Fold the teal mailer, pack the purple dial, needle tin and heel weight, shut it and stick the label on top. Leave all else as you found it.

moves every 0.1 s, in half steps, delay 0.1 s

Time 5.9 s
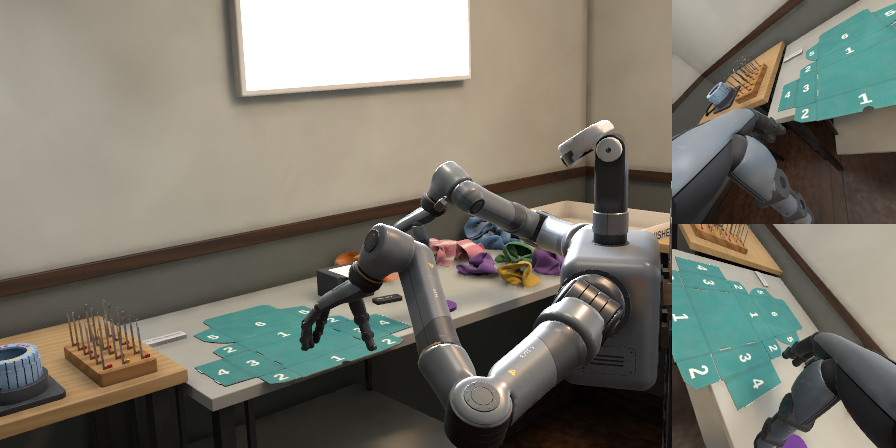C511 R539617698499600500407499538096t517487622i529606624m506607625r482607621e628612737 L497629599499600500593501462096t517513622i529394623m506393625r482393621e547631518

hold
R500498500 L500498500
R500490500e500490500 L500490500e500490500
R500480500e500480500 L500480500e500480500
R500472500e500472500 L500472500e500472500
R501466498e500466500 L500466500e500466500
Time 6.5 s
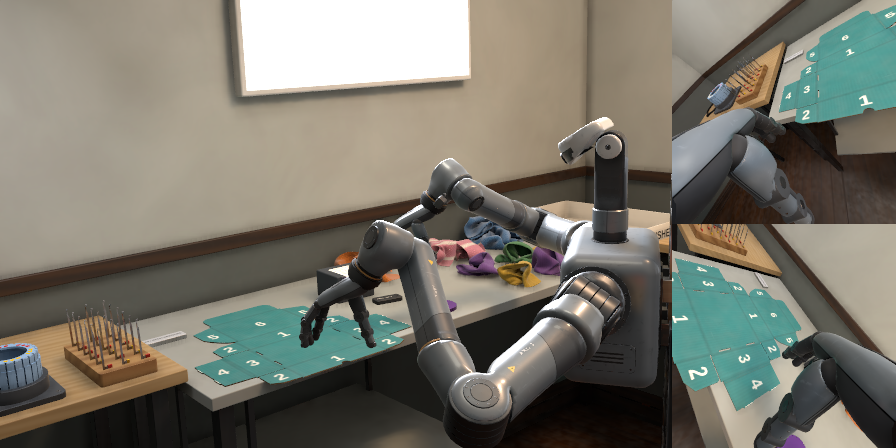C511 R539615698499600500407499538096t517487622i529606624m506607625r482607621e628610737 L497627599499600500593501462096t517513622i529394623m506393625r482393621e547629518

R500458500e500460500 L500458500e500458500
R500450500e498454499 L501450498e497454501
R502450501e497458501 L503450499e496456502
R502458501e498460499 L500458500e499460502
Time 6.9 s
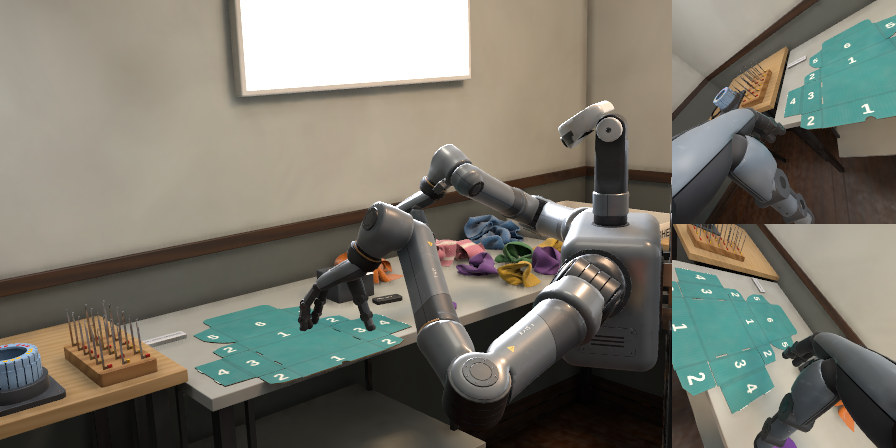C511 R539605698499600500407499538096t517487622i529606624m506607625r482607621e628601737 L497618599499600500593501462096t517513622i529394623m506393625r482393621e546621518

R500458500e500458500 L500458500e499458502
R500460500e500460500 L500460500e500460500
R500458500e500460500 L500460500e500460500
R500460500e500460500 L500462500e500460500
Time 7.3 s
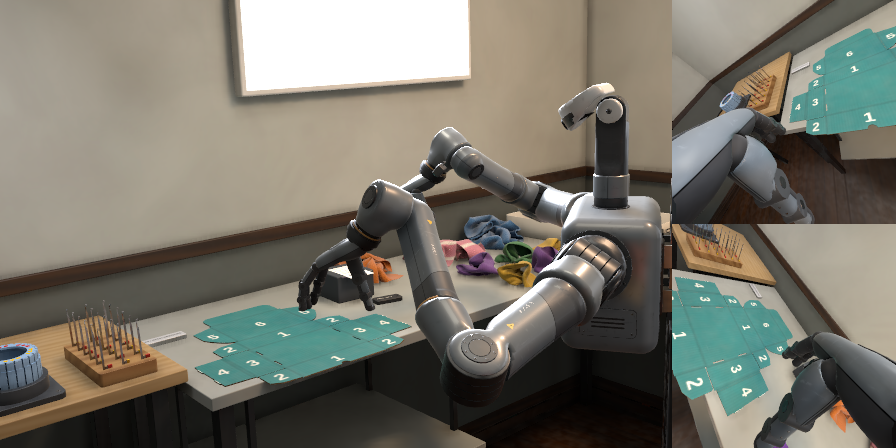C511 R539596698499600500407499538096t517487622i529606624m506607625r482607621e628592737 L497608599499600500593501462096t517513622i529394623m506393625r482393621e546612518

R500462500e500462500 L500462500e500462500
R500464500e500462500 L500462500e500462500
R500462500e500462500 L500462500e500462500
R501462498e500462500 L500462500e500462500
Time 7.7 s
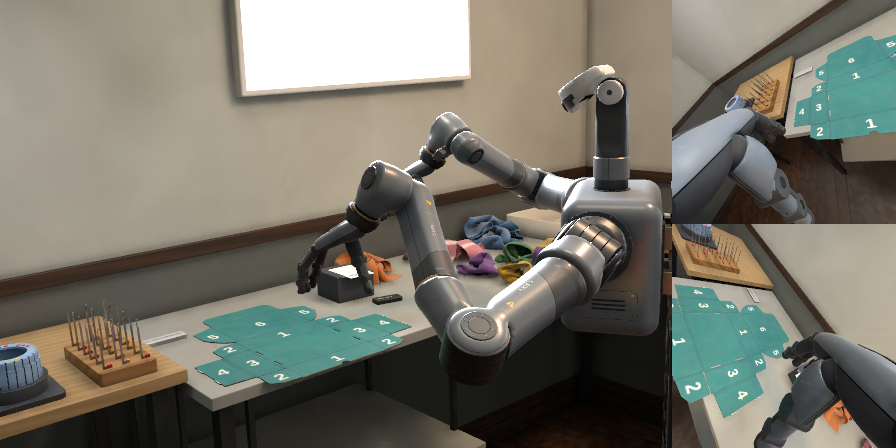C511 R539588698499600500407499538096t517487622i529606624m506607625r482607621e628584737 L497600599499600500593501462096t517513622i529394623m506393625r482393621e546603518

R501462498e500462500 L500462500e500462500
R500462500e500462500 L500462500e500462500
R500462500e500462500 L500462500e500464500
R500462500e500462500 L500462500e500464500
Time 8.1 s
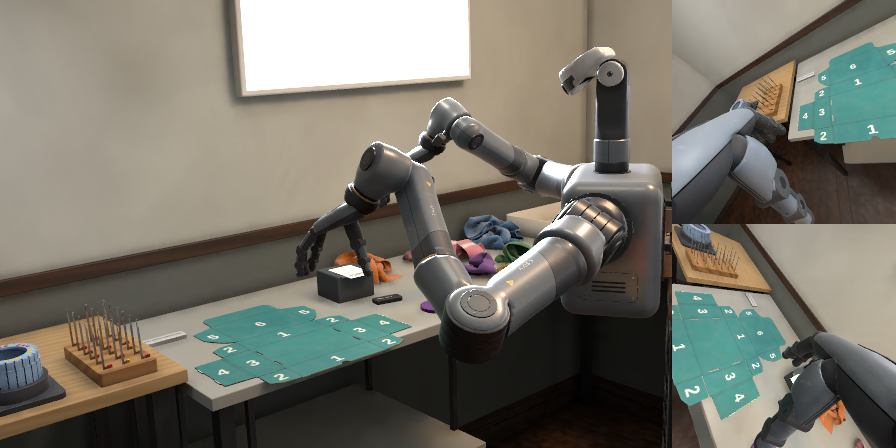C511 R539580698499600500407499538096t517487622i529606624m506607625r482607621e628576737 L497592599499600500593501462096t517513622i529394623m506393625r482393621e546595518

R500464500e500464500 L500464500e501464498
R500464500e500464500 L503464499e501464498
R500464500e500464500 L503464499e500464500
R502466501e502466501 L500466500e500466500
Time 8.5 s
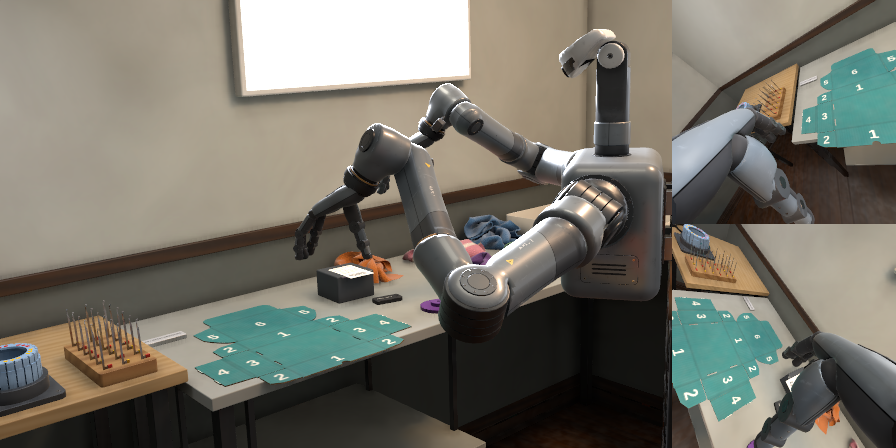C511 R539572698499600500407499538096t517487622i529606624m506607625r482607621e628568737 L497584599499600500593501462096t517513622i529394623m506393625r482393621e546587518

R502466501e502466501 L500466500e500466500
R500468500e500468500 L500468500e502466501
R500460500e500460500 L500460500e502460501
R500454500e500456500 L500456500e500456500
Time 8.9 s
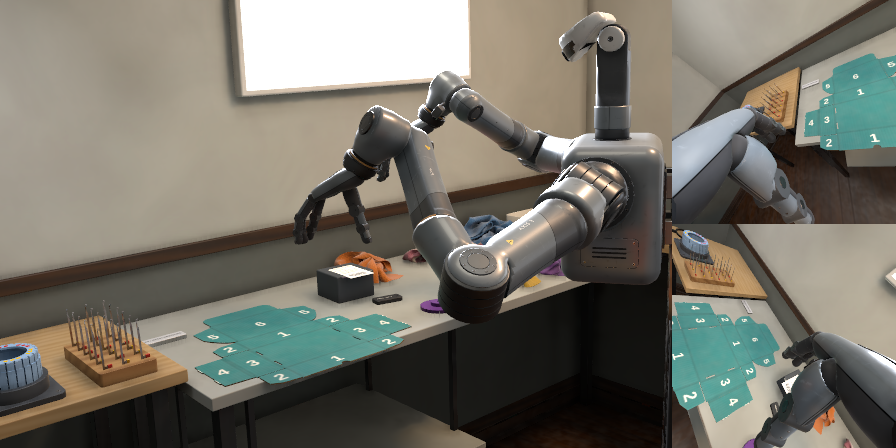C511 R539564698499600500407499538096t517487622i529606624m506607625r482607621e628560737 L497576599499600500593501462096t517513622i529394623m506393625r482393621e546580518

R501456498e500456500 L500456500e500456500
R501460498e500458500 L500460500e501458498
R500464500e502460501 L500464500e503460499
R500470500e504464500 L500470500e505464496
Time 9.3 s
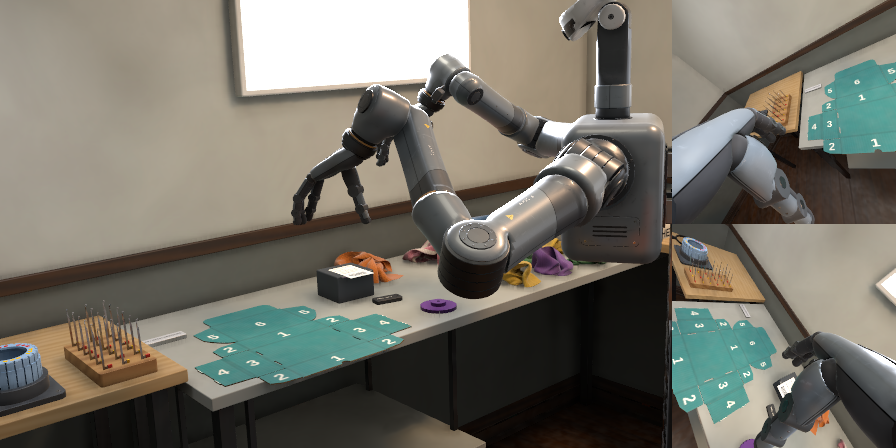C511 R539555698499600500407499538096t517487622i529606624m506607625r482607621e628551737 L497567599499600500593501462096t517513622i529394623m506393625r482393621e546570518

R500480500e504474500 L500480500e504474498
R500490500e500490500 L501488498
Re500496500
L500498500
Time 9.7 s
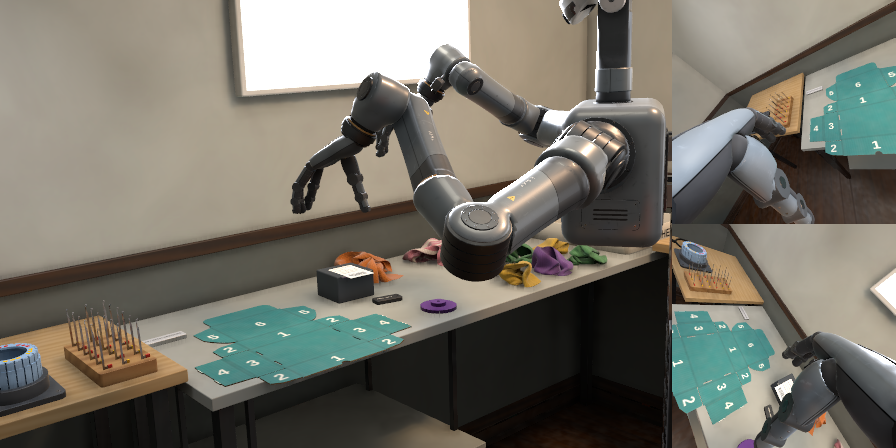C511 R539550698499600500407499538096t517487622i529606623m506607625r482607621e628545737 L497563599499600500593501462096t517513622i529394623m506393625r482393621e547565518

hold
hold
hold
B500500502
B500500510
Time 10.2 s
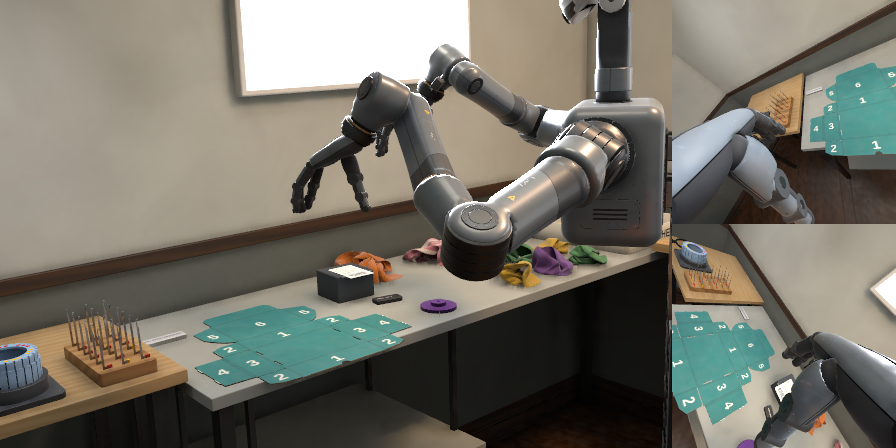C511 R539550698499600500407499538096t517487622i529606624m506607625r482607621e628545737 L497563599499600500593501462096t517513622i529394623m506393625r482393621e547565518

B500500521
B500500534
B500500543
R499498495 L499500495 B500500552
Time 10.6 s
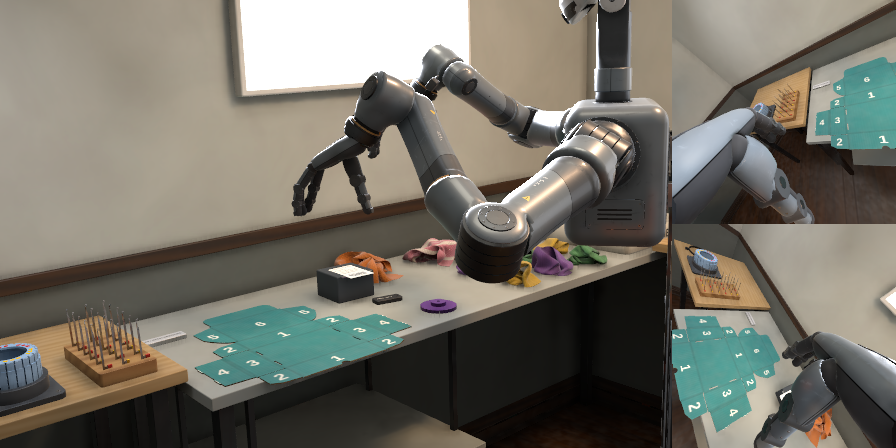C511 R533550691499600500405499531096t517487622i529606624m506607625r482607621e622545736 L498563589499600500595501469096t517513622i529394623m506393625r482393621e552565513

B500500560
B500500567
B500500572
R499500497 B500500576
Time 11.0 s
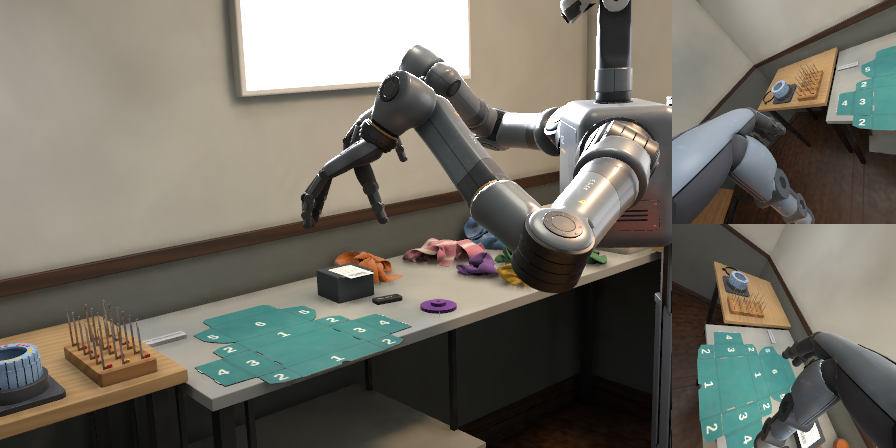C511 R519550670499600500401499513096t517487622i529606624m506607625r482607621e599545731 L503563563499600500599501487096t517513622i529394623m506393625r482393621e569565499

L502500497 B500500579
B500500581
L503498499 B500500581
L502498501 B500500579
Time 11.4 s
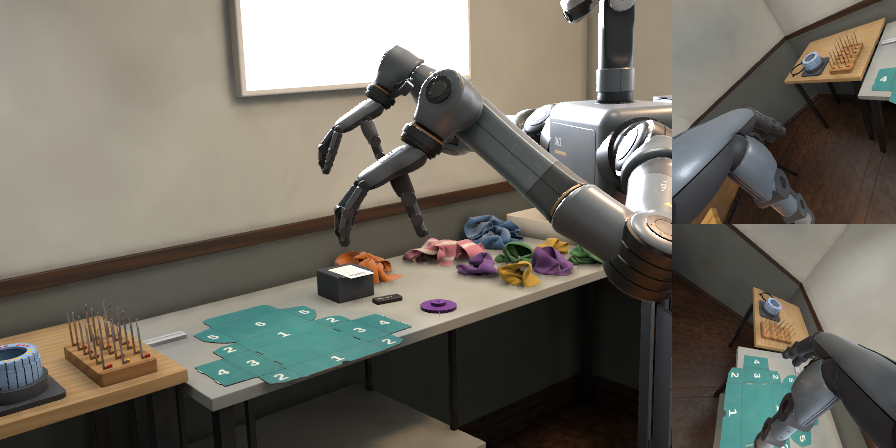C511 R507550639499600500401499490096t517487622i529606623m506607625r482607621e571545718 L517563532499600500599501510096t517513622i529394623m506393625r482393621e596565486

B500500575
B500500570
B500500564
B500500557
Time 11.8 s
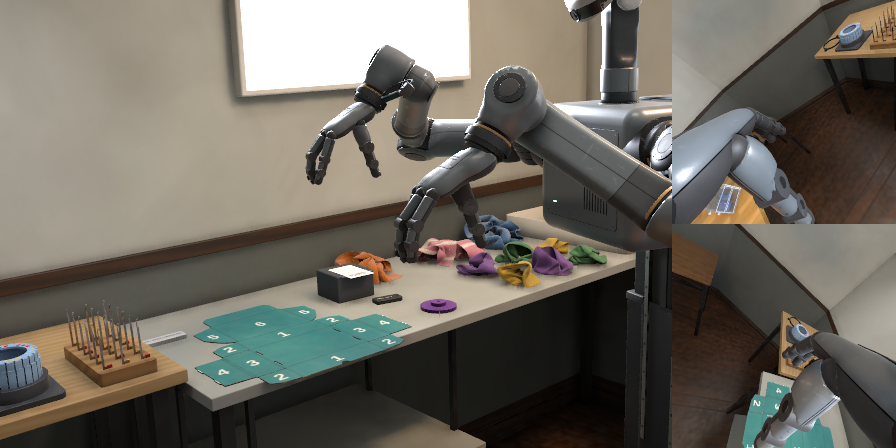C511 R503550610500600500405499468096t517487622i529606624m506607625r482607621e548545699 L536563507499600500595501532096t517513622i529394623m506393625r482393621e624565479

R501498503 B500500547
B500500537
R500500504 L498498503 B500500527
L497498505 B500500517
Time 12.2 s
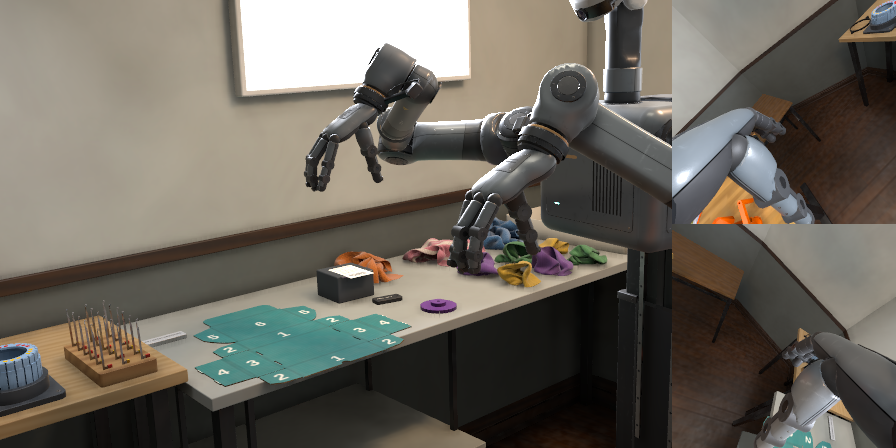C511 R504550591500600500410499456096t517487622i529606623m506607625r482607621e535545685 L551563494499600500590501544096t517513622i529394623m506393625r482393621e643565478

R500500504 L497500505 B501500506
B506500500
B516500498
B528500499
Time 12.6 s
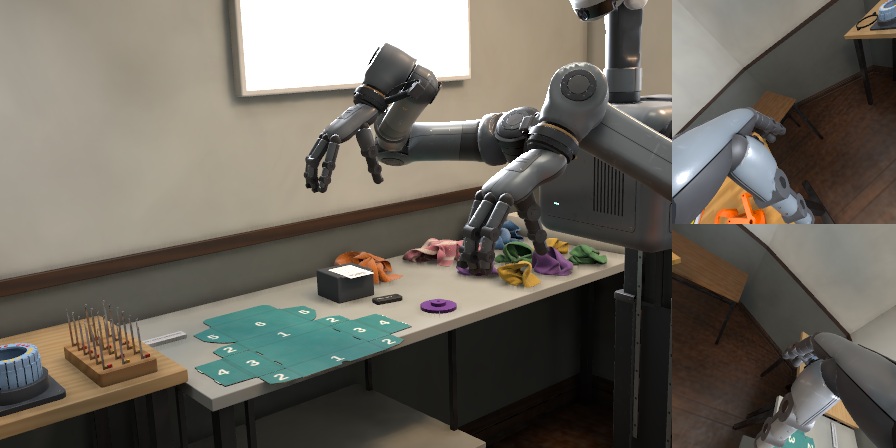C511 R504550589499600499411499454096t517487622i529606624m506607625r482607621e532545682 L552562493499600500589501546096t517513622i529394623m506393625r482393621e646565478

B538500500
R488506493 B547500500
B554500500
B560500501
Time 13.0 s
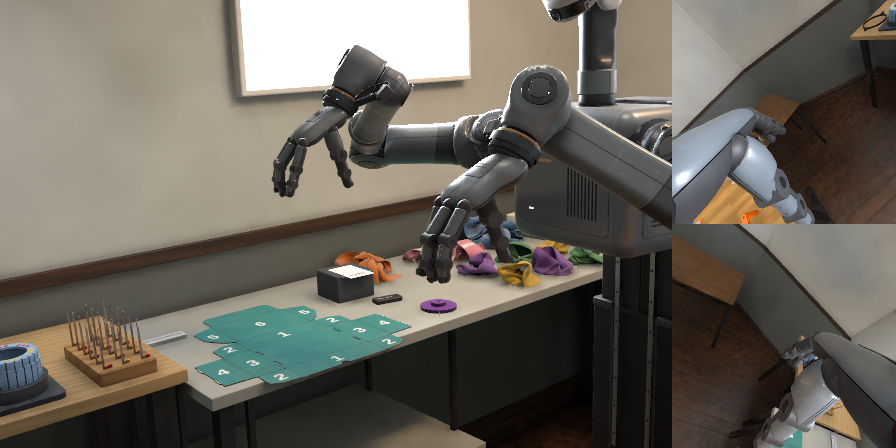C511 R488550581499600499411499454096t517487622i529606623m506607625r482607621e519545675 L535563484499600500589501546096t517513622i529394623m506393625r482393621e632565471

B563500501
L498500499 B565500501
B565500500
B562500500
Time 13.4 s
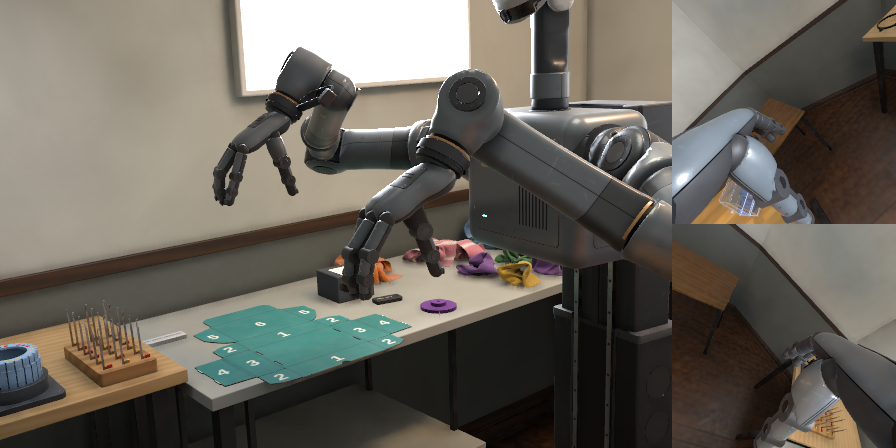C511 R463550568500600499411499454096t517487622i529606624m506607625r482607621e495545662 L511563472499600500589501546096t517513622i529394623m506393625r482393621e608565458

B558500500
B552500501
B544500501
B535500500
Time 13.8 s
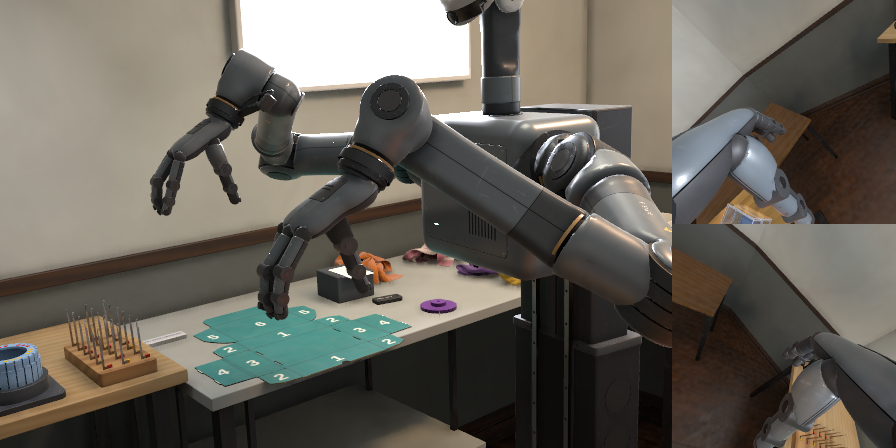C511 R441551556500600500411500454096t517487622i529606623m506607625r482607621e472545651 L489563460500600500589500546096t517513622i529394623m506393625r482393621e586565447

B525500500
B514500500
B504500499
B499500494
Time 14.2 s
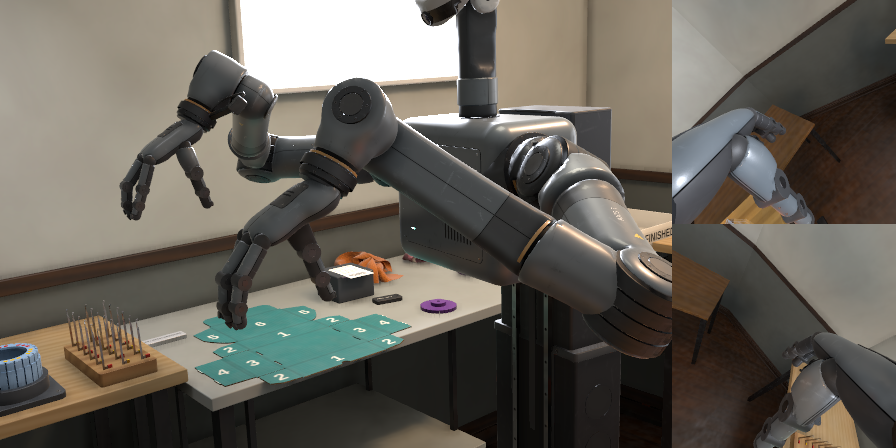C511 R432551552500600500411500454096t517487622i529606623m506607625r482607621e462545645 L481563455500600500589500546096t517513622i529394623m506393625r482393621e576565441

B499500486
B500500477
R495502501 B500500469
L493502500 B500500463
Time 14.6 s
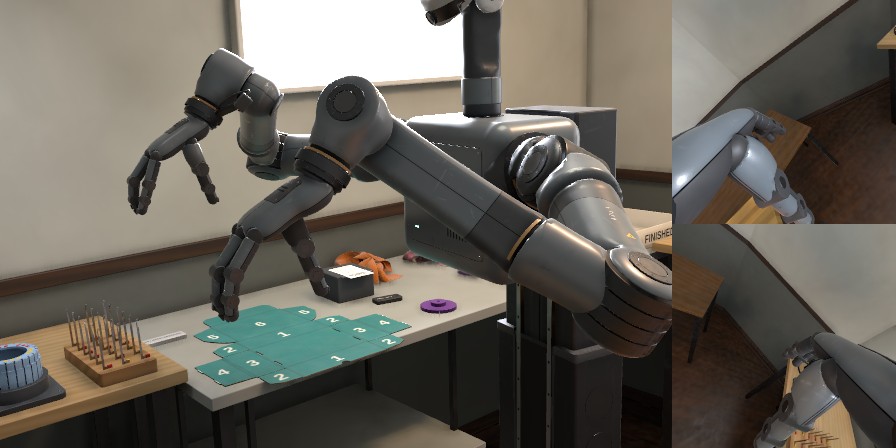C511 R434550558499600499409499458096t517487622i529606623m506607625r482607621e465545649 L477562460499600500591501542096t517513622i529394623m506393625r482393621e572565441

B500500456
R502498504 B500500450
L502498504 B500500444
B500500439
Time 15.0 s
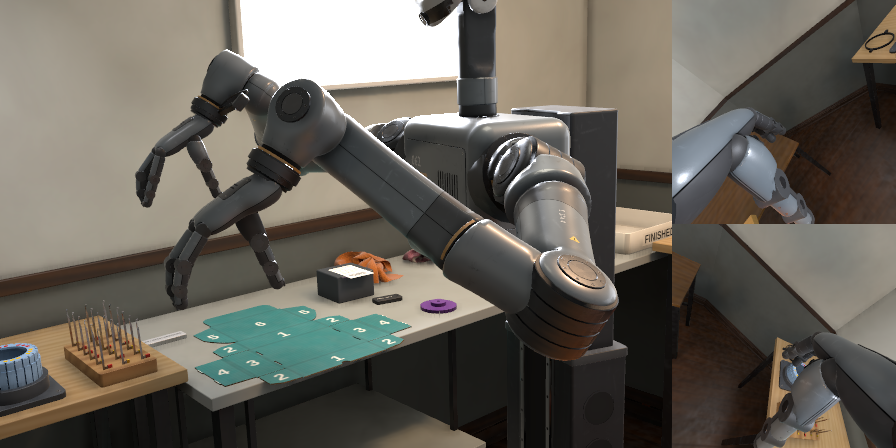C511 R433550577499600500404499471096t517487622i529606623m506607625r482607621e476545662 L463563474499600500596501529096t517513622i529394623m506393625r482393621e555565442

R499500502 B500500434
B500500429
B500500425
L502498501 B500500421
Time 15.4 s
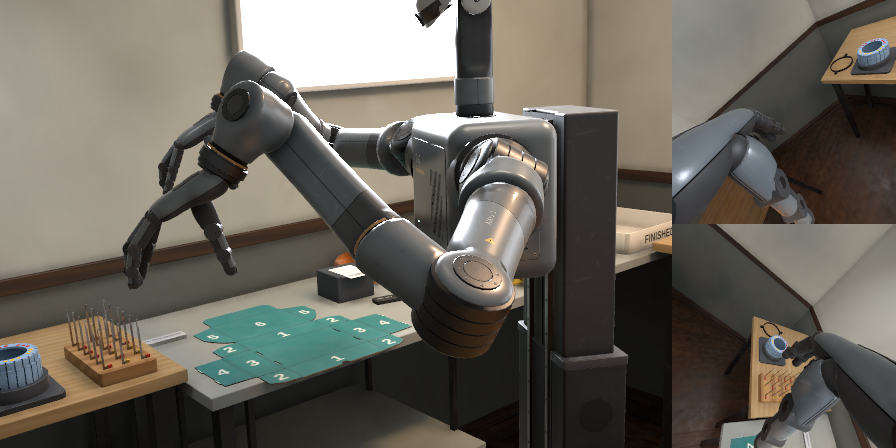C511 R437550605499600500400499490096t517487622i529606623m506607625r482607621e496545678 L445563497499600500600501510096t517513622i529394623m506393625r482393621e531565447

B500500418
R502500501 B500500416
B500500415
B500500414
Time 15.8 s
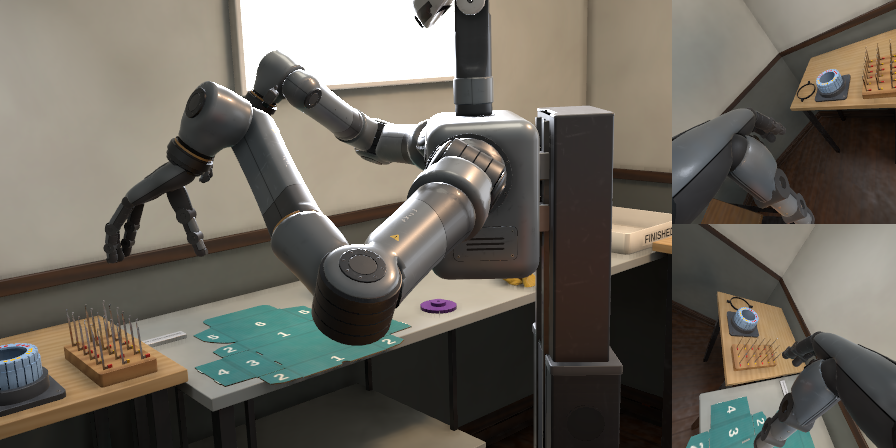C511 R450550636499600500401499515096t517487622i529606623m506607625r482607621e524545693 L432563529499600500599501485096t517513622i529394623m506393625r482393621e503564460

L502500501 B500500414
B500500416
B500500417
B500500419
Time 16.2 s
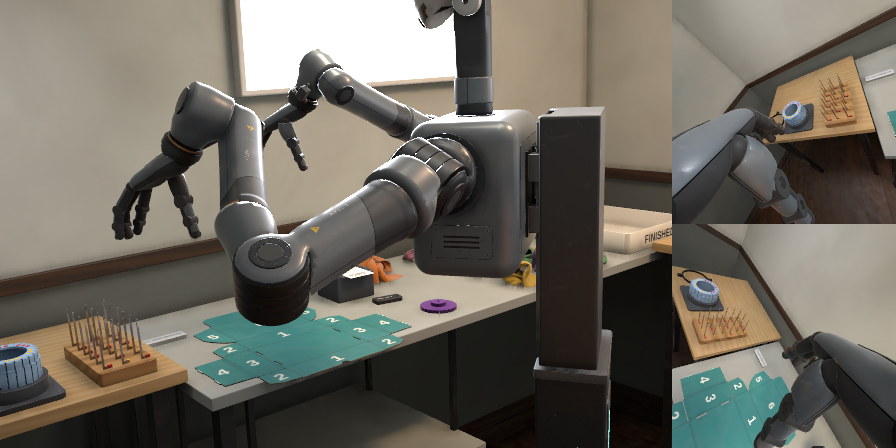C511 R470550664499600500408499539096t517487622i529606623m506607625r482607621e556545700 L426563565499600500592501461096t517513622i529394623m506393625r482393621e477565480

B500500421
B500500426
B500500430
B500500435
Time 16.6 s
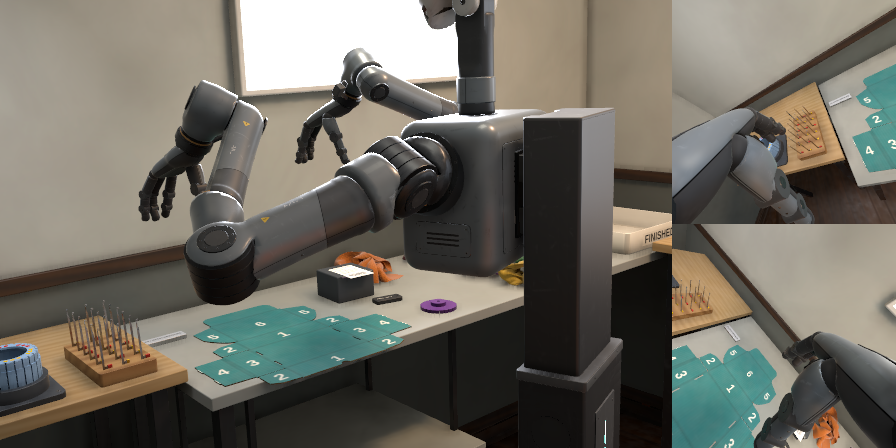C511 R495550684499600500419499559096t517487622i529606623m506607625r482607621e587545699 L429563598500600500581501441096t517513622i529394623m506393625r482393621e459565504

B500500439
R498500499 L499500497 B500500445
B500500452
B500500459
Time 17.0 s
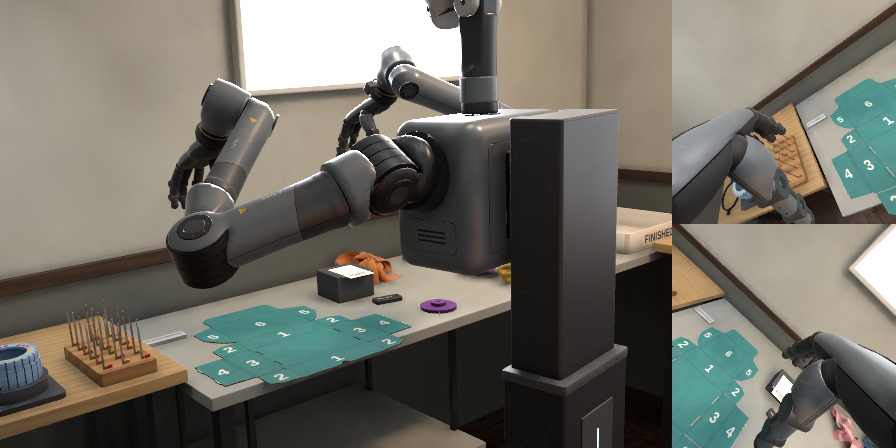C511 R516550695499600500431499572096t517487622i529606623m506607625r482607621e611545694 L436563622500600500569501427096t517513622i529394623m506393625r482393621e449565526

L499498497 B500500466
B500500473
R498498496 B500500481
B500500488
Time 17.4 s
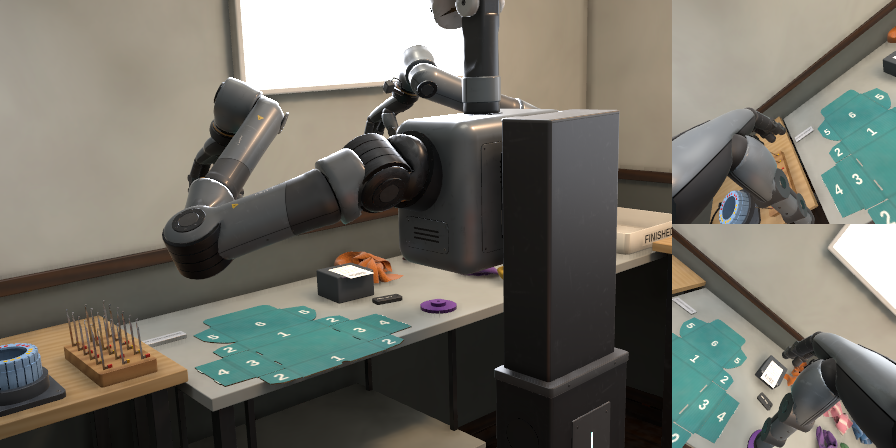C511 R528550700499600500438499579096t517487622i529606623m506607625r482607621e624545689 L442562635500600501562501421096t517513622i529394623m506393625r482393621e445564539

R497500498 L497500498
hold
hold
hold
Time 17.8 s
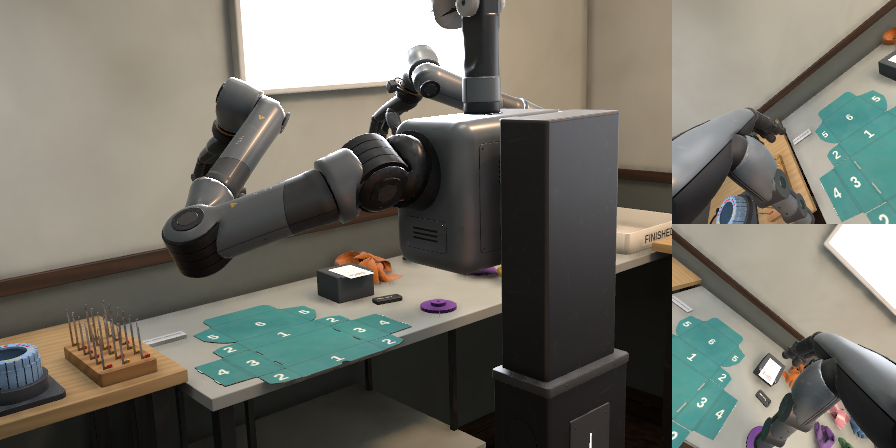C511 R530550700499600500440499580096t517487622i529606623m506607625r482607621e626545688 L443562636500600501560501420096t517513622i529394623m506393625r482393621e444564541

R502500501
hold
hold
hold
R489540507498496492500 L492534507491504499500
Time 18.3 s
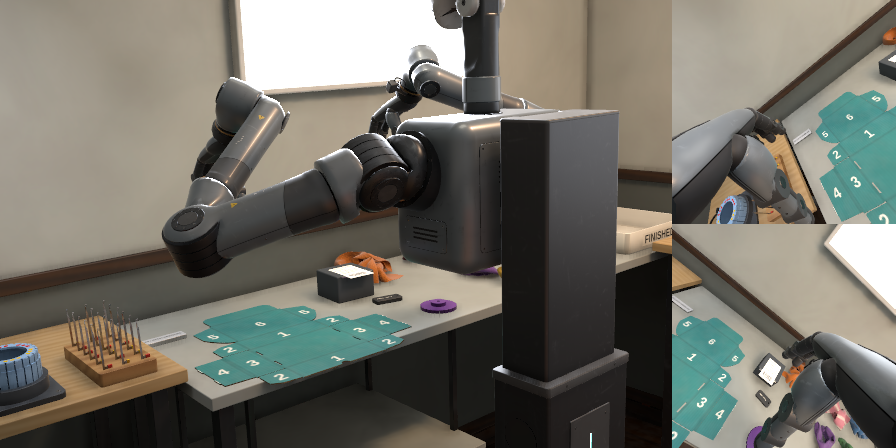C511 R530550700499600500439499580096t517487622i529606623m506607625r482607621e626545688 L443562636500600501560501420096t517513622i529394623m506393625r482393621e444565541

R479582516493492484500 L484568516482508499500
R474602522490490481500 L478584522479508497500
R474600524493492480500 L475582523479508497500
R476598521493492480500 L479582520480508498500
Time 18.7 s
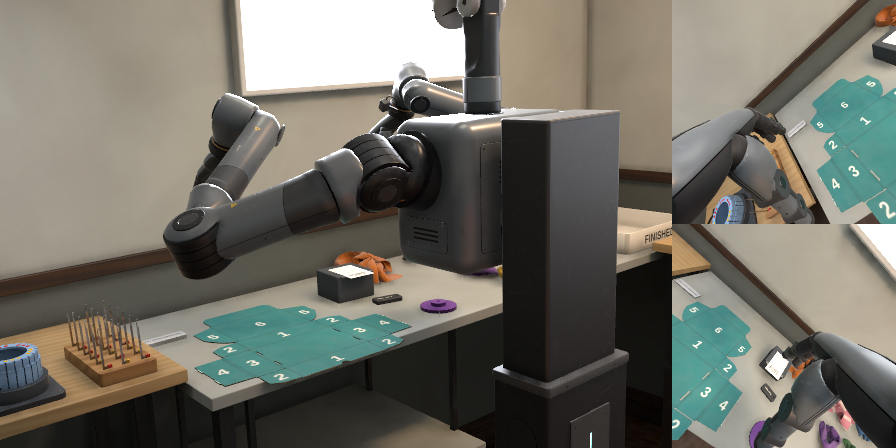C511 R526564703509600496436509576096t517487622i529606623m506607625r482607621e622549689 L440574638501600490557492418096t517513622i529394623m506393625r482393621e444566543

R477596517492490482500 L481580517480508498500
R477596517492490482500 L481580517480508498500
R477598519495492481500 L482580520480510498500
R475598520495492481500 L481580521480510498500
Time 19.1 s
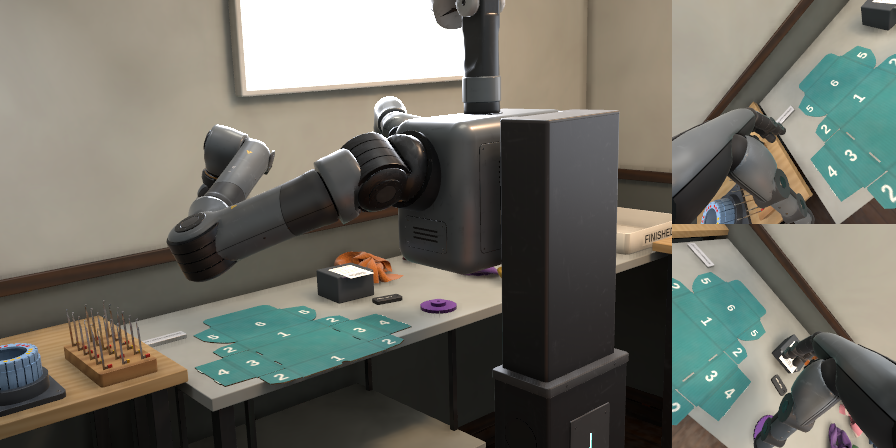C511 R522585707524597492434523571096t517487622i529606623m506607625r482607621e615556690 L435591642502597475552477417096t517513622i529394623m506393625r482393621e445568548

R475598520492490482500 L480582519479508500500
R477598519492490482500 L480582519479508500500
R477596519494492483500 L480580519480508498500
R476596518494492483500e443520495 L482580520480508498500
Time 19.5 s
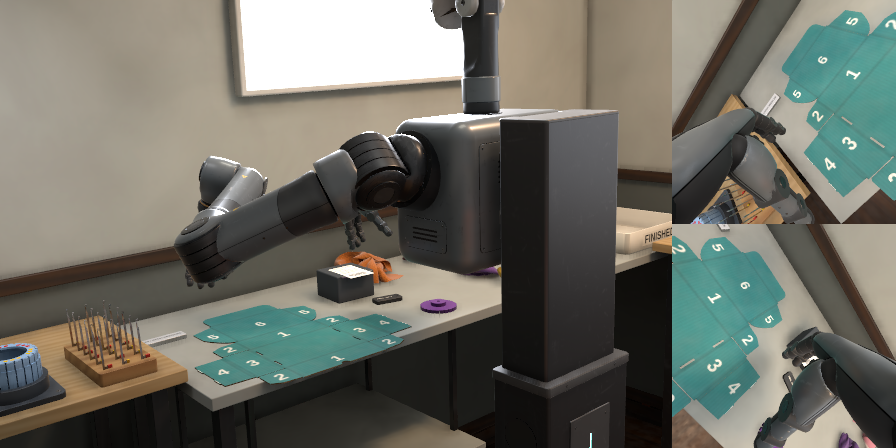C511 R517606711539591488433537565096t517487622i529606623m506607625r482607621e604563689 L431609646501591459546463419096t517513622i529394623m506393625r482393621e446572557

R478590518494490483500 L483576518482508499500
R487556511497494489500 L490548510
R496518502 L496514502497502501500
hold
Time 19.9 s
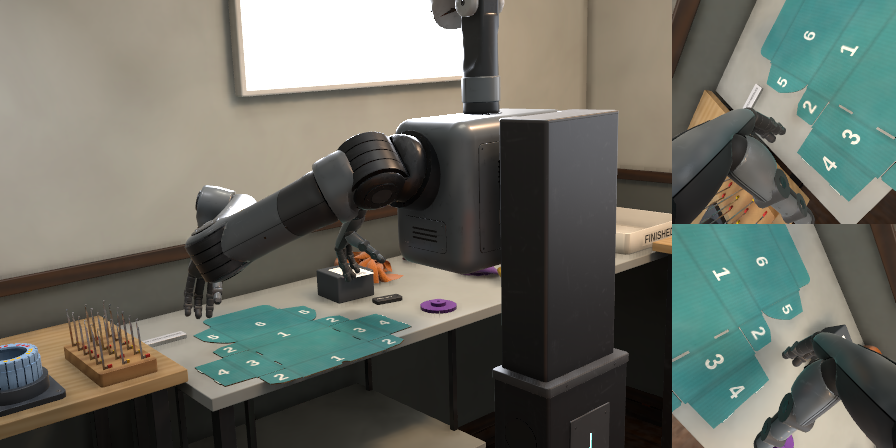C511 R512624715551585487435548559096t517487622i529606623m506607625r482607621e593567688 L427624649500586448541453422096t517513622i529394623m506393625r482393621e448574565

hold
hold
R499502502
R498502503 L497502501
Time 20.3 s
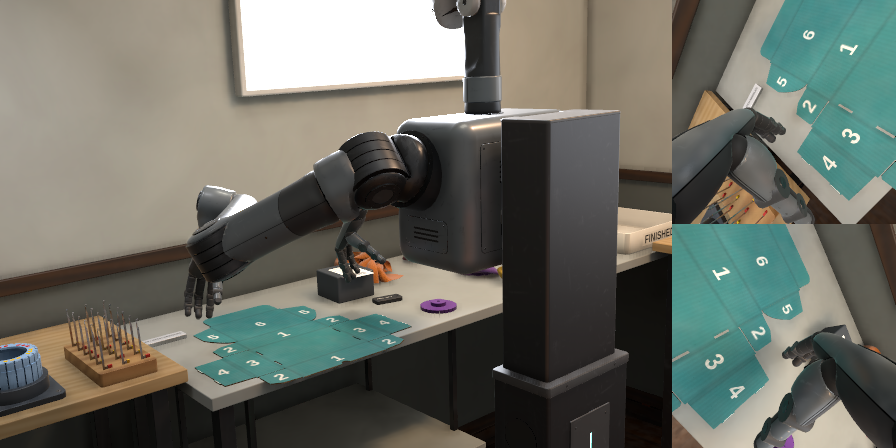C511 R513624715550586487435547560096t517487622i529606623m506607625r482607621e593567688 L427623649500586448541453422096t517513622i529394623m506393625r482393621e448574565

R499502502 L499502502
hold
hold
R500500500
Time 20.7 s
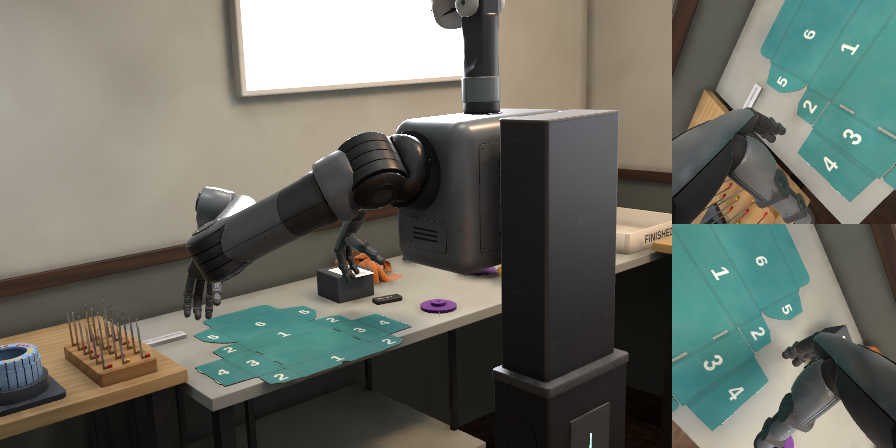C511 R513624715550586487435547560096t517487622i529606623m506607625r482607621e593567688 L427624649500585448541453422096t517513622i529394623m506393625r482393621e448574566

hold
R502520501 L499520502
R503554502 L500554504500502500500
R505580503 L500580507
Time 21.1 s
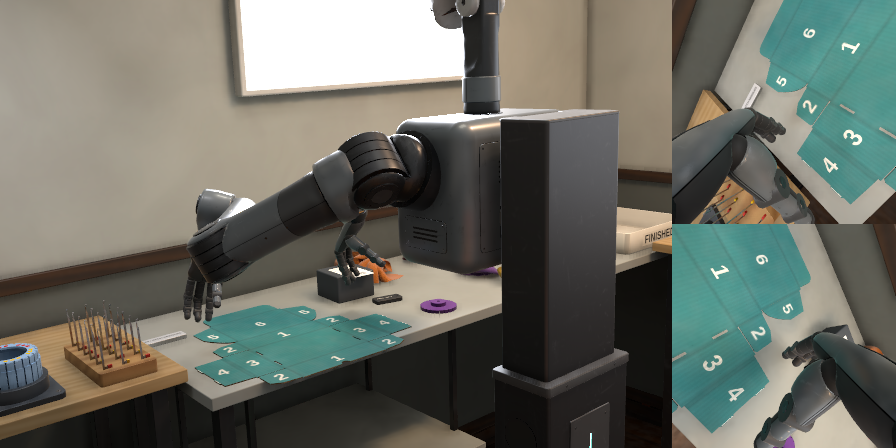C511 R513627715550586487435547560096t517487622i529606623m506607625r482607621e593568687 L427627649500586448541453422096t517513622i529394623m506393625r482393621e449575566

R505584503500502500500 L500584507
R505572503 L501572505
R503552499 L501552503502502501500
R501536498 L500538500
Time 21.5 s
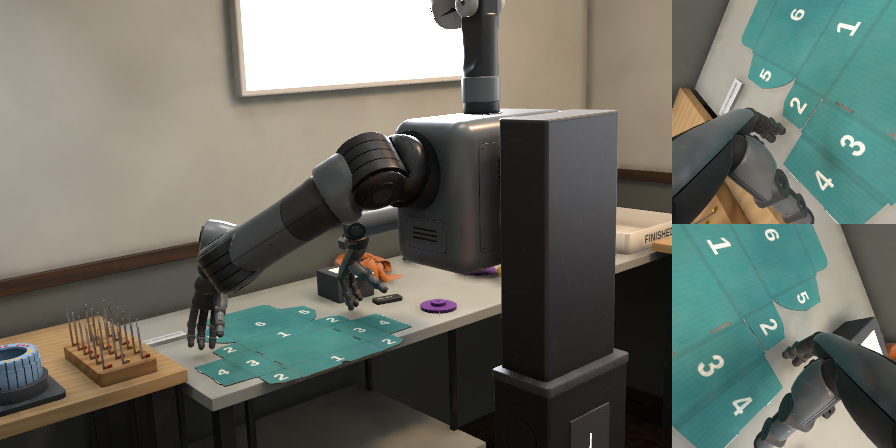C511 R514644716550585486436547560096t517487622i529606623m506607625r482607621e592574684 L427643651499585448540452422096t517513622i529394623m506393625r482393621e452580568

R501532498 L501532498
R502524501 L501524498
R505524499 L501516498
Ri500504499 L500516500
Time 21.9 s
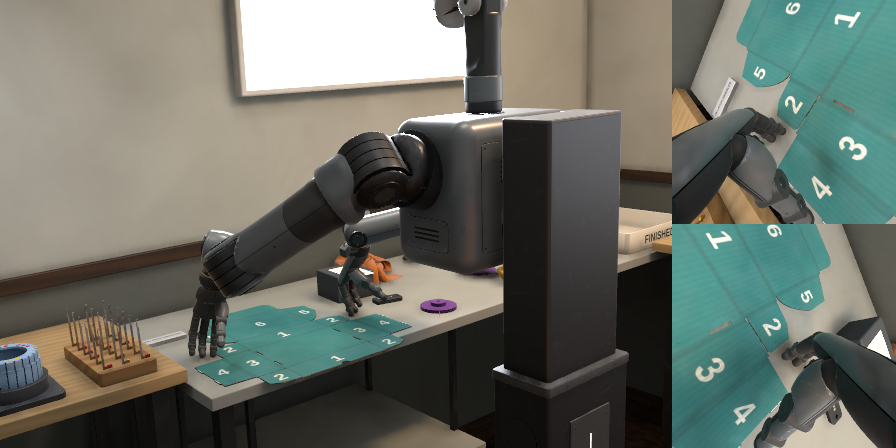C511 R513647716548587488435545561096t517487622i529603624m506607625r482607621e591576683 L427647651498586450540455420096t517513622i529395624m506393625r482393621e454582569

hold
Ri501505498
R505516491i501507498 L506512497i500497499
R505510480 L519506490
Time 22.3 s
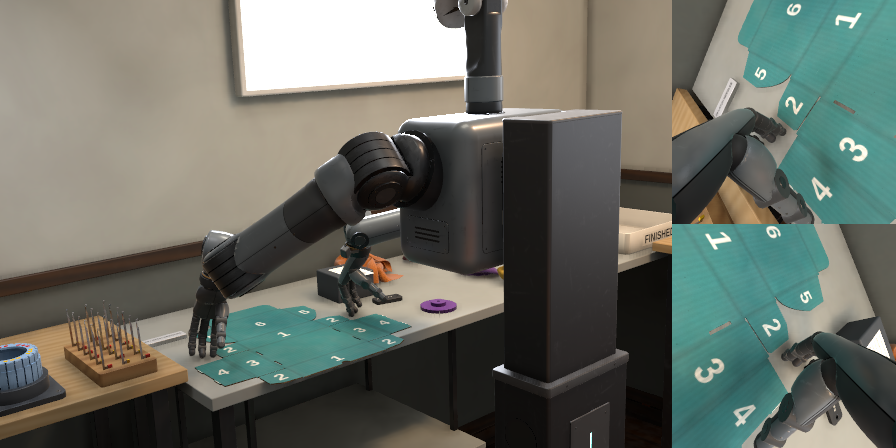C511 R513647716547587489434543562096t517487622i529603625m506607625r482607621e592577683 L427648651498587451541456420096t517513622i529395624m506393625r482393621e454582569

R509506468i501506498 L532504484
R520506461i500504498e523498504 L537504475495500497500e497502473
R533506459 L540504467e495500469
R539504460496498495500i500498501 L539504460
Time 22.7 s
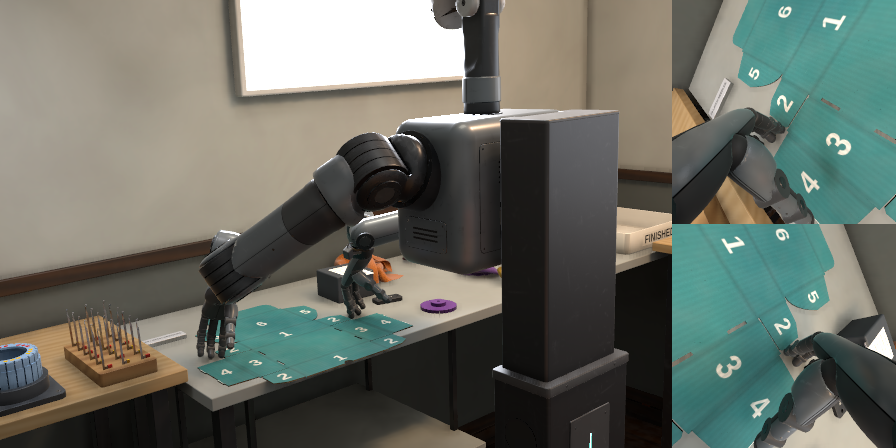C511 R516647710548587488435544562096t517487622i530611622m506607625r482607621e595577684 L433647648498587450541455420096t517513622i529391622m506393625r482393621e453583564

R540504463i500498501 L539504460i500502501
R539504465i500498501 L538504462i500503501
R530492476i500497501 L525490473i500503501
R515472497i500496502 L506468490i500504501
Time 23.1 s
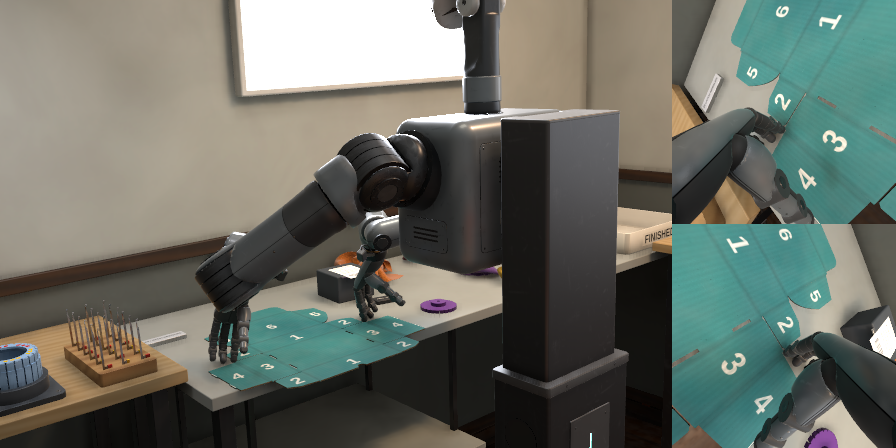C511 R524647703548587488435545561096t517487622i529610622m506607625r482607621e604577683 L441647640498586450540455421096t517513622i529392623m506393625r482393621e453584556

R502450513 L491446504i500501501
R496442511 L489438507498498499500
R497452505 L495450504i500499500
R501476503 L499474502
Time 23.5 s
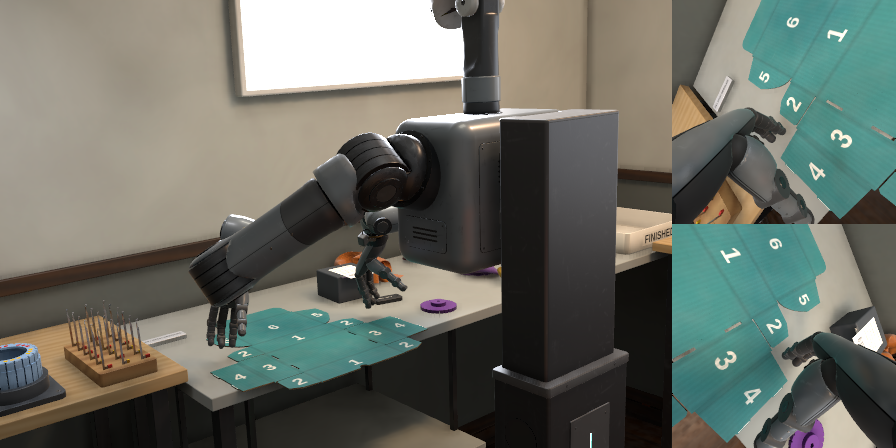C511 R524637704550586487435546560096t517487622i529604624m506607625r482607621e606573685 L440637640499586449541453421096t517513622i529394623m506393625r482393621e451581555

R500494500
hold
hold
hold
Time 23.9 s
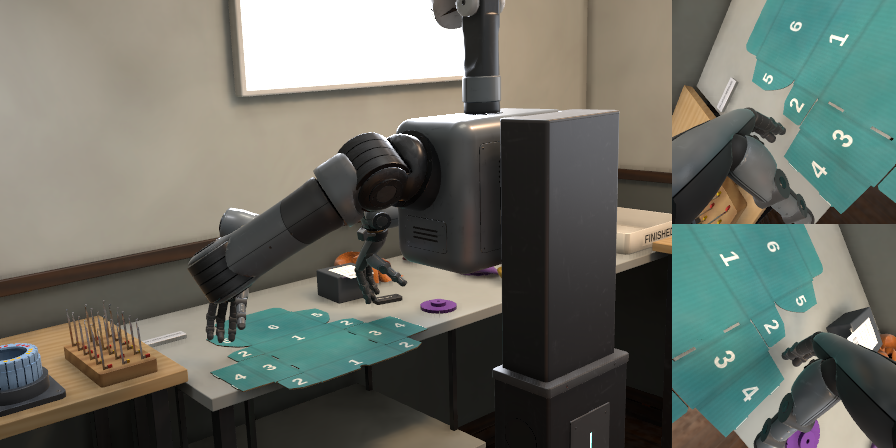C511 R524635705550586487435547560096t517487622i529604624m506607625r482607621e606572686 L440635640500586449541453422096t517513622i529394623m506393625r482393621e450580556

L501500498
R501498498 L502500497
R501498498
R501498498
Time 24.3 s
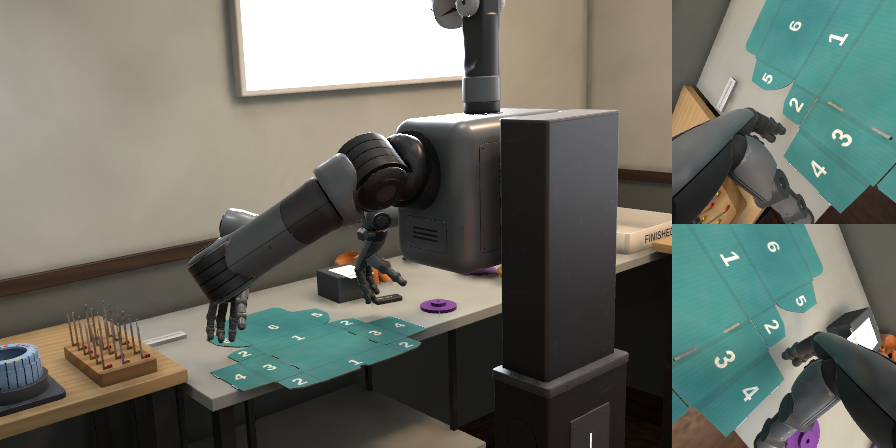C511 R524635704550586487435547560096t517487622i529604624m506607625r482607621e606572686 L440635640500586448541453422096t517513622i529394623m506393625r482393621e450580555

hold
hold
R496536511 L493536508
R491568520500498500500 L489570515
R496564507 L499568506
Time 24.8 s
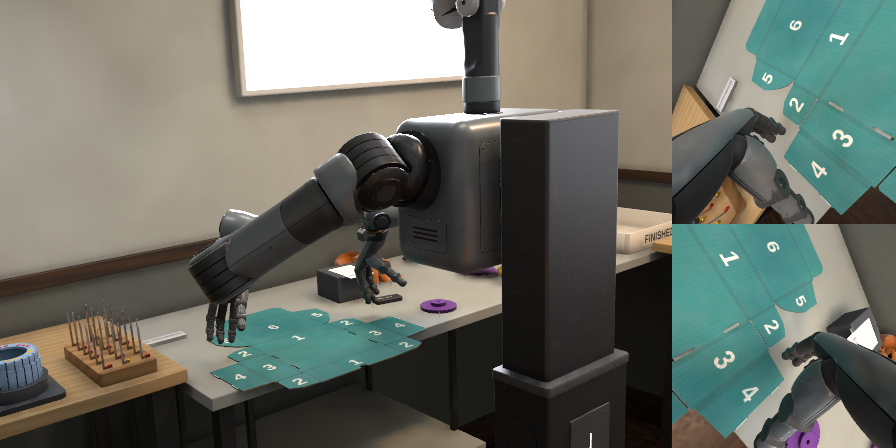C511 R524637705550586487435547560096t517487622i529604624m506607625r482607621e605573685 L439637640500586449541453422096t517513622i529394623m506393625r482393621e451581556

R504538489 L511542493
R516516472 L522518478
R521498468 L523498472
R511478485i500502499e513488505 L512478484
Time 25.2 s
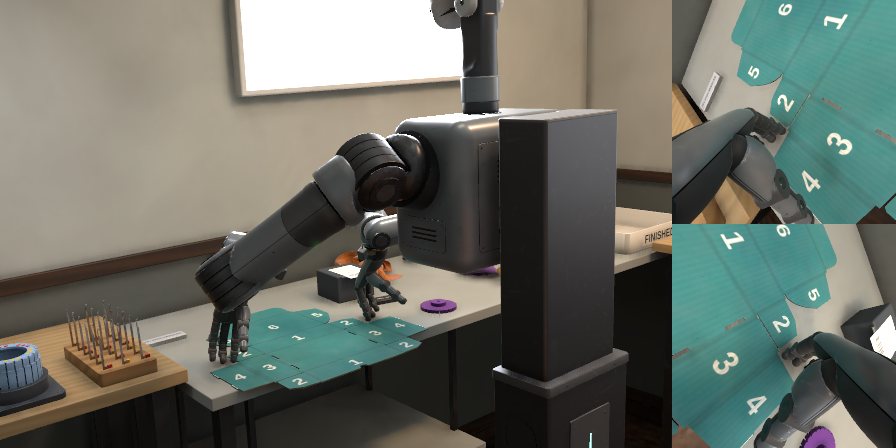C511 R524647704550586488435547560096t517487622i529604624m506607625r482607621e605577683 L441647640500586449541453422096t517513622i529393623m506393625r482393621e453584556

R497458510e502476513 L494454503
R489446519498500499500 L487442515
R491446516 L488444514
R494464506 L494462506
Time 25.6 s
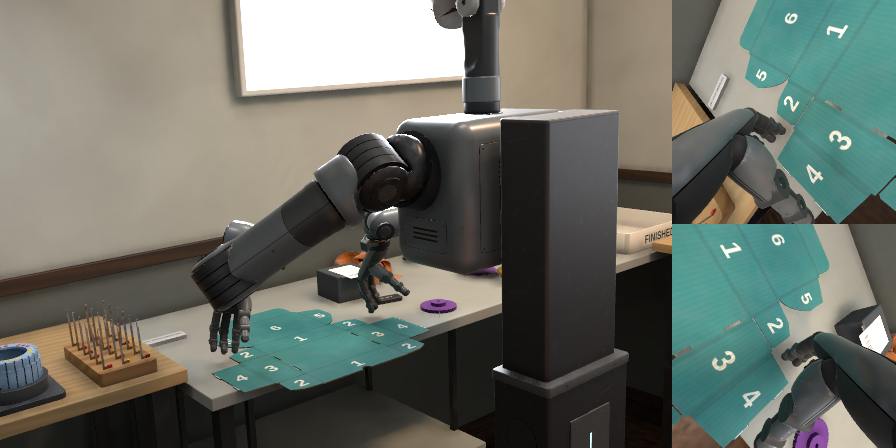C511 R525639704550586487435547560096t517487622i529603625m506607625r482607621e607573685 L441639639500586449541453422096t517513622i529394623m506393625r482393621e451582554

hold
R501498498
hold
hold
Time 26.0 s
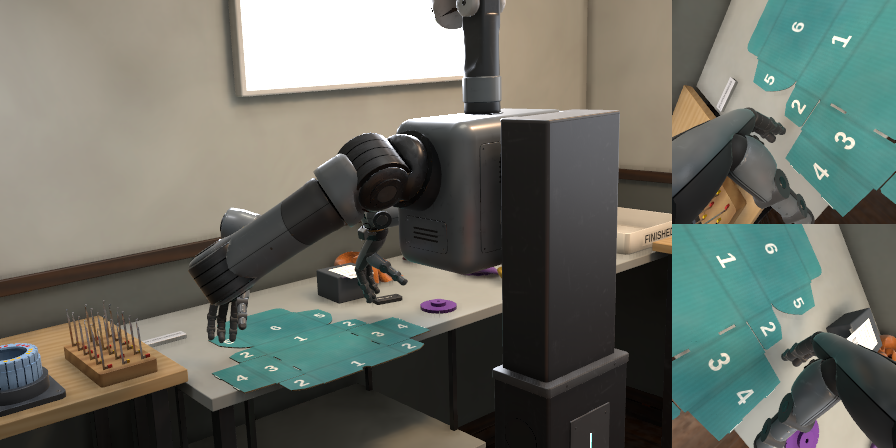C511 R524635704550586487435547559096t517487622i529603625m506607625r482607621e606572686 L440635640500586449541453422096t517513622i529394623m506393625r482393621e451581555

L502500501
hold
L502498501
hold
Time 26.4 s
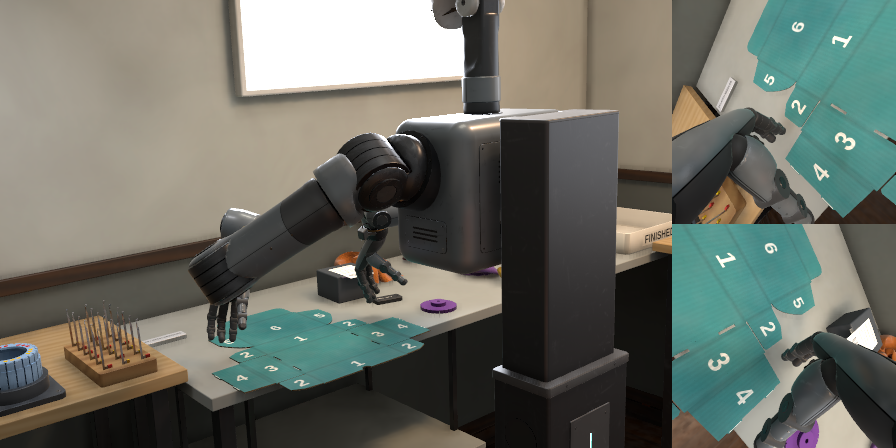C511 R524635705550586487435547559096t517487622i529603625m506607625r482607621e606572686 L440635640500586448541453422096t517513622i529394623m506393625r482393621e451581555

hold
hold
Lt515512495i501493497m500486496r499486494
Lt514518492i501494498m500485496
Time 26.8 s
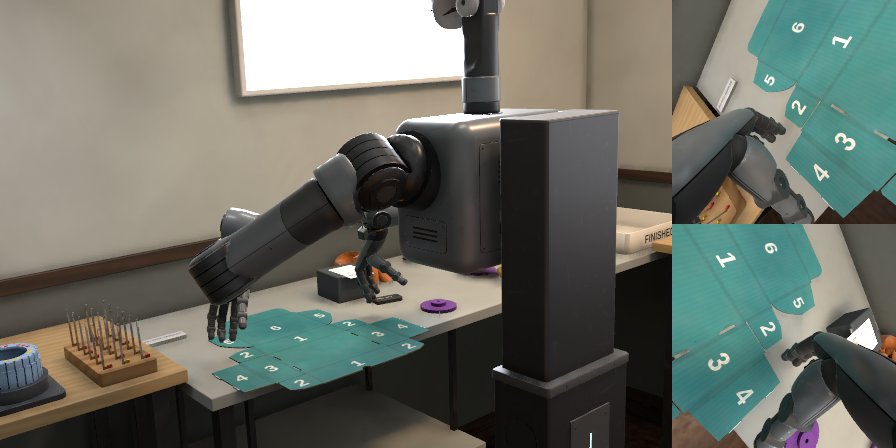C511 R524635705550586487435547559096t517487622i529603625m506607625r482607621e606572686 L440635640500586448541453422096t518513622i529394623m506392624r482392621e451581555

Lt515515492i501494497m500485495r499486493
Lt515508493i501494497m500486493r499487492
Lt515506494i501494497m500486493r499487491
Lt516502495i501493496m500486492r499488491
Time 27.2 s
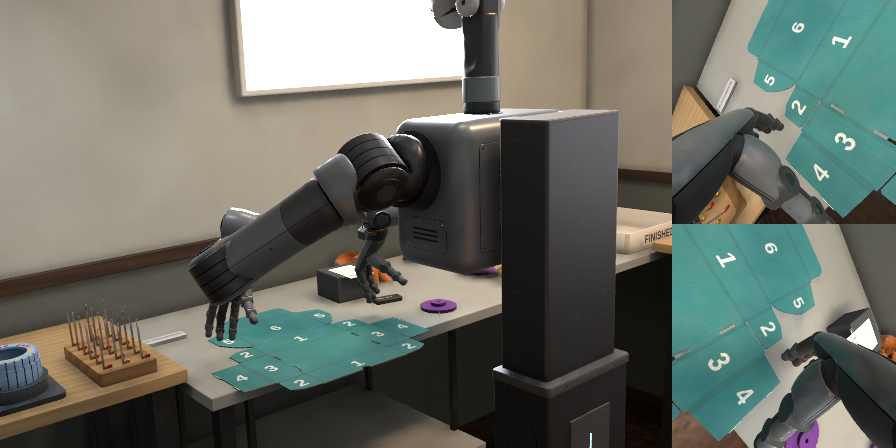C511 R524635705550586487435547559096t517487622i529603625m506607625r482607621e606572686 L440635640500586448541453422096t539530613i530385619m506371617r480372611e451581555

Lt516500495i501494496m500490494r499489491
Lt515499495i501494496m500492495r499492493
Lt515499494i501492494m500494496r499494494
Lt515498494i501491494m500495497r500496496
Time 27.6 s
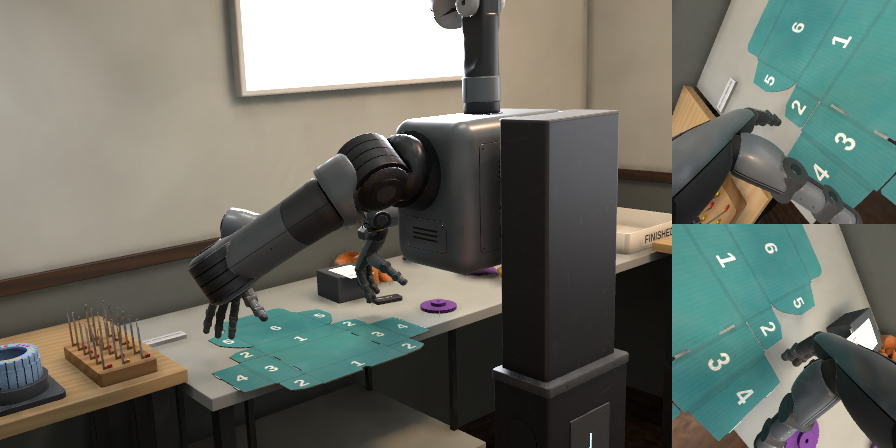C511 R524635705550586487435547559096t517487622i529603625m506607625r482607621e606572686 L440635640500586448541453422096t559530607i531377615m506358609r479359600e451581555

Lt515498493i501491493m500496497
Lt514498492i501492493m500496497
Lt513499490m500496497
Lt513499490
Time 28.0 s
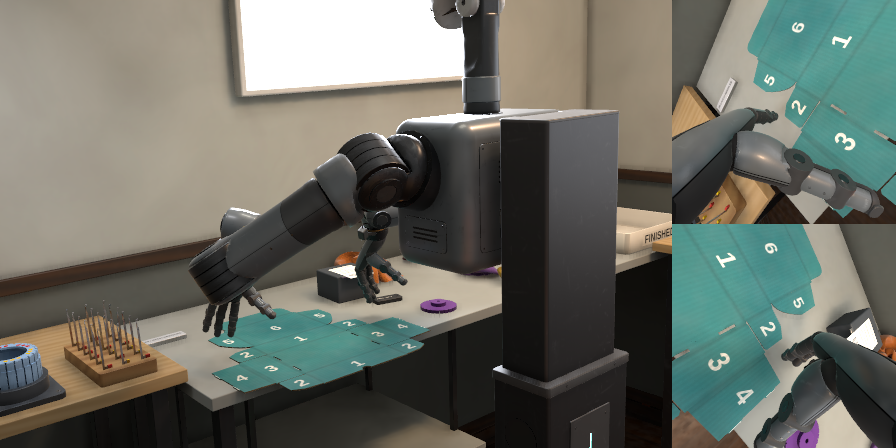C511 R524635705550586487435547559096t517487622i529603625m506607625r482607621e606572686 L440635640500586448541453422096t579526598i532368608m506352605r478356597e451581555

Lt513497490i501495495m500497497
Lt512496490m500497498
Lt511499487i501495495m500498498
Lt510498487i501495495
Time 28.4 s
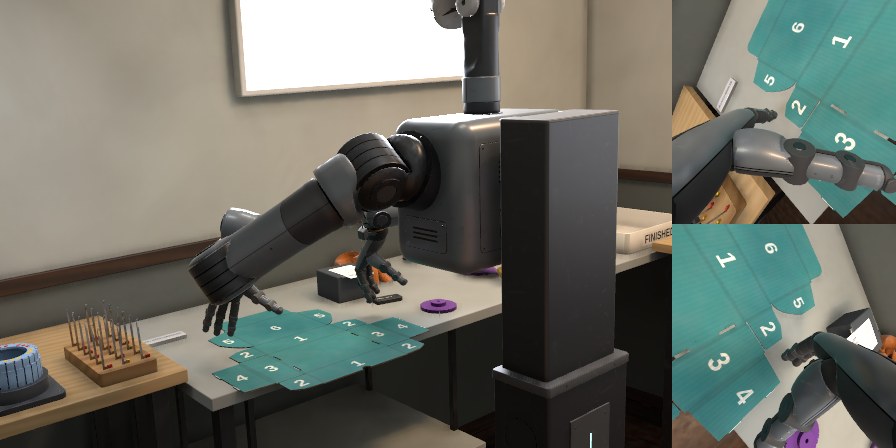C511 R524635705550586487435547559096t517487622i529603625m506607625r482607621e606572686 L440635640500586448541453422096t595521586i532366606m506347601r478356597e451581555

Lt510496488
Lt510495488i501495495
Rt515487495i501506498m500514496r499514494 Lt509494488i501495495
Rt514482492m500515496 Lt508495487i501496495
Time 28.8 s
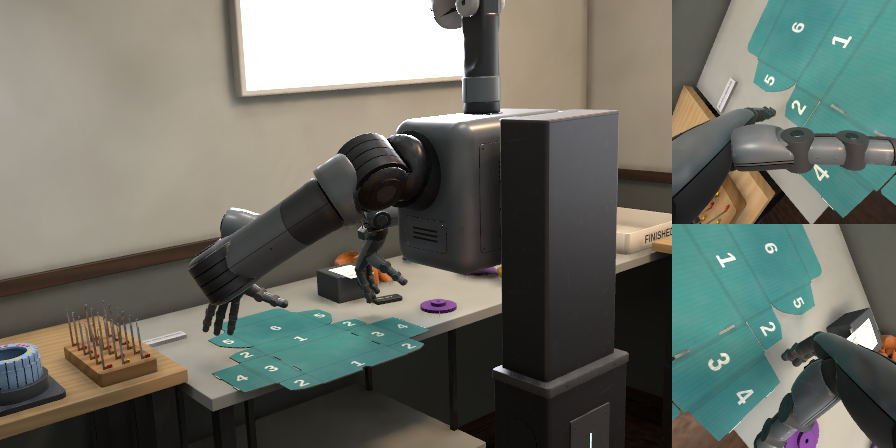C511 R524635705550586487435547559096t517487622i529603625m506608624r482607621e606572686 L440635640500586448541453422096t609514571i533362602m506347601r478356597e451581555

Rt515485492i501506498m500515495r499514493 Lt507496486i501496495
Rt515489492i501506497m500514493r499513492 Lt507494486i501496495
Rt515493493i501506497m500514493r499513491 Lt506494486
Rt516498495i501506497m500514492r499513491 Lt505494486i501496495
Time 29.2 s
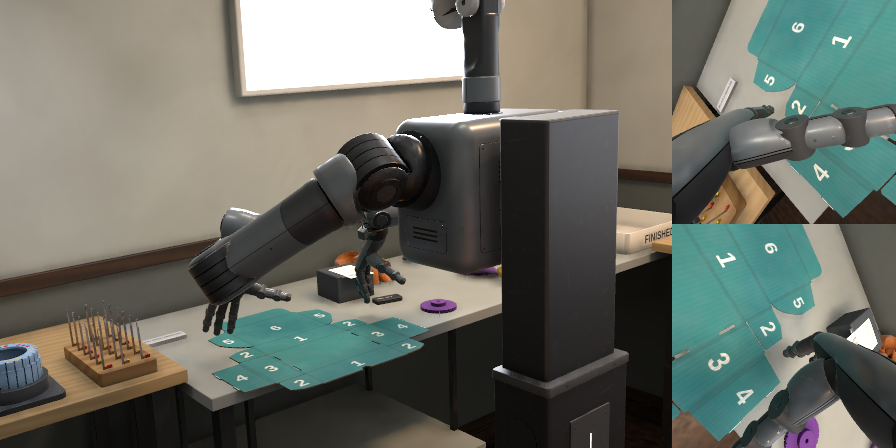C511 R524635705550586487435547559096t539470613i529609622m506629617r480627611e606572686 L440635640500586448541453422096t619506554i533358598m506347601r478356597e451581555

Rt516500495i501506497m500510494r499511491 Lt504495485i500497496
Rt515501495i501506497m500508495r499509492 Lt503495485
Rt515501494i501506497m500506496r499507493
Rt515502494i501506497m500505497 Li500498497
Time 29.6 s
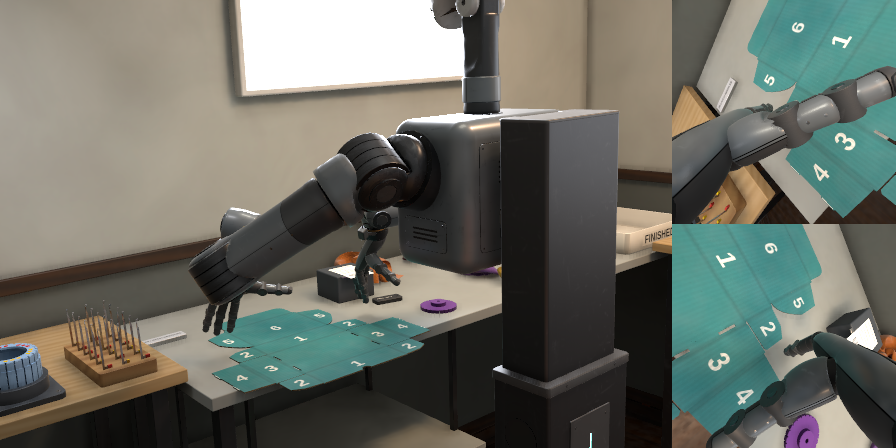C511 R524635705550586487435547559096t560470607i530612621m506643609r478642600e606572686 L440635640500586448541453422096t624499536i533357596m506347601r478356597e451581555

Rt515502493i501506497m500504497
Rt514502492i501506496m500504497
Rt513501490i501506496m500504497
R503504506500494504500t513501490i501506497 L516502493503502499500e497496489
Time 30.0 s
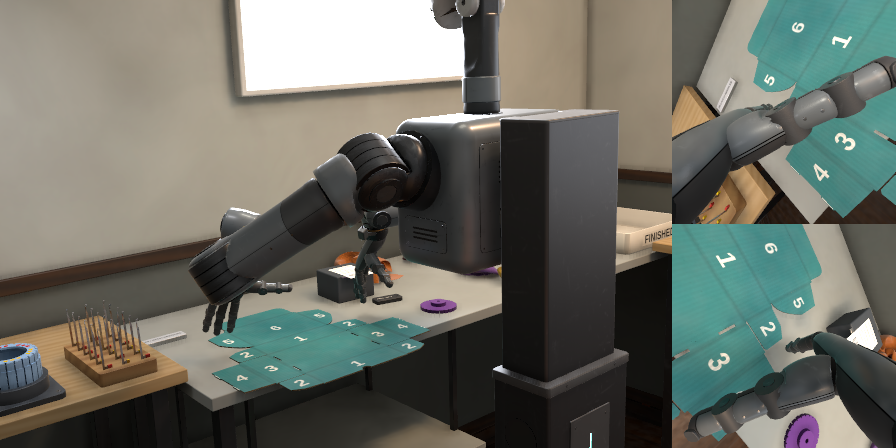C511 R524635705550586487435547559096t579474598i530618618m506648605r478644597e606572686 L440635640500586448541453422096t624498533i533357596m506347601r478356597e451581555

R508508518497482512500t513503490m500503497 L546508485505504499500
R513512526496474519500t512504489i501506496m500503497 L566510478506506497500
R518514529497472521500t511501487i501506495m500502498 L576510477507508495500
R518516529497472521500t511503487i501506495 L573510478510508494500
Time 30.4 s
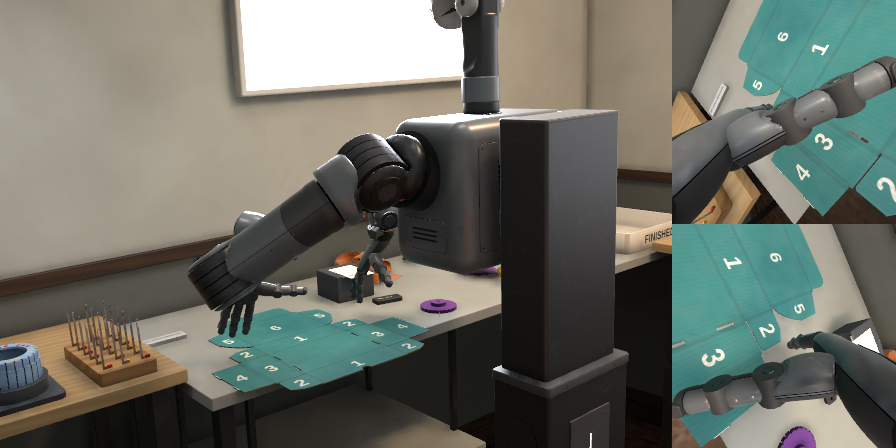C511 R526637709543590492423541549096t595478585i531625613m506653602r478644597e611571685 L450636637499588452537456418096t624498533i533357596m506347601r478356597e451582551

R515514530497472521500t510505488i501506494 L573514478510508494500
R514516529495472520500t510505488i501509492 L570514478507508495500
R514516529495470520500t509506487i501510491 L572514479507508495500
R516516528496470519500t508506487i501510490 L575512479509506496500
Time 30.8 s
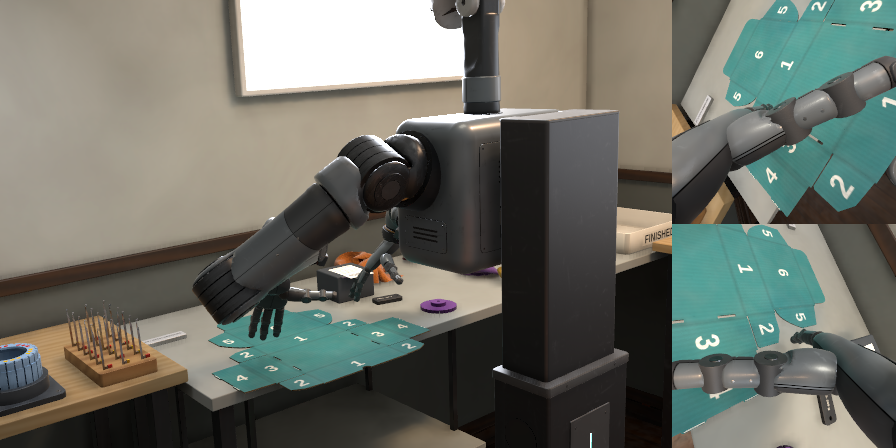C511 R528640715530595498409529529096t609486571i532634605m506653601r478644597e620570684 L466639633499591458530460413096t624498533i533357596m506347601r478356597e454585544

R515514530498472520500t507504485 L573512478509506496500
R514516531497472521500t507506486 L573512478507508495500
R513518530495472520500t506506486 L572512479508508493500
R506518534496472519500t505506485 L572514479508508493500
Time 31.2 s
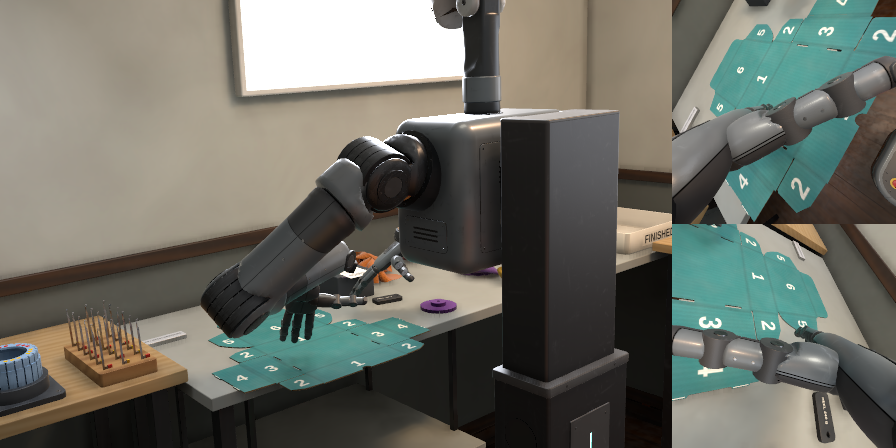C511 R531644722515599500401515508096t619495553i533642597m506653601r478644597e624569683 L482642628500593465524466409096t624498533i533357596m506347601r478356597e458589538

R497522537497470517500t503504484 L570514478507508495500
R483524541497468517500t502504486 L571512477509508496500
R472528544498468515500 L573512478509508496500
R466528543499470513500t501502496 L568514482507508495500
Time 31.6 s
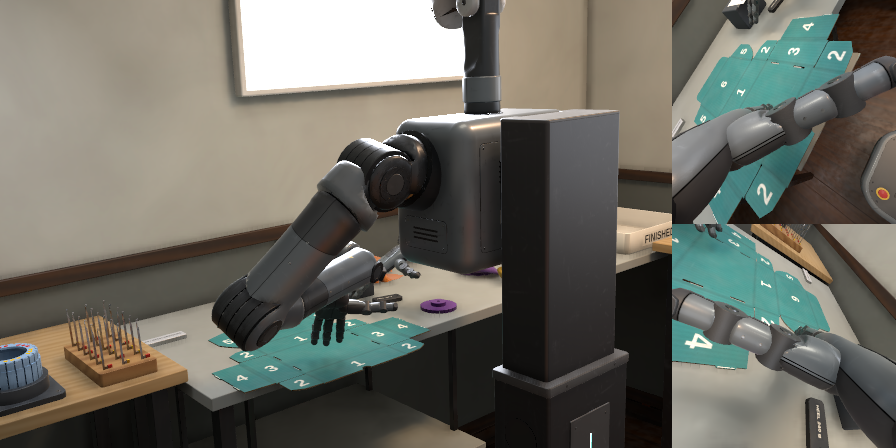C511 R529649730502600499401502485096t623501535i533642597m506653601r478644597e618572683 L498645624501596471518471406096t624498533i533357596m506347601r478356597e462592533

R468526539498472511500 L559516486507506495500e517514491
R473524535498476511500 L553516489506506497500
R481516521499484506500 L534520489504504498500
R492510507 L514526492
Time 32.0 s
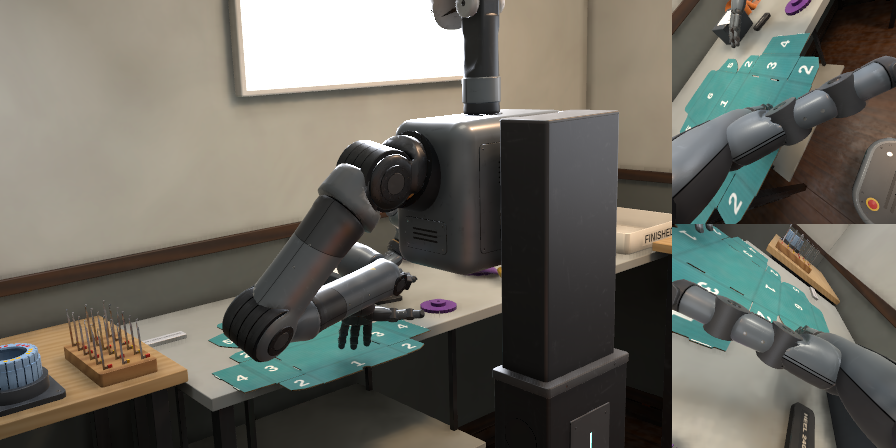C511 R521654738493600497406493466096t624503533i533642597m506653601r478644597e597576684 L511648621503597476512476404096t624498533i533356596m506347601r478356597e467596531

R500506500 L502530492
R501504498 L500530496
R498504499 L500530500
R497506498 L499528502
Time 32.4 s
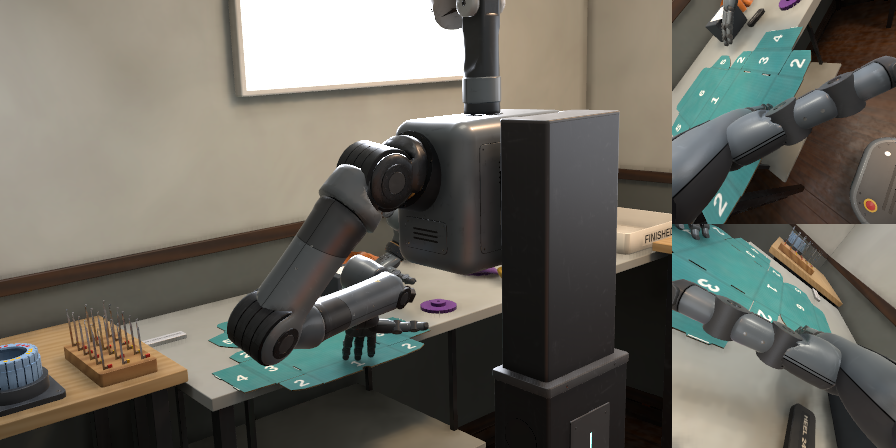C511 R521655738494600497407493465096t624503533i533642597m506653601r478644597e591576683 L511654620503597476512476404096t624498533i533356596m506347601r478356597e469597529

R497506498 L496530502m500500501
R495506497 L495526504m500501502
R476512482 L498518503m500502503
R450518462
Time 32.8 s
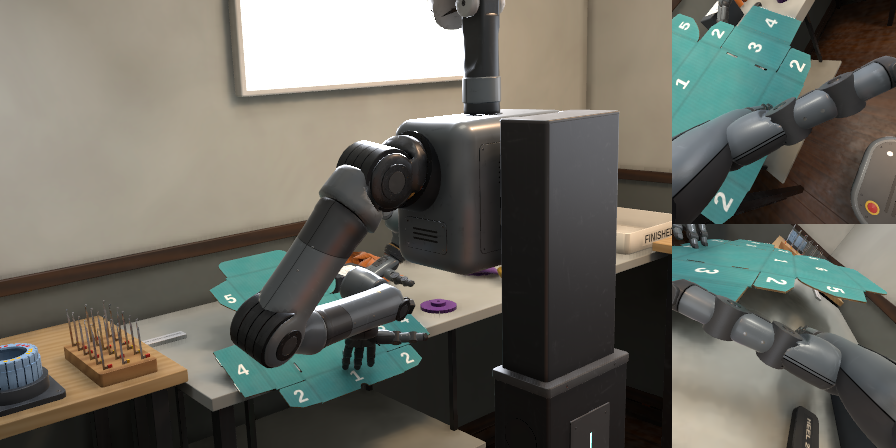C511 R519657737494600497406493465096t624503533i533642597m506653601r478644597e590577683 L511660621503597476512476404096t624498533i533356596m506346601r478356597e470598529

R437516452 Lm500501501
R438510455502500501500e488506493 L498500499m500497495
R440506456 Lm500496494
R445502459 Lm500496494
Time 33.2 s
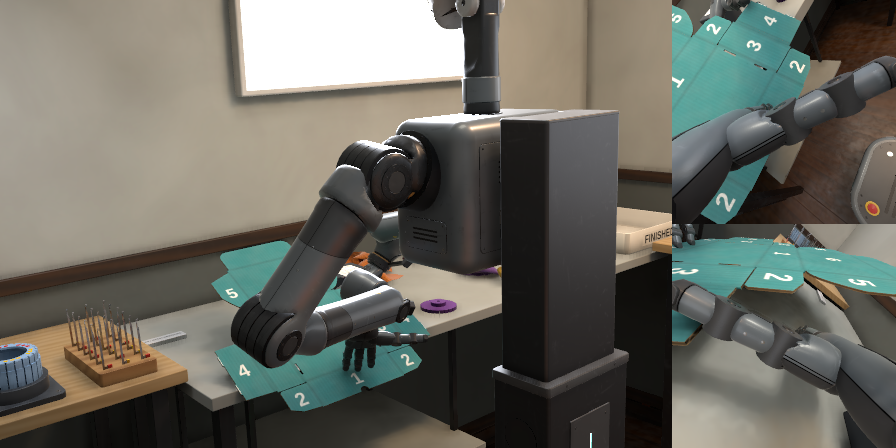C511 R507660727494600498406493465096t624503533i533642597m506653601r478644597e588579681 L511660621503597476512476404096t624498533i533356596m506347601r478356597e470598529

R463500472 Lm500498497
R485500489 Lm500501501
Lm500504505
Lm500504506
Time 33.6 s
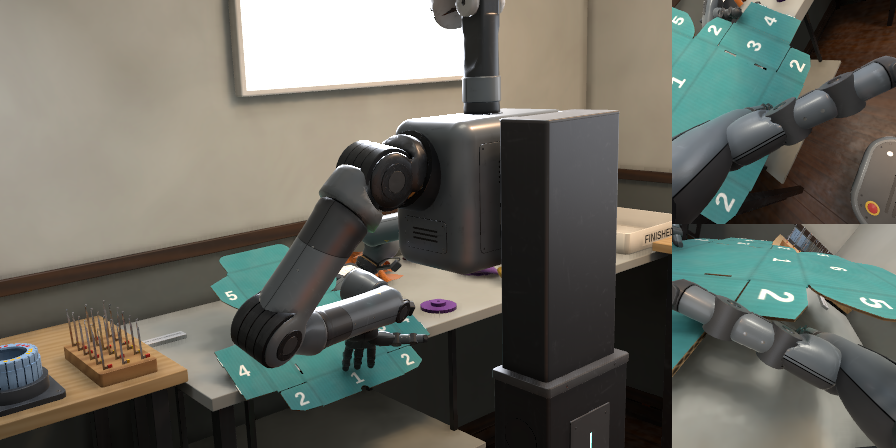C511 R500660722494600498406493465096t624503533i533642597m506653601r478644597e586580680 L511660621503597477512476404096t624498533i533356595m506345598r478356597e470598529

Lm500504506
Lm500504506
Lm500505506
Lm500505505
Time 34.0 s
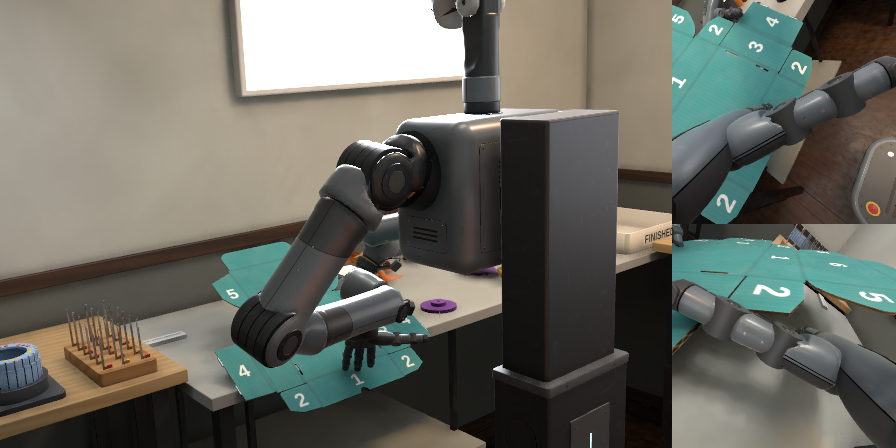C511 R500660722494600498406493465096t624503533i533642597m506653601r478644597e586580680 L511660621503597477512477404096t624498533i533356595m506348603r478356597e470598529

Lm500498498
Lm500496494
L500498500
L501476498m500496494
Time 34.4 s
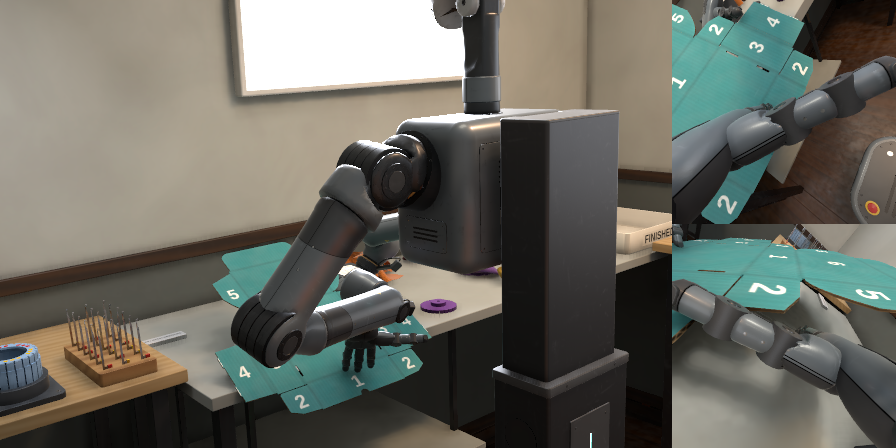C511 R500660722494600498406493465096t624503533i533642597m506653601r478644597e586580680 L511660621503597476512476404096t624498533i533356595m506348603r478356597e470598529

L503452499
L495448520509496501500
L487458546519492504500m500495494
L483482566527488506500
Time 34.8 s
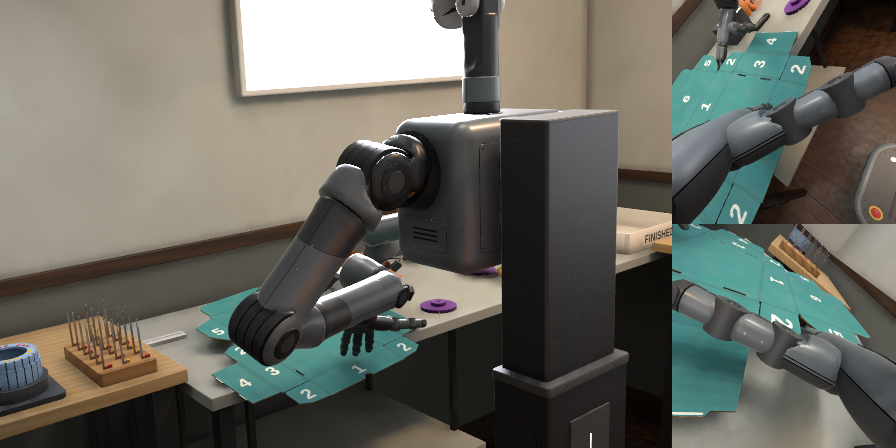C511 R501660722494600498406493465096t624503533i533642597m506653602r478644597e586580680 L510651624503598481514481403096t624498533i534356595m506347601r478356597e469597529

Rm500501500 L478504578533486507500m500498497e515518518
L477518579534486506500
Rm500501499 L479526573532488505500
Rm500501498 L486542548521492503500
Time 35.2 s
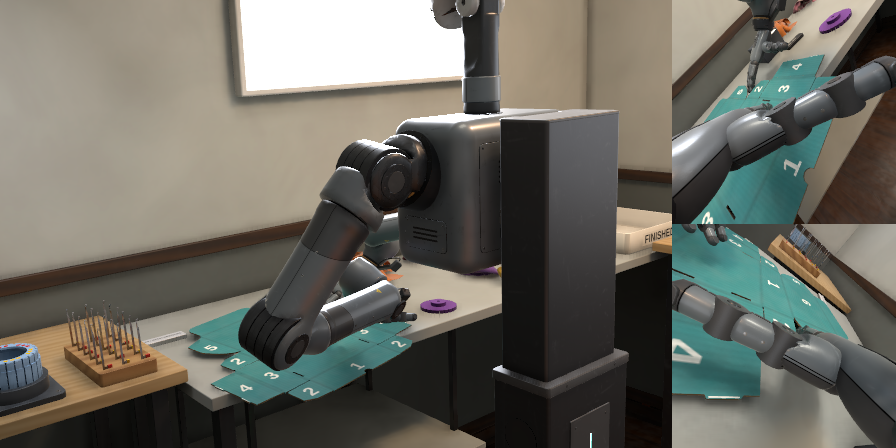C511 R500660722494600498406493465096t624503533i533642597m506653602r478644597e586580680 L505652641499600503524504403096t624498533i534356595m506346601r478356597e472601533

Rm500504494 L496554519
Rm500504494 L501560503503500502500
R501496498 L501558498
R504470493498488503500m500500499 L501538498m500496495
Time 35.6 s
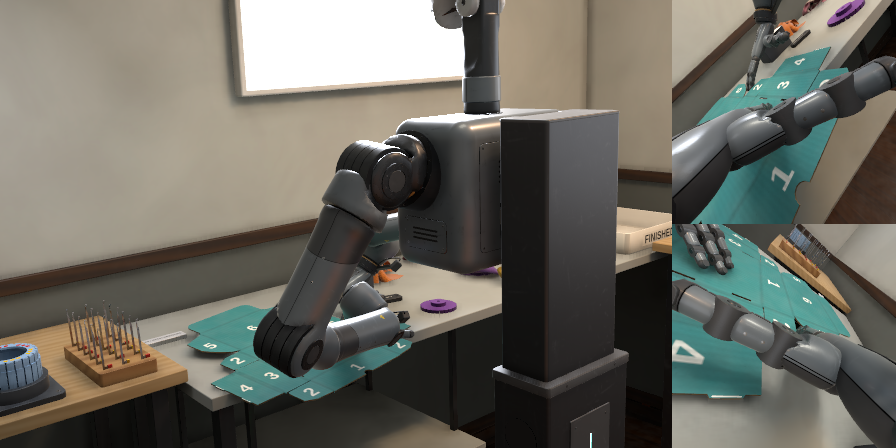C511 R501660722494600498406493465096t624503533i533643596m506655599r478644597e586580680 L504663646497599510526511404096t624498533i534356595m506345599r478356597e477605535

R509442489496476507500m500499502 Lm500496494
R519436472496480507500m500499503 L499514497i500497496m500496494r500503504
R536450454m500498503 Li501496494m500497494r501505507
R544468435e604490507 Lm500498497r501507508
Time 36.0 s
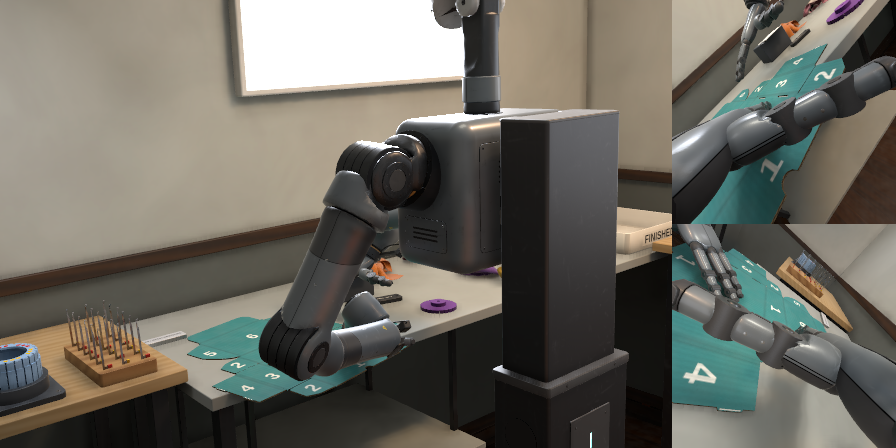C511 R503649718491599496411490455096t624503533i533642597m506654601r478644597e592578682 L504666646496599513526513404096t624498533i534353591m506340592r478353593e479606534

R545486429 Li500499499m500502503r501510512
R540508426 Li500503505m500503505r501508510
R534524429 Li499504506m500505507
R525536441 Li499504506m500506508r500503503
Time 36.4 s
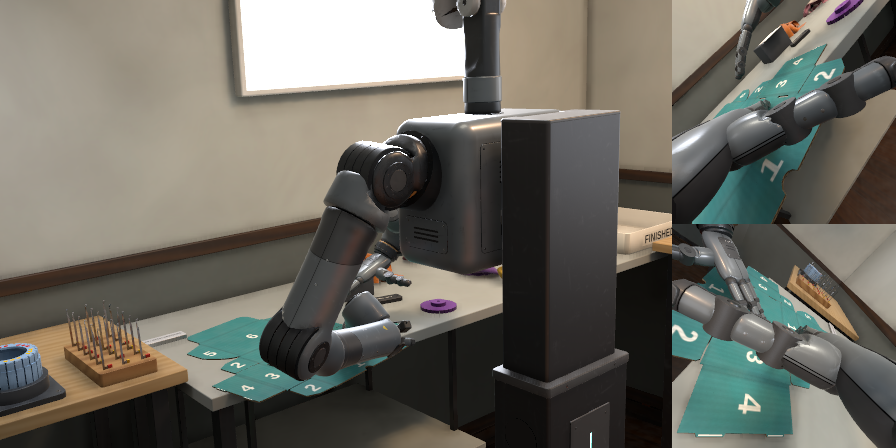C511 R513647703491599496411490455096t624503533i533642597m506653602r478644597e612577682 L504665646495599513526514404096t624498533i534353591m506342595r478354595e479606534

R519540455 Lm500507509r500499498
R511528474 Lm500509510r500496494
Li500499498m500510511
Li500497495m500511512r500496494
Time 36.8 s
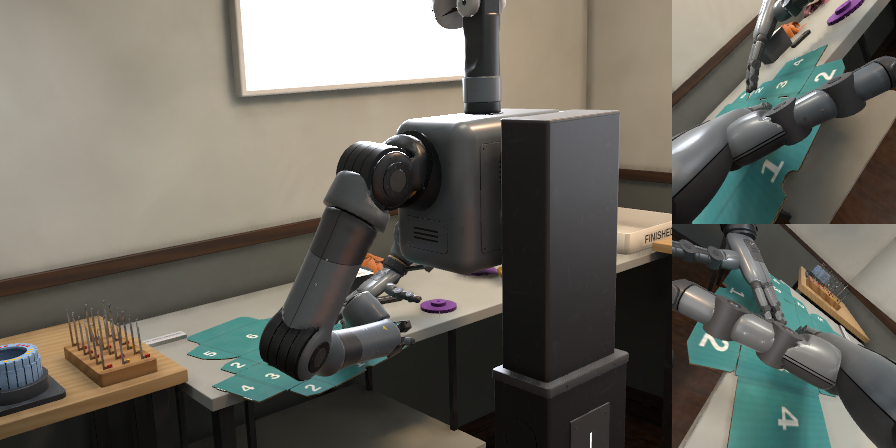C511 R517654694491599495411490455096t624503533i533642597m506653602r478644597e619579679 L504665646495599514526514405096t624498533i534355594m506343597r478354595e479606534

Li501496495r500496494
hold
Li500498497r500499498
Li499504506r500501501
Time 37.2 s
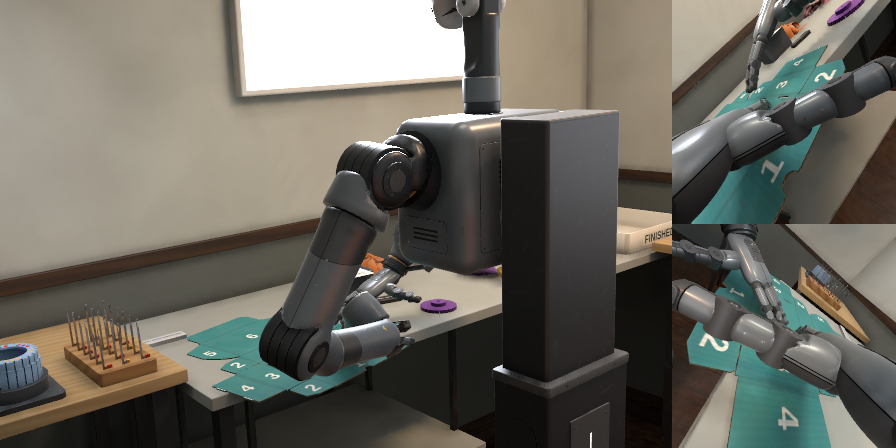C511 R517654694491599495411490455096t624503533i533642597m506653602r478644597e619579679 L504665646496599514526514404096t624498533i534352589m506343597r478351592e479606534

R499500502 Li499506508
Li500504505r500498497
Lm500511512r500496494
Li500503503m500511512
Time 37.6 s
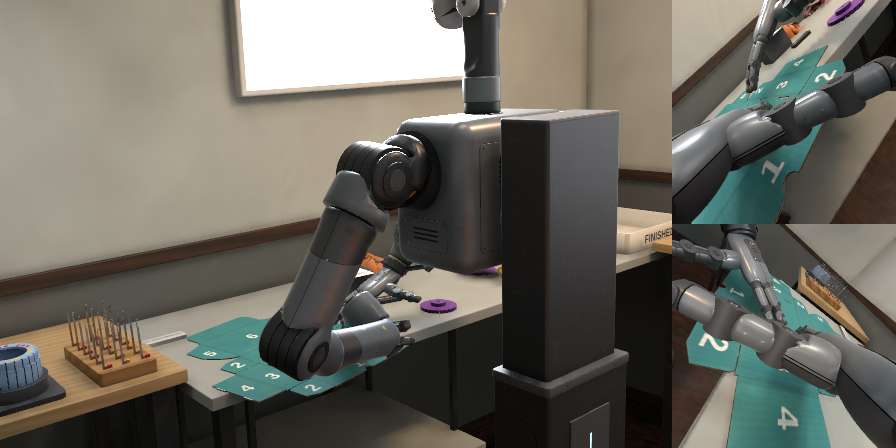C511 R517654694491599495411490455096t624503533i533642597m506653602r478644597e619579679 L504665646496599514526514405096t624498533i534355594m506344597r478353594e479606534

Li499505505r500496494
Li499506507r500499499
Li499507508m500511512r500501501
R499502502 Li499507508m500511512r500502502
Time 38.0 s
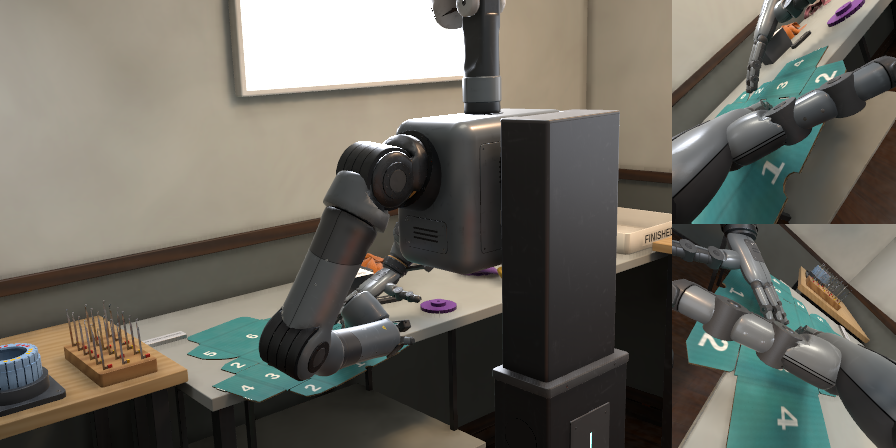C511 R517654694491599495411490455096t624503533i533642597m506653602r478644597e619579679 L504665646496599514526515405096t624498533i533357596m506344598r478351592e479606534

Li499508508m500511512r500503504
Li499507508m500511512r500503504
Li499506507m500512512
Li499505506
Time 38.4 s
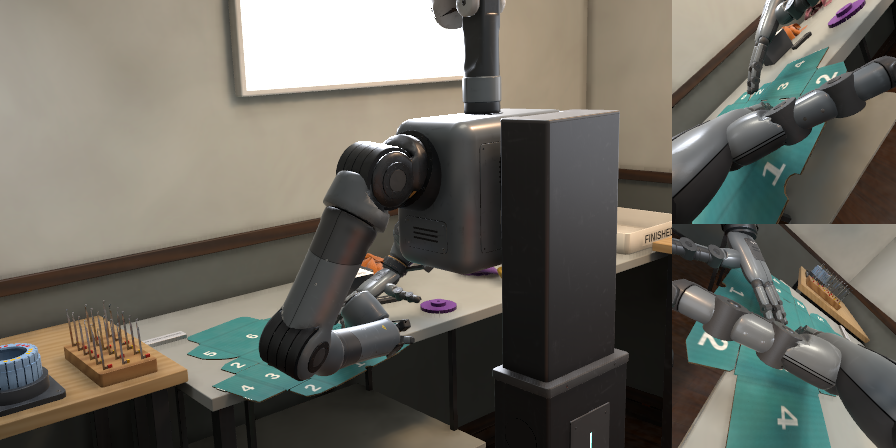C511 R517654695491599495411490455096t624503533i533642597m506653602r478644597e618580679 L504665646496599514526515405096t624498533i533358597m506346600r478355596e479606534

Li499504504m500512512
Li500500499m500511511
Li500497496
Li500498496m500510511
Li500499498m500510511
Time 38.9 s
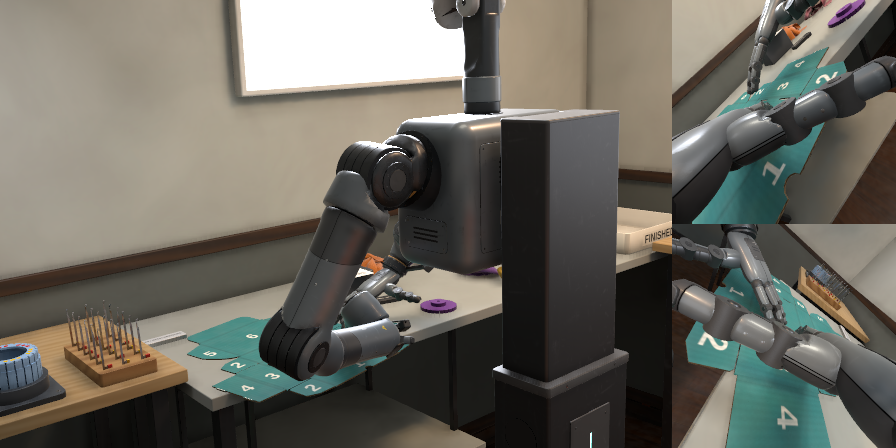C511 R517654695491599495411490455096t624503533i533642597m506653602r478644597e618580679 L504665646496599514526515405096t624498533i533357596m506345599r478355597e479606534

Li500501501m500510511r500500499
Li500501502m500511512r500500499
hold
Li500502504r500502502
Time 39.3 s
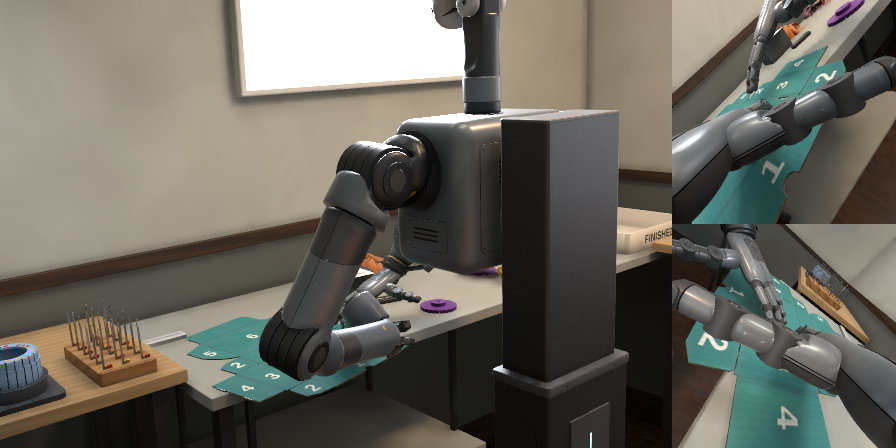C511 R517654695491599495411490455096t624503533i533642597m506653602r478644597e619579679 L504665646496599514526515405096t624498533i533356594m506344598r478354595e479606534

Li500504505
Li499505506
Li499506506r500503505
Lm500511512r500504506
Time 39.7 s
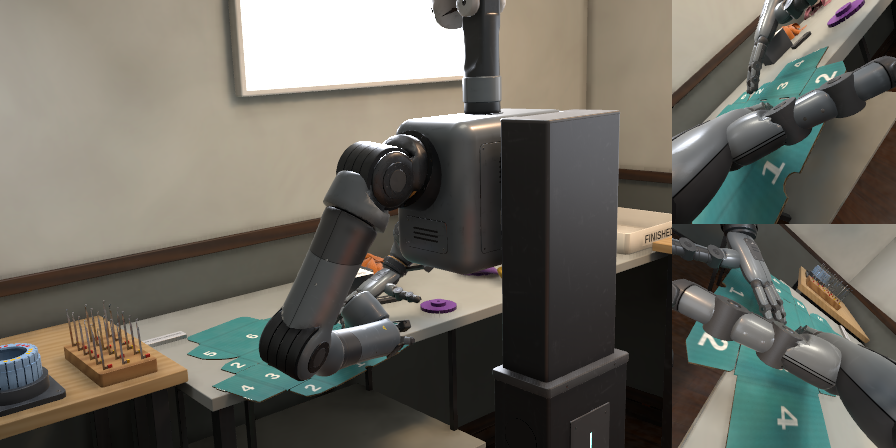C511 R517654695491599495411490455096t624503533i533642597m506653602r478644597e619579679 L504665646496599514526515405096t624498533i533357596m506345599r478356596e479606534

Li499504504m500512512
Lr500503503
Li500503503r500496495
Li500501502m500512512
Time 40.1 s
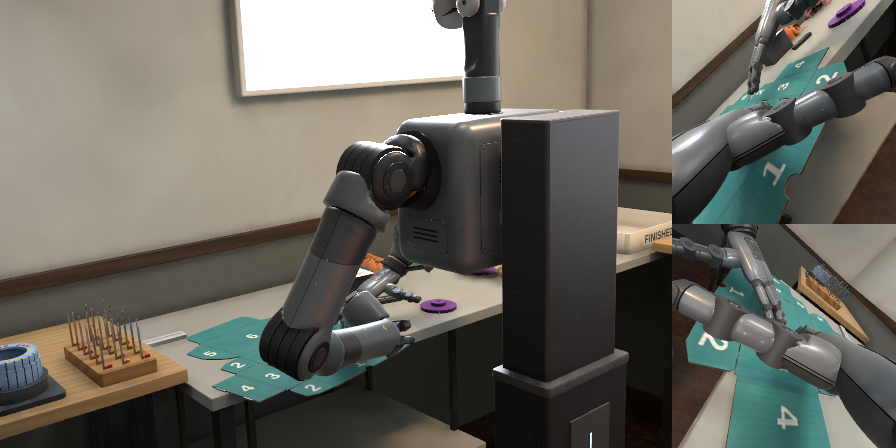C511 R517654695491599495411490455096t624503533i533642597m506653602r478644597e619579679 L504664646495599515526515405096t624498533i533358598m506346600r478357599e479606534

Li500500501m500511512r500496494
Li500500501m500511512
Li500497496r500499499
Li501496495m500510511
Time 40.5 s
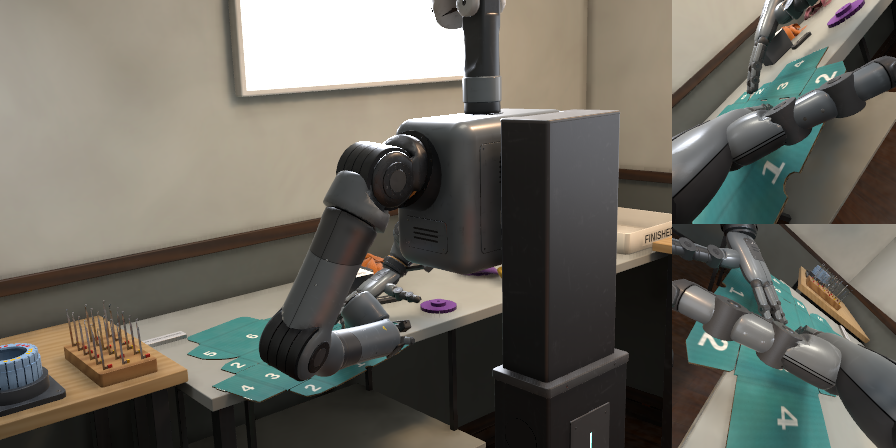C511 R517654694491599495411490455096t624503533i533642597m506653602r478644597e619580679 L504665646496599514526515405096t624498533i533357597m506345599r478354595e479606534

Li501496495m500509510r500499498
Li501496494m500508509r500501500
R507492516503502495500 L500500493i500501500m500508509
R522478545507506483500 L499470495489500496500i500501502m500508509r500496494e475488511
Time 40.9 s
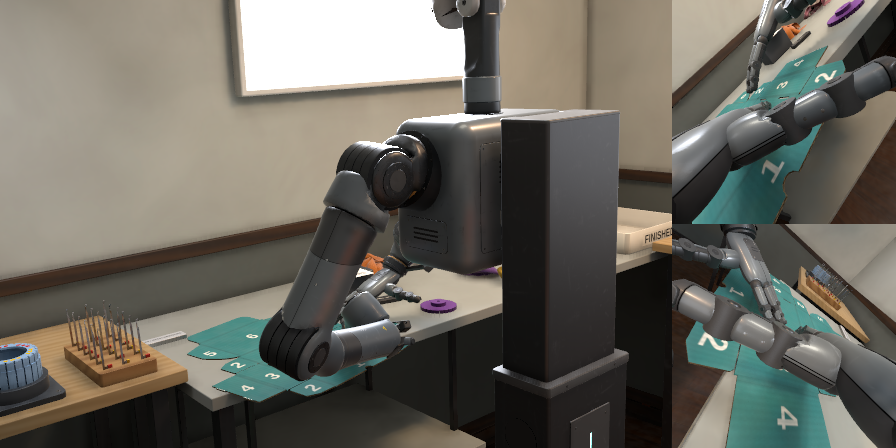C511 R517654695491600495411490455096t624503533i533642597m506653602r478644597e619580679 L504665646496599514526515405096t624498533i534353591m506344598r478355596e479606534

R536468569511508474500 L494450494482500494500m500508509r500496494e464482518
R540464579513510470500 L486450492474500492500m500505505e462480526
R531472578513510473500 L482460487470500492500i500501502m500498498r500498497e464482530
R511490578511508476500 L482464487468500491500m500495495e467482534
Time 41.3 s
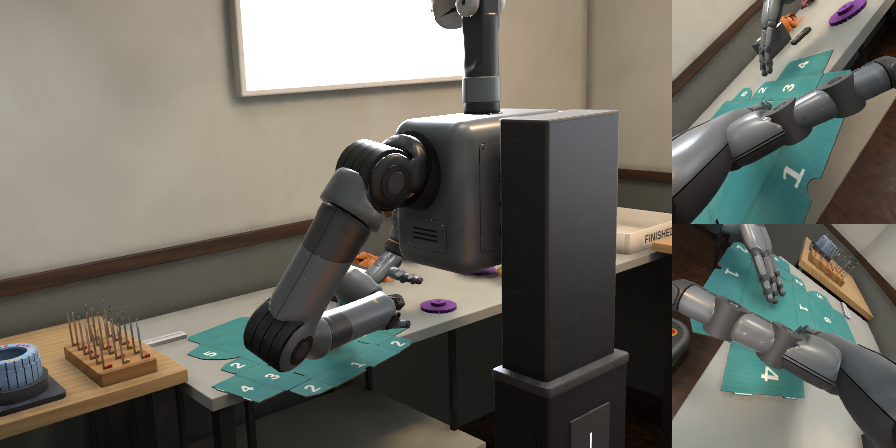C511 R525647710510599504409510461096t624503532i533642597m506653602r478644597e618573683 L502656644500600501527501404096t624498533i534355593m506353608r478354595e473603536

R493512565507506483500 L482470487468500491500m500495495r500498498
R485534542 L482476487470500492500i500499498m500498497
R492544514 L486492488475502495500m500499498r500500499
R510534490 L494514494486502496500m500500499r500502502
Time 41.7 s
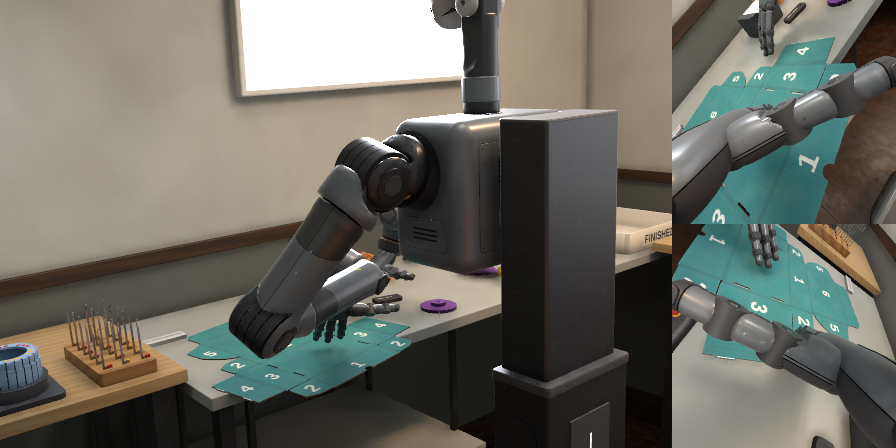C511 R524651722519598507409520465096t624503532i533642597m506653602r478644597e609572685 L498650640506598479526478406096t624498533i533357597m506348602r478353593e467599543

R528518479 L503524499i500497496r500503503
R536506486 L510514503
R541504493e535488499 L512504507
R540504495m500499502 L513502510
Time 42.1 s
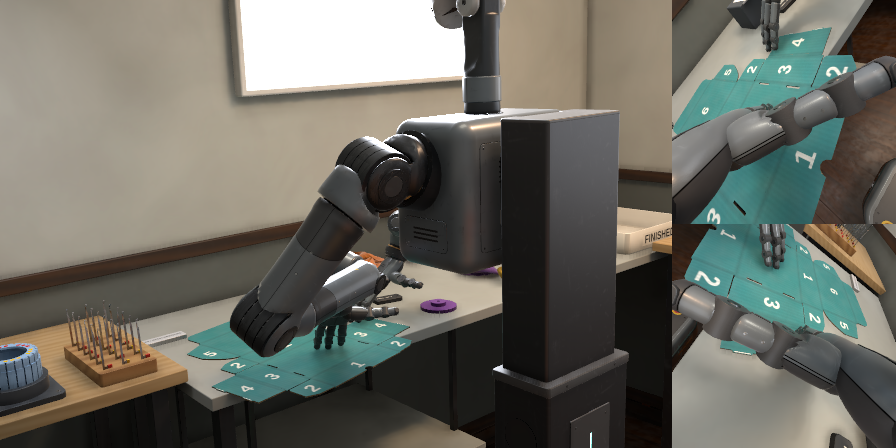C511 R529654719519598508409520465096t624503532i533642597m506654601r478644597e612573684 L499653640507597475525474407096t624498533i533356596m506347601r478356596e467599545

R539502497m500498503 L513502510m500502504
R540500495m500496505 L513502510m500504506
R542502494m500499501 L513502510
R541502496m500502497 L514502508m500504504
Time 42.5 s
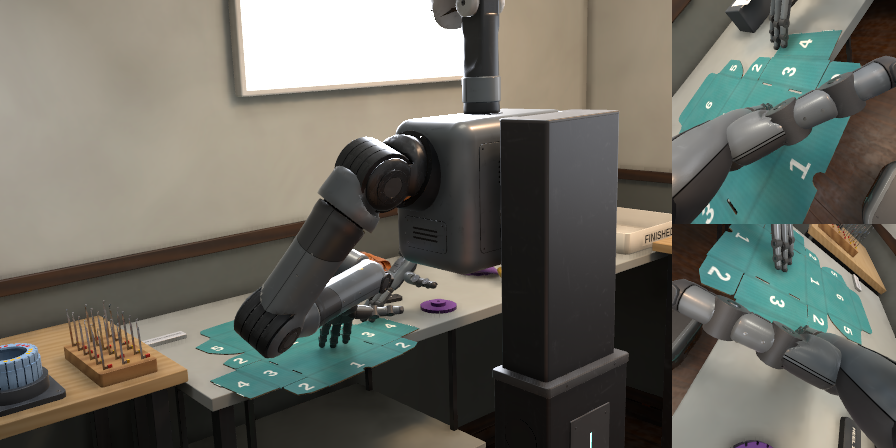C511 R538654718518598508409520465096t624503532i533642597m506654601r478644597e620571684 L502653642507597476525475406096t624498533i534356595m506348603r478356596e469601547

R528494504498502499500m500503495 L510498506m500497495
R500474521499510502500 L505486503
R478462531499516506500m500498502 L503472502m500495494
R469462533498522508500m500497504 L499464502m500495494
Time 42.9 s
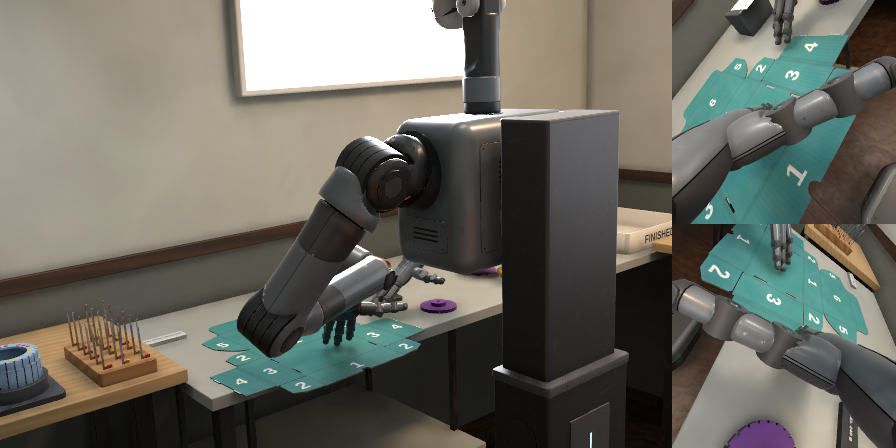C511 R541651720518598506407519469096t624503532i533642597m506657596r478644597e625569683 L504651643507597476525475407096t624498533i534356595m506348603r478356596e469601549

R474472524498520508500m500497504 L498470499m500495494
R489486512 Lm500498497
Rm500499501 L502496501
hold
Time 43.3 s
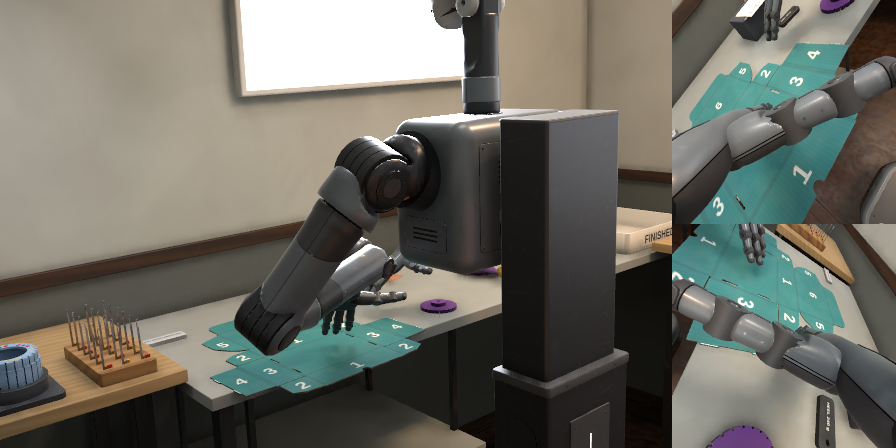C511 R537646724514599503403514479096t624503532i533642597m506653601r478644597e623568684 L503646643507597475525474407096t624498533i534356595m506345600r478356596e468601550

L500500500m500498497
R500500500
Lt499503506
Lt497502517i500499499
Lt497493522
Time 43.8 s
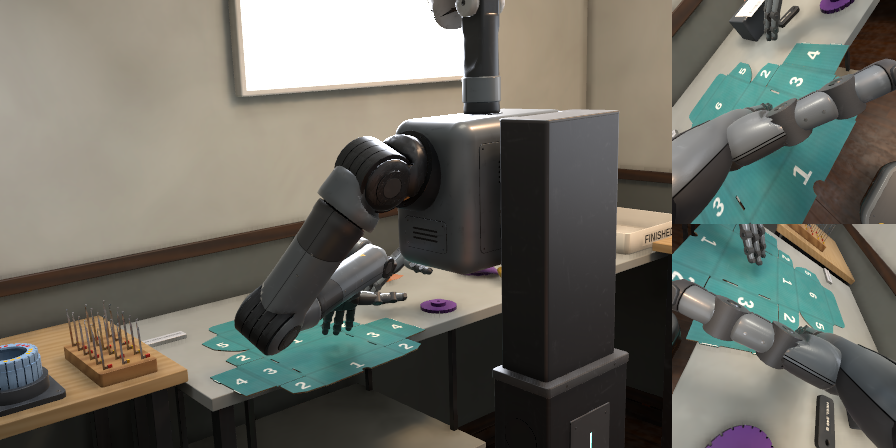C511 R537646724514599503403514479096t624503532i533642597m506653601r478644597e623568684 L503646643507597475525474407096t624499537i534355595m506346601r478356596e468601550

Lt495490522
Lt493488522
Lt489478524
Lt487477522
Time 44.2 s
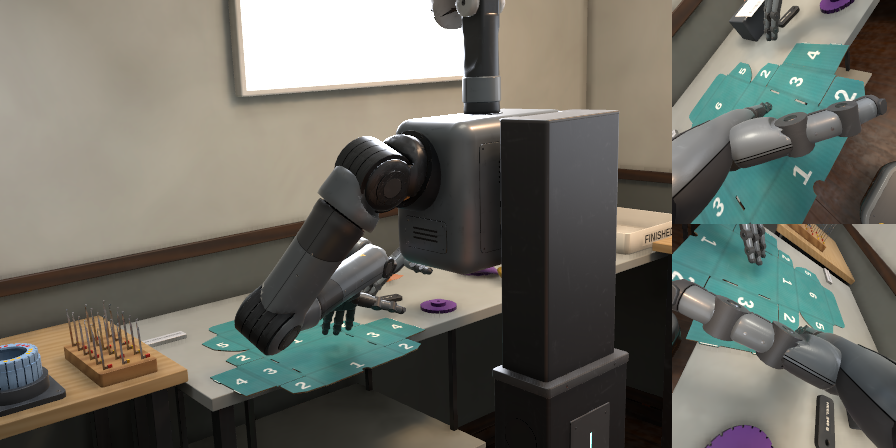C511 R537646724514599503403514479096t624503532i533642597m506653601r478644597e623568684 L503646643507597475525474407096t617488566i534355594m506346601r478356596e468601550

Lt482474519
Lt479474515
Lt477474511
Lt477476506
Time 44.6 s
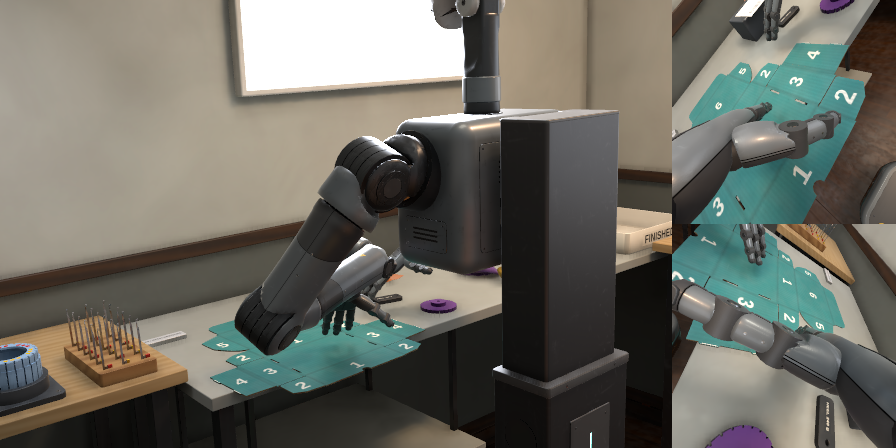C511 R537646724514599503403514479096t624503532i533642597m506653601r478644597e623568684 L503646643507597475525474407089t595456591i534355594m506346601r478356596e468601550

Lt479481503
Lt484489502
R496502502499500502500 Lt488496503
R478510515498496508500 L499506497503498502500t491500504
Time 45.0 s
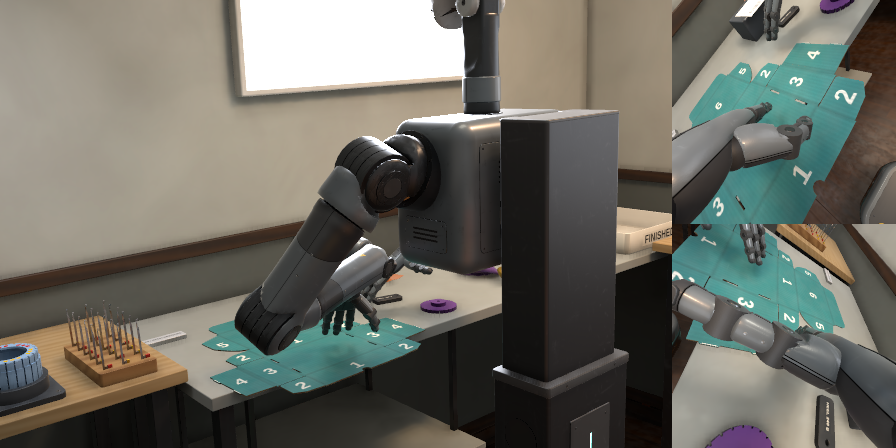C511 R537646724514599503403514479096t624503532i533642597m506653601r478644597e623568684 L503646643507597475525474407067t570434596i534355594m506346601r478356596e468601550

R453518529496492514500 L499514497510496503500t492501504
R440524537495488516500 L499520495511494504500t493501505
R437524537495486516500 L499520495512494503500t493501505i500501501
R440522537494488518500 L499518495512496503500t492501504
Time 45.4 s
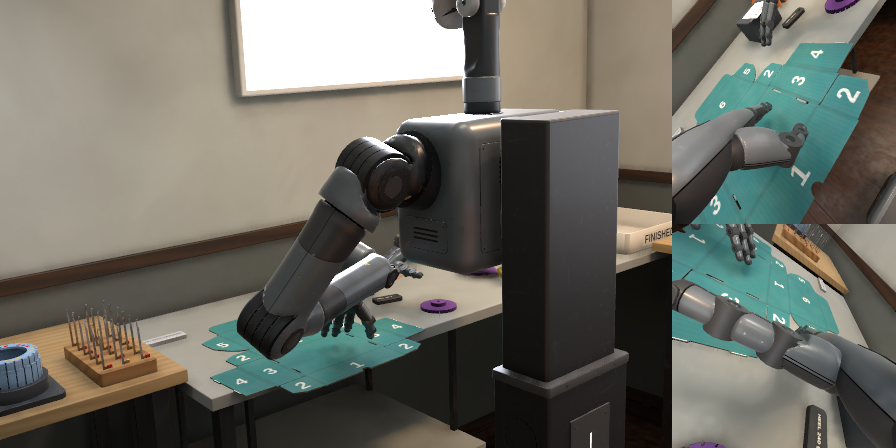C511 R527650731504600500404504472096t624503532i533642597m506653601r478644597e613573684 L503649643505598482528481406068t560435602i534355594m506346601r478356596e470601547

R445522535497490517500 L499516495511496504500t492501503i500501501
R464516523498492511500 L500512496t492501503i500502502
R486508508500496504500 Lt492501503
Lt492500503i500501501
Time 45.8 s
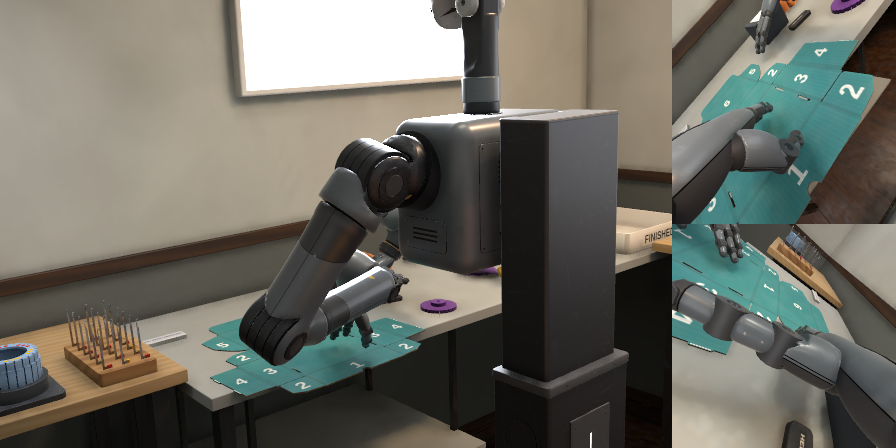C511 R516654736494600497407493465096t624503532i533642597m506653601r478644597e591576683 L503652642504599488531487406068t550436607i533357596m506346601r478356596e471602542

Lt492500502
Lt491500502
Lt491500501
L500504500t491500501
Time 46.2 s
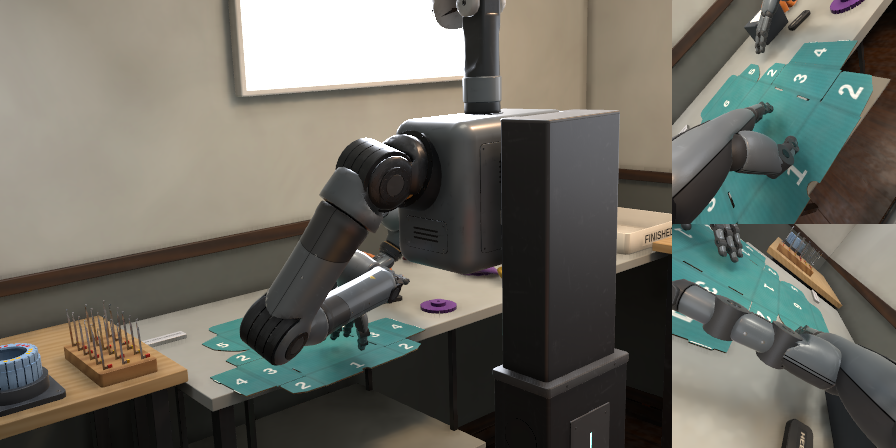C511 R517654736493600497407493465096t624503532i533642597m506653601r478644597e590576683 L503652642504599488531487406068t539437610i533358597m506346601r478356596e471602542

L500512500t491499501
L501520498t491499500e499498497
L501522498t492499500e499500497
L500522500503500502500e504502493
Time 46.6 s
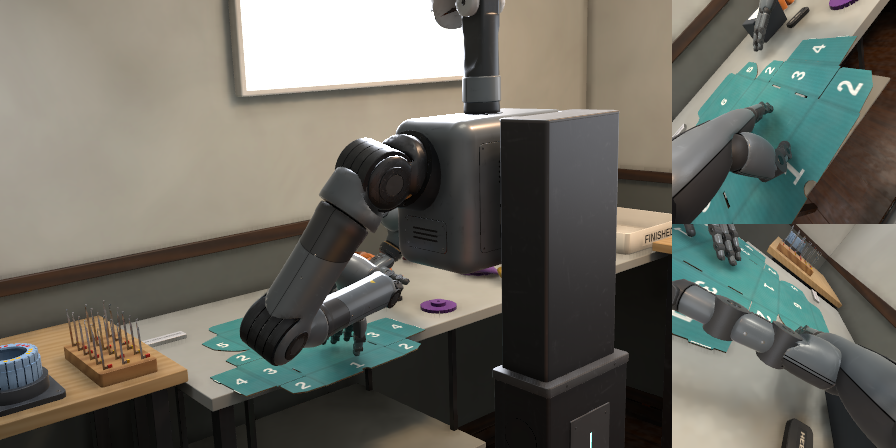C511 R517654736493600497407493465096t624503532i533642597m506653601r478644597e590576683 L503655642504599488531487406067t527436610i533358597m506346601r478356596e471602542

R498502499 L500520500514498508500e510506483
R497504498 L499520497522498515500t498500499m500496495
R497504498 L500522496524500518500t498500499m500496494
R495504497 L499522497524500518500t497500499m500496494
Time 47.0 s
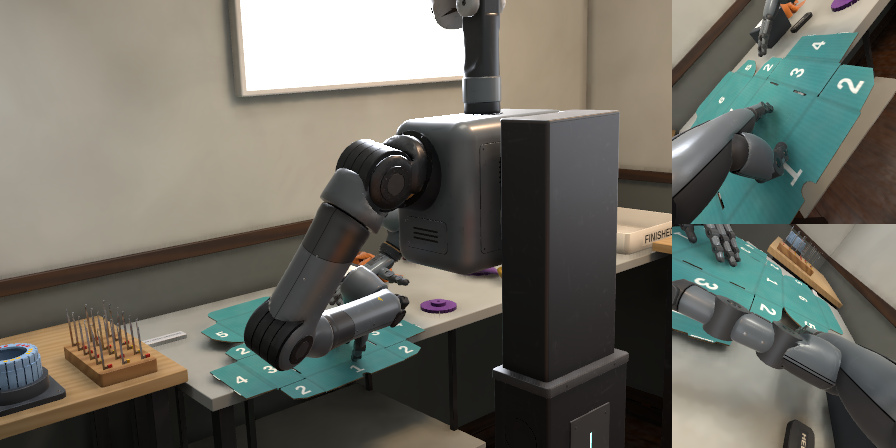C511 R516655736493600497407493465096t624503532i533642597m506653601r478644597e590576683 L503659642496600499532500405067t523435609i533358597m506344598r478356596e473603539

R495506497 L498520499524500518500t497501501m500497495
R495506497 L497520501524500518500t498502502
R497504498 L497520501524500518500t500502503m500496494
R489506491 L498518499521500516500t502501503m500496494
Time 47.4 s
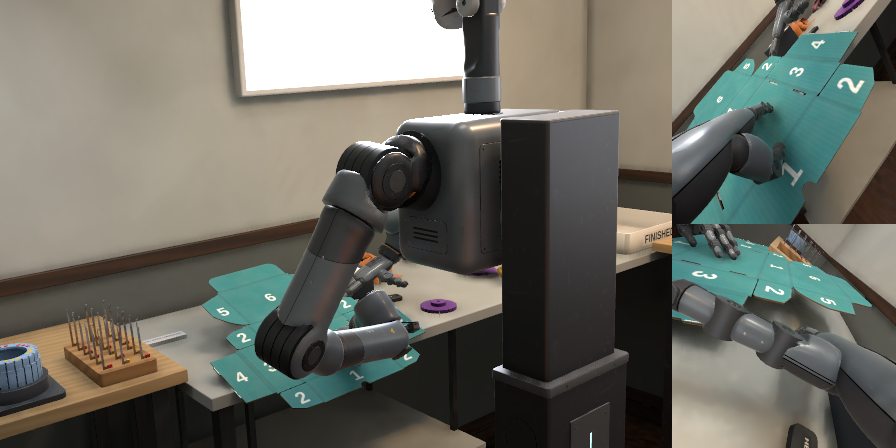C511 R515656735493600497407493465096t624503532i533642597m506653601r478644597e589577683 L503662643483597517530522407067t521434609i533358597m506343597r478356596e478605533

R466516471 L498514499511500509500t504501502m500496494
R445520455 Lt504503503m500501502r500500501
R438516451e486506492 Lt503504503m500504506r500501502
R442510453 Lt500505504m500505508r500502503
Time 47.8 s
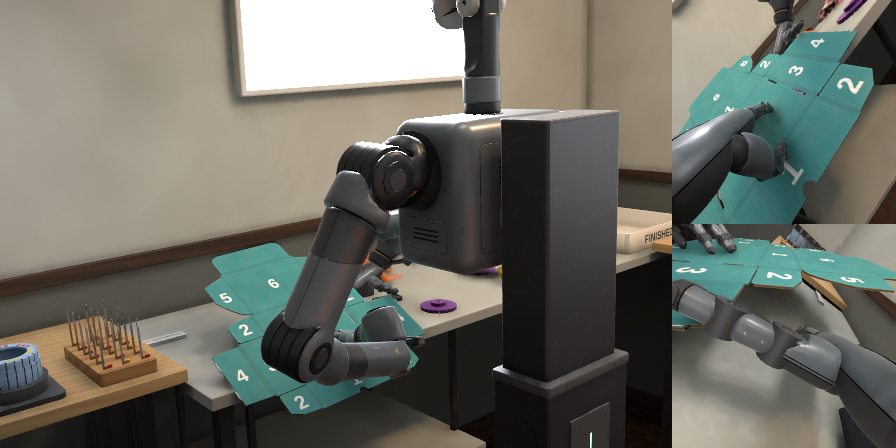C511 R507659728494600497406493465096t624503532i533642597m506653601r478644597e587579681 L503664643477594525528531409069t525434610i533358597m506340593r478355596e480606531

R445504455 Lt497506503m500506507
R453502461 Lt494506503r500502502
R473502480 Lt492505502m500500501r500500499
R490500494 L496508500497498501500t492504501m500495494
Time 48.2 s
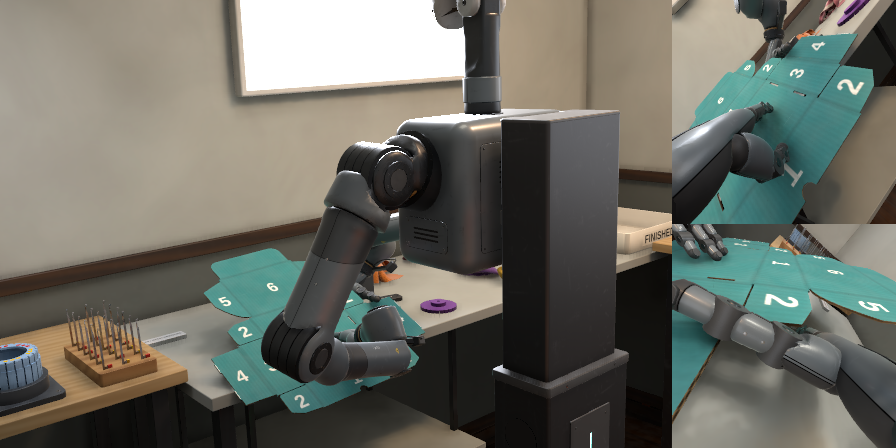C511 R497660719494600497406493465096t624503532i533642597m506653601r478644597e584580680 L503663643477594526528531409068t523437611i533358597m506346601r478358599e480606531

hold
Lt504498499m500501501r500499499
Lt509495499m500505507
Rt500499500 Lt510493498m500509511r500499500
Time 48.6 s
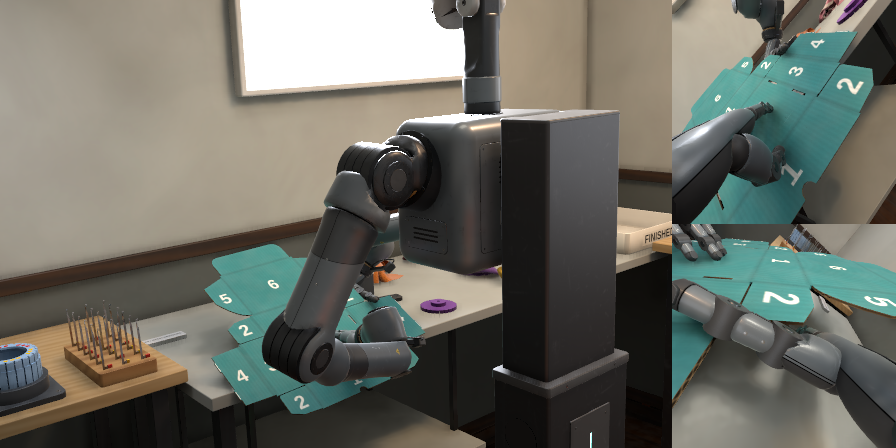C511 R496660719494600497406493465096t624503532i533642597m506653601r478644597e584580680 L503664643477594525528531409070t520437610i533358597m506342596r478356597e481606531

L497498501490500494500t509493498m500509511
Rt500499500 L497492501478500485500t505497499m500506507e482494515
L497490501472498481500t498503502m500504504r500500499e478492522
L497490501470498480500t490510505m500499498r500499498
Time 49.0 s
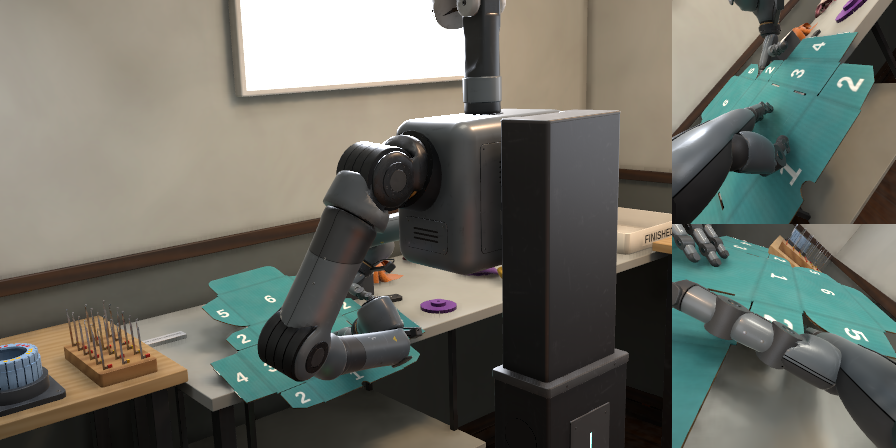C511 R496660719494600497406493465096t625505534i533642597m506653601r478644597e584580680 L503662643483597517530522407059t530429607i533358597m506348603r478355597e479605532

L497490501469498482500t490510504r500498497
Ri500501499 L497490501469500482500t492512504m500499499r500496495
L496490502467500481500m500502502
Ri500502498 L498490503466500483500t500499500m500506507
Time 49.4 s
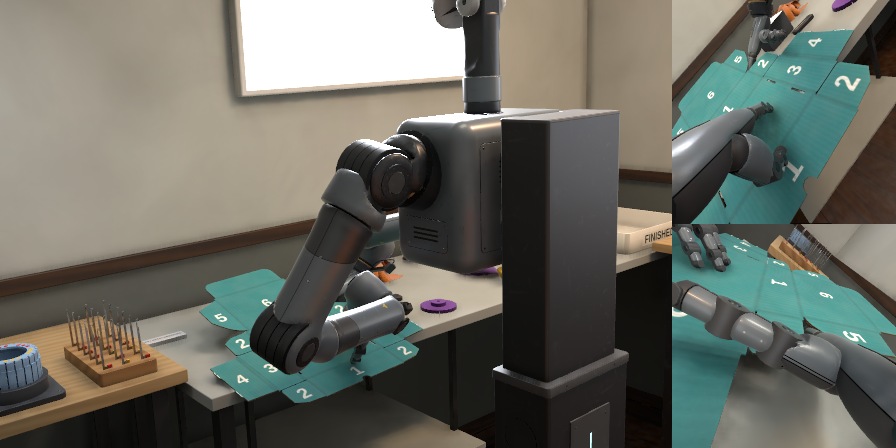C511 R496660719494600497406493465096t625505534i533642597m506653601r478644597e584580679 L503659642495600498532500405074t520441611i533358597m506343596r478355596e476604537

L498494503464500482500t501494498m500510512r500500499
L499496502464500482500t502493498m500510512
L500502500470502485500m500511513
Ri500501498 Lr500497496e489496526
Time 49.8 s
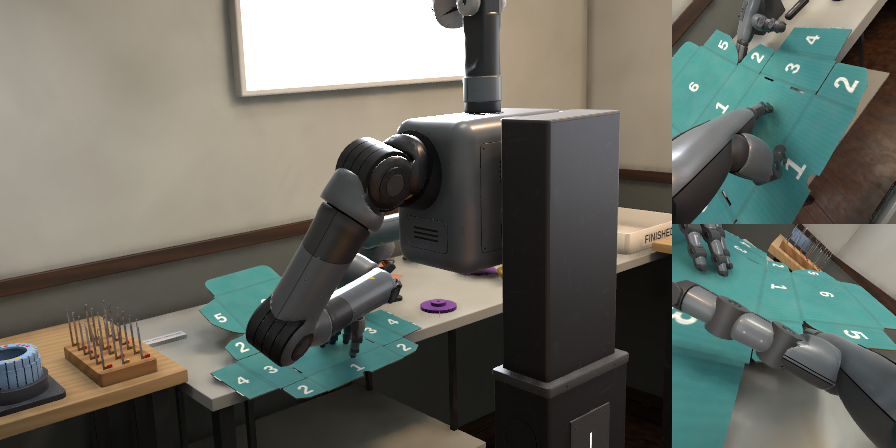C511 R497660719494600498406494465096t625505534i533643597m506653601r478644597e583580679 L503654643506598481532481407069t521436610i533358597m506343596r478356597e473604545

Ri500503495 Lr500496494
hold
hold
Lt503505504r500498497
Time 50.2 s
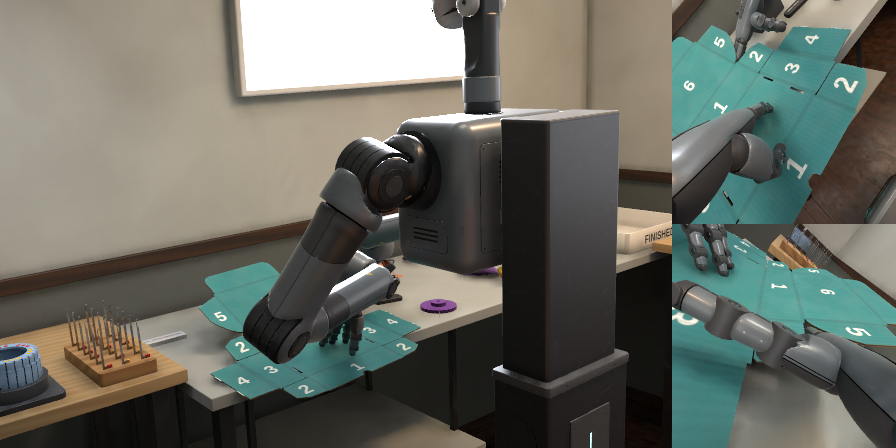C511 R497660719494600498406494465096t625505534i533644595m506653601r478644597e583580679 L503654643506598480532479407068t521435610i533358597m506343596r478354595e472603547

Ri500501499 Lt506528514
Ri500498503 Lt506528512
Ri499496505 Lt509529508r500498497
Ri499496505 Lt511536504
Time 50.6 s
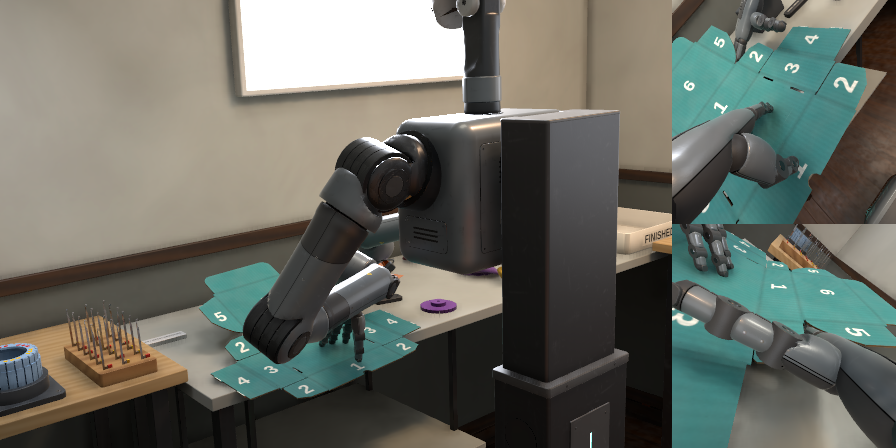C511 R496660719494600498406494465096t625505534i533642597m506653601r478644597e583580679 L503654643506598480532479407093t527459622i533358597m506343596r478354596e472603547

Ri500497503 Lt512538501
Ri500501500 Lt513538496
Ri501505495 Lt513536489
Ri501509489 Lt513531485
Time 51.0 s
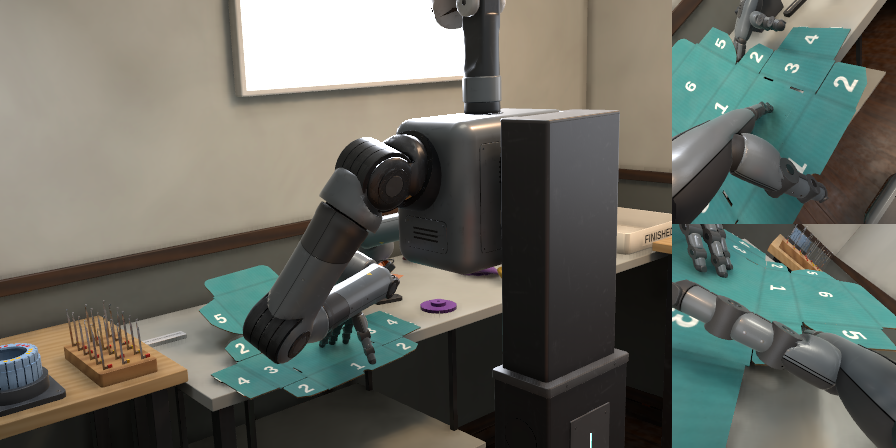C511 R496660719494600498406494465096t625505534i533639601m506653601r478644597e583580679 L503654643507598480532479408096t543504623i533358597m506343596r478355596e472603547

Ri501504495m500500501 Lt514520486
Ri501504495m500499503 Lt514510489
Ri501504494m500499501 Lt515502492
Lt515499493
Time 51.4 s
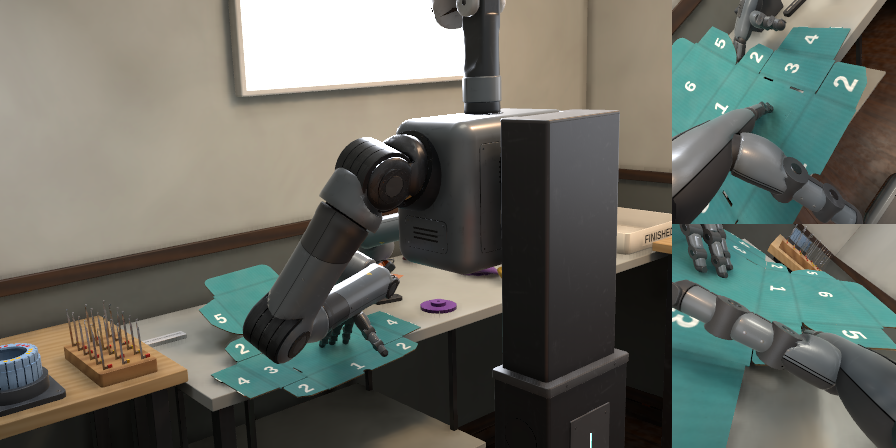C511 R496660719494600498406494465096t625505534i533643597m506653602r478644597e583580679 L503654643507598480532479408096t561529607i533358597m506343596r478355596e472603547

R497494501499498502500i501504495m500504495 L501518494489502496500t514499492
R491472504498488503500m500505494 L501528491501506498500t514500491
R486448504498480508500m500505494 L498542487512508503500t513500490
R497440489497484505500i501504494m500503495 L496552486519510504500t513499490
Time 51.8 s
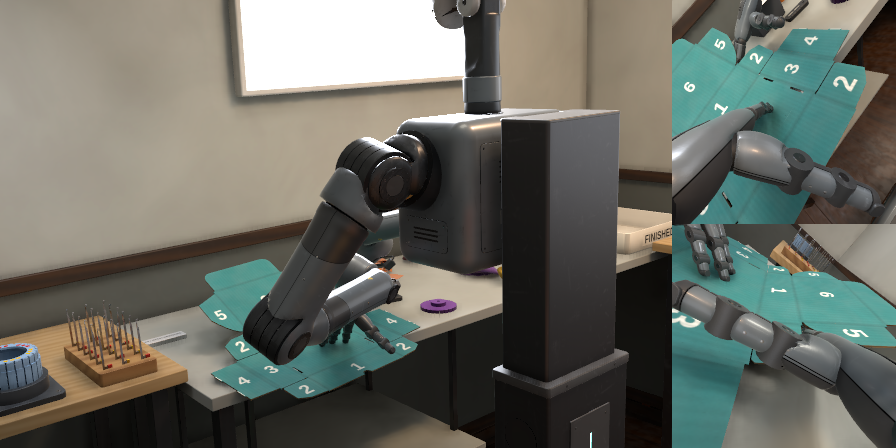C511 R496657719493600497409492460096t625504534i533644596m506654601r478644597e582579680 L502655643504599487531486406096t580524599i533358597m506343596r478355596e472603545

R519446472498492503500m500501498 L496556486519510504500t512500488m500511513r500496494
R536460458 L498558487517510503500t511500487m500511513r500496494
R540472451497498501500m500503497e586494511 L498556487515510502500t511501486m500511513r500496494
R524484466 L499544490504508500500t510497488m500511513r500496494
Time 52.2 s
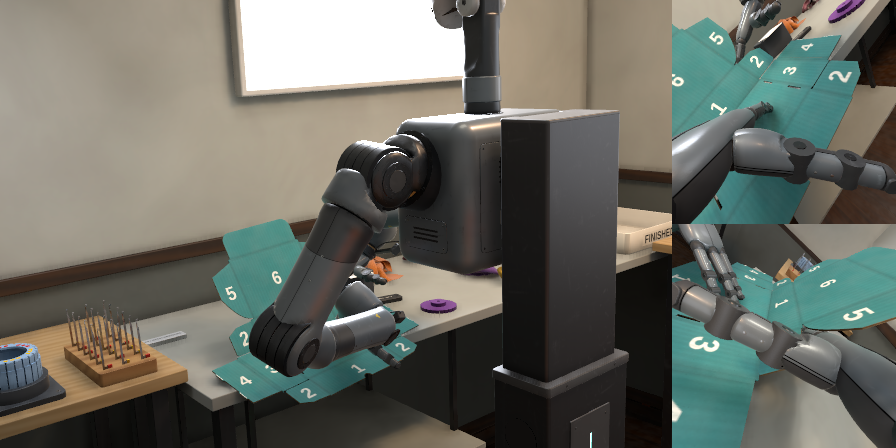C511 R500646713491600496411490455096t625504534i534644595m506653602r478644597e594577683 L502662643496599511525511404096t596521585i533357596m506341593r478351591e476603532

R506494482m500502498 L498530492t510495488m500510513r500496494
Rm500497503 Lt509496487i500503503m500510513r500498497
Rm500497503 Lt509495487i499504505r500502503
R499504497m500501498 Lt508494487i499506507m500510513r501505507
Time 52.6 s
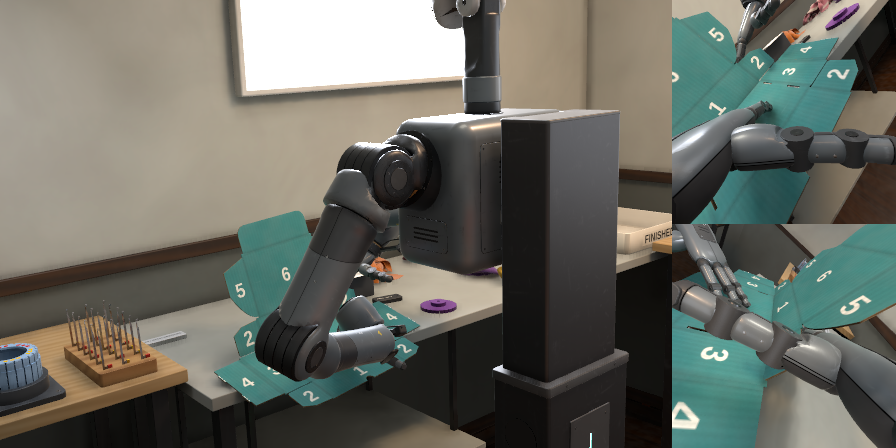C511 R502645710491599496411490455096t625504534i534644595m506653602r478644597e601576684 L502664642496598517523517404096t609515569i534356594m506339591r477348586e478603528

R501512491m500505494 L497524501t507494487i499506508r501506509
R502520485m500505494 L495530501t506494486i499507508m500510513r501510512
R502526480 L495532501t506493486i499508508m500510513r501510512
R500524479m500500499 L495534501t505493486i500504504m500511513r501510512
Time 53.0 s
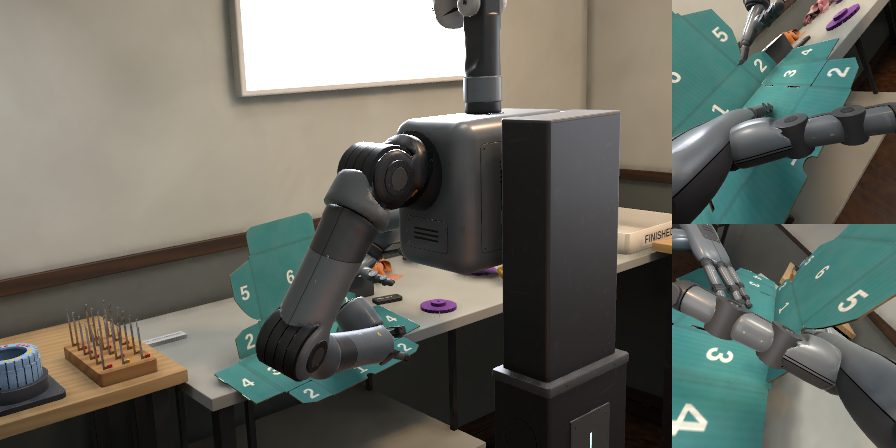C511 R503647709491599495411490455096t625504534i534644595m506655599r478644597e601577683 L501665642495598518522518404096t618508552i533357597m506342594r478352592e479603528

R506514478m500499501 Lt504493486m500511513r501511512
R513504477i501504494m500498502 Lt503494488i500504504m500511513r501511511
R519502479i501504494m500498502 Lt502496492m500511512
R518502480 Li499505505m500511512
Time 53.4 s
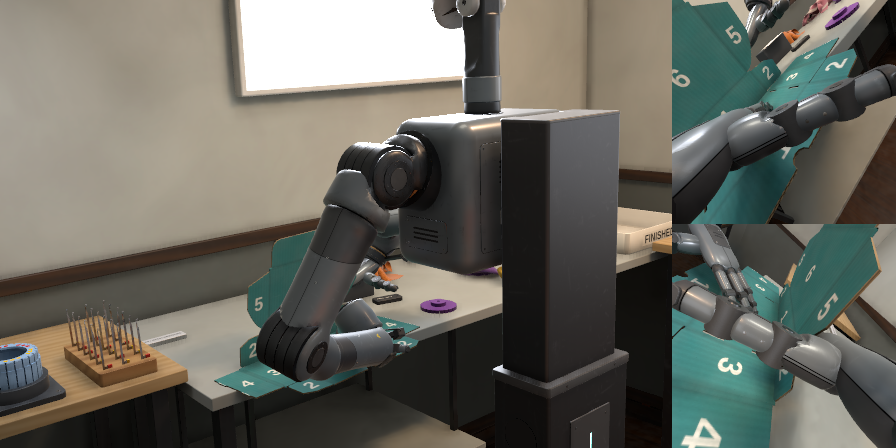C511 R505649704491599495411490455096t625504534i534647591m506654600r478644597e604579682 L501666643495598518522518404096t624499535i533357596m506345599r478356597e479604529

R513502489500500500500i500503495
Ri500501499 L497528494r501507507
Ri500499502 Li500503504r501506506
Ri499496505 Li500503505r501505506
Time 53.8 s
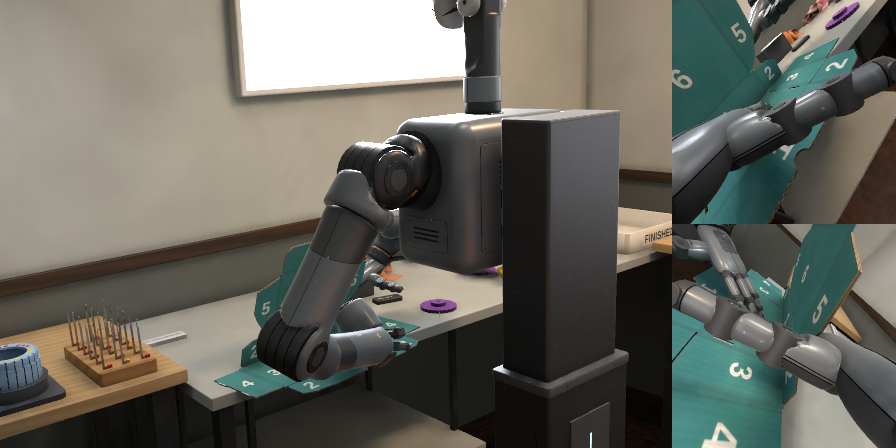C511 R507649702491599495411490455096t625504533i534650587m506653601r478644597e608579682 L501665643495598518522518404096t625496534i533358597m506346600r478357598e479604529

R499504502500496500500i499493509 Lm500510510r500504505
R503508495500486500500i499491511 L497524494m500509510r500504505
R508514486500478500500i499490510 L496520495i500503504m500510511r500504504
R517522475500480500500i499491509 L498518496i500499499m500511512
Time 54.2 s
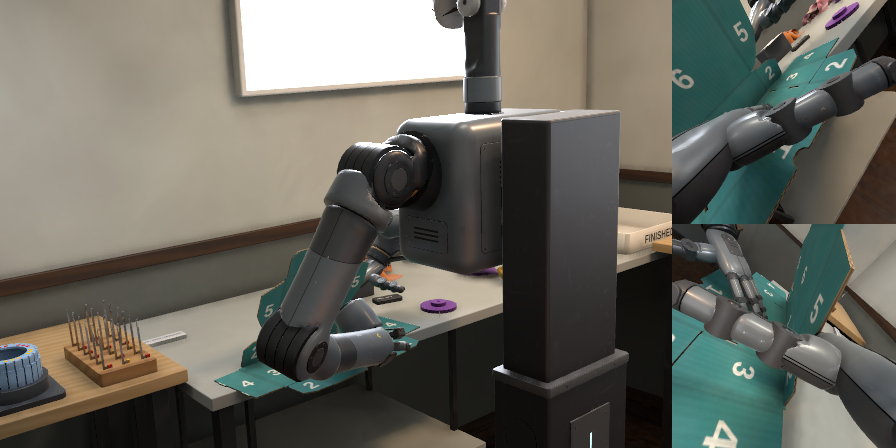C511 R508649701491599495414489450096t625504533i533643596m506653601r478644597e608579682 L501666643495598517522518404096t625496534i533357596m506345599r478356597e479604529

R522528469500488500500i499492508 L498518496i501496495r500503503
R516522479501494498500i499496505 L498518496m500510511
Ri500498503 Li501496495m500510511
Ri500500501 Li500498498
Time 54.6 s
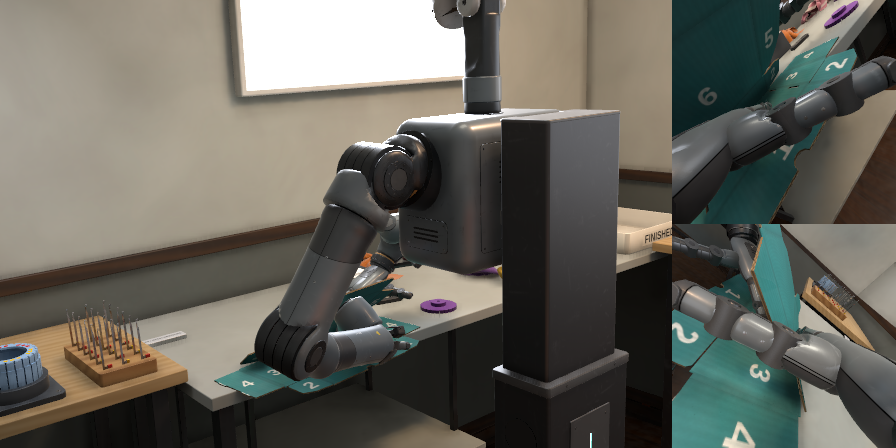C511 R511652697490599494418488445096t625504533i533639600m506653601r478644597e609580681 L501665643495599516522517404096t625496534i534354593m506345599r478356597e478604529

R504510493i500503496 Li500501502m500509511r500503503
Ri501505493 Li500503504m500509510
Li500502502m500508509
Ri500503495 Li500502502m500506507
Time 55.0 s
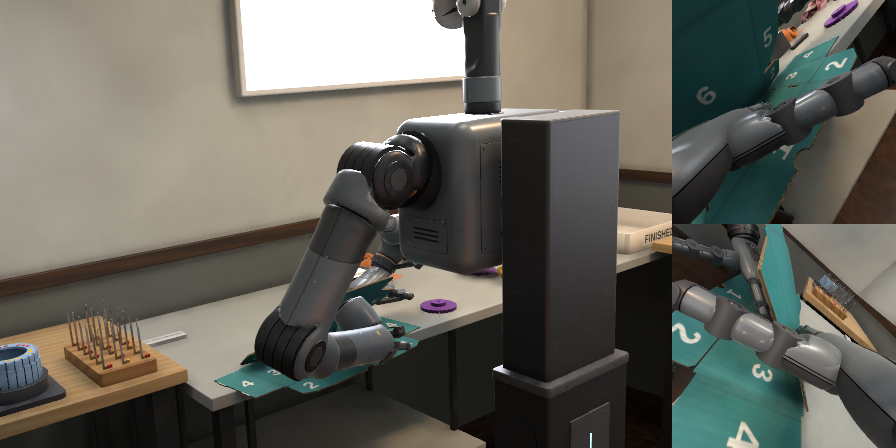C511 R511653696491599493417489445096t625504533i534645593m506653601r478644597e610581681 L501665643495599516522516404096t625496534i534355594m506344598r478355596e478604529

Ri500500501 Li500503503r500504504
Ri499496506 Li499505505m500507508r501505505
Li499506507r501505506
Ri499490511 Li499507508m500508509
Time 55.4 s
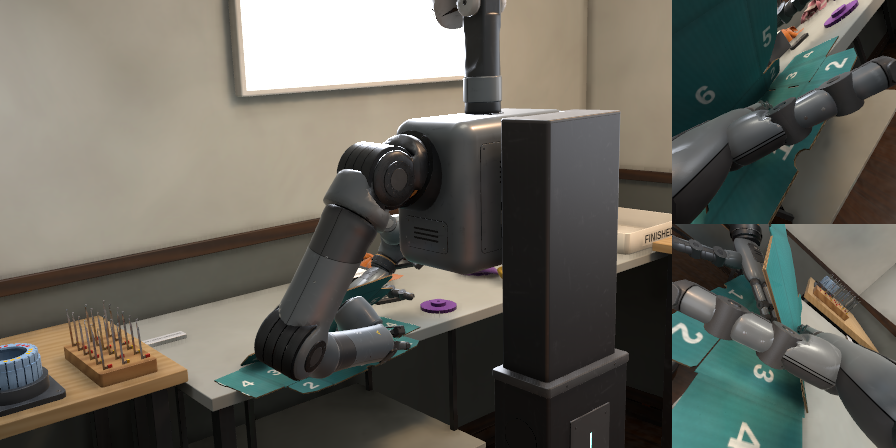C511 R511653696491599493418489444096t625504533i534646592m506653601r478644597e610581681 L501665643495599516522516404096t625496534i533357595m506344598r478356597e478604530

Ri499490511 Li499505506m500509510
Ri499490511 Li499505507m500510511r500504505
Ri499490511 Lm500510511r500503504
Ri499489511 Lm500511511r500503503
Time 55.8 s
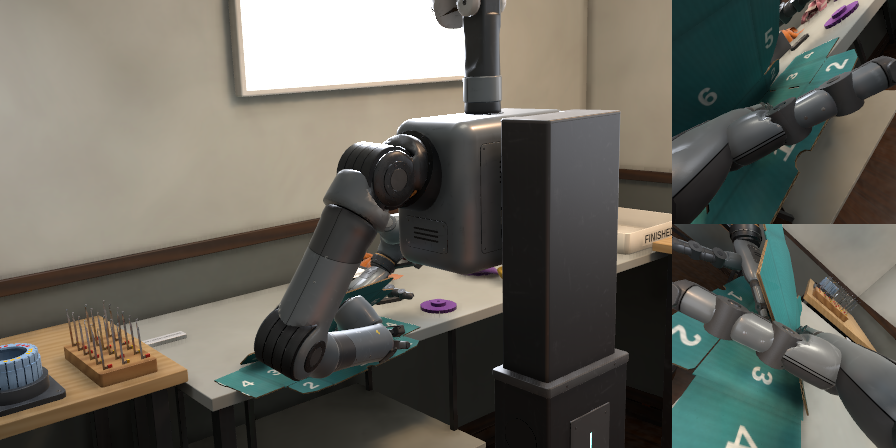C511 R511652696490599493418488444096t625504533i533643596m506653601r478644597e610581681 L501665643496599516522517404096t625496534i533357597m506346600r478356598e478604530

Ri499491509 Li500503503m500510511r500502502
Ri499492507 Li500498498r500499498
Li501496495m500510511r500498497
Ri499494506 Li500496494m500509509r500498497
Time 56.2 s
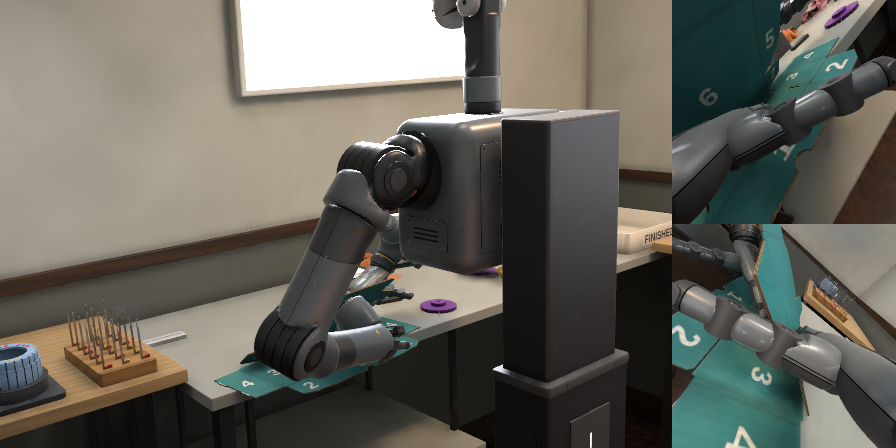C511 R510652696490599493418488444096t625504533i533642597m506653601r478644597e609581681 L501665643496599516522516404096t624496534i533356595m506345599r478355596e478603529

Ri499495506 Li500496494m500508508r500500499
Ri499496505 Li500498497m500508509r500502502
Lm500511512r500503504
Ri499496505 Li500500499r500504506
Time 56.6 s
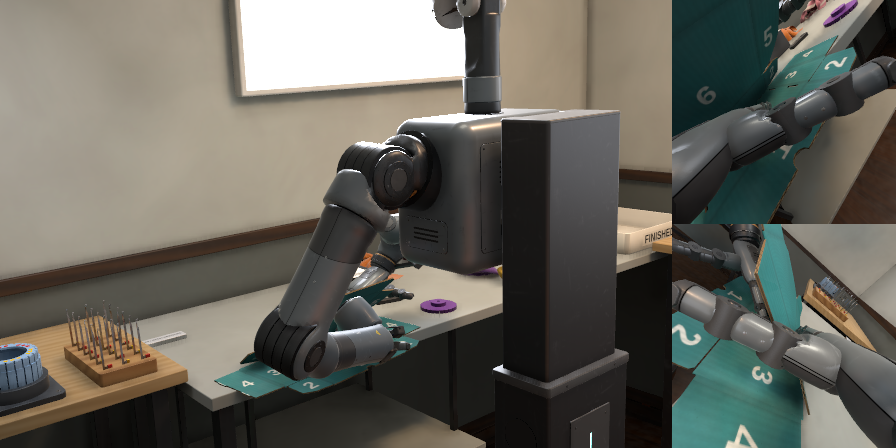C511 R511653696490599493418488444096t625504533i533643596m506653601r478644597e610581681 L501666643496599515522516404096t624496534i534353592m506343596r478354594e478604530

Ri499495506 Li500501501
Lr501505506
Ri499493507 Li500497496r501506507
Ri499494506 Li501496494r501507507
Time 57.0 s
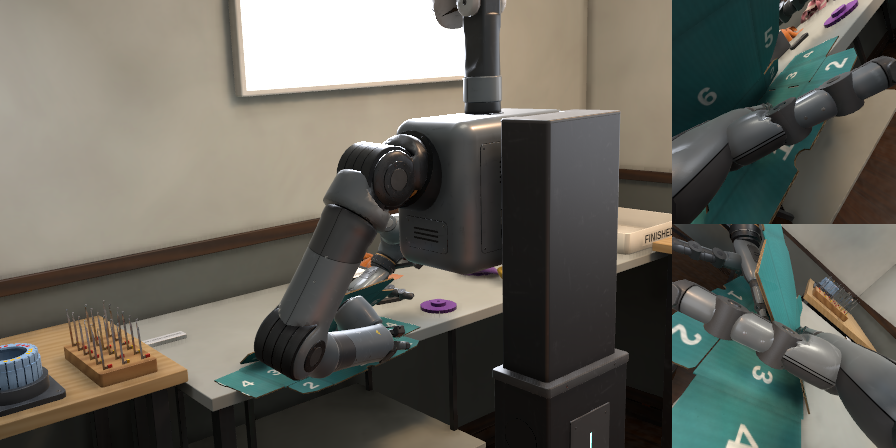C511 R511653696490599493418488444096t625504533i533644596m506653601r478644597e610581681 L501665643495599516522516404096t624496533i534355595m506345598r478355597e478604530

Ri499495505 Lm500510511r501506506
Ri499494506 Li500500499r500504504
Li500501501
Ri499493507
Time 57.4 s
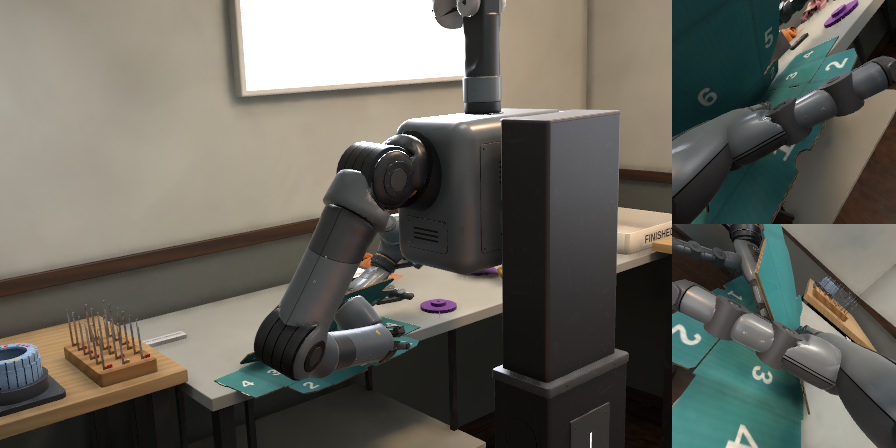C511 R511653696490599493418488444096t624504533i533643596m506653601r478644597e610581681 L501665643495599516522516404096t624496533i534354593m506345598r478356597e478604530

Ri499493508 Lm500509510
Li501496494r501505504
Ri499494507 Lr501505505
R501506505
R490484522502508497500e494484510 Li500499498
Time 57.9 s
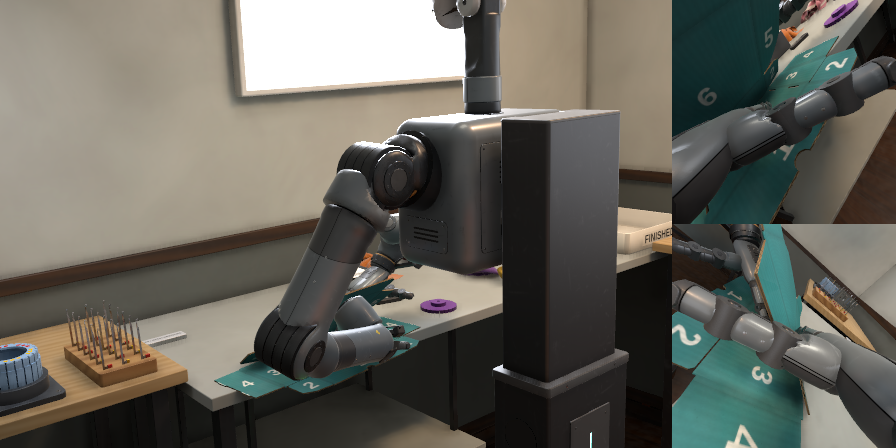C511 R511653696490599493418488444096t624504533i533643596m506653601r478644597e610581681 L501665643495599515522516404096t624496533i534354592m506345598r478356596e478604530

R475464543502516497500 Li500500501r500504506
R460466562503516499500i500497502
R450484570503514499500i500503496 Li500501501
R450510575i501505494 Li500503504m500510511r500503503
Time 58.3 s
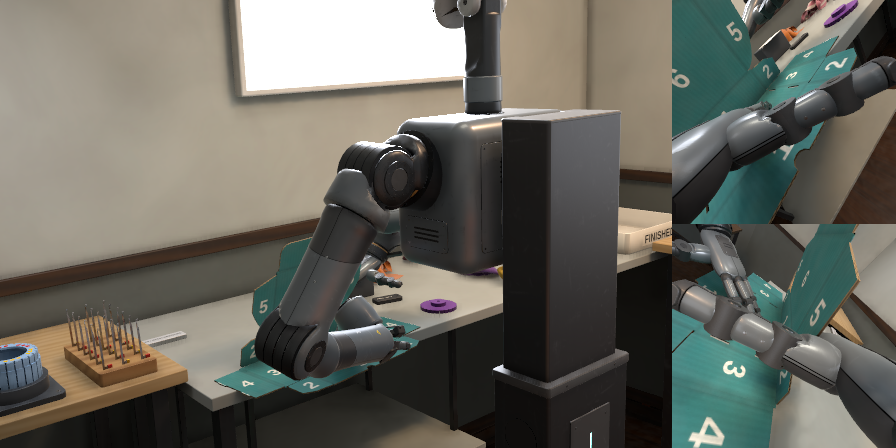C511 R505647705491599495413489452096t624504533i533637602m506653601r478644597e606578683 L501665643495599515522516404096t624496533i534354593m506345598r478355597e478603530

R463526576501504498500 L498516496r500498497
R507518571501508498500 L504500500488490493500m500510511r500496494
R552502567503512495500i500501499 L511484504488480493500i500501500m500510511
R578494566504514493500e543482513 L515470506489476496500i500499497m500511511
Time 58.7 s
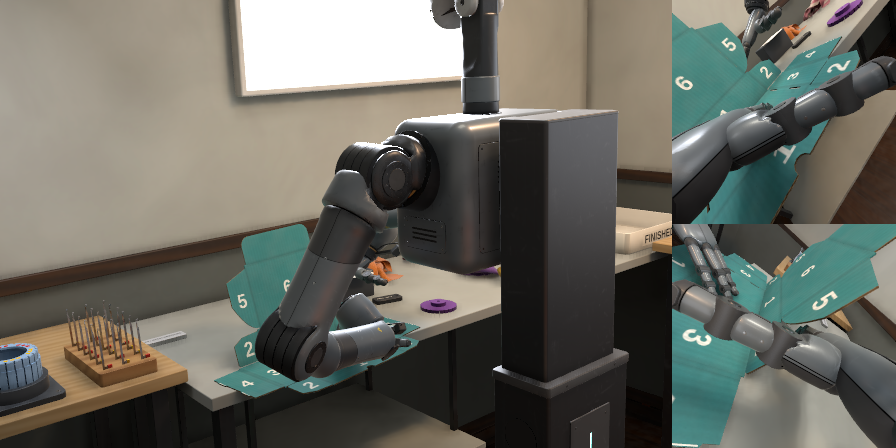C511 R502650721492600496410491457096t624504533i533642597m506653601r478644597e590577683 L502664643496599514526514405096t624496533i533357596m506346601r478355596e479604530

R579490559504514493500 L510464506490478497500i500501500m500510509r500496494
R578492541505510487500 L484472495490480497500i500500501m500503503r500497496e501502510
R577498515508506479500 L456482484489482496500m500494495r500498497e487492499
R573502486511502474500 L441488478488482493500m500492492r500499499e480486491
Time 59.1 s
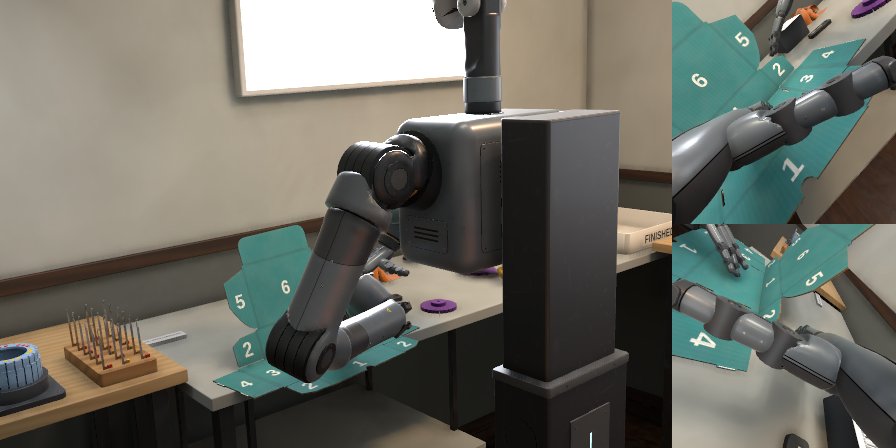C511 R519648732500600500406500465096t624504533i533643596m506653601r478644597e600574685 L501658643497600507541508409096t624496533i533357596m506355610r478353594e482606533

R568508466512498472500 L440488477488484493500m500494493
R555520465509496477500 L440490477487484495500
R538532474505498484500 L441492478487484495500m500498498r500501501
R527530477 L441502494491488495500r500501501
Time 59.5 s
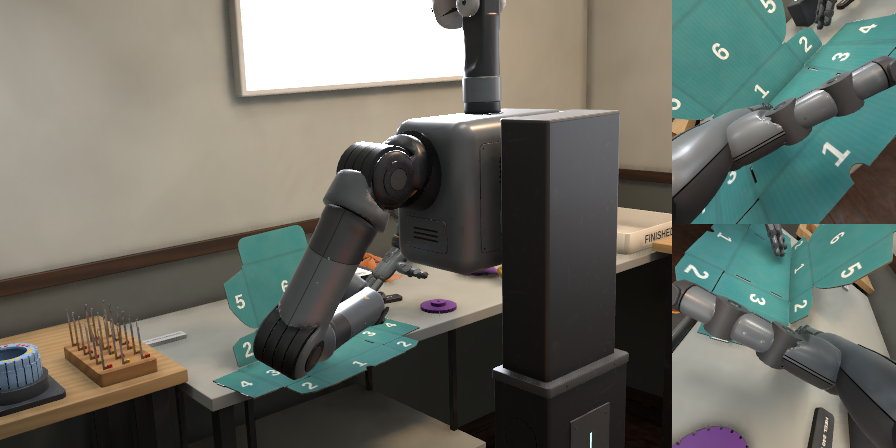C511 R533651726517598507408519465096t624504533i533643596m506653601r478644597e613570686 L488655637502600498552497415096t624496533i533357596m506348602r478353593e477603530

R526522476 L447510508495494497500r500502502
R529512478 L459508515496502500500r500502502
R533504480m500499501 L474502517499512502500
R534502481m500497504 L478502518500518500500
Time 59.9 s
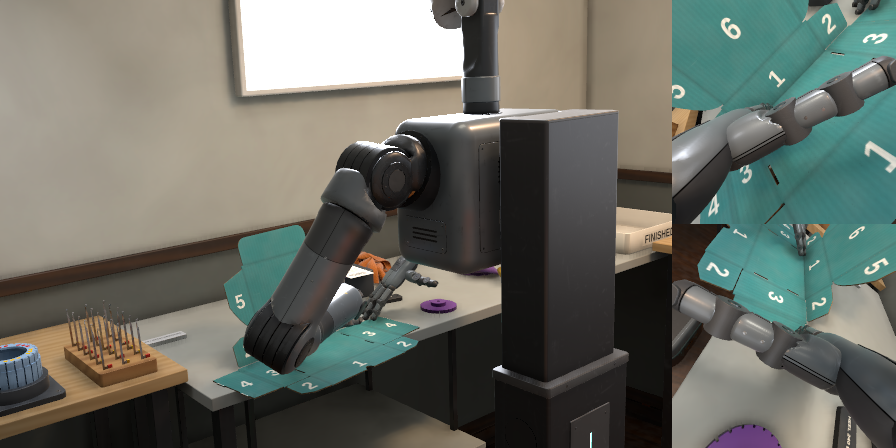C511 R539655721519598508409520465096t624504533i533643596m506654599r478644597e619571684 L478657639504600494554493416096t624496533i533357596m506347601r478355596e474602532

R532496481m500496506 L479500516500518500500
R523462481m500496506 L485500510
R516430472499500502500m500495506e545452498 L496496502500504500500
R513444441497504510500m500499500e557452489 L514472487503508499500
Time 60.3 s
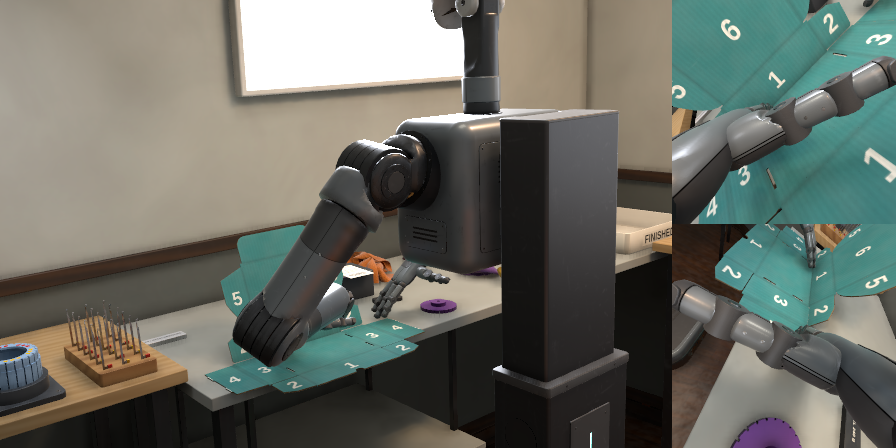C511 R545649717519598508409520465096t624504533i533643596m506651604r478644597e627567682 L474657642503600493545493411096t624497533i533357596m506347601r478356597e470599534

R516480408494506518500m500503496 L525450480503514499500
R517504390492508521500 L522454490502524501500e474474489
R516512389492508521500 L516470509502530501500e467472504
R513516390492506521500 L510482519503534499500
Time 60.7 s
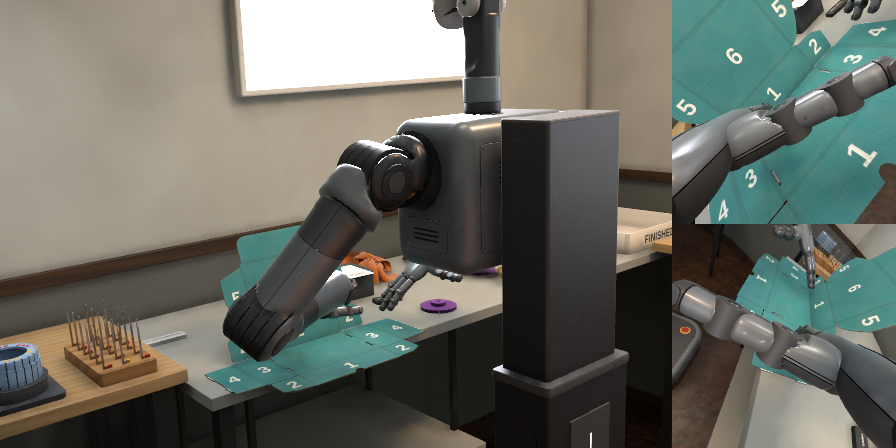C511 R548645697507600504405507469096t624503533i533643596m506653602r478644597e640559678 L479648639502600495533495406096t624497533i533357596m506347601r478356597e467596531

R512516391492506521500 L508486523503534499500
R515516391492508521500 L507486520503534499500
R516516389492508521500 L507486520503534499500
R515514386494506522500 L507486520503534499500
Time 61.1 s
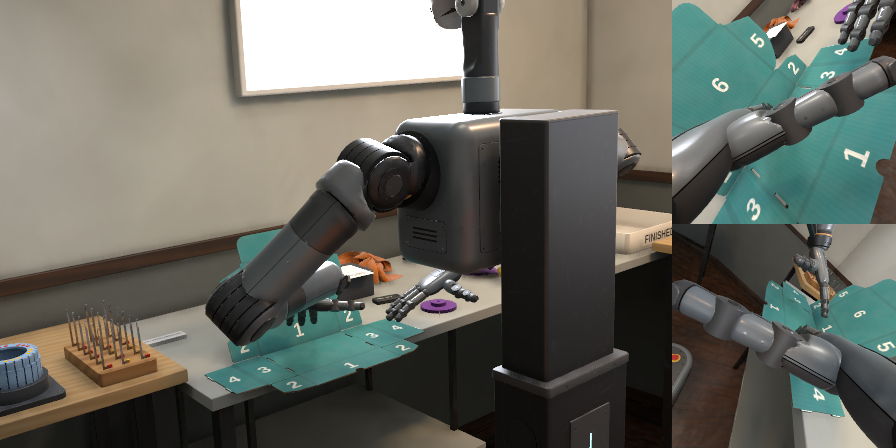C511 R551649674491600498404491474096t624503533i533643596m506653601r478644597e651556670 L480645644501600496507496400096t624497533i533357596m506347601r478356597e460590534

R514512395495506520500 L508486523503534499500
R507508435495504513500 L506488522503534499500
L506488522503534499500
R500502500500500500500 L508486523503534499500
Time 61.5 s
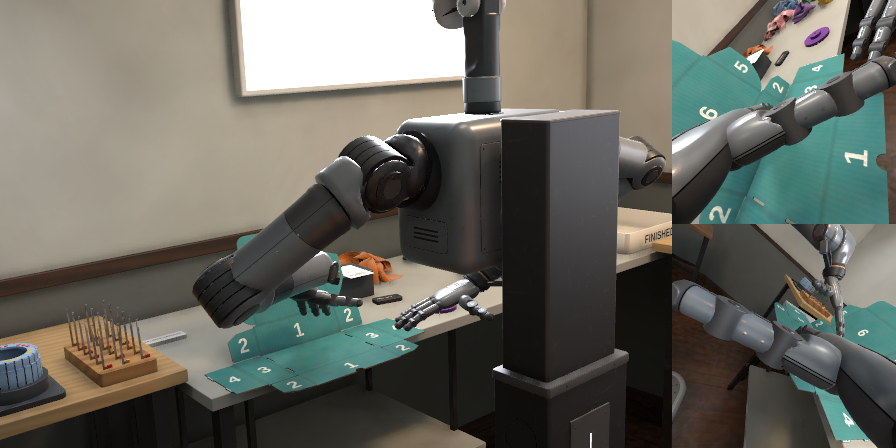C511 R553651656479598495405479478096t624503533i533643596m506653601r478644597e659560660 L482642649500600498481498402096t624497533i533357596m506347601r478356597e455585539

L506488522503530499500
R500500500 L504492514503518499500
hold
hold
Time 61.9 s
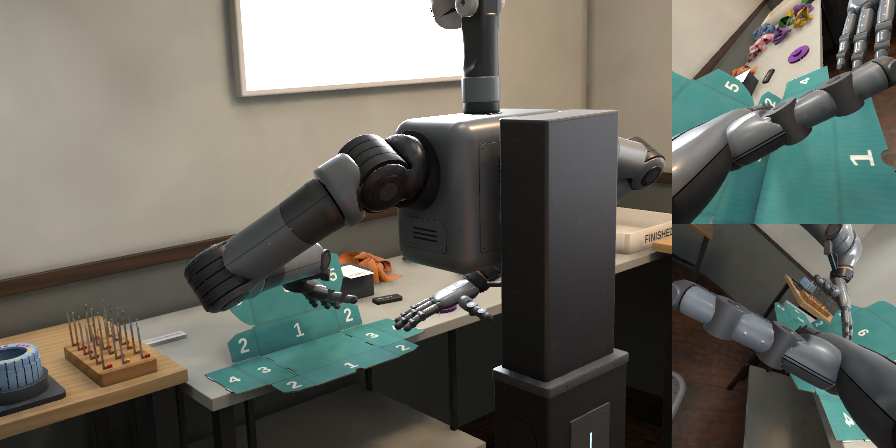C511 R553651656480598495405479478096t624503533i533643596m506653601r478644597e659560660 L483640653500600500464500407096t624497533i533357596m506347601r478356597e451580544

hold
Ri499496506r501493507
Rr501489511 L500500500
Rr501488511
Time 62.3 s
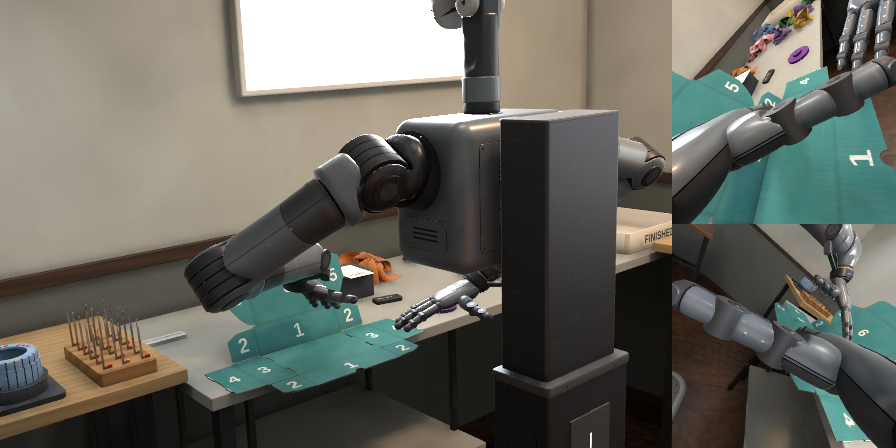C511 R553651656480598495405479478096t624503533i533641599m506653601r479640601e659560660 L483640652500600500465500406096t624497533i533357596m506347601r478356597e451580544

Ri499489510r501488510
Ri499489510r501487509
Ri499488509r501487508
Ri499487508r501486507
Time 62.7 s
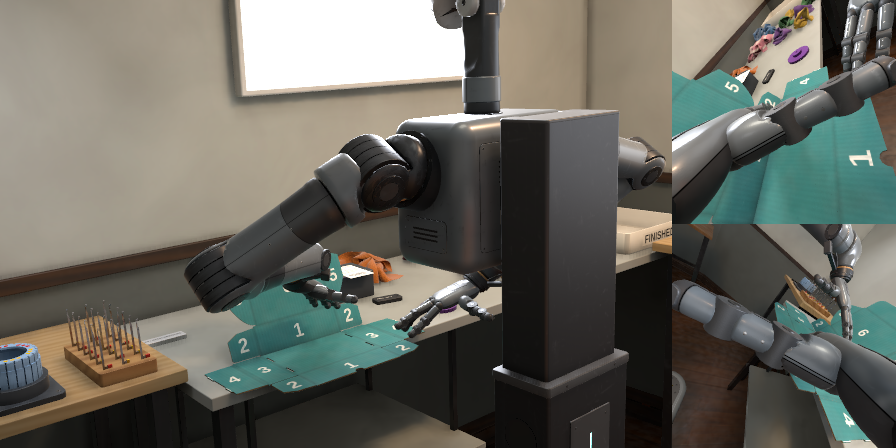C511 R553651656480598495405479478096t624503533i532628611m506653601r480624614e659560660 L483640652500600500465500406096t624497533i533357596m506347601r478356597e451580544

Ri499487508r501486506
Ri499486506r501485505
Ri499486506r501485504
Ri499486505r501485503
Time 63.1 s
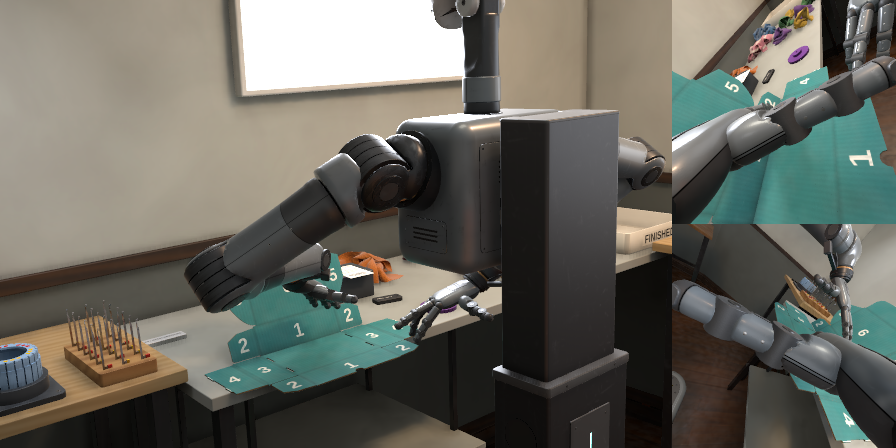C511 R553651656480598495405479478096t624503533i530611621m506653601r482606622e659560660 L483640652500600500465500406096t624497533i533357596m506347601r478356597e451580544

Ri499486504r501485502
R499502497i499485503r501485501 L500500500500504500500t496507516i498514514m500521517r502523518
R495514481501502503500i499485502r501485500 L493502505500516500500t480515546i494551528m500554523r505546524
R492524465499506506500i499485501r501485499 L482504511500526500500t455516568i494551525m500553519r504544519
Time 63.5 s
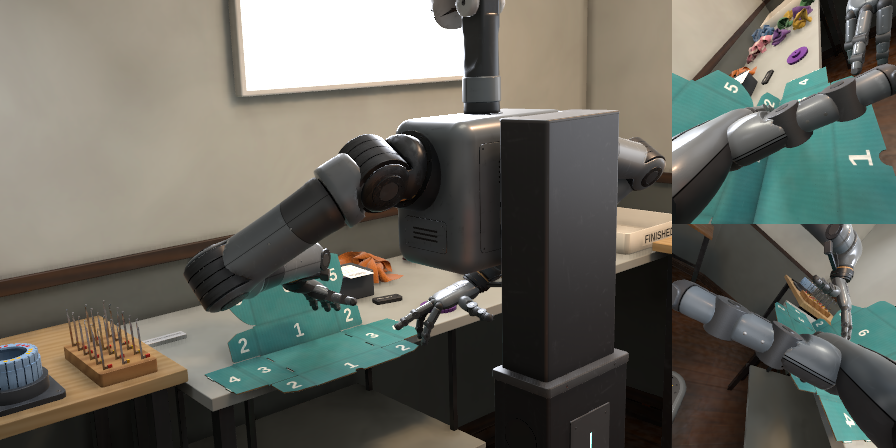C511 R553651656480598496405479478096t624503533i528593626m506653601r484586625e659561660 L483640652500600500462500407096t622501543i532365606m506360613r480369609e451580545

R492530458498508508500i499485500r501485498 L477504512500530500500t428505566i496536511m500533505
R490530457499508506500i499485499r501486497 L477504512500532500500t412489544i498518501m500512500r501513501
R488530456500508507500i499485498r501486496 L479504513498534499500i499511500m500509500r501512500
R489532459500508507500i499486497r501486496 L479506513498532499500t467487505i499506500m500512500r501512500
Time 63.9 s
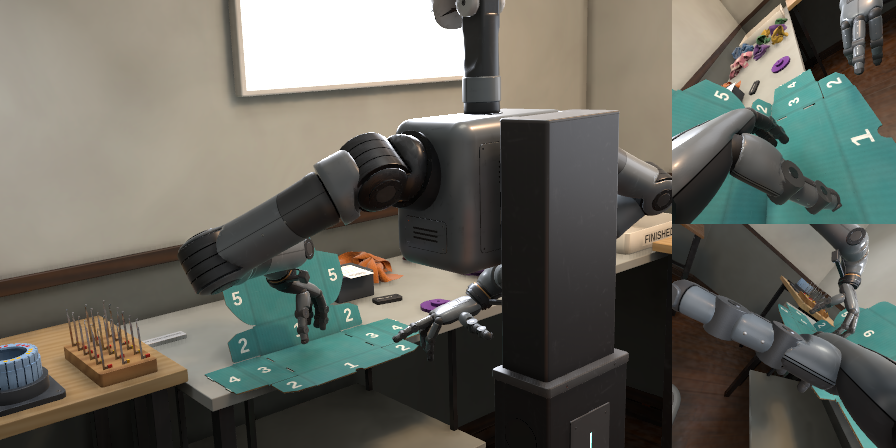C511 R550658647474597495405474484093t624503533i526573626m506653601r486567622e662572649 L478641655500600500442500418081t535507622i527415624m506405624r483407621e447575550

R490534462499506506500i499486496r501487495 L479516513501530498500t491487500i500503500m500512500r500505500
R488538465499504506500i499486495r501487494 L481530512501528498500t498487500m500505500r500505500
R488542477499504506500i499487495r501488493 L488542509500518500500t500499500i500501500
R488548489499502506500i499487494r501488493 L495550504t500493500i500505500m500504500
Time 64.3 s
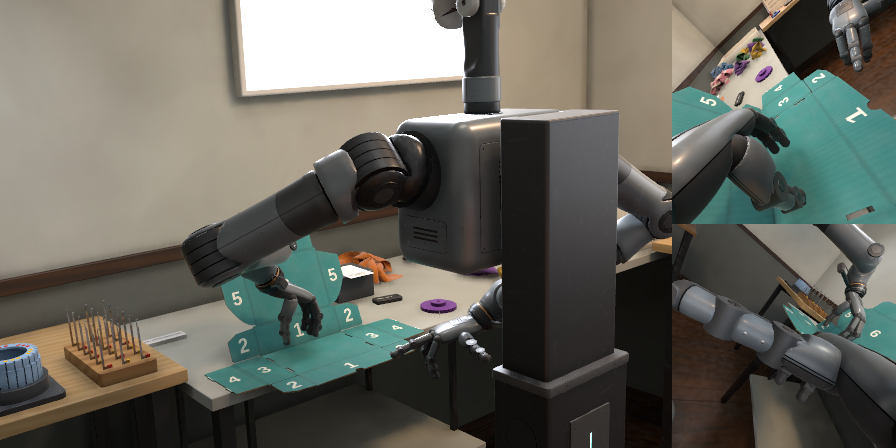C511 R548666639469595496406469488084t624503533i524555621m506653601r487550615e662582637 L474646658500600500426500433057t517491623i527419624m506417625r484417621e447574558

R487550495500500504500i499488493r501491493 L500546500t500498500i500500501m500502500e508514509
R488548497500500504500i499490494r500494494 L502536501t500495500i500499500
R492530498i500494495r500497495 L500520500
Ri500496496r500498496 Li500497500
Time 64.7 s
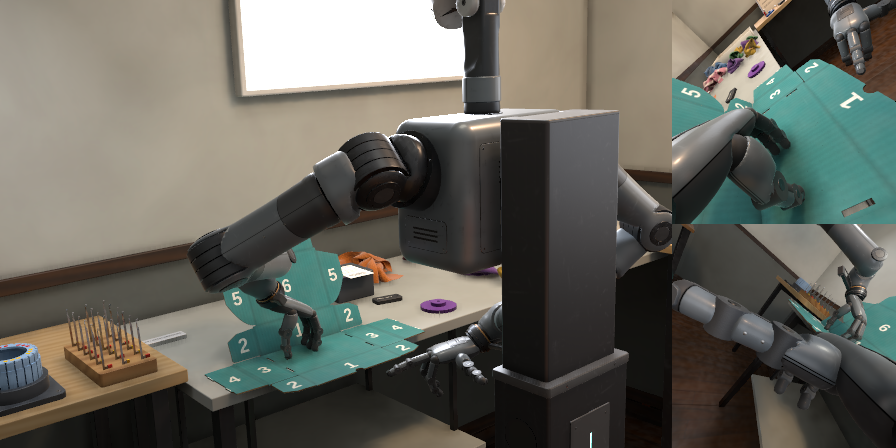C511 R545676638466594496407466489077t624503533i523540613m506653601r488539606e657589636 L474654658500600500425500434052t517489624i526422625m506420624r484419621e449577561

Ri500498496r500498496 Li500497500
Ri500498496 Lt500498500
R494500506 Lt500497500i500496501
R470498524 L498516499
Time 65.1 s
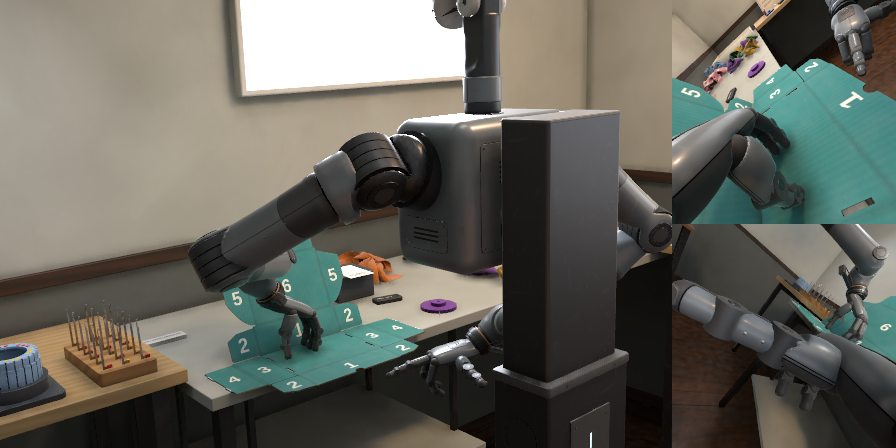C511 R545676638466594496407466489075t624503533i523537607m506653601r488536602e656590636 L474654658500600500425500434053t517489624i527421624m506419624r484419621e449578561

R446492541 L498518499
R457464531500500496500 Li500496500
R482436511502500489500 Lt499497500
R493420508503500483500 L499520497t499496500i500495500
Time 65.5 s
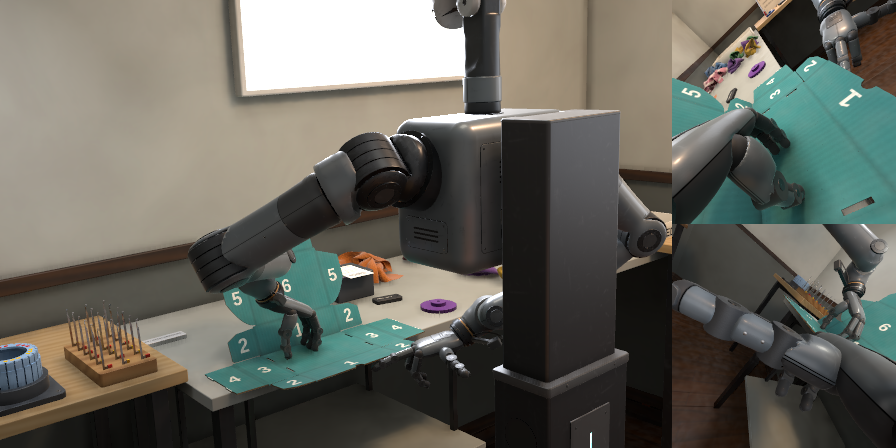C511 R538671643468595496406468489074t624503533i523536607m506651603r488536602e652592639 L474654658500600500425500434052t517489624i527420625m506419624r484419621e449578561

R490416517502500480500m500504495 Lm500500501
R479420532502500480500m500506492
R470428545503500479500e474508538
R464442555503502474500m500508490e454516552
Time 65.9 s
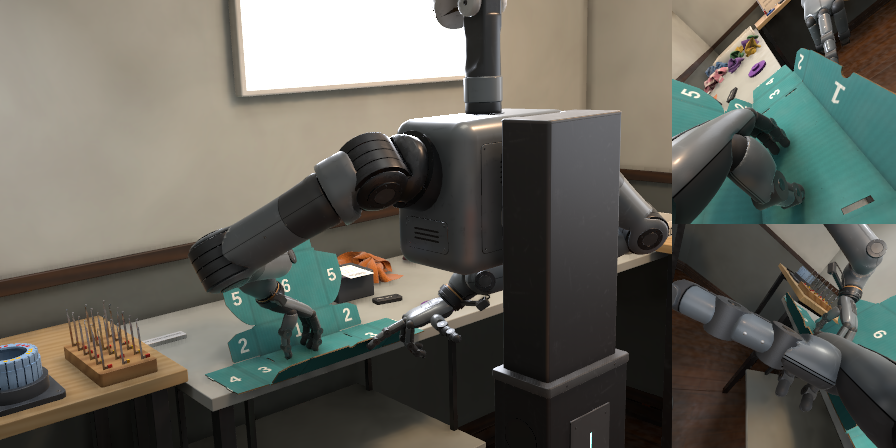C511 R536655647483599498402483487074t624503533i523536607m506651604r488536602e653591640 L474654658500600501426500433053t517488624i527419625m506419624r484419621e449578561

R457456563503502471500m500509488e436518567 Lt498496500
R452478567503502471500m500507490
R450496566503502474500m500505493
R466502543500502484500m500499502
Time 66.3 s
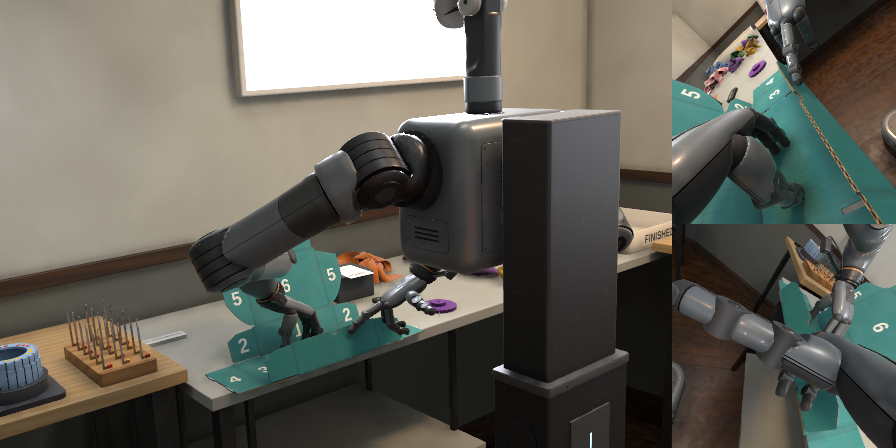C511 R528648659504600501401504487076t624503533i523536607m506656597r488536602e641594653 L474654658500600501426500433053t517488624i527419625m506419625r484419621e449578561

R486502520m500496506 Lt498495500
R498504508m500496506
R500504504501502498500m500496506
Rm500495506
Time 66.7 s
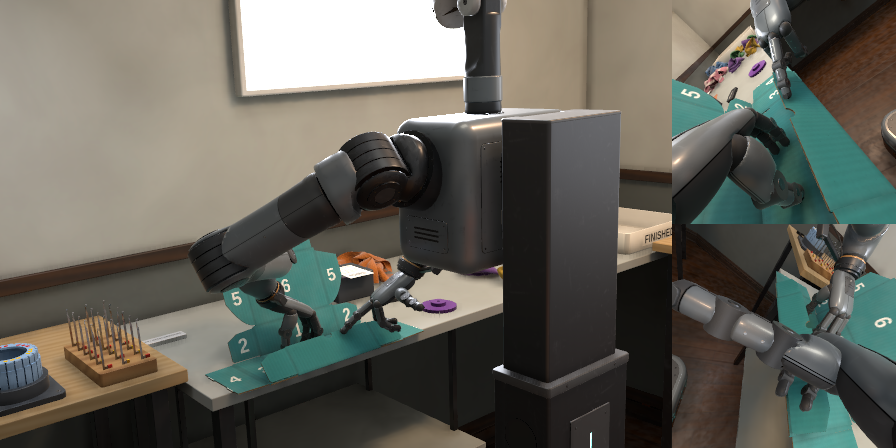C511 R526648662508600501401508487076t624503533i523536607m506656598r488536602e634595658 L474654658500600501426500433053t517488624i527417625m506419625r484419621e449578561

Rm500492509 Lt498495500i500499501
Rm500491509
Rm500491509
Rm500492508 Li500499500
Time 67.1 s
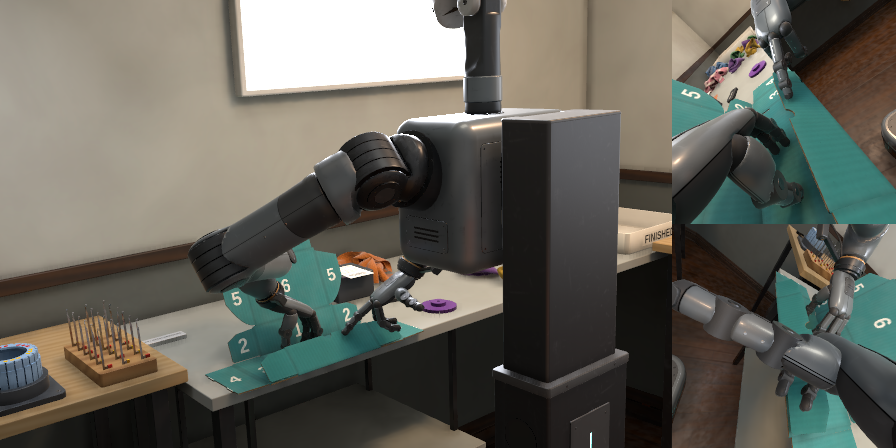C511 R525648662507600501401507487074t624503533i523536607m506651603r488536602e634595658 L474653658500600501426501433052t516487624i527418625m506419625r484419621e449578561

Rm500495505 Li500500499
Rm500498502
Rm500501499 Lt499497499
Rm500504496 Li500501500
Rm500505493
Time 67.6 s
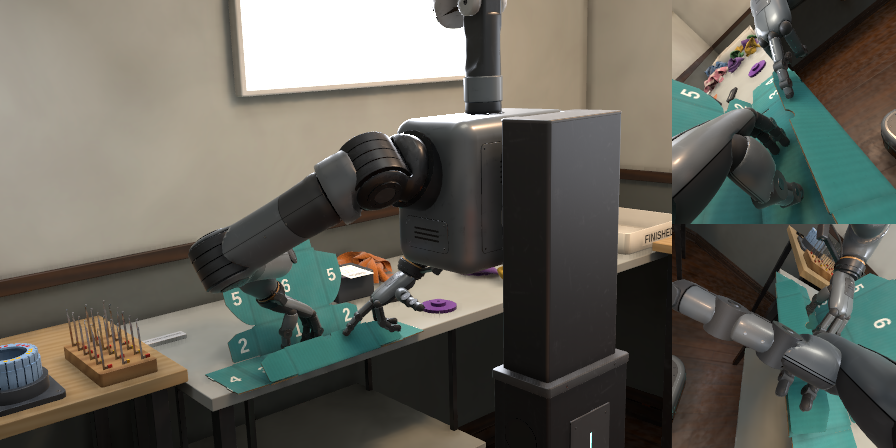C511 R526648662507600501401507487074t624503533i523536607m506650604r488536602e634595658 L474654658499600501426500433052t516487624i527418624m506419624r484419621e449578561

Rm500506492
Rm500506492 Li500501500
Rm500503497
Rm500498503
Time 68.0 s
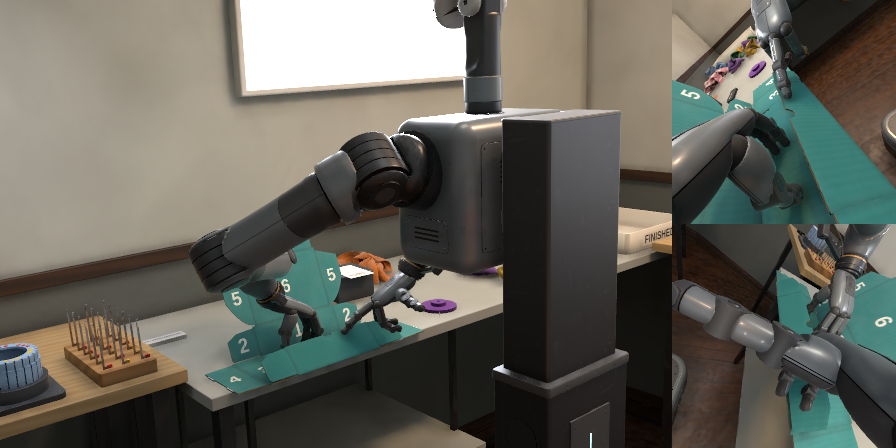C511 R526648662508600501401508487077t624503533i523536607m506657596r488536602e634595658 L474654659500600501426501433052t516487623i527418624m506420624r484419621e449578561

Rm500495507 Lt500497501
Rm500492510 Li500501501
Rm500490511 Lm500498501
Rm500490510
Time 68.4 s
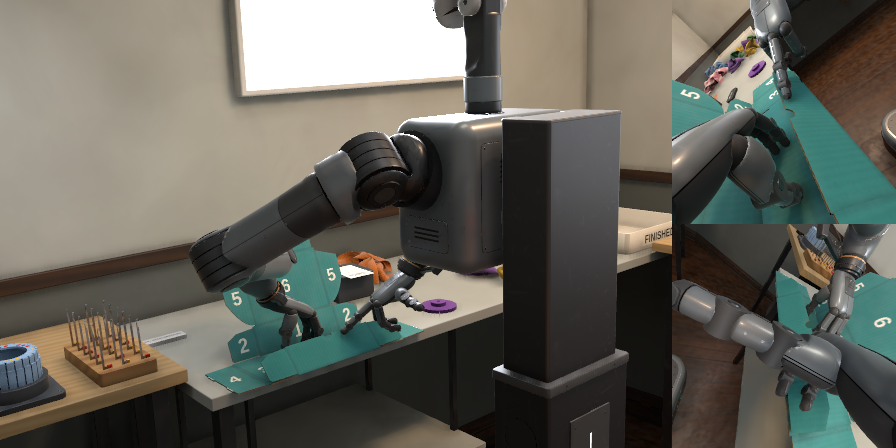C511 R526648662508600501401508487076t624503533i523536607m506654600r488536602e634595658 L474654659500600501426500433051t516487624i527419625m506420625r484419621e449578561

Li500501500
Rm500495505 Li500502500
Rm500498501 Lt501498500
Rm500501498
Rm500504496 Lt501499500
Rm500502498
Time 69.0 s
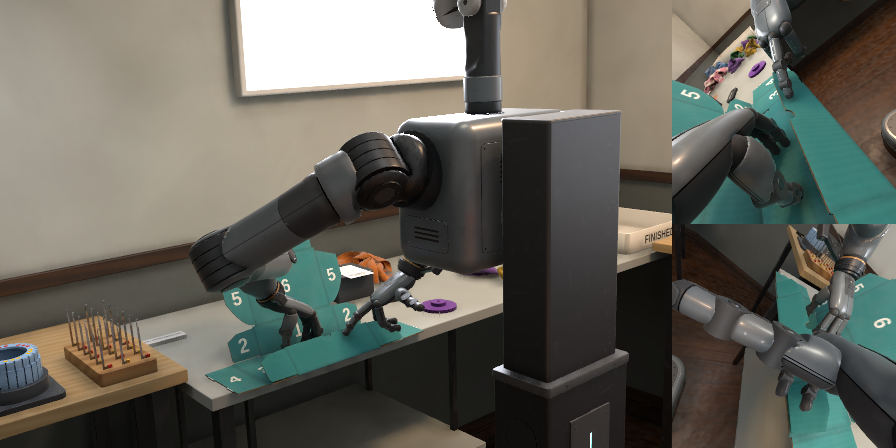C511 R526648662507600501401507487074t624503533i523536607m506651603r488536602e634595658 L474654659500600501425500433051t516487624i527419625m506420625r484419621e449578561

Rm500501500
Rm500502498 Li500502499m500497500
hold
R500502500500502500500m500503496
R518500473497502512500m500503496 Lt502499500i500501500
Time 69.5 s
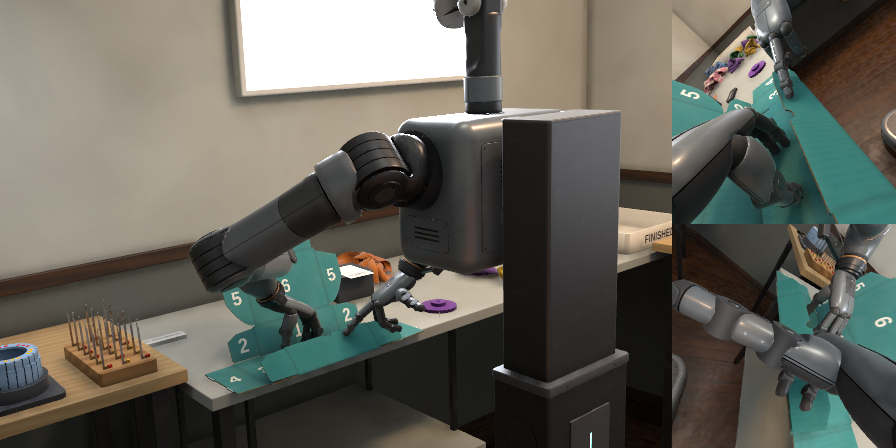C511 R526648662508600501401508487075t624503533i523536607m506652602r488536602e634595658 L474654659499600501425500433051t516487624i527420624m506419624r484419621e449578561

R540500447495502525500m500503497 Lm500497501
R555516441496500528500m500501500 Lt502499500
R558530460498496520500m500498503 Li500500501
R561524503502488501500m500498502 Lt502500500
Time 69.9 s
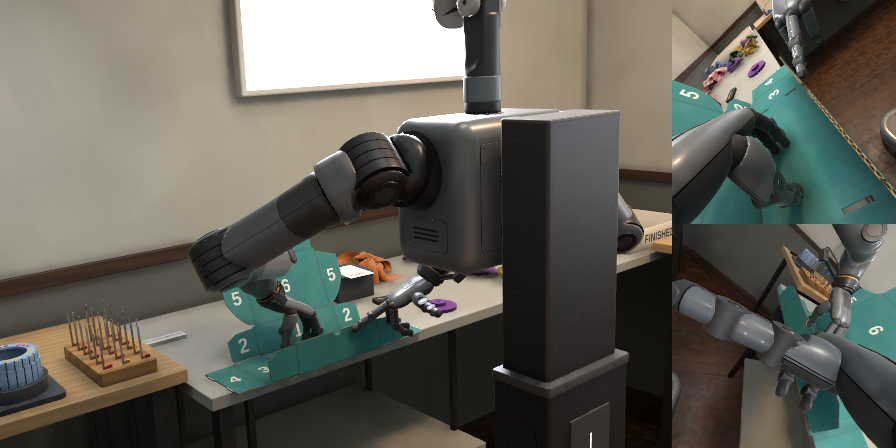C511 R533649653493600499401493487077t624503533i523536607m506656598r488536602e647592648 L474654659499600501425500434051t516487623i527420624m506419624r484419621e449578561

R561508547505480484500m500501499
R562500568505476475500
R563500571504476472500m500503496 Li500499500
R563498571504478472500
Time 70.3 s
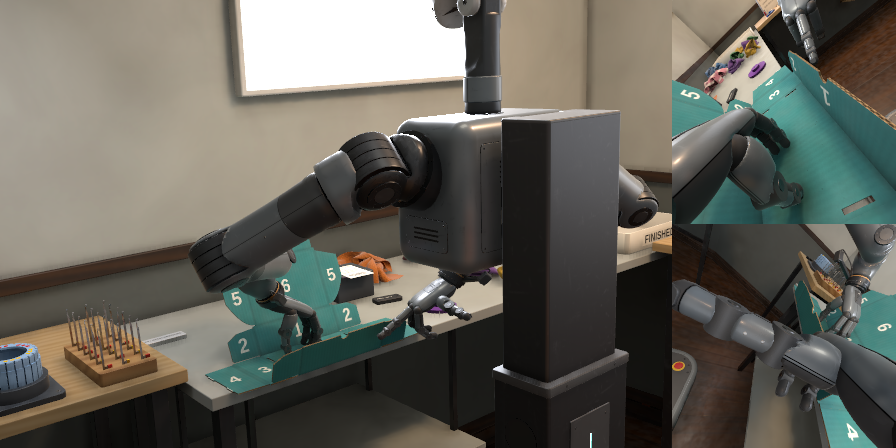C511 R546652659499600502403500475076t624503533i523536607m506654600r488536602e654578656 L474654659500600501425501434051t517487623i527420625m506419624r484419621e449578561

R557496565505480475500
R536498542503488483500
Lt502500501i500498500m500498501
hold
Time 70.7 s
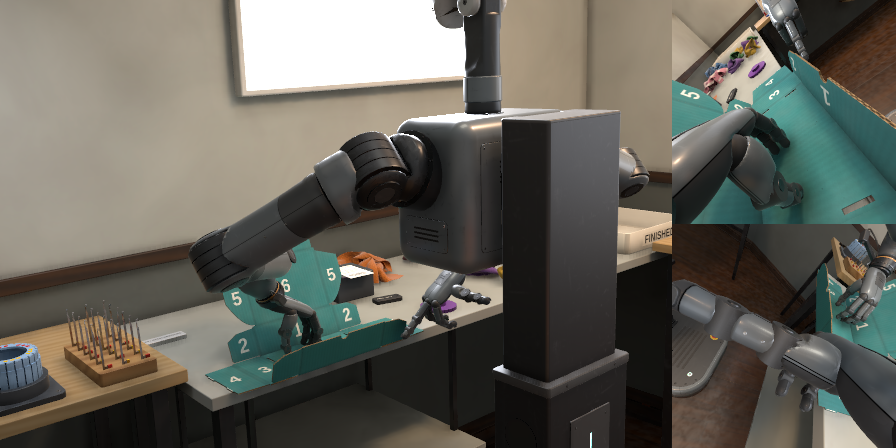C511 R559651672515599506409517462076t624503533i523536607m506654600r488536602e653566665 L474654659500600501425501434051t517487623i527420625m506419624r484419621e449578561

Lt502501501
hold
hold
R496502502500498500500
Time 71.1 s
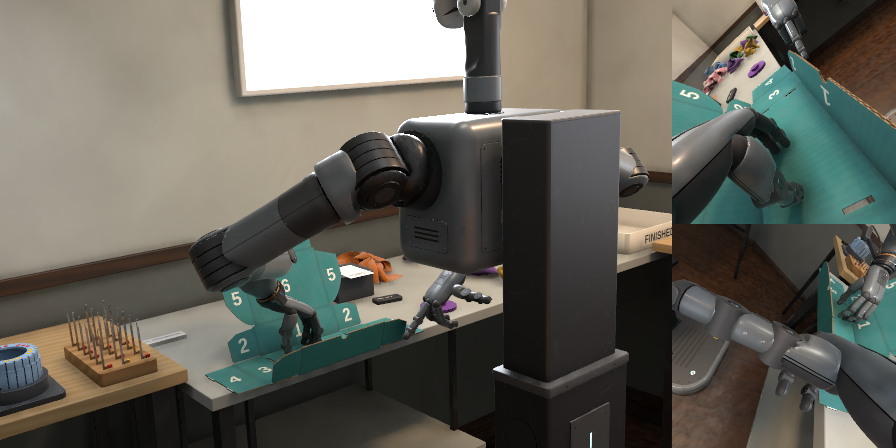C511 R559651672516599506409517462076t624503533i523536607m506654600r488536602e653566665 L474654659499600501425500434051t517487624i527420624m506419624r484419621e449578561

Li500498501
hold
hold
R488504525500498500500 Lt502502500i500497500m500498501
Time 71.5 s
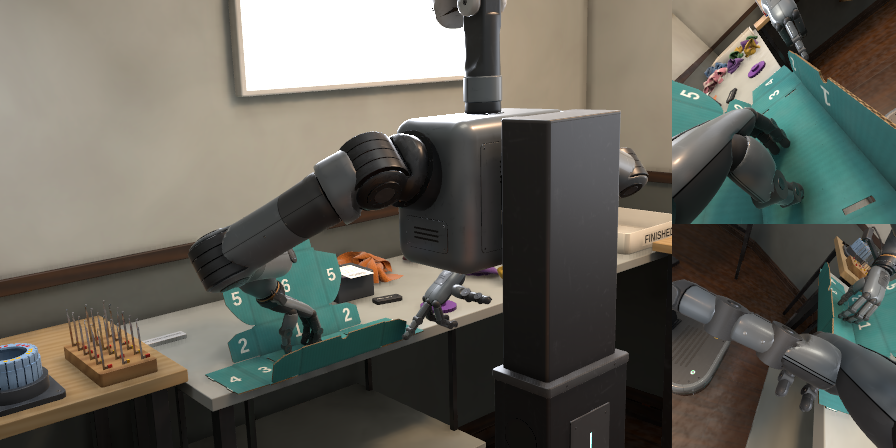C511 R559651672516599507409517461076t624503533i523536607m506654600r488536602e652566665 L474654659500600501425500434051t517487624i527420625m506419625r484419621e449578561

R475506548500494500500 L500520496
R464502558500492500500
R460496553500490500500 Li500497500
R455494546500488500500m500503495 Li500496500
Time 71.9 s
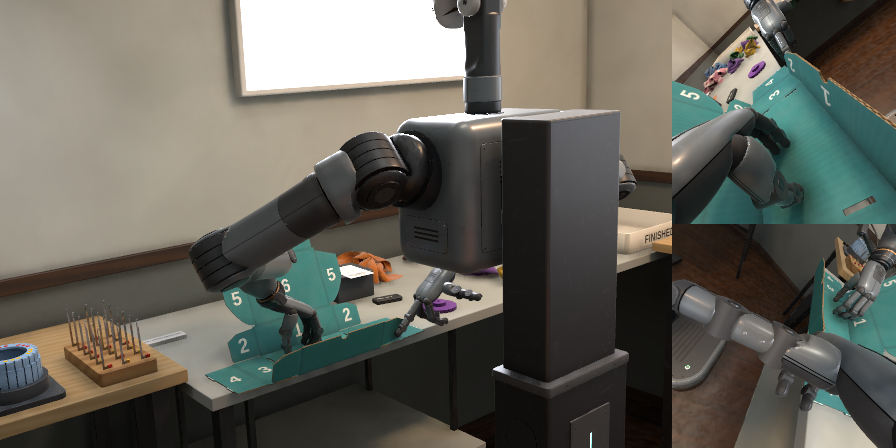C511 R553651681515599508411517457076t624503533i523536607m506654600r488536602e648569669 L474654659500600501425500434051t517488624i527420625m506419625r484419621e449578561

R449494540500488500500m500504494
R443496527500488500500 L499518495
R436498514501488498500
R438498496501490498500m500504494
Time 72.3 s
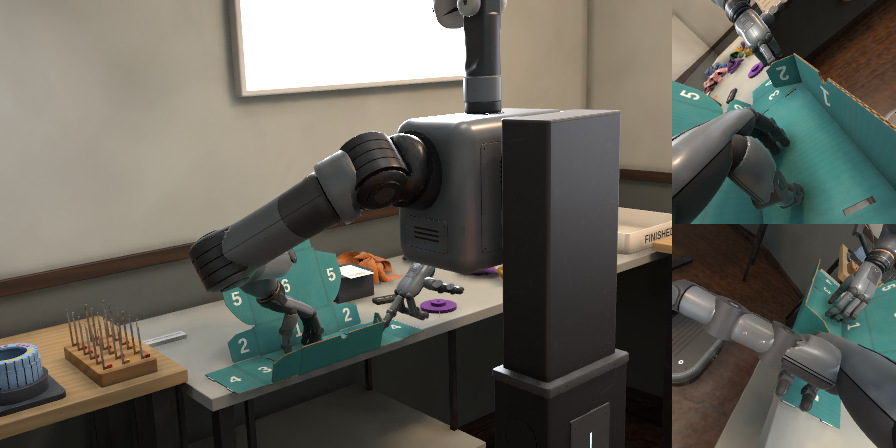C511 R542650688515599509416517449076t624503533i523536607m506655599r488536602e637574674 L474654659500600501425500434053t517488624i527418625m506419625r484419621e449578561

R440500479500494500500m500504494
R449504464m500504494 Li500499500
R461506456m500504493
R478504471 Lm500497501
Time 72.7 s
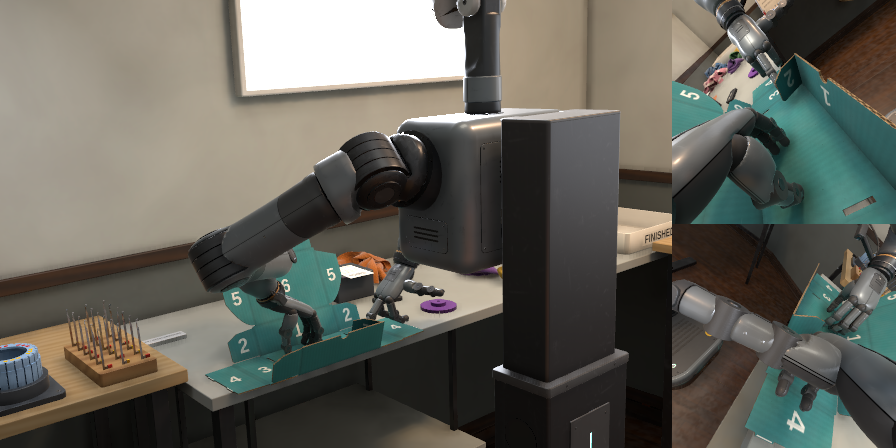C511 R531650682515598510418517445077t624503533i523536607m506657597r488536602e627580676 L474654659500600501425500434053t517488624i527418625m506419625r484419621e449578561

R492502491m500504493 Li500501500
hold
hold
Rm500504493
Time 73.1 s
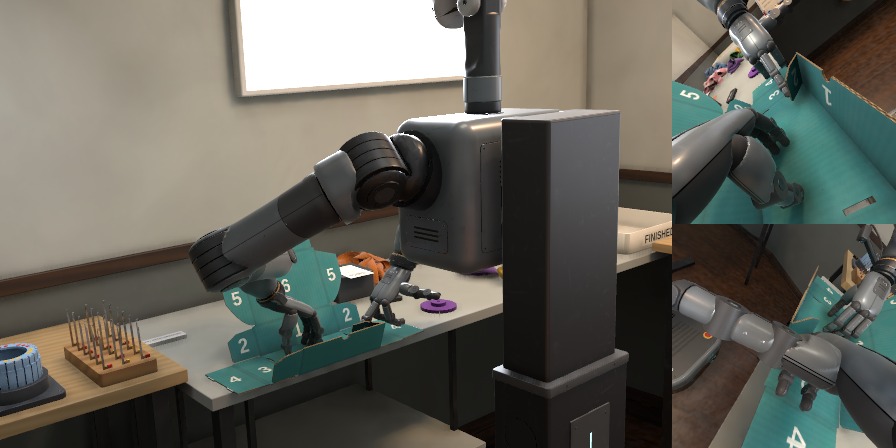C511 R529651680514598510418517446078t624503533i523536607m506658595r488536602e626581676 L474654659500600501425500434053t517488624i527418625m506419625r484419621e449578561

Li500501500
hold
Li500502500
hold
Rm500502496
hold
Rm500502497 Li500503500m500496501
Rm500502497
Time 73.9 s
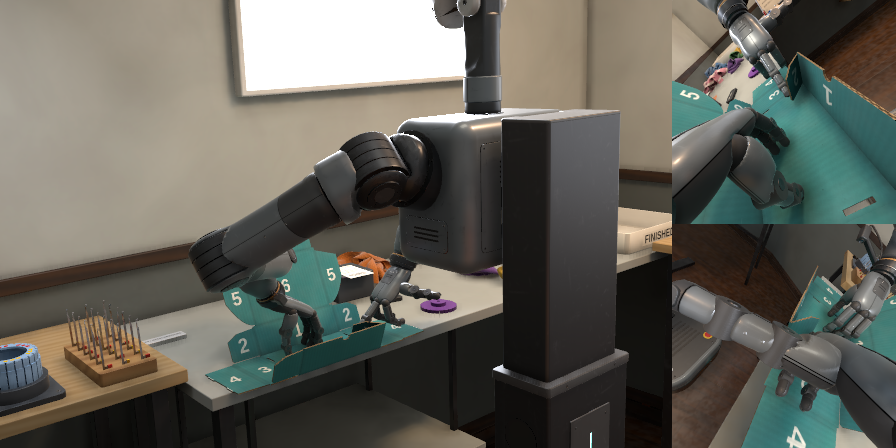C511 R529651680514598510418517446078t624503533i523536607m506659593r488536602e626581676 L474654659500600501425500434053t517488624i527418625m506419625r484419621e449578561

R501500505m500500499
R513498526500498500500m500497504
R525494553501496498500m500492510 Lt503501500i500503500
R526486580502492497500m500489513
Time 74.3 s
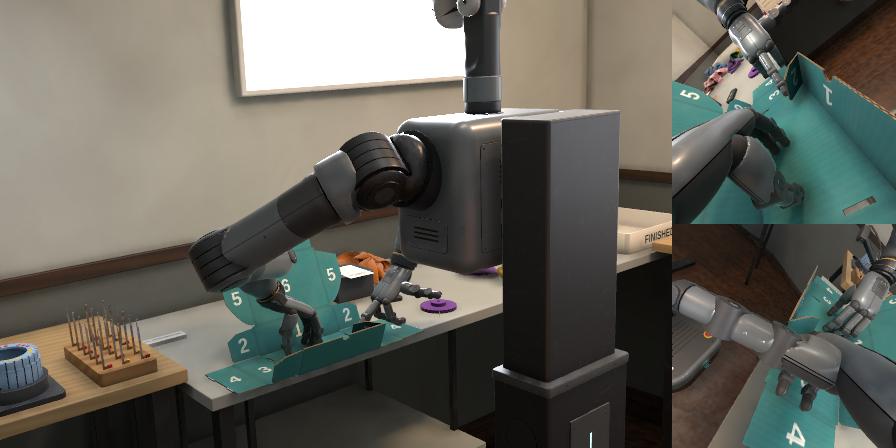C511 R531650682514598510418517445078t624503533i523536607m506659593r488536602e627581676 L474654659500600501425500434052t517488624i527418625m506419625r484419621e449578561

R521480595504488493500m500492509 Li500503500
R514480603504492493500m500499502 Lt502500500
R511484605504496493500m500503497
R504486604504498493500 Lt501500500
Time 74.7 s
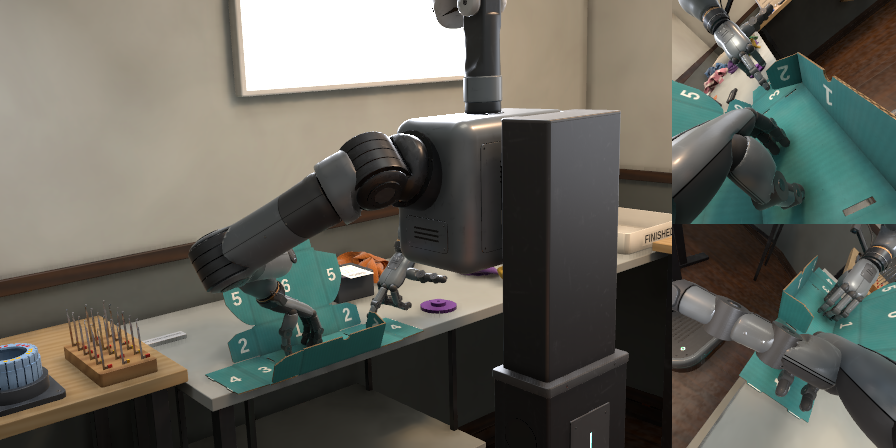C511 R535646701517598513422521441074t624503533i523536607m506650604r488536602e624575680 L474654659500600501425501434053t518488623i527419625m506419625r484419621e449578561

R494490603504500493500 Li500503500
R469498598506500494500
R445510579505498496500
R436528527501488498500 Lt501499501i500503500
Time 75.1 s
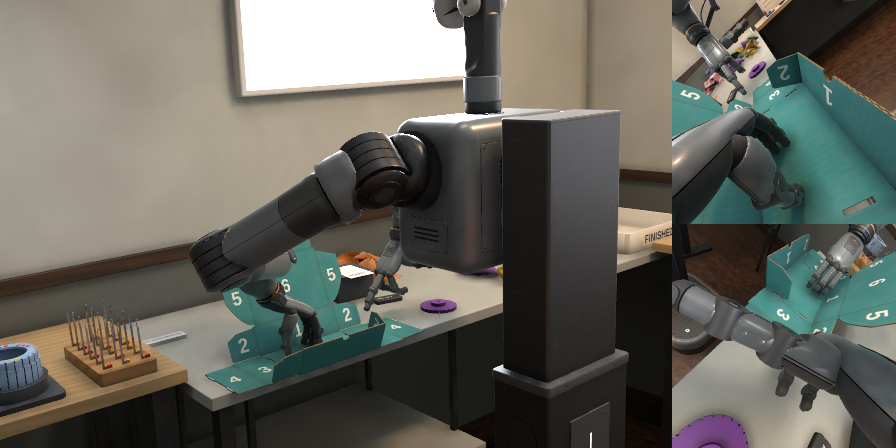C511 R534644723521597516424526441075t624503533i523536607m506653601r488536602e612574684 L474654659500600501425501434053t517488623i527419625m506419625r484419621e449578561

R442542476499482502500 Lm500495501
R481530450498490503500 Li500503500
R518504446497502505500
R535494444497510505500
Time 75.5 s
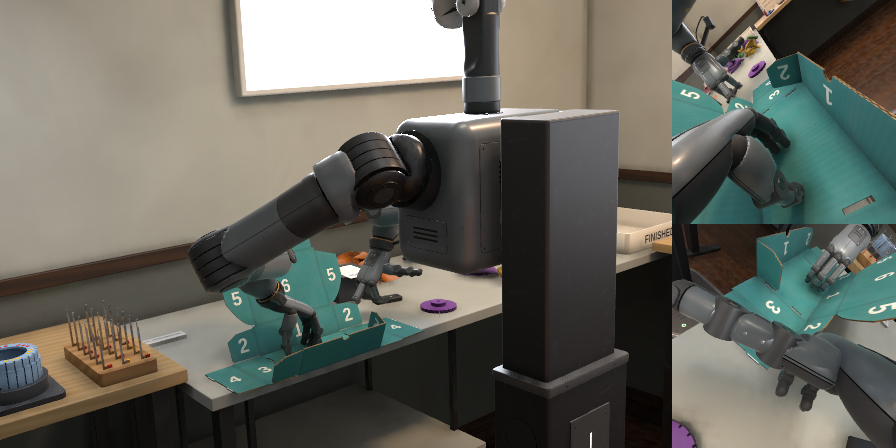C511 R524650721519597517429525434075t624503533i523536607m506653601r488536602e600577684 L474654659500600501425500434051t518487624i527420625m506418625r484419621e449578561

R526496439496514507500 Lt500501500m500497501
R510500434494514506500m500499502 Li500501500
R494500434494514506500m500498503
R478500439495510504500m500499502
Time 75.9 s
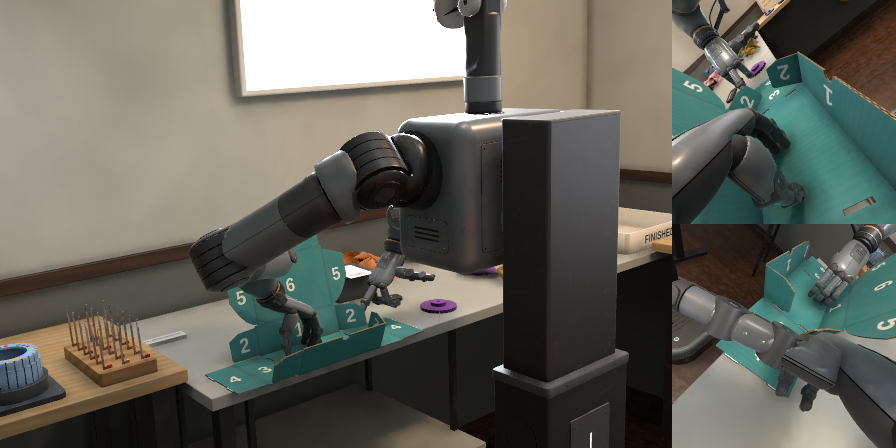C511 R530649708516598513422520441075t624503533i523536607m506652602r488536602e616579681 L474654659500600501425500433051t517488624i526421625m506419625r484419621e449578561

R462502446496506502500m500502498e495508497 Li500499500
R448506458m500505494 Lm500497501
R442508473500502500500 Lt499499500
R460506486m500504494
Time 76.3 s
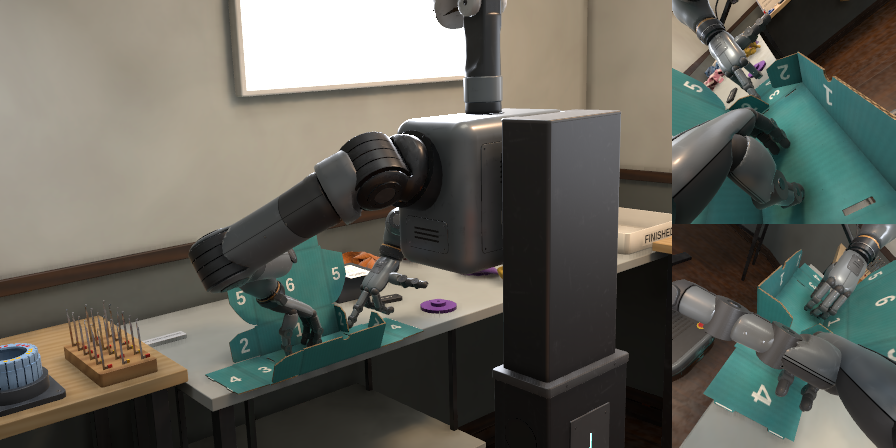C511 R523649697514598510418517445075t624503533i523536607m506652603r488536602e616581679 L474654659500600501425500433052t517488624i526421625m506418625r484419621e449578561

Rm500504494 Li500498500
R498502503m500503494
Rm500500499 Lm500498501
Rm500497504 Lt499500500
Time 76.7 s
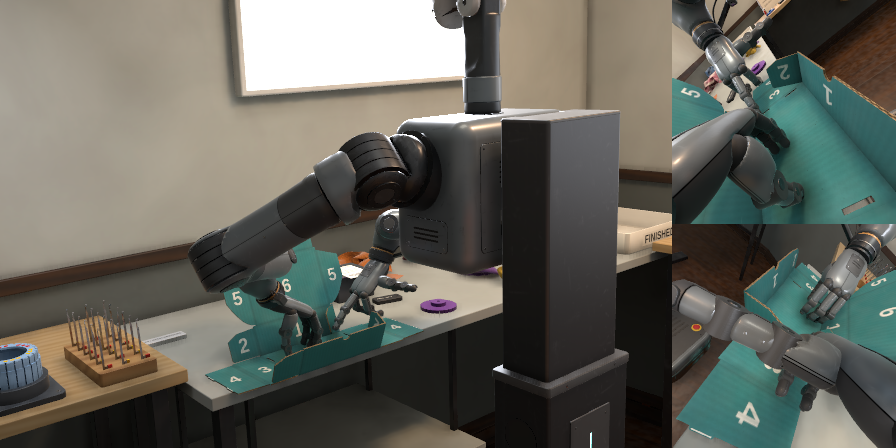C511 R518650694515598510418517446077t624503533i523536607m506656597r488536602e612582679 L474654659500600501426500433052t517487624i527420625m506418625r484419621e449578561

Rm500496506 Lm500499501
Rm500496506 Li500498501
Rm500496506
Rm500495506 Li500498500
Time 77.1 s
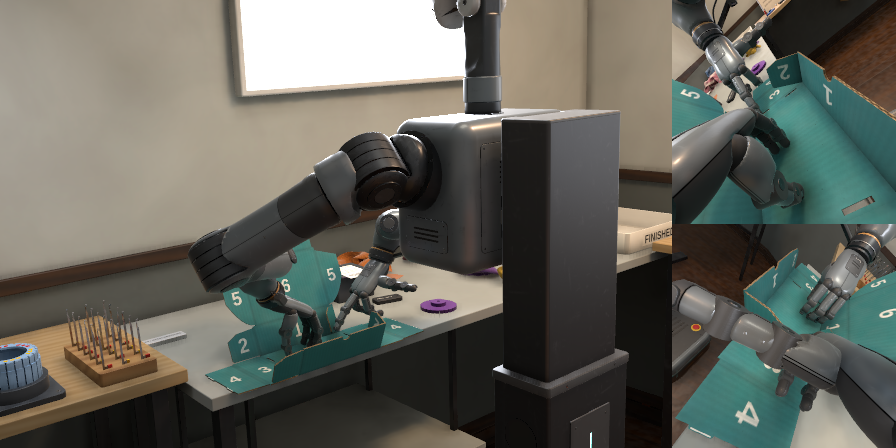C511 R518650695514599510418517445075t624503533i523536607m506653601r488536602e612582679 L474654659500600501426500433052t517487624i527420625m506418625r484419621e449578561

Rm500497503
Rm500501499 Li500497500
Rm500505493
Lm500500501
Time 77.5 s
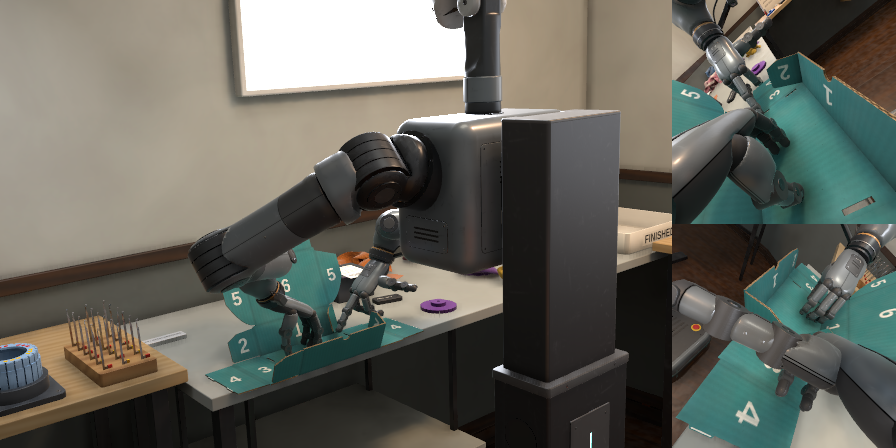C511 R518650695514598510418517445073t624503533i523536607m506649606r488536602e612582679 L474654659500600501426500433052t517488624i527419625m506418625r484419621e449578561

R497500501m500504494
Rm500506492 Lt498500500
Rm500505494
Rm500501500
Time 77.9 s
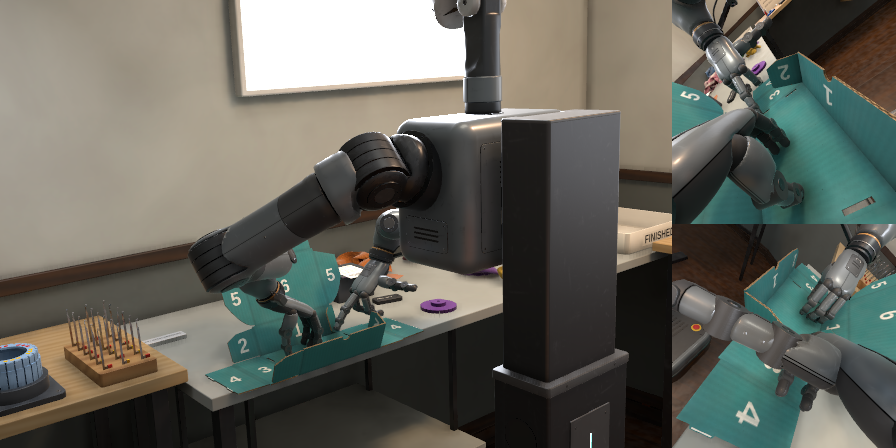C511 R518650695514598510418517446076t624503533i523536607m506654599r488536602e612582679 L474654659500600501426501433053t517488624i527419625m506418625r484419621e449578561

R510500506m500496506
R538496515500498500500 Li500499500m500500501
R568494518500496500500m500493508 Lm500501500
R589492517497494501500 Lm500501500
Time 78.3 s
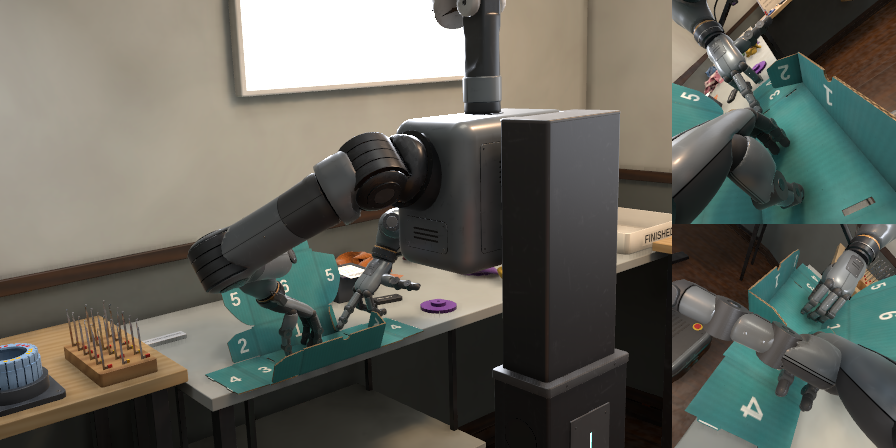C511 R521649696514598510418517445076t624503533i523536607m506653601r488536602e615581679 L474654659500600501426501433053t517488624i527419625m506418625r484419621e449578561

R597492503496500502500m500499500
R593494480496516507500m500503496
R588498460495530509500 Lt498499500
R586502455492534509500
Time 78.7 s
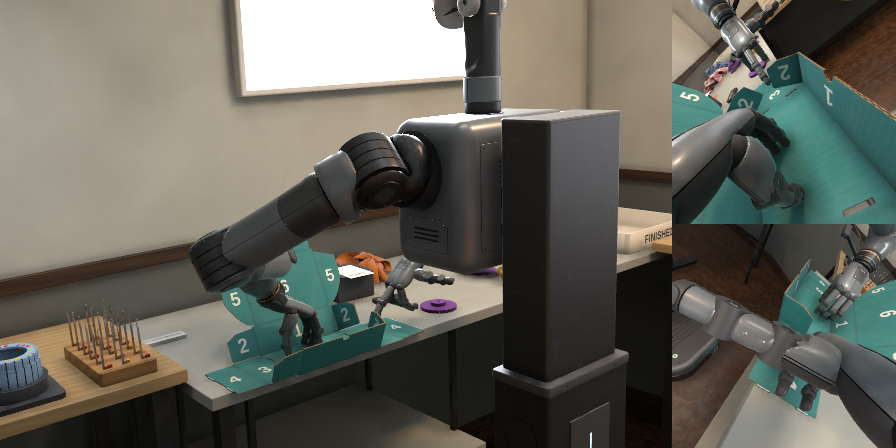C511 R541647696511599508416514447074t624503533i523536607m506650604r488536602e634575675 L474654659500600501426500433053t517488624i527419625m506419624r484419621e449578561

R585514457492532514500m500501499 Li500499500
R583536460491524520500
R578558464489518526500
R572574472488512528500 Lt498498500
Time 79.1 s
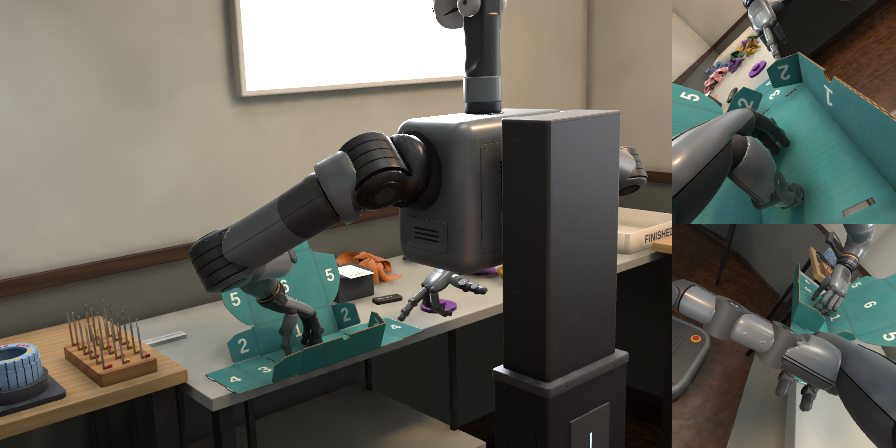C511 R560650686501600501406502467075t624503533i523536607m506653601r488536602e654564664 L474654659500600501426500433053t517488624i527419625m506419624r484419621e449578561

R551586483490508525500
R521598496493504519500
R502588501496500511500
R495548501499498506500
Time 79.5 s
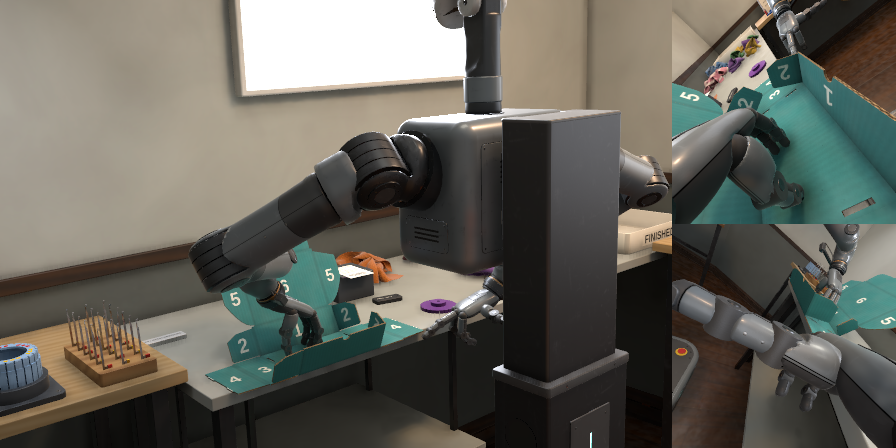C511 R570668682482598495405482474075t624503533i523536607m506653601r488536602e659572654 L474654659500600501426500433053t517488624i527419625m506419624r484419621e449578561

R496512502
hold
hold
hold
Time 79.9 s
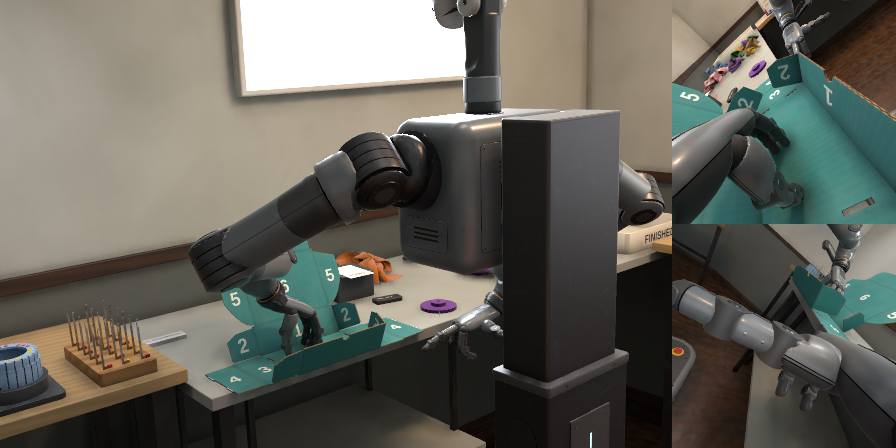C511 R570674682479598494406479473075t624503533i523536607m506653601r488536602e656578652 L474654659500600501426500433053t517488623i527419625m506419624r484419621e449578561

hold
Li500501500
R499500502 Li500501500
hold
Lt499498500
hold
R495500504 Lm500501501
R476500525e482506520 Lt499497500
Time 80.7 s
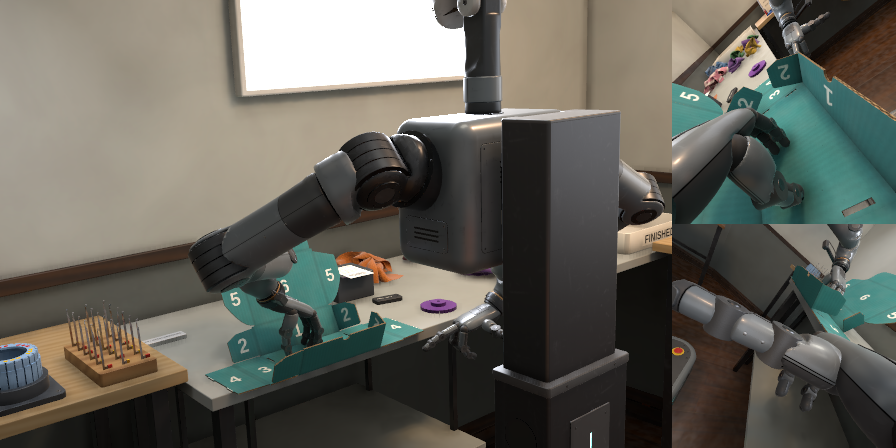C511 R570674682480598495406479473075t624503533i523536607m506653601r488536602e657578652 L474654659500600501426500433053t517488624i527419625m506419624r484419621e449578561

R459500548
R465484540499500497500
R482466515500500496500 L499520495
R494456499501500494500
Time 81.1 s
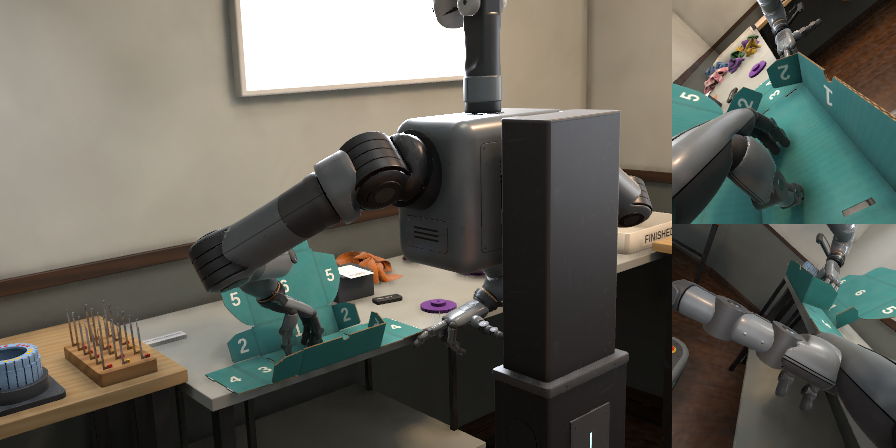C511 R564672689480598494406479473075t624503533i523536607m506653601r488536602e652580657 L474654659500600501426500433053t517488624i527419625m506419625r484419621e449578561

R496452500501500494500
R488440505503500490500m500500501
R476426509504500486500m500499502
R458422520504492486500 Lt499496500
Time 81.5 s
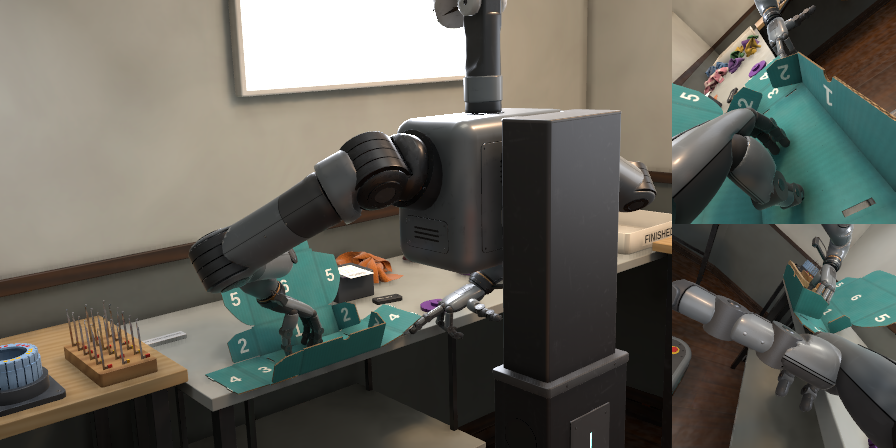C511 R563661689485599496405485473075t624503533i523536607m506652602r488536602e655571660 L474654659500600501426500433053t517488624i527419625m506419625r484419621e449578561

R444428530503484488500m500501499
R431438539502476492500m500503496
R426448540500470496500m500504494
R424452535500466500500m500504494
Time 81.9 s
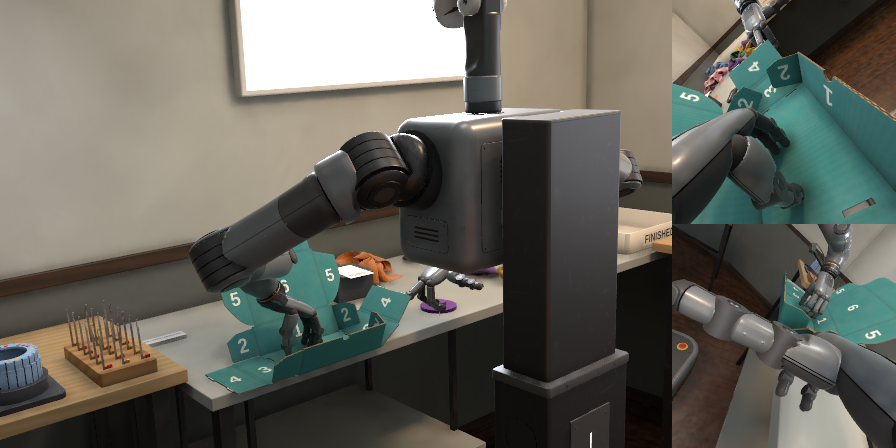C511 R553646694495600498408494462075t624503533i523536607m506651604r488536602e649567668 L474654659500600501426500433053t517488624i527419625m506419625r484419621e449578561

R424456523500464500500m500505493
R426464501500472500500m500505493
R429470480500484500500e451508525 Lt499495500
R454482480m500500501
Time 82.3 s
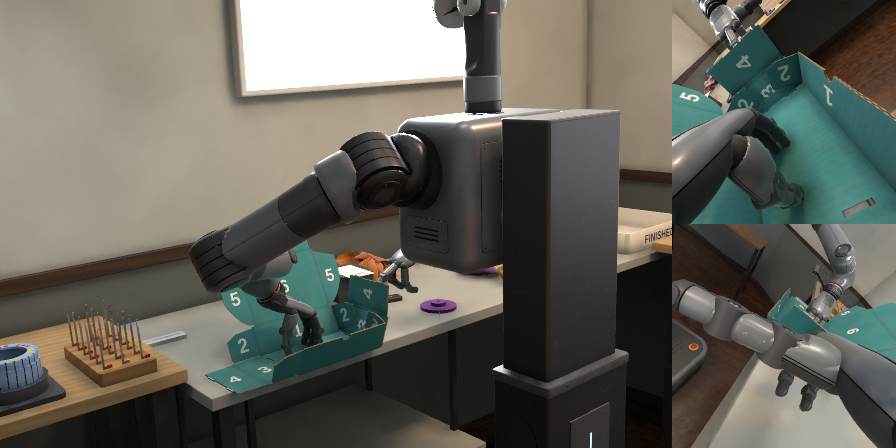C511 R537636698496600497419495441076t624503533i523536607m506654599r488536602e633573677 L474654659500600501426500433053t517488624i527419625m506419625r484419621e449578561

R482494492m500496506 Lm500500501
hold
Rm500496506
Rm500496505
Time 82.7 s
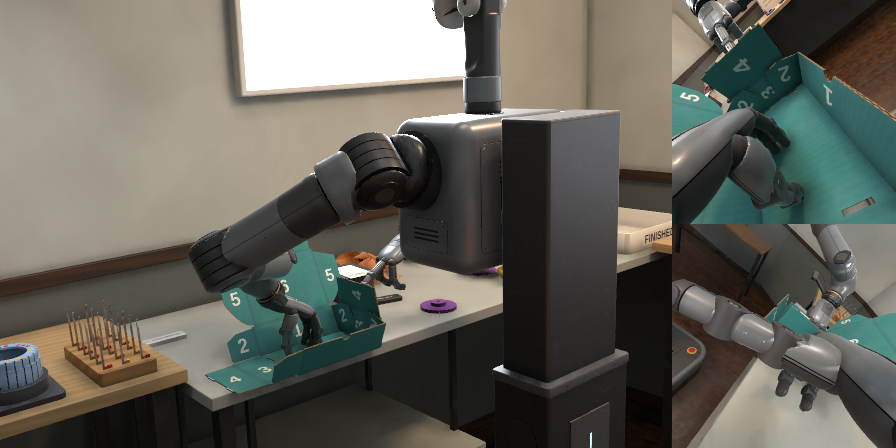C511 R531634695496600497421495439075t624503533i523536607m506652602r488536602e630573679 L474654659500600501426500433052t517488624i527419625m506419625r484419621e449578561

Rm500498502
Rm500501498
R496504502m500505494
Rm500506492
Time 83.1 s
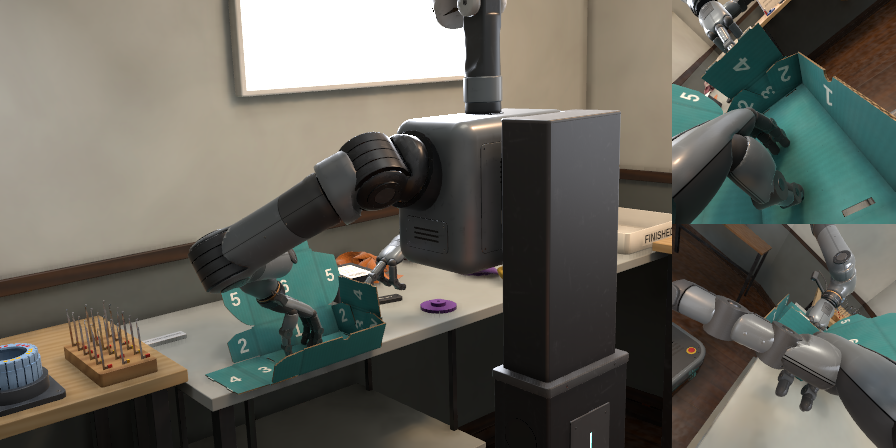C511 R531634695496600497421495439074t624503533i523536607m506649606r488536602e630573679 L474654659500600501426500433052t517488624i527419625m506419625r484419621e449578561

R496502502m500507490
Rm500507491 Lt499495500i500500501
Rm500504495
Rm500499503
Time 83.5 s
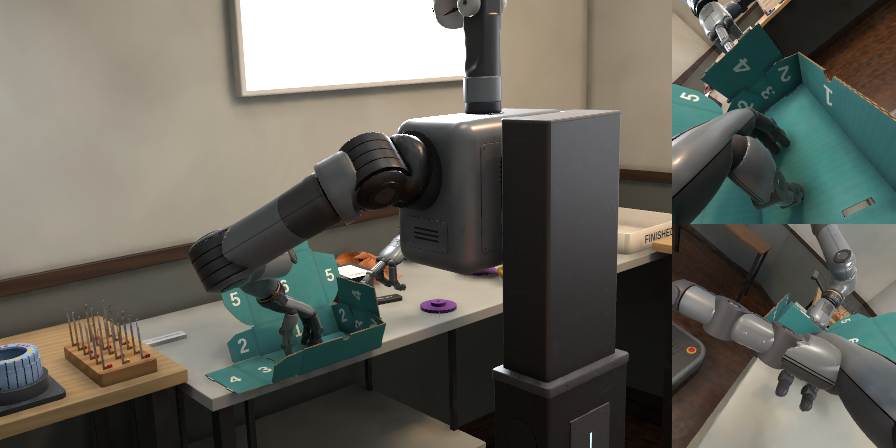C511 R531634695496600497421495439077t624503533i523536607m506656596r488536602e630573679 L474654659500600501426500433052t517488624i527419625m506419625r484419621e449578561

Rm500496506
Ri500506506m500494508r499510508 Lm500501500
Ri501511508m500492509 Li500499500
Ri501511508m500501499r499510508
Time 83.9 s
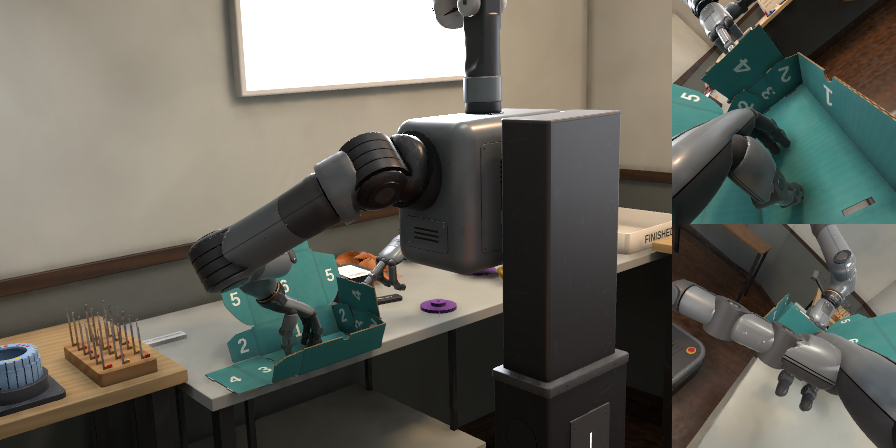C511 R531634695496600497421495439076t624503533i523538608m506653602r488538604e630573679 L474653659500600501426501433052t517487624i527419625m506419625r484419621e449578561

Ri501512507m500505494r499511507 Li500499499
Ri501512506m500505494r499512506
Ri501513505m500505494r499512506
Ri501513505m500505494r499513505 Lm500501500
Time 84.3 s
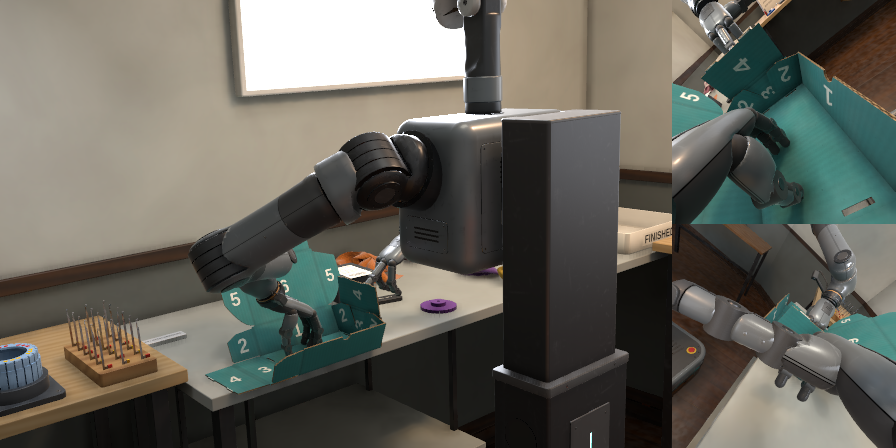C511 R531634695496600497421495439083t624503533i524554619m506651604r487554615e630573679 L474654659500600501426500433052t517487624i527419625m506419625r484419621e449578561

Ri501514504r499513504 Lt500496499
Ri501514503m500504494r499514503
Ri501514502m500504494r499514503 Li500501500
Ri501514501m500504494r499514502 Lt500496500i500501501
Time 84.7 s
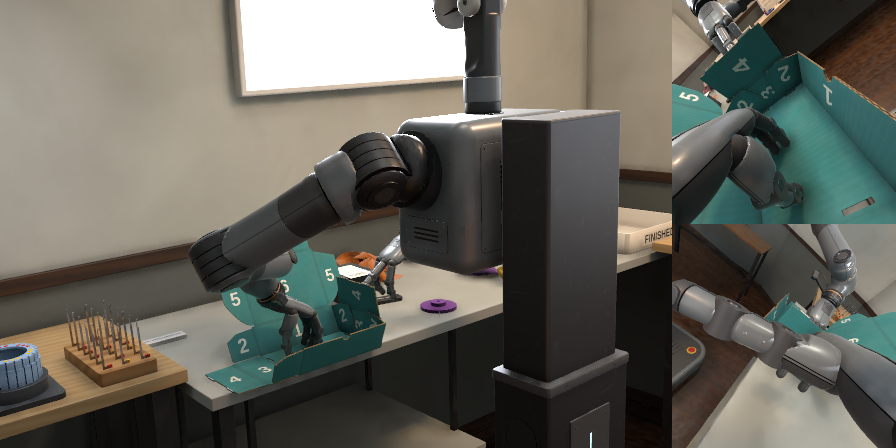C511 R531634695496600497421495439094t624503533i526571624m506655599r485570620e630573679 L474654659500600501426500433052t517487623i527419624m506419624r484419621e449578561

Ri501515500r499514501
Ri501515499m500504494r499515500
R514506515i501515498m500504493r499515499
R550514541i501515497r499515498
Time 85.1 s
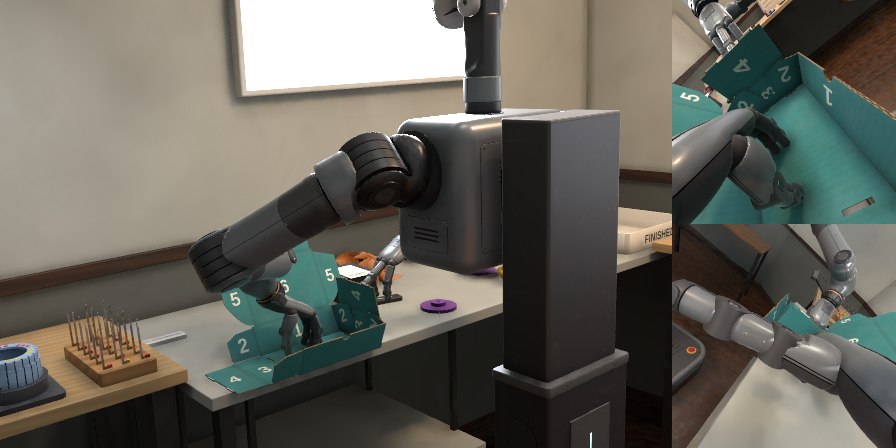C511 R531634695496600497421495439096t624503533i528590625m506657596r484589623e630573679 L474654659500600501425501433052t517487623i527419625m506419624r484419621e449578561

R578526561i501514496m500504493r499515497
R586538568497500501500i501511497r499514496
R573526558494500506500i501507498m500502497r499512496 Lt500497501i500501500
R548488541488500514500i500505499m500499502r499509497
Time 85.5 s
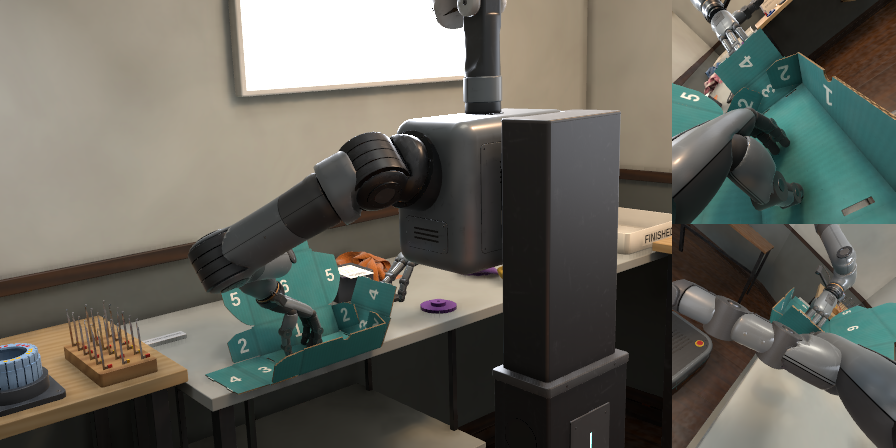C511 R545639706495600497421494439096t624503533i529608621m506659593r482608619e635572677 L474654659500600501425501433052t517487623i527419625m506419625r484419621e449578561

R525466524487500515500i500505499m500497505r499506498
R510478510i501505498m500496506r500505499
Ri501506497r500504499
R496502502500500500500m500498503 Lt501497500
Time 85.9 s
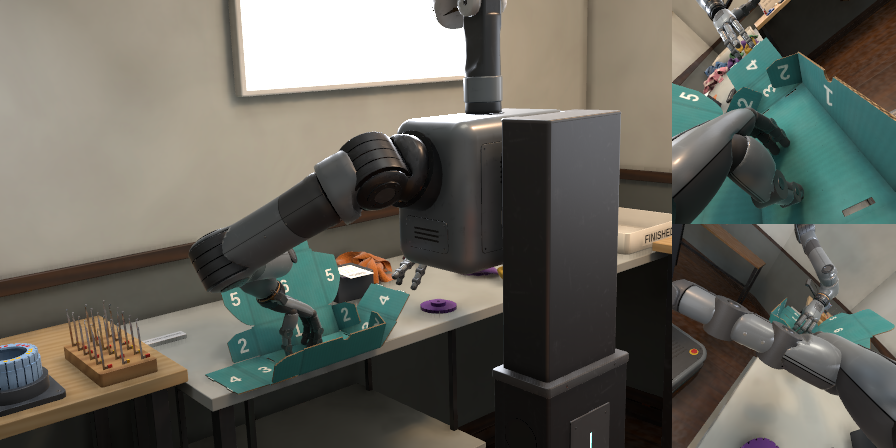C511 R553635712486598490422483440096t624503533i530616619m506657597r481619616e637571675 L474654659500600500426500433051t517487624i527419625m506419625r484419621e449578561

Rm500499501
hold
R482494494502502497500t491490529i498483507m500462523r502481505 L499500495
R450474475505504491500t471484558i498477507m500443523r502476505e496482511 L499458495t501497499m500499500
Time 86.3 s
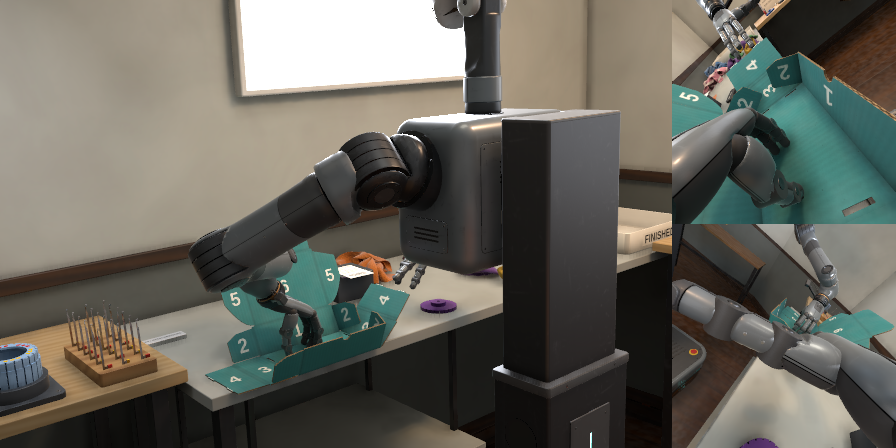C511 R552635712486598490422482440096t624503533i530619617m506653601r481621616e637571675 L474654659500600500425500433051t517487624i527419625m506419624r484419621e449578561

R424456460508506486500t444487572i498481505m500449515r502479503 L490422490t500500499
R417450452511508485500t419501560i499489500m500476502r501486501 L475414467499498502500t500502500
R417456448510508487500t421512534i499491500m500491500r501487500 L461434443499496502500t499503500
R415464447508508491500i499489500m500490500r501487500 L451460425496496502500
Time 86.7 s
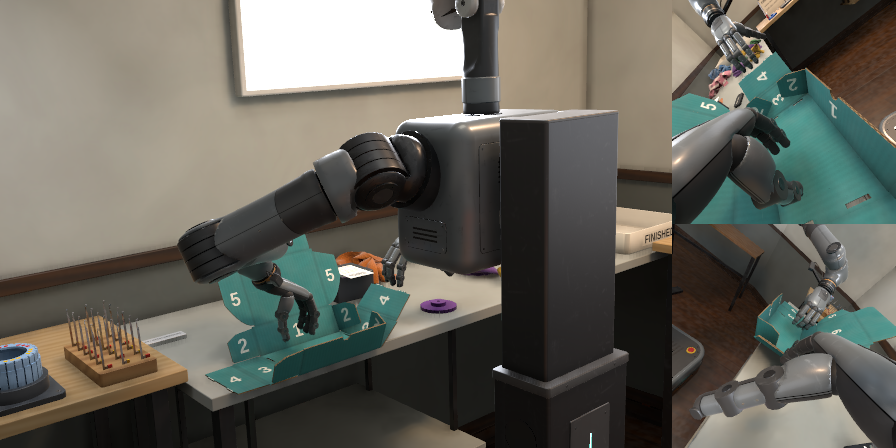C511 R539628705494600495418493443093t568486611i528594625m506597625r483595621e635568679 L471641655499600500426499433050t517485623i527420625m506419625r484419621e446571555

R414478446506506494500t477512502i499489500m500488500r500495500 L445478420496496502500t500501500e488450428
R416492442i500496500m500489500r500495500 L441484418496496502500
R418500439501500498500t498507499i500497500m500495500 L441482418496496502500
R419504437t500510500m500497500 L446482413496496502500
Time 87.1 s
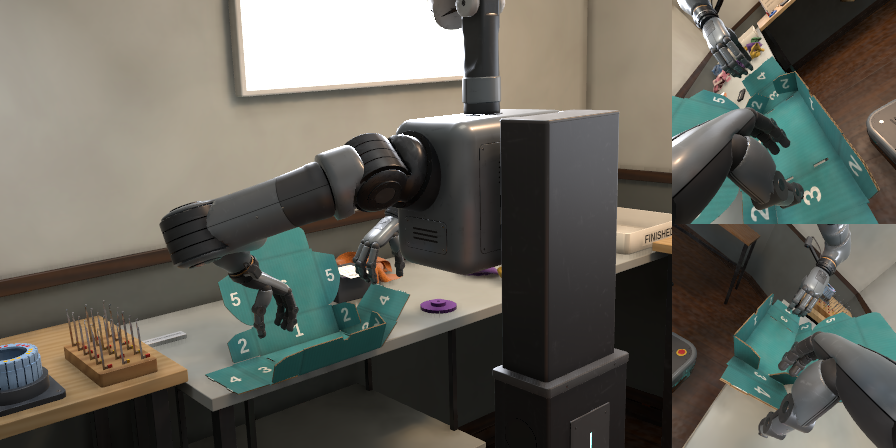C511 R521623693500600500416500446065t517502624i527582625m506584625r484584621e625570682 L460634638497600498428496431052t517487623i527420625m506419625r484419621e443561539

R419508437t500503500i500497500 L455486409495494504500
R421514441t501512500i499491499m500495499 L472492405493494505500
R428528445t500502500i500500499m500499500 L490496402493494505500
R441554454i500501500 L506502397492494507500
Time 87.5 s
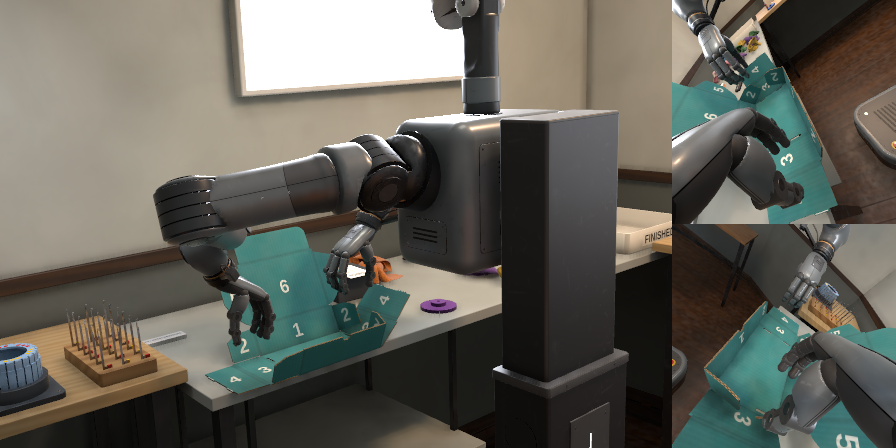C511 R504624679501600500416501446053t517510624i526578625m506580624r484581621e610576683 L451631619494600495431492428052t517487623i527420625m506419625r484419621e445548525

R457578466t499499499i500505500m500502500 L515504398492494507500
R475592479e473532480 L519504400492494507500
R488592489t500501500i500501500m500501500 L515502418493494505500
R496576495 L508502458
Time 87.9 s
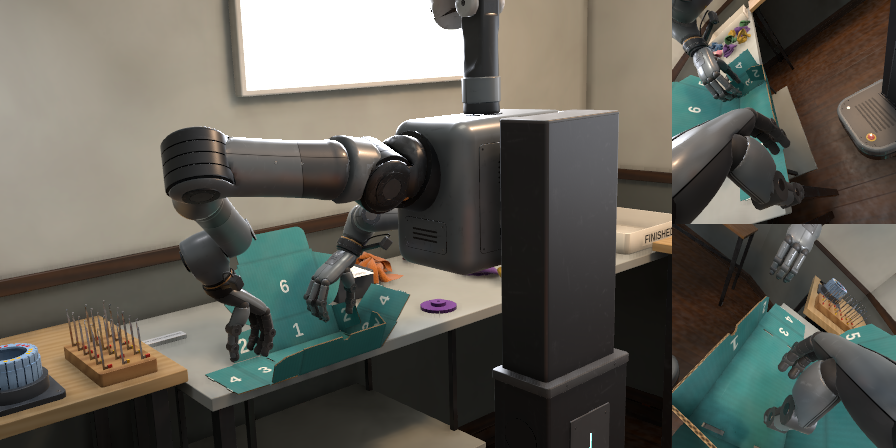C511 R493639671501600499416500446052t517512623i527581624m506581624r484581621e600583680 L453632596489599489435485425052t517487623i527420625m506419625r484419621e452530514

R499558497 L503502490
R500548500502500501500
R500534500
R502516501
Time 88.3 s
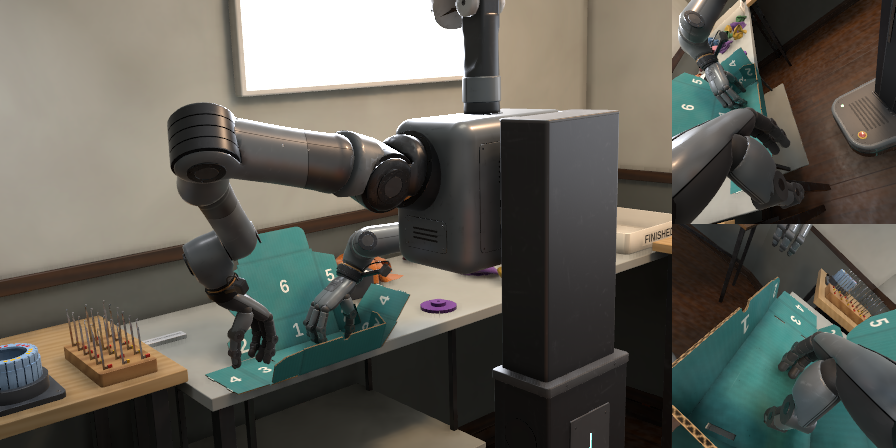C511 R493653671500600500416500446052t517512624i527580624m506581624r484581621e598588676 L454632591489599487436483425052t517487623i527420625m506419625r484419621e454525513

hold
Ri500501501
hold
Rt500502500i500502501m500502501
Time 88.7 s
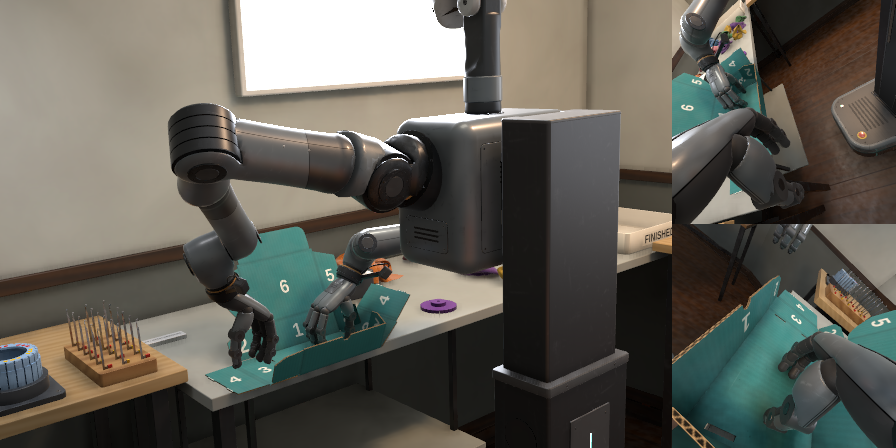C511 R492653671500600500416500446052t517511624i527580624m506580624r484581621e598588676 L455632591489599487436483425052t517487623i527420625m506419625r484419621e454525513

hold
Rt499502500i500503500 L495502504
hold
Rt499502500
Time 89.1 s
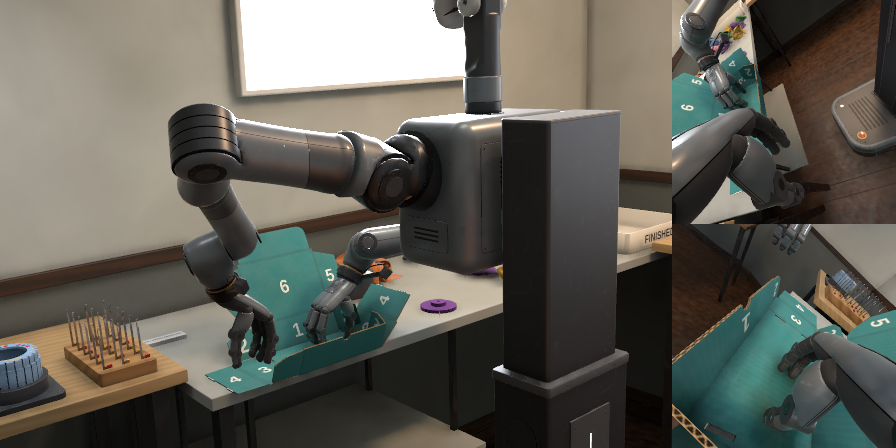C511 R492653671499600500416499446052t517512624i527580625m506581625r484581621e598588676 L454632591489598487436483425052t517487623i527420625m506419625r484419621e454525513

hold
Rt499503500
Ri500503501 Lt507508500i499506500m500493500r500505500
Lt514513501i499506501m500485500r501508501
Ri500504500 Lt513519499i499514497m500485500r501514497
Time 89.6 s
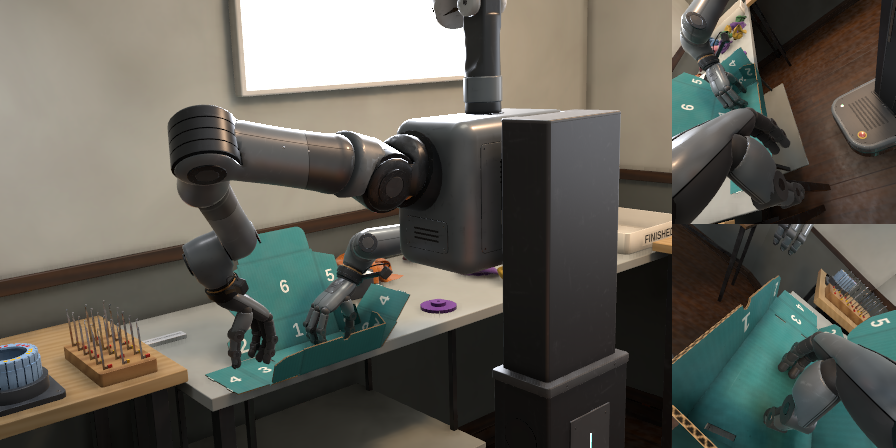C511 R492653671499600500416499446052t517512624i527580625m506581624r484581621e598588676 L454632591489599487436483425053t519489624i526421625m506417625r484420621e454525513

Lt514522495i499514497m500485499r501514497
Lt514522492i499514496m500485498r501513496
Lt514519491i499513496m500485498r501513495
Lt515514491i499513495m500485497r501512494
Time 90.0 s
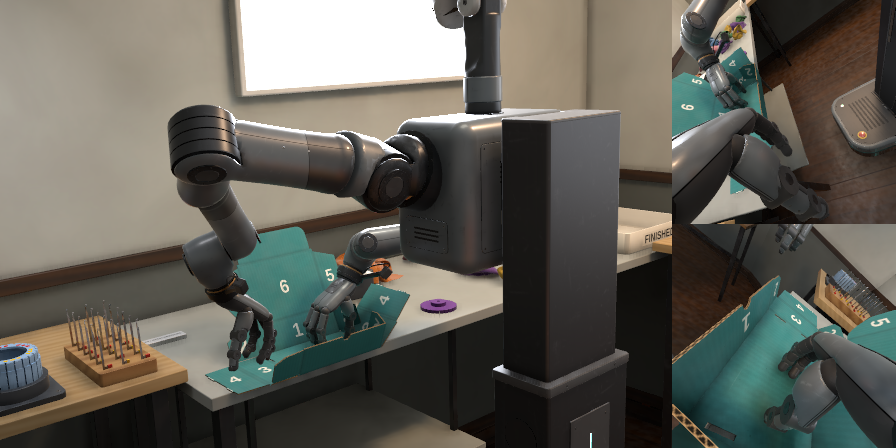C511 R492653671499600500416499446052t517512624i527581625m506581624r484581621e598588676 L454632591489599487436483425081t538515620i525438622m506396624r486437618e454525513

Lt515509491i499513494m500485495r501512494
Lt515505491i499512493m500486494r501511493
Lt515504491i499512492m500486493r501511492
Lt515500492i499509493m500487493r501510492
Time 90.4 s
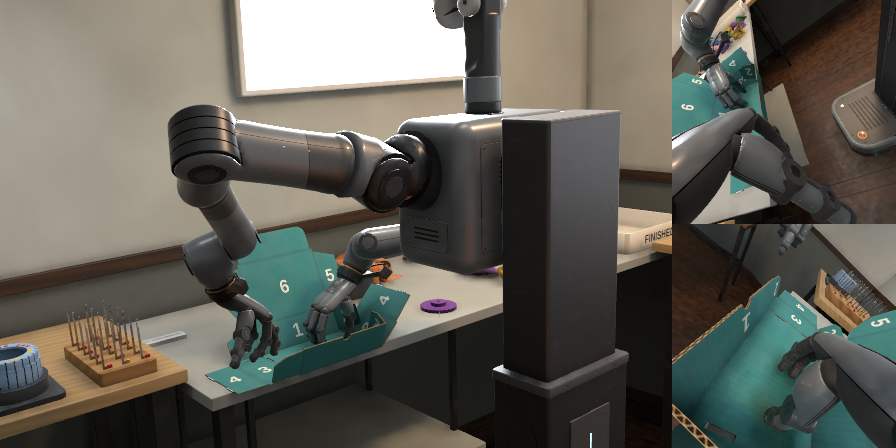C511 R492653671499600500416499446052t517512624i527581625m506581624r484581621e598588676 L454632591489599487436483425096t557528609i524454615m506377619r487452610e454525513

Lt515498493i500505495m500490495r501508494
Lt514498492i500502497m500493496
L499506502t514497492m500495498
R502518501 L502536504500498500500t513498490m500495498
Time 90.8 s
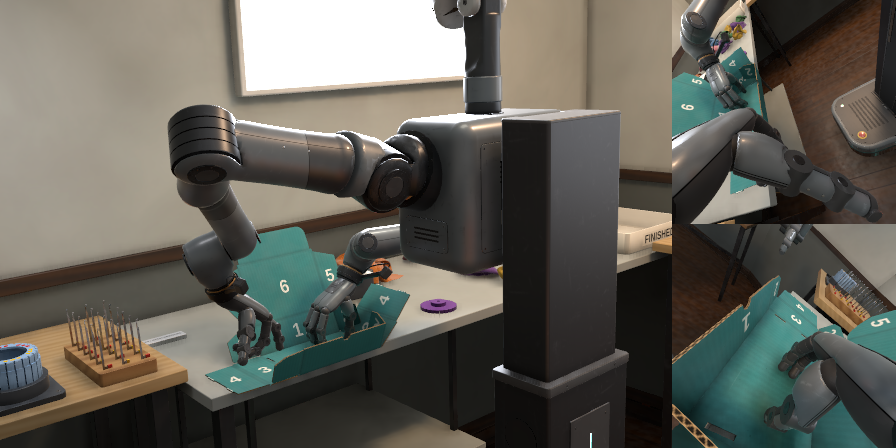C511 R492653671499600500416499446052t517512624i527581625m506581624r484581621e598588676 L454632591489599487436483425096t576526600i523463607m506363612r488463602e454525513

R502520501t500502499 L508574507500494500500t512499489m500496498
R502522501 L505592512500494500500t512500487m500496497
L500590521t511497488m500496497
Rt500503500 L497558517t511496488
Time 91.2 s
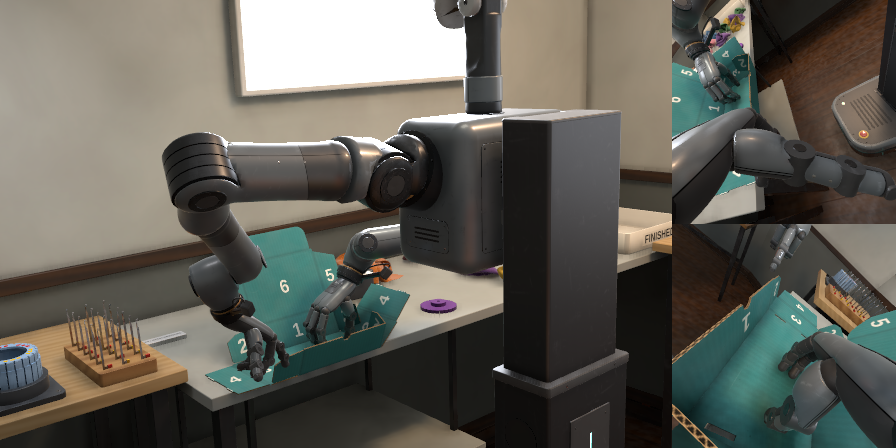C511 R492653671499600500416499446052t517512623i527580624m506581624r484581621e598588676 L456644592489599486439483423096t593523587i523463607m506357609r488464601e451537514

R503522502 L498524508t510495488m500497498
Ri500504500 Lt510494488m500497499
Rt500504501i500504501 Lt509494488m500497499
L495500504t508494487m500497498
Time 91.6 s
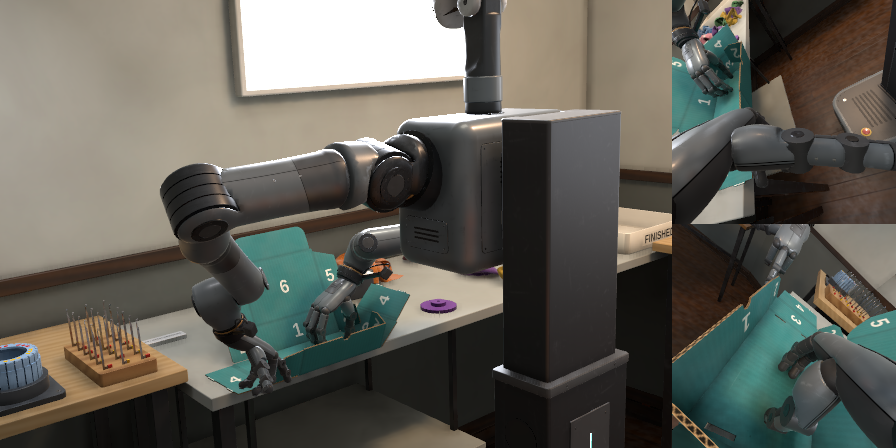C511 R492653671499600500416499446052t517512623i527581624m506581624r484581621e598588676 L455652594489599487439483423093t607517571i523463607m506352606r488464601e450545515

L482502520498502499500t508494487m500496496e493508512
Rm500501501 L466504536498504499500t507494486e488522525
R502524501i500504500 L460500546500508500500t506493486
L464494551500510500500t504497484m500499499
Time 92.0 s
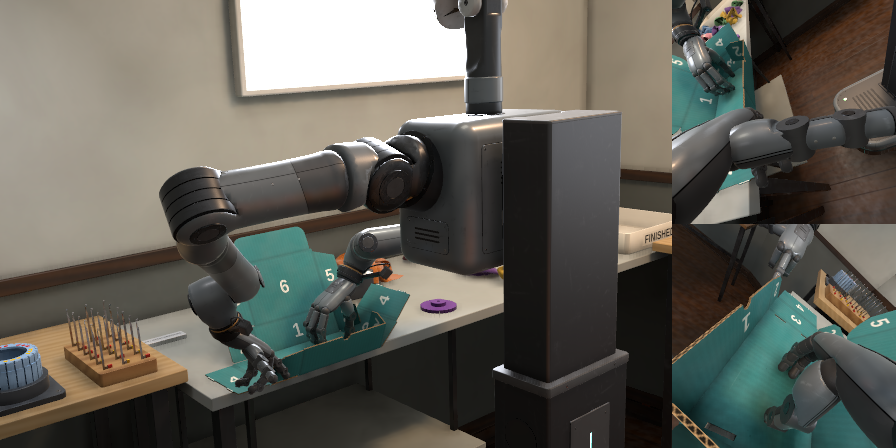C511 R492653671499600500416499446052t517513624i527581625m506581625r484581621e598588676 L452652597489598486438482424083t618505557i523463607m506348602r488464601e449547517

Rt500503500 L471490555500512500500t504495484m500498498
L479492560500512500500t503494486
L491494564500510500500
L503496562500510500500m500498498
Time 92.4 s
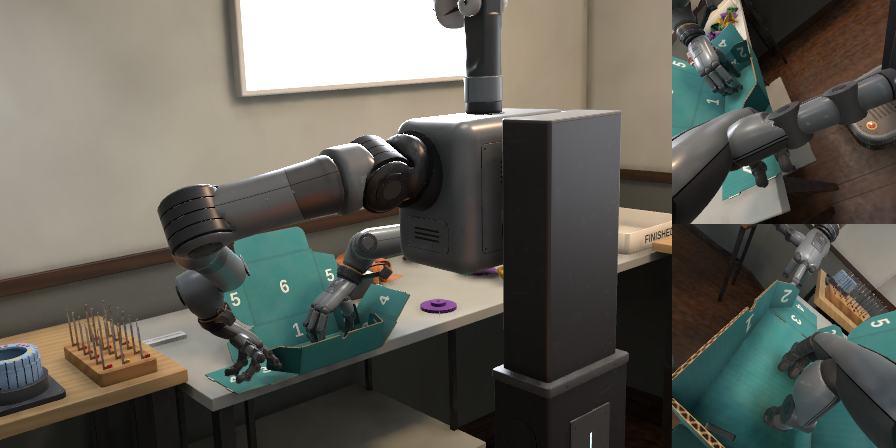C511 R492653671499600500416499446052t517512624i527581625m506581625r484581621e598588676 L446650608487598488431482430078t624499537i523463607m506347601r488464601e446554524

Ri500505500 L518498557500508500500
L532502549500506500500m500499499
L545504538m500496494
L549508526
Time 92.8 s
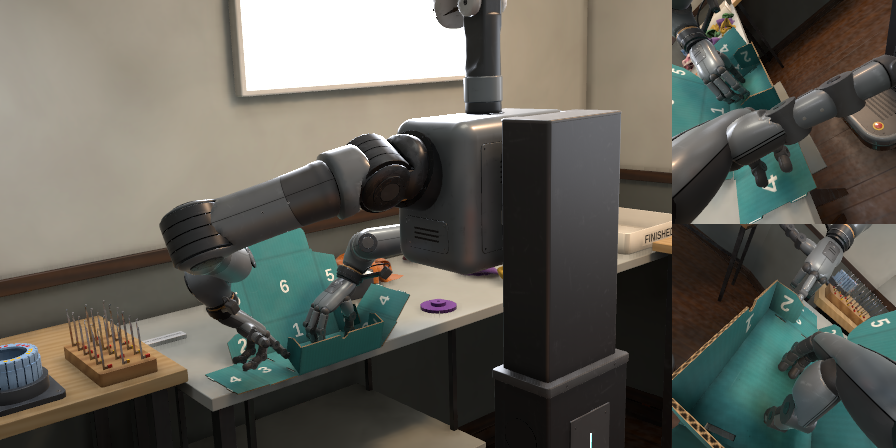C511 R492653671499600500416499446052t517512624i527581625m506581625r484581621e598588676 L450649620487598488427482434077t624498532i523463607m506346601r488464601e445561532

L535506516m500496494
Rm500502501 L512504507m500496494
Ri500503500 Lm500496494
Rt500503499 Lm500496493
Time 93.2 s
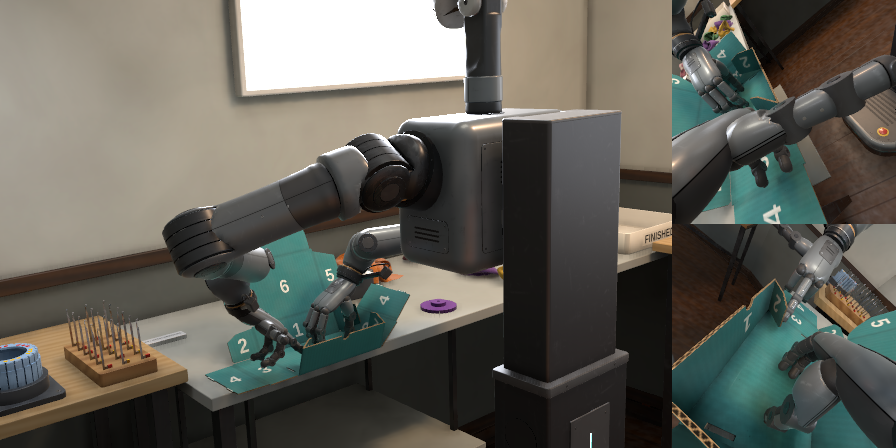C511 R492653671499600501416500446053t517512624i527582625m506581625r484581621e598588676 L457650623486598489427482434078t624498532i523463607m506344598r488464601e445564534

Ri500502500
Lm500496493
Rt500504500
L496504502
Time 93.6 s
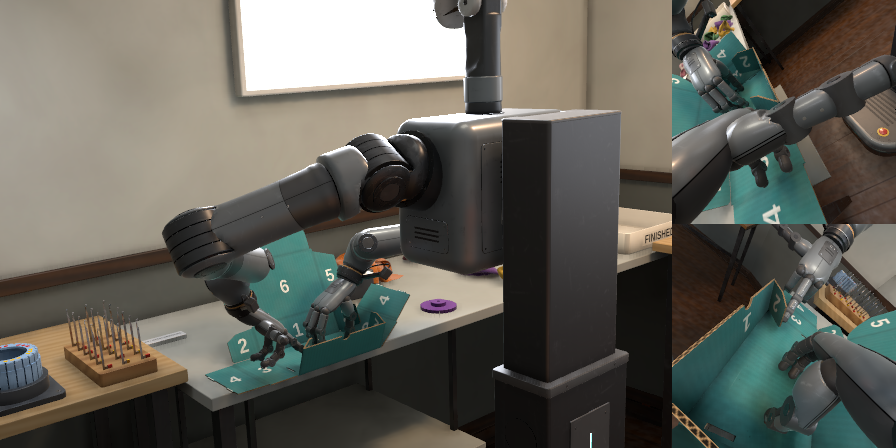C511 R492653671499600500416499446053t517512623i527582624m506581624r484581621e598588676 L457650623487598489427482434078t624498532i523463607m506343596r488464601e445564534

Lm500496493
Ri500501501
hold
hold
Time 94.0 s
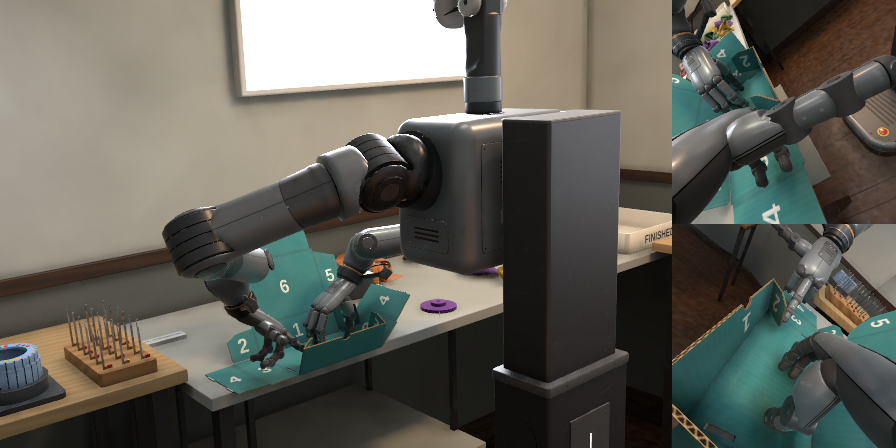C511 R492653671499600500416499446053t517512623i527582625m506581624r484581621e598588676 L457650623487598489427482434079t624498532i523463607m506341594r488464601e445564534

Rm500503501
Rt500505501i500501500
Lm500497495
Ri500500501
Ri500499500m500503501 Lm500498496
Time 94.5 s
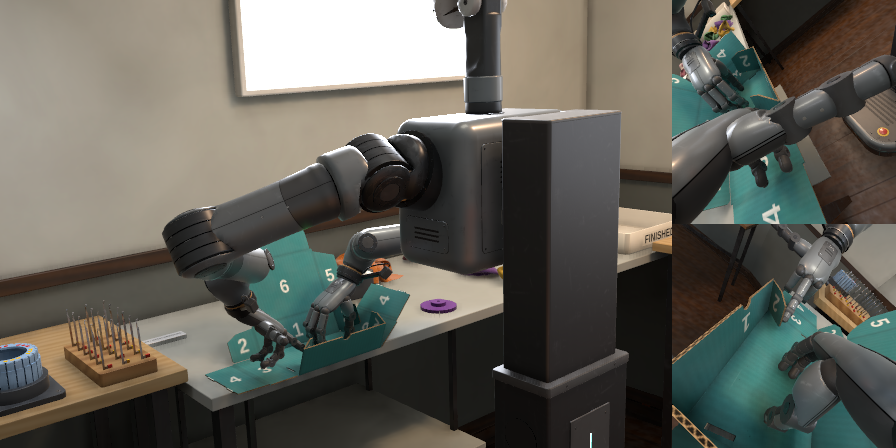C511 R492653671499600500416499446052t517513624i527582625m506581625r484581621e598588676 L457650623487598489427482434080t624498532i523463607m506340592r488464601e445564534

Lm500501500
Lm500502502
Lm500501502
Lm500499498
Rt500505499 Lm500497495
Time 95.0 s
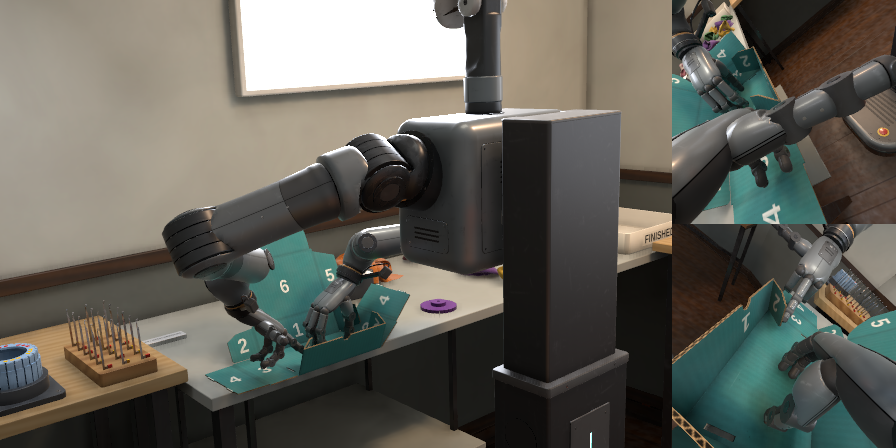C511 R492653670499600500416500446053t517512624i527582625m506581625r484581621e597588676 L457650623487598489427483434078t624498532i523463607m506343597r488464601e445564534

Ri500499500 L484500500m500496494
L456496493498502499500
L428492493497506501500m500496493
L408488503496512502500m500502502
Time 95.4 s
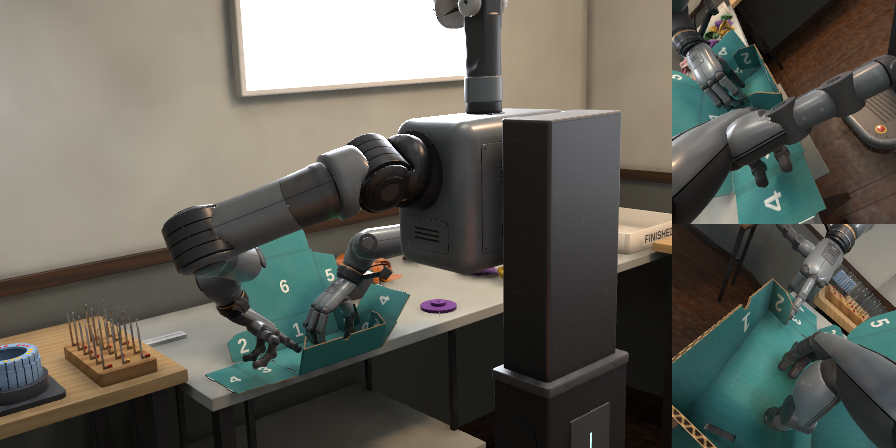C511 R492653671499600500416499446053t517512623i527582625m506581625r484581621e598588676 L451650622487598488426482435080t624498532i523463607m506340592r488464601e445563534

Ri500498500 L398486513494512506500m500504505
L394484520494506506500
L395486522494502506500
L398490529496500507500m500498497
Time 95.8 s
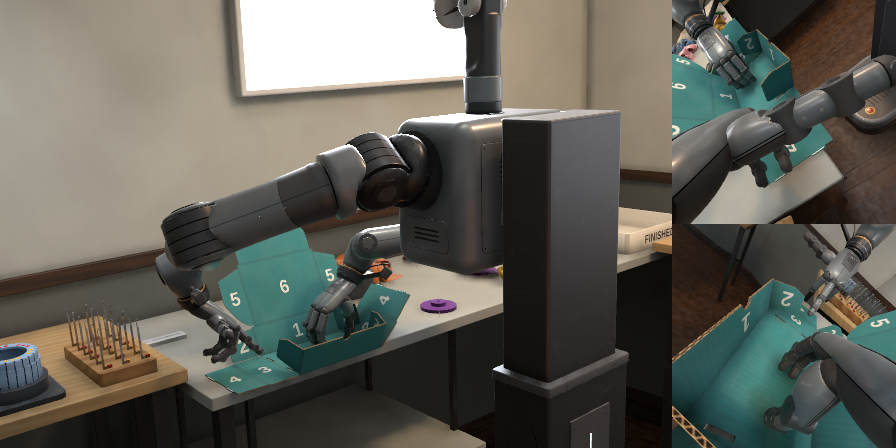C511 R492653671499600500416499446053t517512623i527582625m506581625r484581621e598588676 L430646624482597486423477440077t624498532i523463607m506346600r488464601e444562540

L405496544496500507500e497508577
Ri500498500 L417502568
L454518575498506503500
Ri500497500 L514542564500516500500m500498497
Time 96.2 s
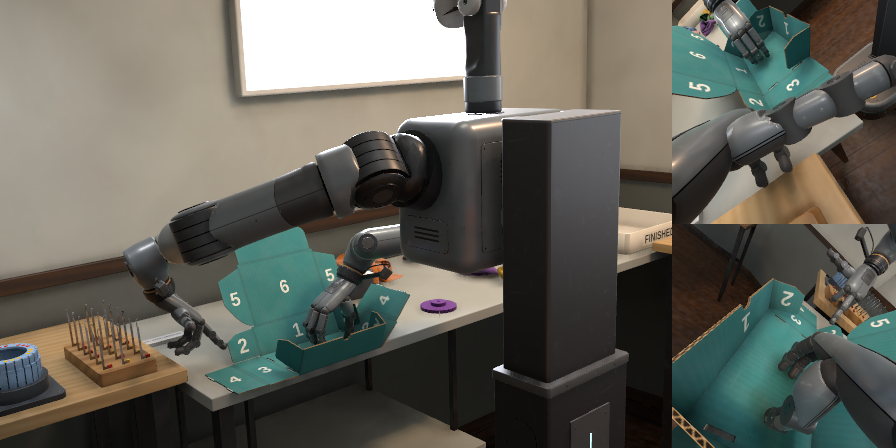C511 R492653670499600500416499446053t517512623i527581625m506581625r484581621e598588676 L411645634479597484423474441077t624498532i523463607m506346600r488464601e443565556

Rm500504501 L548542532501516498500
Rt501506500 L549520487502504497500
L543498458505494496500m500496494
L545492454506488494500
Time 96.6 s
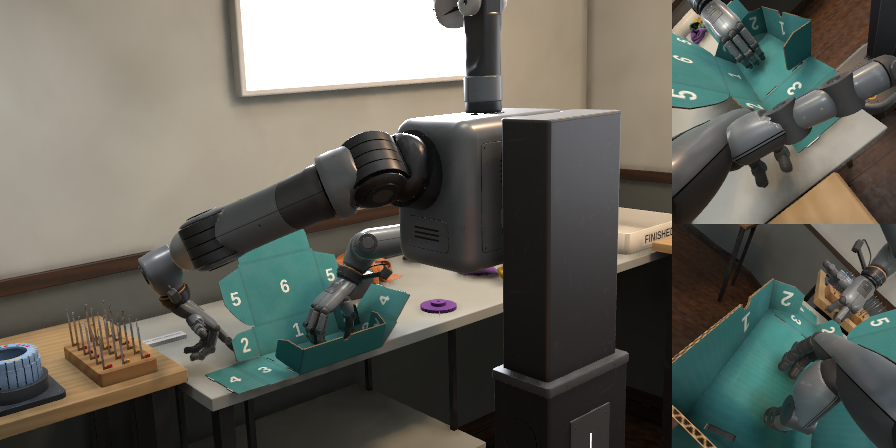C511 R492653671499600500416499446053t517512623i527582625m506581624r484581621e598588676 L420650637480597487419476446076t624498532i523463607m506346601r488464601e445569562

L552494466504486493500e492482431
L560498479504486493500
Ri500497500 L563502495504488493500m500496494
L562502513501492494500
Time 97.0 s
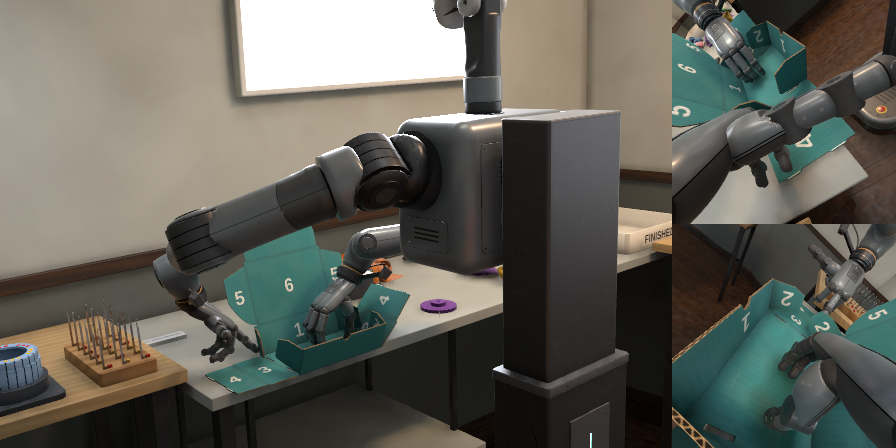C511 R492653670499600500416499446053t517512623i527582625m506581624r484581621e598588676 L432649630485598488424481437077t624498532i523463607m506346600r488464601e444566546

Ri500496500 L556504530499494497500
Rt501507500 L549508547m500496494
L534508545
L515506527m500496494
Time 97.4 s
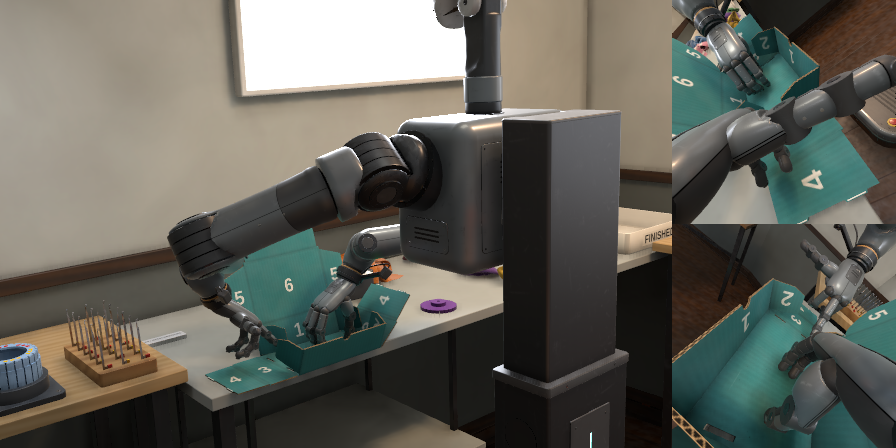C511 R492653670499600500416499446053t517512623i527582625m506581624r484581621e598588676 L444649637487598488427482434077t624498532i523463607m506345600r488464601e444568547

Lm500496494
Lm500496493
Ri500495500
Lm500496493
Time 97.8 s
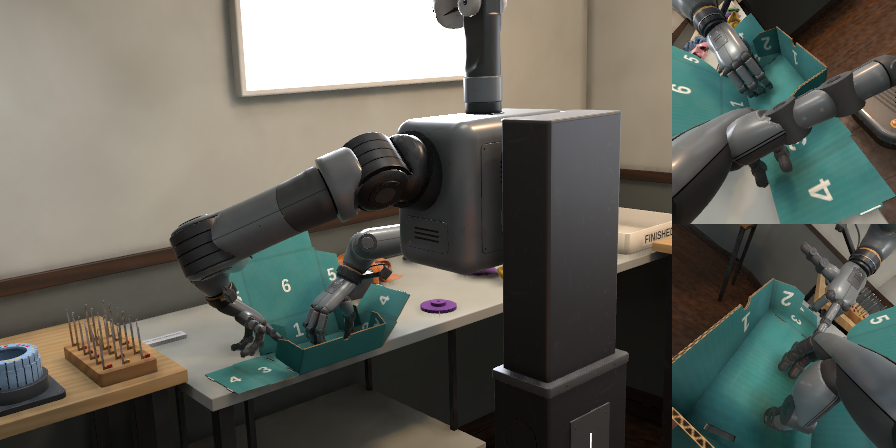C511 R492653670499600500416499446053t517512624i527582625m506581624r484581621e598588676 L445650638487598488426482435078t624498532i523463607m506344597r488464601e445569549

hold
hold
Lm500496493
hold
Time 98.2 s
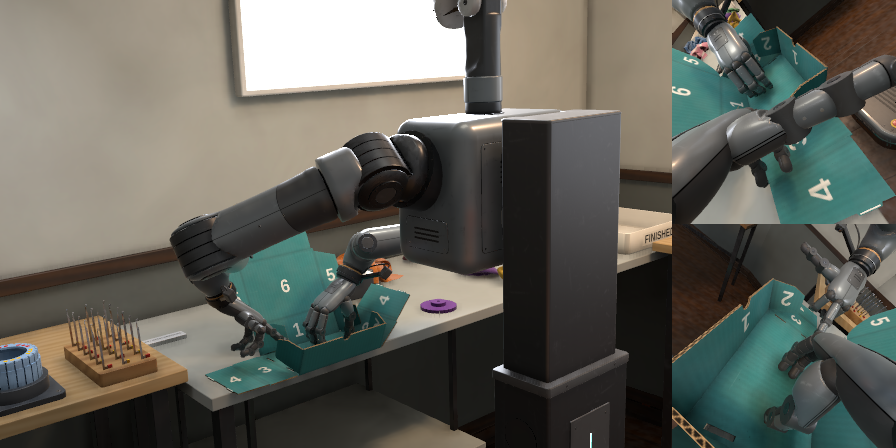C511 R492653670499600500416499446053t517512624i527582625m506581624r484581621e598588676 L445650638487598488426482435078t624498532i523463607m506342596r488464601e445569549

Ri499495500
Lm500496493
Ri499494500
hold
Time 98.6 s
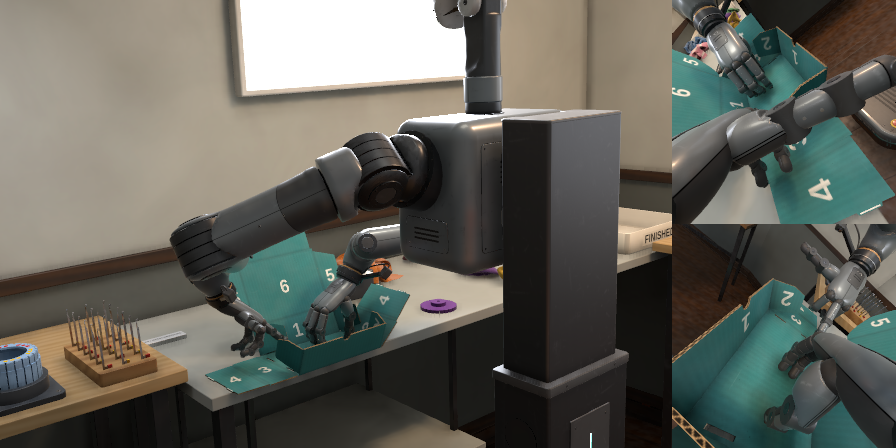C511 R492653670499600500416499446053t517512624i527582625m506581624r484581621e598588676 L445650638487598488426482435079t624498532i523463607m506341593r488464601e445569549

Lm500497496
L496502500m500498497
L483498481m500501501
L469494454501502498500m500507510
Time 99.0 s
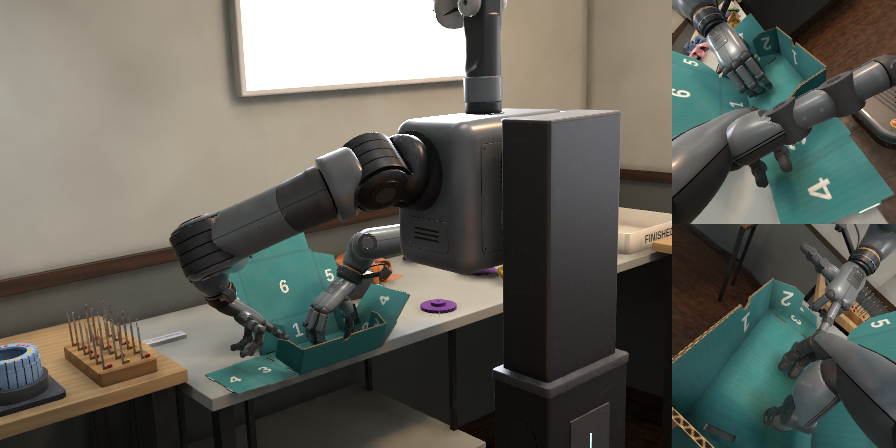C511 R492653670499600500416499446053t517512624i527581625m506581624r484581621e598588676 L445650638487598488426482435080t624498532i523463607m506338590r488464601e445569549

Rt501507500 L460494429501506498500m500510513
L461496411501506498500m500510512e499462435
Ri499494500 L481496406503492495500m500504504e504448417
Rt501508500 L504498405507474492500m500499499e512440408
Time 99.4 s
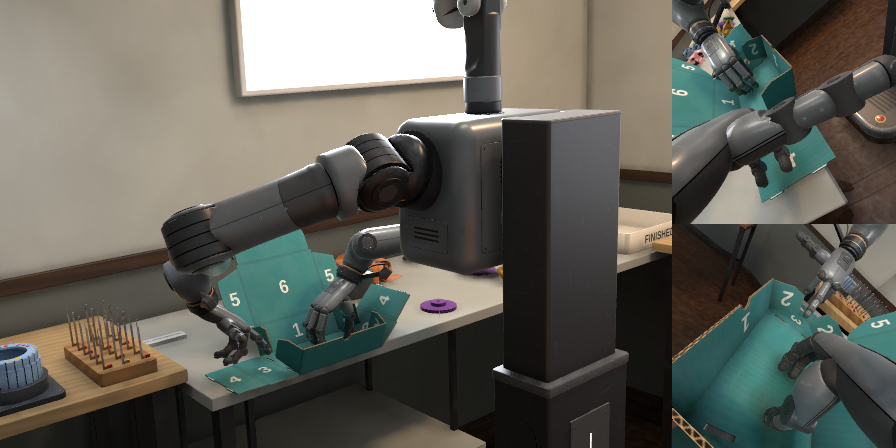C511 R492653670499600500416499446053t517512624i527581625m506581624r484581621e598588676 L438648621487599490425484436075t624498532i523463607m506350604r488464601e444563538

L517502406508466491500
L519506407509466489500
L515526410514472487500
L513550410521480484500
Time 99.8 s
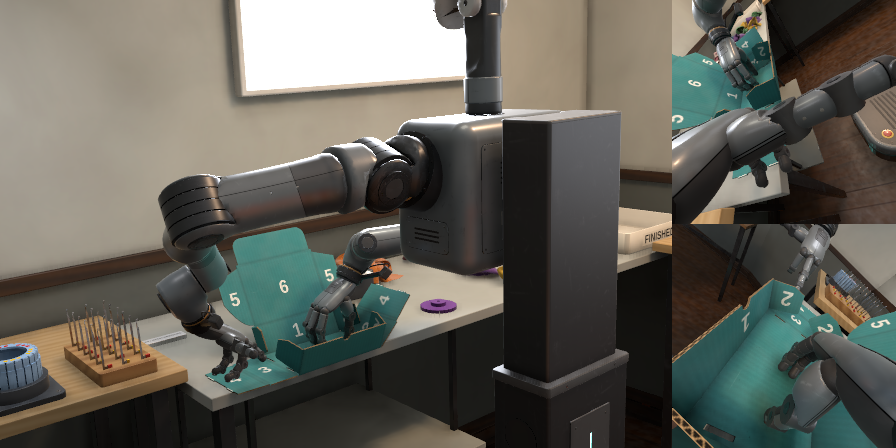C511 R492653670499600500416499446053t517512624i527581625m506581625r484581621e597588676 L442648601496600496441494419076t624498532i523463607m506347602r488464601e448549519

L508568419524486482500
L501580434524490482500
Ri499493500 L498594464520494486500
L496600491515498490500e521606508
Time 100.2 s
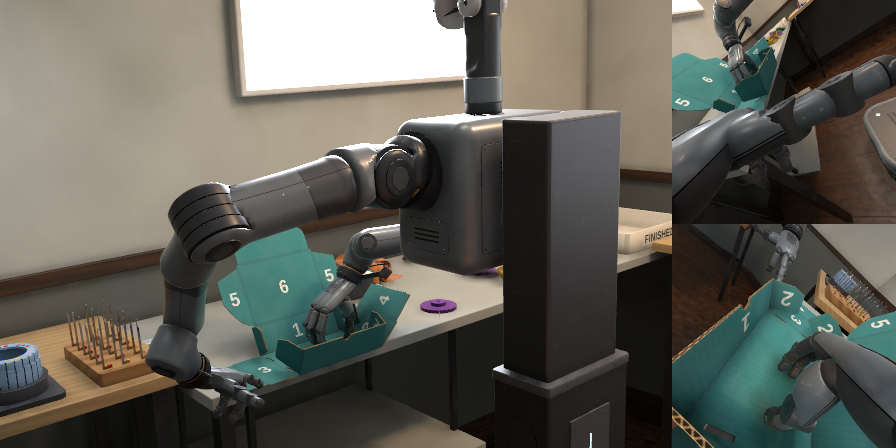C511 R492653670499600500416499446053t517512624i527581625m506582625r484581621e598588676 L444663585507599513450515415076t624498532i523463607m506347602r488464601e454552510

Ri499494499m500503501 L499568506
L499526506501502498500
L498504503
Ri500502500
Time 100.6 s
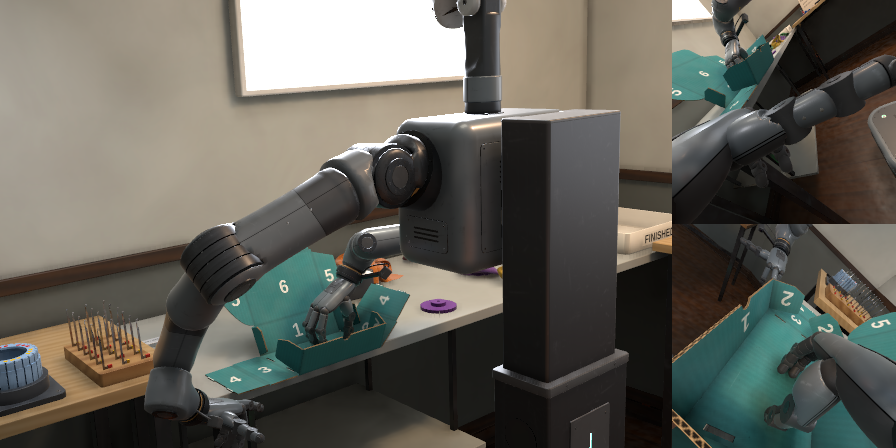C511 R492653671499600501416500446049t517514624i526576624m506583625r484581621e597588676 L444675585510598518450521416076t624498532i523463607m506347602r488464601e457567511

Rt501505499i500505500m500501501
Rt501504499m500500501
Ri500503501 L487502518
Ri500503501m500500502 L469502546
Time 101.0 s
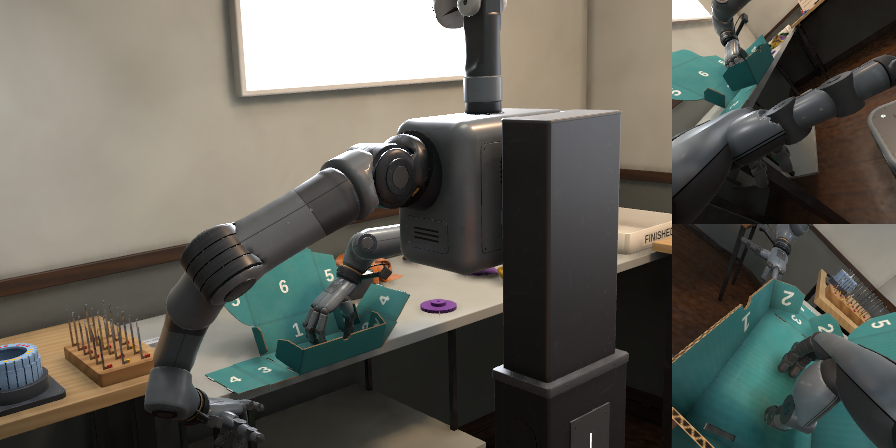C511 R492653671499600501416500446050t517514623i526579624m506583624r484581621e598588676 L444675585510598518450521416076t624498532i523463607m506347602r488464601e457567511

Rt501504500i500503501m500499502 L463492557
R503522502t500503500i500504500 L479476536497500501500
Rt500502500i500505500 L494462510496500502500
Rm500499501 L501456503496500502500m500499499e487450490
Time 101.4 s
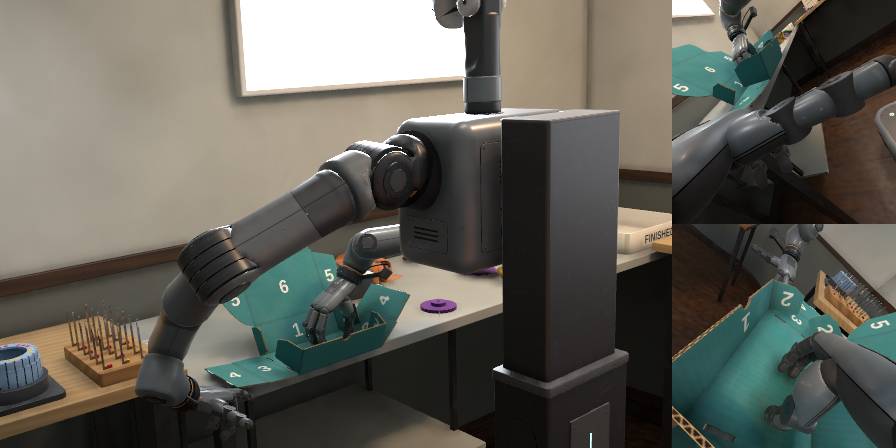C511 R492653670498600500416499446051t517514623i527580625m506582625r484581621e598588676 L439671593510598517450520416076t624498532i523463607m506348602r488464601e455568516

L502446508494500503500
Rt500502501i500499500 L499432518487500506500
L495422532486504508500m500499499
Ri500499500 L492424551489512507500
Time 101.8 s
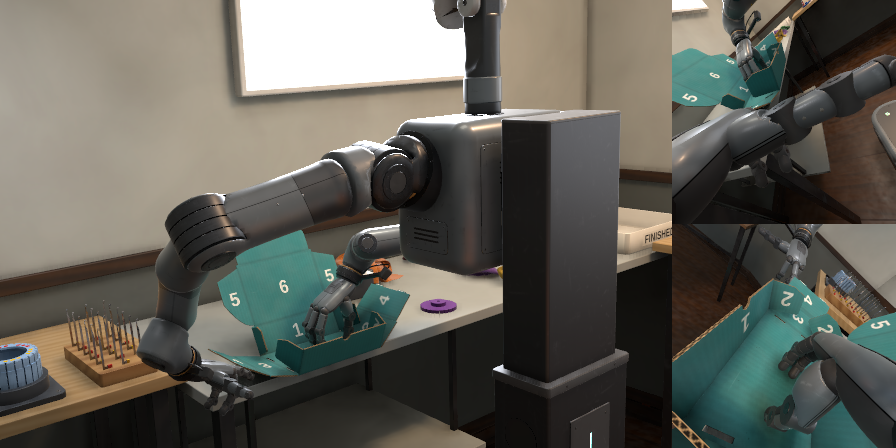C511 R492653670499600500416499446052t517514623i527582625m506581625r484581621e598588676 L439658595506599510449512415076t624498532i523463607m506347601r488464601e452556514

Rt500502500i500499500 L486432568491522504500
Rt500501500 L482442580495528501500m500499498
L485452582497532501500m500498496
Ri500499500 L492456581499536502500m500497495
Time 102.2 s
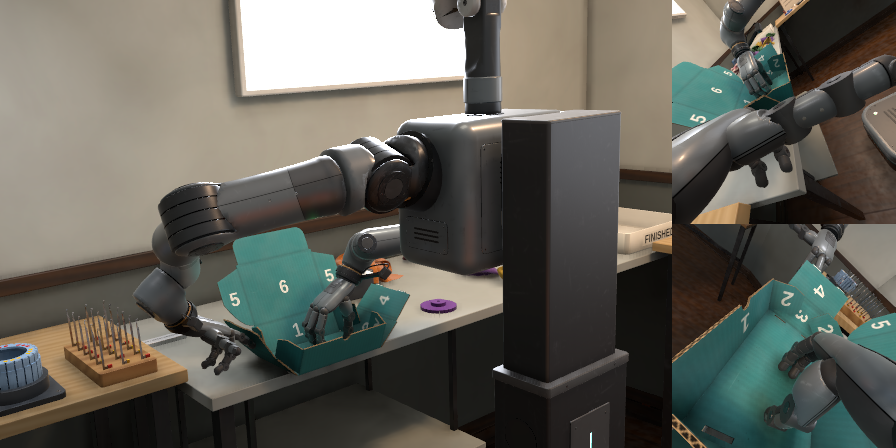C511 R492653670499600501416499446051t517513624i527581625m506581625r484581621e597588676 L436644609504600504435506424075t624498532i523463607m506349603r488464601e448552520

Rt499501500 L507460576500532500500m500495494e482524563
L530466568500520500500m500497497
L537476552500510500500m500501502
L523490525m500504506
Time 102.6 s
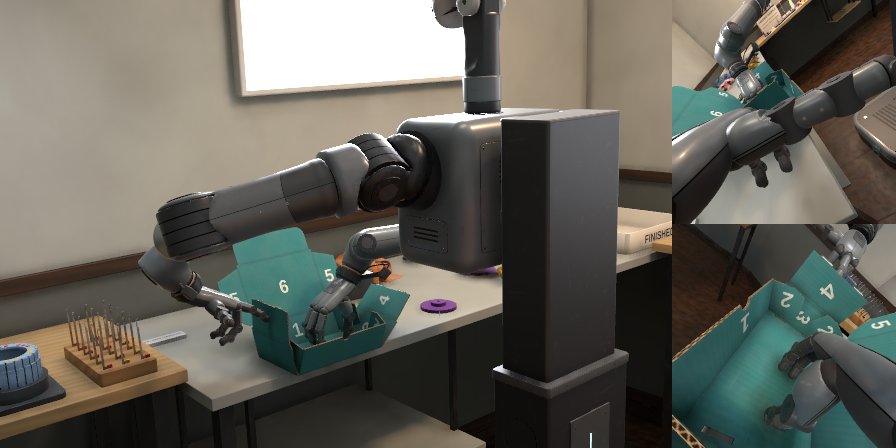C511 R492653670499600500416499446051t517513624i527581625m506581625r484581621e597588676 L440635624504600503421505438077t624498532i523463607m506346599r488464601e444557532

Rt499500500 L505500507m500504506
Ri500499500 Lm500503504
L498504503m500501501
Lm500495494
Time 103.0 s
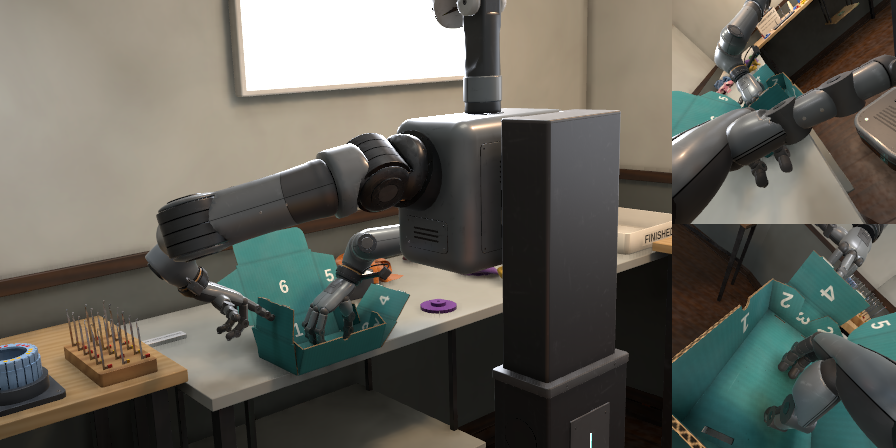C511 R492653670499600501416499446051t517513624i527581625m506581625r484581621e597588676 L441634625504600503421505439074t624498532i523463607m506350606r488464601e444557534

Rt499500500 Lm500496494
Li500497504m500494492r500493507
Li501489508r499490508
Li501489508m500500501r499490508
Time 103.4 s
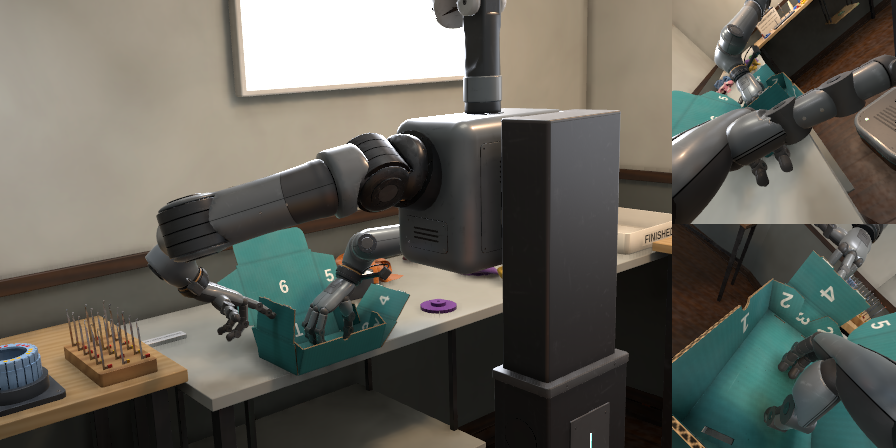C511 R492653670499600501416499446051t517513624i527581625m506581625r484581621e597588676 L441635625504600503421505439077t624498532i523461609m506346600r488460606e444558534

Li501488507m500504506r499489507
Rm500501500 Li501488506r499488507
Rt499499500 Li501487505m500505506r499488506
Li501487505m500504504r499487505
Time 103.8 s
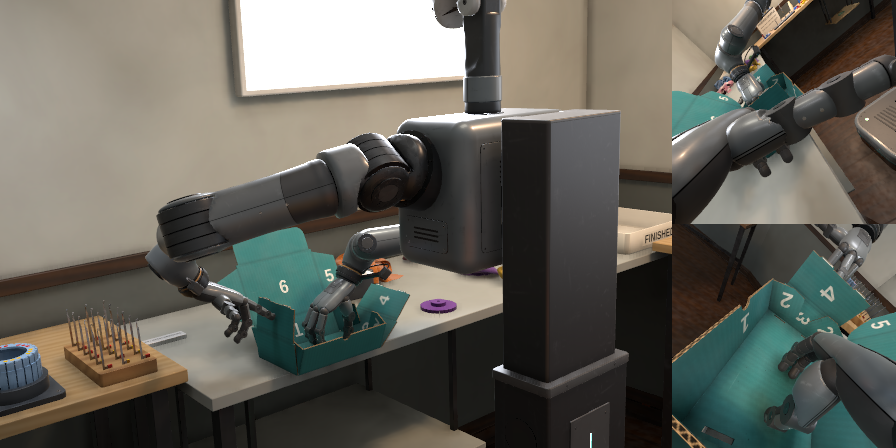C511 R492653670499600500416499446051t517513623i527581625m506581624r484581621e597588676 L441634625504600504421505439084t624498532i524445619m506349605r487445615e444558534

Rm500501501 Li501486504m500501501r499487504
Li501486503m500497496r499486504
Ri500500501 Li501486502m500494493r499486503
Li501486501m500493492r499486502
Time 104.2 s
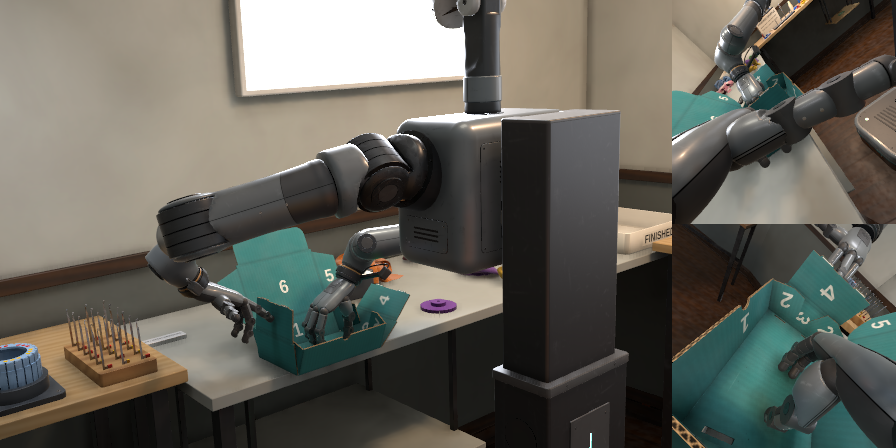C511 R492653670499600500416499446051t517513623i527581625m506581624r484581621e597588676 L441635625504600503421505439092t624498532i526427624m506351606r485428621e444558534

Li501485500m500497496r499486501
Li501485499m500499500r499485500
Li501485499m500503504r499485499
Rt499498501 Li501486498m500505506r499485498
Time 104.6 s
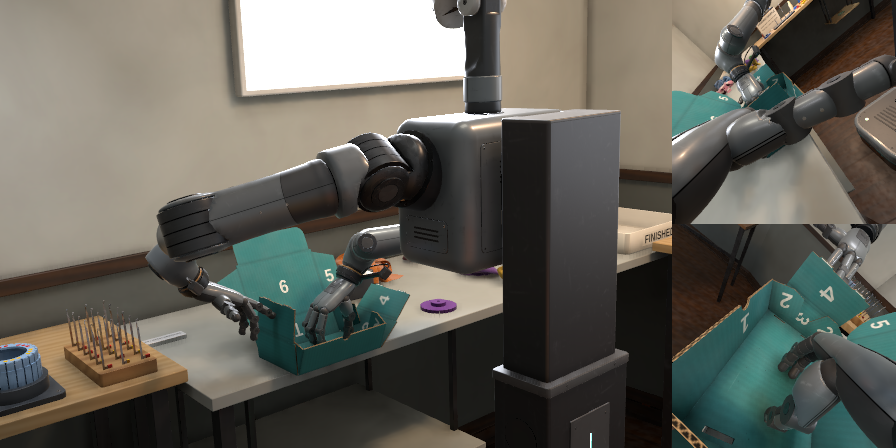C511 R492653670499600500416499446051t517513623i527581625m506581625r484581621e597588676 L441634625504600503421505439096t624498532i528408624m506347602r484410622e444558534

L477508487i501486497r499485497
L444516461i501488497r499486496
Rt498497500i500500499m500501500 L417528443i501491497r499488496
L411538437501500498500i501493498m500498498r499491497
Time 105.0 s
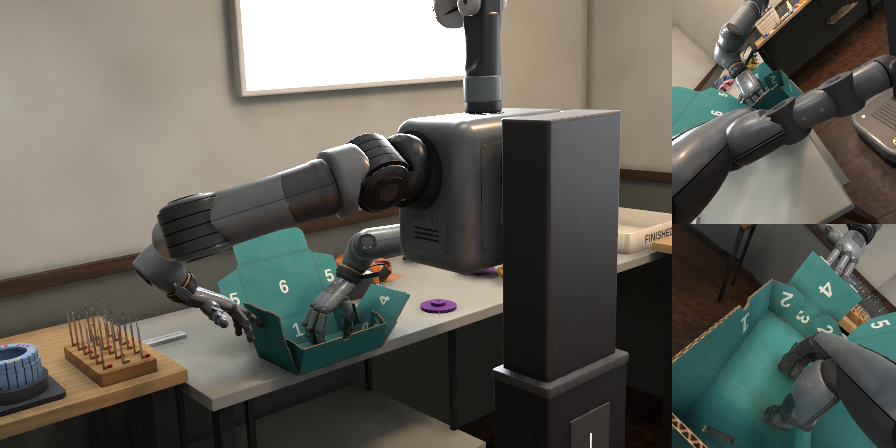C511 R492653670499600500416499446051t517514624i527581625m506581625r484581621e597588676 L434636619504600503421505439096t624498532i529391621m506352608r482391619e444558532

L428522449505500491500i501495498m500496495r499494499e501510503
Rt498497500 L450484467512500484500i500495498m500496495r500496499
L471466486511500485500i501495497r500496499
Rm500502501 L489480496505500491500i500496498m500498498r500496499
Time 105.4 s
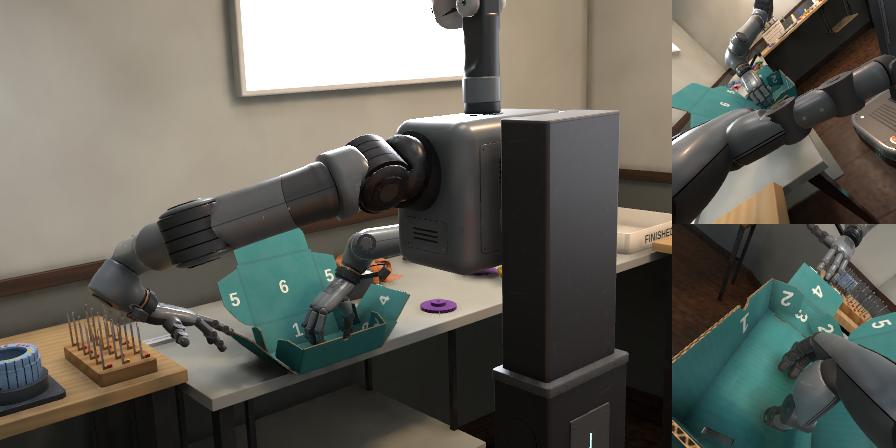C511 R492653670500600501416500446051t517513624i527581624m506581624r484581621e597588676 L420637609512599510422515440096t624498532i530384618m506349603r481382616e445559532

hold
Rt499497500i500500501
Li500499500
Rt498496500
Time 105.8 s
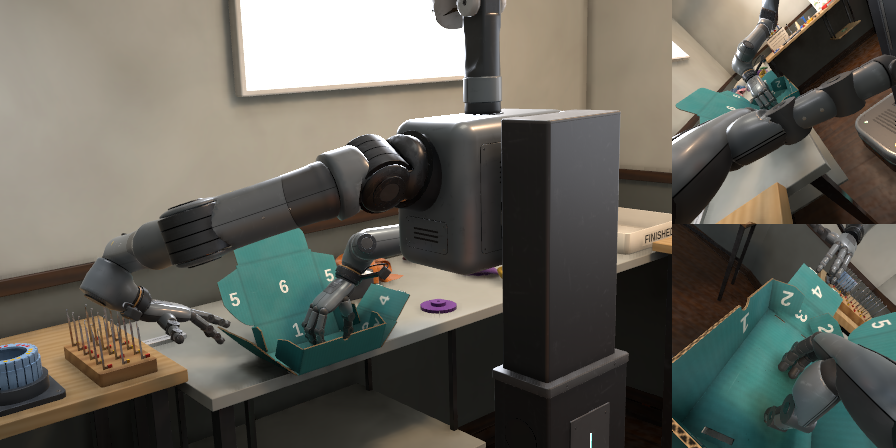C511 R492653670499600501416500446051t517513624i527581625m506581624r484581621e597588676 L420636609514598511422518440096t624498532i531380617m506347602r481379616e445559532

Rm500502501
L501502503
hold
hold
hold
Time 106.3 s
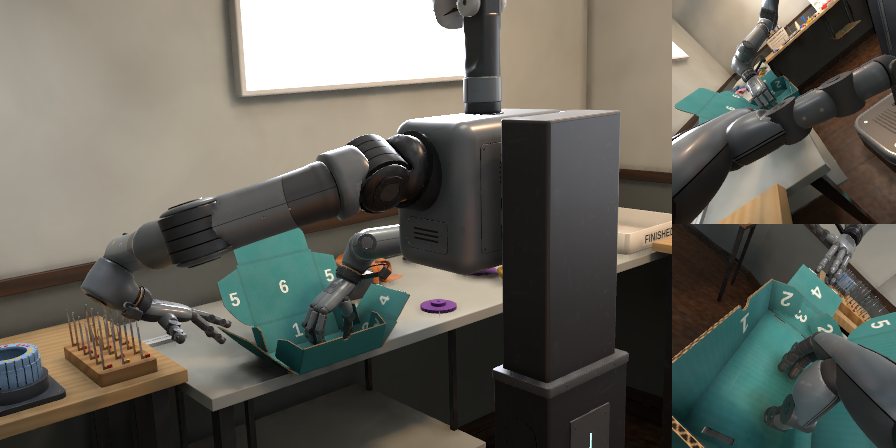C511 R492653670499600500416499446051t517513624i527581625m506581625r484581621e597588676 L420636609514598511422518440096t624498532i531380617m506347602r481379616e445559532

Ri500501500 L519512520
L537522535
L537528535
Rm500503501 L528526528
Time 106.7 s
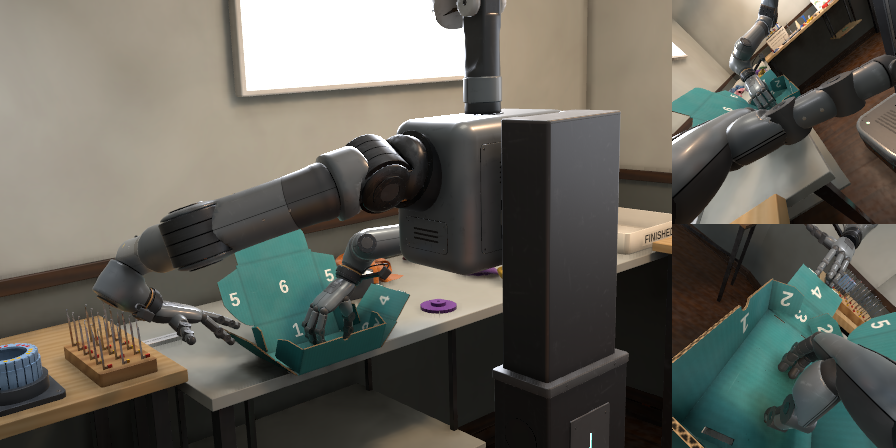C511 R492653670499600500416499446051t517513624i527581625m506581625r484581621e597588676 L425638613514598511422518440096t624498532i531380617m506347602r481379616e445560532

L536506530500502500500
Rt499495500 L545482538
L549472542e496482500
Rt498495499 L549474542
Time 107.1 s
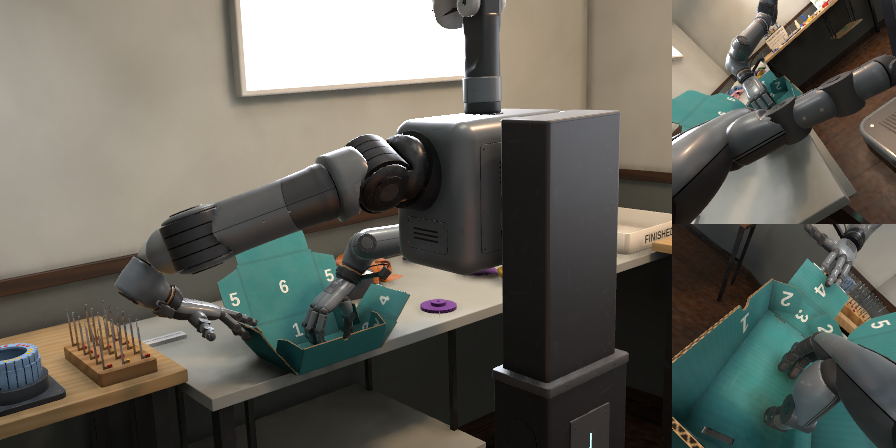C511 R492653670499600500416499446051t517513624i527581625m506581625r484581621e597588676 L434638620514598511422517440096t624498532i531380617m506347602r481379616e445562533

L547482539r500501500
Ri500501500 L547486539499500502500r500501499
Rt500498500 L555486545492500509500m500500499r500499498
L558486547486500517500i500497498m500499497r500498498
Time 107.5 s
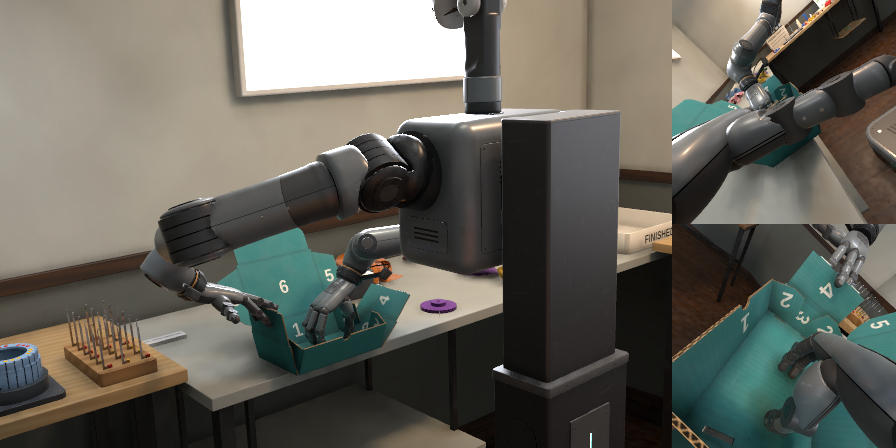C511 R492653670498600500416498446055t516510623i527581625m506581624r484581621e598588676 L445633628512599510421516440096t624498532i530382618m506346600r481381616e444560534

Rt500499501m500503501 L547490539484500521500i501495497m500500499r500496499
Rt500500501 L529492526483500522500i501493495m500503503r500498500
Rt501500501 L520492521483500522500i501492495m500505507r500500502
L516494516483500522500m500504506r500500501
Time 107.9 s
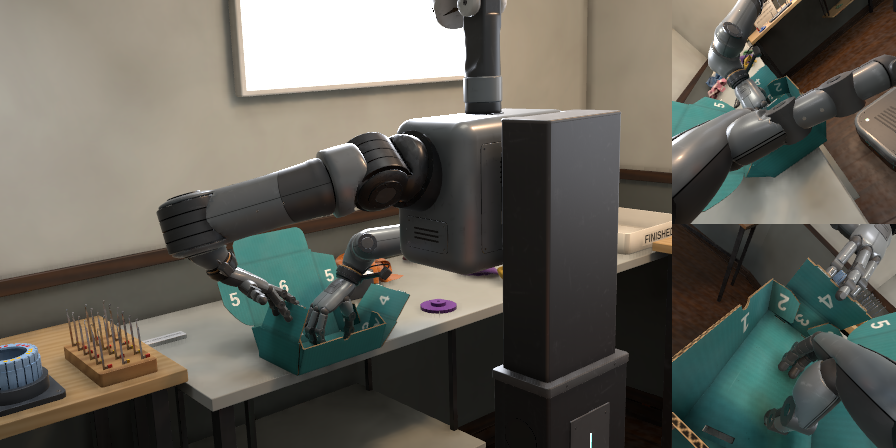C511 R492653670499600500416499446054t516511623i527581625m506581624r484581621e598588676 L453630634497600498421496439096t624498532i531381617m506345597r481380616e443557539

Rt501500500 L506490510482500524500i501495497m500504506r500499500
Rt501501500 L493486500481500526500m500505507r500498499e493480519
L478492490485500519500m500508509r500497498e495480509
L468504479490500510500i500500501m500511512r500499499
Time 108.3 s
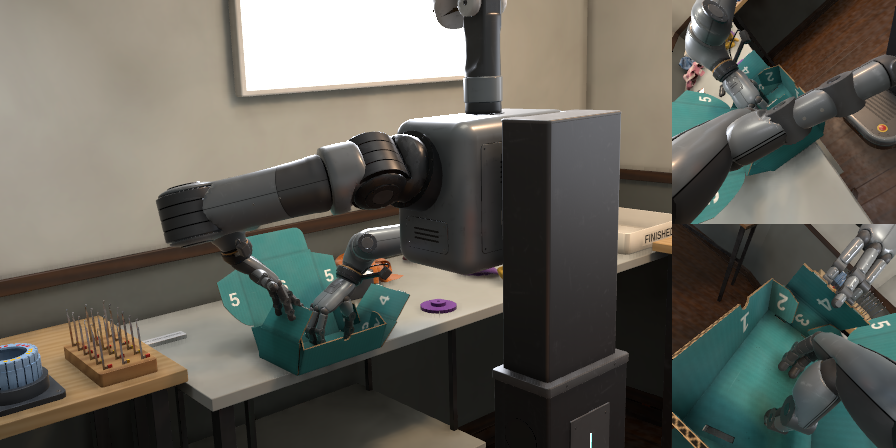C511 R492653670499600500416499446054t516511623i527582625m506582624r484581621e597588676 L454627635480597486423476441096t624498532i531378615m506343597r481379616e441555544

Rt502501500i500499500 L465514477490500510500i499505503m500510511r500501500
Rt502501501m500501501 L466520478488500514500i499506503m500512512
L474520485486500517500m500512511r500499499
Rm500501501 L483518490487500515500i500497498m500508508r499494496
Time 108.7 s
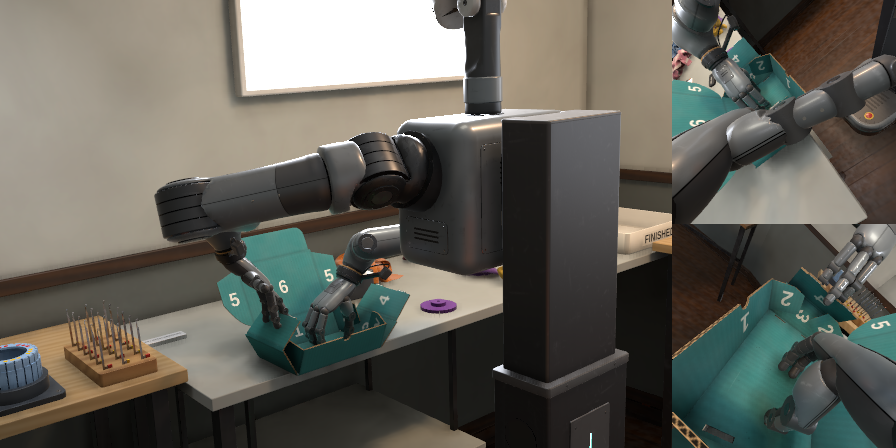C511 R492653670499600500416499446054t516511624i527582625m506582625r484581621e598588676 L448628631473594481425467443096t624498532i530387620m506350605r481384618e441553543

Ri500499500 L490524497i501494497m500502503r499490494
Rt501505500i500497500m500499500 L495534501498500499500m500498499r499487493
Rt501509499i500495500m500497500 L501536505505500491500i501494497m500494494r499487492
Rt501510499i500494500 L508532509508500486500i501494496m500493491r499488493
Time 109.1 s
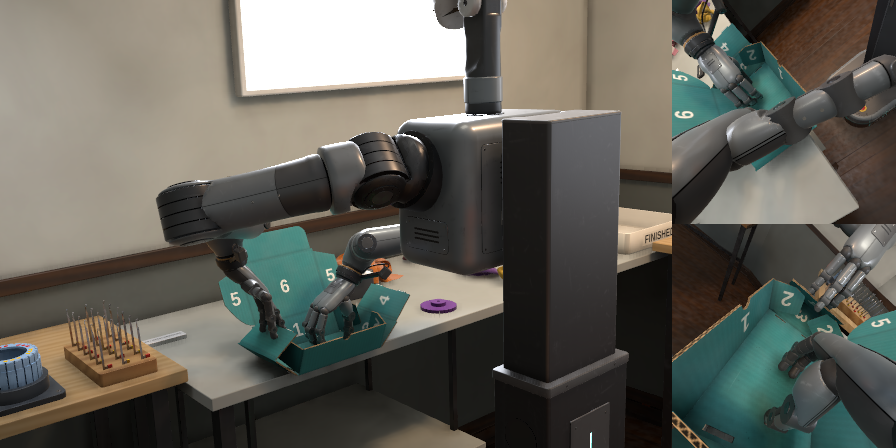C511 R492653670499600501416500446054t516511624i527582625m506582624r484581621e597588676 L447632630471593479426464443096t624498532i530384619m506348603r481381616e441554545

L514532512505500487500i501494496m500495492
Ri500495500 L513528514503500490500i501494496m500496493r500498500
Rt501504500i500497500m500499500 L507520508500500496500i501494496r501505505
Rt501502500 Li501494496m500497496r501508506
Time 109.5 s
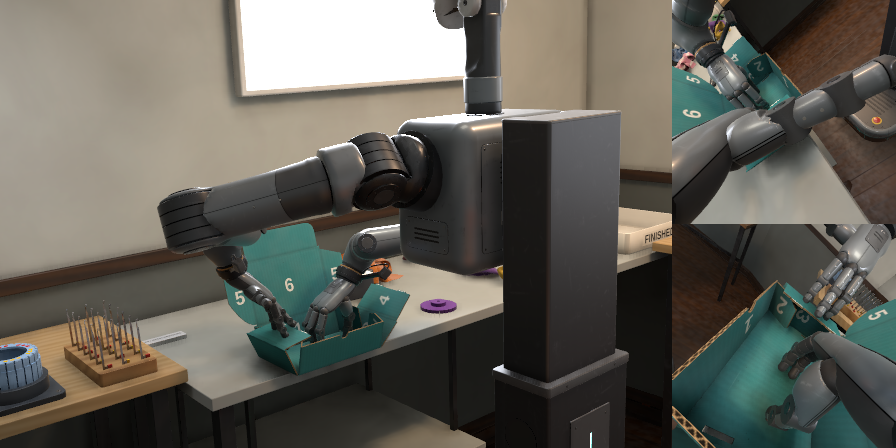C511 R492653670499600500416499446049t516515623i527581625m506580624r484581621e597588676 L451635633480597486423475441096t624498532i531378615m506343597r480372611e442557544

Rt501501500i500498500 Lm500500499r501509505
Rt501500500 Li500496497m500501501r501509505
R507516504i500499500m500501500 Li500501501m500504506
R507476504t501499500 Li500503502m500504505
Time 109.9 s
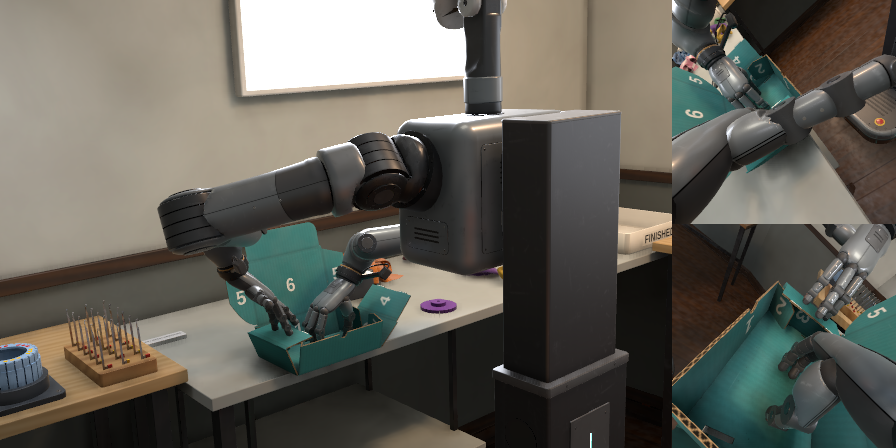C511 R492653670499600500416499446049t516515623i527581625m506580624r484581621e597588676 L451635633480597487423476441096t624498532i531373612m506343596r480376614e442557544

R507432504 Li500502501
R508398509499500502500t500497500i500501500 Li500501500
R523398516497498501500i500501500
R549420531496496502500 Li500501500
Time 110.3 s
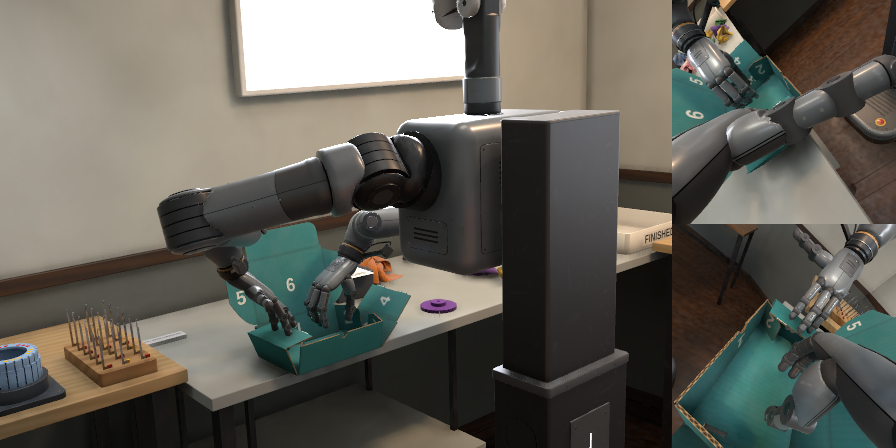C511 R494638671499600500416499446051t517513623i527581625m506581624r484581621e601584679 L451635634480597487423477441096t624498532i531375613m506347601r480377615e442557544

R572442544494494506500
R587462553493492508500 Lr501507503
R593470556493492508500
R593480558494494506500e577462494
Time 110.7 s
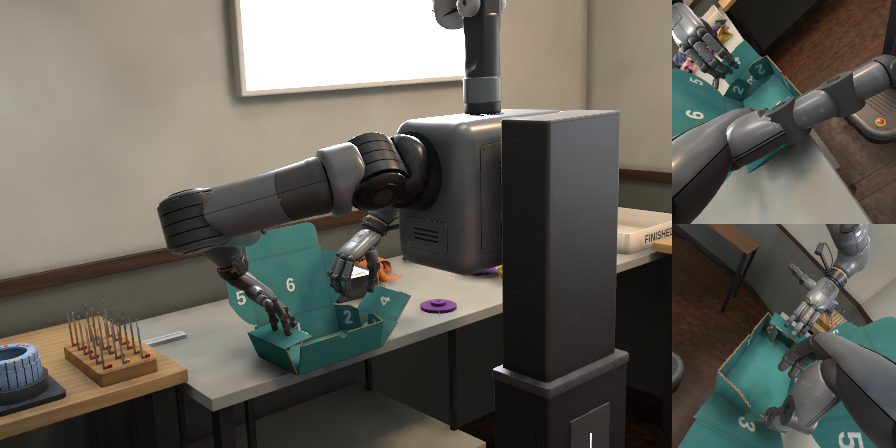C511 R510625680494600497419493442052t517512623i527581625m506581624r484581621e615577682 L451635634480597487423477441096t624498532i531376613m506347601r480377615e442557544

R590492561493496505500
R589506565494498503500
R589518565495498504500
R587524566495498504500
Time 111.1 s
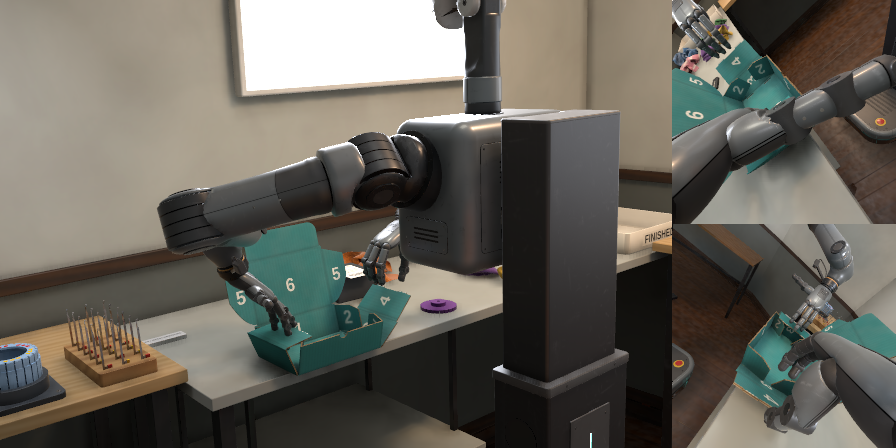C511 R530624693490599493421488440052t517512623i527581625m506581624r484581621e631570680 L451635634480597487423477441096t624498532i531376613m506347601r480377615e442557544

R585528565496500502500 Li500501500
R584528567496500502500
R578526561496500502500
R547516539
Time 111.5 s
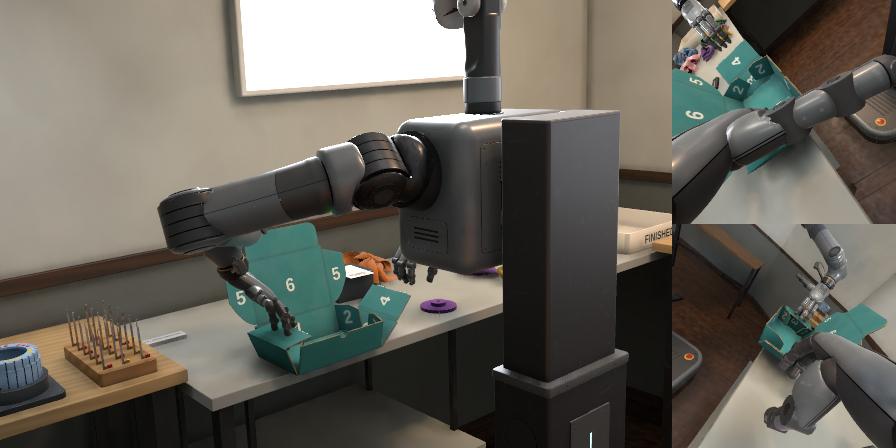C511 R548629707486599490422483440052t517512623i527581625m506581624r484581621e638569676 L451635634480597487423477441096t624498532i531377613m506347601r480377615e442557544

R515506513
hold
hold
hold
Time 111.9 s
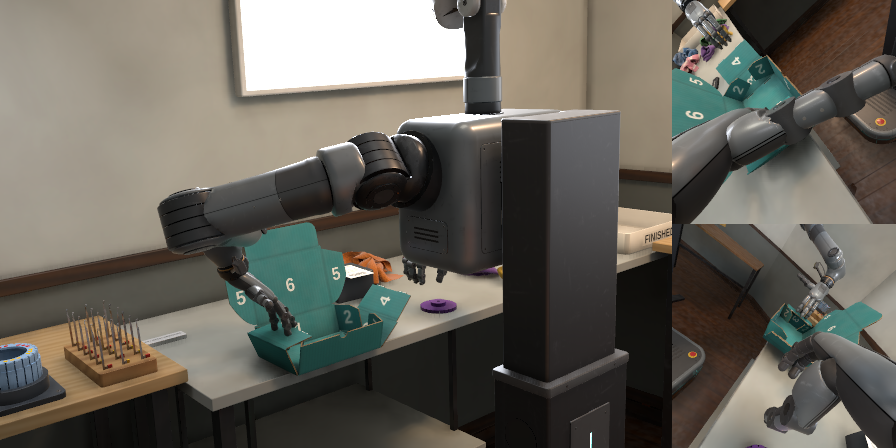C511 R552631710486598489422482440052t517512623i527581625m506581624r484581621e639569675 L451635634480597487423477441096t624498532i531377613m506347601r480378615e442557544

hold
Rt513484500i501510500m500514500r499514500
Rt513483500i501514499m500515501
Rt513478497i501515498m500515500r499514499
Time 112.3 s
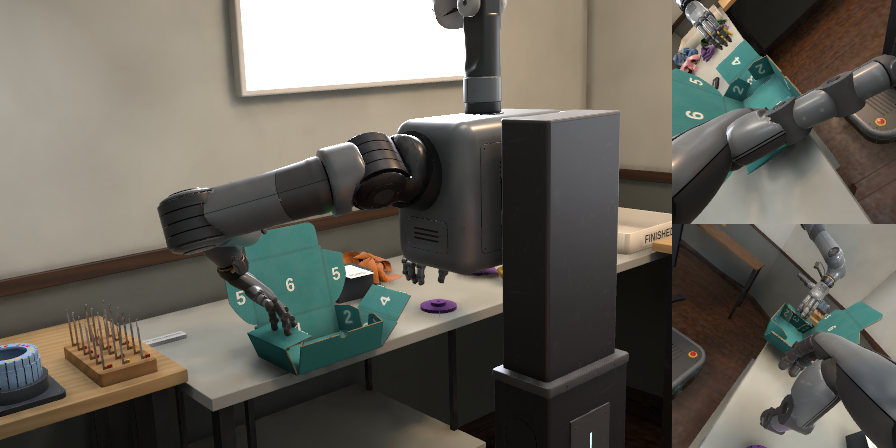C511 R552631710486598489422483440067t524504624i527587625m506589625r484589621e639569676 L451635634480597487423477441096t624498532i531377613m506347601r480378615e442557544

Rt514480495i501515498m500515499r499514498
Rt514481493i501513497m500515498r499514497
Rt514483490i501510497m500515497r499512497
Rt514487490i501508498m500515496r499508498
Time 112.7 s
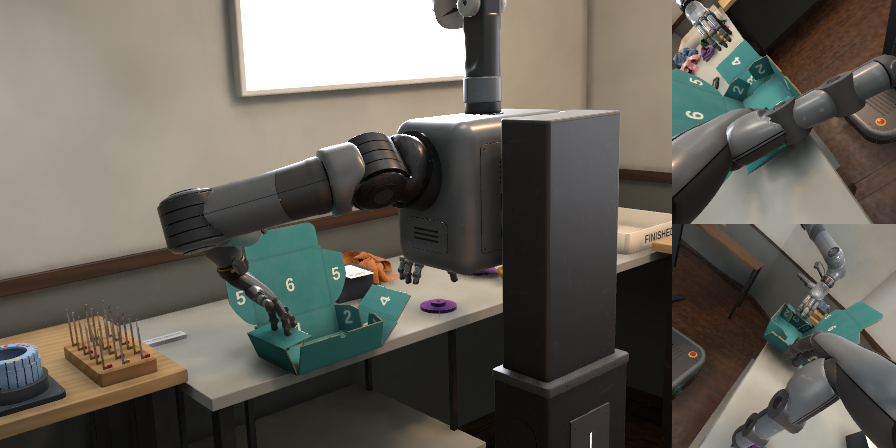C511 R552631710486598489422483440096t542482618i529605622m506608624r482606619e639569676 L451635634480597487423477441096t624498532i531377613m506347601r480378615e442557544

Rt515490490m500515495r499506499
Rt515497492i500504499m500514494r500504499
Rt515499492i501505498m500514493r500504499
Rt515500493i501505498m500513493r500504499
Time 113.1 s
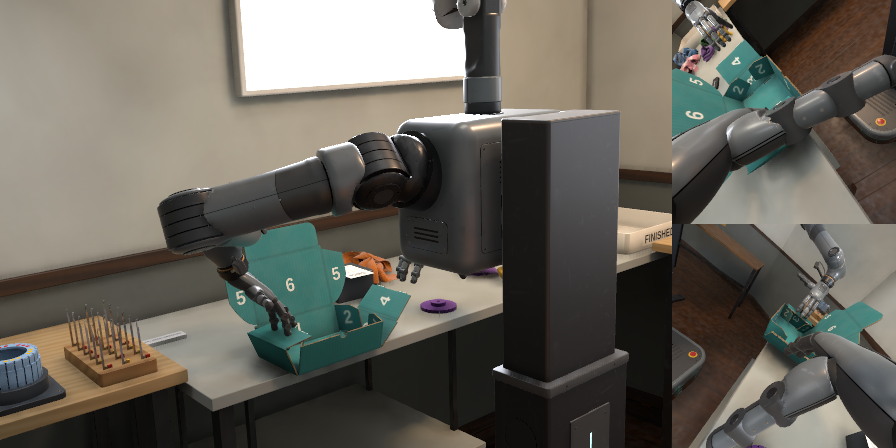C511 R552631710486598489422483440096t561471607i530613620m506627617r481614617e639569676 L451635634480597487423477441096t624498532i531377613m506347601r480378615e442557544

Rt514502493i500504498m500510494
Rt514502492i500504498m500507496r500503500
Rt513502491m500505497r500503499
Rt513503491m500504498
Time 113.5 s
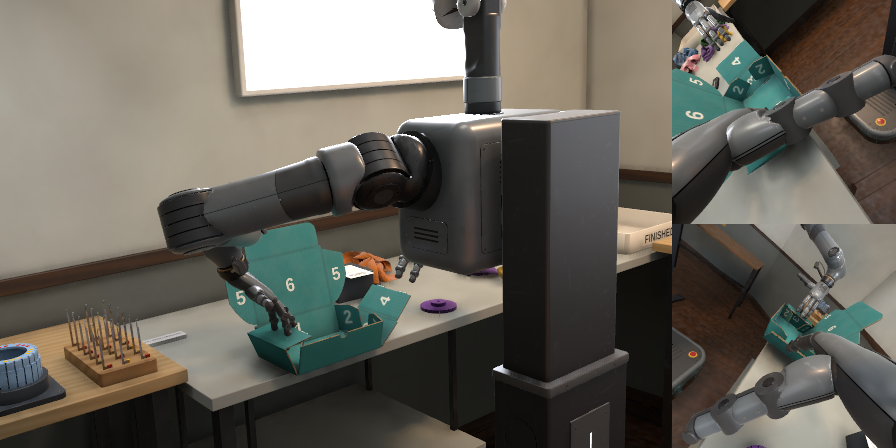C511 R552631710486598489422483440096t579473597i530619617m506640610r481619616e639569676 L451635634480597487423477441096t624498532i531377613m506347601r480378615e442557544

Rt513503490m500504498
Rt512504490m500504498r500501500
R497506501t511502488m500504498
R483528490t510501486m500504497e492508502
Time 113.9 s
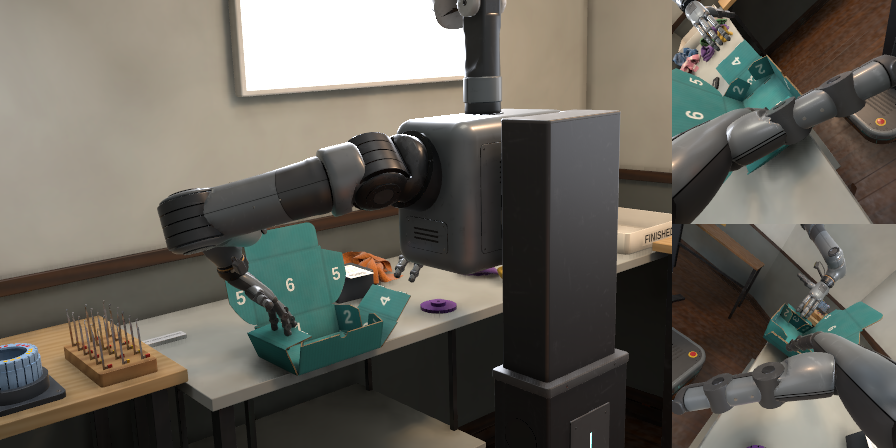C511 R552631710486598489422483440096t596481586i531620617m506646607r481621615e639569676 L451635634480597487423477441096t624498532i531377613m506347601r480378615e442557544

R468552479t510503487m500504496
R465552477t509505488m500504496
R468538479t509506487
R461508475t508506487m500502499
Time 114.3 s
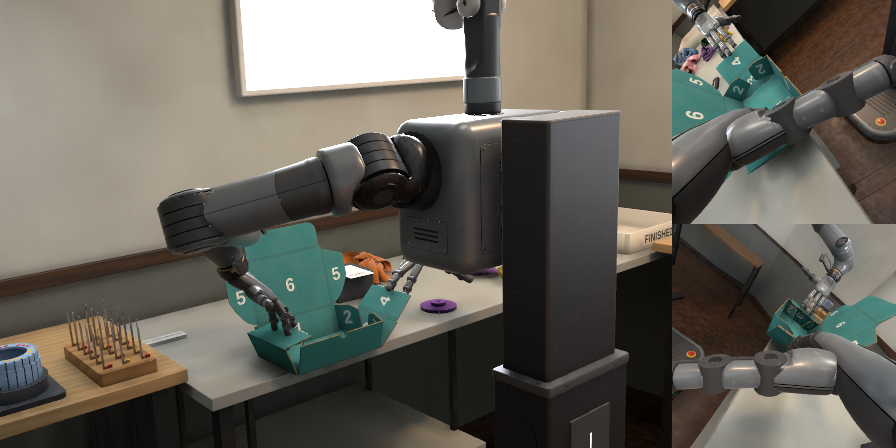C511 R546640706486598489422483440096t609484570i531620617m506651603r481621615e636573676 L451635634480597487423477441096t624498532i531377613m506347601r480378615e442557543

R453482466t508506487m500502499
R446470462t507506486
R444470461t506505486
R445476464t504503484
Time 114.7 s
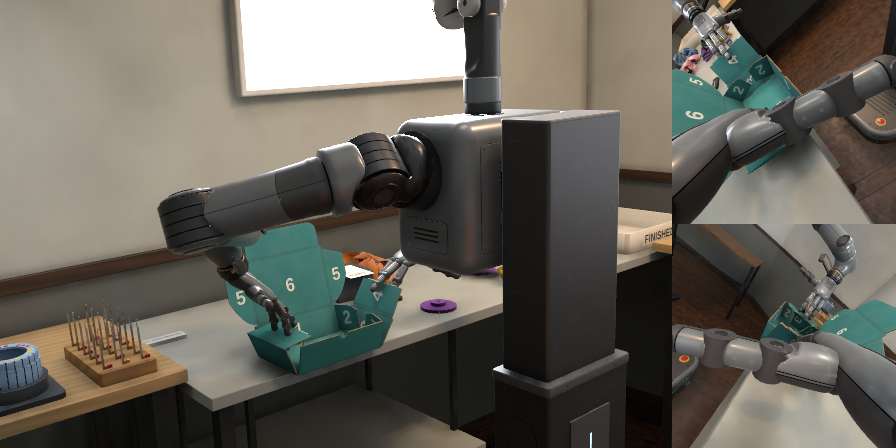C511 R537636699487599489422483440096t619496554i531620617m506653601r481621616e634574676 L451635634480597487423477441096t624498532i531377613m506347601r480378615e442557543

R450484467t503503484e483500509
R468492479t502503485m500501498 L501516503
R486500492t502503491m500502496r500503498 L508518509
Ri500501500m500502496r500504498 L512520511
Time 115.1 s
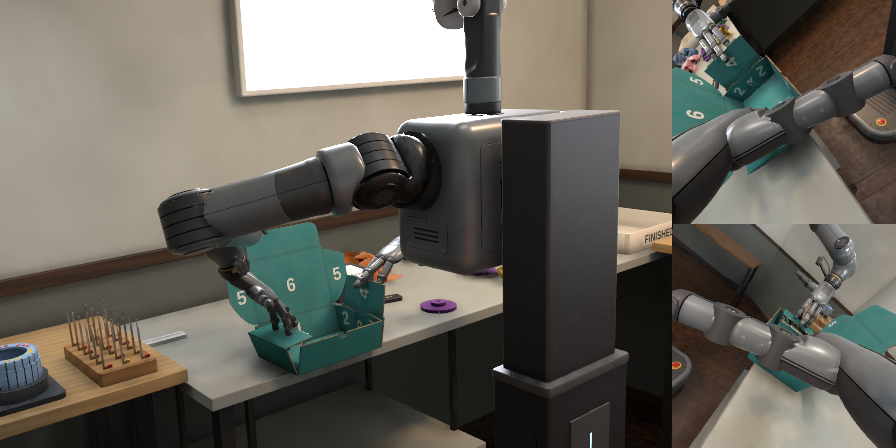C511 R529633692487599490422483440096t623501535i530618617m506655599r481620616e630574678 L452635634480597488423477441096t624498532i531377613m506347601r481378615e442558544

Ri500500501m500499500r500505497 L511520509490498506500
Ri500501500m500498504r500504498 L506520506
Rm500497504r500502499
Rm500495507r500501500
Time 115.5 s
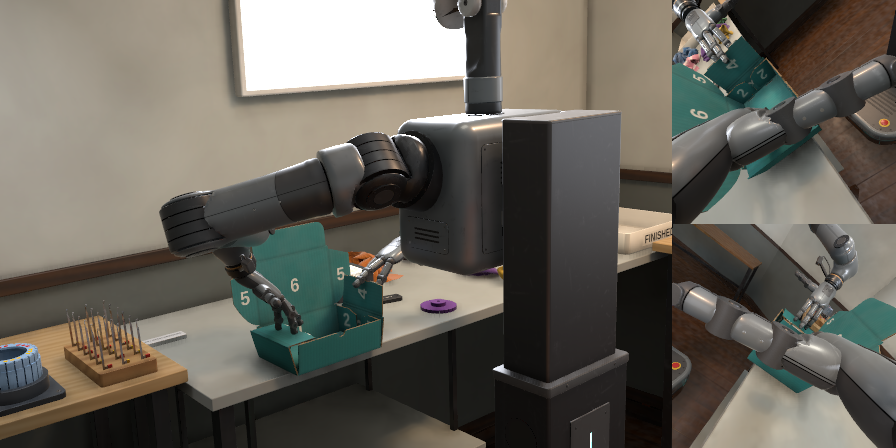C511 R529633692486598489422483440096t625506535i530619617m506656597r481622615e630575678 L455635636479597488423476441096t624498532i531377613m506347601r481385618e442559546

Rm500491510r500500501
R496504502m500492509
R473500487504500493500m500490510r500501499
R447498467510500487500i500502498r500503497
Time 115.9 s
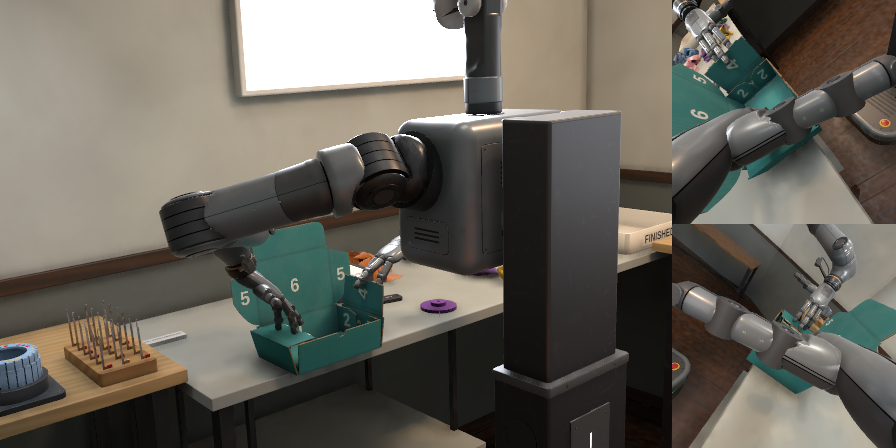C511 R528632692486598490422483440096t625506535i530618618m506652602r481620617e630575678 L455635636479597488423476441096t624498532i531377613m506347601r481385618e442559546

R444504465516498477500i500503499m500494507r499505496
R456512472520498470500i500503499m500496506r499507495
R463522476523500467500i500500501m500495506r499510494
R466528478523500467500i500502499m500494508r499512493 Lr500498500
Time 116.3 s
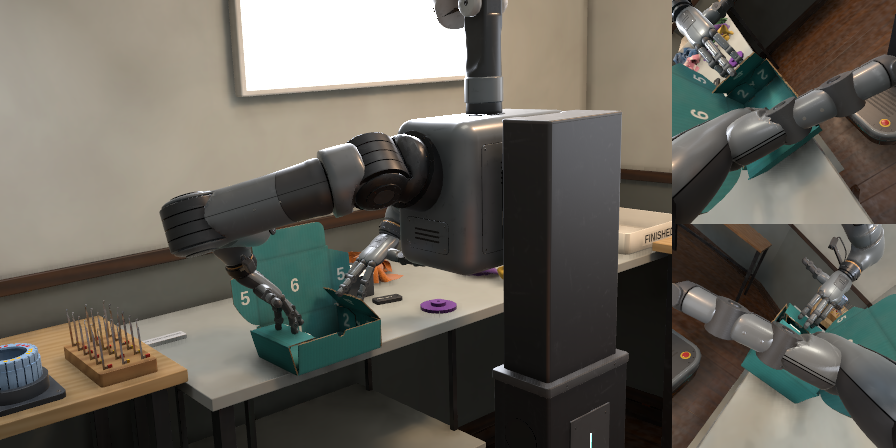C511 R519632685501600501421501439096t625505535i530617619m506655599r481620615e622574681 L455635636479597488423476440096t624498532i531377613m506347601r481385618e442559546

R472528484521500471500i501507496m500502498r499505498
R475524488517500478500i501510494m500505494r500497503
R482522492516500479500i501511493m500504494r501493505
R489520498517500478500m500501499
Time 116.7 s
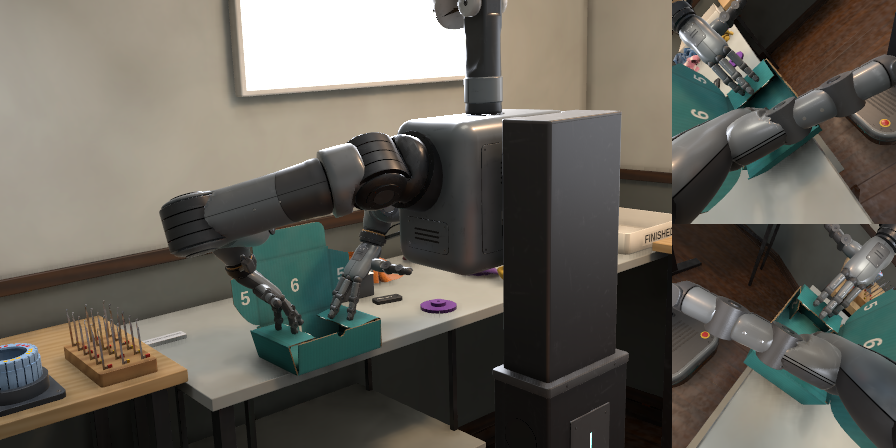C511 R514636681519597515423524441096t625505535i531624614m506654601r480626613e610576684 L455635636480597488423476441096t624498532i531377613m506347601r481385618e442559546

R499518506519500474500i500499501m500499501r501494503
R504516509519500472500i499494504r501492504
R504512509514500480500i499493505r501490504
Rr501489505
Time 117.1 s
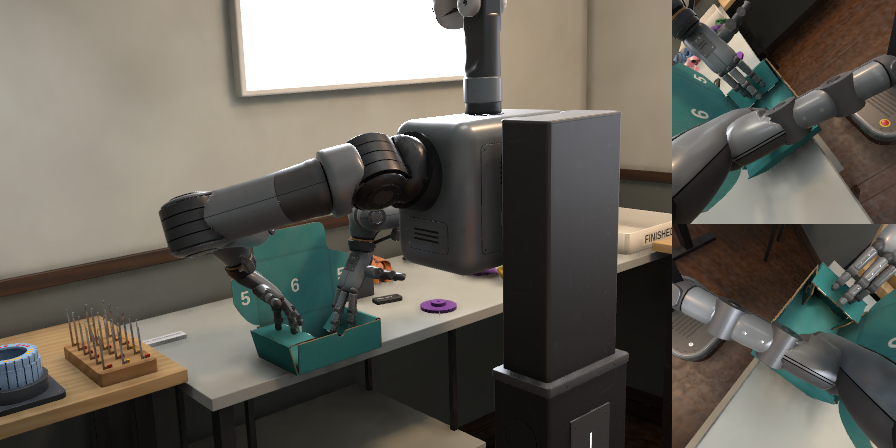C511 R514639681535589527429545446096t625505534i531624614m506653601r481621615e601575684 L455635636480597488423477441096t624498532i531377613m506347601r481384618e442559546

Ri500497502r501491504
Ri500497502r501494503
Ri500499501r500498502
Rr500502500
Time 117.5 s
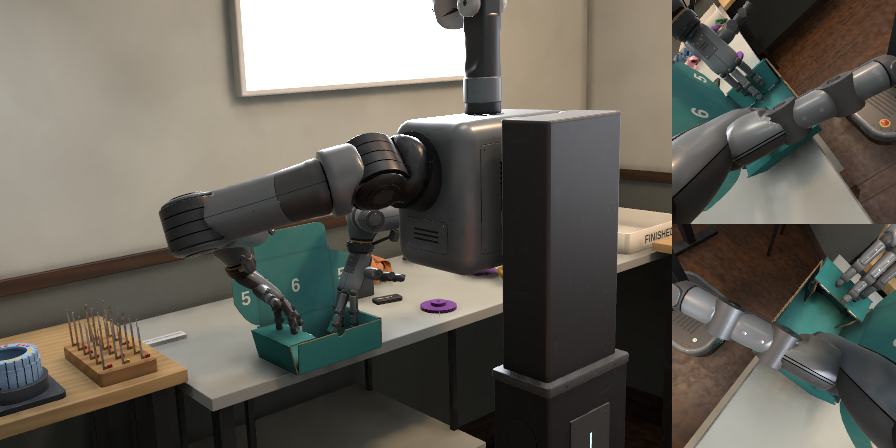C511 R515639682537589529430546446096t625505534i531620617m506653601r481617617e600575685 L455635636480597488423477441096t624498532i531377613m506347601r481382617e442559546

R500504504501500498500i500501499r500505498
R500512504502500497500i501504497r499506496
R500520504504500493500i501506496r499506496
R501524505505500491500r500501499
R502522508506500490500i501506496r500498501
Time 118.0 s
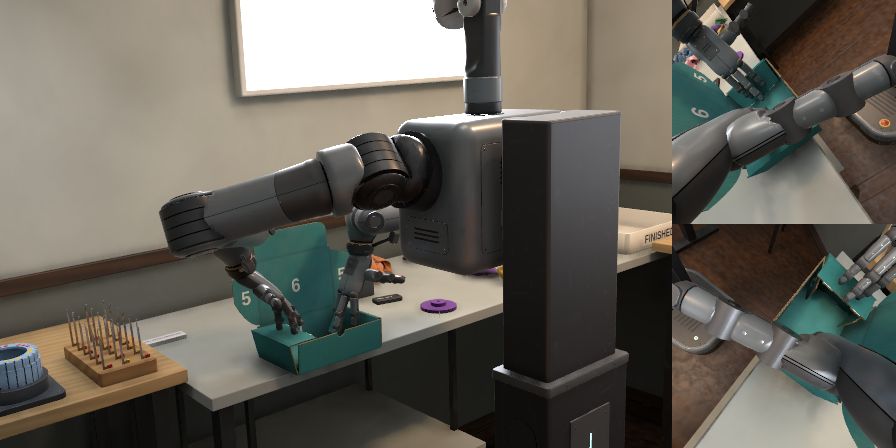C511 R515641682538587530431549447096t625505534i531622616m506653601r480624614e599576684 L455635636480597488423476441096t624498532i531377613m506347601r481382617e442559546

R499514506512500484500r500496502
R496508502518500476500r501494503
R495504501514500480500r501491505
Rm500499501r501490505
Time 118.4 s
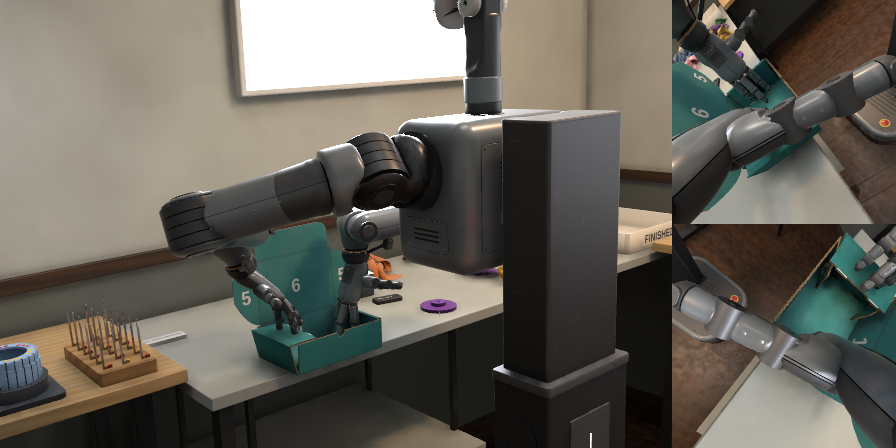C511 R515643682547580537437560452096t625504534i531627612m506654601r480623614e593576684 L455635637479597488423476441096t624498532i531377613m506347601r481382617e442559546

Rm500498501r501490505
Rm500498501r501492504
Rr501494503
Rr500497501 L503514502490500501500
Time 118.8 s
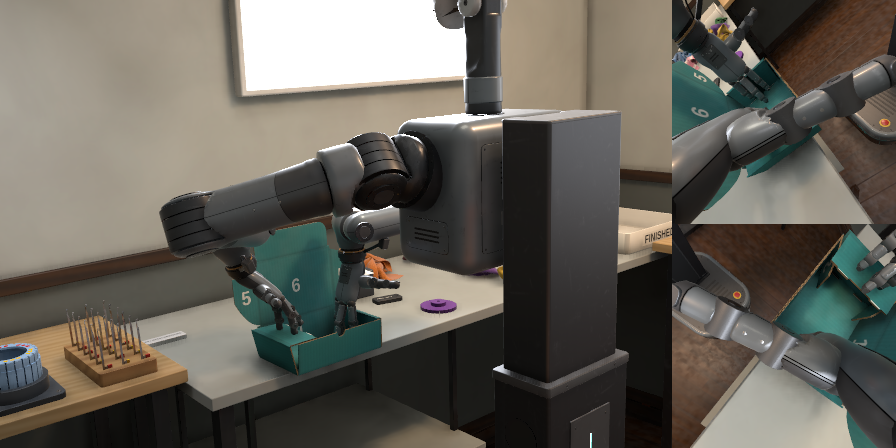C511 R515642682548579538438562452096t625504534i531628612m506652601r481618617e592576684 L455635636479597488423476440096t624498532i531377613m506347601r481382617e442559546

Rm500496505r500499500 L512506507493500500500
R503510506504502493500m500496506r500501499 L516496509494502499500
Rr500503498 L514488508498502496500
R504510505r500503498 L507488508
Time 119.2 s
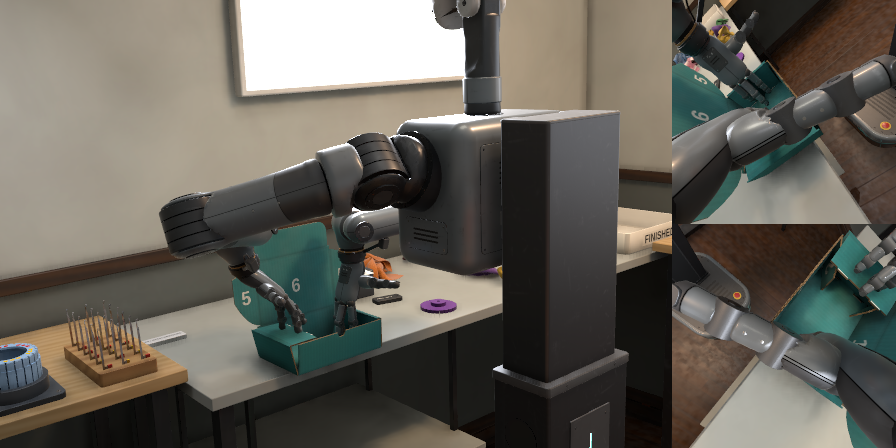C511 R514642682548579538438561452096t625504534i531628612m506652602r481620616e592576684 L457635637481597487423477441096t624498532i531377613m506347601r481384618e442559547

Rm500497504r500503499
Rm500497503r500500501
Rm500499500r500497502 L497502501
Rm500505494r501493504
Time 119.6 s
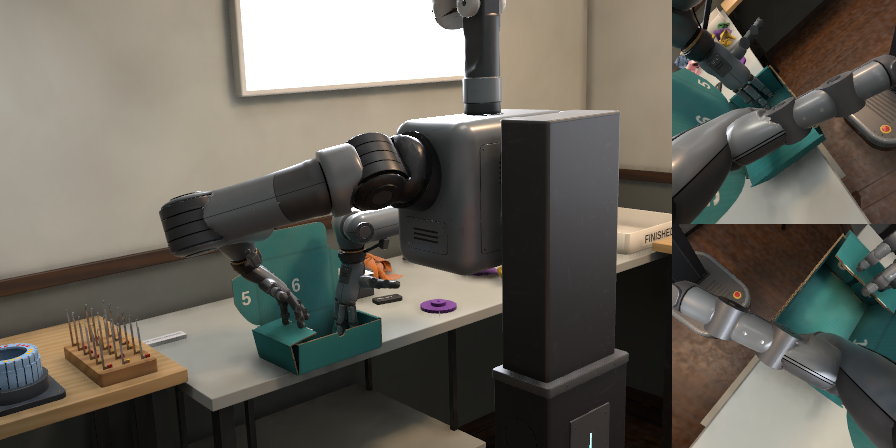C511 R515642682548579538438562452096t625504534i531628612m506652603r480625614e592576684 L458633638482597487422478441096t624498532i531377613m506347601r481383618e442559547

Rm500505494r501490505
R504510505m500505494r501489505
Rm500504494
Rm500504494r501492503
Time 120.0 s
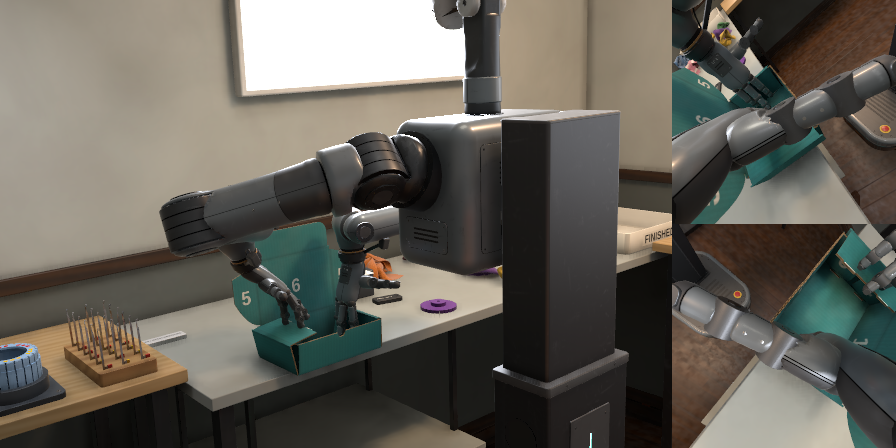C511 R515642682549578539438562452096t625504534i531628612m506654601r481620616e592576684 L458633638482597487423477441096t624498532i531377613m506347601r481383618e442559547

Rr501493503
Rr501494502
Rr501495502
Rr500496502
L499506502
Rr500497502 L502514504499500497500
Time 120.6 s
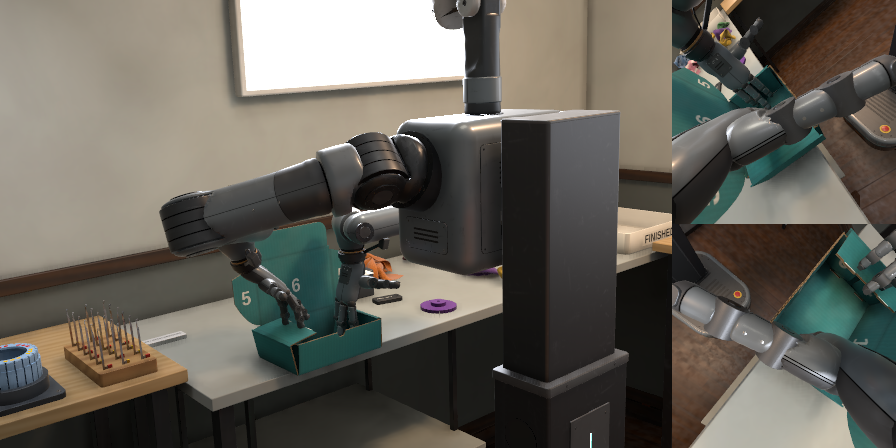C511 R515642682549578539438562452096t625504534i531628612m506654601r481620615e592576684 L458633638482597487423478441096t624498532i531377613m506347601r481383618e442559547

L506520506
L507522508499500502500
Rr500496503 L507520508495500509500
L503520506488500516500
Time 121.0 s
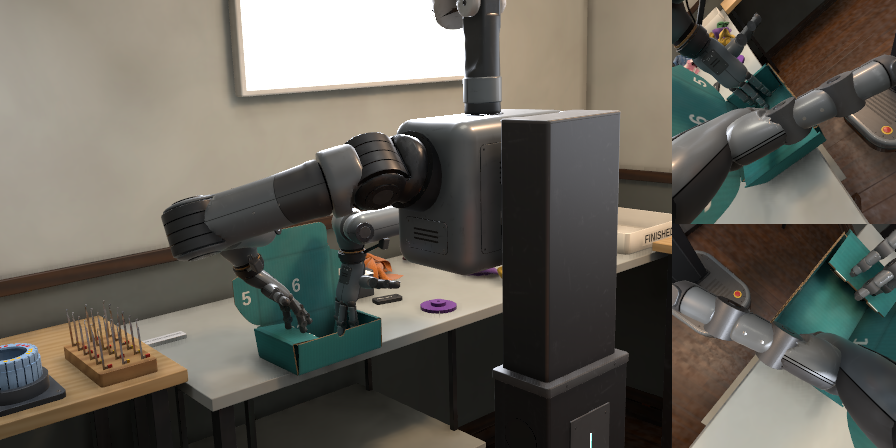C511 R515642682549578539438562452096t625504534i531628612m506654601r481621615e592576684 L460637639482597487423477441096t624498532i531377613m506347601r481382617e442561548

L501518503483500522500
Rr501495502 L494520499478500526500e501500542
Rr500498500 L489518496478500526500
Rr500500499 L490512497486500517500
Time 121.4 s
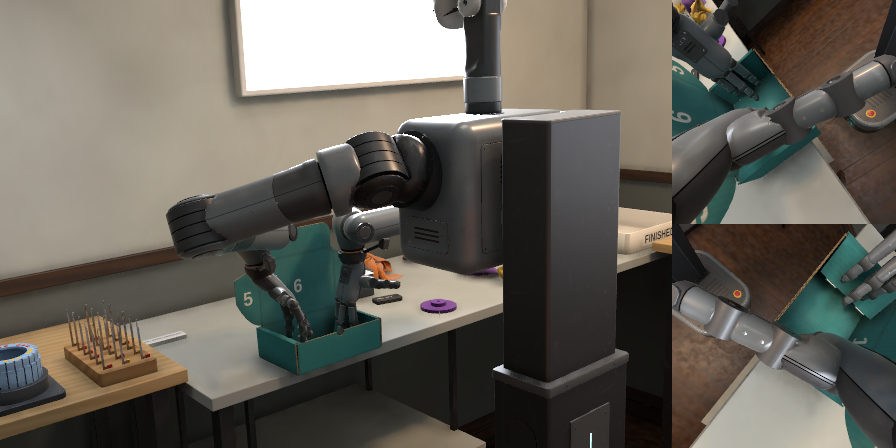C511 R515642682549578539438562452096t625504534i531628612m506654601r481621616e592576684 L459639639467591476427459445096t624498532i531377613m506347601r481380616e442562555

Rr500499499
Rm500504494r500497500
Rm500504494r500496502
Rm500504494r501495504 L496506500497498501500
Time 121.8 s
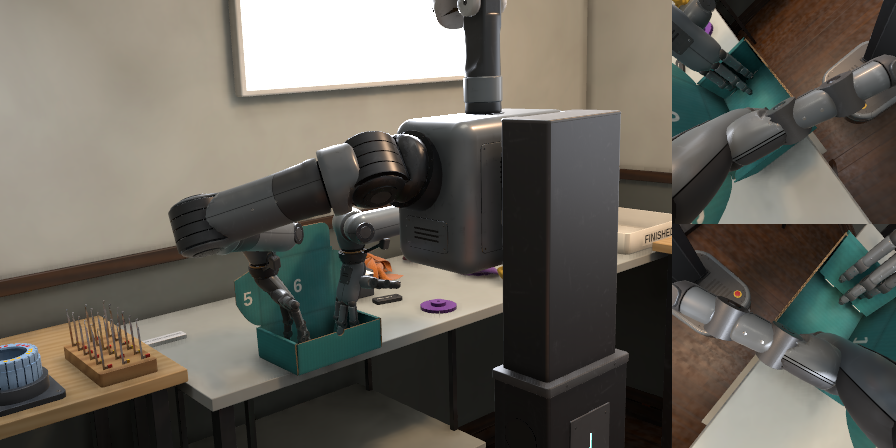C511 R515642683549578539438562452096t624504534i531628612m506655600r481622614e592576684 L459640639463589473429454447096t624498532i531377613m506347601r481380616e442562558

L495516501495498504500
Rr501495504 L495522501493498508500
Rr501494504 L495522501493498508500
Rr501493504 L494520499493500508500
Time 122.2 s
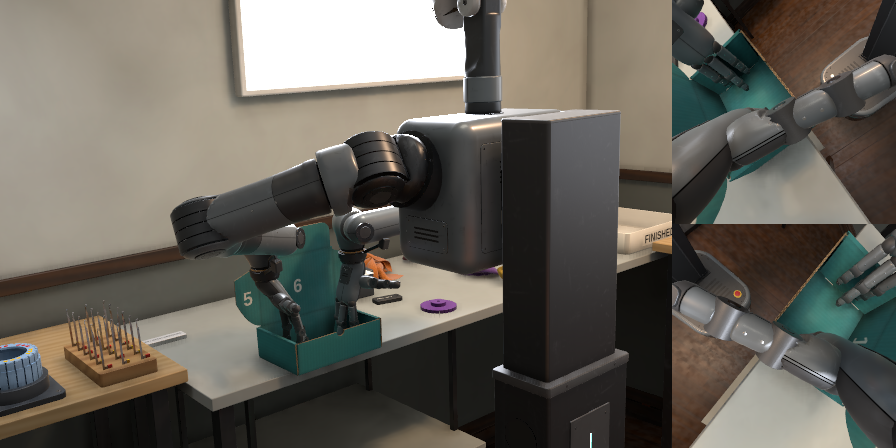C511 R515642682549578539438562452096t624504534i531628612m506655600r481622616e592576684 L458642639460587470431450447096t624498532i531377613m506347601r481381617e443563559

L494514499494500506500
R504510505499502497500r501493503 L495510497495500504500
R513512510494502506500r500496501 L491506495495500504500
R522512515493502508500r500499500 L488502493494500506500
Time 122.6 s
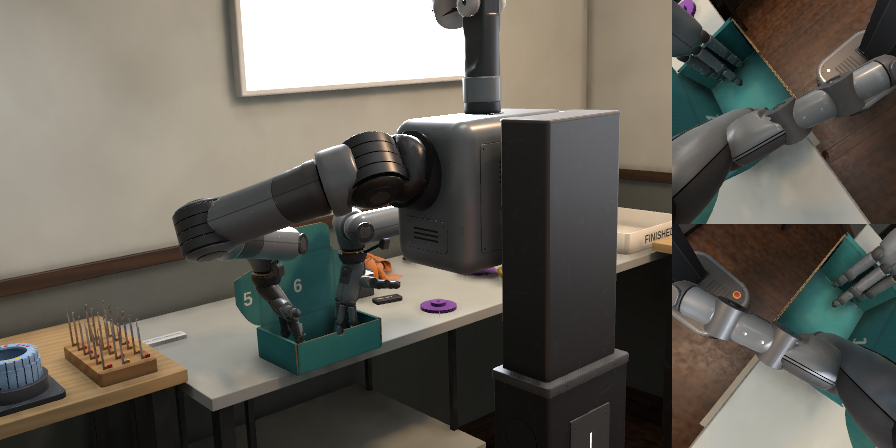C511 R515643683547580538437560451096t624504534i531628612m506655599r481620616e592576684 L457645638457584467433446449096t624498532i531377613m506347601r481380616e443564561

R519504515500502496500m500504494r500499499 L488496493490498513500
R514494512510502483500m500503496r501495502 L488492493485498519500
R508490509515502478500m500500499r501489506 L486490492483498522500i500502501
R508488509516502477500m500498503r501486508 L484488491483498522500r501509505
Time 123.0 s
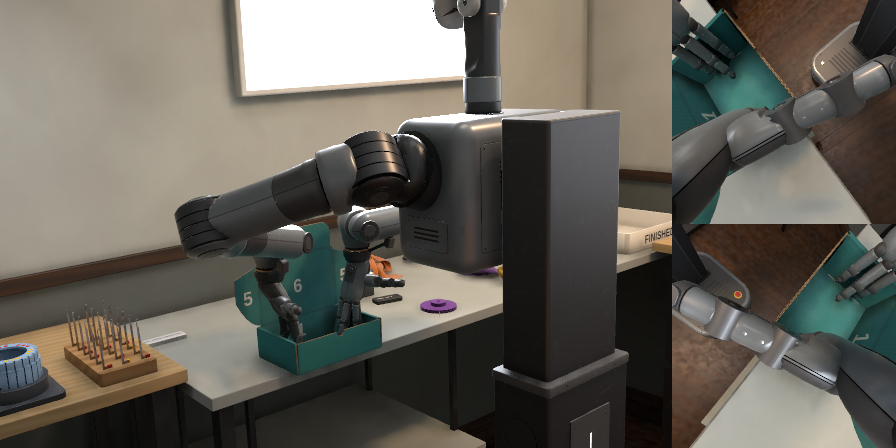C511 R517642684549578539438562452096t624504534i532631609m506658595r480628610e595575684 L456643637450578463438438453096t624498532i531374611m506347601r480373613e444564563

R513488510515502478500m500495506 L487488490484498521500m500501501r501511506
R515488511515502481500m500492510 L487488490484498521500m500502503r502513507
R512490511515502481500m500491511 L487490490486498520500i499506504m500504505
R510492510512504484500m500489512 L488492493488496516500i499506504m500505507r502513507
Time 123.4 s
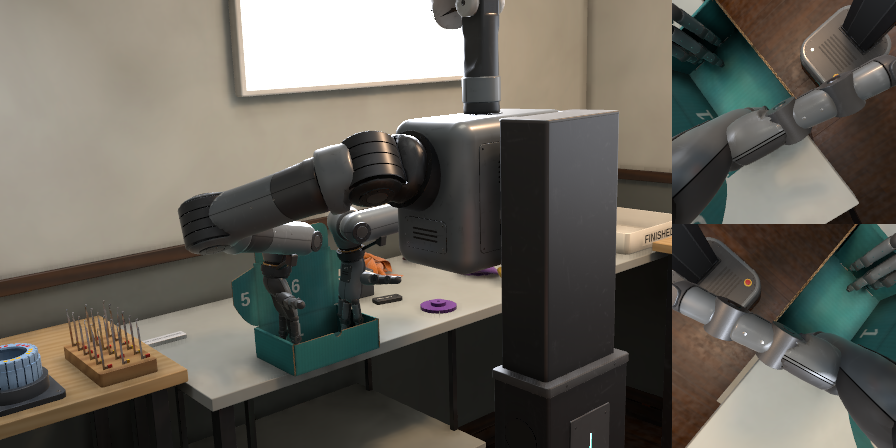C511 R518639684556569545446572457096t624504534i532631609m506656598r480628611e589574684 L456639637442569457445427459096t624498532i532372610m506346600r480371611e444563568

Li499506504m500506506r502514508
R512502511508504491500 Li498507504m500505505r502515508
Rm500492508 L485502489493498508500i498507504m500502501r502515508
R515502511m500495505 Li498506504m500499498r502515508
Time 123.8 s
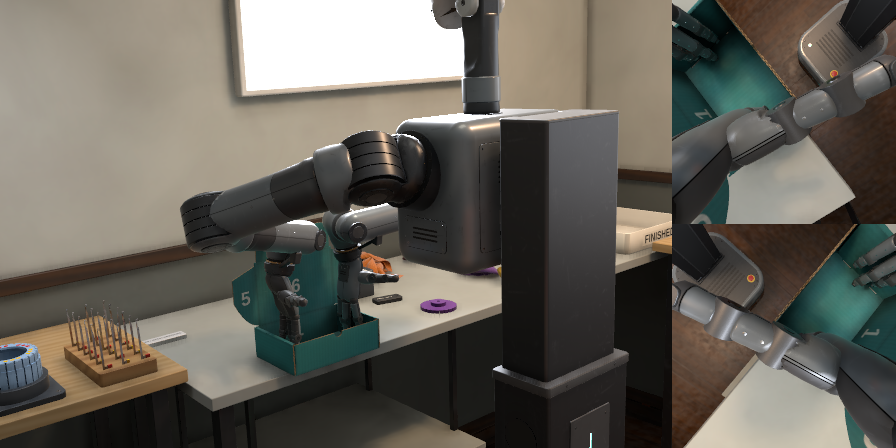C511 R517638684559566547448575459096t624504534i532631609m506651604r480629610e587573684 L456638637440566455447425460096t624498532i532372609m506351605r480371611e445563570

Rm500497503 Li498506504m500495494r503515508
Rm500500499r502485508 Li498507504m500493492r503515508
R514506512503504495500i499496503m500503496 L485504489497496505500i498507504r503515509
R517512514500504500500i499496503m500506493e513494505 L482510487500496500500i498507505m500497497r503515509
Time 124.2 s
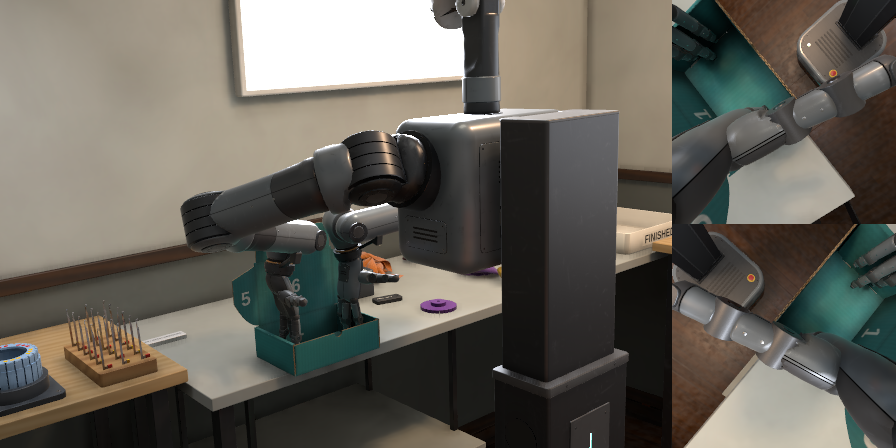C511 R517638684559566547448575459096t624504534i532632608m506650604r480629610e587573684 L456638637440566455447425461096t624498532i532371609m506345598r480371610e445563571

R519516515495504504500m500508491e525496505 L480514486503498495500i498506504m500501502r503515509
R521518516493504508500m500507491r502484509 L479518484505498491500i498506504m500503504r503515508
R521520516493504508500i499496503m500500499 L479520484506496490500i497506504m500503504r503514508
R521522516493502508500i499496503m500496505 L479522484505496491500i497505503m500502502r503514508
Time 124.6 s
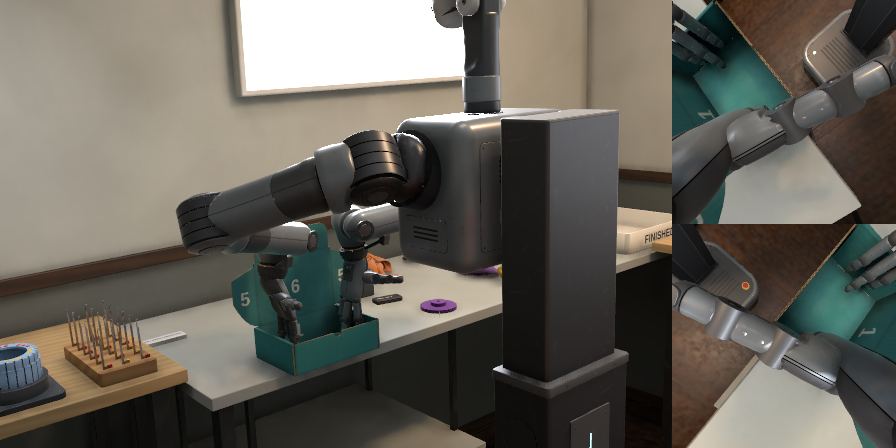C511 R518640685553574542442567454096t624504534i532631608m506658595r480629610e591573685 L455641636446574460441433456096t624498532i532372610m506346600r480372611e444563566

R521524516493502508500r502484508 L479524484505498491500i497504503r503514507
R521526516492504507500i499496503m500497504r502485508 L479526484505498491500i497504503r503513507
R516522512493504505500 L484524488502496492500i499505504r501511506
R503514502495502504500i500497502 L500514500500496496500
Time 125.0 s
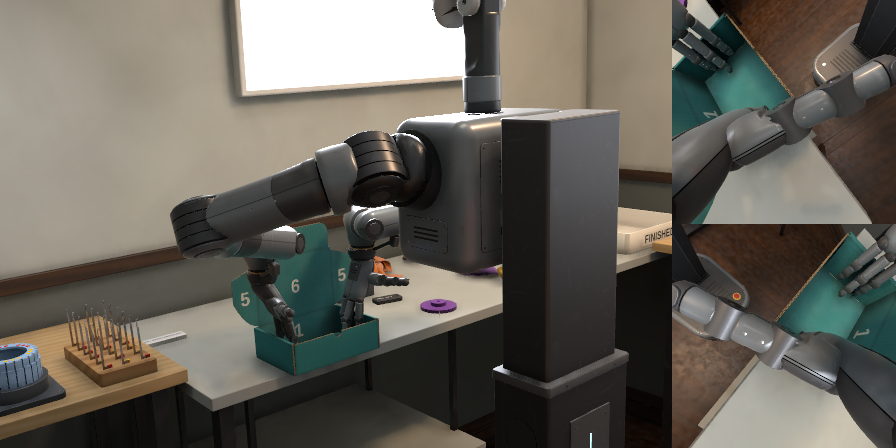C511 R519643686544582536435557449096t624504534i532630609m506653601r480626611e598574685 L454643635455583468434444450096t624498532i532372610m506347601r480373612e443563559

R490500494496502502500 L513500510499498497500
R483472490494502503500i500498502 L519474515500498496500
R484440491491502508500i500500501r501492504 L515440513505498491500
R498412496485502519500 L503410502513498482500
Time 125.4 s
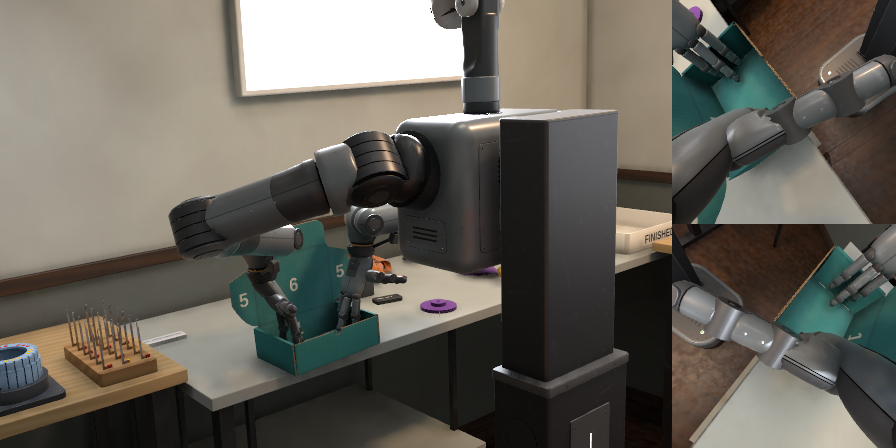C511 R516639684540586531432551447096t624503534i531628611m506653601r481616617e599574685 L457640638460586470431450447096t624498532i531377614m506347601r481381616e443563558

R506408501484500523500 L495408493516500477500e487450455
R506444501489500515500i500501499 L497444494511500485500
R502482501
L498500503
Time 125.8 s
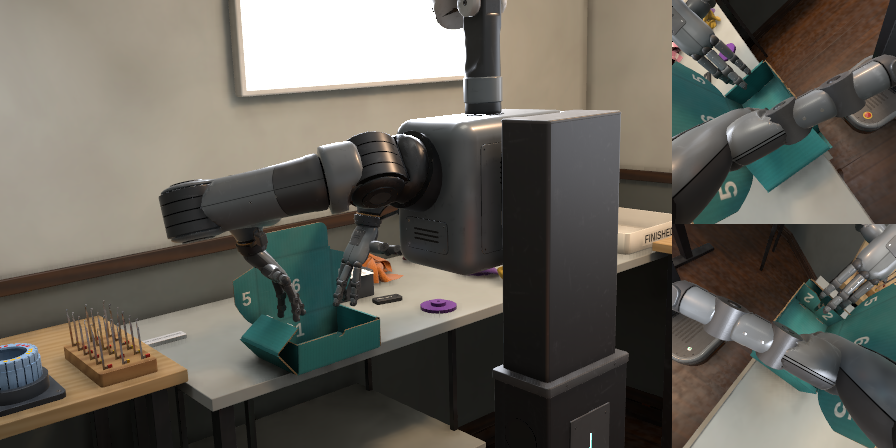C511 R517625683529593523427537443096t624503534i531626613m506653601r481613619e607570687 L457626637470593478426463443096t624498532i531378614m506347601r481383618e441555551

hold
L500500500
R501508498503500499500 L499494495501500498500
R495534497506500494500 L488478489506498494500
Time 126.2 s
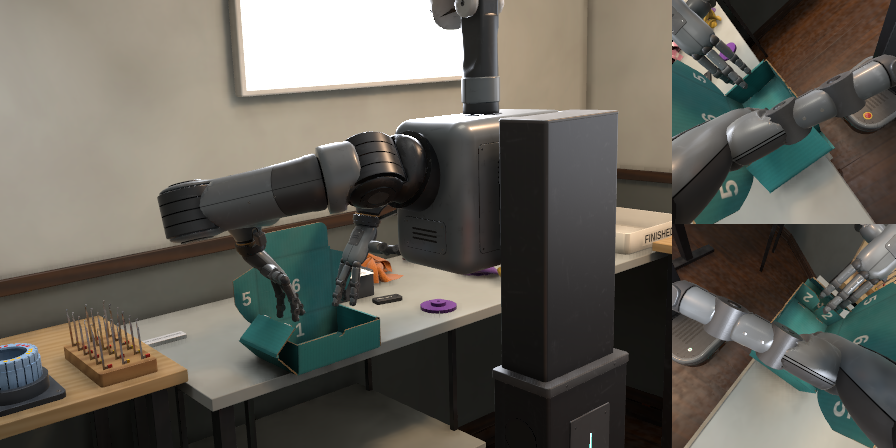C511 R516625684530593523427538443096t624503534i531626613m506653601r481613619e607569687 L456626638470593477426463443096t624498532i531378614m506347601r481383618e441555551

R489558496509500489500 L473472482509498489500
R487566495511498485500 L459486474510500487500
R490560494511498485500 L455504467510500487500
R496550495512498486500 L457514466509498489500
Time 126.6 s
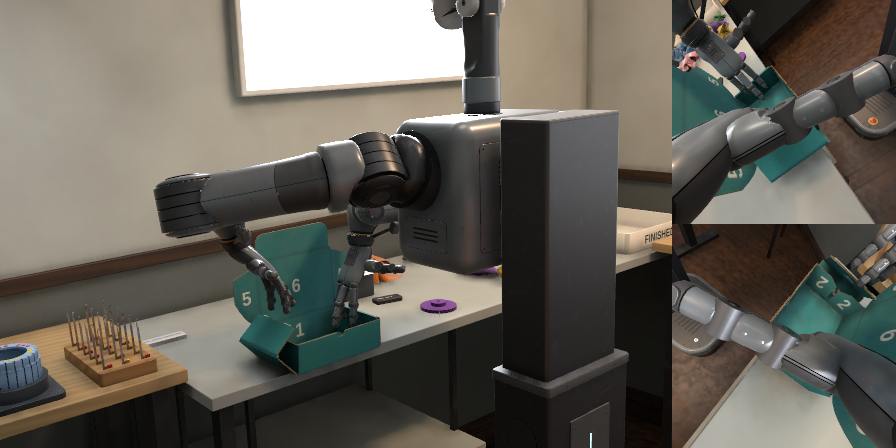C511 R515637683538588529431548446096t624503534i531626613m506653601r481613619e601573686 L451622633478596483424472441096t624498532i531378614m506347601r481383618e441551544

R499538497513500485500 L464520470506500490500
R498520499515500481500 L476528482503500495500
R497506498514500483500 L489534491500500500500
R498504499509500489500 L500524500492500509500
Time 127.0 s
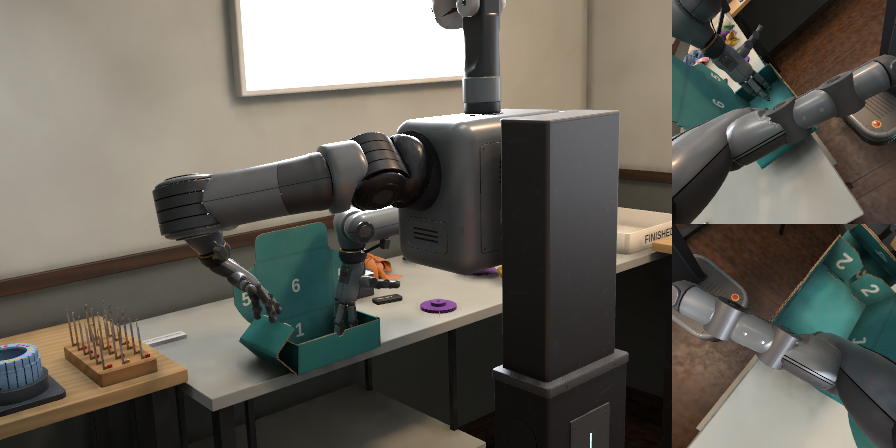C511 R514643683547580538437561451096t624503534i531626613m506654600r481613619e593576684 L444627628483598487423479440096t624498532i531378614m506347601r481383618e442551538

Rm500498502 L508512509487500515500
Rm500498503 L510504515486500520500
Rm500497504 L511508513488500516500
Rm500496505 L508514507492500509500
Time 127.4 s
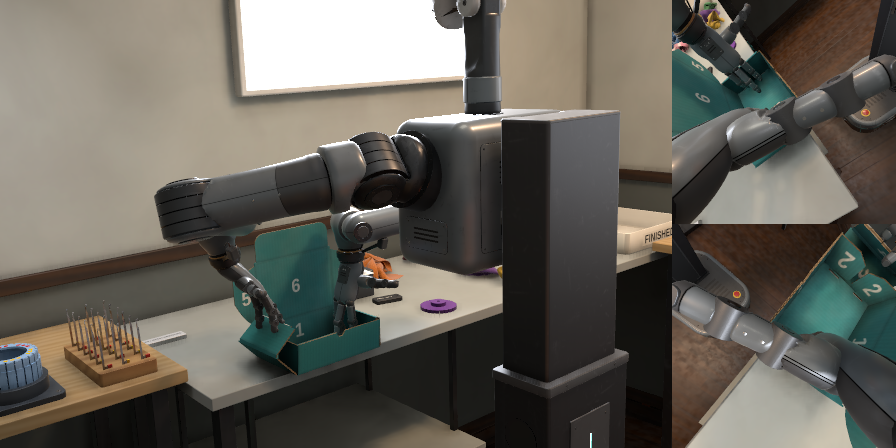C511 R514642683548579539438562452096t624503534i531626613m506653601r481613619e591575684 L446629629473594479426465442096t624498532i531378614m506347601r481383618e441553542

L506522506499500502500i500501500
L508526507505500491500
Rm500496504 L510526510510500487500
Rm500497503 L514522515510500487500
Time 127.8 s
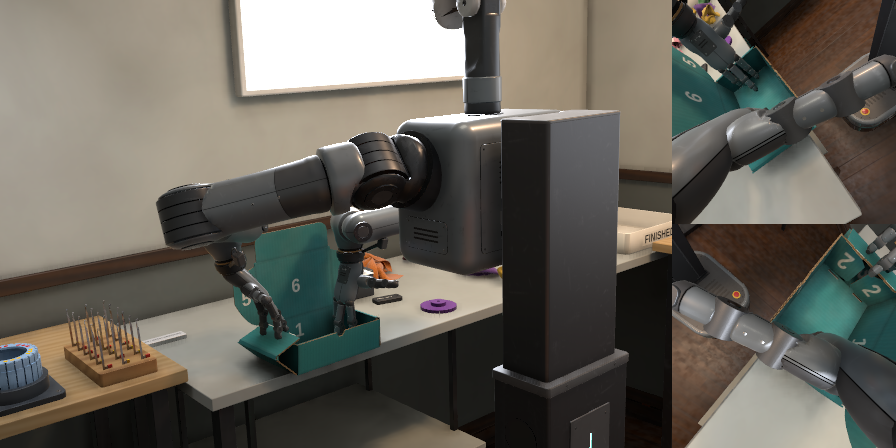C511 R514642683548579539438561451096t624503534i531626613m506652602r481613619e591575684 L448634631474594480426467442096t624498532i531379614m506347601r481384618e441555544

Rm500498501 L517520514506500490500r500499500
L518518517r500496499e500508512
R504510505m500499500 L520518518
Rm500501500 L522518517494500503500r499491497
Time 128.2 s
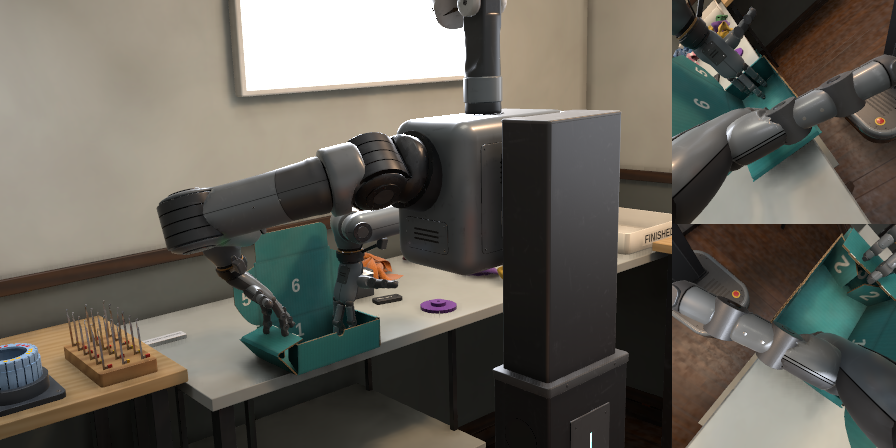C511 R513642682548579539438562452096t624503534i531626613m506652602r481613619e591575684 L451635633480597486424476440096t624498532i531379614m506347601r482394622e442557544

Rm500499502 L521520516
R504510505m500497504
R502510504m500498503
Rm500498503 L502522497489502503500
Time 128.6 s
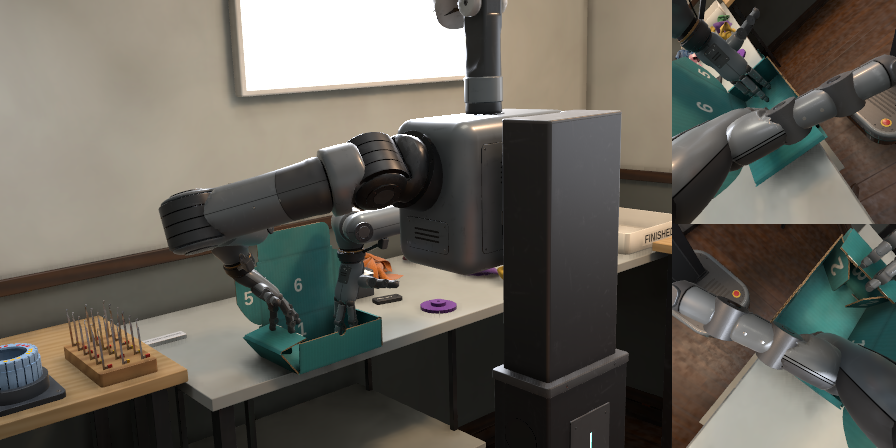C511 R514642683548579539438562452096t624503534i531626613m506653602r481613619e591575684 L454635636479597488425476439096t624498532i531379614m506347601r482392621e442558546

R499510502 L500520496
Rm500501498
Rm500504494
hold
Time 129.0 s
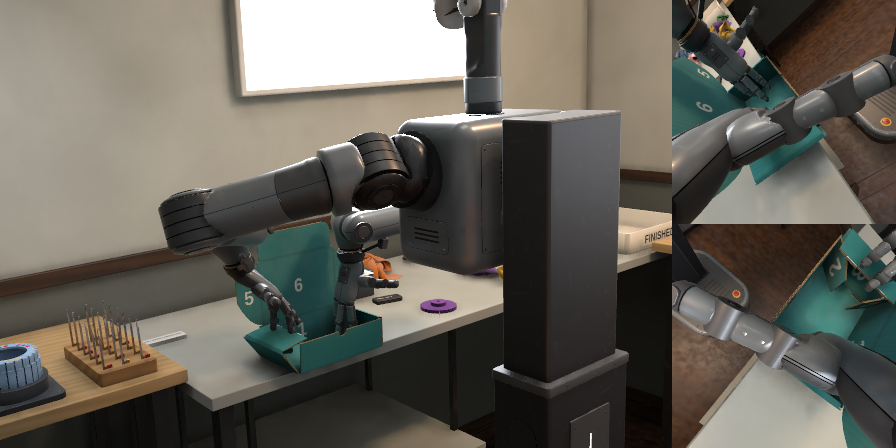C511 R514642683548579539438562452096t624503534i531626613m506652602r481613619e591575684 L454635636479597488425476439096t624498532i531379614m506347601r482391620e442558546

Rm500504494
Rm500502496 Lt499503503
Rm500501498 Lt497504516
Rm500500502 Lt498494521
Rm500496506 Lt497489523
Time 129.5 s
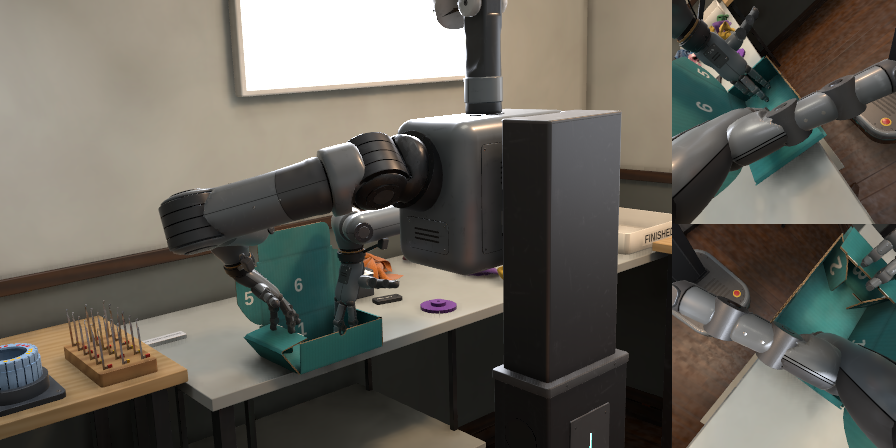C511 R514642683549578539438562452096t624503533i531627612m506654599r481613619e591575684 L454635636479597488425476439096t623501537i531379614m506347601r482391620e442558546

Rm500496506 Lt494488522
Lt490478525
Rm500505494 Lt486472525
Rm500505494 Lt485475521
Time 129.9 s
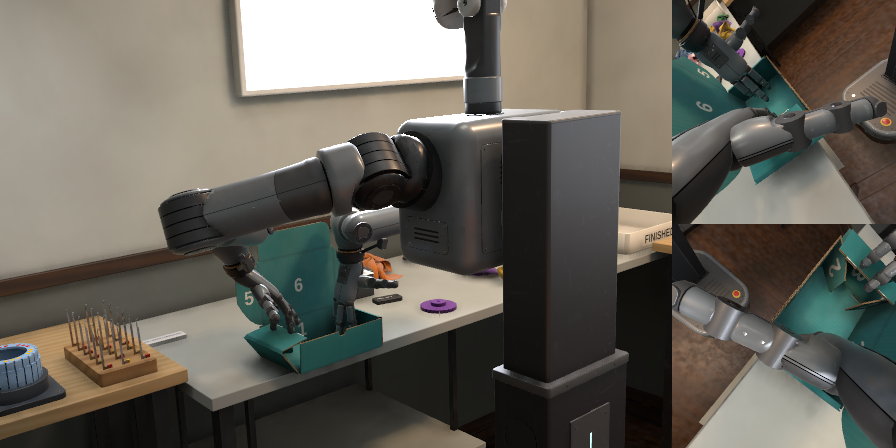C511 R514642682548578539438562452096t624503533i531627612m506651604r481613619e591575684 L453635636479597488425476439096t617486568i531379614m506347601r482390620e442558545

Lt487487516
R501510503m500504494 Lt490498512
Rm500504494 Lt491503511
Rm500504494 Lt490502510
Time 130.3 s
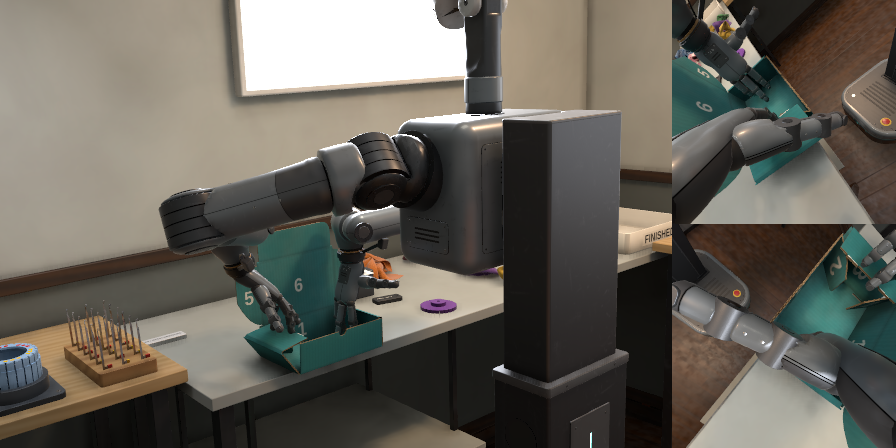C511 R514642683549578539438562452096t624503533i531627612m506654600r481613619e591575684 L454635636479597487425476439084t600464592i531379614m506347601r482390620e442558545

Rm500502496 Lt489500509
Rm500499501 Lt488497509
Rm500496505 L502528497495502493500t487495508
Rm500494508 L500536496505502480500t487494507
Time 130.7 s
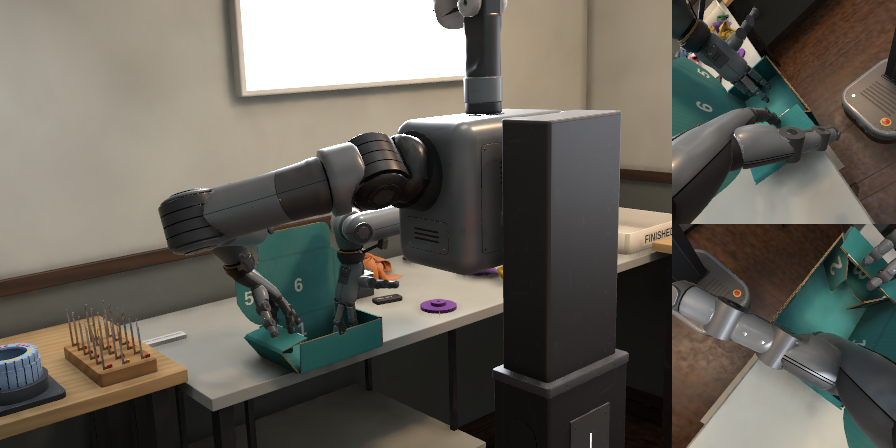C511 R514642683549578539438562452096t624503533i531627612m506656597r481613619e591575684 L454635636479597487425476439085t587465605i531379614m506347601r482390620e442558545

L499540495511502474500t487497506
Rm500495507 L500542496512504472500t488498505
Rm500494508 L504540498513504470500t488498504
Rm500494507 L504540500513504470500t488497503
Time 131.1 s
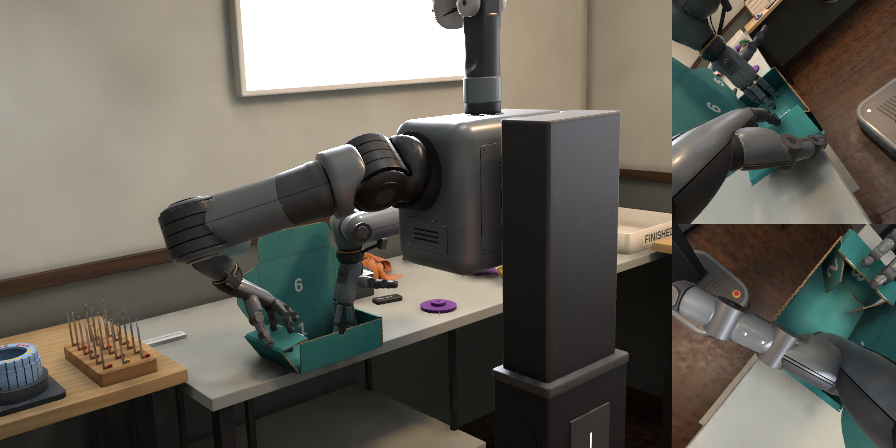C511 R513642682548578539438562452096t624503533i531627612m506653601r481613619e591575684 L453638636496600501422498437080t570460613i531379614m506347601r482389620e443561541

R506510506m500498502 L503536502513504473500t488496503
Rm500503496 L502534501516502472500t488496502
Rm500504494 L499532497516502472500t488497502
Rm500504494 L498532499516502472500t488499502e518542513
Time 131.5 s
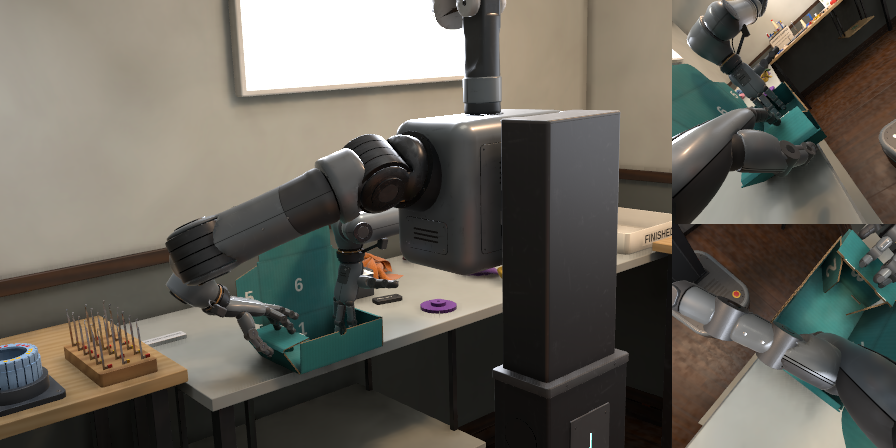C511 R514642683548579539438562452096t624503533i531627612m506654601r481613619e591575684 L454644636519597517424525440076t555456617i531379614m506347601r481383617e446569539

Rm500503495 L505520503512502479500t489500502e511526513
R500508500m500499500 L513504510506502490500t489500502
Rm500496504 L517494514t489499501
Rm500494508 L519492515t489499501
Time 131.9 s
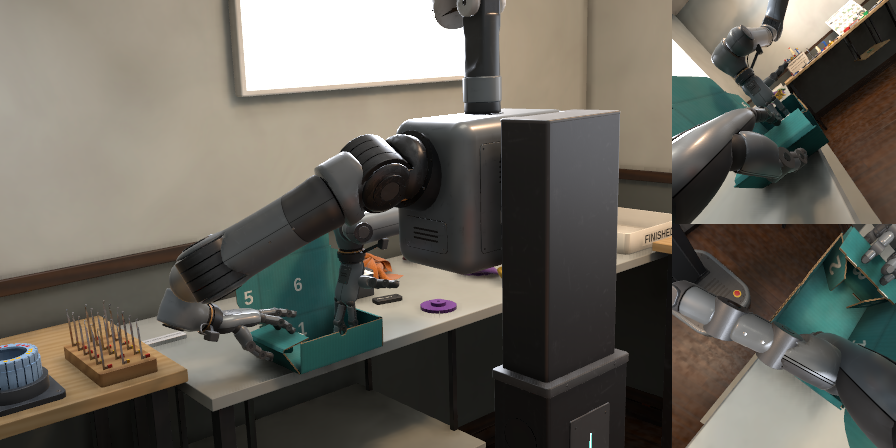C511 R514642683549578539438562452096t624503533i531627612m506656597r481613619e591575684 L455647637533590527428543445075t540454620i531379614m506347601r481382617e449576541

Rm500496506 L521496516t489497499
R502508501m500496506 L521498516498500499500t489498499
R503510502m500496506 L521498519t488501499
Rm500495507 L520496521t488502499
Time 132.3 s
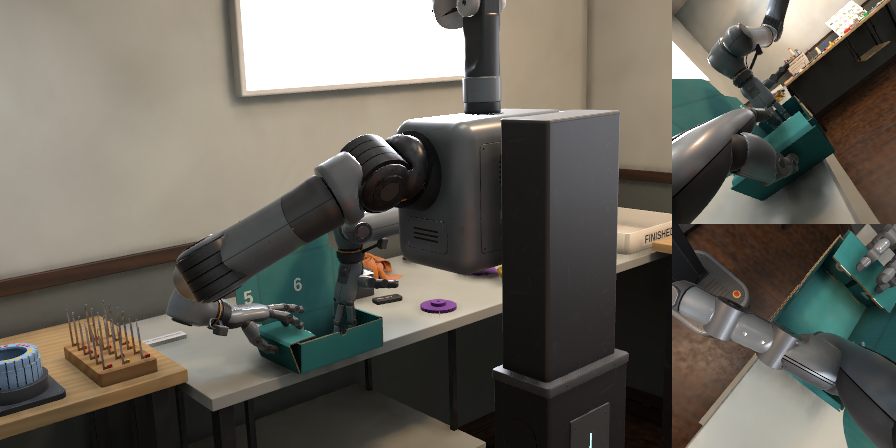C511 R514642683548579539438562452096t624503533i531627612m506654600r481613619e591575684 L460645640533591526428542445074t525453620i531379614m506347601r481384618e449576542

Rm500494506 L514498515t488501498
Rm500499501 Lt490497497
Rm500505494 L501502503t497493496
Rm500505494 Lt507491497
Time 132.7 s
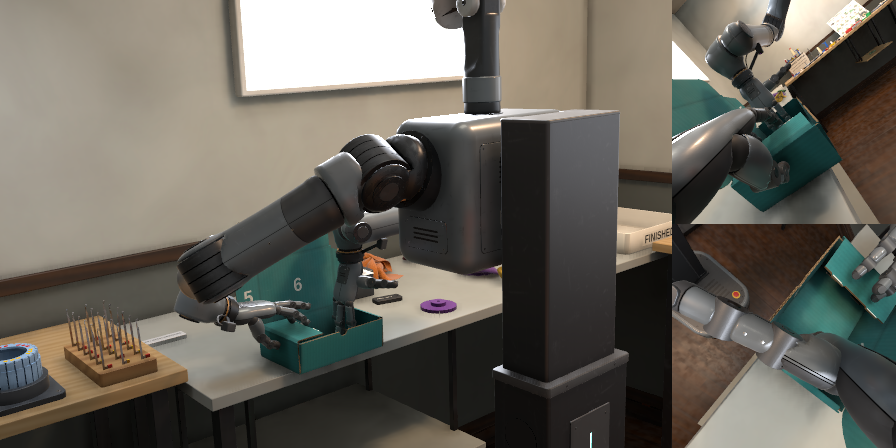C511 R513642683548579539438561452096t624503533i531627612m506651604r481613619e591575684 L463645643534591526428542444076t511456619i531379614m506347601r481384618e449576543

Rm500505494 Lt513493498
Rm500504494 Lt513495499
Rm500504494 L500514500498500503500t512495498
Rm500504494 L499530497492502509500t511496498
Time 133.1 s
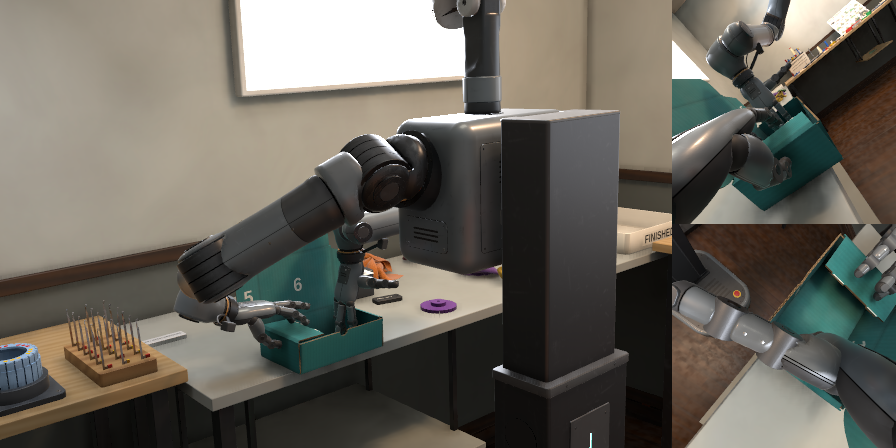C511 R514642683548578539438562452096t624503533i531627612m506655599r481613619e591575684 L462645643533591526428542444074t519453619i531379614m506347601r481384618e449576543

L499526497486502517500t506497499
L498508499481500526500t497498499
Rm500504494 L497494498478500531500t488497499
Rm500504494 L497488498478500531500t489498499r501501500e479452513
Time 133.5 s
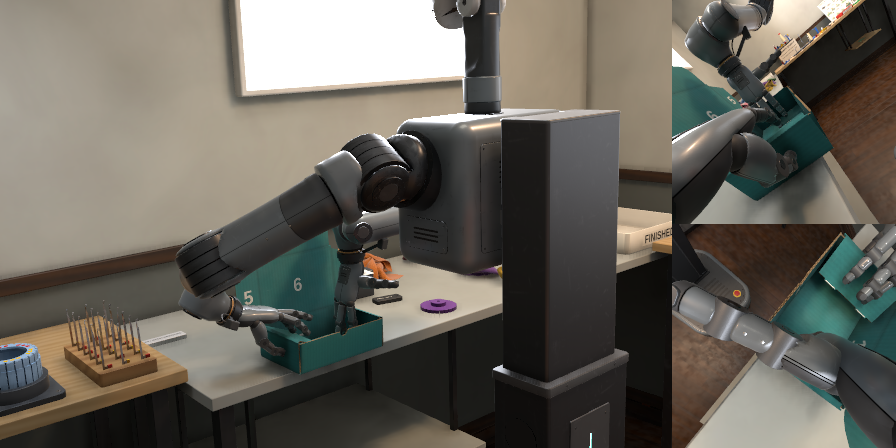C511 R514642683549578539438562452096t624503533i531627612m506655599r481613619e591575684 L462649642522596517424528442070t527450617i531379614m506347601r481384618e447574544

Rm500504494 L496488500478500531500t495498499
Rm500504494 L496488500476500530500
Rm500504494 L496488500476500530500t500499499
Rm500504494 L497488501478500531500
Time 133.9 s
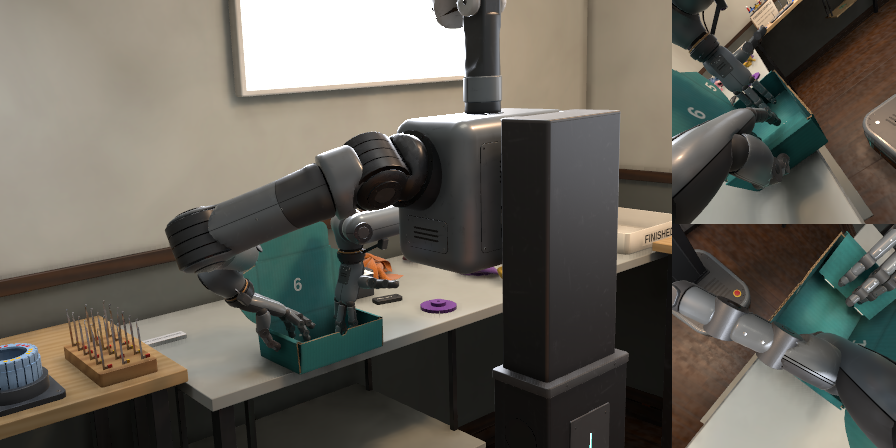C511 R514642683549578539438562452096t624503533i531627612m506656598r481613619e591575684 L461646641500600500421500439068t517447616i531379614m506347601r481384618e443565547

Rm500504494 L499488502478500531500r500500501
Rm500504494 L501488503476500530500
L501488503477500528500
Rm500502497 L501490503479500529500
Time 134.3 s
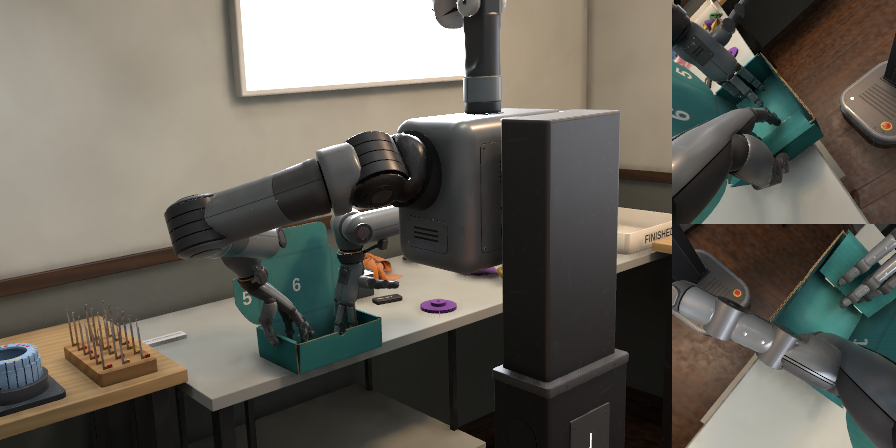C511 R514643683549578539438563452096t624503533i531627612m506659594r481613619e591575684 L460643640478596483424472442068t517447616i531379614m506347601r481383618e442561554

Rm500500499 L501492503485500522500
Rm500498503 L499496502492500509500
Rm500494508 L498500499
Rm500489513
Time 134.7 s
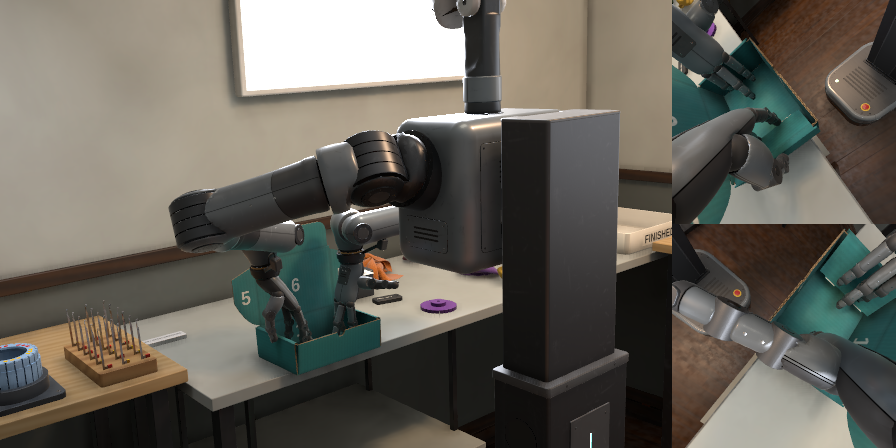C511 R514643683549578539438563452096t624503533i531627612m506659593r481613619e591575684 L460641641464589473429455446069t517448616i531379614m506347601r481382618e442560560

Rm500489513
Rm500489512
Rm500489512
Rm500489512 L501502498
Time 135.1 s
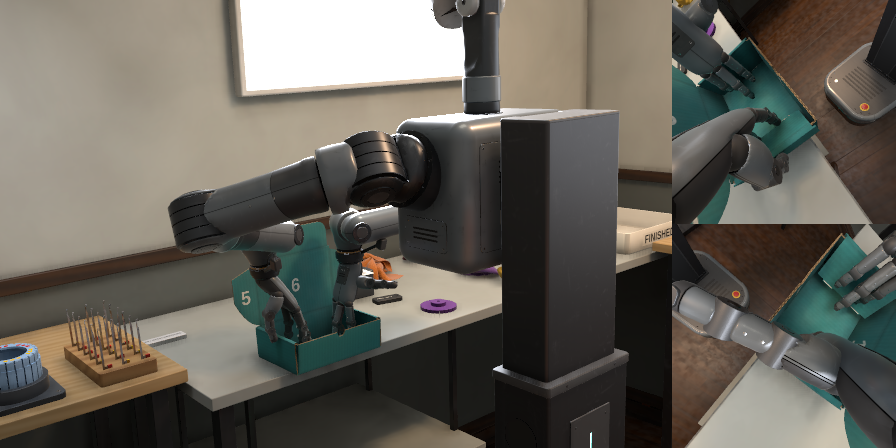C511 R513642682548579539438562452096t624503533i531627612m506655599r481613619e590575684 L460641640464589473429455446068t517447616i531379614m506347601r481382618e442560560

R509508505
Rm500489512 L500502500
Rm500488512
Rm500489511
R510508506m500490510 L498502499499500502500
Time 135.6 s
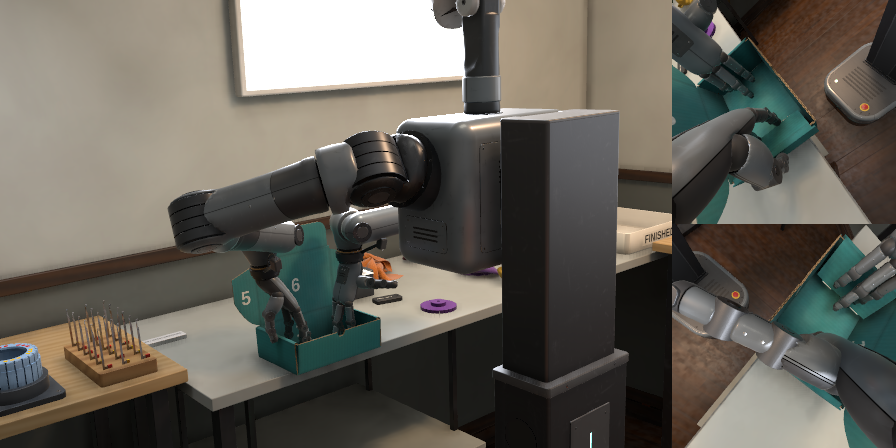C511 R513642682548579539437561452096t624503533i531627612m506653601r481613619e591575684 L460641640464589473429455446068t517447616i531379614m506347601r481382618e442560560

R512510507500502496500 L491508495494500506500
R513510505498502499500m500491508 L488516493492500509500
R513510505497500501500m500492507 L491518495492500509500
R513508505496500502500m500495505 L493516496493500508500
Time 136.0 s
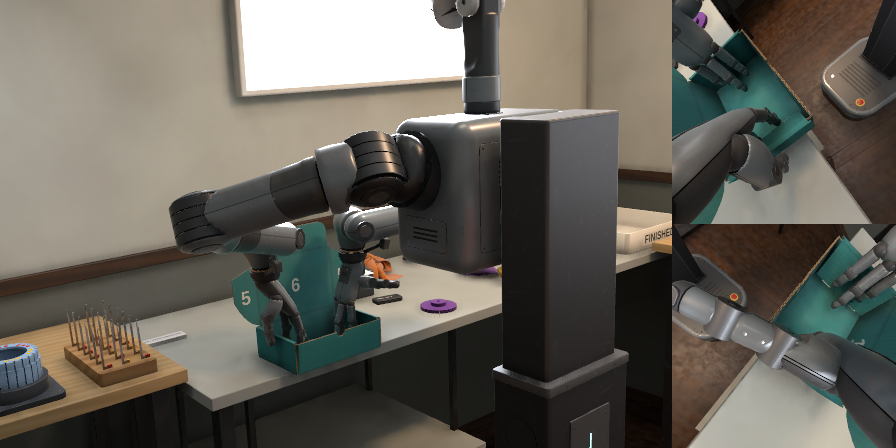C511 R514643683546581537436559451096t624503533i531627612m506650604r481613619e593575684 L458643639460587470431450447068t517447616i531379614m506347601r481382618e442561560

R513508505495502504500m500500501 L495512497494500506500
R510506506496502502500m500501500 L495508497497500505500
R510504506m500504496 L492504493497498505500
R510502506504500493500m500506493 L489502491494498506500
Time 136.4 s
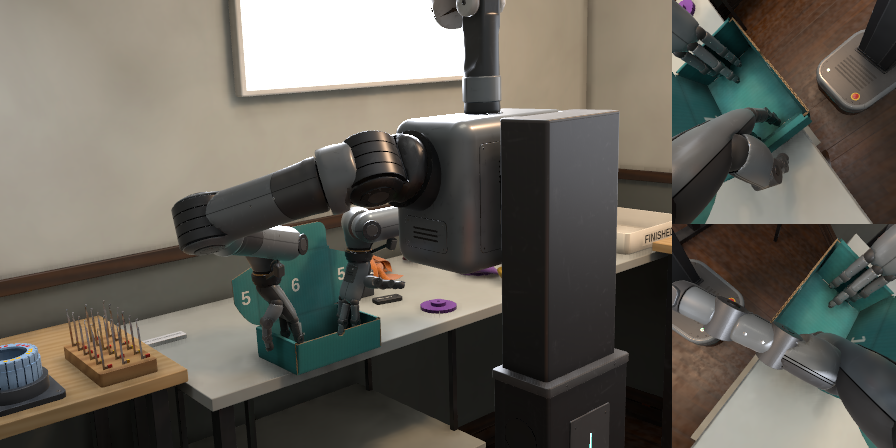C511 R516644684543584533433554449096t624503533i531627612m506651604r481613619e597576684 L457645638457584468433446449068t517447616i531379614m506347601r481382617e443562562

R509496505510500487500m500506492 L489496491490500513500
R508490507513500482500m500503495 L491490492486500517500
R508488509515500478500m500502496 L491488495484500521500m500501502
R508486509515502478500m500497503 L490486494484498521500m500502503r501507503
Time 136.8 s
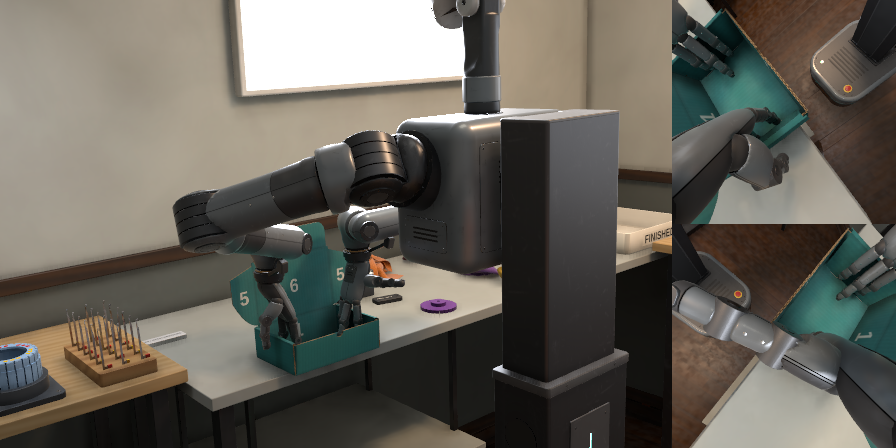C511 R517642685549578539438563452096t624503533i531627612m506658595r481622615e595575684 L456643637450578462438437453069t517447616i531377613m506346600r480376615e443561564

R508486509515502478500m500491510 L491488492485498519500m500505505r501509504
R510486510515502481500i500501499m500492510 L489488491485498519500m500502503
R511490509514504483500m500494508 L489490491486498520500m500501501
R513494510513504485500m500496506 L489494491488498516500m500502501e503492523
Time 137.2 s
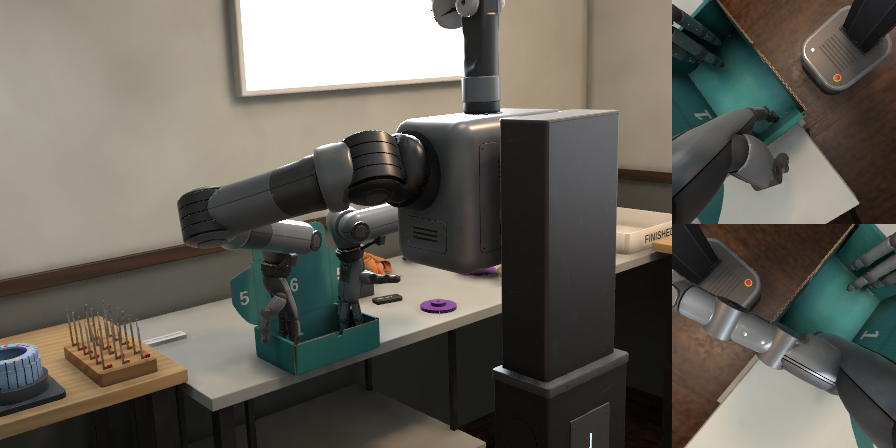C511 R517639685557569545446572457096t624503533i532629610m506655598r480627612e589573684 L456639637442569457445428458071t517447616i531373611m506346600r480373612e444561569

R512498511m500496506e486490504 L488496493491498511500m500500499
Rr502485507 Li499506504m500502502r502513507
Rm500493509 Li499506504m500504505r502513507
Rm500491510 Li498507504m500506508r502513507
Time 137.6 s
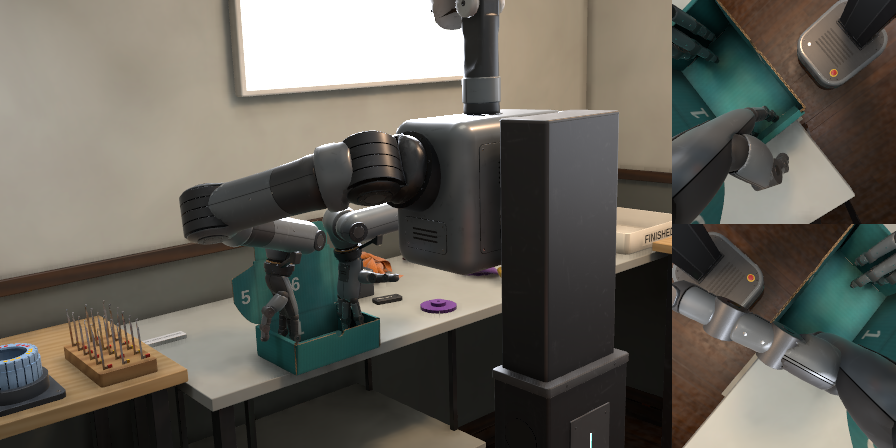C511 R517638685559566547448575459096t624503533i532629610m506655599r480627612e586572685 L455638637440566455447425460072t517447616i531373610m506345599r480373612e444560572

Rm500494507 L485504489495496504500i498507504m500506508r502513507
Rm500499501 L480508486502498497500i498506503m500507508r502512507
Rm500502497 L475512483510498487500i498506503r502512507
Rm500504494 L474514481512498484500i498506504m500499498r502513507
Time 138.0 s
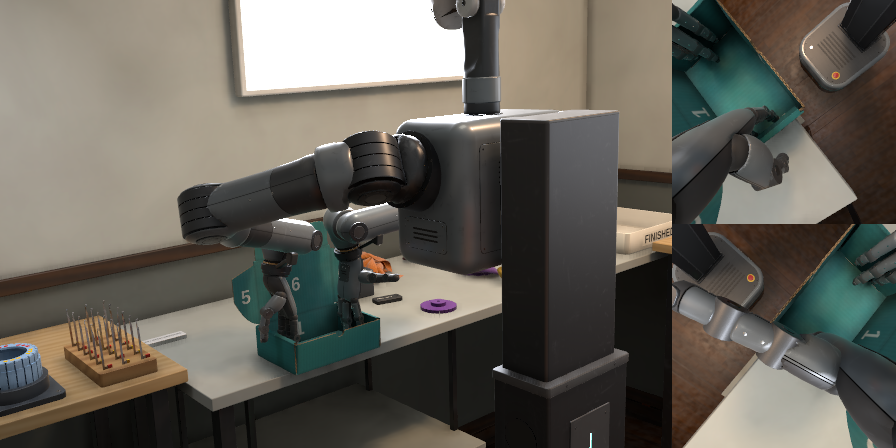C511 R518638685559566547448575459096t624503533i532629610m506653602r480627611e587572685 L455639637443570458444429458068t517447616i531373610m506352607r480372612e444559570

Ri499500500m500504494 L475512483511498485500i498506504m500496495r503513507
Ri499500500m500503495r502485508 L480508486504498493500i498506504m500495495r503513507
Ri499499500m500501498r502485508 Li498507504m500497497r503512507
Ri499499501m500498503r502485508 Li498507504r503513507
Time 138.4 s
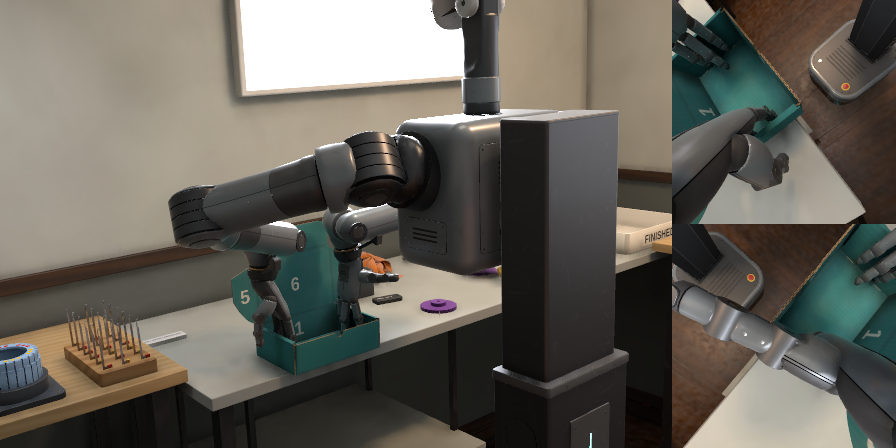C511 R517638685559566547448575459096t624503533i532630610m506656597r480628611e586572685 L453641635451579464436439453071t517447616i532372610m506347602r480372612e442559562

Ri499499501m500496507r502484508 Li498507504m500498497r503513507
Ri499499501m500496506r502484508 Li497507504m500495494r503513507
Ri499499501m500494507r502484508 Lt506479485i497506504m500495494r503512507
Ri499498501m500492509r502484508 Lt508475478i497506504r503512507
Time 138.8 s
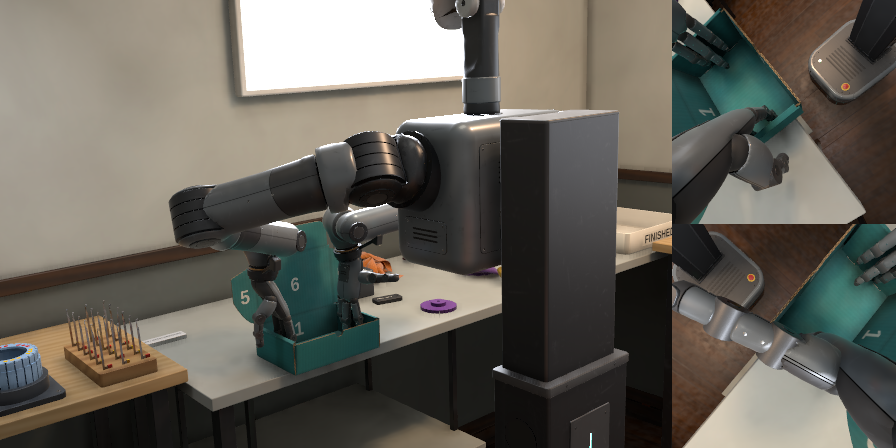C511 R517638685559566547448575459096t624503533i532631609m506654600r480628611e586572685 L453641635451579464437439453070t517446615i531373610m506346601r480372612e442559562

Ri499498501m500492508r502485508 Lt508477477i497506504m500500499r503512507
Ri499498501r503485508 Lt505487484i497507504r504513507
Ri499499501m500496504r503485508 Li497507504m500502502r504513507
Ri499499501m500498501r503485508 Lt502495495i497507504m500502502r504513507
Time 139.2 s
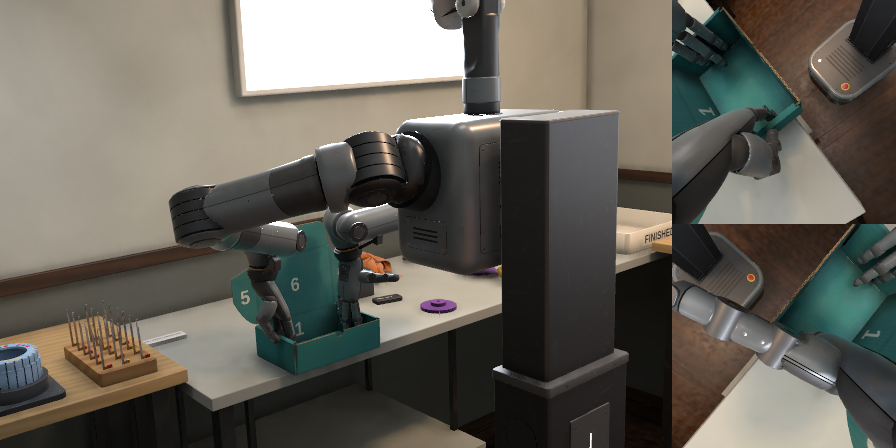C511 R518638685559566547448575459096t624503533i532630609m506650604r480627611e587572685 L453641635451579464437439453045t526420592i532372610m506345599r480372612e442559562

Ri499500500m500501499r503485508 Lt502495497i497506504r504512507
Ri499501499m500503496r503485508 Li497506504r504512506
Rm500505495 Li497506504r504511506
Ri500501499m500506494 Li497506504r504512506
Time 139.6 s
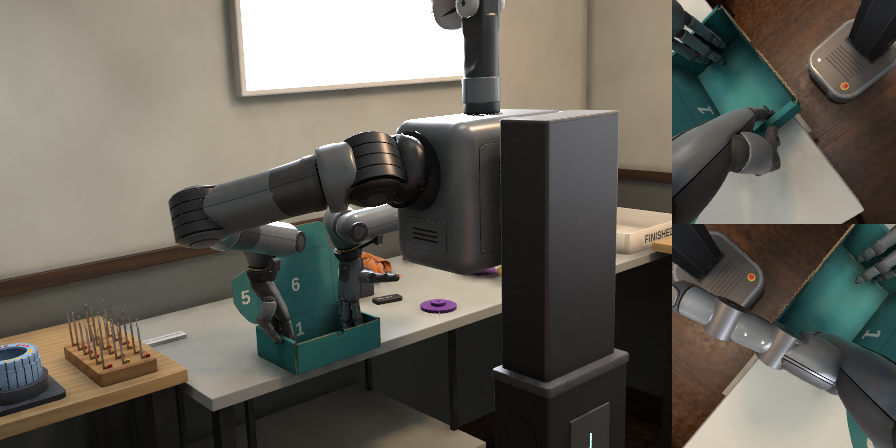C511 R518638685559566547448575459096t624503533i532631608m506651603r480628611e587572685 L452641635450579463437438453040t527417591i531373610m506347601r480373612e442559562

Ri500501499 Li497506503r504511506
Rm500504495
R509502508m500504494
R511504509503504495500m500504494
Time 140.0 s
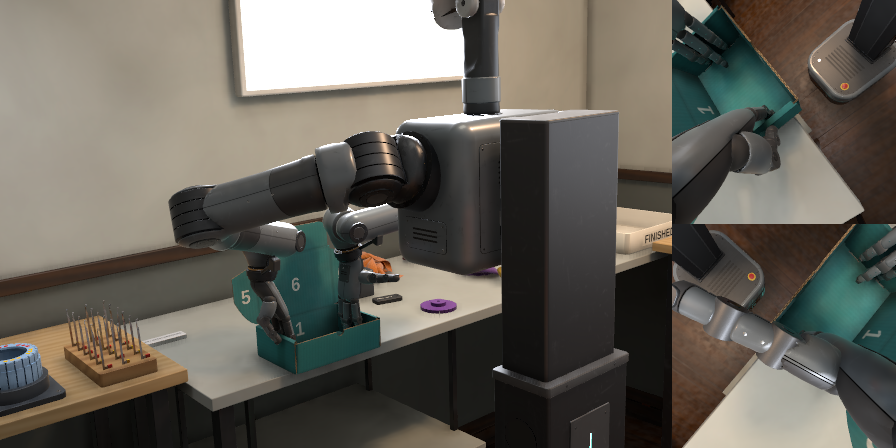C511 R518638685559565547449576460096t624503533i532632607m506656598r480628611e587572685 L452641635451579463437439453040t527417591i531374610m506347601r480373612e442559562

R513510510497504501500m500504494 L492506493499498502500
R516516512493504508500m500504494 L492508493
R518518513492504509500m500503494 L492508493499498502500
R520520514492504509500m500498503 L491508495499498502500
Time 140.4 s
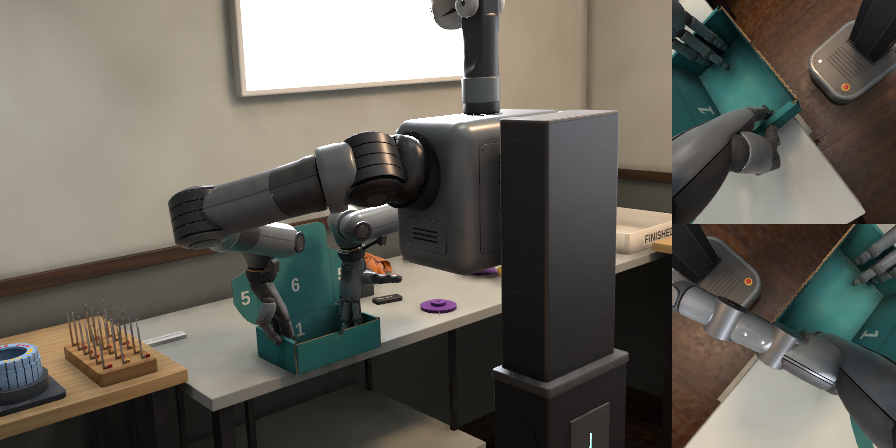C511 R518639686555571544444570456096t624503533i532632607m506660591r480627612e589572685 L452642635451580464436440452039t527416590i531374610m506347601r480374612e442559561

R520522514491504508500m500496506 L491510495499498502500
R517522514491506508500 L491512495500498500500
R517524514491504508500m500499502 L491518495502498497500
R515520511492504507500 L493522496504496493500
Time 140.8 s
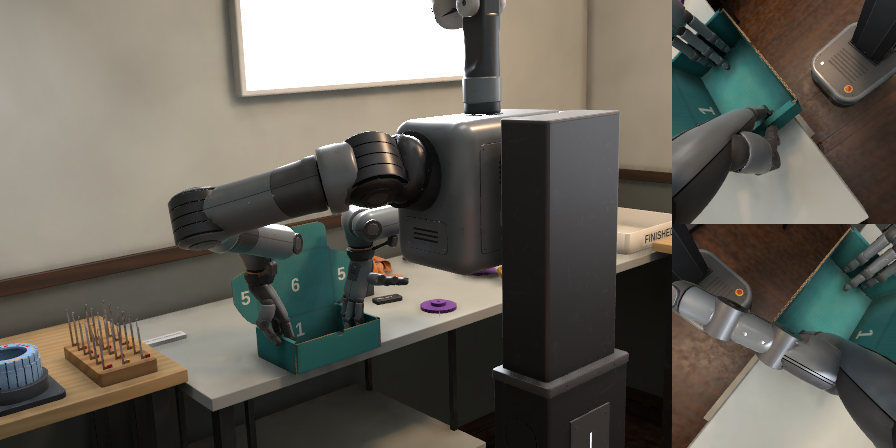C511 R520643686547580537437560451096t624503533i532632607m506656598r480626612e597573685 L452643635454582466434443451039t527416590i531375610m506347601r480375613e442559560

R500512500493504505500 L500518500507496488500
R491506492496504502500m500499501 L506512506509498484500
R491502495i500501499m500498502
Rm500497503 Lt501498497r500505503
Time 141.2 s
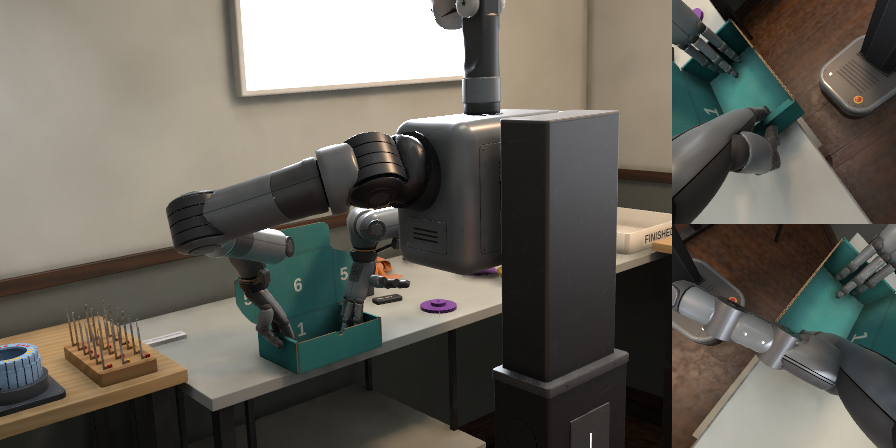C511 R518644686542584533433554449096t624503533i532632607m506655599r481616617e600575685 L453646636463589472429454447037t527416590i531378613m506347601r481379615e442561557

L500502500499498502500
Rm500497503
Rm500497503
Rm500498503 Lt503512514i501493494r499489493
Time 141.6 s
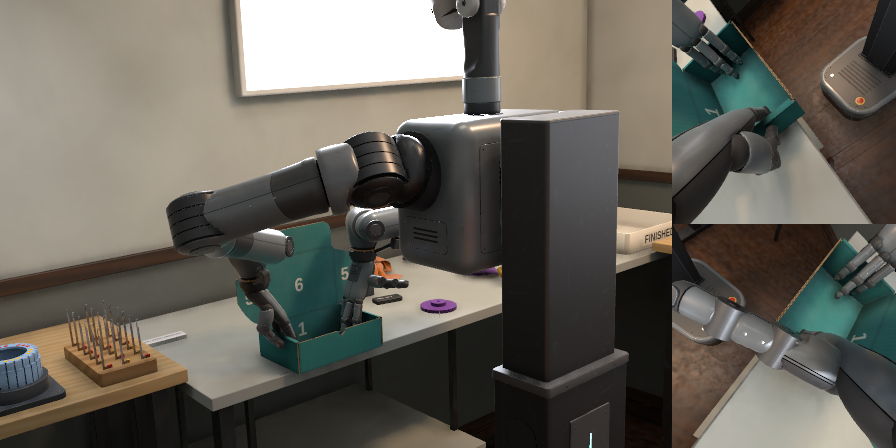C511 R518644686543584533433554449096t624503533i532633606m506652602r481615618e599575685 L454646636463589472429454447037t528416590i531378613m506347601r481379616e442561557

Lt502526524i501495495r499487491
Lt503528523i501496495r499487491
Rm500501499 Lt507532518i501495494r499488489
Rm500502497 Lt510535513i501493494r499489489
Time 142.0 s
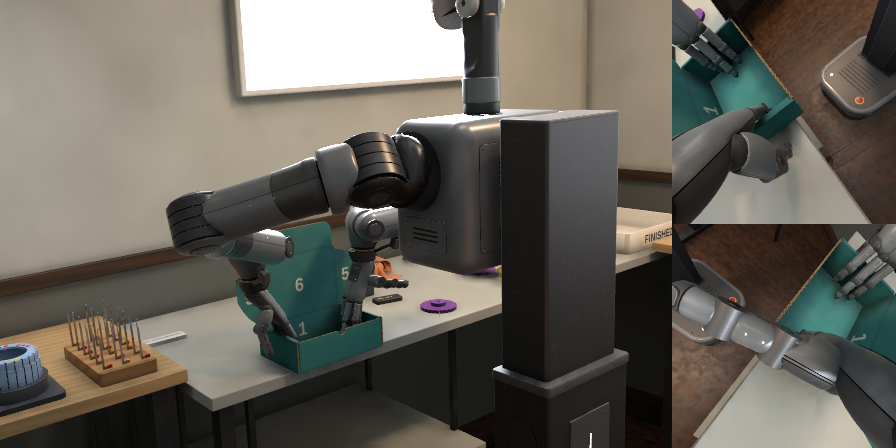C511 R518644686543584533433554449096t624503533i532633606m506651603r481614618e599575685 L453646636463588472430453446064t531441613i532373607m506347601r479364606e442561557

Rm500503495 Lt512536508i501491492r499490488
Rm500504494 Lt513537502i501491492r499495494
Lt514537496i500496498r500500499
Rm500501499 Lt514537490i500500502r500502503
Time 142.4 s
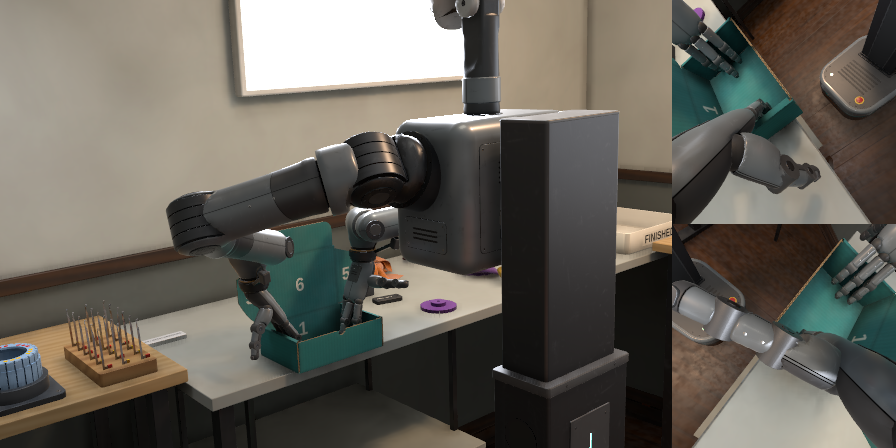C511 R518644686543584533433554449096t624503533i532633606m506655598r481613619e599575685 L453646636463588471430453446096t546486624i533362597m506347601r478354594e442561557

Rm500498503 Lt514531487i500502504
Lt513524484i500500501
Rm500498503 Lt513514486i500499500
Rm500497504 Lt514507488i500498499
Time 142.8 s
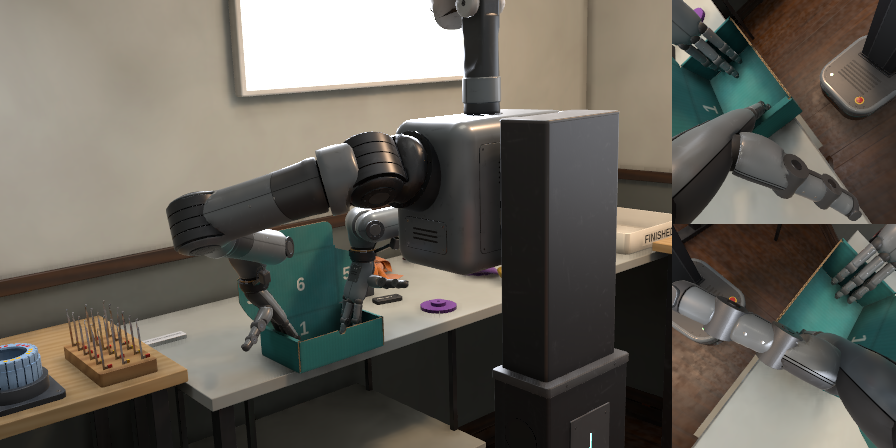C511 R518644686543584533433554450096t624503533i532633606m506654600r481613619e599575685 L453646636463588471430453446096t564524608i533363600m506347601r478355597e442561557

Rm500496505 Lt514501491i500498499r500500499
Rm500496505 Lt514498491i500497498r500498497
Lt513498491i500497498r500499498
Lt512498489i500497497r500500501
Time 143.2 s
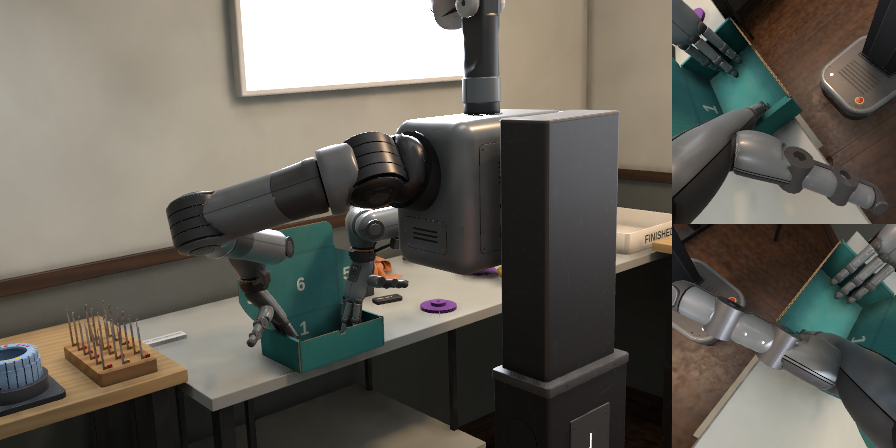C511 R518644686543584533433554449096t624503533i532633606m506652603r481612619e599575685 L453646636463588471430453446096t582525596i533359598m506347601r478355595e442561557

Rm500499501 Lt512498489i500497497
Rm500500499 Lt511498488i500497496
Rm500501497 Lt511496489i500499499r500499499
Rm500502497 Lt510495488i500501501r500496494
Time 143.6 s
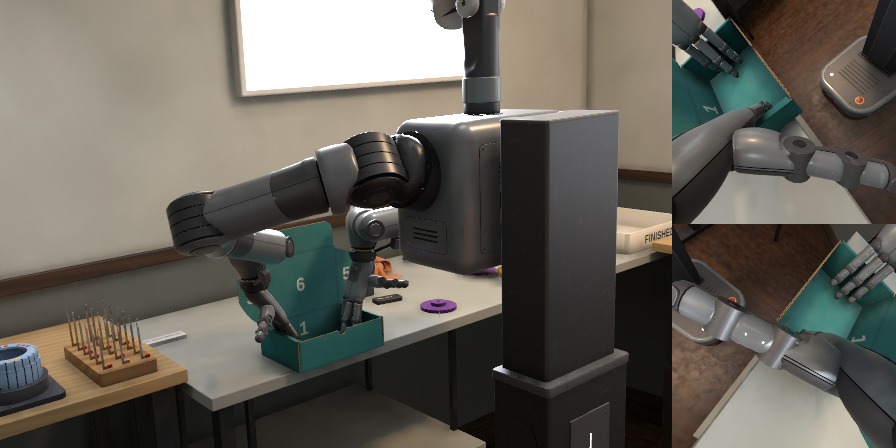C511 R518644686543584533433554449096t624503533i532633606m506652602r481612619e599575685 L453646636463588472430453446096t598521582i534355594m506347601r478355596e442561557

Ri501505495r500497501 Lt510495488i500502502
Ri501508492m500501499r499514493 Lt509495488i500502502r500496494
Ri501508491m500499501 Lt508494487
Rm500497503r499514493 Lt507495486r500496494
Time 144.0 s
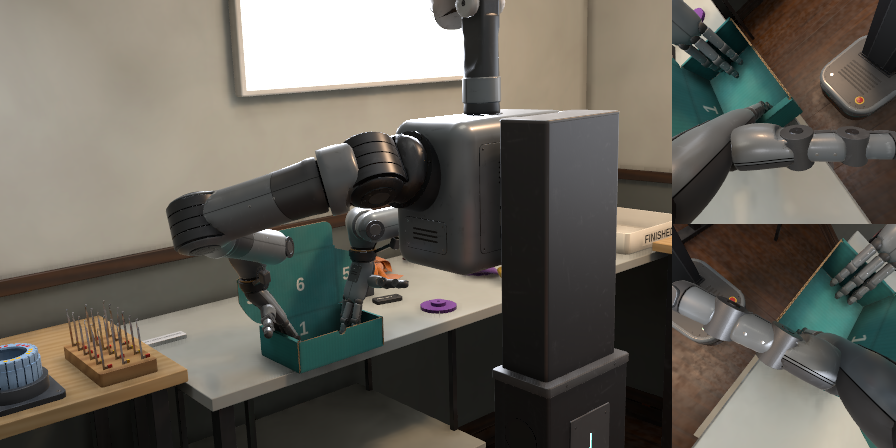C511 R518644686543584533433554449096t624503533i533639600m506654599r481620616e599575685 L453646636463588472430453446096t611513568i533357596m506347601r478352593e442561557

Rm500496505r499513491 Lt507495486r500499499
Rm500495506r499512490 Lt506493486r500501502
Rm500496505r499512490 Lt505493486r500503504
Rr499509491 Lt504494485
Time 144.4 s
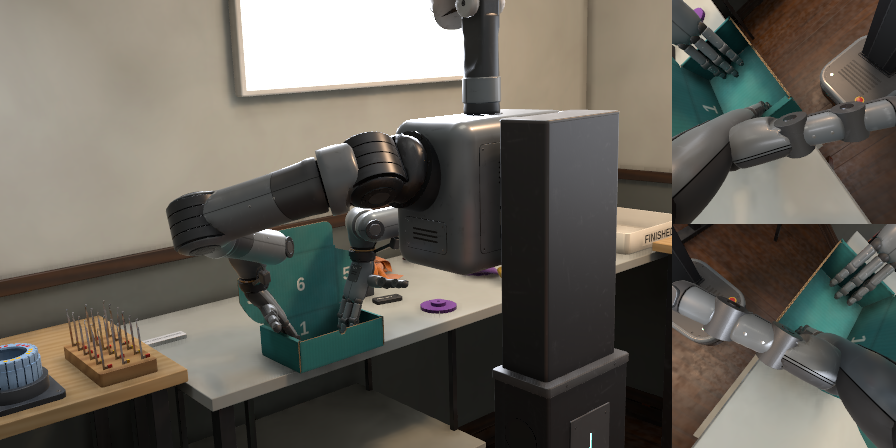C511 R518644686543584533433554449096t624503533i533642596m506651603r479637604e599575685 L453646636463588471430453446096t620506550i533357596m506347601r478352592e442561557

Rm500499501 Lt504493485r500500499
Rm500501498 Lr500496494
Rm500503496 Lr500496494
Rm500504495
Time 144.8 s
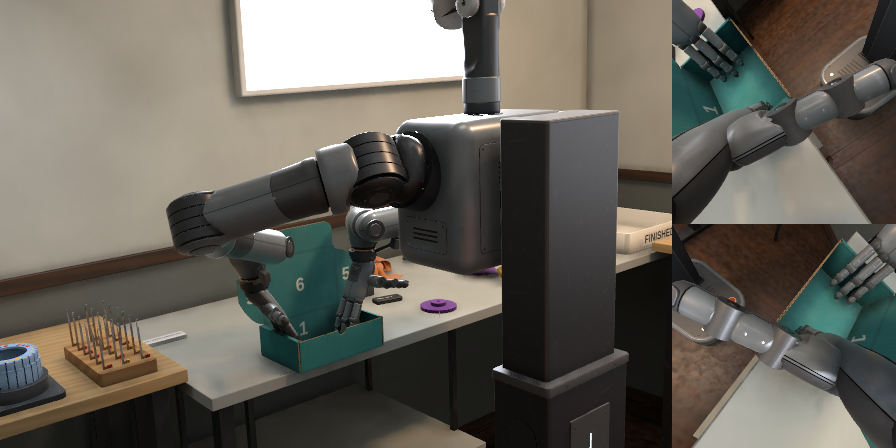C511 R518644686543584533433554449096t624503533i533642596m506651603r478644597e599575685 L453646636462588472430453446096t624497534i533357596m506347601r478353594e442561557

Rm500504495 Lr500496494
Rm500503497
Rm500500501 Lr500498497
R501498498m500498503 Lr500501501
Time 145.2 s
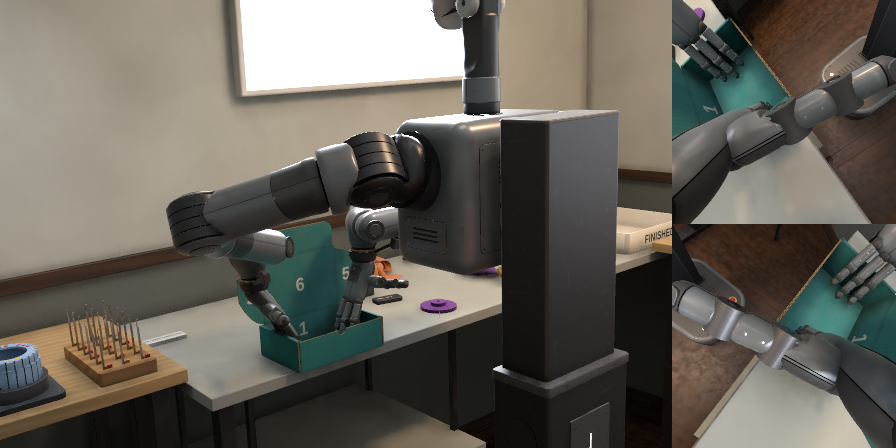C511 R518644686543584533433554450096t624503533i533642596m506656598r478644597e599575685 L453646636463588471430453446096t625496533i533357596m506347601r478351591e442561557

R502496497m500497503 Lr500501502
Rm500496503
Rm500498501 Lr500498497
Rm500501500 Lr500501501
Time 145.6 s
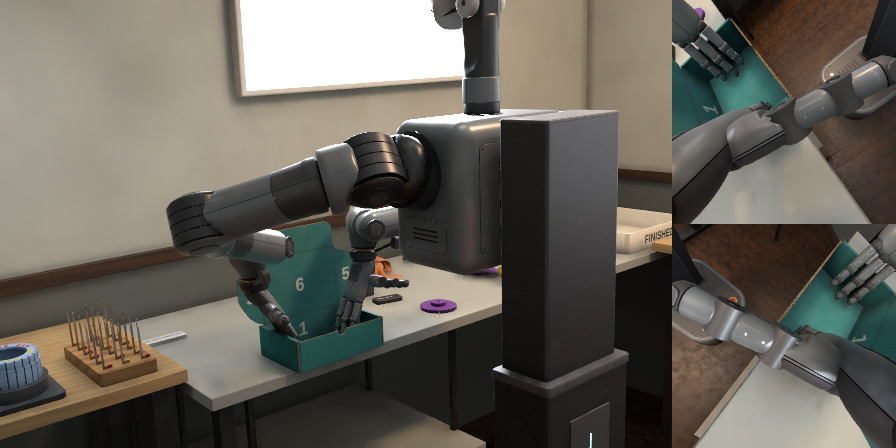C511 R519644685543584533433554450096t624503533i533642596m506651602r478644597e600575685 L453646636463588471430453446096t625496533i533357596m506347601r478353593e442561557

R500500500m500501500 Lr500503503
R501494503496500502500m500501500 L500492500501500498500r500503504
R502472508490498513500 L502462504507500492500
R506454513482498524500 L503438506512500484500r500501501
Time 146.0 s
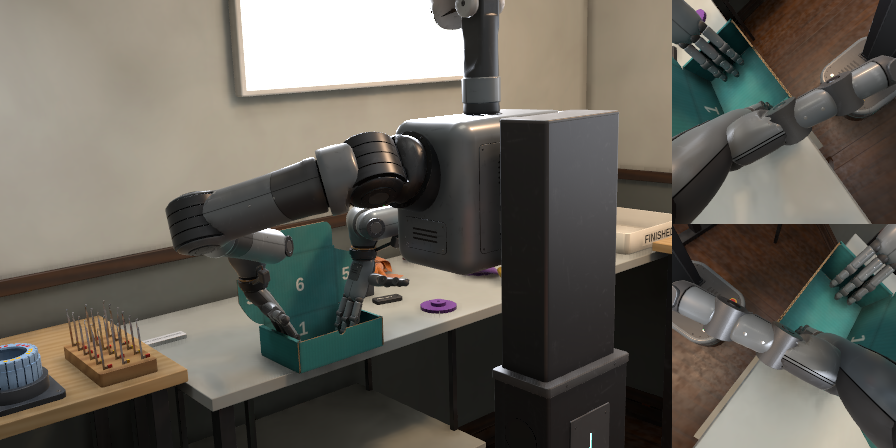C511 R519643686542585531432552448096t624503533i533642596m506653601r478644597e600574685 L453645636464589472429454446096t625496533i533357596m506347601r478355596e442561557

R511456513479500529500 L499446502516500477500
R514470512477500528500 L494470494519498474500
R514484512477500528500 L487488490520498473500
R512496511479500529500 L484500491521500471500
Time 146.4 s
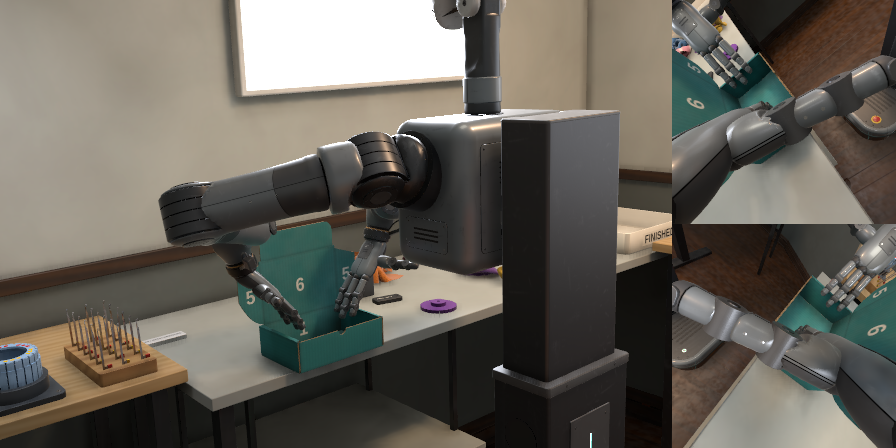C511 R520635688522596517424528441096t624503533i533642596m506653601r478644597e612571685 L453636636479597484424474441096t625496533i533357596m506347601r478356597e441556549

R510508510479502529500 L486512492521500471500
R511518509477502528500 L491520492521500471500e506512478
R512526507477500528500 L492526493520500473500
R509536508480500527500 L492534493520500473500
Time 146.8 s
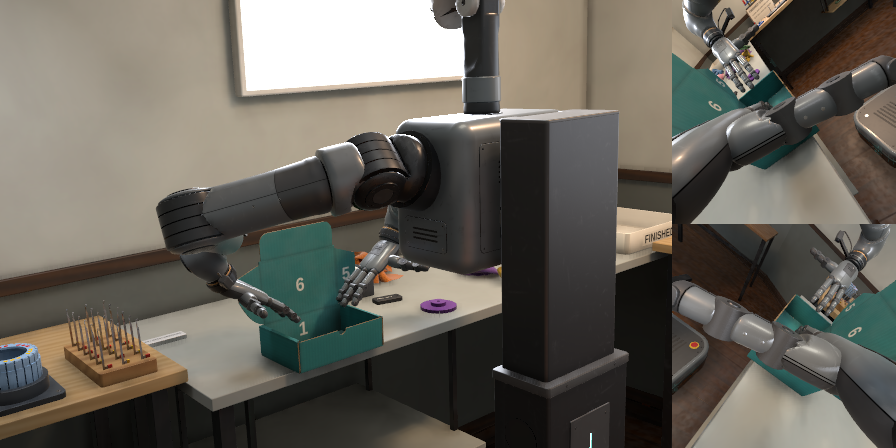C511 R522637689501600501421501439096t624503533i533642596m506653601r478644597e621573682 L451638635500600501421501439096t625496533i533357596m506347601r478356597e442557542

R508550507482500524500 L492552493517500475500
R505560503484500521500 L493560496514500480500
R503556502 L497556498
R502548501498500503500 L501544498
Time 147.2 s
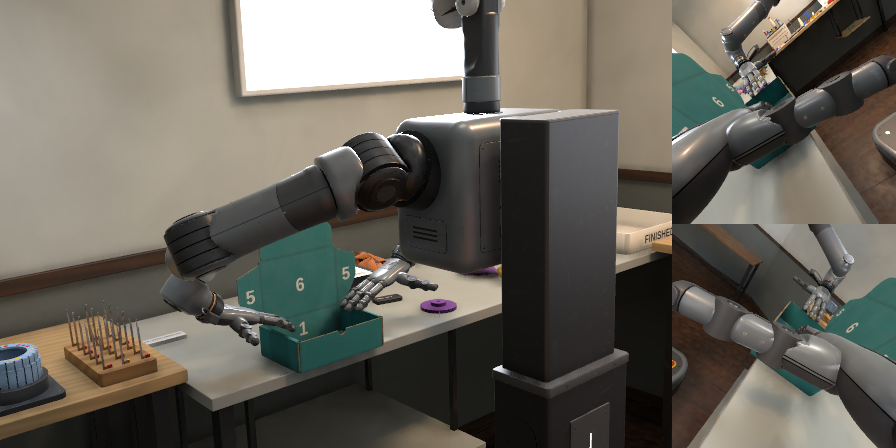C511 R523648690484598487422480440096t624503533i533642596m506653601r478644597e624580677 L450649634517598512423521440096t625496533i533357596m506347601r478356597e445566542

R501540498 L503536499
R503534499i500500501 L499536497i500502502r500502503
R504530500i499496505m500498502r500499503 L499532497i499504506m500501502r501505506
Ri499496506m500496504r500496506 L498526496495500504500i499504506m500504506r501507509
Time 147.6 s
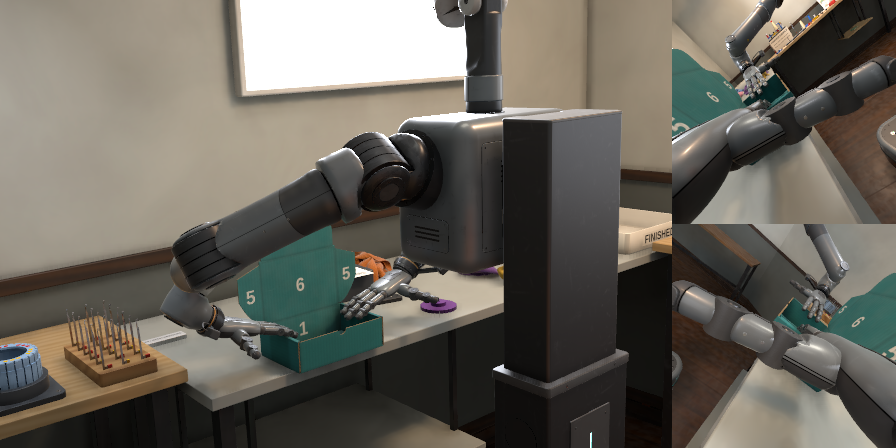C511 R522653690481597487423476441096t624503533i534647591m506655599r478646594e621584675 L451654635518597515423524441096t625496533i534354591m506345599r478352592e446571544

Ri499494508m500495505r501496506 Lm500504506r501509511
Ri499493509m500494506r501491511 Li499509512m500507509r501509511
R505512503i499490512m500496505r501492510 L496516495i499510512m500508510r501511512e493488505
R510476503i499490511r501494507 L498480496i499510511m500505506r501509510
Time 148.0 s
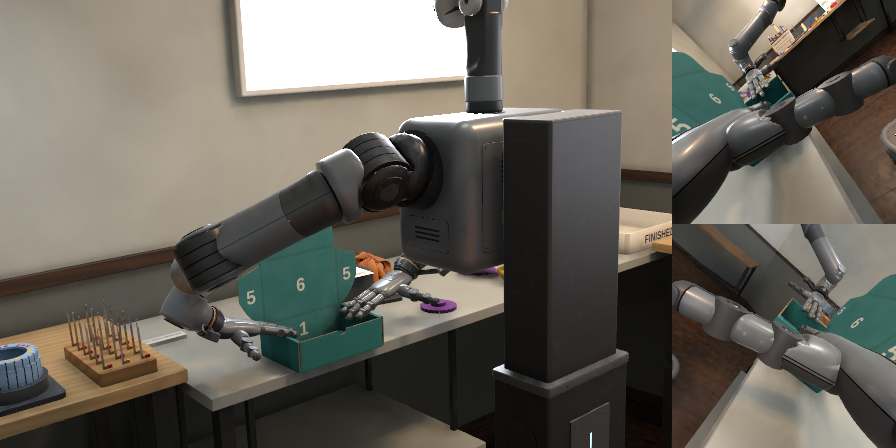C511 R522653690479597486423475441096t624503533i534646593m506650604r478647594e621585675 L451653635519597518423526441096t625496533i534355593m506345600r478354596e447572544

R507438504504502489500i499491509m500499502r500498502e526458519 L492444493489502507500i499507508m500500499r501506506
R485414494508506486500i499495504m500503496r500504494 L472430481i500504503m500496494r500501501
R456410477512508484500i500503497m500504495r499505495 L453434466i500498497m500498497r500496495
R435422465514508480500i501506494r499505495 L435454453496492502500i501496495r499495495
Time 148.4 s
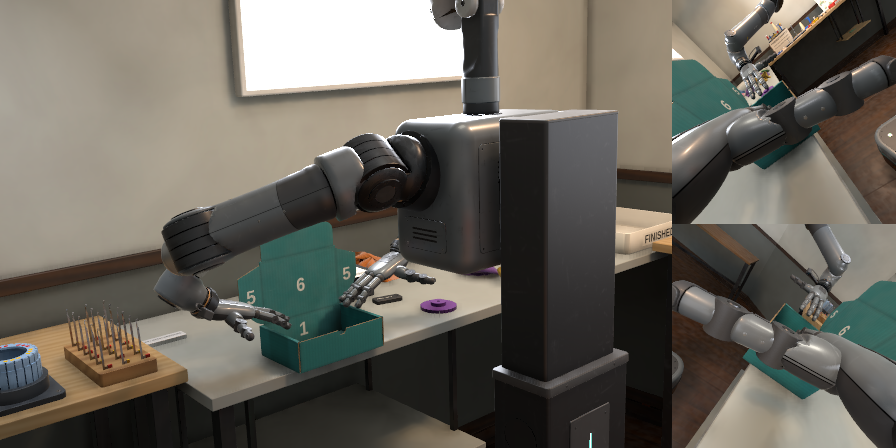C511 R520640689486599490420483442096t624503533i532636603m506650604r478643599e625578678 L447642633517598513422521441096t625496533i533363602m506346600r479360602e444564540

R421436461514508480500r500503496 L427468455495482504500i501495495r500496496
R415456455509508484500i500503497r500500499 L438478471493476505500
R414472448506506490500r500501499 L456480488492470507500e498462480
R417488443r500502497 L468482495492468509500
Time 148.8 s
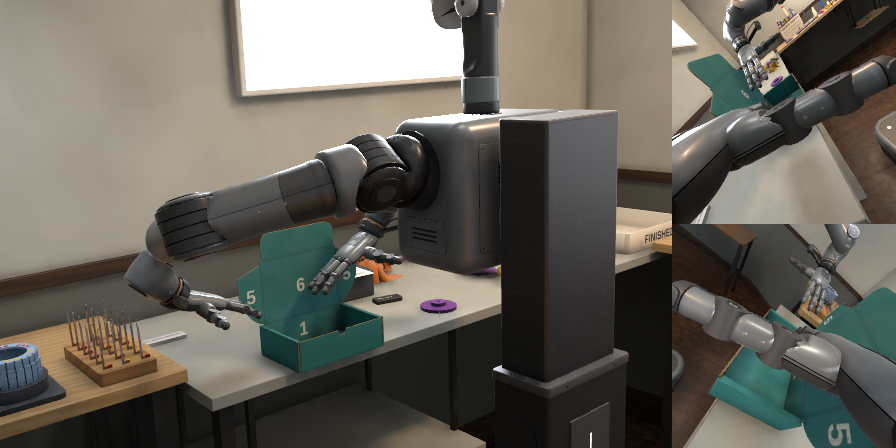C511 R504628680499600499416499446096t624503533i533642597m506652602r478645597e614574684 L434636624512599511431517430096t625496533i533357597m506347601r478356597e444557533

R428498445 L474482497493470508500
R457502463r500501498 L486490496495482504500
R484500488r500502497
hold
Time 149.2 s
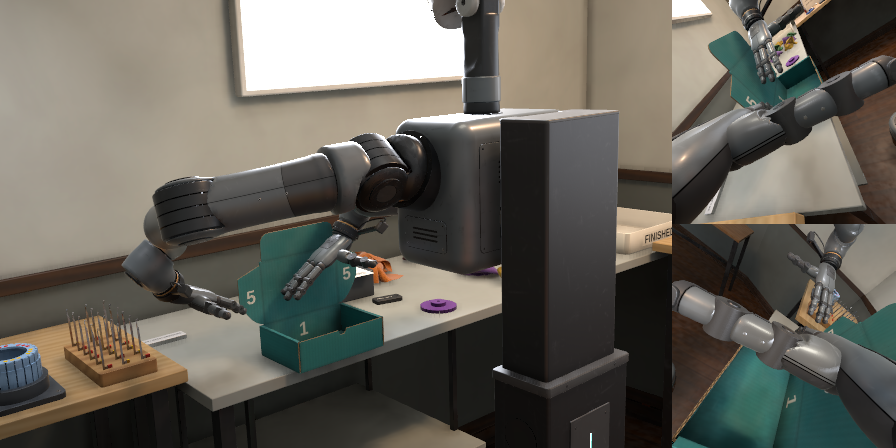C511 R491627671501600500415500447096t624503533i533643597m506652602r478645597e600577684 L429633624506599509444511418096t625496533i533357596m506347601r478356597e444551530

hold
hold
L500500500i500501501r500501500
Li499505506r501509509
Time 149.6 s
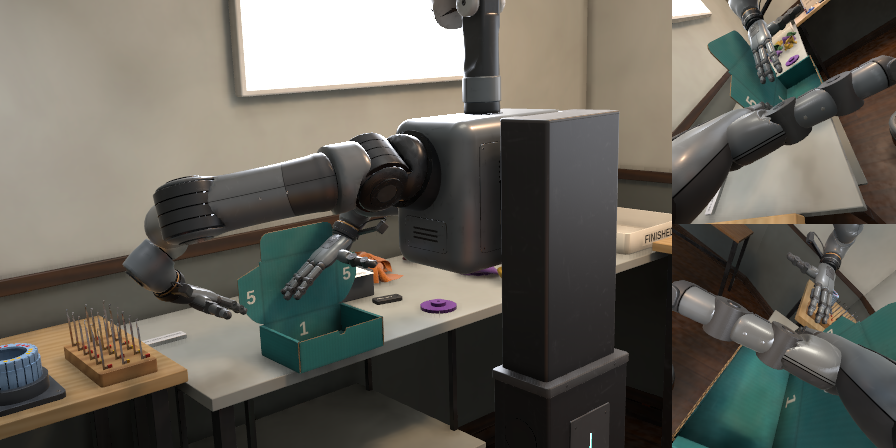C511 R492627671500600500415500447096t624503533i533643597m506652602r478645597e600577684 L429633624506599509444510418096t625496533i533357597m506347601r478356597e444550530

Li499504505r501511511
Li499510509r501512510
Li499511510r501513509
Li499512509r501513509
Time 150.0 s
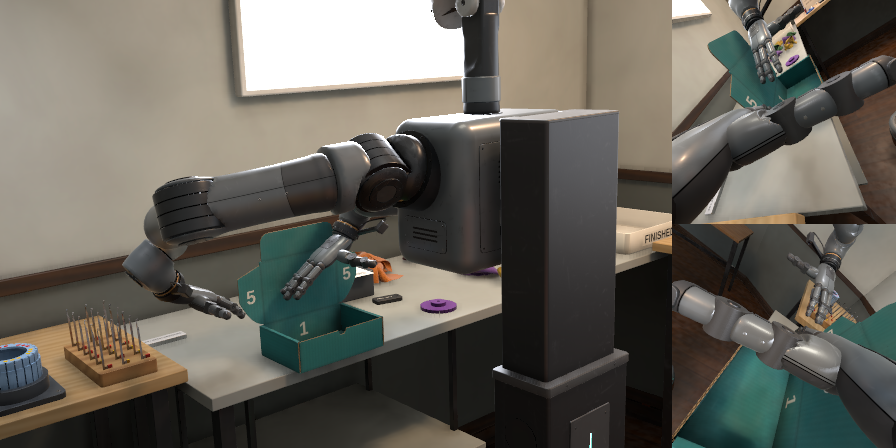C511 R492627671500600500415500447096t624503533i533643597m506652602r478645597e600577683 L429633624506599509443511418096t625496533i532366605m506347601r480369609e444551530

Li499513508r501514508
Li499513507r501514507
Li499513506r501514506
Li499514505r501515505
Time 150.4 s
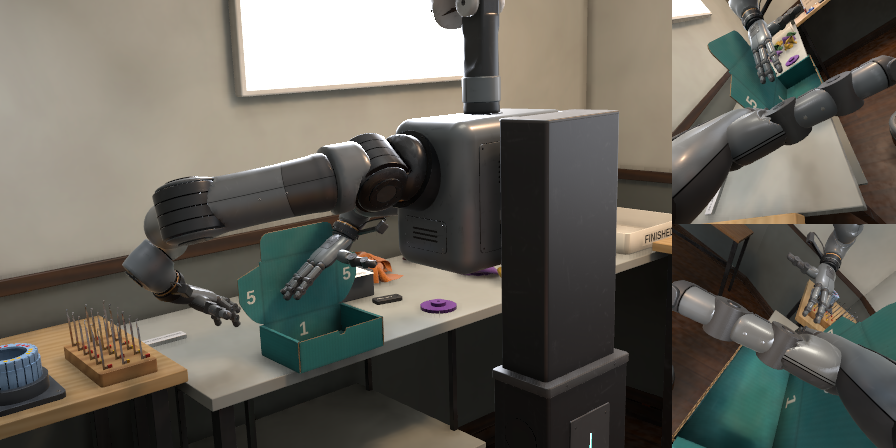C511 R492627671500600500415500447096t624503533i533643597m506652602r478645597e600577684 L429633624506599509443511418096t625496533i530382616m506347601r481387620e444551530

Li499514504r501515504
Li499514503r501515503
Li499514502r501515502
R501504498t496494516i498485514m500479516r502480517 Li499514502r501515501
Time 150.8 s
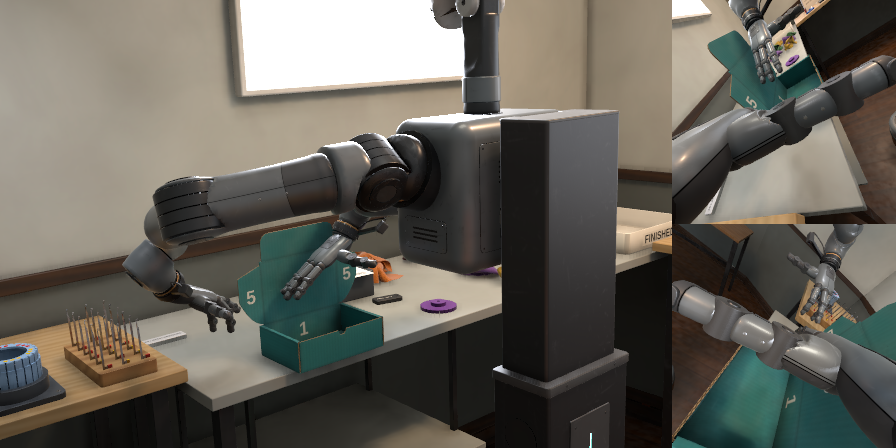C511 R492627671500600500415500447096t624503533i533643597m506652602r478645597e600577683 L429633624506599509443511418096t625496533i529400621m506347601r483406625e444551530

R499524497t480485547i494448528m500446523r505454525 Li499514501r501515500
R498548496t455485568i494448524m500448518r504455519 Li499514500r501515499
R498574496t428495567i496463511 Li499514499r501515498
R499590497t412511544i498481502m500488501r501490499 Li499514498r501514497
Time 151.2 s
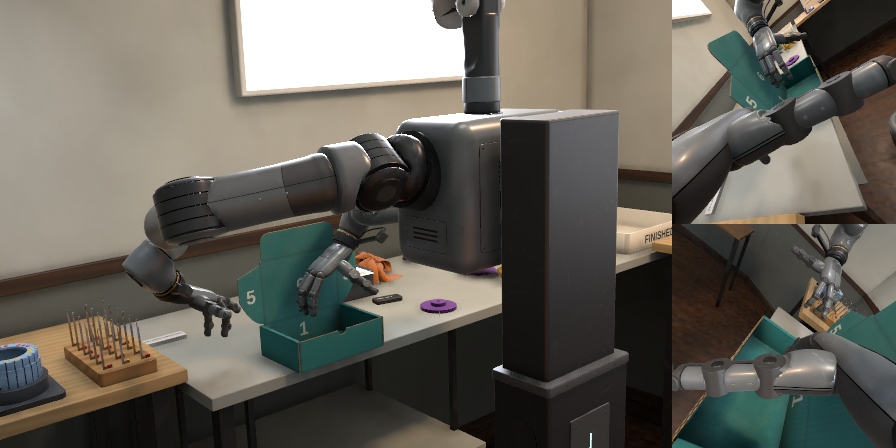C511 R491634670500600499415500447095t593486593i528593624m506600624r483599622e599579682 L429633624506599509443511418096t624496533i527419622m506347601r485426625e444551530

R501584498t437513520i499493501m500490501r501492500 Li499514497r501514496
R502564501502500501500t468513504i500495500m500488500r501488500 Li499513496r501514495
R502550501t491512500m500488500r501488500 Li499513495r501513495
R501538498t498511500m500495500r500495500e493506496 Li499511496r501513494
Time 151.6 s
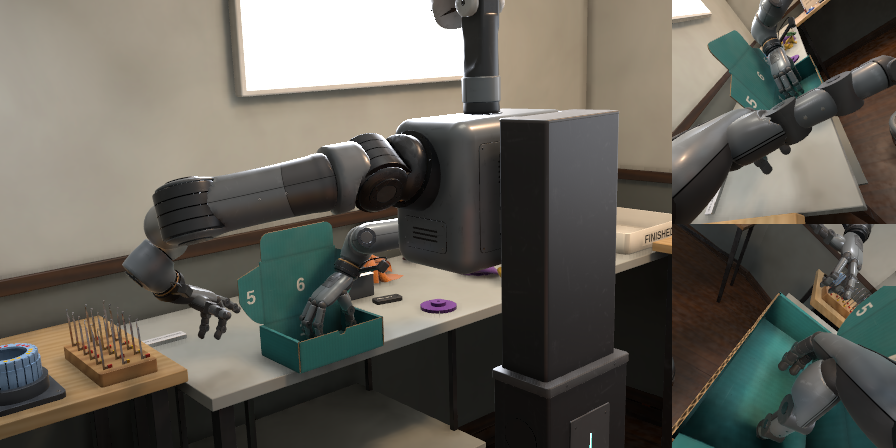C511 R491651670500600500415500447067t518500624i527582625m506586625r484586621e597585678 L429633624506599509443511418088t624496533i525436618m506347601r487444619e444551530

R501522498t499504500i500499500m500499500r500497500e496500500 Li499510497r501512493
Rt500508500i500496500m500498500e498502499 Li499509497r501510493
Rt501520499i499489499m500494499 Li499509497r500507494
Rt502533495i499482497m500490498 Li499509496r500504495
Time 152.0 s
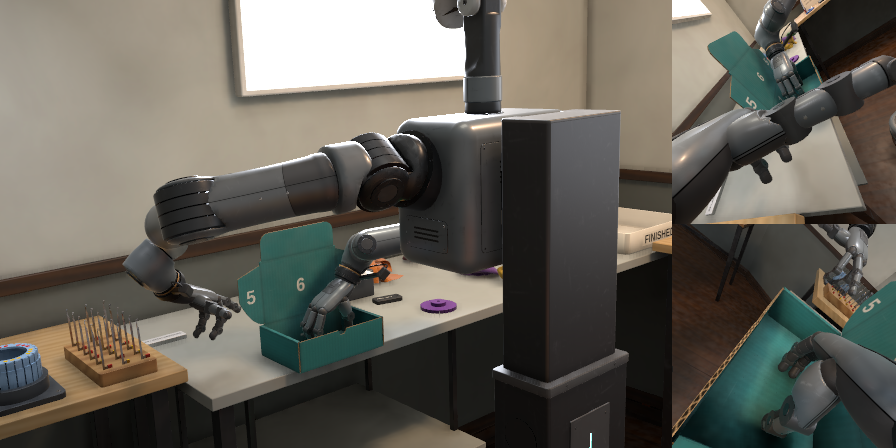C511 R491653670499600500415499447058t517507624i527580625m506581624r484582621e596586678 L429633624506599509443511418082t624496533i524449614m506347601r488459611e444550530

R503514502t502529496i499486498 L495502509i499509496r500503496
R501516498t501520497i500498500m500498500 L473510540504500498500i499508495r500502496
R499518497t499484502i501516502m500508502 L456516569505500496500i499507496r500502496
Rt499476503i502519503m500509502 L487516571r500501496
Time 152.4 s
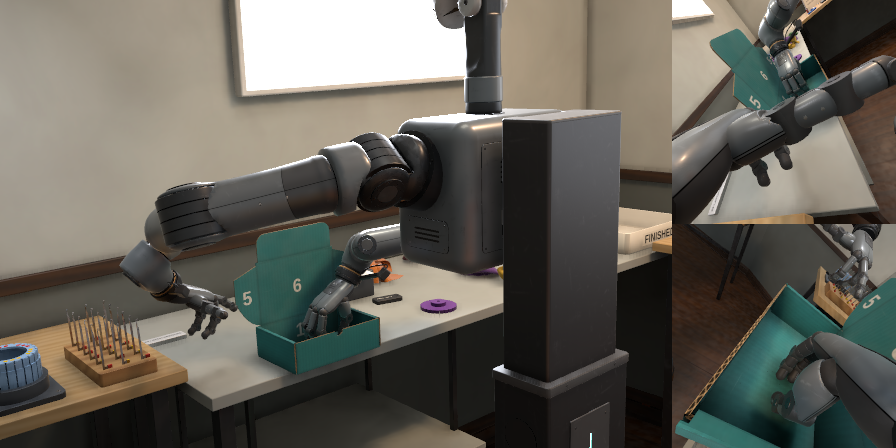C511 R491653671500600501415500447020t518532621i525565622m506573623r484582621e596586678 L426634629507599511444513418076t624496533i523461608m506347601r488463605e443553533

Rt499473502i502520502m500509502 L512508544r500501497
R502502504500500500500t498474501i502516501m500507501 L492498486
Rt498478500i501514500m500505501
Rt499491500 L491498488
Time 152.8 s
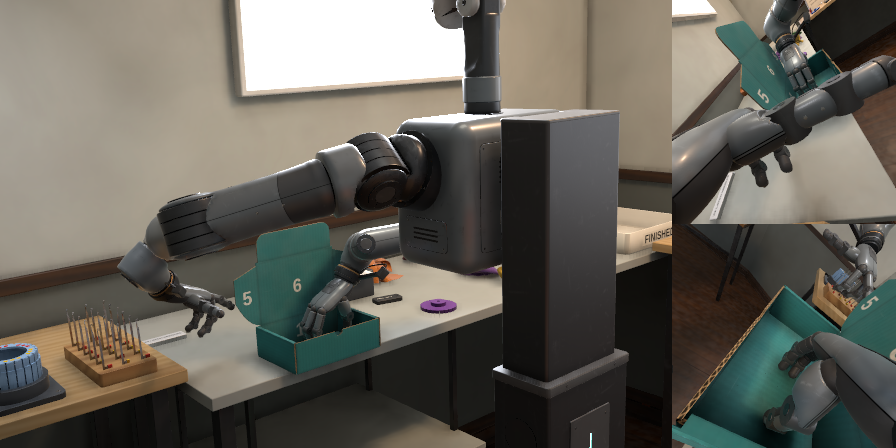C511 R491653670499600500415499447062t517506624i527586625m506583624r484582621e596586678 L423635633507599511444513418075t624496533i523464607m506347601r488464602e443558539

R498504499t500507500i500497500m500502501
Rt501511500i499492500
Rt501510500
R502506501t501508500i500495500 L499502502
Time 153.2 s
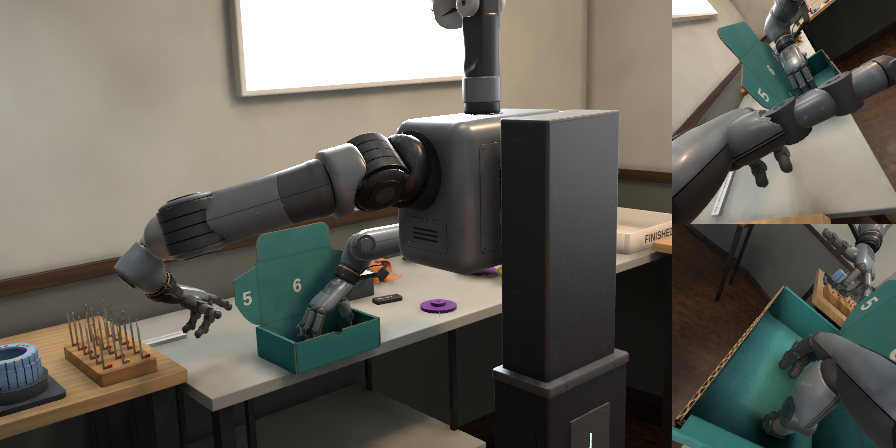C511 R490653670498600500415499447059t516507623i527584625m506582624r484582621e596586678 L423634633508599511444513418075t624496533i523464607m506347601r488464602e443558538

R504514500499500497500t500507500i500498500m500502501 L494504503
R504520500 L498504511
R505522499t501507500 L524504530
Rt501508500m500501501 L545504538501500498500
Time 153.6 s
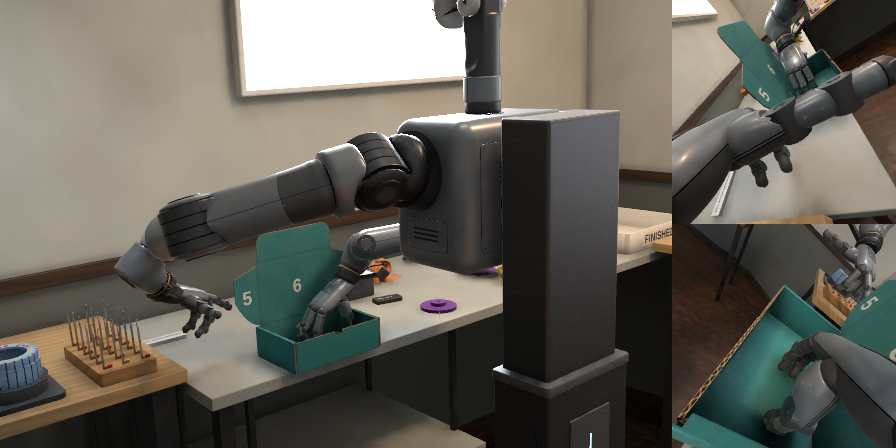C511 R491653670498600501415499447056t517509623i527581624m506582624r484582621e596586678 L424635634507599511444513418075t624496533i523464607m506347601r488464602e443559540

L541504512
Rt501509500m500500501 L524504482500500500500
L516502468e501480470
Rt501509500m500499501 L521502468m500500501e502474469
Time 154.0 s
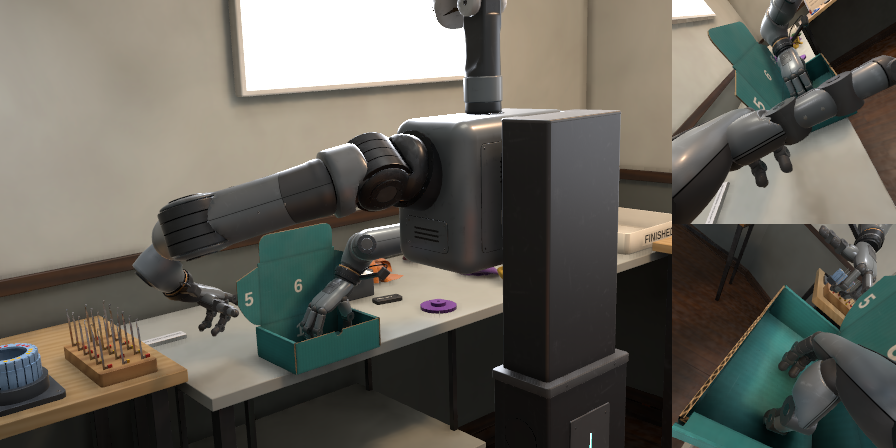C511 R491653670499600501415499447056t517510623i527582624m506583624r484582621e596586678 L432635635508599511444514419075t624496533i523464607m506347601r488464602e443558538

Rt501509500i500498501 L526500476
Rm500499501 L531500483
R506522501t501510500 L537500489
L540500495m500496494
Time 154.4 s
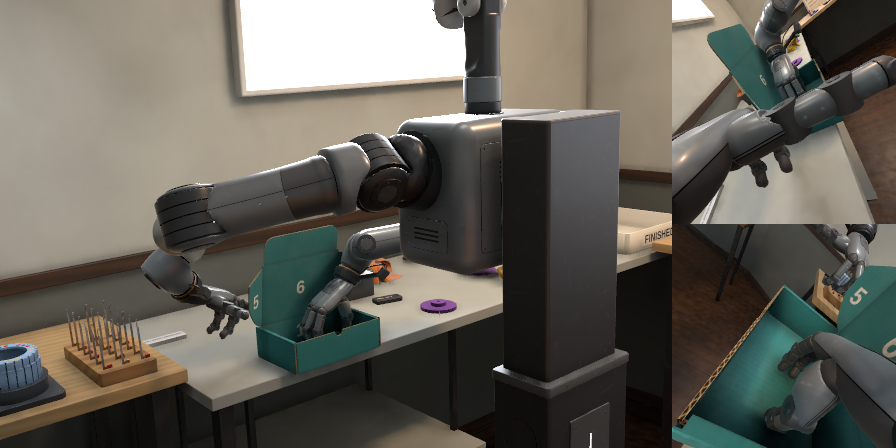C511 R491653670498600500415499447053t516512624i527581625m506582625r484582621e596586678 L437635630507599512445514418074t624497533i523464607m506348603r488464602e444554532

Ri500499500 L541500505m500496494
Rm500499501 L540498514
L535496523
Rm500498500 L531496530
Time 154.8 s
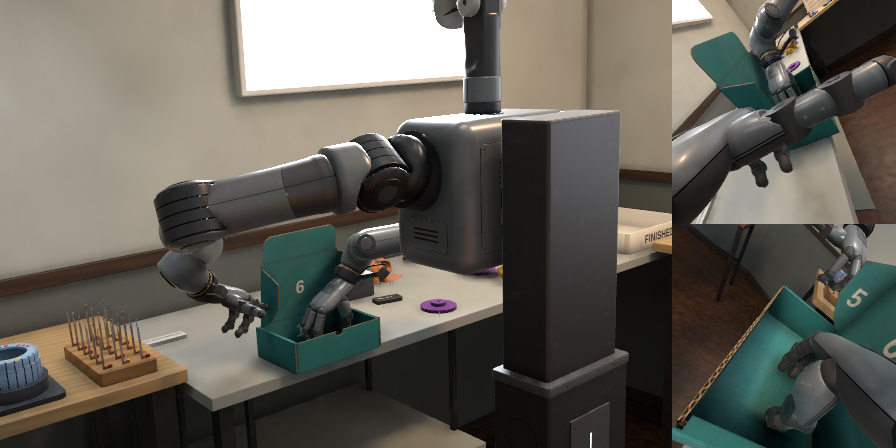C511 R491653670499600500416499446052t516513624i527581625m506582625r484582621e596586678 L445634631508599511445514418074t624497533i523464607m506348603r488464602e444552530

Rt502508499 L526498536m500495494
L520500537
Ri500499499 L515500539
L508500539m500496494
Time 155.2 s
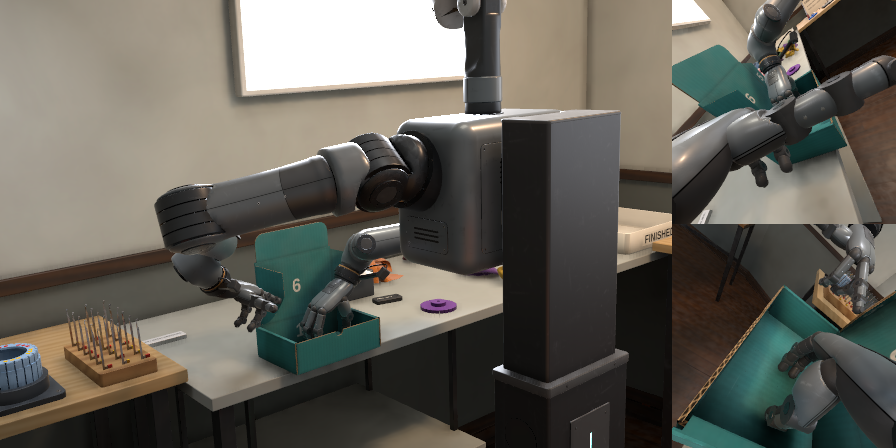C511 R491653670498600500416499446050t517515623i527581625m506582625r484582621e596586678 L451634637508599512444514418075t624497533i523464607m506345600r488464602e443554533

Rt501505500m500497500 L502502540m500496494
Rt501504500 L495502536m500496494
Rt501503500i500501500 Lm500496494
Lm500496494
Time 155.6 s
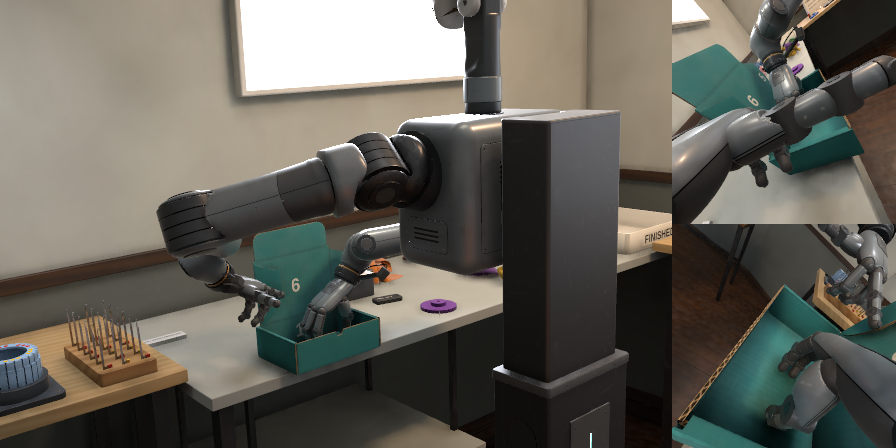C511 R491653670499600501416499446049t517515623i527580624m506582624r484582621e596586678 L451634644508599512443514419077t624497533i523464607m506343597r488464602e443557539

Rt501502501 L498500503m500496494
Ri500501501m500496501 Lm500496493
Rt501501501 L497502505m500498496
Rm500496500 Lm500499499
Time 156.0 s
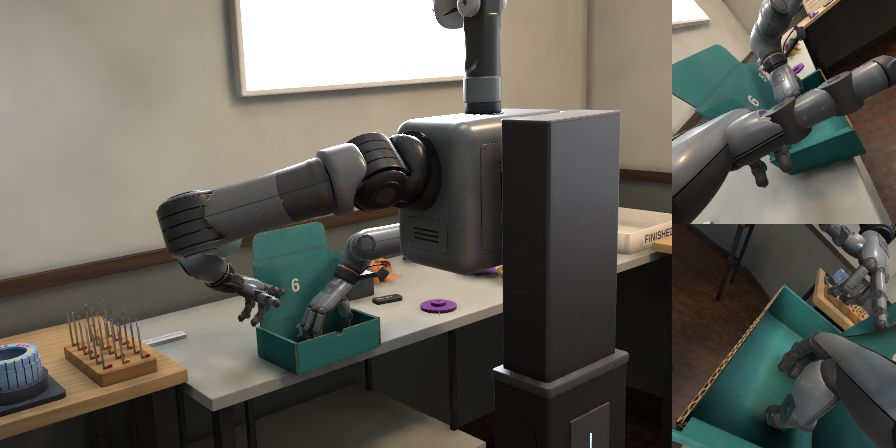C511 R491653670499600501416499446050t517515624i527581625m506582625r484582621e596586678 L451634644508599512443514419078t624497533i523464607m506340593r488464602e442558540

Rt501501500
Rt501500500 Lm500500499
Rt501499500 Lm500504505
R506522501499500497500 Lm500509511
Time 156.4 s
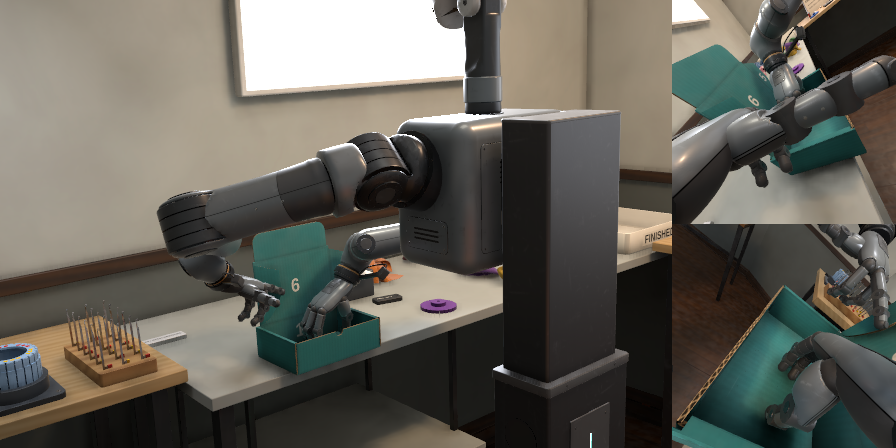C511 R491653670499600500416499446048t517515624i527581625m506579625r484582621e596586678 L451634644508599512443514419078t624497533i523464607m506341593r488464602e442558540

Rt501498500m500501500 Lm500511512
Lm500510511
Rt500497500 Lm500506507
Rm500502500 Lm500504505
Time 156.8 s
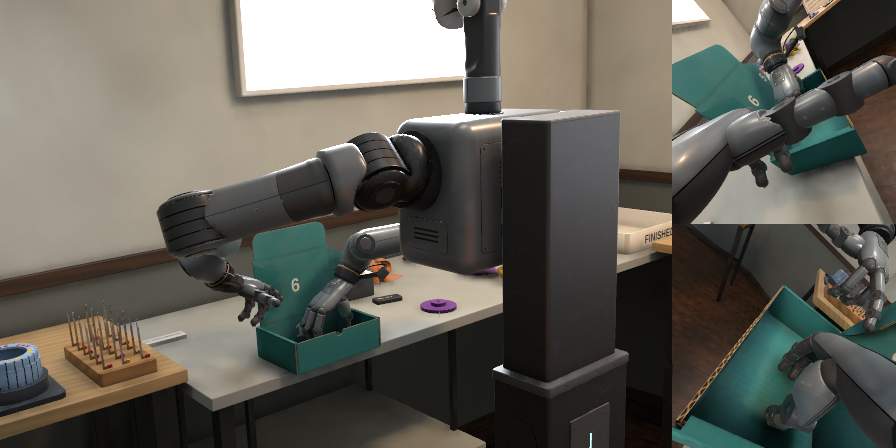C511 R491653670499600500416499446048t517515623i527581625m506579624r484582621e596586678 L451634644508599512443514419072t624497533i523464607m506352606r488464602e442558540

Rt500496500 Lm500500501
Rt500496501m500502501 Lm500495495
Ri500501500m500502501 L497502494m500490488
Rt500495501 L493500468m500489487
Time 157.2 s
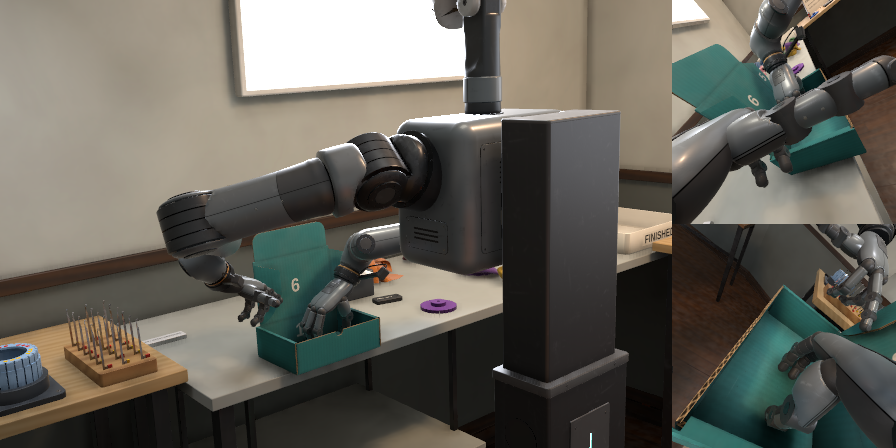C511 R490653670499600500416499446049t517515623i527580625m506580625r484582621e596586678 L451634644508599512443514419073t624497533i523464607m506351606r488464602e442558540

Rm500503500 L485500445500500500500m500490487e503468458
Rt500494500 L473504438m500494491
R508512502 L463506444m500499499
R507484504t500493500 L463506453498496499500m500507509
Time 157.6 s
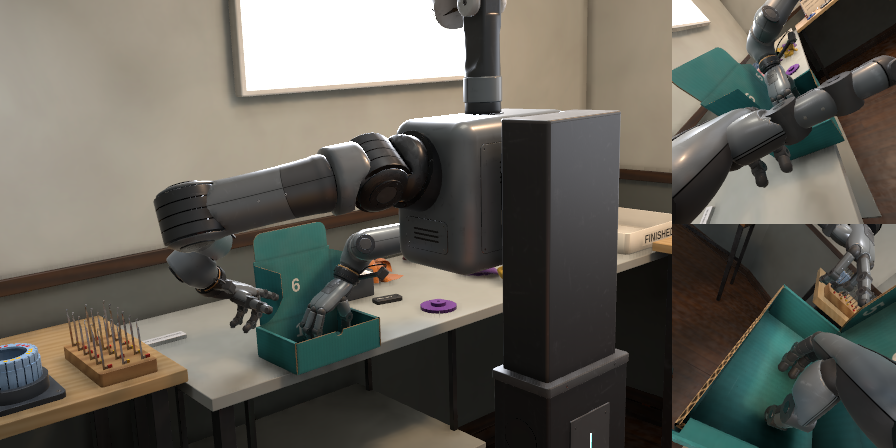C511 R490653670499600501416500446050t517514624i527581625m506581624r484582621e596586678 L447634633507599512443514419078t624497533i523464607m506340592r488464602e443553532

R507450504 L474502453498490499500
R509422508t500501500m500499500 L504494440500482500500
R523416509t500503500i500499500 L528488435500480500500
R535418516t500504500 L526492459
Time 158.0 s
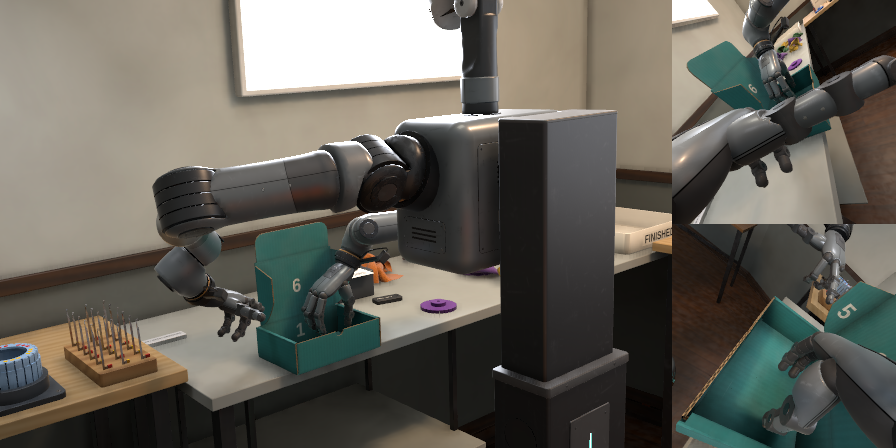C511 R493642672500600500416500446056t517509624i527582625m506582625r484582621e599583680 L445634621507599512451514414075t624497533i523464607m506347601r488464602e446546524

R546430529500502500500m500499500
R555452545498508499500
R564470553498512499500
R570480554498514499500
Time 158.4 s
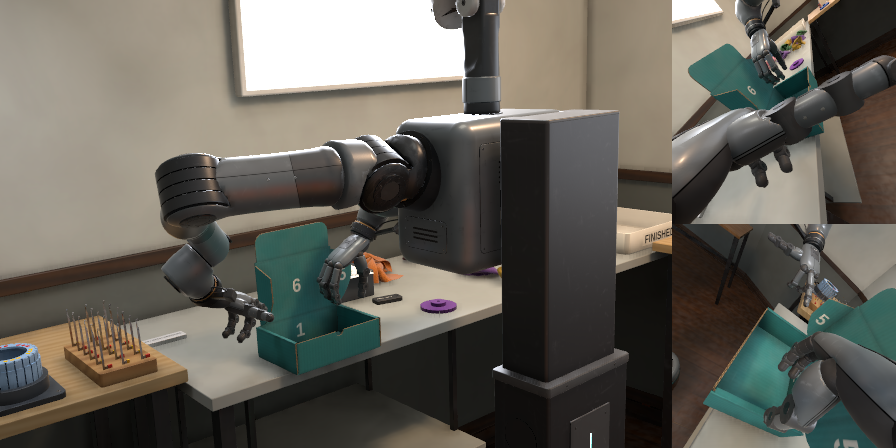C511 R503628679500600500414500450053t517512624i527581625m506581625r484582621e609575684 L447633618506599512454514413075t624497533i523464607m506347601r488464602e448541520

R564486546500512500500
R538492526 L501498498
hold
hold
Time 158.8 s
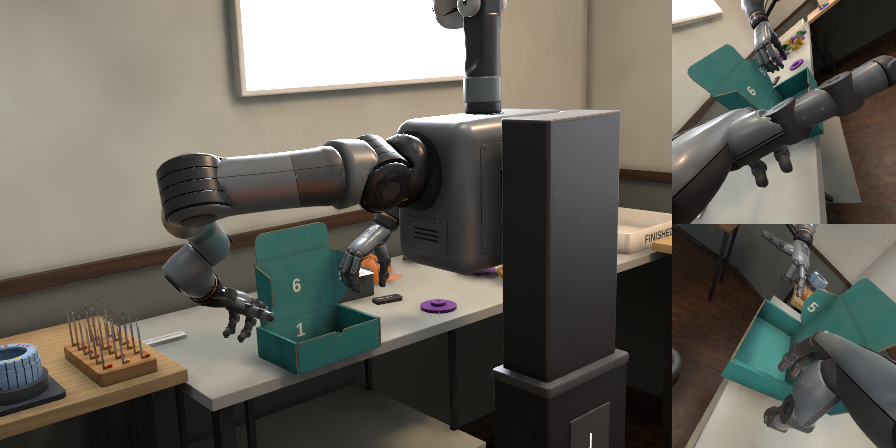C511 R514625686499600500410499456052t517512624i527581625m506581625r484581621e621571683 L447633618506599512453514413075t624497533i523464607m506347601r488464602e447542520

hold
hold
hold
R503500499
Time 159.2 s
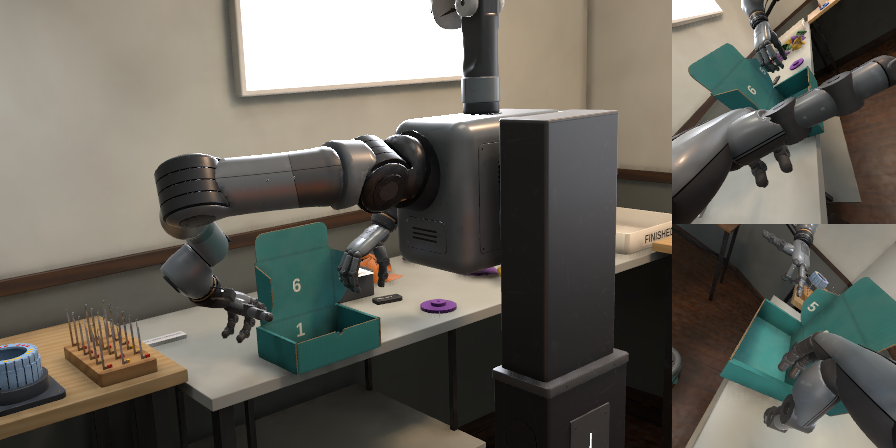C511 R514626686500600500411500455052t517512624i527581625m506581625r484581621e621571683 L447633618506599512454514413075t624497533i523464607m506347601r488464602e448541520

R503502499
L500500500
hold
hold
R533508526498506503500e528486495 L534490522494496503500t494509522i502472515m500531520r498475515
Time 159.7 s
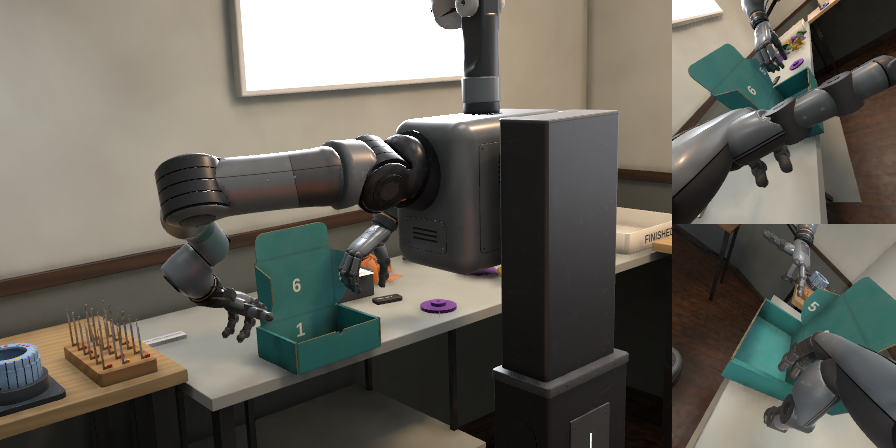C511 R514626686500600500411500455052t517512624i527581625m506581625r484581621e622571683 L447633618506599512454514413075t624497533i523464607m506347601r488464602e448541520

R566516554496510507500 L567480548485492505500t476516552i504455518m500555523r496455519
R583522569495512509500 L585474565484490507500t449515570m500550516
R585522570495512509500 L586476568488488509500t423502564
R581522568498512508500 L577486570492484507500t416488540m500511501
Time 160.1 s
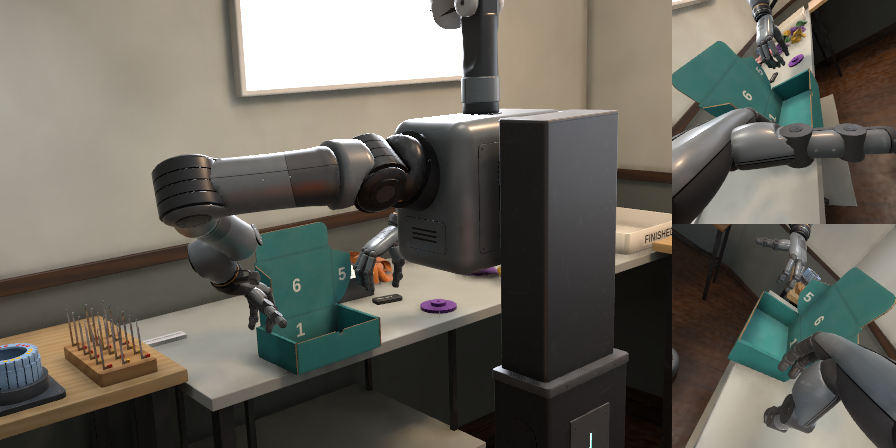C511 R525629695496600498408495461052t517512624i527581625m506581625r484581621e631567681 L458630626503600504457505410086t601513584i526424624m506396624r485425620e446543524

R570518559498510508500 L568496574495482504500i500499500m500511500
R542512536 L563504575499480502500t472487503m500512500
L559512578500478500500t492490499m500511500
L548532576500480500500t498491499m500505500
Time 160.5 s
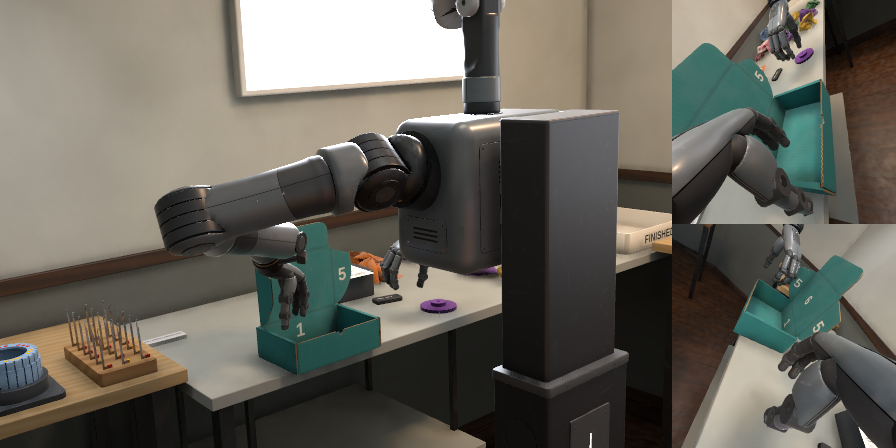C511 R539632707490599497406489467052t517512624i527581625m506581625r484581621e639565677 L474628642500600500468499405068t519501624i527419625m506413624r484419621e443557536

L534552568502484501500t500491499m500503500
L512574551t500498500i500503500m500502500
L495588536t501489500i499508500m500505500
L489580519t500498500i500501500m500501500
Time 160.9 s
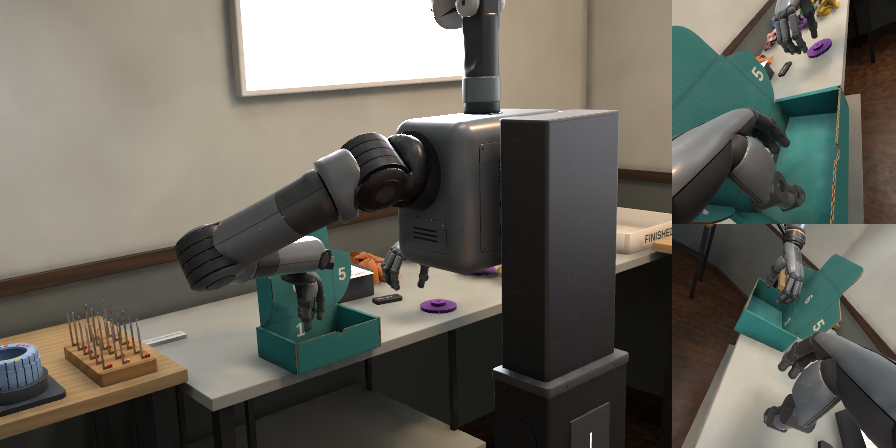C511 R539632708490599497406490467052t517512624i527581625m506581625r484581621e639565677 L481638656500600499479499402055t517490623i527420625m506419624r484419621e447574549

L491564508t500499500i500497500m500499500
L495550501
L498538499
L498522499
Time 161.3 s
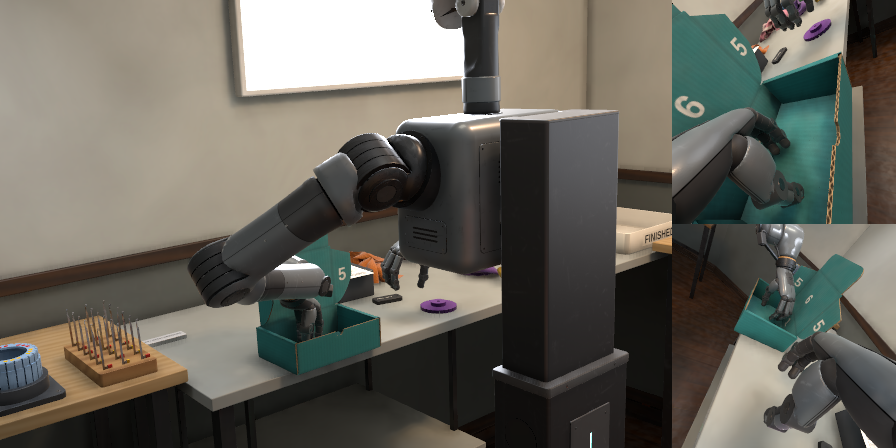C511 R539632708490599497406490467052t517512624i527581625m506581625r484581621e639565677 L479653659500600500479500402051t517487624i527420625m506420624r484419621e451581553

hold
Lt500499500i500498500
Li500497500m500499500
hold
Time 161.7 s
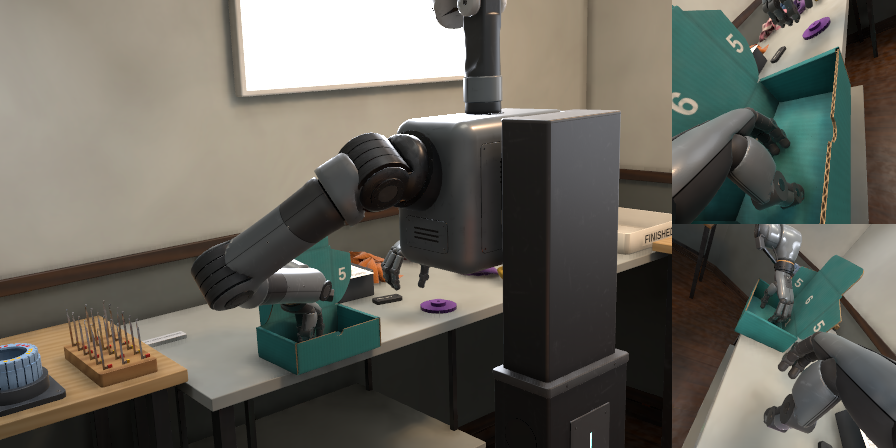C511 R539632707490599497406490467052t517512624i527581625m506581625r484581621e639565677 L480654660500600501479500402051t517488624i526421624m506420624r484419621e452582553

R499500502 Li500497501m500498501
R498500503 Li500497501
Li500496501
R498502503
R498502503 Lt499499500
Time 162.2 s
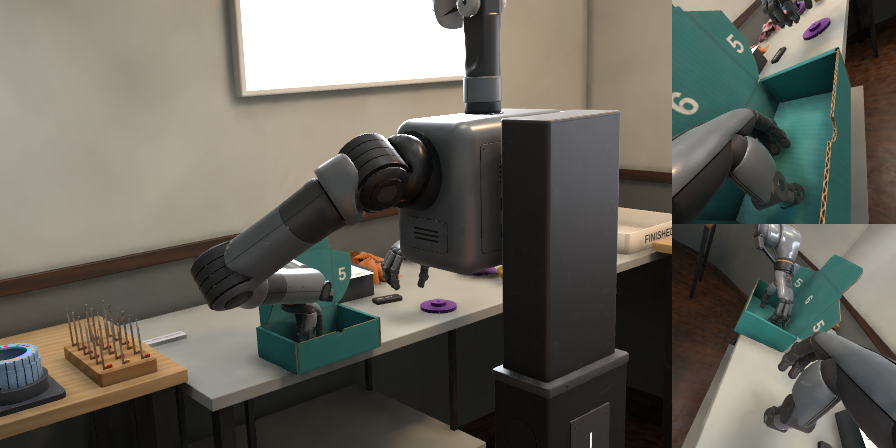C511 R539632708490599497406490467052t517512624i527581625m506581625r484581621e639565677 L480654660500600501479501402051t517488623i526421625m506420625r484419621e452582553

Li500495500
Lm500498500
Rt513483500i499490500m500514500r501490500
Rt513480500i499491501m500515501r501489499 Li500495500
Rt513475496i499486498m500515500r501486497 Lt499499500
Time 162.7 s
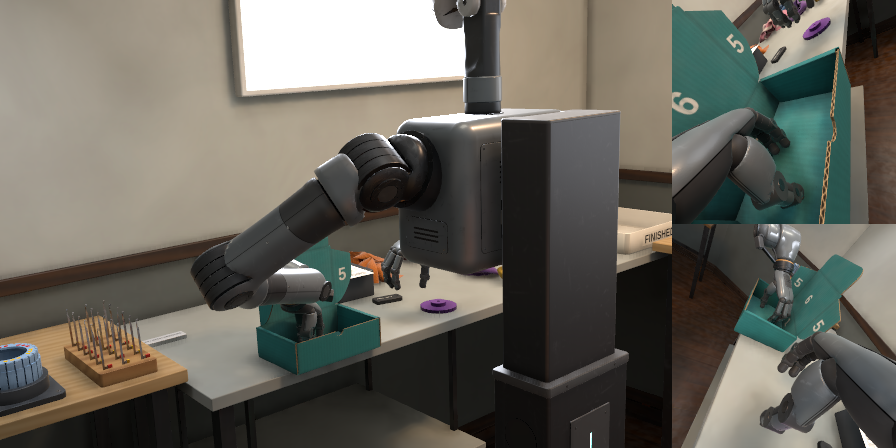C511 R539632708490599497406490467062t524503625i526576625m506589625r485576621e639565677 L480654660500600501479501402052t517488623i527420625m506419624r484419621e452582552

Rt514476491i499486497m500515499r501487496
Rt514478488i499486496m500515498r501487496
Rt514485490i499487495m500515497r501487495 Lm500498501
Rt515493492i499487495m500515496r501488494
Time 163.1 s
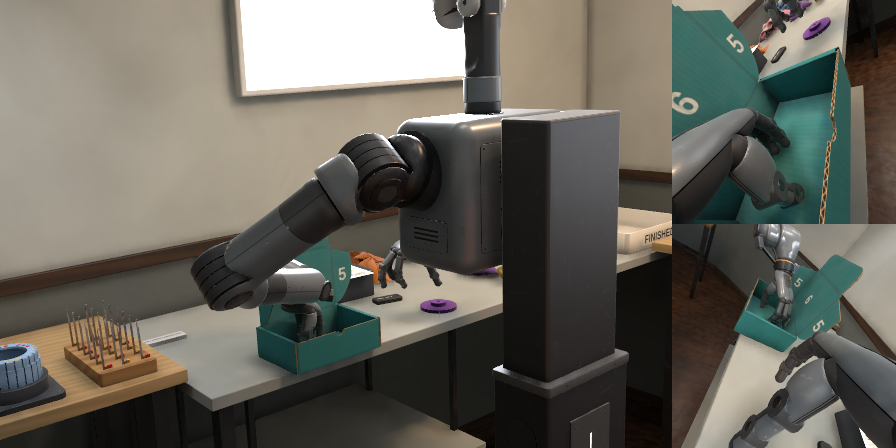C511 R539632708490599497406490467093t542474615i525559622m506608624r486559617e639565677 L480654660500600501479501402052t517488623i527420625m506419624r484419621e452582553

Rt515498494i499487494m500515495r501488493
Rt515500494i499488493m500514494r501489493
Rt515501494i499490494m500514493r501490492 Lm500498501
Rt515502493i500494494m500514492r501491493
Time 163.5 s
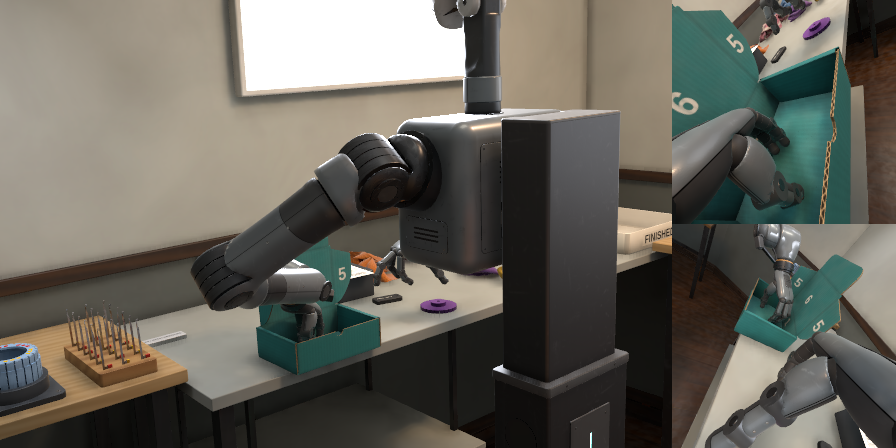C511 R539632708490599497406490467096t561470606i523542613m506627618r487544608e639565677 L480654660500600501479501402053t517488623i527418625m506419624r484419621e452582553

Rt514502493i500496496m500510494 Lt499498501
Rt514502492i500498497m500507496
Rt514503491i500499497m500505497r500499499 Li500499500
Rt513502490i500499498m500504498 Li500499500m500499500
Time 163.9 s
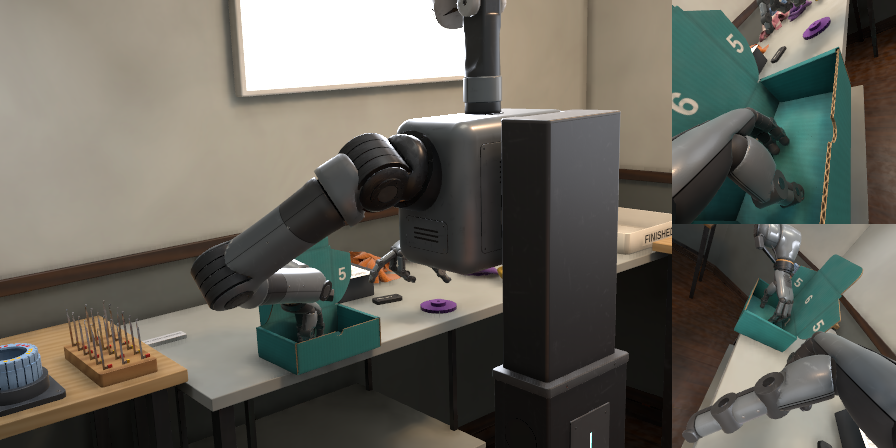C511 R539632708490599497406490467096t580475598i523537608m506640610r488537602e639565677 L480653660500600500479500402054t517488624i527416625m506419625r484419621e452582553

Rt512501489m500504498 Lt500495499i500502500m500501500
Rt512503489m500504498 Lt500491499i500505500m500502500
Rt511503488m500504497 Lt501487498i499508499m500503499
R487506518499502502500t510503488m500504497 L498516496
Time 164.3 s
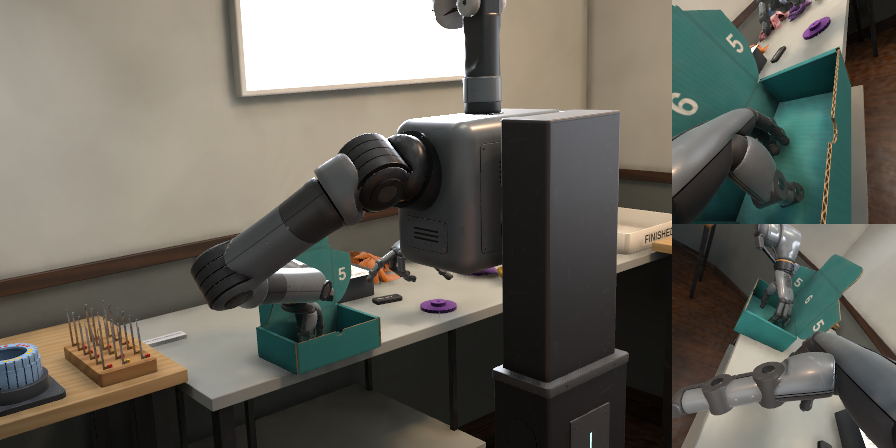C511 R539632708490599497406490467095t596480585i523536607m506646607r488537602e639565677 L480653660500600500479500402051t517486624i527417625m506420624r484419621e452582553

R460514553498502503500t510504488m500504497 L498518496t501493499i500505500m500501500
R439516553497500505500t510505488m500503497 L498518499t500498500m500499500
R430512510t509506487m500503497e446522517 Lt500501501i500501501
R447506472t507503485 Lt500501500m500498500
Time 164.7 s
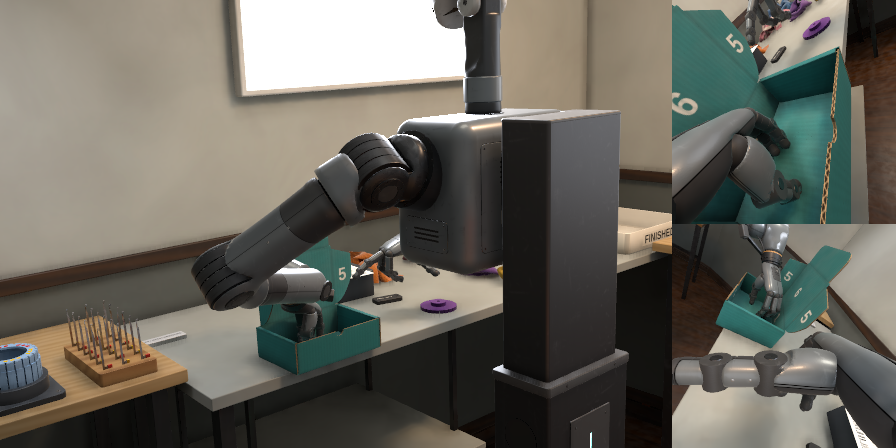C511 R530634715487599495406486468088t610489572i523536607m506650603r488537602e630571680 L480654660500600501479501402044t517483623i526423624m506421624r484419621e452582553

R486500464502500501500t507502484 L497520494t500501500i500498500
R515500470t506505486 Lt500502500i500497500
R525502473t506506486m500501499
R521502471t505505485m500500501 Lt500503501
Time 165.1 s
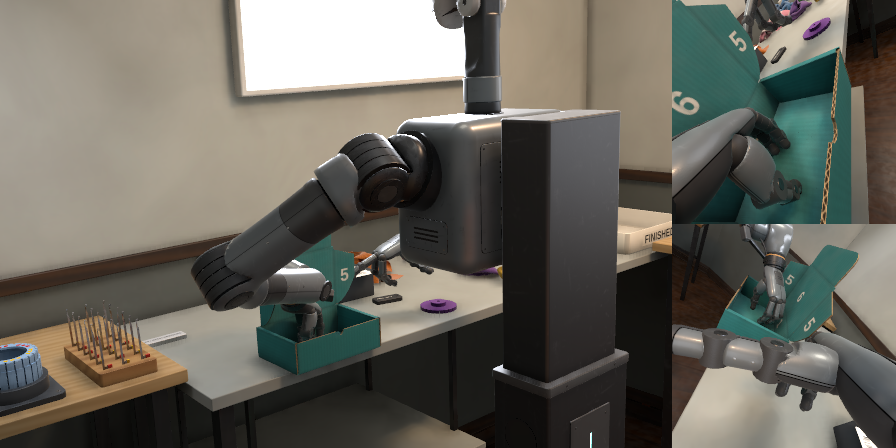C511 R528634708487599496406486468084t619493552i523536607m506652602r488537602e630571680 L480654660500600501479501402045t517483623i526422624m506420624r484419621e452582553

R516500468t504506485m500499502
R507500465t502502485 Lt500503501i500497501
R499500462
R491498463m500501498
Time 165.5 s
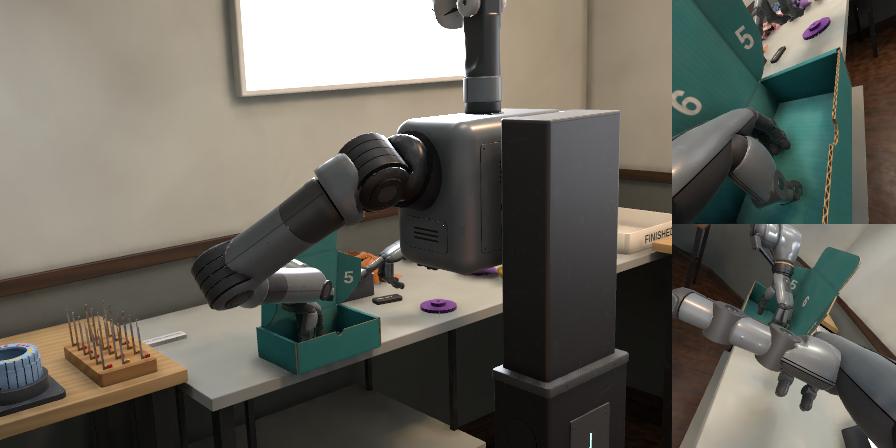C511 R531635701487599496406486469075t624502535i523536607m506651604r488537602e636569677 L480654660500600500479500402045t517484623i526423624m506420624r484419621e452582553

R484496463m500504495 Li500496500
R475496467m500506492
R468496472m500508490
R465496477m500509489
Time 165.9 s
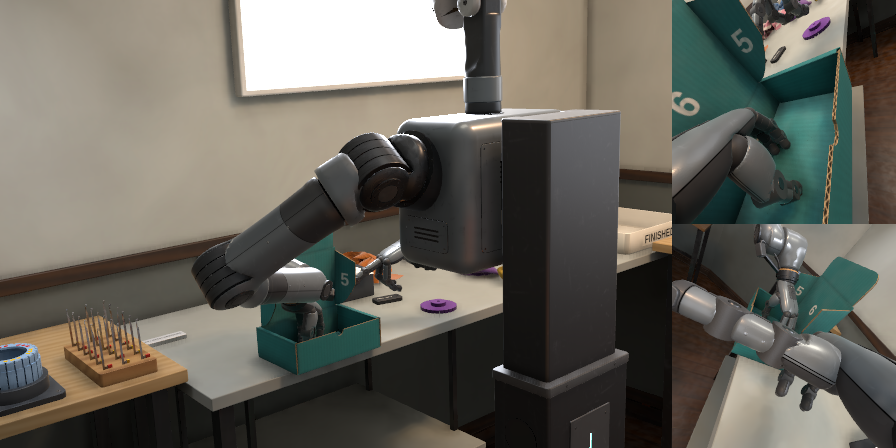C511 R528634694487599496406486469076t624502532i523536607m506652602r488537602e637569677 L480654660500600500479500402046t516484623i526423624m506420624r484419621e452582553

R462496485m500507490
R459498490m500504494e472508512
R459500495m500500501
R460500502m500496506
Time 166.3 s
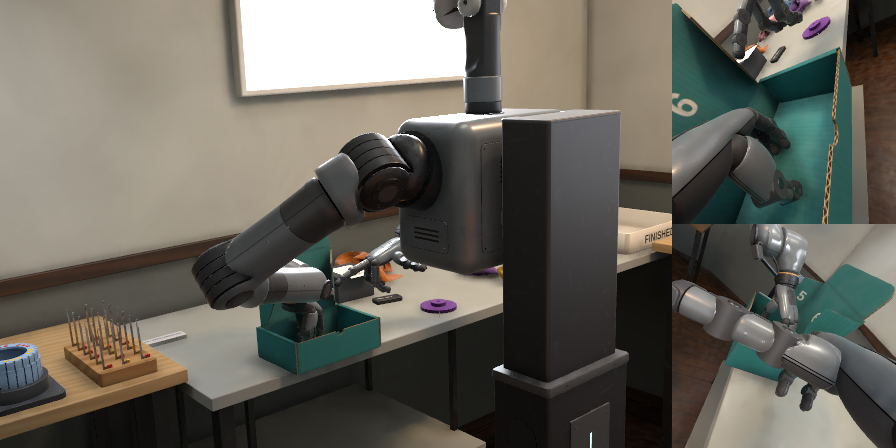C511 R521633691487599495406486468079t624502532i523536607m506657595r488537602e633571678 L480654660499600500479500402046t517484623i526422624m506420624r484419621e452582553

R460500509m500494508
R468502512m500490511
Rm500490510
R495504504
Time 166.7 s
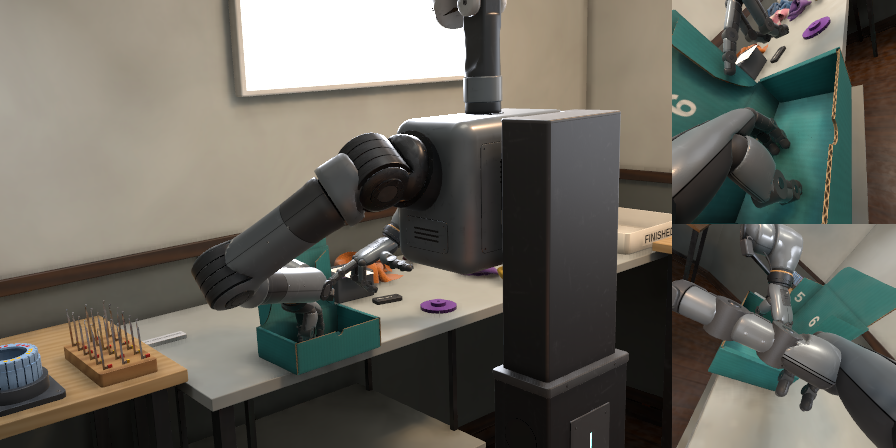C511 R514633692487599495407486467074t624502532i523536607m506649606r488537602e626574680 L480654660500600500479500402046t517483623i526422624m506420624r484419621e452582553

Rm500501499
Rm500509490
Rm500511488
R496500502m500511487
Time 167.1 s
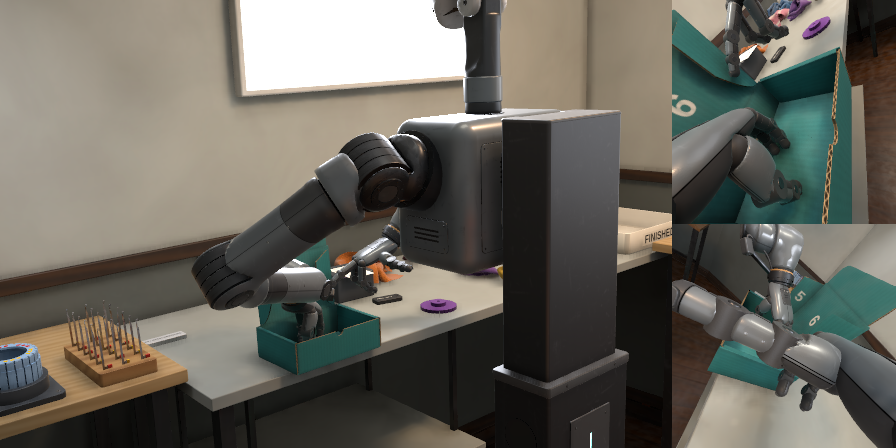C511 R514633692487599495407486467074t624502532i523536607m506649605r488537602e626574680 L480654660500600500479500402046t517483623i526422624m506420624r484419621e452582553

Rm500510487
Rm500507490
Rm500502497
Rm500495507
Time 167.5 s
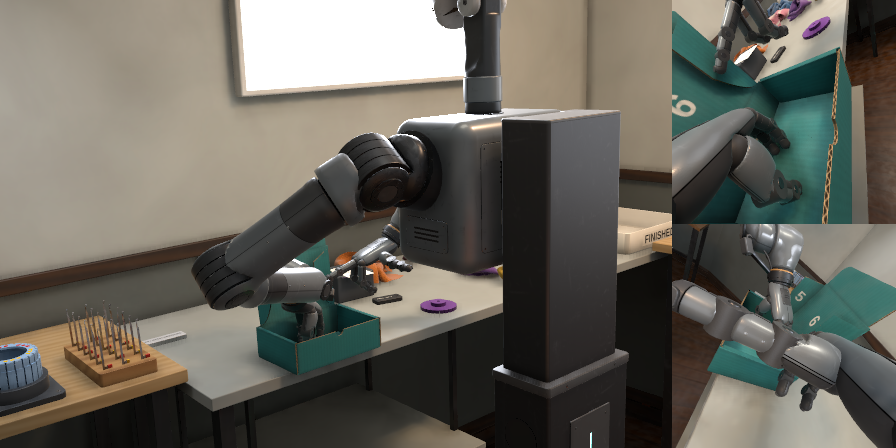C511 R514633692487599496407486467080t624502532i523536607m506660592r488537602e626574680 L480654660500600500479500402046t517483623i526422624m506420624r484419621e452582553

Rm500490513
Rm500489513
Rm500489512
Rm500492507
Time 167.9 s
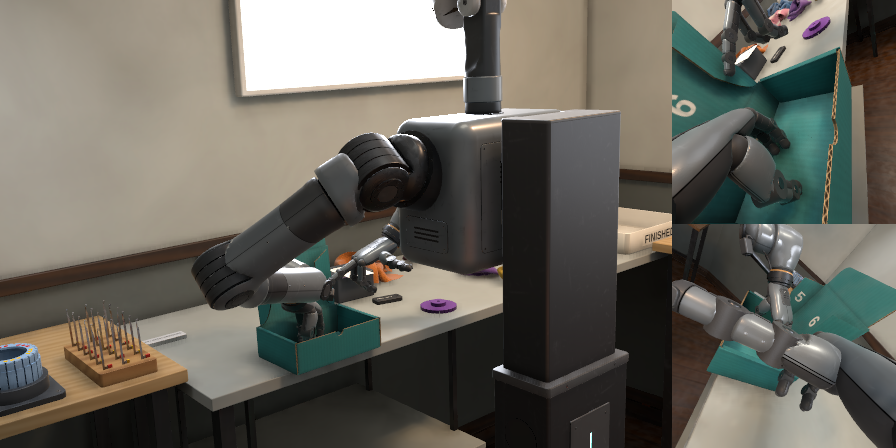C511 R514633692487599496407486467075t624502532i523536607m506649605r488537602e626574680 L480654660500600500479500402046t517483623i526422624m506420624r484419621e452582553

Rm500499500
Rm500507492
Rm500511488
R512502500m500511488
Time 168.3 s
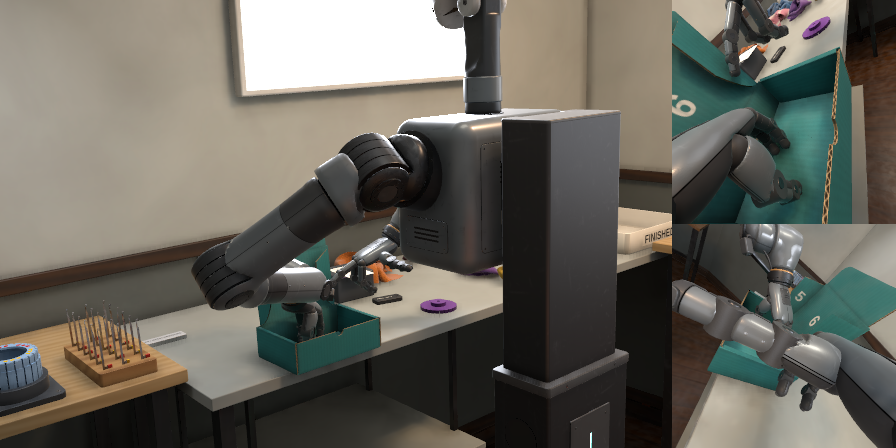C511 R514633692487599495406486467074t624502532i523536607m506648606r488537602e626574680 L480654660500600500479500402046t517483623i526422624m506420624r484419621e452582553

R542500494m500510488
R565502503m500506493
R566506526m500502498
R565506528498504499500m500496506
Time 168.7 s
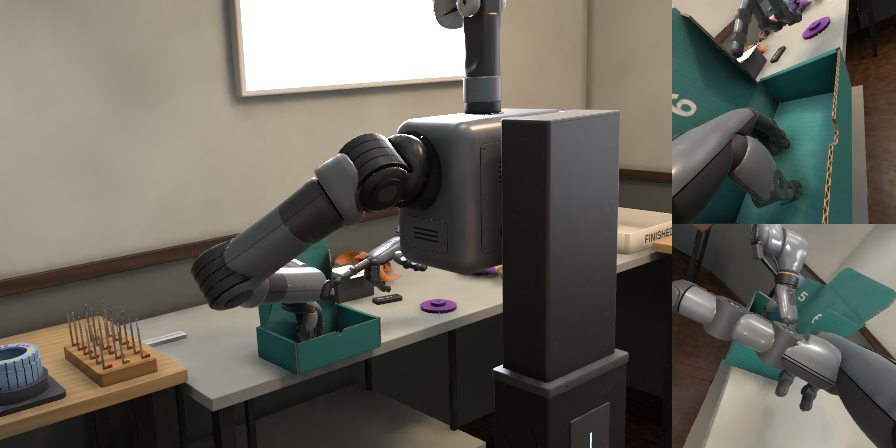C511 R524633692487599496406486468079t624502532i523536607m506659593r488537602e633571678 L480654660500600500479500402046t517483623i526422624m506420624r484419621e452582553

R568496493498514499500
R573486470500524500500m500497504
R569482480500530500500
R564482500500532500500m500501499 L497508501
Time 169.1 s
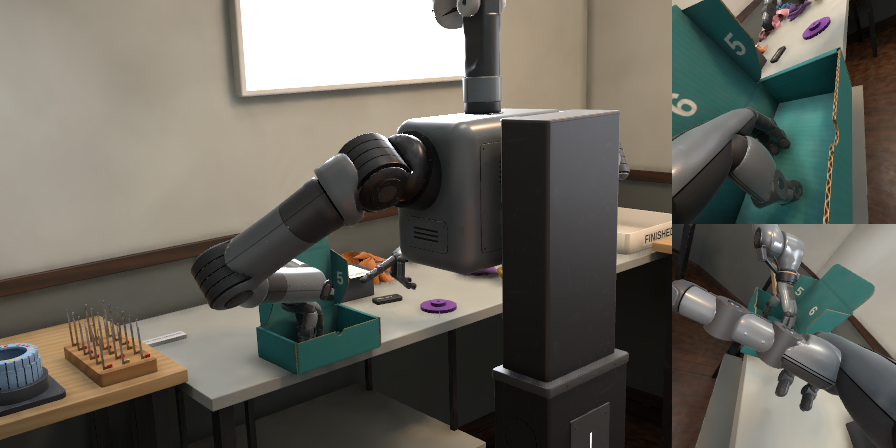C511 R539632691486599498403486480077t624502532i523536607m506654600r488537602e646562673 L480654660500600500479500402046t517483623i526422624m506420624r484419621e452582553

R558484515498532499500m500502497 L500486516
R555484520498534499500 L497472533
R558482520501534498500 L491476548t500502500m500499501
R549486512500526500500 L482490552e498488547
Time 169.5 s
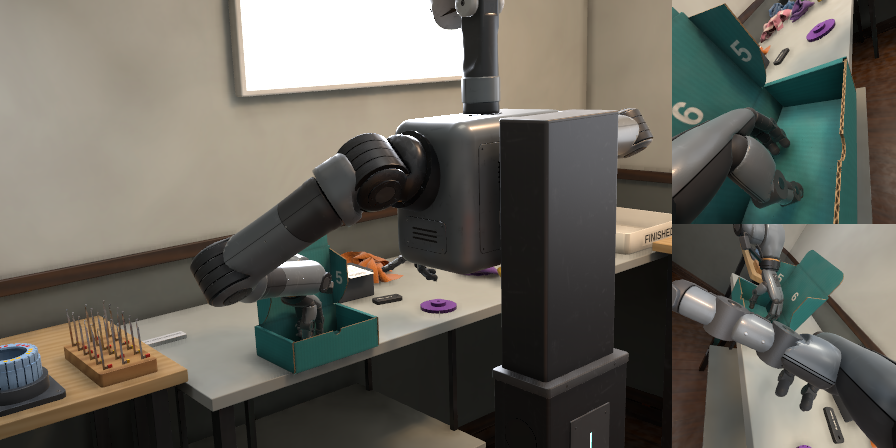C511 R552628694486599501401486505077t624502532i523536607m506654601r488537602e656545667 L479650665500600500479500402050t517486624i527420624m506420624r484419621e451582556

R525492505500512500500m500503496 L472498548i500499500
R505500503500504500500 L462500550
L459500550
Rm500501498 L461500551
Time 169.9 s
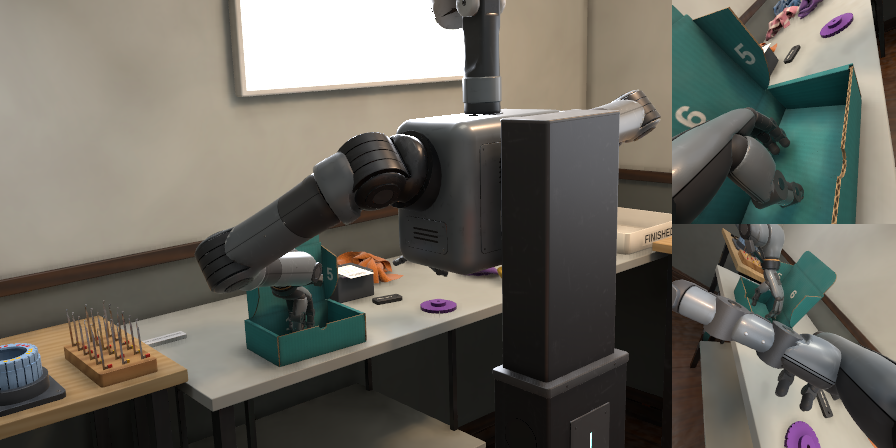C511 R556626695486599502402486513077t624502532i523536607m506655599r488537602e658536664 L473650676500600500479500402052t516487624i527419624m506419625r484419621e451579566

L463500548
L464500546
Rm500503496 L463500548
L470500540
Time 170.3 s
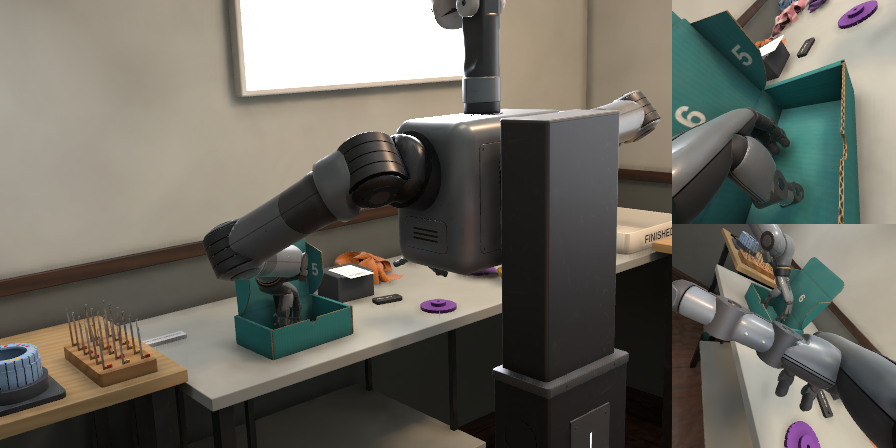C511 R557626696486599502402486513076t624502532i523536607m506653602r488537602e658536664 L465650686500600500479500402052t516487624i527419624m506419625r484419621e453577576

R500500500m500503496 L484498521
L495498504
hold
hold
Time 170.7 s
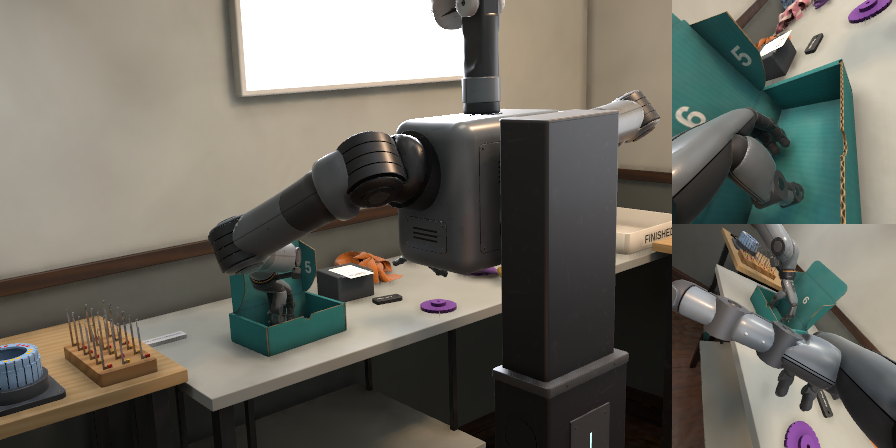C511 R557626696486599502402486513077t624502532i523536607m506655599r488537602e658536664 L461649690500600500479500402052t516487624i527419624m506419625r484419621e454576581

hold
L500502500
L499504502
hold
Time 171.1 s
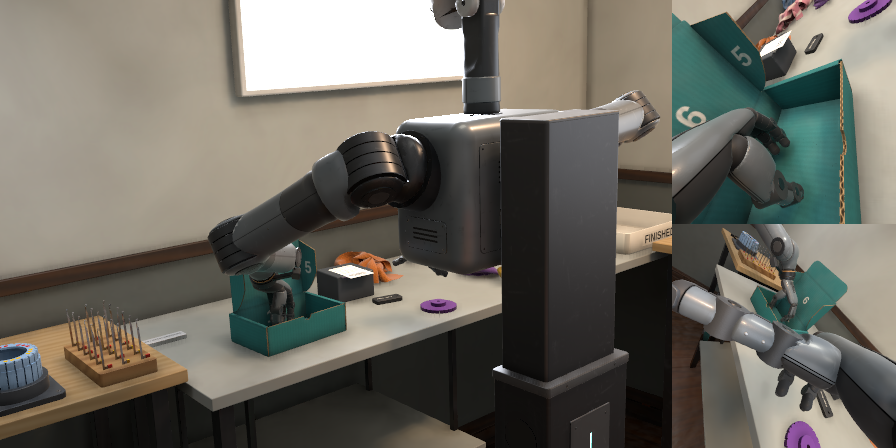C511 R556626696486599502402486513077t624502532i523536607m506655599r488537602e658536664 L461650690500600500479500402052t516487624i527419624m506419625r484419621e454576581

hold
Rm500501499
hold
R499500502t498496513i501517512m500486513r499513510 L501496498
R488500516499512497500t483487545i505560520m500451526r495562520 L510464487500496500500
R479502536498528496500t458482566i506564514m500459521r495561518e506570497 L519426474500492500500
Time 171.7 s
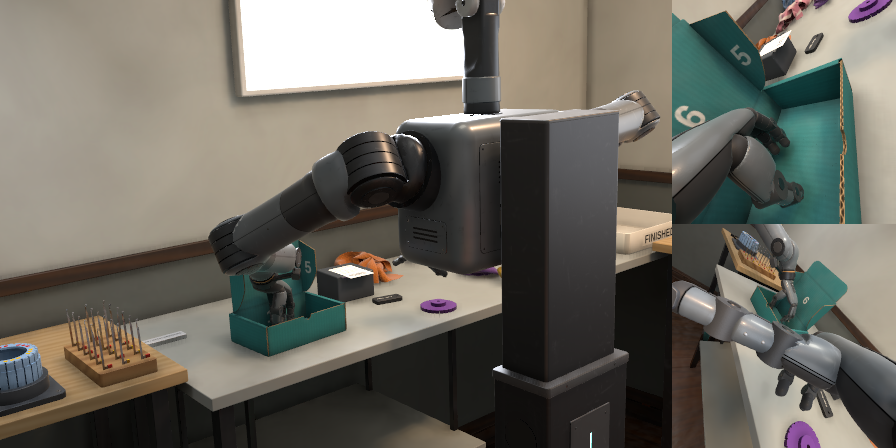C511 R556626696486599502402486513079t624501536i523540610m506652603r488539604e658536664 L461650690500600500479500402052t516487624i527419624m506419625r484419621e455576581

R474502545498536496500t429484566i504543502m500472509 L514406464
R475502548498538496500t415496545i502518496r498518498 L499408458
R475502548498538496500m500496501r499510498 L478434439
R470502547498536496500 L462464418e465460420
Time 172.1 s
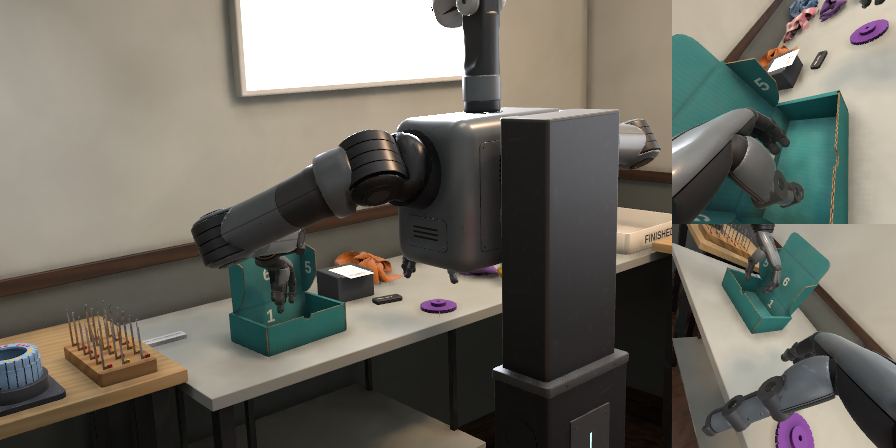C511 R552627705490599502407489536096t553482616i529603625m506609624r483601622e658553663 L464632683499600501483501401052t516487624i527419624m506419625r484419621e448570572

R470502547499536495500t488502501m500499500 L457486403499498497500
R473502547499536495500t493501501 L458492397501498498500
R473500547498536496500 L470496392504500498500
R473502547498536496500 L480500391505500499500
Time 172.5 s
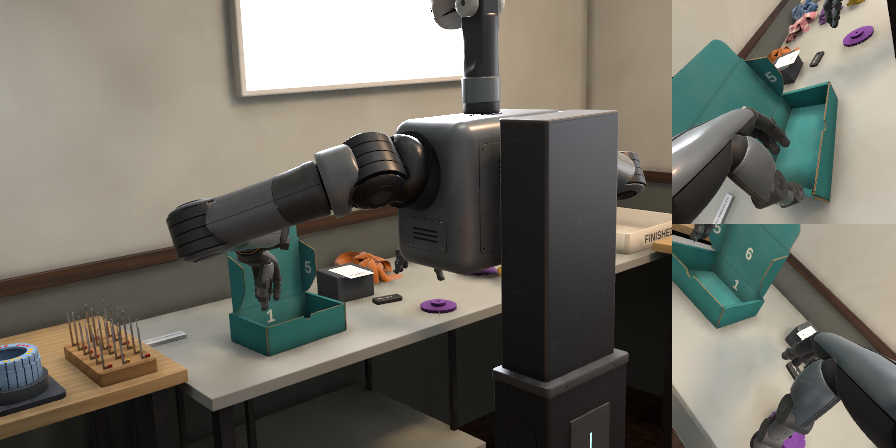C511 R546627715494600502420494560096t519486622i529604624m506607625r482607621e651569665 L456626664500600501484501401052t516487624i527419624m506419625r484419621e442562552

R473502547499536495500 L486500393505498499500
R474502549500534496500 L489502392506498497500
R472504548500534496500 L491502391508498498500
R471510550498534496500 L491502391508498498500
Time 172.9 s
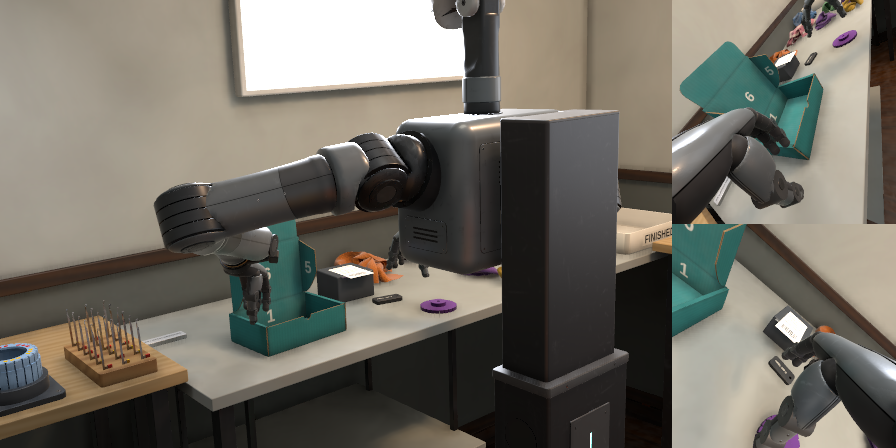C511 R540628726497600501439497579096t517487622i529604624m506607625r482607621e640579669 L453626641501600507485507401052t516487624i527419624m506419625r484419621e444552529

R471528555498528496500 L491502391508498498500
R470548559499520497500 L490502397508498498500
R481540540501510498500 L494502434
R493516517 L498502476
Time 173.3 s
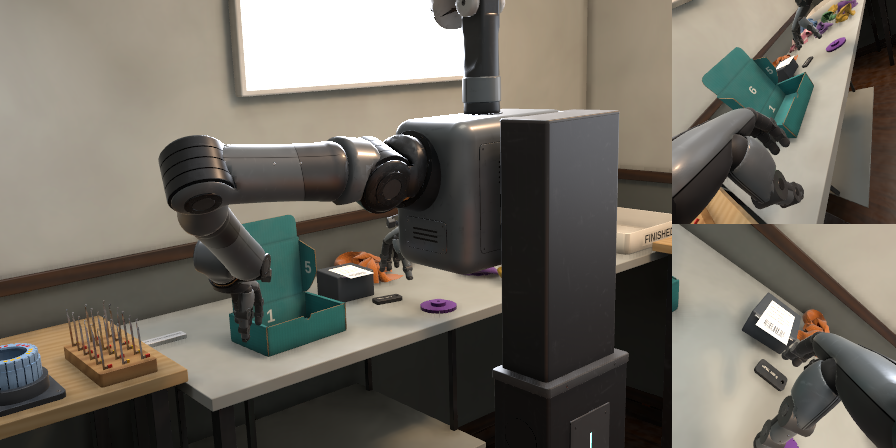C511 R534633737500600499457501590096t517487622i529604624m506607625r482607621e625585673 L451626618501599514486514402052t516487624i527419624m506419625r484419621e451533514

R502502504 L503502499
R503500499502500501500 L503500502
R501500498 L500500500
hold
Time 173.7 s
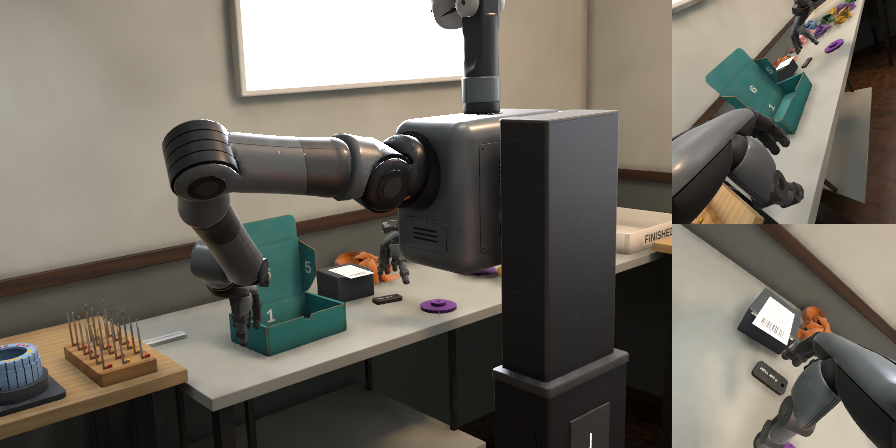C511 R533636739500600500459500591096t517487622i529604624m506607625r482607621e623586673 L451626615502599514486514402052t516487624i527419624m506419625r484419621e453530513

hold
L500500500
hold
hold
L501498498
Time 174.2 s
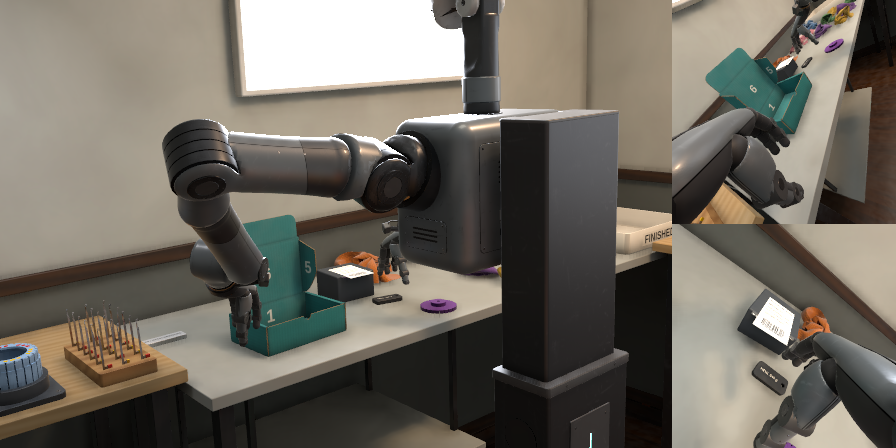C511 R533636739500600500459500591096t517487622i529604624m506607625r482607621e623586673 L451626615502599514486514402052t516487624i527419624m506419625r484419621e453530513

hold
hold
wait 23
R501528514500502500500
R499556530500504500500e476510502
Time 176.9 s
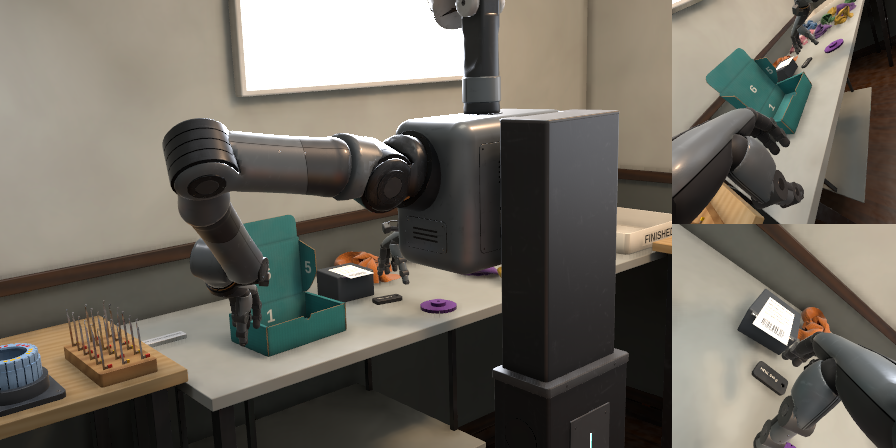C511 R533636739500600500459500591096t517487622i529604624m506607625r482607621e623586673 L451626615502599514486514402052t516487624i527419624m506419625r484419621e453530513

R494568534e466512503
R488564528500502500500
R486554513
R487540499
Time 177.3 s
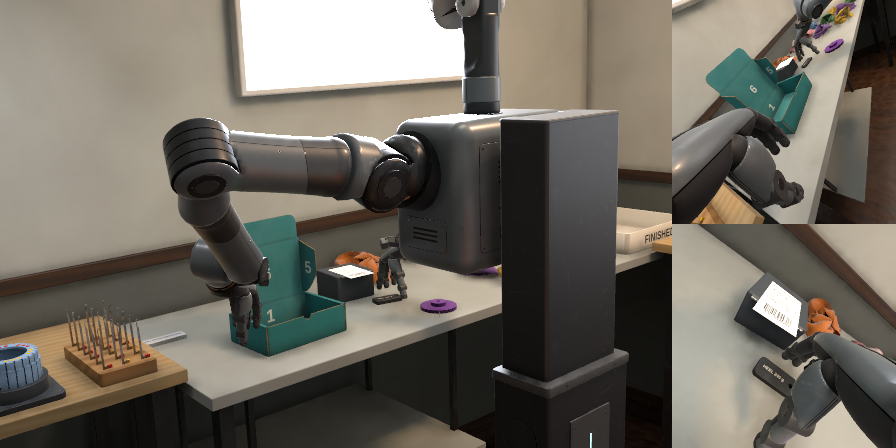C511 R532648746500600499461500592096t517487622i529604624m506607625r482607621e617589673 L451626615502599514486514402052t516487624i527419624m506419625r484419621e453530513

R491520495
hold
hold
hold
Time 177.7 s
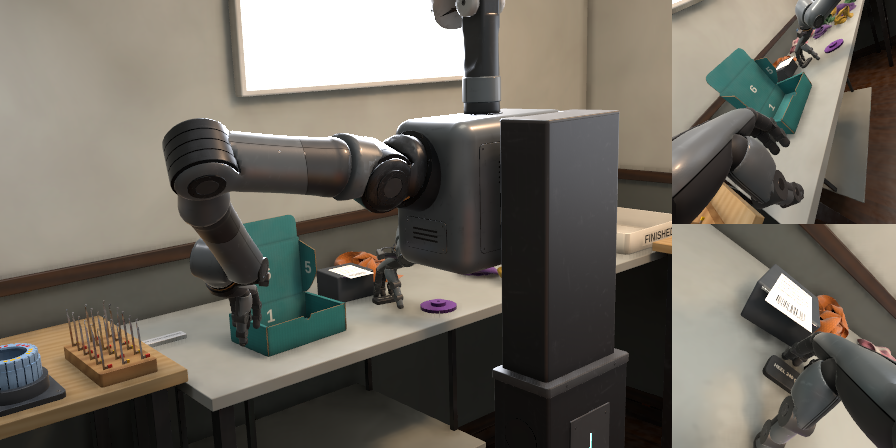C511 R530654745500600500461500592096t517487622i529604624m506608624r482607621e614591672 L451626615502599514486514402052t516487624i527419624m506419625r484419621e453530513

hold
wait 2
Rt499511502i500497501m500495500r500496500
Rt499516502i499491501m500490500r501490500
Rt500517501i499489500m500487500r501488500
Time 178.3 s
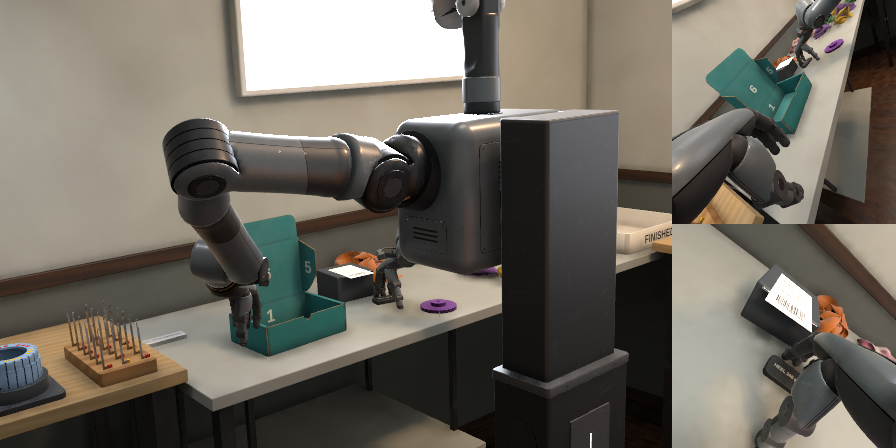C511 R530654745500600500461499592095t517493623i529602625m506606624r482604621e614591672 L451626615502599514486514402052t516487624i527419624m506419625r484419621e453530513

Rt500513500i499490499m500486500r501488500
Rt500512500i500504500m500487501r501488500
Rt500514500m500487501r501488500
Rt500516500m500487501r500503500
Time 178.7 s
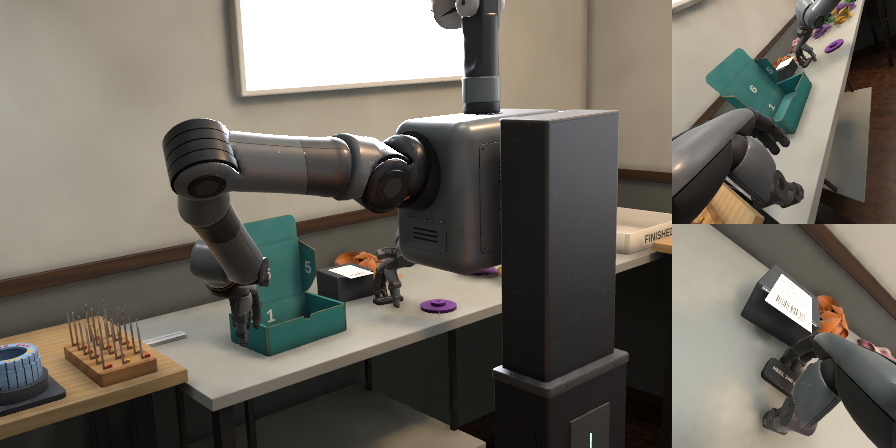C511 R530653746500600500461499592067t517511624i528597625m506592624r484589621e614591672 L451626615502599514486514402052t516487624i527419624m506419625r484419621e453530513

Rt500513500m500488500
Rt500509500i500501500m500501500
Rt500508500
Rt501501499i500498500m500498499r500499500
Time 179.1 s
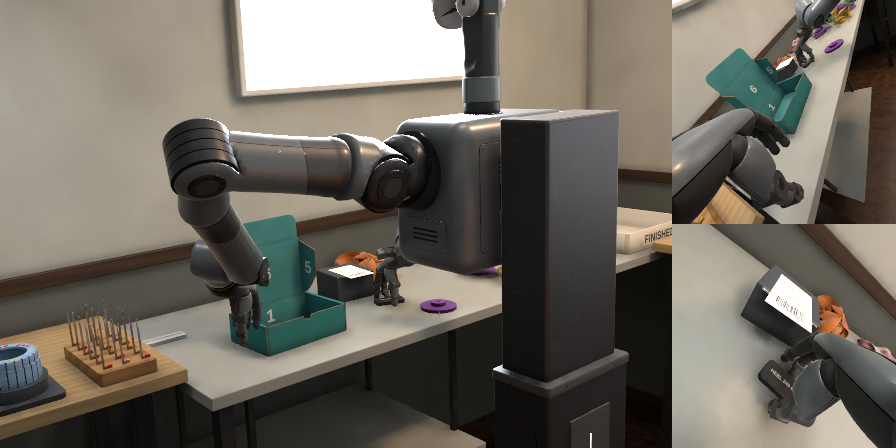C511 R530653745500600500461500592052t516523624i529601625m506584625r483593621e614591672 L451626615502599514486514402052t516487624i527419624m506419625r484419621e453530513

Rt501508497i500493501m500493499
Rt502515495i499488502m500490499r500497500
Rt502516495i499490501m500492499r500497500
Rt501510497i500491501r500497500
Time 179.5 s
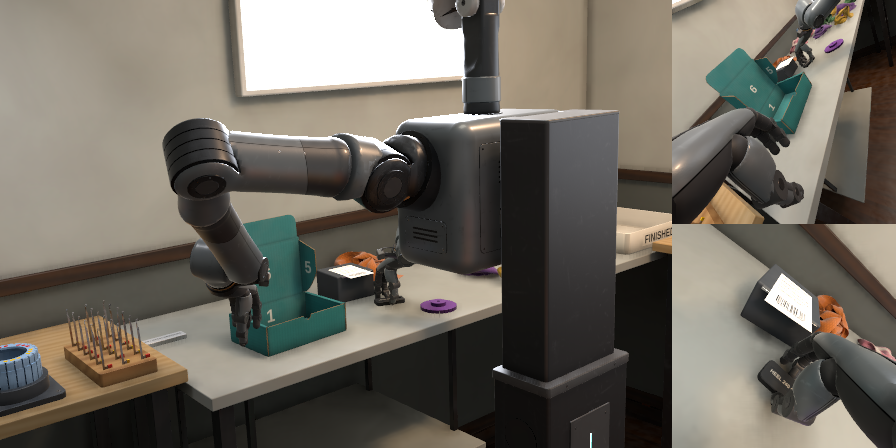C511 R530653746500600500461500592038t518532621i528594626m506580624r483591621e614591672 L451626615502599514486514402052t516487624i527419624m506419625r484419621e453530513

Rm500492499r500497500
Rt500508498i500494500r500497500
Ri500495500m500491498r500497500
Rm500490498r500497500
Rt500509498i500496500r500497500
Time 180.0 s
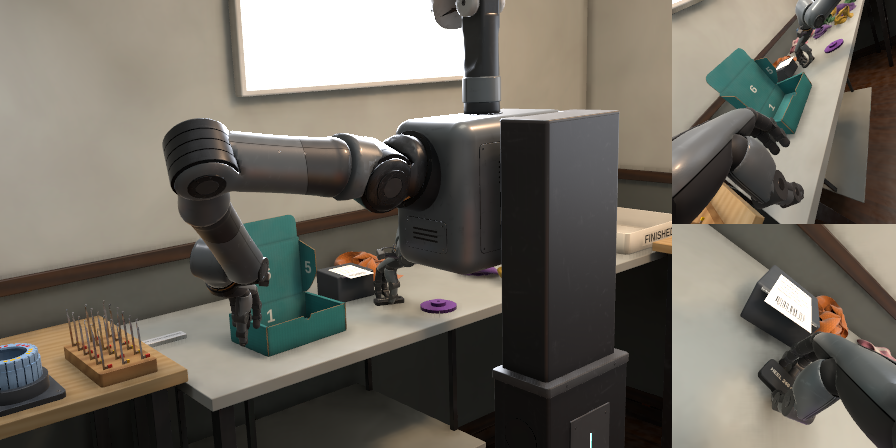C511 R529653746499600501461499592034t518534621i527590626m506580625r484587621e614591672 L451626615502599514486514402052t516487624i527419624m506419625r484419621e453530513

Ri500496500r500497500
Ri500496500m500489498r500497500
Rt499509497i500497500r500497500
Ri500497500m500488498r500497500
Ri500497500r500497500
hold
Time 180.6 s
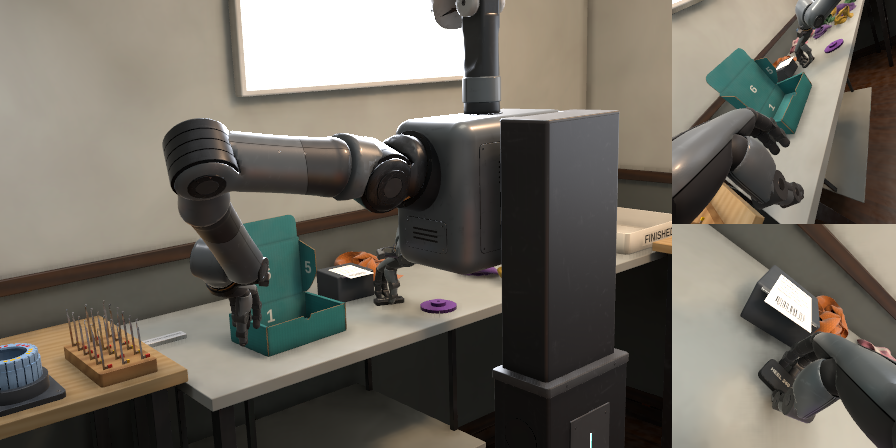C511 R529653746499600500461499592033t518535621i527588626m506581625r484582621e614591672 L451626615502599514486514402052t516487624i527419624m506419625r484419621e453530513

R502504501501502498500t500506498i500499500m500492498
R500504504504512500500t500502500i501500500m500498500r500501500
R496502507506520501500t500499500i500502500m500501500r500502500
R494502510508522502500t500499500i500503500m500502500r500503500
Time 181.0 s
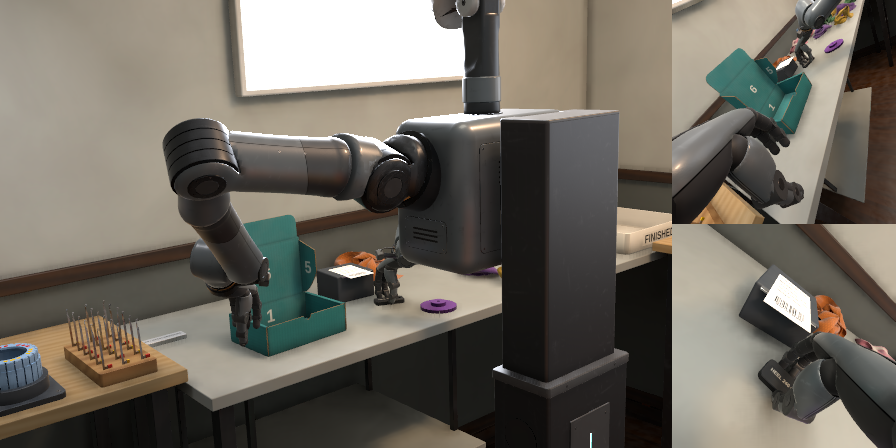C511 R529653746499600502464498593033t517534622i527586626m506581625r484580621e613592672 L451626615502599514486514402052t516487624i527419624m506419625r484419621e453530513

R494500510508520502500t500499500i500503500m500502500r500504500
Rt501499500i500503500m500503500
R498500503502504501500i500501500m500501500r500501500
Ri500498500m500499500r500498500
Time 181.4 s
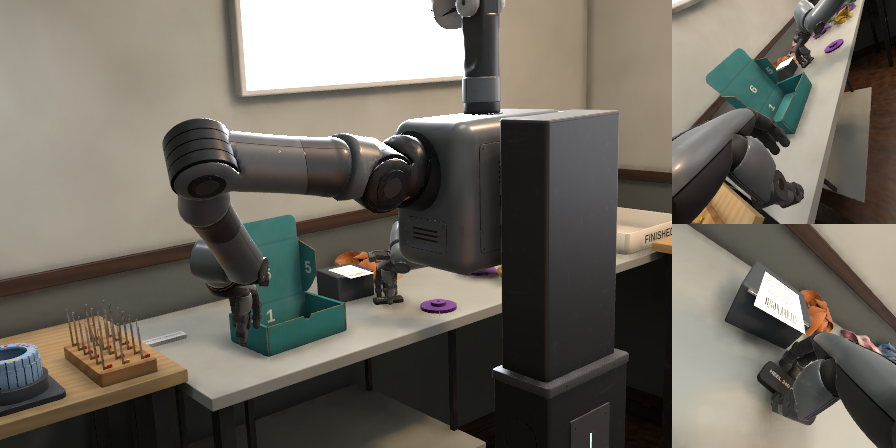C511 R529653748499600506477493597039t517531622i527590626m506583625r484584621e610594670 L451626615502599514486514402052t516487624i527419624m506419625r484419621e453530513

Ri500497500
R498502499i500496500
R498508499i500496500
R500512500i500495500
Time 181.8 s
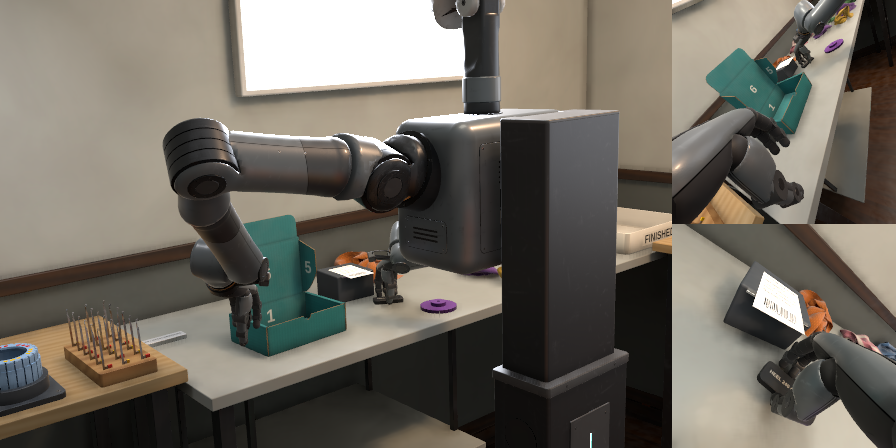C511 R528653748498600507477493597038t518531622i527588626m506583625r484583621e610594670 L451626615502599514486514402052t516487624i527419624m506419625r484419621e453530513

Ri500495500
Rt501500500i500495500
Ri500496499
Ri500496499
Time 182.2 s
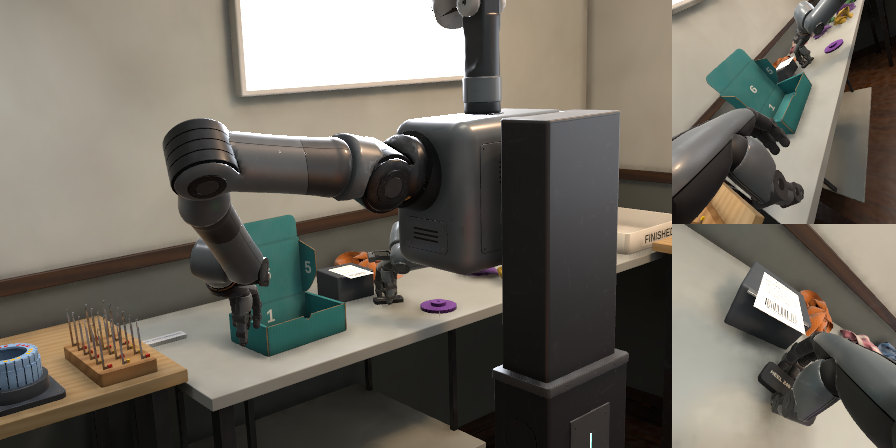C511 R528654748498600507477493597035t517531622i527583626m506582625r484582621e609594670 L451626614502599514486514402052t516487624i527419624m506419625r484419621e453530513

hold
hold
Ri500497500
hold
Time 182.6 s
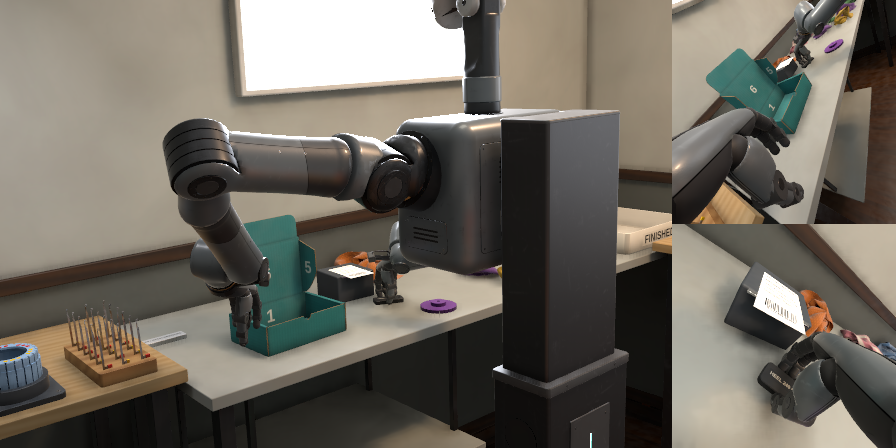C511 R528654748498600507477493597035t517531621i527581625m506582625r484582621e609594670 L451626614502599514486514402052t516487624i527419624m506419625r484419621e453530513

hold
R501512498
Ri500497500
Rt500492502i500498499m500497499r500497500
R502506501i500499499m500491499r501492500
R500502500m500488500r501488500
R501502498m500501500r500496500
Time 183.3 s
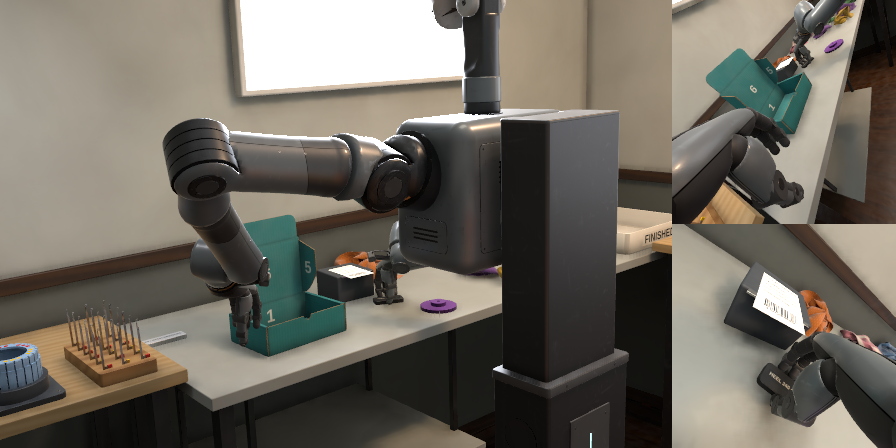C511 R528653748498600507477493597034t517528622i527580624m506578625r485577621e609594670 L451626615502599514486514402052t516487624i527419624m506419625r484419621e453530513

Rt500505499i500496500m500503499
Rt501515496i499492499m500502499
Rt501517495i499489499m500496499
Rt501514496r500496499
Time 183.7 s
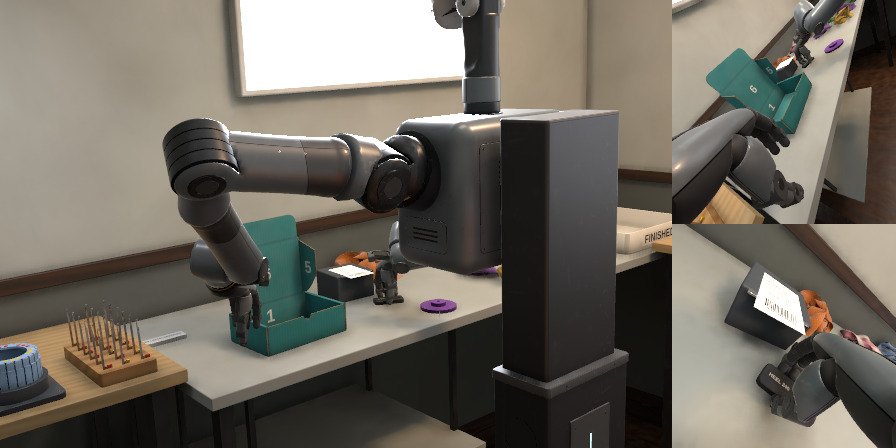C511 R528653748498600507477493597032t517530622i526578624m506578624r485575621e610594670 L451626615502599514486514402052t516487624i527419624m506419625r484419621e453530513

Rt502514496i499488498m500495499
Rt502515496m500495499
R501492498
R502484497i499489499
R502476492
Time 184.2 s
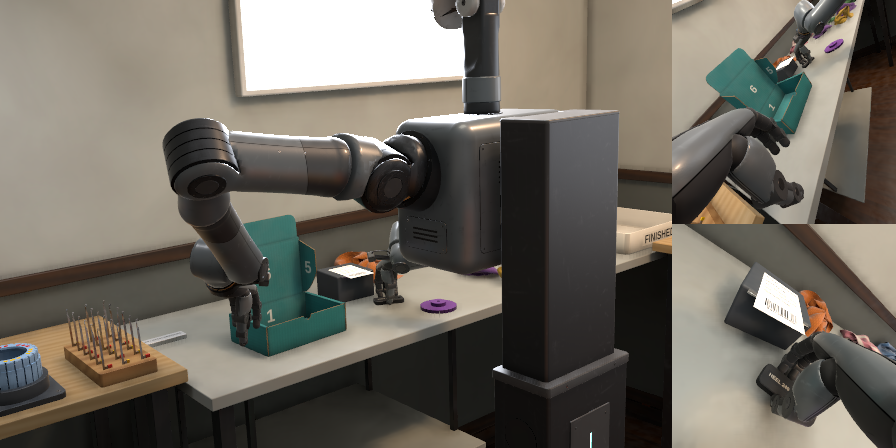C511 R528653747498600507477493597031t517529622i526577624m506577624r485573621e610594670 L451626615502599514486514402052t516487624i527419624m506419625r484419621e453530513

R504478489t502514496i499491499m500494499r500498500
R501482494i499490498
Rt501508498i499492499m500496500
Rt500505499i500495499m500496500r500499500
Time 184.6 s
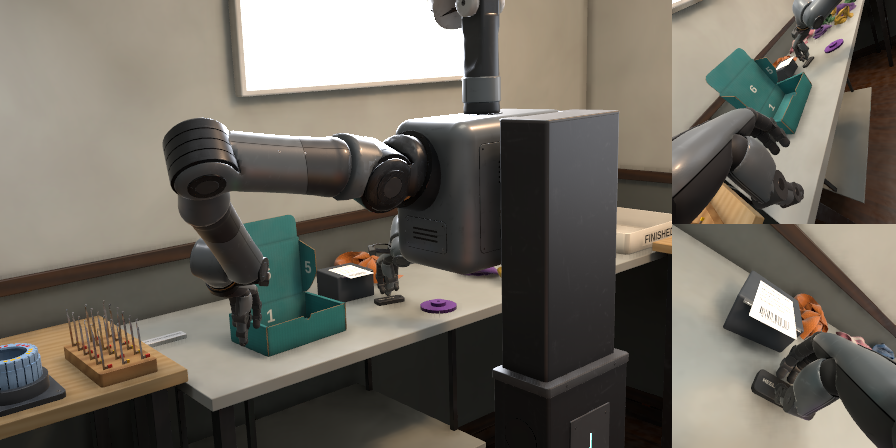C511 R529649746498600507477493597007t519545618i525566623m506571623r485570620e612594670 L451626615502599514486514402052t516487624i527419624m506419625r484419621e453530513

Rt498485506i500504502m500501502r500499501
Ri500501502m500498502r500497501
Rm500497501r500496500
Ri500497500m500496500r500496500
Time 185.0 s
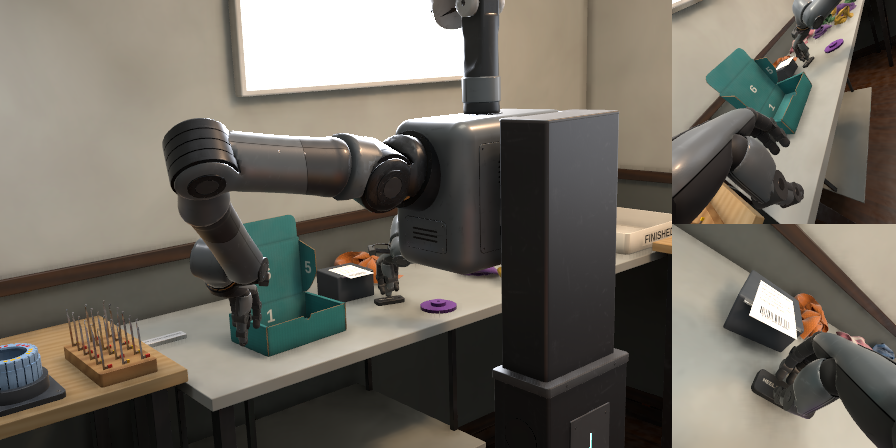C511 R529649746498600507477493597015t517536623i525566624m506569625r485569621e612594670 L451626615502599514486514402052t516487624i527419624m506419625r484419621e453530513

Rt500494501i501504502m500494497r500496499
Rt500482502i502519503m500484486r501487493
Rt500467501i503529502m500480470r502475474
Rt500464498i503533497m500483462r501478459
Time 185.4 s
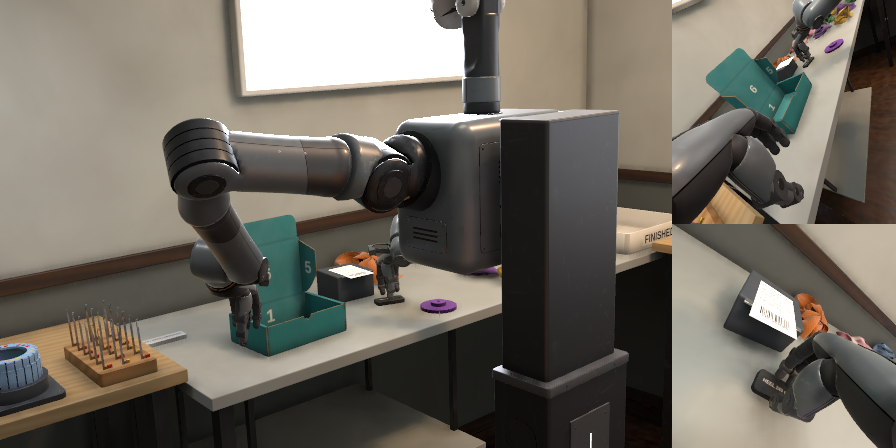C511 R529649746498600507477493597023t517526625i526571627m506559620r486561619e612594670 L451626615502599514486514402052t516487624i527419624m506419625r484419621e453530513

Rt500474496i502523496m500494470r500490461
Rt500486497m500499485r500499476
Rt500494498m500499494r500500490
Rt500497499m500500495r500500494
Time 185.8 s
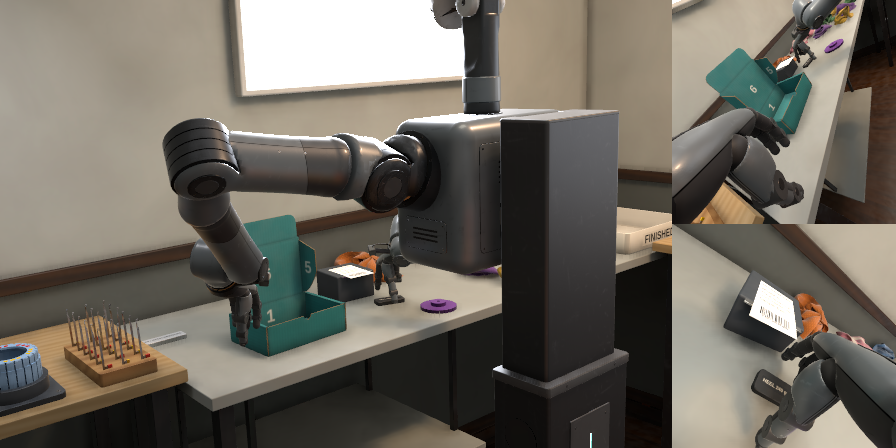C511 R529649746498600507477493597067t517490623i529604624m506543580r487540573e612594670 L451626615502599514486514402052t516487624i527419624m506419625r484419621e453530513

Rm500501496
hold
hold
R505516512492490498500t500511502i499491501
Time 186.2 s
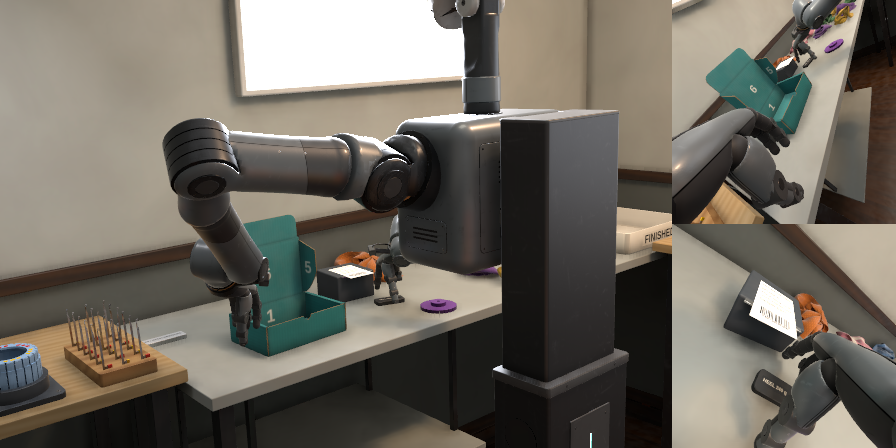C511 R529649746498600507477493597071t517487622i529605624m506544575r487540567e612594670 L451626615502599514486514402052t516487624i527419624m506419625r484419621e453530513

R509528521486482496500t500516501i498486501
R506520517490488497500t500516497i499486499
Rt500512492i499488492
R500500500t500512486i499487485
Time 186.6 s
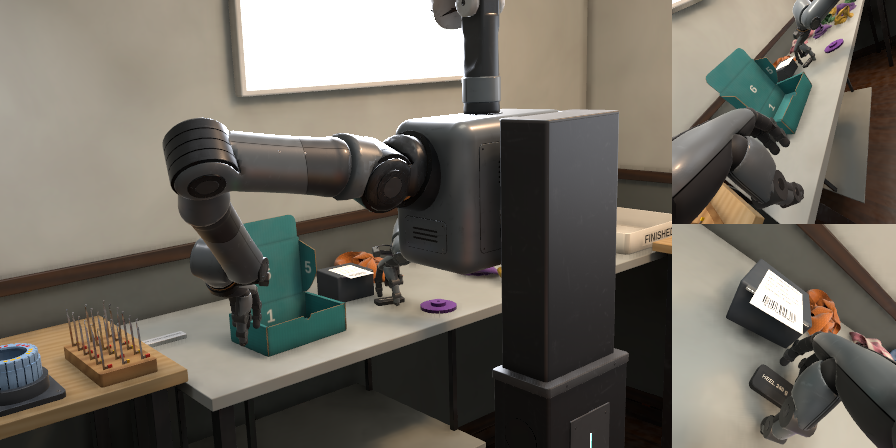C511 R530653749500600500469500595046t517504621i527589624m506544575r487540567e611592672 L451626615502599514486514402052t516487624i527419624m506419625r484419621e453530513

Rt500511496i499492499m500500499r500500499
Rt500500499i500501499m500499500r500501500
Rt500501495i500499494m500500501
Rt501506498i500492495m500500499r500500499
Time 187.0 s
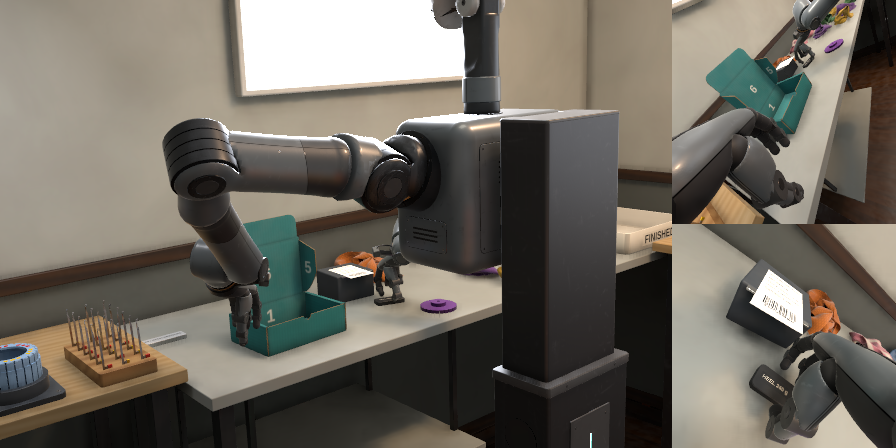C511 R530653749500600500469500595032t517513614i527581617m506543575r487540567e610592672 L451626615502599514486514402052t516487624i527419624m506419625r484419621e453530513

Rt500498500i500501499m500501500r500499500
R501502498t500499500i500501500
R500508500t501506498i500494497m500500499r500500499
R500512500t500500496i500499496m500499500r500501500
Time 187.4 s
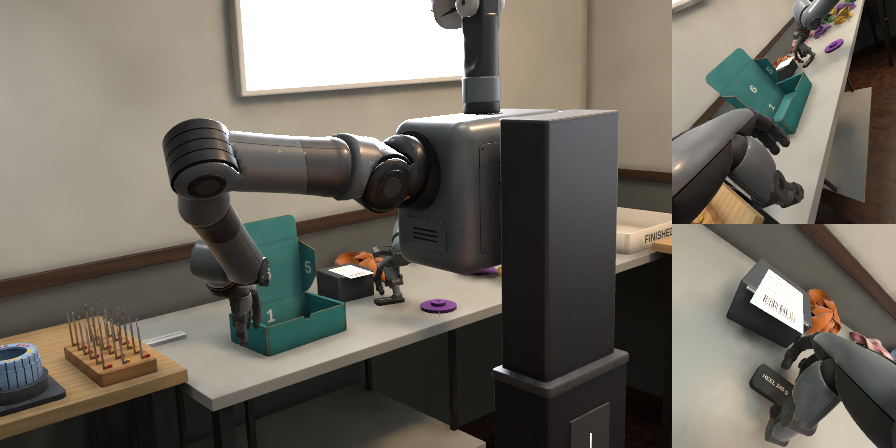C511 R530653749500600500469500595030t517515612i527578612m506544575r487540567e611592672 L451626615502599514486514402052t516487624i527419624m506419625r484419621e453530513

R499514502t500503499i500497499m500500499r500501499
R499516502t499496498i500504499m500500501r500500501
R499514502
R502512501
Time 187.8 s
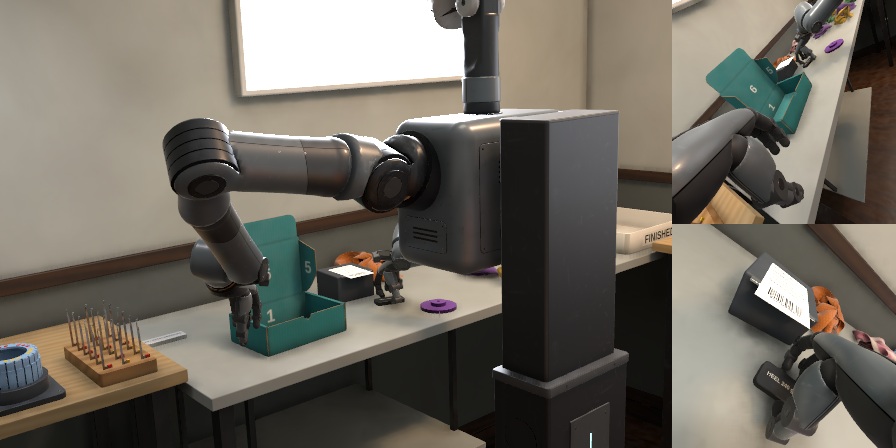C511 R530656749500600500469500595027t517516609i527576610m506544574r487540566e609593672 L451626615502599514486514402052t516487624i527419624m506419625r484419621e453530513

R500506500
hold
hold
Rt500504500i499496500
Rt500509500i499490500
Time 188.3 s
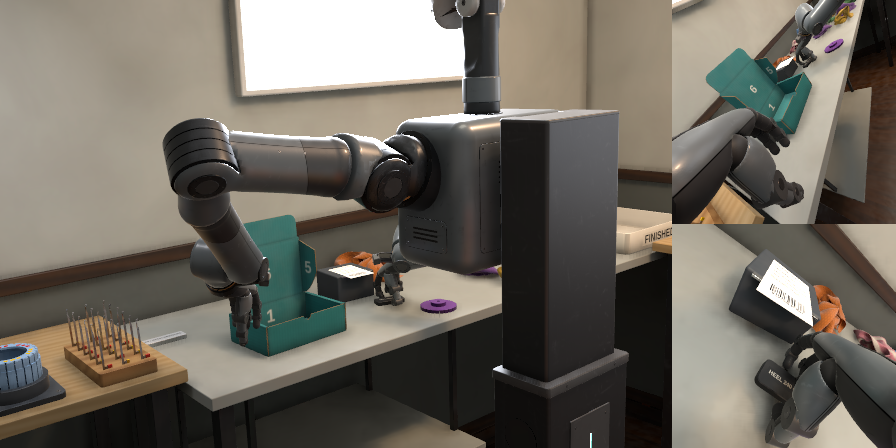C511 R530657749500600500469500595030t517515608i527578609m506544575r487540567e609593671 L451626615502599514486514402052t516487624i527419624m506419625r484419621e453530513

Rt500512500i499488500
Rt500510500i499488500
Rt501500499i500499499
Rt502502498i500495497m500500498r500500498
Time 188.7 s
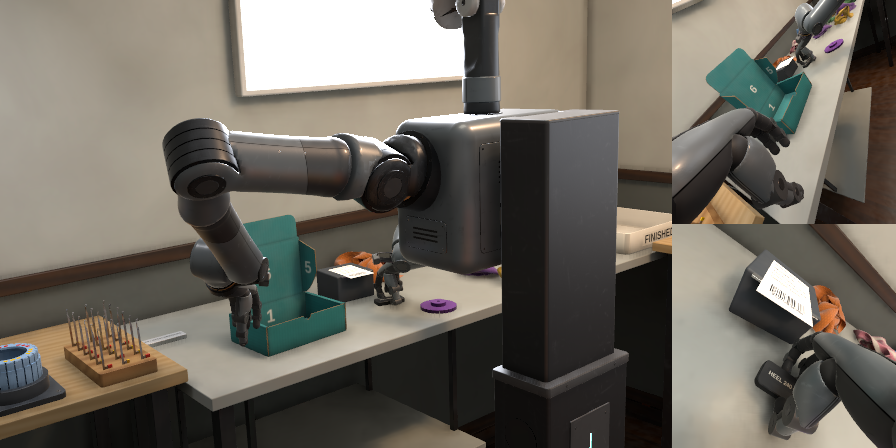C511 R530657749500600500469500595018t516522609i526569610m506544575r487540567e609593671 L451626615502599514486514402052t516487624i527419624m506419625r484419621e453530513

Rt502507497i499491495m500500497r500500497
Rt501510497i499489495m500500497r500500497
Rm500500497r500500497
Rt502512496i499487495m500500497r500500497
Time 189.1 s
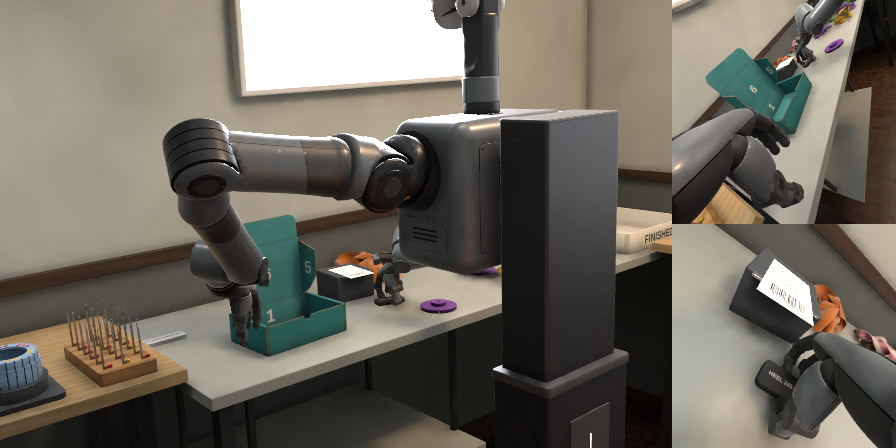C511 R530658749500600500469500595018t516522608i526569609m506544572r487540564e609593671 L451626615502599514486514402052t516487624i527419624m506419625r484419621e453530513

Rm500500497r500500497
Rm500500497r500500497
hold
R500498500m500500497r500501497
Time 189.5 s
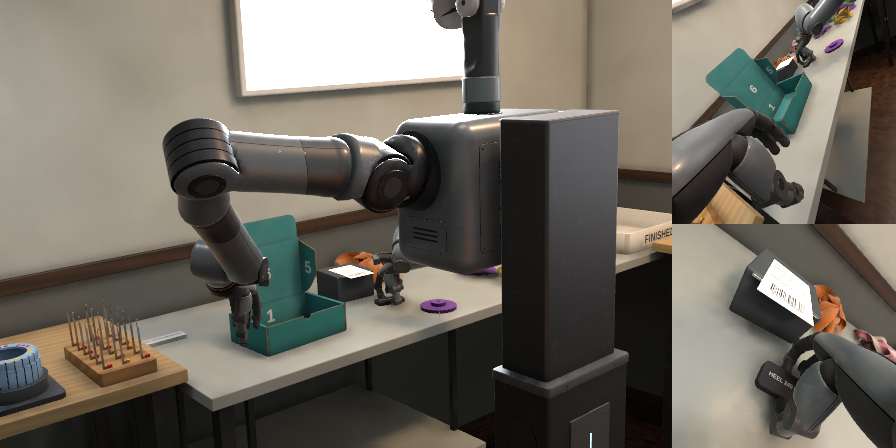C511 R530658749500600500469500595018t516522608i526568609m506544568r487540560e609593671 L451626615502599514486514402052t516487624i527419624m506419625r484419621e453530513

R500490500
R500484500m500500497
R501478498m500501498r500501499
R503478495
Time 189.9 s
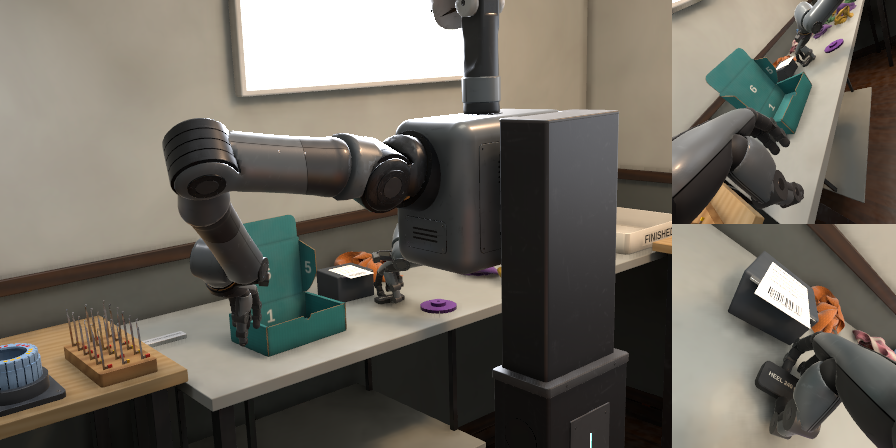C511 R530656749500600500469500595018t516522608i526569609m506544565r487541557e609593671 L451626615502599514486514402052t516487624i527419624m506419625r484419621e453530513

hold
hold
hold
R498498499
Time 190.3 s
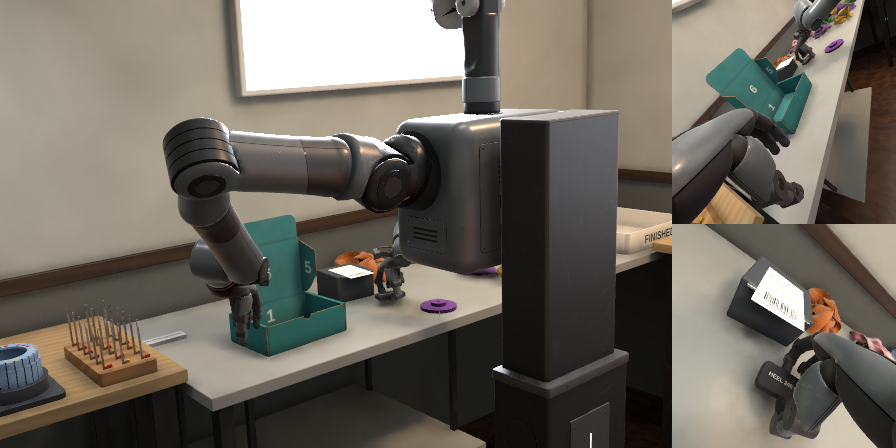C511 R530654748500600500469500595018t516522608i526569609m506545564r487542557e611592672 L451626615502599514486514402052t516487624i527419624m506419625r484419621e453530513

hold
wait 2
R498496499
hold
hold
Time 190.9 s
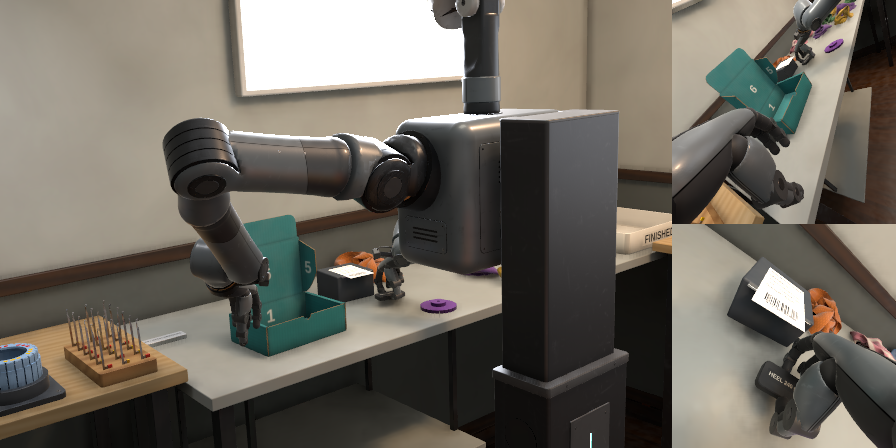C511 R530654748500600500469500595018t516522608i526569609m506545564r487542557e610592672 L451626615502599514486514402052t516487624i527419624m506419625r484419621e453530513

hold
R504472489
R509444477
R509422473e540482507
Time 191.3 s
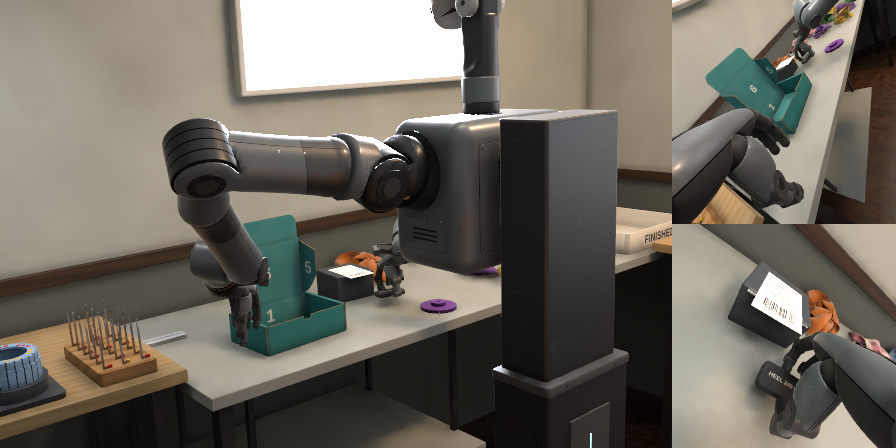C511 R530650747500600500469500595018t516522608i526569609m506545564r487542557e612592672 L451626615502599514486514402052t516487624i527419624m506419625r484419621e453530513

R508410470500498500500
R499414462498488499500
R486428453498476499500
R475454451498468499500
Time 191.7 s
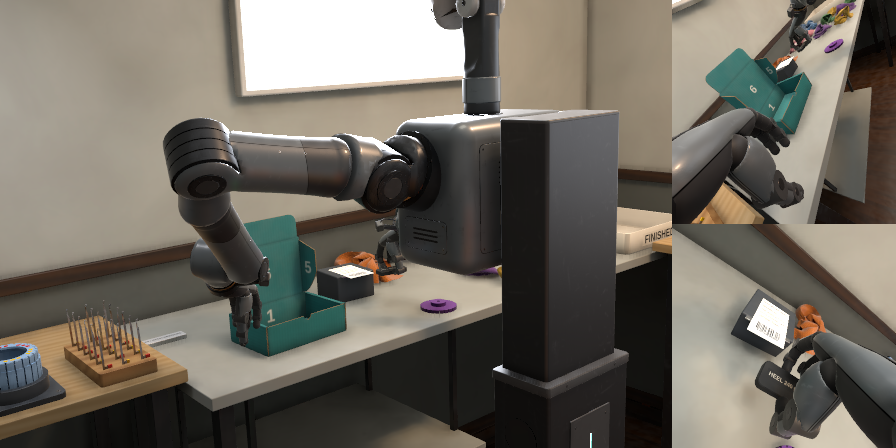C511 R531633739500600500463500593018t516522608i526569609m506545564r487542557e620588673 L451626615502599514486514402052t516487624i527419624m506419625r484419621e453530513

R470476452499464502500
R467492453499462502500
R466496455498462499500
R465498457498462499500t504512496i499486494m500500499r500501499
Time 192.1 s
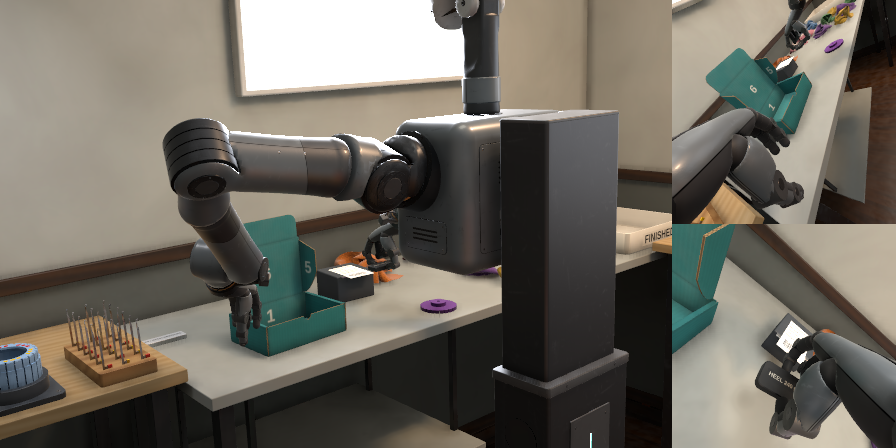C511 R524628729500600500440500580018t516522608i526569609m506545564r487542557e623586673 L451626615502599514486514402052t516487624i527419624m506419625r484419621e453530513

R465496457499462502500
R466496455499462502500
R466496455500462500500e496486511
R466498455500462500500
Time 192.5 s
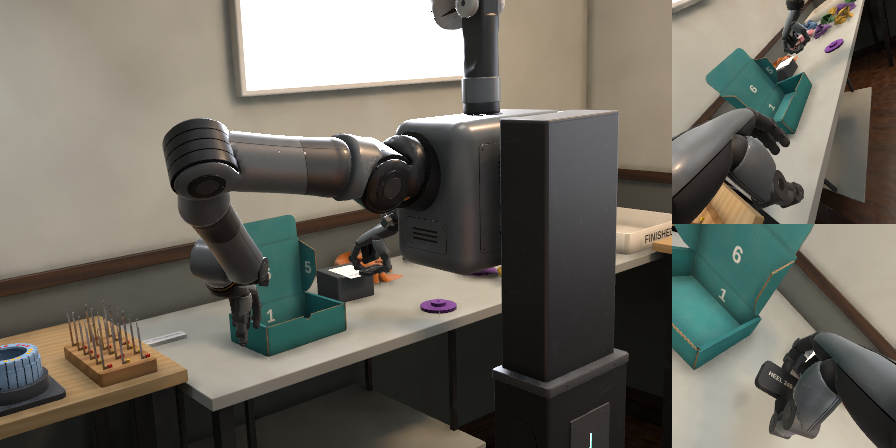C511 R517628719500600500420500560018t516522608i526569609m506545563r486543556e622585675 L451626615502599514486514402052t516487624i527419624m506419625r484419621e453530513

R463498456499462502500
R458498453499462502500
R448498449500462500500
R430500446498468499500
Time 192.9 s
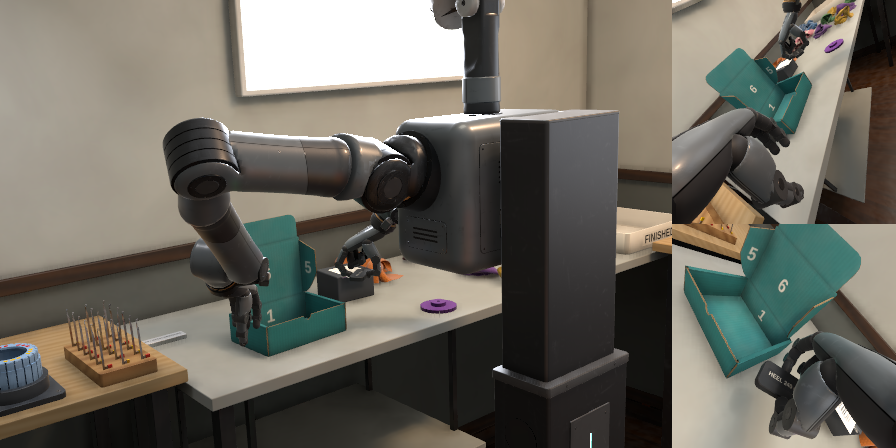C511 R508628709500600500406500534018t516522608i526569609m506545563r486543556e619583677 L451626615502599514486514402052t516487624i527419624m506419625r484419621e453530513

R415500444498474499500
R402502446500484500500
R398504453
R395504453
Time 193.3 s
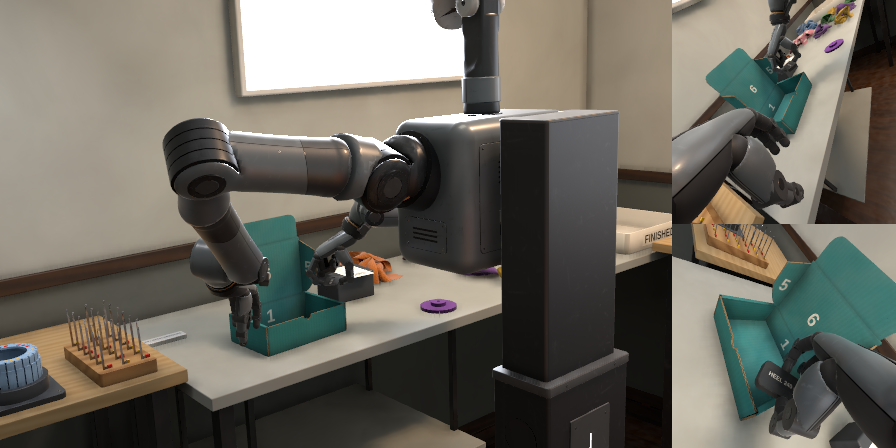C511 R489629698501600500402501519018t516522608i526569609m506545563r486543556e604584679 L451626615502599514486514402052t516487624i527419624m506419625r484419621e453530513

R397504454
R398506457
R401512459501500503500
R420542470
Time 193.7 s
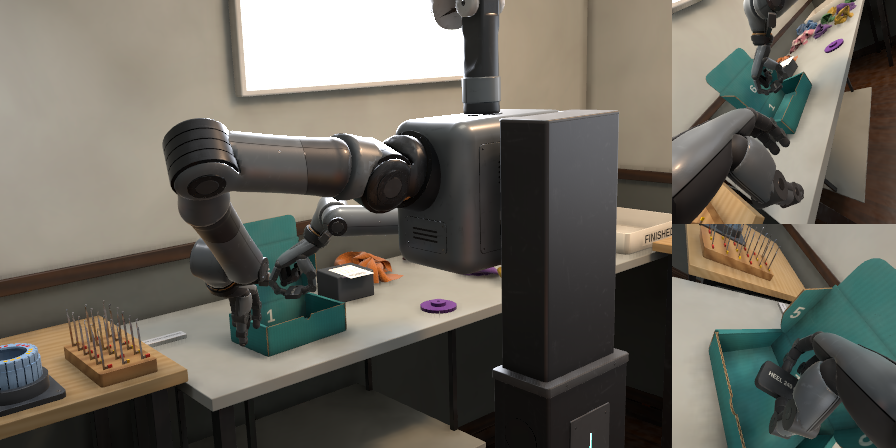C511 R467631688501600500402501519018t516522608i526569609m506545563r486543556e583586675 L451626615502599514486514402052t516487624i527419624m506419625r484419621e453530513

R445574484
R471594497
R491594504
R501576505
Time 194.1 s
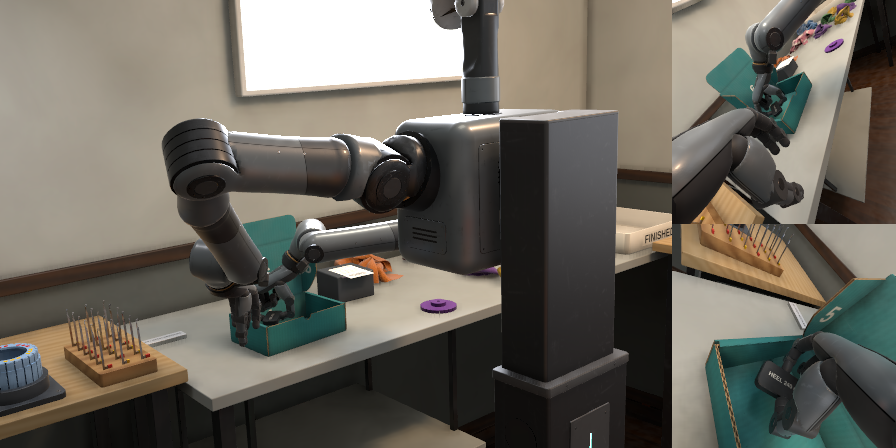C511 R456647685501600500402501518018t516522608i526569609m506545563r486543556e569587667 L451626615502599514486514402052t516487624i527419624m506419625r484419621e453530513

R502552504
R503526502
hold
R502498501
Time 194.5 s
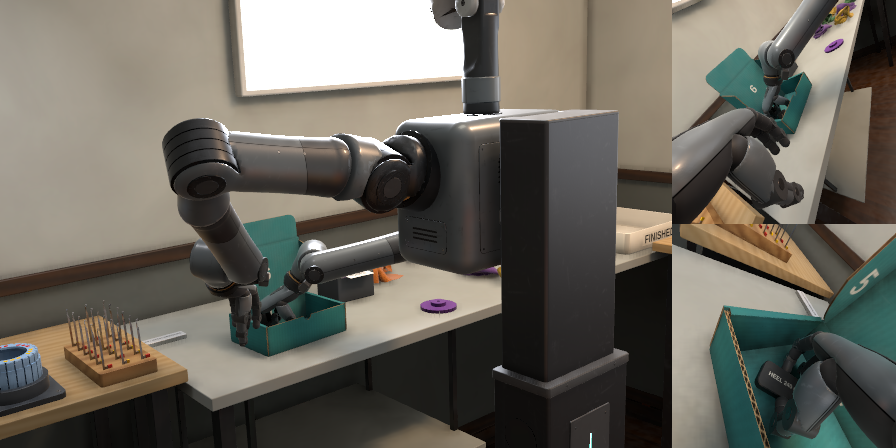C511 R456657685500600500402500519018t516522608i526568609m506545563r486543556e566589663 L451626615502599514486514402052t516487624i527419624m506419625r484419621e453530513

hold
hold
hold
R500500500t502506498i499493497
Rt500500501i500499500
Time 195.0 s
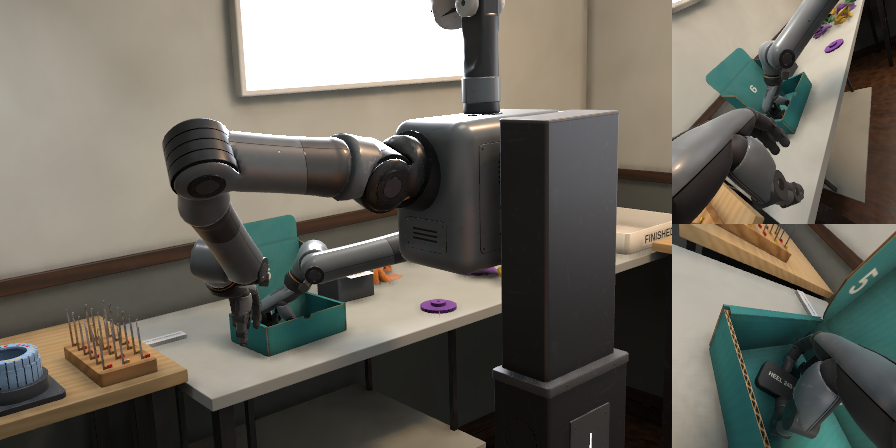C511 R457657685500600500402500519018t516522608i526568609m506545563r486543556e566590663 L451626615502599514486514402052t516487624i527419624m506419625r484419621e453530513

Rt500499500i500501500
Rt500498500i500501500
Rt500497500i500502500
Rt500497500i500502500
Rt501494499i501506499m500499504r500498504
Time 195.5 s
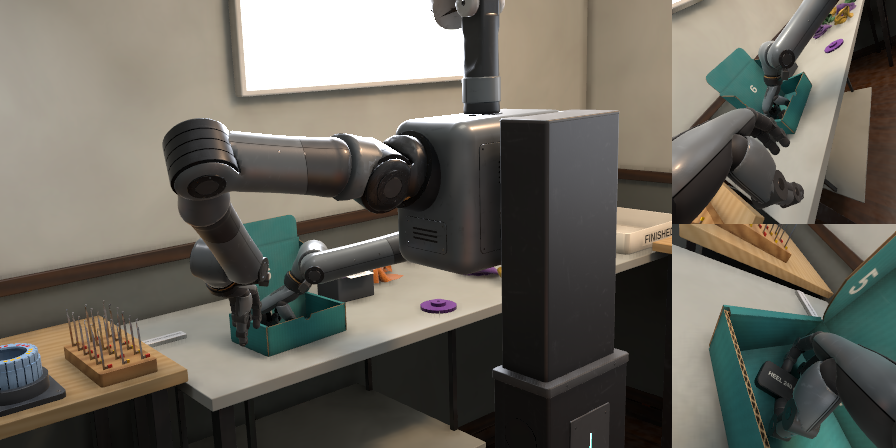C511 R456657685500600500402500519022t516520608i526571610m506545563r486543556e566590663 L451626615502599514486514402052t516487624i527419624m506419625r484419621e453530513

Rt501497499m500498507r500497506
Rm500498508r500498508
Ri500501500m500500506
Rm500501505r500500504
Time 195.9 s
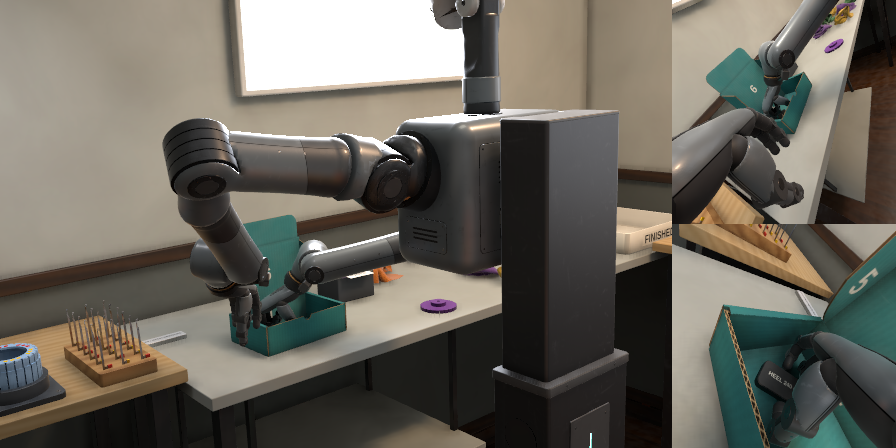C511 R456657685500600500402500519028t517516608i527577609m506543570r487540562e566590663 L451626615502599514486514402052t516487624i527419624m506419625r484419621e453530513

hold
Rr500500502
hold
hold
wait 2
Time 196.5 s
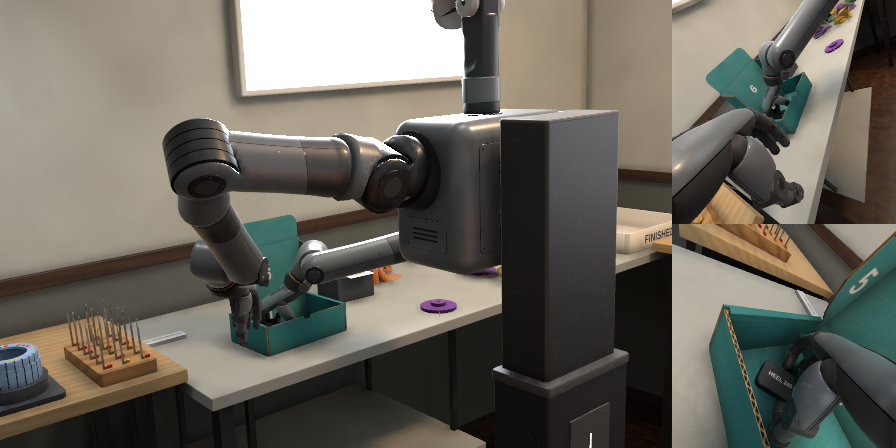C511 R456657685500600500402500519028t517516608i527577609m506544575r487540567e566590663 L451626615502599514486514402052t516487624i527419624m506419625r484419621e453530513

hold
R502500501
Re499494506
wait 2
R501456498
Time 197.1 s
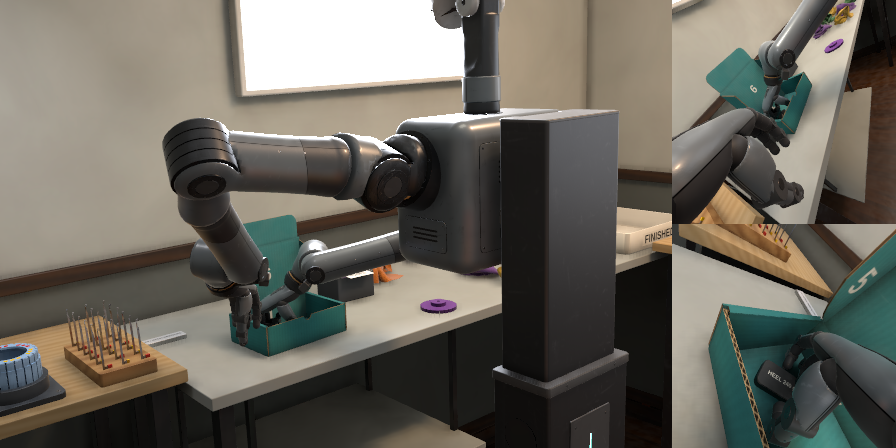C511 R457657686500600500402500519028t517516608i527577609m506544575r487540567e566589664 L451626615502599514486514402052t516487624i527419624m506419625r484419621e453530513

R502412497
R508394498
R519400499
R547424511
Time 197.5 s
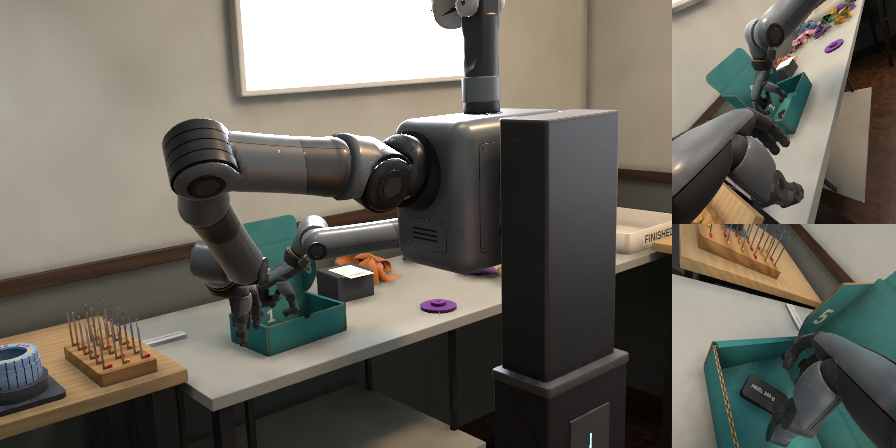C511 R458639685499600500402499519028t517516608i527577609m506544575r487540567e570587669 L451626615502599514486514402052t516487624i527419624m506419625r484419621e453530513

R575454527
R594478538
R601490542e592496528
R601494542
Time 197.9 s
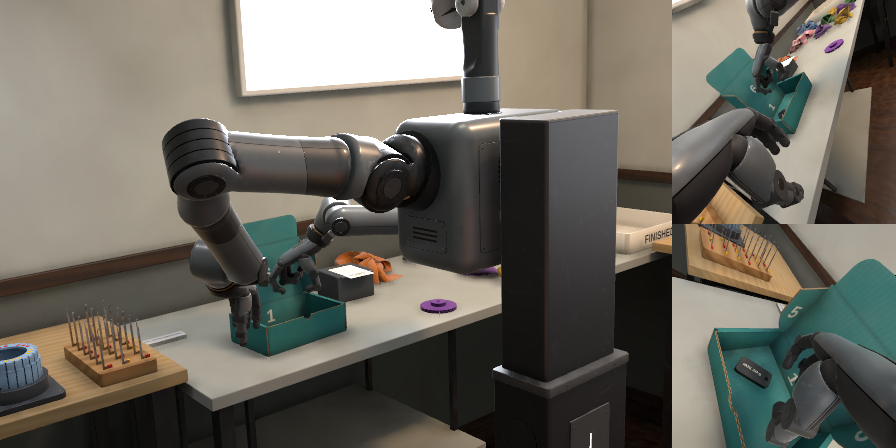C511 R474630691499600500402499519028t517516608i527577609m506544575r487540567e585586675 L451626615502599514486514402052t516487624i527419624m506419625r484419621e453530513

R599494541
R600496539
R601496537
R602496527
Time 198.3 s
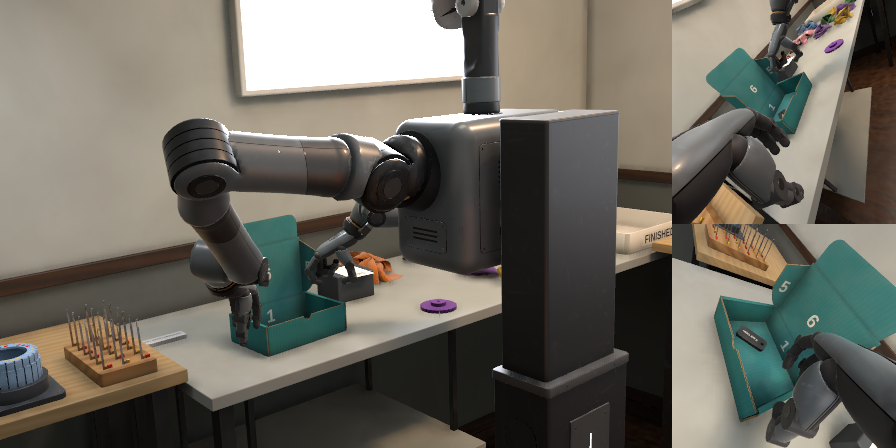C511 R495629700499600501402499519028t517516608i527577609m506544575r487540567e605584679 L451626615502599514486514402052t516487624i527419624m506419625r484419621e453530513

R604496516499498502500
R606496501499498506500
R607496490500498507500
R607496483500498507500
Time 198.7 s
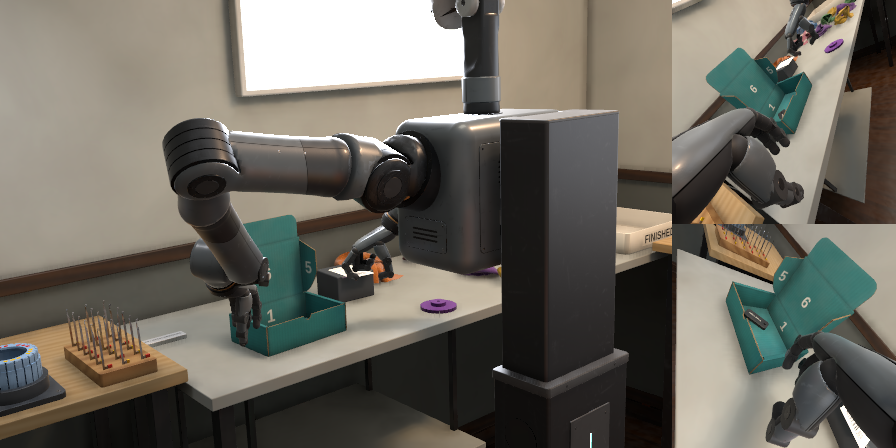C511 R518628702496600501402496518028t517516608i527577609m506544575r487540567e627580676 L451626615502599514486514402052t516487624i527419624m506419625r484419621e453530513

R606496480500496507500
R606498480500496507500
R606498480500498507500
R606496480500498507500
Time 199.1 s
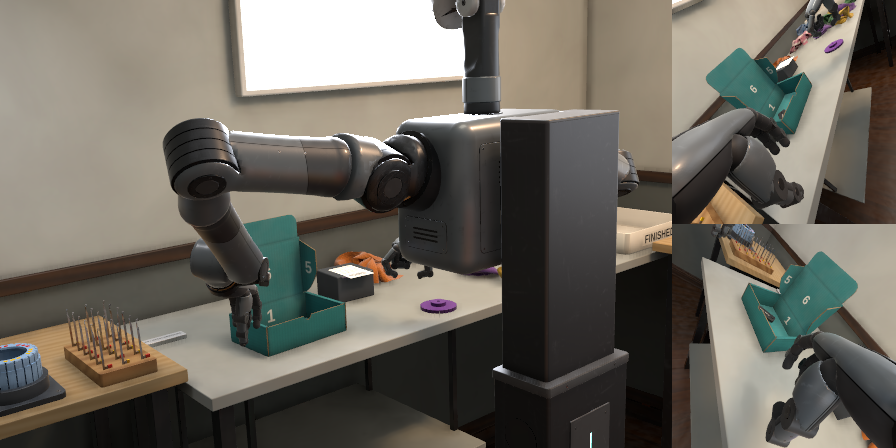C511 R540627698490599502402490515028t517516608i527577609m506544575r487540567e650567668 L451626615502599514486514402052t516487624i527419624m506419625r484419621e453530513

R599496481500496507500
R560498488
R520502498
R501502503
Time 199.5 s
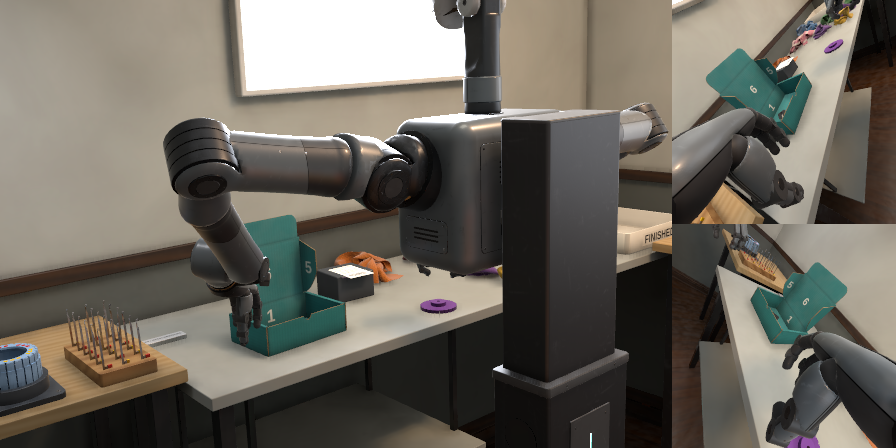C511 R557626695486599502402485513028t517516608i527577609m506544575r487540567e661542661 L451626615502599514486514402052t516487624i527419624m506419625r484419621e453530513

hold
B501500499
R501500498 B510500492
B525500479
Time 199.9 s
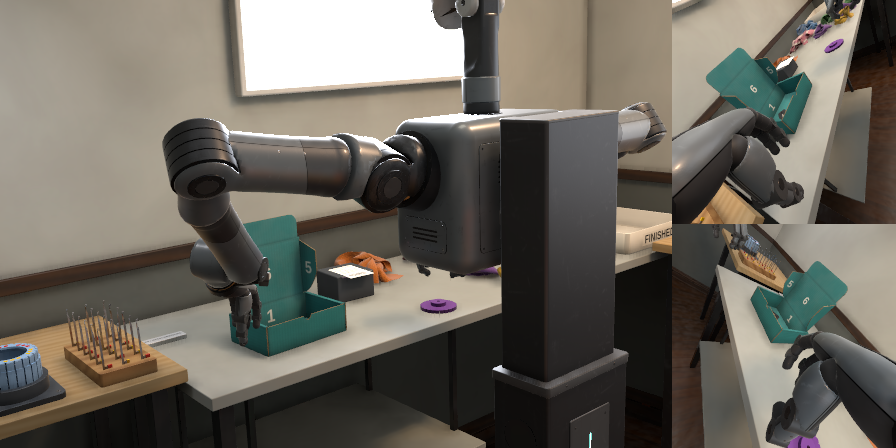C511 R556626695486599502402486513028t517516608i527577609m506544575r487540567e660542662 L451626615502599514486514402052t516487624i527419624m506419625r484419621e453530513

B538499467
R495508513 L494506515 B541499464
R498506511 B534499471
B519500486
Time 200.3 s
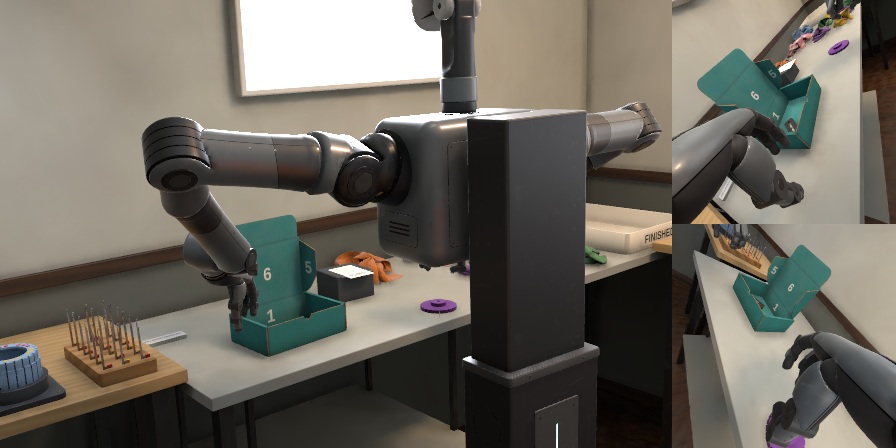C511 R558627710487599503403486522028t517516608i527577609m506544575r487540567e660542665 L446627639503599513478514404052t516487624i527419624m506419625r484419621e441530534

R505492487 L506492485
hold
hold
hold
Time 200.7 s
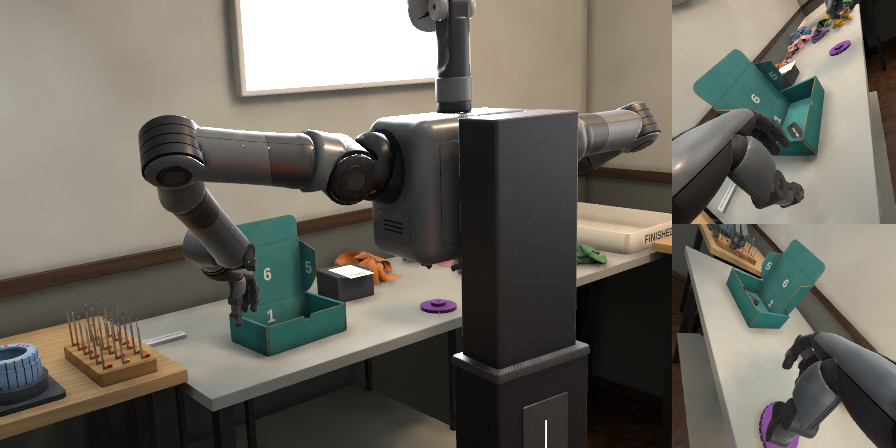C511 R560626710486599504404486523028t517516608i527577609m506544575r487540567e659542667 L446626641503599514476514404052t516487624i527419624m506419625r484419621e437530541

hold
L498504508
hold
hold
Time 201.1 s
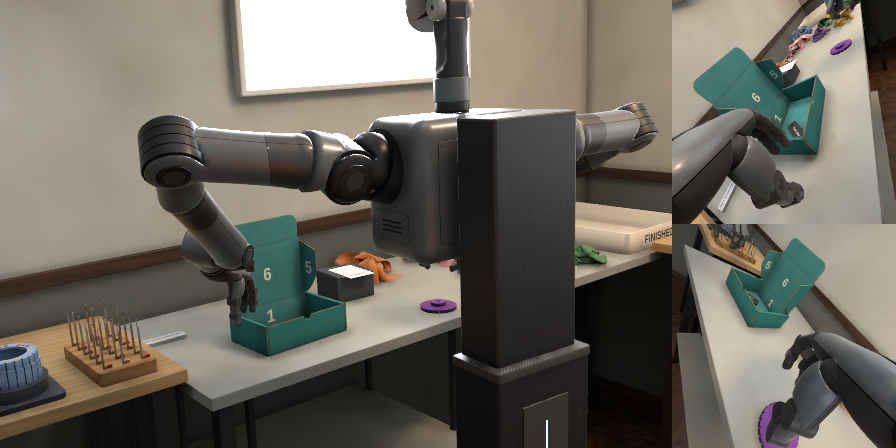C511 R559627712487599503404486523028t517516608i527577609m506544575r487540567e659542667 L445627643503599513476514404052t516487624i527419624m506419625r484419621e437530541

hold
L468500532498484499500t500501500m500499500r500499500
L432502565494470499500t500504500i500496501m500496500r500496500
L419500576494464499500
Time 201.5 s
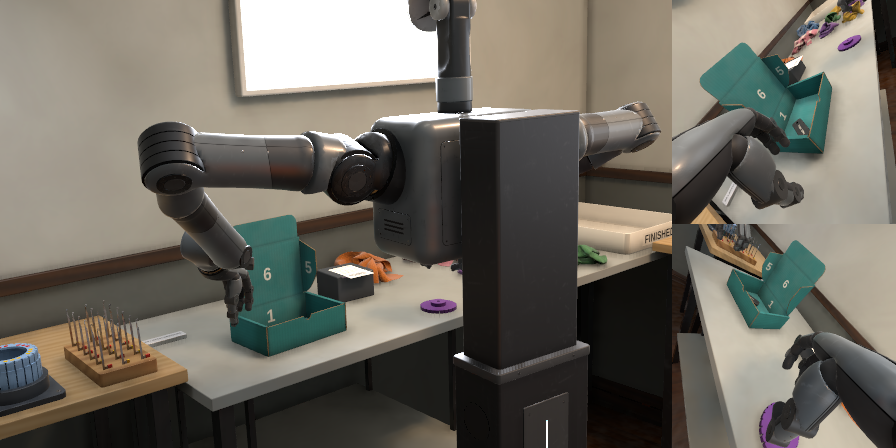C511 R559626711486599504404486523028t517516608i527577609m506544575r487540567e659542667 L441626646503599513484513402053t516488624i527419624m506418625r484418621e436532541

L418496578496462500500i500497500
L420496574496462500500
L422496575493462500500
L421498577493462500500
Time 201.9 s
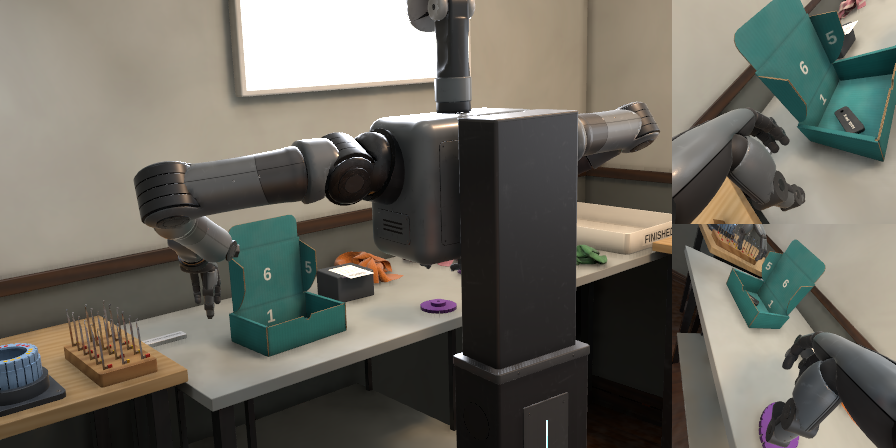C511 R559626711486599504404486523028t517516608i527577609m506544575r487540567e659542667 L424626662501600508511508401059t516491624i527415625m506415625r484415621e432547549

L421498577495462501500
L419498576496462500500
L420498574496464500500
L422500575495464501500
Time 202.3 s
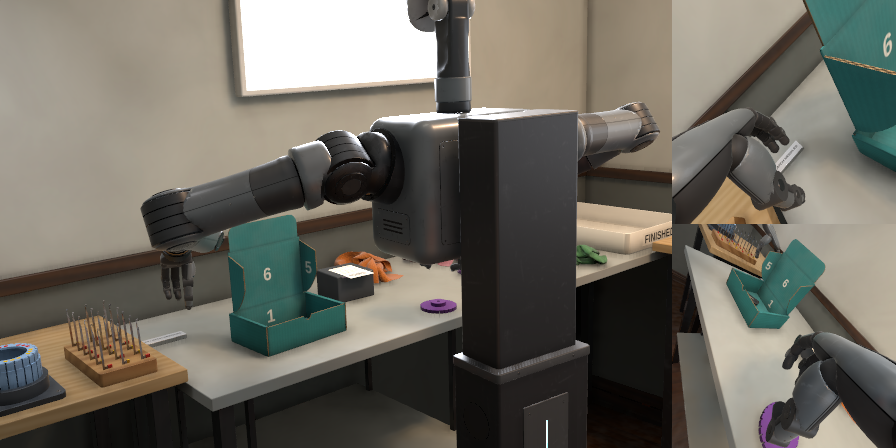C511 R559626711486599504404486523028t517516608i527577609m506544575r487540567e659542667 L407626678501600504538503407059t516491624i527415625m506415625r484415621e431560564

L426508573495464501500e510526603
L441538558495472501500
L462564538496482502500
L483550518499490502500
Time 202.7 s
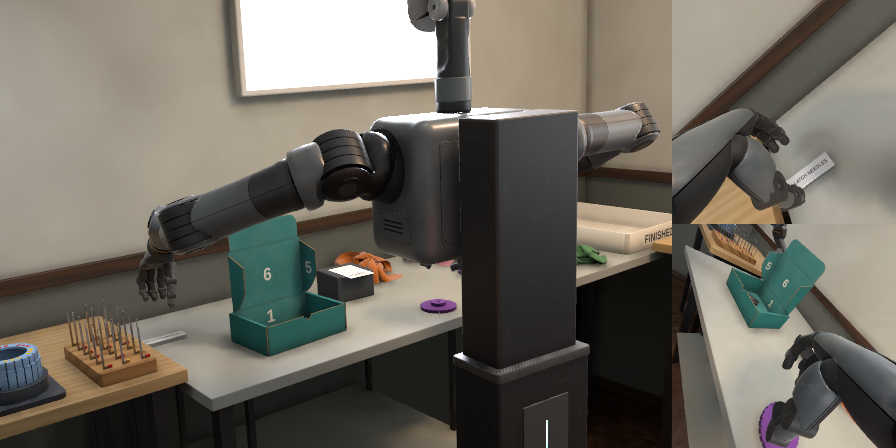C511 R559626711486599503404486523028t517516608i527577609m506544575r487540567e659542667 L393632691501600499557499418059t516491624i527415625m506415625r484415621e433567584

hold
L498500499
hold
L500506500
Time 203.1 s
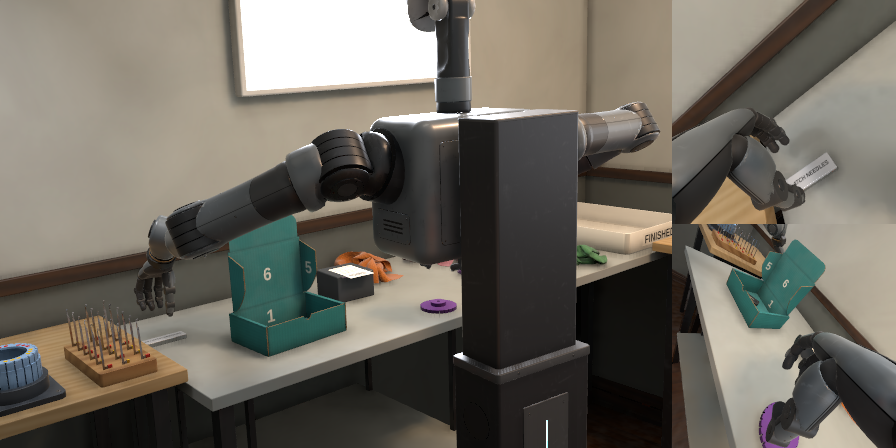C511 R559626711486599504404486523028t517516608i527577609m506544575r487540567e659542667 L391635692500600500560500420060t516491624i527415625m506415625r484415621e435570589

L498532503
L495560504
L496570502500502500500
L498562499
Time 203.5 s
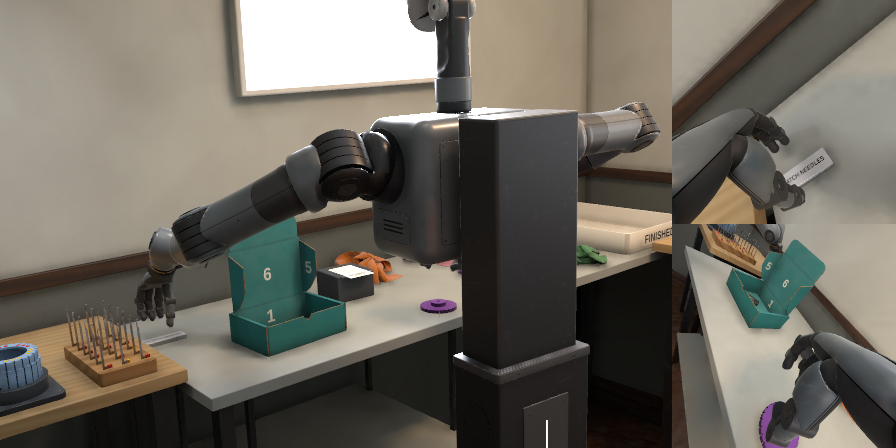C511 R559626711486599503404486523028t517516608i527577609m506544575r487540567e659542667 L390644693500600500560499420060t516491624i527415625m506415625r484415621e437573592

L501550498
L502538501
L500520500
L500506500
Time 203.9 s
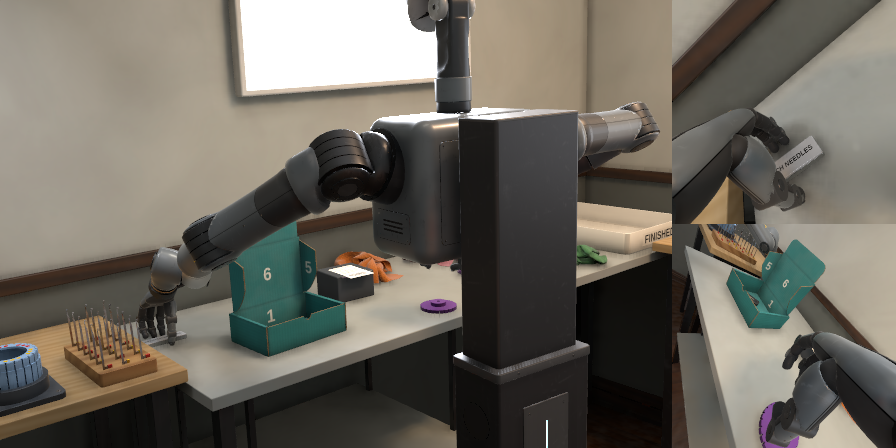C511 R559626711486599504404486523028t517516608i527577609m506544575r487540567e659542667 L390654693500600500559500419059t516491624i527415625m506415625r484415621e441577596

hold
hold
Lt500495500i499505500m500506500r501506500
Lt500489500i499511500m500511500r501511500
Lt500489500i499512500m500512500r501512500
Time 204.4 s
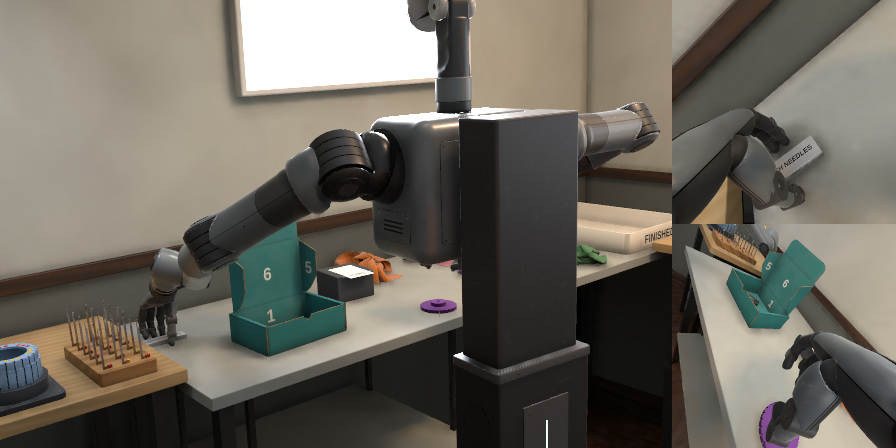C511 R559626711486599503404486523028t517516608i527577609m506544575r487540567e659542667 L390654693500600500559500419054t516489624i527418625m506418625r484418621e441578596

Lt500490500i499512500m500512500r501512500
Lt500490500i499512500m500512500r501511500
Lt500490500i499512500m500511500r501510500
Lt501496500i499507500m500501500r500504500
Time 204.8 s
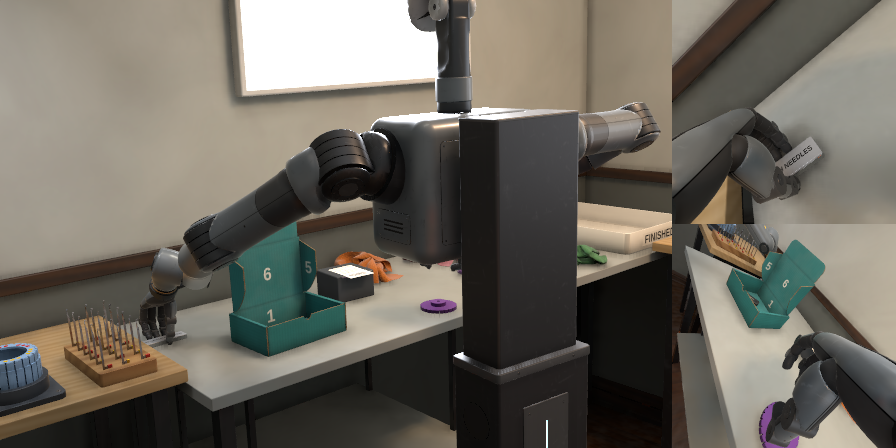C511 R559626711486599504404486523028t517516608i527577609m506544575r487540567e659542667 L390654693500600500559500419029t516478624i525431625m506433625r486433621e441578596

Lt501494498i500503499m500501499r500501500
Lt501486496i500505497m500503498r500501500
Lt502480495i499509497m500505498r500502499
Lt501480495i499511497m500506498r500503499
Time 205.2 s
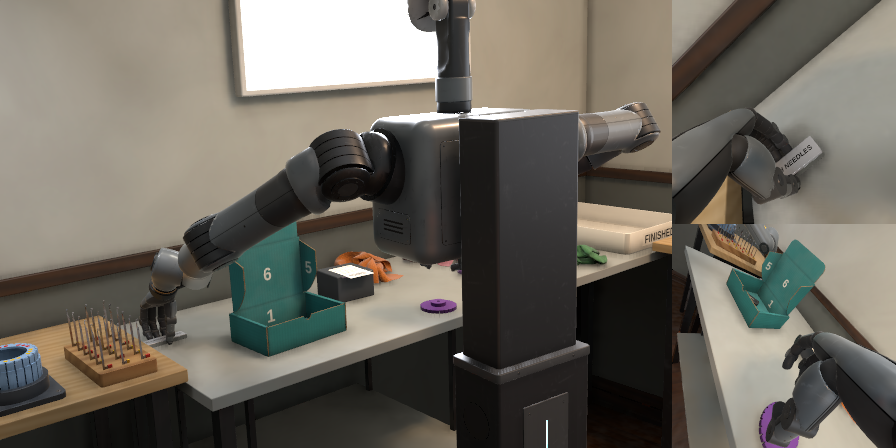C511 R559626711486599503404486523028t517516608i527577609m506544575r487540567e659542667 L390654693500600500559500419028t517477624i525432625m506433625r486435621e441578596

Lt501480495
Li499512497
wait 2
L499494497
L499482497
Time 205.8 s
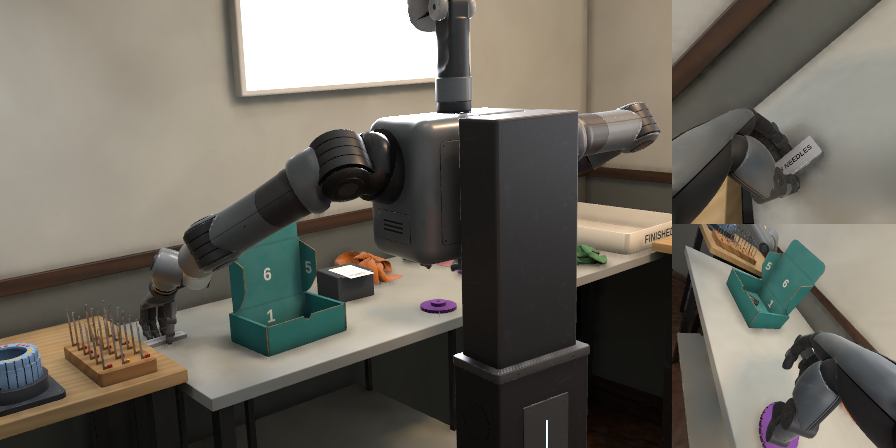C511 R559626711486599503404486523028t517516608i527577609m506544575r487540567e659542667 L390654693500600500559500419027t517476624i525433625m506433625r486435621e441578596

L498458499
L502438501
L500418500e474462478
L503408499e473456475
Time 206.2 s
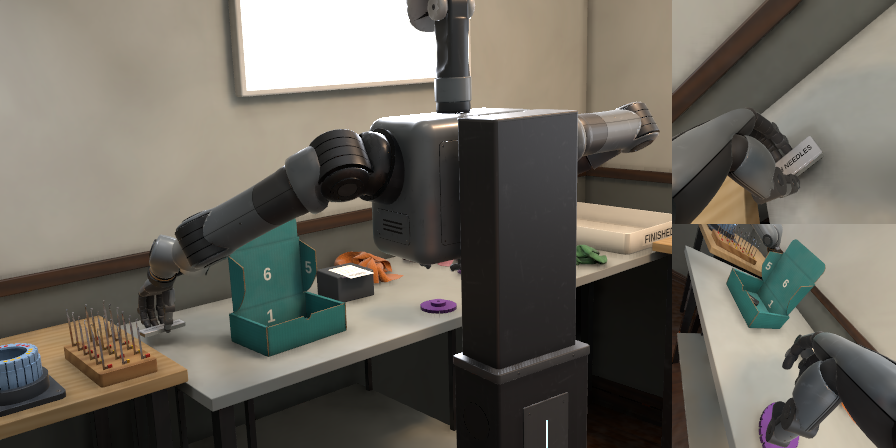C511 R559626711486599503404486523028t517516608i527577609m506544575r487540567e659542667 L390644693500600500559500419027t517477624i525433625m506433625r486435621e438575593

L515408490500506500500
L535422476500512500500
L559450458500522500500
L580478445499528497500
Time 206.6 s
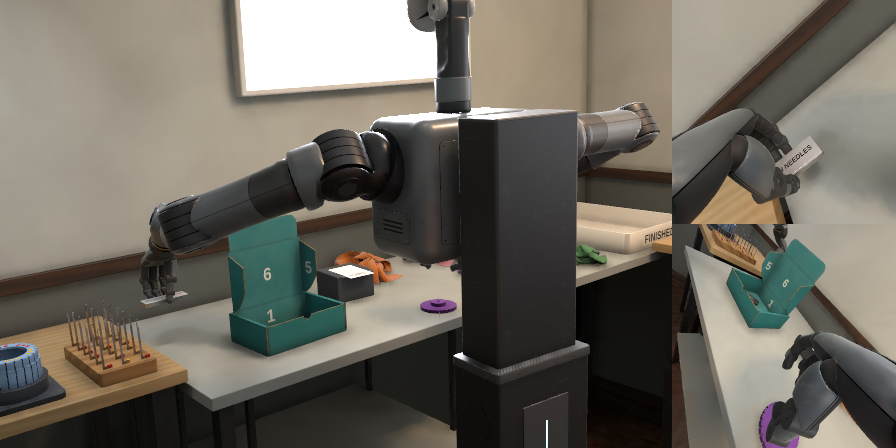C511 R559626711486599503404486523028t517516608i527577609m506544575r487540567e659542667 L395626690499600500554501416027t516477624i525433625m506433625r486435621e433566584

L589494438499532497500
L591498439500534500500e494468423
L593500438500534500500e496462431
L592500437499532497500
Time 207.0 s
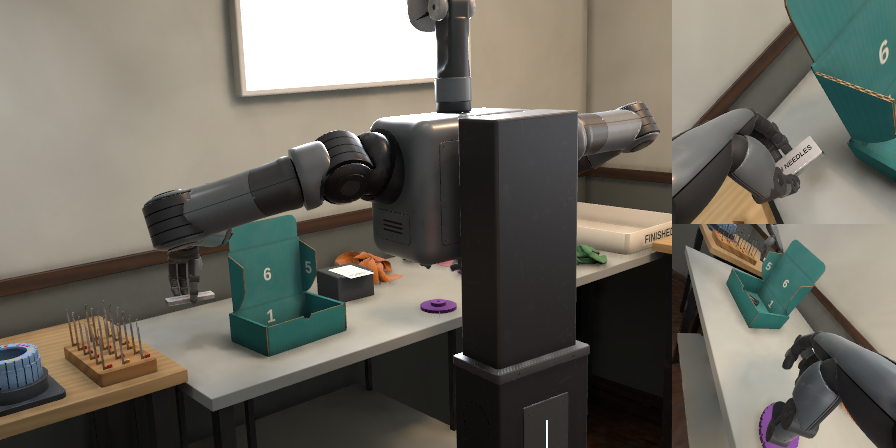C511 R559626711486599503404486523028t517516608i527577609m506544575r487540567e659542667 L414625677499600501533501406027t516477624i525433625m506433625r486435621e430561567

L592500437499532497500
L591500439499534497500
L593500443498534499500
L596500454498532499500
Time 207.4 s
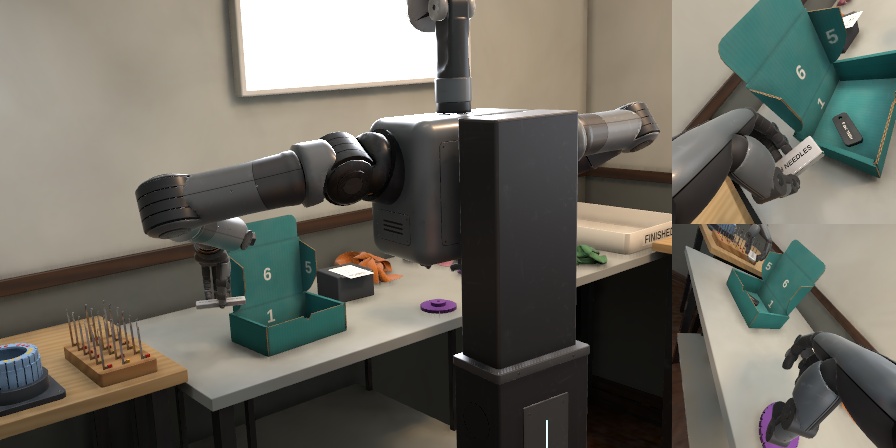C511 R559626711486599503404486523028t517516608i527577609m506544575r487540567e659542667 L434624664499600500509500400027t516477624i525433625m506433625r486435621e431553554

L598502487499526497500
L593504526499518497500
L580506562498510499500
L568508583
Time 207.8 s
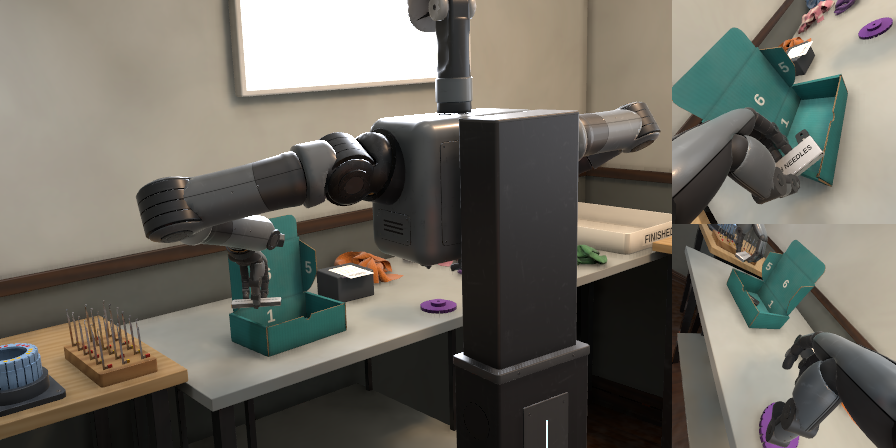C511 R559626711486599504404486523028t517516608i527577609m506544575r487540567e659542667 L454625664500600500493500400027t516477624i525433625m506434625r486435621e432554553

L560508592500502500500
L560508592e514558596
L559508590e520548597
L554516587e528544592
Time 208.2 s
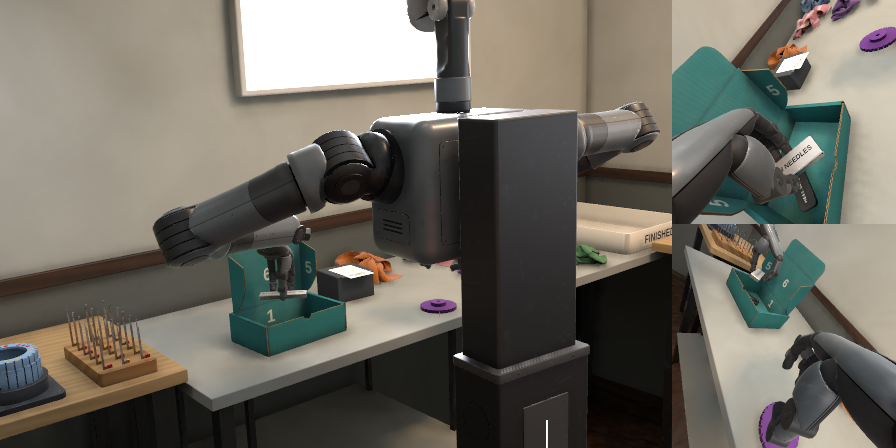C511 R559626711487599503404486523028t517516608i527577609m506544575r487540567e659542667 L467627684500600499491499400027t516477624i525433625m506434625r486435621e433569573

L538550566e531544566
L517580542
R498500499 L502596520
L494594506
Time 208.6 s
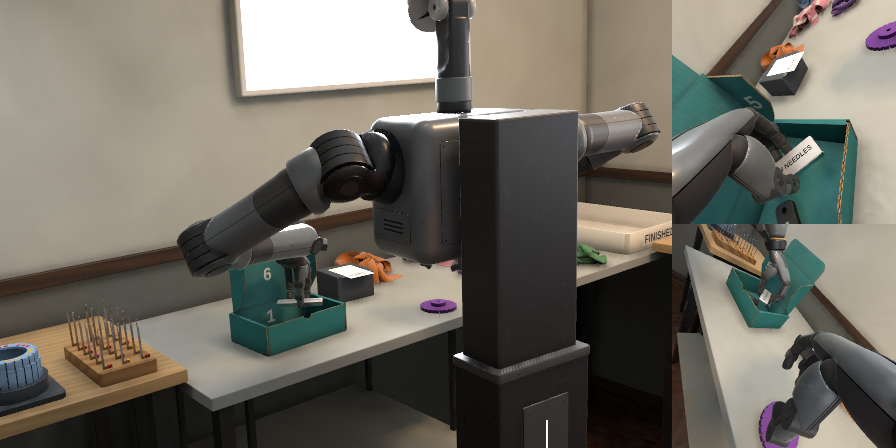C511 R559626711486599503404486523028t517516608i527577609m506544575r487540567e659542667 L474639697500600499491499400027t516477624i525433625m506434625r486435621e439579589

L494576499
L498552499
L498526499
L499510497
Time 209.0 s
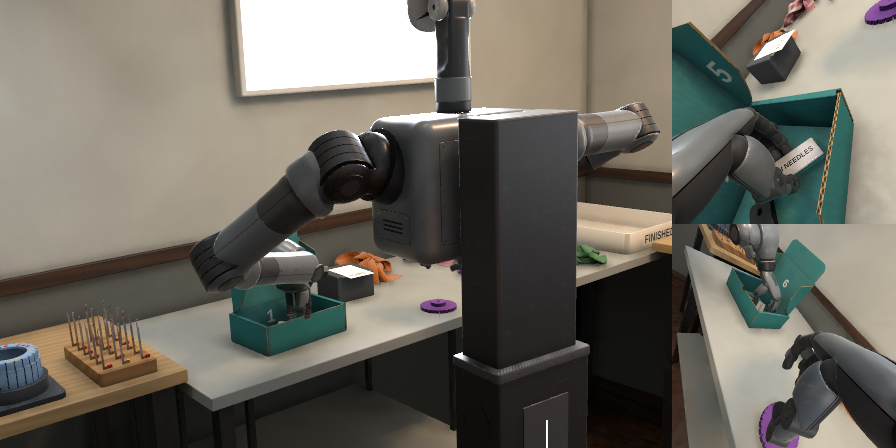C511 R559626711486599504404486523028t517516608i527577609m506544575r487540567e659542667 L474652698500600500491500400027t516477624i525433625m506434624r486435621e444585590

hold
R499500502
Lt500485497i500508498m500504499
Lt500495499i500503499m500501499r500501500
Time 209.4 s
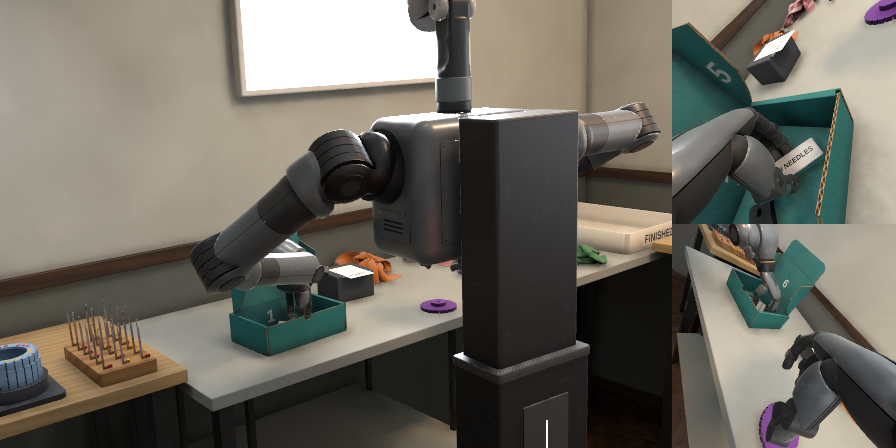C511 R559626711486599504404486523028t517516608i527577609m506544575r487540567e659542667 L473652698500600500491500400027t516477624i525433625m506434624r486435621e444586590

Lt500501500i500499500m500499500r500499500
Lt500501500i500499500m500499500r500498500
Lt500501500i500498500m500498500r500498500
Lt500502500i500498500m500498500r500497500
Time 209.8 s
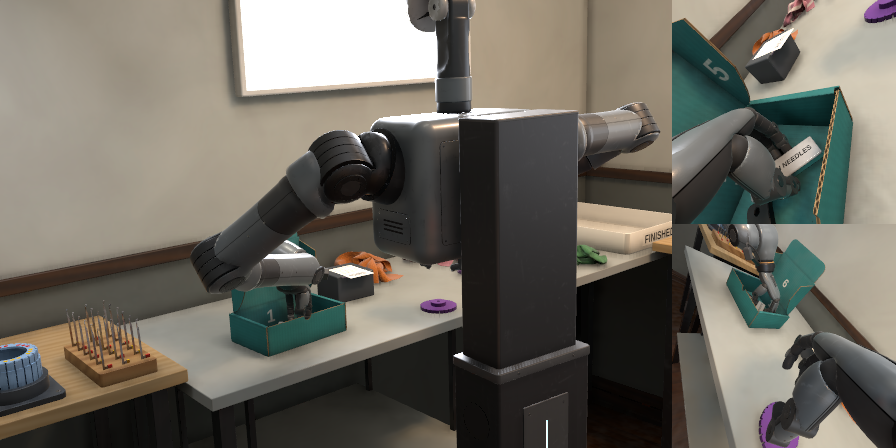C511 R559626711486599503404486523028t517516608i527577609m506544575r487540567e659542667 L473653698500600500491500400030t516479624i526431625m506432625r486433621e444586590

Lt500505500i501494500m500494500r499493500
Lt501508500i501489500m500490500r499489500
Lt501505500i501489500m500492500
Li501491500
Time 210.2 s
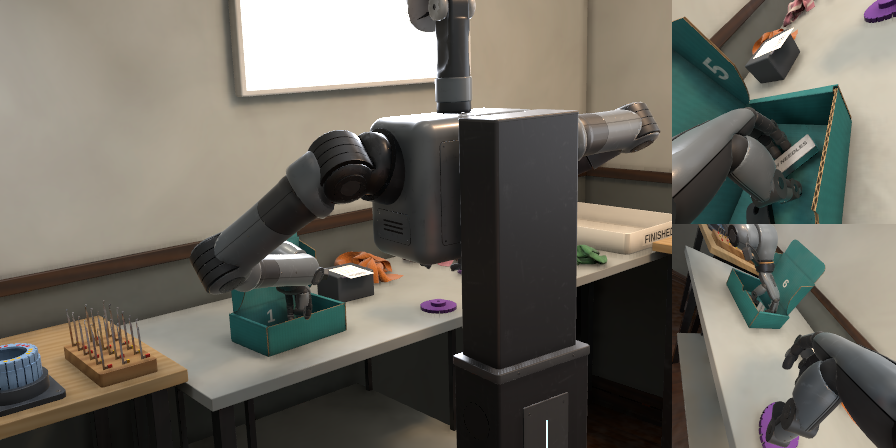C511 R559626711486599504404486523028t517516608i527577609m506544575r487540567e659542667 L473653697500600500491500400044t516485624i526423625m506424625r485424621e444586589

hold
L500500500i500498499
hold
Li500503500
Li500504501
hold
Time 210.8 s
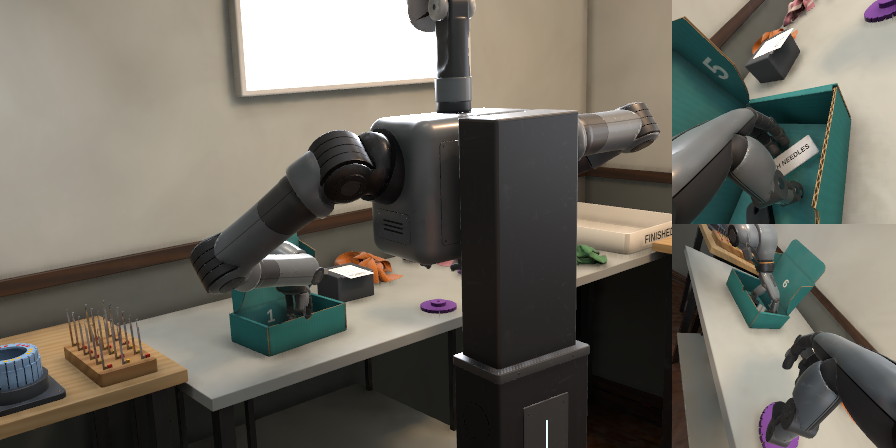C511 R559626711486599503404486523028t517516608i527577609m506544575r487540567e659542667 L473653697500600500491500400049t517486624i527418624m506422624r485421621e444586589

Li500502500
Li500502500
hold
hold
L498500499
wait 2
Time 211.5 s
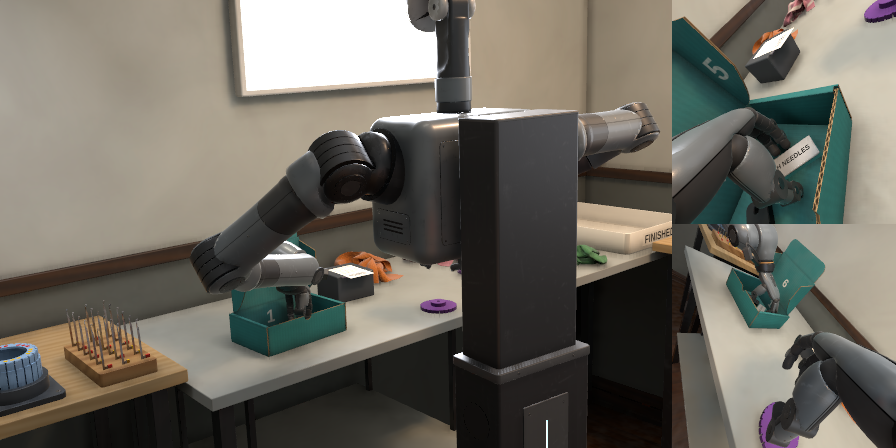C511 R559626711486599503404486523028t517516608i527577609m506544575r487540567e659542667 L473653697500600500491500400047t517486624i526422625m506422624r485421621e444586589

hold
R502502536500494493500t500499500i500501500 L500458500
R505506572497488485500 L501416498i500499500
R501510586496484484500 L502398497
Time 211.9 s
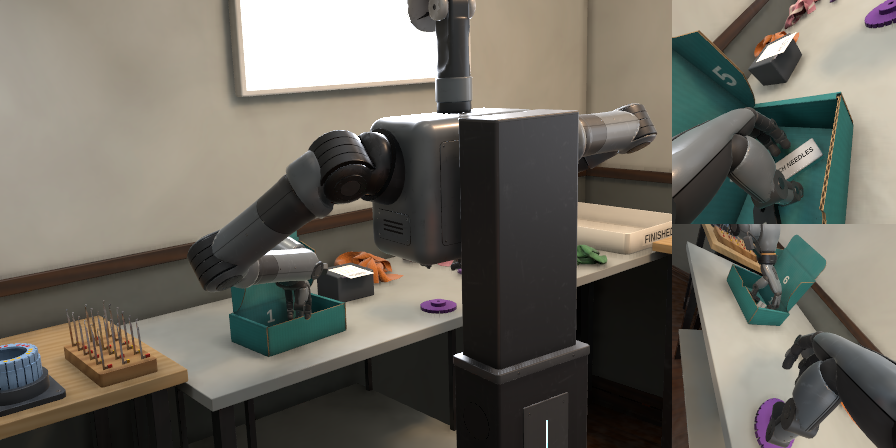C511 R560627716490599503403490521029t517515608i527577609m506544575r487540567e658543668 L473647697500600500491500400047t517486624i526422625m506422624r485421621e443585589

R500520576495484485500 L501404487e469454489
R501542551497488489500 L485422461
R501558526500494493500 L467444437
R500542507 L454470420
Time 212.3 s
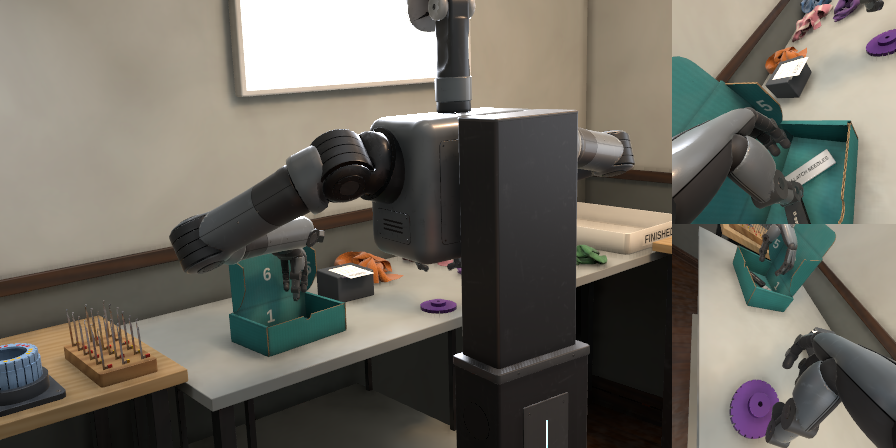C511 R560634730499600499401499511029t517515608i527578609m506544575r487540567e651556676 L471629692500600500491500400048t517486624i526421625m506422624r485421621e437576585

R500514500 L447484416
L443494414
L445494415
L446494413500500500500
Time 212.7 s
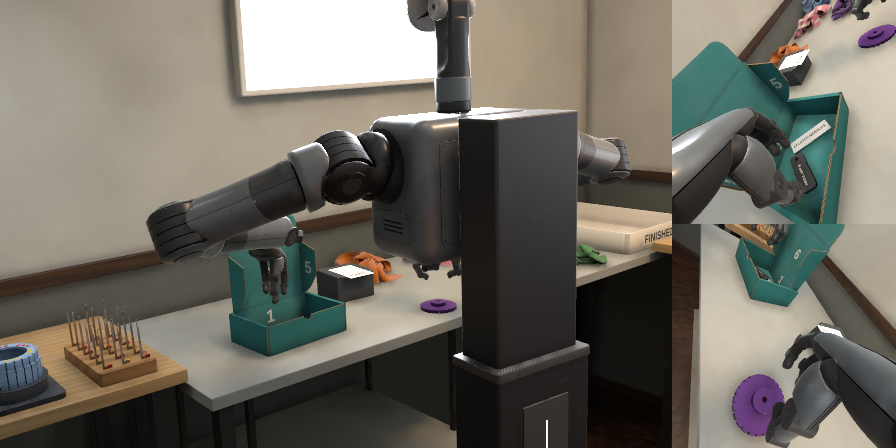C511 R560637731500600500401500511029t517515608i527578609m506544575r487540567e649561677 L460626673500600500491500400048t517486624i526421625m506422624r485421621e432566566

L446494413503502499500
L452498412505506499500
L457502410508512498500
L467508414514518496500
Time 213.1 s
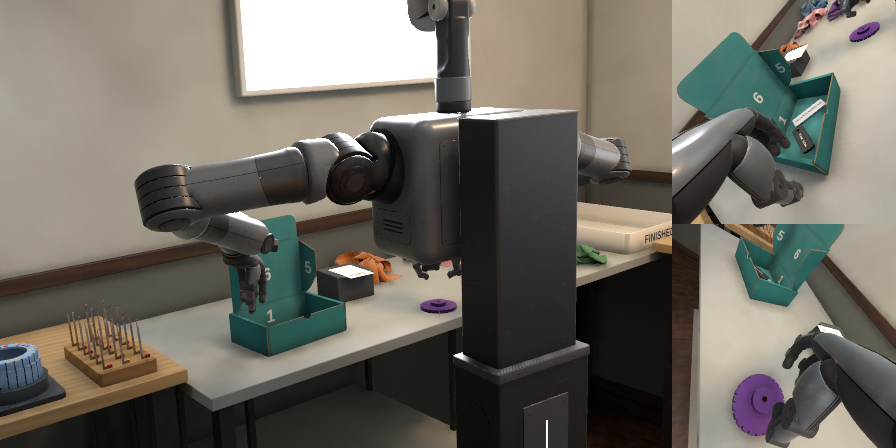C511 R560637731500600500401500511029t517515608i527578609m506544575r487540567e649561677 L450625655500600504488504401048t517486624i526421625m506422624r485421621e433548548

L479510425518522497500
L489506455514514496500
L496500486505504499500
hold
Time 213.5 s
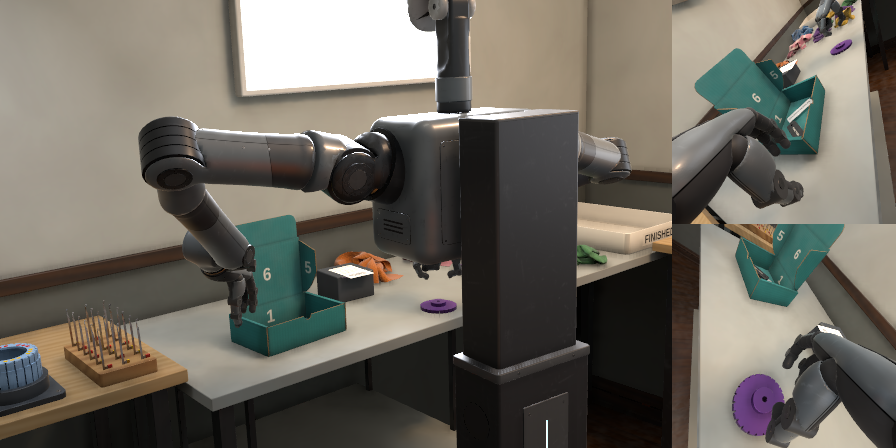C511 R560637731500600500401500511029t517515608i527578609m506544575r487540567e649561677 L446626642503599514477514404048t517486624i526421625m506422624r485421621e437530540

hold
hold
R500500500 L500500500
R499516502
R499544506500502500500
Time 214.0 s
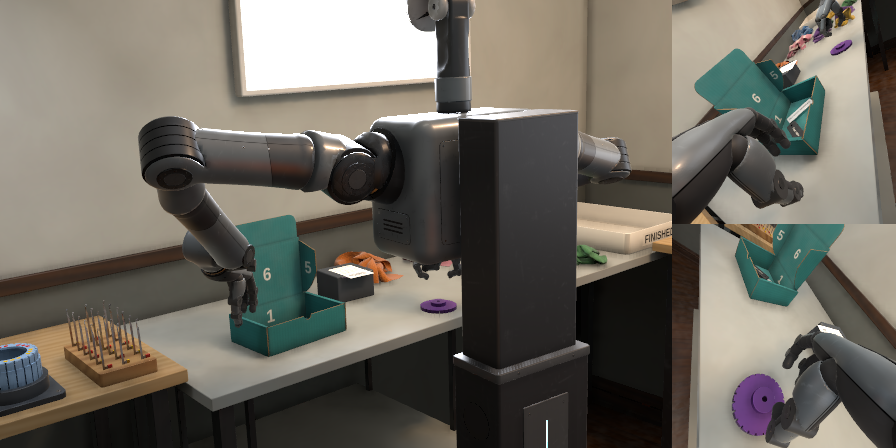C511 R560637731500600500401500511029t517515608i527578609m506544575r487540567e649561677 L446626642503599514477514404048t517486624i526421625m506422624r485421621e437530540

R497564505
R499566502
R501556498
R501544498
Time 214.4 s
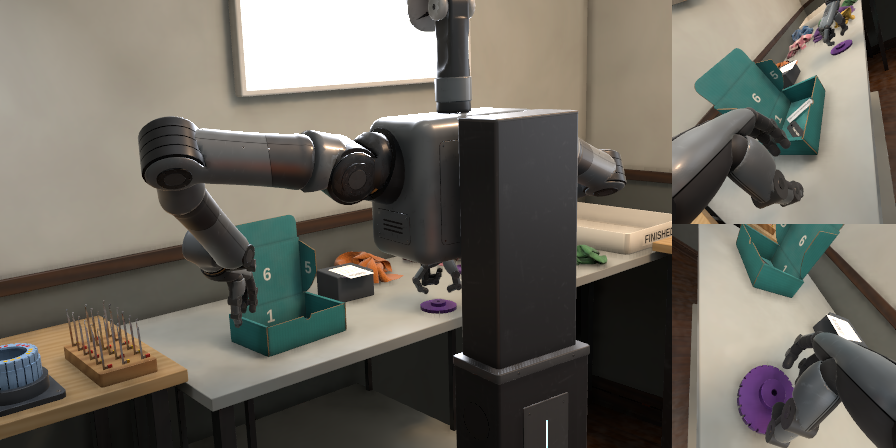C511 R560649732500600499401500512029t517515608i527578609m506544575r487540567e646568677 L446626642503599513477514404048t517486624i526421625m506422624r485421621e437530540

R501530498
hold
R500502500
hold
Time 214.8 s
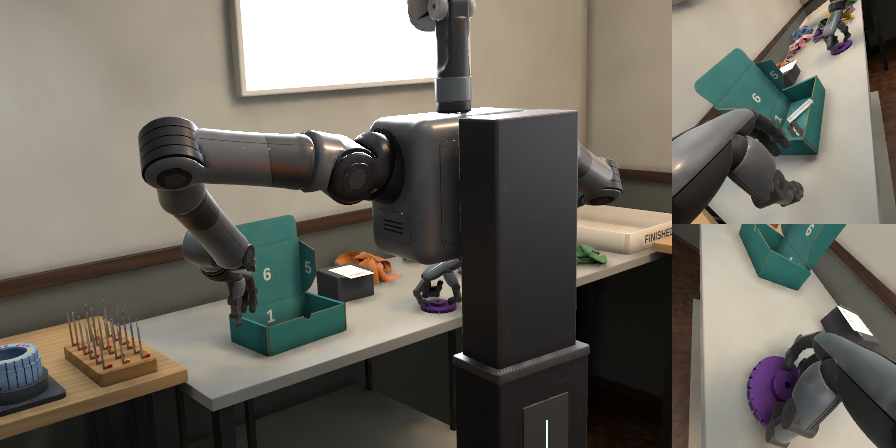C511 R560655732500600500401500512029t517515608i527578609m506544575r487540567e644572676 L446626642503599514477514404048t517486624i526421625m506422624r485421621e437530540

hold
Rt500505500i499495501
Rt500511500i499489501
Rt501511500i499488500
Rt501505500i500498500
Rt501500499i500498498m500500499r500500499
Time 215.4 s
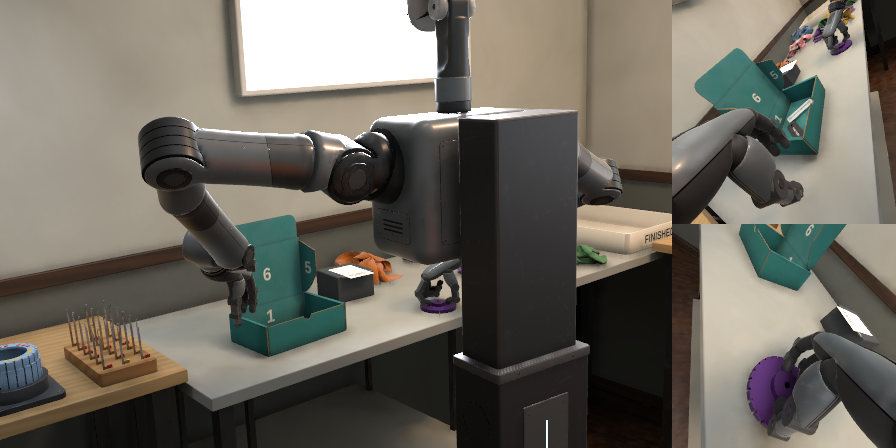C511 R560655732500600500401500512020t517521608i526571610m506544575r487540567e644572676 L446626642503599514477514404048t517486624i526421625m506422624r485421621e437530540

Rt501504498i500495497m500500497r500500497
Ri500493497
Rt501502499i500497499m500500497r500500497
Rt501503499i500495499m500500497r500500497
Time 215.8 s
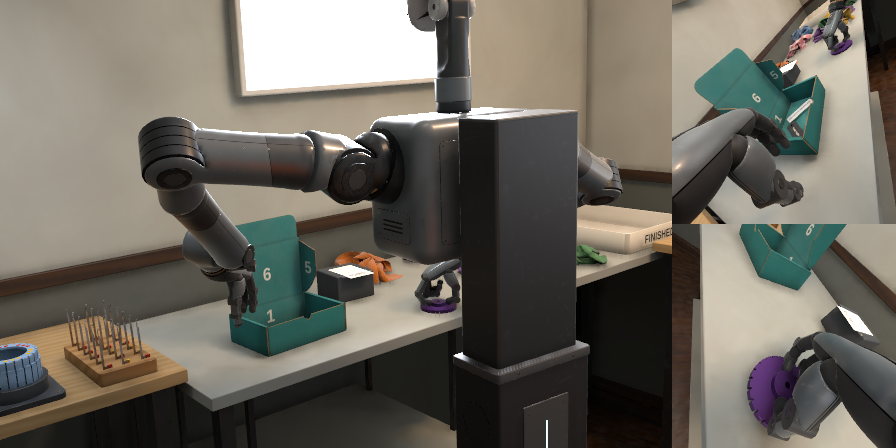C511 R560655732500600500401500512020t517521607i526571608m506544572r487540564e644572676 L446626642503599513477514404048t517486624i526421625m506422624r485421621e437530540

Rm500500497r500500497
Rt500503499m500500497r500500497
Rm500500497r500500497
hold
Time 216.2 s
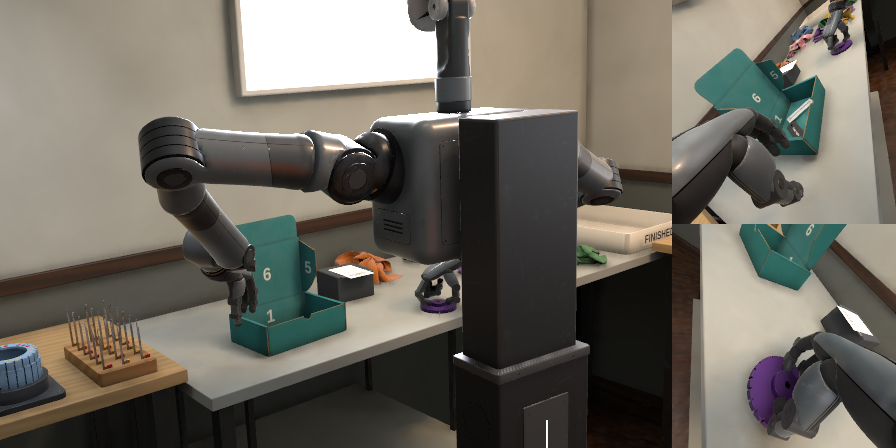C511 R560655732500600500401500512020t517521607i526571609m506544568r487540561e644572676 L446626642503599514477514404048t517486624i526421625m506422624r485421621e437530540

R500496500m500500497r500501498
R500488500
R500468500
R502446501
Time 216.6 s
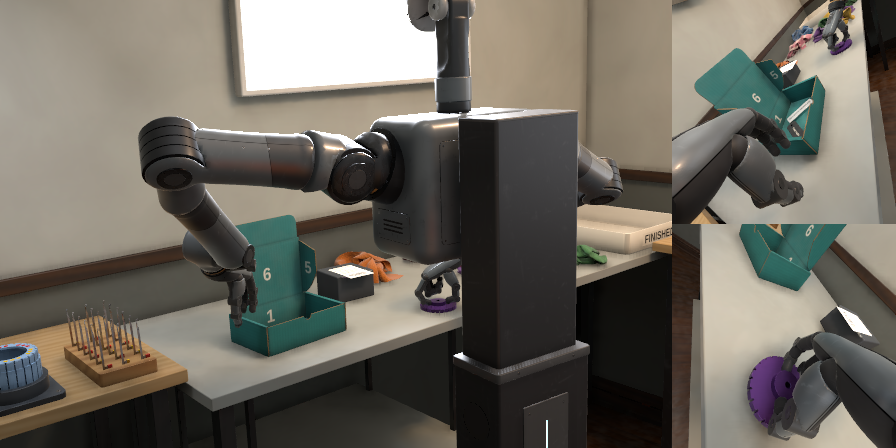C511 R560654732500600500401500512020t517521607i526571609m506544565r487541558e645572676 L446626642503599513477514404048t517486624i526421625m506422624r485421621e437530540

R501424503
R499410502t501504499i500494498m500501499r500501499
R487408495500502500500t501505499i500493498
R466416483t501506499r500501499
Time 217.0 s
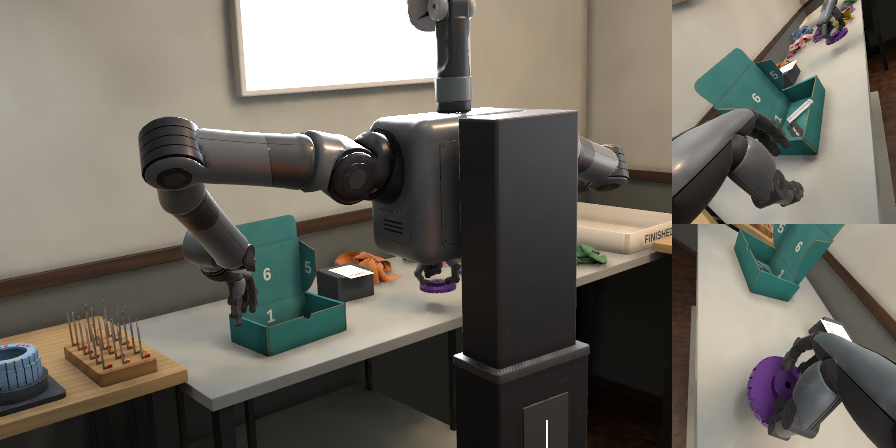C511 R560639732500600500401500512020t517521607i526571609m506544564r487542558e648563677 L446626642503599513477514404048t517486624i526421625m506422624r485421621e437530540

R439440469500502500500t501507498i500492497
R415472460500502500500t501508498i499491497
R401494452500502500500t501509498i499490496
R397502450500504500500
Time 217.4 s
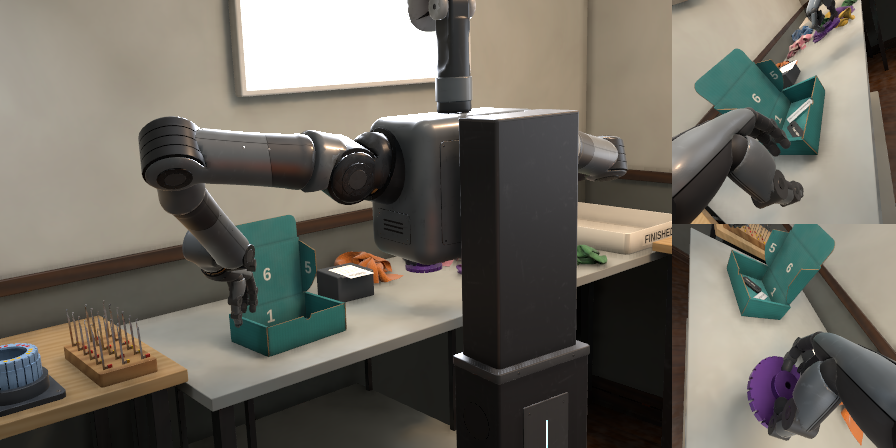C511 R548627726500600500401500514020t517521608i526571609m506545564r486543557e647561679 L446626642503599514477514404048t517486624i526421625m506422624r485421621e437530540

R398502448
R398502448
R398502448502504501500
R397502450
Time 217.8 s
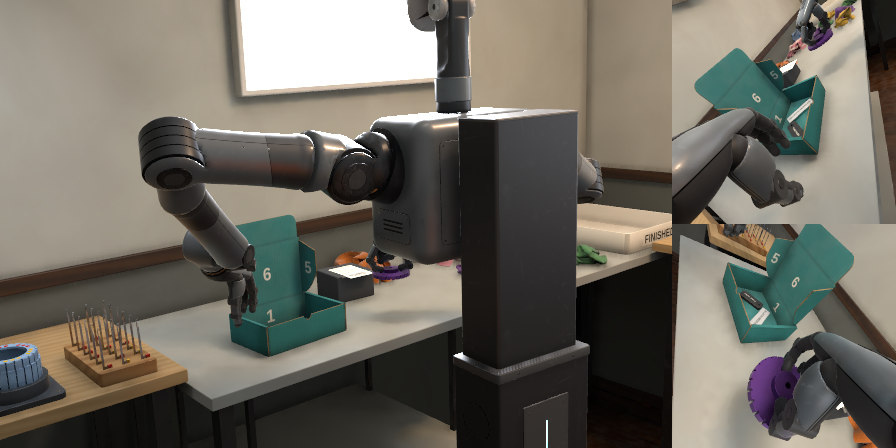C511 R526627715501600500401501516020t516521608i526570609m506545564r486543557e635574684 L446626642503599513477514404048t517486624i526421625m506422624r485421621e437530540

R398502453
R397504454499502502500
R395506458
R395508462
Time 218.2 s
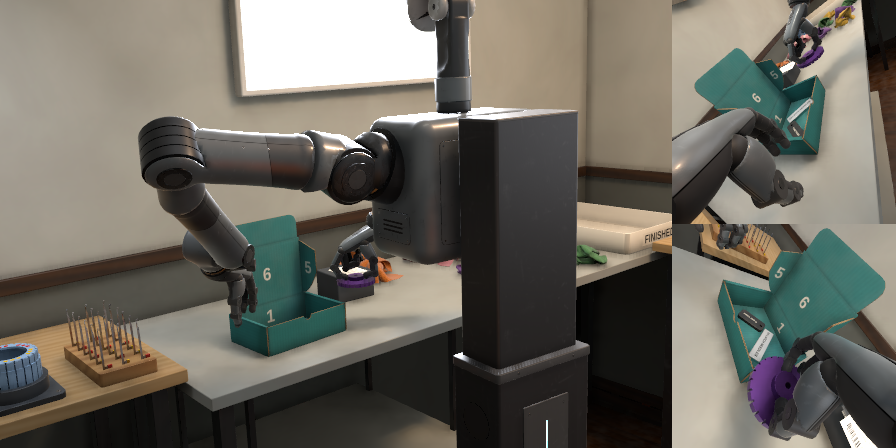C511 R504628704500600500402500518020t516521608i526570609m506545564r486543557e617585686 L446626642503599513477514404048t517486624i526421625m506422624r485421621e437530540

R393508466502500501500
R394508467e398510501
R398516469
R406534475
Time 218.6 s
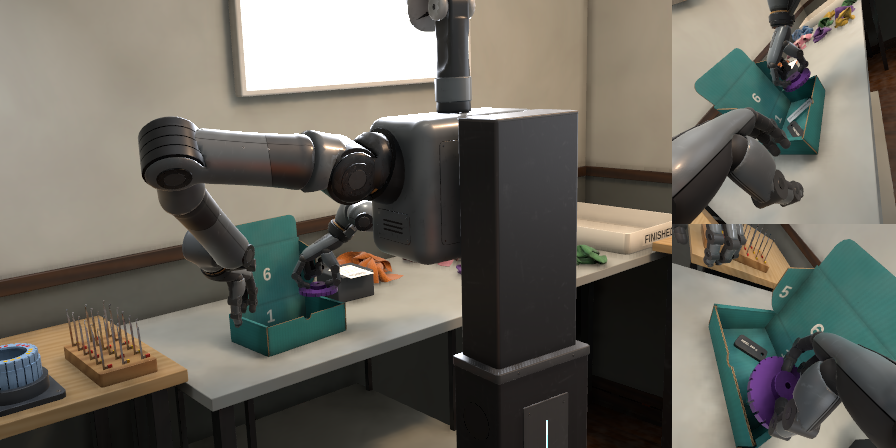C511 R481630696500600500402501519020t516521608i526570609m506545564r486543557e594589687 L446626642503599513477514404048t517486624i526421625m506422624r485421621e437530540

R430558485
R464582498
R490584506
R501566505
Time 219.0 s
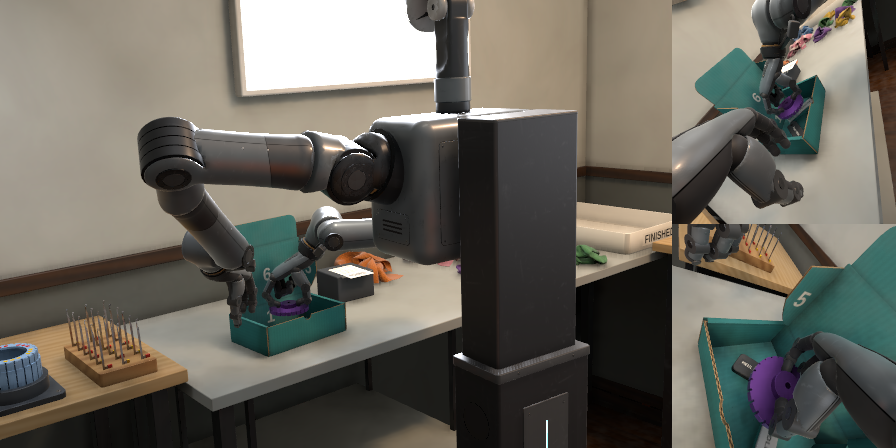C511 R465642692501600500402501519020t516521608i526570609m506545564r486543557e579592682 L445626642503599513477514404048t517486624i526421625m506422624r485421621e437530540

R502540504
hold
Rt502506498i500493497
R502500501t502503499i500495498
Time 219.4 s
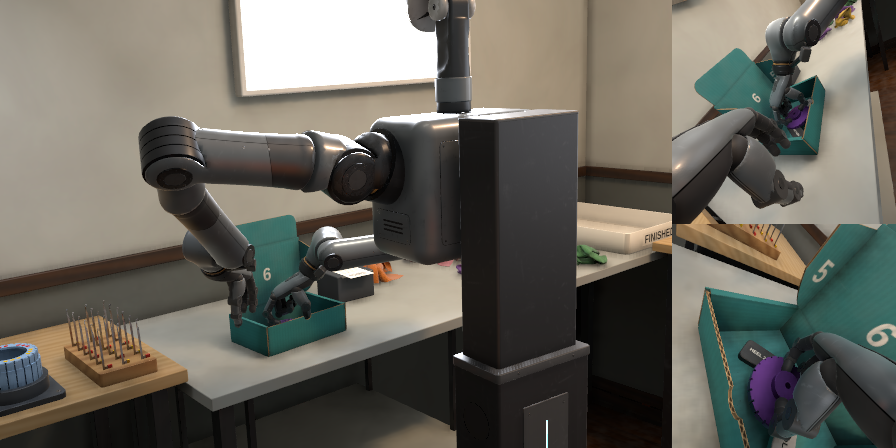C511 R465651693500600500402500519020t516521608i526570609m506545564r486543557e578594679 L446626642503599513477514404048t517486624i526421625m506422624r485421621e437530540

hold
hold
Ri500496498
Rt500501500i500499500
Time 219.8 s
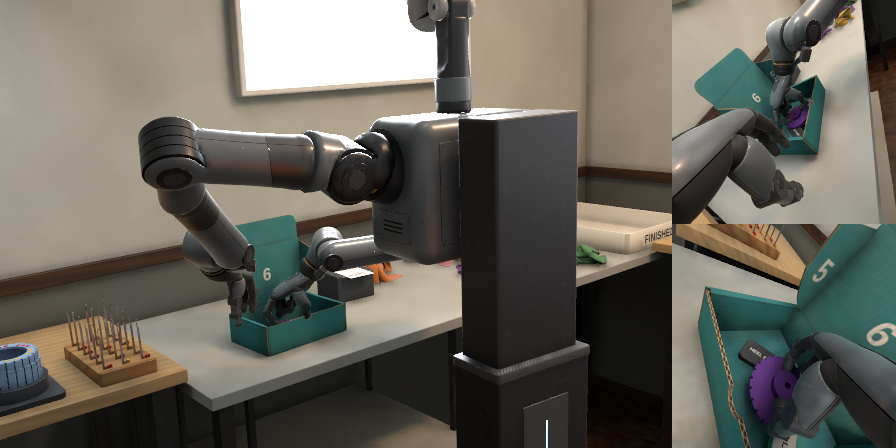C511 R465651693500600500402500519020t517521608i526571609m506545564r486543557e578594679 L446626642503599513477514404048t517486624i526421625m506422624r485421621e437530540

Rt500499500i500501500
Rt500498500i500501500
Rt500498500i500502500
Rt500497500i500502500
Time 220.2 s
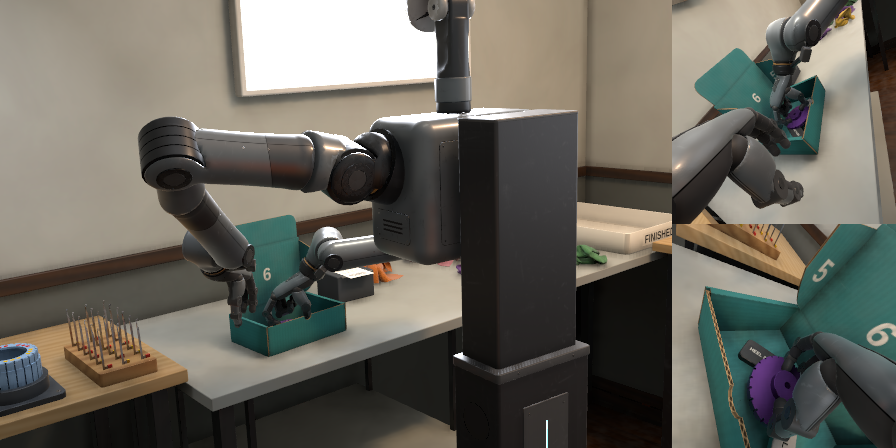C511 R465651693500600500402500519022t517520608i526572610m506545564r486543557e578594679 L446626642503599514477514404048t517486624i526421625m506422624r485421621e437530540

Rt500495501i501506500m500500502r500499502
Rt500496500m500499505r500499505
Rm500498507r500499505
Rm500499507r500499506
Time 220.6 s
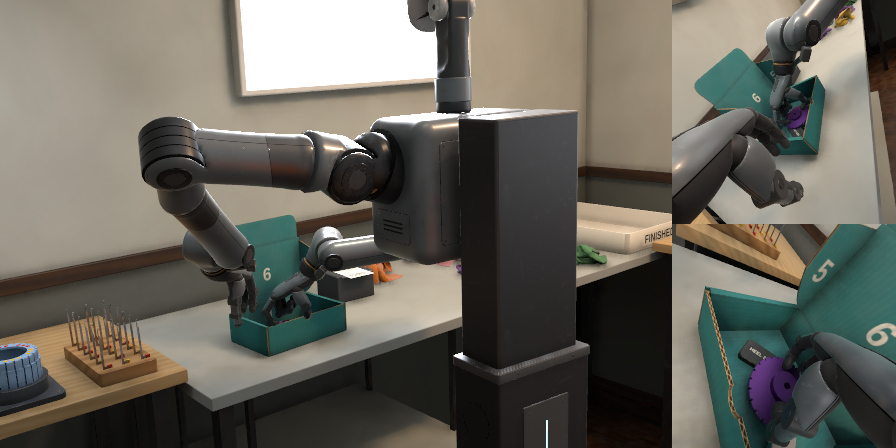C511 R465651693500600500402500519030t517515608i527577610m506544566r487542559e578594679 L446626642503599514477514404048t517486624i526421625m506422624r485421621e437530540

Rm500500506r500499505
Rr500499504
hold
hold
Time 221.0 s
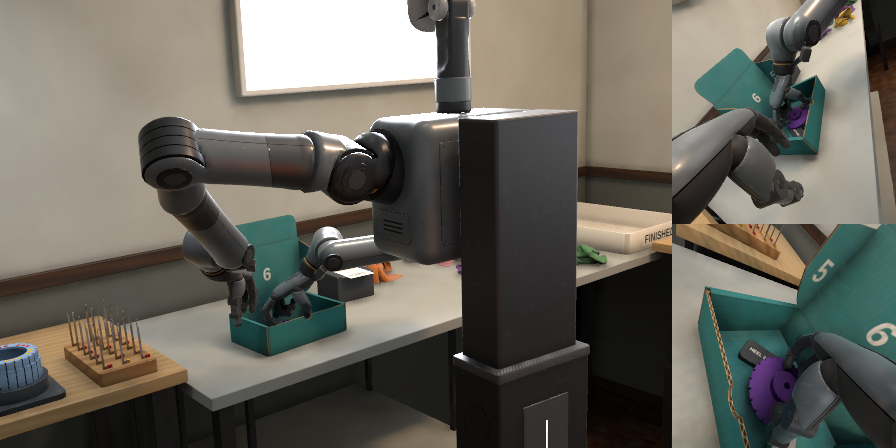C511 R465651693500600500402500519030t517514608i527579609m506543574r487540566e578594679 L446626642503599513477514404048t517486624i526421625m506422624r485421621e437530540

R501456498 L487474518497486501500t500505500i501495500m500494500r499494500
R505414496 L472450537496470500500t500511500i501489500m500488500r499489500
R516404488502502508500 L468440544496464500500t500515500i501485500m500484500r499485500
R525420480506506517500e551504508 L469440546496464500500t500516500i501486500m500484500r499486500
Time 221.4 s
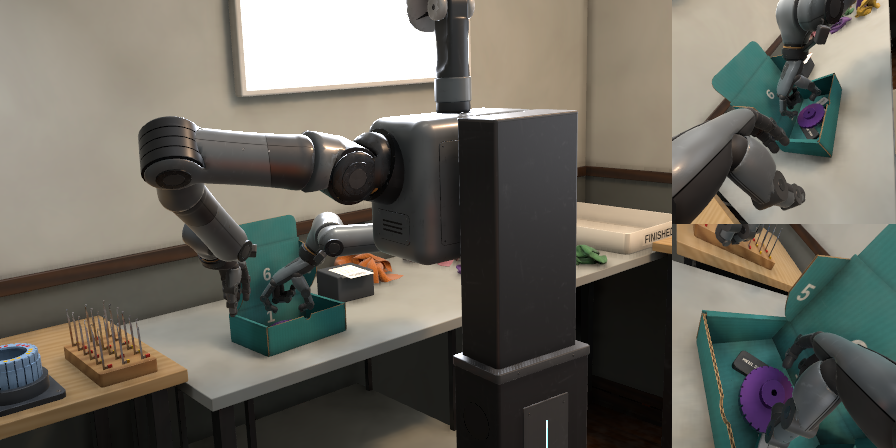C511 R466640693499600500402499519030t517514608i527579609m506544574r487540566e580593682 L442620647502599512491512401063t517493624i527413625m506413625r484413621e437530540

R533446475509510524500 L469438546496464500500i501490500r499490500
R537470473511510529500 L467438545495464501500
R538486474510510531500 L469440546495466501500e486520524
R538490474512510532500 L470442547496466500500
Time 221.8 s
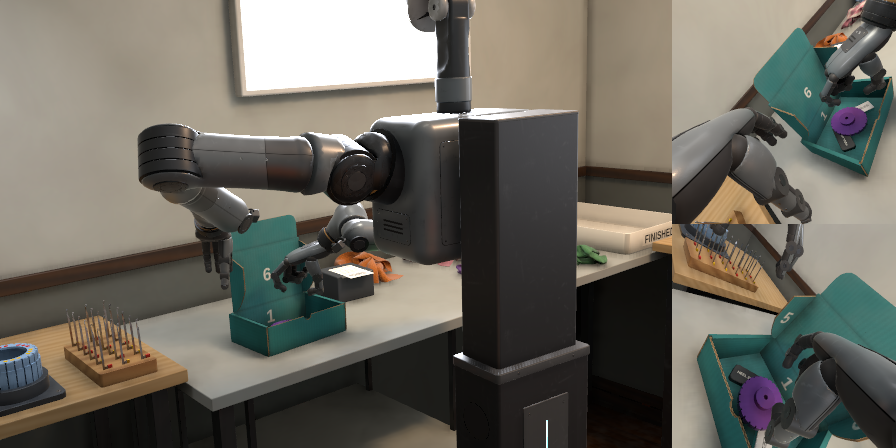C511 R473629688481598508405479525030t517514608i527579609m506544574r487540566e593597680 L435607657499600508517508402089t517506624i528400625m506400625r483401621e436532543

R536492474511512534500 L475446555497464501500
R536494474511512534500 L483450562497464501500
R536494474512512532500 L494452570497466501500
R536494474512512532500 L500460572499468502500
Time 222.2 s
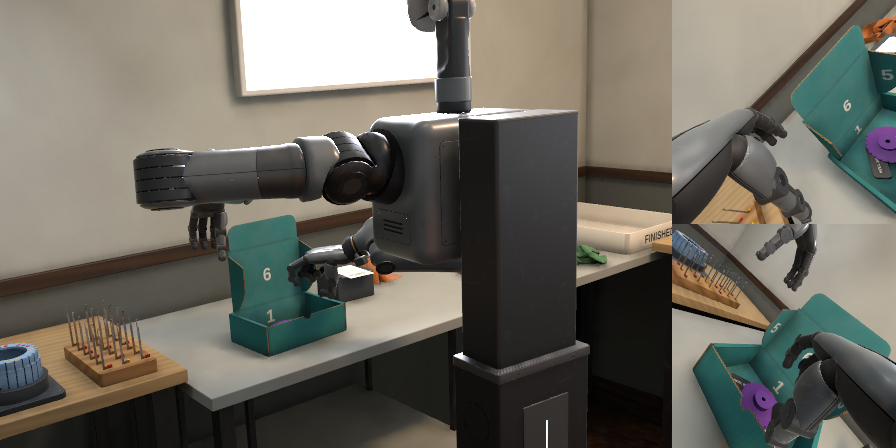C511 R480627683459590518416455530030t517514608i527579609m506544574r487540566e607606666 L430595669498600505542505410090t517506624i528400625m506400625r483401621e431541552

R535492472512510535500 L503476548499480502500
R535492472512510535500
R535492472513512533500 L501498498502498501500
R530494471513510530500 L500500493
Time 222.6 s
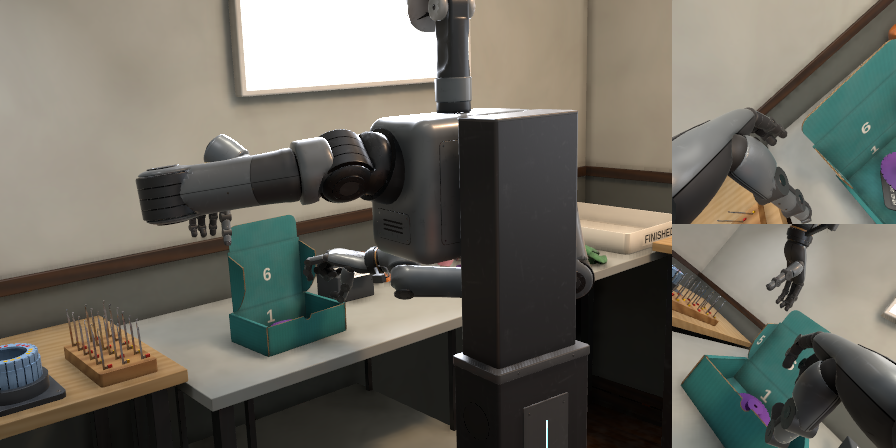C511 R487625679441575529432434531030t517514608i527579609m506544574r487540566e617613639 L430591677497600504553505415089t517506624i528400625m506400625r483401621e429550564

R520502481506506517500
hold
L500502507
hold
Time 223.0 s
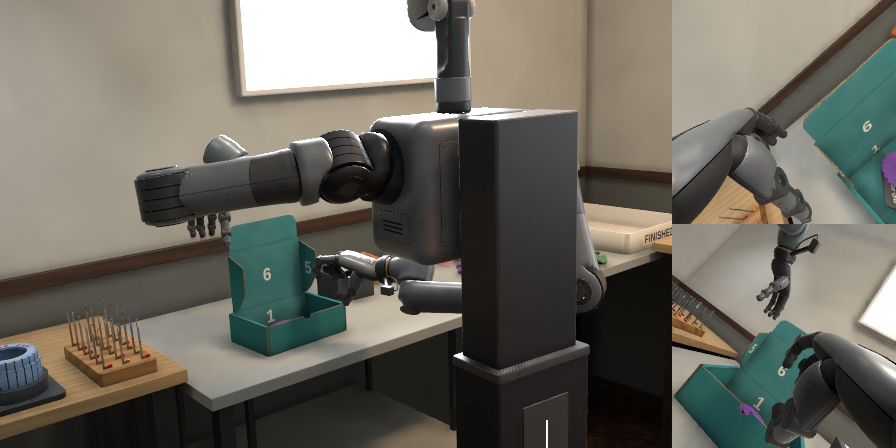C511 R491624675434567534440426531030t517514608i527579609m506544574r487540566e614613612 L430591676497600505554505416090t517506624i528400625m506400625r483401621e429550564

hold
hold
R500500496 L500500496
R499500497 L499500497
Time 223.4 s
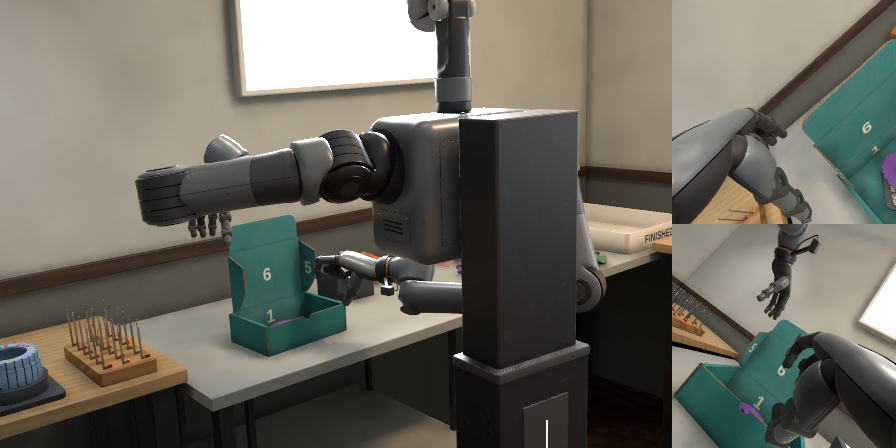C511 R491624676434567534441426531030t517514608i527579609m506544574r487540566e614613612 L430591677497600505554505416090t517506624i528400625m506400625r483401621e429550564

hold
hold
hold
hold
Rt503514501i499494503m500498503r500499505
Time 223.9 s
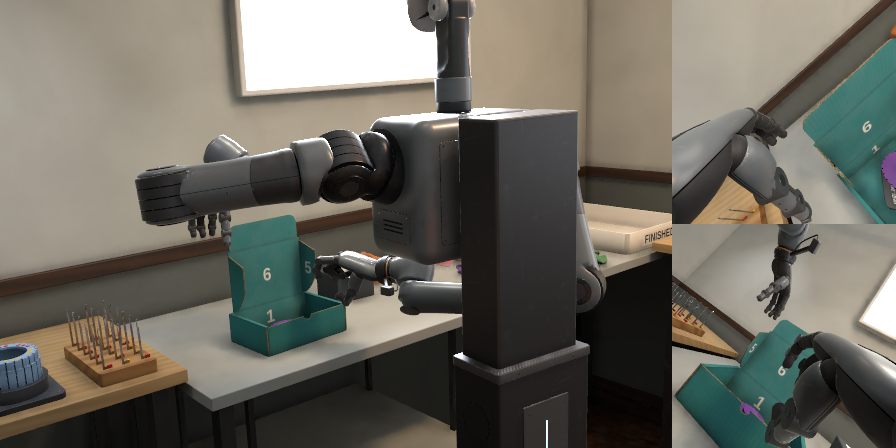C511 R491624675434567534441426531030t517514608i527579609m506544574r487540566e614613611 L430591677497600504554505416090t517506624i528400625m506400625r483401621e429549563

Rt503525499m500503508r500501508
Rt502525498i500496503m500503508r500502508
Rt502525495i501512502m500504508r500503508
Rt503524492i501512502m500504508r500503508
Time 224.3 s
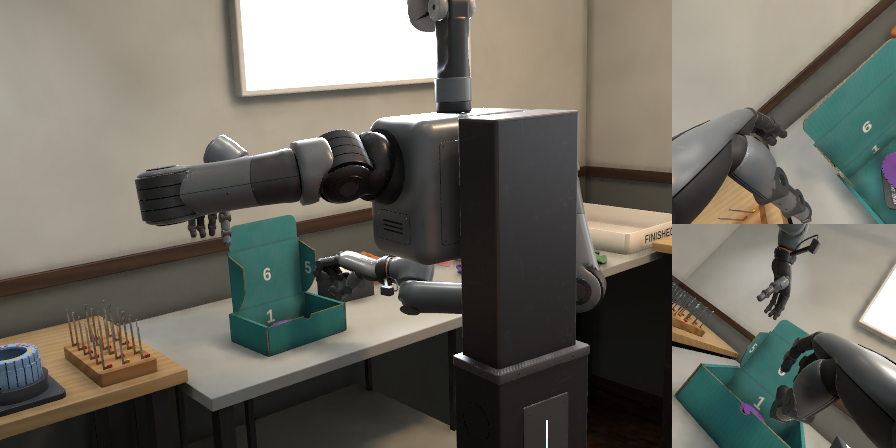C511 R491624675434567534441426531005t520538607i526574613m506546582r487541575e614613611 L430591677497600504554505416090t517506624i528400625m506400625r483401621e429549563

Rt504523490i501513501m500505508r500504508
Rt505521487i501513500m500506508r500504508
Rt505520485i501513499m500506508r500505508
Rt505517484i501513499m500507507r500506508
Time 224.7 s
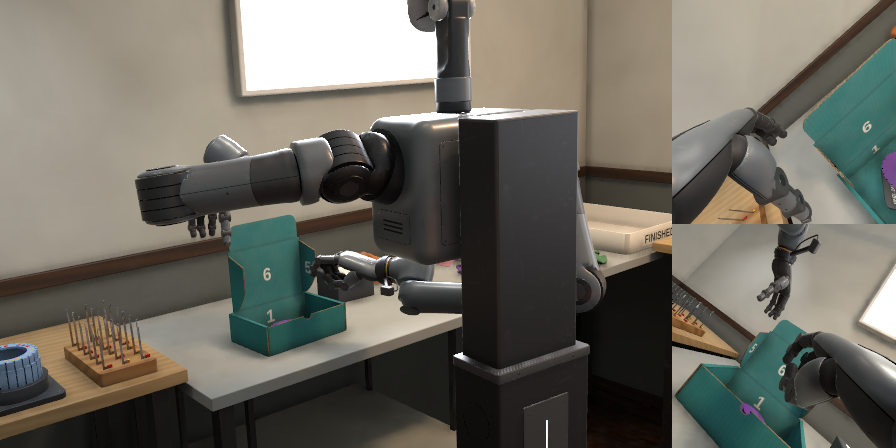C511 R491624675434567534441426531000t525567595i528593615m506552593r487545585e614613611 L430591677497600505554505416090t517506624i528400625m506400625r483401621e429549563

Ri501513498m500507507r500506507
Rt502506494i501513497m500508507r500507507
Rt501503499i502513496m500509506r499508507
Rt500502501i501513495m500509506r499508506
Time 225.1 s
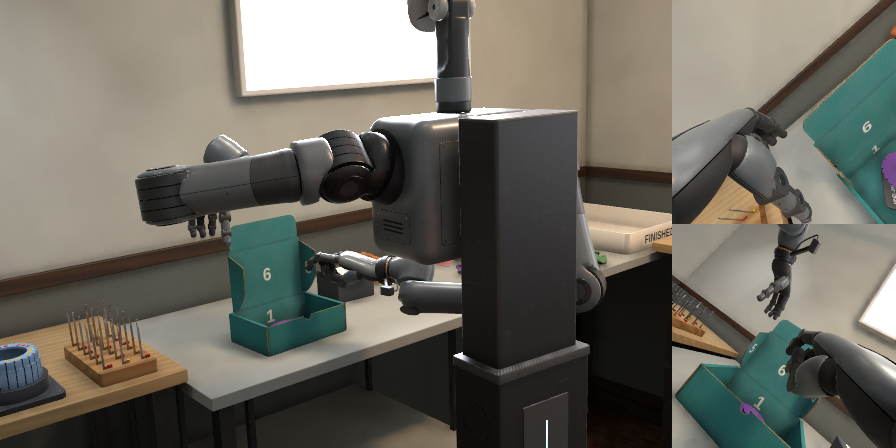C511 R491624675434567534441426531000t529581582i530609612m506561602r486554595e614613611 L430591677497600505554505416090t517506624i528400625m506400625r483401621e429549563

Rt500501502i501510496m500510505r499509506
R502500501t500501503i501508497m500510505r499509505
R501500503i501505498m500511504r499510505
R501500503t500500502i501505499m500511504r499510504
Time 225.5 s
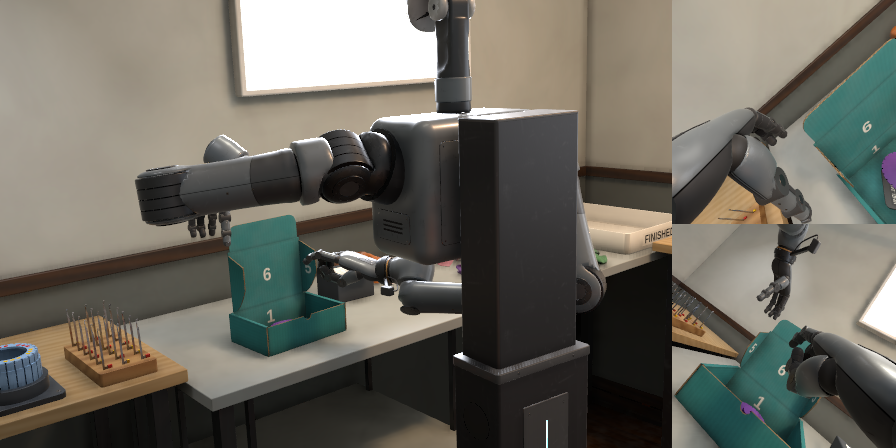C511 R491624675434567534441426531000t529582585i531623607m506574609r485565603e614613611 L430591677497600505554505416090t517506624i528400625m506400625r483401621e429549563

Rt500500502m500512503r499511504
Ri501504499m500512502r499511503
Ri501504498m500512502r499511502
Ri501504498m500513501r499512502
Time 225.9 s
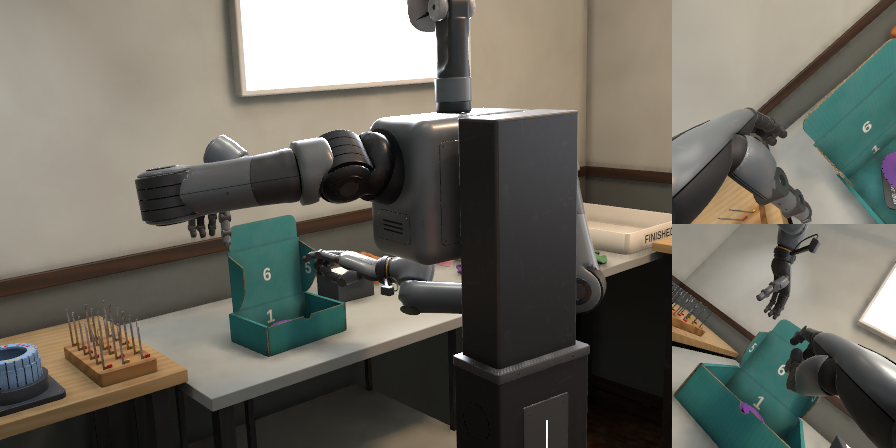C511 R491624676434567534441426531010t529582587i532628606m506589613r484579608e614613612 L430591677497600504554505416090t517506624i528400625m506400625r483401621e429549563

Ri501504498m500513500r499512501
Rm500513499r499512500
Ri501503498m500513498r499512499
Ri501503498m500510499r499513499
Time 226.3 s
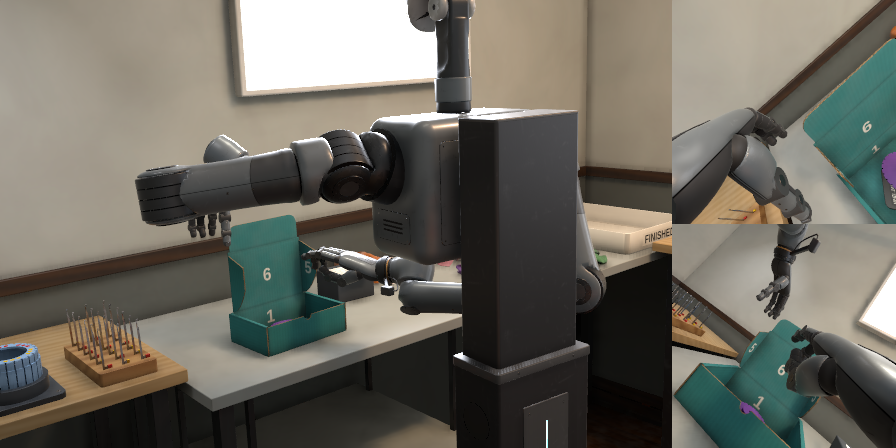C511 R491624676434567534441426531020t529582588i532633604m506606614r483594609e614613612 L430591677497600504554505416090t517506624i528400625m506400625r483401621e429549563

Rm500507500r499510499
Ri500503499m500505501r499508500
Ri500502499m500505501r499506500
Ri501503498m500505500r500505500
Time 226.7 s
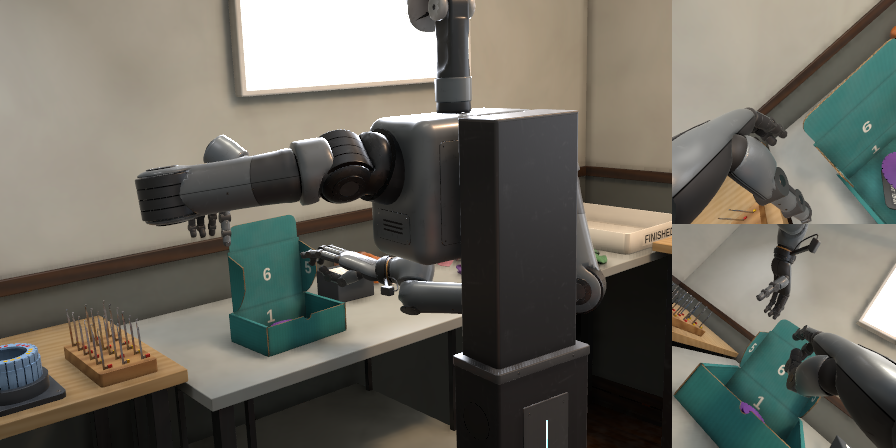C511 R491624676434567534441426531027t529582588i533637601m506616613r482607608e614613611 L430591677497600505554505416090t517506624i528400625m506400625r483401621e429549563

Ri501503497m500505500r500505500
Rm500505500r500504500
Ri500503498m500504500r500504500
Rm500504500r500504500
Ri500502498m500504500r500504500
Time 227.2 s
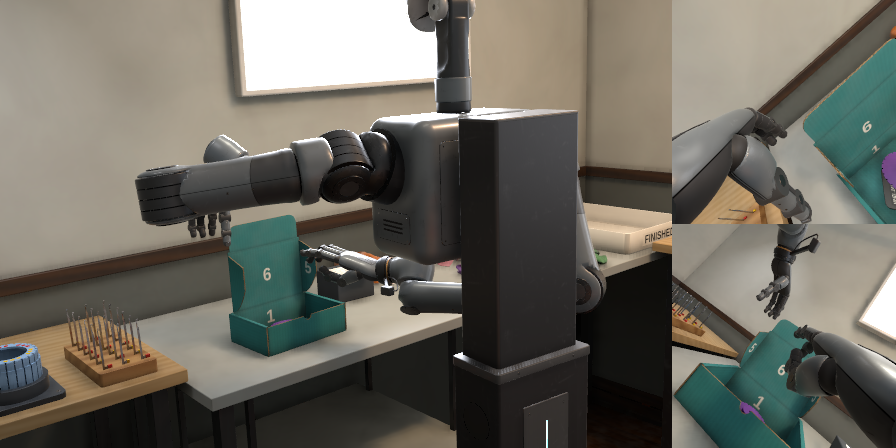C511 R491624676434567534441426531033t529582588i533641598m506623614r481614609e614613612 L430591677497600505554505416090t517506624i528400625m506400625r483401621e429549563

Ri500501499m500504500r500504500
Rm500504500r500504500
Rm500504499r500504500
Rm500505499r500504500
Rm500505499r500504499
Rm500504499r500504499
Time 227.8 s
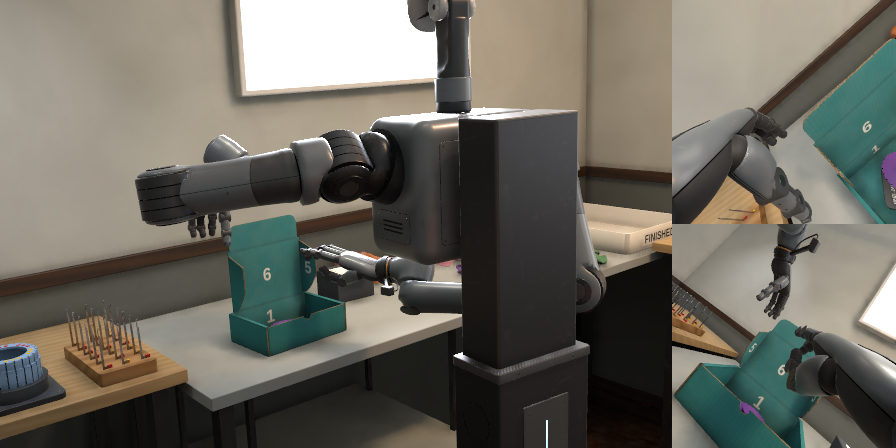C511 R491624676434567534441426531038t529582588i533643596m506631613r480622609e614613612 L430591677497600504554505416090t517506624i528400625m506400625r483401621e429549563

Rm500504499r500504499
Rm500504498r500504499
Rm500504498r500504499
Rm500504498r500504498
Rm500504499r500504498
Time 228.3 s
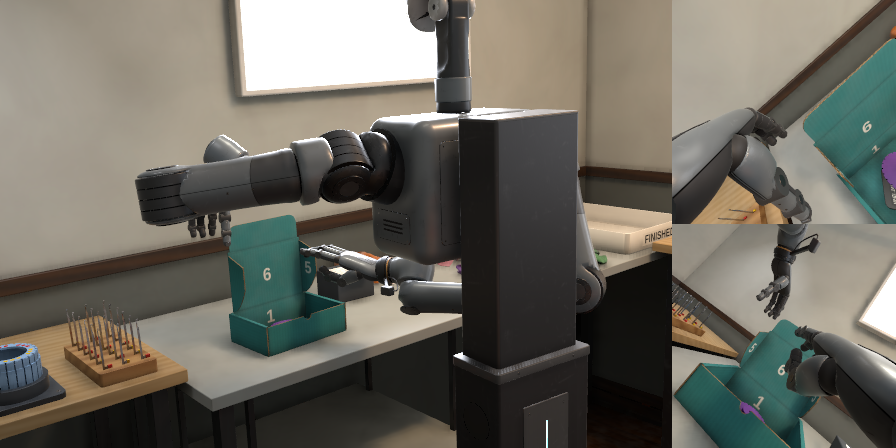C511 R491624676434567534441426531042t529582588i533643596m506638611r480629607e614613612 L430591677497600504554505416090t517506624i528400625m506400625r483401621e429549563

Rm500503499r500504498
Rm500504498r500504498
Rm500504497r500504498
Rm500504497r500503498
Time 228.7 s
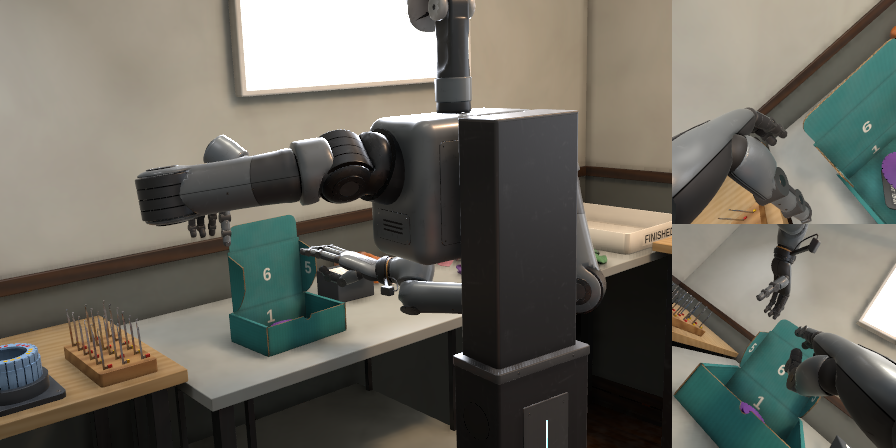C511 R491624676434567534441426531044t529582588i533643596m506643609r479634604e614613612 L430591677497600504554505416090t517506624i528400625m506400625r483401621e429549563

Rm500504497r500503498
Rr500503498
Rm500503498r500503498e498500499
Rm500503498r500503498e503500506
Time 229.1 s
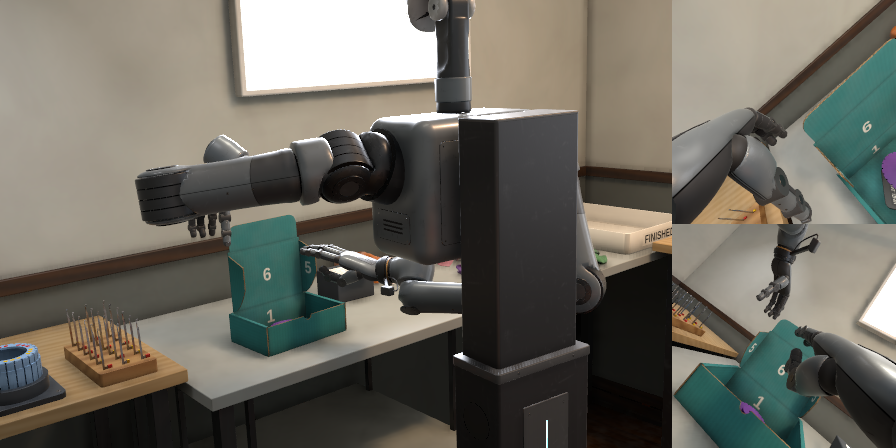C511 R491624676434567534441426531047t529582588i533643596m506649605r479639601e614613612 L430591677497600505554505416090t517506624i528400625m506400625r483401621e429549563

Rm500503497r500503498e507502516
Rm500502498r500503497e512502523
Rr500502498e515502530
R500502500e522500543
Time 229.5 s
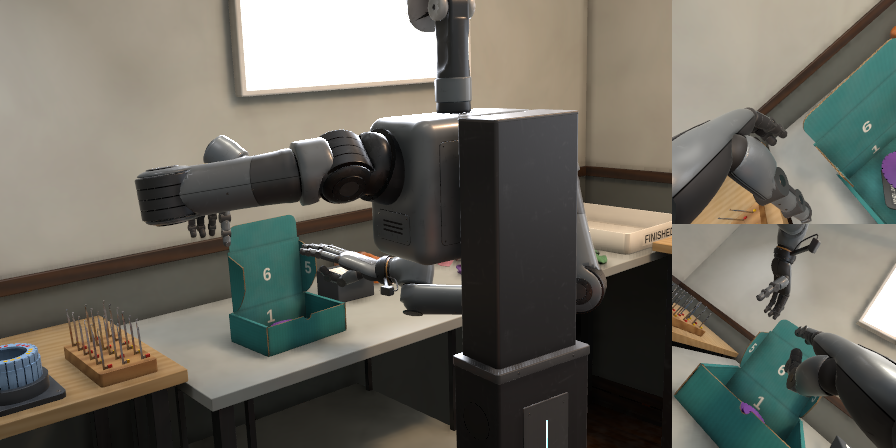C511 R491624676434567534440426531049t529582588i533643596m506652602r478643598e616613614 L430591677497600505554505416090t517506624i528400625m506400625r483401621e429550563

Re529498565
Re534494585
R490506506502502504500e519494592 L515500511
R465520517507506508500e484500588 L541500533
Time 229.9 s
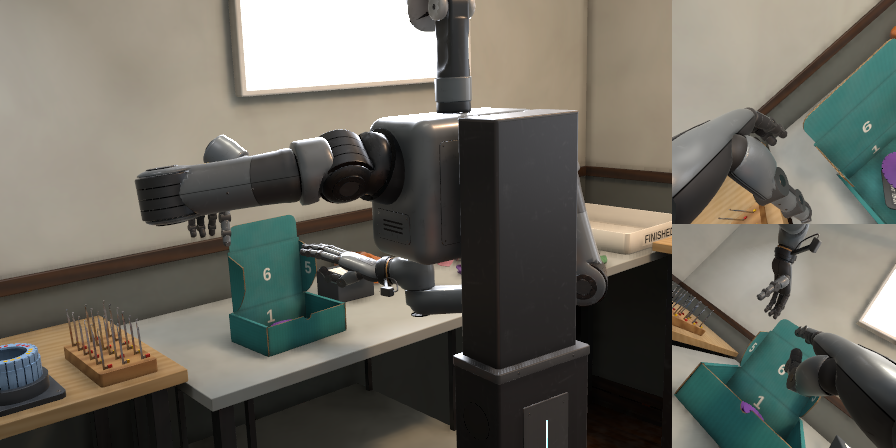C511 R491625676434567534441426531049t529582588i533643596m506653601r478644597e621613628 L430591677497600505554505416090t517506624i528400625m506400625r483401621e429549563

R445532528506508513500e455502585 L563500550
R435536532507508516500e440500581 L570500559
R435534532509506517500e430498568 L570500559
R437532528510506515500e426498552 L571500557
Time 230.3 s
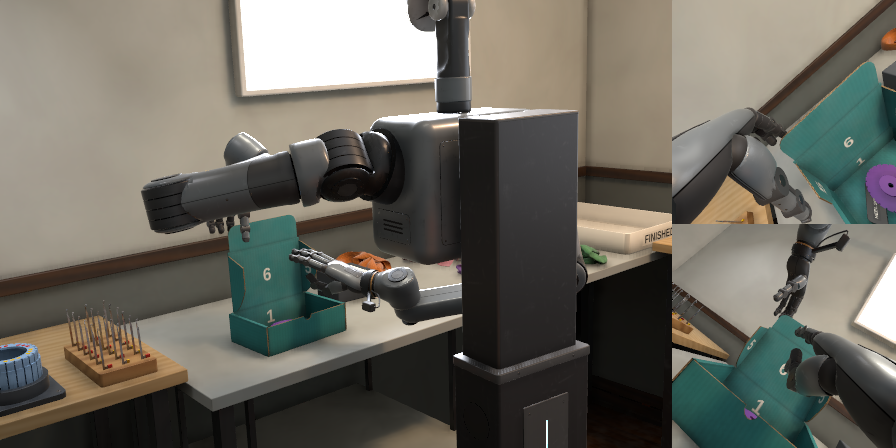C511 R480630681431559542449419530049t529582588i533643596m506653601r478644597e613612646 L441591686497600504554505416090t517506624i528400625m506400625r483401621e429556576

R445524528506506513500 L572500551
R456510528503504506500 L570506543
R471500522501502503500 L562508524
R489498512 L549504491498500499500
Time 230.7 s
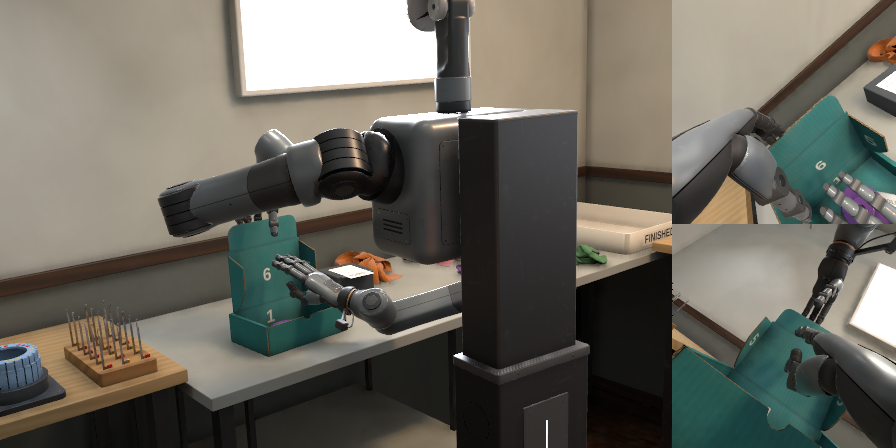C511 R468635688428550548458414527049t529582588i533643596m506653601r478644597e599612655 L456591697497600504554505416090t517506624i528400625m506400625r483401621e433561592

L539500465497500498500e496498491
Rt500500499 L535500456497500498500
L535502456495500497500
R500500500 L534506457491500495500
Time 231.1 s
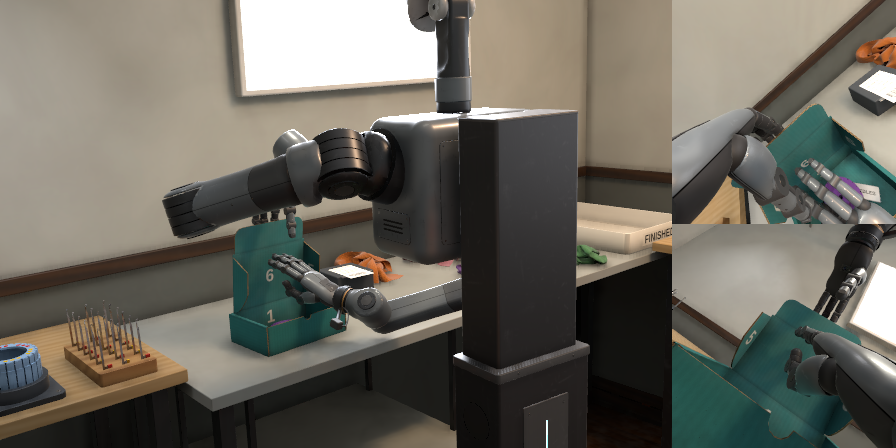C511 R466634689428550548459413528049t529582587i533643596m506653601r478644597e597612656 L465592693498600503554503416090t517506624i528400625m506400625r483401621e433562593

L534510462486502492500i500501500
L532516465482502487500
Rt500500499 L527524469478500485500
L522534478477500487500i499506501
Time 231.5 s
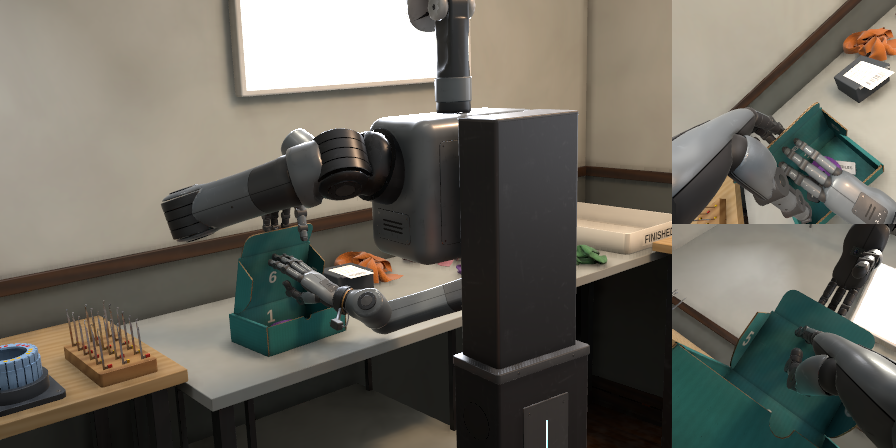C511 R467635689428550548459413528049t529582587i533643596m506653601r478644597e597612655 L472594684504600494554493416093t517506624i529396624m506398624r483401621e433563592

L514544487i499507502m500503501
Rt500500499m500501499 L507556492503502502500i499507502m500504501
Rm500502498 L506554494512502507500m500504501
Rt500500499m500502498 L505534496i500499500
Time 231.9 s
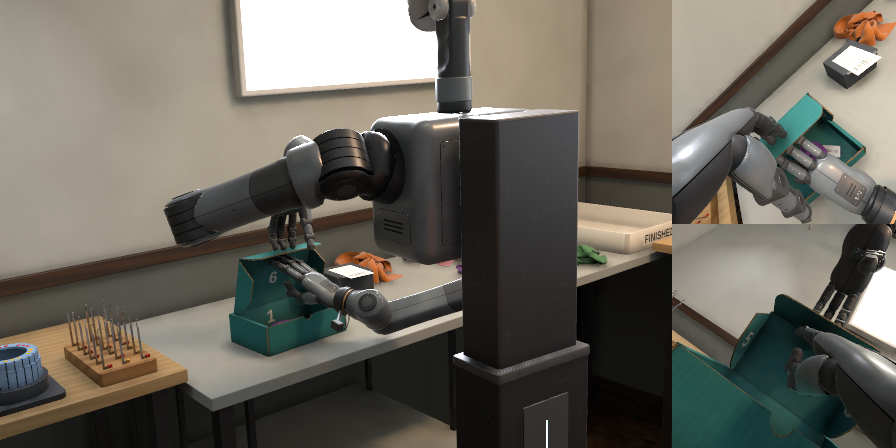C511 R467635689427549548459413527049t529582586i533643596m506652602r478644597e597611656 L475601681507599489554487417089t517506624i528402625m506398624r483401621e434566591

Rt500500499m500502497 Li500497499m500504501
Rt500500499
Rt500500499m500501499 Lm500502501
Rt500500499m500499500 Lm500501501
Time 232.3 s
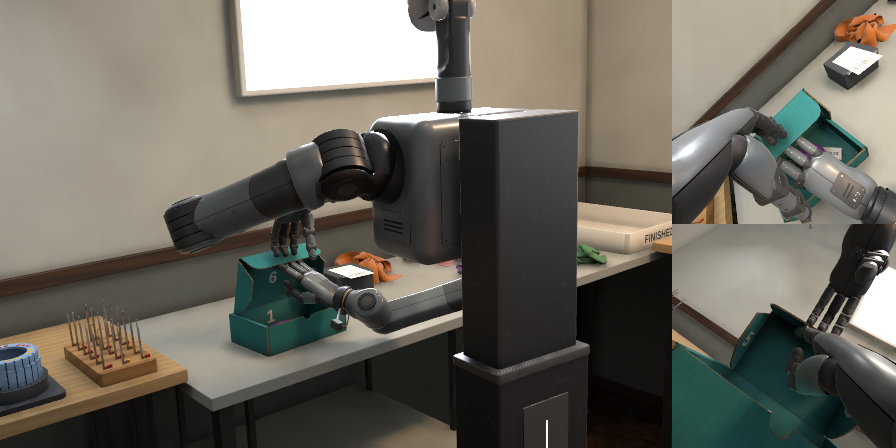C511 R466634689428549548459413527050t529582584i533643596m506654600r478644597e597611656 L476604680504600493553491416089t517506624i528401625m506401624r483401621e434567590

R511506493498498496500t500500499m500498502 L498508499
R535524472493496489500t500500498 Lm500500501
R555536458488492481500m500499501 L496508502498500499500
R561532462485488478500t500499499m500501500 Lm500497500
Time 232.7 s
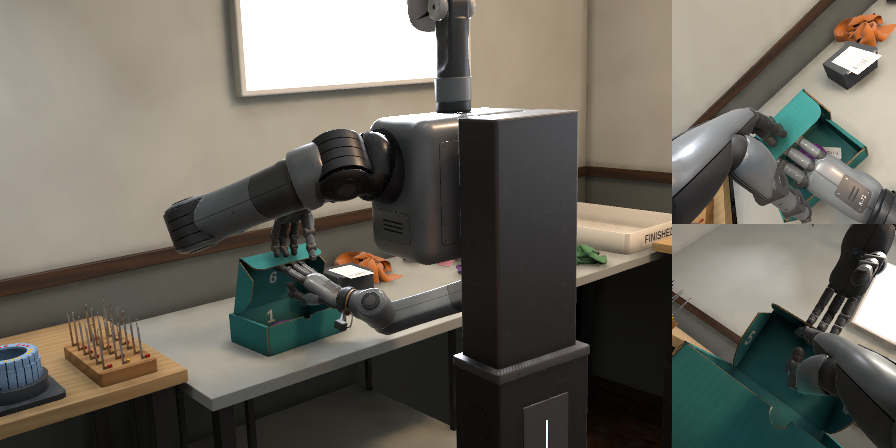C511 R470637687429553546455415529049t529582583i533643596m506652602r478644597e601612654 L476604680505600492553491416088t517506624i528401625m506403625r483401621e434567589

R562522473486484476500t500499499 L496504502
R562516485488480477500 L494506503m500496500
R560508496490480478500t500499499m500500499e563486483 L493506505
R556502500490480481500m500502498e551492465 Lm500496500
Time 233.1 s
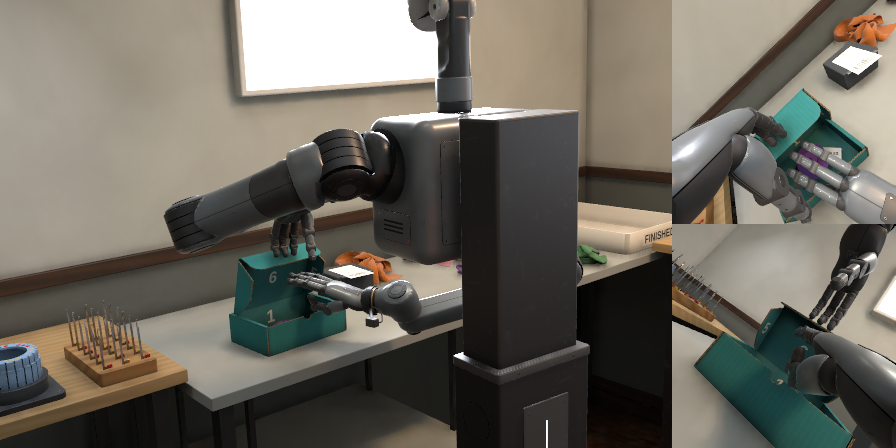C511 R484642680435569532438427530051t529581581i533643596m506653601r478644597e616611649 L476604681504600492553491416088t517506624i528401625m506402625r483401621e434567590

R552496498493478484500t500499500m500503496e532506421
R557498501492478482500t500499500e523508416 L495504501501500498500m500496500
R561502498492480477500t500498501e527496453 L494506503502500501500
R548508484492482474500 L494522503507500504500
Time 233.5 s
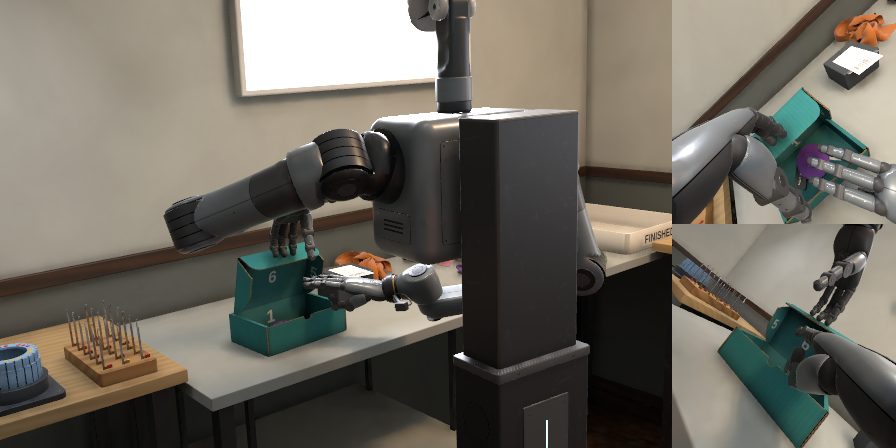C511 R496642679441579518425438522053t529580581i533643596m506654600r478644597e624611636 L475604681505600493553492416089t517506624i528401625m506400625r483401621e434567589

R532508468493482475500t499498501 L494536506514500508500
R522510457494482474500t499498501 L492540507517500510500e502514480
R516512456495484472500t499498502 L490536506519500511500e503512483
R505522459495488472500 L493524505
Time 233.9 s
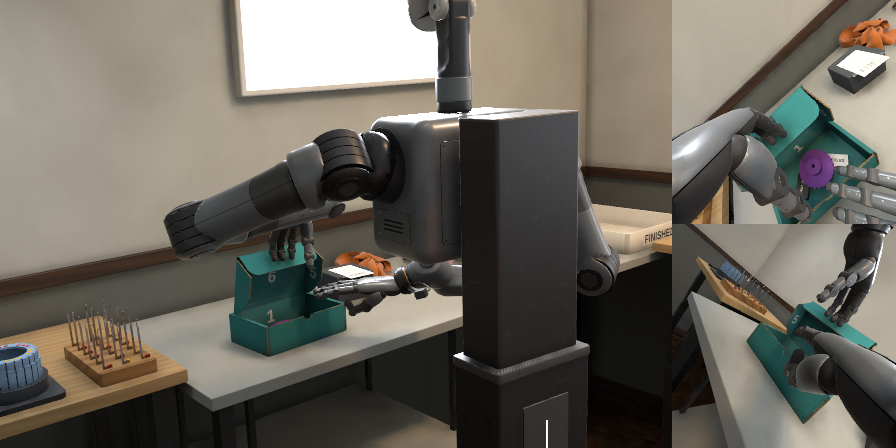C511 R505644672455589508412455513055t528577582i533643596m506655600r478644597e628610633 L474609682499600502553503415090t517506624i528401625m506399625r483401621e434570586

R491532463495490472500t500499501 L496512502503500502500
R472538472496494475500 L498506503m500499500
R462538485496498479500
R473522494498500487500
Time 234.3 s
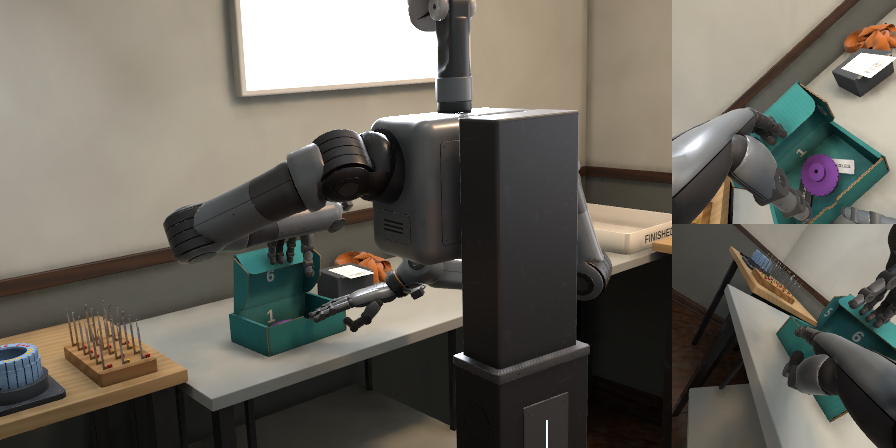C511 R504651664474597502404474508057t528576584i533643596m506655600r478644597e622612632 L473611683495600508553509416090t517506624i528401625m506399625r483401621e434571585

R489506498
Lm500500501
hold
Rt500499500
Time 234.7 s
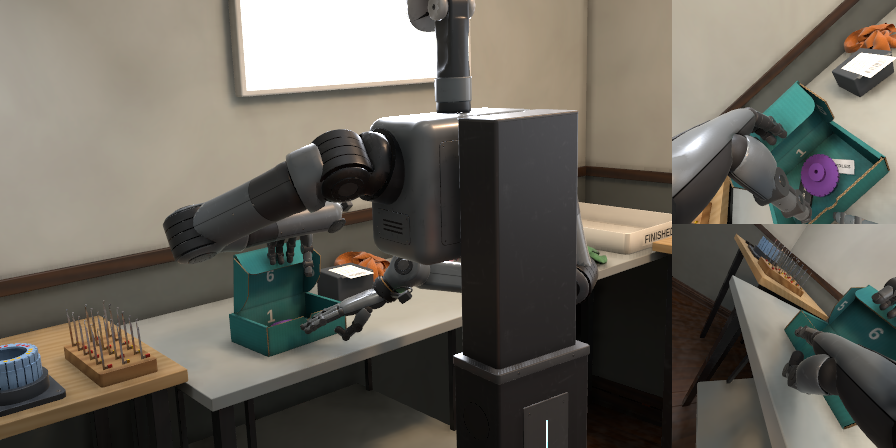C511 R501654663480598502402480508057t528575584i533643596m506655600r478644597e617614632 L473612683495600508553509416090t517506624i528401625m506399625r483401621e434571585

R499500502
Lm500500499
Rt500500499
hold
hold
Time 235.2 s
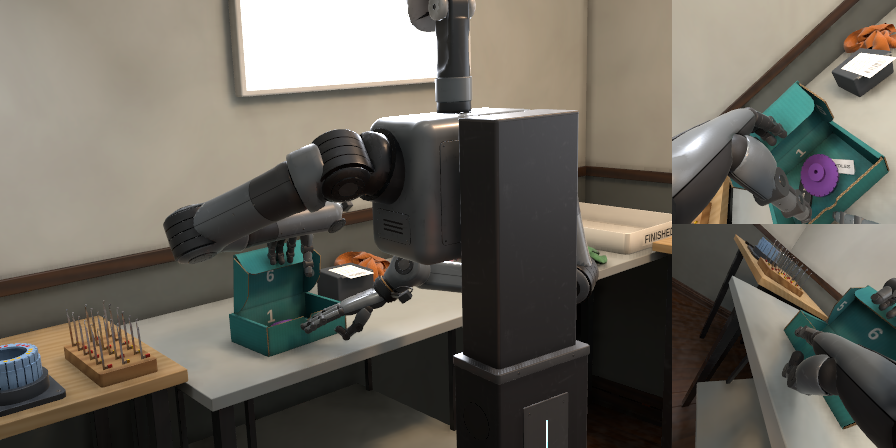C511 R501654663479598502403479508057t528575583i533643596m506655600r478644597e617614632 L473612683495600508553509416089t517506624i528401625m506400624r483401621e434571585

Rt500501499
Lr500499500
hold
Lm500499501r500499499
hold
L500498500497500498500t500503499i500497500m500497501r500497500
L502476497484500491500t500507498i501493499m500491500r499493500
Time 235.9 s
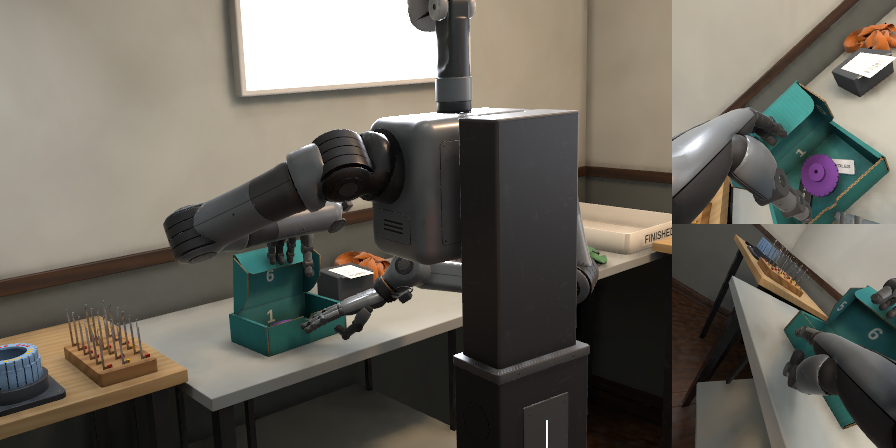C511 R501654663479598502403479508057t528576582i533643596m506655600r478644597e617614632 L473612683495600508553509416090t517506624i528400625m506400625r483400621e434571585

L505452496473500482500m500491500
L501434503468500479500m500492499
L490426513469500482500
L474430524483506490500
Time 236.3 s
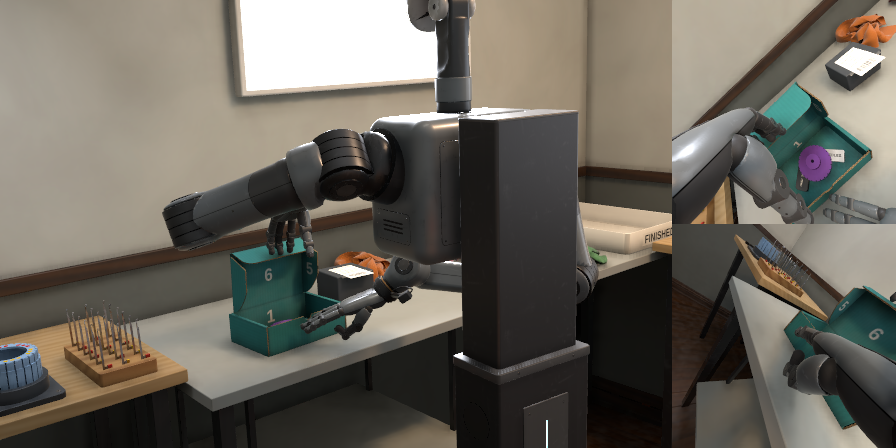C511 R501654663479598502403479508057t528576582i533643596m506655600r478644597e617614632 L474601682507599489553487416096t517513622i529395624m506391625r482393621e434566590

L461442531499514497500m500500499
L457468522511524502500m500503500
L459492507518530506500
L462506499519532507500m500503501e486492441
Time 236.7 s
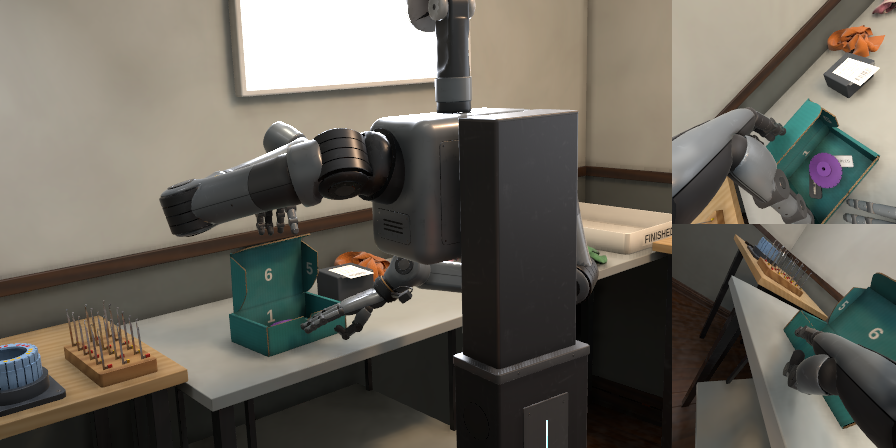C511 R501654664479598502403479508057t528576582i533643596m506655600r478644597e617614632 L466591687507599488541486410096t517513622i529395624m506391624r482393621e432560592

L464506498519532507500
L464506498519532507500
L463508500519532507500
L463506500519532507500
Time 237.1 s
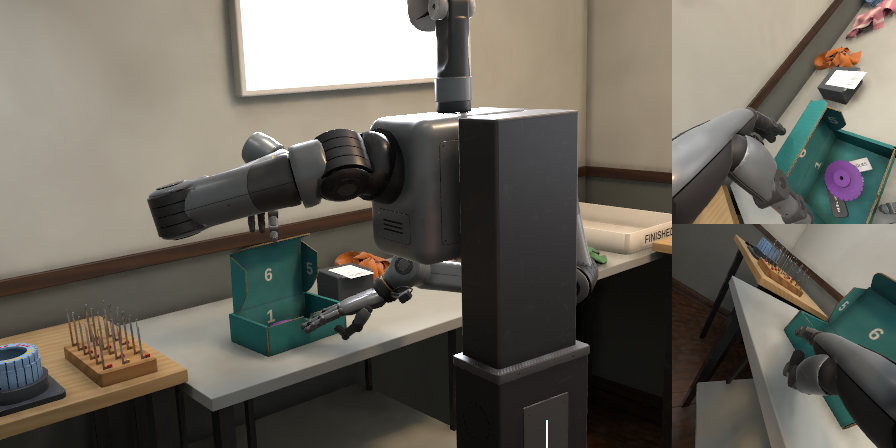C511 R501654663479598502403479508057t528576582i533643596m506655600r478644597e617614632 L458593687500600502518502402096t517513622i529395624m506393625r482393621e430559580

L463506497519532507500
L463506497517534507500
L463506500517534507500
L463508500519532507500
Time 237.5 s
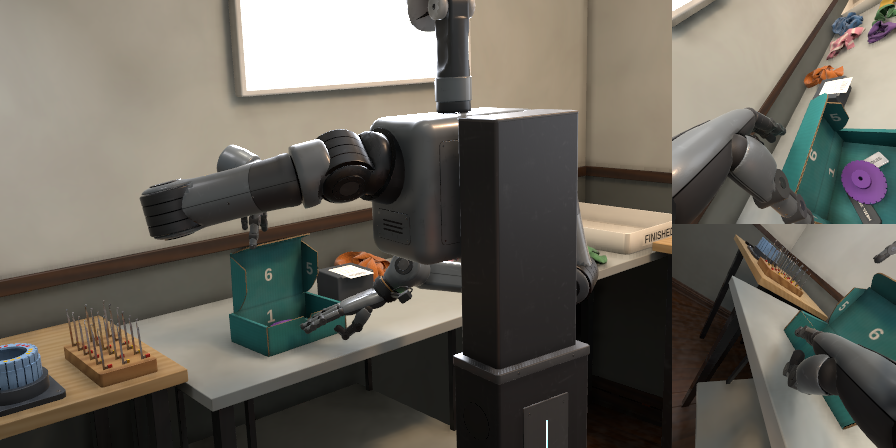C511 R501654663479598502403479508057t528576582i533643596m506655600r478644597e617614632 L450594687497599515493515401096t517513622i529395624m506393625r482393621e429556569

L463508500518532506500
L462508499518534506500
L464506498518532506500
L478504499511518504500
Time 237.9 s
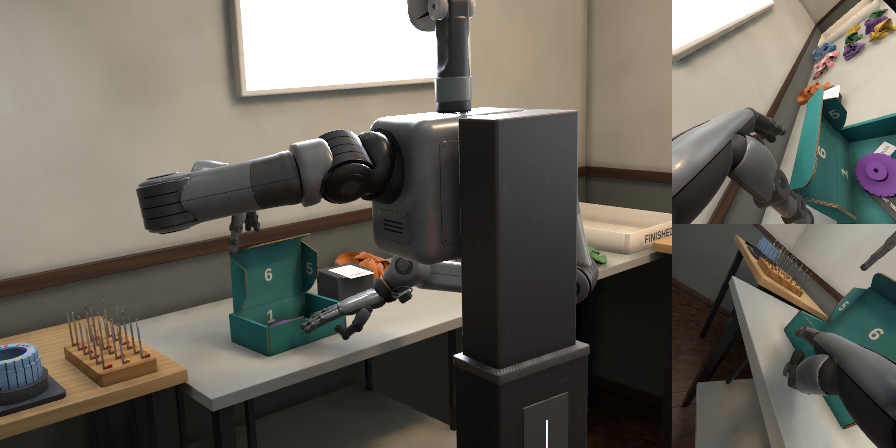C511 R501654663479598502403479508057t528576582i533643596m506655600r478644597e617614632 L442595687498596529468527409096t517513622i529395624m506393625r482393621e429553563

L493500500503506502500
hold
hold
hold
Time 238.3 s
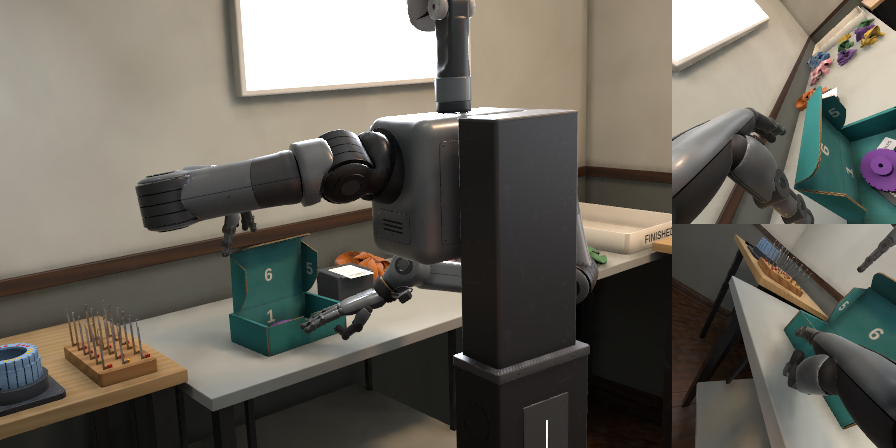C511 R501654663479598502403479508057t528576582i533643596m506655600r478644597e617614632 L440595688498594533463530412096t517513622i529395624m506393625r482393621e429552562

hold
L502502501
hold
hold
hold
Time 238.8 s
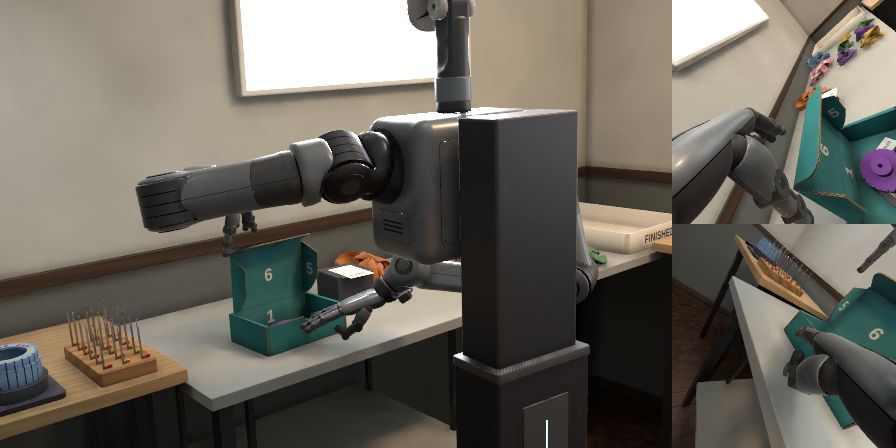C511 R501654663479598502403479508057t528576582i533643596m506655600r478644597e617614632 L440596688498595533463530412096t517513622i529395624m506393625r482393621e429552563

R501500503 L495534509497498501500
R501500505 L494566515495496504500
R501502505 L499574513496496502500
R501502503500498500500 L507560508
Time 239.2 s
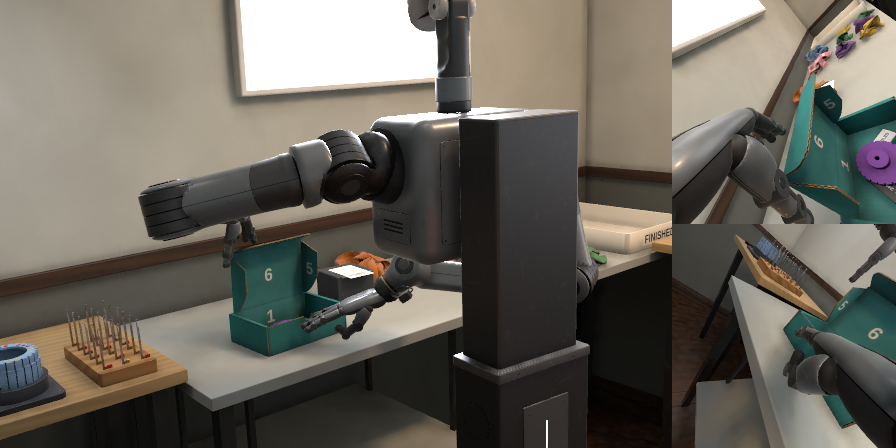C511 R501654664479598502403479508057t528576582i533643596m506655600r478644597e617614632 L439605690496595530464527411096t517513622i529395624m506393625r482393621e430556565

Re504500509 L523538500503502499500
R501498498 L540520491506506497500e503510490
L544512484510510494500e502500480
L540514479511512493500e501496478
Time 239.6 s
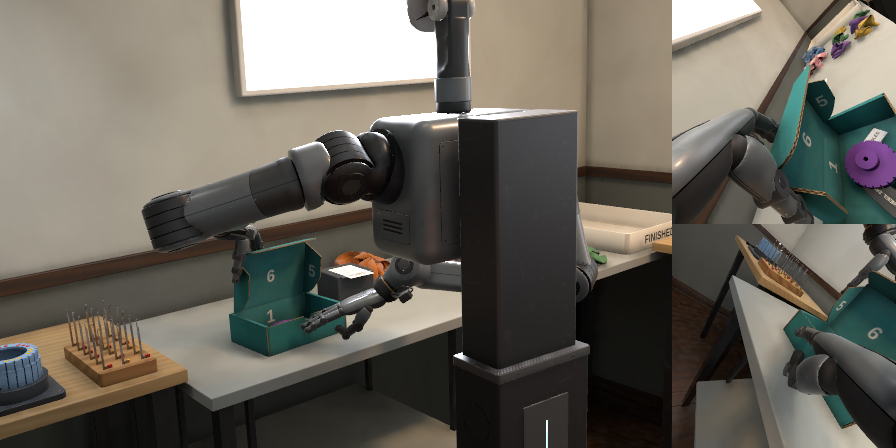C511 R501654664479598502402479507057t528576582i533643596m506655600r478644597e617614634 L445612689499594533463530412096t517513622i529395624m506393625r482393621e431561565

L534522473511516493500
L529526470511518493500i500498499
Rr500501499 L523530467508520493500
L518532469508520493500
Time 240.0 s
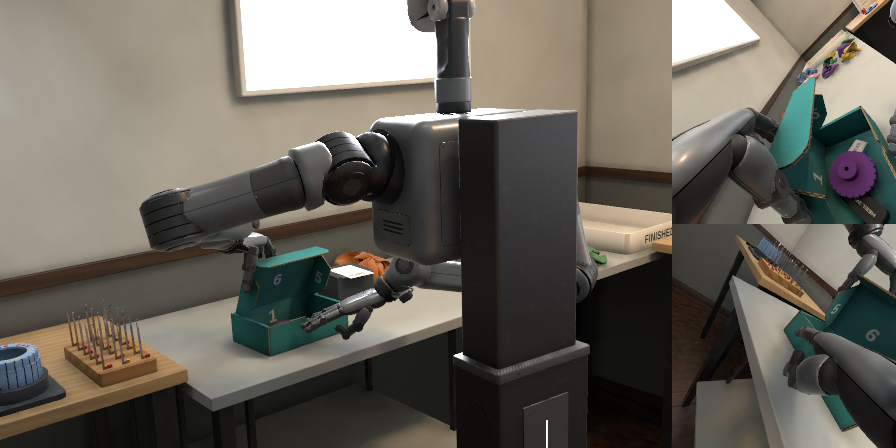C511 R501654664479598502402479507057t528576582i533643596m506655600r478644597e617614634 L452616684508591541455540420096t517513622i529395624m506393625r482393621e431559561

L509534468505520491500
Rr500501499 L503536471500520488500i500498499
L505534484495520481500
L506534497493516475500
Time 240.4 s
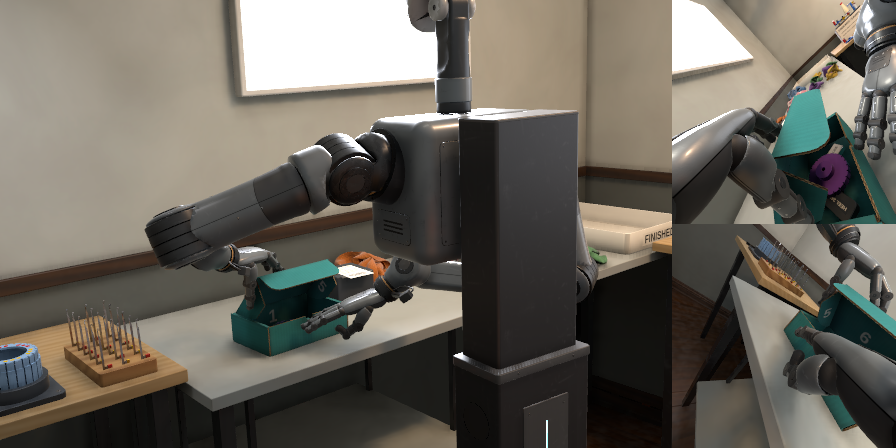C511 R501654664479598502402479507057t528576582i533643596m506655600r478644597e617614634 L454624678521589541448545428096t517513622i529394623m506393625r482393621e434566557

L503534499501510475500
Rr500500499 L499534497509504480500
L498524496509502489500
L498510499502500497500i500498499
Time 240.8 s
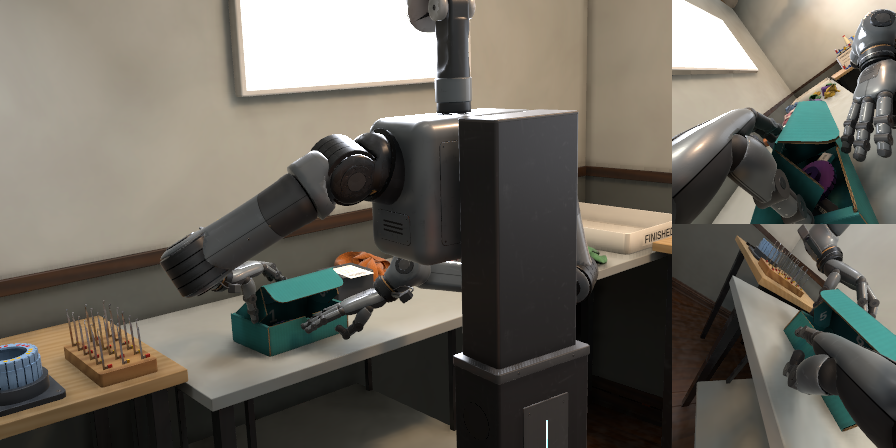C511 R501654664479598502402479507057t528576582i533643596m506655600r478644596e617614634 L455630678538583542452556433096t517513622i529394624m506393625r482393621e438578560

Rr500500501
hold
hold
Rr500499501 Lt501501500
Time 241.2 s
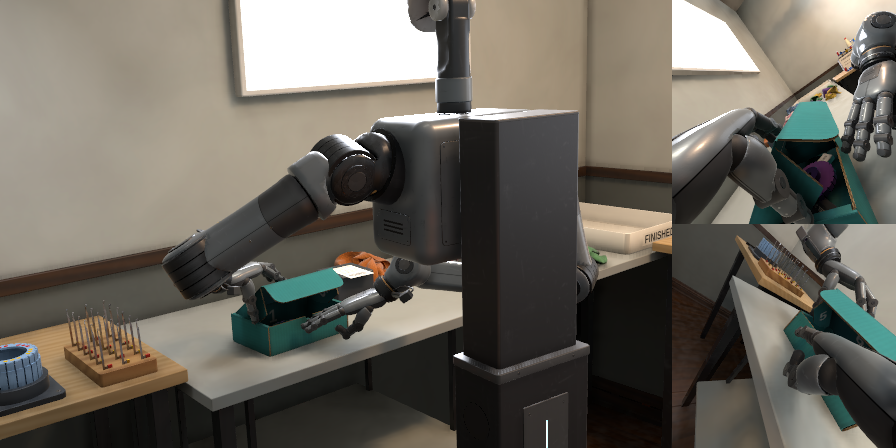C511 R501654664479598502402479507057t528576582i533643596m506655600r478645597e617614634 L455630677538582541452556433096t517512622i529394624m506393625r482393621e439579560

R504494489500502507500
R513480470501504522500
R515460462503504527500 Li500497499
R510438467501502522500
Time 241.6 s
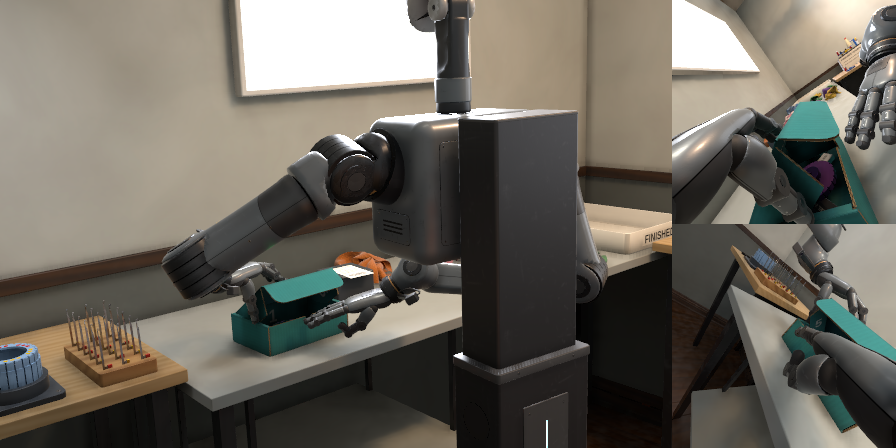C511 R503651660470595503405470509057t528576582i533643596m506655600r478644598e621613630 L455630677538583541452556433096t517512622i529394624m506393625r482393621e439579560

R496432486500500512500e511494488
R482440511e483504509 Lt501502499
R472472528500500500500e469510521 Li500501500
R472512532e471510527 Li500502500
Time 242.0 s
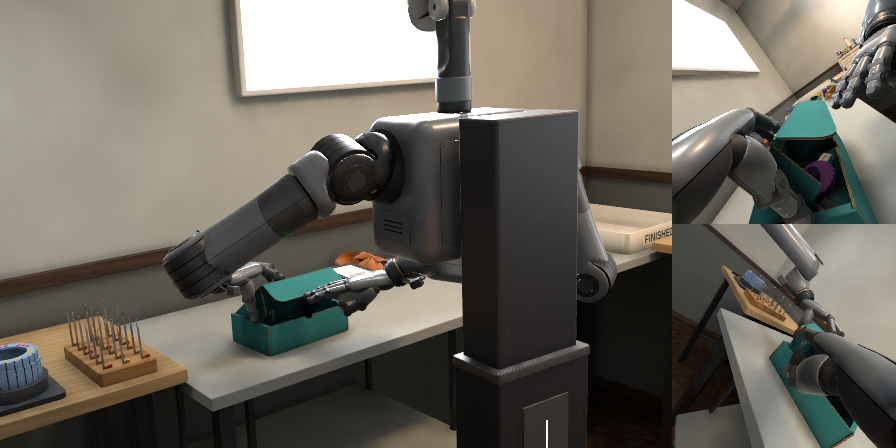C511 R501638659462593504408462509057t528576582i533643596m506655600r478644597e624611627 L455630677538583541452556433096t517512622i529391622m506393625r482393621e439579561

R472536537e472510532
R468540539r500500499e468508535 Lt500502500i500503501
R472530532
R486514517 Li500504502
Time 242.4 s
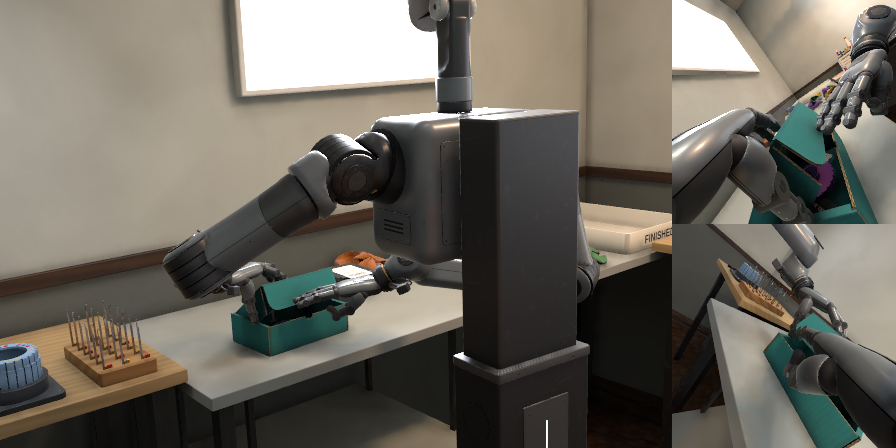C511 R495644666462593504408462509057t528576582i533643596m506655600r478644596e618613633 L455630678538583541452556433096t517513622i529392622m506393625r482393621e439579561

Rr500500501 Li500504502
R499502502r500497504
Rr500496505
Lt501501499i500504501
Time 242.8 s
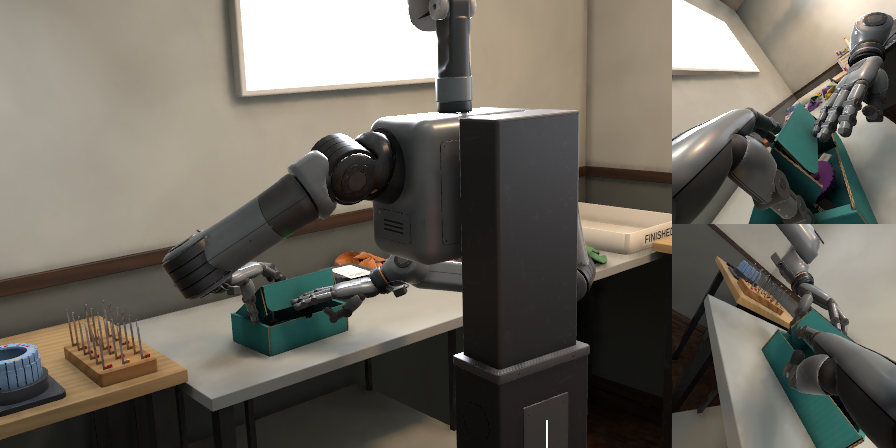C511 R494645667462592504408462509057t528576582i533643596m506655600r478644597e616614635 L455630677538583541452556433096t517513622i529394623m506393625r482393621e439579561

Rr500497504
Rr500499501 Lt501500500
Rr500501499
Rr500503496 Lt501498501i500501501
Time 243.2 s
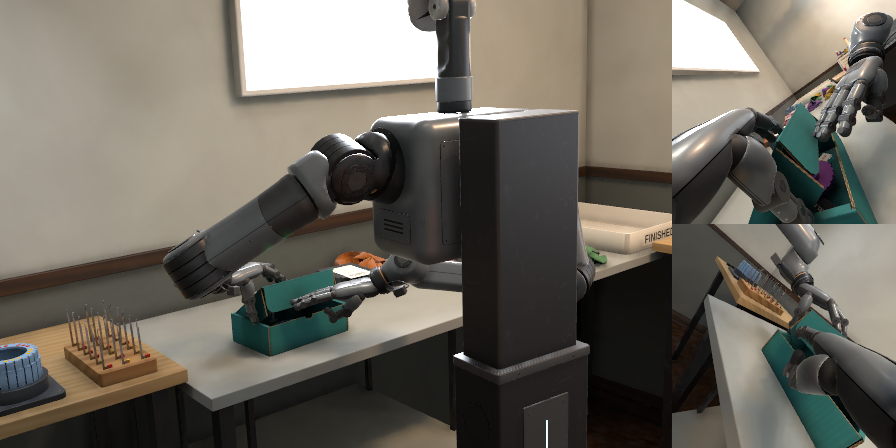C511 R494645667462592504408462509057t528576582i533643596m506655600r478642599e616614635 L455630677538583541452556433096t517513621i529395624m506393625r482393621e439579561

Rr500504494 Lt501498501
Rr499504494 Lt501498501
Rr499504494 Lt501498501
Rr500503496 Lt501498500
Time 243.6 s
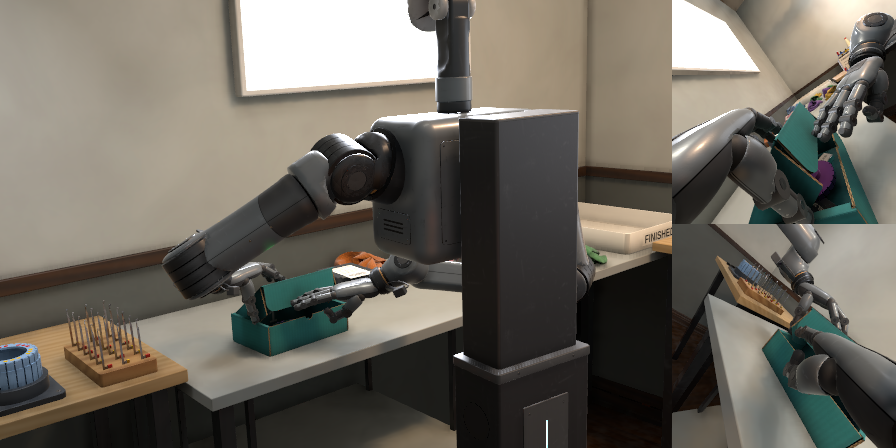C511 R494646667462593504408462509057t528576582i533643596m506655600r478645595e616614635 L455630677538582542452556433096t517511622i529394623m506393625r482393621e439579560

Rr500501500
Rr500496506 L503504499498502503500
L504496500490502510500t500499500
R499498502r501495506 L505486499482502520500e471444506
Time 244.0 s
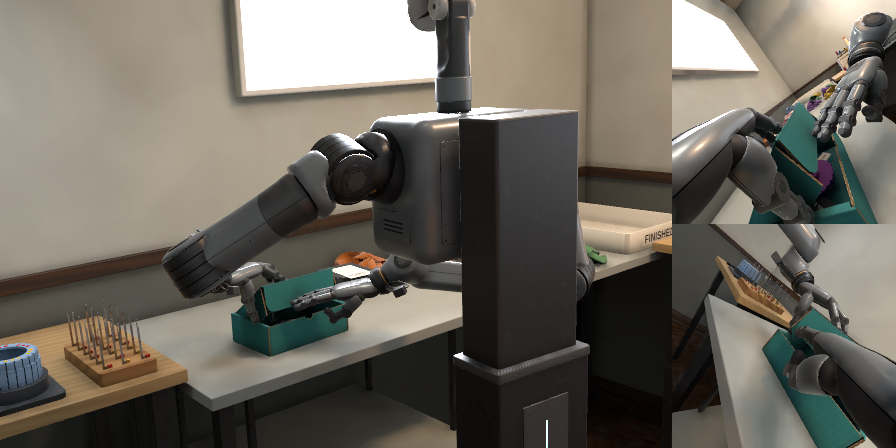C511 R494646667462593504408462509057t528576582i533643596m506655600r478644598e616614635 L455630677537584540451554432096t518510622i529394623m506393625r482393621e439579560

R501498503r500497503 L505478499480502523500t500501500e467432509
R501498503r500499500 L506476497480502523500t499502500i500501500
R501498503r500503496 L506478497480502523500t499503500
Rr499505493 L506478497478502522500
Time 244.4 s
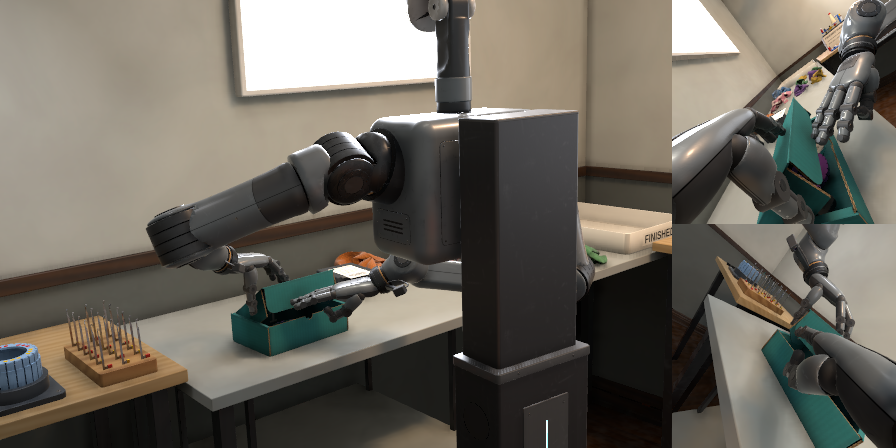C511 R494645667462593504408462509057t528576582i533643596m506655600r479641601e616614635 L456626676524594526443535426096t517512622i529396624m506393625r482393621e433567562

R499498502r499508490 L505478496478500522500
R500500500r499509489 L506486494481500521500i500500499
R505508496r499505493 L511506488484502516500i500502500
R508516491500500500500r500502498 L516524484487502511500i500504501
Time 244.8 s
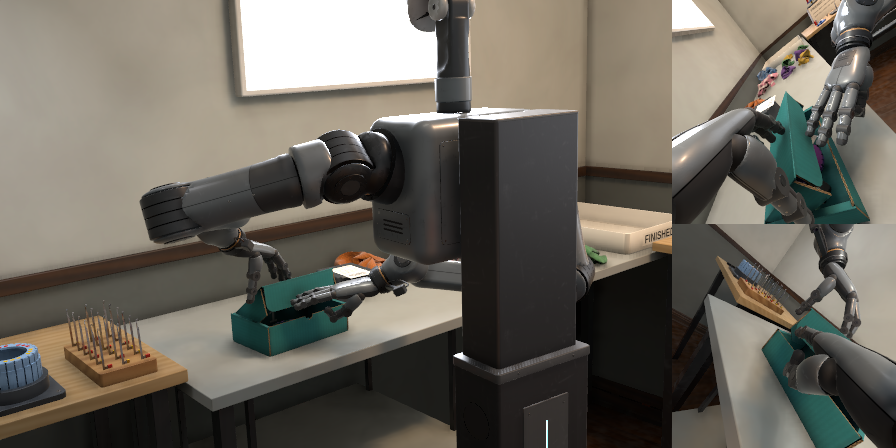C511 R494645667463593504408462509057t528576582i533643596m506655600r478648592e616614635 L456622675509599512439515422096t517513622i529394623m506393625r482393621e430557566

R509520489r500497504 L518534480488502509500i499508503
R512518486r501495507 L514532483491502508500i499510504
R528506484r501493508 L508520491494502506500i499511504
R542496480 L504510498i499509502
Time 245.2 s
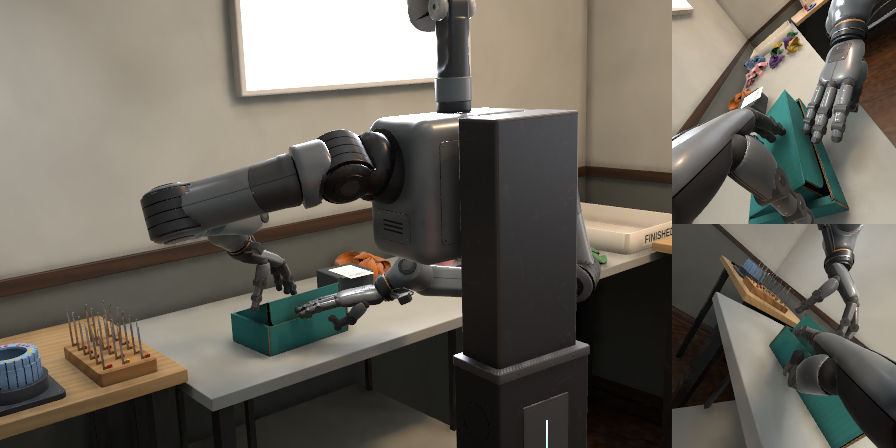C511 R497649665463593504408463508057t528576582i533643596m506655600r478643599e618613633 L459628671503600505439506421096t517513622i529397625m506393625r482393621e430558567

R551494476r500500499
R545494478r500503496e546482485 L501506498497502501500i500502500
R524496486r500504495 L506522494493500505500i500497499
L508536493491500508500i501493498
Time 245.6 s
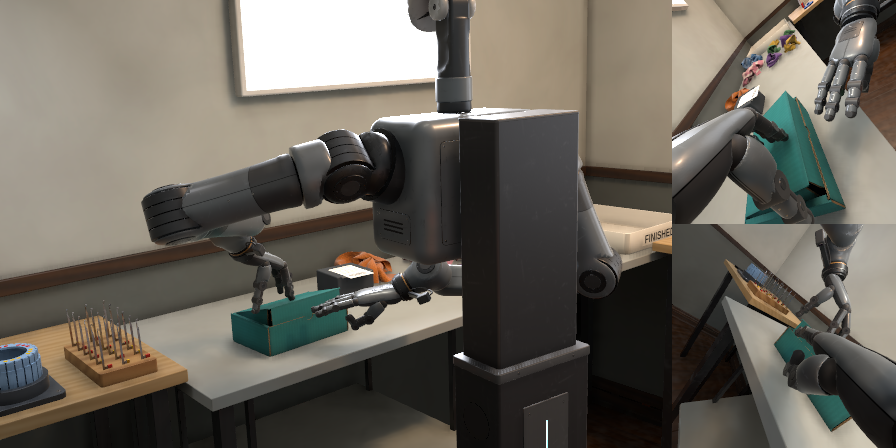C511 R506648660462593504408462508057t528576582i533643596m506655600r478642599e628610629 L460629671502600503438504422096t517513622i528406627m506393625r482393621e430558567

R499500502 L507540495491500508500i501491497
L504532498492500507500i501489496
Li501489496
L501504498
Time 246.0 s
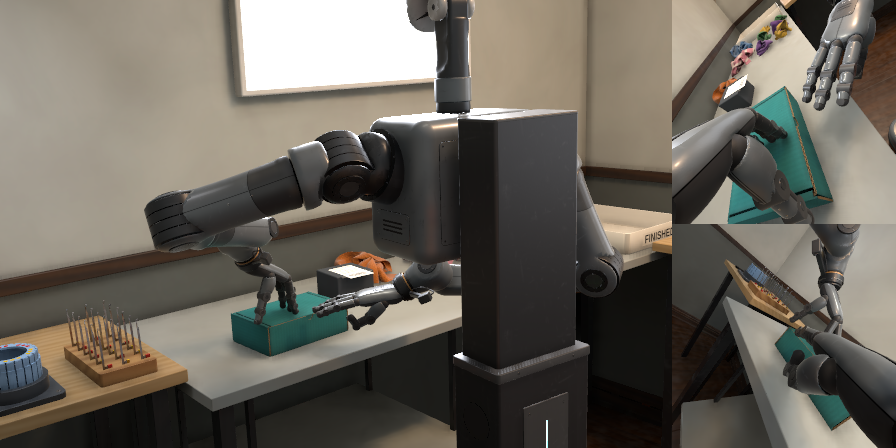C511 R506648660463593504408462509057t528576582i533643596m506655600r478644597e629609629 L461636670497600497438496421096t517513622i528400625m506393625r482393621e430562570

Li501495498
hold
hold
hold
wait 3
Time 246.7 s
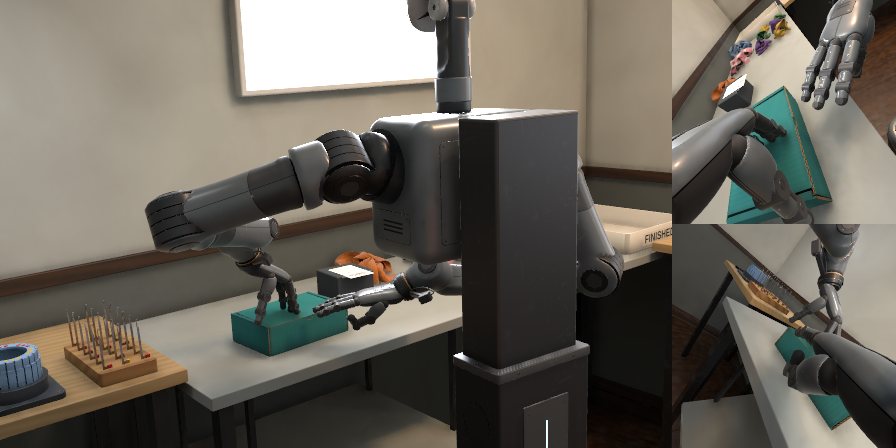C511 R506648660463593504408462509057t528576582i533643596m506655600r478644597e629609629 L461636670497600496438495422096t517513622i529398625m506393624r482393621e431562570

hold
hold
hold
hold
hold
hold
hold
hold
hold
hold
hold
Lm500500499
hold
hold
Lm500500501
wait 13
R528482532t495478517i497470523m500459525r504457523 L500466500e495476501
R553462565t490448525i494445525m500411517r508412509 L493432500497500501500
R561454582499502502500i495450516m500398475r508406467 L463430500496502500500
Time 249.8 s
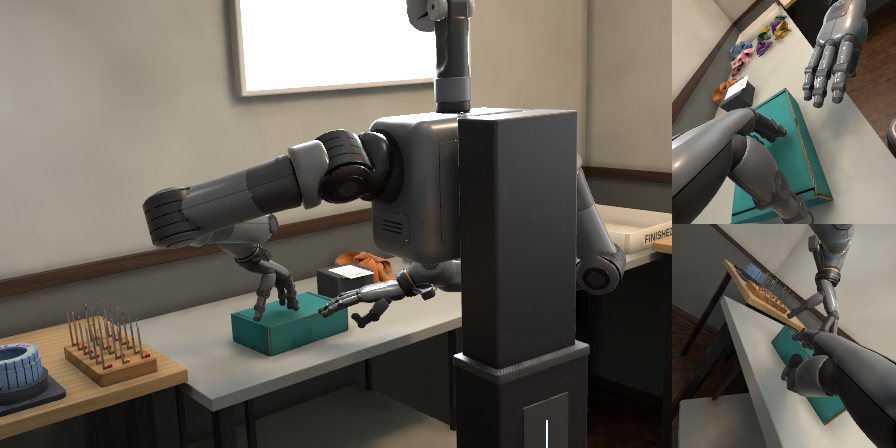C511 R510645665463593504408462508047t525565592i531626611m506631619r481618615e631609630 L460632670497600496438495422096t517513622i529398625m506393625r482393621e430560570

R556458583501506503500t494467510i497469498m500435450r504443448 L430452494489504498500
R531466583505516507500i499484488 L407466490488504497500
R508474583509526512500t499491501i499487490m500497486 L406472492489504496500
R497478581510532515500t500493500i499489494r500500497 L440484493
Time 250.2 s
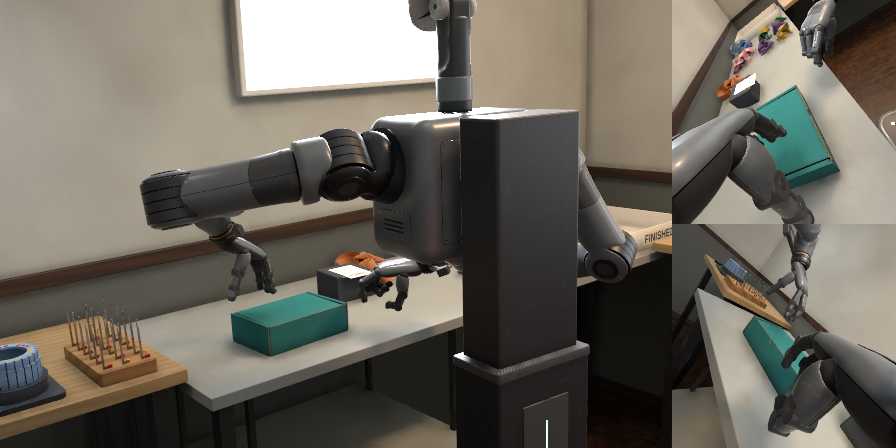C511 R519636683459591509410458515022t517523608i527579612m506545577r487540568e637604636 L445622668498599490436491424096t517513622i529398625m506393625r482393621e429553570

R497478581512534516500t500500499i500500501e482514487 L479494497
R500478581511534518500t501511497i500495497m500500497r500500498
R501476582511532518500t500504500i500496499m500500499r500500499
R497476581512532516500t500501500i499494498
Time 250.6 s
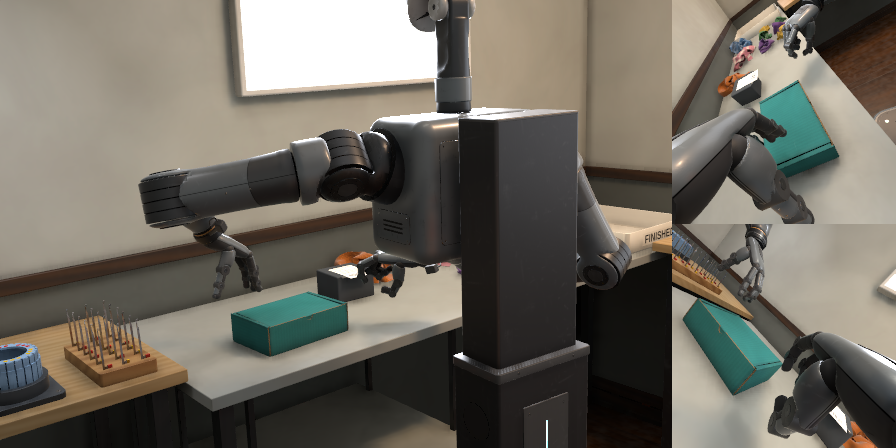C511 R518631701452584526422446532016t518525606i526572608m506544574r487540566e633607634 L440620667499599488436490424096t517513622i529398625m506393625r482393621e429552570

R495478580512532516500t500506499i499490497m500500498r500500498
R495478580512532516500t500498500i500500501m500500501r500500501e448522491
R497478581512532516500t501503499i500496499m500500499r500500499e442522492
R497478581512534516500t500496501i501505502m500500502r500500502e432522493
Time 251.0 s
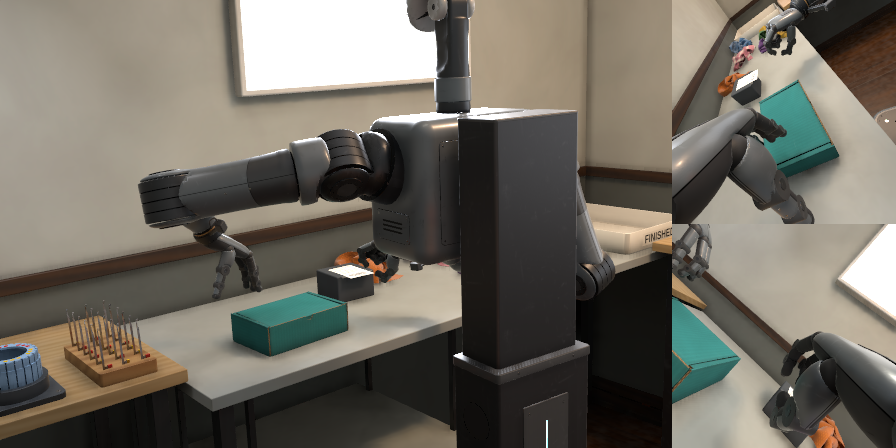C511 R517626719451575543438435544012t518527607i526566608m506544574r487540566e624611631 L440620667499599488436490424096t517513622i529398625m506393625r482393621e429552570

R495478580512534516500r500500501e429520496
R494482578513532517500e431514504
R494490570515530518500
R499522546519522520500
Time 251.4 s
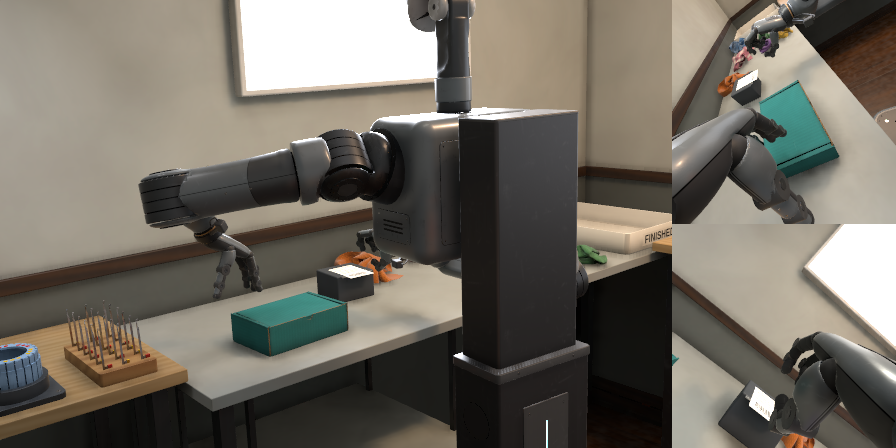C511 R517621737454565561459424550016t517524607i526569609m506544575r487540567e610615631 L440620667499599488436490424096t517513622i529398625m506393625r482393621e429552570

R506556517525514521500e556480574
R509582505529506521500e549474586
R503584502528500519500e516474588
R503554502519500511500e499482557
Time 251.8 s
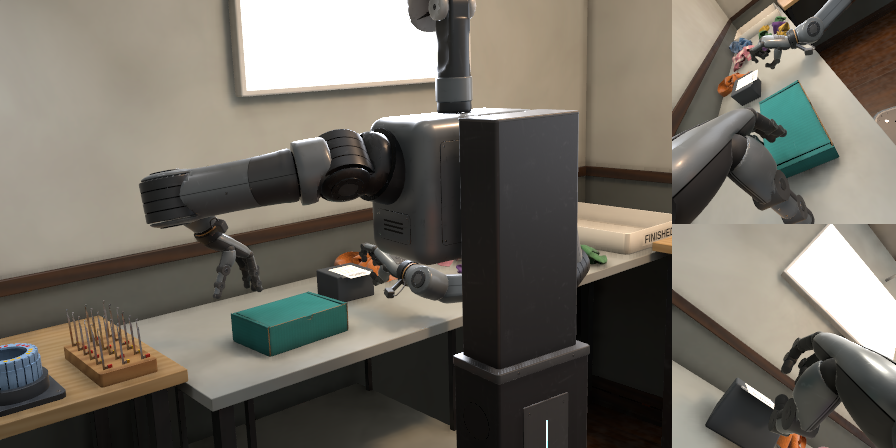C511 R517633742451545575476411538016t517524607i526569609m506544575r487540567e616612645 L440620667498599488436490424096t517513622i529398625m506393625r482393621e429552570

Re497494521
hold
hold
hold
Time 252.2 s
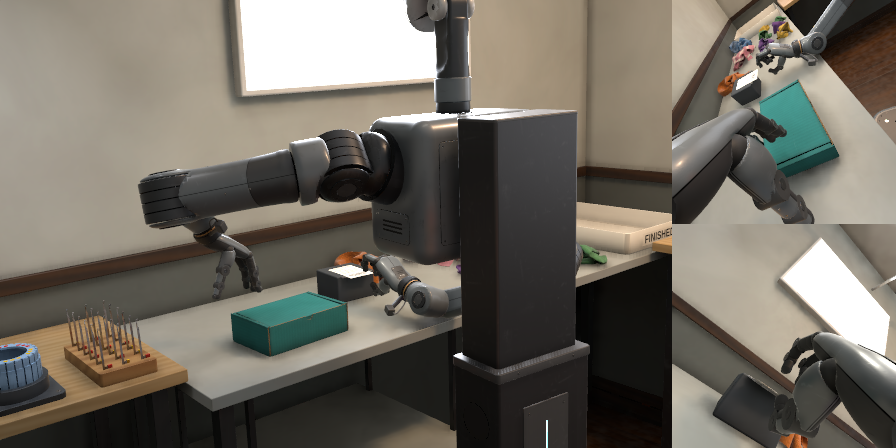C511 R517637742450539577479408533016t517524607i526569609m506544575r487540567e615610653 L440620667499599488436490424096t517513622i529398625m506393625r482393621e429552570

hold
L499500502
L499500502
hold
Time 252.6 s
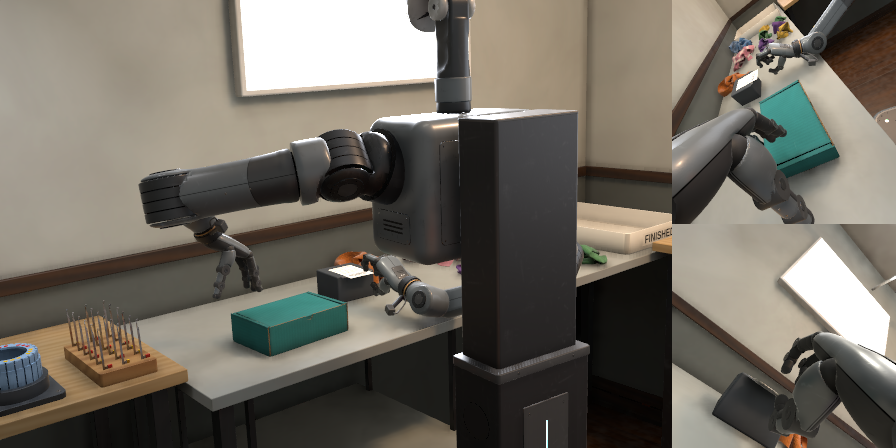C511 R517637743450539577479408533016t517524607i526569609m506544575r487540567e616610653 L440620667499599488436490424096t517513622i529398625m506393625r482393621e429552570

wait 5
R500500500
L500500500
hold
hold
hold
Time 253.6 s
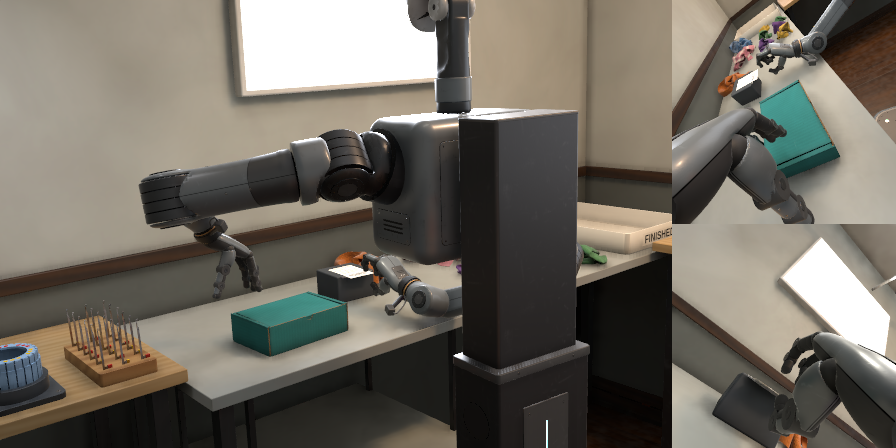C511 R517637742450539577479408533016t517524607i526569609m506544575r487540567e615610653 L440620668499599488436490424096t517513622i529398625m506393625r482393621e429552570

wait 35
Rt500497504i500504506m500500504r500500501
Rt499488512i501515514m500501520r500499513
Rt499476515i502528515m500529543r500511539
Rt500471510i503530507m500555543r497547552
Rt501477503m500552526r495564538
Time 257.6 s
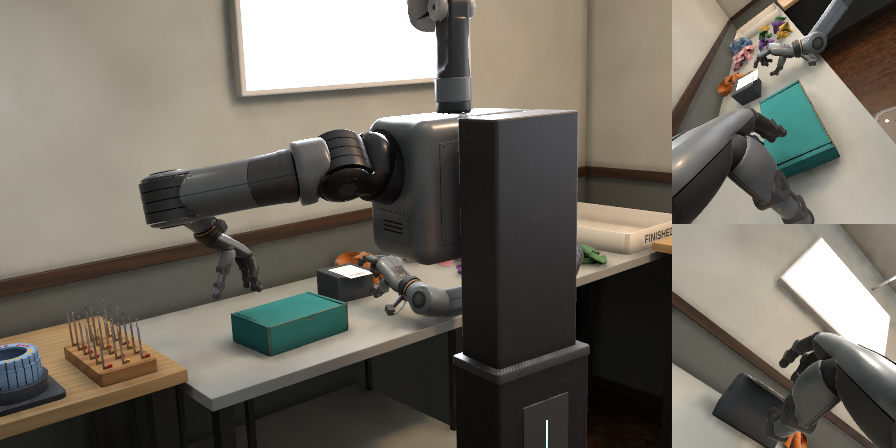C511 R517637742450539577479408533053t516506622i528594625m506557611r487543596e615610653 L440620668499599488436490424096t517513622i529398625m506393625r482393621e429552570

Rm500534506r496546515
Rt500494498m500516499r498521499
Rt500497499r499511498
hold
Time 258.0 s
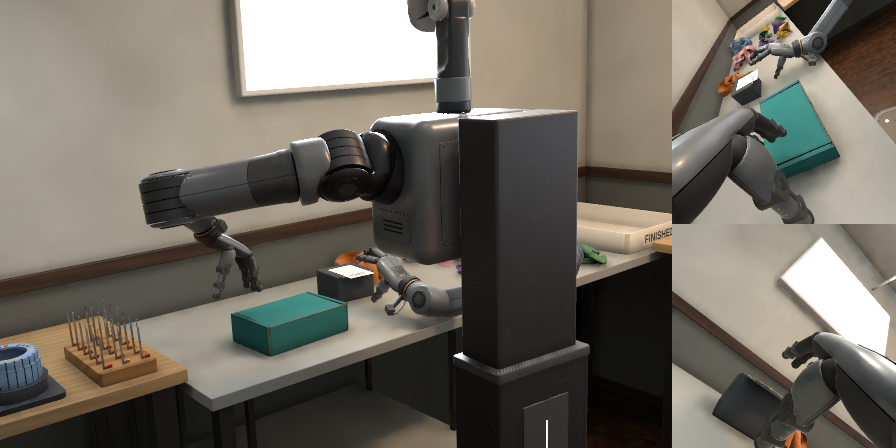C511 R517637742450539577479408533096t517488622i529606624m506605625r483600622e615610653 L440620668499599488436490424096t517513622i529398625m506393625r482393621e429552570

hold
Rm500501500
R497500505t500510502i500496501m500496500r500496500
R484504523t500506502i500495501m500495500r500495500
R473506540t500506501i500496501m500495500
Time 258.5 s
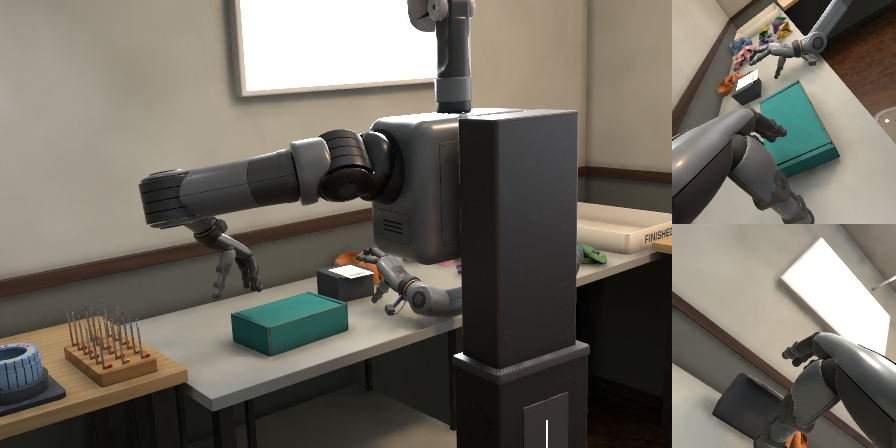C511 R517637743450539577479408533096t517489622i529604624m506606624r482606622e615610653 L440620668499599488436490424096t517513622i529398625m506393625r482393621e429552570

R472502541t500506500i500498499m500495500r500497499
R479500532m500495500r500496499
R491500516t500504500m500495500r500496500
Rt500505500i500498499m500495500r501494500
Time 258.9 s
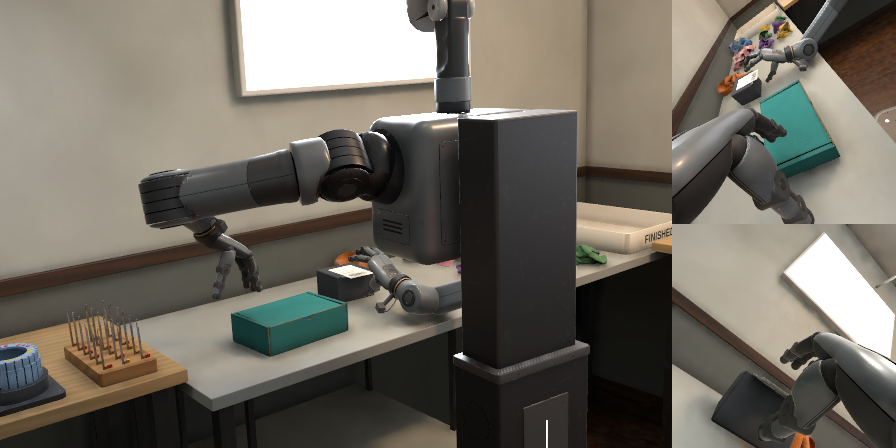C511 R512638751450539577479408533083t517498624i528597625m506599624r483600621e608609660 L440620668499599488436490424096t517513622i529398625m506393625r482393621e429552570

Rt500506500i500495500m500495500r501494500
Ri499494500m500495500r500495500
Rt499505500i499494500m500495500r500495500
Rt499505500i499495500m500495500r500495500
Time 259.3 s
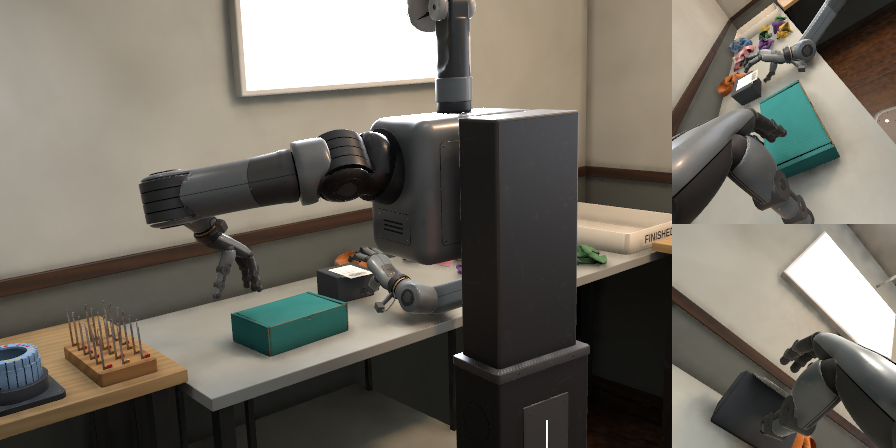C511 R512638751450539577479408533072t517504624i528592625m506593624r483593621e608609660 L440620667499599488436490424096t517513622i529398625m506393625r482393621e429552570

R500500500t500505500i499494500m500495500r500495500
Rt500504500i499494500m500495500r500495500
Rt500504500i499495500m500495500r500495500
Rt500504500i500495500m500495500r500495500
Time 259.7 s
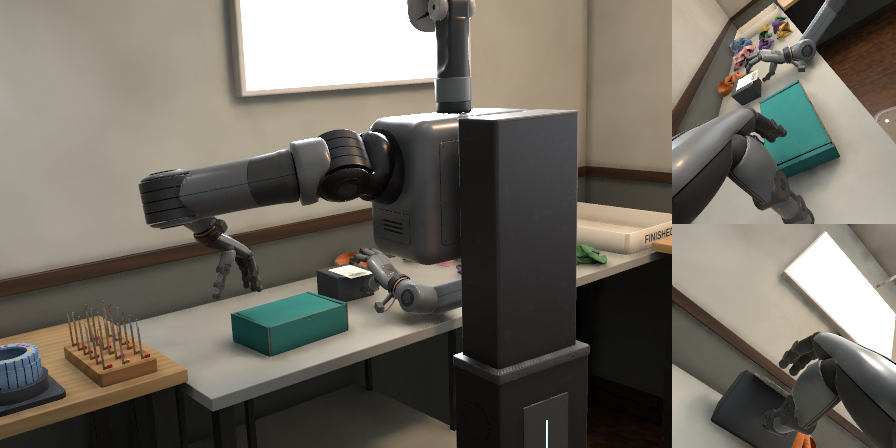C511 R511638751450539577479408533060t517509624i527585625m506586624r484587621e608609660 L440620668499599488436490424096t517513622i529398625m506393625r482393621e429552570

Rt500504500i500495500m500495500r500495500
Rt500504500i500495500m500495500r500495500
Rt500504500i500495500m500495500r500495500
Rt500504500i500495500m500495500r500495500
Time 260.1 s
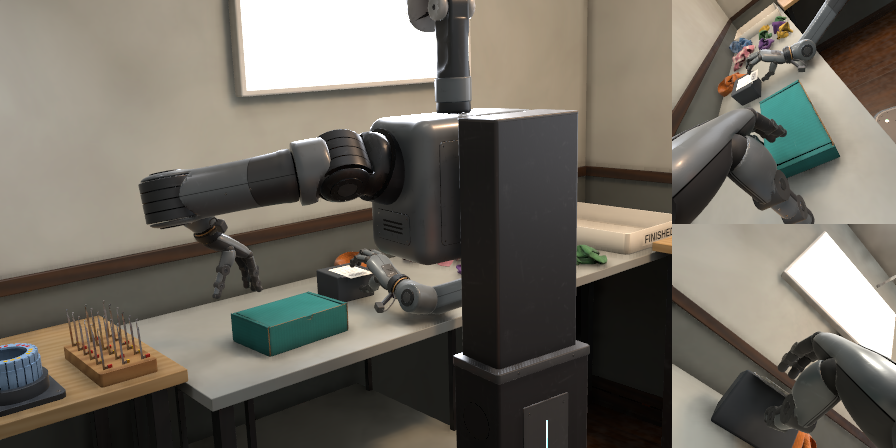C511 R511638751450539577479408533049t517514624i526579625m506580624r484580621e608609660 L440620668499599488436490424096t517513622i529398625m506393625r482393621e429552570

Rt500504500i500495500m500495500r500495500
Rt500504500i500495500m500495500r500495500
Rt500504500i500495500m500495500r500495500
Rt500504500i500495500m500495500r500495500
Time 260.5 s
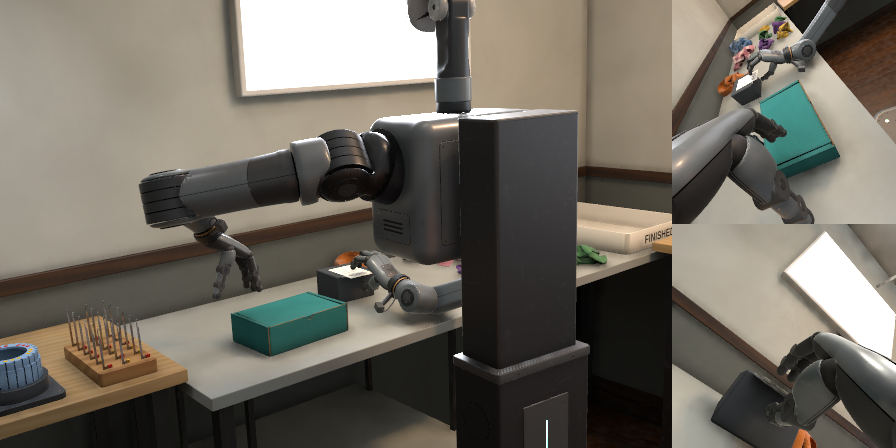C511 R511638751450539577479408533038t517519624i526573625m506574624r485574621e608609660 L440620668499599488436490424096t517513622i529398625m506393625r482393621e429552570

Rt500504500i500495500m500495500r500495500
Rt500504500i500495500m500495500r500495500
Rt500504500i500495500m500495500r500495500
Rt500505500i500495500m500495500r500495500
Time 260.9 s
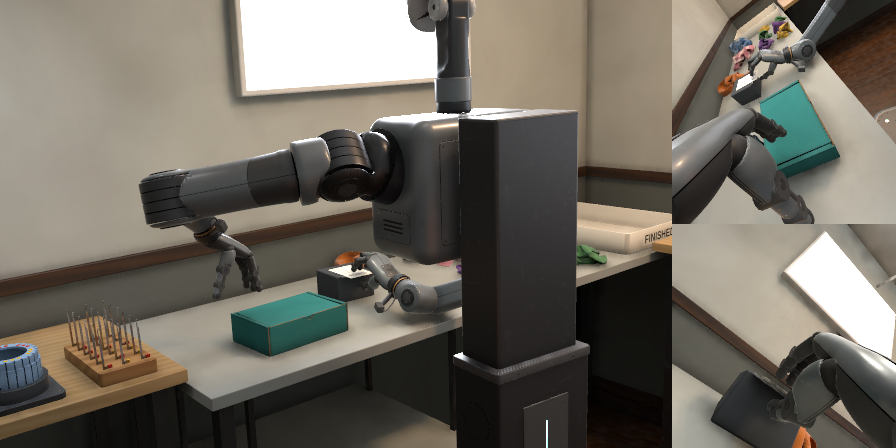C511 R511638751450539577479408533027t517523624i525566625m506567624r486568621e608609660 L440620668499599488436490424096t517513622i529398625m506393625r482393621e429552570

Rt500505500i500495500m500495500r500495500
Rt500505500i500495500m500495500r500495500
Rt500505500i500495500m500495500r500495500
Rt500505500i500495500m500495500r500495500
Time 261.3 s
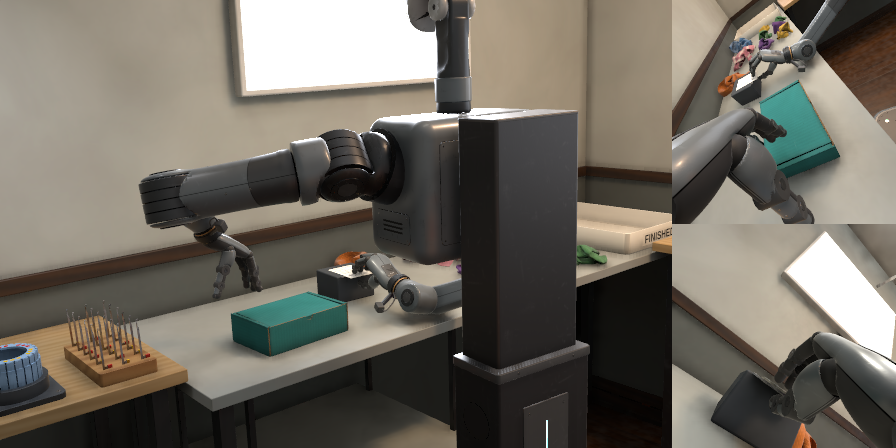C511 R511638751450539577479408533015t517529624i525560625m506561625r486562621e608609660 L440620668499599488436490424096t517513622i529398625m506393625r482393621e429552570

Rt500505500i499495500m500495500r500495500
Rt500505500i499494500m500495500r500495500
Rt500505500m500495500r500495500
Rt500505500i500500499m500499500r500496500
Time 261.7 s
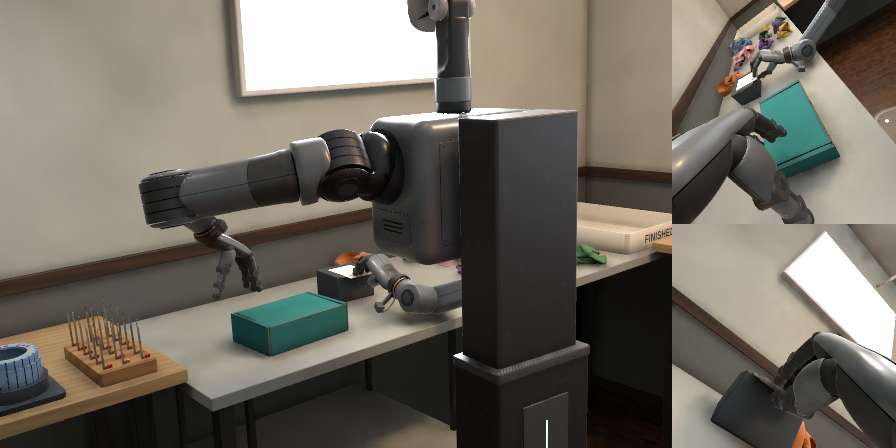C511 R511638751450539577479408533004t517535624i524555625m506555625r487555621e608609660 L440620668499599488436490424096t517513622i529398625m506393625r482393621e429552570

Rt500505500
Rt500505498i499494498m500497498r500495500
Rt501510496i499490497m500494497r500498499
Rt502515494i499487496m500493497r500496498
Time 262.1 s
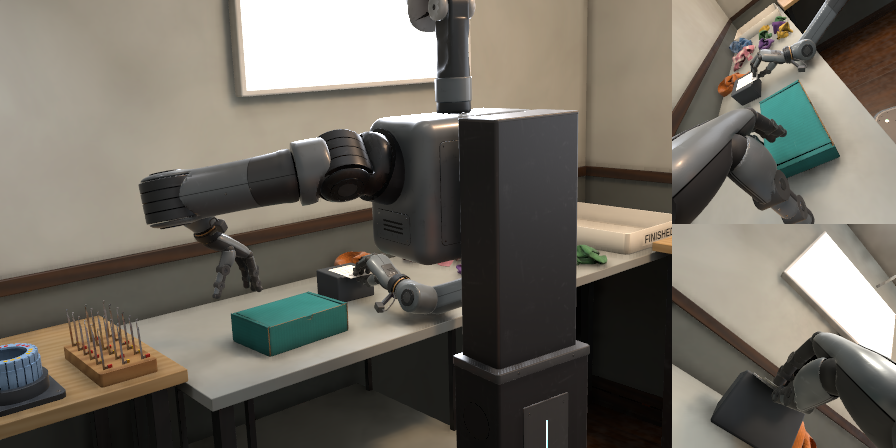C511 R511638751450539577479408533000t517538624i524554625m506555625r487552622e608609660 L440620667499599488436490424096t517513622i529398625m506393625r482393621e429552570

Ri499489496m500495498r500496498
Rr500498499
hold
Ri499491496r500498499
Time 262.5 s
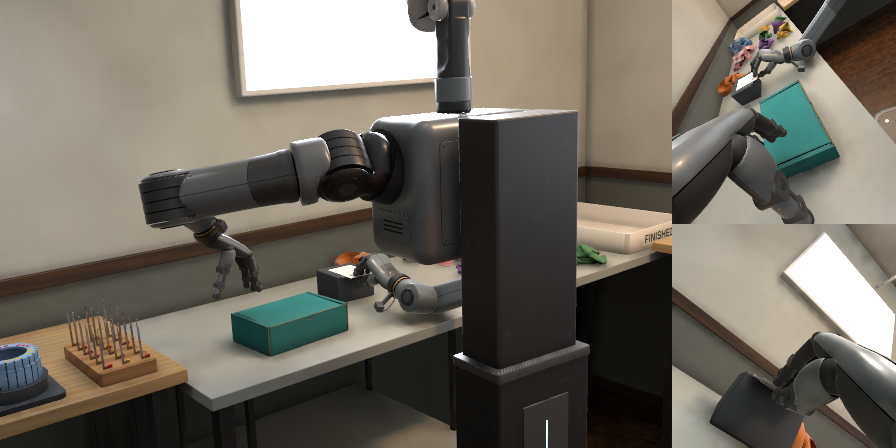C511 R511638751450539578479408533000t517538623i524552625m506552624r487551621e608609660 L440620667499599488436490424096t517513622i529398625m506393625r482393621e429552570

hold
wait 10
R499490502495500497500
R498474503491500492500
R496462507491502492500
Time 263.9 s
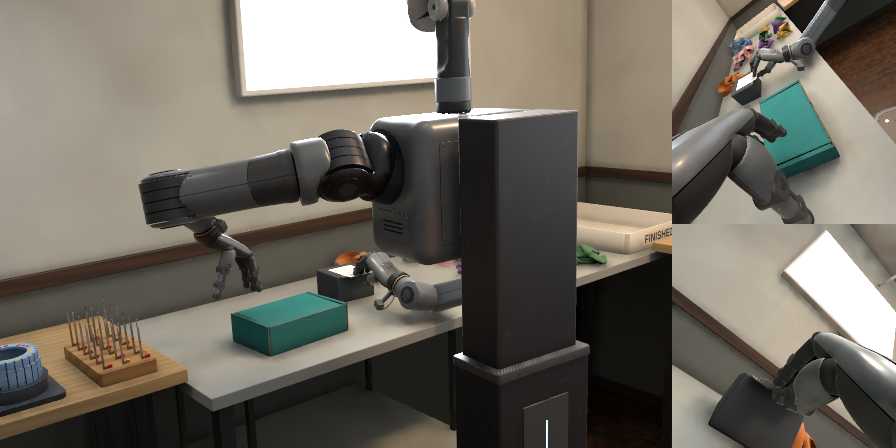C511 R511636751451541577478409535000t517539623i524551624m506552624r487551621e608609660 L440620668499599488436490424096t517513622i529398625m506393625r482393621e429552570

R495456509491502495500
R495450509495500497500e499506486
R494444510e496506486
R493434512t502508497i499494498m500498499
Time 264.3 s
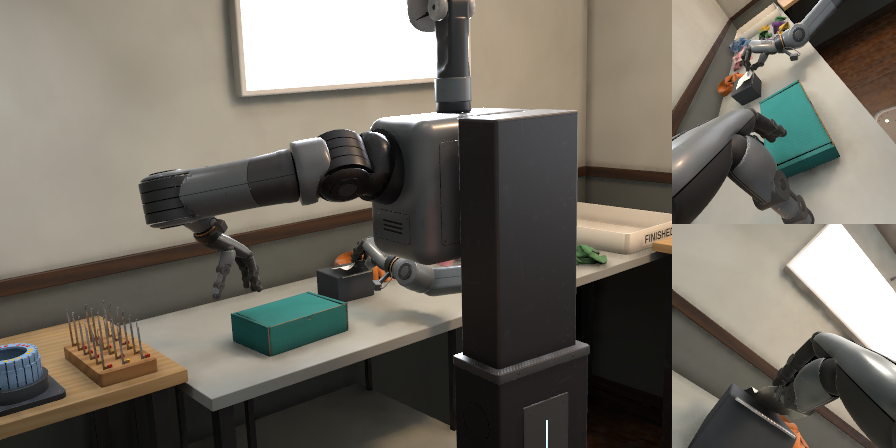C511 R510627753453547575475412539000t516540623i524551624m506552624r487549620e610610657 L440620668499599488436490424096t517513622i529398625m506393625r482393621e429552570

R493430512
R496452507
hold
hold
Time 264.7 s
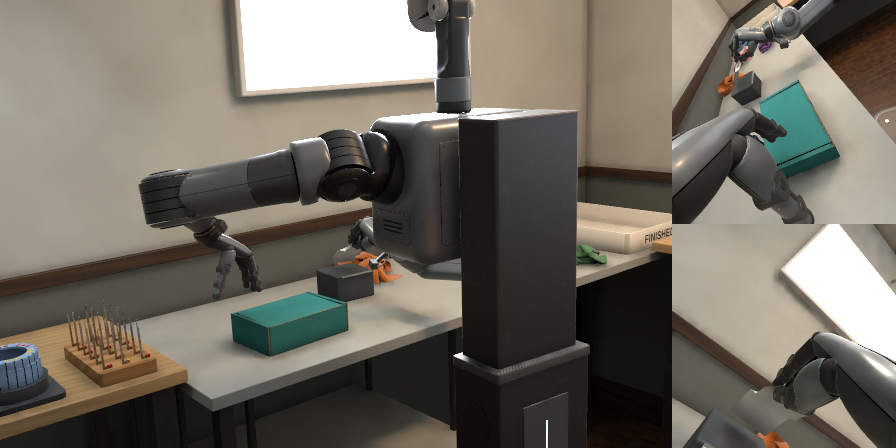C511 R509615755453547574474412539000t517540623i524551625m506552624r487549620e608611655 L440620667499599488436490424096t517513622i529398625m506393625r482393621e429552570

hold
hold
hold
hold
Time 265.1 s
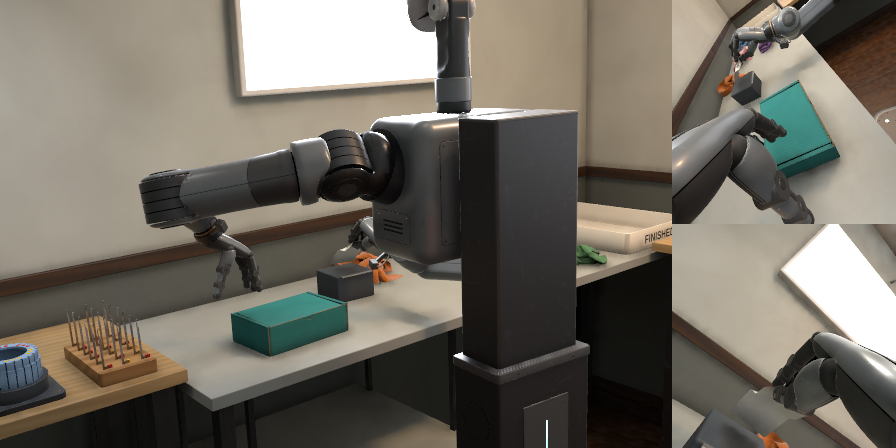C511 R509615755452547575475412539000t517540623i524551625m506552624r487549620e608611655 L440620668499599488436490424096t517513622i529398625m506393625r482393621e429552570

hold
hold
hold
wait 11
R476498461500498500500 L492498509
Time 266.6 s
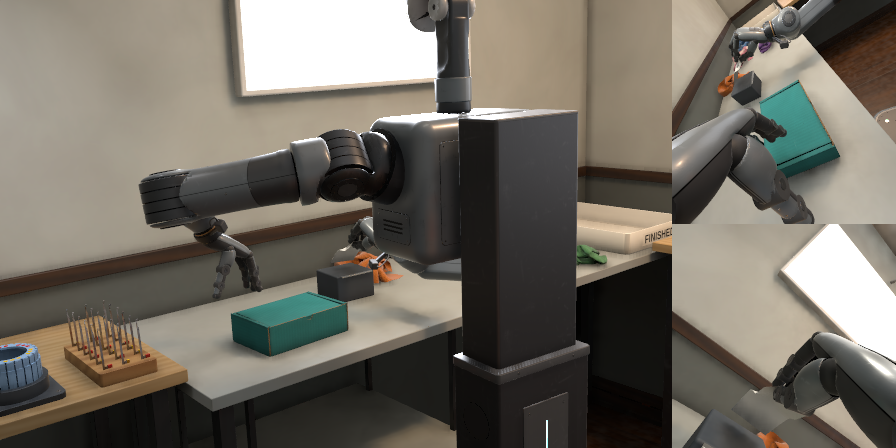C511 R509615755452547575475412539000t517540623i524551625m506552624r487549620e608611655 L440620668499599488436490424096t517513622i529398625m506393625r482393621e429552570

R453498422500496500500 L486496517
R444498405502496501500t503509497 L489498512
R444498405501494503500
R446498406501494503500e490508469 L500500500
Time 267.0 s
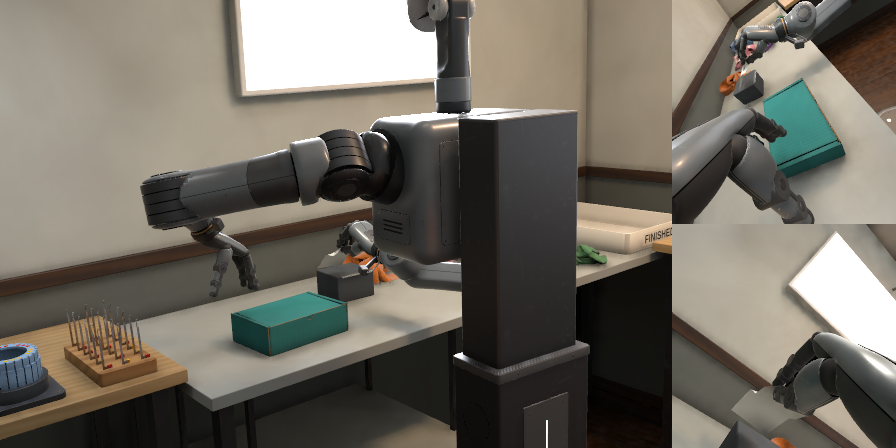C511 R500615739450546574474411538000t517540623i524551625m506552624r487549620e604614646 L438620670499599488436490424096t517513622i529398625m506393625r482393621e429553573

R446496409502494501500e496502486 L502498501
R448500410502494501500e498500496
R446500409e495500504
R446500406502496501500e491500508
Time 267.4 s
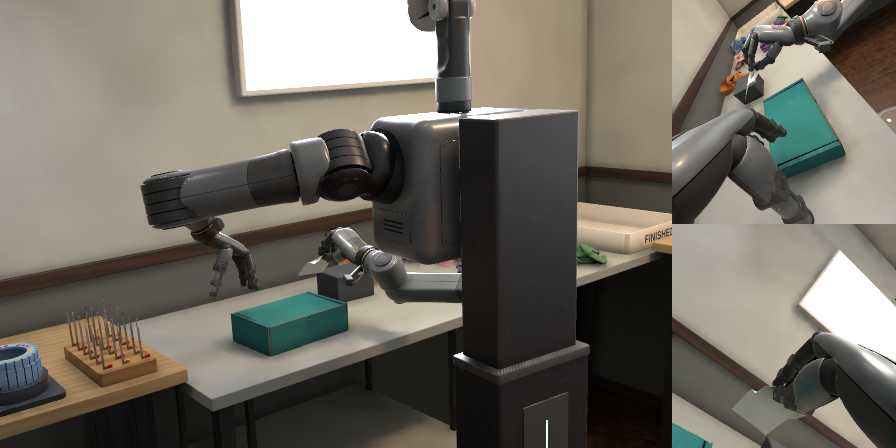C511 R488615719447545572473411536000t517540623i524551625m506552624r487549620e602615641 L438620670499599488436490424096t517513622i529398625m506393625r482393621e429553573

R446498406502494501500i499493497e484500507
R446498409502494501500e479498513
R448502410500494500500e473498510
R454522420500494500500
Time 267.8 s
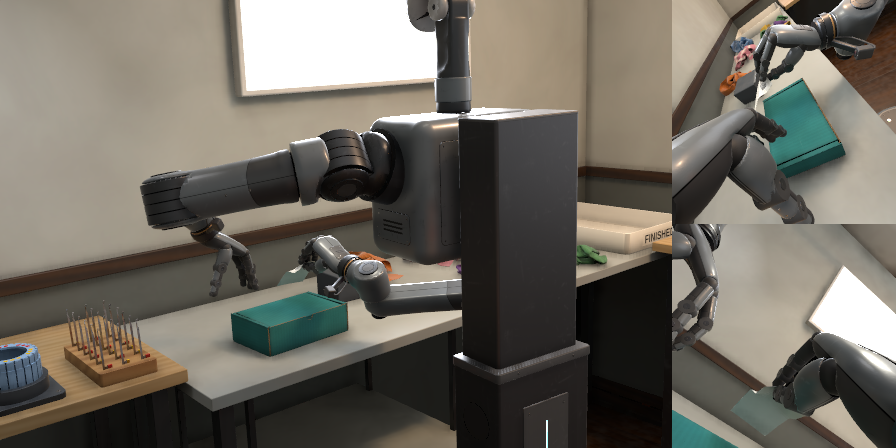C511 R477615699444544570473410534000t517540623i524551625m506552624r487549620e599615643 L438620670499599488436490424096t517513622i529398625m506393625r482393621e429553573

R463538437
R479528465
R493510489500498500500
hold
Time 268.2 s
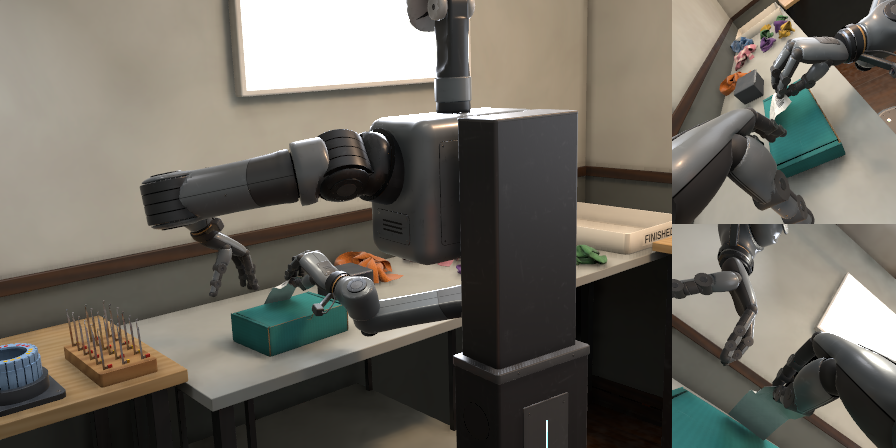C511 R470621688443544569472410534000t517540623i524551625m506552624r487549620e593615642 L438620670499599488436490424096t517513622i529398625m506393625r482393621e429553573

hold
hold
hold
hold
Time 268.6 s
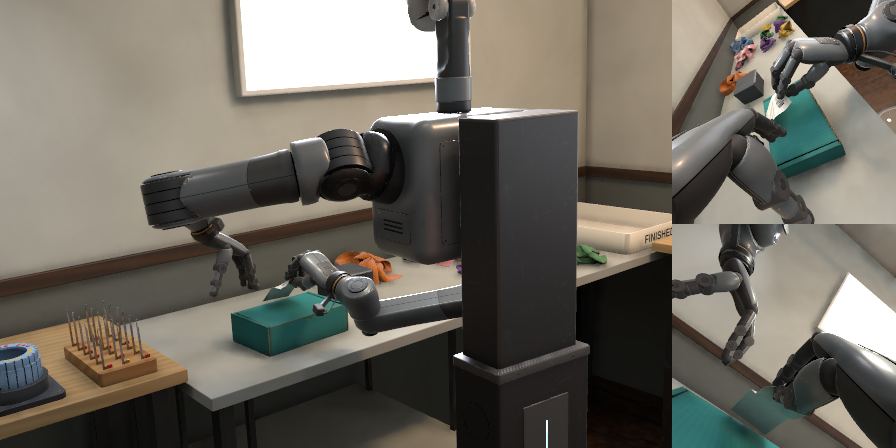C511 R470621688442544569472410534000t517540623i524551625m506552624r487549620e594615643 L438620670499599488436490424096t517513622i529398625m506393625r482393621e429553573

L501500498
hold
hold
hold
hold
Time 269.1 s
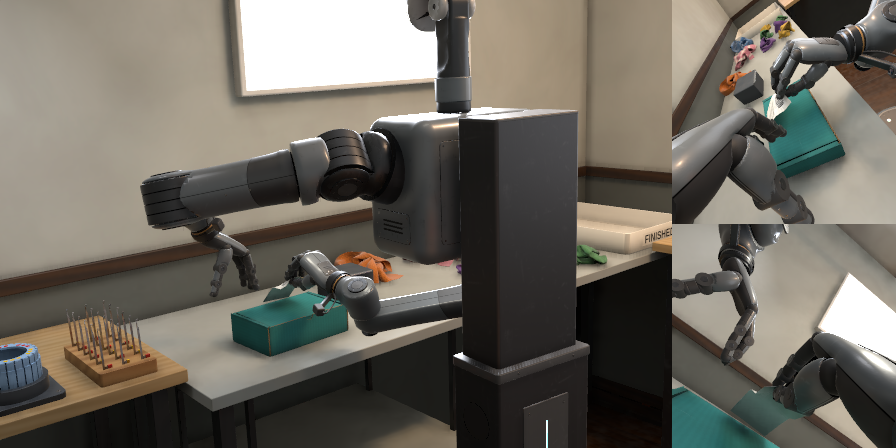C511 R470621688442544569472410534000t517540623i524551625m506552624r487549620e594615643 L438620670499599488436490424096t517513622i529398625m506393625r482393621e429553573

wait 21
R507516492492500493500
R512532484484500488500
R513536482481500485500
R511534485481500485500
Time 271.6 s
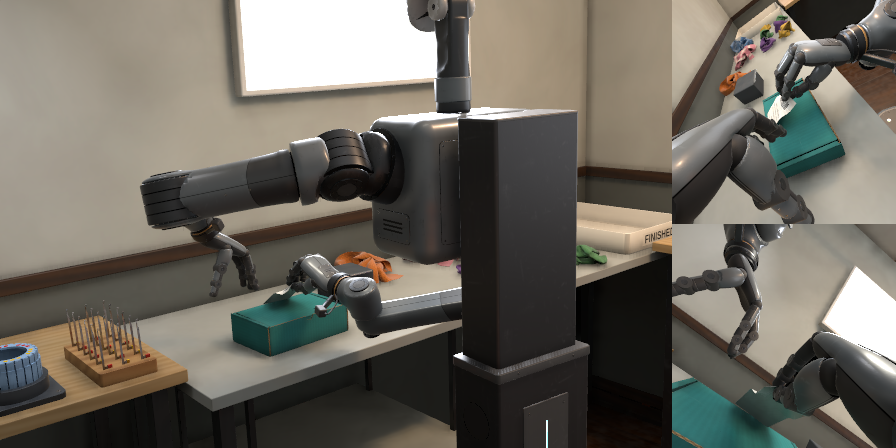C511 R471625686445551566468414539000t517540623i524551625m506552624r487549620e595616639 L438620670499599488436490424096t517513622i529398625m506393625r482393621e429553573

R509534489481500485500e504504472
R508530491483500486500e504502486 L506502506
R506518494489500491500e503500495 L536510530
Re501500498 L566520557
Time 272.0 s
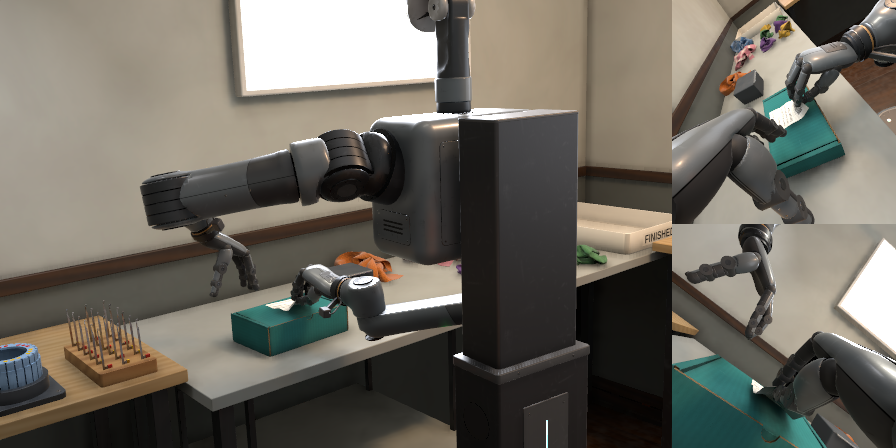C511 R474632683451565558458424550000t517540623i524551625m506552624r487549620e596616634 L438620670499599488436490424096t517513622i529398625m506393625r482393621e429553573

L585524570
L583528569
L562546549e517530554
Rt501509497 L537560528
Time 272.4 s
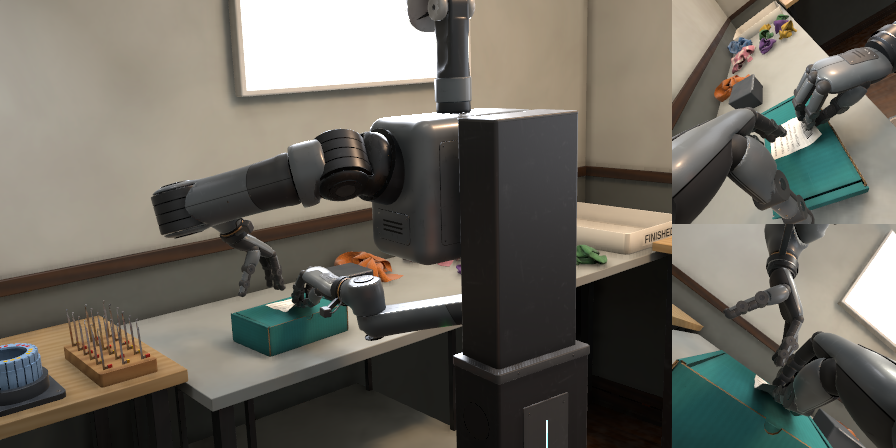C511 R474633683452567557457425551000t517540623i524551625m506552624r487549620e596616633 L454625683499599487436489424096t517513622i529398625m506393625r482393621e431560586

Rt501511496i499492497m500497499 L516556512
Rt501509497i500494498m500498499 L506540501
L501520498
Lm500499500
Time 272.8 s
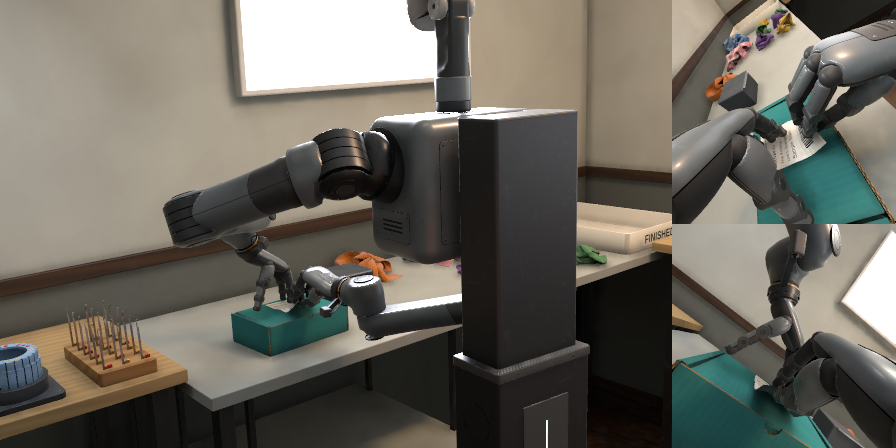C511 R474633683452567557457425551000t517540623i524551625m506552624r487549620e596616634 L459635688499599488436490424096t517513622i529398625m506394625r482393621e434565591

hold
Rt502510496i499492497m500497498
Rt502508497i499493498m500497499 Lm500498501
hold
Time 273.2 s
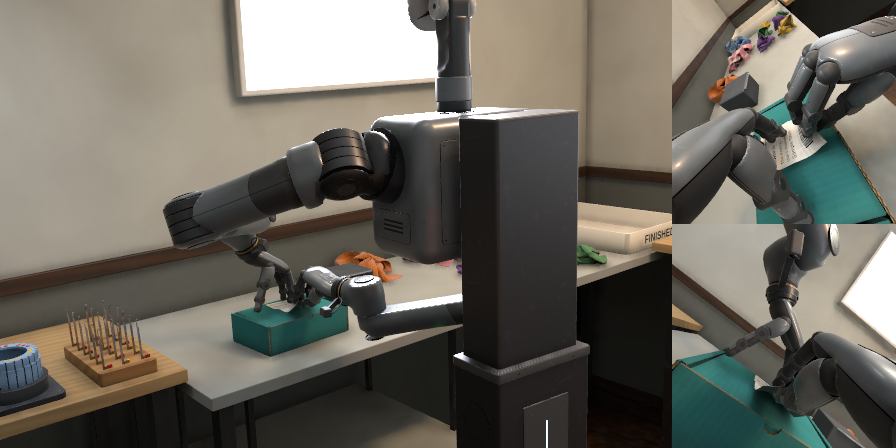C511 R474633683452566557457425551000t517540623i524551625m506552624r487549620e596616634 L459635688499600490436492424096t517513622i529398625m506394624r482393621e434566590

Rt502509497m500498499 Lm500497501
hold
hold
Lm500497500
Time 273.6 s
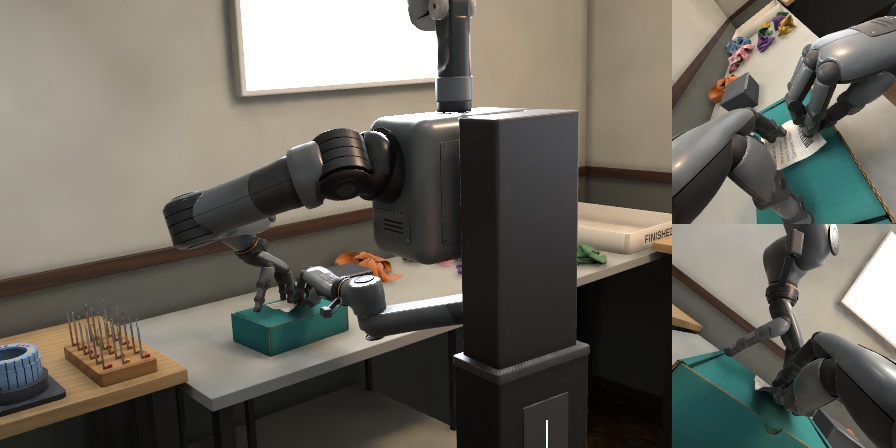C511 R474633683452566557457425551000t517539623i524551625m506552624r487549620e596616634 L459635688499600490436492424096t517513622i529398625m506394625r482393621e434566590

hold
Lm500496500
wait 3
Lm500496500
hold
hold
Rt502508497i500496498 Lm500495500
Rt501503499i500498499m500499500
Rt500499500i500501500m500501500
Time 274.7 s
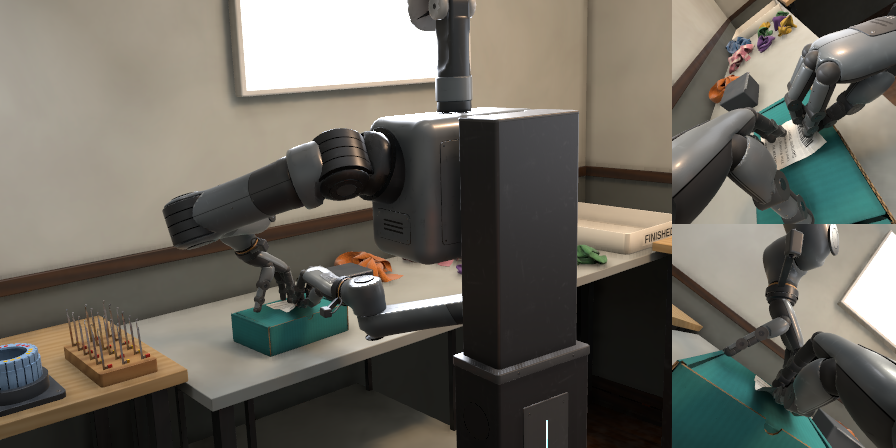C511 R474633683452566557457425551000t517539623i524551625m506552624r487549620e596616634 L459635688499600490436492424096t517513622i529398625m506394625r482393621e434566590

Rr500501500
Rt500498500i500502500m500502500r500503500
Rt500498500i500502500m500503500r500504500
Rt500495500i500505500m500506500r499506500 Li501495498
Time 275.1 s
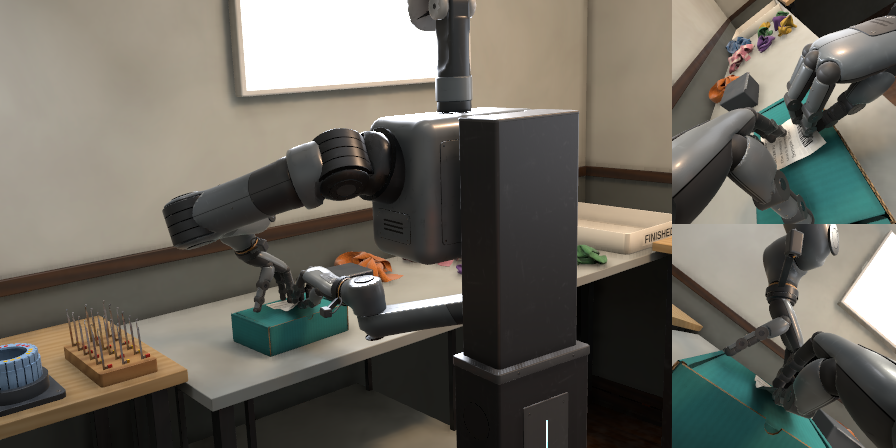C511 R474633683452566557457425551000t516537623i524552625m506554624r487551620e596616634 L459635688499600490436492424096t517513622i529398625m506393625r482393621e433566590

Rt500488500i501513500m500511500r499508500 Lm500495499
Rt501485500i501513500m500511500r499513501 Li501494498
Rt501486500
Rt501490500r499507501 Lm500495500
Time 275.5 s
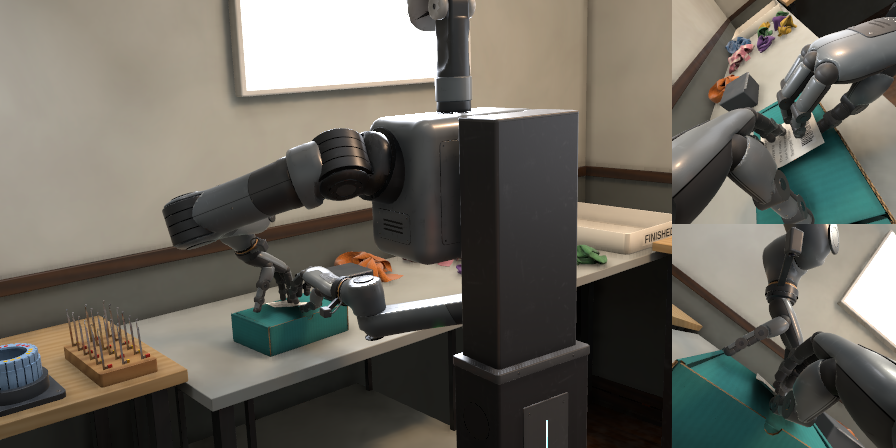C511 R474633683452566557457425551023t516525623i525565625m506565624r486562620e596616634 L459635688499600490436492424096t517513622i529395624m506393624r482393621e433566590

Rt501493500 Li500501500
R500500496 Li500502501
Rt501497500r500501500 Lm500494500
Rt500501500
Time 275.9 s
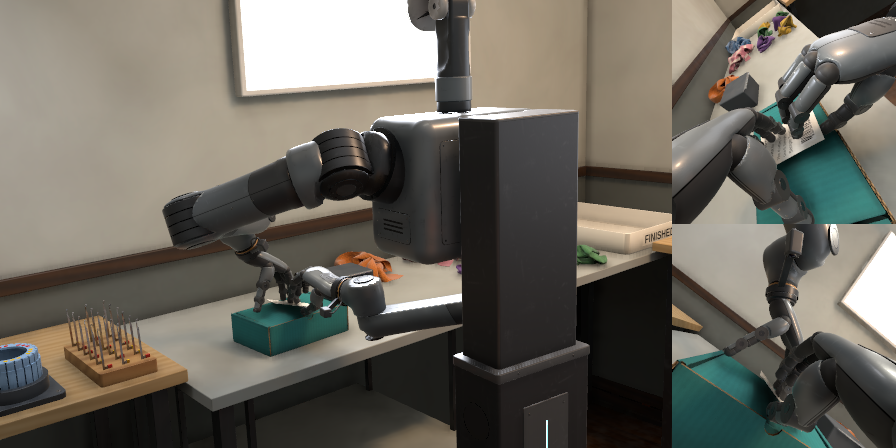C511 R474633683452566557457425551032t517518623i525567625m506567624r486567621e596616634 L459635688499600490436492424096t517513622i529394623m506393624r482393621e433566590

Rt500503500
Rt500505501 Lm500496500
Rt500506501
Rt500506500
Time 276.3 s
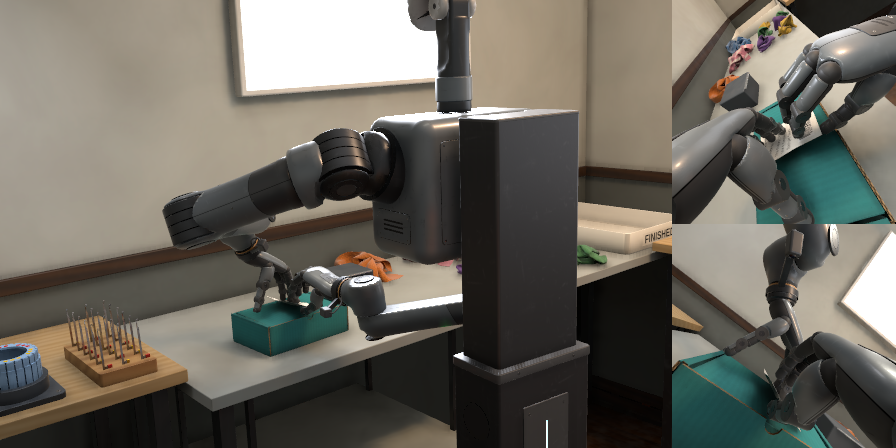C511 R474633683452566557457425551029t517522624i525567625m506567624r486567621e596616633 L459635688499600490436492424096t517513622i529394624m506392625r482393621e434566590

R500502504 Lm500496500
R499504506
hold
Lm500497500
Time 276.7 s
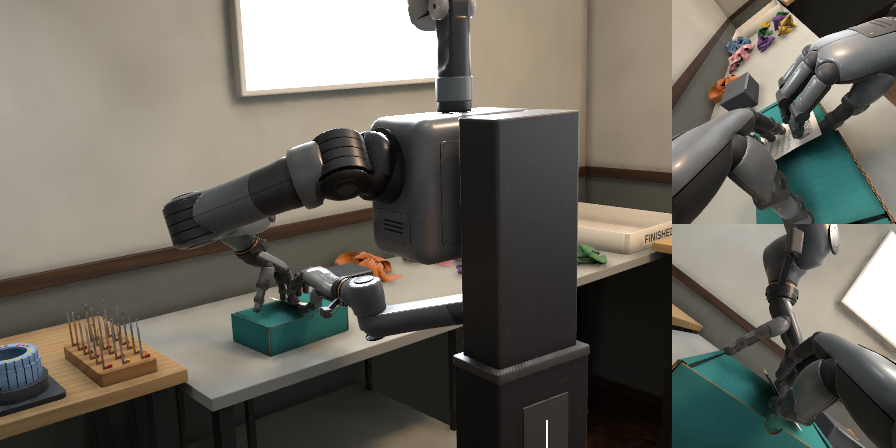C511 R474633683452566557457425551024t517526623i525567625m506567624r486567621e596616634 L459635688499600490436492424096t517513622i529394624m506392625r482393621e434566590

hold
hold
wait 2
R499496506488500489500e493502489 Lm500497500
R500492507475502479500e485502482
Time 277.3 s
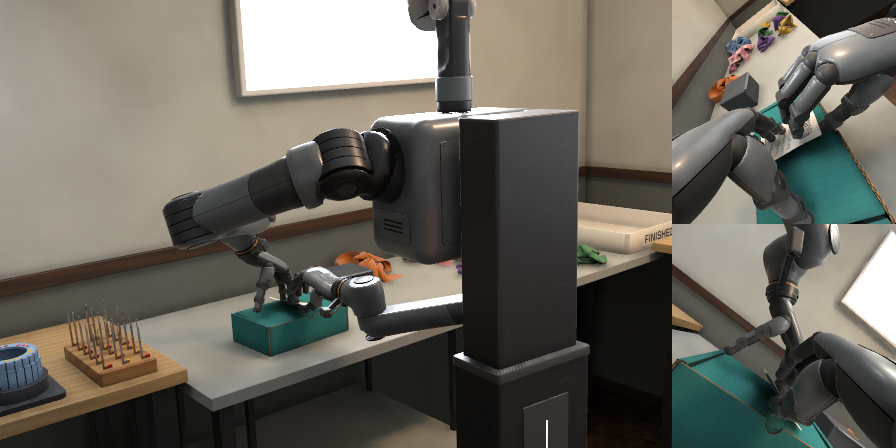C511 R474633683453568557457426552024t517526623i525567625m506567624r486567621e596616634 L459635688499600490436492424096t517513622i529394624m506392625r482393621e434566590

R500494504472500477500e481500489
R500500500472500477500e480500502
R505502496474500478500e482498515 Lm500498500
R512504491475500479500e491498523
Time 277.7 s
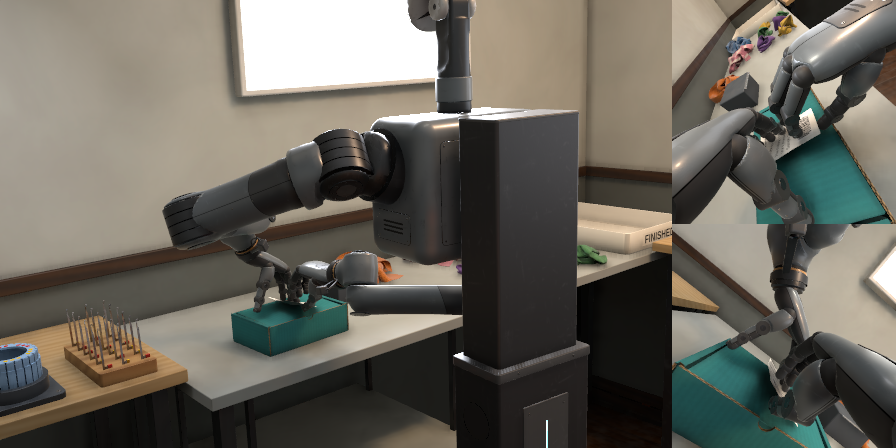C511 R475633683466585541446447565024t517527623i525567625m506567624r486567621e593616632 L459635688499600490436492424096t517513622i529394624m506392624r482393621e433566590

R532498497483500486500e520498537
R552488507e549496547 Lm500499500
R573480526504500505500e578494536
R587474541514500512500e598490518
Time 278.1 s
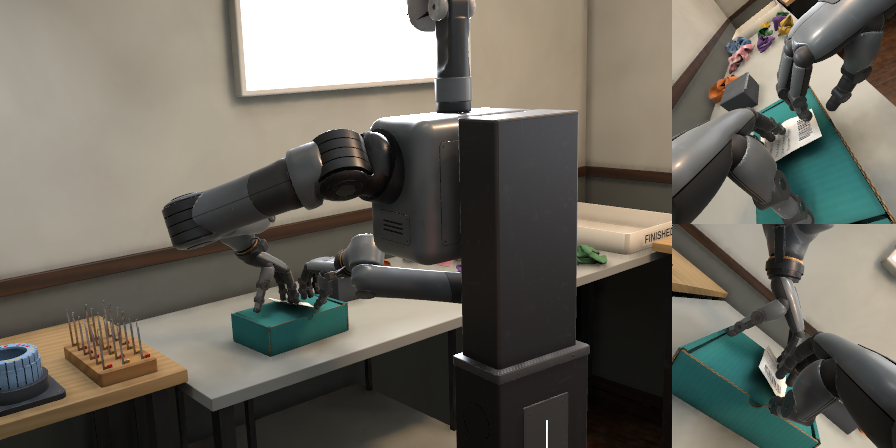C511 R483631683472590533442457569024t517527623i525567625m506567624r486567621e597616639 L459635688499600490436492424096t517513622i529394624m506392624r482393621e433566590

R593470547519500515500e604482504 Lm500499501
R585472545517500514500e596476498 Lm500499501
R552484530511500509500e558484496
Re519494499 Lm500499501
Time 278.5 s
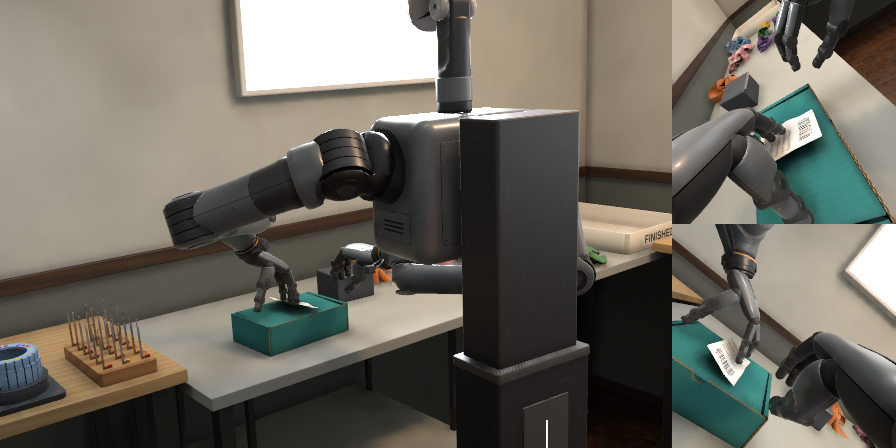C511 R502625692463582543447443563024t517527623i525567625m506567624r486567621e618612642 L459635688499600490436492424096t517513622i529394624m506392624r482393621e434566590

hold
L498512496
R499500502
hold
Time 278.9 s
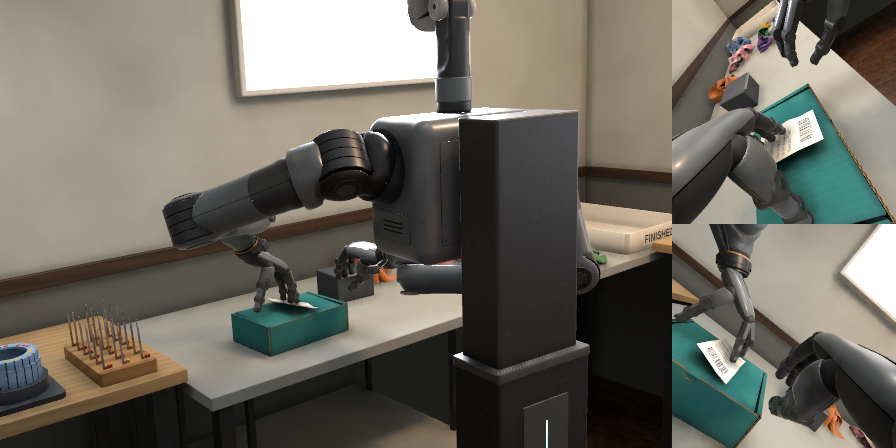C511 R502625692463582544447443563024t517527623i525567625m506567624r486567621e621611642 L459635688499600490436492424096t517513622i529394624m506392625r482393621e434566590

Lm500500501
hold
hold
hold
Lm500501500
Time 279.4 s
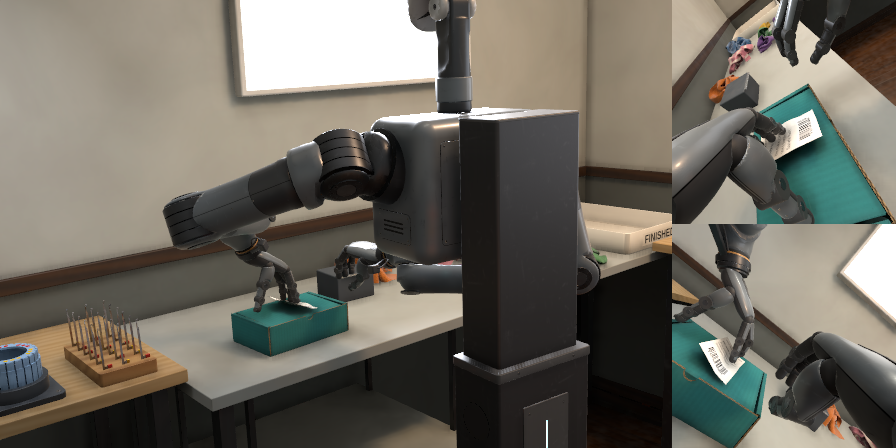C511 R502624692463582544447442563024t517527623i525567625m506567624r486567621e621611642 L459635688499600490436492424096t517513622i529394624m506392625r482393621e433566590

hold
hold
hold
hold
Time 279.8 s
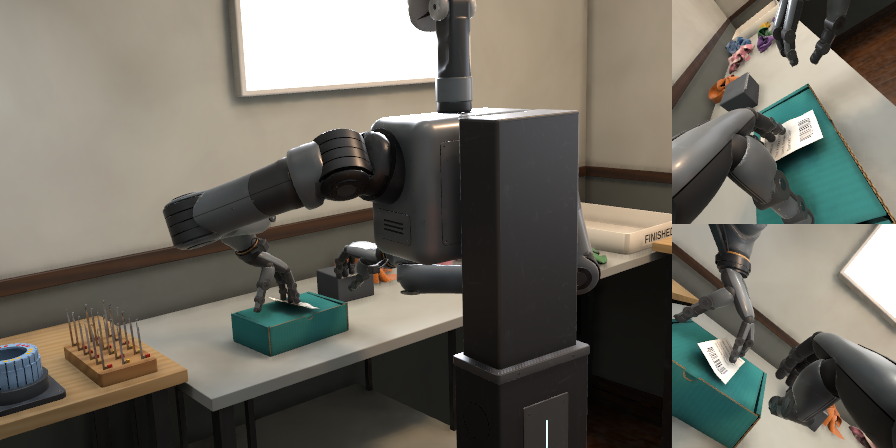C511 R502624693463582544447443563024t517527623i525567625m506567624r486567621e621611642 L459635688499600490436492424096t517513622i529394624m506392624r482393621e434566590

Lm500501501
R499502502
hold
hold
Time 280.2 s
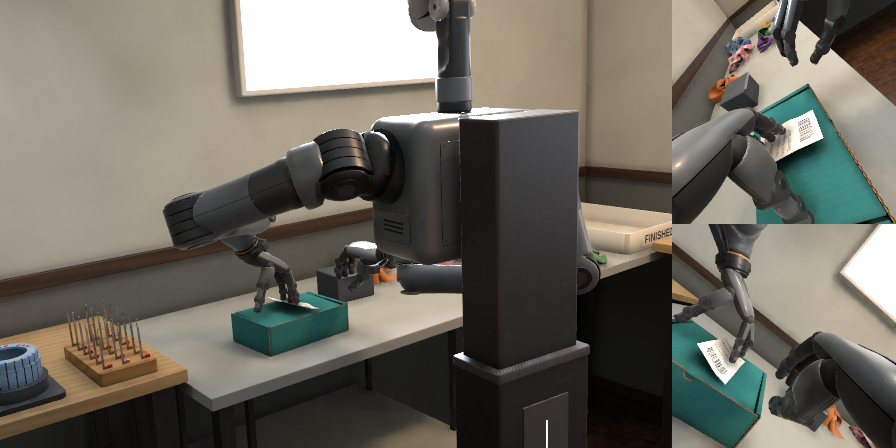C511 R502624693463582544447442563024t517527623i525567625m506567624r486567621e621611642 L459635688499600490436492424096t517513622i529394624m506392624r482393621e434566590

Lm500502501
hold
hold
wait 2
Lm500502502
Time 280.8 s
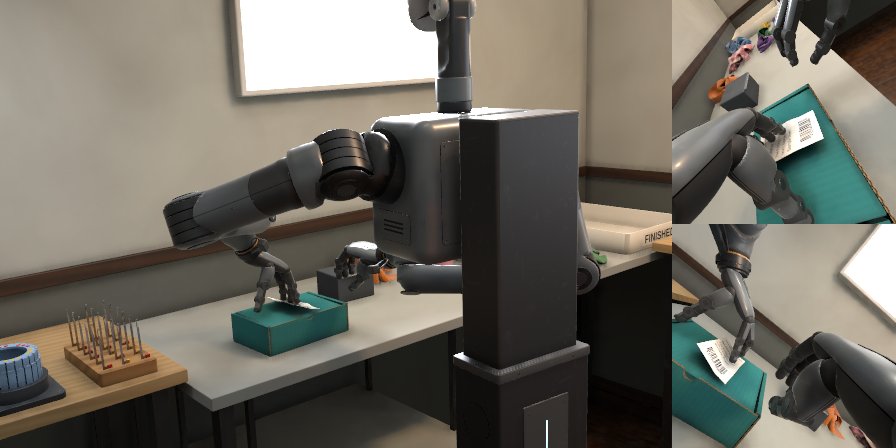C511 R502625693463582544447443563024t517527623i525567625m506567624r486567621e621611642 L459635688499600490436492424096t517513622i529394624m506392624r482393621e434566590

hold
hold
Lm500502501
hold
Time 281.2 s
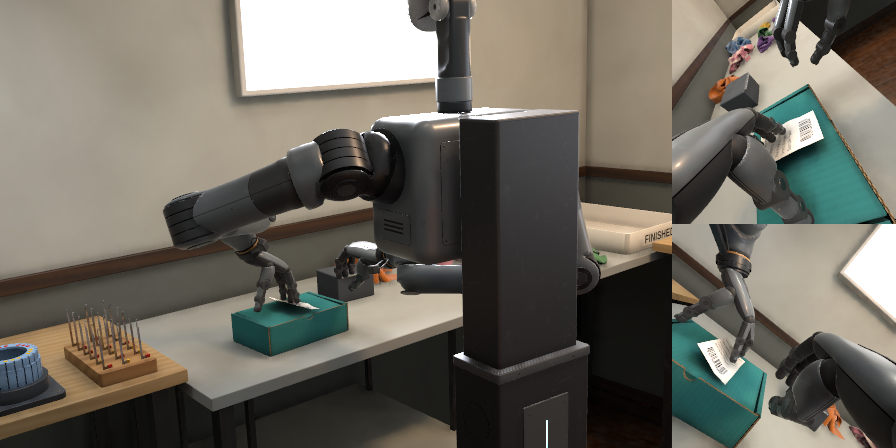C511 R502625693463582544447442563024t517527623i525567625m506567624r486567621e621611642 L459635688499600490436492424096t517513622i529394624m506393625r482393621e434566590

hold
hold
hold
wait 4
Lm500502500
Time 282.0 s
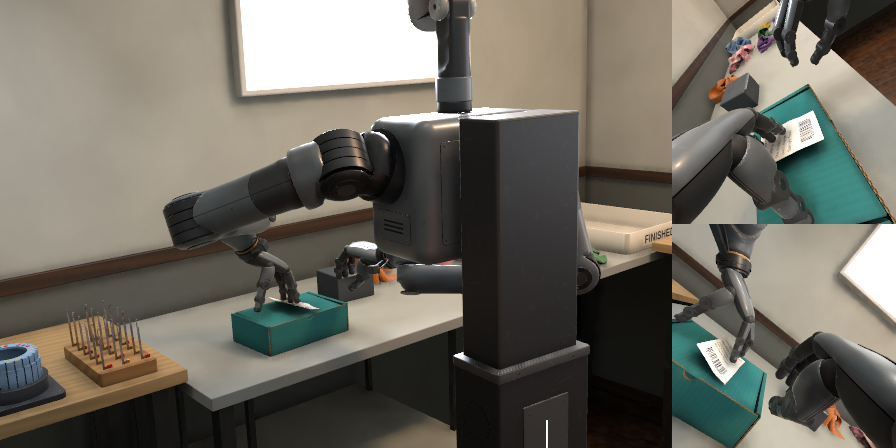C511 R502625693463582544447442563024t517527623i525567625m506567624r486567621e621611642 L459635688499600490436492424096t517513622i529394624m506393625r482393621e434566590

hold
hold
hold
hold
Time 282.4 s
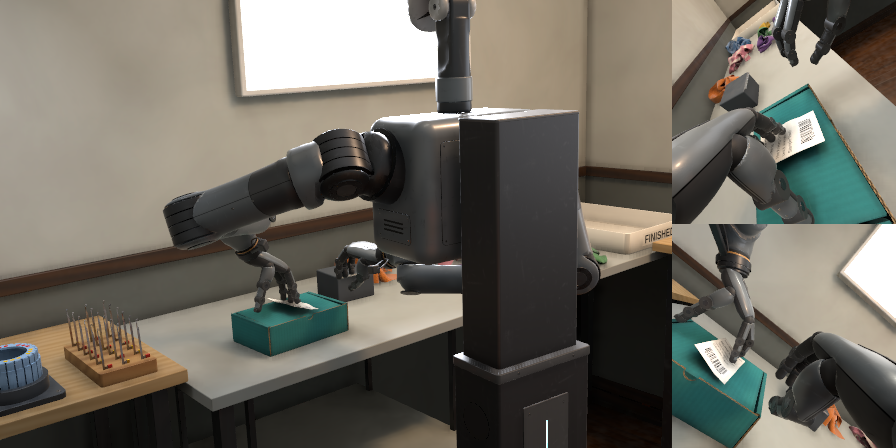C511 R502625693463582544447443563024t517527623i525567625m506567624r486567621e621611642 L459635688499600490436492424096t517513622i529394624m506393624r482393621e434566590

hold
L512508486m500502502
L526506476
L533506466
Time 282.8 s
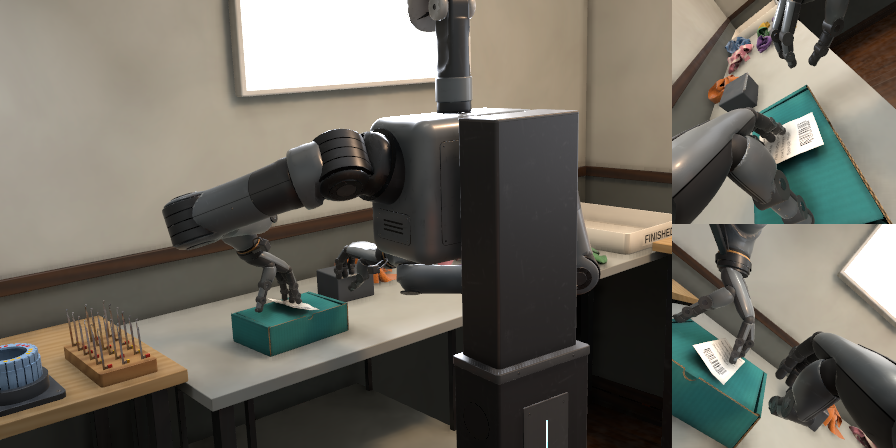C511 R502625693463582544447443563024t517527623i525567625m506567624r486567621e621611642 L461635687499599490436492424096t517513622i529394624m506393625r482393621e433566590

L535506460495500501500m500502501
L534506457
L526506459
L502506464
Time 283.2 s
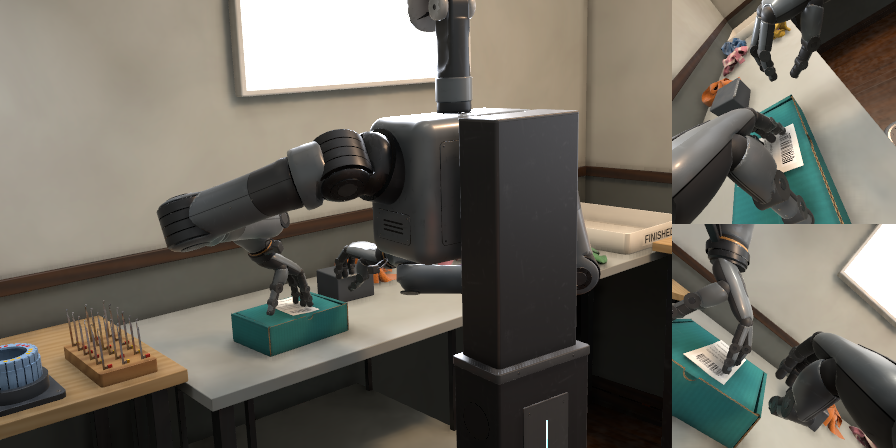C511 R502625693463582544447443563024t517527623i525567625m506567624r486567621e621611642 L468635679499599489436491424096t517513622i529394624m506393625r482393621e432565584

L479506469
L464506475
L460504481m500505500e494482487
L461504500
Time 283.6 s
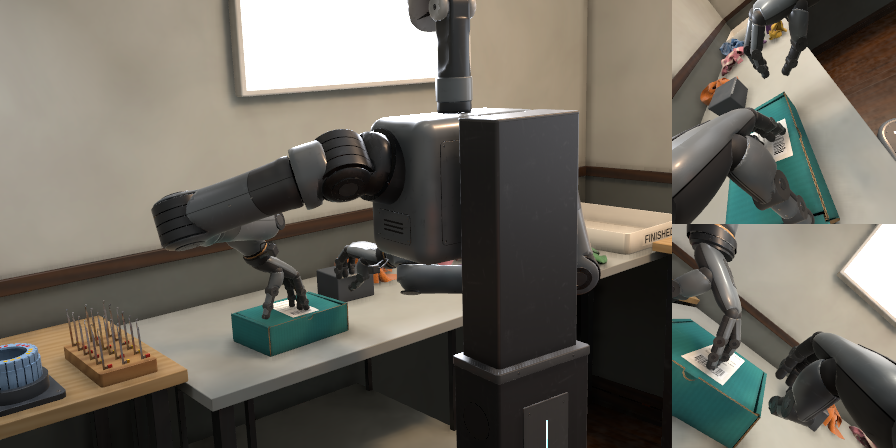C511 R502625693463582544447443563024t517527623i525567625m506567624r486567621e621611642 L464636674499599489436491424096t517513622i529394624m506391625r482393621e431564579

L463504520
L466504531m500503501
L466506536
L466506536m500501501
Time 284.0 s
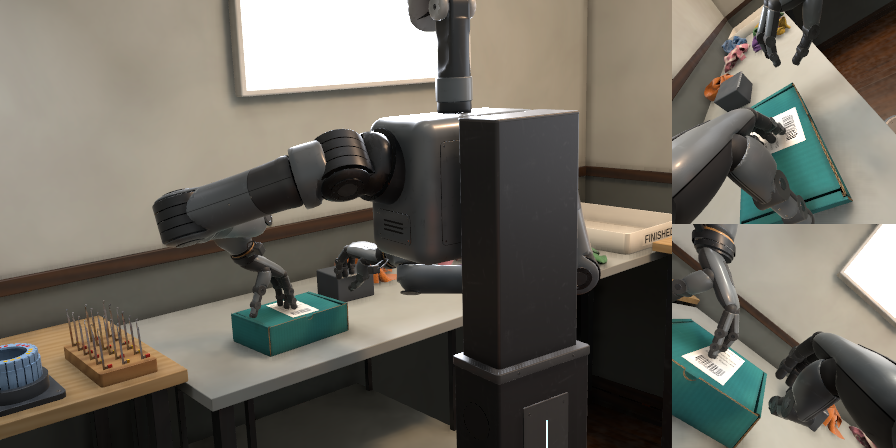C511 R502625693463582544447443563024t517527623i525567625m506567624r486567621e621611642 L457635678499599489436491424096t517513622i529394624m506395624r482393621e431563581

L468506532m500500501
L477508519m500499501
hold
L493508500m500498501
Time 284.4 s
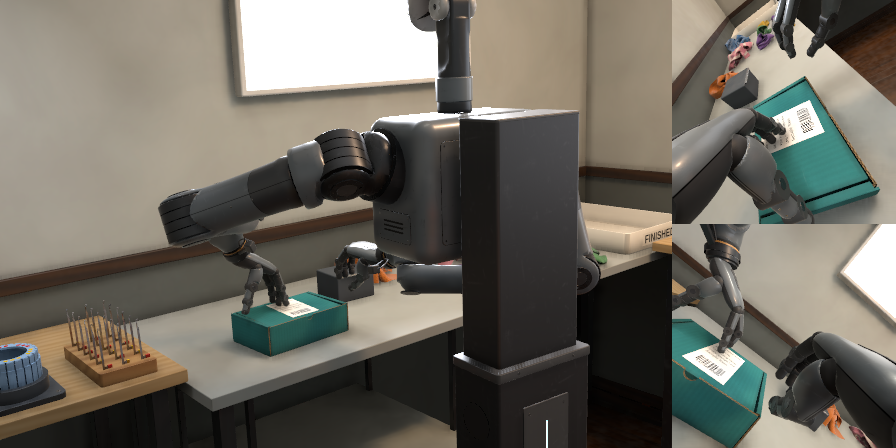C511 R502625693463582544447443563024t517527623i525567625m506567624r486567621e621611642 L453635684499599489435491424096t517513622i529394624m506395625r482393621e432564587

Lm500498500
hold
Lm500498500
Lm500498500
hold
Lm500497500
hold
hold
hold
Lm500497501
hold
Lm500496500
Lm500496500
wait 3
R517492503t500497500i500503499m500503500r500503500 L497468498
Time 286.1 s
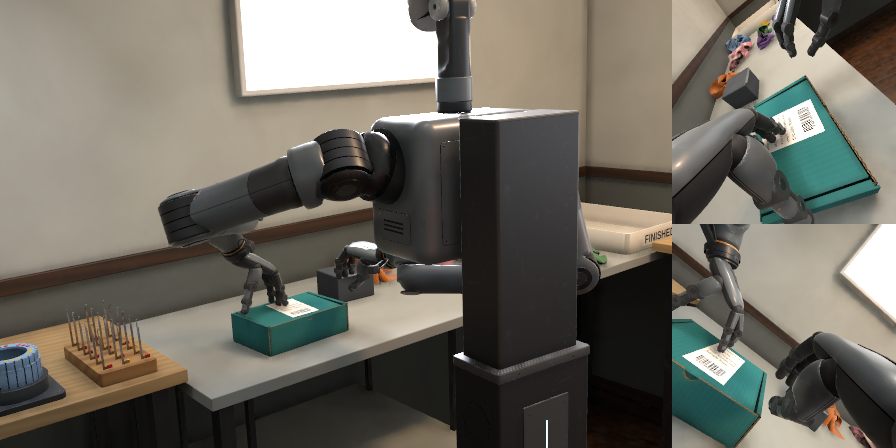C511 R502625692463582544447442563024t517527623i525567625m506567624r486567621e621611642 L452635684499599489436491424096t517513622i529394624m506393625r482393621e432564587

R535482504t500492500i501508499m500508500r499508500 L495430493m500496499
R545476503t500487500i501513500m500513500r499511500 L489416471m500500499
R546478501t500484500i502516500m500516500r499513500 L483430437m500502500
R534486506t500482500i502517500m500517500r499515500 L476448414m500503500e485444418
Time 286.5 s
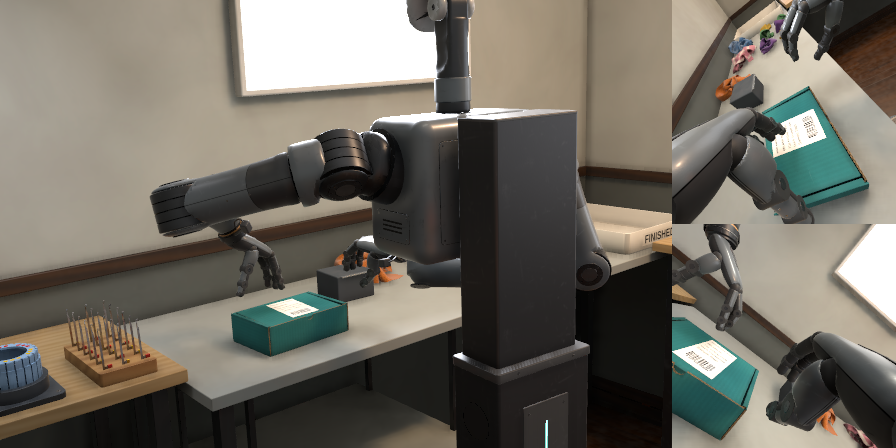C511 R510621694463582544447443563044t517517624i526577624m506577624r485577621e626609641 L451622680498599488436490424096t517513622i529394624m506391624r482393621e430558583

R525492510t500482500i502517500m500518500r498517500 L471466402
R529490510t500483500i502517500m500518500r499516500 L467472400
R535486507t500484498i501514499m500516500r499514500 L470474400
R526488503 L472472401
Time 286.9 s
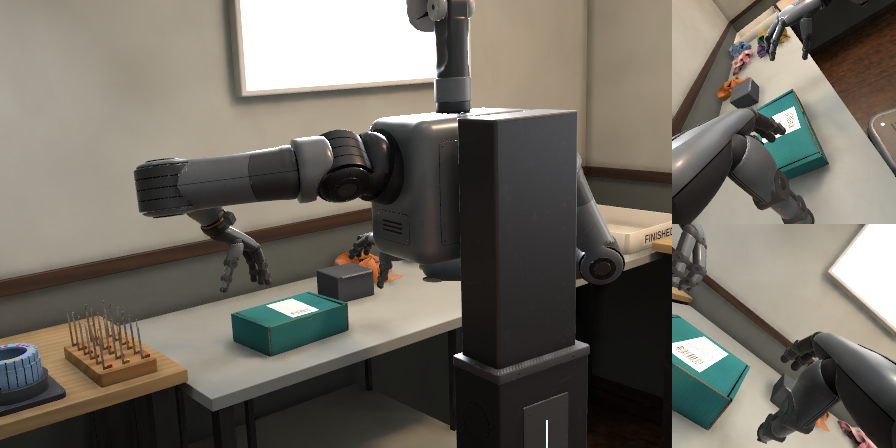C511 R516618695463582544447443563090t517494624i529601625m506600625r483597621e633606640 L444614659498599488436490424096t517513622i529394624m506393624r482393621e429546564

R513494501i500503499m500504500r499507500 L475474407
L483484442
L493496480
hold
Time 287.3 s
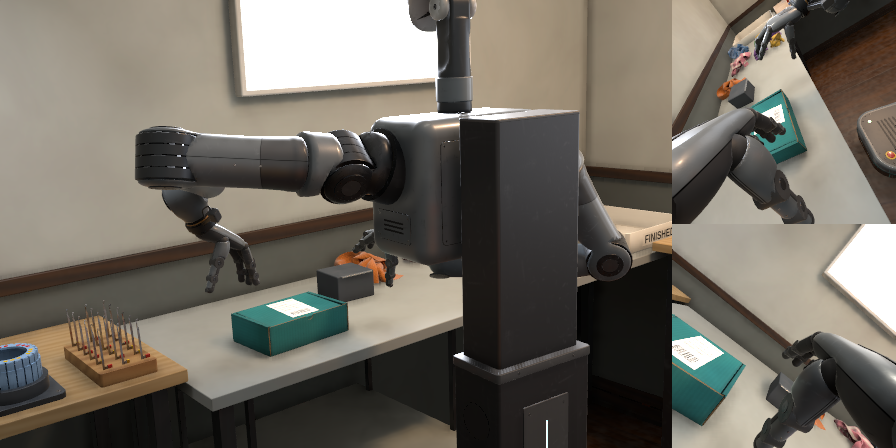C511 R519617695463582544447442562096t517487622i529606623m506607625r482606621e636604640 L441610643498599488436490424096t517513622i529394624m506393624r482393621e433533549

hold
L500500500
R501500498
R499500497e501498505
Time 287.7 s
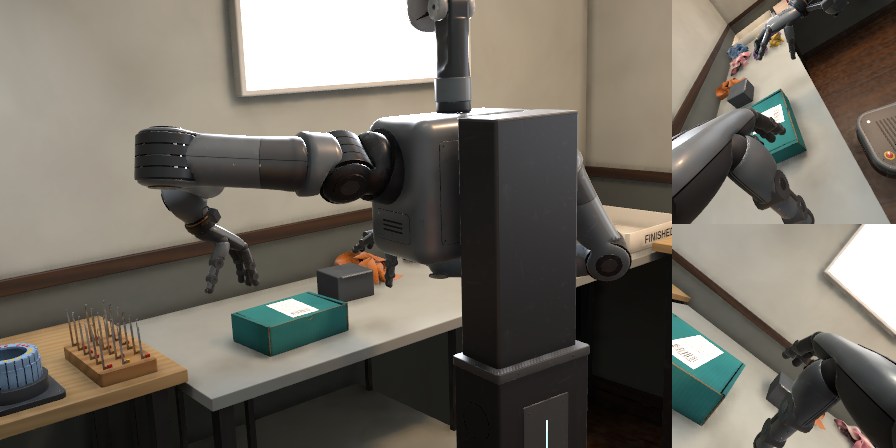C511 R519617695463582544447443563096t517487622i529606623m506607625r482607621e636604640 L440610643498599487436489424096t517513622i529394624m506393624r482393621e433533549

R502500497 L498500499
hold
hold
L501500498
hold
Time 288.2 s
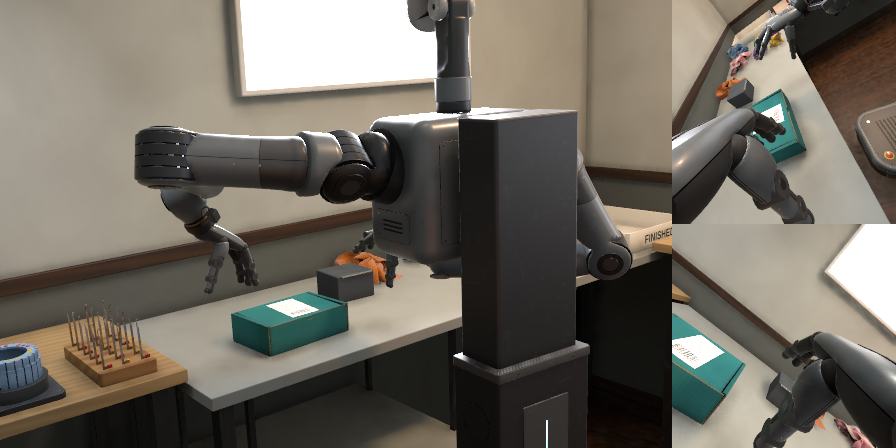C511 R519617695463582544447443563096t517487622i529606623m506607625r482607621e637604640 L440610643498599487436489424096t517513622i529394624m506393624r482393621e433533549

hold
hold
hold
hold
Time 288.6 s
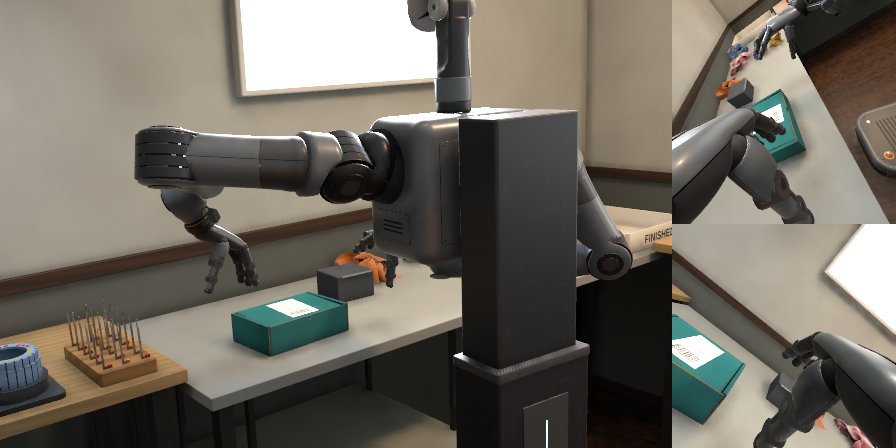C511 R519617695463582544447443563096t517487622i529606623m506607625r482607621e637604640 L440610643498599487436489424096t517513622i529394624m506393624r482393621e433533549

hold
hold
hold
hold
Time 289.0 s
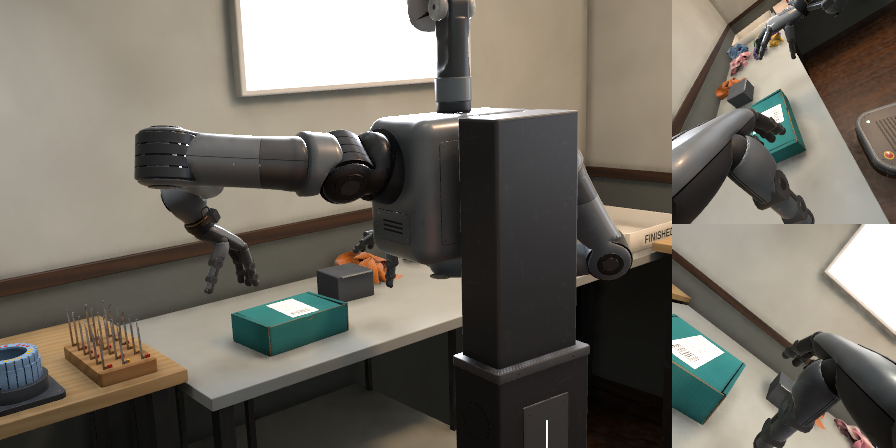C511 R519617695463582544447443563096t517487622i529606623m506607625r482607621e637604640 L440610643498599487436489424096t517513622i529394624m506393624r482393621e433533549

hold
hold
hold
hold
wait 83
done
